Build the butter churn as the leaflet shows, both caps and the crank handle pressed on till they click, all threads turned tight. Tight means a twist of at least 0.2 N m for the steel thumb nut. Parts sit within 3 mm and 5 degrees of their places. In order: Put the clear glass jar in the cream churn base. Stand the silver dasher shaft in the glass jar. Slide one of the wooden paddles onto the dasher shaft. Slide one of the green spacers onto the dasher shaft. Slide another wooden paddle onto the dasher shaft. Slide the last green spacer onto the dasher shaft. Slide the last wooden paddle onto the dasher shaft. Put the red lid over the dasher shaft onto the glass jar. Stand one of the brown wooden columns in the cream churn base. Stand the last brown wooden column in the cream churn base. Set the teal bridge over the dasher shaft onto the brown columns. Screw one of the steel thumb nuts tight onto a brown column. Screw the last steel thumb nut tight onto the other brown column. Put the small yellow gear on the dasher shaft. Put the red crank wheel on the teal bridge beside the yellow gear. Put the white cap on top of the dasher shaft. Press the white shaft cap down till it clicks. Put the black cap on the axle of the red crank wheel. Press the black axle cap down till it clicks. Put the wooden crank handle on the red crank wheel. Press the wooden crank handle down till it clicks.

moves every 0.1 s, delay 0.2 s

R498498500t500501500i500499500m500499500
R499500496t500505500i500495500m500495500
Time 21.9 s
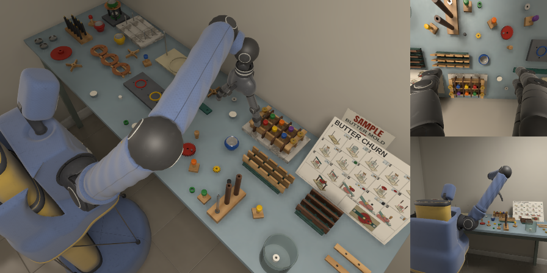C554 R533719446500600500433500574152t500408677i515590678m485590678e472641352

R501502490e499501494
R505506479t500504500i500496500m500496500e494500487
R508510468t500501500i500501500m500501500e487497481
R511513457t500509503i500493502m500493502e487500474
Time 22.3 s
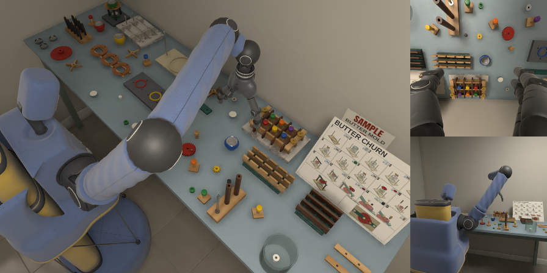C554 R534721441500600500433500574149t500413677i515585678m485585678e471641349

R513515451t500502500i500498500m500498500e493507469
R514517449t500510503i500491502m500491502
R514517449t500520503i500484503m500484503e493508472
R513517449t500502500i500498500m500498500e488503477
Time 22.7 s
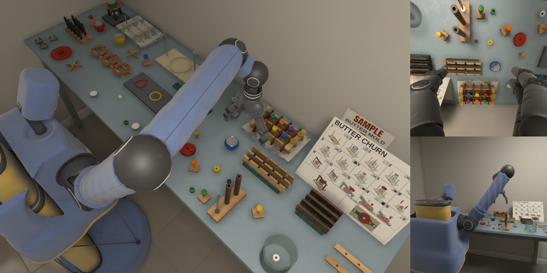C554 R540727424500600501433499574141t500418678i515581679m485581679e467641340

R513515450t500508501i500494501m500494501e491505476
R513515450t500485496i500511497m500511497
R514517449
R514517449
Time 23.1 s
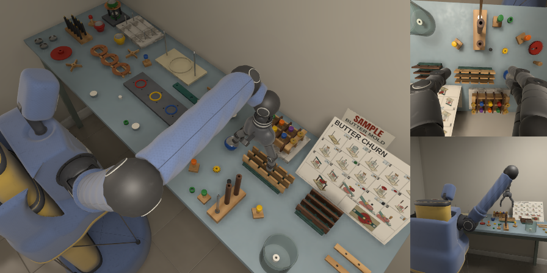C554 R547736400500600501433499574125t500427680i515574681m485574681e463645325

R514516449
R514516449e498511482
R514516450e491501492
R514516450e492500493
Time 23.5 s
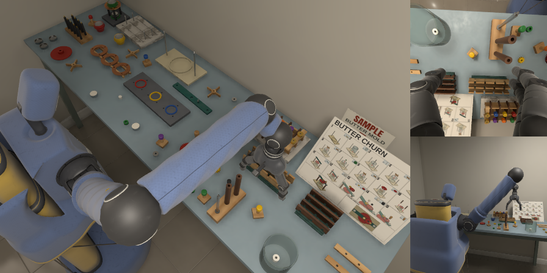C554 R554744378500600501433499574144t500416677i515582679m485582679e461651314

R514515449
R514516448
R515517448
R514516451
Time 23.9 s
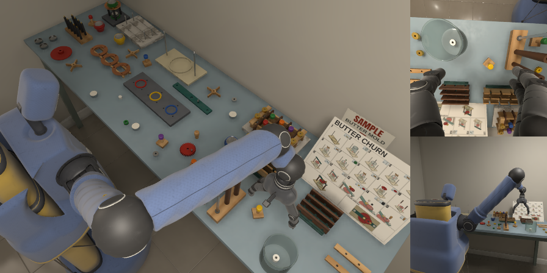C554 R559750359500600501433499574145t500415677i515582678m485582678e459652311

R513513456
R509509466
R505506478
R502502489
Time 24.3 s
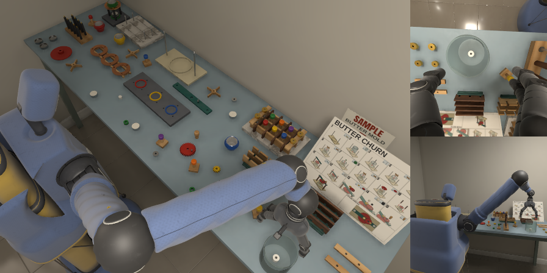C554 R566758337500600501433499574145t500415677i515582678m485582678e459657304

R501499495
hold
hold
hold
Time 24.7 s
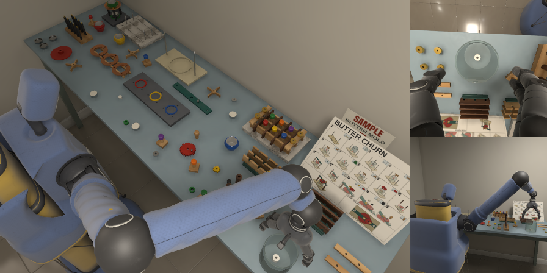C554 R567759334500600500433500574145t500415677i515582678m485582678e460658303

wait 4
R498498500
R497497500
hold
hold
hold
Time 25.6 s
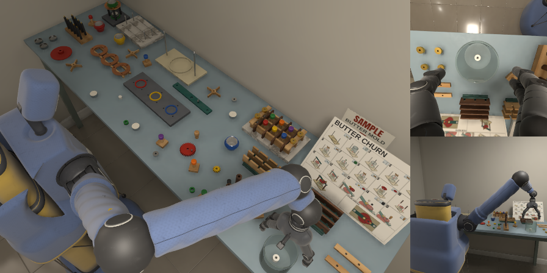C554 R567759334500600500433500574145t500415677i515582678m485582678e459658303

R496502496
R494506492
R494509492
R495510495
R496514498
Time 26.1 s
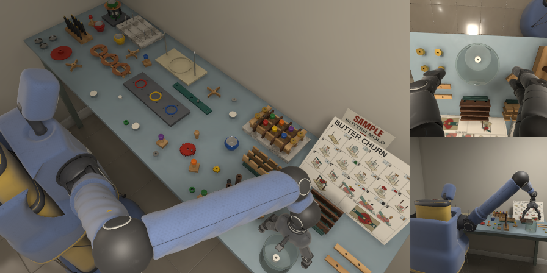C554 R566760332500600500433500574145t500415677i515582678m485582678e458658302

R498517500
R499517501
R499514500
R498509500
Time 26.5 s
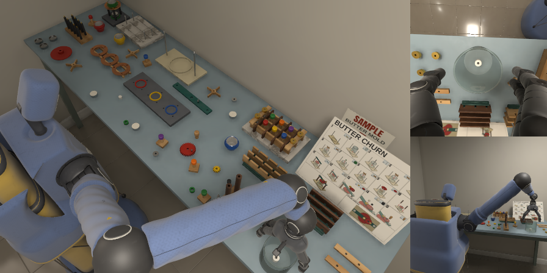C554 R565768331500600500433500574145t500415677i515582678m485582678e460663298

R498504500
hold
hold
hold
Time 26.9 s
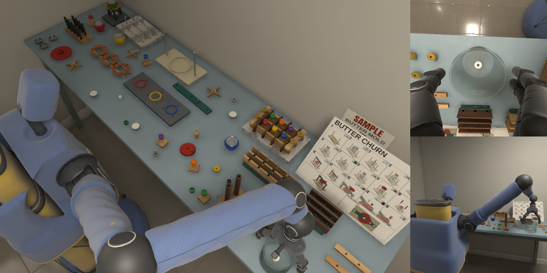C554 R565772331500600500433500574145t500415677i515582678m485582678e460664296

Rt500509500i500493500m500493500
Rt500513500i500489500m500489500
Ri500489500m500489500
Rt500507499i500490499m500490499
Rt500504500i500489500m500489500
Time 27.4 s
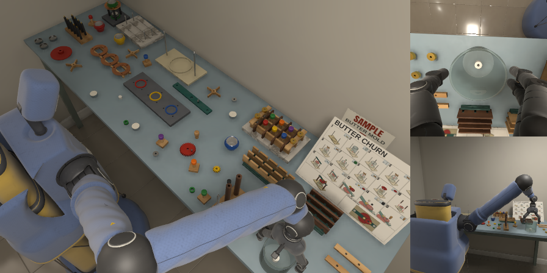C554 R565772331500600500433500574123t500427677i515573679m485573679e460664296

Rt500504500i500490500m500490500
Rt500506500i500495500m500495500
Rt500508500i500501500m500501500
Rt500501501i500496500m500496500
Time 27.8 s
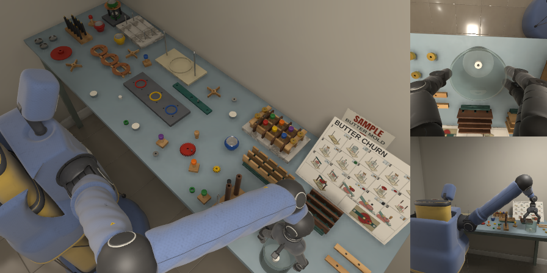C554 R565772331500600500433500574111t500431677i515564678m485564678e460664296

Rt500506502i500490501m500490501
Rt500511502i500485501m500485501
Rt500512501i500487500m500487500
R499499500t500516500i500485500m500485500
Rm500486500
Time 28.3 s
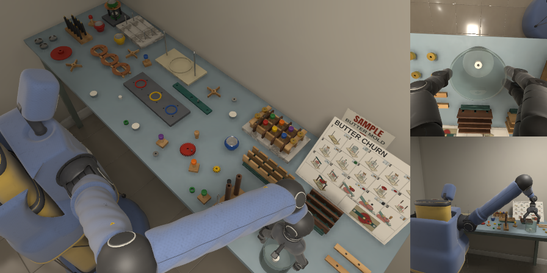C554 R565772331500600500433500574108t500432677i515562679m485562679e460664296

Ri500486500
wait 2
R499497500
R499494500e503496502
R498489500e503490502
R498482501e503486500
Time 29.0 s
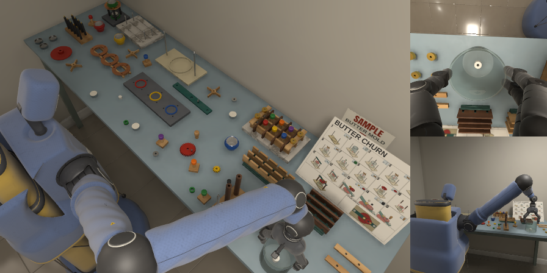C554 R565772331500600500433500574108t500432677i515562678m485562678e460663297

R498476501e504483500
R498471500e503479501
R498468500e502477502
R498469500e503478503
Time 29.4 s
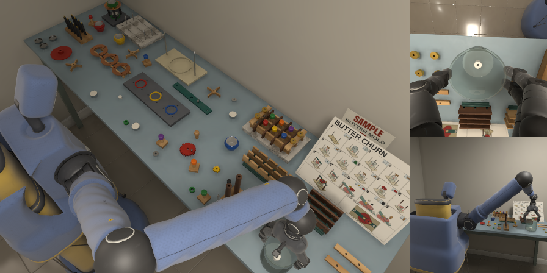C554 R565765331500600500433500574108t500432677i515562678m485562678e460655297

R499473500e504480502
R499475500e504481501
R499477500e504482500
R498476500e504482500
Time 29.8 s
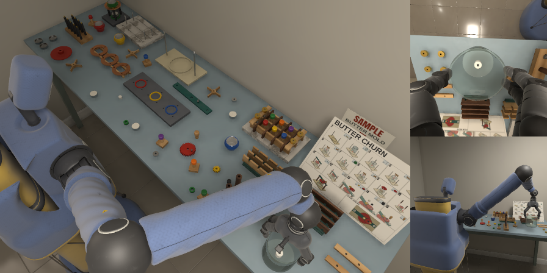C554 R565754331500600500433500574108t500432677i515562678m485562678e460645298

R498477501e504482500
R498477501e504482500
R498476500e504481501
R498476500e504481501
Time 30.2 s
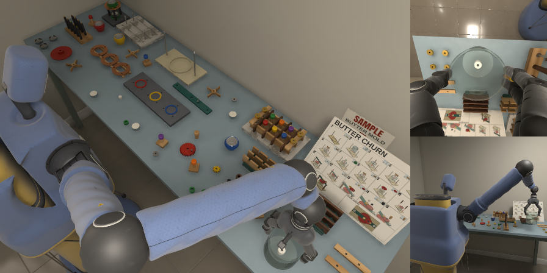C554 R565746331500600500433500574108t500432677i515562678m485562678e459639297

R498475500e504481501
R498476500e505482500
R499475500e505481500
R499476501e505481501
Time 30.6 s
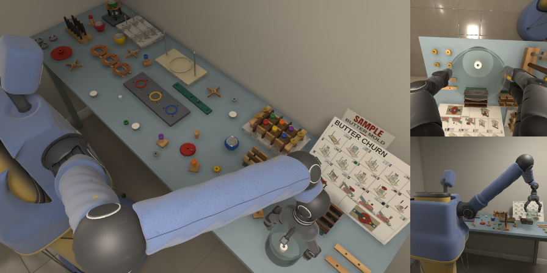C554 R565738331500600500433500574108t500432677i515562678m485562678e459630297

R498476501e504481501
R498476500e504482500
R498475500e504481500
R498475500e504480501
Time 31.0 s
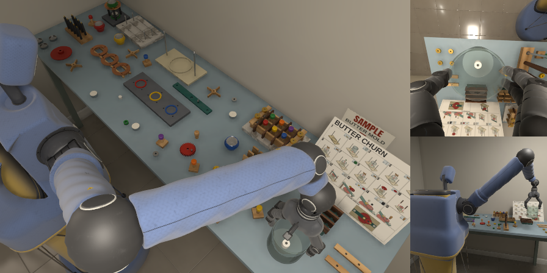C554 R565729331500600500433500574108t500432677i515562678m485562678e460621297

R498475500e504480501
R498475500e505481501
R498476500e505482500
R498480500e506484499
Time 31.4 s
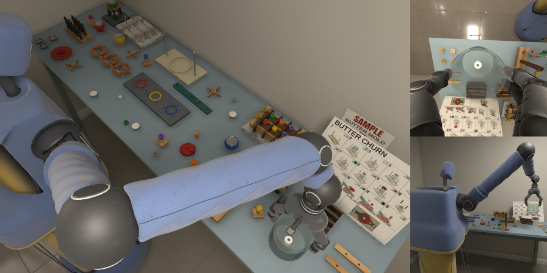C554 R565719331500600500433500574108t500432677i515562678m485562678e459612297

R498486500e506488499
R498491501e506495499
Re505501500
hold
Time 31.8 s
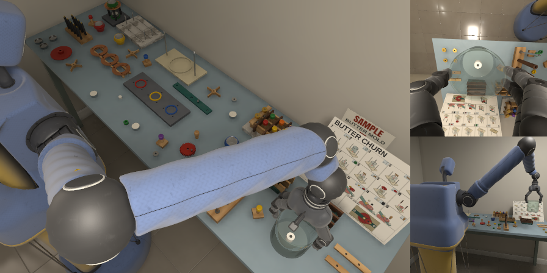C554 R565712331500600500433500574108t500432677i515562678m485562678e460604297

hold
hold
R498496500
B500502501
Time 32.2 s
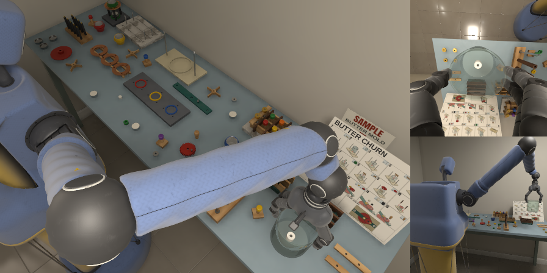C554 R565712331500600500433500574108t500432677i515562678m485562678e460604297

B498509505
B496518511
B494527517
B493536522
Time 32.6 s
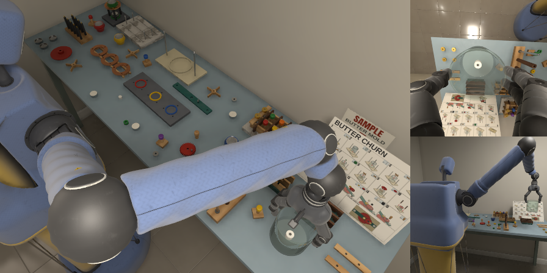C554 R564713336500600500432500573108t500432677i515562678m485562678e458604300

B491545527
B489552531
B487558535
B486563538
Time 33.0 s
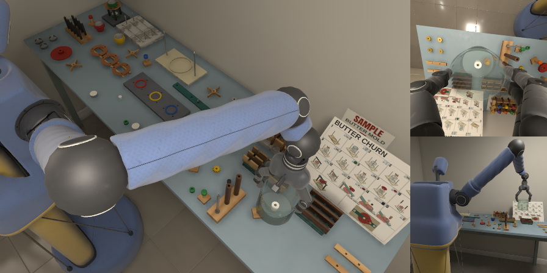C554 R553712364500600500427500568108t500432677i515562678m485562678e451604320

B485566540
B485568541
B485569542
B485569542
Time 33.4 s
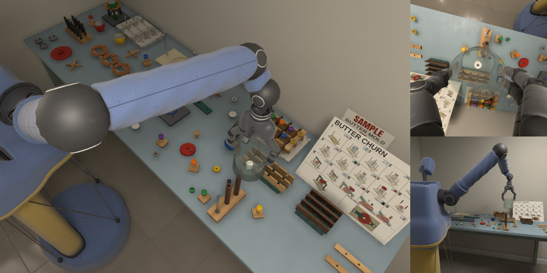C554 R537712399500600500420500560108t500432677i515562678m485562678e442604341

B485567540
B486563538
B487558535
B489552532
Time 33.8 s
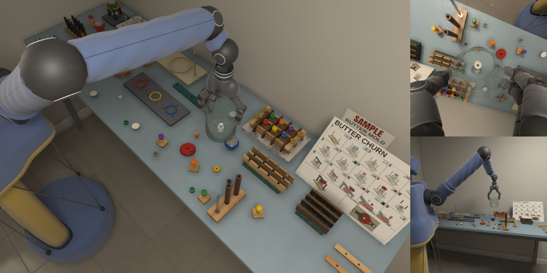C554 R513712438500600500413500550108t500432677i515562678m485562678e426604370

B491545527
B492537522
B494528517
B496518511
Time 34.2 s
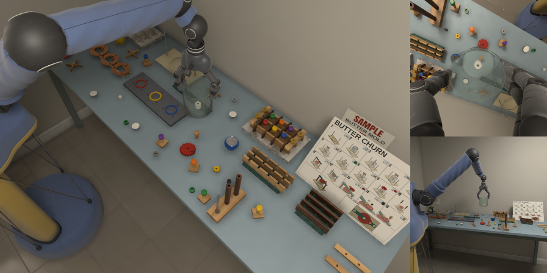C554 R492712465500600500409500542108t500432677i515562678m485562678e411604391

B498508505
hold
hold
hold
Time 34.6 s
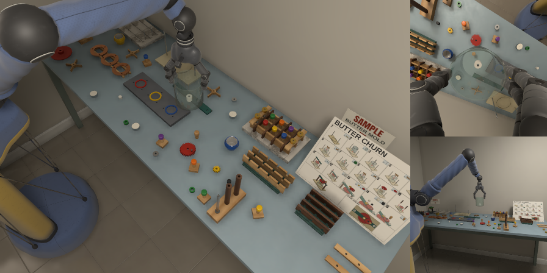C554 R486712473500600500408500540108t500432677i515562678m485562678e405604398

hold
R495495506
R495498513
R495500525
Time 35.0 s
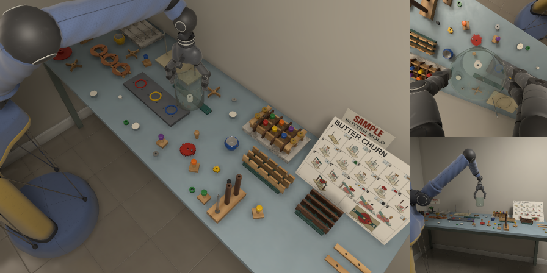C554 R486712474500600500408500540108t500432677i515562678m485562678e405604398

R494501536
R492501546
R490501551
R489500552
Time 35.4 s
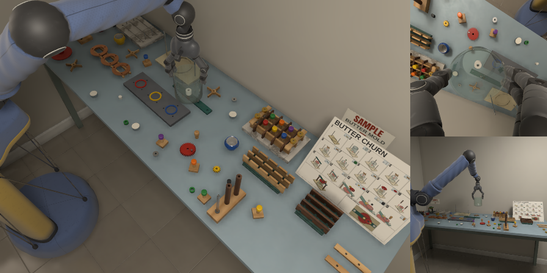C554 R484713485500600500408500540108t500432677i515562678m485562678e408604404

R489501551
R490501551501499500500
R490501552
R490501552
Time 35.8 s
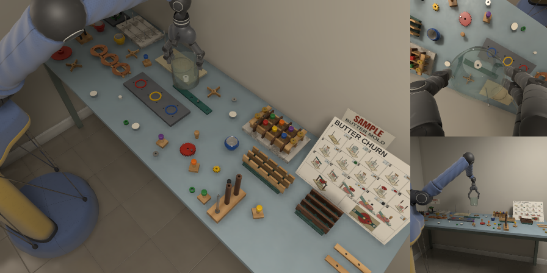C554 R480715510500600499408500539108t500432677i515562678m485562678e415605422

R490501552
R491501552
R490501552
R490501552
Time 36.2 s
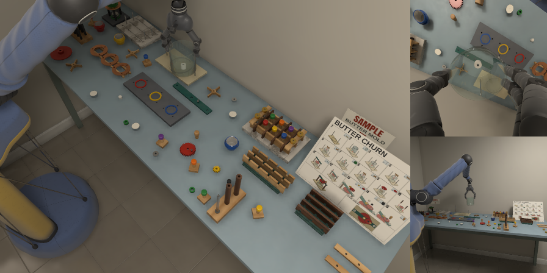C554 R477717530500600499408500539108t500432677i515562678m485562678e418605436

R490500551
R491500552e506510545
R491500552e509516544
R491502551501499500500e508517545
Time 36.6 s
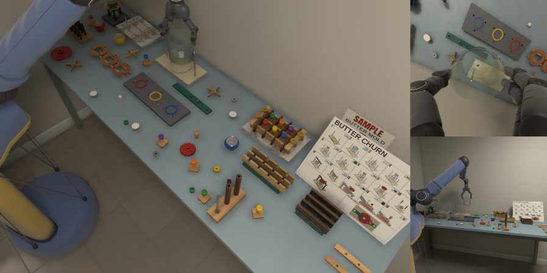C554 R473719556500600499408500539108t500432677i515562678m485562678e419606460

R491504551e509520544
R490511548e508522544
R491520544
R493531536
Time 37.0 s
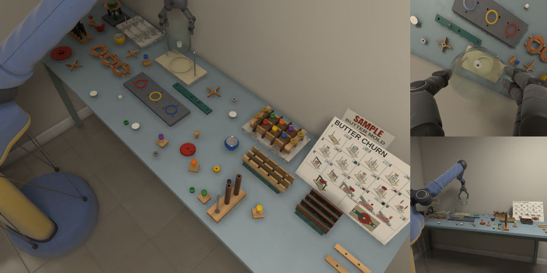C554 R470722575500600499408500538108t500432677i515562678m485562678e421610474

R494538529
R496544520
R497546512
R498545504
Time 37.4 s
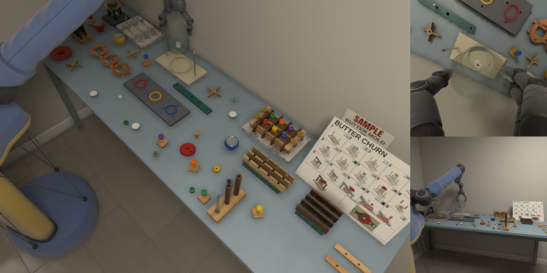C554 R468737590500600499408500538108t500432677i515562678m485562678e423619490

R498539500
R499526498
R498513498
R498504499
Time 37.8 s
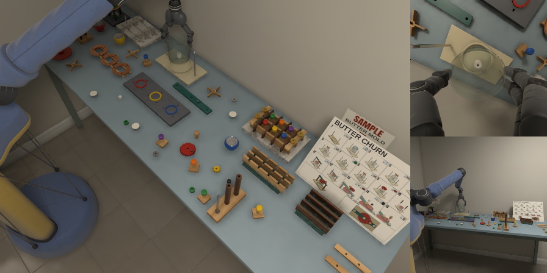C554 R467758593500600499408500538108t500432677i515562678m485562678e428630495

R498500499
R499498499
hold
hold
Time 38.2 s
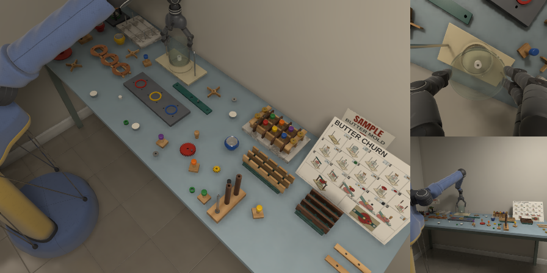C554 R467760593500600500407500538108t500432677i515562678m485562678e428631495

hold
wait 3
R499500496500500499500
R499503494
R499505494501500499500
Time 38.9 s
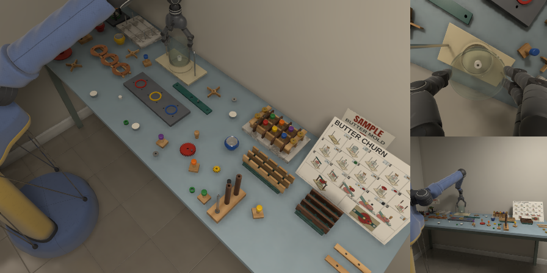C554 R467760593500600500407500538108t500432677i515562678m485562678e429631495

R500505496
R499505498
R498506500
R498506500
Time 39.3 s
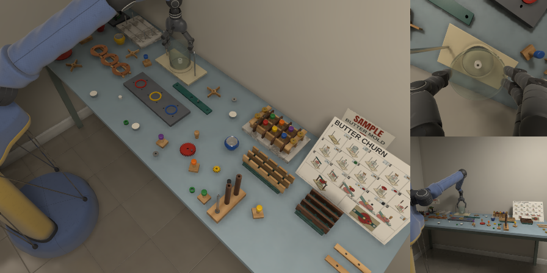C554 R468764591501600501407501538108t500432677i515562678m485562678e430632493

R499504499
R499501499
hold
hold
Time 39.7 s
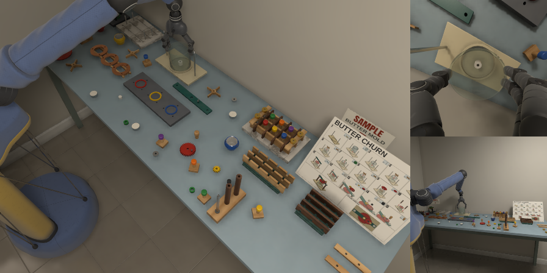C554 R468767591501600501407501538108t500432677i515562678m485562678e431634494

R498499499t500508501i500493500m500493500
Rt500501500i500500501m500500501
R498498499t500499500i500502500m500502500
Rt500498500i500503500m500503500
Rt500497500i500504500m500504500
Rt500494500i500508500m500508500
Rt500489500i500513500m500513500
Rt500493500
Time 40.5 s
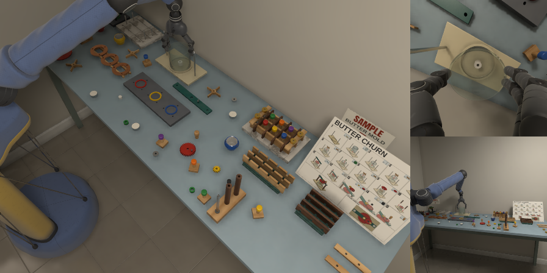C554 R468768591501600501407501538114t500428677i515565678m485564679e431635494

Rm500507499
hold
Rt500501500
Rm500501500
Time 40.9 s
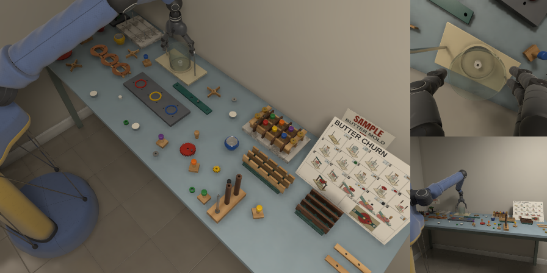C554 R468768591501600501407501538134t500420677i515577679m485577679e431635494

R499496499
R499493499
R499487500
R498480500
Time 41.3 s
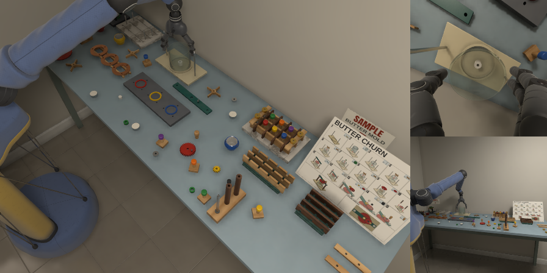C554 R468767591501600501407501538135t500421677i515577679m485578678e431634494

R498478500
R498483500
R499490499
hold
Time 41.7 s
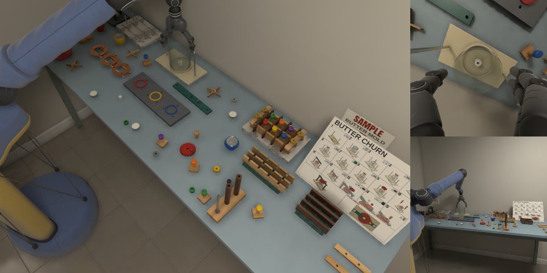C554 R468761591501600501407501538135t500421677i515577679m485578678e429631492

hold
hold
hold
R498491499t500509500i500493500m500492500
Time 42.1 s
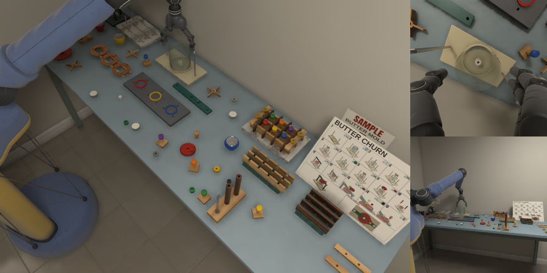C554 R468759591501600501407501538135t500421677i515577679m485578678e429630492

R498483498t500512500i500489500m500488500
R500472492t500511500m500488500e498493494
R501465484500498499500t500507500i500490500m500488500e498489486
R504467469500492500500t500504500i500489500m500488500
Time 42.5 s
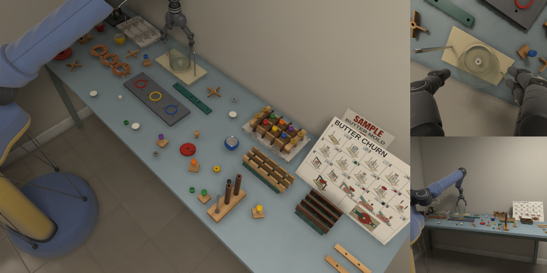C554 R468755590501600501407501538118t500429677i515570679m485570678e428628491

R506477456499486500500t500504500i500489500m500488500
R509488447499485500500t500506500i500489500m500488500
R509495445499485500500t500508500i500489500m500488500
R509498444499485500500t500509500i500489500m500488500
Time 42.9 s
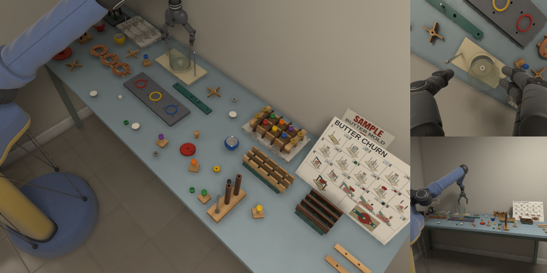C554 R471743573502600501403502522097t500436677i515556678m485555678e428621473

R509498445499485500500t500509500i500488500m500488500
R508498445499486500500t500509500i500488500m500488500
R508498445499486500500t500509500i500488500m500488500
R508498445499485500500t500511500i500487500m500488500
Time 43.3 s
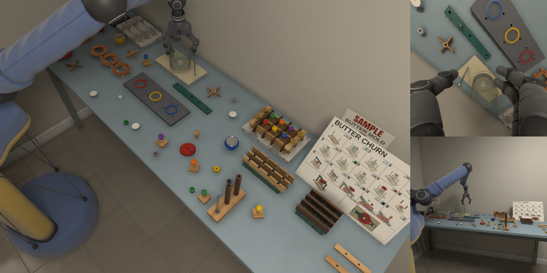C554 R475743552501600501400501503076t500445677i515545679m485542678e430620458

R509497445499485500500t500512500i500487500m500488500
R509497444499486500500t500512500i500494500m500495500
R509497444499486500500t500512500i500494500m500495500
R509498444499485499500t500512500
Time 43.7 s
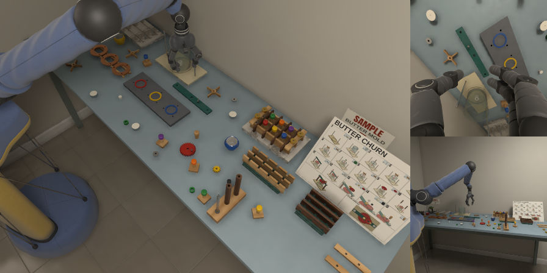C554 R480743526501600502402501479046t500460677i515529679m485528678e429620432

R509498445499485499500t500502499i500496499m500497499
R509498445498486500500t500505498i500493498m500494498
R509497445498486500500t500502500i500498500m500499500
R509497445499485500500t500508499i500496499m500496499
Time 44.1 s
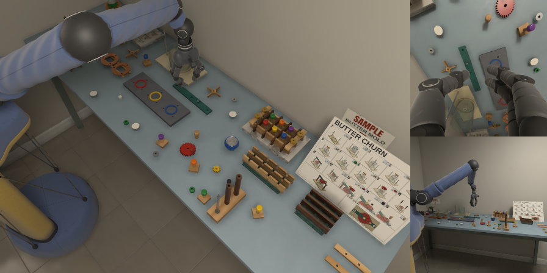C554 R484743505501600502408502461035t500468676i515526678m485525678e426620418

R509497445499485499500t500512497i500494498m500494498
R509497444499486499500t500501501i500502501m500502501
R509498444499486500500t500498501i500504501
R509498444499486500500
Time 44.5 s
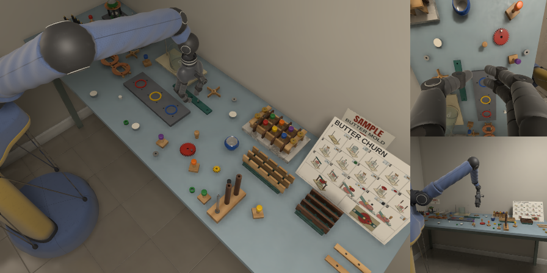C554 R488743482501600501419502442020t500477674i515520677m485520676e419617404

R509498445499485500500
R508498445499485499500
R509497445499486499500
R509497445499486500500
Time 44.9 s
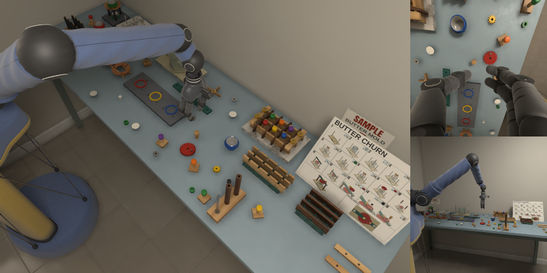C554 R493743455501600501435501424029t500473676i515525678m485525678e409612393

R509498445499485500500
R509499445500485500500
R509498445500486499500
R509497444499486499500
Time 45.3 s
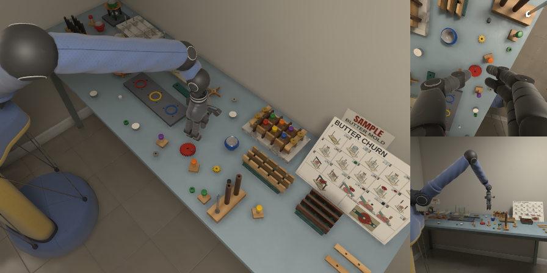C554 R497743435500600500451501413030t500473676i515525678m485525678e404609390

R508497444499485500500
R509498445499485500500
R509499446499486499500
R509499445499486499500
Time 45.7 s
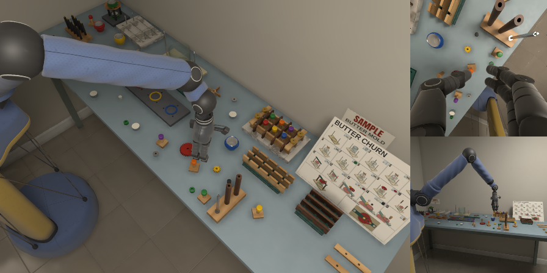C554 R501742411500600501471501404030t500473676i515525678m485525678e400606387

R508498445500486500500
R508498449500487500500
R507498455499488499500
R505498468499491499500
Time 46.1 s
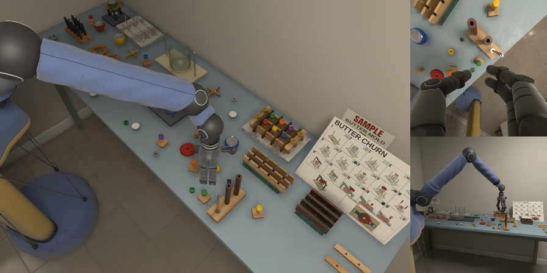C554 R506742388500600501491501400030t500473676i515525678m485525678e399606387

R502498481499495500500
R500498492499498500500
R500499496
hold
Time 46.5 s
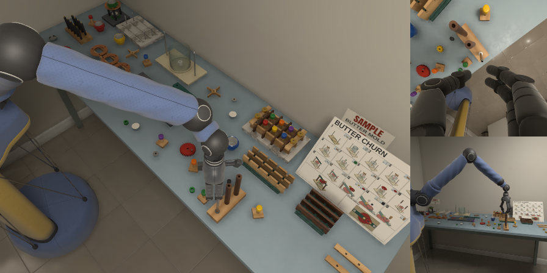C554 R508742376500600500503500400030t500473676i515525678m485525678e400606388

hold
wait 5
R498498501
hold
R499498501
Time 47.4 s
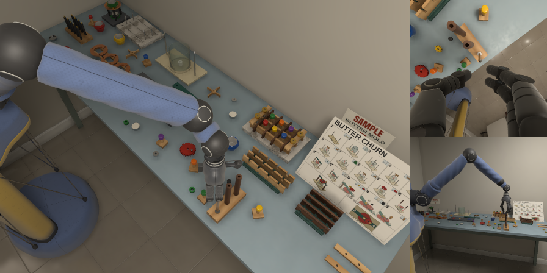C554 R508742375500600500503500400030t500473676i515525678m485525678e400607388

hold
hold
R503504499500503500500
R507510497500505500500
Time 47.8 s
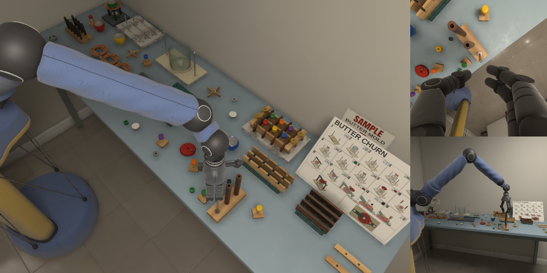C554 R508742375500600500503500400030t500473676i515525678m485525678e400606388

R507514497500505500500
R504515498500504499500
R501516499e511519491
R499517500
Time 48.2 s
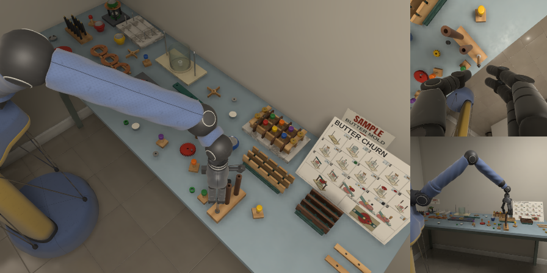C554 R511748374500600500496500400030t500473676i515525678m485525678e404611386

R498517500
R498516500
R499510500
R499504500
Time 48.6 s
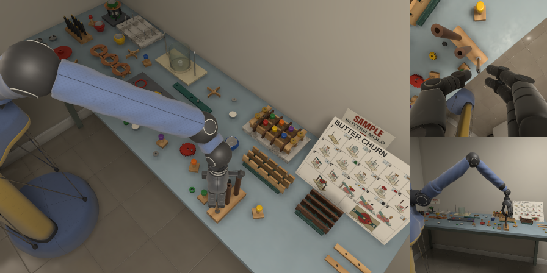C554 R511756374501600500496500400030t500473676i515525678m485525678e406616384

hold
hold
hold
Rt500504501i500495500m500495500
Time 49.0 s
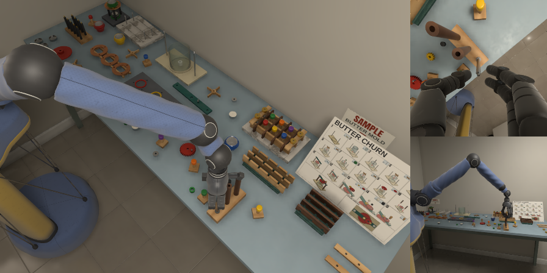C554 R511758374501600500496500400030t500473676i515525678m485525678e407616383

hold
Rt500504500i500495500m500494500
Rt500506500i500495500m500494500
Rt500506500i500495500m500494500
Ri500495500m500494500
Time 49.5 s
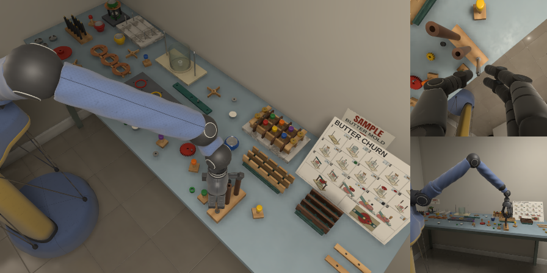C554 R511758374501600500496500400021t500477677i515521678m485520678e407616383

Rt500506500i500495500m500494500
Rt500506500i500495500m500494500
Rt500506500i500495500m500494500
Rt500506500i500495500m500494500
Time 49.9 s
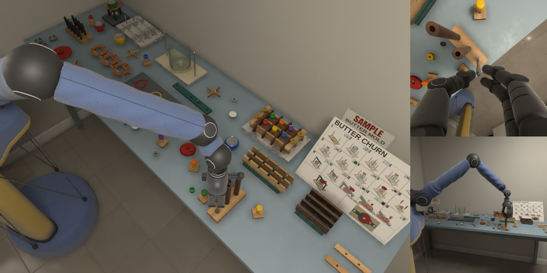C554 R511758374501600500496500400010t500483677i515516678m485514678e407616383

R499495500t500505500i500495500
R499489500t500506497i500495498m500496498
R499477500t500517491i500486493m500488494
R498463500t500527484i500477488m500480489
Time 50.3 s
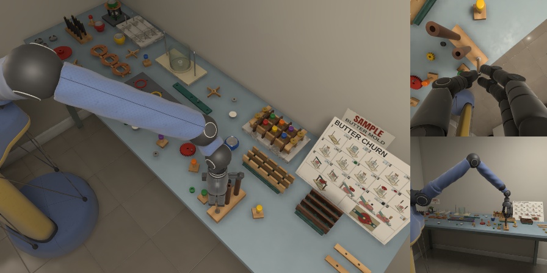C554 R511757374501600500496500400000t500489678i515512679m485507679e406616384

R498451500t500528483i500475487m500480489
R499445501i500473487m500481490
R499444502i500473486e495485514
R498444505
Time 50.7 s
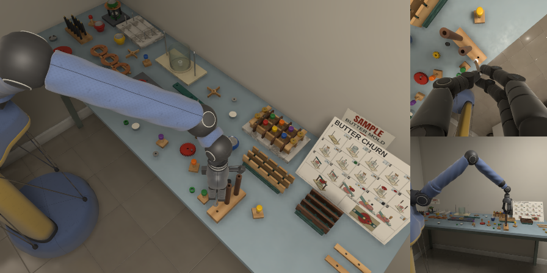C554 R511744374501600500496500400000t500493675i515512678m485502675e402609387

R496450515
R493459528
R490472542
R488486550499500500500
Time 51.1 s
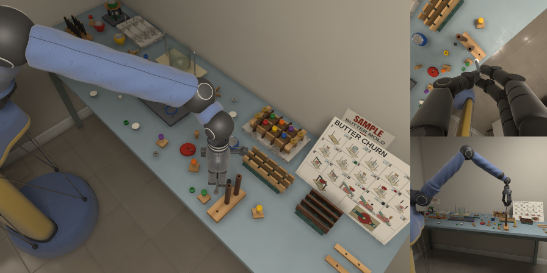C554 R510719379502600500496500400000t500493675i515511678m485501675e394596395

R488496554
R488500555500499500500
R488501554e504500506
R487501554500499499500e505502503
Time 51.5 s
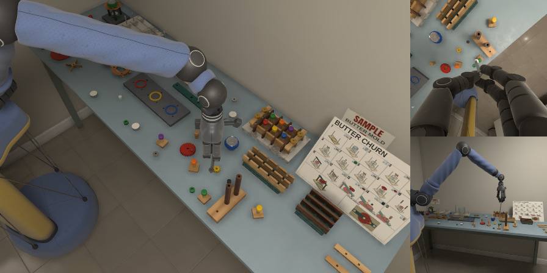C554 R506714397502600498496498400000t500493675i515511678m485501675e391592399

R487501554e509510494
R487500554e515520483
R488500554500500500500e520526480
R488501553e520519494
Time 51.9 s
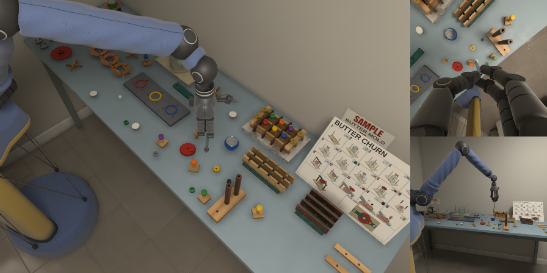C554 R501715423503600497497497400000t500493675i515511678m485501675e392593398

R487502554500499500500e519512507
R487500555499499499500e522516506
R486500555e523517508
R487501554t500525485i500472485
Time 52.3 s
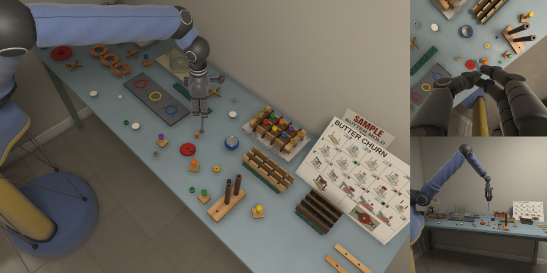C554 R497717446504600496497497400000t500493675i515511678m485501675e398599397

R487501553500499500500
R487500554
R487500554
R488501554500500499500
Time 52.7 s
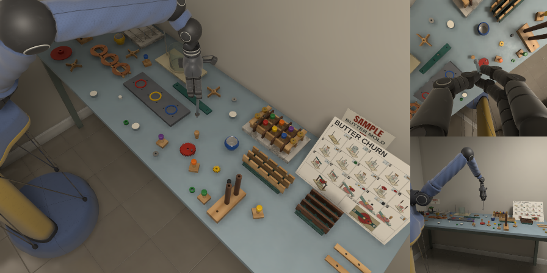C554 R492717470505600495498495400000t500493675i515511678m485501675e405600406

R488501553
R487501553
R487500553500499500500
R487500553500499499500
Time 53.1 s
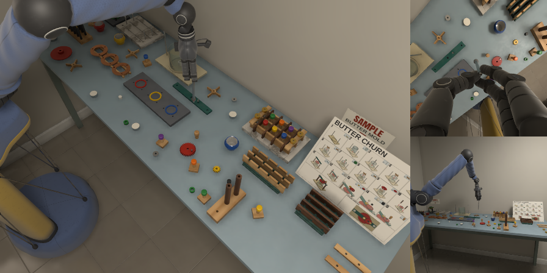C554 R488718490506600494498494400000t500493675i515511678m485501675e409600417

R487500554
R487500554e517511536
R488500553500499499500e520516535
R488501552
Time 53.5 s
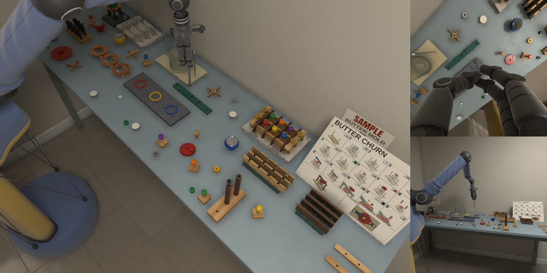C554 R483719513506600493499493400000t500493675i515511678m485501675e412599433

R487501553
R486500554e509510545
R487500554500499499500e511516544
R488501553e507513547
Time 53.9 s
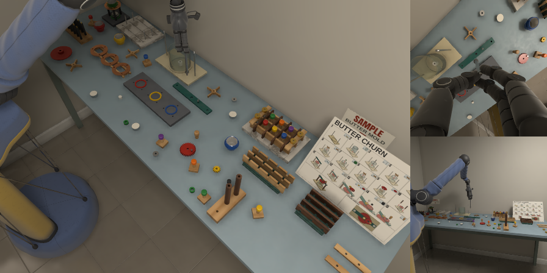C554 R477721539507599492500492400000t500493675i515511678m485501675e417603455

R488501553500500499500e501509550
R487499554500500499500e504515549
R487501553t500525486i500471484e503518549
R488505553500499499500e497515552
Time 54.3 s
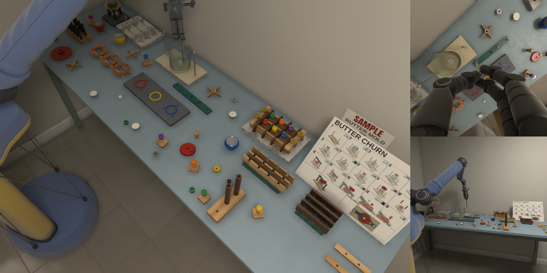C554 R473721560508599491500491400000t500493675i515511678m485501675e418606470

R488513548
R489525542e504526542
R493536529e515535529
R497542514e518534517
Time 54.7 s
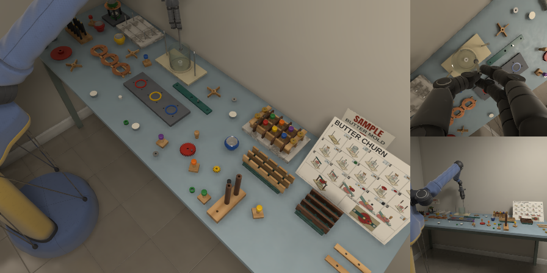C554 R468726585509599490501490401000t500493675i515511678m485501675e417614495

R498536504e514525508
R498523499e509517505
R497509499e505510504
R497502499e504507504
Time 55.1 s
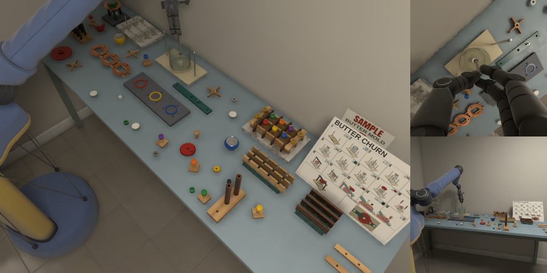C554 R467741591509599490501490401000t500493675i515511678m485501675e421622499

R498501499
hold
R500499499
hold
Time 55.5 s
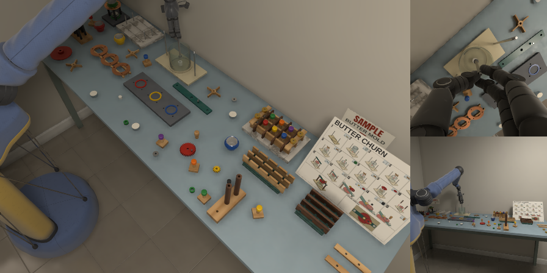C554 R466745591509599491501490400000t500493675i515511678m485501675e422624499

hold
hold
hold
hold
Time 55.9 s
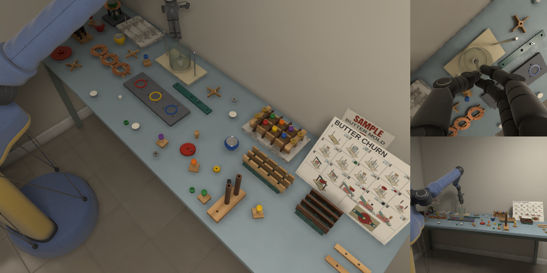C554 R467745591509599491501491400000t500493675i515511678m485501675e422624499

Rt500524486i500470483
R498498499
R498498498
hold
hold
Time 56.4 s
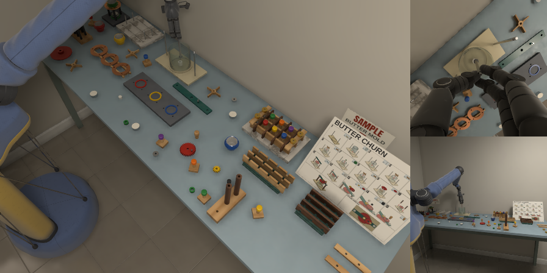C554 R467745591509599491501491400000t500493675i515511678m485501675e423624499

hold
R497501500500500501500
R495505500
R496506500
R498505500
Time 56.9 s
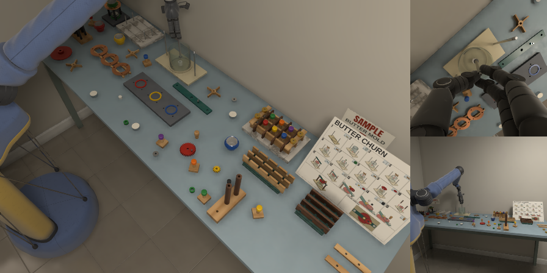C554 R466745591509599491501491400000t500493675i515511678m485501675e423624499

R499505499
R498504499
R498502499501500500500
hold
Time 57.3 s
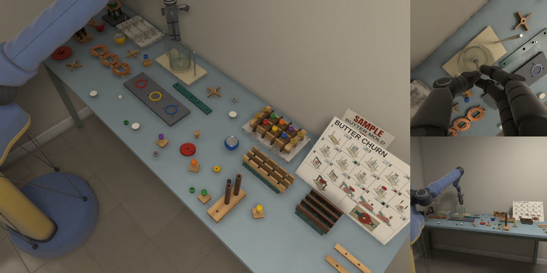C554 R466749591508599491501490400000t500493675i515511678m485501675e423626499

hold
Rt500524487
R499501499
R498498499
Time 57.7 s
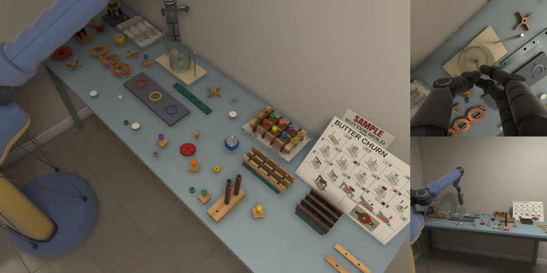C554 R466749591509599491501491400000t500493675i515511677m485501675e424626499

R498495499
R498495499
R498496500501500501500
R498500500
R499504499501500500500
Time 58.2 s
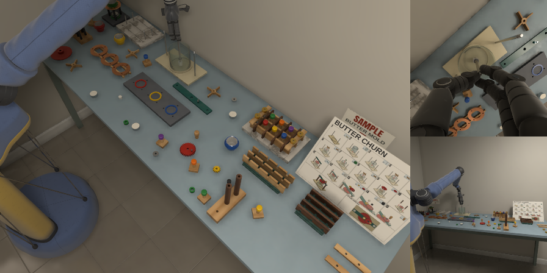C554 R466748591508599491502491400000t500492675i515511678m485500675e424625498

R499504499
hold
hold
hold
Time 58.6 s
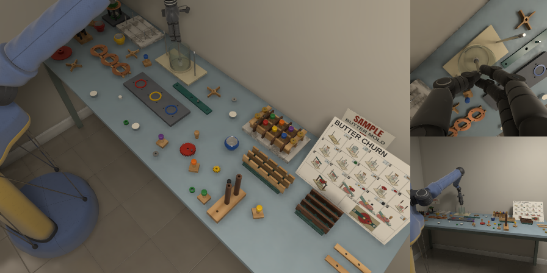C554 R466750591508599492502492400000t500492675i515511678m485500675e425626498

hold
R498502499
R498505499
R498507499
R498506500
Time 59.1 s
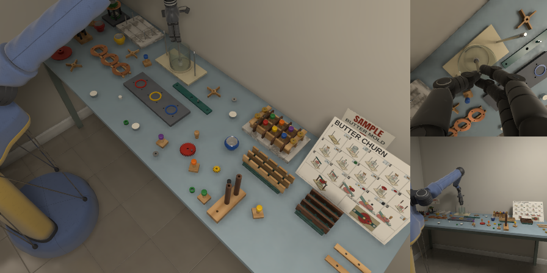C554 R466751591508599492502492400000t500492675i515511678m485500675e425627498

R498503500
R499500499
hold
hold
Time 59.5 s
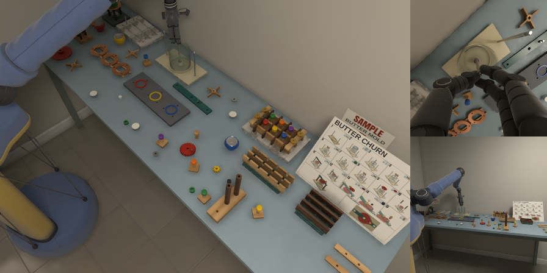C554 R466753591508599493502492400000t500492675i515511678m485500675e425628498

Rt500518491i500476488m500487493
Rt500506498i500492497m500496498
Rt500499500i500501500m500501500
R498499499t500498500i500502500m500502500
Rt500497500i500503500m500503500
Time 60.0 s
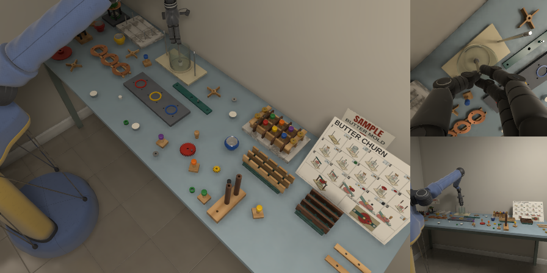C554 R466753591508599493502493400000t500492676i515512678m485501676e425628498

Rt500496500i500503500m500504500
Rt500488500i500512499m500517501
Rt500480501i500520500m500525502
Rt500477501i500521500m500528502
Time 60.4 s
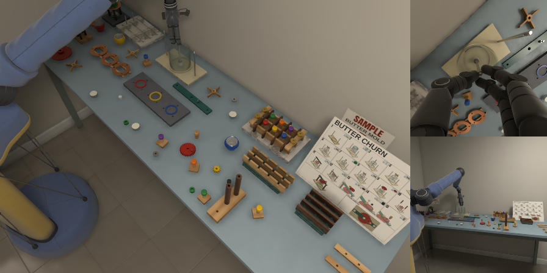C554 R466754591508599493502492400000t500488676i515515678m485505676e425628498

Ri500513500
Ri500505500
hold
Rm500502500
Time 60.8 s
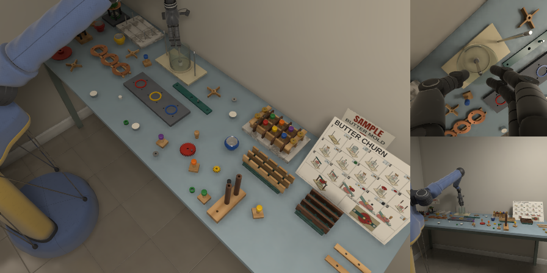C554 R466753591508599493502492400047t500465677i515535678m485533678e425628498

R499493500
R499485500
R499472499e496494500
R499464497e494490498
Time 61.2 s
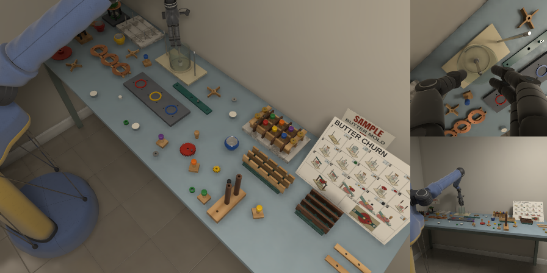C554 R466752591508599493502492400050t500463677i515536678m485535678e425628498

R505466491e496490495
R513474484e500494491
R522488473500500501500
R529499465501500502500
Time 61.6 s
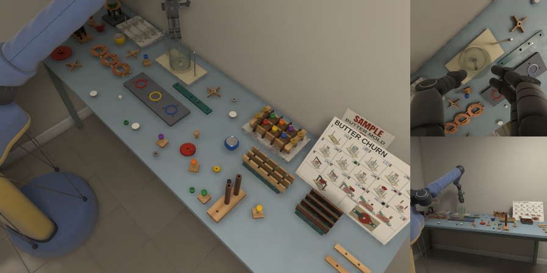C554 R469738588508599493502493400050t500463677i515536678m485535678e423621493

R534505460501500502500
R534506459501500501500
R532506459501499501500
R532506459501499501500e515515475
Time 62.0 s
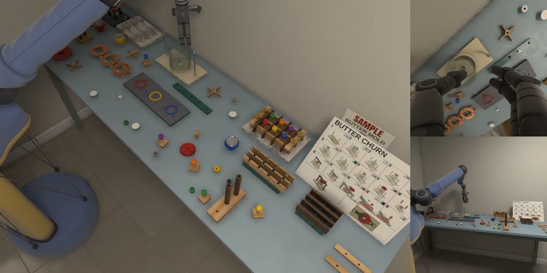C554 R483740572505600495502494400050t500463677i515536678m485535678e428623481

R532509460501500501500
R532514461501500501500
R531519463501500501500
R529524465501500501500
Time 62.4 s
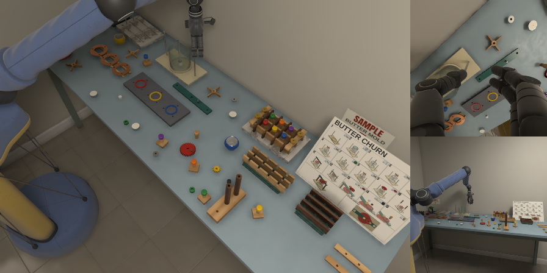C554 R495744557503600496503496400050t500463677i515536678m485535678e433627471

R526531468
R521537473500500500500e514529493
R513544482
R506548490
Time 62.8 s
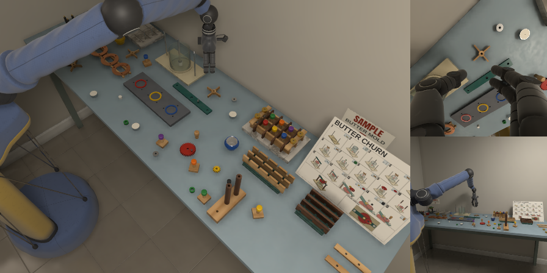C554 R509758542501600497503497400050t500463677i515536678m485535678e439637463

R501546496
R499540498501500500500
R498527499
R498515499
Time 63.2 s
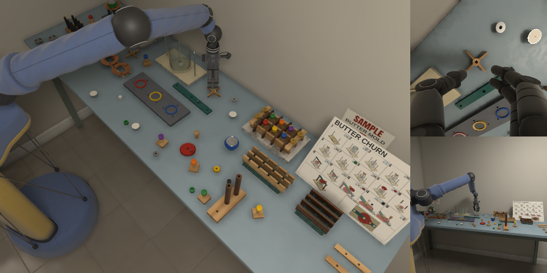C554 R511779540500600497503497400050t500463677i515536678m485535678e443647464

R498506499
R498502499
hold
hold
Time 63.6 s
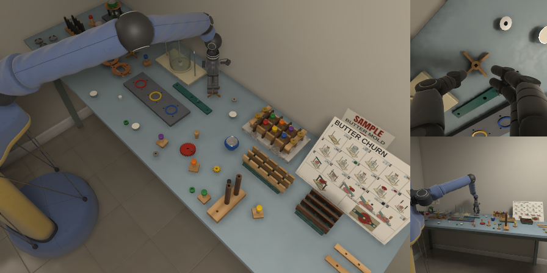C554 R511784539500600498503498400050t500463677i515536678m485535678e444649464

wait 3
R502502500
R505506500
R505508500500501500500e504515509
R503509499
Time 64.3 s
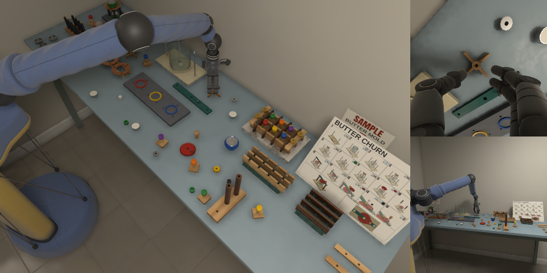C554 R512784540500600498503498400050t500463677i515536678m485535678e444650464

R501513499
R499515499
R498511500
R498504499
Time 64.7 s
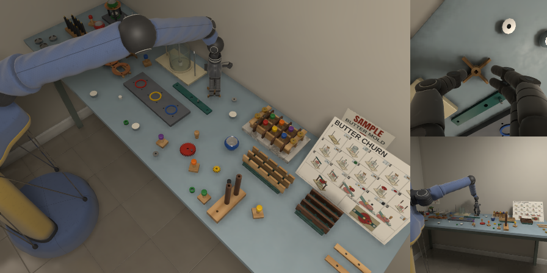C554 R514789540500600498502498400050t500463677i515536678m485535678e445654466

hold
R499498499
hold
hold
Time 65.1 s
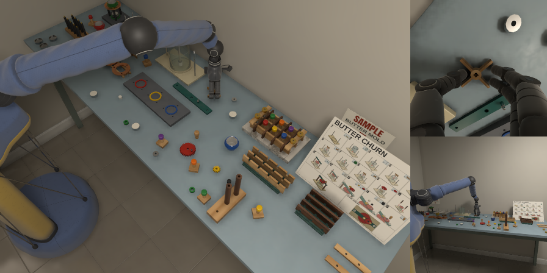C554 R514793540500600498502498400050t500463677i515536678m485535678e446655467

hold
Rt500509500i500492500m500492500
Rt500513500i500488500m500488500
Rt500513500i500488500m500488500
Rt500502499i500499500m500499500
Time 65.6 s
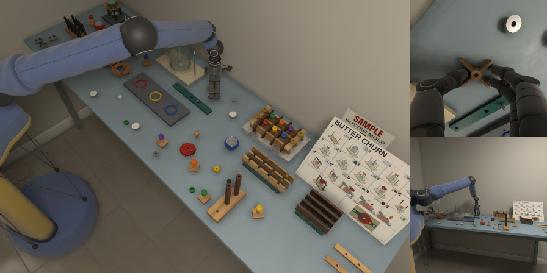C554 R514793540500600498502498400038t500470677i515530678m485530678e446655467

Rt500506497i500497498m500497498
Rt500511495i500492497m500493497
Rt500514495i500489497m500489497
hold
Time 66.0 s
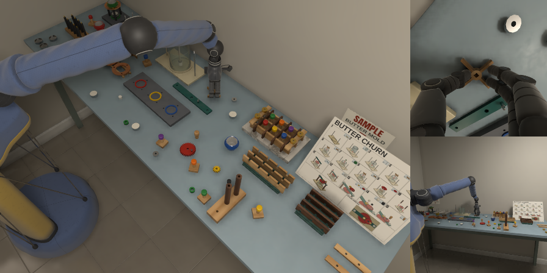C554 R514793540500600498502498400032t500473676i515528678m485527678e446655467

R498494499
R498488499t500513496
R498478499m500490497
R499465500i500490497
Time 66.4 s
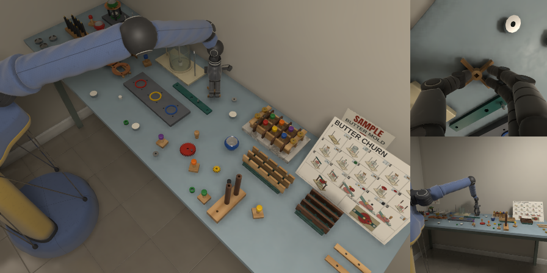C554 R514792540500600498502498400030t500474676i515526678m485526678e446655466

R499454500
R498446500e493481500
R496445502
R493445507
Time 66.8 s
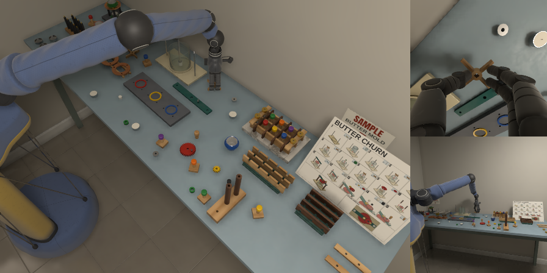C554 R514774540500600498502498400029t500475676i515526678m485527678e443646463

R486449514
R478454521499501500500
R471462527e490484518
R468469532499501500500e491488521
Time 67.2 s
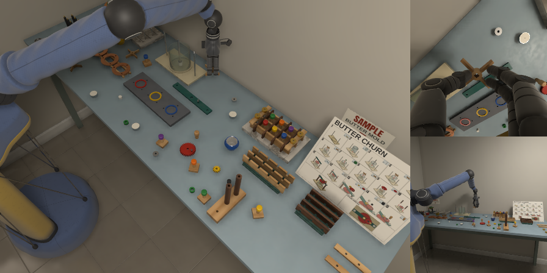C554 R510755544500600499502499400029t500475676i515526678m485527678e439637463

R465476534e492491523
R463482537500501500500
R462489538
R462492538500502501500
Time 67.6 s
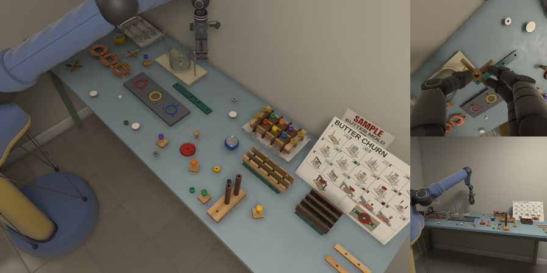C554 R496744558501600498501498400029t500475676i515526678m485527678e434629469

R461494538
R461495538500501500500
R462494537500501500500e494502528
R465495534
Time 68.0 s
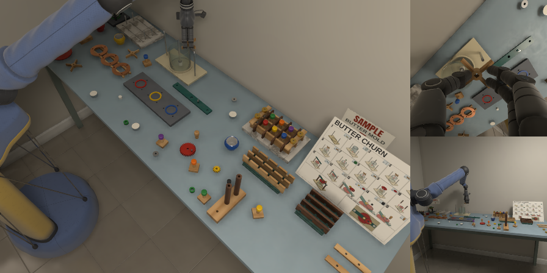C554 R478741576501600497498497400029t500475676i515526678m485527678e429625482

R473496526501501501500
R482497516
R490497507
R495497503
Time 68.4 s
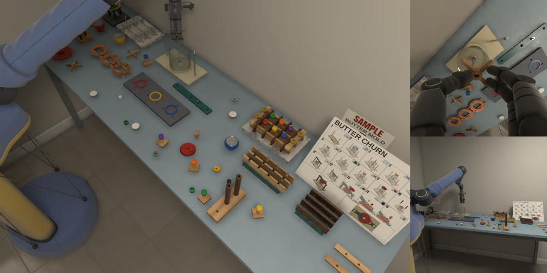C554 R467740588500600497497497400029t500475676i515526678m485527678e426624489

hold
R498498501
R498498500
hold
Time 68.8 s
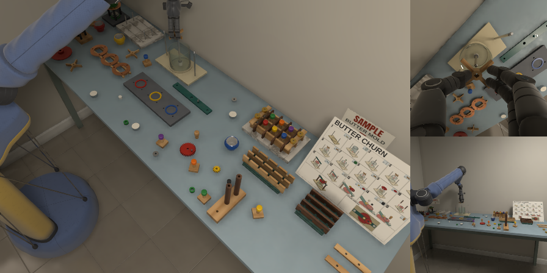C554 R466740589500600497497497400029t500475676i515526678m485527678e426624490

hold
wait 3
R501502500t500512497m500489497
R503506500499500501500
R504509500
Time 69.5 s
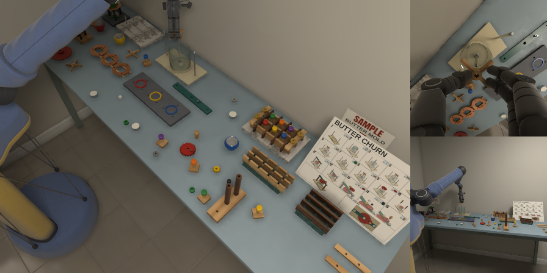C554 R466740589500600498497498400029t500475676i515526678m485526678e426624490

R502509500500500501500
R500508499
R499506499
R498505499
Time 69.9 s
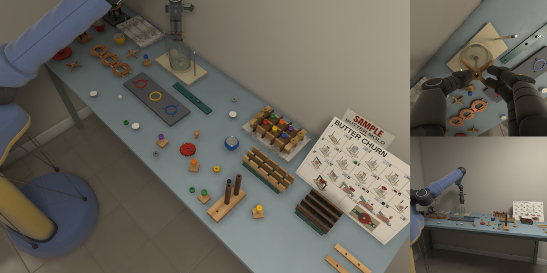C554 R468744590498600497497497400029t500474676i515526678m485526678e427626492

R498505499
R498506499
R499506499
hold
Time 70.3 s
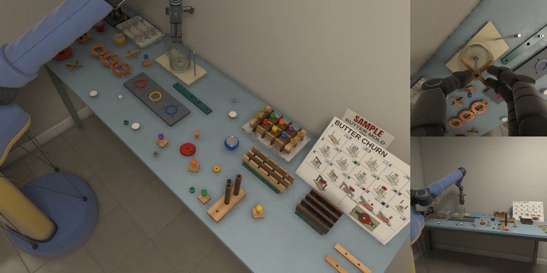C554 R468748589498600497497497400029t500474676i515526678m485526678e428628492

R498501499
hold
hold
R499493499
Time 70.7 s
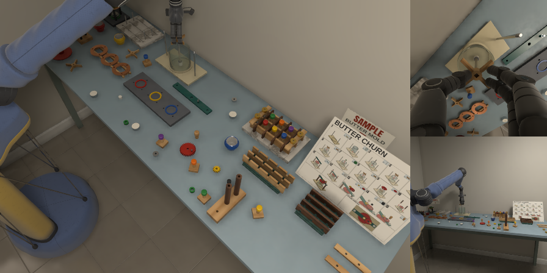C554 R468748589499600497497497400029t500474676i515526678m485526677e428629492

R499487499
R498488500
R497494499500499500500
R498499499
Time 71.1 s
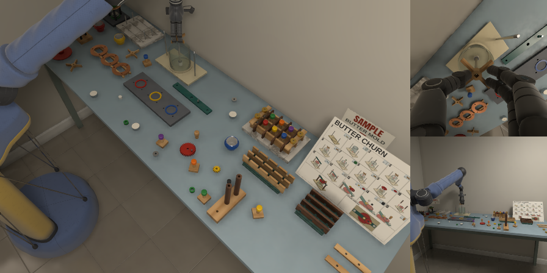C554 R468746589498600497497497400029t500474676i515526678m485526678e427627492

R499503499
R499505499
R498505499
R498504499
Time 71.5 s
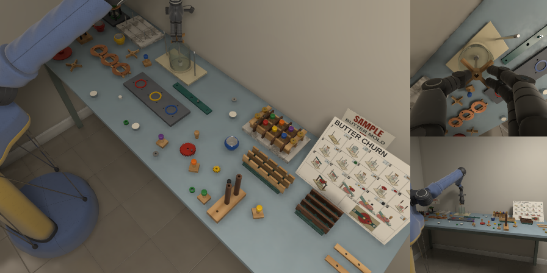C554 R468746589498600497498497400029t500474676i515526678m485526678e427627492

R498504499
hold
Re503508505
R499502499
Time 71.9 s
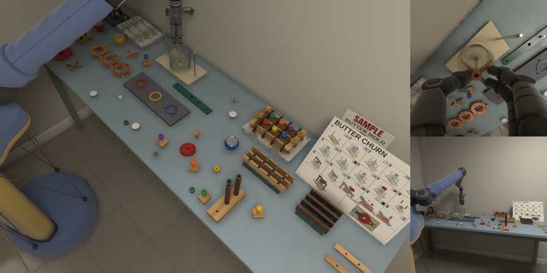C554 R468748589498600497498497400029t500474676i515526678m485526677e428628492

hold
hold
R498493499
R498487499499499500500
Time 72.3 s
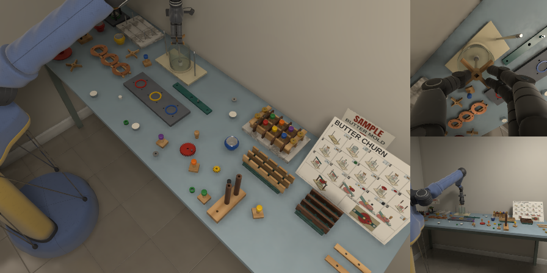C554 R468748589498600497498497400029t500474676i515526677m485526677e428629492

R499487500500493500500
R500493500500488500500
R500499499500491500500
R499503499
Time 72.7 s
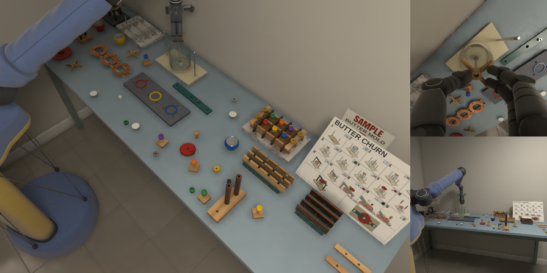C554 R468745589498600497507497400029t500474676i515526678m485526677e426626493

R499505499
R499505499
R498504500
R497504500
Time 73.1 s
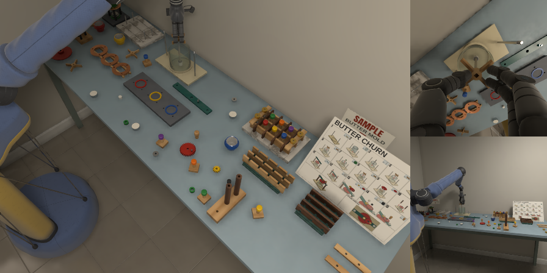C554 R469747589499600496510497401029t500474676i515526678m485526677e427627493

R498502499
hold
hold
hold
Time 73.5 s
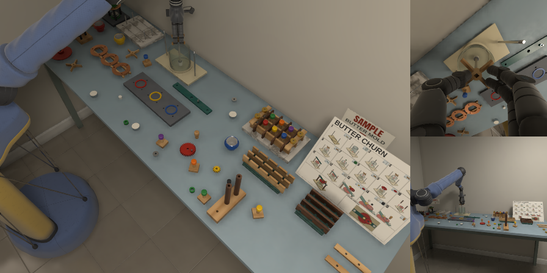C554 R468748589499600497510497401029t500474676i515526677m485526677e427627493

R498494499
R498487499500502499500e500501503
R498488499500514499500
R498493498500524500500
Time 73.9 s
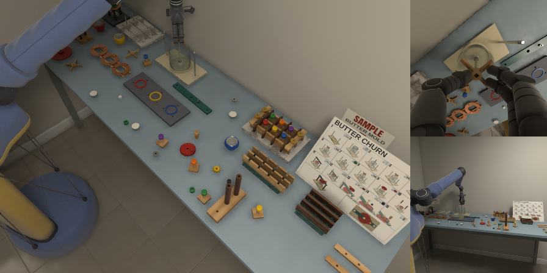C554 R469747589499600497509497401029t500474676i515526677m485526677e427627493

R498500497500518500500
R498504499500507500500
R498505500
R498505500
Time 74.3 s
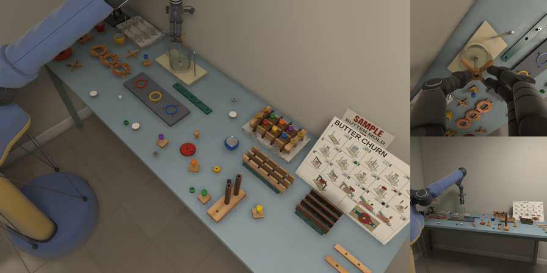C554 R468746589498600497486497401029t500474676i515526677m485526677e428628491

R498504499
R499504499
R499502499
hold
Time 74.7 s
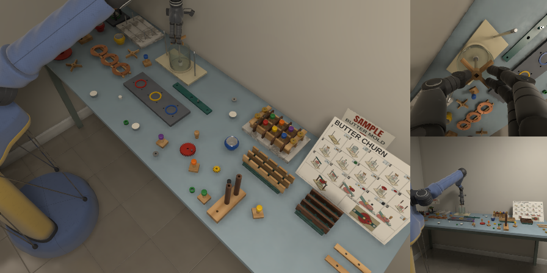C554 R468749589498600497485497401029t500474676i515526677m485526677e429630492

hold
hold
R498502499500498500500
R498508499500497500500
R499517499500496500500
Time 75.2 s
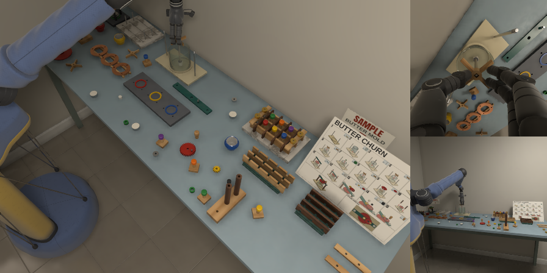C554 R468750589498600497486497401029t500474676i515526677m485526677e429630492

R499523499500496500500
R499524499500496500500e507518506
R498520499500496500500
R498513499501496500500
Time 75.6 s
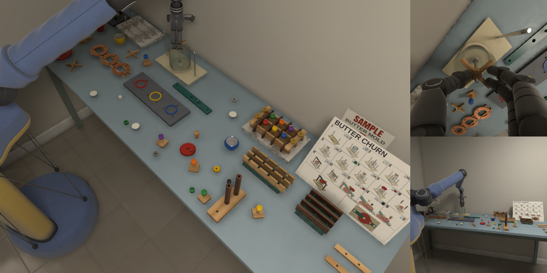C554 R468759589498600496492496400029t500474676i515526677m485526677e431634493

R498509499501496499500
hold
R499500500500499500500
R499498500
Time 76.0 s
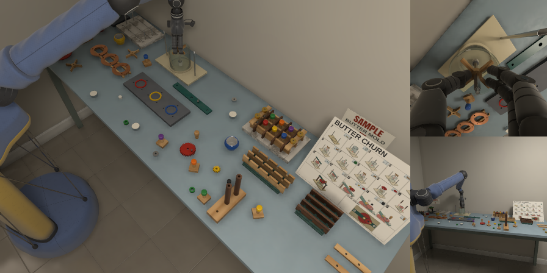C554 R468764589499600497497497400029t500474676i515526677m485526677e432636494

hold
Rt500510497i500492498m500493498
Rt500503499i500497499m500498499
Rt500499500i500501500m500501500
Rt500498500i500502500m500502500
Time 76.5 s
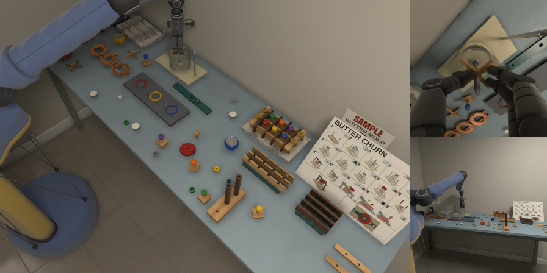C554 R468764589498600497498497400030t500474677i515526678m485526677e432637494

Rt500498500i500503500m500502500
Rm500502500
R499497499t500499500
R499493499
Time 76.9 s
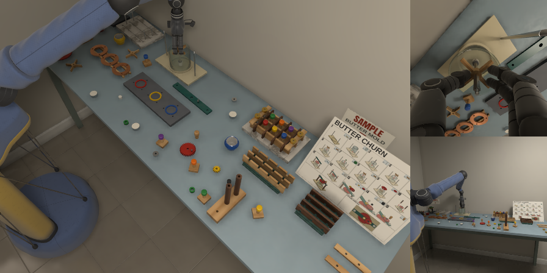C554 R468764589498600497498497400034t500471677i515528678m485528678e432637494

R498487499t500498500i500499500m500499500
R498477500m500500501
R498468500i500500501
R498463500
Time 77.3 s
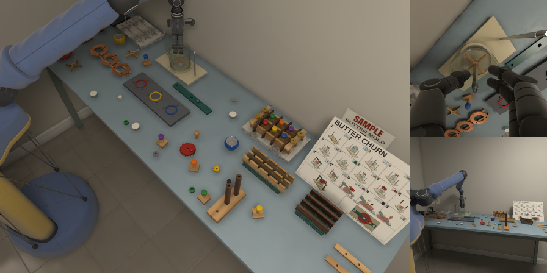C554 R469762589498600497498497400037t500470677i515530678m485529678e431635493

R498464500e493489502
R499473499e495494504
R499483499e497498505
hold
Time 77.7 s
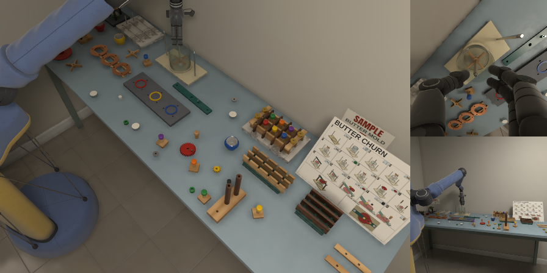C554 R468746589498600497498497400038t500469677i515530679m485529679e428628491

R499496500
hold
hold
hold
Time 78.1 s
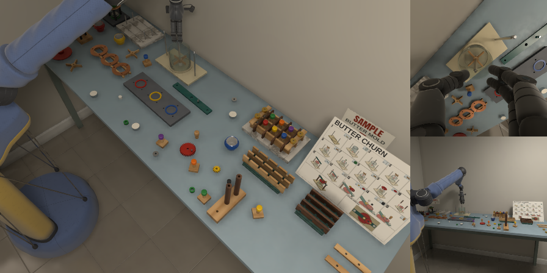C554 R469744589498600497498497400038t500469677i515530679m485529679e427627492

R498498499t500491503i500509502m500509502
Rt500472506i500528505m500528505
Rt500451503i500546503m500546503
Rt500452498i500547498m500547498
Rt500463494i500535495m500535495
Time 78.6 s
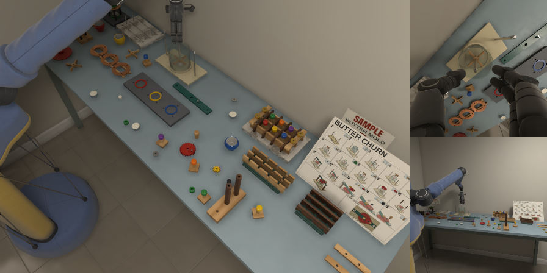C554 R468744589498600497498497400087t500444683i515554684m485553684e427627492

Rt500482495i500520495m500521495
hold
Rt500498499
R498498499t500503499i500497499m500497499
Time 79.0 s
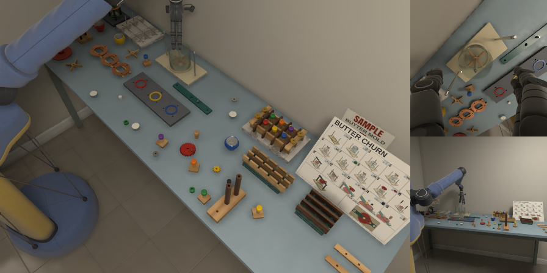C554 R468744589498600497498497400152t500409677i515589679m485589679e427627492

R498494497t500511500i500489500m500488500
R499490492500501500500t500511500i500489500
R500492479500503500500t500511500i500489500m500489500
R502496466500504499500t500508499i500489499m500489499
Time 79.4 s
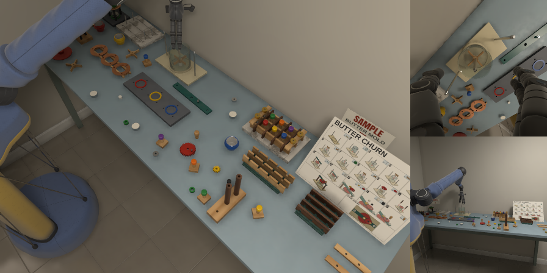C554 R468742588498600497497497400140t500418677i515580679m485580679e427626490

R503500454500505499500t500506500i500489500m500489500
R503501447500506500500t500505500i500489500m500489500
R504503445500507500500t500506500i500488500m500488500e516512449
R504503446500507500500t500507500i500489500m500488500e514514449
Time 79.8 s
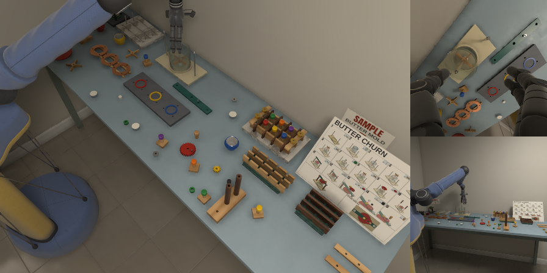C554 R470742570499600498490497401119t500426677i515567678m485568678e432626472

R503504446499506500500t500508500i500489500m500489500e511515450
R503504445499506500500t500509500i500488500m500488500
R504504445499507500500t500509500i500488499m500488498
R504503445500507500500t500509499i500488493m500488493
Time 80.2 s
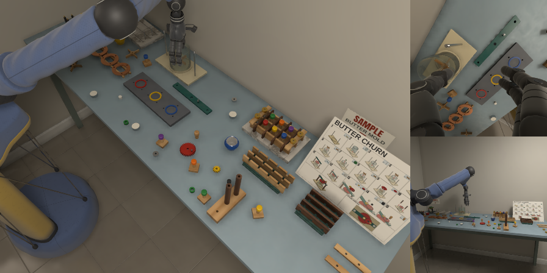C554 R472745547499600498480498402097t500435677i515554678m485554678e437632447

R504503449499506499500t500509499i500488487m500488487
R503503452499505499500t500509500i500487484m500487484
R503502458499505500500t500510499i500489488m500489488e503525463
R502502464499504500500t500512492i500491494m500491494e503525469
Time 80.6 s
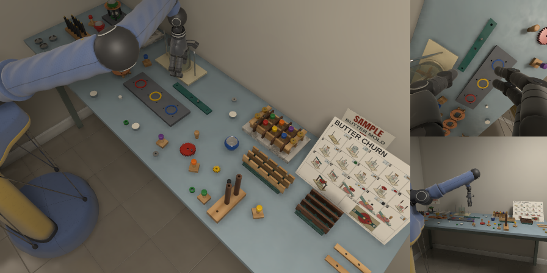C554 R474747528499600499472499404072t500445676i515539669m485539669e439638430

R502502468499504500500t500512487i500498498m500497498e501520474
R502501470499504499500t500512484i500497500m500497500e497509477
R502500469499504499500t500511489i500498500e492496479
R501500468499504500500t500508496i500499500m500499500e488485481
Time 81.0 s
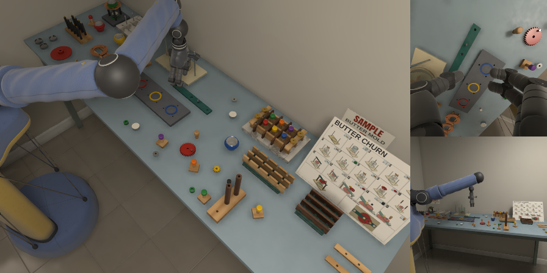C554 R476749511499600499466499406046t500461665i515530660m485530660e439649411

R501501467499504500500t500498504i500497499m500497499e485479483
R502502462499504500500t500495503i500500499m500500499e480470483
R503504453500505500500t500500498m500501500e472458482
R503503446500506499500t500504496i500501500m500501500e468455481
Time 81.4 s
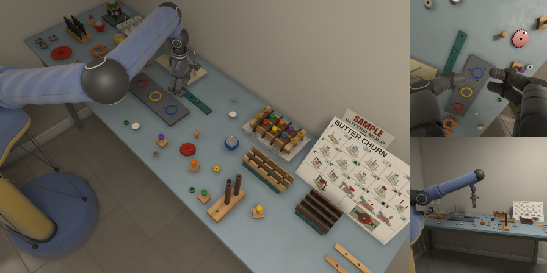C554 R477750499499600499461499408040t500466662i515528660m485528660e434644404

R503503443500507499500e472470477
R504503445500507500500t500503498e478488473
R505505445500506500500t500502499e481496472
R505505446500506500500t500502500e481495474
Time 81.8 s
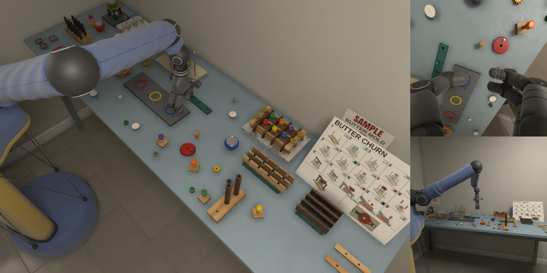C554 R479752476500600499452499412038t500468659i515529660m485529660e421627395

R504504446500507499500e481495476
R503503446500507499500e482496477
R503503446500506499500
R504504445499506500500
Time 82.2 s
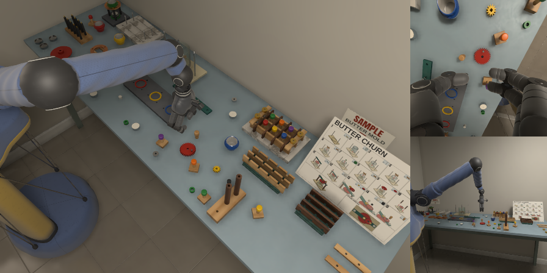C554 R482756450500600500443500418036t500470659i515529660m485529660e409623380

R504504445499506500500
R504505446500507499500
R504504446500507499500
R503510448500507499500
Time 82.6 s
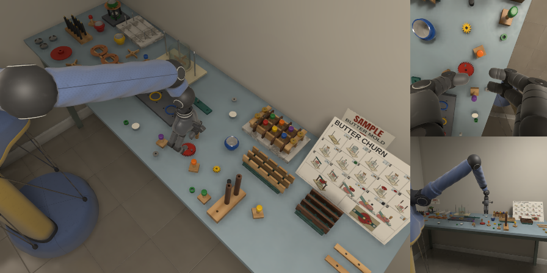C554 R484758427500600500436500423036t500470659i515529660m485529660e401621371

R503519451500507499500
R503532462499505500500e506521489
R502543475499502500500
R501548489
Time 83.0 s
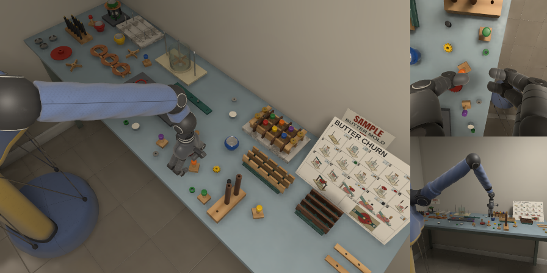C554 R486764408501600501429501429036t500470659i515529660m485529660e397622366

R500545496
R498535501
R498521501
R498509500
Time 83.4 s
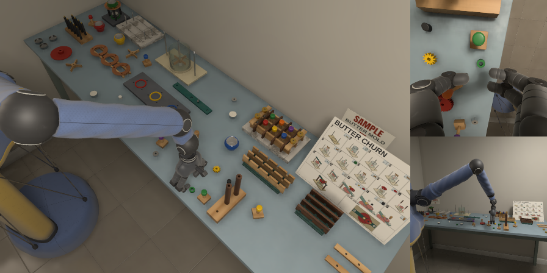C554 R487786403500600500429500430036t500470659i515529660m485529660e404633365

R498504500
R499501501
hold
hold
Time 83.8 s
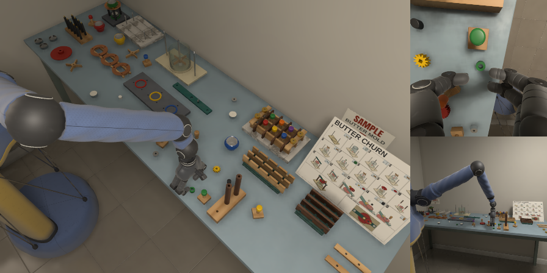C554 R486789403501600500429500430036t500470659i515529660m485529660e405635365

R499499501
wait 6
R500498501
hold
R499499501
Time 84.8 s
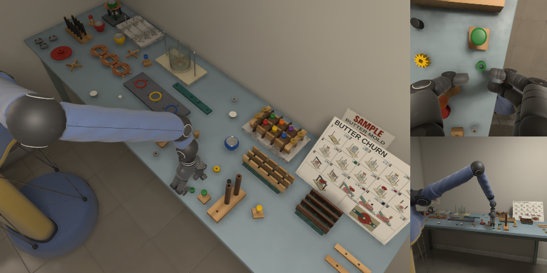C554 R487789403501600500429501430036t500470659i515529660m485529660e406635365

hold
R499500499
R501503495
R503507492
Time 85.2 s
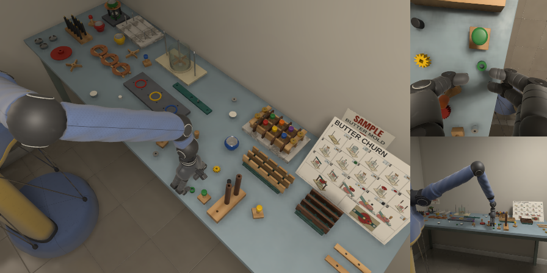C554 R487789404501600500429501430036t500470659i515529660m485529660e406635365

R504510493
R502512494
R500514497e510516500
R499514500
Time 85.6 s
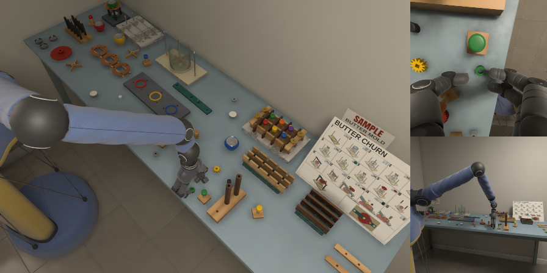C554 R488793401500600500429500430036t500470659i515529660m485529660e408638365

R499509501
R499503500
R499500500
hold
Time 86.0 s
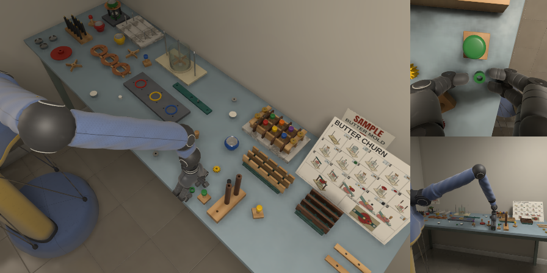C554 R488799400500600500429500430036t500470659i515529660m485529660e409641365

hold
Ri500499500
Rt500505500i500495500m500495500
hold
R499498501i500495500
Rt500503500i500495500m500495500
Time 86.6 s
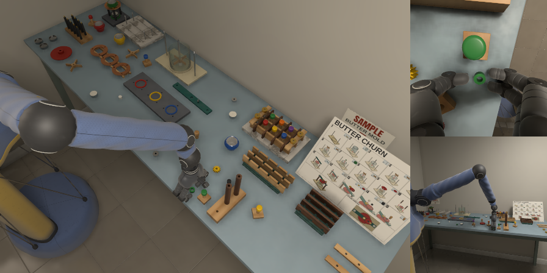C554 R488799400501600500429501430032t500472659i515526660m485527660e409641365

Rt500502500i500495500m500495500
Rt500503499i500495500
Rt500503499i500495500m500495500
Rt500504500i500495500m500495500
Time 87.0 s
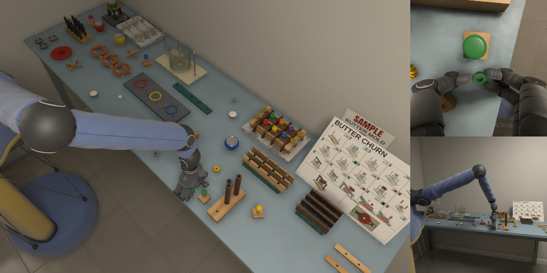C554 R488799400501600500429501430022t500476659i515521660m485521660e409641365

Ri500495500
Rt500504500i500495500m500495500
Rt500499500i500500501m500495500
Ri500501500m500499500
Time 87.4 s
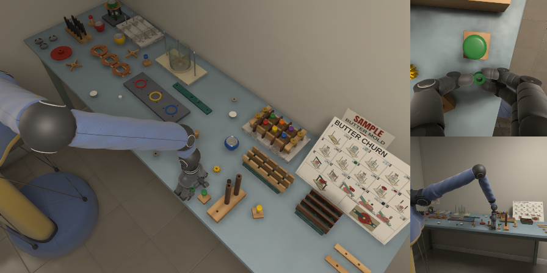C554 R488799400501600500429501430014t500479659i515516660m485516660e409641365

Rt500502499i500498499
hold
R499497500
R499493500m500499499
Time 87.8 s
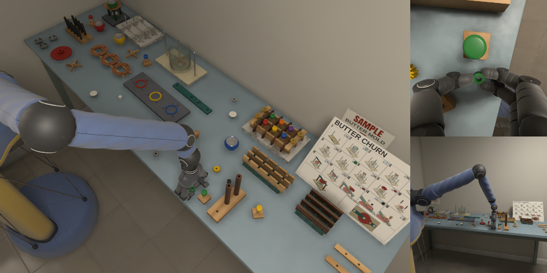C554 R488799400501600500429501430013t500479659i515515660m485515660e409641365

R499486500t500502499m500498499
R499478500t500502499i500497499
R499468500t500502499
R499458500
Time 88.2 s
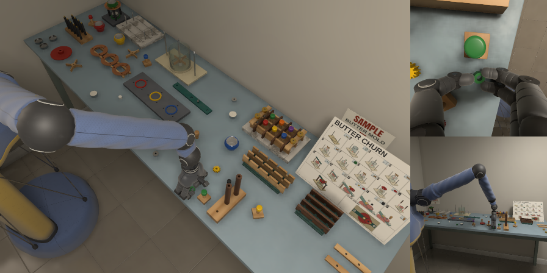C554 R489796400501600500429501430012t500480658i515514660m485515660e408639365

R499450500i500498499e487481500
R499447501m500498499e486481500
R499450500
R499455500t500503499m500497499
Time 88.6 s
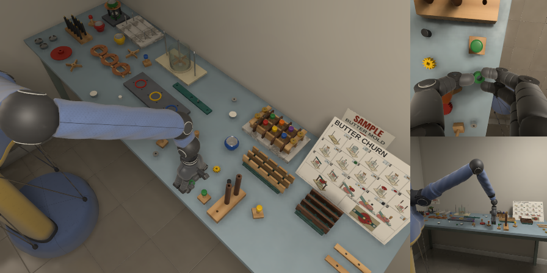C554 R488780400501600500429501430011t500481658i515514660m485515660e402630364

R500465500i500497499
R500477500
R500487501
Rt500502499i500498499m500498499
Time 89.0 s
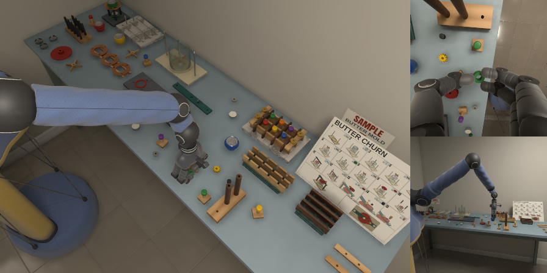C554 R488762400501600500429501430011t500481658i515514660m485515660e395621365

hold
hold
hold
B499502505
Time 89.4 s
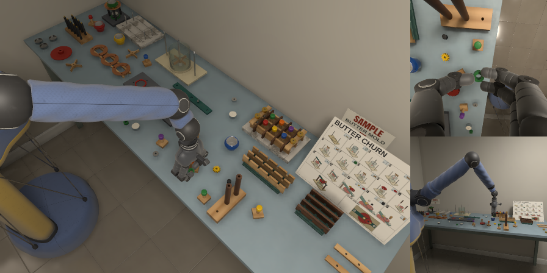C554 R489759400501600500429501430011t500481659i515514660m485514660e394620366

B498507516
R498498501 B496514532
B493519547
B491524559
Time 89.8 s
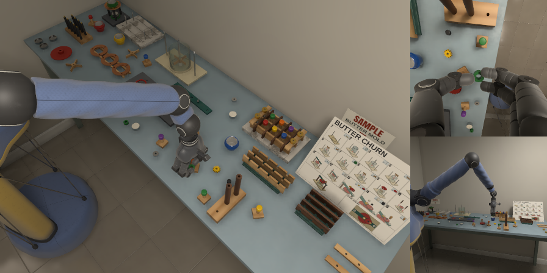C554 R488759408500600501431501428011t500481659i515514660m485514660e395620368

B490527567
B490529570
B490529570
B491527566
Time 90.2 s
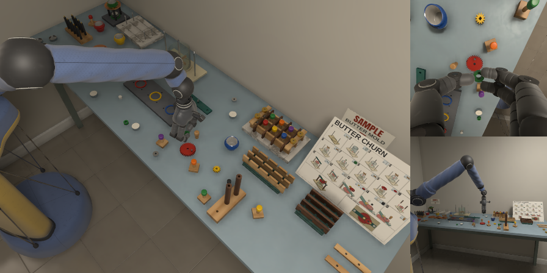C554 R480758457501600500447501415011t500481659i515514660m485514660e397619401

B492524558
B493519546
B496513531
B498506514
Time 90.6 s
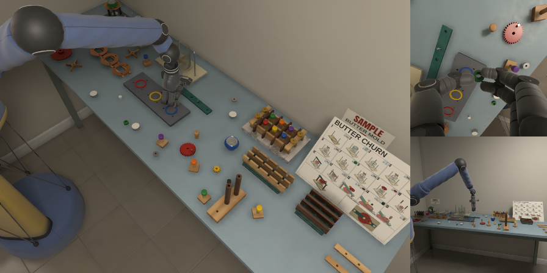C554 R468758494501600500461500408011t500481659i515513660m485514660e395620423

hold
hold
hold
hold
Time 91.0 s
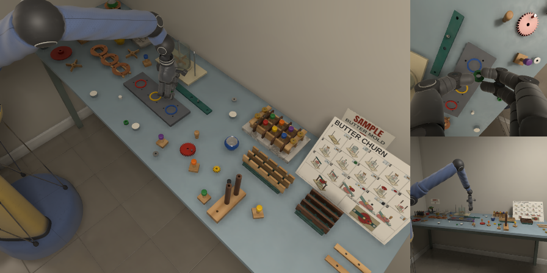C554 R464759502500600500465500406011t500481659i515513660m485514660e393620431

hold
hold
hold
R499498506
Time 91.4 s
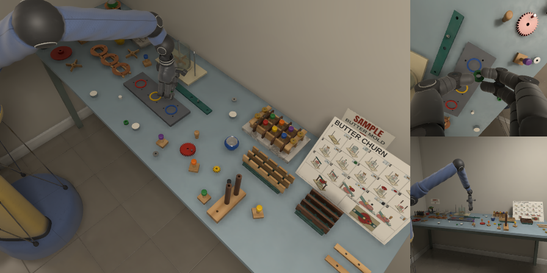C554 R464758502501600501465501406011t500481659i515513660m485514660e393620431

R499496514
R500493527
R500490539
R500489549
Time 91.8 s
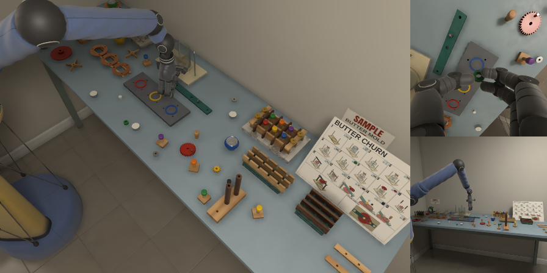C554 R464757507501600501465501406011t500481659i515514660m485514660e394620434

R500489553
R501488554
R501488553e517514539
R500488553e516515540
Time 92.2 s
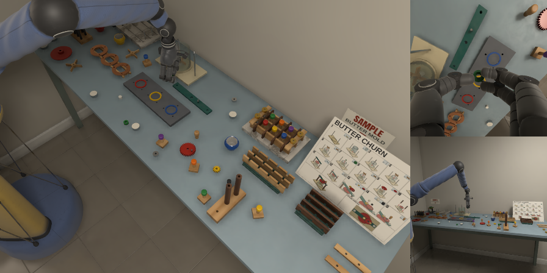C554 R464754526500600500465500407011t500481659i515513660m485514660e398621444

R500488553e514514542
R500488553500500500500e512513545
R500488552
R501489548e510516542
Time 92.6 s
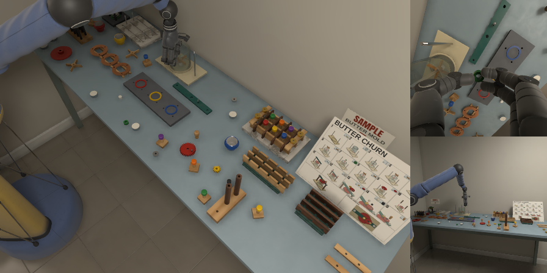C554 R465749549500600500465500407011t500481659i515513660m485514660e403625460

R500489544e510518538
R500490540
R500491538
R500492538
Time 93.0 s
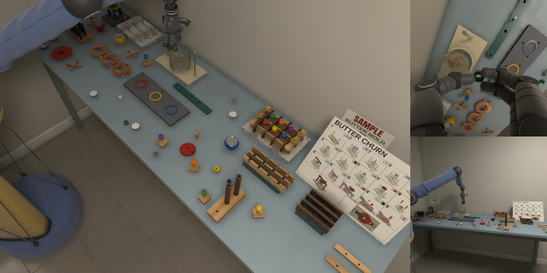C554 R466744572500600499465500407011t500481659i515513660m485514660e407630481

R500494537m500497498
R500498536501499500500t500502500m500498499
R500503525
R499506512t500502499
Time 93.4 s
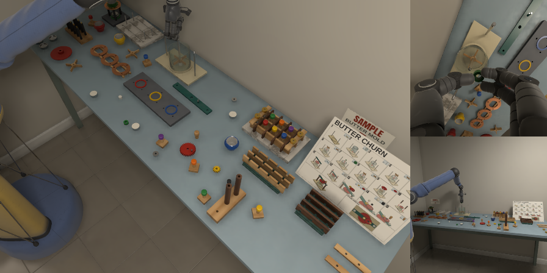C554 R466743587500600499465499406011t500481659i515513660m485514660e405630494

R499505502
R499502499
hold
hold
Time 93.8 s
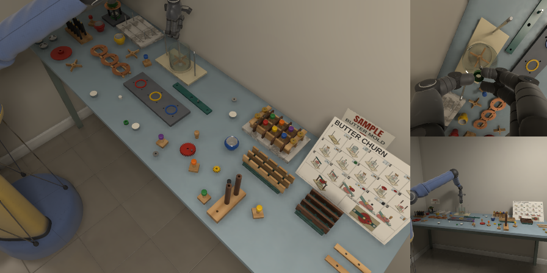C554 R466745592500600500465500406010t500481659i515513660m485514660e405632501

hold
hold
hold
hold
hold
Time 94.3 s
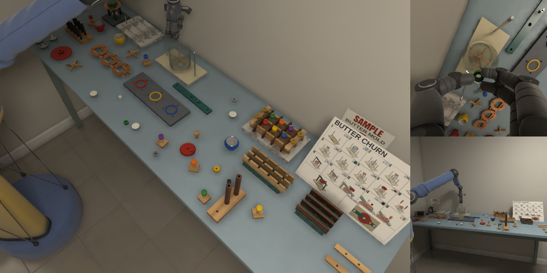C554 R466746593500600500465500406010t500481659i515513660m485514660e405633501

hold
hold
R498498498
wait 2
R501499495502500499500
R502501492504500498500
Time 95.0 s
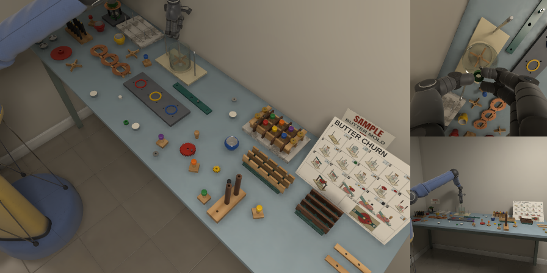C554 R466745592500600500465500406010t500481659i515513660m485514660e405633501

R502502492504500498500
R501503494503500498500
R500504498
R499506499
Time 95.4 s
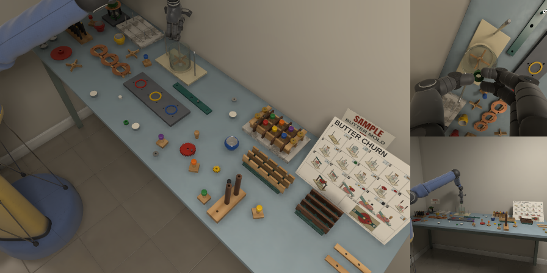C554 R468747590502600505465505406010t500481659i515513660m485514660e407634494

R498506499
R498506498
R499505498
R499505499
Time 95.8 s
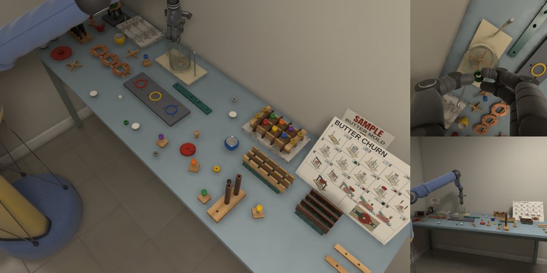C554 R468750590503600505466506406010t500481659i515513660m485514660e409636492

R498503499
R498500499
hold
hold
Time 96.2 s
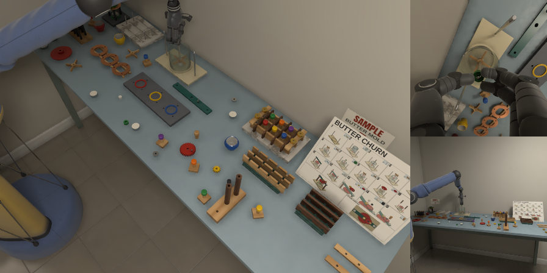C554 R468753590503600505465506406010t500481659i515513660m485514660e409637492

R499504499
R499511499
R499520498
R499524498
R498521498
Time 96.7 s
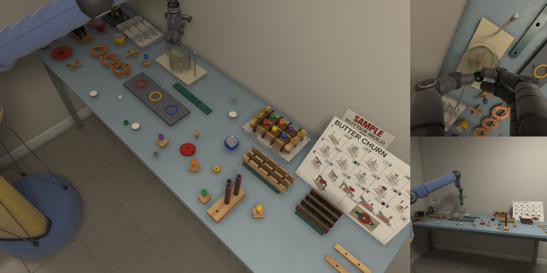C554 R468756590503600505466506406010t500481659i515513660m485514660e410640493

R498513499
R498504499
hold
hold
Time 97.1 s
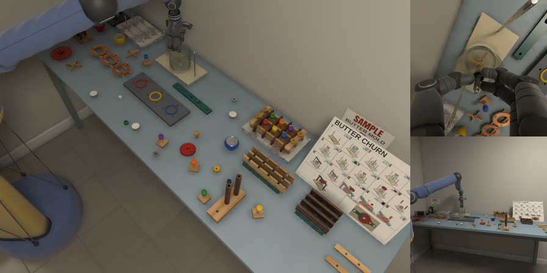C554 R468764590503600505466506406010t500481659i515513660m485514660e412644493

R499498499
Ri500499500
Rt500501500i500499500m500499500
Rt500499500i500501500m500501500
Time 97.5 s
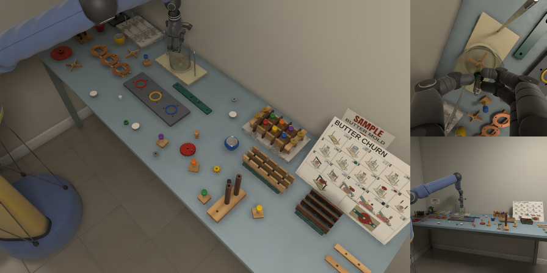C554 R468764590503600505466506406010t500481659i515513660m485514660e412644493

Rt500497500i500502500m500502500
Rt500496500i500504500m500504500
Rt500493500i500510500m500509500
Rt500486500i500517500m500516500
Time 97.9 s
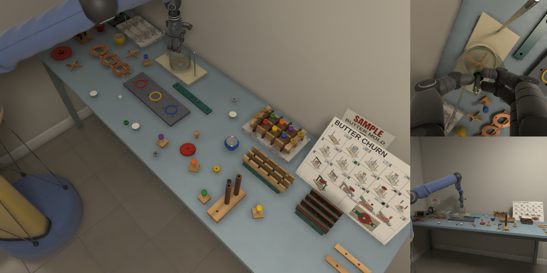C554 R468765590503600505466506406012t500480659i515514660m485515660e412644493

Rt500489499m500515500
hold
hold
R499497498
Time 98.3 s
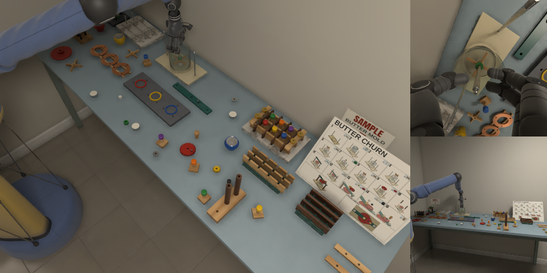C554 R468764590503600505466506406040t500467659i515530660m485530660e412644493

R499493499
R498487499
R498477499
R499468499
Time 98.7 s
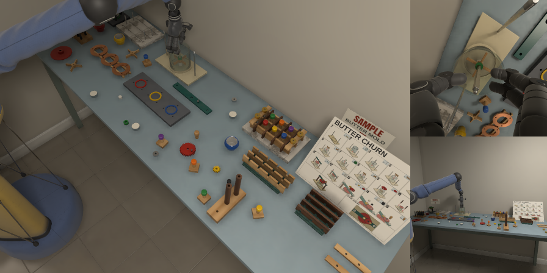C554 R468764590503600505465506406044t500466658i515532660m485533660e412644493

R499463499
R498465499
R498473499
R499483499
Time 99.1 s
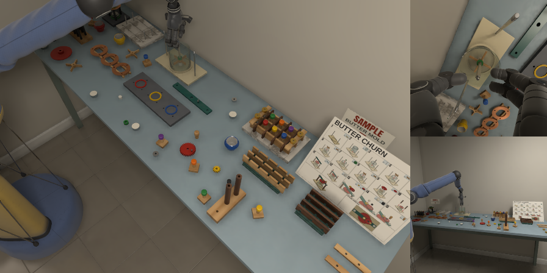C554 R468751590503600505466506406044t500466658i515532660m485533660e408635492

hold
R499497498
R498498498
hold
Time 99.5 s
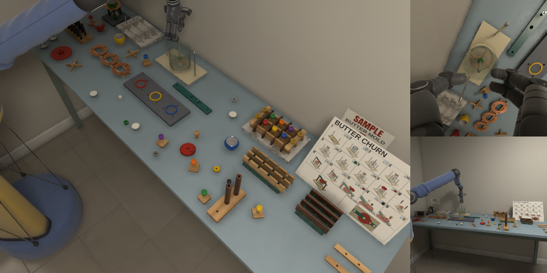C554 R468745590503600505466506406044t500466658i515532660m485533660e407633493

hold
hold
Rt500498503i500503502m500502503
Rt500487512i500515511m500514512
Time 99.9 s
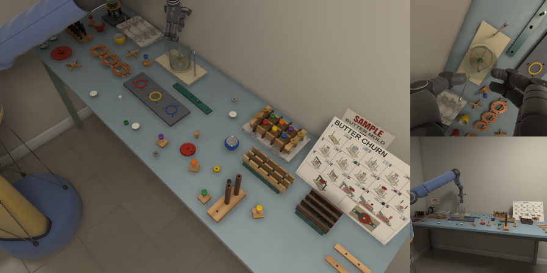C554 R468745590503600505465506406044t500466658i515532660m485533660e407633492

Rt500466520i500536519m500535519
Rt500454516i500545516m500544516
Rt500457507i500539508m500539508
hold
Rt500487498i500513498m500513498
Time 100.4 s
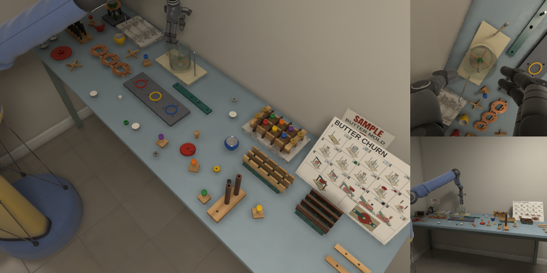C554 R468745590503600505465506406122t500427679i515572680m485571680e407633492

hold
hold
R497494499t500509500i500492500m500493500e502506504
R492490501t500512500i500488500m500488500
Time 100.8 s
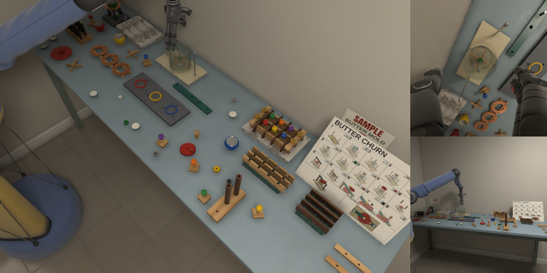C554 R468745590503600505465506406152t500408677i515589679m485588679e407633492

R482492505500498500500t500511500i500489500
R470496509499496500500t500509499i500490499m500490499
R459500513499495501500t500507499i500489499m500490499
R451501516499495501500t500507500i500489500m500489500
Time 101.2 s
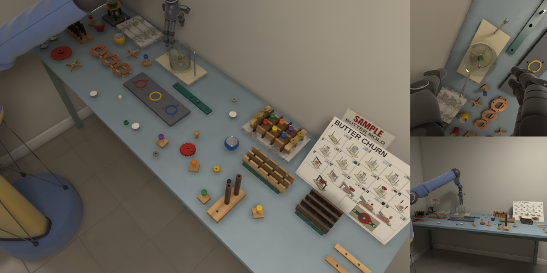C554 R464743591503600505466506406137t500419677i515578679m485578679e406632492

R448502517498494501500t500506500i500488500m500488500
R448503517498494501500t500507500i500487500m500488500
R450506517499495501500t500508500i500488500m500488500
R450510516499495501500t500508500i500488500m500488500
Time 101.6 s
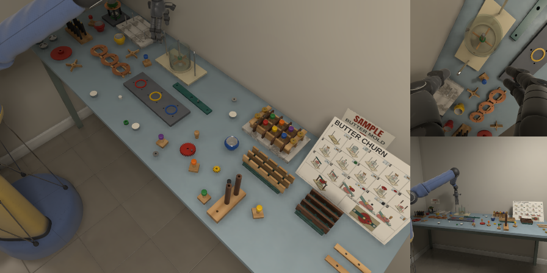C554 R445744598502600503474504404117t500427677i515566678m485566678e405629494

R451513516499494501500t500508500i500488500m500488500
R451516516499494501500t500509500i500488500m500488500
R452517516499495502500t500509500i500488500m500488500
R452518515499495502500t500510500i500488500m500488500
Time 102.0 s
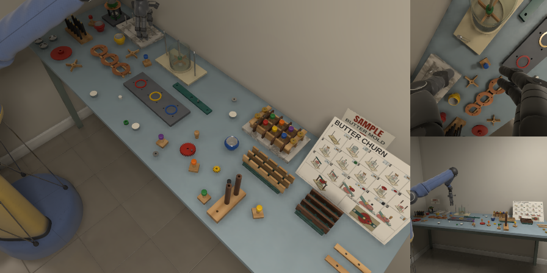C554 R422749606502600501483501402090t500438677i515549678m485550678e402628503

R455522515499494501500t500510500i500495500m500495500
R458528513499494501500t500511500i500495500m500495500
R466536511500496501500t500512500i500497500m500496500
R475542507500498501500t500512500
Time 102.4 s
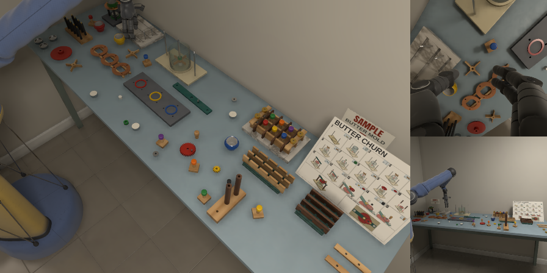C554 R403759613501600498491498400067t500449677i515538678m485539678e400630514

R486543503t500502500i500497500
R493540500t500503499i500495499m500495499
R498528499i500499500m500499500e508522508
R499515498t500506499i500498499m500497499
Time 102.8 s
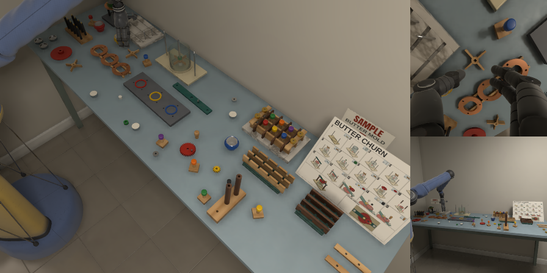C554 R394777616501600497494497400054t500459677i515535678m485536678e400637523

R499506499t500503500i500502500m500502500
R499502499
R499500499
hold
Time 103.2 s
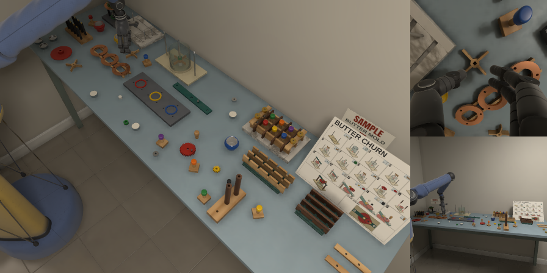C554 R394784616500600497494497400048t500463676i515534677m485534678e401640524

hold
hold
hold
R504501500
R509505500
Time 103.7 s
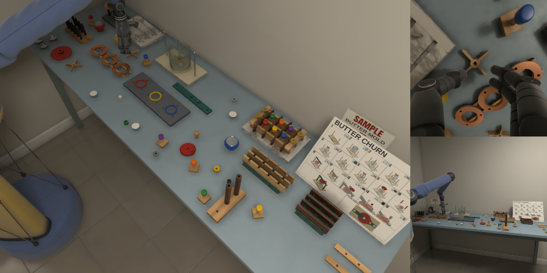C554 R394784616500600498494498400049t500463676i515535678m485535678e402641524

R509509500500501500500
R506510499
R502513499
R500515499
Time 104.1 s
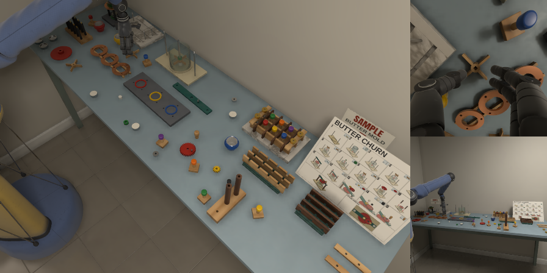C554 R397787617500600497493497400049t500463676i515535678m485535678e402642525

R499511499
R499504499
R499499499501500500500
hold
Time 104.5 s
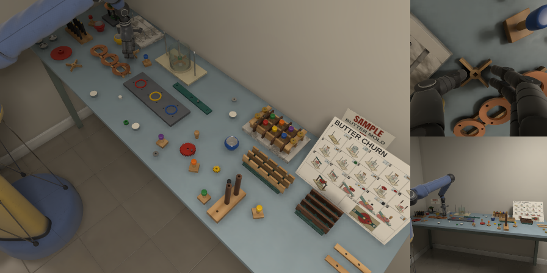C554 R398793617500600497493497400049t500463676i515535678m485535678e402645527

hold
hold
Rt500508500i500493500m500492500
Rt500511500i500489500m500489500
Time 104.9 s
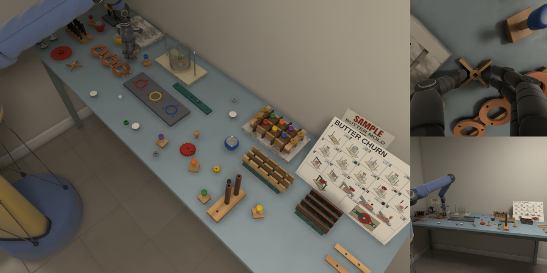C554 R397794617500600498493498400049t500463676i515535678m485535678e403645526

Rt500511500i500489500m500489500
Rt500500501i500500501m500500501
Rt500504498i500498499m500498499
Rt500510497i500494498m500494498
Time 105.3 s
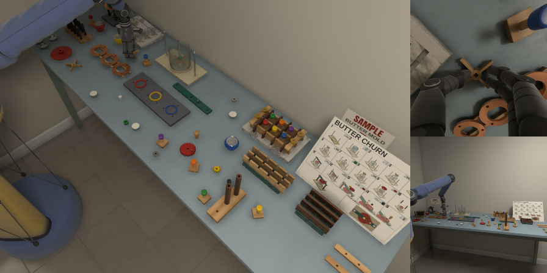C554 R397794617500600498493498400032t500472677i515526678m485527678e403645526

Rt500514495i500490497m500490497
Rt500512496
R499495499t500513496i500489497m500488497
R499489499
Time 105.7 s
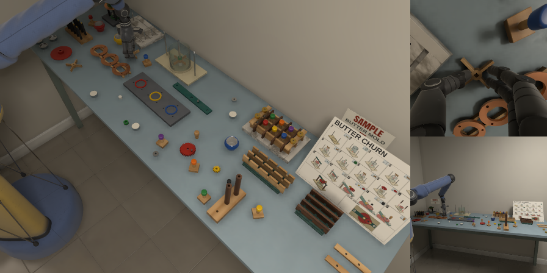C554 R398794617500600498493498400030t500474675i515526678m485526678e403645526

R499478499
R499465499
R500454499
R501447498
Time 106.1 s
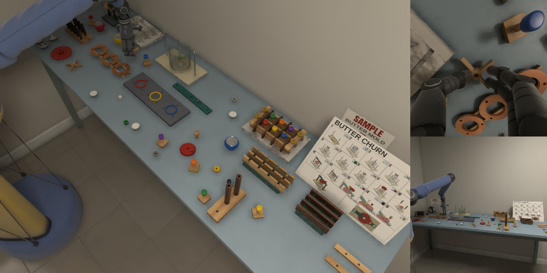C554 R398788617500600498493498400029t500474676i515526677m485526678e403643525

R508446495
R517449492
R527456488499499500500
R536464484
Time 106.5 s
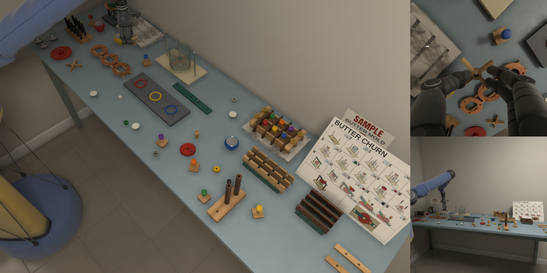C554 R401764615500600499493499400029t500474676i515526677m485526678e401632515

R542471482e502495484
R544475481499499499500e502497486
R545477480
R546478480499499499500
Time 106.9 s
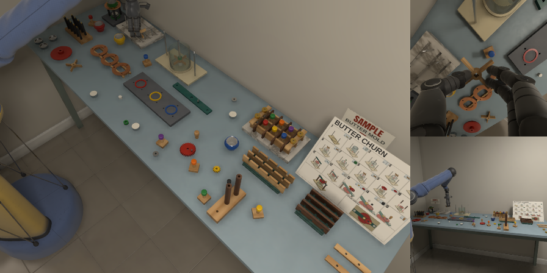C554 R418751608499600498494498400029t500474676i515526677m485526678e401628506

R546482479
R547485479500499499500
R548488479500498499500
R549490478
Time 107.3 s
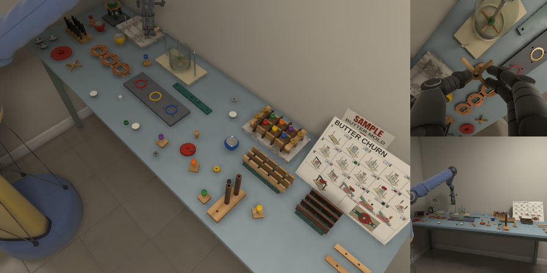C554 R436744601499600498495498400029t500474676i515526677m485526678e401626502

R547492479
R543494481499499499500
R533495485
R521496490
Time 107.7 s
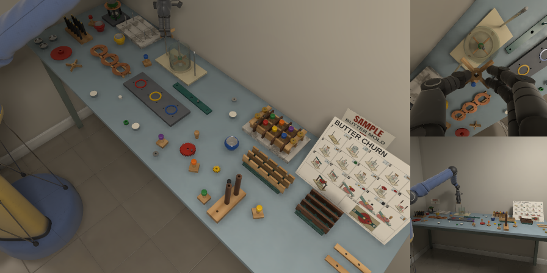C554 R459741591499600497497497400029t500474676i515526677m485526678e401625501

R510496494
R504497495
hold
hold
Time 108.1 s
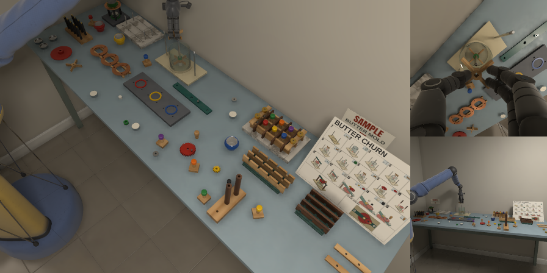C554 R465740589500600497498497400029t500474676i515526677m485526678e401625502

hold
hold
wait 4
R501502500501498500500
R504505500501497500500
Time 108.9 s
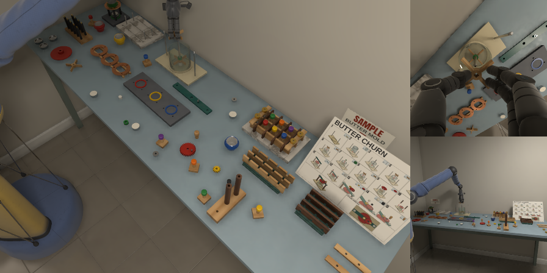C554 R466740588500600497498497400029t500474676i515526677m485526678e401625502

R504508500500498501500
R502508500500499500500
R500508500500499500500
R498506498
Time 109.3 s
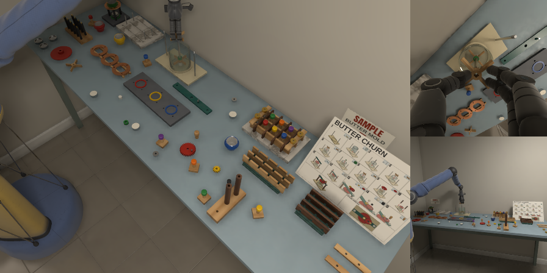C554 R467743589499600497501497400029t500474676i515526677m485526678e401627503

R498505498
R498505498
R499506499
R499506499
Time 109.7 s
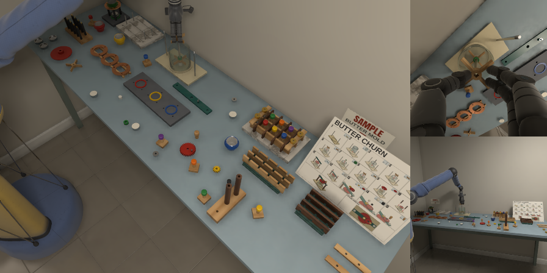C554 R468747589500600497501497400029t500474676i515526677m485526678e402629503

hold
hold
hold
hold
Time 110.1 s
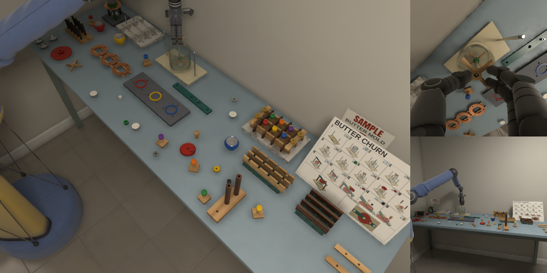C554 R468749589499600497501497400029t500474676i515526677m485526678e403630503

R499503499
R499509499
R499518499
R499524499
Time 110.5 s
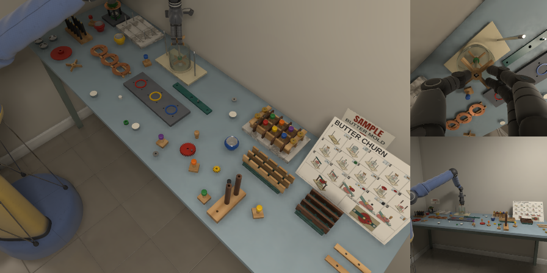C554 R468751589500600497501497400029t500474676i515526677m485526678e404631504

R498524498
R498520498
R498513499e508518502
R498509499e506515503
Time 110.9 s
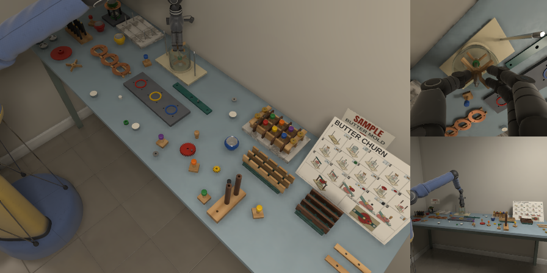C554 R468762589500600497501497400029t500474676i515526677m485526678e406636504

R498504499
hold
hold
hold
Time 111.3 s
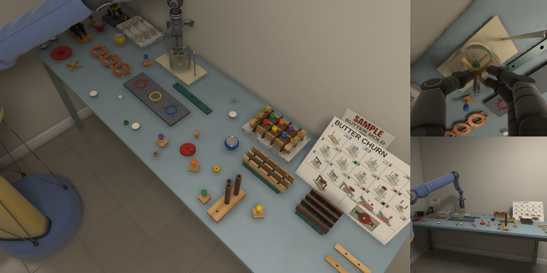C554 R468765589500600497501497400029t500474676i515526677m485526678e408639504

Rt500509498i500492498m500492498
Rt500503499i500497499m500497499
R499497499t500499500i500501500m500501500
Rt500498500i500502500m500502500
Ri500502500m500502500
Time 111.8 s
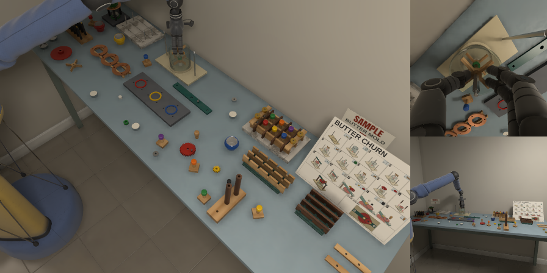C554 R468765589500600497501497400030t500473676i515526678m485526678e408639504

hold
R499497498i500501500
R499493498
R499488499
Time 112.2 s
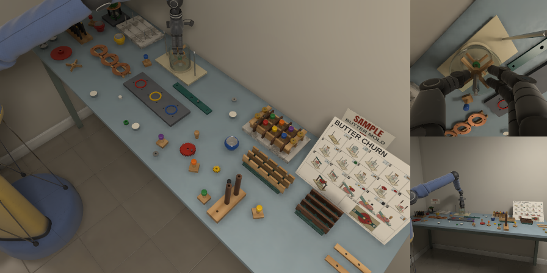C554 R468764589500600497501497400034t500471676i515528678m485528678e408639504

R498477499
R498467499
R498462499t500499500m500501500
R499465499
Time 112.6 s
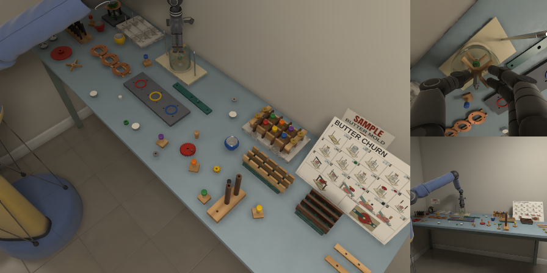C554 R468760589500600497501497400035t500471676i515529678m485528678e406636503

R499473499t500498500
R499483498i500501500
R499492498
hold
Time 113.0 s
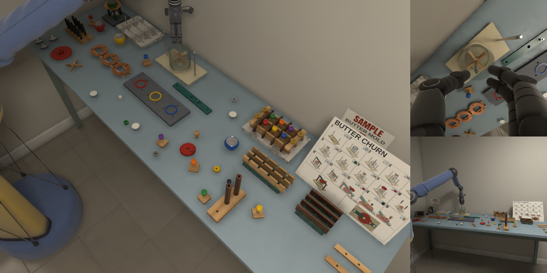C554 R468745589500600497501497400037t500470676i515529678m485529678e402628503

hold
hold
Rm500501500
Rt500491503i500509503m500509503
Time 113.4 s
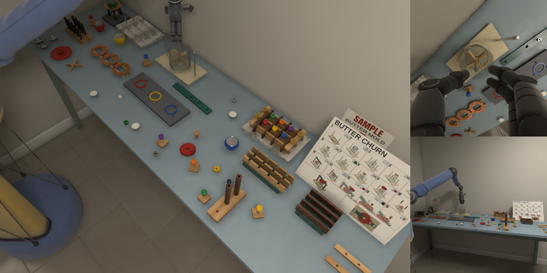C554 R468745589500600497501497400038t500469676i515529678m485529678e402628503

Rt500471506i500527505m500527505
Rt500451504i500548503m500548503
R499498499t500452499i500550498m500550498
Rt500464494i500533496m500534496
Ri500519495m500519495
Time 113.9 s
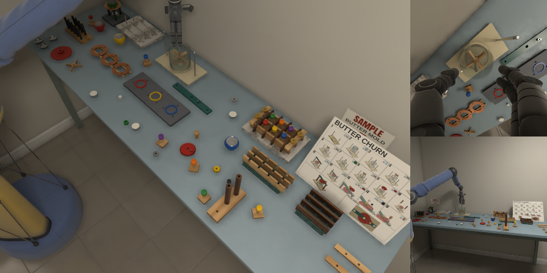C554 R468745589500600497501497400123t500426682i515572683m485571683e402628503

hold
hold
R497493496t500503500i500497500m500497500
R494490492500501500500t500512500i500488500m500488500
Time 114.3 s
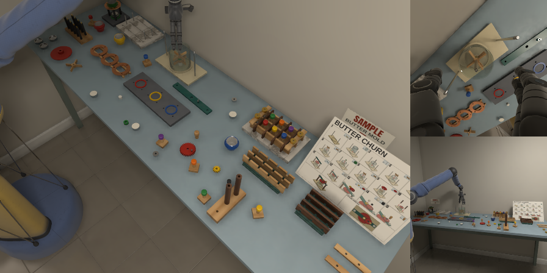C554 R468745589500600497501497400152t500408677i515589678m485589678e402628503

R487491483501504500500i500488500e501496484
R481496474501507500500t500511499i500489499m500490499e503495471
R476500465500508500500t500508499i500489499m500490499e499489466
R472502460500509500500t500507500i500489500m500489500e492480468
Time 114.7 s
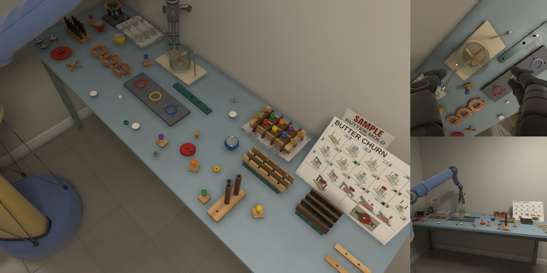C554 R463743583500600498496498400134t500421677i515577678m485577678e402625494

R471504459500510500500t500506500i500488500m500488500e491482467
R472505460500510500500t500506500i500487500m500488500
R473507460500510500500t500507500i500488500m500488500
R472508458500510501500t500508500i500488500m500488500
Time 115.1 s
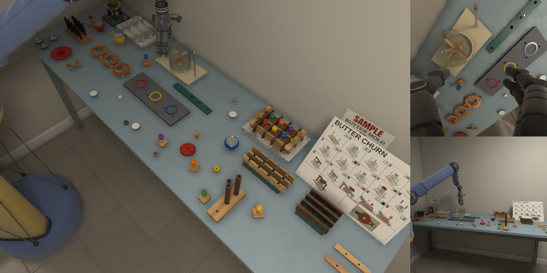C554 R453744568500600499484499401115t500428677i515565678m485566678e399617481

R470507457500510501500t500509500i500488500m500488500
R469507455500510500500t500509500i500488496m500488497
R468507455499511500500t500509500i500488491m500488492
R468508454499511500500t500509500i500487484m500488487
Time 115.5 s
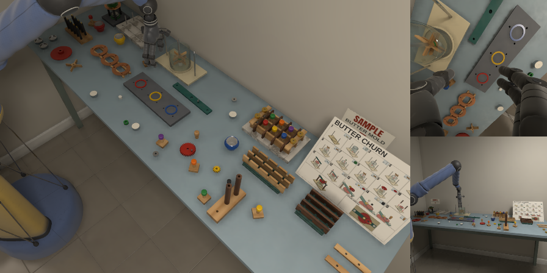C554 R442749551500600500469500405091t500437677i515550678m485551678e398616461

R468508454500511501500t500509500i500488486m500488485
R469508454500511501500t500510497i500489491m500489490
R469508454500511501500t500512490i500497496m500496494
R469508455500511500500t500512486i500497499m500498498
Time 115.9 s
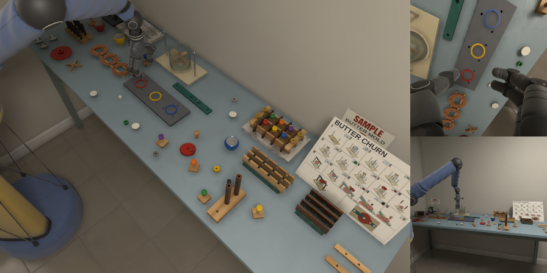C554 R429753531500600500454500411064t500448677i515534662m485535663e393614442

R469508455500511500500t500512485i500498500m500497499
R469509455500511500500t500511490
R470513456500511501500t500506498i500499500m500499500
R472521460500511501500t500498504i500497499m500497499
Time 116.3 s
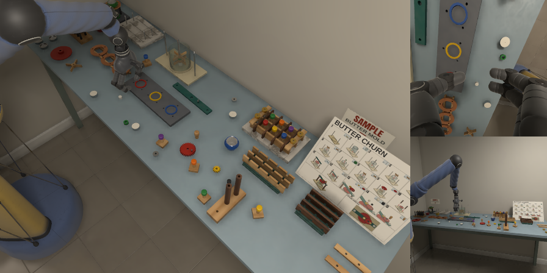C554 R414758510501600501438501421042t500465660i515529660m485530660e383612421

R476531467500509501500t500496502i500499500m500499500
R484541477499505500500t500500498
R490547488t500503496
R495548496
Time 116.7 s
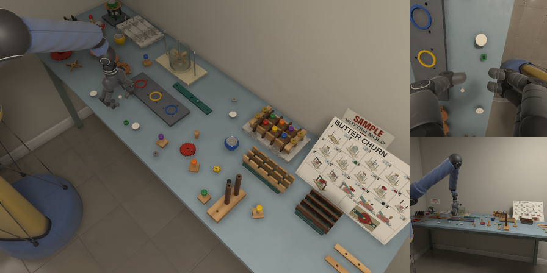C554 R405771495500600501429501430041t500465661i515528660m485528660e381616412

R498541500t500504499
R499527500e519521508
R498514500t500502500
R498505500
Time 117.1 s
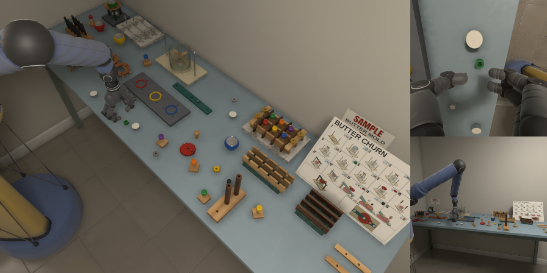C554 R404789494500600500429500430037t500469659i515528660m485529660e390626416

R498502500
hold
hold
hold
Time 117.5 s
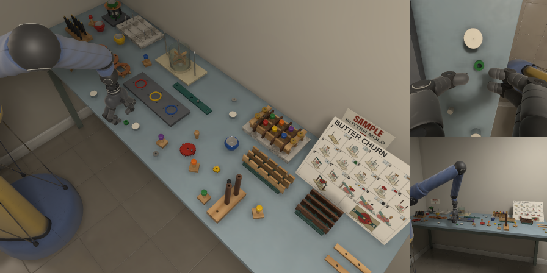C554 R404791494500600500429500430036t500470659i515528660m485529660e392627417

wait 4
R500499501
hold
hold
R499499501
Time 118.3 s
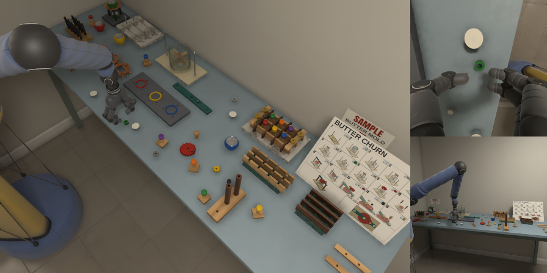C554 R404791494500600500429500430036t500470659i515528660m485529660e392627417

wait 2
R502502497
R505505493
R505508493
R504510495
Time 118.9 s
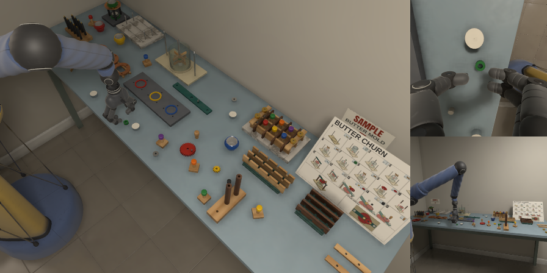C554 R404791494500600500429500430036t500470659i515528660m485529660e392628417

R502512498
R500514499
R499512500
R499506501
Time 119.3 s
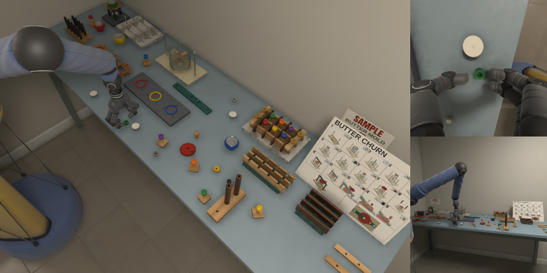C554 R407796491500600500429500430036t500470659i515528660m485529660e393630418

R499501500
hold
Ri500501500
hold
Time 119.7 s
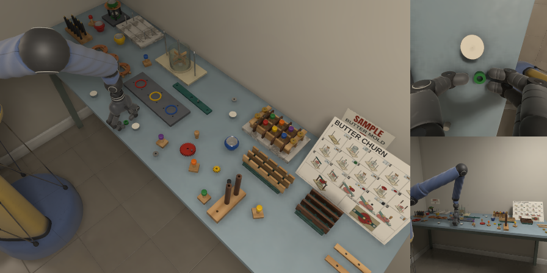C554 R407800491500600500429500430036t500470659i515528660m485528660e395632419

hold
Rt500505500i500496501m500495501
Rm500495500
hold
Rt500503500i500495500m500495500
Rt500502500i500495500m500495500
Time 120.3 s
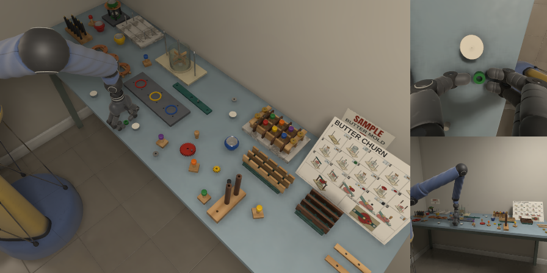C554 R407800491500600500429500430027t500474659i515525660m485524660e395632419

Rt500502500i500495500m500495500
Rt500503500i500495500m500495500
Rt500504500i500495500m500495500
Rt500504500i500495500m500495500
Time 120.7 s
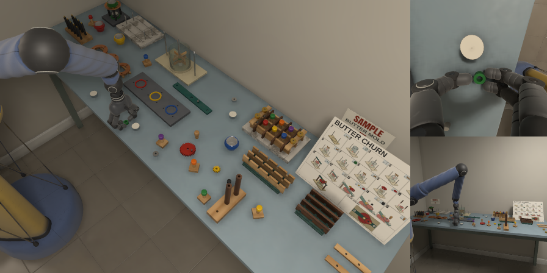C554 R407800491500600500429500430021t500476659i515520660m485519660e395632419

Rt500504500i500495500m500495500
Rt500499500i500501500m500495500
Rt500501499i500499499m500500499
Rt500503498i500498499m500500499
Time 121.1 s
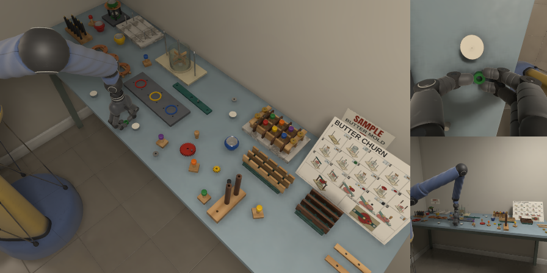C554 R407799491500600500429500430014t500479659i515516660m485514660e395632419

hold
R499498500i500497499m500499500
R499495500i500496499m500498499
R499489500
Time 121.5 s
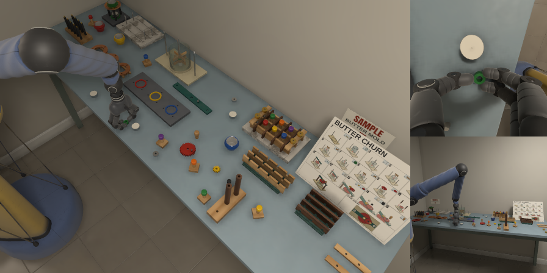C554 R407800491500600500429500430014t500480658i515517660m485515660e395632419

R499478500e491492492
R499467500
R498455500
R500446502
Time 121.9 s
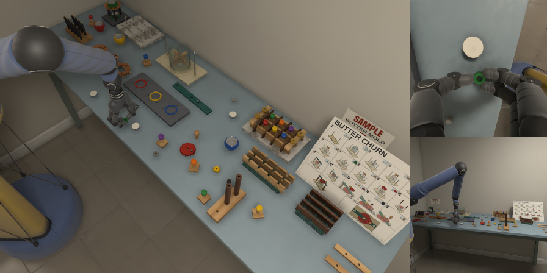C554 R407791491500600500429501430013t500480658i515516660m485514659e390627415

R502444506
R506447513e482479497
R514455524
R521465535
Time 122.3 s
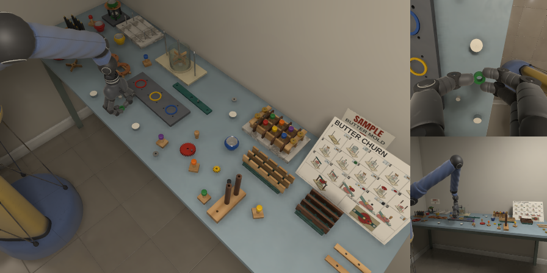C554 R407771493501600500429501430013t500480658i515516660m485514659e381617412

R526477544
R528485548
R528489550
R528489550
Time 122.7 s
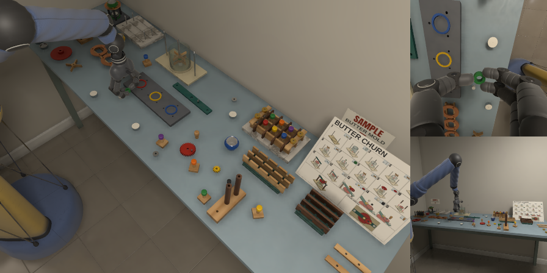C554 R418757510500600500429500430013t500480658i515516660m485514659e384613422

R527489549
R528489548
R528489548
R528489547
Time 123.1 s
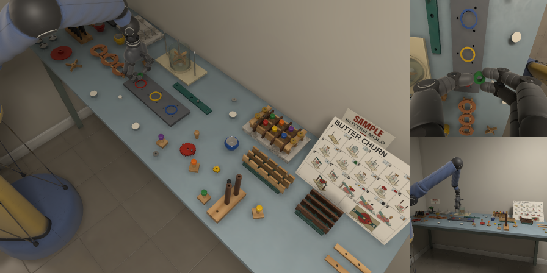C554 R430753531500600500429500430013t500480658i515516660m485514659e393616440

R527490547
R527490547
R528489547
R528488546e516519546
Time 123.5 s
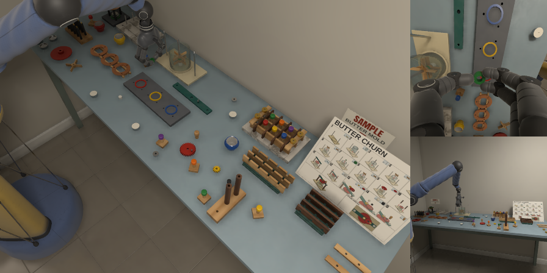C554 R443749552499600500429500430013t500480658i515516660m485514659e400620458

R525489542e515522542
R522491538
R520492534
R519491532500500500500
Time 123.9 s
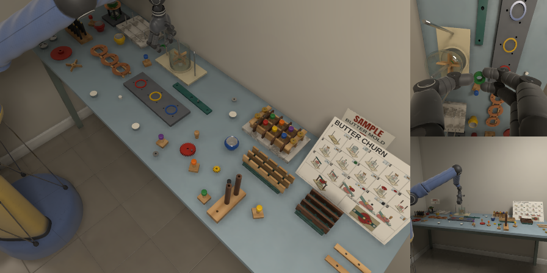C554 R454745571499600500429499430013t500480658i515516660m485514659e405626476

R518492531
R518495531t500502500i500496498m500499500
R518498530
R514501523e502515532
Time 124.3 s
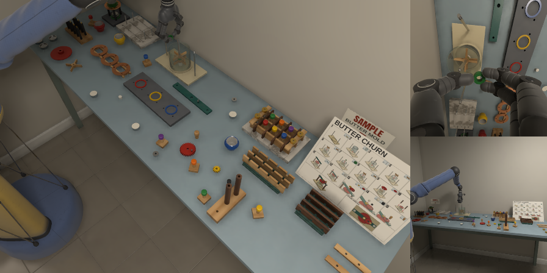C554 R462743585499600499429498430013t500480658i515516660m485514659e404628493

R507505512e503513519
R503506503e503509509
R500503500e502507506
R498500500501500499500e502506506
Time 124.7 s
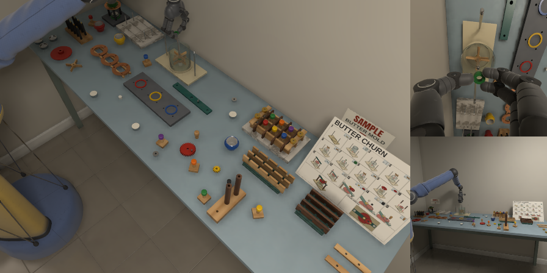C554 R467745592499600499429499430013t500479659i515516660m485514660e404631502

Re501505506
hold
R499499498
hold
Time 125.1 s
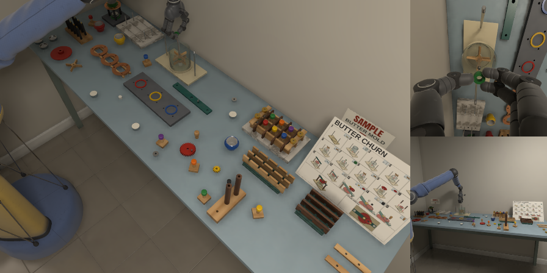C554 R466746592500600500429500430013t500479659i515516660m485514660e404631502

hold
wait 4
R498497498
R498497497
hold
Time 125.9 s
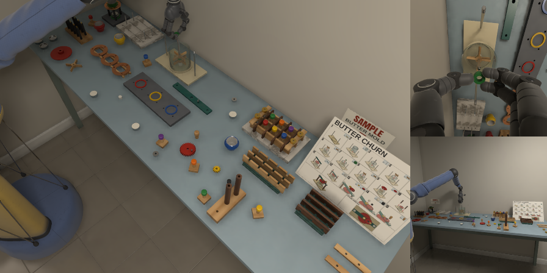C554 R467746592500600500429500430013t500479659i515516660m485514660e404631502

hold
hold
R501501498499500499500
R502504496
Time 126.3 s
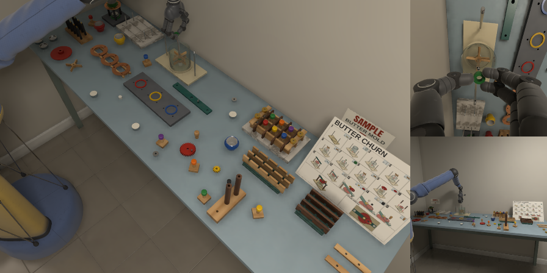C554 R466746592500600500429500430013t500479659i515516660m485514660e404631501

R502507496499500499500
R501508496
R500507497
R499506498500500499500
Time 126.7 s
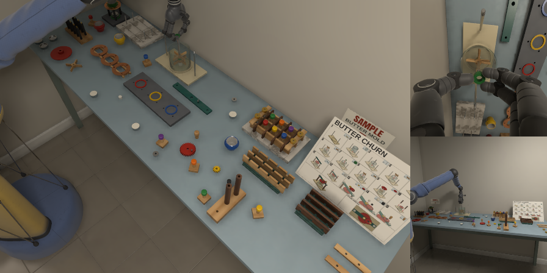C554 R468748591501600499429500430013t500479659i515516660m485514660e404632502

R498505499
R498505499
R499505499
R499505499
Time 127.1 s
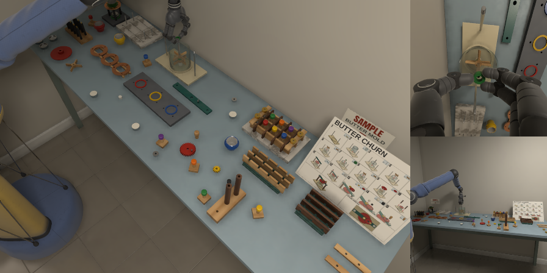C554 R468752591502600498429500430013t500479659i515516660m485514660e405634502

R499503499
hold
hold
hold
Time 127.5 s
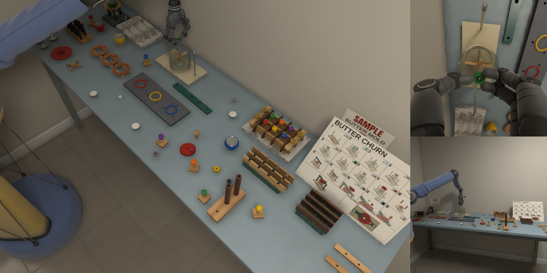C554 R468754591502600498429500430013t500479659i515516660m485514660e406635502

R498503498
R498509498
R499517498
R499520499
R499517499
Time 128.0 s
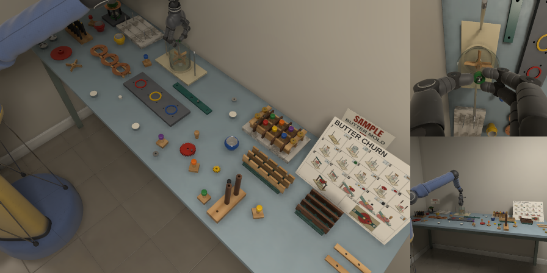C554 R468759590502600498429500430013t500479659i515516660m485514660e407637502

R498510499
R498504499
hold
hold
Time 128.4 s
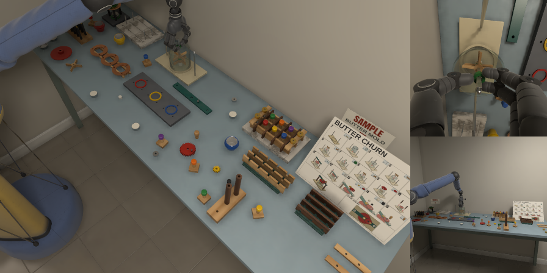C554 R468765591502600498429500430013t500479659i515516660m485514660e408640503

Ri500497498
Rt500501500i500499499m500499500
Rt500499500i500501500m500501500
Rt500498500i500502500m500502500
Rt500496500i500504500m500504500
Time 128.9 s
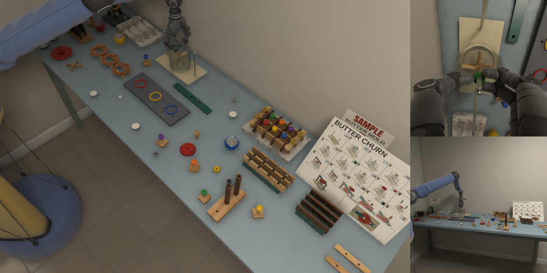C554 R468765591502600498429500430014t500479659i515516660m485514660e408640503

Rt500495500i500505500m500505500
Rt500488501i500513500m500514500
Rt500490500i500513500m500515500
hold
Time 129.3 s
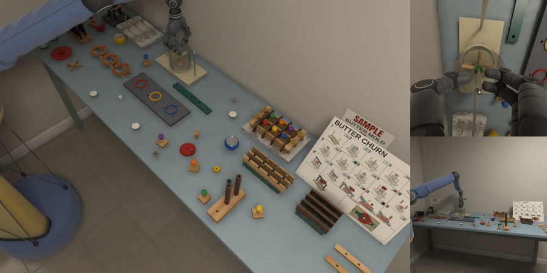C554 R468765591502600498429500430022t500475659i515520660m485519660e408640503

hold
R498497498
R498493498
R499487499
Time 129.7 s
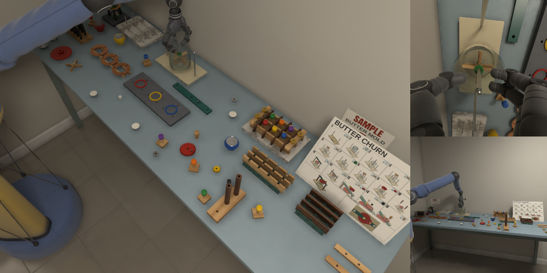C554 R468765591502600498429500430044t500466659i515532660m485532660e408640502

R499477499
R498468499
R498463499
R499465499
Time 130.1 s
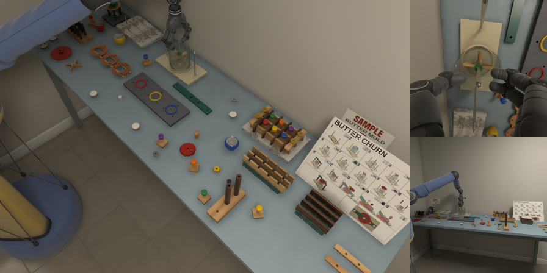C554 R468756591502600499429500430044t500466659i515532660m485532660e406636502

R499474498
R499483499
R499491499
hold
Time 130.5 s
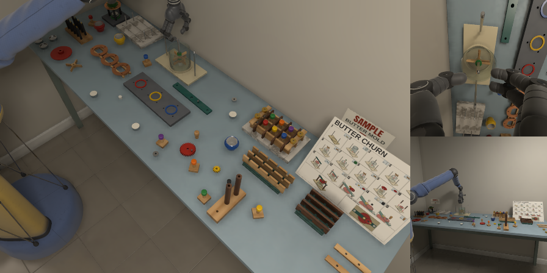C554 R468746590502600499429500430044t500466659i515532660m485532660e404631502

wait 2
Rt500498502i500503502m500502502
Rt500488512i500515512m500515512
Rt500468519i500536519m500536519
Rt500451515i500544516m500544516
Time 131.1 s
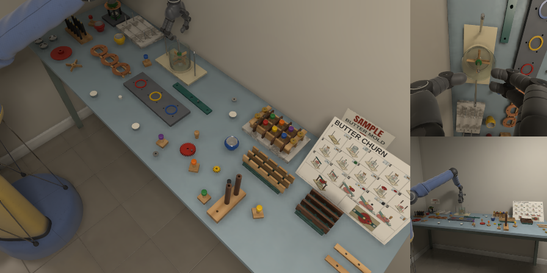C554 R468745591502600498429500430045t500465659i515533660m485533660e403630502

Rt500461508i500538508m500538508
Rt500473500i500521501m500521501
Rt500488498i500513498m500513498
hold
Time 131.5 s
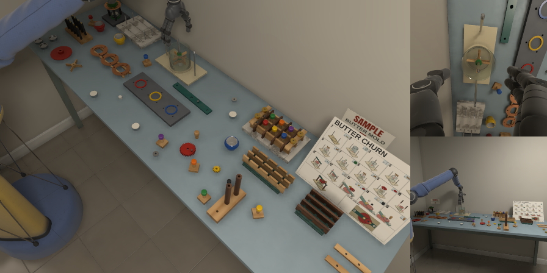C554 R468745591502600498429500430142t500417678i515581680m485581680e403630502

Rm500505499
R498496499t500508500i500492500m500492500
R495491499t500512500i500488500m500488500
R486490499t500511500i500488500
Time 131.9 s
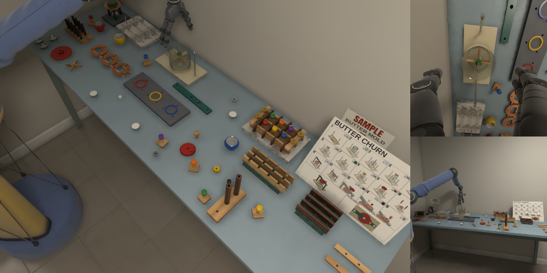C554 R468745591502600498429500430152t500409677i515589678m485590678e403630502

R474493499t500509499i500490499m500490499
R461497500500501501500t500507500i500489500m500489500
R451499501t500506500i500489500m500488500
R446502501500501501500t500506500i500488500m500488500
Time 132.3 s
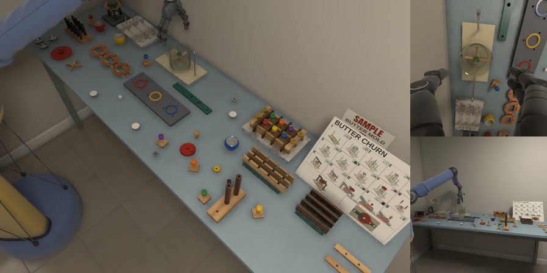C554 R461743591502600499429500430129t500423677i515574678m485575678e403627497

R445504500t500507500i500489500m500488500
R445505500500501501500t500507500i500489500m500488500
R445505500500502501500t500508500i500488500m500488500
R445505500t500509500i500488500m500488500
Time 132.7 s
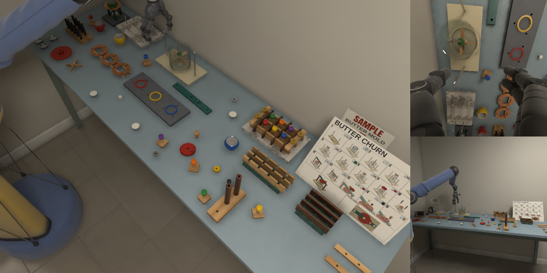C554 R441744591502600499428500431110t500430677i515562678m485562678e403626492

R445506500t500509500i500488500m500488500
R445506501500501502500t500509500i500488500m500488500
R445506500t500509500i500488500m500488500
R445506500500501502500t500509500i500495500m500495500
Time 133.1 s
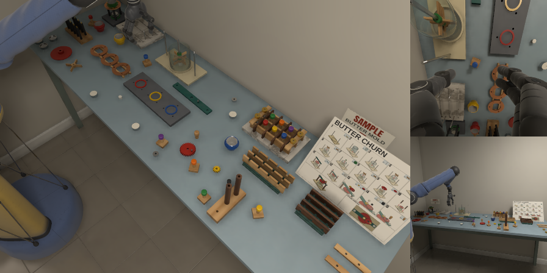C554 R418747592502600499427500432086t500440677i515548678m485548678e404627488

R445506500500501501500t500511500i500495500m500495500
R445506501500502501500t500511500i500497500m500497500
R446505501t500512500
R446505501500501502500t500502499i500497499m500497499
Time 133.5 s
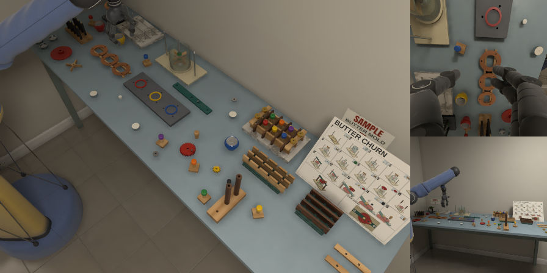C554 R393751593501600499425500434063t500452677i515538678m485538678e404628491

R446506500t500504499i500495499m500495499
R446506500500501501500i500499500m500499500
R446506500500501501500t500506499i500498500m500498500
R445506501500501502500t500502500i500502500m500502500
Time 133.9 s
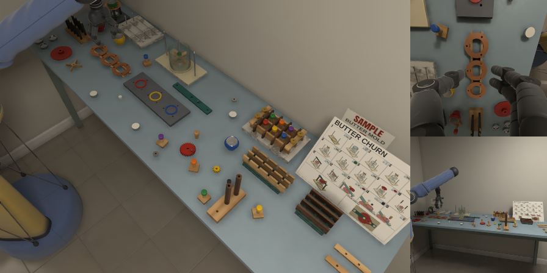C554 R370754593500600498424499435052t500459676i515534678m485534677e402627499

R445506500500501502500t500502500m500502500
R446505501501502502500
R446505501
R446508500
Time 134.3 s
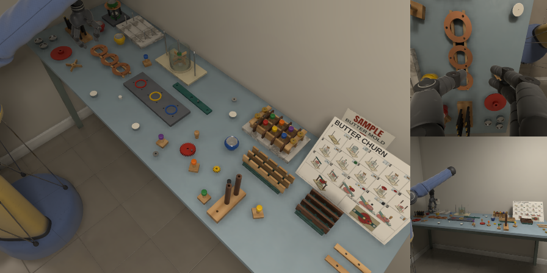C554 R350757594500600498423499436050t500463676i515535678m485535678e399625508

R447512500500501501500
R452520501
R461531501500501502500
R474540500
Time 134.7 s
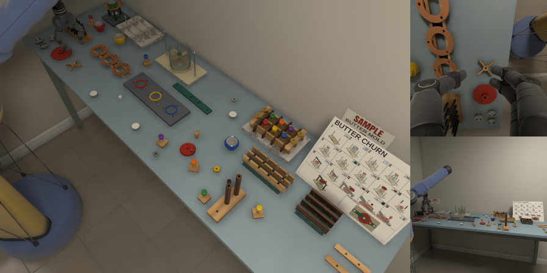C554 R325762594500600499422499438050t500463676i515536678m485535678e387620528

R487543500
R495535500
R498523499
R499511499
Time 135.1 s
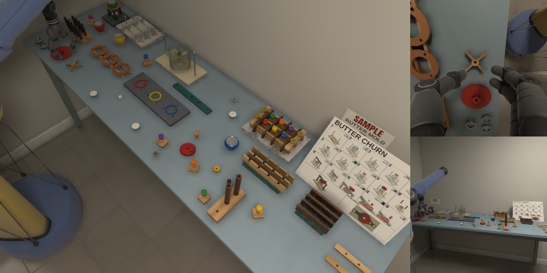C554 R315779595499600498422498438050t500463676i515536678m485536678e383626543

R499504499
R499501499
hold
hold
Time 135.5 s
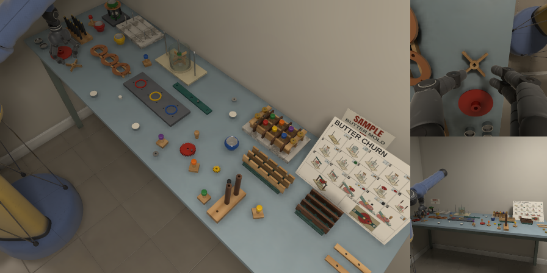C554 R315784595498600499422498438050t500463676i515536678m485536678e384629544

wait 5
R500499499
hold
hold
hold
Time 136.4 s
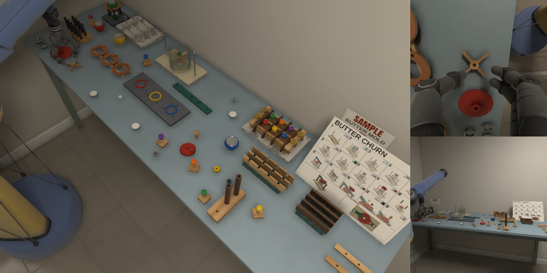C554 R315784595498600499422498438050t500463676i515536678m485536678e384629544

R502503498500501500500
R505508496500502500500
R506511496
R504512497
R501515498
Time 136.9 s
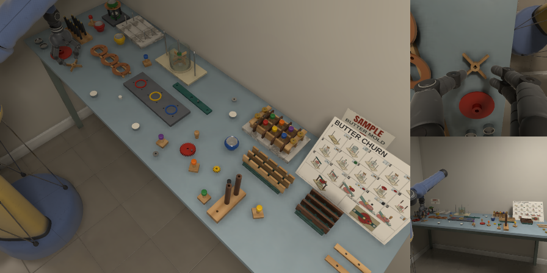C554 R317787594498600499420497439050t500463676i515536678m485536678e385631544

R499516499
R499511500
R499505499
hold
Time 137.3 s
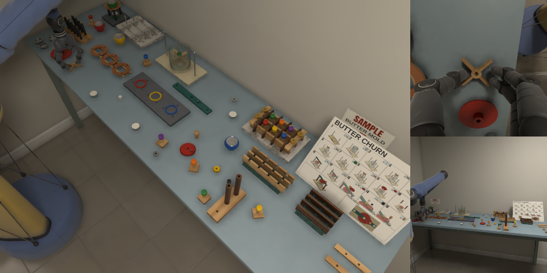C554 R318793594498600499420497439050t500463676i515536678m485536678e385634547

hold
Rt500500501
R499499500500501500500
hold
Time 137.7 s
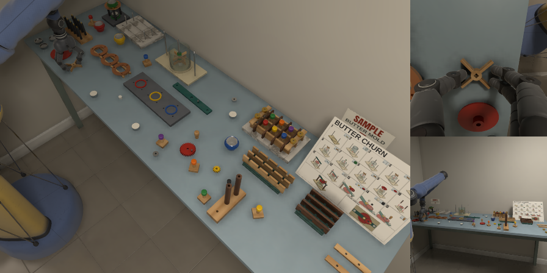C554 R318794594498600499421498439050t500463676i515536678m485536678e385635548

R499499499
Rt500504500i500497500m500497500
Rt500512500i500489500m500489500
hold
Rt500511500i500489501m500489501
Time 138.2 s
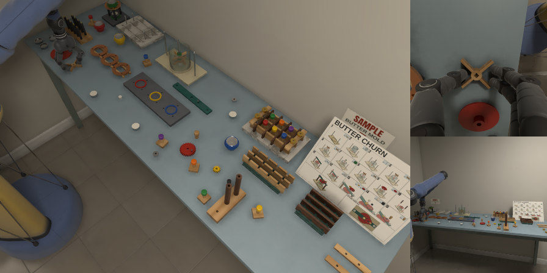C554 R318794594498600499420498440049t500464677i515535678m485535678e385635548

Rt500501499i500500501m500500501
Rt500506498i500498499m500498499
Rt500512496i500494497m500494497
Rt500516495i500489496m500489496
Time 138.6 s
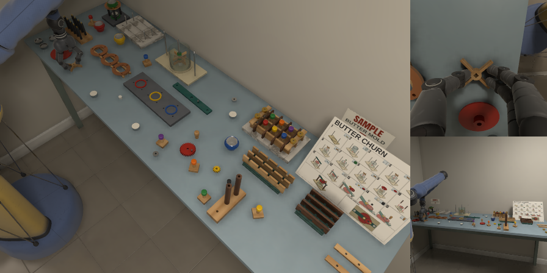C554 R318794594498600499420498440032t500472677i515527679m485527679e385635548

R499498499
R499493499i500488497m500488497
R499485499
R499471499e506490483
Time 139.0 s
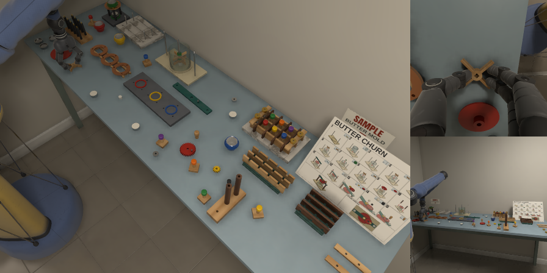C554 R318794594498600499420498440029t500475676i515527678m485527678e385635548

R499459499
R501450499
R505448499
R516451500500501499500
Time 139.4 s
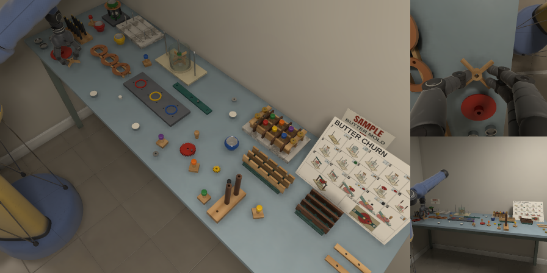C554 R318783594498600499420498440029t500475676i515526678m485526678e387630541

R529457500500503499500
R542469499499506500500
R549480498499508500500
R553488499499508499500
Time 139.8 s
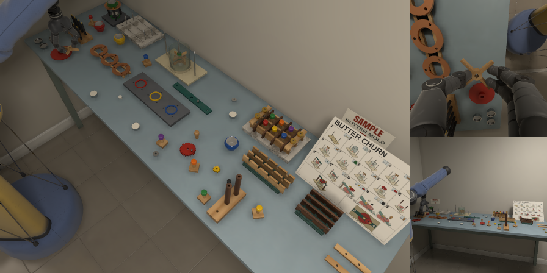C554 R327761594497600500418498442029t500475676i515526678m485526678e394623519

R554490500500507499500
R554491499500507499500
R554492498499508499500
R554492498499508498500
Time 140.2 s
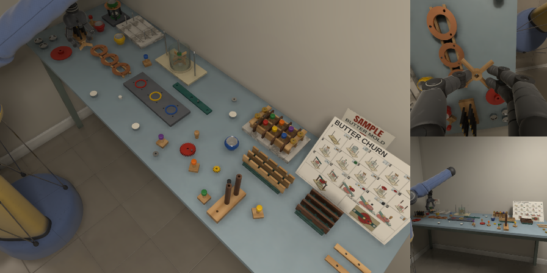C554 R347757594496600500413497451029t500475676i515526678m485526678e401627507

R554492499500507498500
R555492499500507498500
R555492498500508498500
R555492498499508499500e495488490
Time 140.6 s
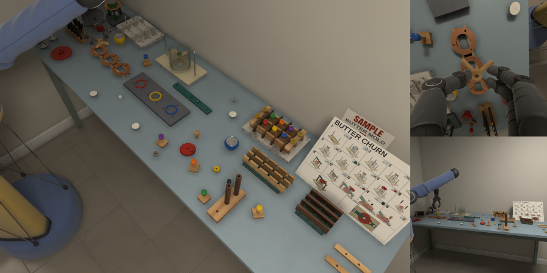C554 R373753593496600500408496461029t500475676i515526678m485526678e407633493

R555492498499507499500e492483494
R555490499500507498500e496491495
R554491498500508498500e501500496
R555492498500508499500e501501499
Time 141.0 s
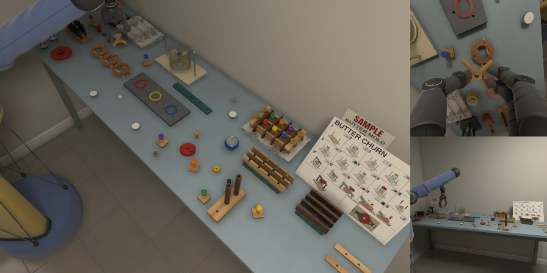C554 R396750593496600499404496471029t500475676i515526678m485526678e406629488

R555492498500507499500
R554491498500507499500
R554490499500507499500
R554491498500507499500
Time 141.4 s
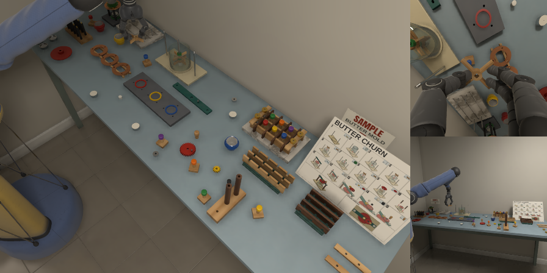C554 R416747593496600500402496481029t500475676i515526678m485526678e406629487

R554491498500507498500
R554491498500508498500
R553492498500508499500
R549492498500507499500
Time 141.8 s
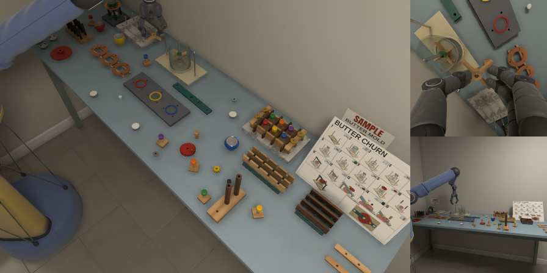C554 R440744592496600500401496491029t500475676i515526678m485526678e405629491

R543493498500506499500
R530494498500504498500
R517496498500502498500
R507496498500501499500
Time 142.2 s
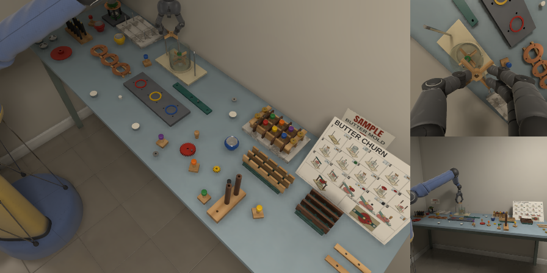C554 R463741592495600501400495502029t500475676i515526678m485526678e404631500

R502497499
hold
R499499499500500499500
hold
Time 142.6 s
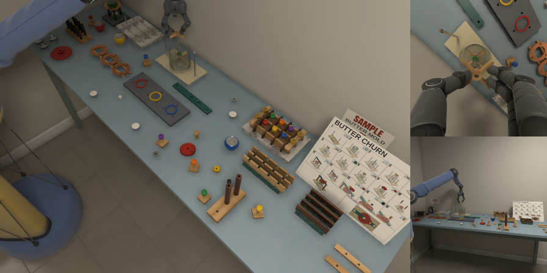C554 R466740592496600500400496503029t500475676i515526678m485526678e404631502

hold
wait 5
R498497499
hold
hold
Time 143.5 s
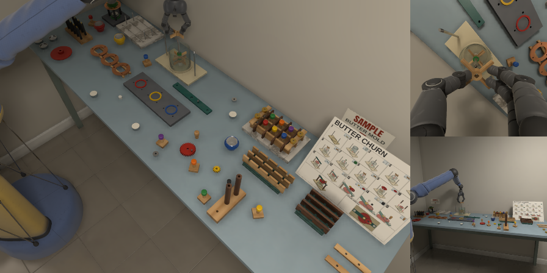C554 R466741592497600500400497504029t500475676i515526678m485526678e404631502

R498498498
hold
R499499498
R499502497
R500505495501501500500
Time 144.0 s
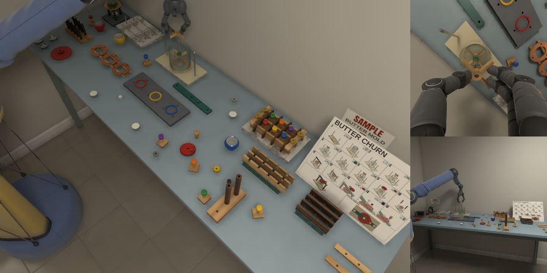C554 R466740592497600500400497504029t500475676i515526678m485526678e404631501

R500507494
R500508495
R499508497
R498507499
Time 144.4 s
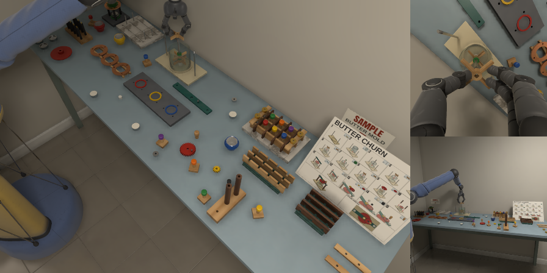C554 R467743591497600501400497504029t500475676i515526678m485526678e406633499

R498506499
R499505499
R499505498
R499505498
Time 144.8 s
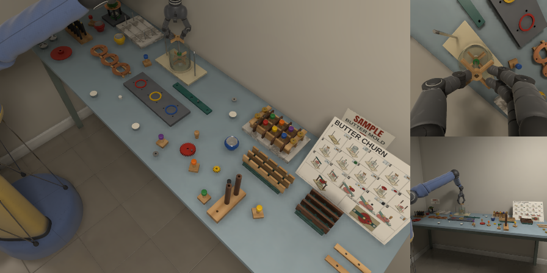C554 R467747591497600501400497504029t500475676i515526678m485526678e407635499

hold
R498499499
hold
hold
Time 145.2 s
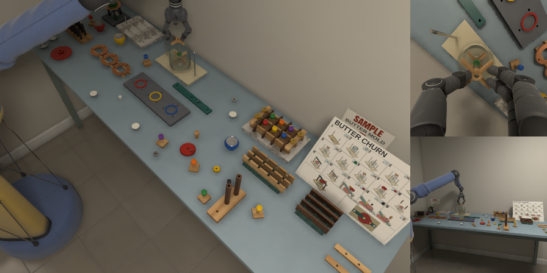C554 R467750590497600501400497504029t500475676i515526678m485526678e407636499

R499502499
R499508499
R499518498
R498525498
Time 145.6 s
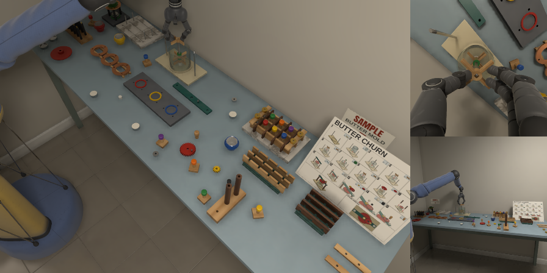C554 R467750591497600501400497504029t500475676i515526678m485526678e408637499

R498525498
R499520499
R498514499
R498509498
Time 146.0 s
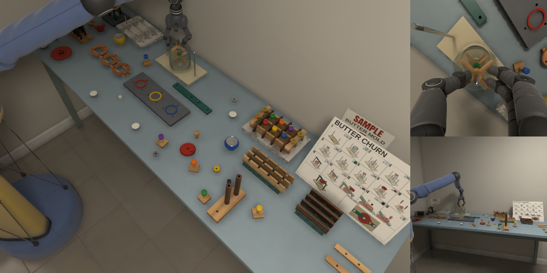C554 R467761591497600501400497504029t500475676i515526678m485526678e410643499

R498503498
hold
R499498499501500500500
Rt500513496i500488496m500488496
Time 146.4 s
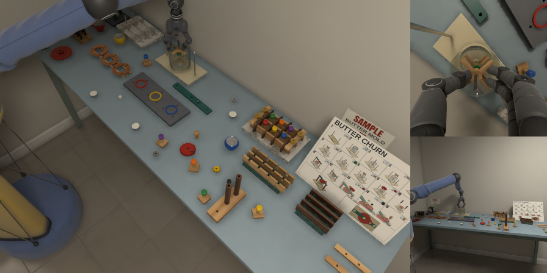C554 R467765590497600501400497504029t500475676i515526678m485526678e411645499

hold
Rt500509497i500491497m500491497
Rt500503499i500497499m500497499
R498497499t500499500i500501500m500501500
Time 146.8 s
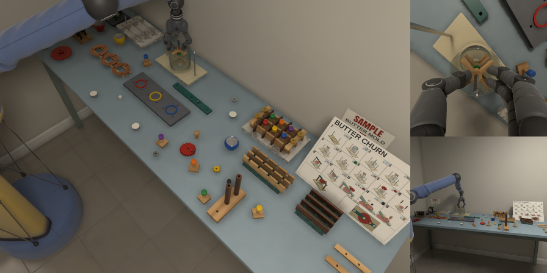C554 R467765591497600502400497504029t500474676i515526678m485526678e411645499

Rt500499500i500503500m500503500
Rt500498499i500504500m500504500
Rt500497499i500504500m500504500
Rt500494500i500504500m500504500
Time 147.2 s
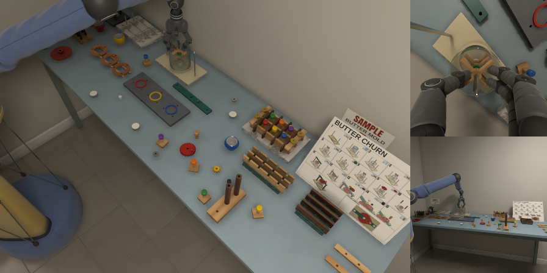C554 R467765591497600502400497504034t500472677i515529678m485529678e411645498

Rt500496500i500502500
R498497498i500502500m500503500
R498492498t500499500m500503500
R498484499m500503501
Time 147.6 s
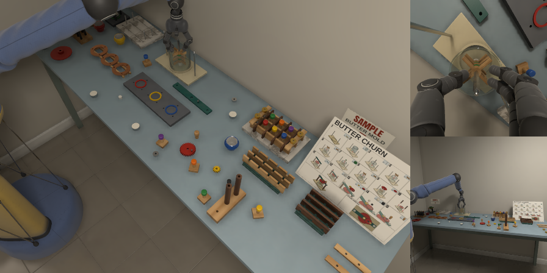C554 R467764591497600502400497504041t500467676i515531678m485531678e411645498

R499469499m500500501
R499456499i500499500m500499500
R496450499
R492452500
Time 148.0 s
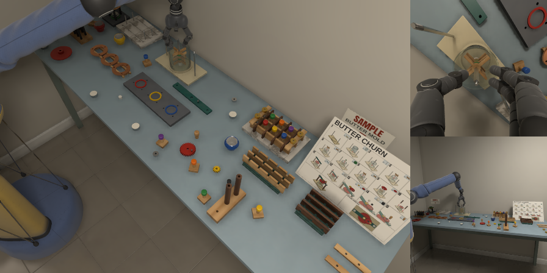C554 R467756591497600502400497504043t500467676i515532678m485533678e410641498

R480466502m500499500
R467481505
R455495507
R448502509
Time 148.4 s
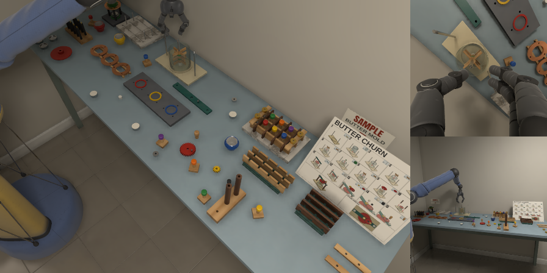C554 R461739592497600502400497504042t500467676i515531678m485532678e405631497

R443506510499499500500
R443506510
R443506509
R443506509
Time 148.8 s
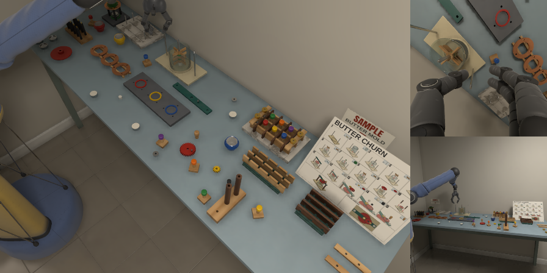C554 R440741596498600501400498504042t500467676i515531678m485532678e405630492

R443506509
R443506509
R443506510
R443506510
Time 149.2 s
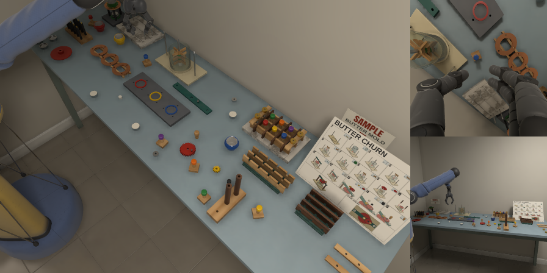C554 R416744600498600501400498504042t500467676i515531678m485532678e405630493

R443507509500499502500
R443506509
R444506509
R444506510
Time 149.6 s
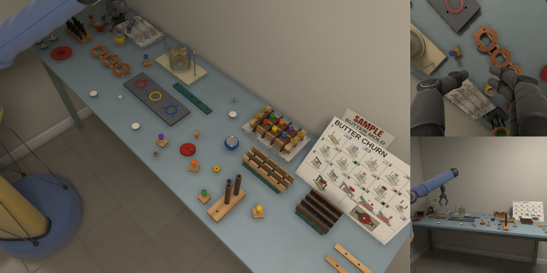C554 R389748605498600500400498503042t500467676i515531678m485532678e404630500

R444506510
R443506510
R443506510
R443506510501499501500
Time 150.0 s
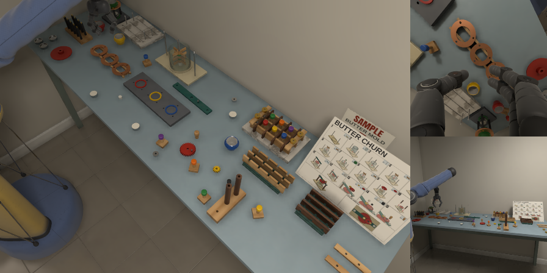C554 R369751609498600500400498503042t500467676i515531678m485532678e401628508

R444506510
R444506510
R443506510
R444506510500500502500
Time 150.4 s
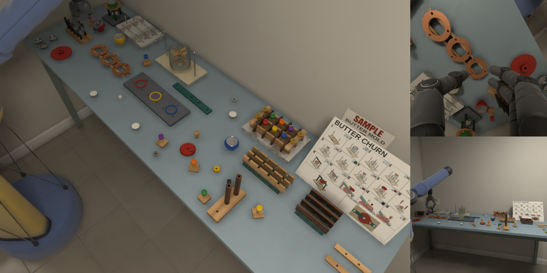C554 R342755614498600501400498502042t500467676i515531678m485532678e391622525

R444506510
R444506510
R444507510500499501500
R445510510e478511539
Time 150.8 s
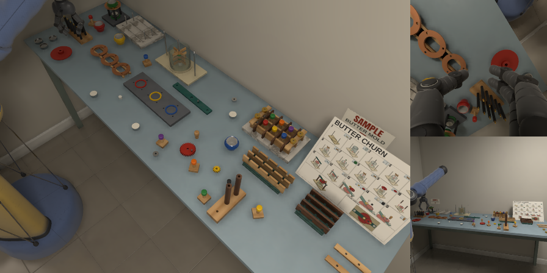C554 R318758619497600500400497502042t500467676i515531678m485532678e379619541

R452519509e488525538
R461528507e489527536
R473536505
R484540503
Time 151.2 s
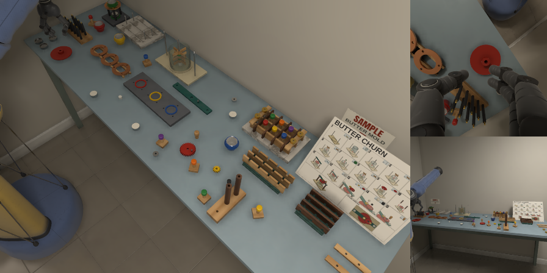C554 R298767622497600500400497501042t500467676i515531678m485532678e369624558

R493534500
R498522499
R499510499
R499504499
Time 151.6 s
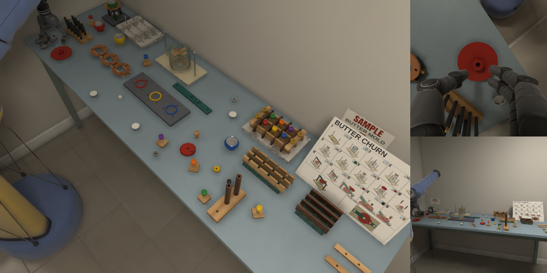C554 R294780623497600500400497501042t500467676i515531678m485532678e366630566

R499501500
hold
hold
hold
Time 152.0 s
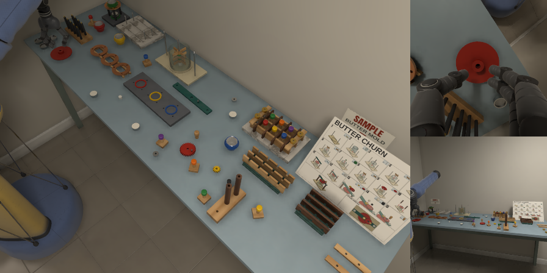C554 R294782624497600500400497501042t500467676i515531678m485532678e366632567

hold
R499502496
R500505493
R500508493
R500510495
R499514497
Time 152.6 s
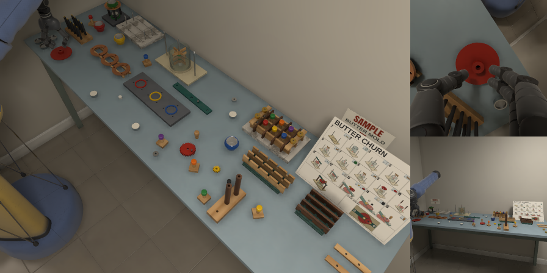C554 R294784622497600500400497501042t500467676i515531678m485532678e366633567

R499516498
R499511499
R499504499
R499500498
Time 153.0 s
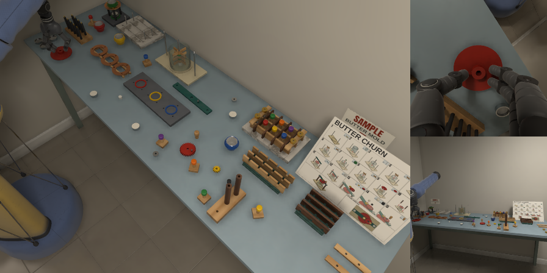C554 R294791621497600500400497501042t500467676i515531678m485532678e366637570

hold
hold
Rt500500501
hold
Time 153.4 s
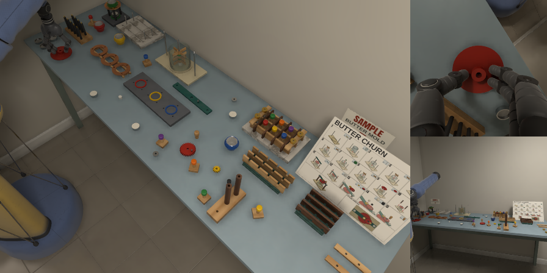C554 R294791621497600500400497501042t500467677i515531678m485532678e366637570

hold
Rt500507500i500492500m500492500
Rt500512500i500489500m500488500
Rt500513500i500489500m500488500
Rt500508500m500493500
R499500499t500502498i500499499m500499499
Rt500507496i500495497m500496497
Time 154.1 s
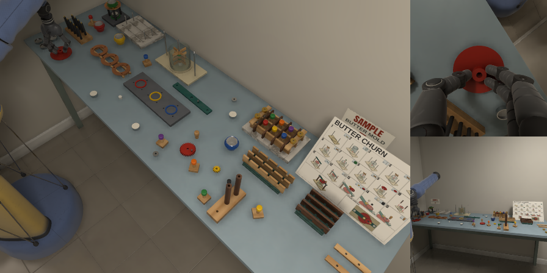C554 R294791621497600500400497501024t500476677i515523678m485522678e366637570

Rt500512494i500491496m500491496
Rm500492497
R499496499t500513496i500490497m500491497
R499490499t500512496
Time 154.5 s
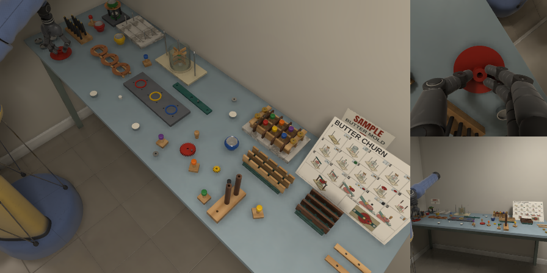C554 R294791621497600500400497501022t500477675i515522677m485521677e366637570

R499479499e506494491
R499466499e507487486
R499454499
R498447499
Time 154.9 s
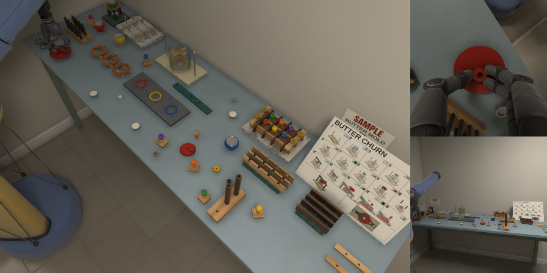C554 R295786621496600500400496501021t500478676i515522677m485521677e368633566

R499448499
R499452500
R500462500
R499473500
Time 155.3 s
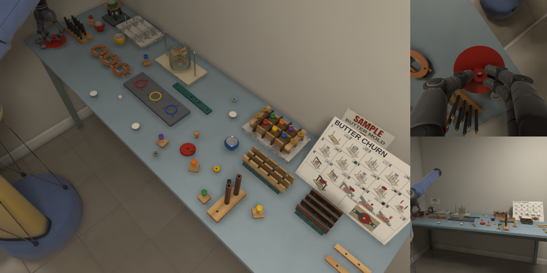C554 R294767621496600501400496501021t500478676i515522677m485521677e368624559

R499485499
hold
hold
hold
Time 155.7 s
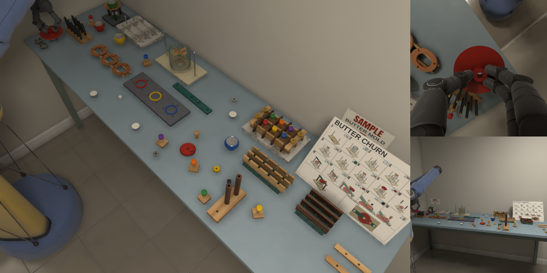C554 R294756621496600501400496501021t500478676i515522677m485521677e368618554

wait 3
R499499499
hold
hold
R499498499
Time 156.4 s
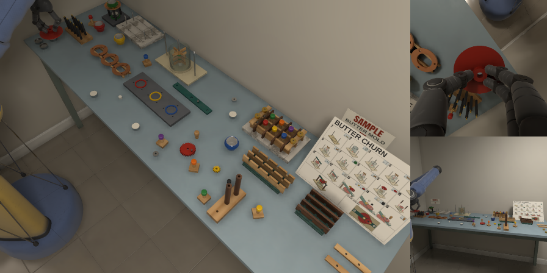C554 R294756621496600500400496501021t500478676i515522677m485521677e368618554

Re504506501
B503495492
B508487477
B513477460
B518469446
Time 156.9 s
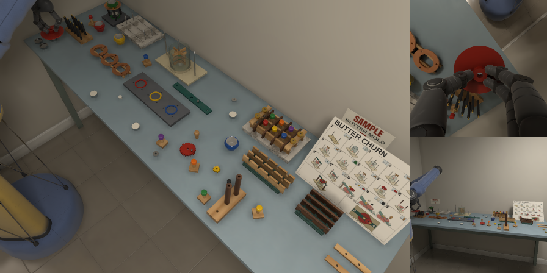C554 R301755620497600501400497504021t500478676i515522677m485521677e374619551

B521463437
B522460431
B522459430
B521461433
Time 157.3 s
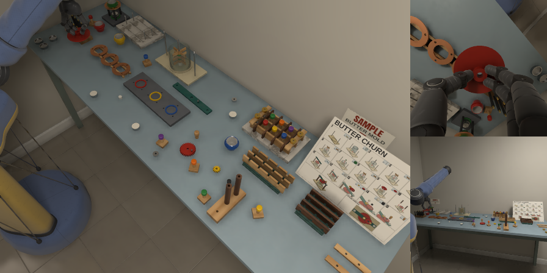C554 R345756613496600501402496522021t500478676i515522677m485521677e404620531

B519465442
B515472453
B510482468
B505492485
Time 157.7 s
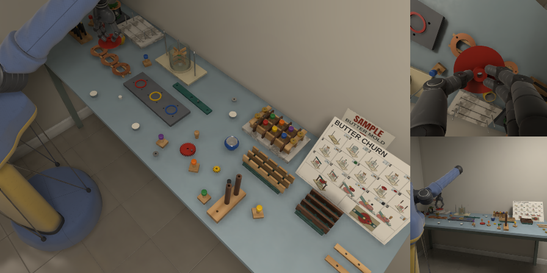C554 R385756597496600502408496538021t500478676i515522677m485521677e429619507

hold
hold
hold
hold
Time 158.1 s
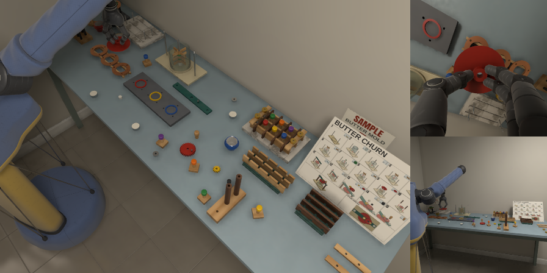C554 R390755595497600502409496540021t500478676i515522677m485521677e432619504

R506498499
R511494499
R522490499
R533488498
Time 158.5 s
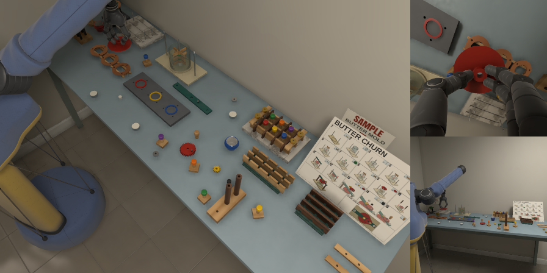C554 R393755595497600502409496540021t500478676i515522677m485521677e433619502

R543486498
R548484498
R550484498
R549484498e506504485
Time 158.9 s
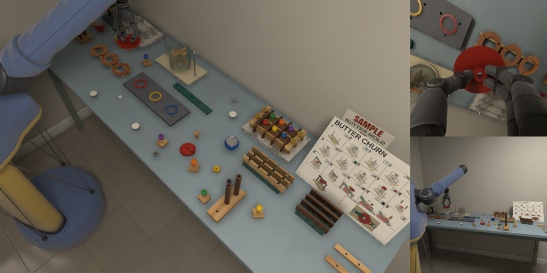C554 R410750594496600502409496540021t500478676i515522677m485521677e435619493

R549484498
R550484498
R549484498
R549486498
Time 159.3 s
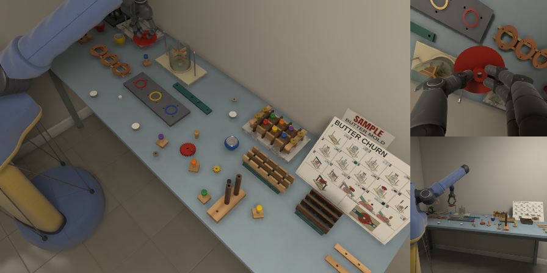C554 R432744593496600502409495540021t500478676i515522677m485521677e437620487

R550489498
R550491498
R547494498500501499500
R541495498
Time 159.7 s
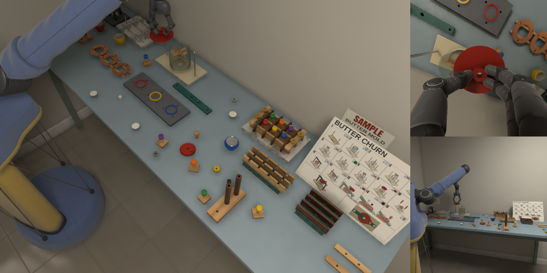C554 R454740593496600502409495540021t500478676i515522677m485521677e437620486

R528497499
R515498499
R505498499
R501497499t500511496i500489496
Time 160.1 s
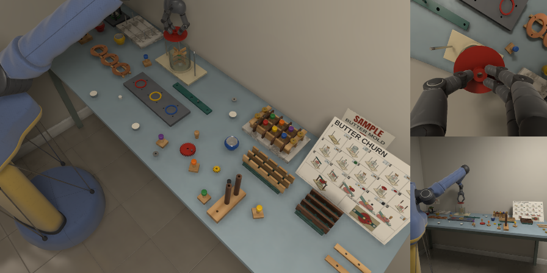C554 R467739592496600502409495541021t500478676i515522677m485521677e437620488

R500497500500500499500
R499498500
hold
hold
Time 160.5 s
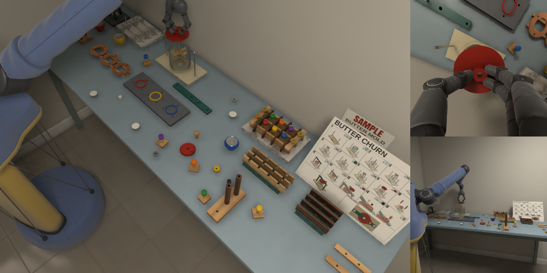C554 R468739592497600502409496541021t500478676i515522677m485521677e437620488

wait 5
R499498499
R499497498
hold
hold
hold
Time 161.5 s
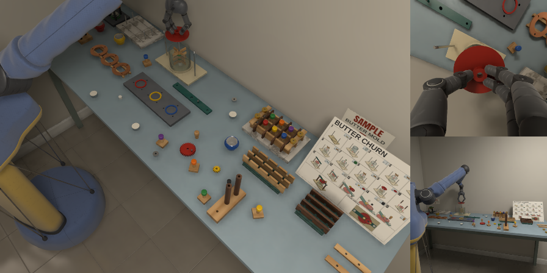C554 R468739592497600502409496541021t500478676i515522677m485521677e437620488

R501501498
R503503496
R503505495
R501505496499500500500
R500505498
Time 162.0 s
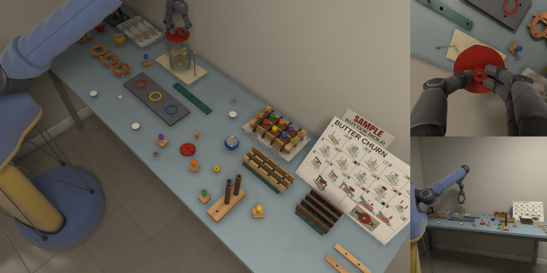C554 R469740591497600502409496541021t500478676i515522677m485521677e438621487

R499505499
R498505499
R498505499
R499505499
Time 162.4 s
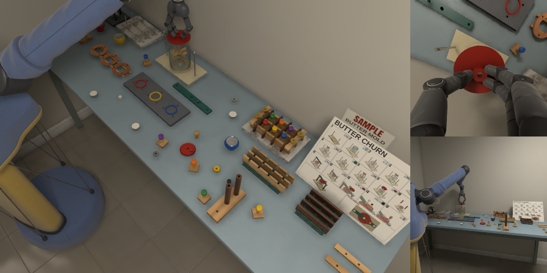C554 R470743591497600501409497541021t500478676i515522677m485521677e438622488

R499505499
hold
hold
R498498499
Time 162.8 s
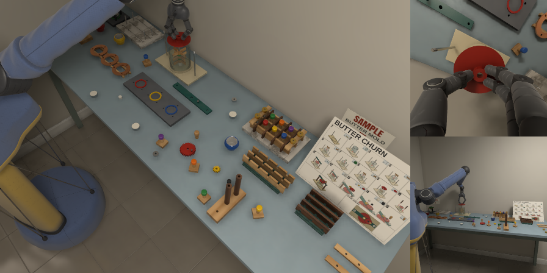C554 R470746590497600501409497541021t500478676i515522677m485521677e439623489

hold
R498500500
R498508500
R498518499e509516504
R499526498t500513496i500491499
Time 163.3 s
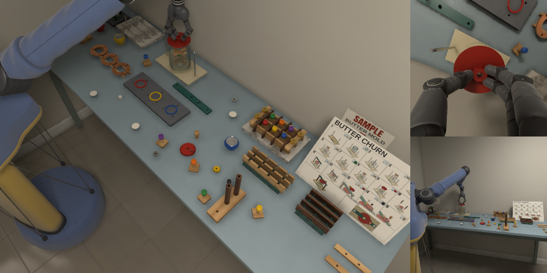C554 R470747591497600501409497541021t500478676i515522677m485521677e439624489

R500534498
R502537499
R502516502t500512495i500489496m500490497
R497501501501500499500t500511496i500489496m500491497
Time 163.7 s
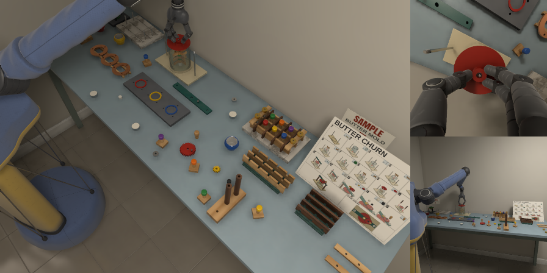C554 R470757590496600500409496541021t500477676i515522677m485520677e442630491

R494501500
R495501499
R496501498
R497501496
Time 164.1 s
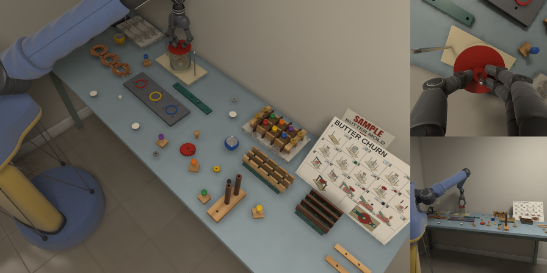C554 R470758591498600501409498541021t500478675i515522677m485520677e442630491

hold
R499500496
R500500496
R501500498
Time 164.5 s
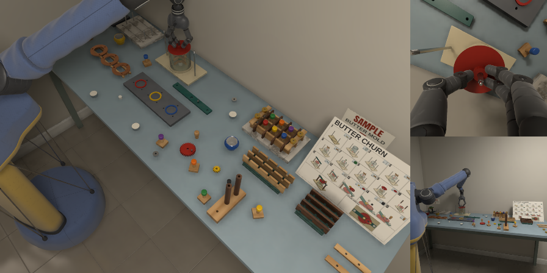C554 R470759591498600501409498541021t500478675i515522678m485521677e442630490

R501500500
R500500501
R499501501
R498502500
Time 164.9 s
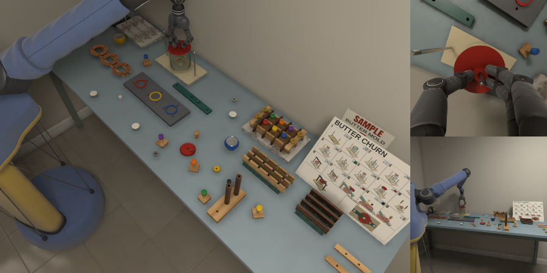C554 R470759590498600501409498541021t500479675i515523678m485521677e442630491

R497504499
hold
R498503498
hold
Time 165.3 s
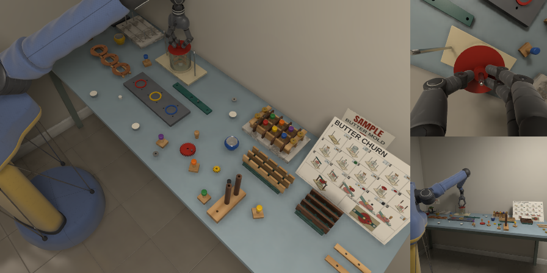C554 R470759591498600501409498541021t500480674i515524678m485522677e442630491

hold
R497500499m500489496
R497497499
R496497500
R495498500
R495499498
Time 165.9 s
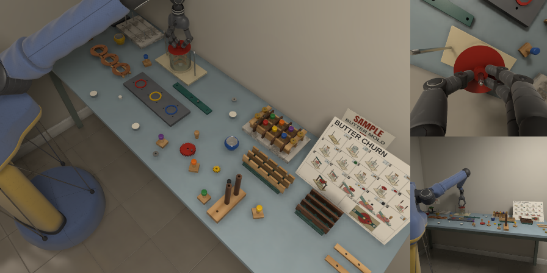C554 R470759591498600500409498541021t500479675i515523678m485521677e442630491

R497497497
R500497497
R501497497i500490497m500491498
R501498499
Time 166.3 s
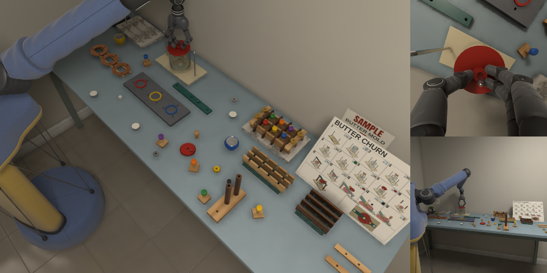C554 R469759590497600501409497541021t500478675i515523678m485520677e442630490

R501498500
R500498502
R499498502
R497498502
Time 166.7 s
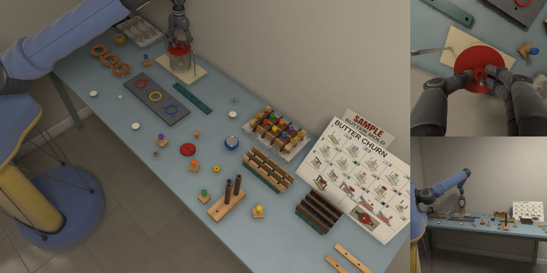C554 R470759590497600501409497541021t500479675i515523678m485521677e443630490

R496498501
R496498500
R496498498
R498500497
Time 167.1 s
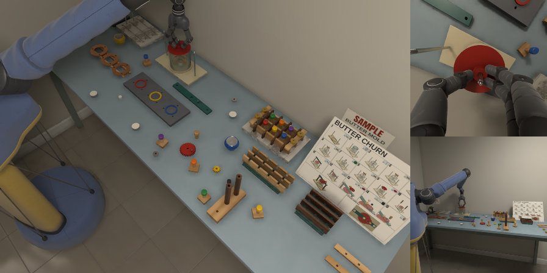C554 R470759591497600501409497541021t500478675i515523678m485520677e442630491

R500502498
hold
R499499499
hold
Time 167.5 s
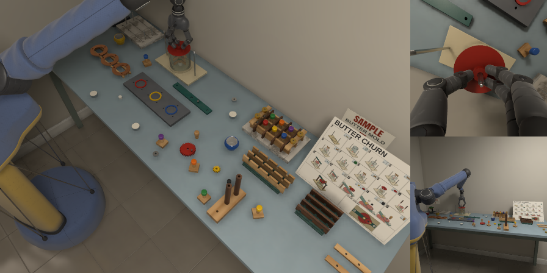C554 R470760591497600501409497541021t500478675i515523678m485520677e443630491

hold
Rt500506498i500495498m500495498
Rt500499500i500499500m500499500
Rt500498500i500502500m500502500
Rt500497500i500503500m500503500
Rt500497500i500504500m500504500
Rt500496500i500504500m500504500
Rt500496500i500502500
Rt500496501
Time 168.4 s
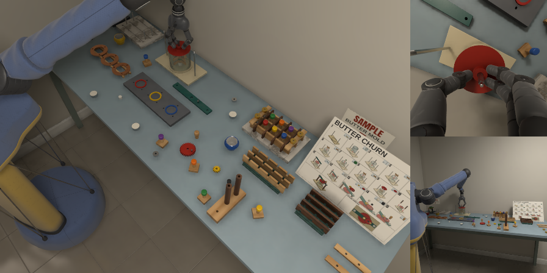C554 R470760591497600501409497541027t500476675i515526678m485524678e443630491

Rt500496501
hold
R499495499
R499490499t500497501
R499478500t500499500m500501500
R498463500i500501500m500502500
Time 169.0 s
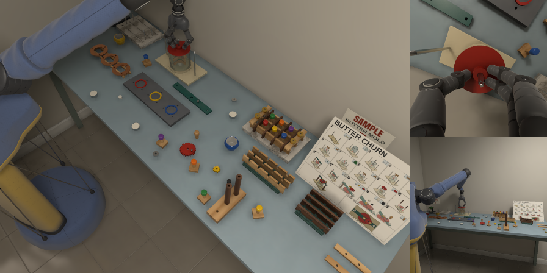C554 R470759590497600501409497541033t500471676i515528678m485526678e442630490

R499454497t500500501
R500455491
R505466480500501500500
R511482465500503500500
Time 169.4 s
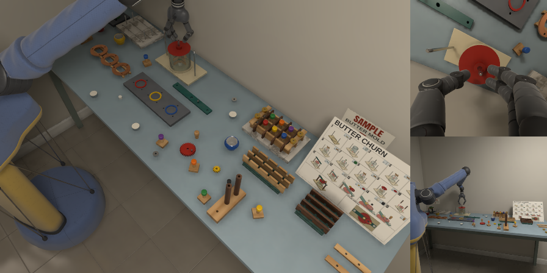C554 R470744590497600501409497541035t500470676i515528678m485528678e439622486

R516494454500505500500
R517499448500505500500
R516500447499505500500
R516500447499505500500
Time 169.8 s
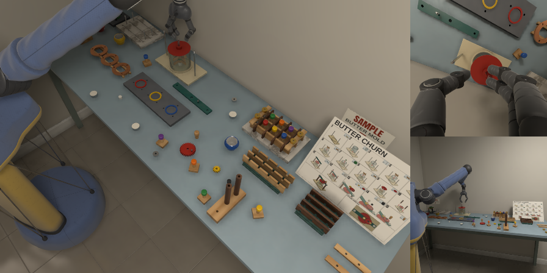C554 R475738574497600503411496546035t500471677i515529678m485528678e441623468

R516500447499505500500e508518456
R517501446500505500500
R517501446500505500500
R517501448499505500500
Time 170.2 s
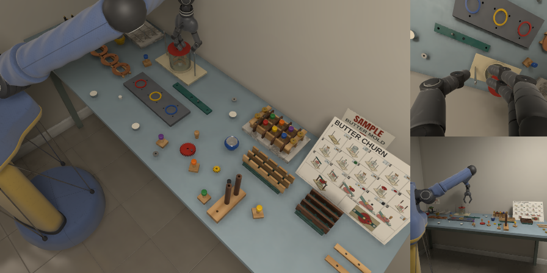C554 R482739555497600503414496551035t500471677i515529678m485528678e443627452

R516500449499505500500e492497471
R517500449499505500500e482478478
R517499446499505500500e483482476
R517499445499505500500e490497472
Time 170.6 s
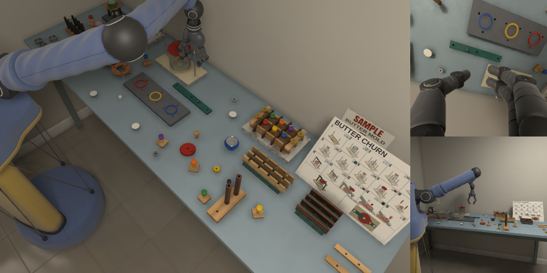C554 R490741533496600504418494557035t500471677i515529678m485528678e443633433

R518501445500505500500e492504470
R518501446500505500500e492504473
R517501447499505500500
R516500447499505499500
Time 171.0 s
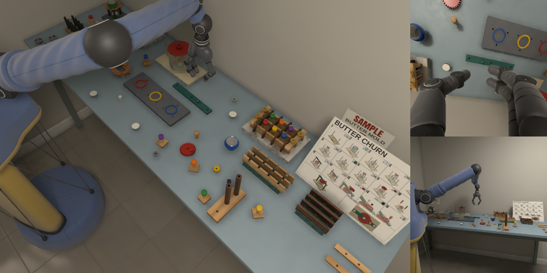C554 R498741510496600505423494563035t500471677i515529678m485528678e436628420

R516500447499505499500
R517500446499505500500
R518500447499505500500
R518501447500505500500
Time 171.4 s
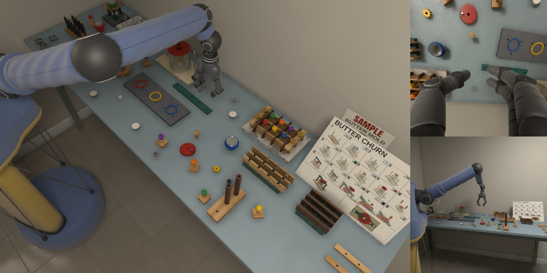C554 R507742484496600505428493569035t500471677i515529678m485528678e430628406

R517501447500505500500
R517500446499505500500
R516500446499505500500
R517500447500505499500
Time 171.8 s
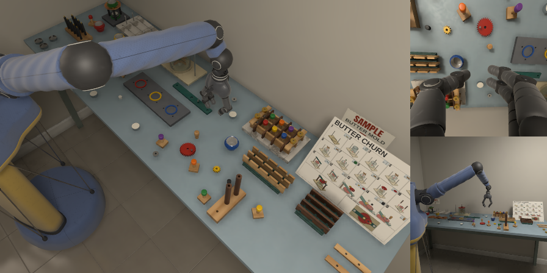C554 R514743464495600506433492574035t500471677i515529678m485528678e427628400

R517501447500504499500
R517501446499505500500
R517501446499505500500
R517501447500505500500
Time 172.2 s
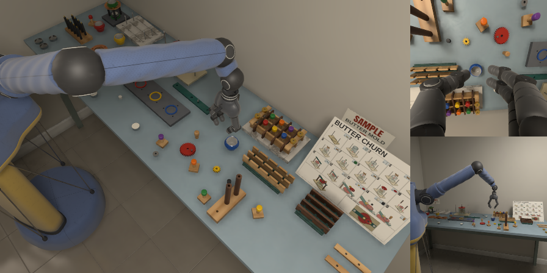C554 R523744439496600507439492579035t500471677i515529678m485528678e424628395

R517501447500505500500
R517501447499505500500
R516501449499505499500
R515500452499504499500
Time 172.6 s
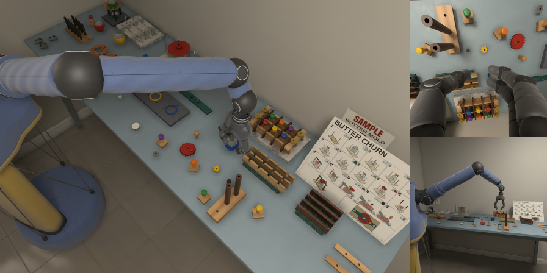C554 R531745416495600508445491583035t500471677i515529678m485528678e425631395

R512499461499504500500
R507500474
R503500487
R500498494
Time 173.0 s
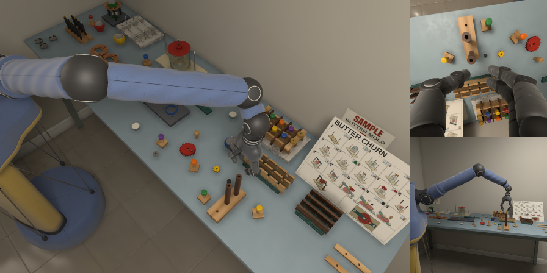C554 R536746399495600508450491586035t500471677i515529678m485528678e427633396

R499497498500501499500
R499498499
R499499500
hold
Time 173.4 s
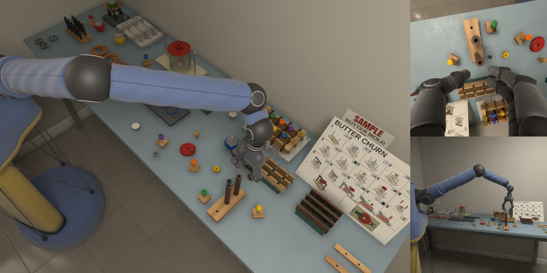C554 R538746395496600508451491587035t500471677i515529678m485528678e428634396

hold
hold
hold
hold
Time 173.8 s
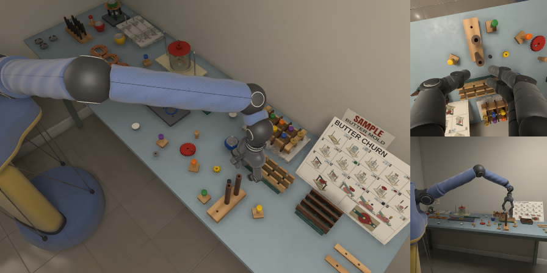C554 R538746395496600507451492587035t500471677i515529678m485528678e428634396

hold
hold
R498498501
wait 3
R492503498i500499500
R487507496
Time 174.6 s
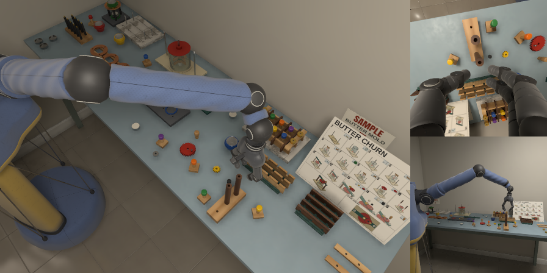C554 R538746395496600507451492587035t500471677i515529678m485528678e428634396

R487510496
R490511497
R495513500
R498514500
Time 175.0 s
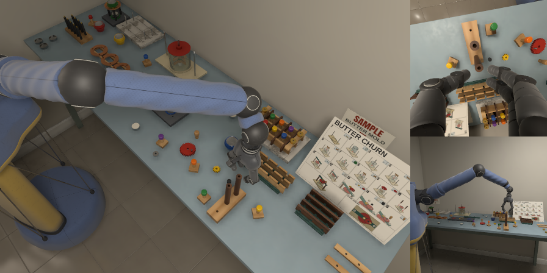C554 R534750394496600508451492587035t500471677i515528678m485528678e425635391

R499515501
R498512501
R498507500
R498502500
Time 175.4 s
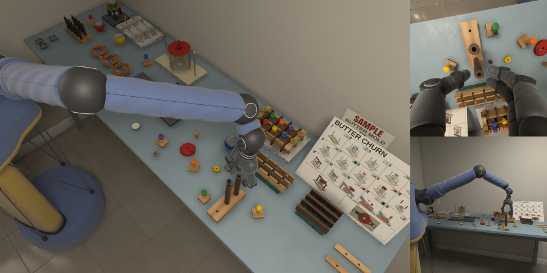C554 R533756393496600508451491587035t500471677i515528678m485528678e426637390

hold
R499499500
R499499500
hold
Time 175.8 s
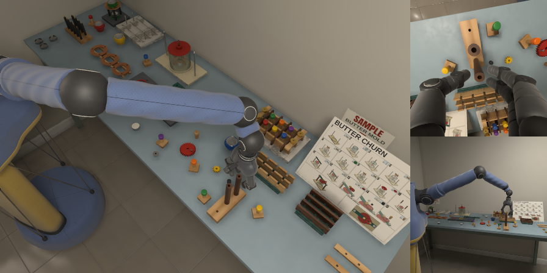C554 R533758393496600507451492587035t500471677i515528678m485528678e426639389

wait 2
Rt500506499i500496500m500496500
hold
Rt500506500i500495500m500496500
Rt500504500i500495500m500496500
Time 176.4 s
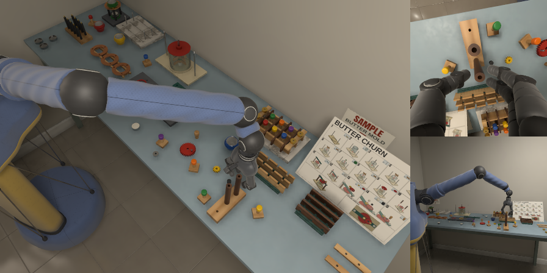C554 R533758393496600507451492587034t500471677i515527678m485528678e426639389

Rt500504500i500496500m500496500
Rt500505500i500495500m500496500
Ri500495500m500496500
Rt500504500m500496500
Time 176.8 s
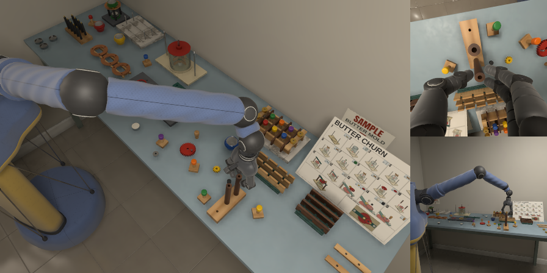C554 R533758393496600507451492587020t500479676i515521678m485522678e426639389

Rt500505500i500495500m500496500
Ri500495500m500496500
Rt500499500i500499500m500496500
Rt500502499i500498499m500499500
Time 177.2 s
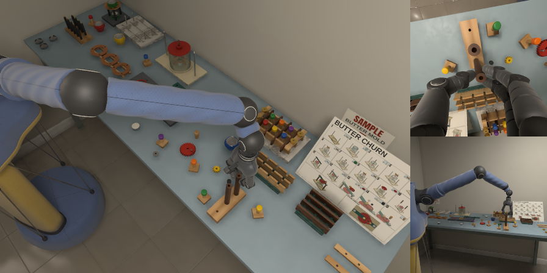C554 R533758393496600507451492587012t500483676i515517678m485518678e426639389

Rt500508496i500494497m500495498
Rt500514494i500491496m500493497
R499495500t500511496i500493498m500494498
R498488500i500493498m500494498
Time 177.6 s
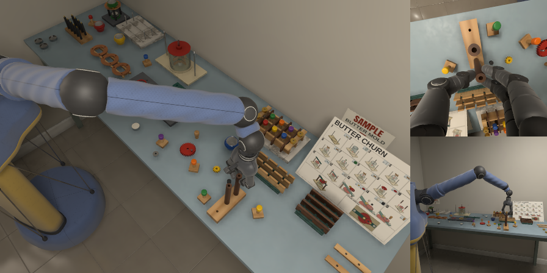C554 R533758393496600507451492587009t500484676i515515678m485516678e426639389

R498476500t500509497
R498462500i500492497
R499451501
R499445501
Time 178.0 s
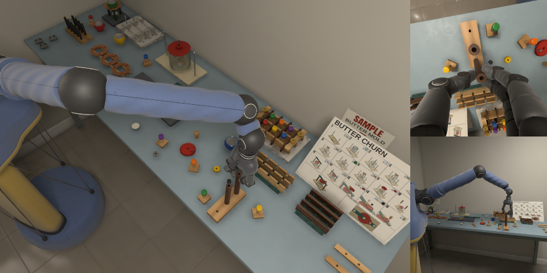C554 R533754393496600507451492587008t500485676i515515678m485516678e425636390

R497444506
R494446514t500510496i500491497m500493497
R490455526500499501500t500512495i500490496m500492496
R485468538500498501500t500513494i500489496m500490496
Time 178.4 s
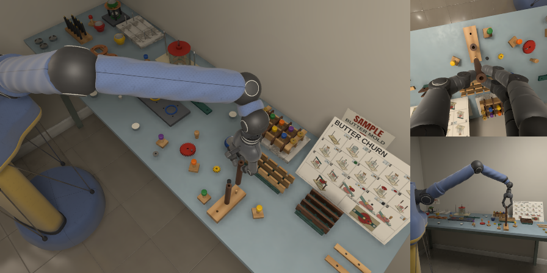C554 R533729395497600507451492587008t500485676i515515678m485516678e421622397

R481482548500498500500
R479490552500498500500m500491497
R479495553t500511496i500491497m500493498
R479497553501498501500t500512495i500490496m500492497
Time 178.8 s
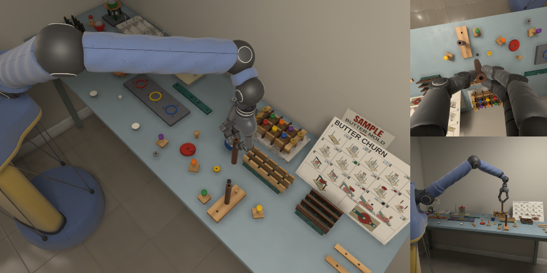C554 R528718409496600507449492586008t500485676i515515678m485516677e416615399

R479498553501498501500i500489496m500491497
R479498553501498500500
R479497553501498500500
R478496553
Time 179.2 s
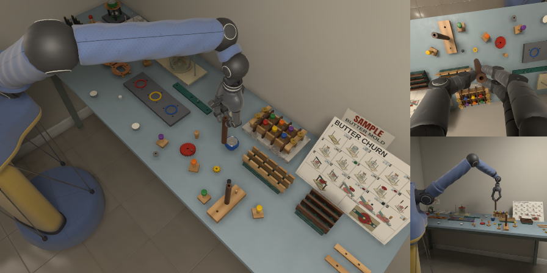C554 R518717434496600506447493584008t500485676i515515678m485516677e413612399

R479497554501498501500
R479497554t500510496i500491497m500492497
R479498553501498500500t500509496i500492497m500493497
R479497552501498500500t500510496i500491497m500492497e511502515
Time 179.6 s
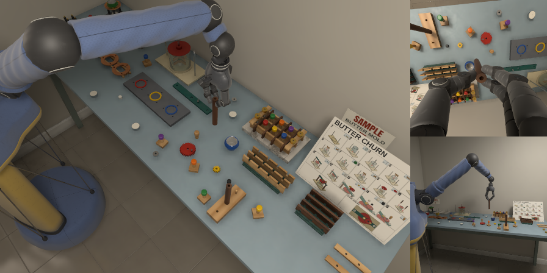C554 R511716454496600506445493583008t500485676i515515678m485516677e414612400

R478496552501498500500t500509497i500492497m500493498e506490525
R478496552501498501500t500511495i500491496m500492497e506489527
R478496553501498501500t500512495i500490496m500491497
R479497552501498500500t500513494i500489496m500491496
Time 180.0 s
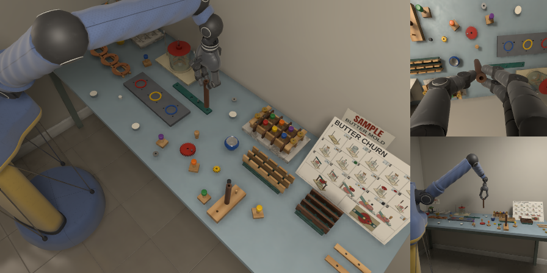C554 R503716477496600506442493581008t500485676i515515678m485516677e416609407

R480498552
R480497552501498500500
R479496552
R478496552501498500500
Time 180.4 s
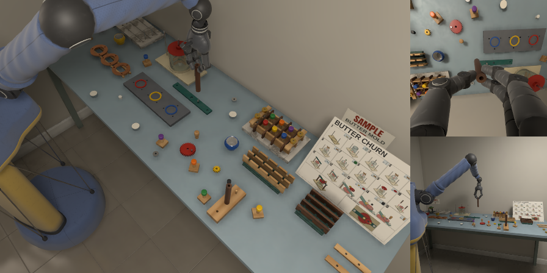C554 R494715500495600505440493580007t500485676i515515678m485516677e420608417

R478497552501498500500
R479497552501498501500
R480497553501498501500
R480496553e512504534
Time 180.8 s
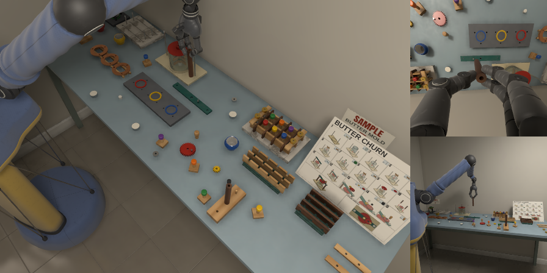C554 R485714523495600505438493578007t500485676i515515678m485516677e424607429

R479496552501498500500
R479496551
R479496552501498500500
R479497553
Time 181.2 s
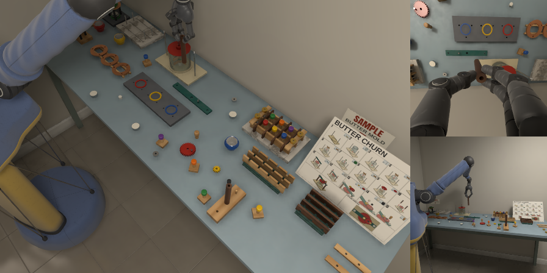C554 R477714545495600505436493577007t500485676i515515678m485516677e427606445

R480497552501498500500
R480497552
R479496552502498500500
R479497552502498500500e504508543
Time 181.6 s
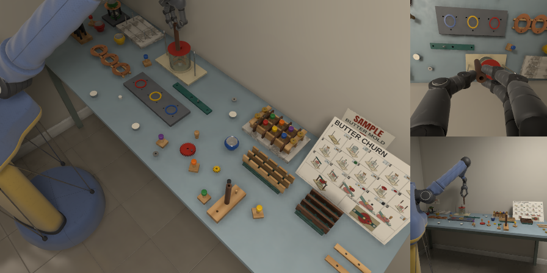C554 R468713571494600504434493575007t500485676i515515678m485516677e427603468

R480497552501498500500e509517543
R480498553501498500500t500510496i500491496m500493497e505516546
R481499551t500508497i500492497m500494498e503515545
R481498547501499500500t500509497e502515543
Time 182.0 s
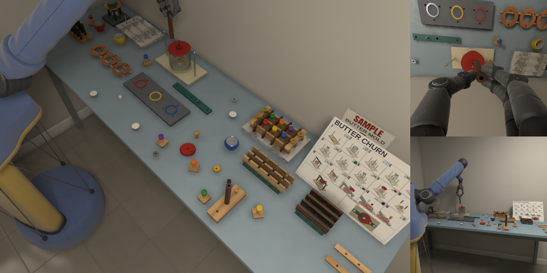C554 R459713594494600504432493573007t500485676i515515678m485516677e427607487

R484498536501499500500t500510496i500491497m500492498e499511535
R489499523501499500500e497507524
R494498511t500512495i500490496m500491497e499505513
R497498504
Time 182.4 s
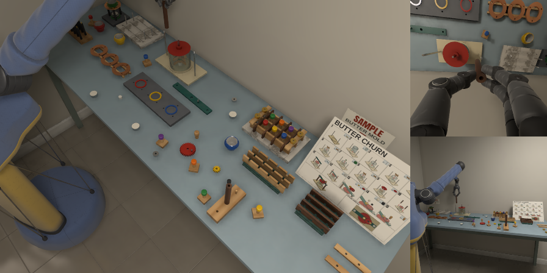C554 R453713611494600504431493572008t500485676i515515678m485516677e426609499

R498498501t500508496i500493497m500494497
hold
R498498500m500494498
Rt500509497
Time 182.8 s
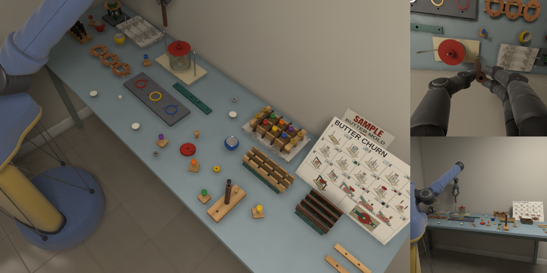C554 R452713614494600505430492571008t500485676i515515678m485516677e425610502

hold
hold
hold
hold
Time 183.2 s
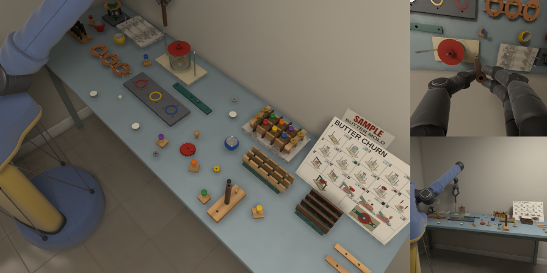C554 R452713614494600505430492571008t500485676i515515678m485516677e425610502

hold
hold
R499498499
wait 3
R494501495500500499500
R490504492501500498500
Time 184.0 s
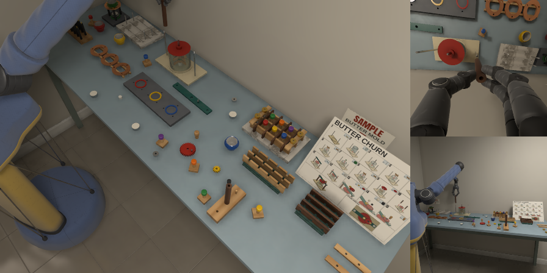C554 R452713614494600505430492571008t500485676i515515678m485516678e425610502

R490506492
R493507494
R496507497
R498507499
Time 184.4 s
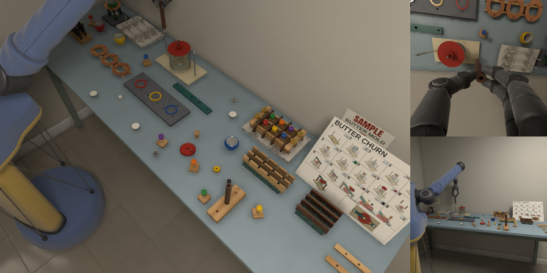C554 R449715612496600506430493571008t500485676i515515678m485516678e427610498

R498506499
R498504499
R498501499
hold
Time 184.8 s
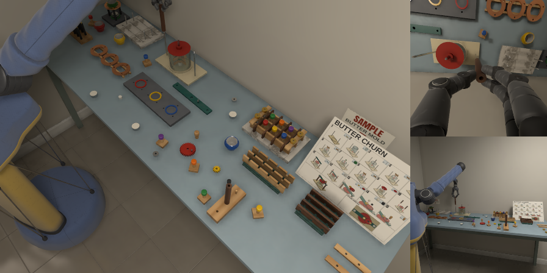C554 R449719611496600506430493571008t500485676i515515678m485516678e428612498

hold
R499504499
R499511499
R498519499
R498524499
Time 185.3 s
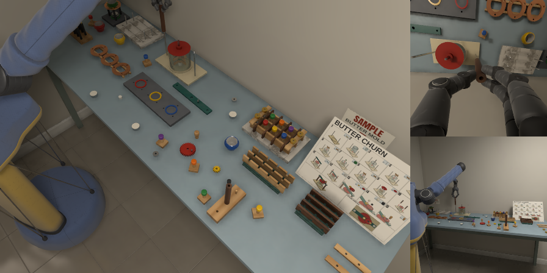C554 R449720611496600506430493571008t500485676i515515678m485516678e429612498

R498526499
R498526499
R499526499
R498527499
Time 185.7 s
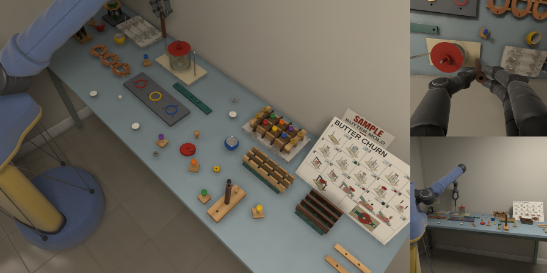C554 R449732611496600506430493571008t500485676i515515678m485516678e433618499

R498526499
R498525499
R499526499
R499526499
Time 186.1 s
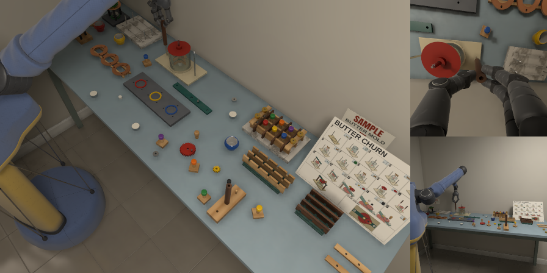C554 R449742611496600506430493571008t500485676i515515678m485516678e435622501

R498525499
R498523499
R498518499
R499512499
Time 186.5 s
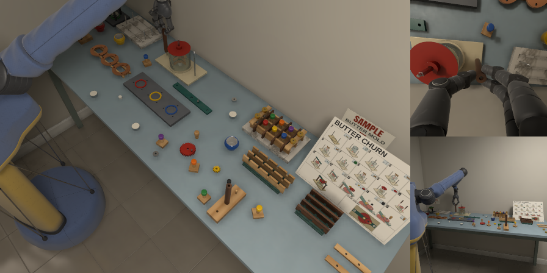C554 R449754611496600506430493571008t500485676i515515678m485516678e437628503

R498504500t500509496m500493497
Ri500493498
R498499499
hold
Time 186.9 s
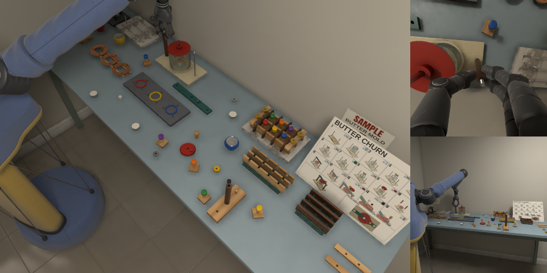C554 R449760611496600506430493571008t500485676i515515677m485516677e439630504

Rt500506497i500495498m500495498
Rt500502499i500498499m500498499
Rt500499500i500501500m500501500
Rt500498500i500502500m500502500
Rt500497500i500504500m500503500
Rt500496500i500504500m500504500
Rt500488500i500511500m500512500
Rt500490500i500509500m500509500
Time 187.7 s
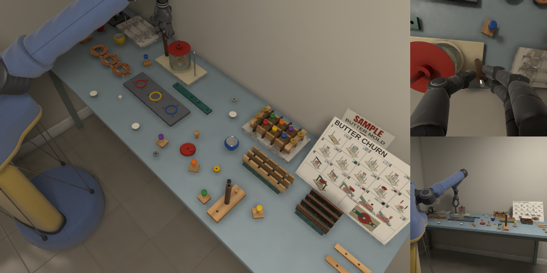C554 R449760611496600506430493571013t500482676i515517678m485518677e439631504

hold
hold
R499497500
R499492500
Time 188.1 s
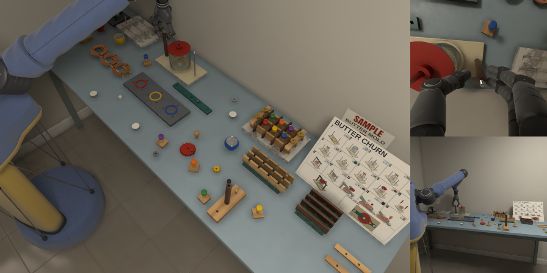C554 R449760611496600506430493571033t500472676i515527678m485527677e439631504

R499484499e500499498
R498471499e498493496
R499460498m500500501
R500457494
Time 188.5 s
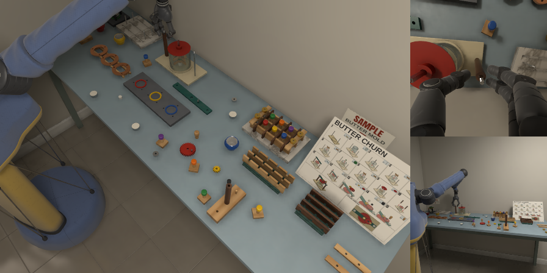C554 R449758611496600506430493571034t500471676i515528678m485528677e439630503

R503462486
R509476471
R513489458
R516497450
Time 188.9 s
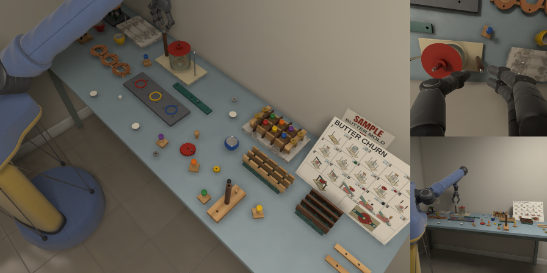C554 R450742609496600506430492571034t500471676i515528678m485528678e436622497

R516499448
R516500448
R516500448
R516500448
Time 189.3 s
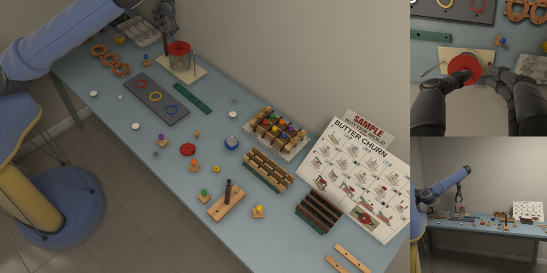C554 R457740589495600507430492571034t500471676i515528678m485528678e441623478

R516500448e509518454
R517499448
R517500448
R516499450
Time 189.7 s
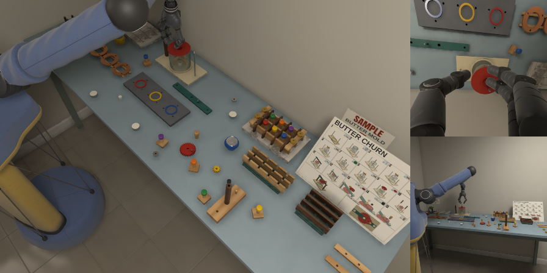C554 R464740567495600507430492571034t500471676i515528678m485528678e445629456

R514499453
R513499456
R513500459e493502471
R513500460e485483477
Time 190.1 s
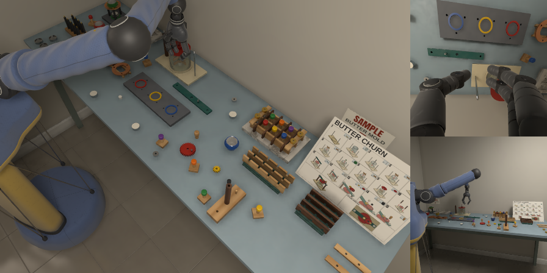C554 R472741546495600507430492571034t500471676i515528678m485528678e446638436

R513498456e477467480
R515498450e475468477
R517498447e480482472
R518500446e485495470
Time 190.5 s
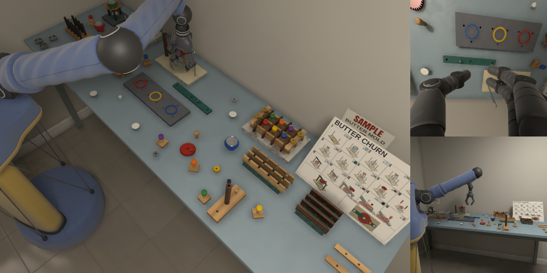C554 R478742528495600506430492571034t500471676i515528678m485528678e440633423

R518501447e486498473
R517501448e485496476
R516499449
R516498448
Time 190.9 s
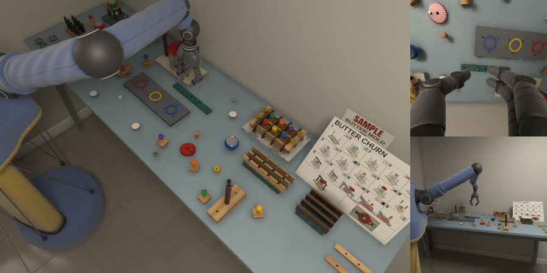C554 R487743503495600507430492571034t500471676i515528678m485528678e430627407

R516499448
R516500447
R516501448
R517500448
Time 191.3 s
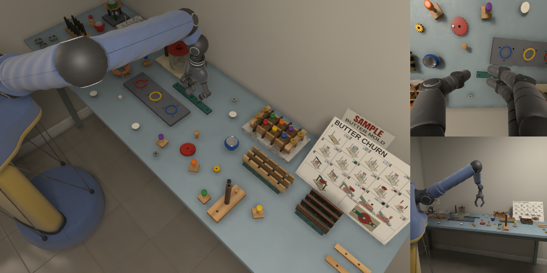C554 R493743484495600507430492571034t500471676i515528678m485528678e424625400

R516500448
R516499448
R517499448
R517500448
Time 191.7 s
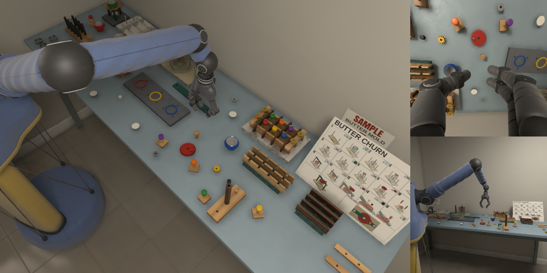C554 R501744461495600506430492571034t500471676i515528678m485528678e418622394

R517500448499499500500
R517500448
R517500448
R516500448
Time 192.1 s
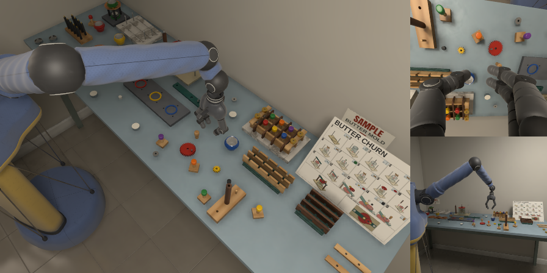C554 R509744439495600506430492571034t500471676i515528678m485528678e415621391

R516500448
R516500448
R517501448
R517500449
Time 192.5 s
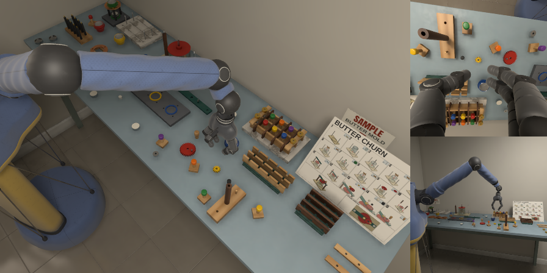C554 R517745414494600506430492571034t500471676i515528678m485528678e415621390

R515500453
R513500458
R509500471
R505499483499501500500
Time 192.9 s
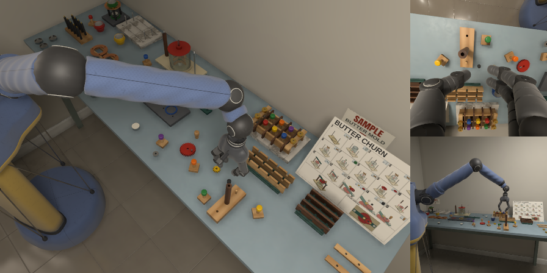C554 R524746393494600506430492571034t500471676i515528678m485528678e418625391

R501498493
R499498497
R499498499
hold
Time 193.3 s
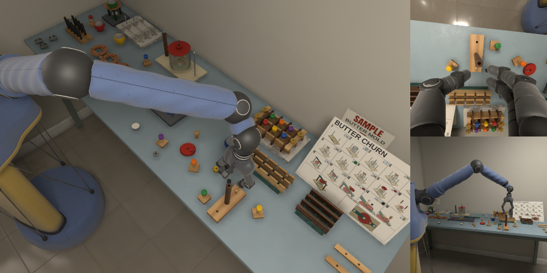C554 R527746386494600506430492571034t500471676i515528678m485528678e420626392

hold
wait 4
R498498501
hold
hold
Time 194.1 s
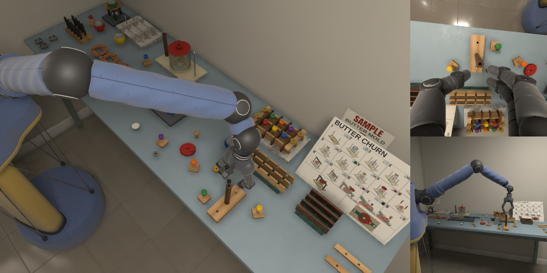C554 R527746386494600506430492571034t500471676i515528678m485528678e420626392

R499499501
hold
R498499500
R494502497
R491507495
R491510495
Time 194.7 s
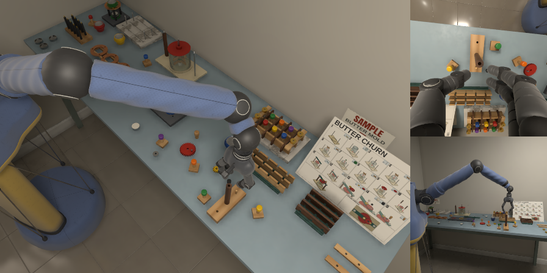C554 R527746386494600506430492571034t500471676i515528678m485528678e419626391

R493512497
R496513498
R498514500
R499514501
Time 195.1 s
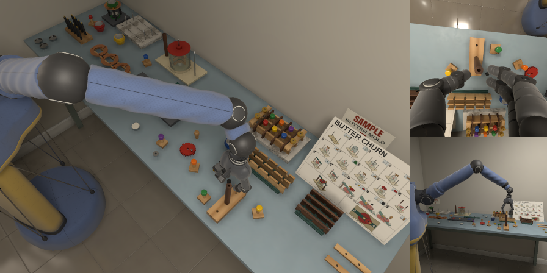C554 R524751384494600506430492571034t500471676i515528678m485528678e418627389

R498512501
R498508501
R499503501
hold
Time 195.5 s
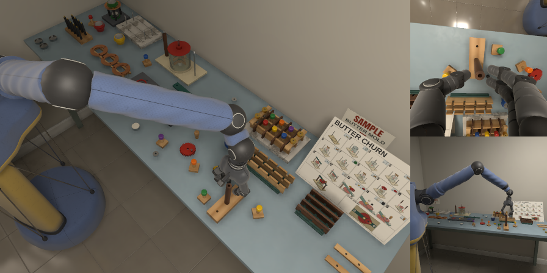C554 R524758384494600506430492571034t500471676i515528678m485528678e419631387

hold
hold
Rt500504500i500496500m500494499
hold
Rm500495500
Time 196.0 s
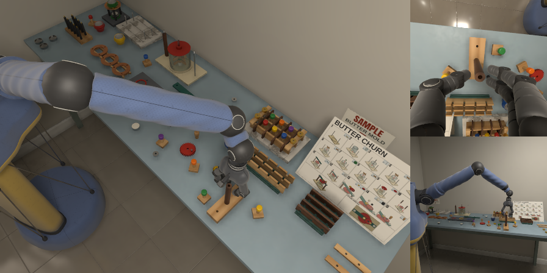C554 R524758384494600506430492571033t500472676i515527678m485527678e419631387

Rt500504500i500496500m500496500
Rt500504500i500496500m500496500
Ri500496500m500495500
Rt500504500i500496500m500496500
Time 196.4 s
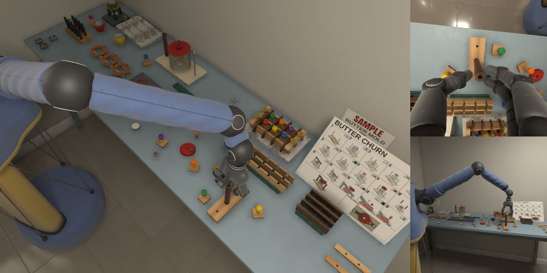C554 R524758384494600506430492571023t500476676i515523678m485522678e419631387

Rt500504500i500496500m500496500
Ri500496500m500495500
Rt500504500i500496500
Rt500499500i500501500m500496500
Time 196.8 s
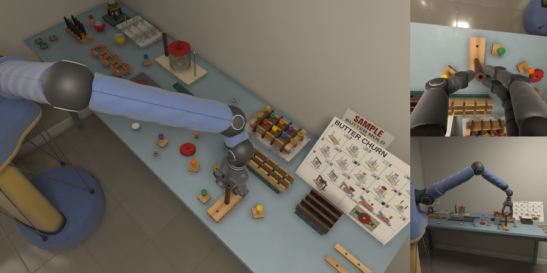C554 R524758384494600506430492571014t500481676i515518678m485516678e419631387

Rm500495500
Rm500495500
Rm500495500
Ri500499500m500499500
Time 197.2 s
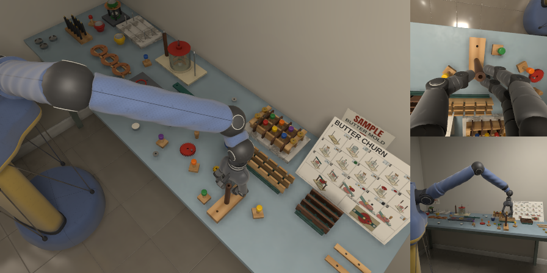C554 R524758384494600506430492571013t500480676i515519678m485512678e419631387

Rt500505498i500495498m500497498
Rt500509497i500493498m500495497
Rt500507498i500495498m500497498
R498495500i500495498m500498499
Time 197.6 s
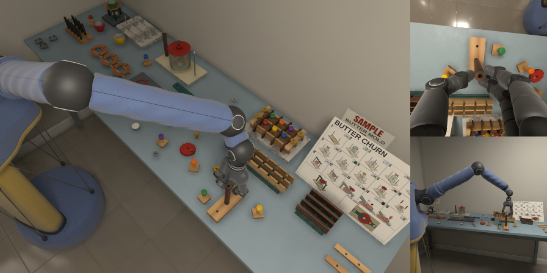C554 R524758384494600506430492571010t500481676i515518678m485509677e420631387

R498489500t500506498i500493498m500497499
R499478500t500508497i500491497m500496499
R499465501
R498455505t500508497i500491497
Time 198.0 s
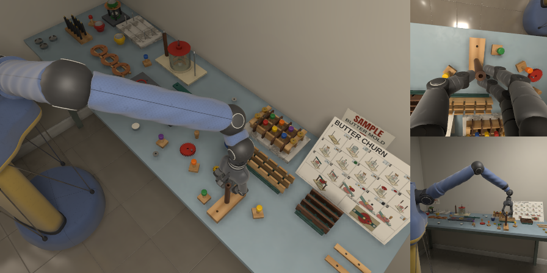C554 R524754384494600506430492571007t500483676i515518678m485507676e418628388

R496450513
R494456525t500508497i500490497
R493465538t500510496i500489496m500496498
R492477548t500511496i500488496
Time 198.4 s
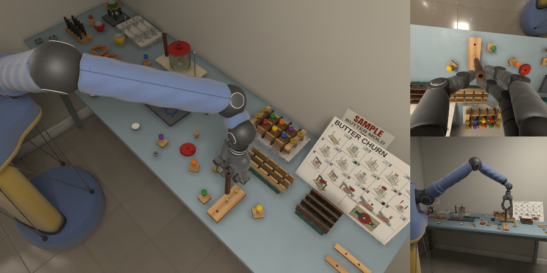C554 R523737387495600505430493571006t500483676i515518678m485506676e415621391

R490487552t500512495i500487496m500495498
R490493553
R490493554i500486495
R489493554i500484494
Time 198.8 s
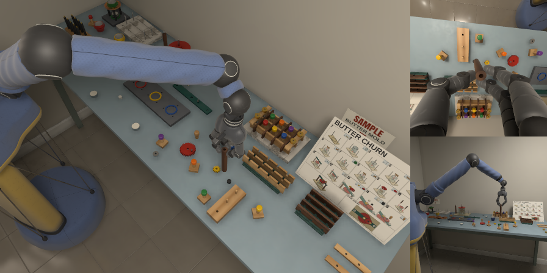C554 R520729407495600505430493571004t500484675i515519678m485504675e412613395

R489493554m500499500
R489493554
R489493554
R489493553
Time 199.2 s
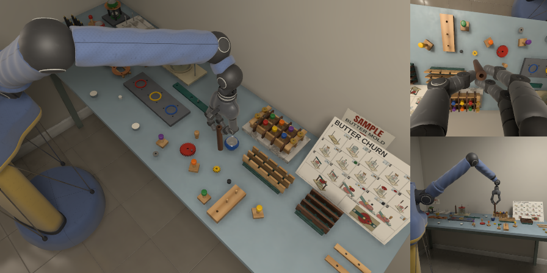C554 R516727430495600505430493571003t500485675i515519678m485502675e412611398

R490493553
R490493553
R489493553
R489493553m500500501
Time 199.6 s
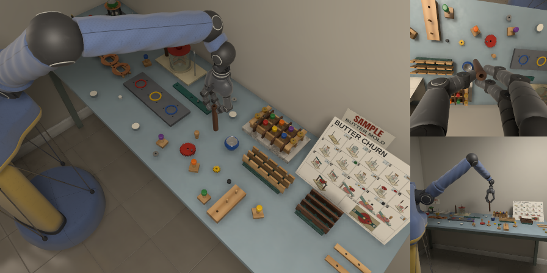C554 R511724456495600505430493571003t500485675i515519678m485502675e416610405

R489493553
R489493553
R489493552
R489493552
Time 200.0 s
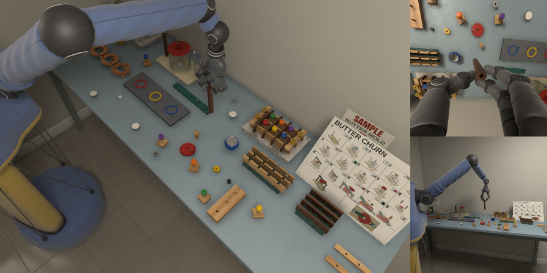C554 R508722477494600505430493571003t500485675i515519678m485503676e419611410

R489493553
R490493553501501500500
R490493553
R489493552
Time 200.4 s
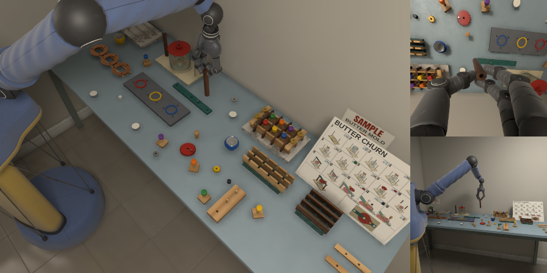C554 R503720502495600505431493572003t500485675i515519678m485502676e426611424

R489493552i500483494m500501500e510498538
R489492553e509497540
R489492553
R489493552501500500500
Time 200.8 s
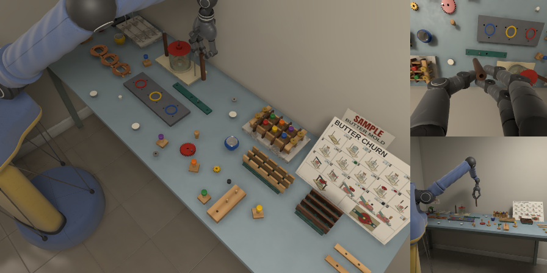C554 R499717525494600505431493572003t500485675i515519678m485503676e429609439

R490493552
R490493552
R489493552
R489493550
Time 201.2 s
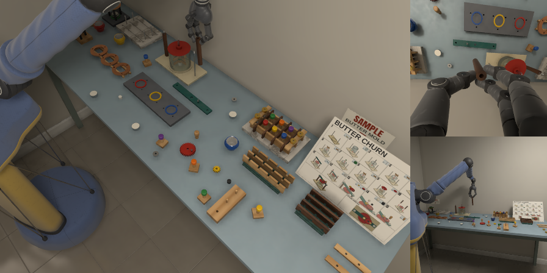C554 R496715548494600505431493572003t500485675i515519678m485503676e430607457

R491493546
R492494536i500483493
R494496522
R497497511
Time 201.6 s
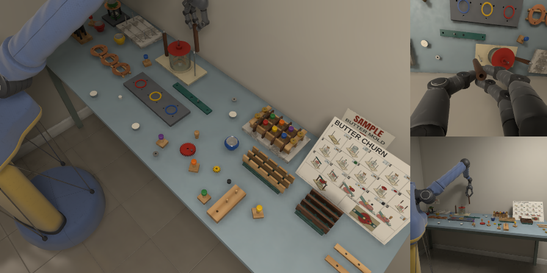C554 R492713566494600505431493572003t500485675i515519678m485503676e429606470

R498497504
R498497502
hold
hold
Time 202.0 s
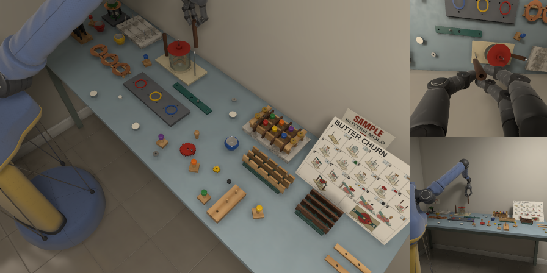C554 R491713571494600505431492572003t500485675i515519678m485503676e429607475

hold
hold
Ri500482493m500502501
hold
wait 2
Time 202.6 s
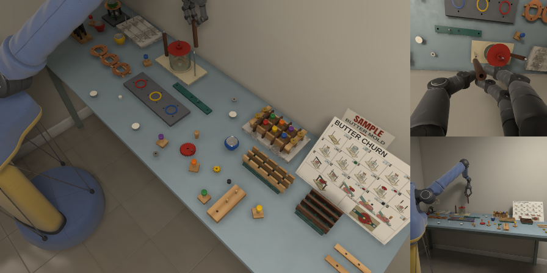C554 R491713571494600506431492572004t500485675i515519678m485503676e429607475

R498498499
R498498498
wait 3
R498501496500500502500
R497505493501500504500
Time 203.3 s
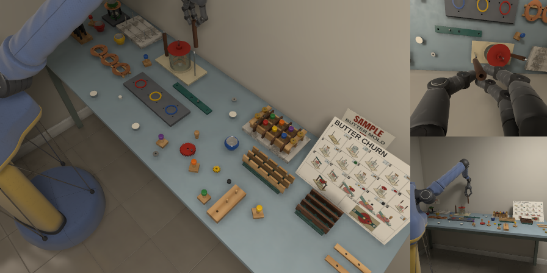C554 R491713571494600506431492572004t500485675i515519678m485503676e429607475

R497508493502500504500
R497508495
R497506497501500501500t500511496i500481492m500503501
R497505499
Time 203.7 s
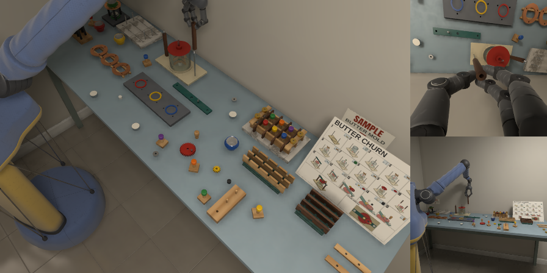C554 R491715569490599507431488572004t500485675i515519678m485503676e431609472

R498504500
R498504500
R498502499
hold
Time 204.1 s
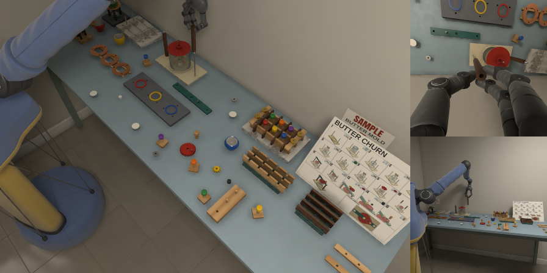C554 R491719569489599508431487572004t500485676i515518678m485504676e433611471

hold
hold
R499504500
R499511500
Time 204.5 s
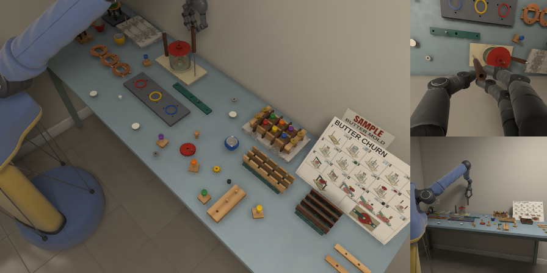C554 R491719569489599508431487572004t500485676i515518678m485504676e433611471

R498519499
R498524499i500483493
R498529499t500510496m500493497
R499530499
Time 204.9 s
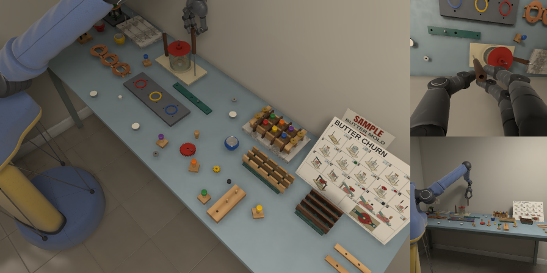C554 R490726569489599507431487572005t500485675i515518678m485505677e436615471

R499530499
R498530499
R498530499
R498530498
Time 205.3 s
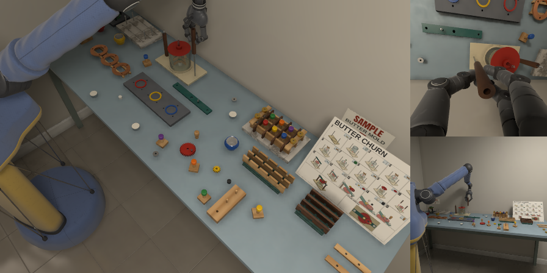C554 R491738569489599507431487572002t500485675i515519678m485500675e439620471

R498528499
R497526498
R497525498
R497524497
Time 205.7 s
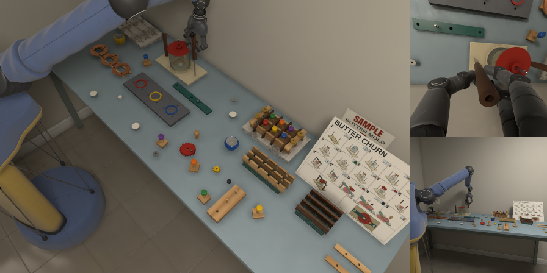C554 R491750569489599507431487572002t500485675i515519678m485500674e442625471

R497519497
R498513497
R498506497
hold
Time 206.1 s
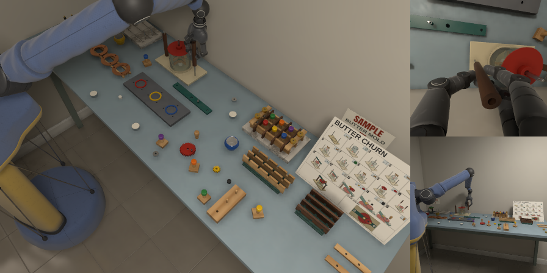C554 R491760569489599507431487572002t500485675i515519678m485500674e445631472

hold
R497506498
R497513498
R498516497
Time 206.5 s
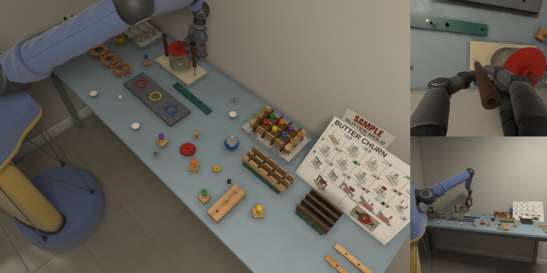C554 R491760569490599508431487572002t500485675i515519678m485500674e446631472

R498515497
R497515497
R497515497
R497515497
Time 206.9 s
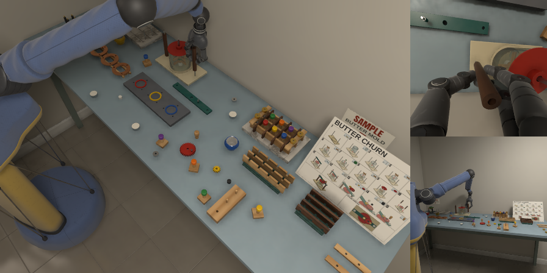C554 R491767569489599507431487572002t500485675i515519678m485500674e447634473

R497515497
R498515497
R498515497
R497509497
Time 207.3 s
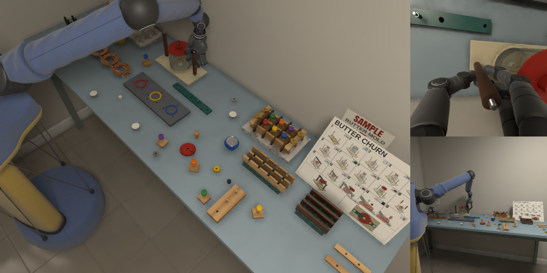C554 R491774569490599507431487572002t500485675i515519678m485500674e449637474

R497503497
hold
hold
Rt500505499i500490497m500500499
R498499497t500501500i500499500m500499500
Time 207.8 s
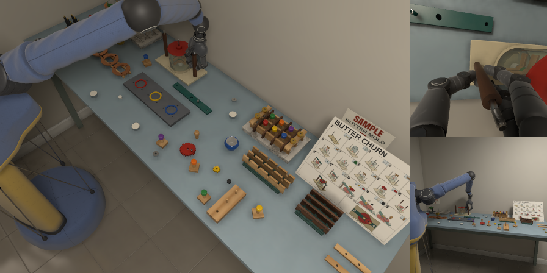C554 R491777569490599508431487572002t500485675i515519678m485499674e449640475

Rt500498500i500501500m500502500
Rt500497500i500502500m500503501
Rt500496499i500503499m500505500
Rt500491500i500507500m500515502
Ri500510500m500526503
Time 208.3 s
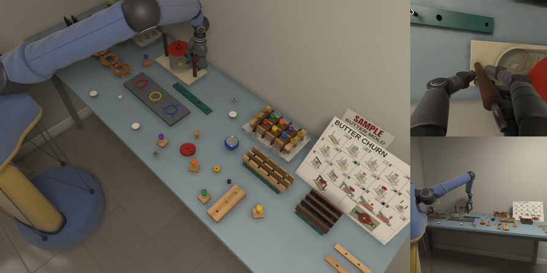C554 R491777569490599507431487572007t500482676i515522678m485501674e450640475

Rt500494501i500506500m500529503
Rt500497501i500501500m500525502
Ri500496500m500507501
R498495500m500497501
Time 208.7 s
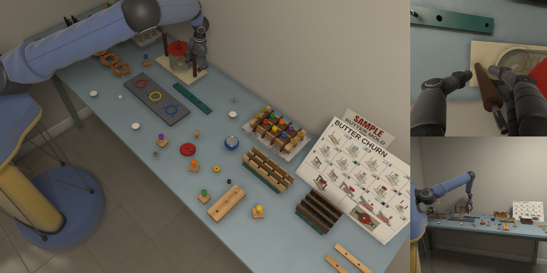C554 R491778569489599507431487572031t500475676i515530678m485526677e450640474

R498489500m500493500
R499479500m500495500
R499466499
R499455499
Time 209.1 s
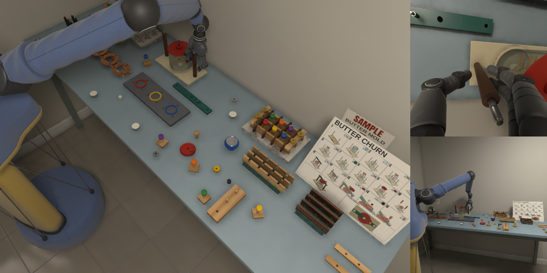C554 R491774569489599507431487572030t500474677i515526678m485527678e449638474

R498448500
R498446501
R499448500
R499458496499498500500
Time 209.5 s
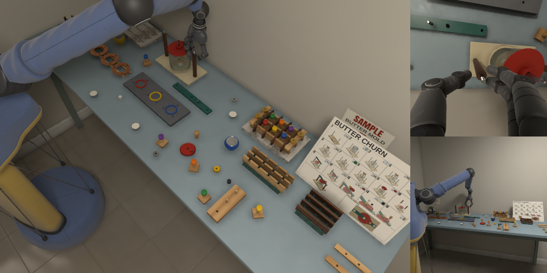C554 R490756569490599508431487572030t500474677i515526678m485526678e446631471

R497472492499494500500
R495487487499486499500
R494496483499476498500
R493503479499469498500
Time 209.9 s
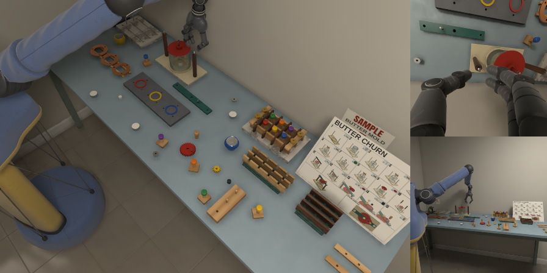C554 R490741566490599506424488564030t500474677i515526678m485526678e440620469

R492508475499466498500
R492511473500465497500
R492513472501465497500e492489497
R491514472501465497500e493490496
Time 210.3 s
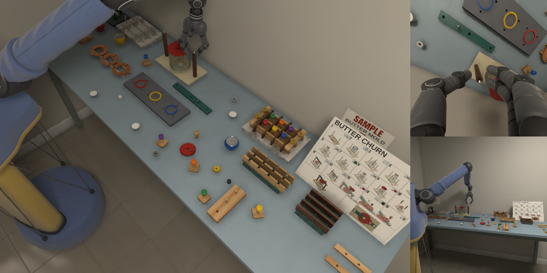C554 R487745556491600501403492522030t500474677i515526678m485526678e436614467

R491515473501465498500e494492495
R492517474501465498500
R492518475501465497500
R493520477501467497500
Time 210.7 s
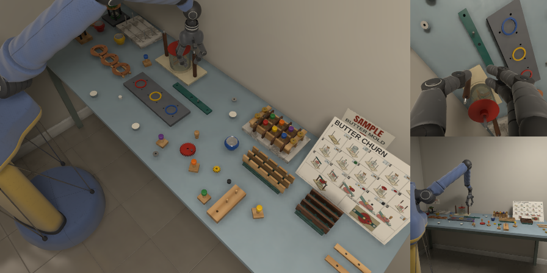C554 R485752544495600499405495470030t500474677i515526678m485526678e432609464

R493525480501471498500
R494533484501480499500
R496543489501491499500
R498547494
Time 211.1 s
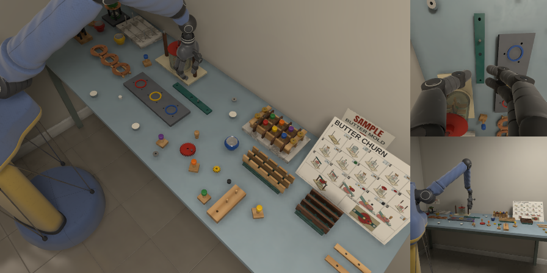C554 R483762537498600499423498436030t500474677i515526678m485526678e431608463

R498545496500500500500
R498534499
R498521500
R498509499e506510506
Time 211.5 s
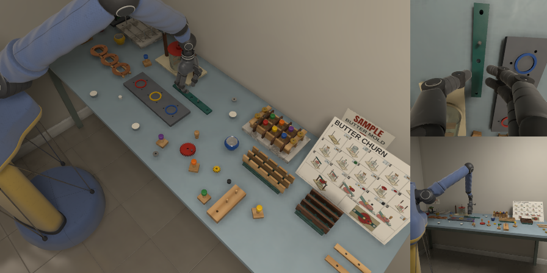C554 R483781534498600499426498433030t500474677i515526678m485526678e438618464

R498503499
R498500499
hold
hold
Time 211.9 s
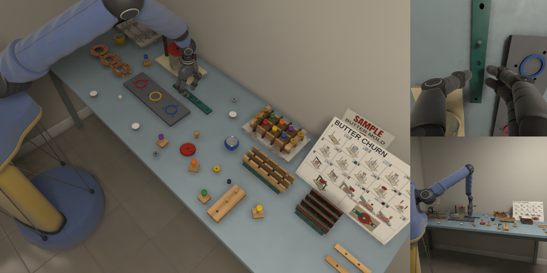C554 R482786534499600499426498433030t500474677i515526678m485526678e440622466

hold
R499498500
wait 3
R501502497
R504506495
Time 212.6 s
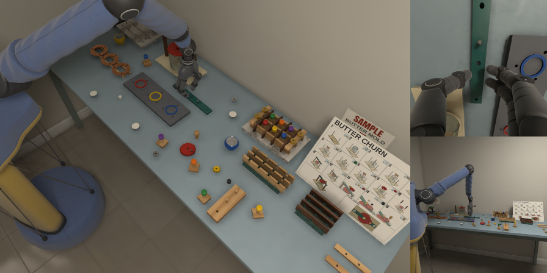C554 R482786535499600499426498433030t500474677i515526678m485526678e441622466

R504508495
R502509497
R500507498
R499505499
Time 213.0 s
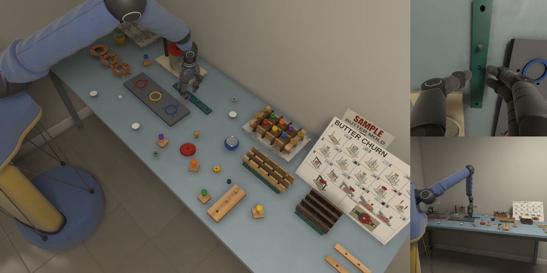C554 R484789533499600499426498433030t500474677i515526678m485526678e442624466

R499502500
R499501499
R499500499
hold
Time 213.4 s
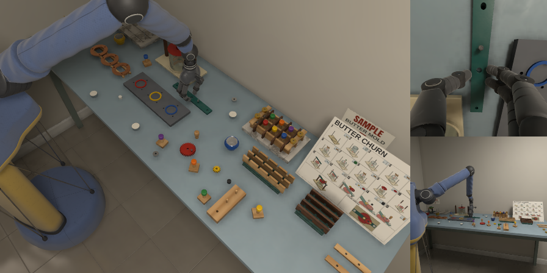C554 R485792533499600499426498433030t500474677i515526678m485526678e443626467

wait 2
Rt500505500i500495500m500495500
hold
Rt500505500i500495500m500495500
Rt500503499i500497499m500498499
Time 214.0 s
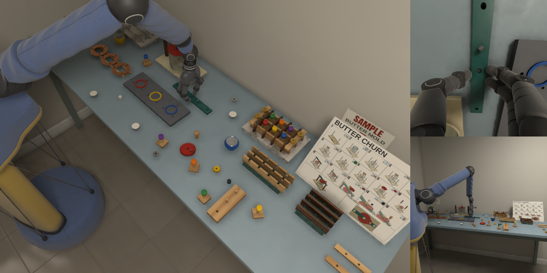C554 R485792533499600499426498433027t500475677i515524678m485524678e443626467

Rt500506498i500495498m500495498
Rt500506498i500494498
Rt500506498m500495499
Rt500504499i500495499
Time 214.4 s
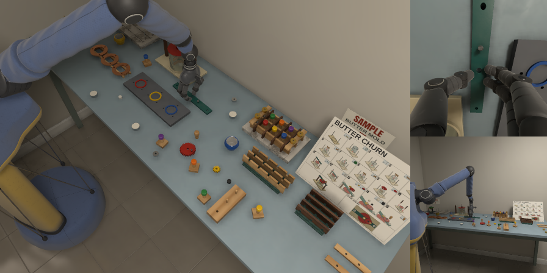C554 R484792533499600499426498433017t500481675i515521677m485521677e443626467

Rt500503499i500495499m500495499
Rt500504499i500495499
Rt500505498i500494498m500495498
R498498499t500506498m500494498
R498495499t500507498i500493498
R499487500t500508497m500493498
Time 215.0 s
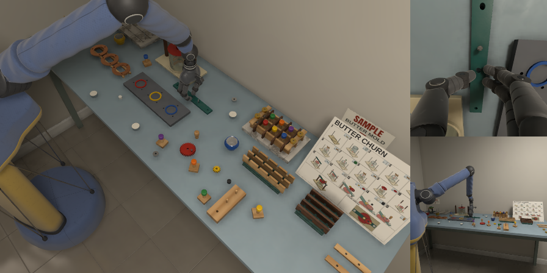C554 R484792533499600499426499433014t500482675i515519677m485519677e443626467

R499477500i500492498
R498465500t500509496i500492497m500493498
R498454500t500510495m500492497
R499447500t500511495i500491496e482473495
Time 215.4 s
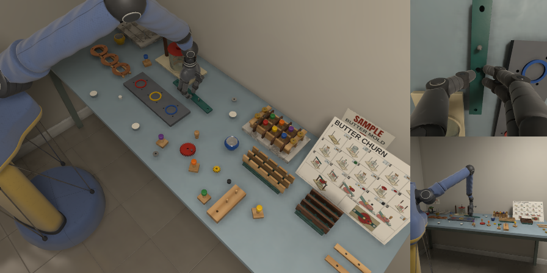C554 R484784533499600499426499433014t500482675i515518678m485519677e440621464

R499447499t500507498i500494498m500493498
R499447501t500492505i500504503m500504503
R499446503t500493506i500503504m500503504e486483490
R498449510t500495505i500502504m500502504e492491492
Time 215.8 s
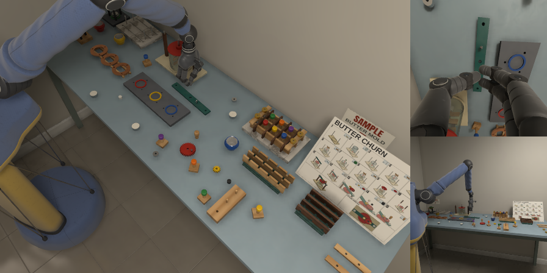C554 R484765533499600500426499433000t500493671i515509674m485510674e433611461

R496458519t500501502i500498501m500498501e498498499
R496477516t500504500i500495500m500495500e502502505
R497493506t500505500i500495500m500494500e504504506
Rt500502499i500499499m500498499
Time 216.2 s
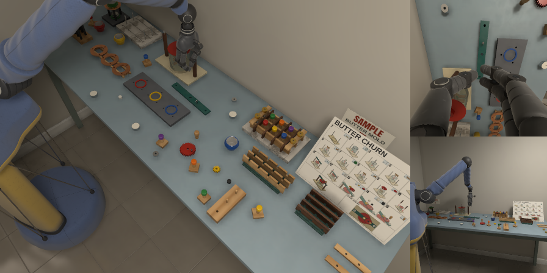C554 R483746538499600500426499433002t500488677i515512678m485512678e428605456

Rt500509496i500493497m500493497
R498498498t500513494i500490496m500490496
R495498495500501500500t500506497i500496498m500496498
R492501492500502500500t500490501i500509501m500509501
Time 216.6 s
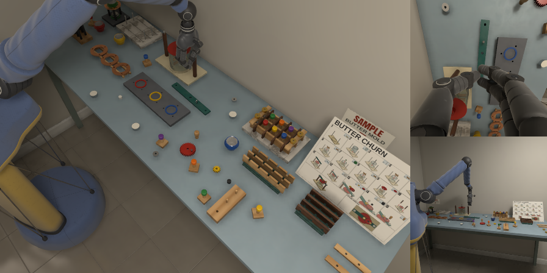C554 R483746539499600499426498433000t500494675i515506676m485506677e428605457

R491511490t500480502i500518501m500518501
R492522491500501500500t500480502i500519501m500519501
R495535494i500513501m500513501
R497545498
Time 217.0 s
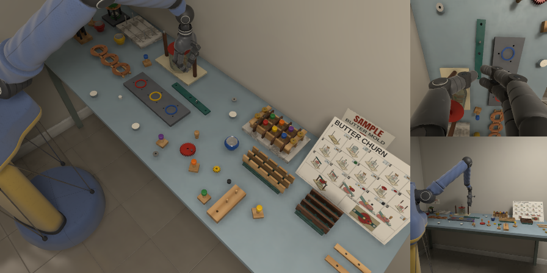C554 R481751535499600499424498435018t500479676i515519677m485519678e429607454

R498550499
R498550499
R498546499
R498540499
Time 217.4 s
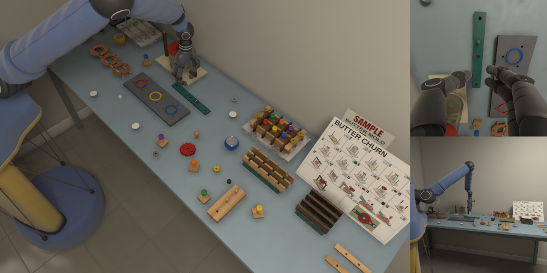C554 R480769535498600498424498435029t500473677i515525678m485525678e436615456

R498527499
R498515500
R498506500
R498502499
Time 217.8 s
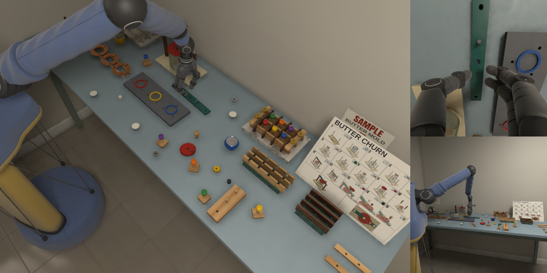C554 R480785535498600499424498435029t500473677i515525678m485525678e443626459

Re502503503
hold
R499498500
hold
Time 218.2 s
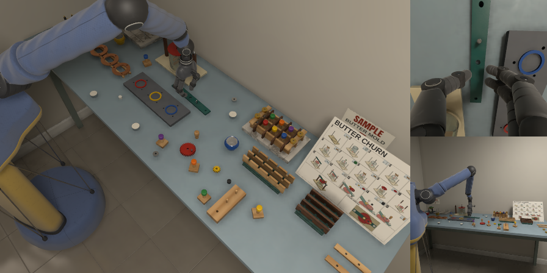C554 R480786535499600499424498435029t500473677i515525678m485525678e443626460

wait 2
R502502496
R505506494
R505508494
R503508496501501499500
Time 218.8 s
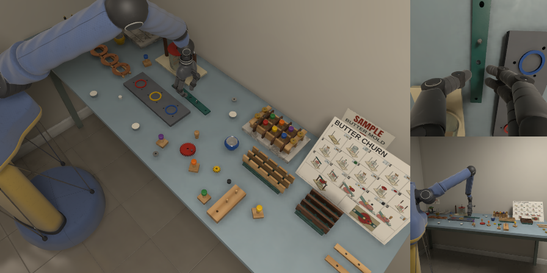C554 R481787534499600499424498435029t500473677i515525678m485525678e444627460

R501507498
R500505499
R499503500
R498501500
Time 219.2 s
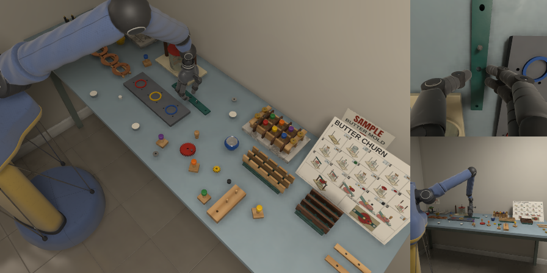C554 R483791533499600500424499435029t500473677i515525678m485525678e445630459

hold
hold
hold
Rt500505500i500496500m500495500
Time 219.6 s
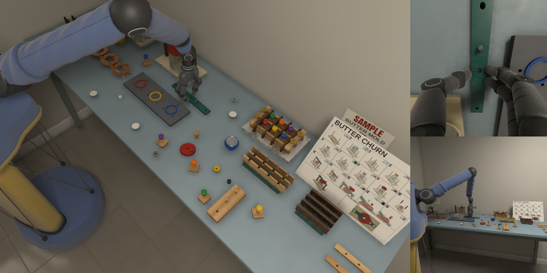C554 R483792533499600500424499435029t500473677i515525678m485525678e446631459

R499499500
Rt500505500i500495500m500495500
Rt500501500i500499500m500499500
Rt500506498i500496499m500495498
Rt500507498i500495499m500494498
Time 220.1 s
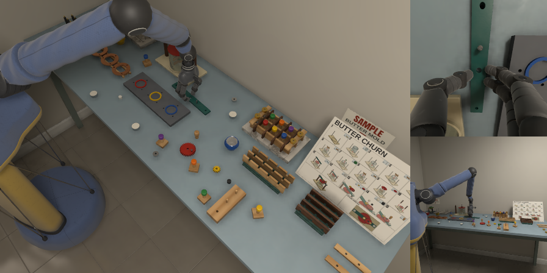C554 R483792533499600500424499435022t500477677i515522678m485522678e446631459

R499499499
Rt500505499i500495499m500495499
Rt500504499
Rt500505498i500496498m500495498
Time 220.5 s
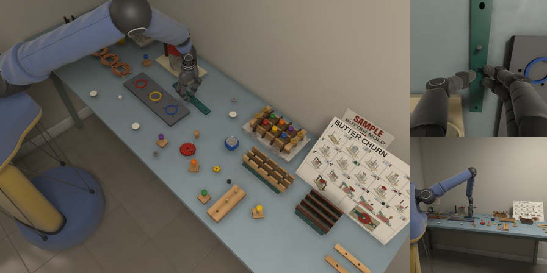C554 R483792533499600500424499435014t500482675i515519677m485519677e446631459

Ri500495498
Rt500506497m500494498
Rt500507497i500494498m500493498
Rt500508497
R498498499t500509497i500493498m500492498
hold
Rt500511496i500492497m500491497
R499498500
Rt500512494i500491496m500490496
hold
R499497499t500514494i500490496m500489496
hold
Rt500515494i500489496m500488496
R498497500
R498496500
hold
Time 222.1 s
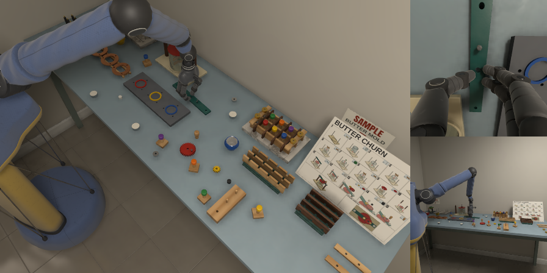C554 R483792533499600500424499435014t500482675i515518677m485518677e445631459

R499495499
hold
hold
hold
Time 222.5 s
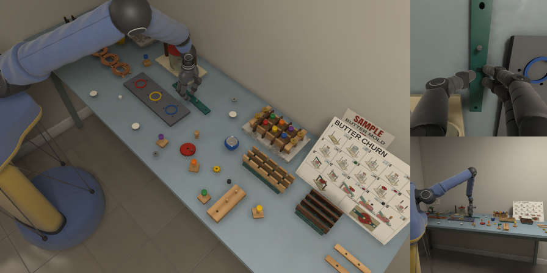C554 R483791533499600500424499435014t500482675i515518677m485518678e445630459

R499491500
R499483500
R498469500
R498457499
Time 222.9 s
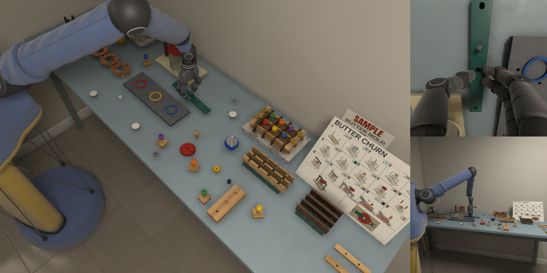C554 R483789533499600500424499435014t500482675i515518677m485518678e445630459

R499447499e483473497
R499444500
R499442501499499500500
R498443502
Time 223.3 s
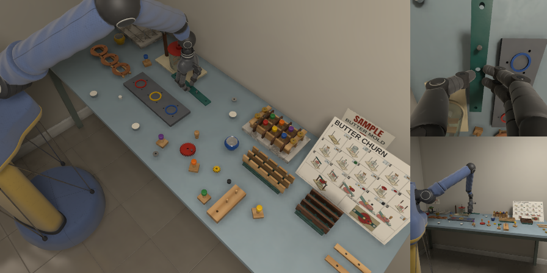C554 R483769533499600500424500435014t500482675i515518677m485518678e437616454

R497447511
R496452521
R494464536
R492476547499499501500e506505532
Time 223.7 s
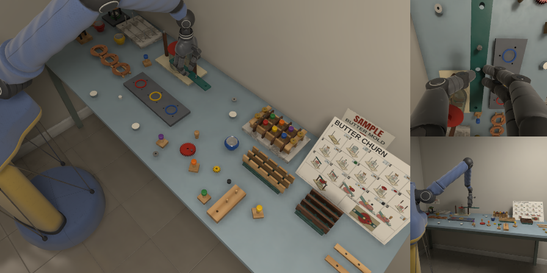C554 R482747537499600500424499435014t500482675i515518677m485518678e428605454

R491487552e511512537
R491494552500499501500e509511540
R490495553e510516540
R490494553501498500500e510518540
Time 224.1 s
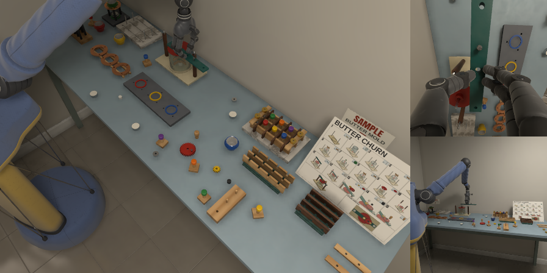C554 R479741558498600498425497434014t500482675i515518677m485518678e429606469

R490494553e511521540
R491494553e508519543
R492496550500499500500e507521541
R492496544e504518538
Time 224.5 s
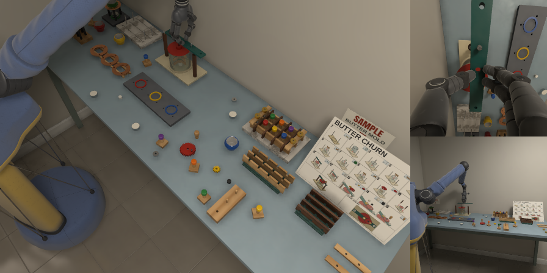C554 R475739582498600498426497433014t500482675i515518677m485518678e432613486

R494496530501499500500e503514527
R495496516e503511515
R497496506e505511507
R498497503e506511505
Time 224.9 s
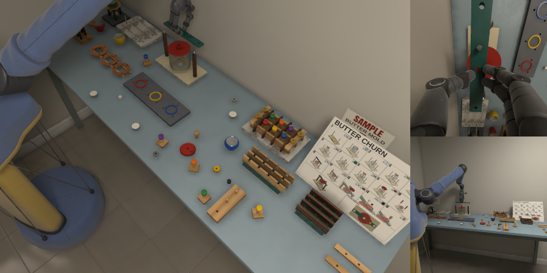C554 R473739596497600498427497432014t500482675i515518677m485518678e433618497

R499497501
hold
hold
hold
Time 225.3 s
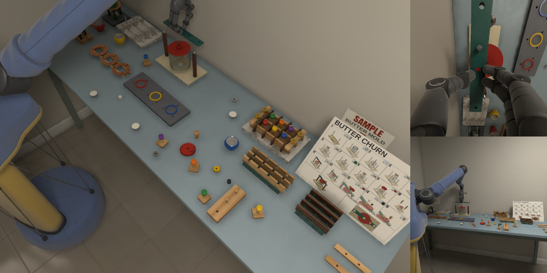C554 R473739597497600499427497432014t500482675i515518677m485518678e434620497

hold
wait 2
R494499496
R489501493
R486502489
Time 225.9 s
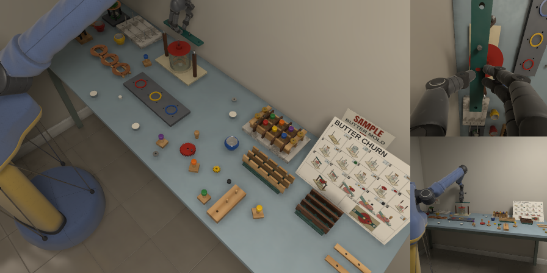C554 R472739596497600499427497432014t500482675i515518677m485518678e434619496

R485503488
R488504491
R493504495
R497504498
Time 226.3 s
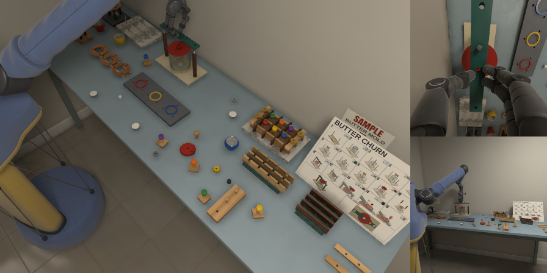C554 R468741592498600499427498432014t500482675i515518677m485518678e435620492

R498504499
R498503499
R498503499
R498503499
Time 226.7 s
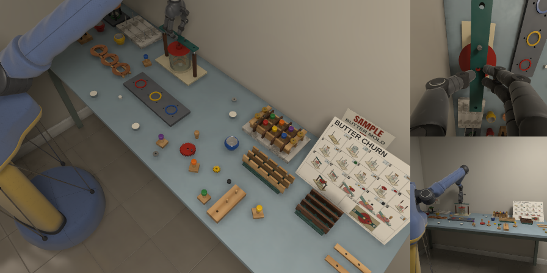C554 R467744592497600499427497432014t500482675i515518677m485518678e436621491

R498503499
R499503499
R499503499
R498501499
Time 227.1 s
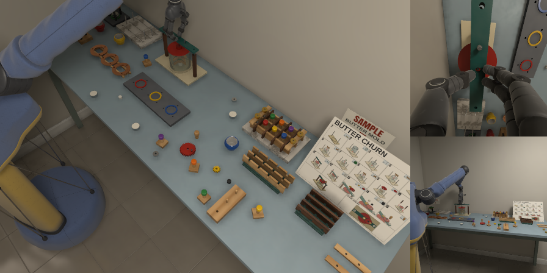C554 R467746592497600499427497432014t500482675i515518677m485518678e437622491

hold
R498497500
hold
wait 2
R498501499
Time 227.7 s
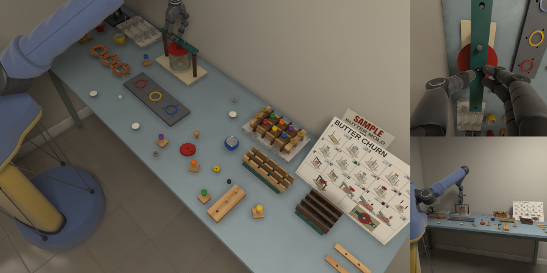C554 R467747592497600499427497432014t500482675i515518677m485518678e437622492

R498503499
R499502499
hold
hold
hold
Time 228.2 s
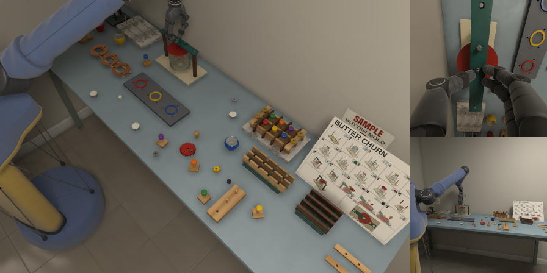C554 R467749592497600499427497432014t500482676i515518677m485518678e438623492

hold
R499498500499500501500
hold
R499500500
R499503499
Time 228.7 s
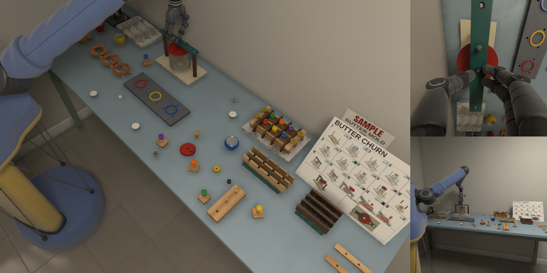C554 R467749592497600498427497432014t500482676i515518677m485518678e438623493

R499505498
R499505499
hold
R498499499
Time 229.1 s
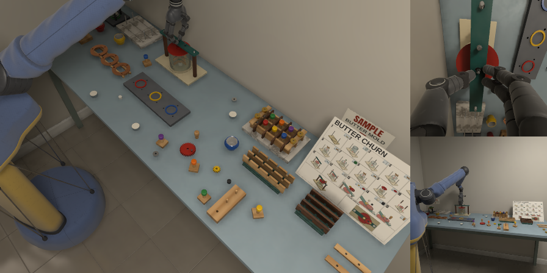C554 R467751592496600498427496432014t500482676i515518677m485518678e438624493

hold
hold
Rt500515493m500488495
Rt500509496i500494497m500494497
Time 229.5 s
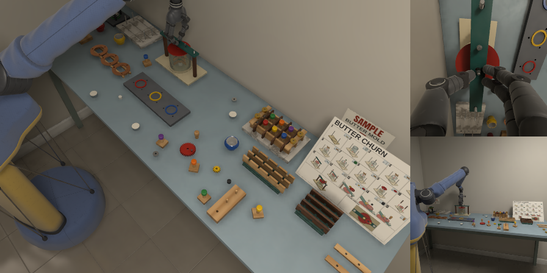C554 R467752592496600498427496432014t500482676i515518677m485518678e438624493

Rt500496499i500504499m500504499
Rt500487501i500512501m500512500
Rt500485502i500513502m500513501
Ri500510501
Rt500495500i500504500m500504500
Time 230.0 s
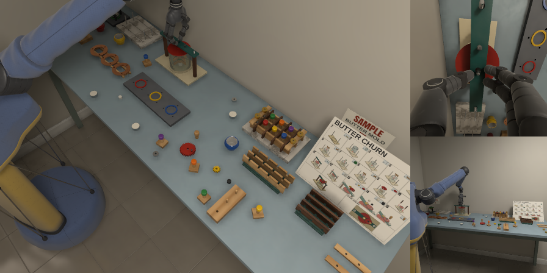C554 R467752592496600498427496432032t500472676i515527678m485526678e438624493

Rt500499500m500501500
hold
R499493500
R498485499
R498473497
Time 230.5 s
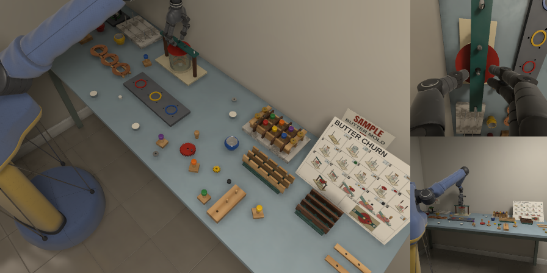C554 R467752592496600498427496432040t500467677i515530678m485530678e438624493

R498466493500499500500e496491493
R496471483500495500500
R494484471500491500500
R492496458500487500500
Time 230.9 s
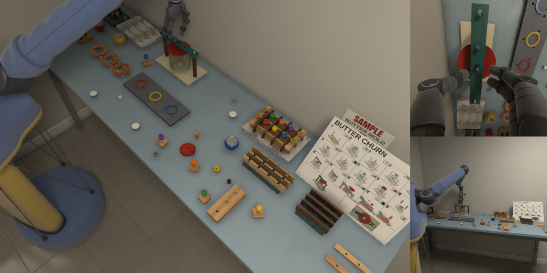C554 R467741590496600498428496431040t500468677i515530678m485530678e436619488

R491503451500485500500
R490506447500484500500
R490506447500483500500
R489507447500483500500
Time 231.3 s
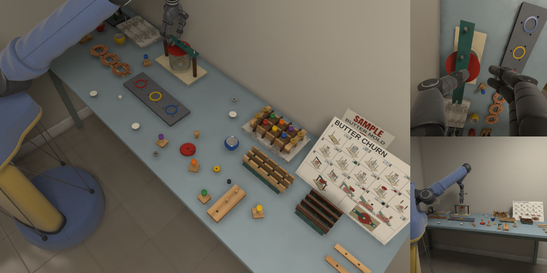C554 R465740575497600498441497420040t500468677i515530678m485530678e437618474

R490507447500484500500
R490506449500485500500e503513453
R491506451500485500500
R491506453499485500500e494502461
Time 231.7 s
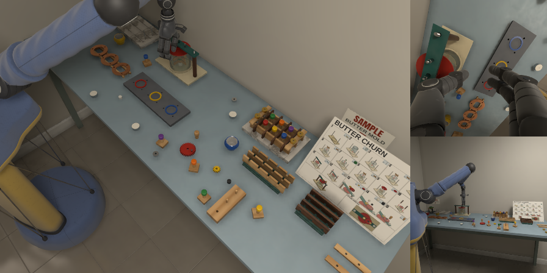C554 R461744552498600499462498408040t500468677i515530678m485530678e439620451

R491506453499486500500e490498464
R491505454499486499500
R491505455500486499500
R492505455500486500500
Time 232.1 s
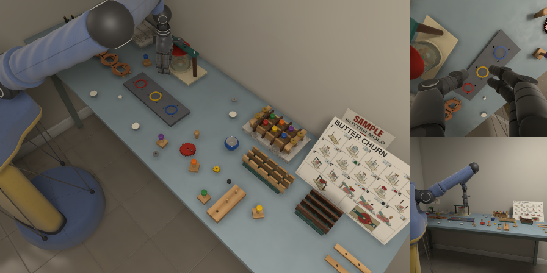C554 R457748529498600499485499401040t500468677i515530678m485530678e436623427

R492506454499486500500
R492506452499486500500
R491506450500485500500
R490506448500484499500
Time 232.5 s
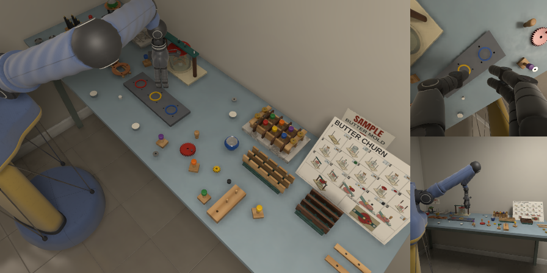C554 R455750512499600499504499400040t500468677i515530678m485530678e431623414

R490506447500484499500
R490506447499484500500e469485471
R491506447500484500500e467485473
R491507447500484500500e467488472
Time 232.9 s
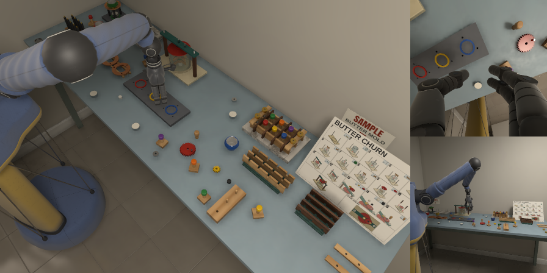C554 R451754488500600500529500404040t500468677i515530678m485530678e415617395

R491507447500484500500
R490507447500483499500
R491511449500483499500
R491517452500483500500
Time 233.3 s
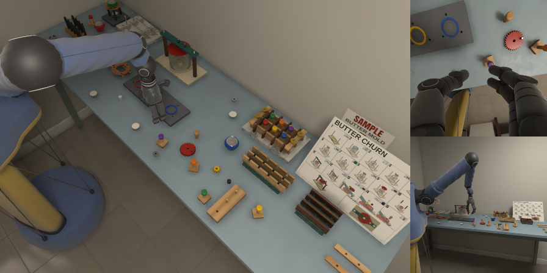C554 R448758465500600500551500414040t500468677i515530678m485530678e400612382

R493528461500487500500
R495538471500492500500
R497544483499496500500
R498542493
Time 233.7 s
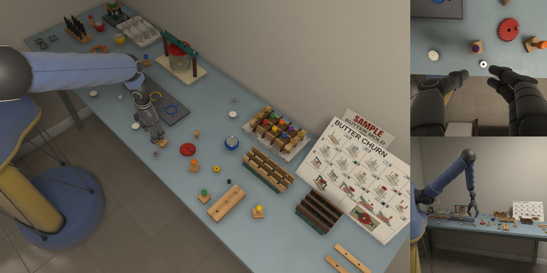C554 R445768446500600501569501427040t500468677i515530678m485530678e394615375

R498530500
R498516501
R498506501
R498502500e504508497
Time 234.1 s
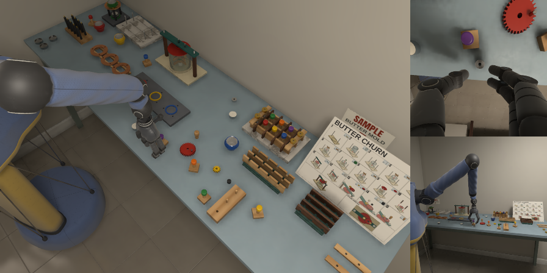C554 R444784443500600500570500429040t500468677i515530678m485530678e402621376

R500501500e503507497
R500500500e503504499
hold
hold
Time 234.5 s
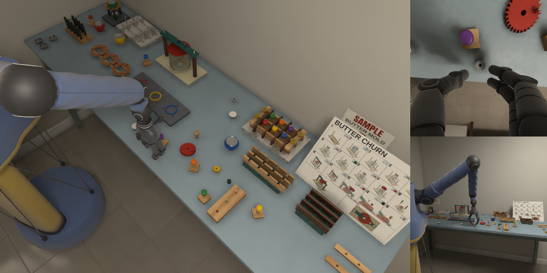C554 R444785443500600500570500429040t500468677i515530678m485530678e403623376

hold
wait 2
R500499502
hold
R499499502
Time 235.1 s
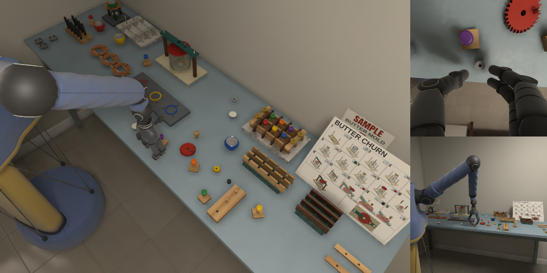C554 R444786443500600500570500429040t500468677i515530678m485530678e403623376

hold
hold
R502502502
R504506504
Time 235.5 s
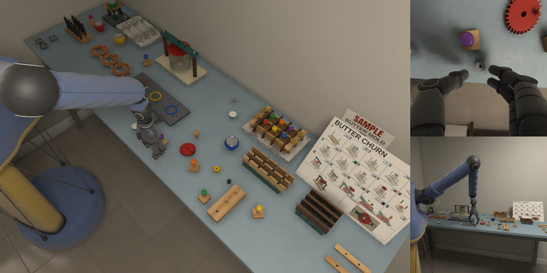C554 R444786443500600500570500429040t500468677i515530678m485530678e403623376

R504509504
R503510503
R500513502
R499515501
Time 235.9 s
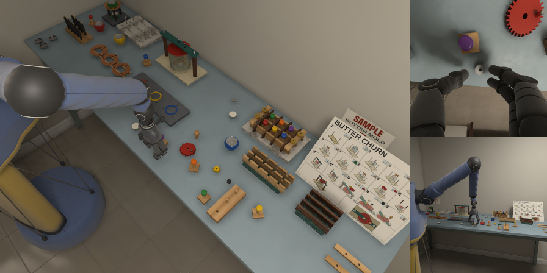C554 R446788444500600500570500429040t500468677i515530678m485530678e406625377

R499511500
R499505500
hold
hold
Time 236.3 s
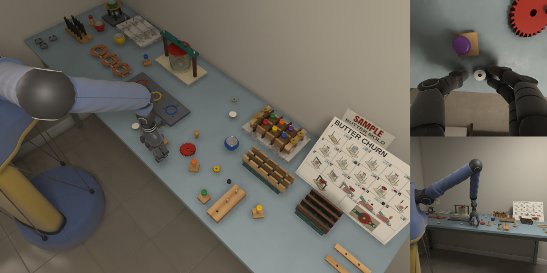C554 R446794445500600500570500429040t500468677i515530678m485530678e410629378

hold
Rt500509500i500492500m500492500
Rt500512500i500489500m500488500
Rt500512500i500489500
Rt500512500i500488500m500488500
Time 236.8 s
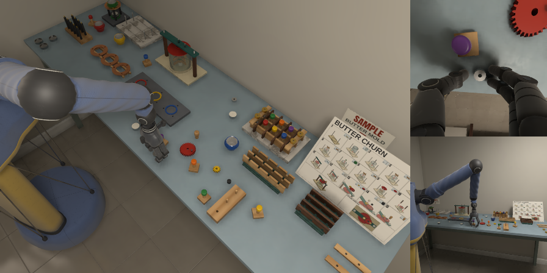C554 R446794445500600500570500429038t500469677i515529678m485530678e410629378

Rt500505498i500497499m500497499
Rt500511495i500493497m500493497
Rt500518491i500489494m500488494
Rt500518492i500487495m500487495
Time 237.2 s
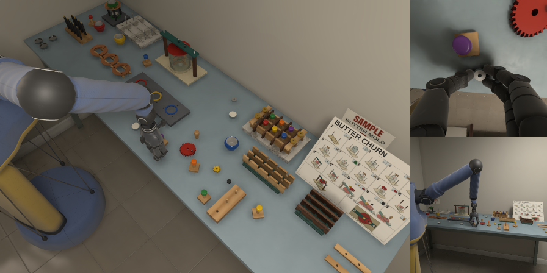C554 R446794445500600500570500429017t500479678i515519679m485519679e410629378

R499495501t500517493i500487496m500486495
R499489501
R499477500
R498464500e480483494
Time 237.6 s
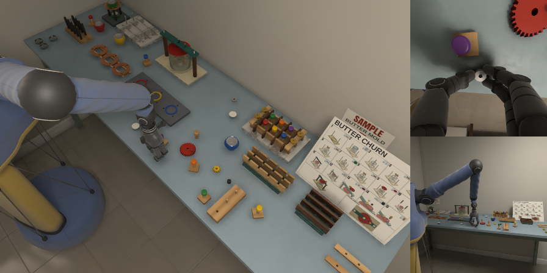C554 R446794445500600500570500429013t500482675i515518677m485519677e409628378

R498452501e474478493
R499446504
R500448513500499500500
R500455527500497500500
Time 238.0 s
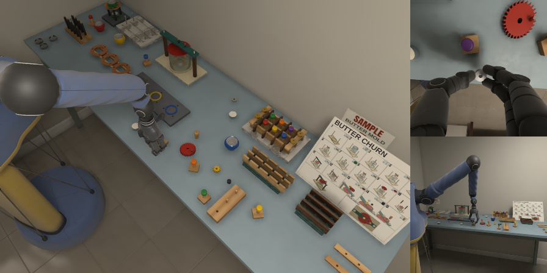C554 R446781445500600500570500429013t500483675i515518677m485518677e401621376

R500465540500495501500
R501478550500494501500
R501488555500494500500
R500493557500493500500
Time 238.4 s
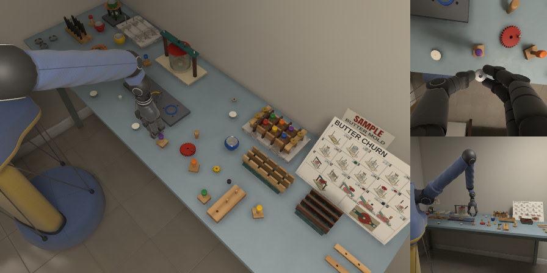C554 R446761455501600500573500432013t500483675i515518677m485518677e396612379

R499493557500493500500
R499493556501494500500
R499493556501494500500
R499493555501494500500
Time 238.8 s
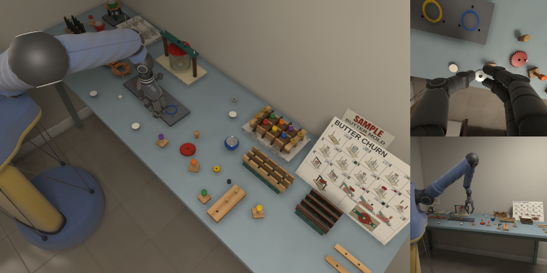C554 R447757481501600499580499440013t500483675i515518677m485518677e414615395

R499493555501493500500
R500492554501493500500
R500493551500494500500e530518535
R499493546500495500500e527519532
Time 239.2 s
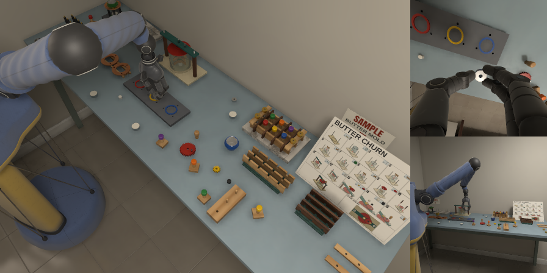C554 R447754505500600500585500448013t500483675i515518677m485518677e428620411

R499494543501495500500t500515494i500487494m500486494e521512532
R499493542501495500500
R499493542501495500500
R499493543501495500500
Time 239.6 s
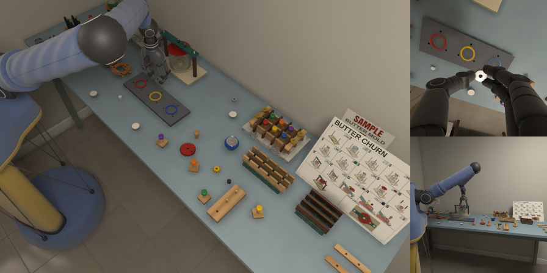C554 R447752525500600500589500455013t500483675i515517677m485518677e436624427

R499493545501495500500
R499494547501495500500
R500493550501494500500
R500492552501494500500
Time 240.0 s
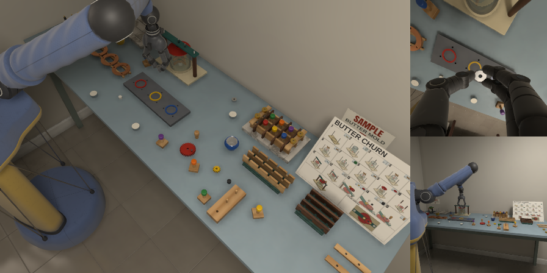C554 R447750542500600499592500460013t500482675i515517677m485518677e438620442

R500491555501494499500e499497551
R500491555501494499500e499500550
R500492554501493500500e496499550
R500492554501493500500
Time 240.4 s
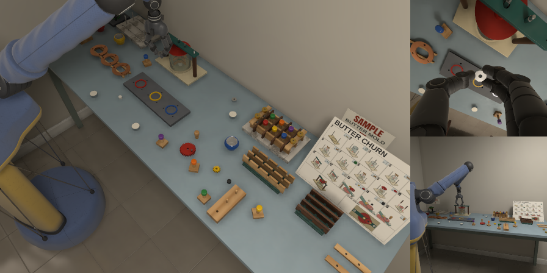C554 R447748565500600499595499468013t500482675i515517677m485518677e436615465

R499492555501494500500
R500491554501494500500
R500492551501494500500e494508545
R500492546502494499500e501516537
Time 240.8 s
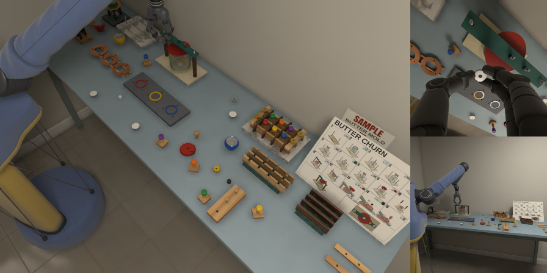C554 R447745588500600499597500478013t500482675i515517677m485517677e432613488

R500495532e501513527
R500496518501498500500e499507518
R499496508
R498496504
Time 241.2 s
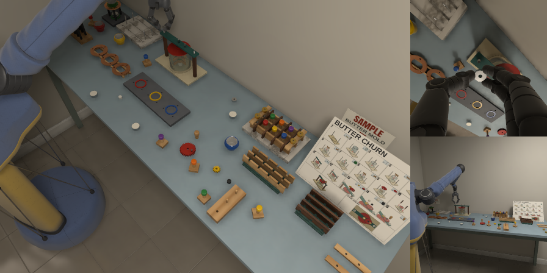C554 R448743609500600500599500486013t500482675i515517677m485517677e429616505

R498497501501500499500
hold
hold
hold
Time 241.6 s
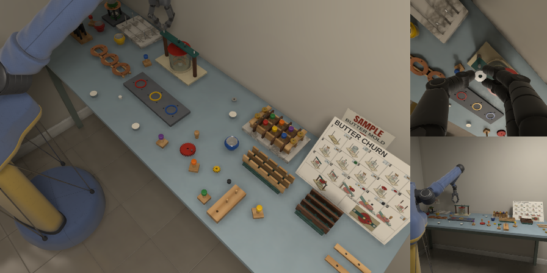C554 R448742610500600500599500486013t500482675i515517677m485517677e429616506

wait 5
R498498498
hold
hold
hold
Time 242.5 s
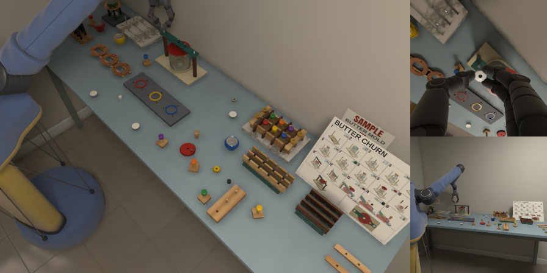C554 R448742610500600501599500486013t500482675i515517677m485517677e429616506

R498501502
R498505505
R498507505
R498508503
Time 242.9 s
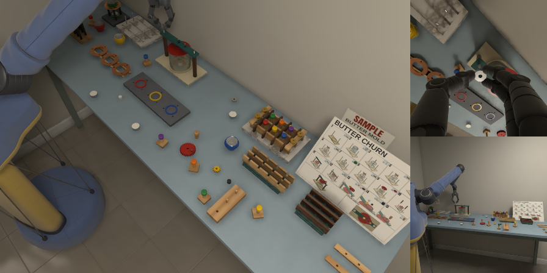C554 R448743611500600501599500486013t500482675i515517677m485517677e429616506

R498507500
R498505499
R498504499
R498504499
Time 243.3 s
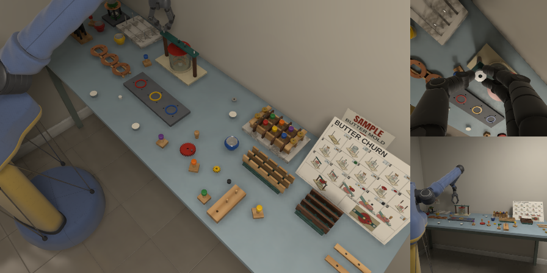C554 R447747612500600500599500486013t500482675i515517677m485517677e429618509

R499502499
hold
hold
hold
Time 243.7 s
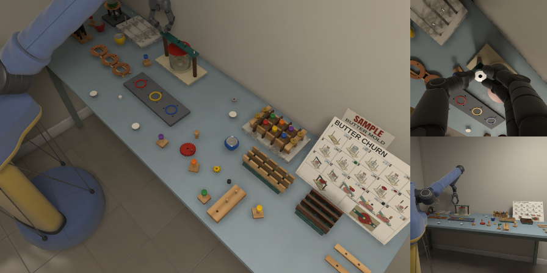C554 R447749612500600501599500486013t500482675i515517676m485517677e430619509

R498501499
R498504499500503500500
R499503500500521500500e510517502
R500500500500540500500e517525499
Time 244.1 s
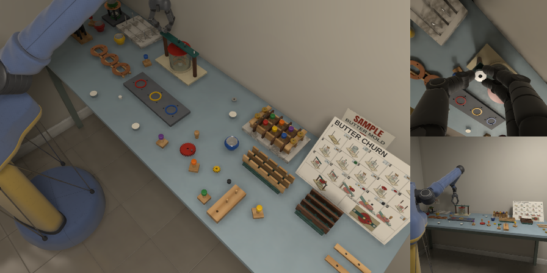C554 R447750612501600501599500486013t500482675i515517676m485517677e430619509

R500498499500550500500
R500499499500552500500e513521500
R500499499500553500500i500489496m500488496
R500498499500553500500
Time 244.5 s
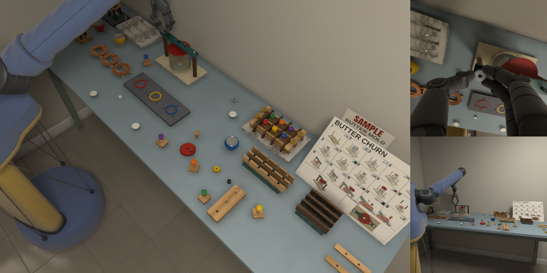C554 R448750613501600501576500435013t500482676i515517676m485517676e435626508

R501498498500553500500e510519501
R501498498500552500500
R501499498500552500500
R501498497500552500500e509517501
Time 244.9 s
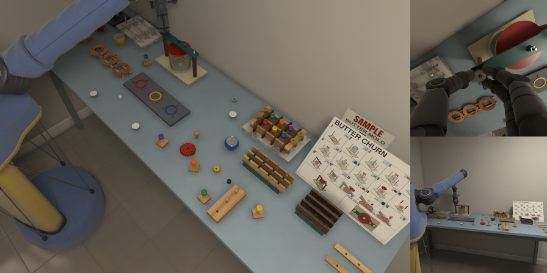C554 R448750613501600501510501400013t500481676i515516676m485517677e439632506

R501498497500551500500
R500499497500550500500
R500498497500550500500e506514501
R500498496500551500500
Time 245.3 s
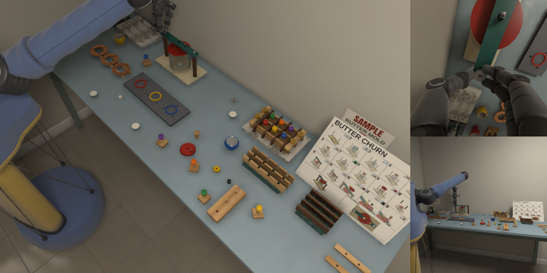C554 R449751613501600501433501426013t500481676i515516676m485517677e443638505

R500498496500551500500e507516500
R499498496500550501500
R499498496500549501500
R499498496499547500500
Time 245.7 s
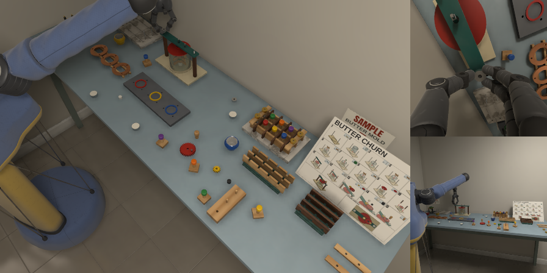C554 R449751612500600501401501489013t500482676i515516676m485517677e445644503

R498498496499545500500
R497498497500545500500e498498503
R498498497500545500500
R497498497500544500500
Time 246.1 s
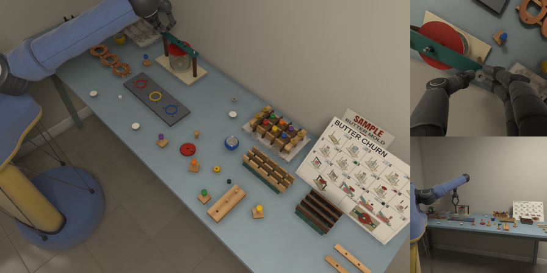C554 R449751612501600501416500554013t500482676i515517677m485518677e446644503

R497498497500544500500
R497498498500545501500m500486495e500501503
R497498498500546501500e497495504
R497498498500548500500
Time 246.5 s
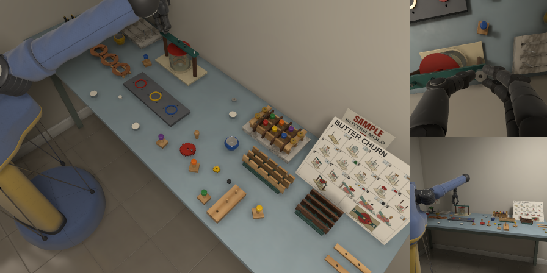C554 R448751611501600501457500590013t500482676i515517677m485518677e446645503

R497498499500549500500
R497498499500548500500e499501505
R498498499500546500500
R498498500500546500500
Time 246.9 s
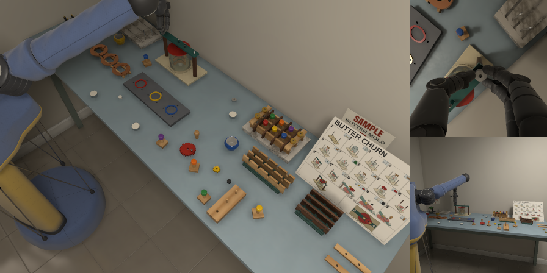C554 R448751611501600501525499597013t500482676i515517677m485518677e446644503

R498498500500548501500
R498498500500546501500
R499498500500529500500
R499498499500512500500
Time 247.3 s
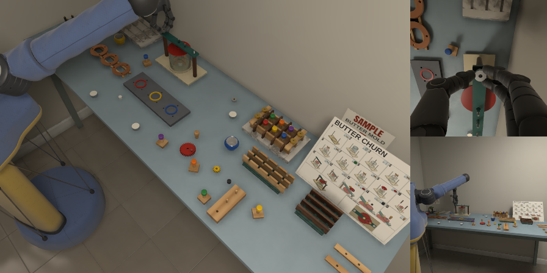C554 R447751612500600500584500554013t500482676i515517677m485518677e446645504

hold
hold
R499497499500498500500t500512495i500491497m500490496
R499496498500494500500t500504499i500497499m500496499e498496502
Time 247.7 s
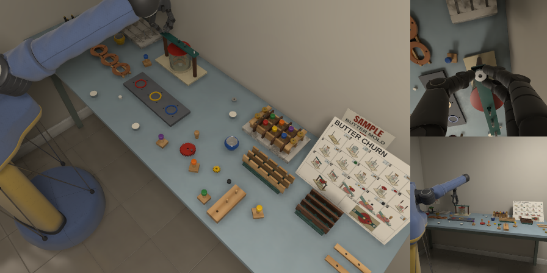C554 R447751612500600500590500544013t500482676i515517677m485517677e446645504

R500496498500477500500t500499500i500501500m500501500
R500497498500460500500t500498500i500502500m500502500
R500497498500450499500t500497500i500503500m500504500
R500497498500449499500t500497500i500503500m500504500e496493503
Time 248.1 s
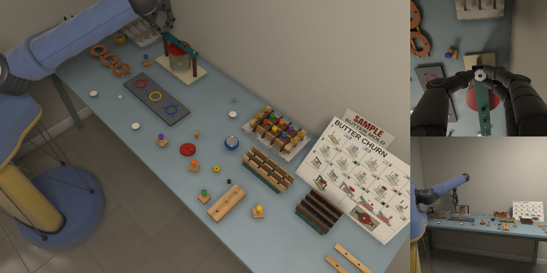C554 R448750611500600500572500569017t500480676i515520678m485518677e445642504

R499498499500449500500t500497499i500501499m500504500
R499499499500449500500i500500499
R500498500500449500500t500499500m500501500
R500497500500450500500t500499500
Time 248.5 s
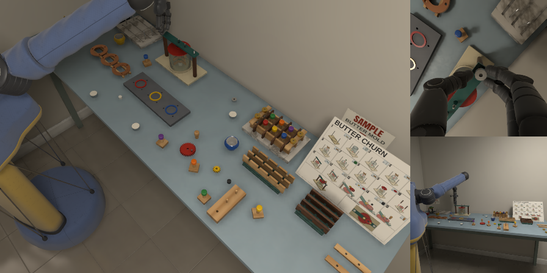C554 R448750611500600500505500600023t500477676i515522677m485523677e442637504

R499498499500450500500t500498501i500501501m500501501e494493505
R499498500500449499500
R499499500500449499500i500501501
R499498500500449500500i500501500
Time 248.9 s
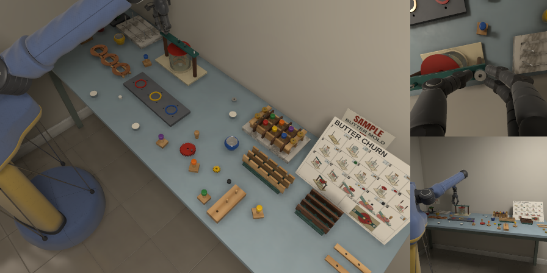C554 R449750611500600500436500577026t500475676i515523678m485524678e439632505

R499498500500450500500e493491506
R499498500500449500500
R499498500500449500500
R498498501500449500500
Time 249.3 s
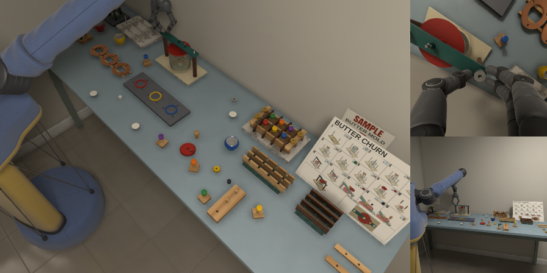C554 R449750612500600500401500513027t500475676i515524678m485524678e435626507

R497498500501449500500
R497498500501448500500e490489508
R498498500500447499500
R498499500500447499500
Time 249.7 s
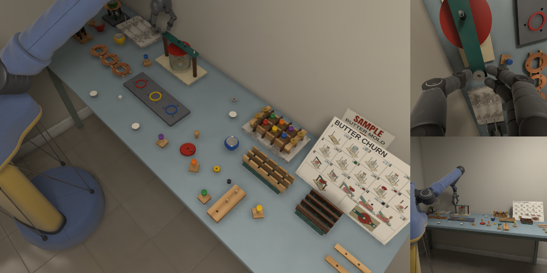C554 R448750612500600500419500442027t500475676i515524678m485524678e430619509

R497498500500448500500
R497497500501450500500
R498498499501451500500e491494507
R498498498500452500500e498501505
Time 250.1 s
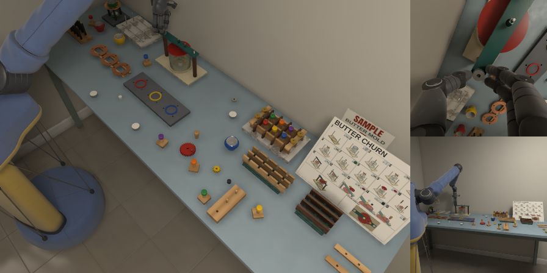C554 R448750613501600500482500402027t500475676i515524678m485524678e423612513

R498498499500452500500e501504504
R498498500500452500500e501503503
R498498499500451500500e501503503
R498497499500451500500e502503502
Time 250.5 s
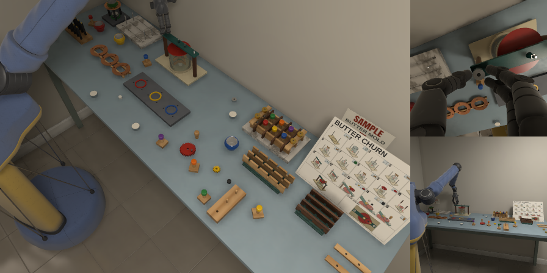C554 R448750612500600500550500414027t500475677i515524678m485524678e421611514

R498498498500452500500e502504502
R498499498500452500500e502504502
R498499498500451500500e502503502
R498499499501451500500e502503502
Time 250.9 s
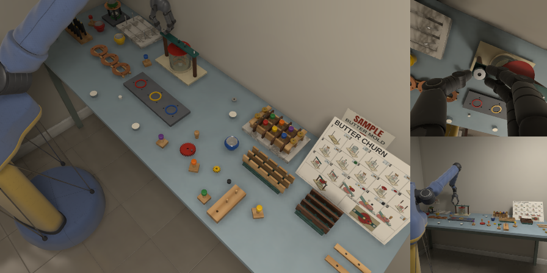C554 R448750612500600500591500459027t500475677i515524678m485524678e421611513

R498500499500462500500e501504503
R498499499500481500500
hold
R499498499
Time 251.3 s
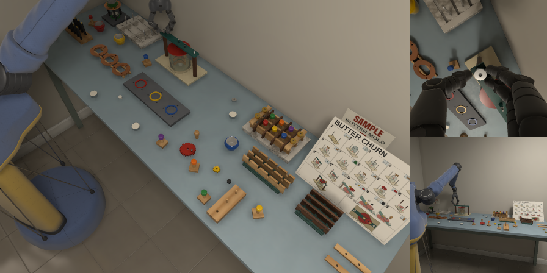C554 R447750612500600500598500519027t500475677i515524678m485524678e421611513

hold
Rt500505500i500496500m500494500
hold
Rt500505500i500496500m500494500
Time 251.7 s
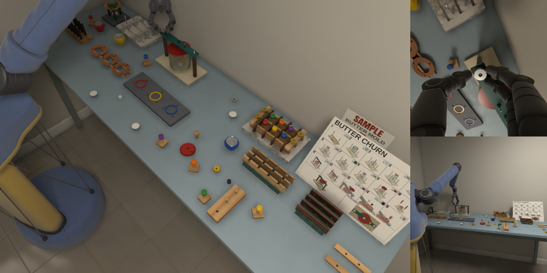C554 R448750612500600500598500520027t500475677i515524678m485524678e421611513

Rt500505500i500501500m500494500
Rt500501500i500501500m500494500
Rt500502499i500498499m500498499
Rt500505498i500495499m500496498
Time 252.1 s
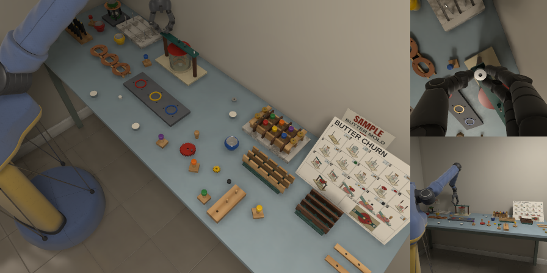C554 R448750612500600500598500520018t500480677i515522678m485517679e421611513

hold
R498498500500512500500t500506498i500495499m500496498
R499498501500532500500t500507497i500495498m500495498
R499498501500547500500t500508497i500494498m500494498e517519497
R500498501500552500500t500509497i500493498m500494498
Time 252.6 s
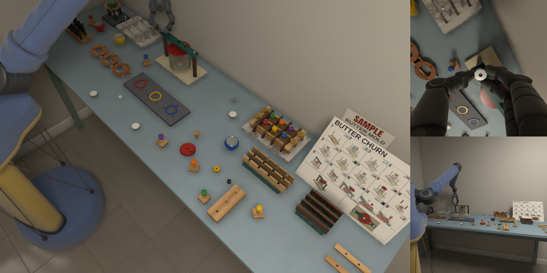C554 R447750612500600500600500507015t500481676i515521678m485516678e422611513

R500498501500553499500t500510496i500493498m500494498
R501497501500553499500t500511496i500493498e516521497
R501497501500553500500
R502498500500553500500t500512496i500493498m500494498
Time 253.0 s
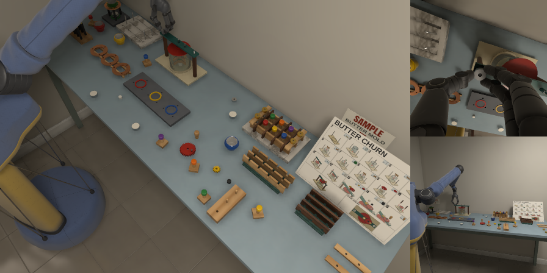C554 R447750612501600500572500430014t500480676i515520678m485515678e430620510

R502497500500553500500e513519499
R502497499500553499500
R502498499500553500500
R501498498500553500500e512520499
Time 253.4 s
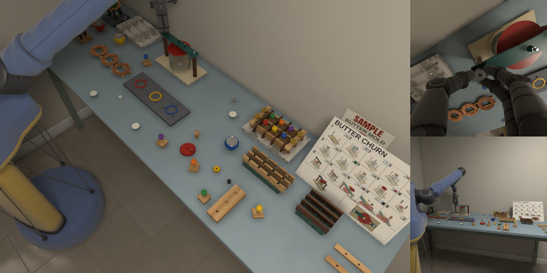C554 R448750613500600500502500400014t500481677i515519678m485515678e435627508

R501498497500552500500
R501498497500551500500
R501498497499551500500e508516501
R500498497499551500500t500511495m500492497
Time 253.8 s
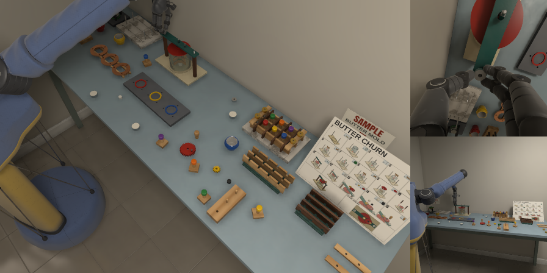C554 R448751613500600501433501426014t500481677i515519678m485516678e439633506

R500498497500551500500
R499497497500550500500e507515500
R499497496499551500500
R499498497499551500500
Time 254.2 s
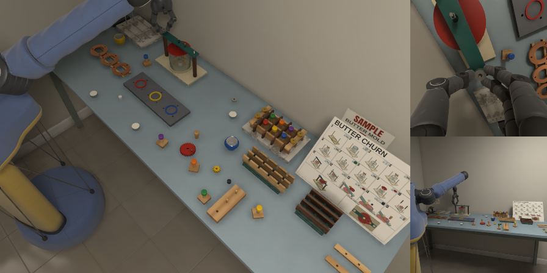C554 R449751613500600501402501482013t500482676i515519678m485516678e442637505

R498497497500551500500e507515500
R498497497500550500500
R498497497500550500500
R497497498500548500500
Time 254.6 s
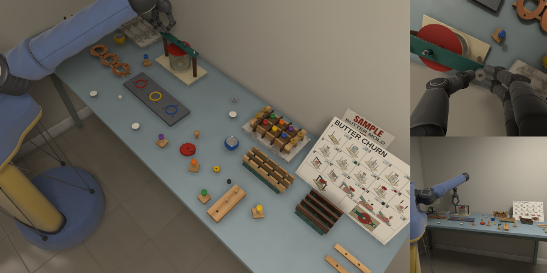C554 R449751612500600501415500553014t500482676i515519678m485517678e444642504

R497497498500546500500e500502503
R497497499500546500500
R497497499500548500500
R498497500500549500500
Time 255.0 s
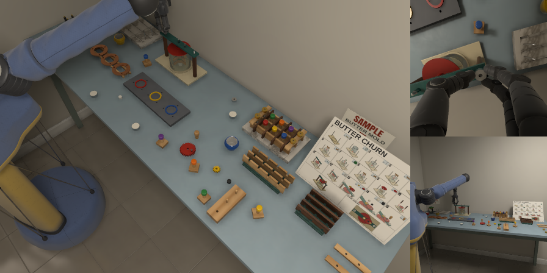C554 R448751611501600500478500597014t500482676i515519678m485517678e445644503

R498497500500548500500e498498504
R498497500500545500500
R498497500501546500500
R499497501501548500500
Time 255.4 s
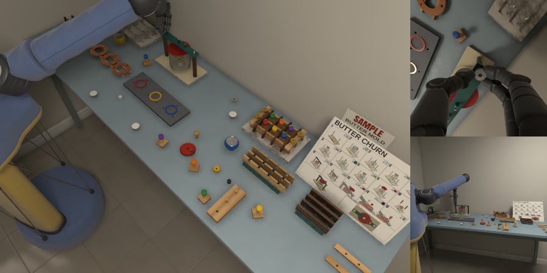C554 R448751611501600500545500589014t500482676i515519678m485516678e445644504

R499497501500544500500
R499497501500526500500
R499497500
hold
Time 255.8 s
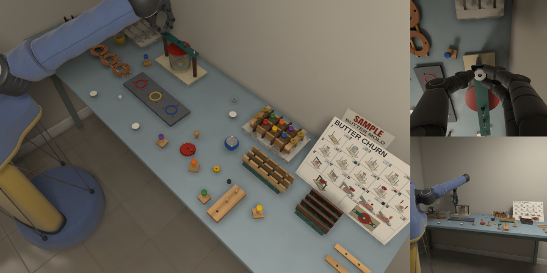C554 R448751612501600500585500552014t500481676i515518677m485515678e446646504

R499497500500500500500
hold
hold
R499496500500498500500t500508497i500496498m500495498
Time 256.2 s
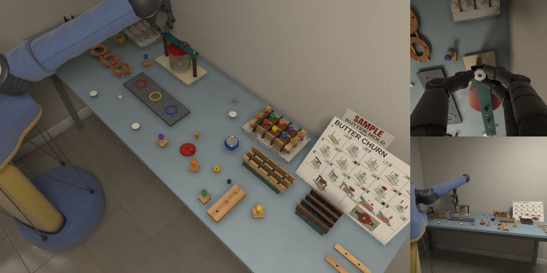C554 R448751612500600500587500549014t500481676i515518677m485515678e446646504

R499496500500494500500t500502500i500499500m500499500e497495502
R499496499500478500500t500499500i500501500m500501500e496493502
R499496499501460499500t500498500i500503500m500503500e496492501
R500496499501451499500t500497500i500504500m500504500e496492502
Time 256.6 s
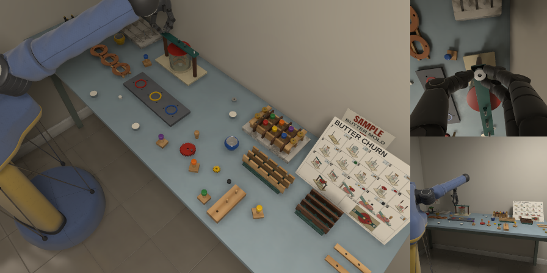C554 R448751612500600500580500561016t500479677i515519678m485516678e445644504

R500497498500449500500t500496500i500505500m500507500e496492503
R499498499500449500500t500495500i500504500m500508500
R499499499500450500500t500498500i500502500m500505500
R499499499500450499500e494492505
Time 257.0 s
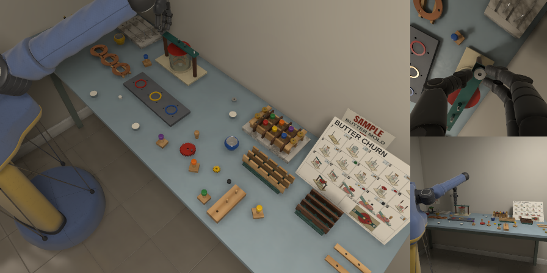C554 R448750611500600500528500596024t500476677i515523678m485521678e444640504

R500498499500450499500
R500498500500450500500
R499498500500450500500e494491507
R499498500500450500500
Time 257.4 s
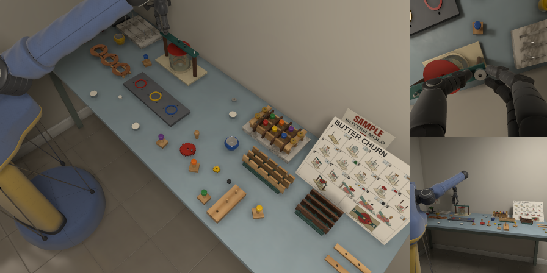C554 R449750611500600500456500590028t500474677i515524678m485525678e441636504

R499499500500450499500
R499498500500450499500e492491507
R498498500500449500500
R498499500500449500500
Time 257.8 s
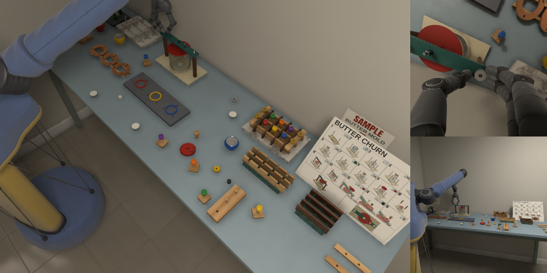C554 R449750612501600500407500537028t500474677i515524678m485525678e438630506

R498498501500448500500
R498497501500448500500
R498498500501448499500
R498498499501447500500e489489507
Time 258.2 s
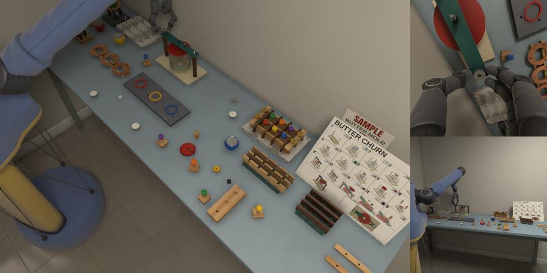C554 R449750612500600500411500454028t500474677i515524678m485525678e432622509

R498498499500447500500
R498499500500447500500
R497498501500446500500
R497498499501447500500e489491509
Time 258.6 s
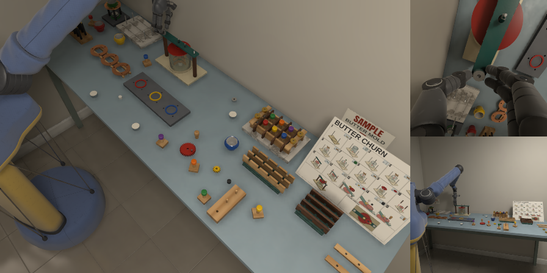C554 R449750612500600500460500408028t500474677i515524678m485525678e427617511

R497498499501449500500e496497504
R498498498501451500500e501502502
R498498498500452499500e502504503
R498498499500452499500e502504503
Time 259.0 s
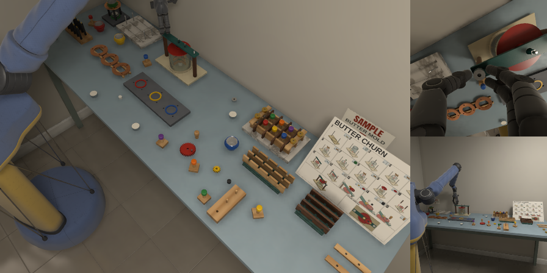C554 R448750613500600500543500410028t500474677i515524678m485525678e422611514

R498498499500452500500e501503503
R498498499500453500500e501503503
R498498498500453500500e502504502
R498499498500452500500e502504503
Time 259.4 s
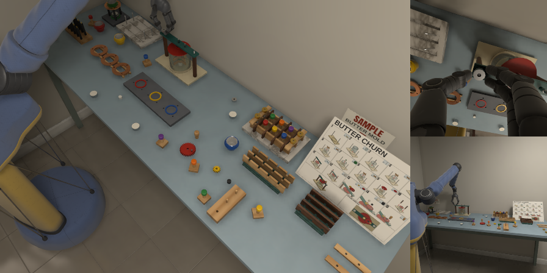C554 R448750612501600500591499458028t500474677i515524678m485525678e421611514

R498500498500454500500e502504503
R498500499500469500500
hold
R499498500500498500500
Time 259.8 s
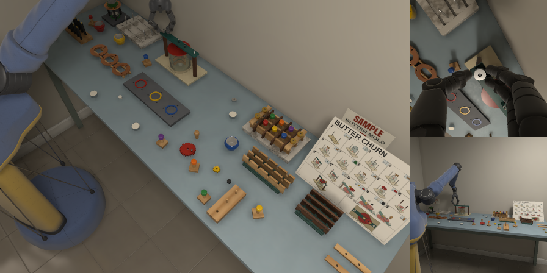C554 R448751612501600500598499518028t500474677i515524678m485525678e421611514

hold
hold
Rt500504500i500497500m500496500
Rt500505500i500496500m500494500
Rt500505500i500496500
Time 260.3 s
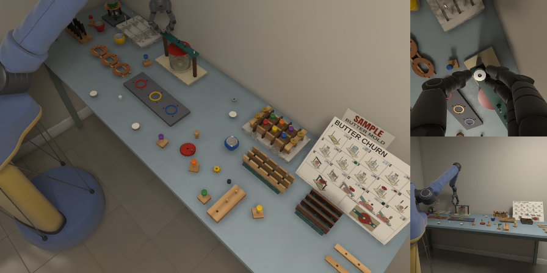C554 R448751612500600500598500520028t500474677i515524678m485525678e421611514

Rt500505500i500496500m500494500
Rt500500499i500496501m500494500
Ri500501500m500498499
Rt500505498i500497499m500497498
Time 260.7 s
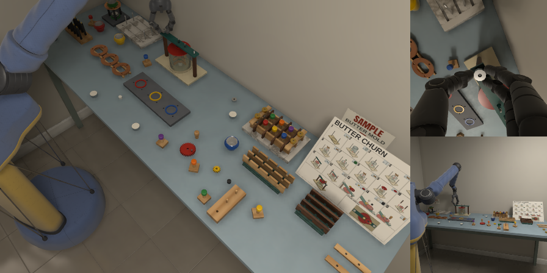C554 R448751612500600500598500520018t500478677i515520679m485518679e421611514

Rt500511497i500495498m500495498
R498498499500502500500i500494498m500495498
R498497500500519500500
R499498501500539500500t500509497i500493498m500494498e516518496
R500498501500551500500t500510496i500492497
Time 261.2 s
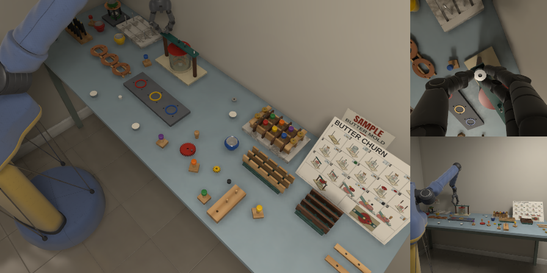C554 R448751612500600500599500516016t500480676i515520678m485517678e421611514

R500498501500553500500t500511496i500492497m500493498
R500498501500553499500e517521497
R500497500500553499500m500493497
R501498500500553500500
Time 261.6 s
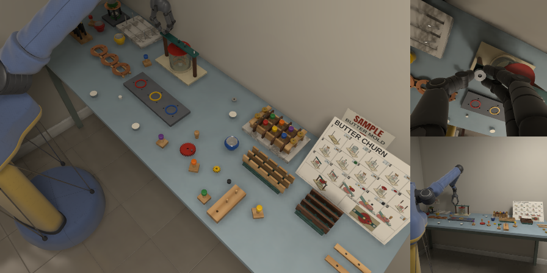C554 R448751613500600500585500447014t500481676i515518677m485517678e427617511

R501498500500553500500
R501497499500554500500e514521498
R501497499500554500500
R501498499500553500500
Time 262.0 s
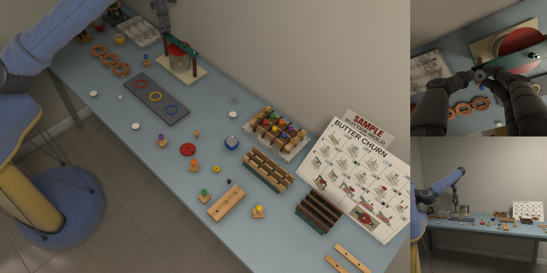C554 R448751613500600500523500403014t500481676i515518677m485517678e433624509

R500497498500552499500e510517500
R500497498500551500500
R500497498500551500500
R500497498499551500500e507516502
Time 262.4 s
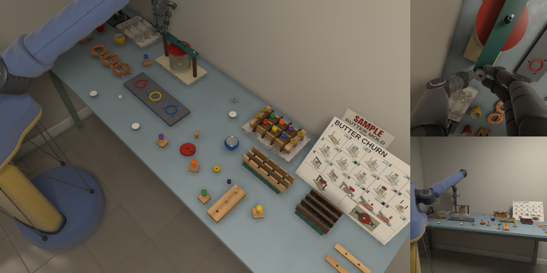C554 R449751613500600501441501419014t500481676i515518677m485517678e439632506

R500497498499551500500
R500497497500551500500
R499497497500550500500e507514499
R498497498500551500500
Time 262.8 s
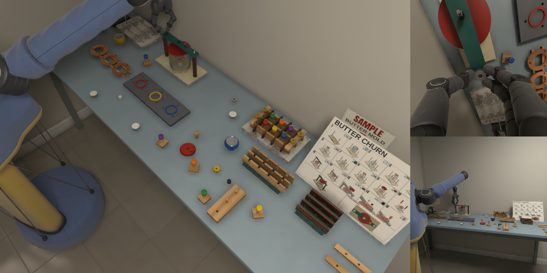C554 R449751613500600500404500471014t500482676i515519677m485518678e441636506

R499497498500551500500e506514501
R498497498500550500500
R498497499500550500500e506514501
R498497499500549500500
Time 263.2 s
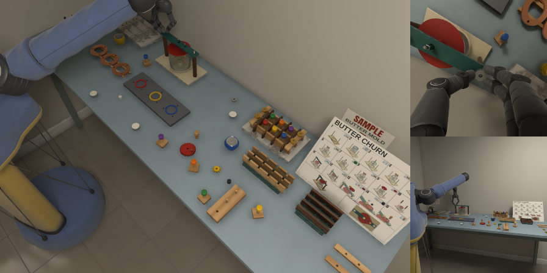C554 R449751612501600500414500552014t500482676i515519678m485518678e445642504

R498497499500547500500e501505502
R498497500500546500500e498498503
R498497500500545500500
R498497500501544500500
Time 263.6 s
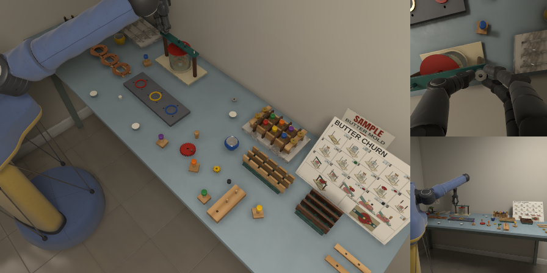C554 R448751611501600500468500595014t500482676i515519677m485518678e445644504

R498497500501544500500e499500502
R498497500500545500500
R498497501500545500500
R499497501500546500500
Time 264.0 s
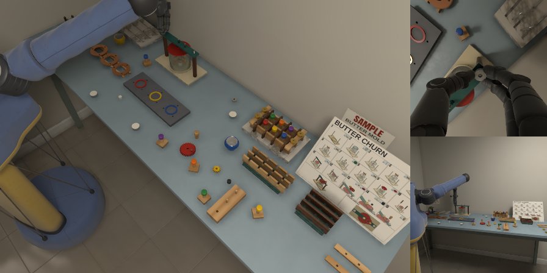C554 R448751611501600500524500597014t500482676i515518677m485517677e445644504

R499497501501549500500
R499497501501543500500
R499497500500524500500
hold
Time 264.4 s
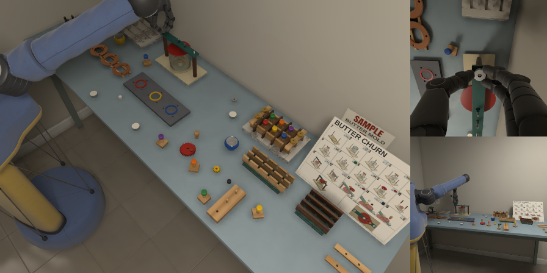C554 R448751612500600500580500560014t500481677i515517677m485516677e446646504

hold
Rt500510496i500495498m500495498
R500496500501494500500t500504498i500498499m500498499e498496501
R500495499501477500500t500499500i500501500m500501500e496491502
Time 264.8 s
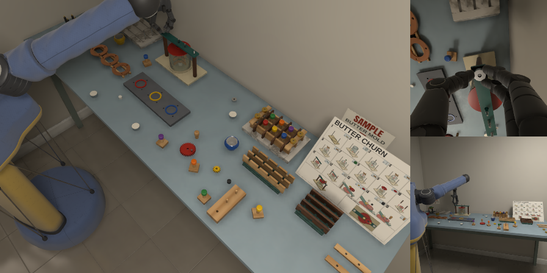C554 R448751612500600500587500549014t500481677i515517677m485516677e446646504

R500496499500459499500t500499500i500502500m500502500e496492503
R499497499500450499500t500498500i500503500m500504500
R499498498500449500500t500497499i500504500m500505500
R500498499500450500500t500496499i500505500m500506500
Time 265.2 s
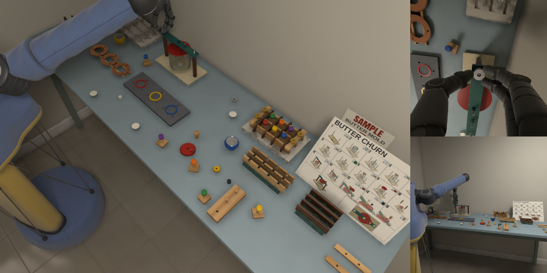C554 R448750612500600500561500579018t500478677i515519677m485517677e445643504

R500498499500450499500i500505501m500505501
R499498500500449499500e495493504
R499498499500450500500i500501501
R499499499500450500500
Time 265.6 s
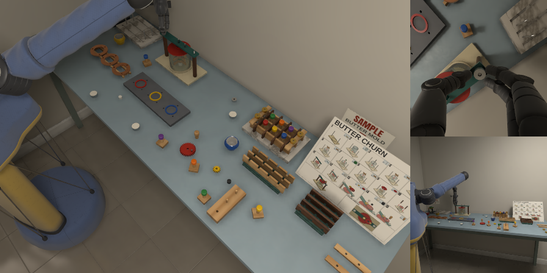C554 R449750612501600500492500600028t500474676i515524678m485523678e442638505

R500498500500449500500t500501500i500499500
R499497501500449500500e493491507
R498498500500450500500
R499499500500450499500
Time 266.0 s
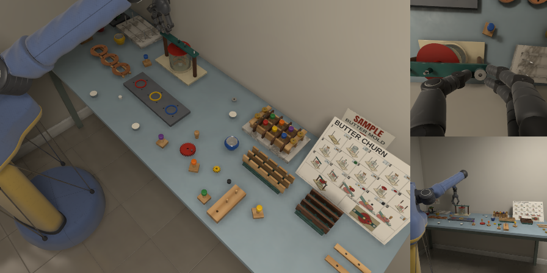C554 R449750612500600500420500561028t500474676i515525678m485524678e439632506

R499498500500450499500
R498498500500449500500
R498498500500448500500e491490508
R498498500500447500500
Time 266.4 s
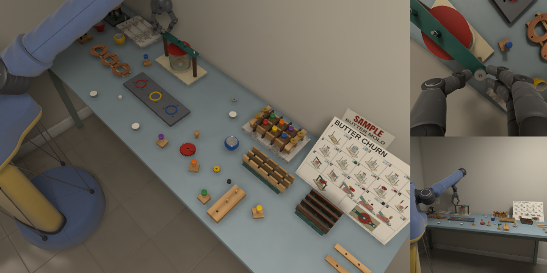C554 R449750612500600500400500491028t500474676i515525678m485524678e434625508

R498499500500447500500
R497499500501447500500
R497498500501448500500
R498498500500448500500e487489510
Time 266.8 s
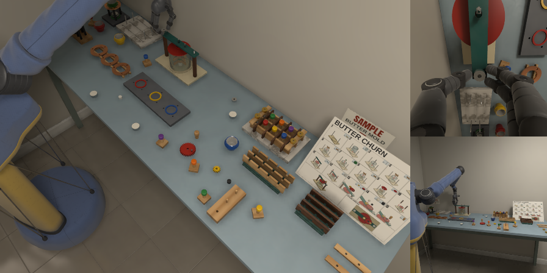C554 R449751613500600500435500424028t500474676i515525678m485524678e429619511

R498498500500447500500
R498498500501448500500
R497498499501450500500e493495506
R497498498501452499500e500502503
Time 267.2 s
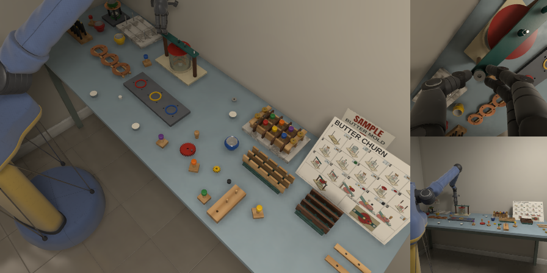C554 R449750613500600500497500400027t500474676i515525678m485524678e424614513

R498498498500452499500e502504502
R498498499500452500500e502504503
R498498499500452500500e502504503
R498498499500452500500e502503503
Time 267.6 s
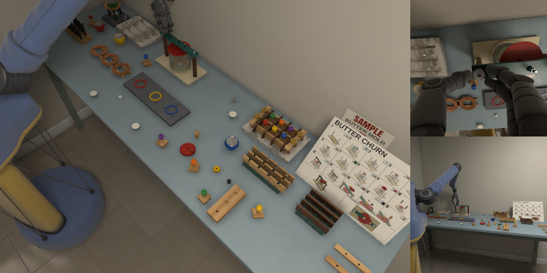C554 R448750612501600500564500423027t500474676i515525678m485524678e422612514

R498498498500452500500e502504503
R498499498500452500500e502504503
R498500498500453500500e501504503
R499499499500467500500
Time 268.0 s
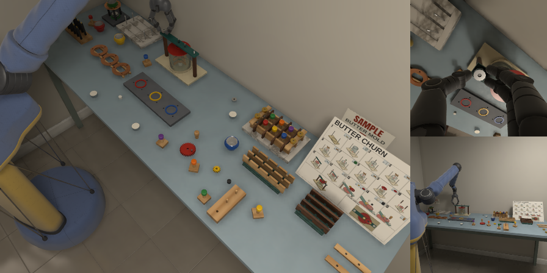C554 R448750612501600500598500483027t500474676i515525678m485524678e422611514

hold
R498498500
hold
Rt500501501i500497500m500498500
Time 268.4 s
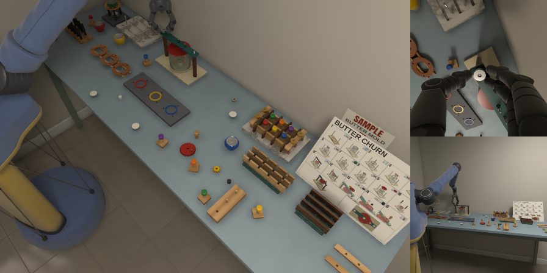C554 R448751612500600500598500520027t500474676i515525678m485524678e421611514

Rt500504501i500494500m500495500
Rt500504500
Rt500506500i500494500m500495500
Rt500506500i500494500m500495500
Rt500501500i500499500m500495500
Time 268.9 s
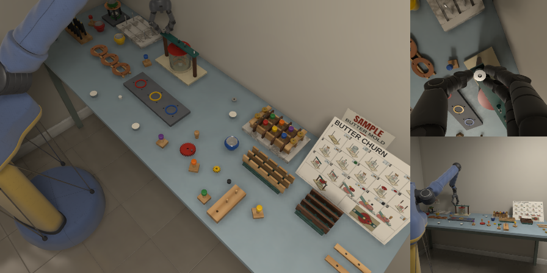C554 R448751612500600500598500520018t500479677i515520679m485519678e421611514

Rt500503498i500497498m500498499
Rt500507497i500493497m500496498
R499498500500501500500t500510496i500491497m500495497
R499498500500517500500t500509497e510511499
R498498500500537500500
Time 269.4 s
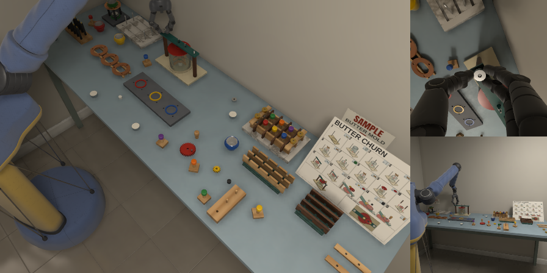C554 R448751612500600500598500519016t500479677i515519678m485517678e421611514

R499498500500550500500t500509496m500494498
R499498500500553500500t500510496i500492497e518521496
R499498501500553499500t500512496i500492497m500493498e521526494
R500497501500553500500t500511496e525533493
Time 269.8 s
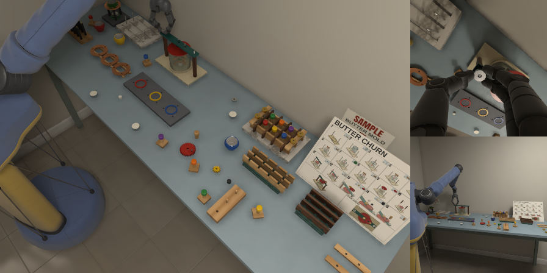C554 R448751612500600500594500466014t500480676i515517678m485517677e426615512

R500497500500552500500
R501498500500552500500i500491497e515523498
R500497500500550500500
R500497500500548500500
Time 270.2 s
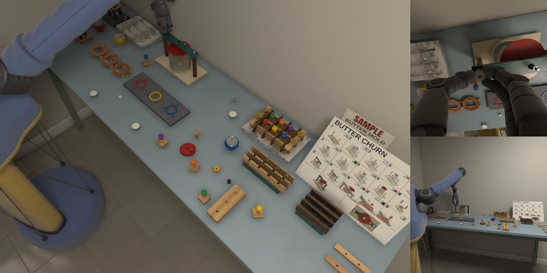C554 R448751613500600500535500406014t500481676i515517678m485517678e436628508

R500497499500545500500
R500497499500544500500
R500498499500547500500
R500497499500549499500
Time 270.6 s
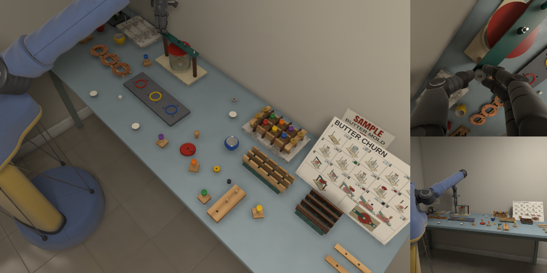C554 R448751613500600501468501405014t500481676i515517678m485517678e439632506

R500497499500550500500
R500497499500550500500e507515501
R500497498500551500500
R499498498500551500500
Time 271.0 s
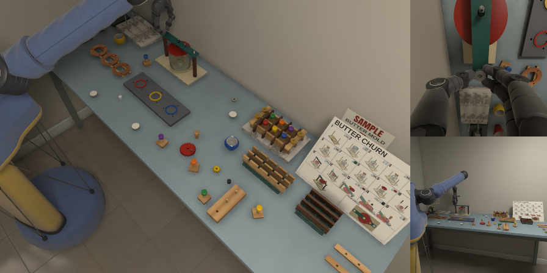C554 R449751613500600501418501443014t500481676i515517678m485518678e441635506

R499497499500550500500m500491496e506514502
R499497499500550500500
R499498499500551500500
R498497499500551500500e505513502
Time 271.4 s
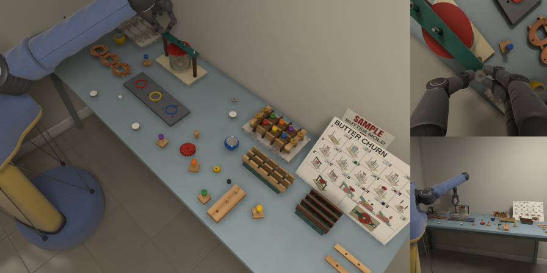C554 R449751612500600500401500513013t500482676i515517679m485518678e444641504

R498497499500550500500
R499497499500549500500
R498497500500546500500e500502503
R498497500500545500500e496493504
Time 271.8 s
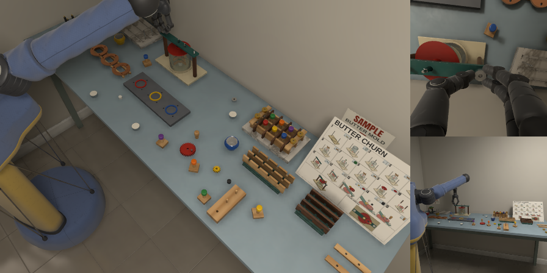C554 R449751611500600500443500582013t500482676i515518679m485518677e446646504

R498497500500547500500
R498497500500550500500
R499497500500549500500
R499497501500546499500e497497504
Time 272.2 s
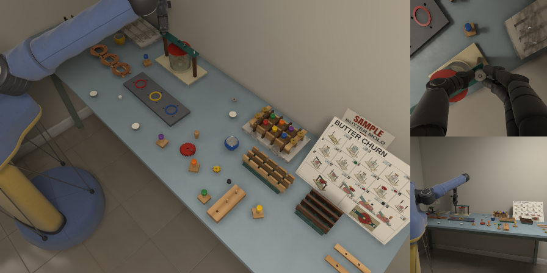C554 R448751611500600500499500600013t500482676i515517678m485517677e445644504

R499497501500546499500
R499497500501548499500m500494499
R499497500501548500500
R499497500500532500500
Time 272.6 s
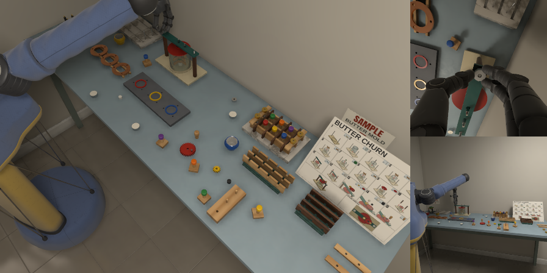C554 R448751612500600500563500577013t500481676i515516678m485516677e445644505

hold
hold
hold
Rt500506498i500496498m500497499
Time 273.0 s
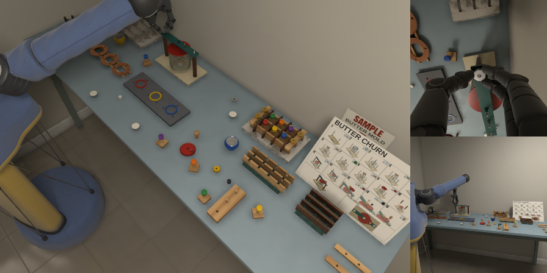C554 R448751612500600500587500548013t500480676i515516678m485516678e446646504

R499496499501495500500t500501500i500499500m500499500e498496502
R500496499501478500500t500499500i500501500m500501500
R499496499500460500500t500498500i500503500m500503500
R499497499500451499500t500497500i500504500m500504500
R499498499500450499500t500496499i500507499m500507500e495492504
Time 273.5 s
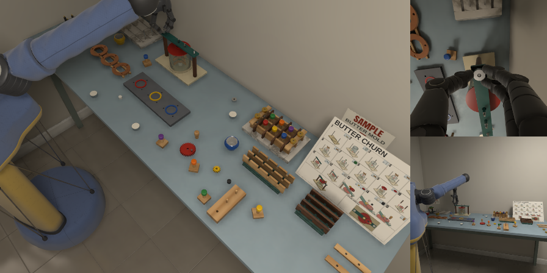C554 R448751612500600501576500565017t500478677i515518679m485517678e445642504

R499498499500451500500t500495499i500506499m500507500
R499499499500451500500t500498499m500505500
R500498499500451500500i500501500m500502500e495492505
R499498499500450500500t500501500
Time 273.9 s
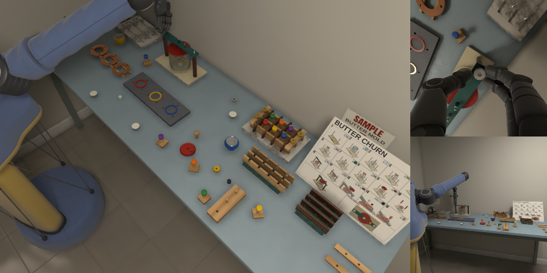C554 R448751612500600500522500598027t500474677i515523678m485522678e443639504

R499498500500449499500
R499498501500448499500e493491506
R499498500500449500500
R499499499500449500500
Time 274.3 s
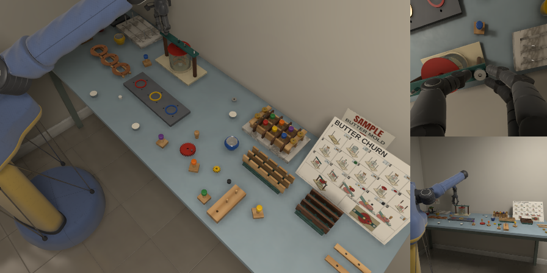C554 R449751612500600500451500587029t500474676i515525678m485525678e440633505

R499498500500449500500
R498498500500449500500
R498498501500449499500
R498498501500448499500e490490508
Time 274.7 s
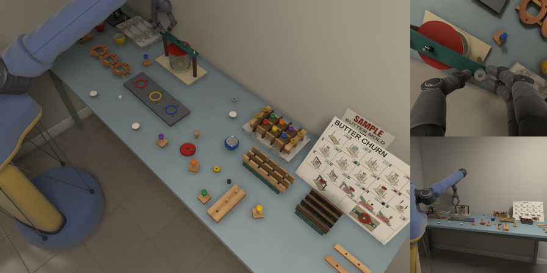C554 R449751612500600500402500521028t500474676i515525678m485525678e435626508

R498498500500448500500
R499499500500447500500
R498498500501447500500
R497498500501447500500
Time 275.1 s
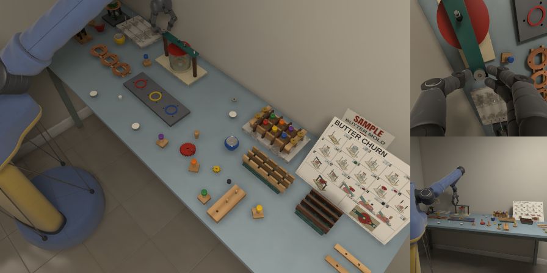C554 R449751613500600500410500456028t500474676i515525678m485525678e431622510

R497498499500447500500
R498498500500449500500
R498498500500450500500e492495508
R497499499501451500500e500501503
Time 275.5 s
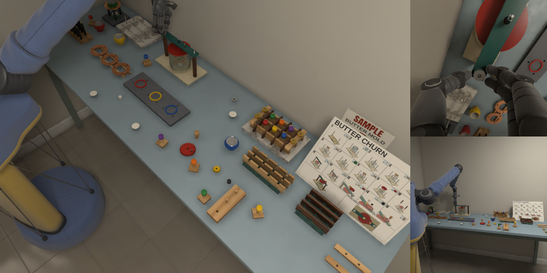C554 R449751613500600500467500406028t500474676i515525678m485525678e424614513

R498499498501451500500e502503501
R498498498500451500500e502504503
R498498499500451499500e502505503
R497499499500454499500e502504503
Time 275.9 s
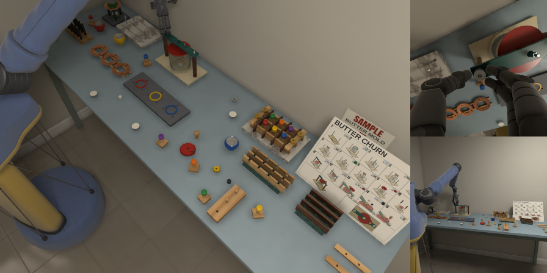C554 R448751613500600500539500408028t500474676i515525678m485525678e422612514

R498500499500471500500
hold
R499499499500499500500
R498499499500500500500
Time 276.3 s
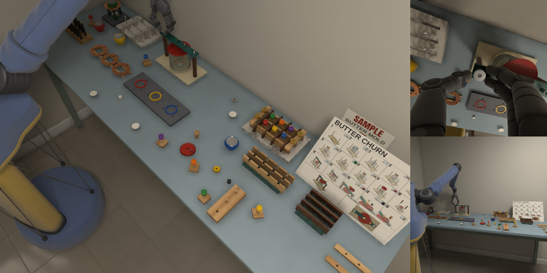C554 R448751613501600500585500447028t500474676i515525678m485525678e422612514

hold
Rt500503500i500496500m500497500
Rt500504500m500496500
Ri500496500m500496500
Rt500504500i500496500m500496500
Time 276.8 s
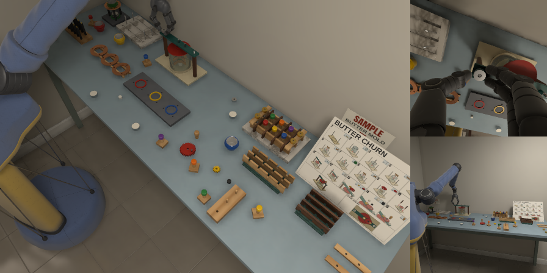C554 R448751612501600500585500447027t500474676i515524678m485524678e422612514

Rt500504500i500496500m500496500
Rt500499500i500496500m500496500
Ri500501500m500496500
Rt500503499i500498499m500499499
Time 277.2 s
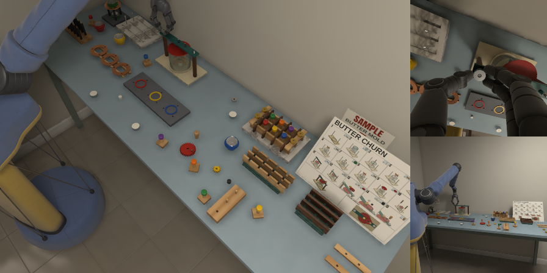C554 R448751613501600500585500447019t500478676i515520678m485520678e422612514

Rt500508497i500495498m500496498
Rt500513496i500492497m500493497
R499498500500504500500i500491497m500492497
R499498500500522500500
R500498500500541500500e519520494
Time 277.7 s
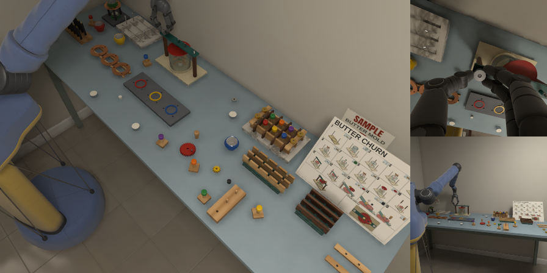C554 R448751613501600500584500446016t500480676i515519677m485518677e422612514

R500498500501551500500e532536488
R500498500500552500500e531537489
R500498499500552500500
R500497500500552500500
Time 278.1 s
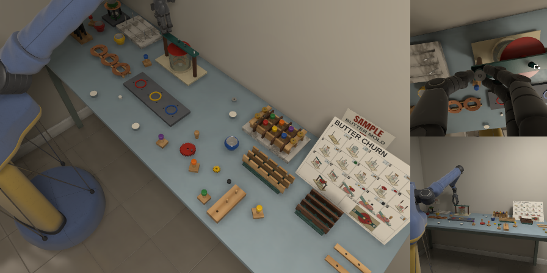C554 R448751613500600501541500409016t500480676i515519677m485518677e429619511

R500497500500551499500e511519499
R500498499500551500500
R500498499500552500500
R500497499500552500500e509517501
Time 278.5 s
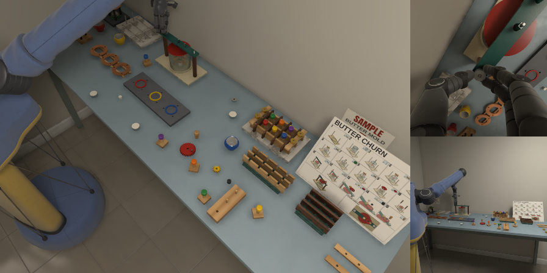C554 R448751613500600501458501409016t500480676i515518677m485518677e437630507

R500497499500538500500
R499498499500518500500
R499497499
hold
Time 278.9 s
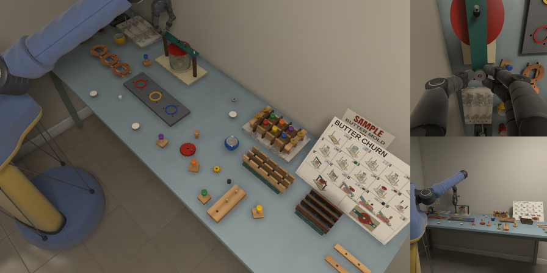C554 R449751613500600501418501443016t500480676i515519677m485518677e440634506

hold
R499497499500509500500t500518492i500486495m500485495
R499497499500524500500t500527487i500479491m500478491
R499497499500534500500t500528486i500478491
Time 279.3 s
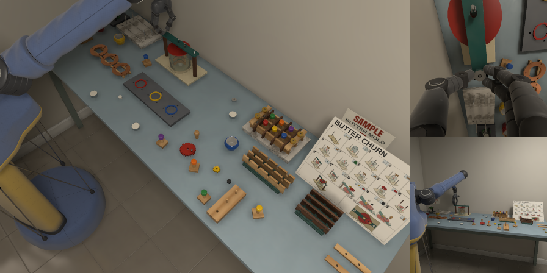C554 R449751613500600500416501445016t500480676i515519677m485518677e440634506

R499497498500537500500t500528486i500478491m500478491e500501503
R499497498500538500500
R499497498500538500500i500477490
R499497498500538500500e499501504
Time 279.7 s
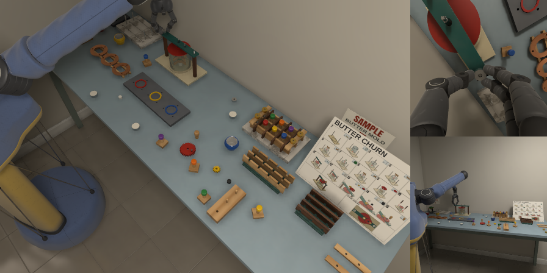C554 R449752612500600500400500498012t500482675i515518677m485516677e441635506

R498497498500538500500
R498497499500538500500
R498497499500538500500
R498497499500528499500
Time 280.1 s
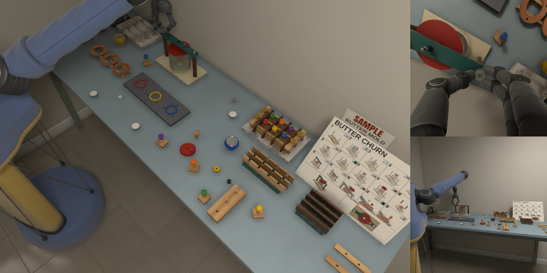C554 R449752612500600501414500551012t500482675i515518677m485516677e441636505

R498497499500513499500
R498497500500504500500
hold
R498497499500500500500
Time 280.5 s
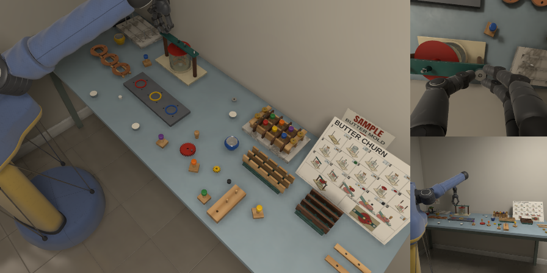C554 R449752612501600500430500572012t500482675i515518677m485516677e442637505

hold
R498497499500512500500e495493505
R498497499500528500500
R498497499500526500500
R498497499500513500500
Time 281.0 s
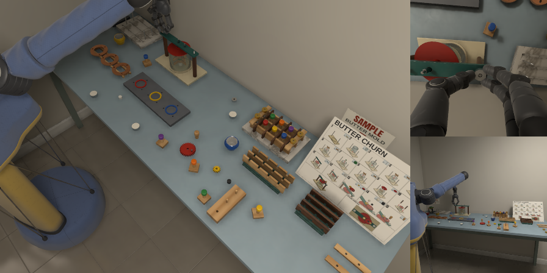C554 R449752612500600500435500576012t500482675i515518677m485516677e441636505

hold
hold
hold
hold
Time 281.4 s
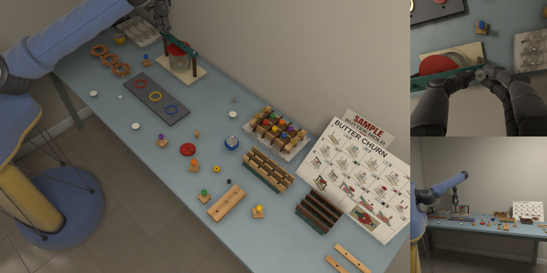C554 R449752612500600500454500589012t500482675i515518677m485516677e441636505

R498496500
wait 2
Rt500517492i500485494m500486494
Rt500504499i500496499m500497499
R498495499t500499500i500501500m500501500
Rt500498500i500502500m500502500
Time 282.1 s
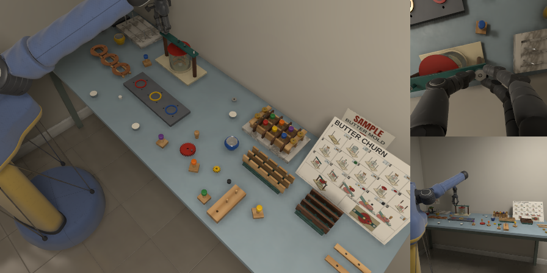C554 R449752612500600500454500589013t500482675i515518677m485516677e441636505

Rt500497499i500503499m500503499
Rt500495500i500505500m500506500
Rt500489500i500512500m500513500
Rt500491501i500509501
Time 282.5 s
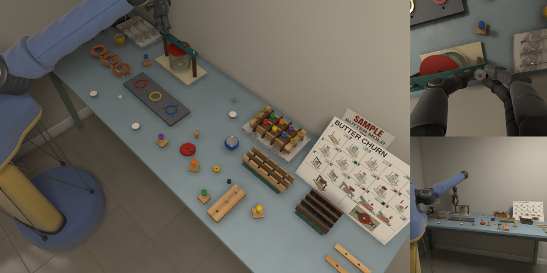C554 R449751612500600500454500589018t500479676i515521678m485519678e441636505

Rm500507500
hold
R498497500t500499500
R498491500
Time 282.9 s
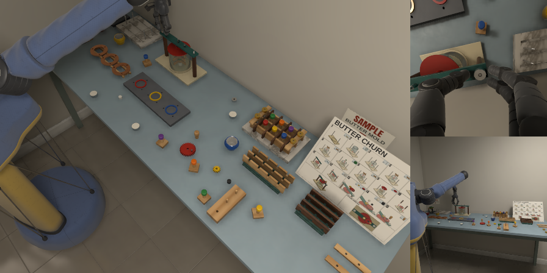C554 R449751612500600500454500589039t500469676i515530678m485530678e441636505

R500483499
R503473495500499500500
R508470489500495500500
R518478479500483499500
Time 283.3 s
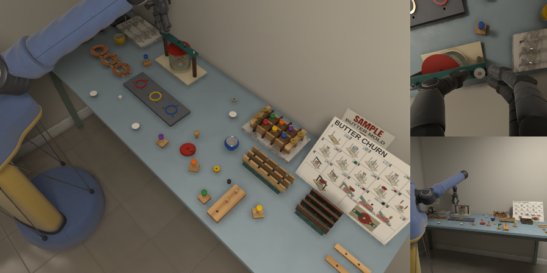C554 R449747612500600500454500589039t500468676i515530678m485530678e440633504

R529490471500473499500
R536498465500468500500
R539502462499467500500
R539503461499466499500
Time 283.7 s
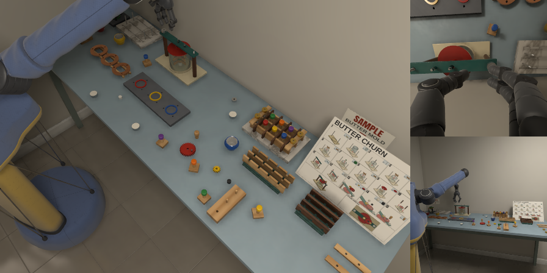C554 R459739602501600501431500573039t500468676i515530678m485530678e441629493

R538502461500466499500
R537501461500467499500e506504476
R538502461500467499500e506505479
R539503461499467499500e504503482
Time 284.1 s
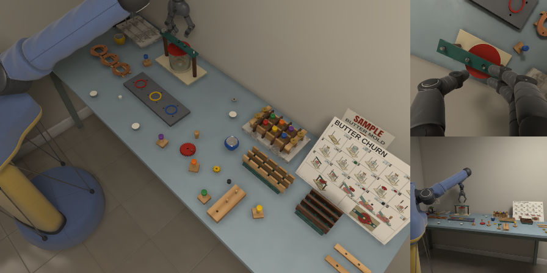C554 R476741586500600501405500531039t500468676i515530678m485530678e444629481

R539503461499467499500
R538504462500466499500
R538506461500466499500
R538509461499467499500
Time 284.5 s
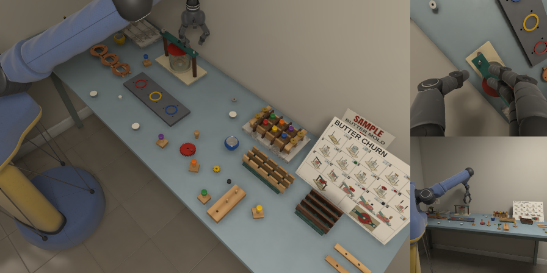C554 R493743570500600501401500483039t500468676i515530678m485530678e445629471

R538511462499468499500
R537514463500468499500
R536516463500468499500
R536516463500469499500
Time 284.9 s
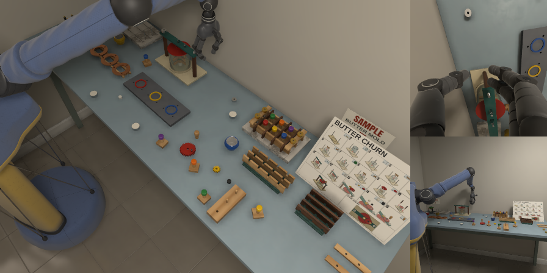C554 R510748553500600500421500439039t500468676i515530678m485530678e445630467

R536517464500469499500
R534521465500467499500e507515504
R531527467500468499500e509519506
R525536473500477499500
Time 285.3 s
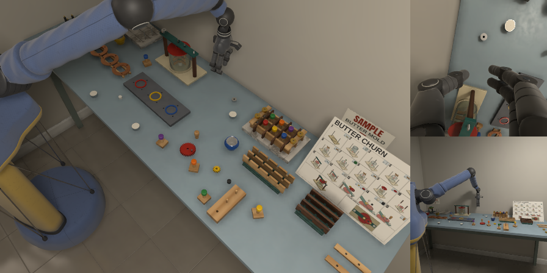C554 R524755540499600500451500413039t500468676i515530678m485530678e446631466

R518542481500486499500
R508546489
R502541494
R499528498
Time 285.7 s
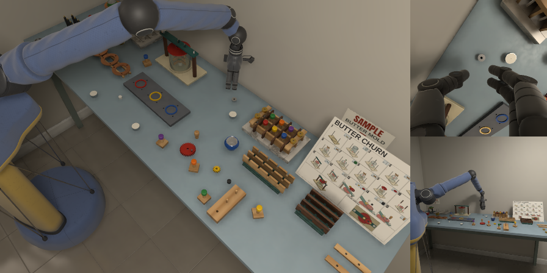C554 R537773528499600500486500401039t500468676i515530678m485530678e450641469

R498514499501500499500
R497505500
R497501500
hold
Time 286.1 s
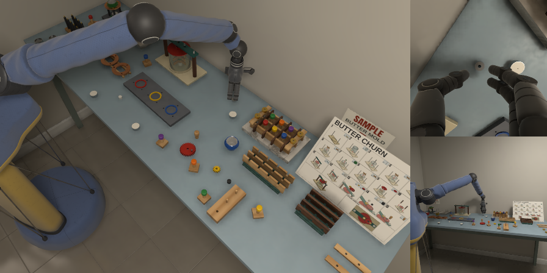C554 R537784527500600500486500401039t500468676i515530678m485530678e452646468

hold
hold
hold
hold
R502502499
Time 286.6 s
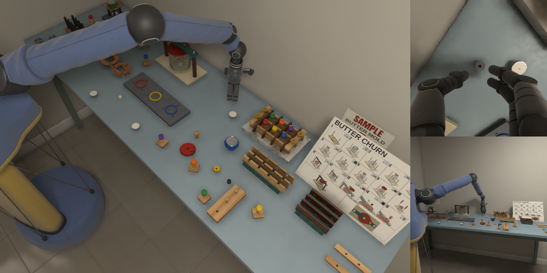C554 R537784528500600500486500401039t500468676i515530678m485530678e452646468

R504506499
R504509498
R503509498
R501512498
R499514499
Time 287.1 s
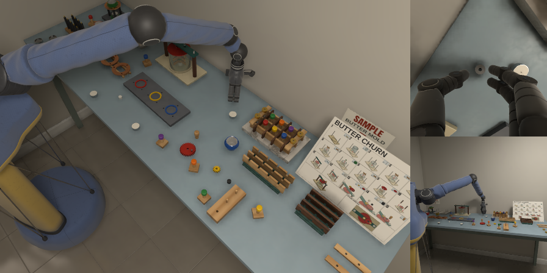C554 R539788528500600500486500401039t500468676i515530678m485530678e453649470

R498510500
R498504500
hold
hold
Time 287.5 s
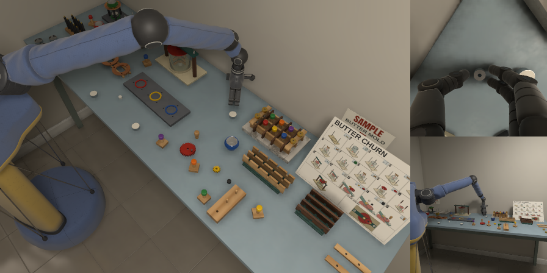C554 R540793528500600500486500401039t500468676i515530678m485530678e454652471

R498499499
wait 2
Rt500508500i500492500m500493500
Rt500511500i500488500m500489500
Rt500511500i500488500m500489500
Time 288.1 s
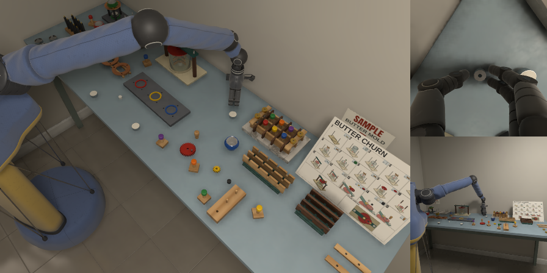C554 R540793528500600500486500401039t500468676i515530678m485530678e454652471

Rt500511500i500488500m500489500
Rt500502500i500498500m500499500
Rt500507497i500494498m500496498
Rt500514494i500489495m500491496
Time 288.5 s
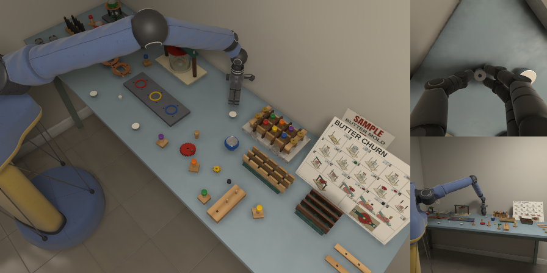C554 R540793527500600500486500401016t500480677i515519678m485519678e454652471

Rt500518492i500486494m500487495
R498495499t500516493
R498488499t500516493i500485495m500487496
R498476500t500516493
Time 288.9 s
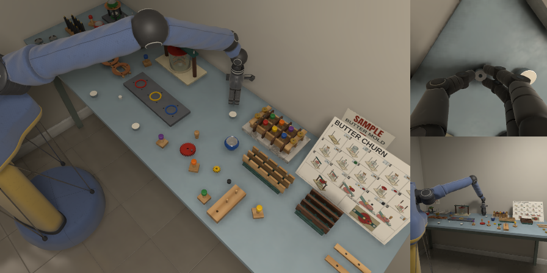C554 R540794527500600500486500401013t500482676i515518677m485518677e454652471

R499463500
R498452501e494484501
R496445502
R489446507499496500500
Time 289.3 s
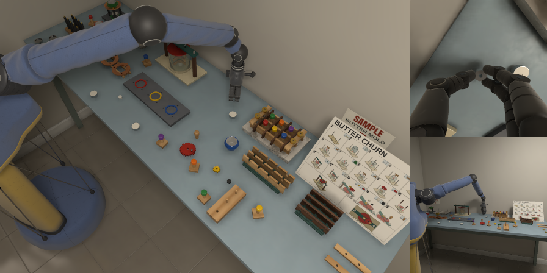C554 R540783527500600501486501401013t500483675i515518678m485518677e452644469

R481450513499489500500
R471458521499481500500
R463468526500474500500
R458476529500470500500
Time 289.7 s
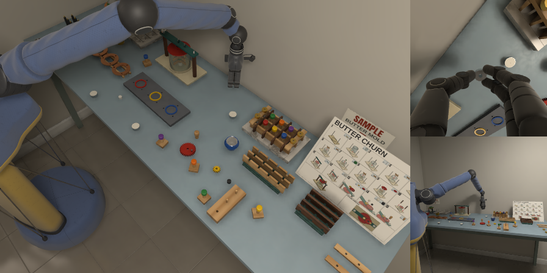C554 R534762531501600500497501400013t500483675i515518678m485517677e445630469

R457481530500469501500e486478517
R456482531500470501500e486480518
R456483532500470501500e485480519
R456482532500471500500e484480520
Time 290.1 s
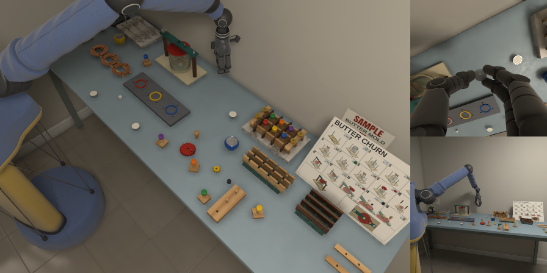C554 R519753542501600500534500406013t500483675i515518678m485517677e439620472

R455482532500471500500e488486515
R457483530500472501500e492492510
R461485527500474501500e497498507
R469488521500479501500e500501505
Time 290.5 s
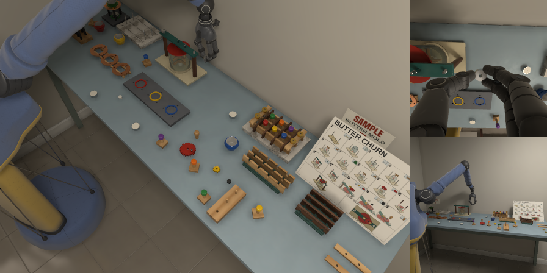C554 R501747556502600500570499429013t500483675i515518678m485517677e431609478

R480492514501486501500e501502505
R489495507501493501500e501502505
R494496503500497500500e502503505
R496496501500499500500e503504504
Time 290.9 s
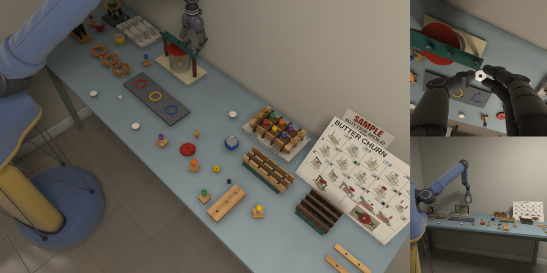C554 R488742565501600500589499454013t500483675i515518678m485517677e429607479

Re503504504
R499498499
hold
hold
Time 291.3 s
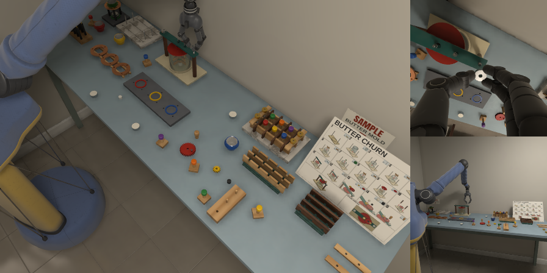C554 R487742567501600500590500457013t500483675i515518678m485517677e429607479

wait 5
R498499499
hold
R499499499
hold
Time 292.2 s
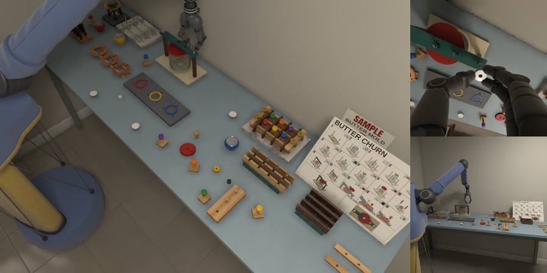C554 R487742567500600500590500456013t500483675i515518678m485517677e429607479

hold
R500501504
R501504508
R501507507
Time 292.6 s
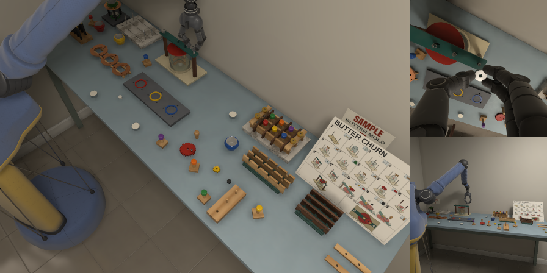C554 R487743567500600500590500456013t500483675i515518678m485517677e429607480

R500508504
R499506502
R499505500
R498504499
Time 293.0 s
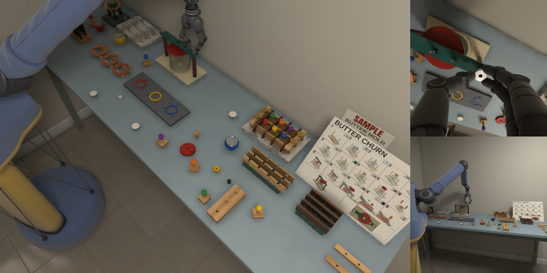C554 R488746570500600500590500456013t500483675i515518678m485517677e430609483

R498504499
hold
hold
hold
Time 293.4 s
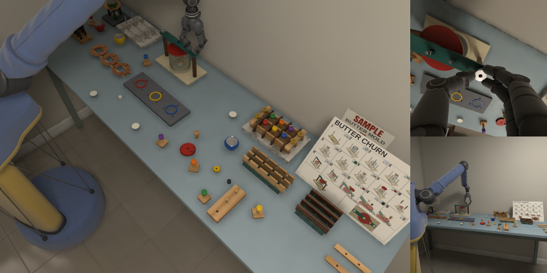C554 R488749569500600500590500456013t500483675i515518678m485517677e431610483

hold
R499501500
R499504500500504500500
R499503500500523500500
R500499500500543500500
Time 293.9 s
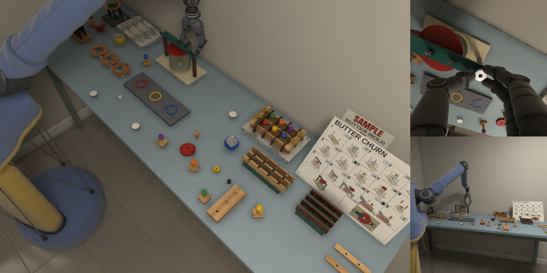C554 R488750570500600500589500454013t500482675i515517678m485517677e432611484

R501499500500552500500t500516494i500486494m500487495
R501499500500554500500e518525490
R501499500500554500500
R501499500500554500500
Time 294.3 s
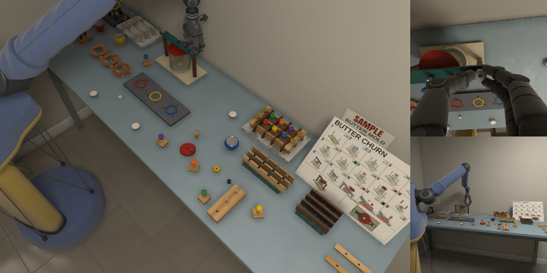C554 R488750570500600500540500408012t500482676i515517677m485517677e437618479

R501498500500553499500
R501498499500553499500
R501498498500553500500e514523493
R501498498500553500500
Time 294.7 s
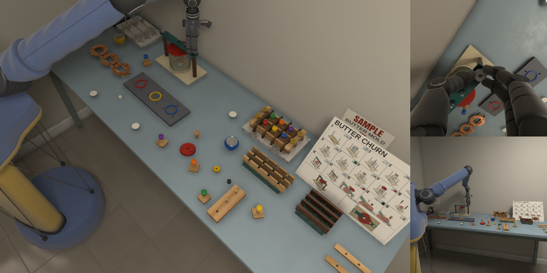C554 R489750570501600500473500404012t500482676i515517677m485517677e441624476

R500498498500552500500
R500498498500551500500
R500498498500551500500
R499498498500551500500
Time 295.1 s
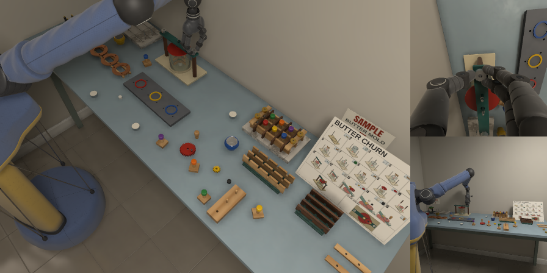C554 R489750569500600500409500458012t500482676i515517677m485517677e447633471

R499498497500551499500
R499498498500551500500e508518497
R498498498500551500500
R498498498500551500500
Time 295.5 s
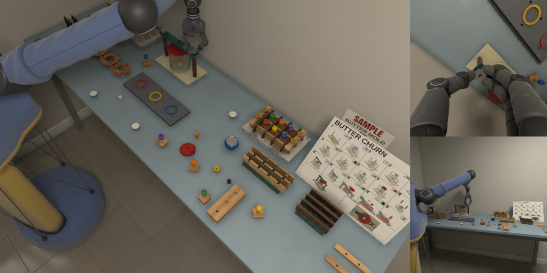C554 R489750569501600500405500531012t500482676i515517677m485517677e449639468

R498498498500550500500
R498497498500549500500
R498498499500549500500e505513500
R498498499500549500500
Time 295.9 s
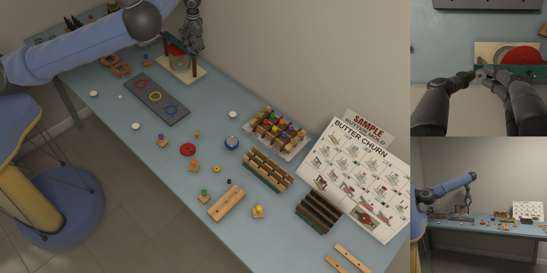C554 R489750568501600500450500587012t500482676i515517677m485517677e451643467

R498498500500549500500
R498497500500549500500
R498497500500549500500e504511501
R498498501501549500500
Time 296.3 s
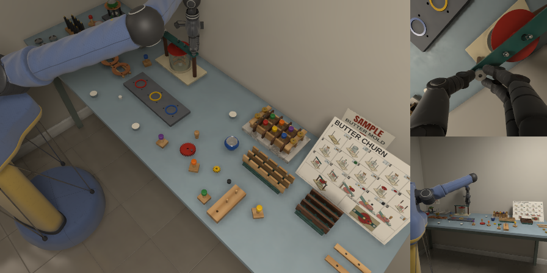C554 R488751568501600500511500599012t500482676i515517677m485517677e453646466

R498497501501549500500
R498497501500549500500
R499498501500548500500e503509504
R499497501500544500500
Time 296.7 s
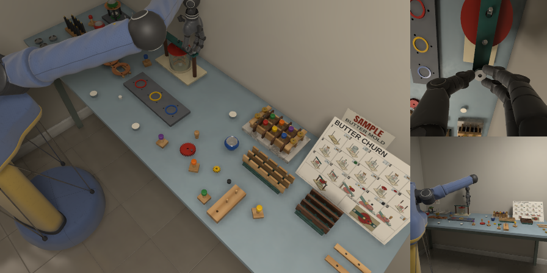C554 R488751569500600500579500561013t500482676i515517677m485517677e454650466

R499497500501527500500
R499497500500510499500
hold
hold
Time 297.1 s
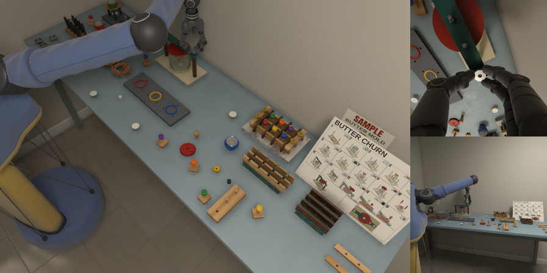C554 R488751569500600500597500523013t500482676i515517677m485517677e455652466

R500497500501498500500t500512495i500491497m500492497
R500496500501494500500t500504499i500497499m500498499e499496503
R500496499500478499500t500499500i500501500m500501500
R500496499500460499500t500498500i500502500m500503500
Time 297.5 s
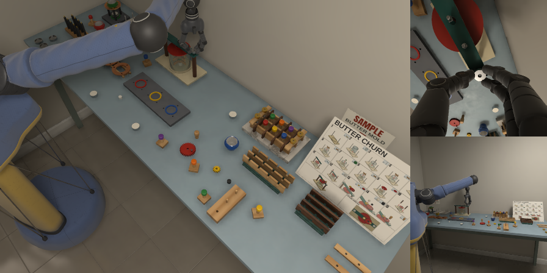C554 R488751569500600500597500524013t500481677i515517677m485516677e455652466

R500497499500450500500t500498499i500504500m500504500
R500498498500448500500t500497499i500505500m500505500
R499498498500449499500t500496499i500505500m500506500e498495504
R499498499500450499500i500504501m500504501
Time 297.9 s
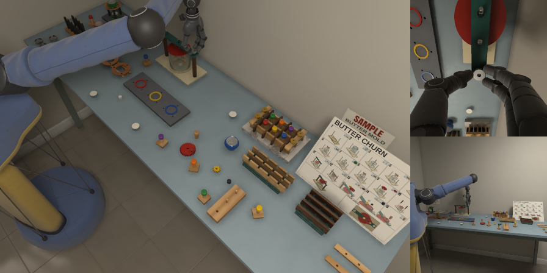C554 R489750569500600500561500579021t500477677i515521678m485520677e453647466

R499498499500450500500t500498500i500502500
R499497500499450500500
R499498500500450499500e497493507
R499498500500450500500
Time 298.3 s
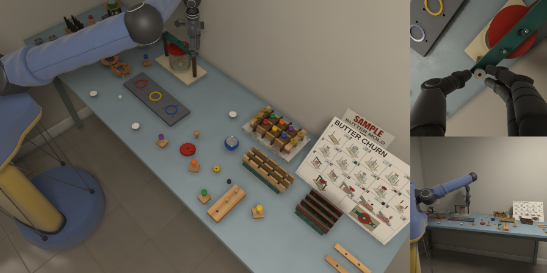C554 R489750569500600500492500600028t500474676i515524678m485524678e451643467

R500498499500450500500
R500497500500450499500e497492507
R498498500500450499500
R498499500500450500500
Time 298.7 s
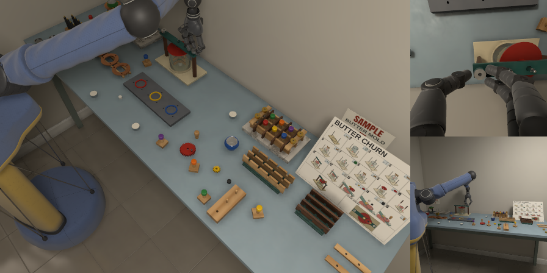C554 R489750569500600500434500575028t500474676i515524678m485524678e450640468

R499498500500450500500
R499498500500450500500
R498498501500450500500
R498498500500449499500e494490510
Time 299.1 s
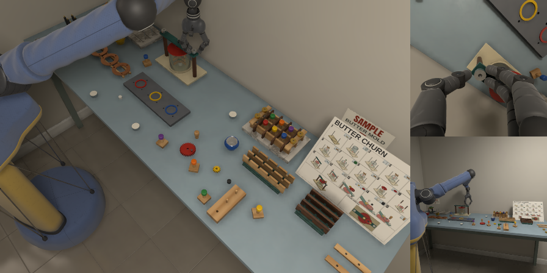C554 R489750569500600500400500502028t500474676i515524678m485524678e447633471

R498498500500448499500
R498498500500448500500
R498498500500448500500
R497498500500448500500
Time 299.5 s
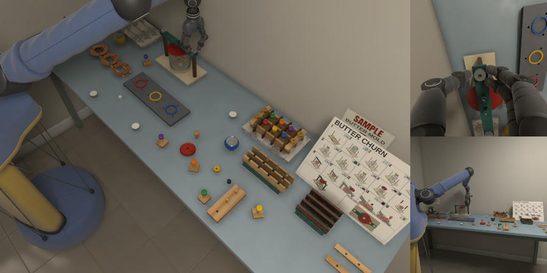C554 R489750569501600500420500440028t500474676i515524678m485524678e444628473

R497498500500448500500e492489511
R497498500501447500500
R498498499501446500500
R497498499500446500500
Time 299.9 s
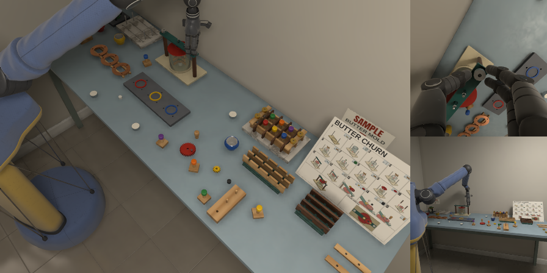C554 R489750570500600500494500400028t500474676i515524678m485524678e438620478

R497498499500446500500
R497498499500445500500
R498498498501445500500
R498498498501446500500
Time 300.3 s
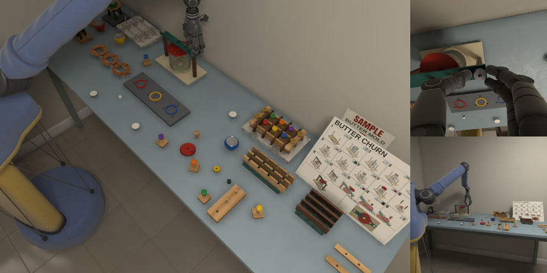C554 R488750570500600500560500420028t500474676i515524678m485524678e433613483

R498499498501447500500
R498499498500448500500e488492519
R498500498500457500500e488493520
R498499498500477500500
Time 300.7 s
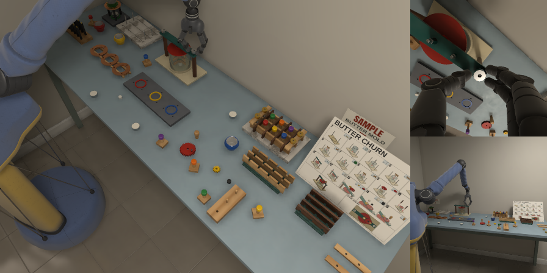C554 R488750569500600500599500487028t500474676i515524678m485524678e426606490

hold
R499498499
hold
hold
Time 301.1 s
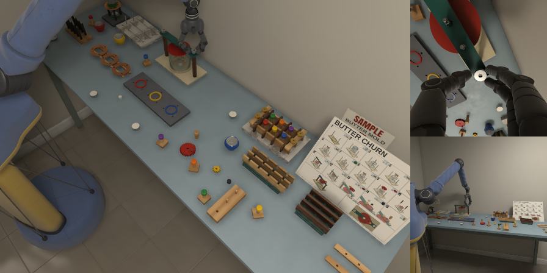C554 R488750569500600500599500516028t500474676i515524678m485524678e421602494

hold
R498498500
hold
hold
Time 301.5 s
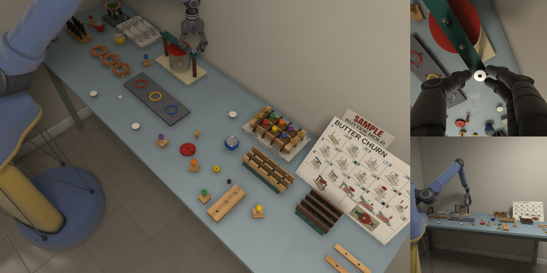C554 R488750569500600500599500516028t500474676i515524678m485524678e422603494

Rt500502500i500499500m500497500
Rt500504500i500496500m500495500
Rt500504500m500495500
Rt500504500i500496500m500495500
Rt500504500i500496500m500495500
Rt500504500i500499500m500500499
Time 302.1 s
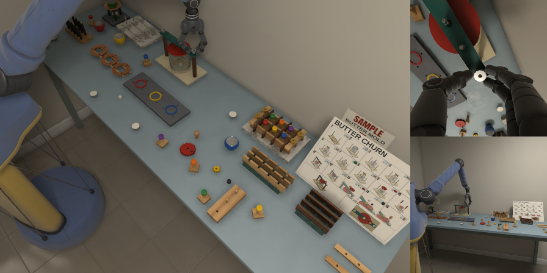C554 R488750569500600500599500516022t500477676i515522678m485521678e422603494

Rt500501500m500498499
Rt500504498i500497499m500495498
Rt500508496i500493497m500491497
Rt500511496i500491497m500489497
R499498500500501499500t500510496
R499498500500518499500
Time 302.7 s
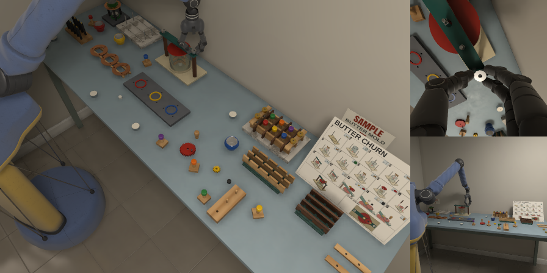C554 R488750569500600500599500516017t500480676i515520678m485519678e422603494

R499498501500540500500
R499498501501554500500
R499498501501557500500
R499497501500556500500
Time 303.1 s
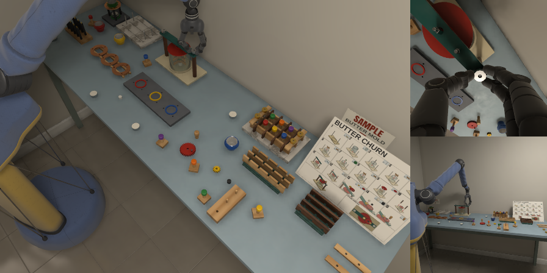C554 R488750569500600500598500478015t500480676i515518677m485517678e426606489

R500497501500555500500
R500497501500554500500e520524488
R500497500500554500500
R500497500500554500500
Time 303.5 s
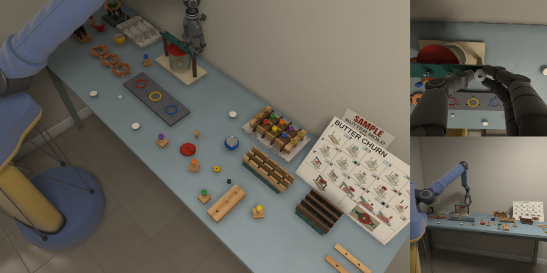C554 R488751570500600500559500419015t500480676i515518677m485517678e432612484

R500497500500554500500
R500497500500554499500
R500497500500553499500
R500497499500552500500
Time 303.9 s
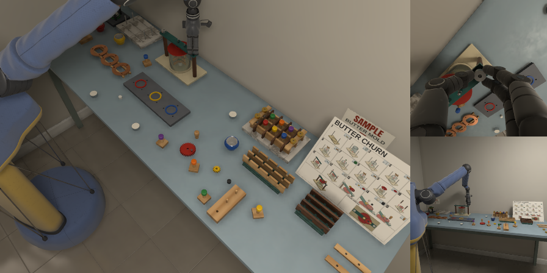C554 R489751570500600500473500404015t500480676i515518677m485518678e440622477

R500497499500552500500e513522495
R500497499500552500500
R499497499500551500500e514525494
R499497499500551500500
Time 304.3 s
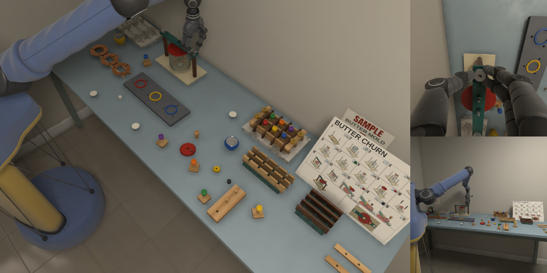C554 R489751570501600500414501449015t500481676i515518677m485518678e444629473

R499497499500552500500
R499497499500552500500e508518498
R498497499500551500500
R499497499500550500500
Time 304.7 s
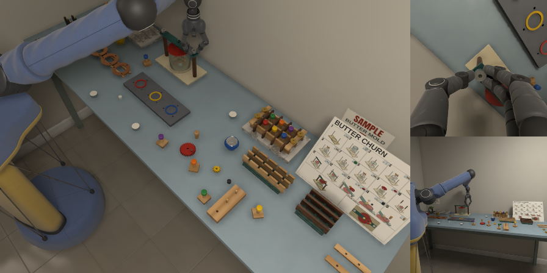C554 R489751569500600500401500513015t500481675i515518677m485518678e448635470

R498496499500550500500
R498496500500550500500
R498497500500549500500e506514500
R498497500500549499500
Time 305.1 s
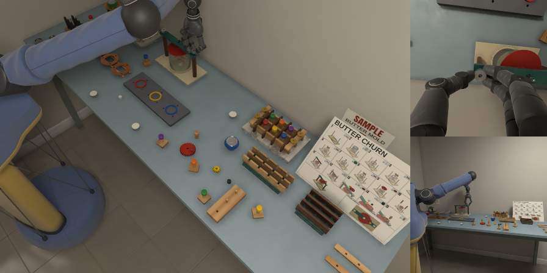C554 R489751569500600500436500577014t500481675i515519677m485518678e450641468

R498497500500550500500
R498496501501550500500
R498497501501549500500
R498497501500549500500e504511502
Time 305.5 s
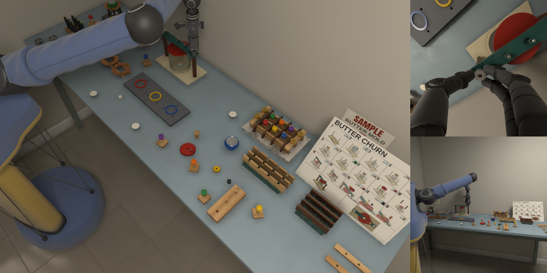C554 R489751568500600500512500599014t500481676i515518677m485517678e453646466

R499496501500549500500
R499496501500550500500
R499497501500550499500
R499497501501547499500
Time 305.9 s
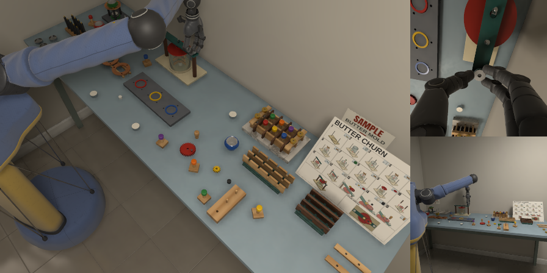C554 R488751569500600500568500573014t500480676i515518677m485516678e454649466

R499497501501531500500
hold
R499497501500502500500
hold
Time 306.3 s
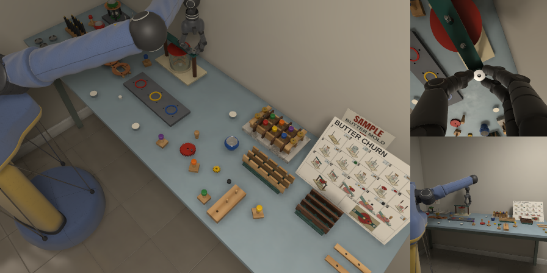C554 R488751569500600500598500517014t500479676i515517677m485516678e454651466

Rt500509497i500497499m500495498
R499496500t500503499i500499499m500498499
R499495500500496499500t500499500i500501500m500501500
R499495500500479499500t500498500i500502500m500502500
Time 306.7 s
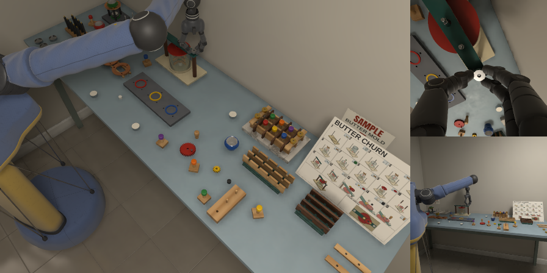C554 R488751569500600500599500517015t500479676i515517677m485516678e454651466

R499496499500461500500t500497499i500503500m500504500
R499497499500452500500t500497499i500504500m500504500
R499499499500450500500
R499499499500450500500t500499500
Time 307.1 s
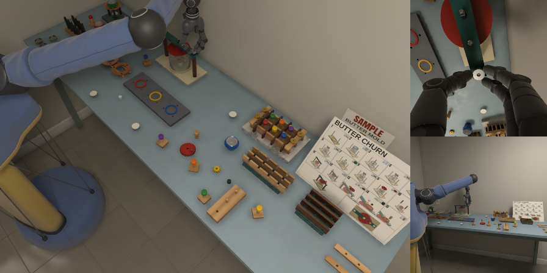C554 R488750569500600500586500552020t500476676i515519677m485518678e454649466

R499498499500450500500t500501501i500502501m500504500
R499498499500450500500t500500501i500502501m500504500
R499498499500451499500i500502501e498495504
R499498499500451499500i500502500
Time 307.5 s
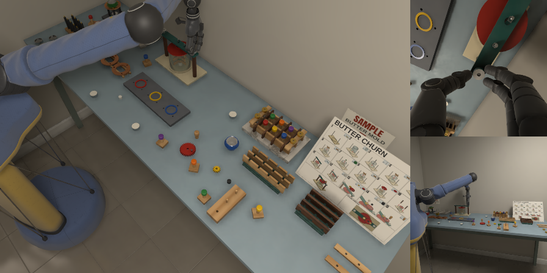C554 R489750569500600500520500598025t500475676i515522678m485523678e451643467

R499498499500450500500
R499498500500450500500i500501500
R499498500500451500500
R499498500500451500500
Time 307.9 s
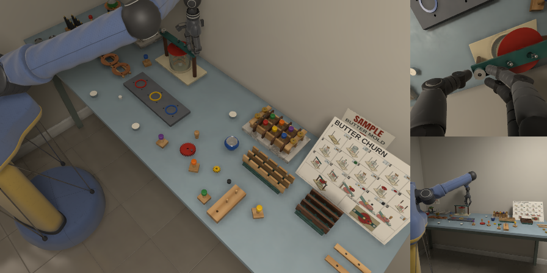C554 R489750569500600500458500591027t500474677i515524678m485524678e450641468

R499498500500451499500e496492508
R499498500500450499500
R499498500500449500500
R499498501500448500500
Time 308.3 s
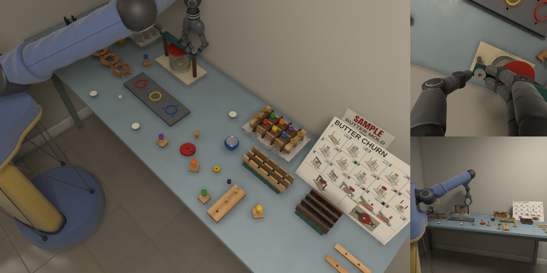C554 R489750569501600500405501531027t500474677i515524678m485524678e447634470

R498498501500448500500
R498498500500448499500
R498498500500448499500e493490509
R497498500500449500500
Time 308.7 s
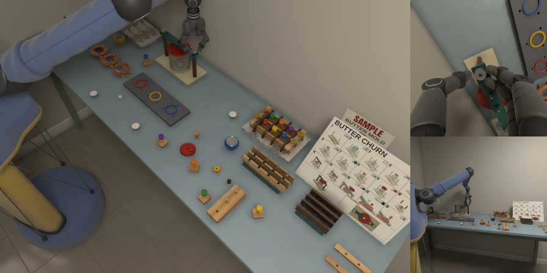C554 R490750570501600500410500457027t500474677i515524678m485524678e443627474

R497499500500448500500
R497498500500447500500
R497498499500446500500
R497497499501446500500
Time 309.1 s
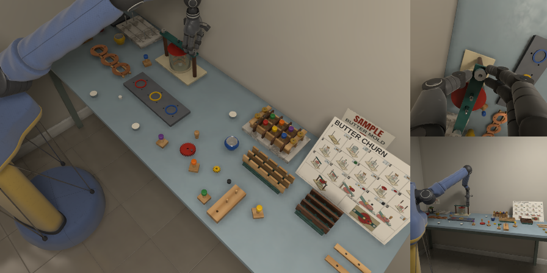C554 R489750570501600500466500406027t500474677i515524678m485524678e439620478

R497498499501446500500
R497498499500446500500
R498499499500446500500
R498498499500445500500
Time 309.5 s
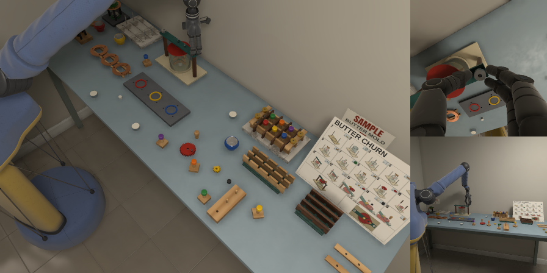C554 R488750570500600500534500406027t500474677i515524678m485524678e434614482

R498498498500444500500e488489518
R498499498501444500500
R498500497501445500500
R498500498500462500500
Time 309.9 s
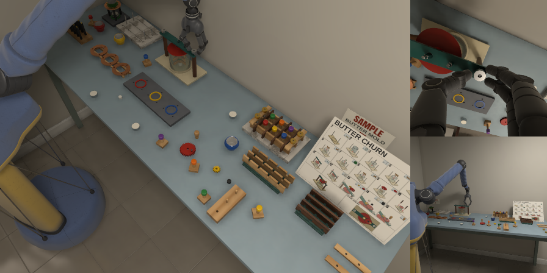C554 R488750570501600500592499460027t500474677i515524678m485524678e427607489

R498498500500484500500
hold
hold
hold
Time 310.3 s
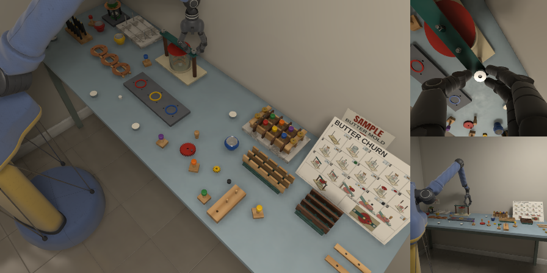C554 R488751569500600500600500504027t500474677i515524678m485524678e422603495

hold
Rt500505500i500495500m500495500
hold
Rt500505500m500495500
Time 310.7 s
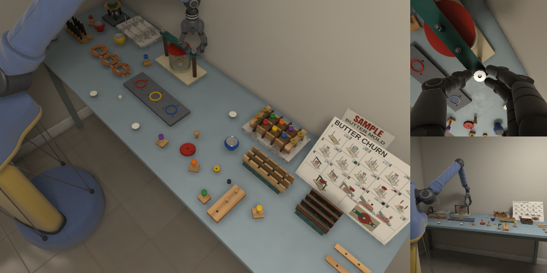C554 R488751569500600500600500503026t500475677i515524678m485524678e422603494

Rt500505500i500495500m500495500
Rt500500499i500495500m500499500
Rt500501500i500499500m500499500
Rt500506497i500497498m500496498
Rt500510497i500495498m500493498
R498498499500509500500i500495498
R499498500500530500500m500493498
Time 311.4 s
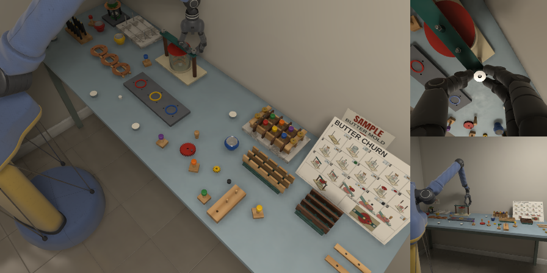C554 R488751569500600500600500503017t500480676i515519678m485519678e422603494

R500498500500548499500i500494498
R500498499500556499500t500509497m500492497
R500498499500557500500t500511496i500494498m500492497
R500498500500556500500i500494498m500491497
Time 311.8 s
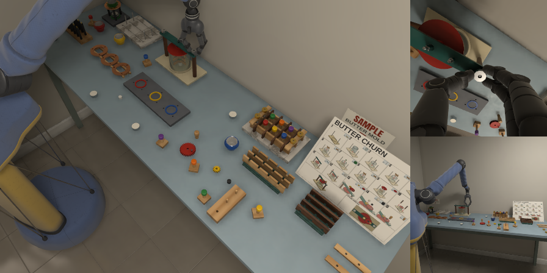C554 R488751570501600500585499447016t500480677i515518678m485519678e427607488

R500498499500555500500e520524486
R500498499500554500500
R500498499500554500500
R500497499500555500500
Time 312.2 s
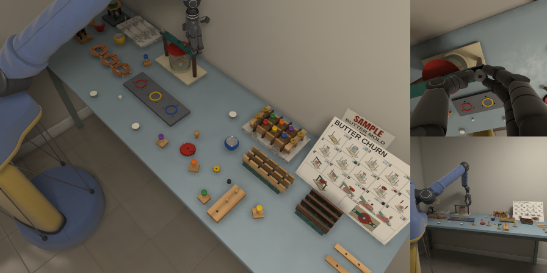C554 R489751570500600501529500404015t500480677i515517677m485518678e433613483

R500497499500555500500
R499497499500554500500
R499497499500553500500e514522495
R499497499500552500500
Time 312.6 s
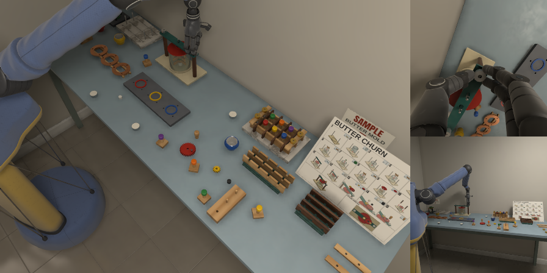C554 R489751570500600501443501418015t500480676i515517677m485518678e441623476

R500497499500552500500
R499497499500551500500
R499497499500551500500
R499497499500552500500e510520497
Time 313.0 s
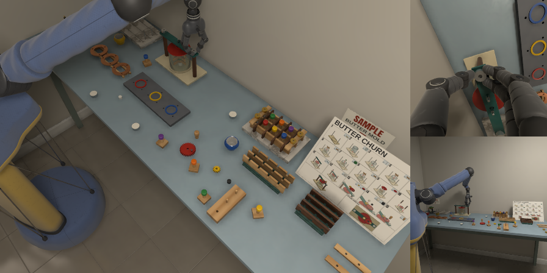C554 R490751569501600501404501471015t500481676i515517678m485519678e444629473

R499497499500552500500
R499497499500551500500
R498497499500550500500
R498497500500550500500
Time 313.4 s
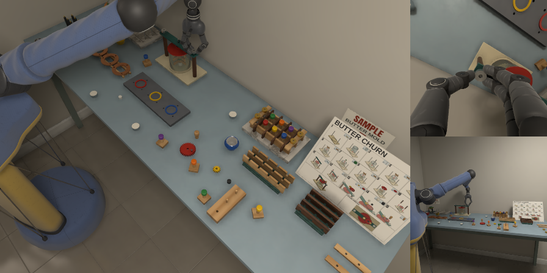C554 R489751569501600500410500544014t500482676i515518678m485519678e448636469

R498497500500549500500
R499497500500549500500
R499497500501550500500e507516499
R499497500501550500500
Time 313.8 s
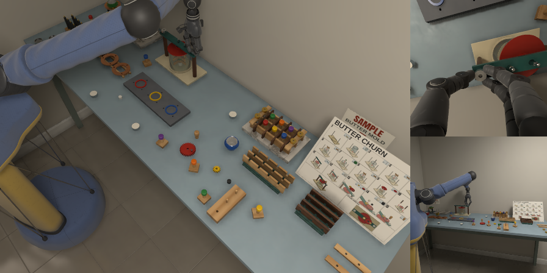C554 R489751568500600500463500593014t500482676i515518678m485519678e450640468

R499497501500550500500
R499497501500550500500
R499497501500550499500
R499497500500550499500e504511501
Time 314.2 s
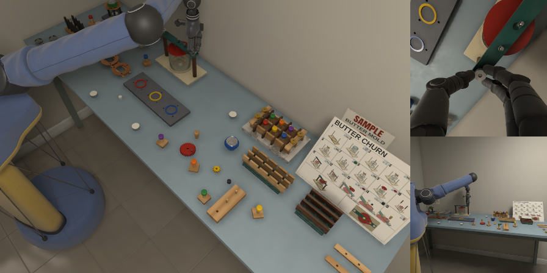C554 R488751568500600500534500594014t500481676i515518678m485518678e452645467

R499497501500550500500
R500497501501550500500
R500497501501544499500
R500497500500525499500
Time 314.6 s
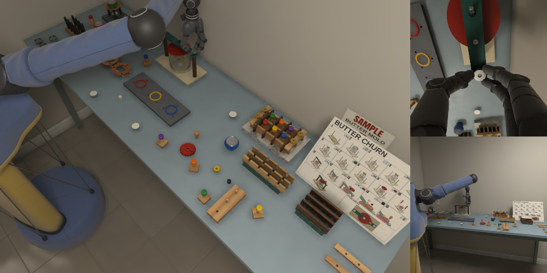C554 R488751569500600500588500547014t500480677i515517678m485517678e453649466

R500497500500508500500
hold
hold
Rt500508497i500497498m500497498
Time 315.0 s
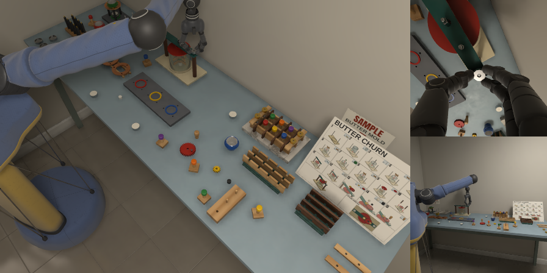C554 R488751569500600500599500516014t500479677i515517677m485516678e454650466

R499496499500494499500t500502500i500499500m500499500
R499495499500477499500t500499500i500501500m500501500
R499496499500460500500t500498500i500503500m500503500
R499497499500451500500t500497499i500504500m500504500
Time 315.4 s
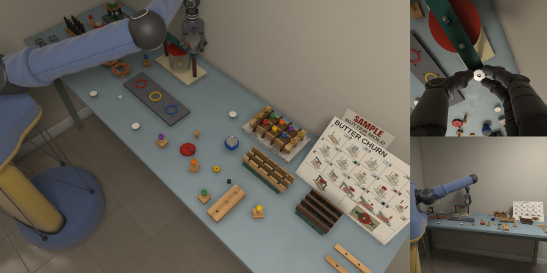C554 R488751569501600500597499523016t500478677i515517678m485516678e454650466

R499498499500449500500t500496499i500505500m500507500
R499498499500450500500t500496499i500505500
R499499499500451500500t500498500
R499498499500450499500m500502500
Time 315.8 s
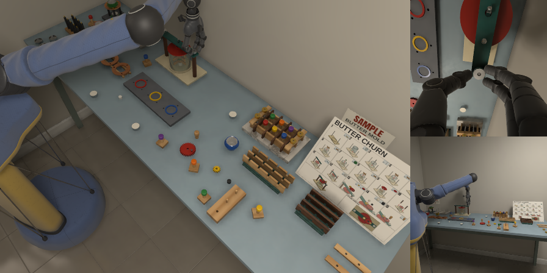C554 R489750568500600500552500585026t500474676i515522678m485522678e452645467

R499498499500450499500t500501500
R499498500500450500500
R500498500500451500500
R500498500500451500500e497493508
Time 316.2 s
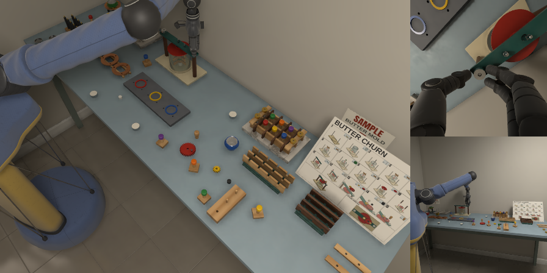C554 R489750569501600500491500600028t500473677i515524678m485524678e450641467

R499498499500450500500
R499498500500449499500
R499498500500449499500
R498498500500449500500
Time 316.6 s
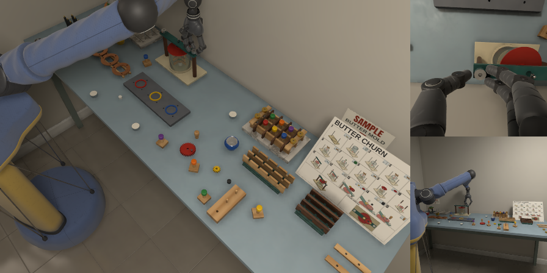C554 R490751569500600500420500561028t500474676i515525678m485524678e447634470

R499499500500448500500
R499498501500448500500
R498498500500449499500
R497498500500448499500e492489511
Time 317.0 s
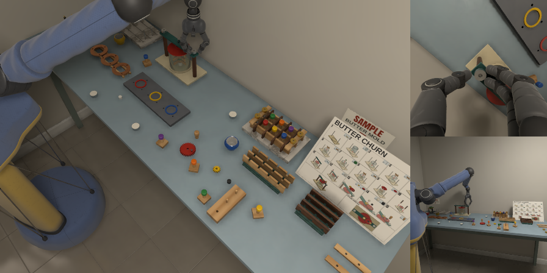C554 R490751569500600500401500489028t500474676i515525678m485524678e444627474

R497498500500447500500
R498498500500446500500
R498498500500446500500
R497498500500446500500
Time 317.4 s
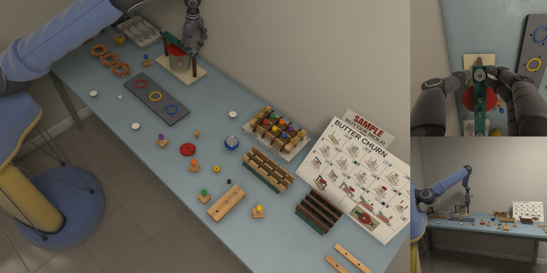C554 R489751570501600500437500423028t500474676i515525678m485524678e439620478

R497497500501446500500
R497498499501446500500
R497499498500445500500
R497498499500444500500
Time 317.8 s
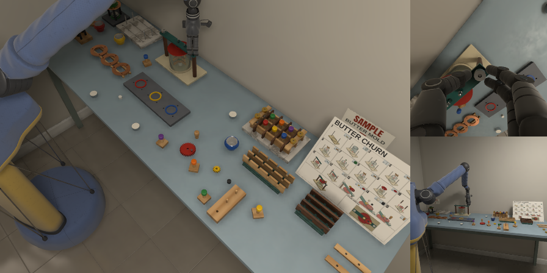C554 R489750570500600500511500401028t500474676i515525678m485524678e432612483

R497498499500444500500
R498498498501444500500e488490519
R498499498501445500500
R498499498500447500500
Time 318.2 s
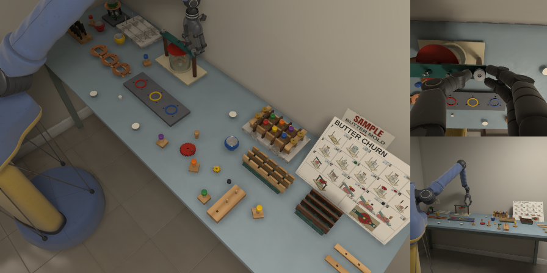C554 R488750570501600500581500441028t500474676i515525678m485524678e425605491

R498500498500451500500e490496520
R498499499500468500500
hold
hold
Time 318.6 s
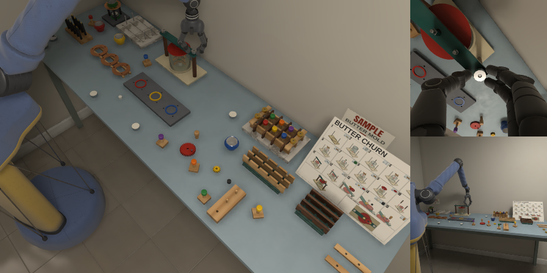C554 R488751569501600500600499503028t500474676i515525678m485524678e419601498

R499498499
Rt500503500i500497500m500498500
Rt500504500i500496500m500496500
Rt500504500
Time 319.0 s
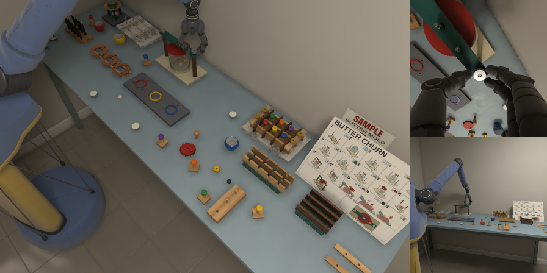C554 R488751569500600500600500504028t500474676i515525678m485524678e419601498

Rt500499500i500496500m500496500
Rt500499500i500501500m500496500
Rm500496500
Ri500501500m500496500
Rt500502500i500498500m500499500
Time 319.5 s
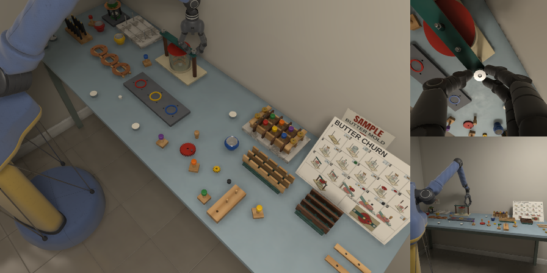C554 R488751569501600500600499504023t500475677i515522678m485518678e419601498

Rt500507498i500495499m500497499
Rt500511496i500492497m500494497
Rt500512496i500491497m500492497
hold
R499498500500502500500
R499498500500521500500
R499498501500543500500
R499498501500555499500t500509497i500492498m500492497
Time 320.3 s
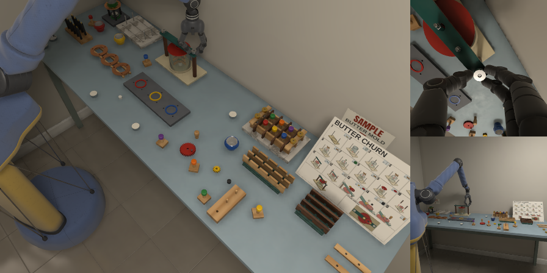C554 R488751569500600500600500493016t500479676i515519677m485517677e420602497

R500498501500557499500
R500498501500557500500
R500498501500556500500e523524482
R501498501500555499500
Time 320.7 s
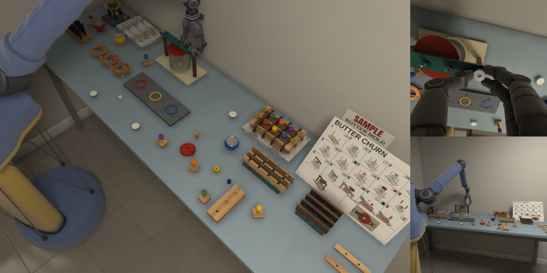C554 R488751569501600500571500430016t500479676i515518677m485516677e426606491

R501497500500555499500
R501497500500555500500
R501498500500555500500
R501498499500555500500
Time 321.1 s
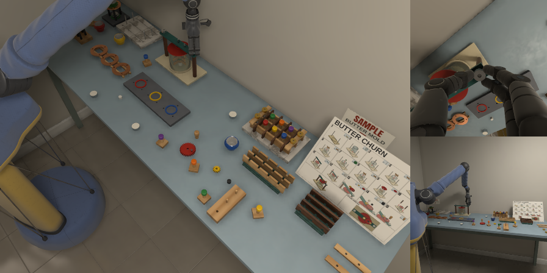C554 R489751570500600500489500401016t500479676i515518678m485517677e435616481

R501497499500554499500
R501497499500553500500
R501497499500552500500
R501497498500552500500
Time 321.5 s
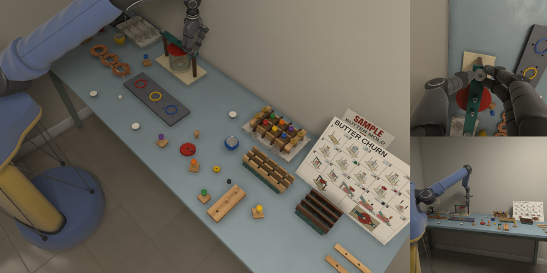C554 R489751570501600500428501430015t500480676i515519678m485517677e440622477

R500497498500552499500
R500497498500552500500e512522495
R500497498500552500500
R499497498500552500500
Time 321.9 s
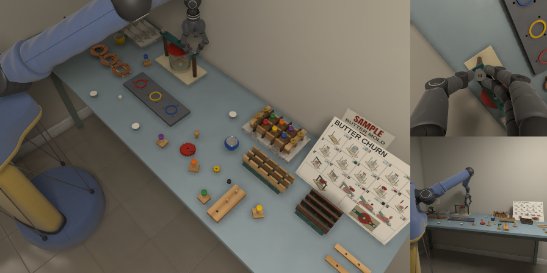C554 R489751569501600500400501499016t500480676i515519678m485517678e444629473

R499497498500551500500
R499497498500550500500
R499497498500550500500
R498497499500550500500
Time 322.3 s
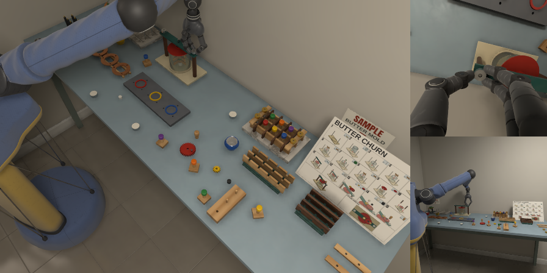C554 R489751569500600501426500567015t500481676i515519678m485517678e448636469

R498497499500551500500
R498497499500550500500e507516501
R498497499500550500500
R499497499500550500500
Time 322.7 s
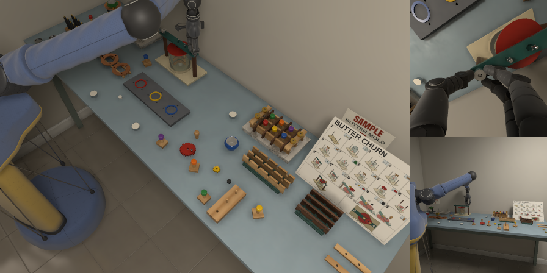C554 R489751568500600500499500600015t500480676i515519678m485517677e451642467

R499497500500550500500
R498497500500550500500
R498497500500550500500
R499497501500550500500e504511503
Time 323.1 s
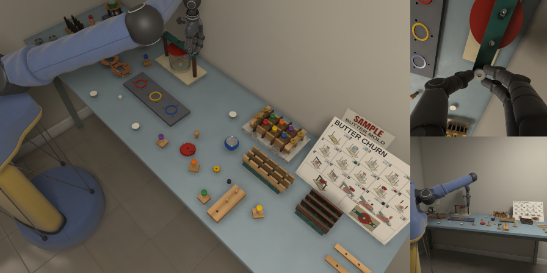C554 R488752569500600500567500575015t500479676i515518678m485516677e452646466

R499497501500548499500
R499497500500533499500
R499497500500514500500
hold
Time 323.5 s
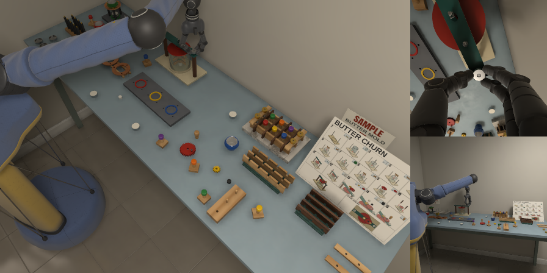C554 R488752569501600500597499523015t500478676i515517678m485515677e453649466

hold
R499496500t500507498i500496499m500496499
R499495500500494499500t500501500i500499500m500499500e498495503
R499495500500477499500t500499500i500501500m500501500
R499496499500460499500t500498500i500503500m500503500
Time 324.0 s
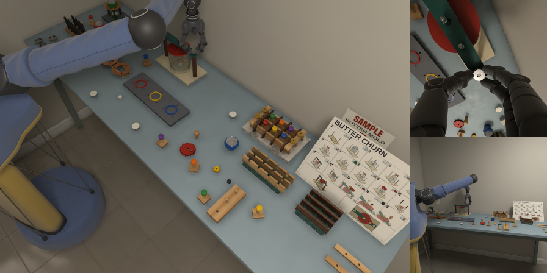C554 R488751569500600500598500518016t500478677i515518678m485515677e453648467

R499497499500452500500t500497500i500504500m500504500
R499498498500450500500t500497499i500504500m500504500
R499499498500450500500
R499498498500450500500t500500499i500503500m500504500
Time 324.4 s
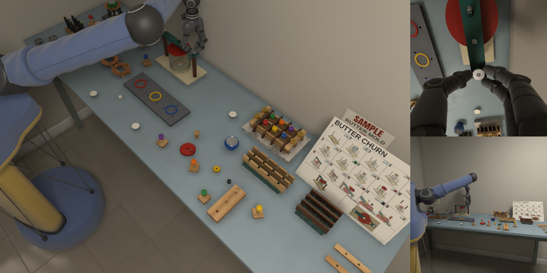C554 R489751569501600500573500568022t500475677i515520678m485518677e452644467

R499498499500450500500m500504500e497494506
R500498500500450499500
R500499499500450499500t500500501m500503501
R499498500500450500500i500501500
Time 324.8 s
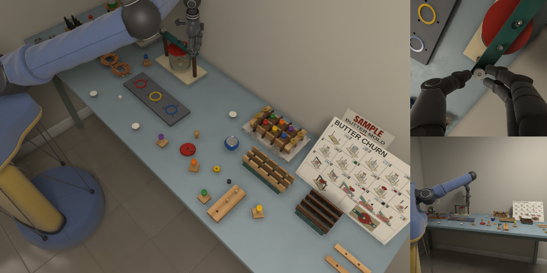C554 R489751569500600500517500599026t500474676i515523678m485522677e450640468

R499498500500450500500
R499498500500450500500
R499498500500449500500e495490510
R499498500500448499500
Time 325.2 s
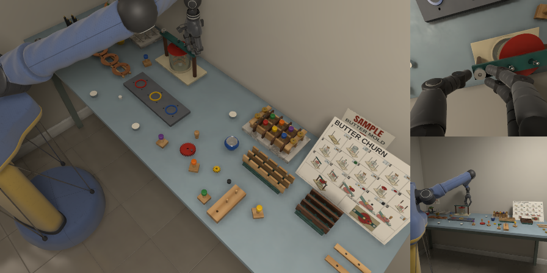C554 R489751569500600500447500585028t500474677i515524678m485524678e448635470

R499498500500448499500
R498498500500448500500
R498498500500448500500
R498498501500448500500
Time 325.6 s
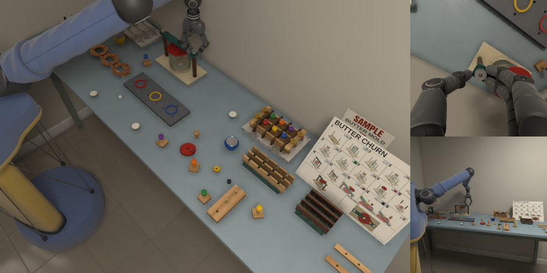C554 R490751569501600500403500525028t500474677i515524678m485524678e444629473

R498498500500448499500
R498498500500448499500
R498498500500447500500e491489513
R497498500500446500500
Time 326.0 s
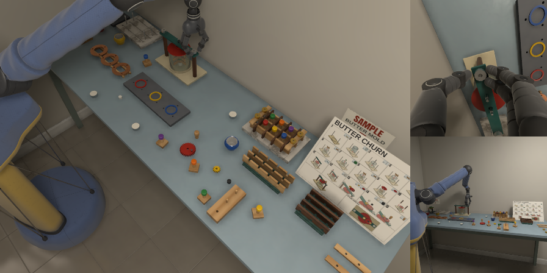C554 R490751569501600500418500443028t500474677i515524678m485524678e438619479

R497499499501446500500
R497499500501446500500
R497500499500458500500
R498499500500479500500
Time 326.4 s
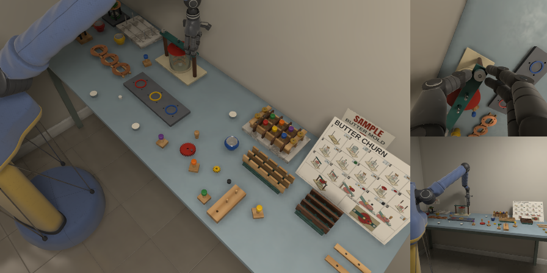C554 R489751570501600500473500404028t500474677i515524678m485524678e434614482

R498499499500494500500t500502499
Rm500498499
Rt500504498m500497499
Rt500503499i500495500m500498499
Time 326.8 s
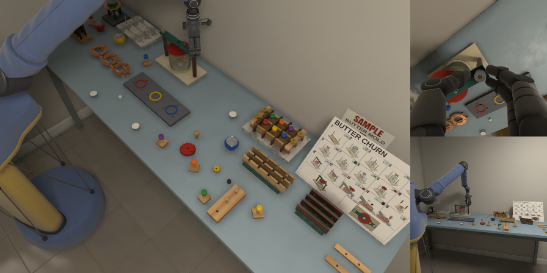C554 R489751570501600500512500401032t500471678i515525678m485527679e431611486

hold
Rt500502499
Ri500495500
Ri500495500m500499499
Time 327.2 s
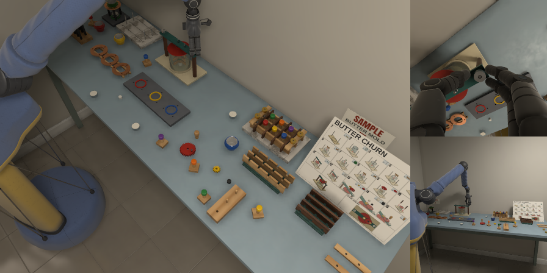C554 R489751570501600500512500401031t500470677i515522678m485527678e431611486

Rt500501500m500499500
Ri500495500
Rt500505498i500498499m500497499
Rt500510497i500495498m500493498
Rt500514495i500492496m500491497
R497498499500511500500t500514496
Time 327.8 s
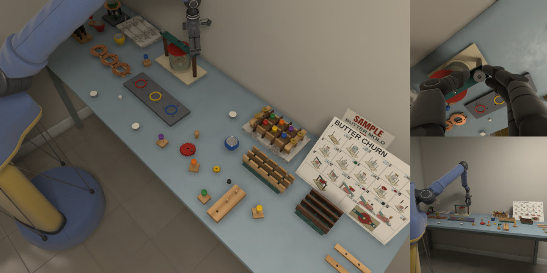C554 R489751570501600500512500401029t500470677i515516678m485526678e431611485

R498498499500530500500
R498498499500543501500
R497497500501548501500t500507498
R497497500500549500500t500506498i500492498m500494499
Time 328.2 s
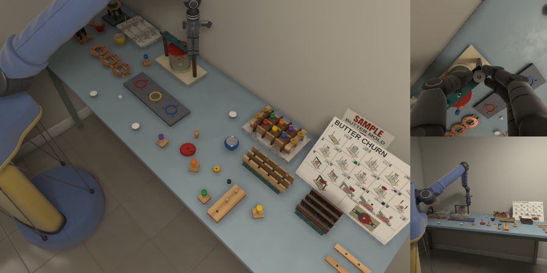C554 R490751569501600500476500403016t500479674i515514677m485521676e434614482

R497497500500550500500
R497497500500550500500
R498498500500550500500
R499498501500539500500
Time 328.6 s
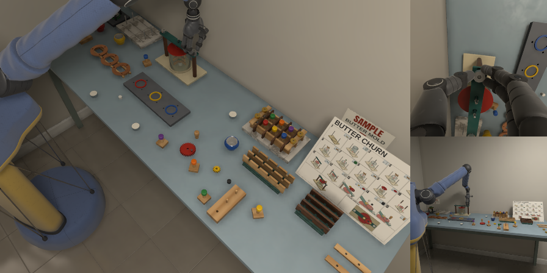C554 R489751569501600500419501442015t500479675i515513677m485520677e439621477

R499497502500521500500
hold
hold
R499498501501516500500t500509497i500490496m500493498
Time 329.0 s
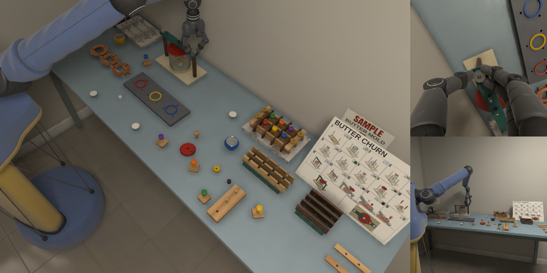C554 R489751569500600500404500473015t500480675i515513677m485520677e441624476

R499497501501532500500t500518492i500483492m500485494
R499497501501539500500t500523489i500479490m500481492
R499497502500540499500t500523489
R499497502500540499500i500479490
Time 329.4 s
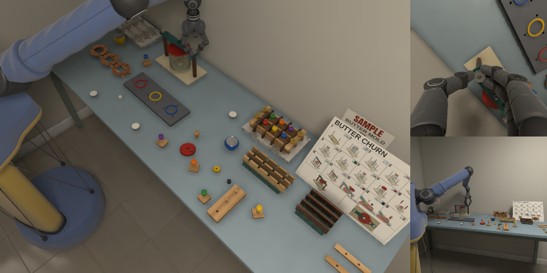C554 R489752568500600500400500508012t500481674i515512677m485519676e444628473

R500497502501539500500
R500496502501539500500
R500496501501540500500e509517497
R500496502500540499500e508516497
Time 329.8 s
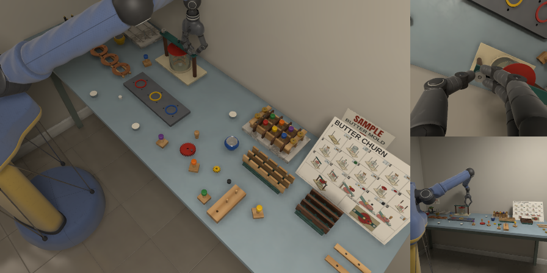C554 R489752568500600500415500553011t500481674i515512677m485519676e446631472

R500496501500538499500
R501496501500525499500
hold
hold
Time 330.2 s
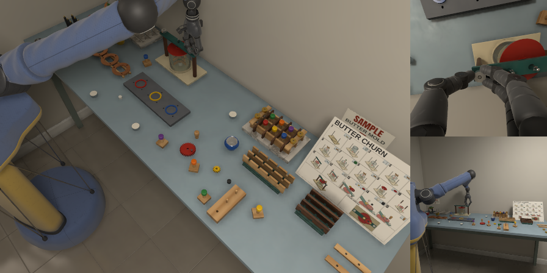C554 R488752568500600500455501589011t500481674i515512677m485519676e449637470

R501496501501502500500
Rt500517492i500485493m500486495
Rt500506498i500495498m500495499
Rt500499500i500501500m500501500
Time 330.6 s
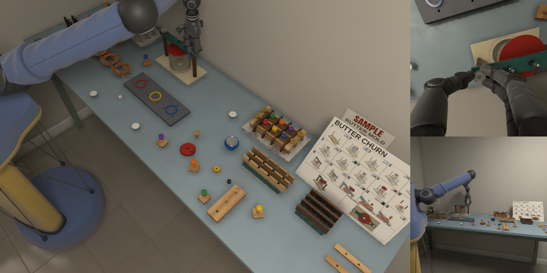C554 R488752568500600500456500590011t500481674i515511677m485519676e449637469

Rt500498500i500502500m500502500
Rt500497500i500503500m500503500
Rt500497500i500503500m500505500
Rt500491501i500515500m500507501
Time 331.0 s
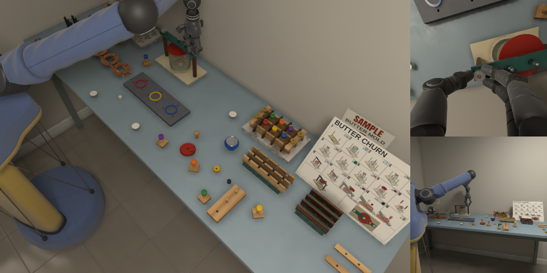C554 R489751569500600500456500590018t500478675i515515677m485520677e449637469

R500497499t500491501i500517500m500507501
Rt500495501i500517500
Rt500498501i500506500m500503501
R498497499i500499501
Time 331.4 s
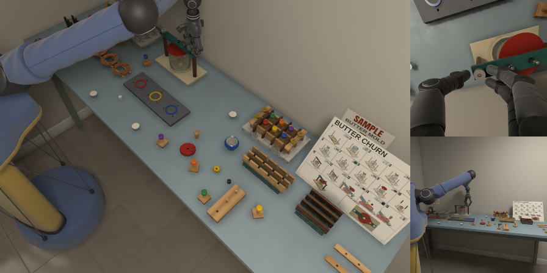C554 R489751569500600500457500590037t500469676i515531678m485527677e449637469

R498494499e498497505
R498490499i500497500m500501500e495491506
R498482499e492484507
R498476499
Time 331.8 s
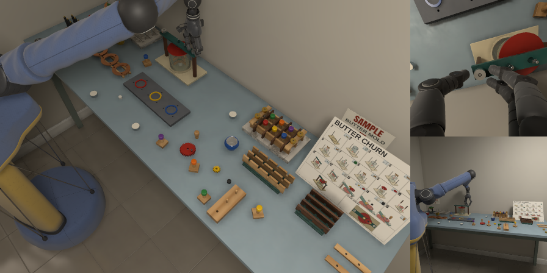C554 R489750569500600500457500591038t500469676i515530678m485529678e448636469

R499478500
R499486499
R499493500
R499496500
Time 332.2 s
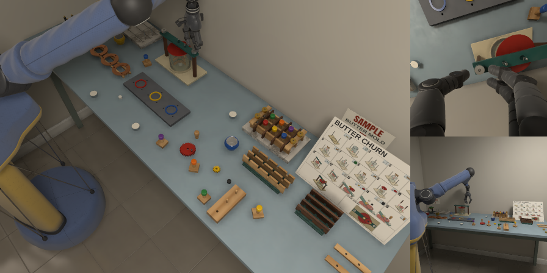C554 R489742568500600501457500591038t500469676i515529678m485530678e445629469

hold
hold
hold
hold
hold
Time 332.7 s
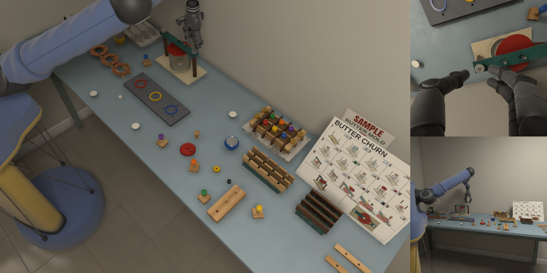C554 R489741569500600500458500591038t500469676i515529678m485530678e445629470

R498498498
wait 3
Rt500497501i500503501m500503501
Rt500482505i500518504m500517504
Rt500465506i500534505m500534505
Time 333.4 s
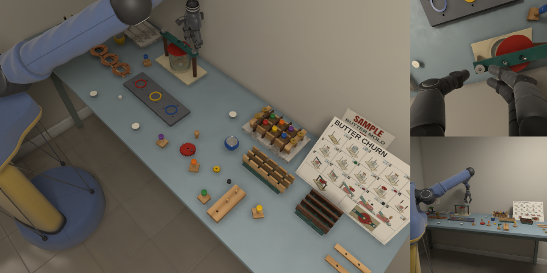C554 R489741568500600500458500591038t500469676i515529678m485530678e445629469

Rt500451502i500551501m500551501
Rt500457496i500546496m500546496
hold
Rt500485495
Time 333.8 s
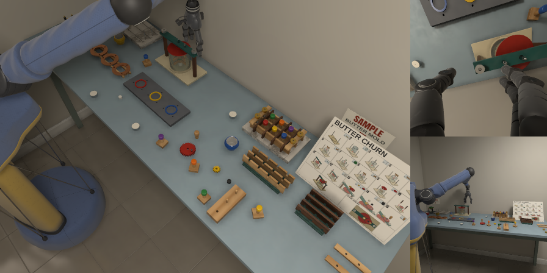C554 R489741568500600500458500591133t500422681i515577682m485577682e445629469

hold
hold
Rt500499500
Rm500501500 B495501494
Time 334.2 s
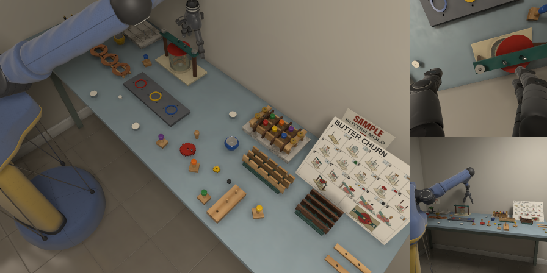C554 R489741568500600500458500591152t500408677i515590678m485590678e445629469

Rt500501500 B484504479
R498497497 B472507462
B465509453
B465508454
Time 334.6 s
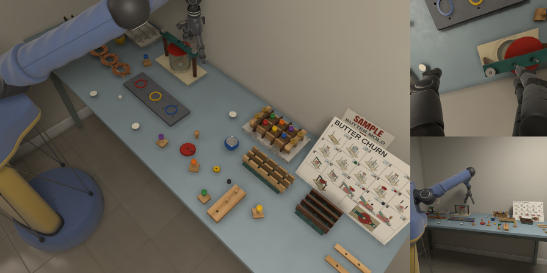C554 R491742551500600500463501593152t500408677i515590678m485591678e441629452

B474506466
hold
hold
hold
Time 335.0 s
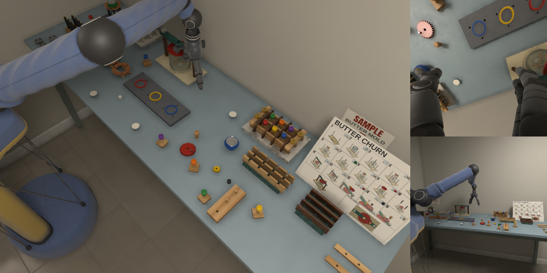C554 R490740517501600502472499596152t500408676i515590678m485591678e433629428

hold
hold
hold
hold
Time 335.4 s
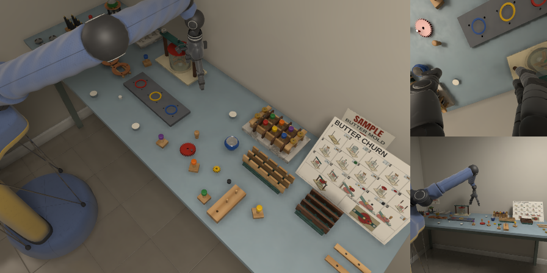C554 R492742519500600500472500596152t500408676i515590678m485591678e432629427

hold
hold
hold
R498498498t500501500i500499500m500499500
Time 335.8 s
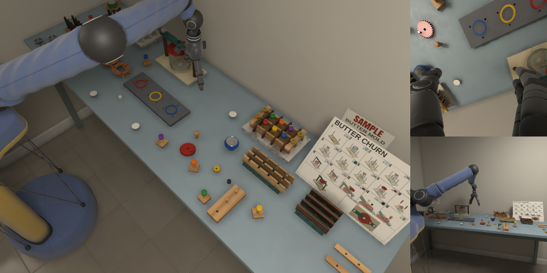C554 R491741518500600500472500596152t500408676i515590678m485591678e432629427

R500499492t500510500i500490500m500491500
R502501485500501500500t500512500i500488500m500488500
R506504473500503500500t500511500i500489500m500489500e500503486
R509507461500504500500t500509500i500489500m500490500e497500479
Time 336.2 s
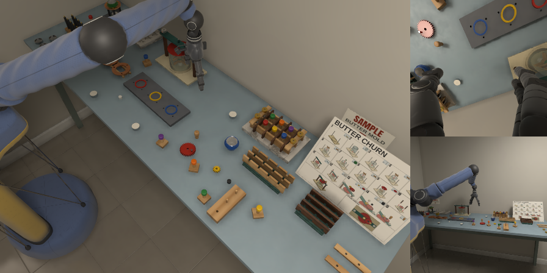C554 R492742517500600500472500596149t500414677i515584679m485585679e432629427

R512508452500504500500t500507500i500489500m500489500e498506471
R513508448500504500500t500506500i500489500m500490500
R513509447500505500500t500506500i500489500m500490500
R513510447499505499500t500506500i500489500m500490500e495505473
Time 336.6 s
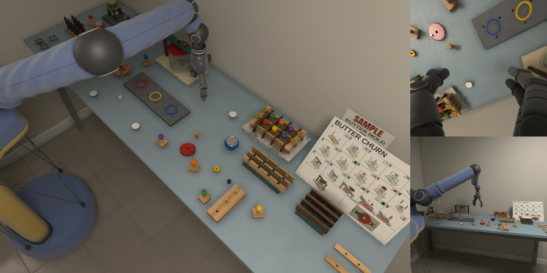C554 R497745500500600501477499597123t500425677i515570678m485571679e431630416

R514510446499505499500t500507500i500489500m500490500e493500477
R513507448499505499500t500508500i500489500m500489500
R513509447499505500500t500509500i500488500m500489500
R514510446499505500500t500509500i500488497m500489500
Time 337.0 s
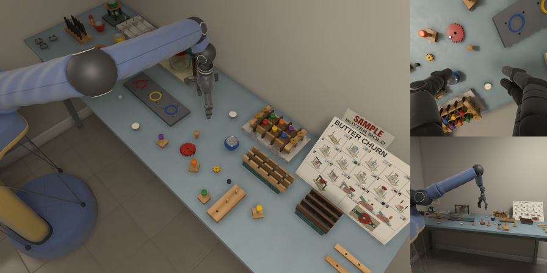C554 R503750477500600501485499599104t500433677i515558678m485560679e429633401

R514510446499505500500t500509499i500488491m500489495
R514509447499505499500t500509500i500488486m500488490
R513509447499505499500t500509500i500488485m500488485
R513510447499505499500t500511495i500489490m500488486
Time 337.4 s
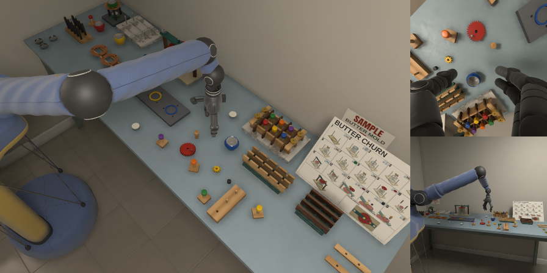C554 R510755454500600501492499600078t500443677i515542673m485546676e427639388

R513517451499505500500t500512490i500497495m500490491
R511527456499505500500t500512485i500498498m500497495e503517492
R508539467t500512486i500498499m500498498e507523495
R504546479t500509492i500499500e509529496
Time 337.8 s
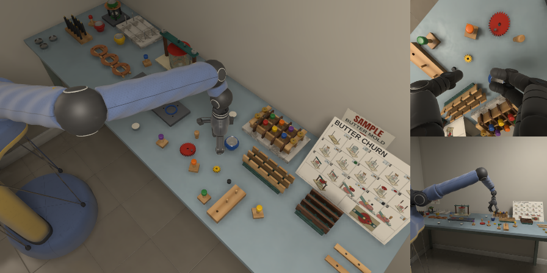C554 R516762433500600501499499600052t500457670i515531660m485532661e424644379

R501548490t500505502i500496499m500495499e511531499
R499545497t500494506i500499500m500498500
R498530500t500499499
R497517500t500501496m500501501
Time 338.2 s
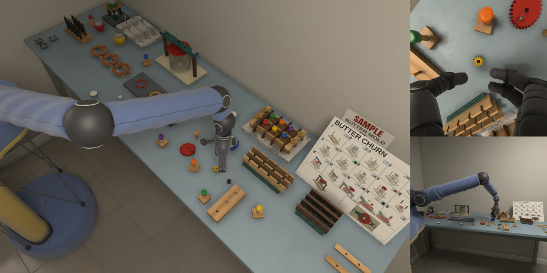C554 R519782425500600500501500600039t500467662i515529660m485529659e427653377

R498506500t500504495
R498502500
Rt500502499
R498499500
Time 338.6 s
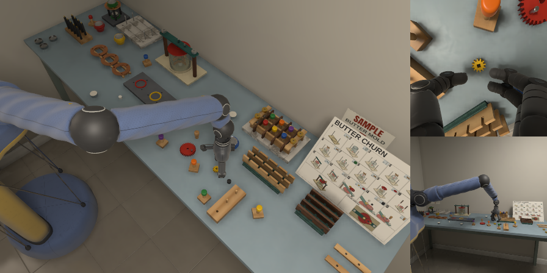C554 R518790425500600500501500600039t500467659i515529660m485529660e428659376

hold
hold
hold
R493502499500499499500
R487506499500497499500
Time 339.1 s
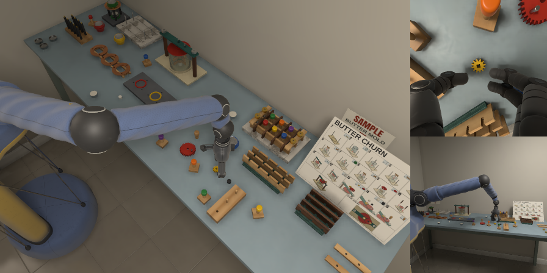C554 R518790425500600500501500600038t500469659i515529660m485529660e428659376

R487508499501497500500
R491510499
R495514499500499500500
R498515500
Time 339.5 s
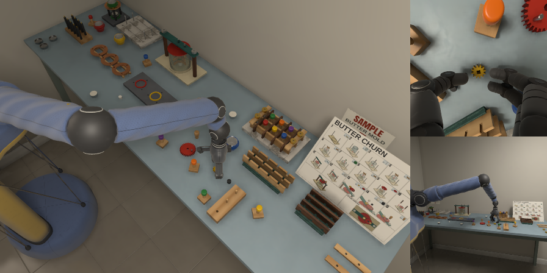C554 R515793425501600500498500600038t500469659i515529660m485529660e427658375

R499510500
R499503500
R498500500
hold
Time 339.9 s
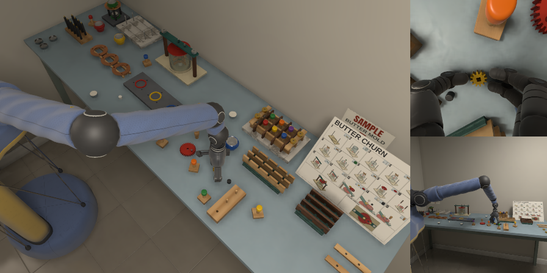C554 R514799425501600500497500600038t500469659i515529660m485529660e428661375

hold
Rt500508500i500492500m500492500
Rt500512500i500489500m500488500
Ri500489500
Rt500505500i500496500m500499500
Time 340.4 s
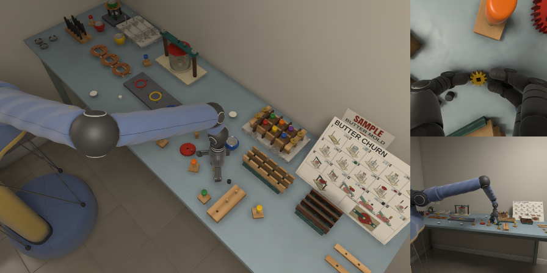C554 R514799425501600500497500600032t500472658i515526660m485526660e428661375

Rt500497499i500500499m500500499
Rt500499498i500499498m500499498
R498499499i500499499
R498495499t500502500i500497500m500496500
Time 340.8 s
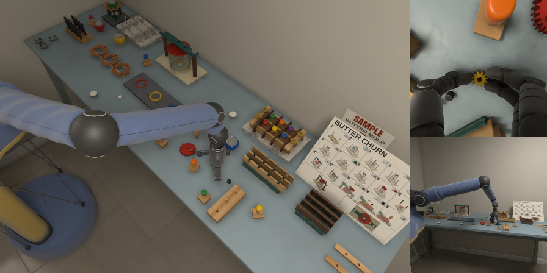C554 R514799425501600500497500600025t500475658i515522660m485523660e428661375

R498486499t500502500m500497500
R498475500
R498463500t500503498m500497499
R498453500t500504499
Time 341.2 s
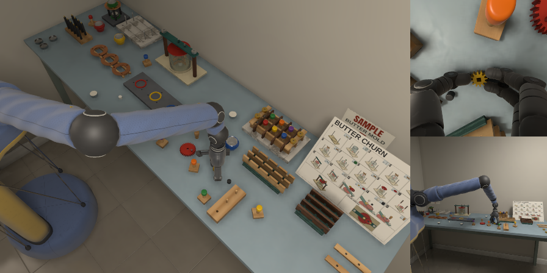C554 R514797425501600500497500600025t500474658i515521660m485521660e428660375

R499447502i500497499
R498445505
R495449513500502500500
R492455526500505501500e500485512
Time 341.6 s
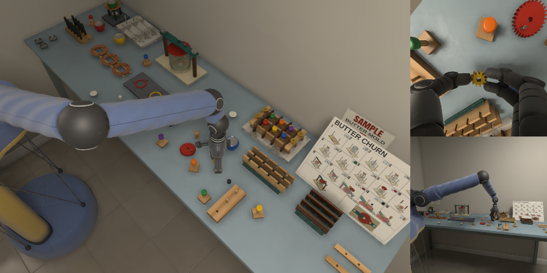C554 R514780425501600500497500600024t500475658i515521660m485521660e424649374

R488466537500508501500
R486478546499510501500
R485487550500511501500
R485491551500511501500
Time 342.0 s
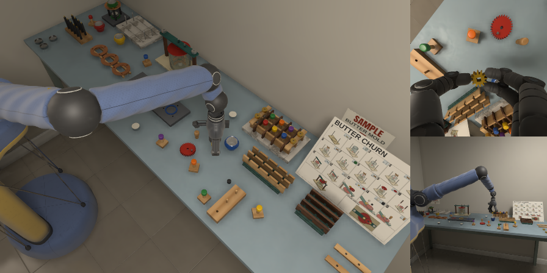C554 R511760437501600500506500600023t500475659i515521660m485521660e423641379

R485491551500511500500
R484491552500511500500
R483492552501510500500e510488535
R484492552501510500500e507479541
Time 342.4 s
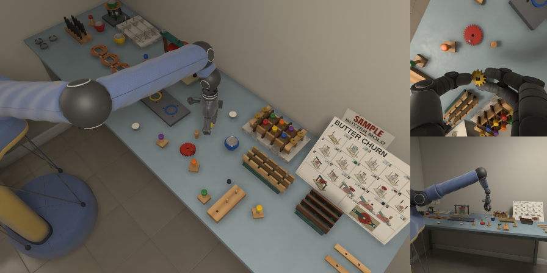C554 R506757457501600499520501598022t500475659i515520660m485520660e427643385

R484490552501510500500e507484540
R484491552501511501500
R485492551501511501500
R485492551501510500500
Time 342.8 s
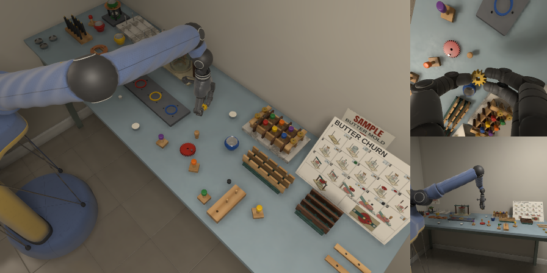C554 R498754482500600498536501593022t500475659i515520660m485520660e430635404

R484491551501510500500
R484490552501511500500
R485490552501511500500
R485491551501510500500
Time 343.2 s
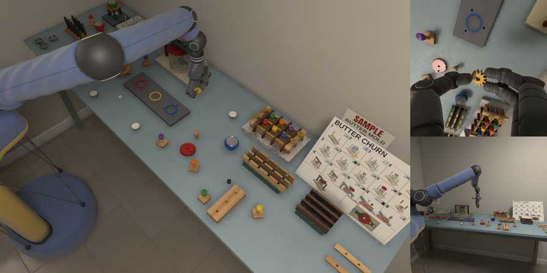C554 R492751504500600498551502586022t500475659i515520660m485520660e432631421

R485492551500510501500
R485492551500510500500
R484492552501510500500
R484491551501511500500e502505541
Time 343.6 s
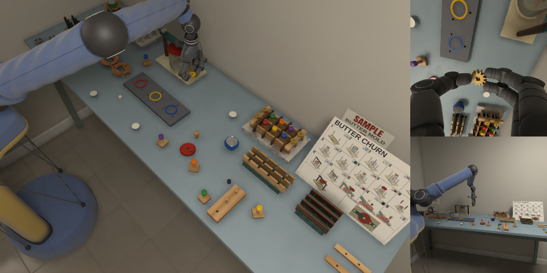C554 R487748524499600498562502578022t500475659i515520660m485520660e432628435

R485491551501511500500e501506543
R485491551501511500500e499506545
R484491552500510500500
R484492552500510500500
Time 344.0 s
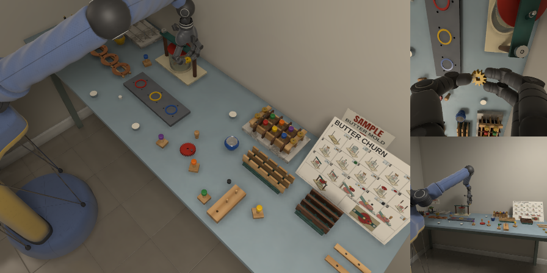C554 R480745549499600498575502566022t500475659i515520660m485520660e431628458

R484493552501510500500
R485495551501511500500
R486497547501510500500
R488499541500508500500
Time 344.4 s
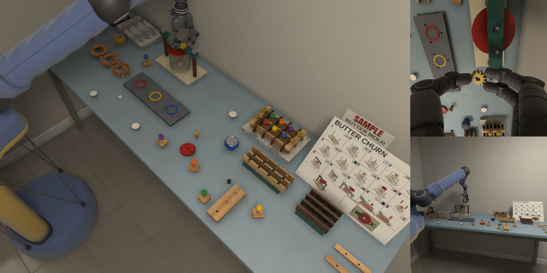C554 R475743569498600498583503555022t500475659i515520660m485520660e428628473

R491502529501506500500
R494505515
R497505503501501500500
R498503500
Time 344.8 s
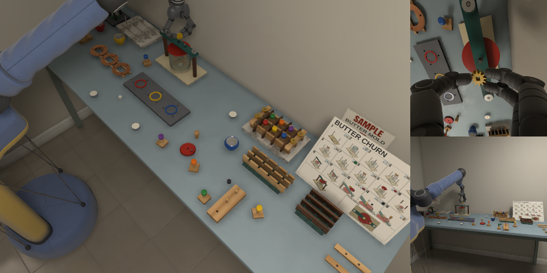C554 R470743586497600498589503545022t500475659i515520660m485520660e424631489

hold
hold
hold
hold
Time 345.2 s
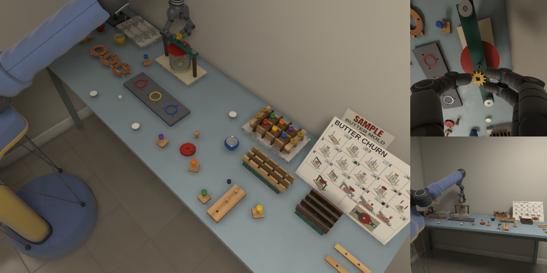C554 R470745588497600499590503544022t500475659i515520660m485520660e425633490

hold
hold
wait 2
R498500503497499503500e501517518
R497502507495499506500e505537531
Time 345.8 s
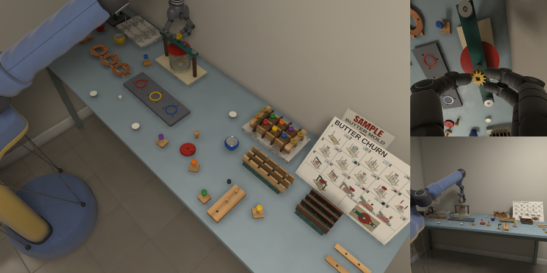C554 R470745588497600499590503544022t500475659i515520660m485520660e425633490

R496505507495499507500e507545530
R496506502497499505500e505533521
R496502498e502517513
R496498498499500501500e499510509
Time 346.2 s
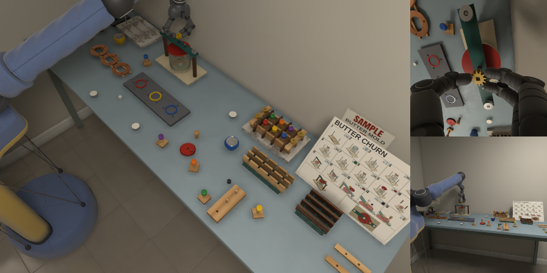C554 R469747590490599494589512545022t500475659i515520660m485520660e427645498

Re498507510
hold
hold
hold
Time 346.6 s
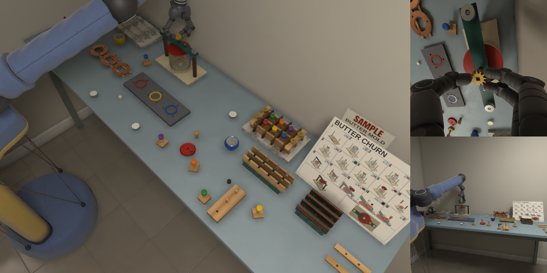C554 R468747590488599493588514545022t500475659i515520660m485520660e427646499

R498497499501495499500e497497500
R497495500503488497500e496488497
R496493500505475497500e495484495
R496493500506464498500e495484495
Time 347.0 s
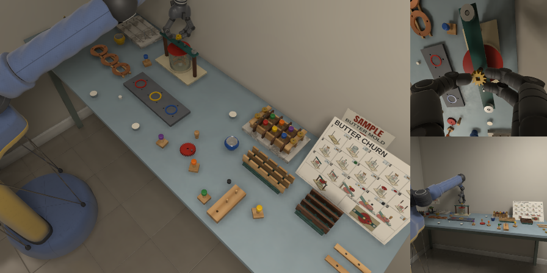C554 R468748590489599493587513547022t500475659i515520660m485520660e427645498

R497494500505458498500
R497495500505458497500
R497496501504458497500
R498495500503457497500e497491496
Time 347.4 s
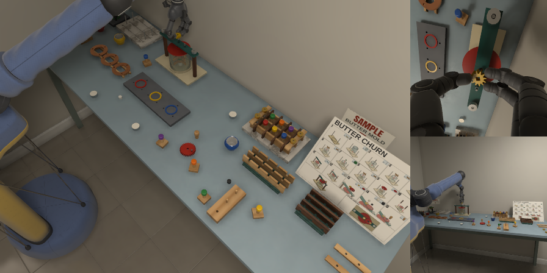C554 R468745590495600496556506582022t500475659i515520660m485520660e425637494

R497496500503457497500e498493497
R497497500503458496500e498493496
R497499500502458496500e498494497
R497498501501458495500e498495499
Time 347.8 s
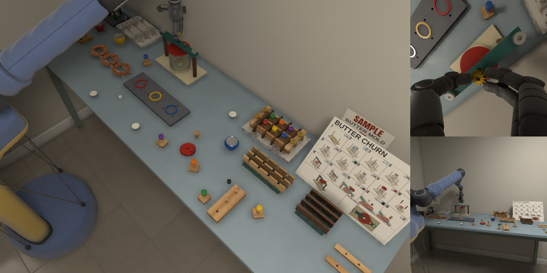C554 R468745591501600500489500599022t500475659i515520660m485520660e423630490

R498498501500458495500e498496499
R497498501500458495500e498496499
R498498501499458494500e499497498
R497498501498457493500e499498499
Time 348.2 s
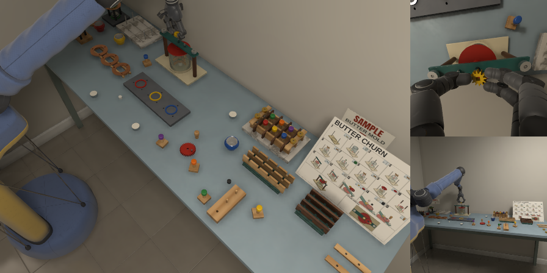C554 R467745591507600503439502580022t500475659i515520660m485520660e422627488

R498498502498458493500t500504498i500498500m500498500e499498499
R498498502497458494500e503503497
R498498501497458493500e512514493
R497499501496459493500e513516491
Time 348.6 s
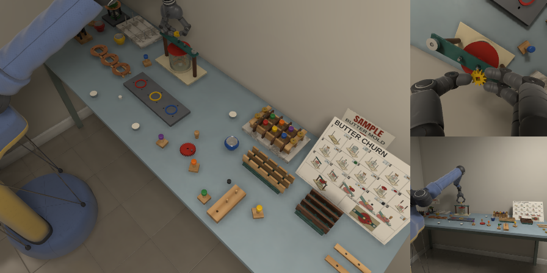C554 R467745592514599507403512522022t500476658i515520660m485521660e421624486

R498498501496464493500e507509495
R497497502497470493500e506508497
R496497501498482495500e507510497
hold
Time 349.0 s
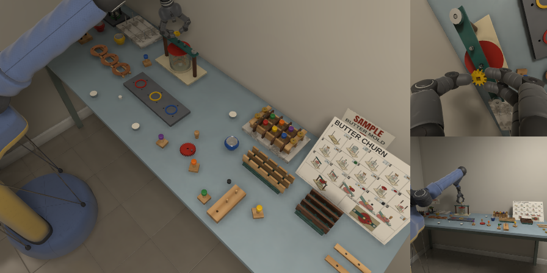C554 R467745593519598510408521466022t500476658i515521661m485521660e425627482

hold
R499499500
hold
hold
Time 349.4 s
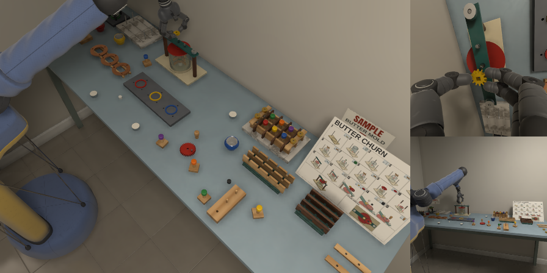C554 R467744593521597511413523456022t500476658i515521661m485521660e426628481

hold
R501501495500499500500
R503504492501498501500
R503506492
R502507494
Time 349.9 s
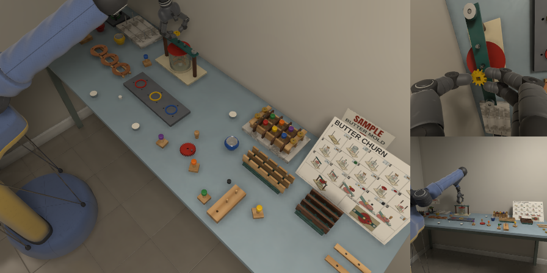C554 R467745593520597511413523456022t500476658i515521661m485521660e426628480

R499507497
R498506499
R498505500
R499505499i500497499m500497499
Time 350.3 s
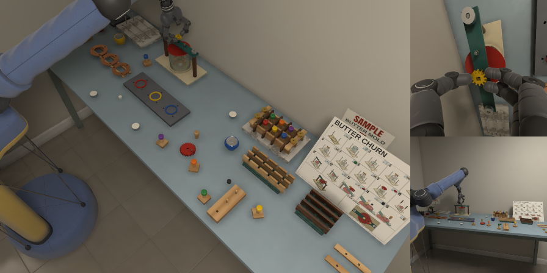C554 R469749590519597512414523455022t500476658i515521661m485521660e428631478

R499506499
R499505499
R498503500
hold
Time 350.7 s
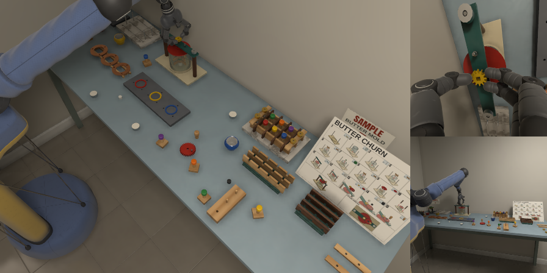C554 R469752590519597512414523455022t500476658i515521661m485521660e428632478

hold
hold
R499500499
R499502499
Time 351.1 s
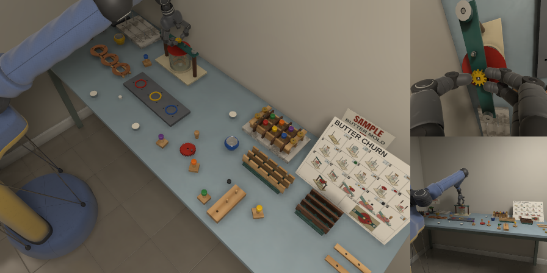C554 R469753590519597512414523455022t500476658i515521661m485521660e429632479

R498504499
R498504500
hold
hold
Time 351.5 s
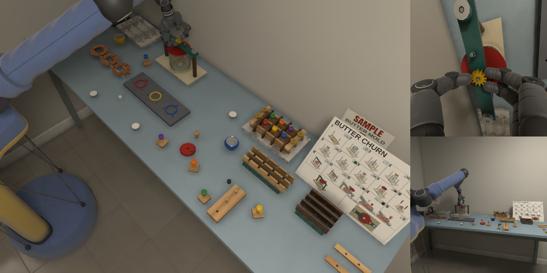C554 R469755590519597512414523455022t500476658i515521661m485521660e429633479

R499499499t500502499
Rt500501500i500499500m500499500
Rt500499500i500501500m500501500
Rt500498500i500503500m500503500
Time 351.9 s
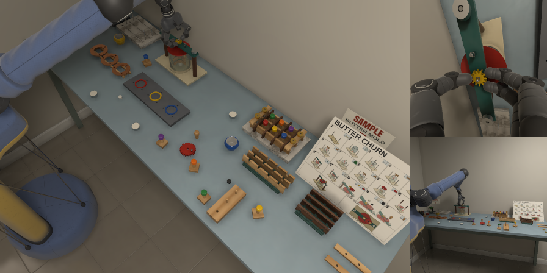C554 R469755590519597512414523455022t500476659i515520661m485520660e429633479

Rt500496500i500504500m500504500
Rt500495500i500505500m500506500
R498498500t500490500i500514500m500514501
Rt500493501i500515500m500515501
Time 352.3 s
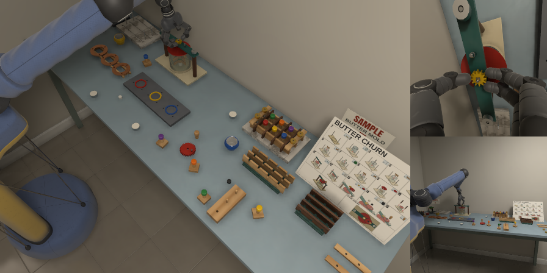C554 R469755590519597512414523455027t500473659i515522660m485522659e429633479

Rt500495500i500511499m500514500
Ri500502500m500511501
R499498499m500503500
R499494499m500497500
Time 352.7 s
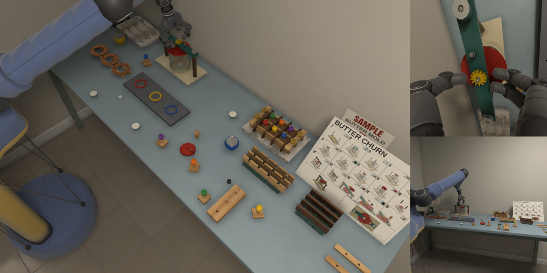C554 R469755590519597512414523455049t500465659i515536660m485538660e429633479

R498488499m500495500
R498480500i500499500m500495500
R498475500
R498478500
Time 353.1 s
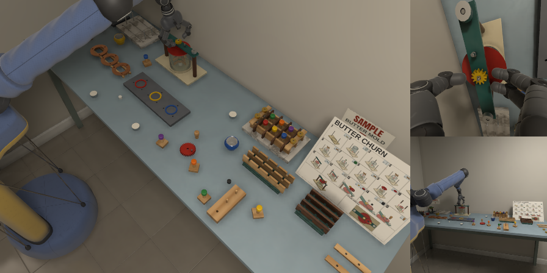C554 R469751590519597512414523455047t500465659i515534660m485535660e428631478

R499485500
R499492500
hold
hold
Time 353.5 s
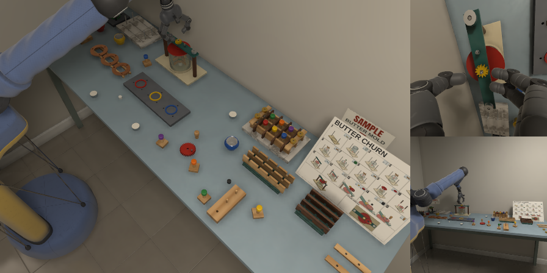C554 R469745590519597512414523455046t500465659i515534660m485533660e427628477

hold
Rt500494507i500507507m500507507
Rt500479516i500524516m500525517
Rt500460519i500544518m500544519
Rt500455512i500548511m500548511
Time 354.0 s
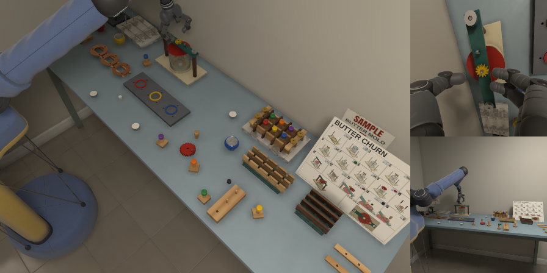C554 R469745590519597512414523455061t500458666i515542668m485541667e427628477

hold
Rt500480498i500516498m500516498
Ri500504499
hold
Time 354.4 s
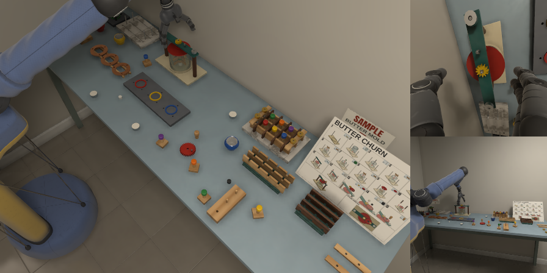C554 R469745590519597512414523455151t500415678i515588679m485588679e427628477

R498497499t500504500i500496500m500496500
R499493496500499500500t500512500i500488500m500488500
R499490492t500512500i500488500m500488500e503502493
R500491479499500501500t500510499i500489499m500489499e507504482
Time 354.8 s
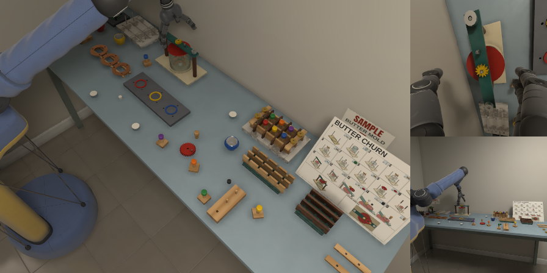C554 R469744590519597512414523455149t500414677i515585679m485585678e427627477

R502496464499500502500t500507500i500489500m500489500e509503471
R504499452499499502500t500506500i500489500m500488500e511503460
R503500445498498502500t500505500i500488500m500488500e511505455
R503501443498498503500t500506500i500488500m500488500
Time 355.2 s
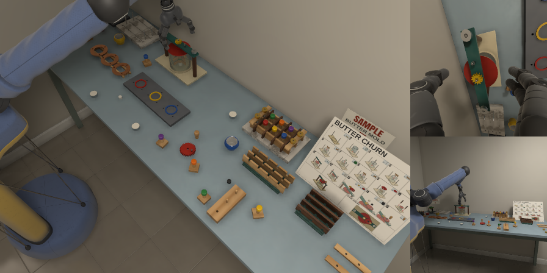C554 R470743579518598511414521454125t500425677i515572678m485572678e429627469

R504504444498499503500t500507500i500488500m500488500
R504505444498499502500t500508500i500488500m500488500
R503507444497499502500t500509500i500488500m500488500
R503507443497499503500t500509500i500488500m500488500
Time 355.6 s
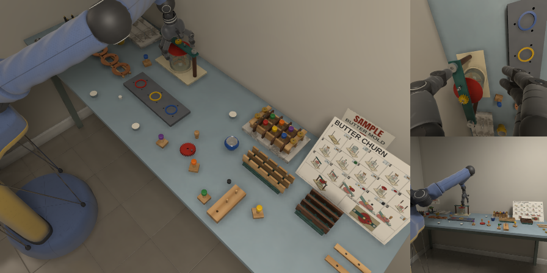C554 R472745552514599510414517451100t500433677i515556678m485556678e433630442

R503507443497499503500t500509500i500488500m500488500e506520454
R504507444498499502500t500509500i500495500m500495500
R504508444498499502500t500510500i500495500m500495500
R504508444497499502500t500510500
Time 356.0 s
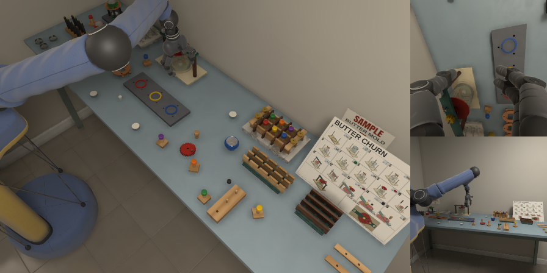C554 R474749528510599507415512449077t500444677i515543678m485543678e435637420

R504507444497499502500t500511500
R504507445497499502500t500501500i500497500m500497500
R504507446497499502500t500502500i500499500m500499500e498533458
R503505455497499502500t500502499i500499500m500499500e499532467
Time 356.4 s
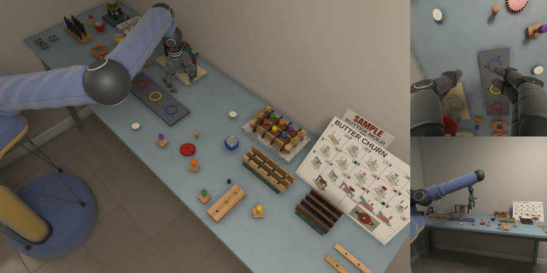C554 R476752507507600506415509448064t500454677i515541678m485541678e435645404

R503504465t500507499i500497499m500497499e499527476
R502503471498499501500t500501500i500499500m500500499e497518481
R501503472498499501500t500502500i500501500m500501500e495510483
R501502471498500501500e493501484
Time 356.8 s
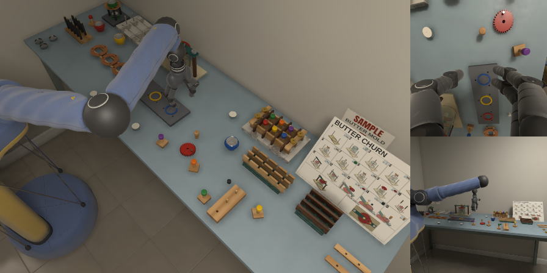C554 R478755490504600504416506446059t500458676i515539678m485539678e434659388

R501502471498500501500i500501500e491494485
R501502471498499501500e489487486
R501504470498499501500e487479488
R502508462498499501500e482464490
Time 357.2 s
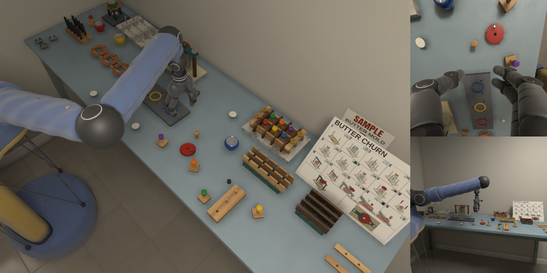C554 R479757478502600502416503445060t500458677i515540678m485540678e431661380

R503516454498499502500e478452494
R502528456499499502500e483465496
R501539466e495495496
R500546480
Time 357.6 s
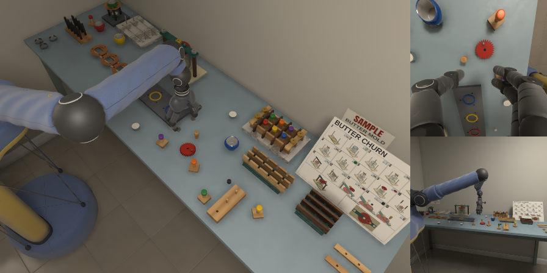C554 R480763461500600499417499444060t500458677i515540678m485540678e423646375

R500544491500500500500
R499532498
R498517501
R498506500
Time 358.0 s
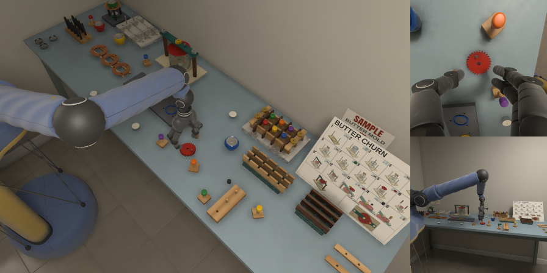C554 R481784453498600499418498443060t500458677i515540678m485540678e424650374

R498502500
hold
hold
hold
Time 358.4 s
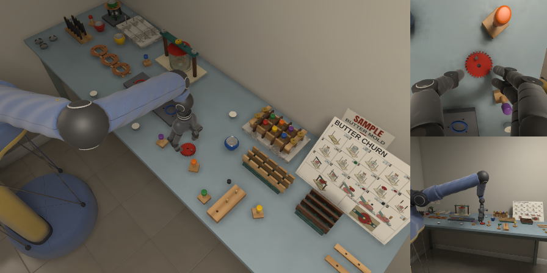C554 R481786453499600499418499443060t500458677i515540678m485540678e424651374

hold
hold
R500501496500494500500
R502505493500489500500
R503508493500490500500
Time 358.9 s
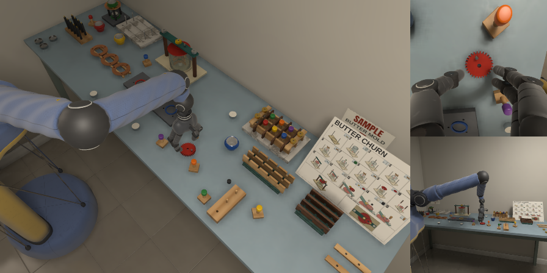C554 R481786453499600499418499443060t500458677i515540678m485540678e425651374

R502509495500494499500
R500508497500497499500
R498506499
R498503500
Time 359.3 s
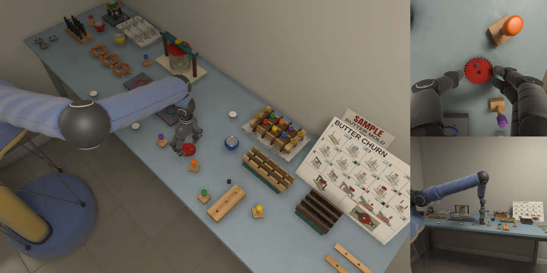C554 R483791451499600499426499433060t500458677i515540678m485540678e425652375

R498502500
hold
hold
hold
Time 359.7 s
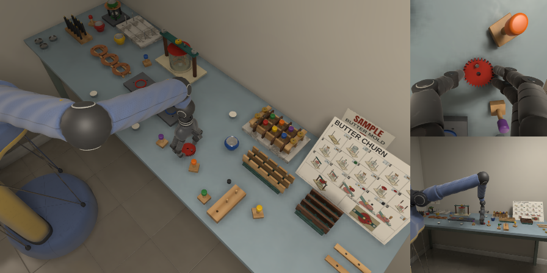C554 R482792451499600499426499433060t500458676i515540678m485540678e425653375

Ri500492500m500492500
Ri500488500m500488500
Ri500488500m500488500
R499499500t500503500i500499500m500499500
Rt500507499i500500499m500499499
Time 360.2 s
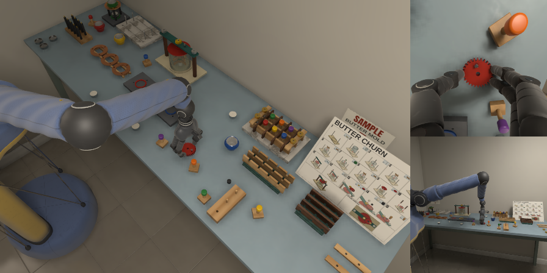C554 R482792451499600499426499433054t500457677i515534678m485535678e425653375

Rt500508499i500500499
Rt500510499i500496499m500496499
Rt500508499i500495499m500495499
Rt500507499i500494499m500495499
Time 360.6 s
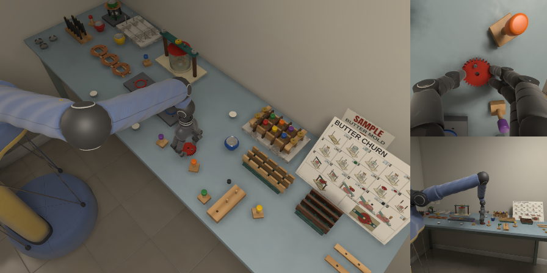C554 R483792451499600499426499433049t500462676i515533678m485534678e425653375

Rm500495499
Rt500508498i500493498m500494499
Rt500509498i500492498m500493499
Rt500510498
R498499500
Rt500511497i500490497m500492498
hold
hold
R499498500
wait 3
R498497499
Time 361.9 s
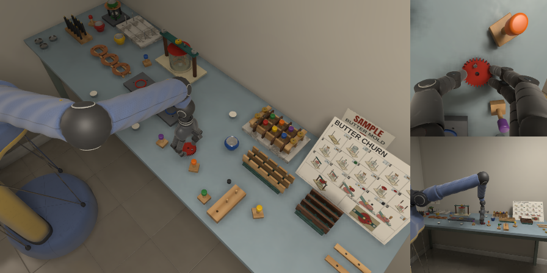C554 R483792451499600499426499433047t500464676i515533678m485532677e425653375

hold
R499497500
R499497500
hold
R499496500
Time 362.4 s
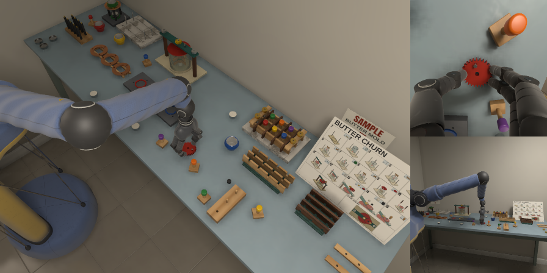C554 R482792451499600499426499433047t500464676i515533678m485532677e425652375

hold
hold
hold
R498491499
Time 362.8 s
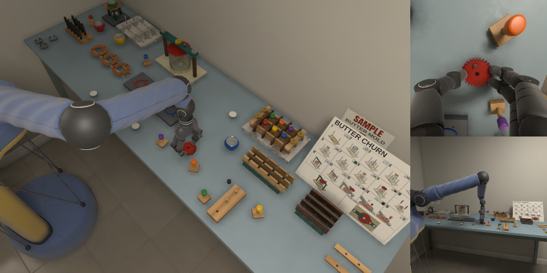C554 R483791451499600499426499433047t500464676i515533678m485532677e425652375

R498483499
R499468500
R499456501
R499447504
R498446508
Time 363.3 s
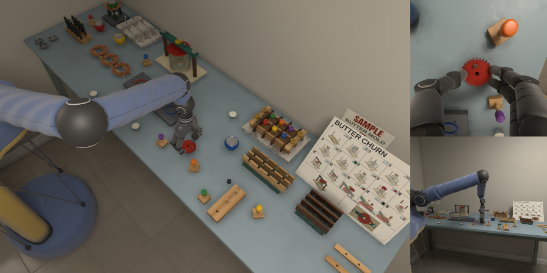C554 R483785451500600499426499433047t500464676i515533678m485532677e423648374

R498451521
R497459534499501501500
R497473541499502501500
R498484543500502500500e518510524
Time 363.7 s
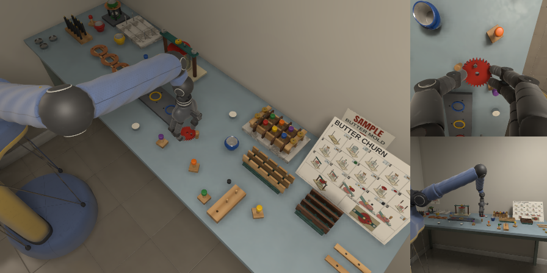C554 R482763455500600499426500433047t500464676i515533678m485532677e419637375

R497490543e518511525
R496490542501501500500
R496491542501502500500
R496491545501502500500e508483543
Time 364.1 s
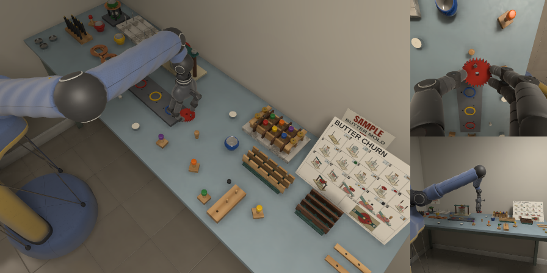C554 R481755476499600498424498435047t500464676i515533678m485532677e426637390

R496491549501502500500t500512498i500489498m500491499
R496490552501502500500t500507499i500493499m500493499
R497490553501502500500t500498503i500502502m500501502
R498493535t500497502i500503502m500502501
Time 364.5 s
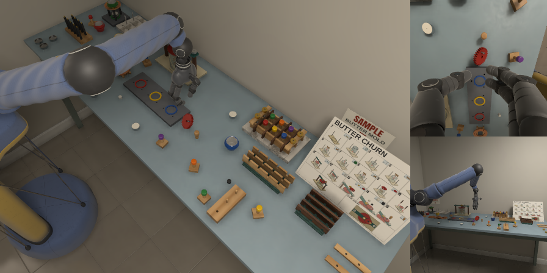C554 R480752496499600498422498437026t500475673i515523675m485524676e429629409

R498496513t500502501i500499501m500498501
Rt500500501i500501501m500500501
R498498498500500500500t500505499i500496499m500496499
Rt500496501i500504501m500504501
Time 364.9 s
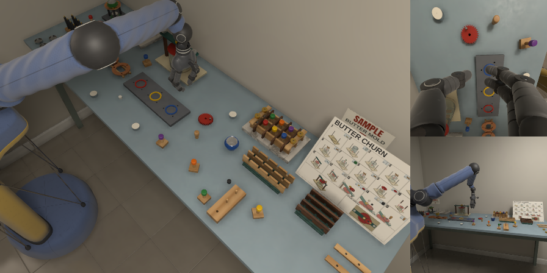C554 R480750508499600498422498438025t500476675i515523677m485523677e429627417

R501500500500498500500t500488501i500512501m500512501
R506502495500495500500t500479501i500521501m500521501
R514508488500488499500t500474501i500526501m500526501
R523513483501481499500t500480500i500521500m500521500
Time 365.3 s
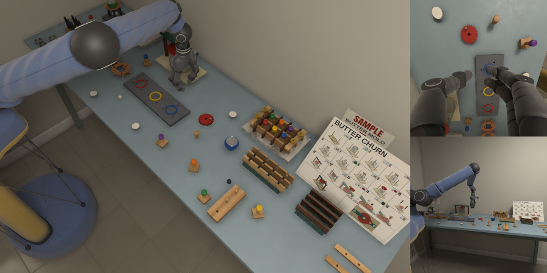C554 R480750508499600498423498436036t500470676i515528678m485528678e429627418

R529521479501474500500
R531529478501469499500t500495500
R526537482501474499500i500502500
R519543486501486499500
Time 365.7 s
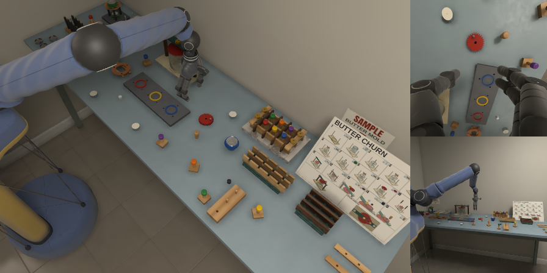C554 R491758501499600499446498416082t500447676i515552678m485551678e431629419

R511545491
R504543495
R499533498
R498520500
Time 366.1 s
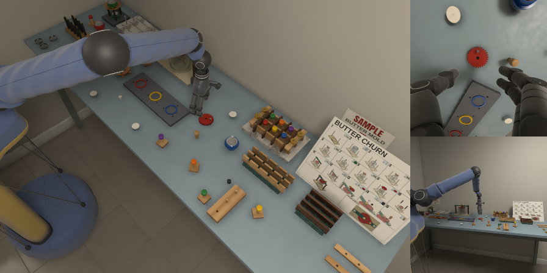C554 R499776496500600499463499407084t500446677i515553678m485552678e436638422

R498508501
R498503500
R498501499
hold
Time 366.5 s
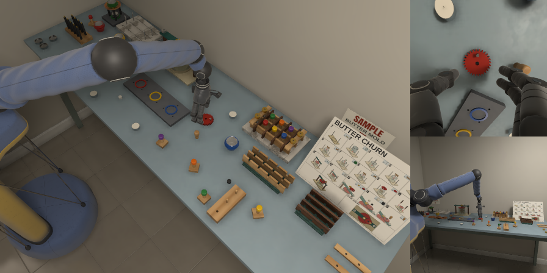C554 R499785496500600499463499407084t500446677i515553678m485552678e437641422

hold
hold
hold
R504501499500499500500
R510505498e506511509
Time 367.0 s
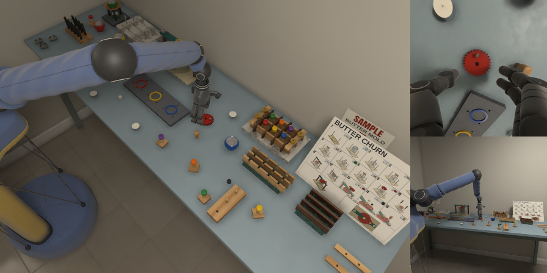C554 R499786495500600499463499407084t500446677i515553678m485552678e437642422

R510509498e507514509
R506510498
R502511499
R499512499
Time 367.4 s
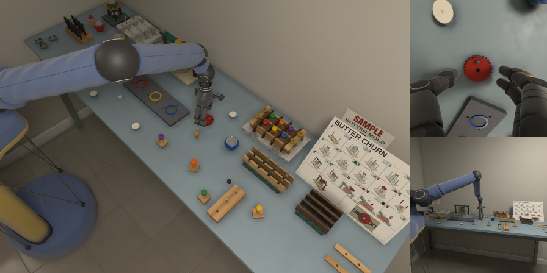C554 R503790495500600499463499407084t500446677i515553678m485552678e439645424

R498509499
R498504500
hold
hold
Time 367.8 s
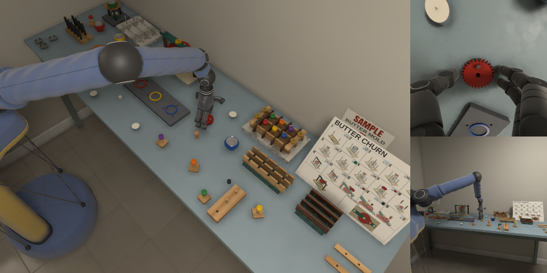C554 R504794495500600499463499407084t500446677i515553678m485552678e440647425

hold
Rt500508500i500491500m500492500
Rt500512500i500488500m500488500
Rt500512500i500488500m500488500
Rt500512500i500488500m500488500
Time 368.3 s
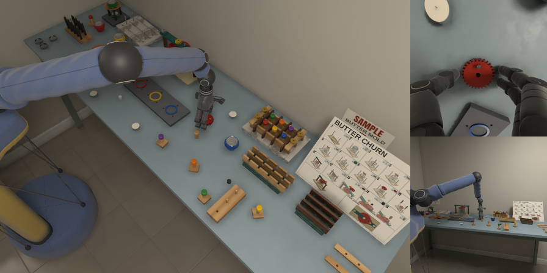C554 R503794495500600499464499407078t500449677i515550678m485550678e440647425

Rt500504500i500497500m500498500
Rt500509498i500494499m500494499
Rt500514497i500491498m500491498
hold
Rt500515497i500488498m500488498
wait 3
R499498499
R499497499
R499496499
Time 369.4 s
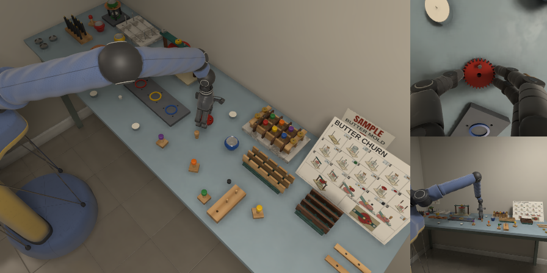C554 R503794495500600499463499407065t500456676i515543678m485543678e440647425

R498495500
R498494500
R498495500t500509499i500492499m500493499
R499498500t500504500i500494500m500495500
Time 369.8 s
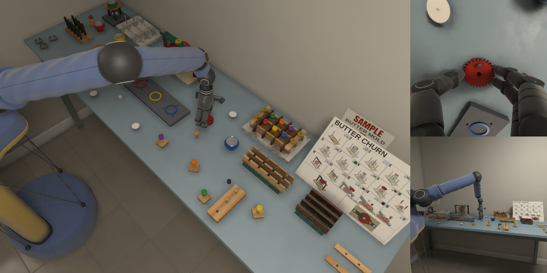C554 R503792495500600499463500407051t500464675i515538677m485537677e439646425

R499498500t500504500i500496500
Rt500505500i500495500m500495500
Rt500506499
Ri500495500m500495499
Rt500503499i500498500m500498499
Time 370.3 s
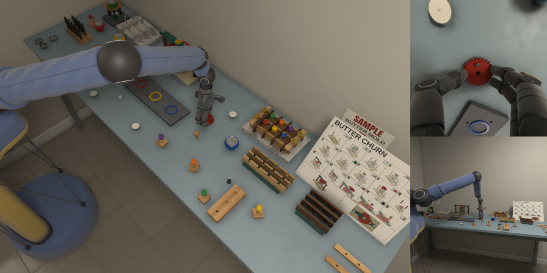C554 R503792495500600499463499407047t500465676i515534677m485535678e439646425

R499499499499500500500t500501500i500499500m500499500
Rt500499500i500501500m500501500
R499499500499500500500
R499498500499500501500t500498500i500502500
Rt500502500i500498500m500497500
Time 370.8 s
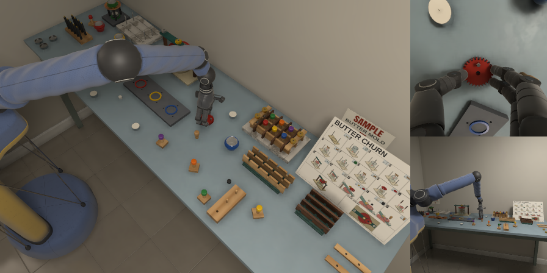C554 R504792495500600498463499407047t500465676i515535677m485535677e439646426

R498498500499500500500t500498501i500500501m500500501
Ri500500501
Rt500497502
hold
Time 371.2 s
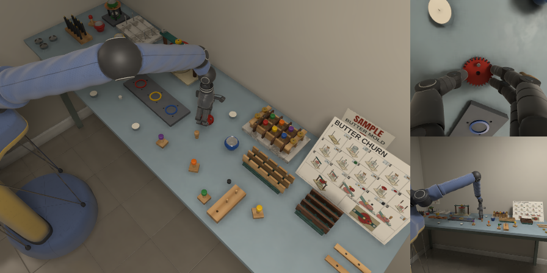C554 R504791495500600497463497407048t500465676i515535678m485535678e439645427

hold
Rt500498501
hold
Rt500498500
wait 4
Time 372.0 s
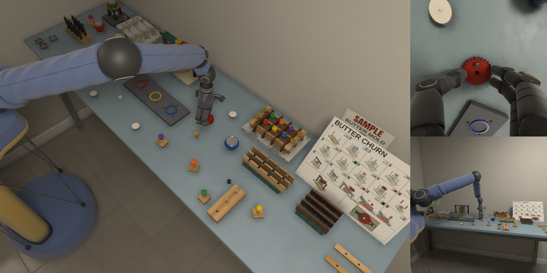C554 R504791495500600497463497407051t500463677i515536678m485536678e439645427

hold
hold
R499498499
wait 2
R498499500t500500499
Rt500500499
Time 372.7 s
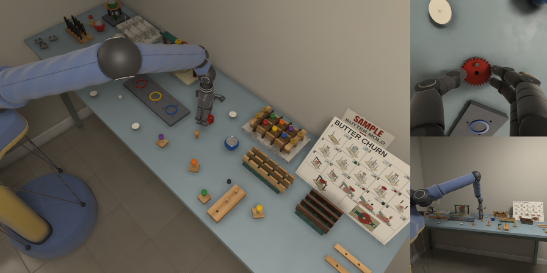C554 R504791495500600497463497407051t500462677i515536678m485536678e439645427

Rt500501500
Rt500500501
hold
Rt500501501i500498500m500498500
Rt500505500i500495500m500494500
Ri500495500
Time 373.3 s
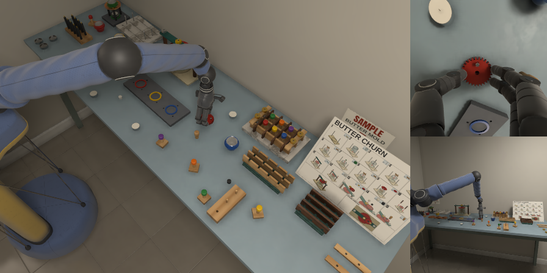C554 R504791495500600497463497407050t500463677i515535678m485535678e439645427

Rt500506500i500495500m500494500
Rt500503499i500499499m500497499
Rt500508498i500495499m500494498
Rt500513496i500491497m500490497
Rt500516495i500489497m500487496
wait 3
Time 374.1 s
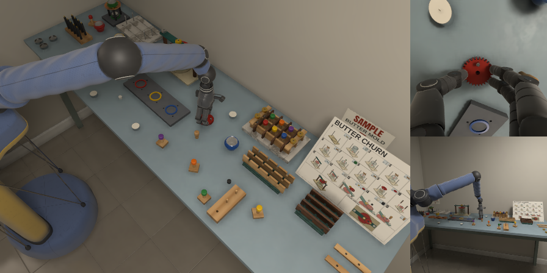C554 R503791495500600497463497407046t500465677i515533678m485533678e439645428

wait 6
R499498499
hold
hold
R498498500t500507499i500493499m500493499
Rt500493504i500503503m500504503
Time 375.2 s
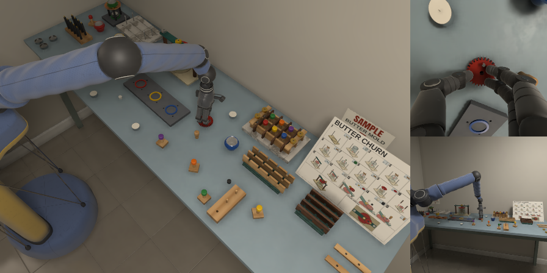C554 R504791495499600497463497407022t500479673i515523676m485523675e439645428

Rt500496503i500502502m500503502
Rt500492504i500505503m500505503
Rt500495502i500502501
Rt500495502m500502501
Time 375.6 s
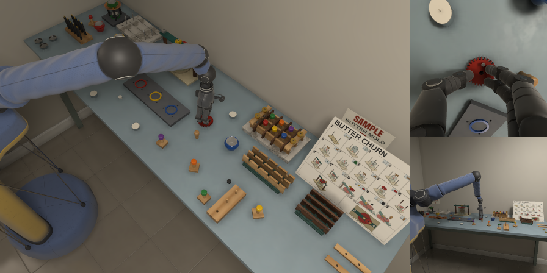C554 R503791495500600497463497407024t500477675i515524677m485523677e439645427

Rt500495502i500501500
Rt500495502
R499499499t500488502i500507500m500506500
Rt500478501i500515500m500515500
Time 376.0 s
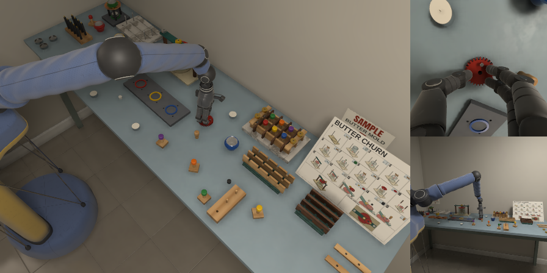C554 R503791495500600497463497407028t500475676i515525678m485525678e439645427

R499499500t500475500
R498499500t500478499
Rt500486499
Rt500493499
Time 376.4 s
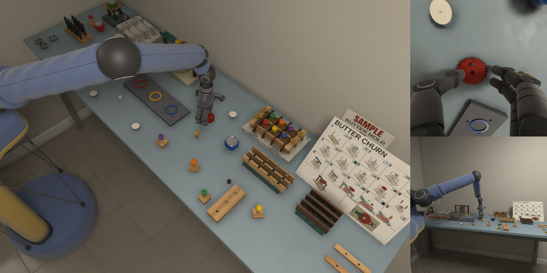C554 R504790495500600497463497407061t500455677i515538678m485538678e439645427

Rt500499500
Rt500508501
Rt500511501
Rt500511501
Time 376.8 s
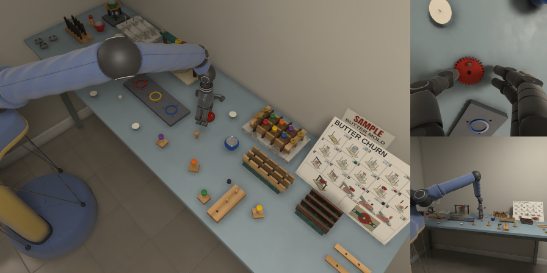C554 R503791495500600497463497407072t500446676i515540678m485540678e439645427

Rt500507500
hold
hold
R498498497501500500500
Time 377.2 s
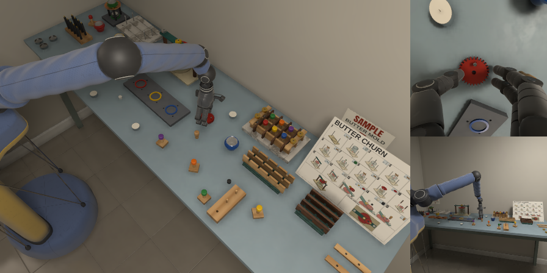C554 R503791495500600497463497407060t500458677i515540678m485540678e439645427

R497498496
R497498495
R498497496
hold
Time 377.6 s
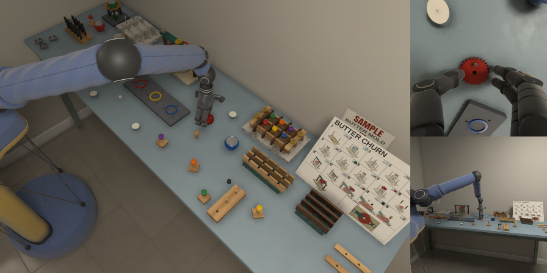C554 R503791494499600498463498407060t500458677i515540678m485540678e439645425

R498498499
hold
R498499500
R499500499
R499502499
R499503499t500499500
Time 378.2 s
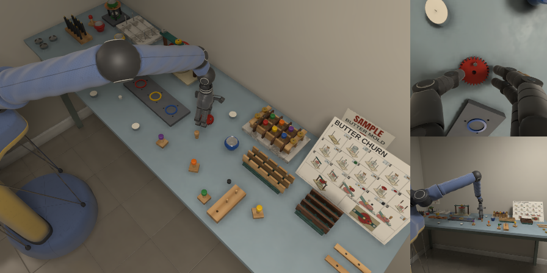C554 R503791493500600498463498407059t500459677i515540678m485540678e439645424

R498504499
hold
hold
Rt500501501i500497500m500497500
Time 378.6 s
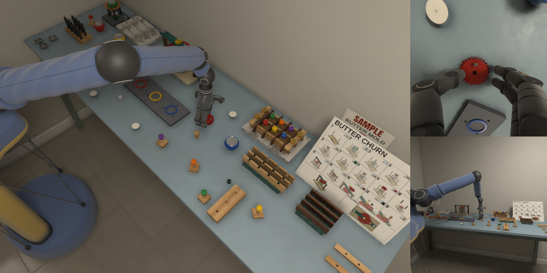C554 R503791493500600499463499407059t500459676i515540678m485540678e439645424

Rt500510501i500489500m500489500
Rt500511501i500488500m500488500
Rt500512500i500488500m500488500
Rt500506500i500494500m500494500
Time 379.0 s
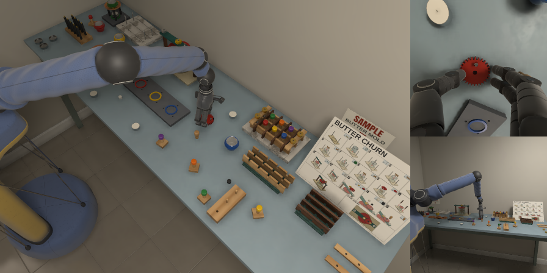C554 R503791494500600500463500407047t500463677i515533678m485533678e439645423

Rt500506500i500499500m500496500
Ri500500499m500500499
hold
Rt500504499i500495499m500496499
Rt500506498i500493499m500494499
Rt500506498m500494499
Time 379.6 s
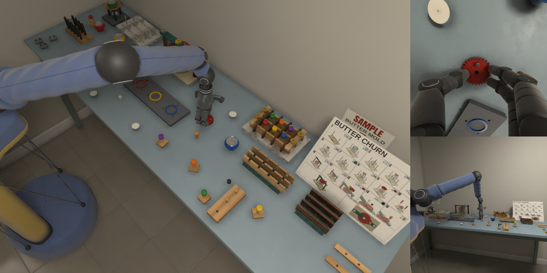C554 R503791494500600499464500407039t500468677i515531678m485528678e439645424

Rt500507498i500495499m500495499
Rt500504499i500497499m500499499
hold
hold
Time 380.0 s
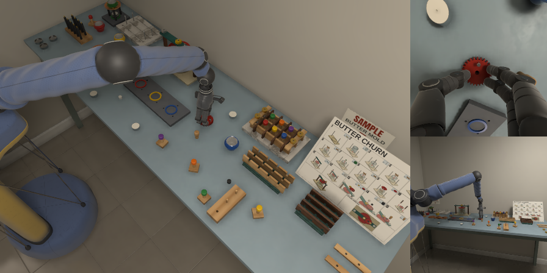C554 R503791493500600499464499407029t500472675i515526677m485523677e439645424

R499498498500500500500t500499501i500501500m500501501
R499495499t500493502i500507501m500508502
Rt500485502i500515502m500517502
R498495500500500499500t500483501i500518501m500519501
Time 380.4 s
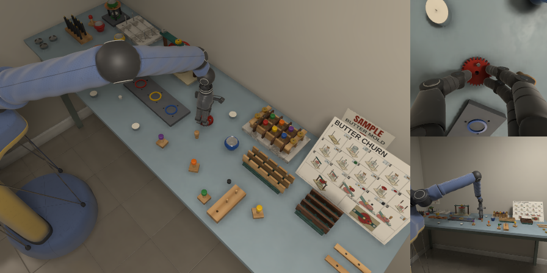C554 R503791493500600499464499407027t500474675i515524677m485523676e439645424

Rm500515500
hold
hold
Rt500499500
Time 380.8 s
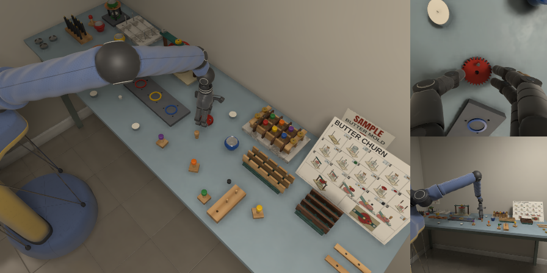C554 R503790493501600499464499407063t500457677i515542678m485542678e439645423

hold
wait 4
R499500501
R499501502
R499502501
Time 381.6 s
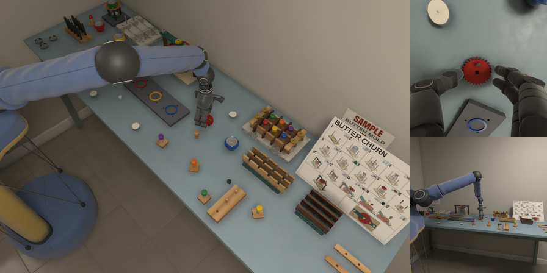C554 R503790493501600499464499407066t500455676i515543678m485544678e439645423

R499503500
hold
hold
hold
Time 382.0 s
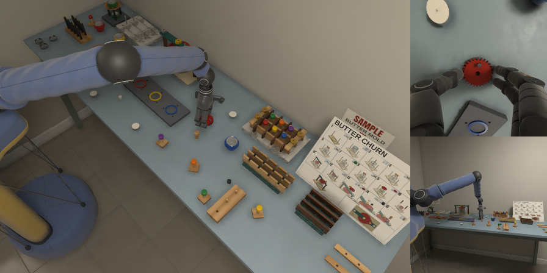C554 R503792494501600499464499407066t500455676i515543678m485544678e439645424

hold
Ri500492500m500492500
Ri500488500m500488500
Ri500488500m500488500
Ri500488500m500488500
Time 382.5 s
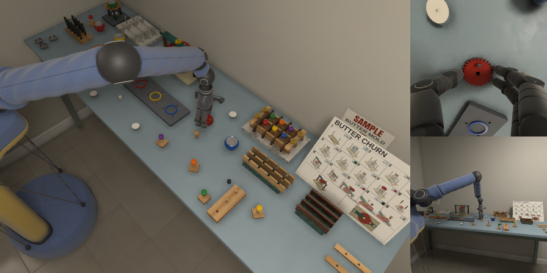C554 R503792494501600499464499407063t500455676i515540678m485541678e439646424

Rt500504500i500501500m500500499
Rt500507499i500500499m500500499
Rt500510499i500499499m500498499
hold
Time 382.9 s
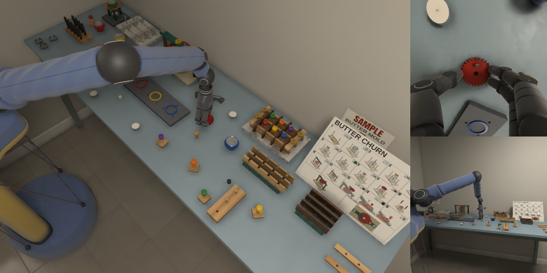C554 R503792494501600499464499407055t500455677i515532678m485532678e439645424

Rt500506499i500496499m500495499
Rt500504499i500496499
Rt500505499i500495499m500496499
hold
Rt500507499i500494498m500495499
hold
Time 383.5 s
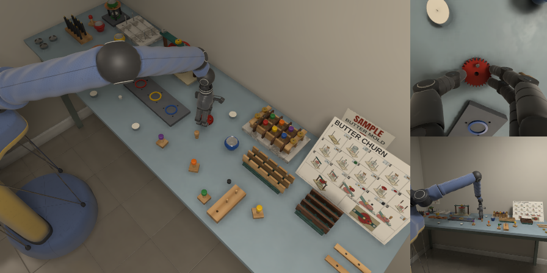C554 R503792494501600499464499407047t500462676i515532678m485531677e439646424

Rt500508499i500493498m500494499
R498498500
hold
R499498500500500500500
hold
hold
R498497499
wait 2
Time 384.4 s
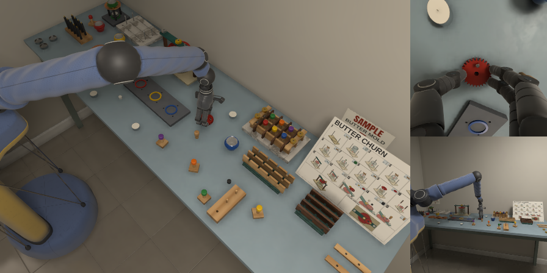C554 R503792494500600499464500407047t500462676i515532678m485531677e439645424

R499494500
R499490500
R497485500
R494481501
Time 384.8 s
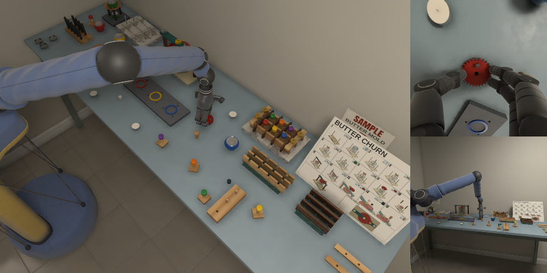C554 R503791494500600499464499407047t500462676i515532678m485531677e439645424

R487482503
R476487507
R467493510
R461496512
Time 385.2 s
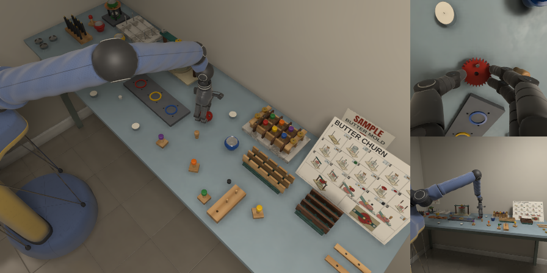C554 R501785495501600499464500407047t500462676i515532678m485531677e437642422

R459498513
R458498513e500502497
R458497513
R457498513
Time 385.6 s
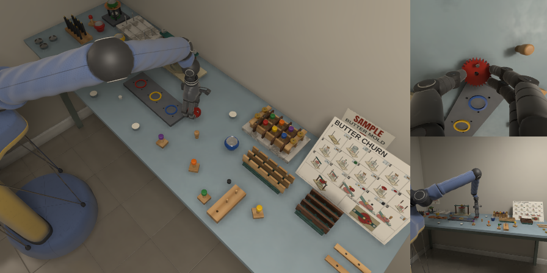C554 R486784500501600499464500407047t500462676i515532678m485531677e436639419

R460498512
R465498510
R473499508
R482502505
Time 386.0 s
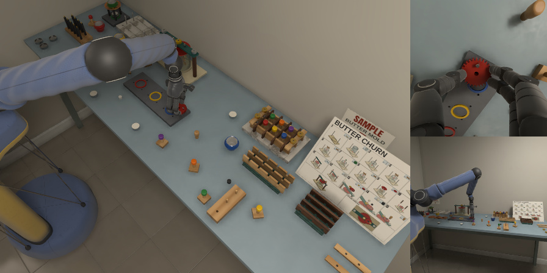C554 R469784505501600499463500407047t500462676i515532678m485531677e435638419

R490504502
R495505501
R497503500
R498500500
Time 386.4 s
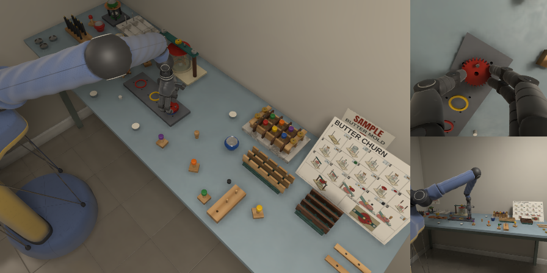C554 R461785508501600499463499407047t500462676i515532678m485531677e435638420

hold
R499498500
hold
hold
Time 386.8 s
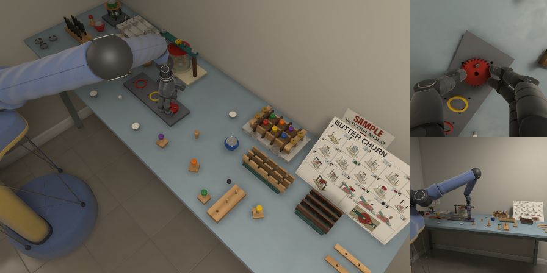C554 R461786508500600499464499407047t500462676i515532678m485531677e435638420

hold
R499498500
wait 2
Rm500495499
R499499500t500502499i500499500m500501500
Rt500492501i500511501m500512501
Rt500486501i500518501m500520501
Rt500484500i500518500m500519500
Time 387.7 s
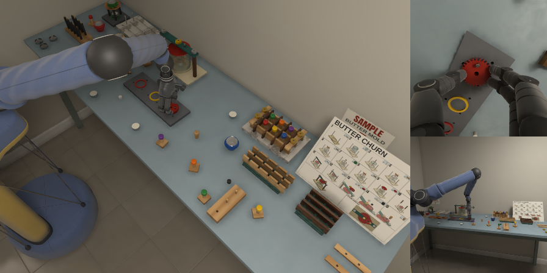C554 R461786508500600499464499407048t500462676i515533678m485532678e436638421

Rt500486500m500512500
Rt500494500
Rt500499500i500502500
Rt500502500
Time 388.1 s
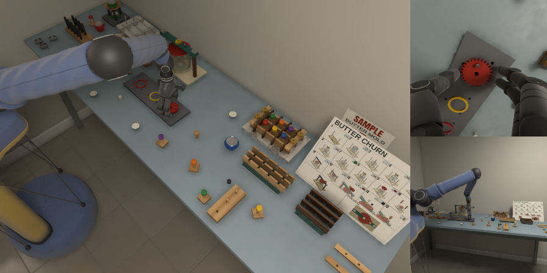C554 R461786508500600499464499407083t500445677i515550678m485551678e436638421

R499499502
R500500503
R500503502499500500500
R499505500
R498506500500500500500
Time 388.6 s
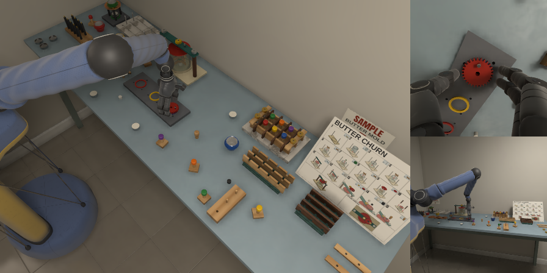C554 R461787509500600499464499407082t500447677i515551678m485551678e436638423

R498504499
R498502499
hold
hold
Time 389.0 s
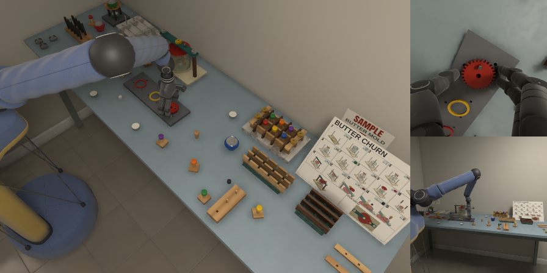C554 R461789509500600499464499407082t500447677i515551678m485551678e436639423

Rt500508500i500492500m500492500
Rt500512500i500488500m500488500
Rt500512500i500488500
Rt500512500i500488500m500488500
Rt500503500i500498500m500499500
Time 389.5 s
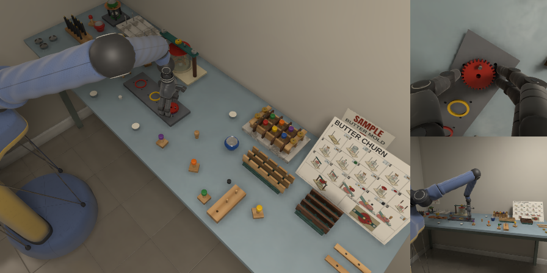C554 R461790509500600499464499407073t500451677i515546678m485547678e437639424

Rt500509499i500494499m500494499
Rt500515497i500490498m500490498
Rt500517496i500488497m500488497
Rt500518496i500487497m500487497
Ri500487498
Rm500487498
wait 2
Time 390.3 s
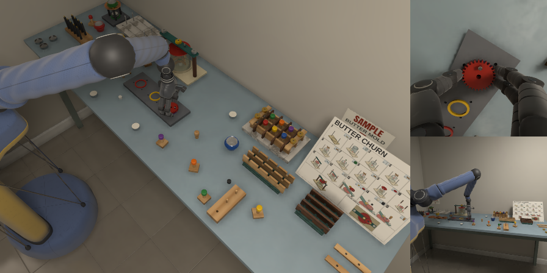C554 R461790509500600499464499407065t500455676i515541678m485543678e437640423

R499498499
R499497499
R499495499
R498492500
R498491500
R499492500
R499495500
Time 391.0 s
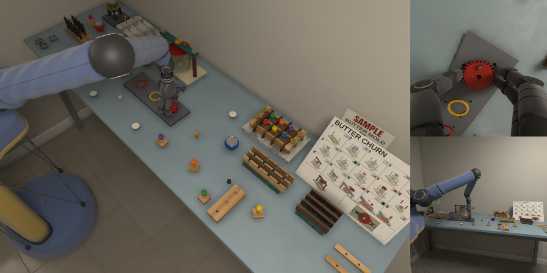C554 R461788509500600499464499407065t500455676i515541678m485543678e436639423

R499497500
hold
hold
R499491500
R499483500
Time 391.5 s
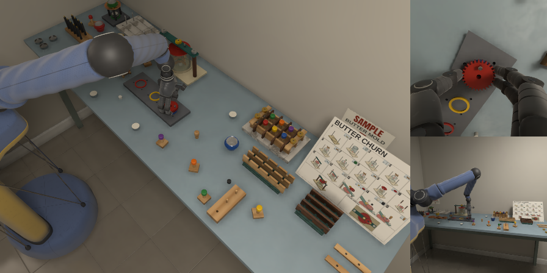C554 R461787509500600499464499407065t500455676i515541678m485543678e436638423

R498469501
R499458502
R501450510
R503449519499502500500e491479512
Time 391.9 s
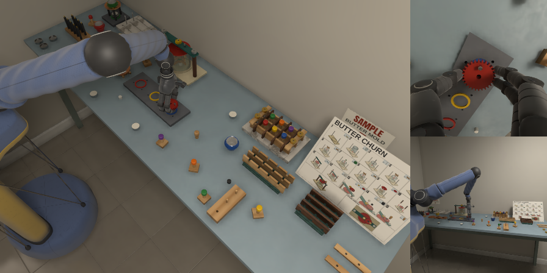C554 R461778509500600499463499407065t500455676i515541678m485543678e433633419

R506456532499505500500
R509465541499508500500
R510474548500508500500
R510478551500508500500
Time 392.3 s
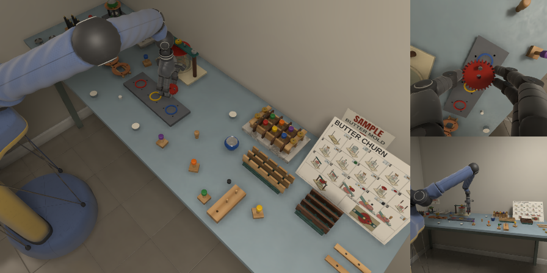C554 R463760517501600499460499408065t500455676i515541678m485543678e429625424

R510479551500508500500
R511479551500508500500
R511481551501508500500
R511483552501508499500e502512547
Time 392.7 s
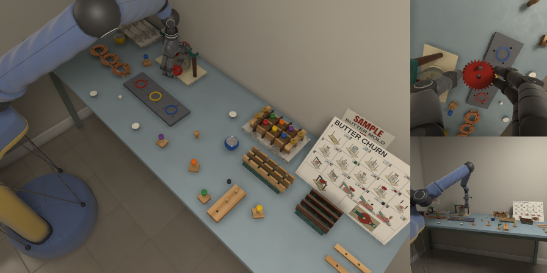C554 R468750541500600498448498415065t500455676i515541678m485543678e426619451

R511486552501508499500e504519547
R511489552500508499500e500518552
R510492549500508499500e494514554
R508493545500507499500
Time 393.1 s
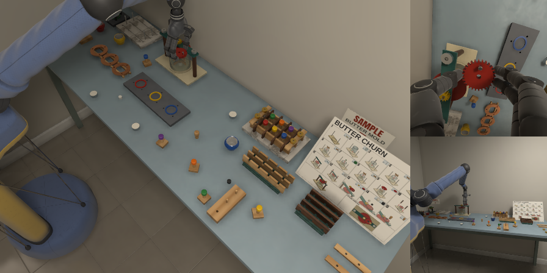C554 R474744563499600498438498421065t500455676i515541678m485543678e425624472

R505495531501505499500
R503496517501503499500
R502497506
hold
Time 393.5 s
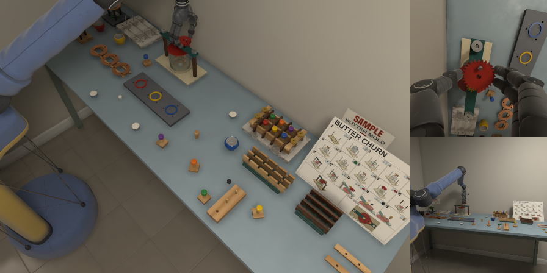C554 R477742579500600497432498427065t500455676i515541678m485543678e422626486

R499498501
hold
hold
hold
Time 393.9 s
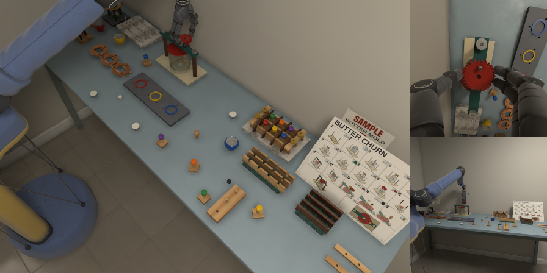C554 R478742582500600498431499428065t500455676i515541678m485543678e422626488

R498498499
hold
hold
hold
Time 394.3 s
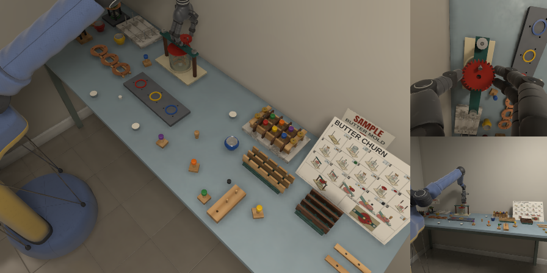C554 R477742582500600498431499427065t500455676i515541678m485543678e422626488

R498505499
R497511499
R498511499
R498506499
R498503499
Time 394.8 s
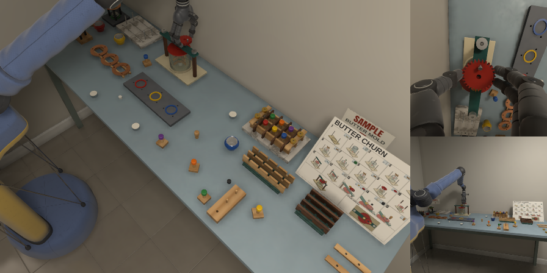C554 R477745581500600498431499427065t500455676i515541678m485543678e423628488

R498503499
R498503499
R499504500e505511503
R499504500
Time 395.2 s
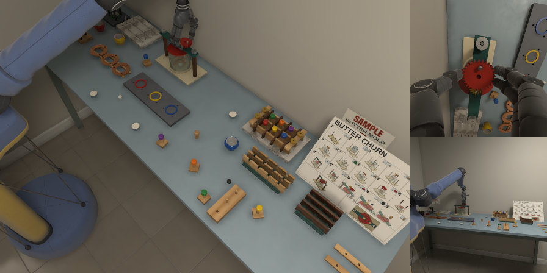C554 R477748581500600498431499427065t500455676i515541678m485543678e423629488

R498504499
R498501499
hold
hold
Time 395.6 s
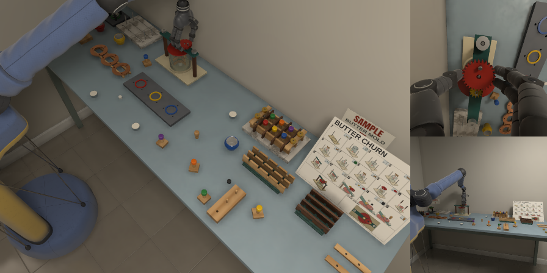C554 R477750581500600498431499427065t500455676i515541678m485543678e425631487

hold
R498503499
R498507499
R499505499
hold
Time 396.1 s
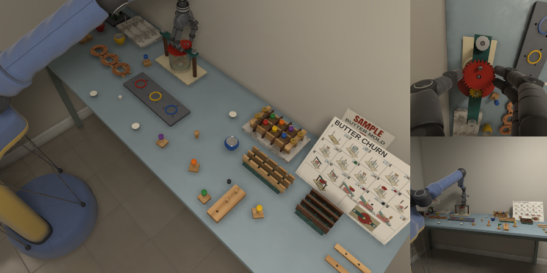C554 R477751581500600498431499427065t500455676i515541678m485543678e425631487

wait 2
Rt500509499i500494499m500493499
Rt500499500i500499500m500499500
Rt500498500i500502500m500502500
Rt500498500i500503500m500503500
Rt500497500i500504500m500504500
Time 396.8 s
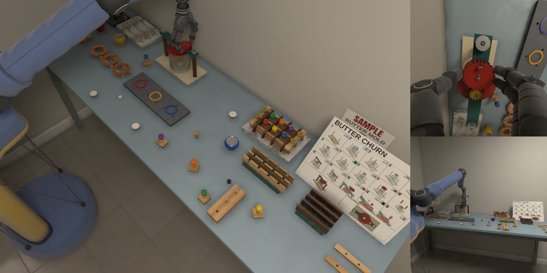C554 R477752581500600498431499427068t500453676i515542678m485544678e425632487

R498498500t500495500i500507500m500506500
Rt500495500
Rt500497500
hold
hold
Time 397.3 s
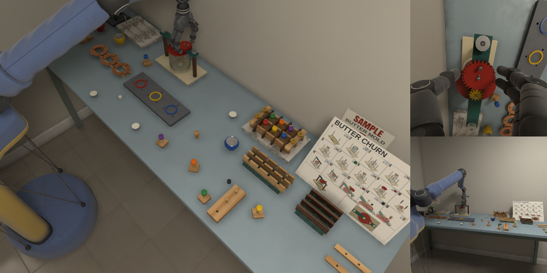C554 R477752581500600498431499427080t500448676i515550678m485550678e425632488

R499496500i500501500
R499493500
R498487499
R498480499
R498478499
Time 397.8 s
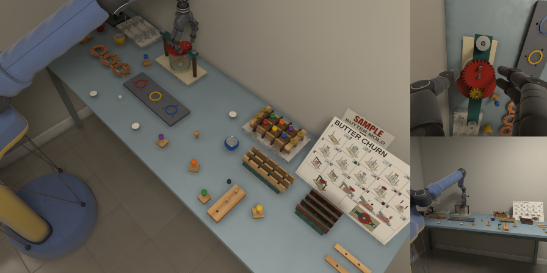C554 R477750581500600498431499427080t500448676i515550678m485550678e425631487

R498483500
R498490500
R499495500
hold
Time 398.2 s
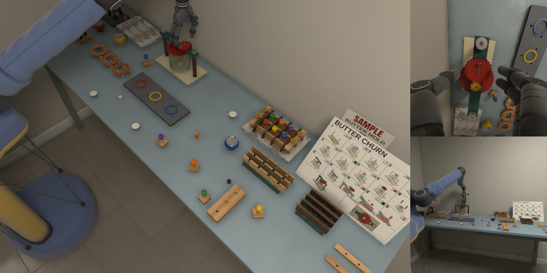C554 R477744581500600498431499427080t500448676i515550678m485550678e423628487

hold
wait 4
R497498499
hold
hold
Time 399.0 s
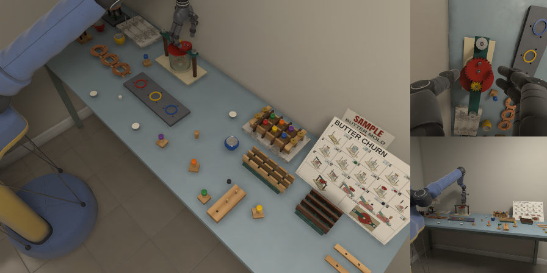C554 R477743581500600498431499427080t500448676i515550678m485550678e423627487

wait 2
Rt500494502i500506502m500506502
Rt500486504i500519503m500519503
Rt500469502i500532501m500530502
Rt500465498i500532498m500529499
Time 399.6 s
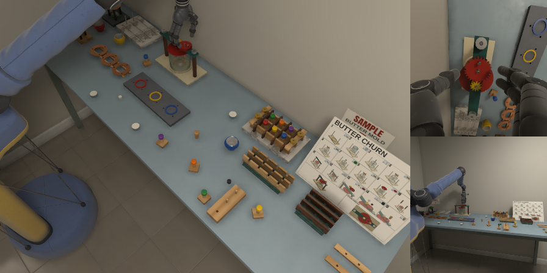C554 R477743581500600498431499427086t500445677i515553679m485553679e423627487

Rt500476497m500522497
Rt500489497i500512497m500513497
Rt500497499i500505499
hold
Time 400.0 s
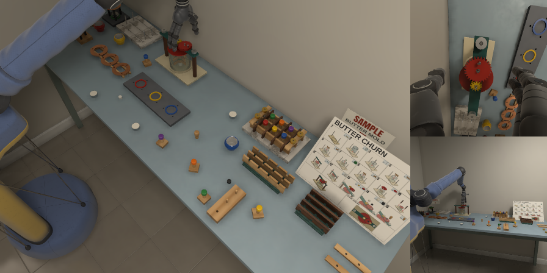C554 R477743581500600498431499427152t500410677i515587679m485586679e423627487

R498498500500501500500t500504500i500495500m500496500
R496494498500502500500t500512500i500487500m500488500
R491491495500504500500t500512500i500488500m500488500
R480492489501509500500t500510500i500489500m500489500
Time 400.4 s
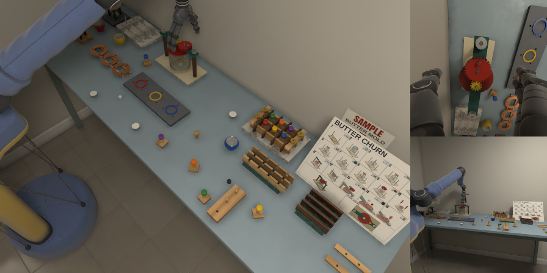C554 R477743581500600498431499428152t500409677i515589678m485589678e423627487

R468496482501516500500t500507500i500488500m500489500
R457500475500521500500t500506500i500488500m500489500e514505464
R451504473500524500500t500506500i500488500m500489500
R450508472500525500500t500506500i500488500m500489500
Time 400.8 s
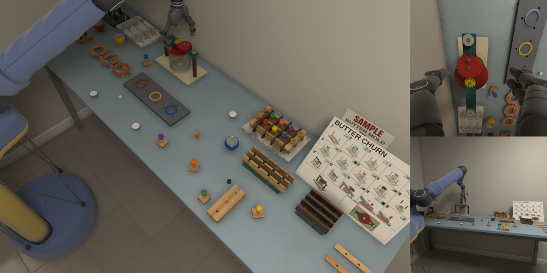C554 R467741576500600499419500441125t500424677i515571678m485572678e426625474

R450510473500525501500t500507499i500488500m500488500
R449512473500525501500t500508499i500488500m500488500
R449513472499525501500t500509500i500488500m500488500e512515474
R450513472499525501500t500509500i500488496m500488498
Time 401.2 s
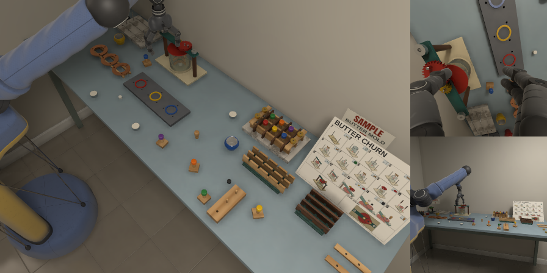C554 R447745564501600500403501474103t500432677i515557678m485559678e431628458

R451513473500525501500t500509500i500488490m500488492
R450513472500525501500t500510500i500487485m500488487
R449513472500525501500t500510500i500489486m500488484e508515482
R450513472500525501500t500510497i500489491m500489489e507514485
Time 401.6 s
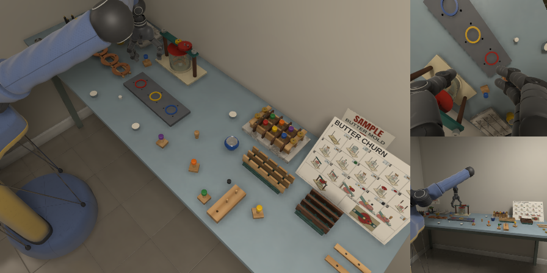C554 R427752553501600500401501511077t500442677i515541672m485543674e434633447

R451516473500525502500t500512490i500490496m500490494e507515488
R454522475499525502500t500512485i500491498m500490498e507515495
R459531478499524501500t500512485i500494499m500494499e509518501
R470540484500516501500t500510491m500495500
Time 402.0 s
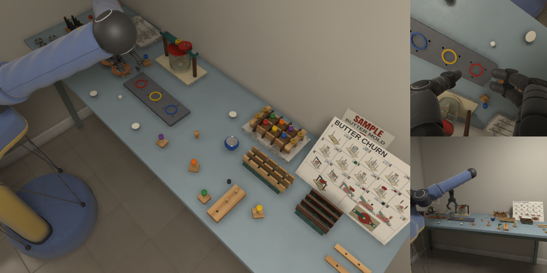C554 R409757542501600501409501542054t500454674i515530661m485531661e436636443

R480548490t500508496
R490550495t500506499e506517518
R496546498t500505499e503511519
R498531499t500505500e502508513
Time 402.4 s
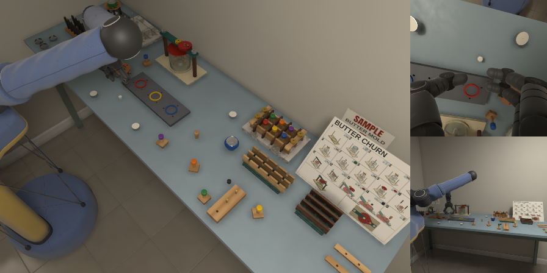C554 R395777535501600500421500562033t500469659i515524660m485524660e440645450

R498517499t500505499i500499500m500498499e503509504
R499507499t500503500m500500499
R499503499t500502499i500498499m500498499
R499500500t500500501i500500501m500501500
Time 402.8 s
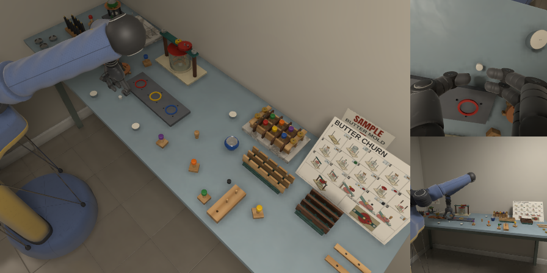C554 R395789535500600500421500562027t500474658i515524660m485523660e440646455

hold
Ri500501501m500501501
hold
hold
hold
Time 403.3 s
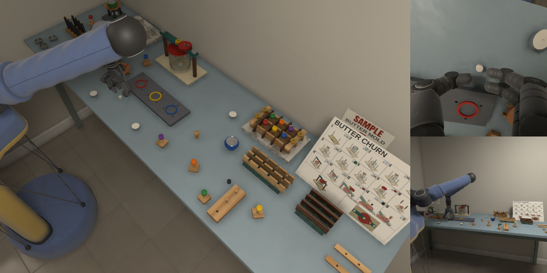C554 R395790535500600501421500562026t500475659i515524660m485523660e440647455

hold
R499499500
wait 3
R497502497
R495506494
R494510494e501504503
R495511496e498498508
R497513498e497496511
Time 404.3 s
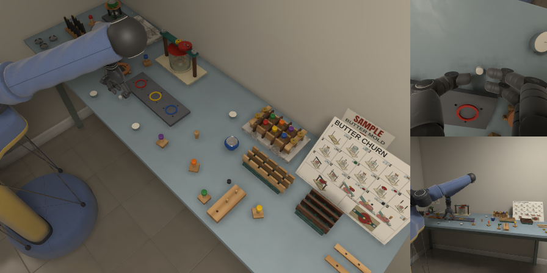C554 R394793533500600501421500562026t500475659i515524660m485523660e440648456

R498513499
R498509500500500500500
R499505499
hold
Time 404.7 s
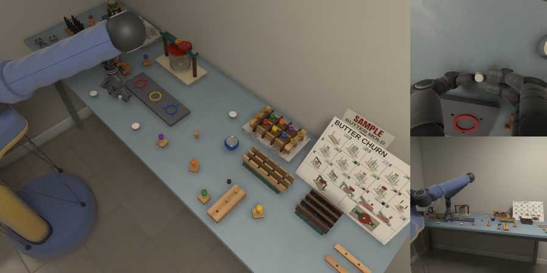C554 R394799533500600500421500562026t500475659i515524660m485523660e440647460

hold
Rt500499500
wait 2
Rt500505500i500495500m500495500
hold
Ri500495500m500495500
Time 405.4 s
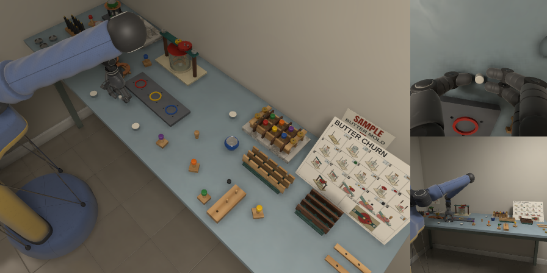C554 R394799533500600500421500562026t500475659i515524660m485523660e440648460

Rt500503500i500495500m500495500
Rt500503500i500495500m500495500
Ri500495500m500495500
Rt500503500i500495500m500495500
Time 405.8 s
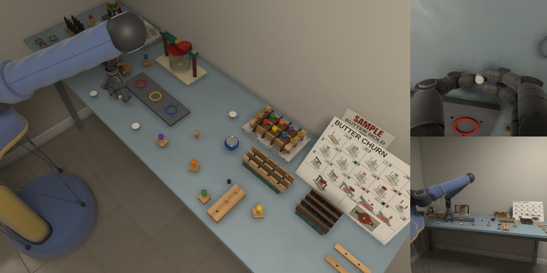C554 R394799533500600500421500562013t500481658i515517660m485516660e440648460

Rt500504500i500495500m500495500
Rt500499500i500495500m500499500
Ri500495500m500501500
Rt500501499i500499499m500498499
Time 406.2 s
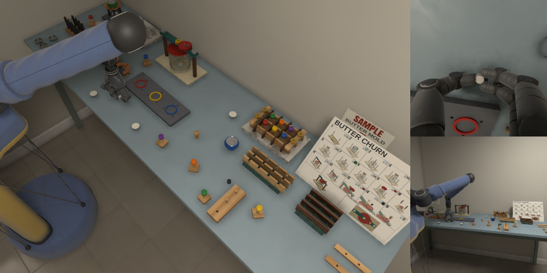C554 R394799533500600500421500562007t500483659i515512660m485513661e440648460

Rt500504498m500497499
Rt500505498i500499498m500496498
Rt500503499i500499499m500498499
R499497500t500503499i500497499m500497499
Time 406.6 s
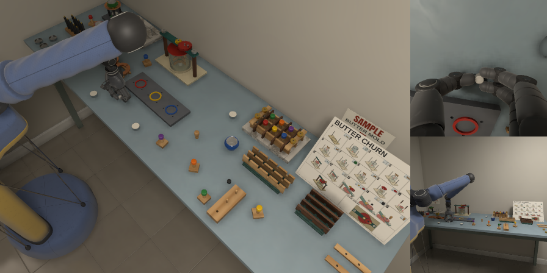C554 R394799533500600500421500562006t500483658i515511660m485512660e440648460

R499494500
R498487500
R498478500
R499466499
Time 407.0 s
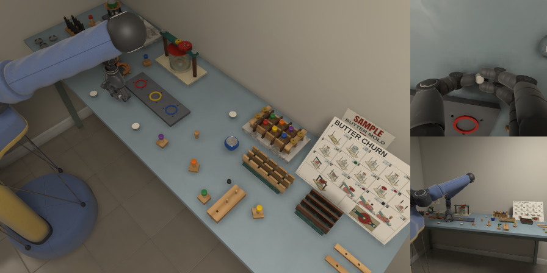C554 R394797533500600500421500562006t500483658i515511660m485512660e439646459

R499455499
R500448501
R502446503m500496498e491477477
R509449508499498500500t500504498e492482480
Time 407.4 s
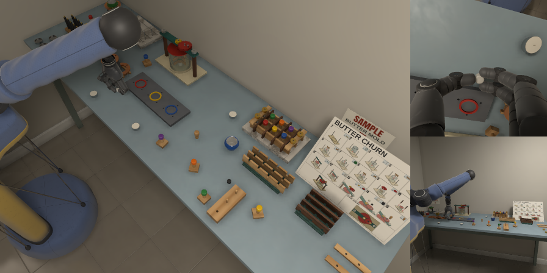C554 R394780533500600501421500562006t500483658i515510660m485512660e436636451

R518454515499494500500
R528463523499490500500i500497498m500496498
R534473529500487500500
R538482531500485501500
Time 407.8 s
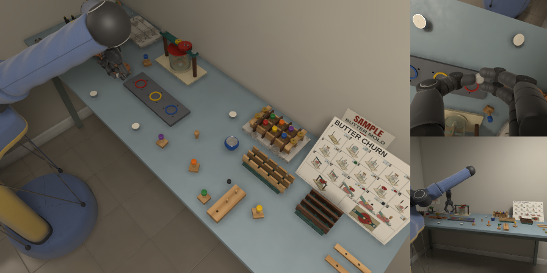C554 R401761539500600501416500555005t500484658i515511660m485512660e432628445

R540486532500485500500
R540487532501485500500e497498519
R539487532501485500500e497498521
R540487532501486500500e496498524
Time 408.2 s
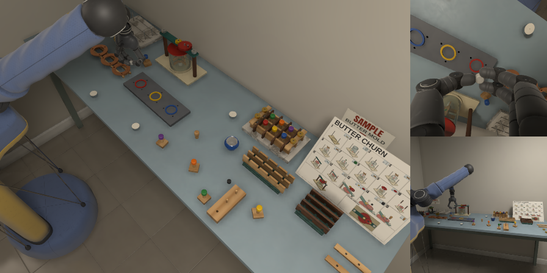C554 R418754553498600500406498535005t500483658i515510659m485512660e430625452

R540487533501486499500e494496529
R540488532501486499500e494498531
R540487533501485500500
R540487533501485500500e497506533
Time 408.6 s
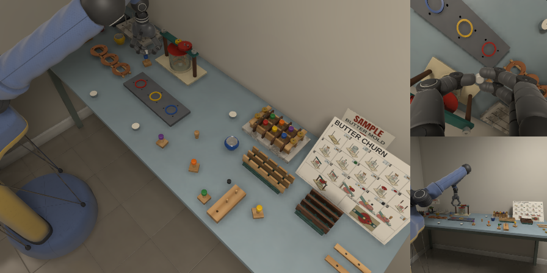C554 R434750565497600500402497517005t500483658i515510659m485512660e428623460

R540487532501486499500e499513534
R540488532501486500500e496511538
R540489532501486500500e490507544
R537491530501486499500e492513543
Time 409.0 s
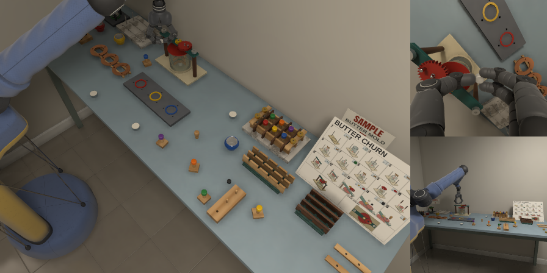C554 R454744580495600500400495493005t500483658i515510659m485512660e424625478

R531497526501488499500e502529537
R522502518501492499500e509534526
R511507508500496499500e507525516
R503507501
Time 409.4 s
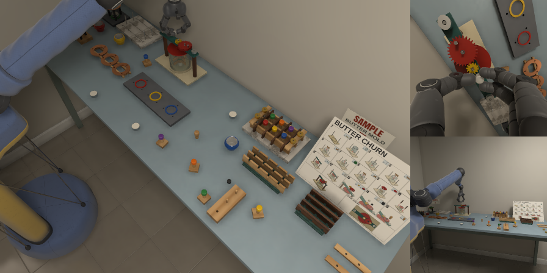C554 R467743592494600500403494476005t500483658i515510659m485512660e424633492

R498503500
hold
R498499500
hold
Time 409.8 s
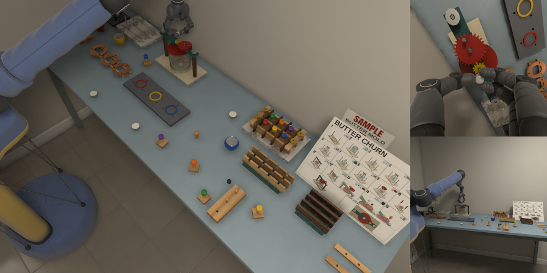C554 R468745592495600500403495475005t500484658i515510659m485512660e424635493

hold
hold
hold
hold
hold
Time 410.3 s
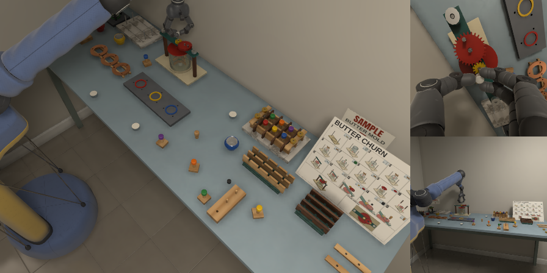C554 R469746592495600500403495475005t500483658i515510659m485512660e424635493

R499501497i500498500m500495498
R499504495
R499507494500500499500
R499507496
R499506498
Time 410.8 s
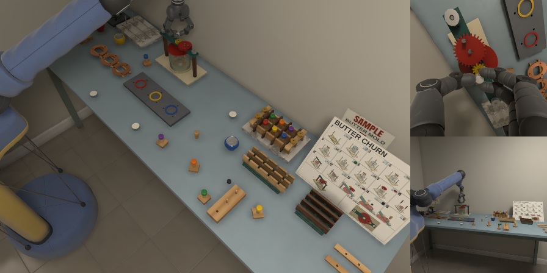C554 R469747591495600500403495475005t500483658i515511660m485511660e425636492

R499505499
R498505499
R498505499
R498503500
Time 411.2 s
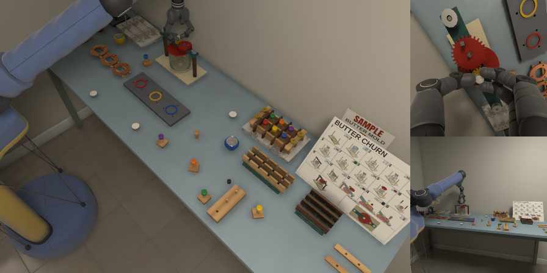C554 R469751591496600500403496475005t500483658i515510660m485511660e426637491

hold
hold
hold
hold
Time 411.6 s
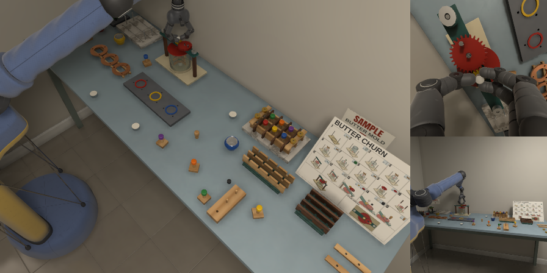C554 R469752591496600500403496475005t500484658i515510660m485511660e426638492

hold
R498497499
R498497499
hold
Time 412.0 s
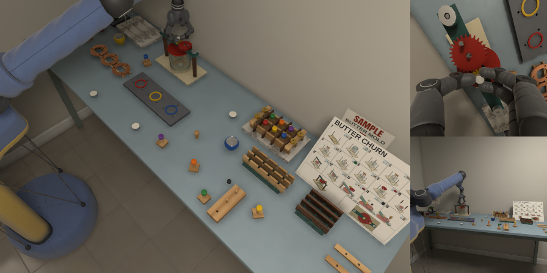C554 R469752591496600500403496475005t500484658i515510660m485511660e426638492

hold
R498494499
R498491499t500504499i500497498
R498492500
R499497500
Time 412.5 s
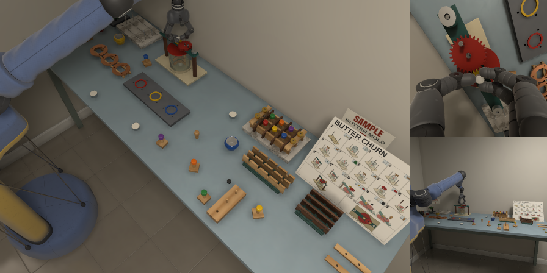C554 R469751590496600500403496475005t500484658i515510660m485511660e426637491

R499501500
R499503500
R499503500
R498503499
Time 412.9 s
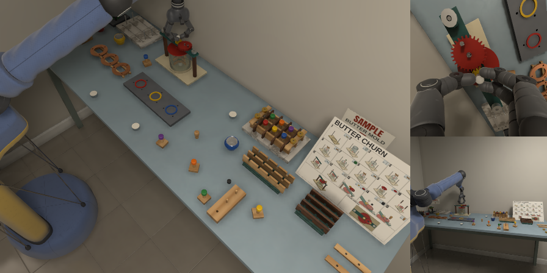C554 R469751591496600500403496475004t500484659i515510660m485511660e426637492

R498502499
hold
hold
R498498500
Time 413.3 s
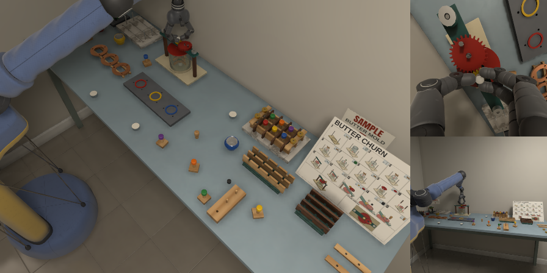C554 R469752591496600500403496475004t500484659i515510660m485511660e426638492

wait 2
Rt500502499i500499499m500498499
Rt500501500i500499500m500499500
Rt500498500i500502500m500502500
Rt500497500i500503500m500503500
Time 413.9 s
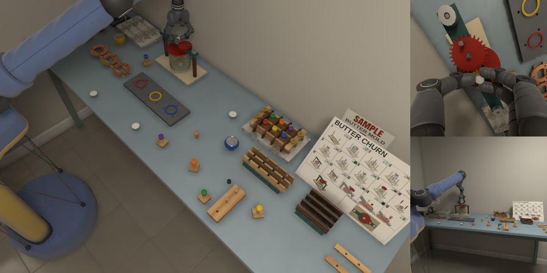C554 R469752591496600500403496475005t500483659i515510660m485511660e426638492

Rt500496500i500504500m500504500
Rt500495500i500508500m500507500
Rt500497500i500509500m500508500
Rt500500499i500506500m500505500
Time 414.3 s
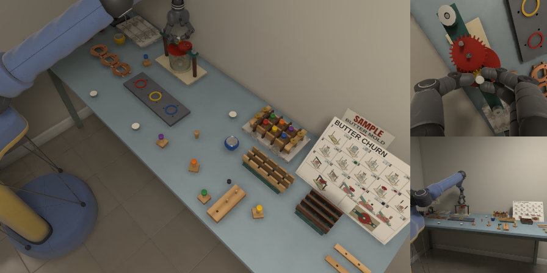C554 R469752591496600500403496475013t500479659i515515660m485515660e426638492

Ri500502500m500502500
hold
R498495499
R498491499
R498489500
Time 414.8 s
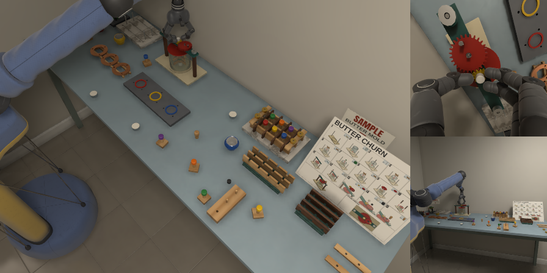C554 R469752591496600500403496475019t500479658i515520660m485520660e426638492

R499488500
R497490501500500499500
R495493504500500496500
R494496504500500496500
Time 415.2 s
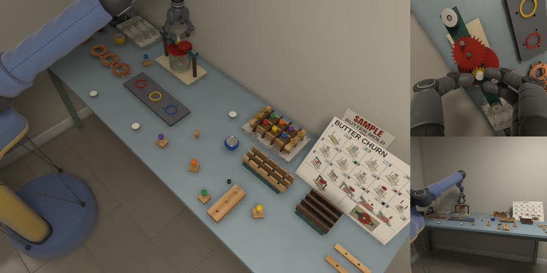C554 R469748591496600500403496475019t500479658i515520660m485520660e425635492

hold
R498498500
hold
hold
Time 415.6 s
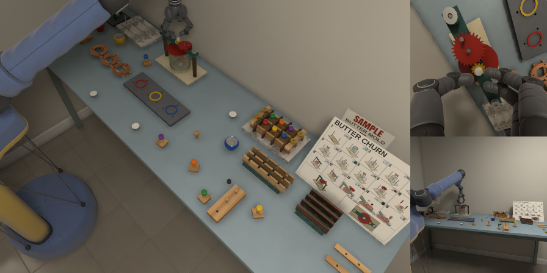C554 R468747592500600500403500475019t500479658i515520660m485520660e425634492

hold
Rt500504500i500496500m500496500
Rt500505500i500495500m500495500
Ri500495500m500495500
Rt500503500i500495500m500495500
Rt500503500i500495500m500495500
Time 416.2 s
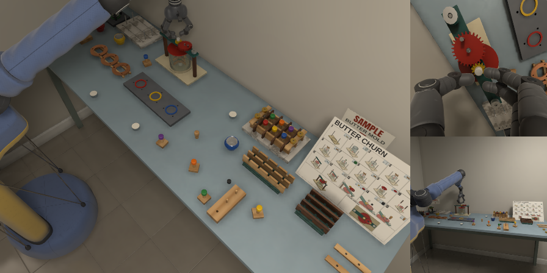C554 R468747592500600500403500475012t500483658i515517660m485517660e425634492

Ri500495500m500495500
Rt500503500i500495500m500495500
Rt500504500i500495500m500495500
Rm500496500
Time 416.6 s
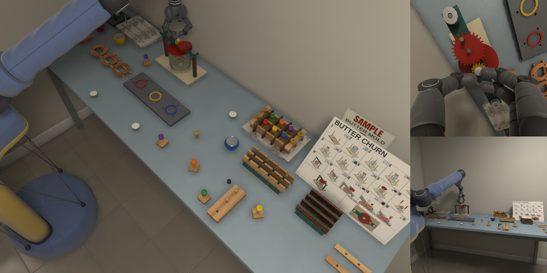C554 R468747592500600500403500475004t500485658i515512660m485512660e425634492

R499502500t500504500
R499505500t500501499i500498499m500498499
R498508499t500508495i500493496m500493496e505512503
R498508499t500514490i500487492m500487492
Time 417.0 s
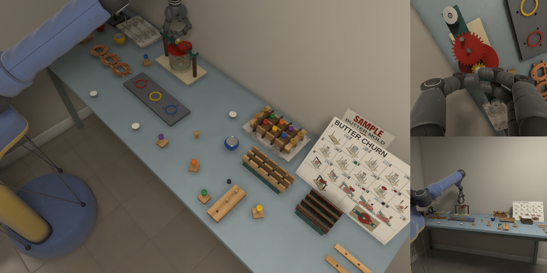C554 R468748592500600500403500475000t500489658i515507660m485507660e425635492

R499508499t500519486i500484490m500483489
R499510500t500516489
R499513499t500515491i500487494m500487492
R499515499i500488495
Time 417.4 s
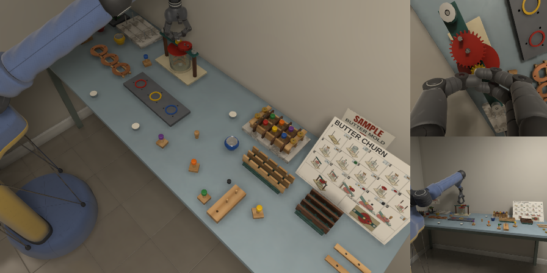C554 R468751592500600500403500475000t500495654i515502655m485502657e426637492

R500515499t500514492
R500515499500500500500
hold
hold
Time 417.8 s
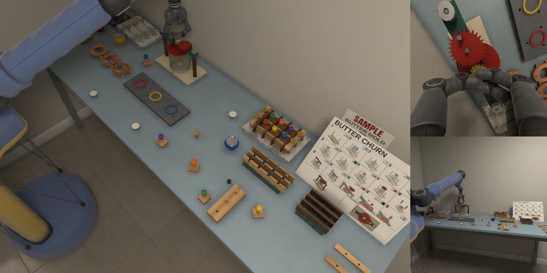C554 R468751593500600500403500475000t500495653i515502654m485502656e426637493

R499508498t500513493
R499500497t500506497i500496500m500496497
R500485496t500492503i500511504m500510501
R501470492t500482506i500521506m500517503
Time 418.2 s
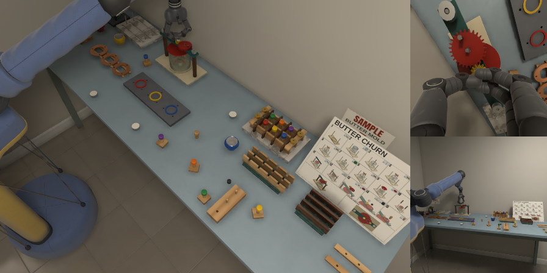C554 R468751593500600500403500475000t500495653i515502655m485502657e425637493

R503467480t500481505i500518504m500518503
R506476466501499500500i500514503m500515503e507491471
R511489455500498500500e513500463
R515497449
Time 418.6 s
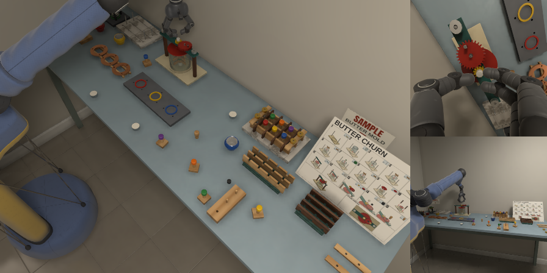C554 R470741585500600501403500475021t500477659i515520660m485519660e426630483

R517502447
R516503447500499500500
R515503447
R514503447499499500500
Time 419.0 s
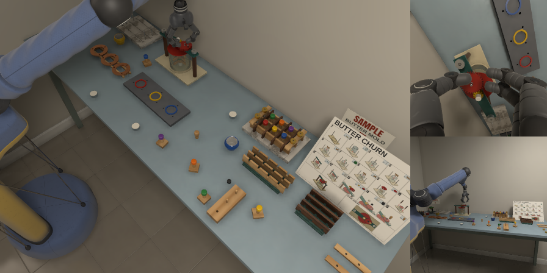C554 R478742563500600501404500473026t500475659i515523660m485523660e431630463

R515504447499499500500
R515505448e502500465
R516506447499499500500e501500465
R515505447499498500500
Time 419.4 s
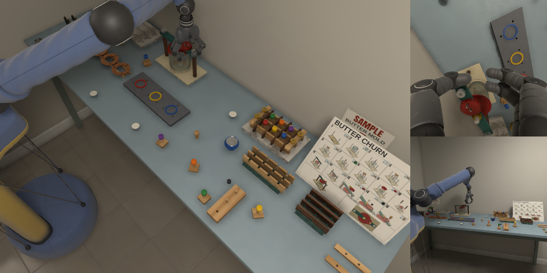C554 R485744540500600501404500472026t500475659i515523660m485523660e434631444

R515505447
R516505447
R515505447500499499500e497502468
R515506447e495500470
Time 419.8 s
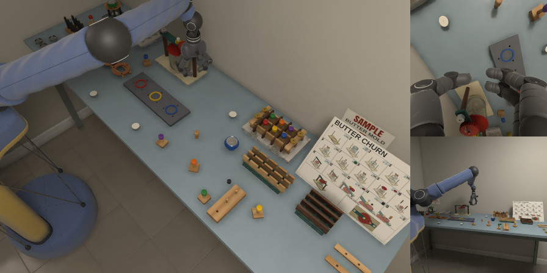C554 R491747521500600501405500470026t500475659i515523660m485523660e434633431

R515504447499499499500e497506470
R515505447499499500500
R516505447499499500500
R516506447499499500500e494501477
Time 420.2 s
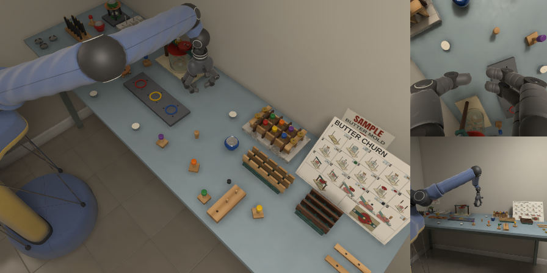C554 R498750498500600501405501469026t500475659i515523660m485523660e432634415

R516505447499499500500e493498480
R515503448499499499500e495504478
R515505447499499499500e496510476
R516506446
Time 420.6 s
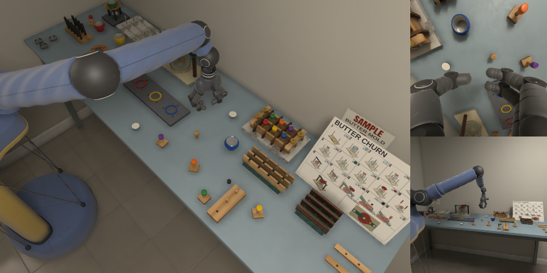C554 R506753476500600501406500467026t500475659i515523660m485523660e430636401

R516505447499499500500
R515504447
R515505447499499499500
R515505447499498499500
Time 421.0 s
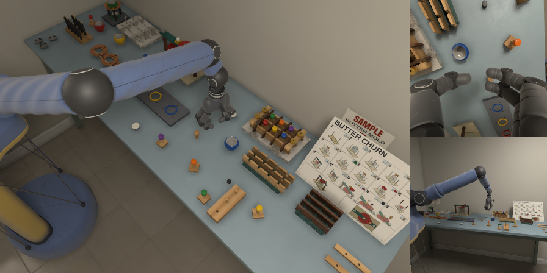C554 R513756453500600501406500465026t500475659i515523660m485523660e427639390

R516506447
R515507448
R514515451500499500500
R512524456
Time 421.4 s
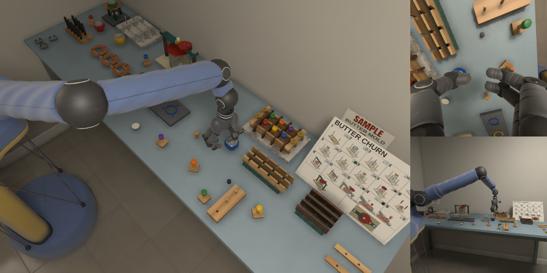C554 R521759430500600501407500464026t500475659i515523660m485523660e425641383

R509537467499499499500
R505546480
R501549492
R499544498
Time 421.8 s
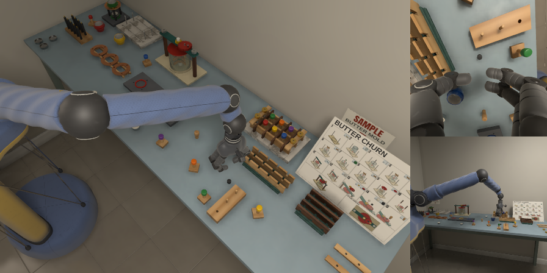C554 R526772414500600501407500462026t500475659i515523660m485523660e425647379

R498530500
R497517500
R497506500
R497502499
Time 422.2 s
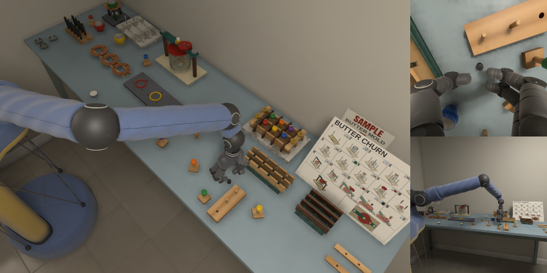C554 R527789413500600500407500462026t500475659i515523660m485523660e429658378

hold
R499499500
hold
hold
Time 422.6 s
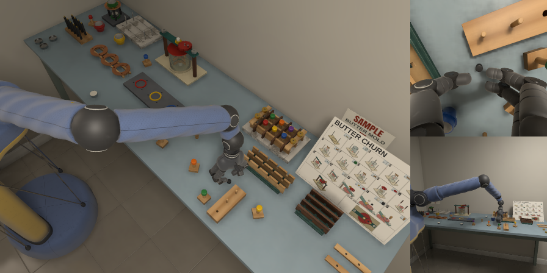C554 R526790412500600500407500462026t500475659i515523660m485523660e429659378

hold
R499501496
R501505493
R501509494
R500510496
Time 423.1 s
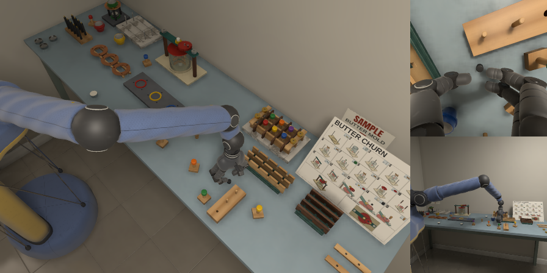C554 R527791412500600500407500462026t500475659i515523660m485523660e429659378

R499511498
R498512499
R498509500
R498504500
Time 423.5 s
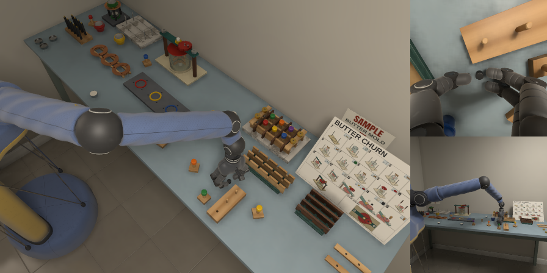C554 R528797410500600500407500462026t500475659i515523660m485523660e431663378

hold
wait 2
Rt500507500i500495500m500495500
hold
Ri500495500m500495500
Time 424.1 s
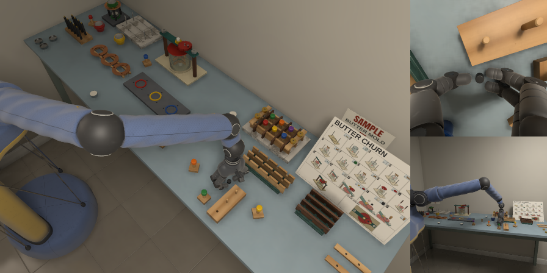C554 R528799410500600500407500462026t500475659i515523660m485523660e431664378

Rt500503500i500495500m500495500
R498499499t500502500i500495500m500495500
Rt500502500i500495500m500495500
Rt500503500i500495500m500495500
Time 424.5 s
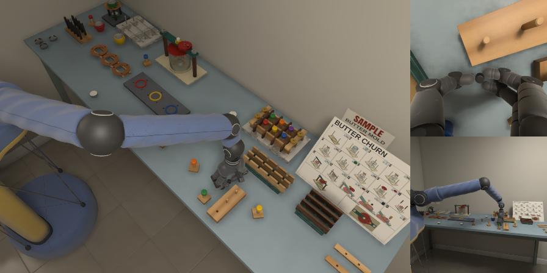C554 R528799410500600500407500462013t500482659i515517660m485517660e431664378

Rt500504500i500495500m500495500
Rt500499500i500501500m500495500
Rt500500499i500500499m500500499
Rt500502498i500498499m500499499
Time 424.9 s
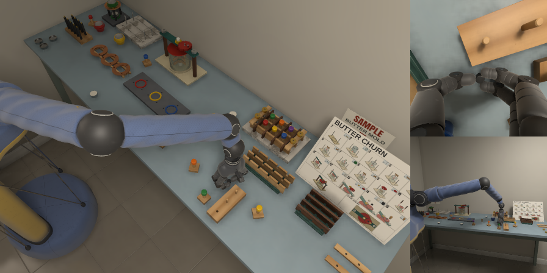C554 R528799410500600500407500462006t500484659i515513660m485512660e431664378

Rt500504498i500496499m500499499
R498497500i500497499
R498494500t500504499i500497499m500498499
R498486500i500497499m500497499
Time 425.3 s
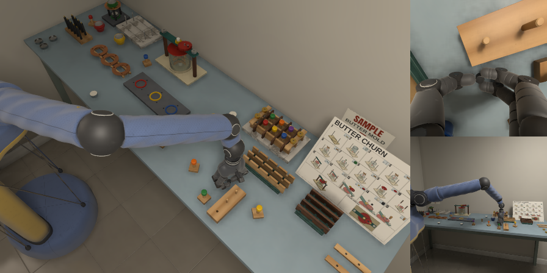C554 R528799410500600500407500462006t500484658i515513659m485512659e431665378

R498475500
R498463500i500496499
R498453500
R497446502
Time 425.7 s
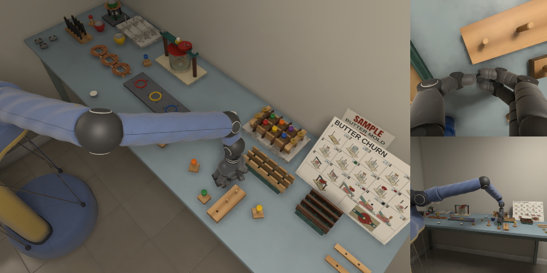C554 R528794410500600500407500462005t500484658i515512660m485512660e430661378

R496445505
R495448514
R491456527500500501500e500485512
R487467539e504491514
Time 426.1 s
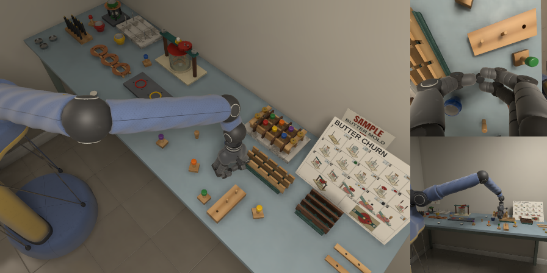C554 R527771412501600500407501463005t500484658i515512660m485512660e425645379

R485479546
R484487550500500501500
R483491551
R482492551
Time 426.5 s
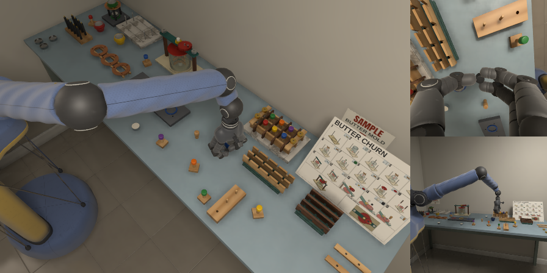C554 R523759426501600500407500463005t500484658i515512660m485512660e424641382

R483491551501500501500
R483491552
R483492552
R483491552500500501500
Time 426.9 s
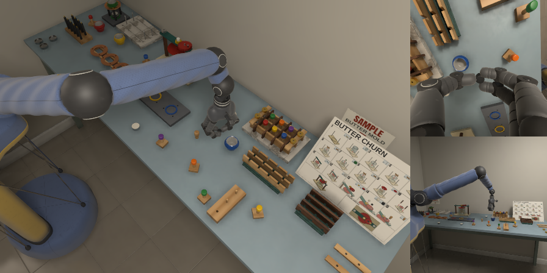C554 R515756451499600500407499463005t500484658i515512660m485512660e428638392

R483491551
R483492551501500501500
R483491551
R483491551
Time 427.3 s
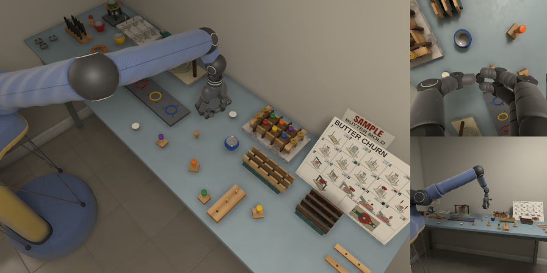C554 R509753473498600499407498463005t500484658i515512660m485512660e430634405

R483491552
R483492552501500501500
R484491551
R484491551
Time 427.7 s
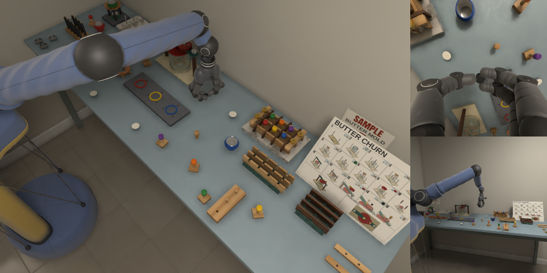C554 R503750493498600499407498463005t500484658i515512660m485512660e431631416

R483491551
R483492551
R483492551501500501500
R484491551e501502543
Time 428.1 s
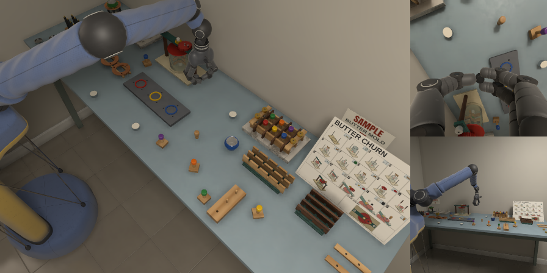C554 R496748515497600499407497463005t500484658i515512660m485512660e431627432

R484491551
R483492551
R483491551500500501500
R483491552
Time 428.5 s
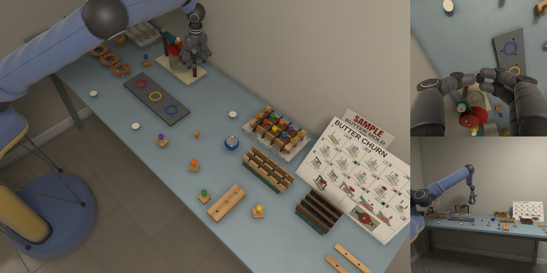C554 R490745537496600499407496463005t500484658i515511660m485512660e430626450

R484492552
R484493551
R483494551
R484497547501500500500
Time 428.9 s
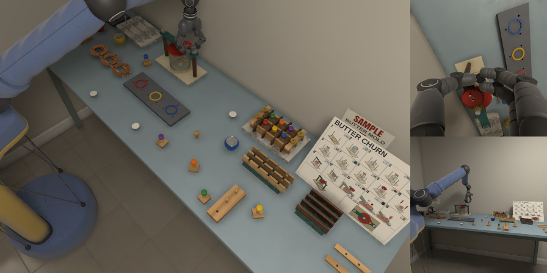C554 R482742563495600498407495463005t500484658i515511660m485512660e425624474

R486501540e497516536
R491505526e502520525
R495508512
R498507503
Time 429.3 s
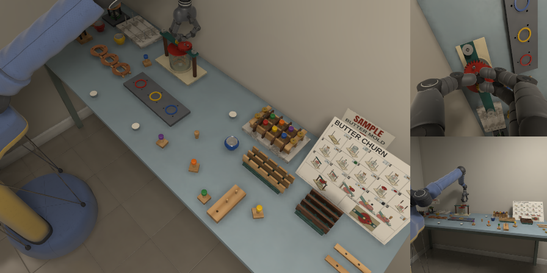C554 R477741580495600499407495463005t500484658i515511660m485512660e422627487

R498503500
R498500500
R498499500
hold
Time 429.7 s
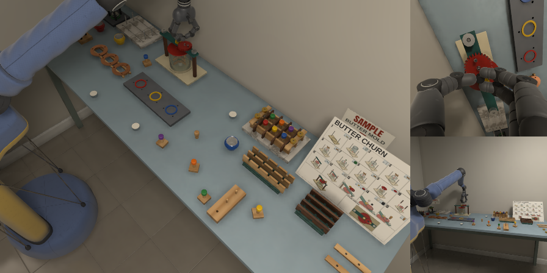C554 R476745584495600499407495463005t500484658i515511660m485512660e423630489

hold
hold
hold
hold
hold
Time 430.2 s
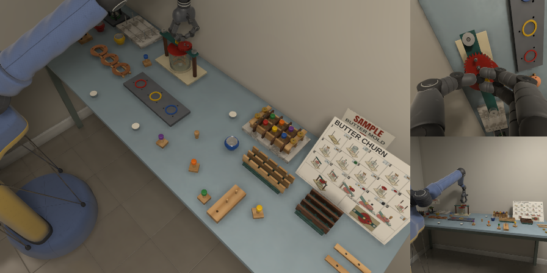C554 R476745584495600499407495463005t500484658i515511660m485512660e423630489

R500501497
R502505494501500500500t500504498i500497498m500496498
R502507494
R501507496501500501500
R499507498
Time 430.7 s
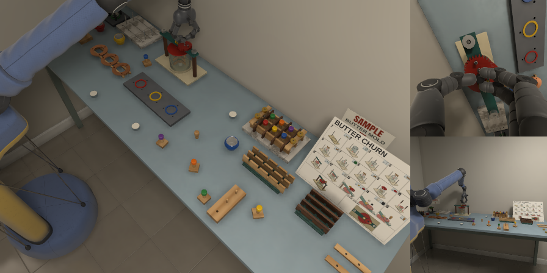C554 R477747582495600500407496463004t500485658i515510659m485512660e425631487

R498506499
R498505500
R498505500
hold
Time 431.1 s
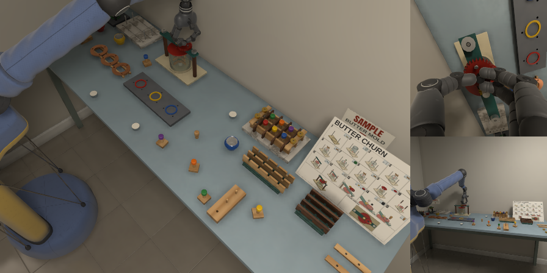C554 R478751582494600500407495462004t500485658i515510659m485512660e426633487

hold
hold
Rt500503499i500498499
Rt500501500i500499500m500499500
R499498499t500499500i500501500m500501500
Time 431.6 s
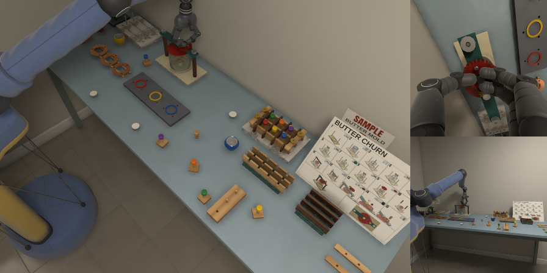C554 R478752582494600501407495463004t500485658i515510659m485512660e426634487

Rt500498500i500502500m500502500
Rt500497500i500504500m500504500
Rt500496500i500505500m500504500
Rt500495500i500508500m500507500
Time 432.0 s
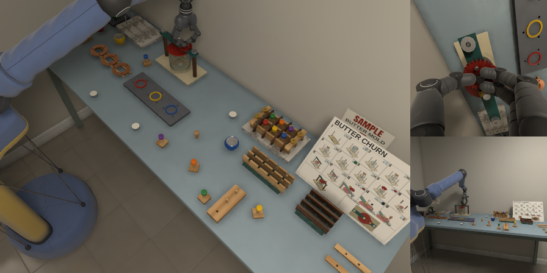C554 R478752582494600501407495462007t500483659i515512660m485513660e426634487

Rt500498500
Ri500504501m500503500
hold
R498497500m500499500
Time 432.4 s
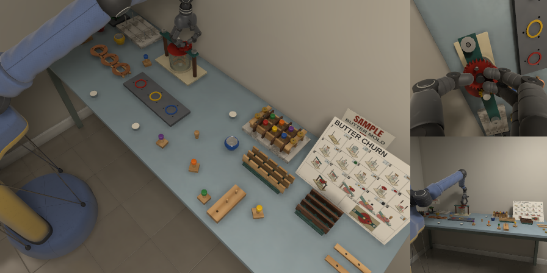C554 R478752582494600501407495462019t500479659i515520660m485520660e426634487

R498495500
R498492499
R498490499
R498489500500500499500
R495491503500500496500
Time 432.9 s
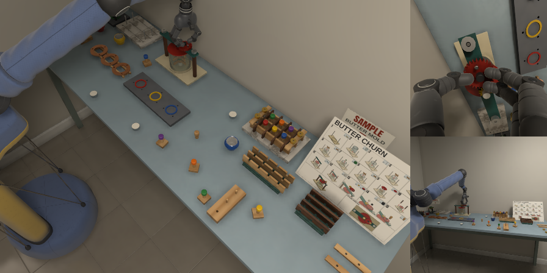C554 R478750582494600501407495462018t500479659i515520660m485519660e426632486

R492494505500500494500
R493497504
hold
hold
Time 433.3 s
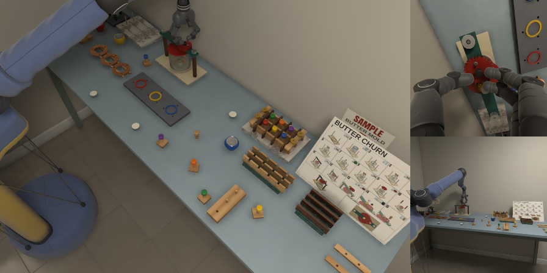C554 R476748583499600501407499462018t500479659i515520660m485519660e425630486

hold
hold
hold
Rt500505500i500495500m500495500
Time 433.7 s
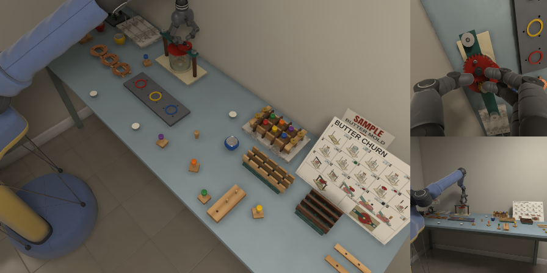C554 R476748583500600501407500462018t500479659i515520660m485519660e424630486

R498498500
Ri500494500m500495500
Rt500504500i500494500m500495500
Ri500494500m500495500
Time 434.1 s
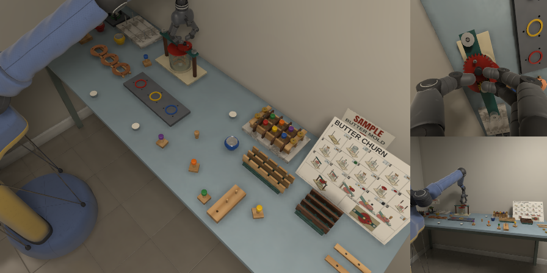C554 R476748583500600501407500462010t500483659i515516661m485516660e424630486

Rt500503500i500494500m500495500
Rt500504500i500494500m500495500
Rt500504500m500496500
R498500499t500504500
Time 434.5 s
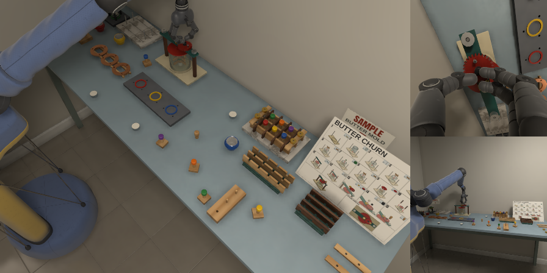C554 R476748583500600501407500462000t500487659i515509661m485510660e424630486

R498503499t500502499i500497499m500498499
R499506500t500508494i500493495m500492495
R499508500t500515489i500487492m500486492
R498508500t500519485i500484489m500483489
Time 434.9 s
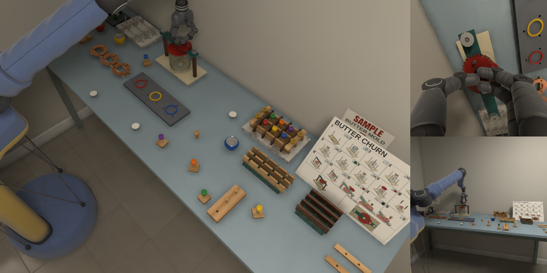C554 R476749583500600501407500462000t500491658i515505660m485506659e425631486

R498509499t500517488
R498512499t500516490i500487493m500487492
R499515500t500515491
R499516499i500488495
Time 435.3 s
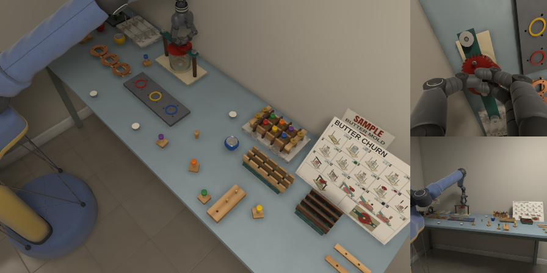C554 R476751583500600501407501462000t500495653i515502655m485502657e425632487

hold
hold
R499510499
R499503499i500488496
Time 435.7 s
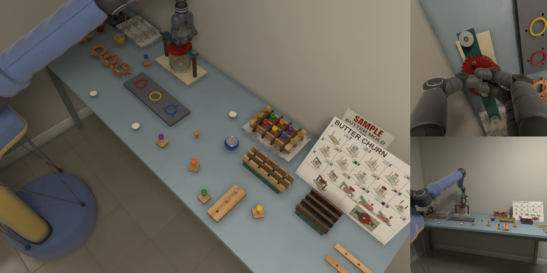C554 R476751583501600501407501463000t500495653i515502654m485502656e425632488

R499492500e501501500
R499481500500500500500e498496500
R498476499t500512493i500490495m500490494e497493500
R496478498t500507496i500494497m500494497
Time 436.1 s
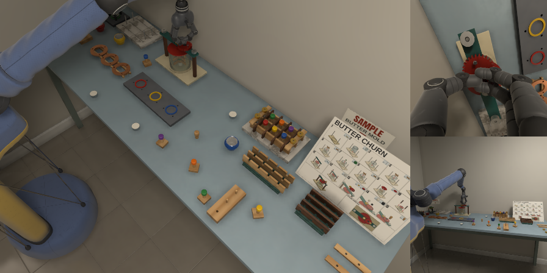C554 R477749584500600500407500463000t500495655i515502657m485502657e425631487

R496487498t500507496i500495497m500495497
Rt500506497i500495498m500495497
hold
hold
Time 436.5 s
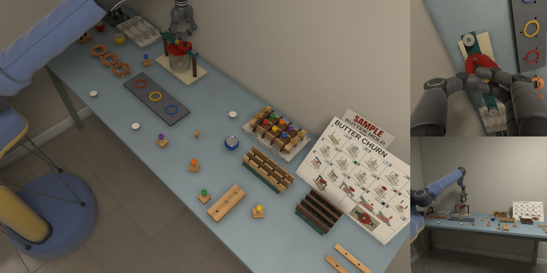C554 R476743583500600501407501462000t500495656i515503658m485503658e424628486

Rt500505497i500496498m500497498
Rt500502499i500499499m500499499
Rt500501499i500500499m500500499
Rt500496503i500504503m500504503
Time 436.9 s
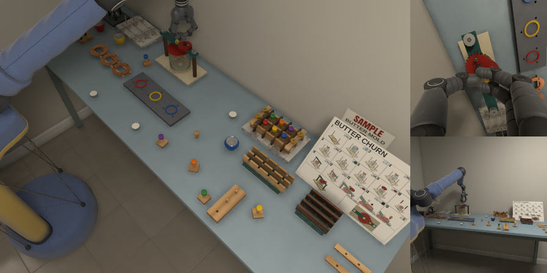C554 R476743583500600500407500463000t500494656i515503658m485504659e423628486

Rt500479516i500523517m500523517
Rt500446526i500553525m500552525
Rt500430520i500578517m500577516
Rt500436506i500560507m500559507
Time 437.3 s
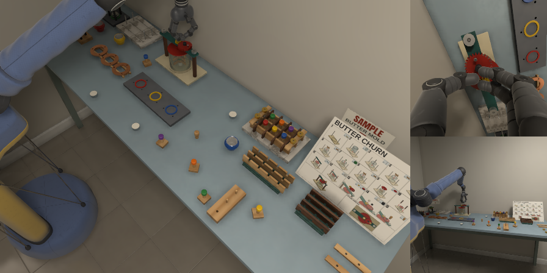C554 R476743583500600500407500463027t500475672i515524674m485524675e423628486

Rt500462496i500539495m500540495
Rt500482495i500517495m500518495
Rt500491497i500508497
Rt500497498i500503498m500503498
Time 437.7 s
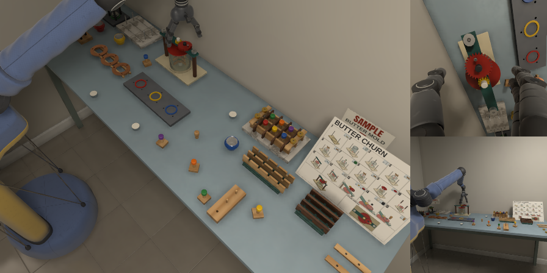C554 R476743583500600500407500463149t500413679i515585681m485585681e423628486

R498496498t500508499i500491499m500491499
R499491495t500512500i500488500m500488500
R500490486t500511500i500489500m500489500
R502494473500499500500t500509500i500489500m500489500
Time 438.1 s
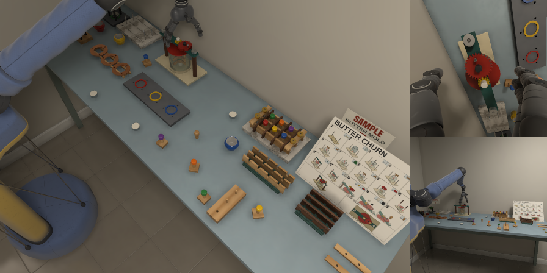C554 R476742583500600500407500463144t500416677i515582678m485582679e423627485

R504498460t500507500i500489500m500489500
R505500451500498500500t500506499i500489499m500489499
R505502447499498501500t500506499i500489499m500489499
R505505446499498501500t500506500i500489500m500489500e512506458
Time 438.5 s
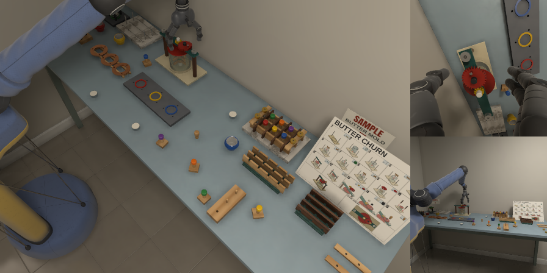C554 R478741570500600501408501461123t500425677i515571678m485571678e425625476

R505507448t500507500i500487500m500487500
R506509447499498500500t500508500i500487500m500487500
R505509448t500509500i500488500m500488500
R505510448499498501500t500509500i500488500m500488500
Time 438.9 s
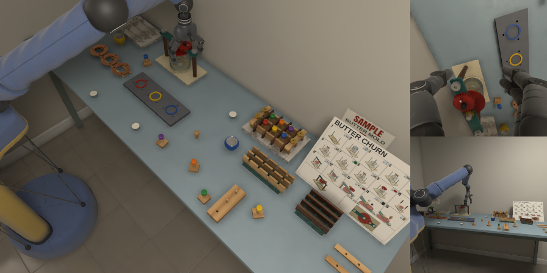C554 R481745545499600500409500458099t500434677i515555678m485555678e431626450

R505510447t500509500i500488500m500488500
R506509447499498500500t500509500i500488500m500488500
R505509447499498500500t500510500i500488500m500488500e504516458
R505509448499498500500t500511500i500488500m500488500
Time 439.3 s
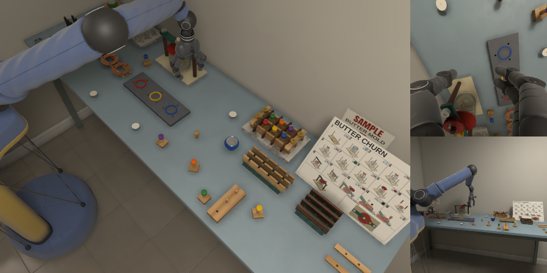C554 R484749525499600500410499456077t500443677i515543678m485543678e432628436

R505510448499498501500t500512500i500495500m500495500
R506510448t500512500i500495500m500495500
R505510448499498500500t500512500i500497500m500497500
R505511448499498500500t500512500e495508467
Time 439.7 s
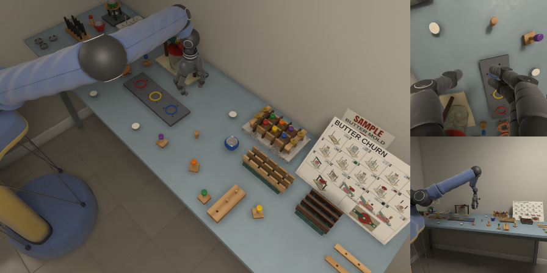C554 R487754503498600500411498454053t500456677i515532678m485532678e433634416

R505516451499498500500t500505499i500495499m500495499e494503474
R505524455t500515495i500487496m500486496e497510477
R503532465499499500500t500505499i500497500m500497500
R502537477t500514496i500492498m500492498
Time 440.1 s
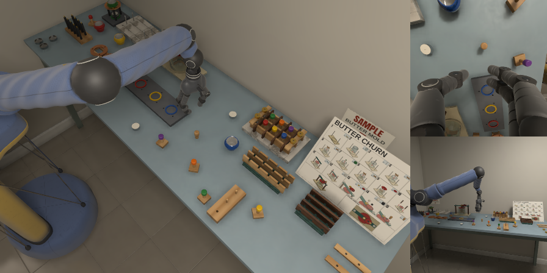C554 R490763479498600499413498451034t500469676i515525677m485526677e430640396

R500532488t500496502i500507502m500507502
R498520495t500495502
R498508499m500507502
R498502500
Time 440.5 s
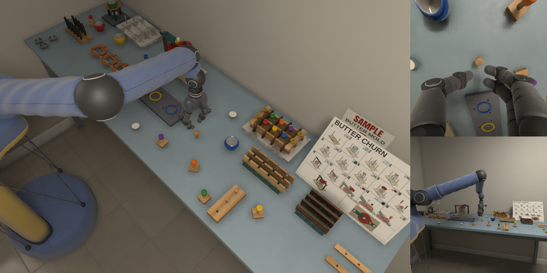C554 R491777473497600499413497451029t500474675i515525677m485525677e432647393

R498500500
hold
hold
hold
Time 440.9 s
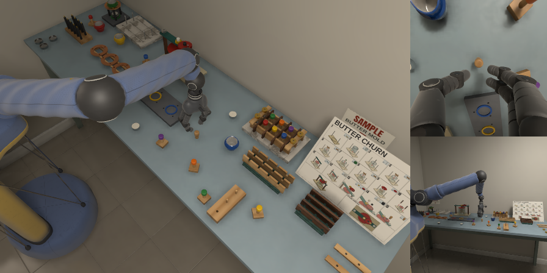C554 R491778473497600499413497451035t500470676i515528678m485528678e432648393

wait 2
R499499499
R502502495
R504505491
R504508491
R502510493
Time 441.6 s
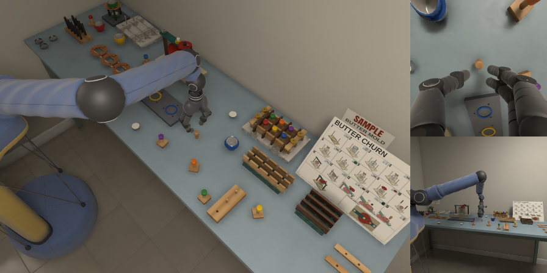C554 R492779472497600499413497451035t500470676i515528678m485528678e432648393

R500512497
R499512499
R498512500
R498511499
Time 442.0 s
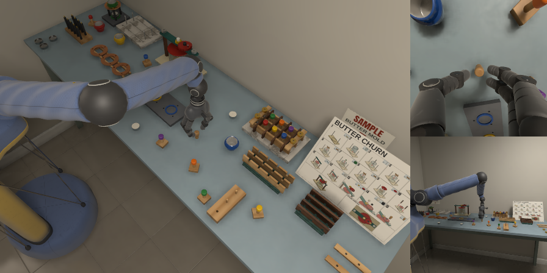C554 R493785470497600499413497451035t500470676i515528678m485528678e433652392

R498507499
R499503499
hold
hold
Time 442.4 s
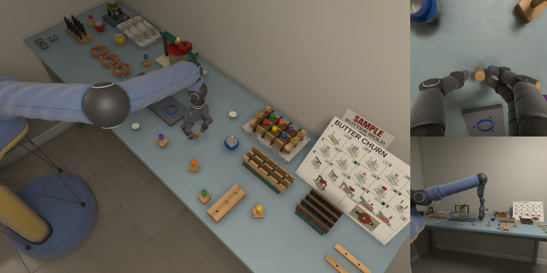C554 R493789469497600498413497451035t500470676i515528678m485528678e434654392

R498498500
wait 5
R499499500
hold
hold
hold
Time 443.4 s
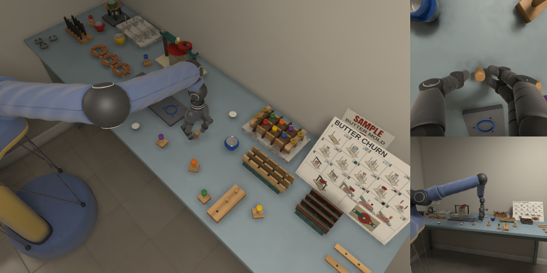C554 R493789470497600499413497451035t500470676i515528678m485528678e434654393

Rt500504500i500497500m500496500
Ri500496500m500495500
Rt500504500
Rt500504500i500496500m500495500
Rt500504500i500496500m500495500
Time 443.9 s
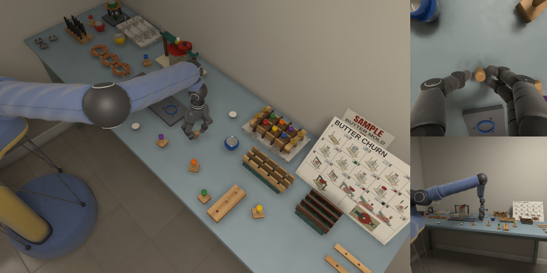C554 R493789470497600499413497451029t500474676i515525678m485525678e434654393

Rt500504500i500496500m500495500
Rt500504500i500496500m500495500
Rt500504500i500496500m500495500
Rt500504500i500496500m500495500
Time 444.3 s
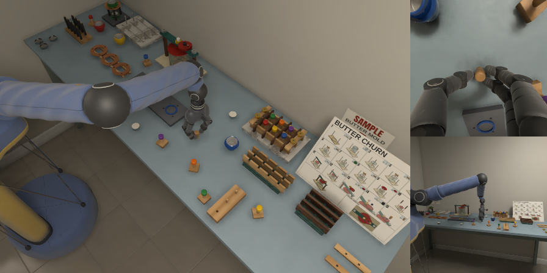C554 R493789470497600499413497451019t500479676i515521678m485519678e434654393

Rt500504500i500496500m500495500
Rt500499500i500499500m500500499
Rt500505498i500497499m500496498
Rt500510496i500493498m500492497
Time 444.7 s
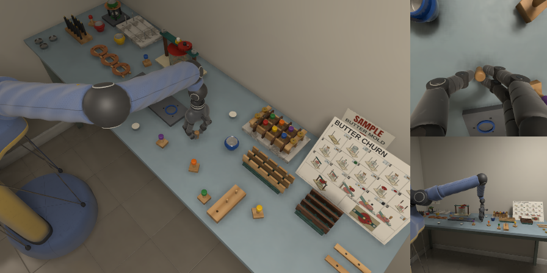C554 R493789470497600499413497451014t500481677i515518678m485516679e434654393

Rt500515494i500490496m500489496
R498497499
R498492499i500490496m500489496
R499484500t500513495
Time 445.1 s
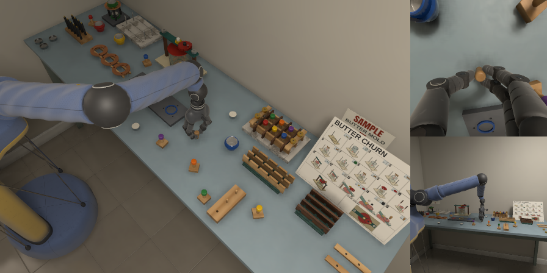C554 R493789470497600499413497451011t500483676i515517678m485514678e434654393

R499471500
R498460500
R498451502
R498447505
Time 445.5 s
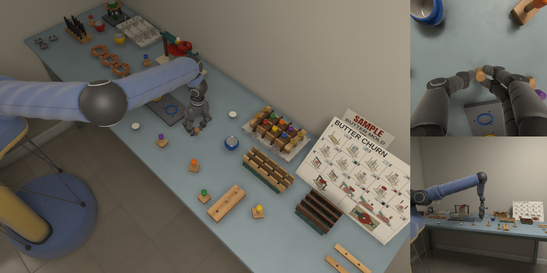C554 R493781469497600499413497451010t500483676i515517677m485514678e433651392

R497449515499504501500
R496455526499508501500
R496467539500513501500
R495476546500518500500
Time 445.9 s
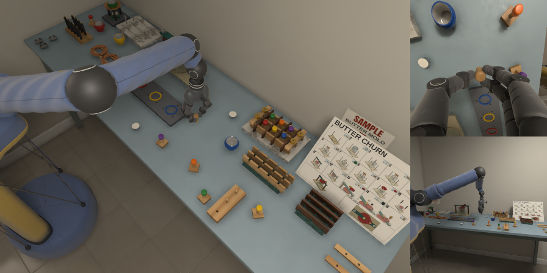C554 R492758476497600499410497456010t500483676i515517677m485514678e429637396

R494484550500520500500
R494487551500519501500
R494488552501518501500
R493488552501518500500
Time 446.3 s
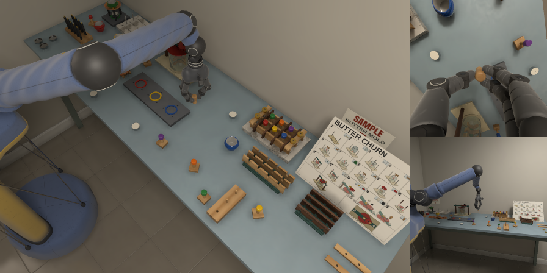C554 R491751497496600499402496482010t500483676i515517677m485514678e431633412

R494487552501518500500
R494488551501518500500
R494488552501518500500
R494488552501518500500
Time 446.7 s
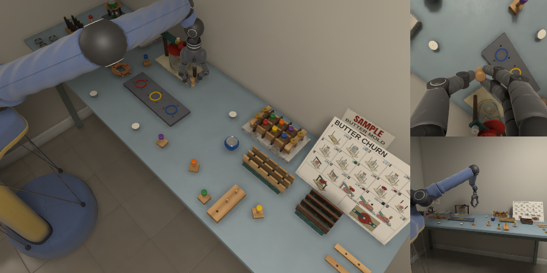C554 R489746519496600500400496508010t500483676i515517677m485514678e432629430

R494488552501518500500
R494488551501518500500
R494488551501518500500e501507544
R494488551501518500500
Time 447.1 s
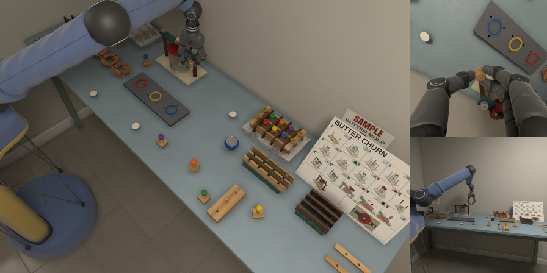C554 R487742542496600501406495534010t500483676i515517677m485514678e432628448

R494488552501518500500
R494488551500518500500
R494489548500517500500
R494490541501515499500
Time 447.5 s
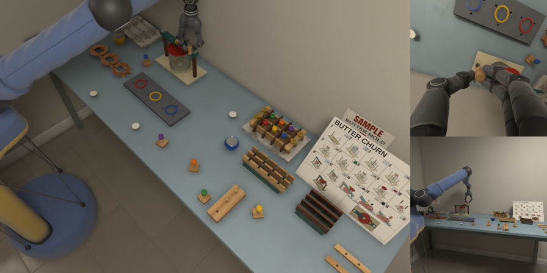C554 R484737564496600503419495558010t500483676i515517677m485514678e430629468

R495493528501510499500
R497495515501506500500
R498496507
R499497503
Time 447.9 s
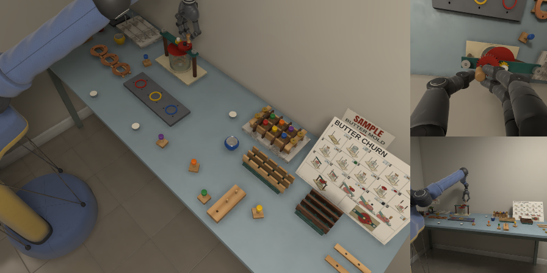C554 R483735577496600503429495571010t500483676i515517677m485514678e427630479

hold
hold
R498498500
hold
hold
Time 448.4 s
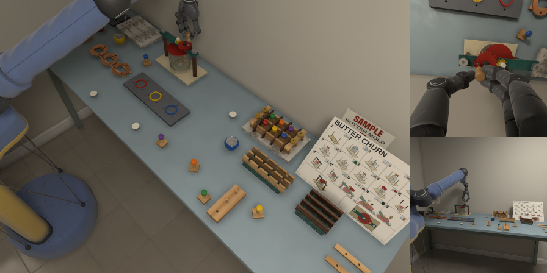C554 R483735579496600504430494571010t500483676i515517677m485514678e427631480

R498498499500501500500
hold
hold
hold
R496501497
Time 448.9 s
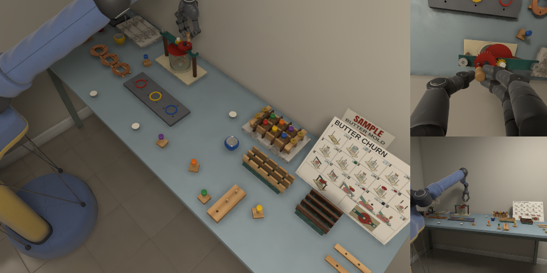C554 R483735579496600504430494571010t500483676i515517677m485514678e427631480

R495503495501500499500
R495505494
R495506495501500500500
R496506498
R498506500
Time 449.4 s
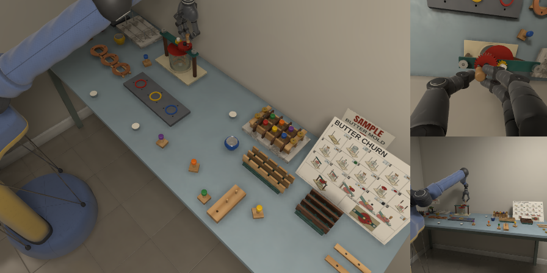C554 R482737577497600505430494571010t500483676i515517677m485514678e429631476

R499505500
R498504499i500489496m500491497
R498501499
hold
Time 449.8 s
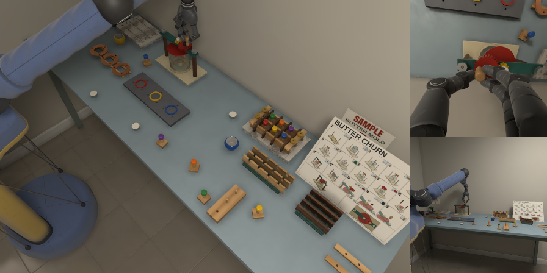C554 R482740577497600505430494571010t500483676i515517677m485514678e429633476

hold
Rt500511496i500491496m500492497
R498499500t500508497i500492497m500494498
R498500499
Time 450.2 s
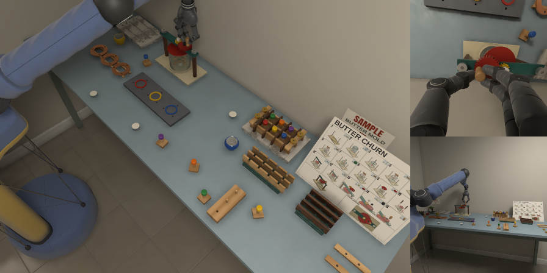C554 R482741577497600505430494571010t500483676i515517677m485514678e430633476

R498501499t500509497
R499501499
R498501500
R498500500
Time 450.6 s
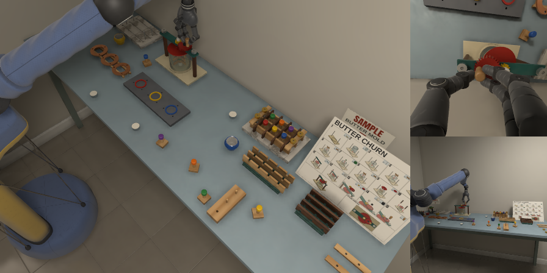C554 R482742577497600505430494571011t500482676i515517677m485514678e430633476

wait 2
Rt500507497i500494498m500495498
Rt500502499i500498499m500498499
Rt500499500i500501500m500501500
Rt500498500i500502500m500502500
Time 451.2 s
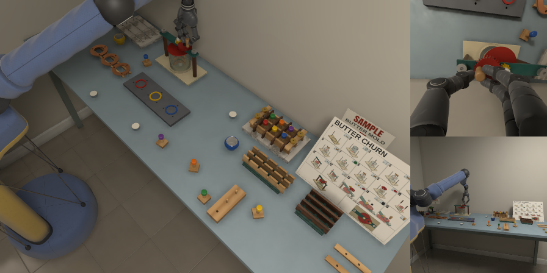C554 R482742577497600505430494571011t500482676i515517677m485514678e430634476

Rt500497500i500503500m500504500
Rt500496500i500504500m500504500
Rt500494500i500507500m500509500
Ri500504500m500507500
Rt500497500
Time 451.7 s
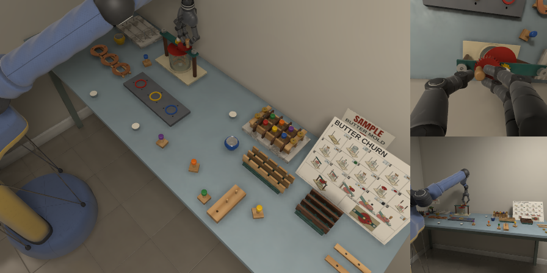C554 R482742577497600505430494571019t500478676i515521678m485519678e430634476

hold
R498497499
R498494499
R498490499
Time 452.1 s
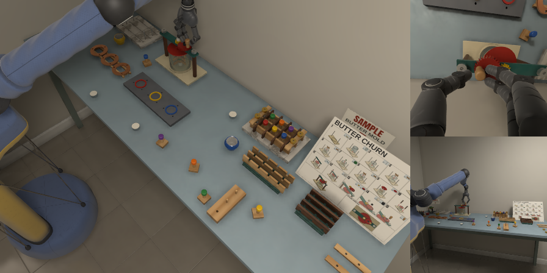C554 R482742577497600505430494571028t500474677i515524678m485525678e430634476

R499488500
R499487500e500503505
R498487500e500502504
R498488500
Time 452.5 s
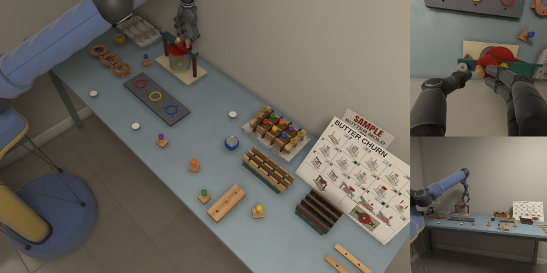C554 R482738577497600505430494571028t500474677i515524678m485525678e429632476

R499491503497500498500
R500495506494500496500
R499497507
hold
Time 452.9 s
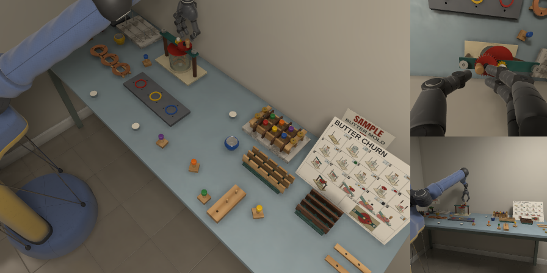C554 R482735577498600503430496571028t500474677i515524678m485525678e428631477

hold
hold
R498498499
hold
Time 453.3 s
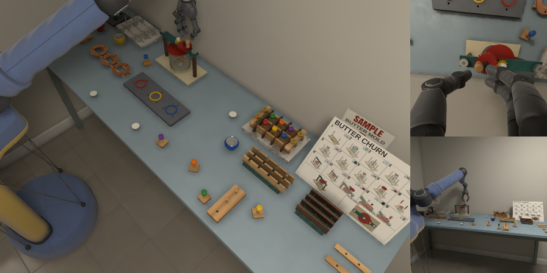C554 R482735578500600500430500572028t500474677i515524678m485525678e426630482

R497498501
hold
hold
hold
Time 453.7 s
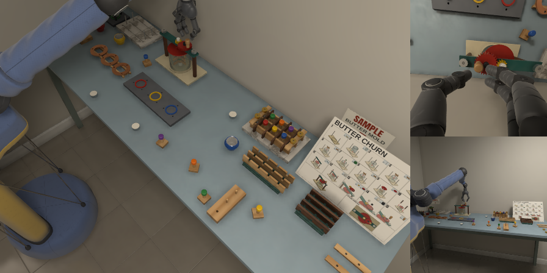C554 R482735579500600500430500571028t500474677i515524678m485525678e426630483

Rt500505500i500496500m500495500
hold
Rt500505500
Rt500505500i500496500m500495500
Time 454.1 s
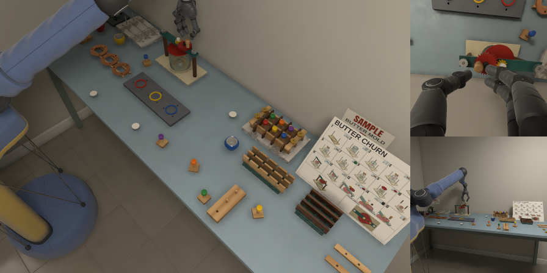C554 R482735579500600500430500572024t500476677i515523678m485523678e426630483

Rt500505500i500496500m500495500
Rt500505500i500496500m500495500
Rt500505500i500496500m500495500
Rt500505500i500496500m500495500
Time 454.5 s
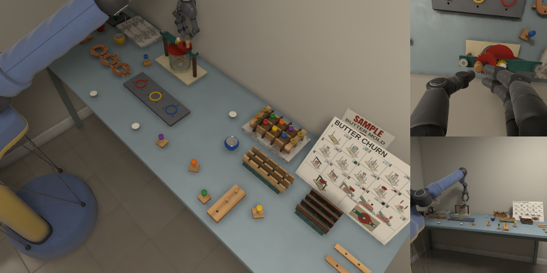C554 R482735579500600500430500572012t500483676i515518678m485516678e426630483

Rt500505500i500496500m500495500
Rt500505500i500496500m500495500
Rt500505500i500496500m500495500
Ri500496500m500496500
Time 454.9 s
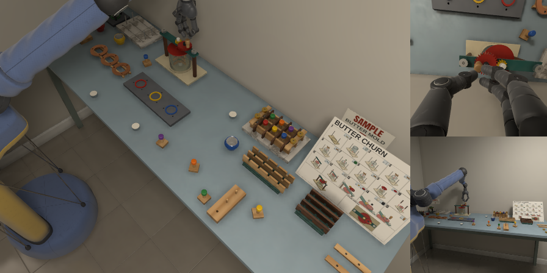C554 R482735579500600500430500572002t500488676i515514678m485512678e426630483

R498500499i500496500m500497500
R498504499i500496500
R498506500t500508496i500495498m500494497
R498507500t500520490i500486494m500484493
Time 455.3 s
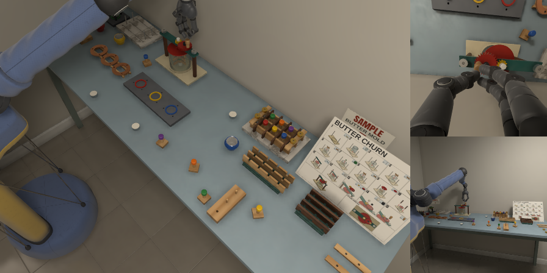C554 R482735579500600500430500572000t500492677i515509678m485508678e426630482

R498507499t500528483i500480489m500477488
R497509499i500481490
R497511500t500521488i500485492m500482491
R497514501t500517491i500488494m500485493
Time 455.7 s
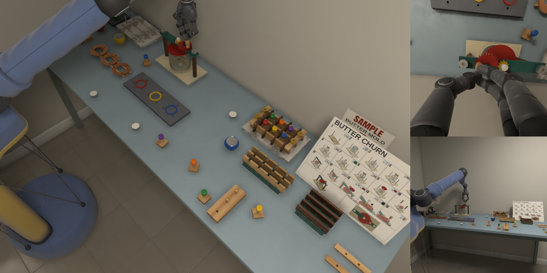C554 R482738578500600500430500572000t500497674i515505676m485504677e427631482

R497515501t500514493i500491496m500488494
Rt500510496i500494498m500491496
Rt500507498i500497499m500494497
Rt500503499i500499500m500496498
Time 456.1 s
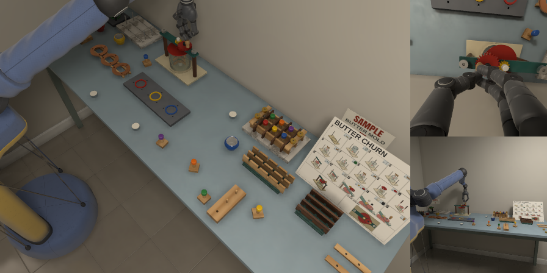C554 R482738578501600500430500572000t500497674i515505676m485504677e427631483

Rt500501501i500502501m500498500
R497512500t500498501i500504501m500501500
R497507500t500488503i500512503m500510501
R497495500t500477503i500521503m500521501
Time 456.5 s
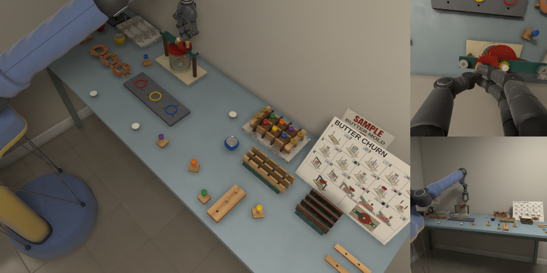C554 R482738578500600500430501572000t500495674i515506676m485506678e426631484

R497479500t500474503i500524503m500522501
R497462499t500481501i500525502m500517500
R496454498t500491500i500511500m500509500
R497461498i500503500
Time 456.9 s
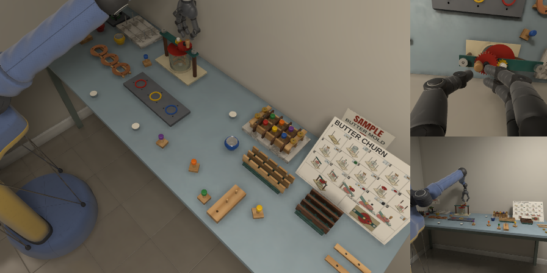C554 R482733579500600500430500571029t500473677i515525678m485524678e425630484

R498474500
R499488501
R499495501
R499498499
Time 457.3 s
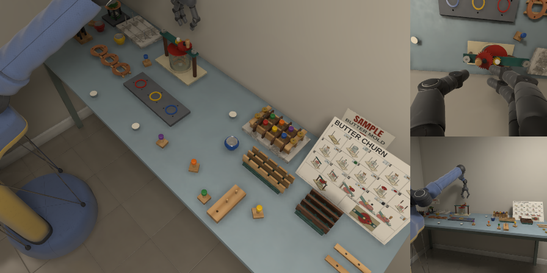C554 R482719579500600501430500572040t500468677i515531678m485530678e421622484

hold
hold
hold
hold
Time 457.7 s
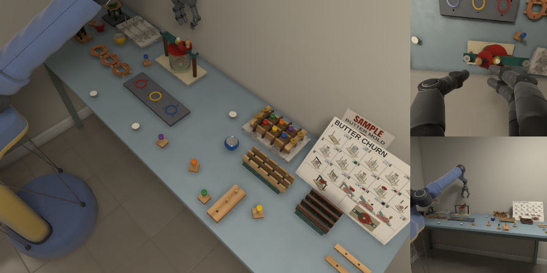C554 R482719579500600501430500572040t500468677i515531678m485530678e420622484

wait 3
R498499499
hold
R499499499
hold
R498498499
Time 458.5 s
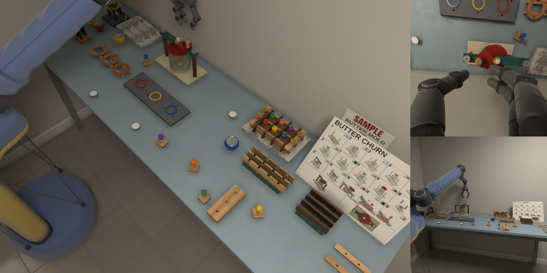C554 R482719579500600500430500572040t500468677i515531678m485530678e421622484

hold
hold
hold
hold
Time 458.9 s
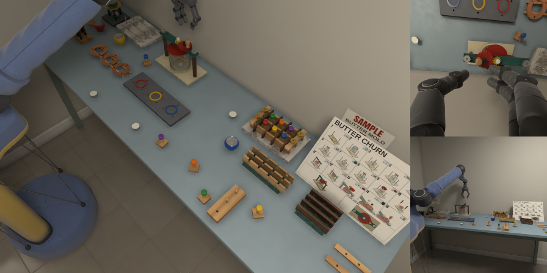C554 R482719579500600500430500572040t500468677i515531678m485530678e421622484

hold
hold
hold
hold
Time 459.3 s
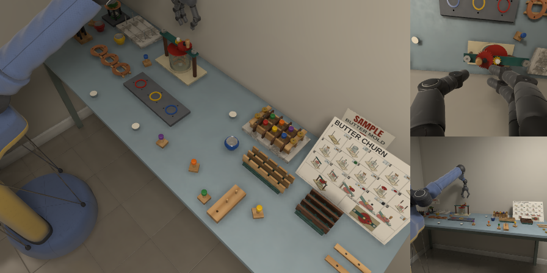C554 R482719578500600500430500572040t500468677i515531678m485530678e421622484

done
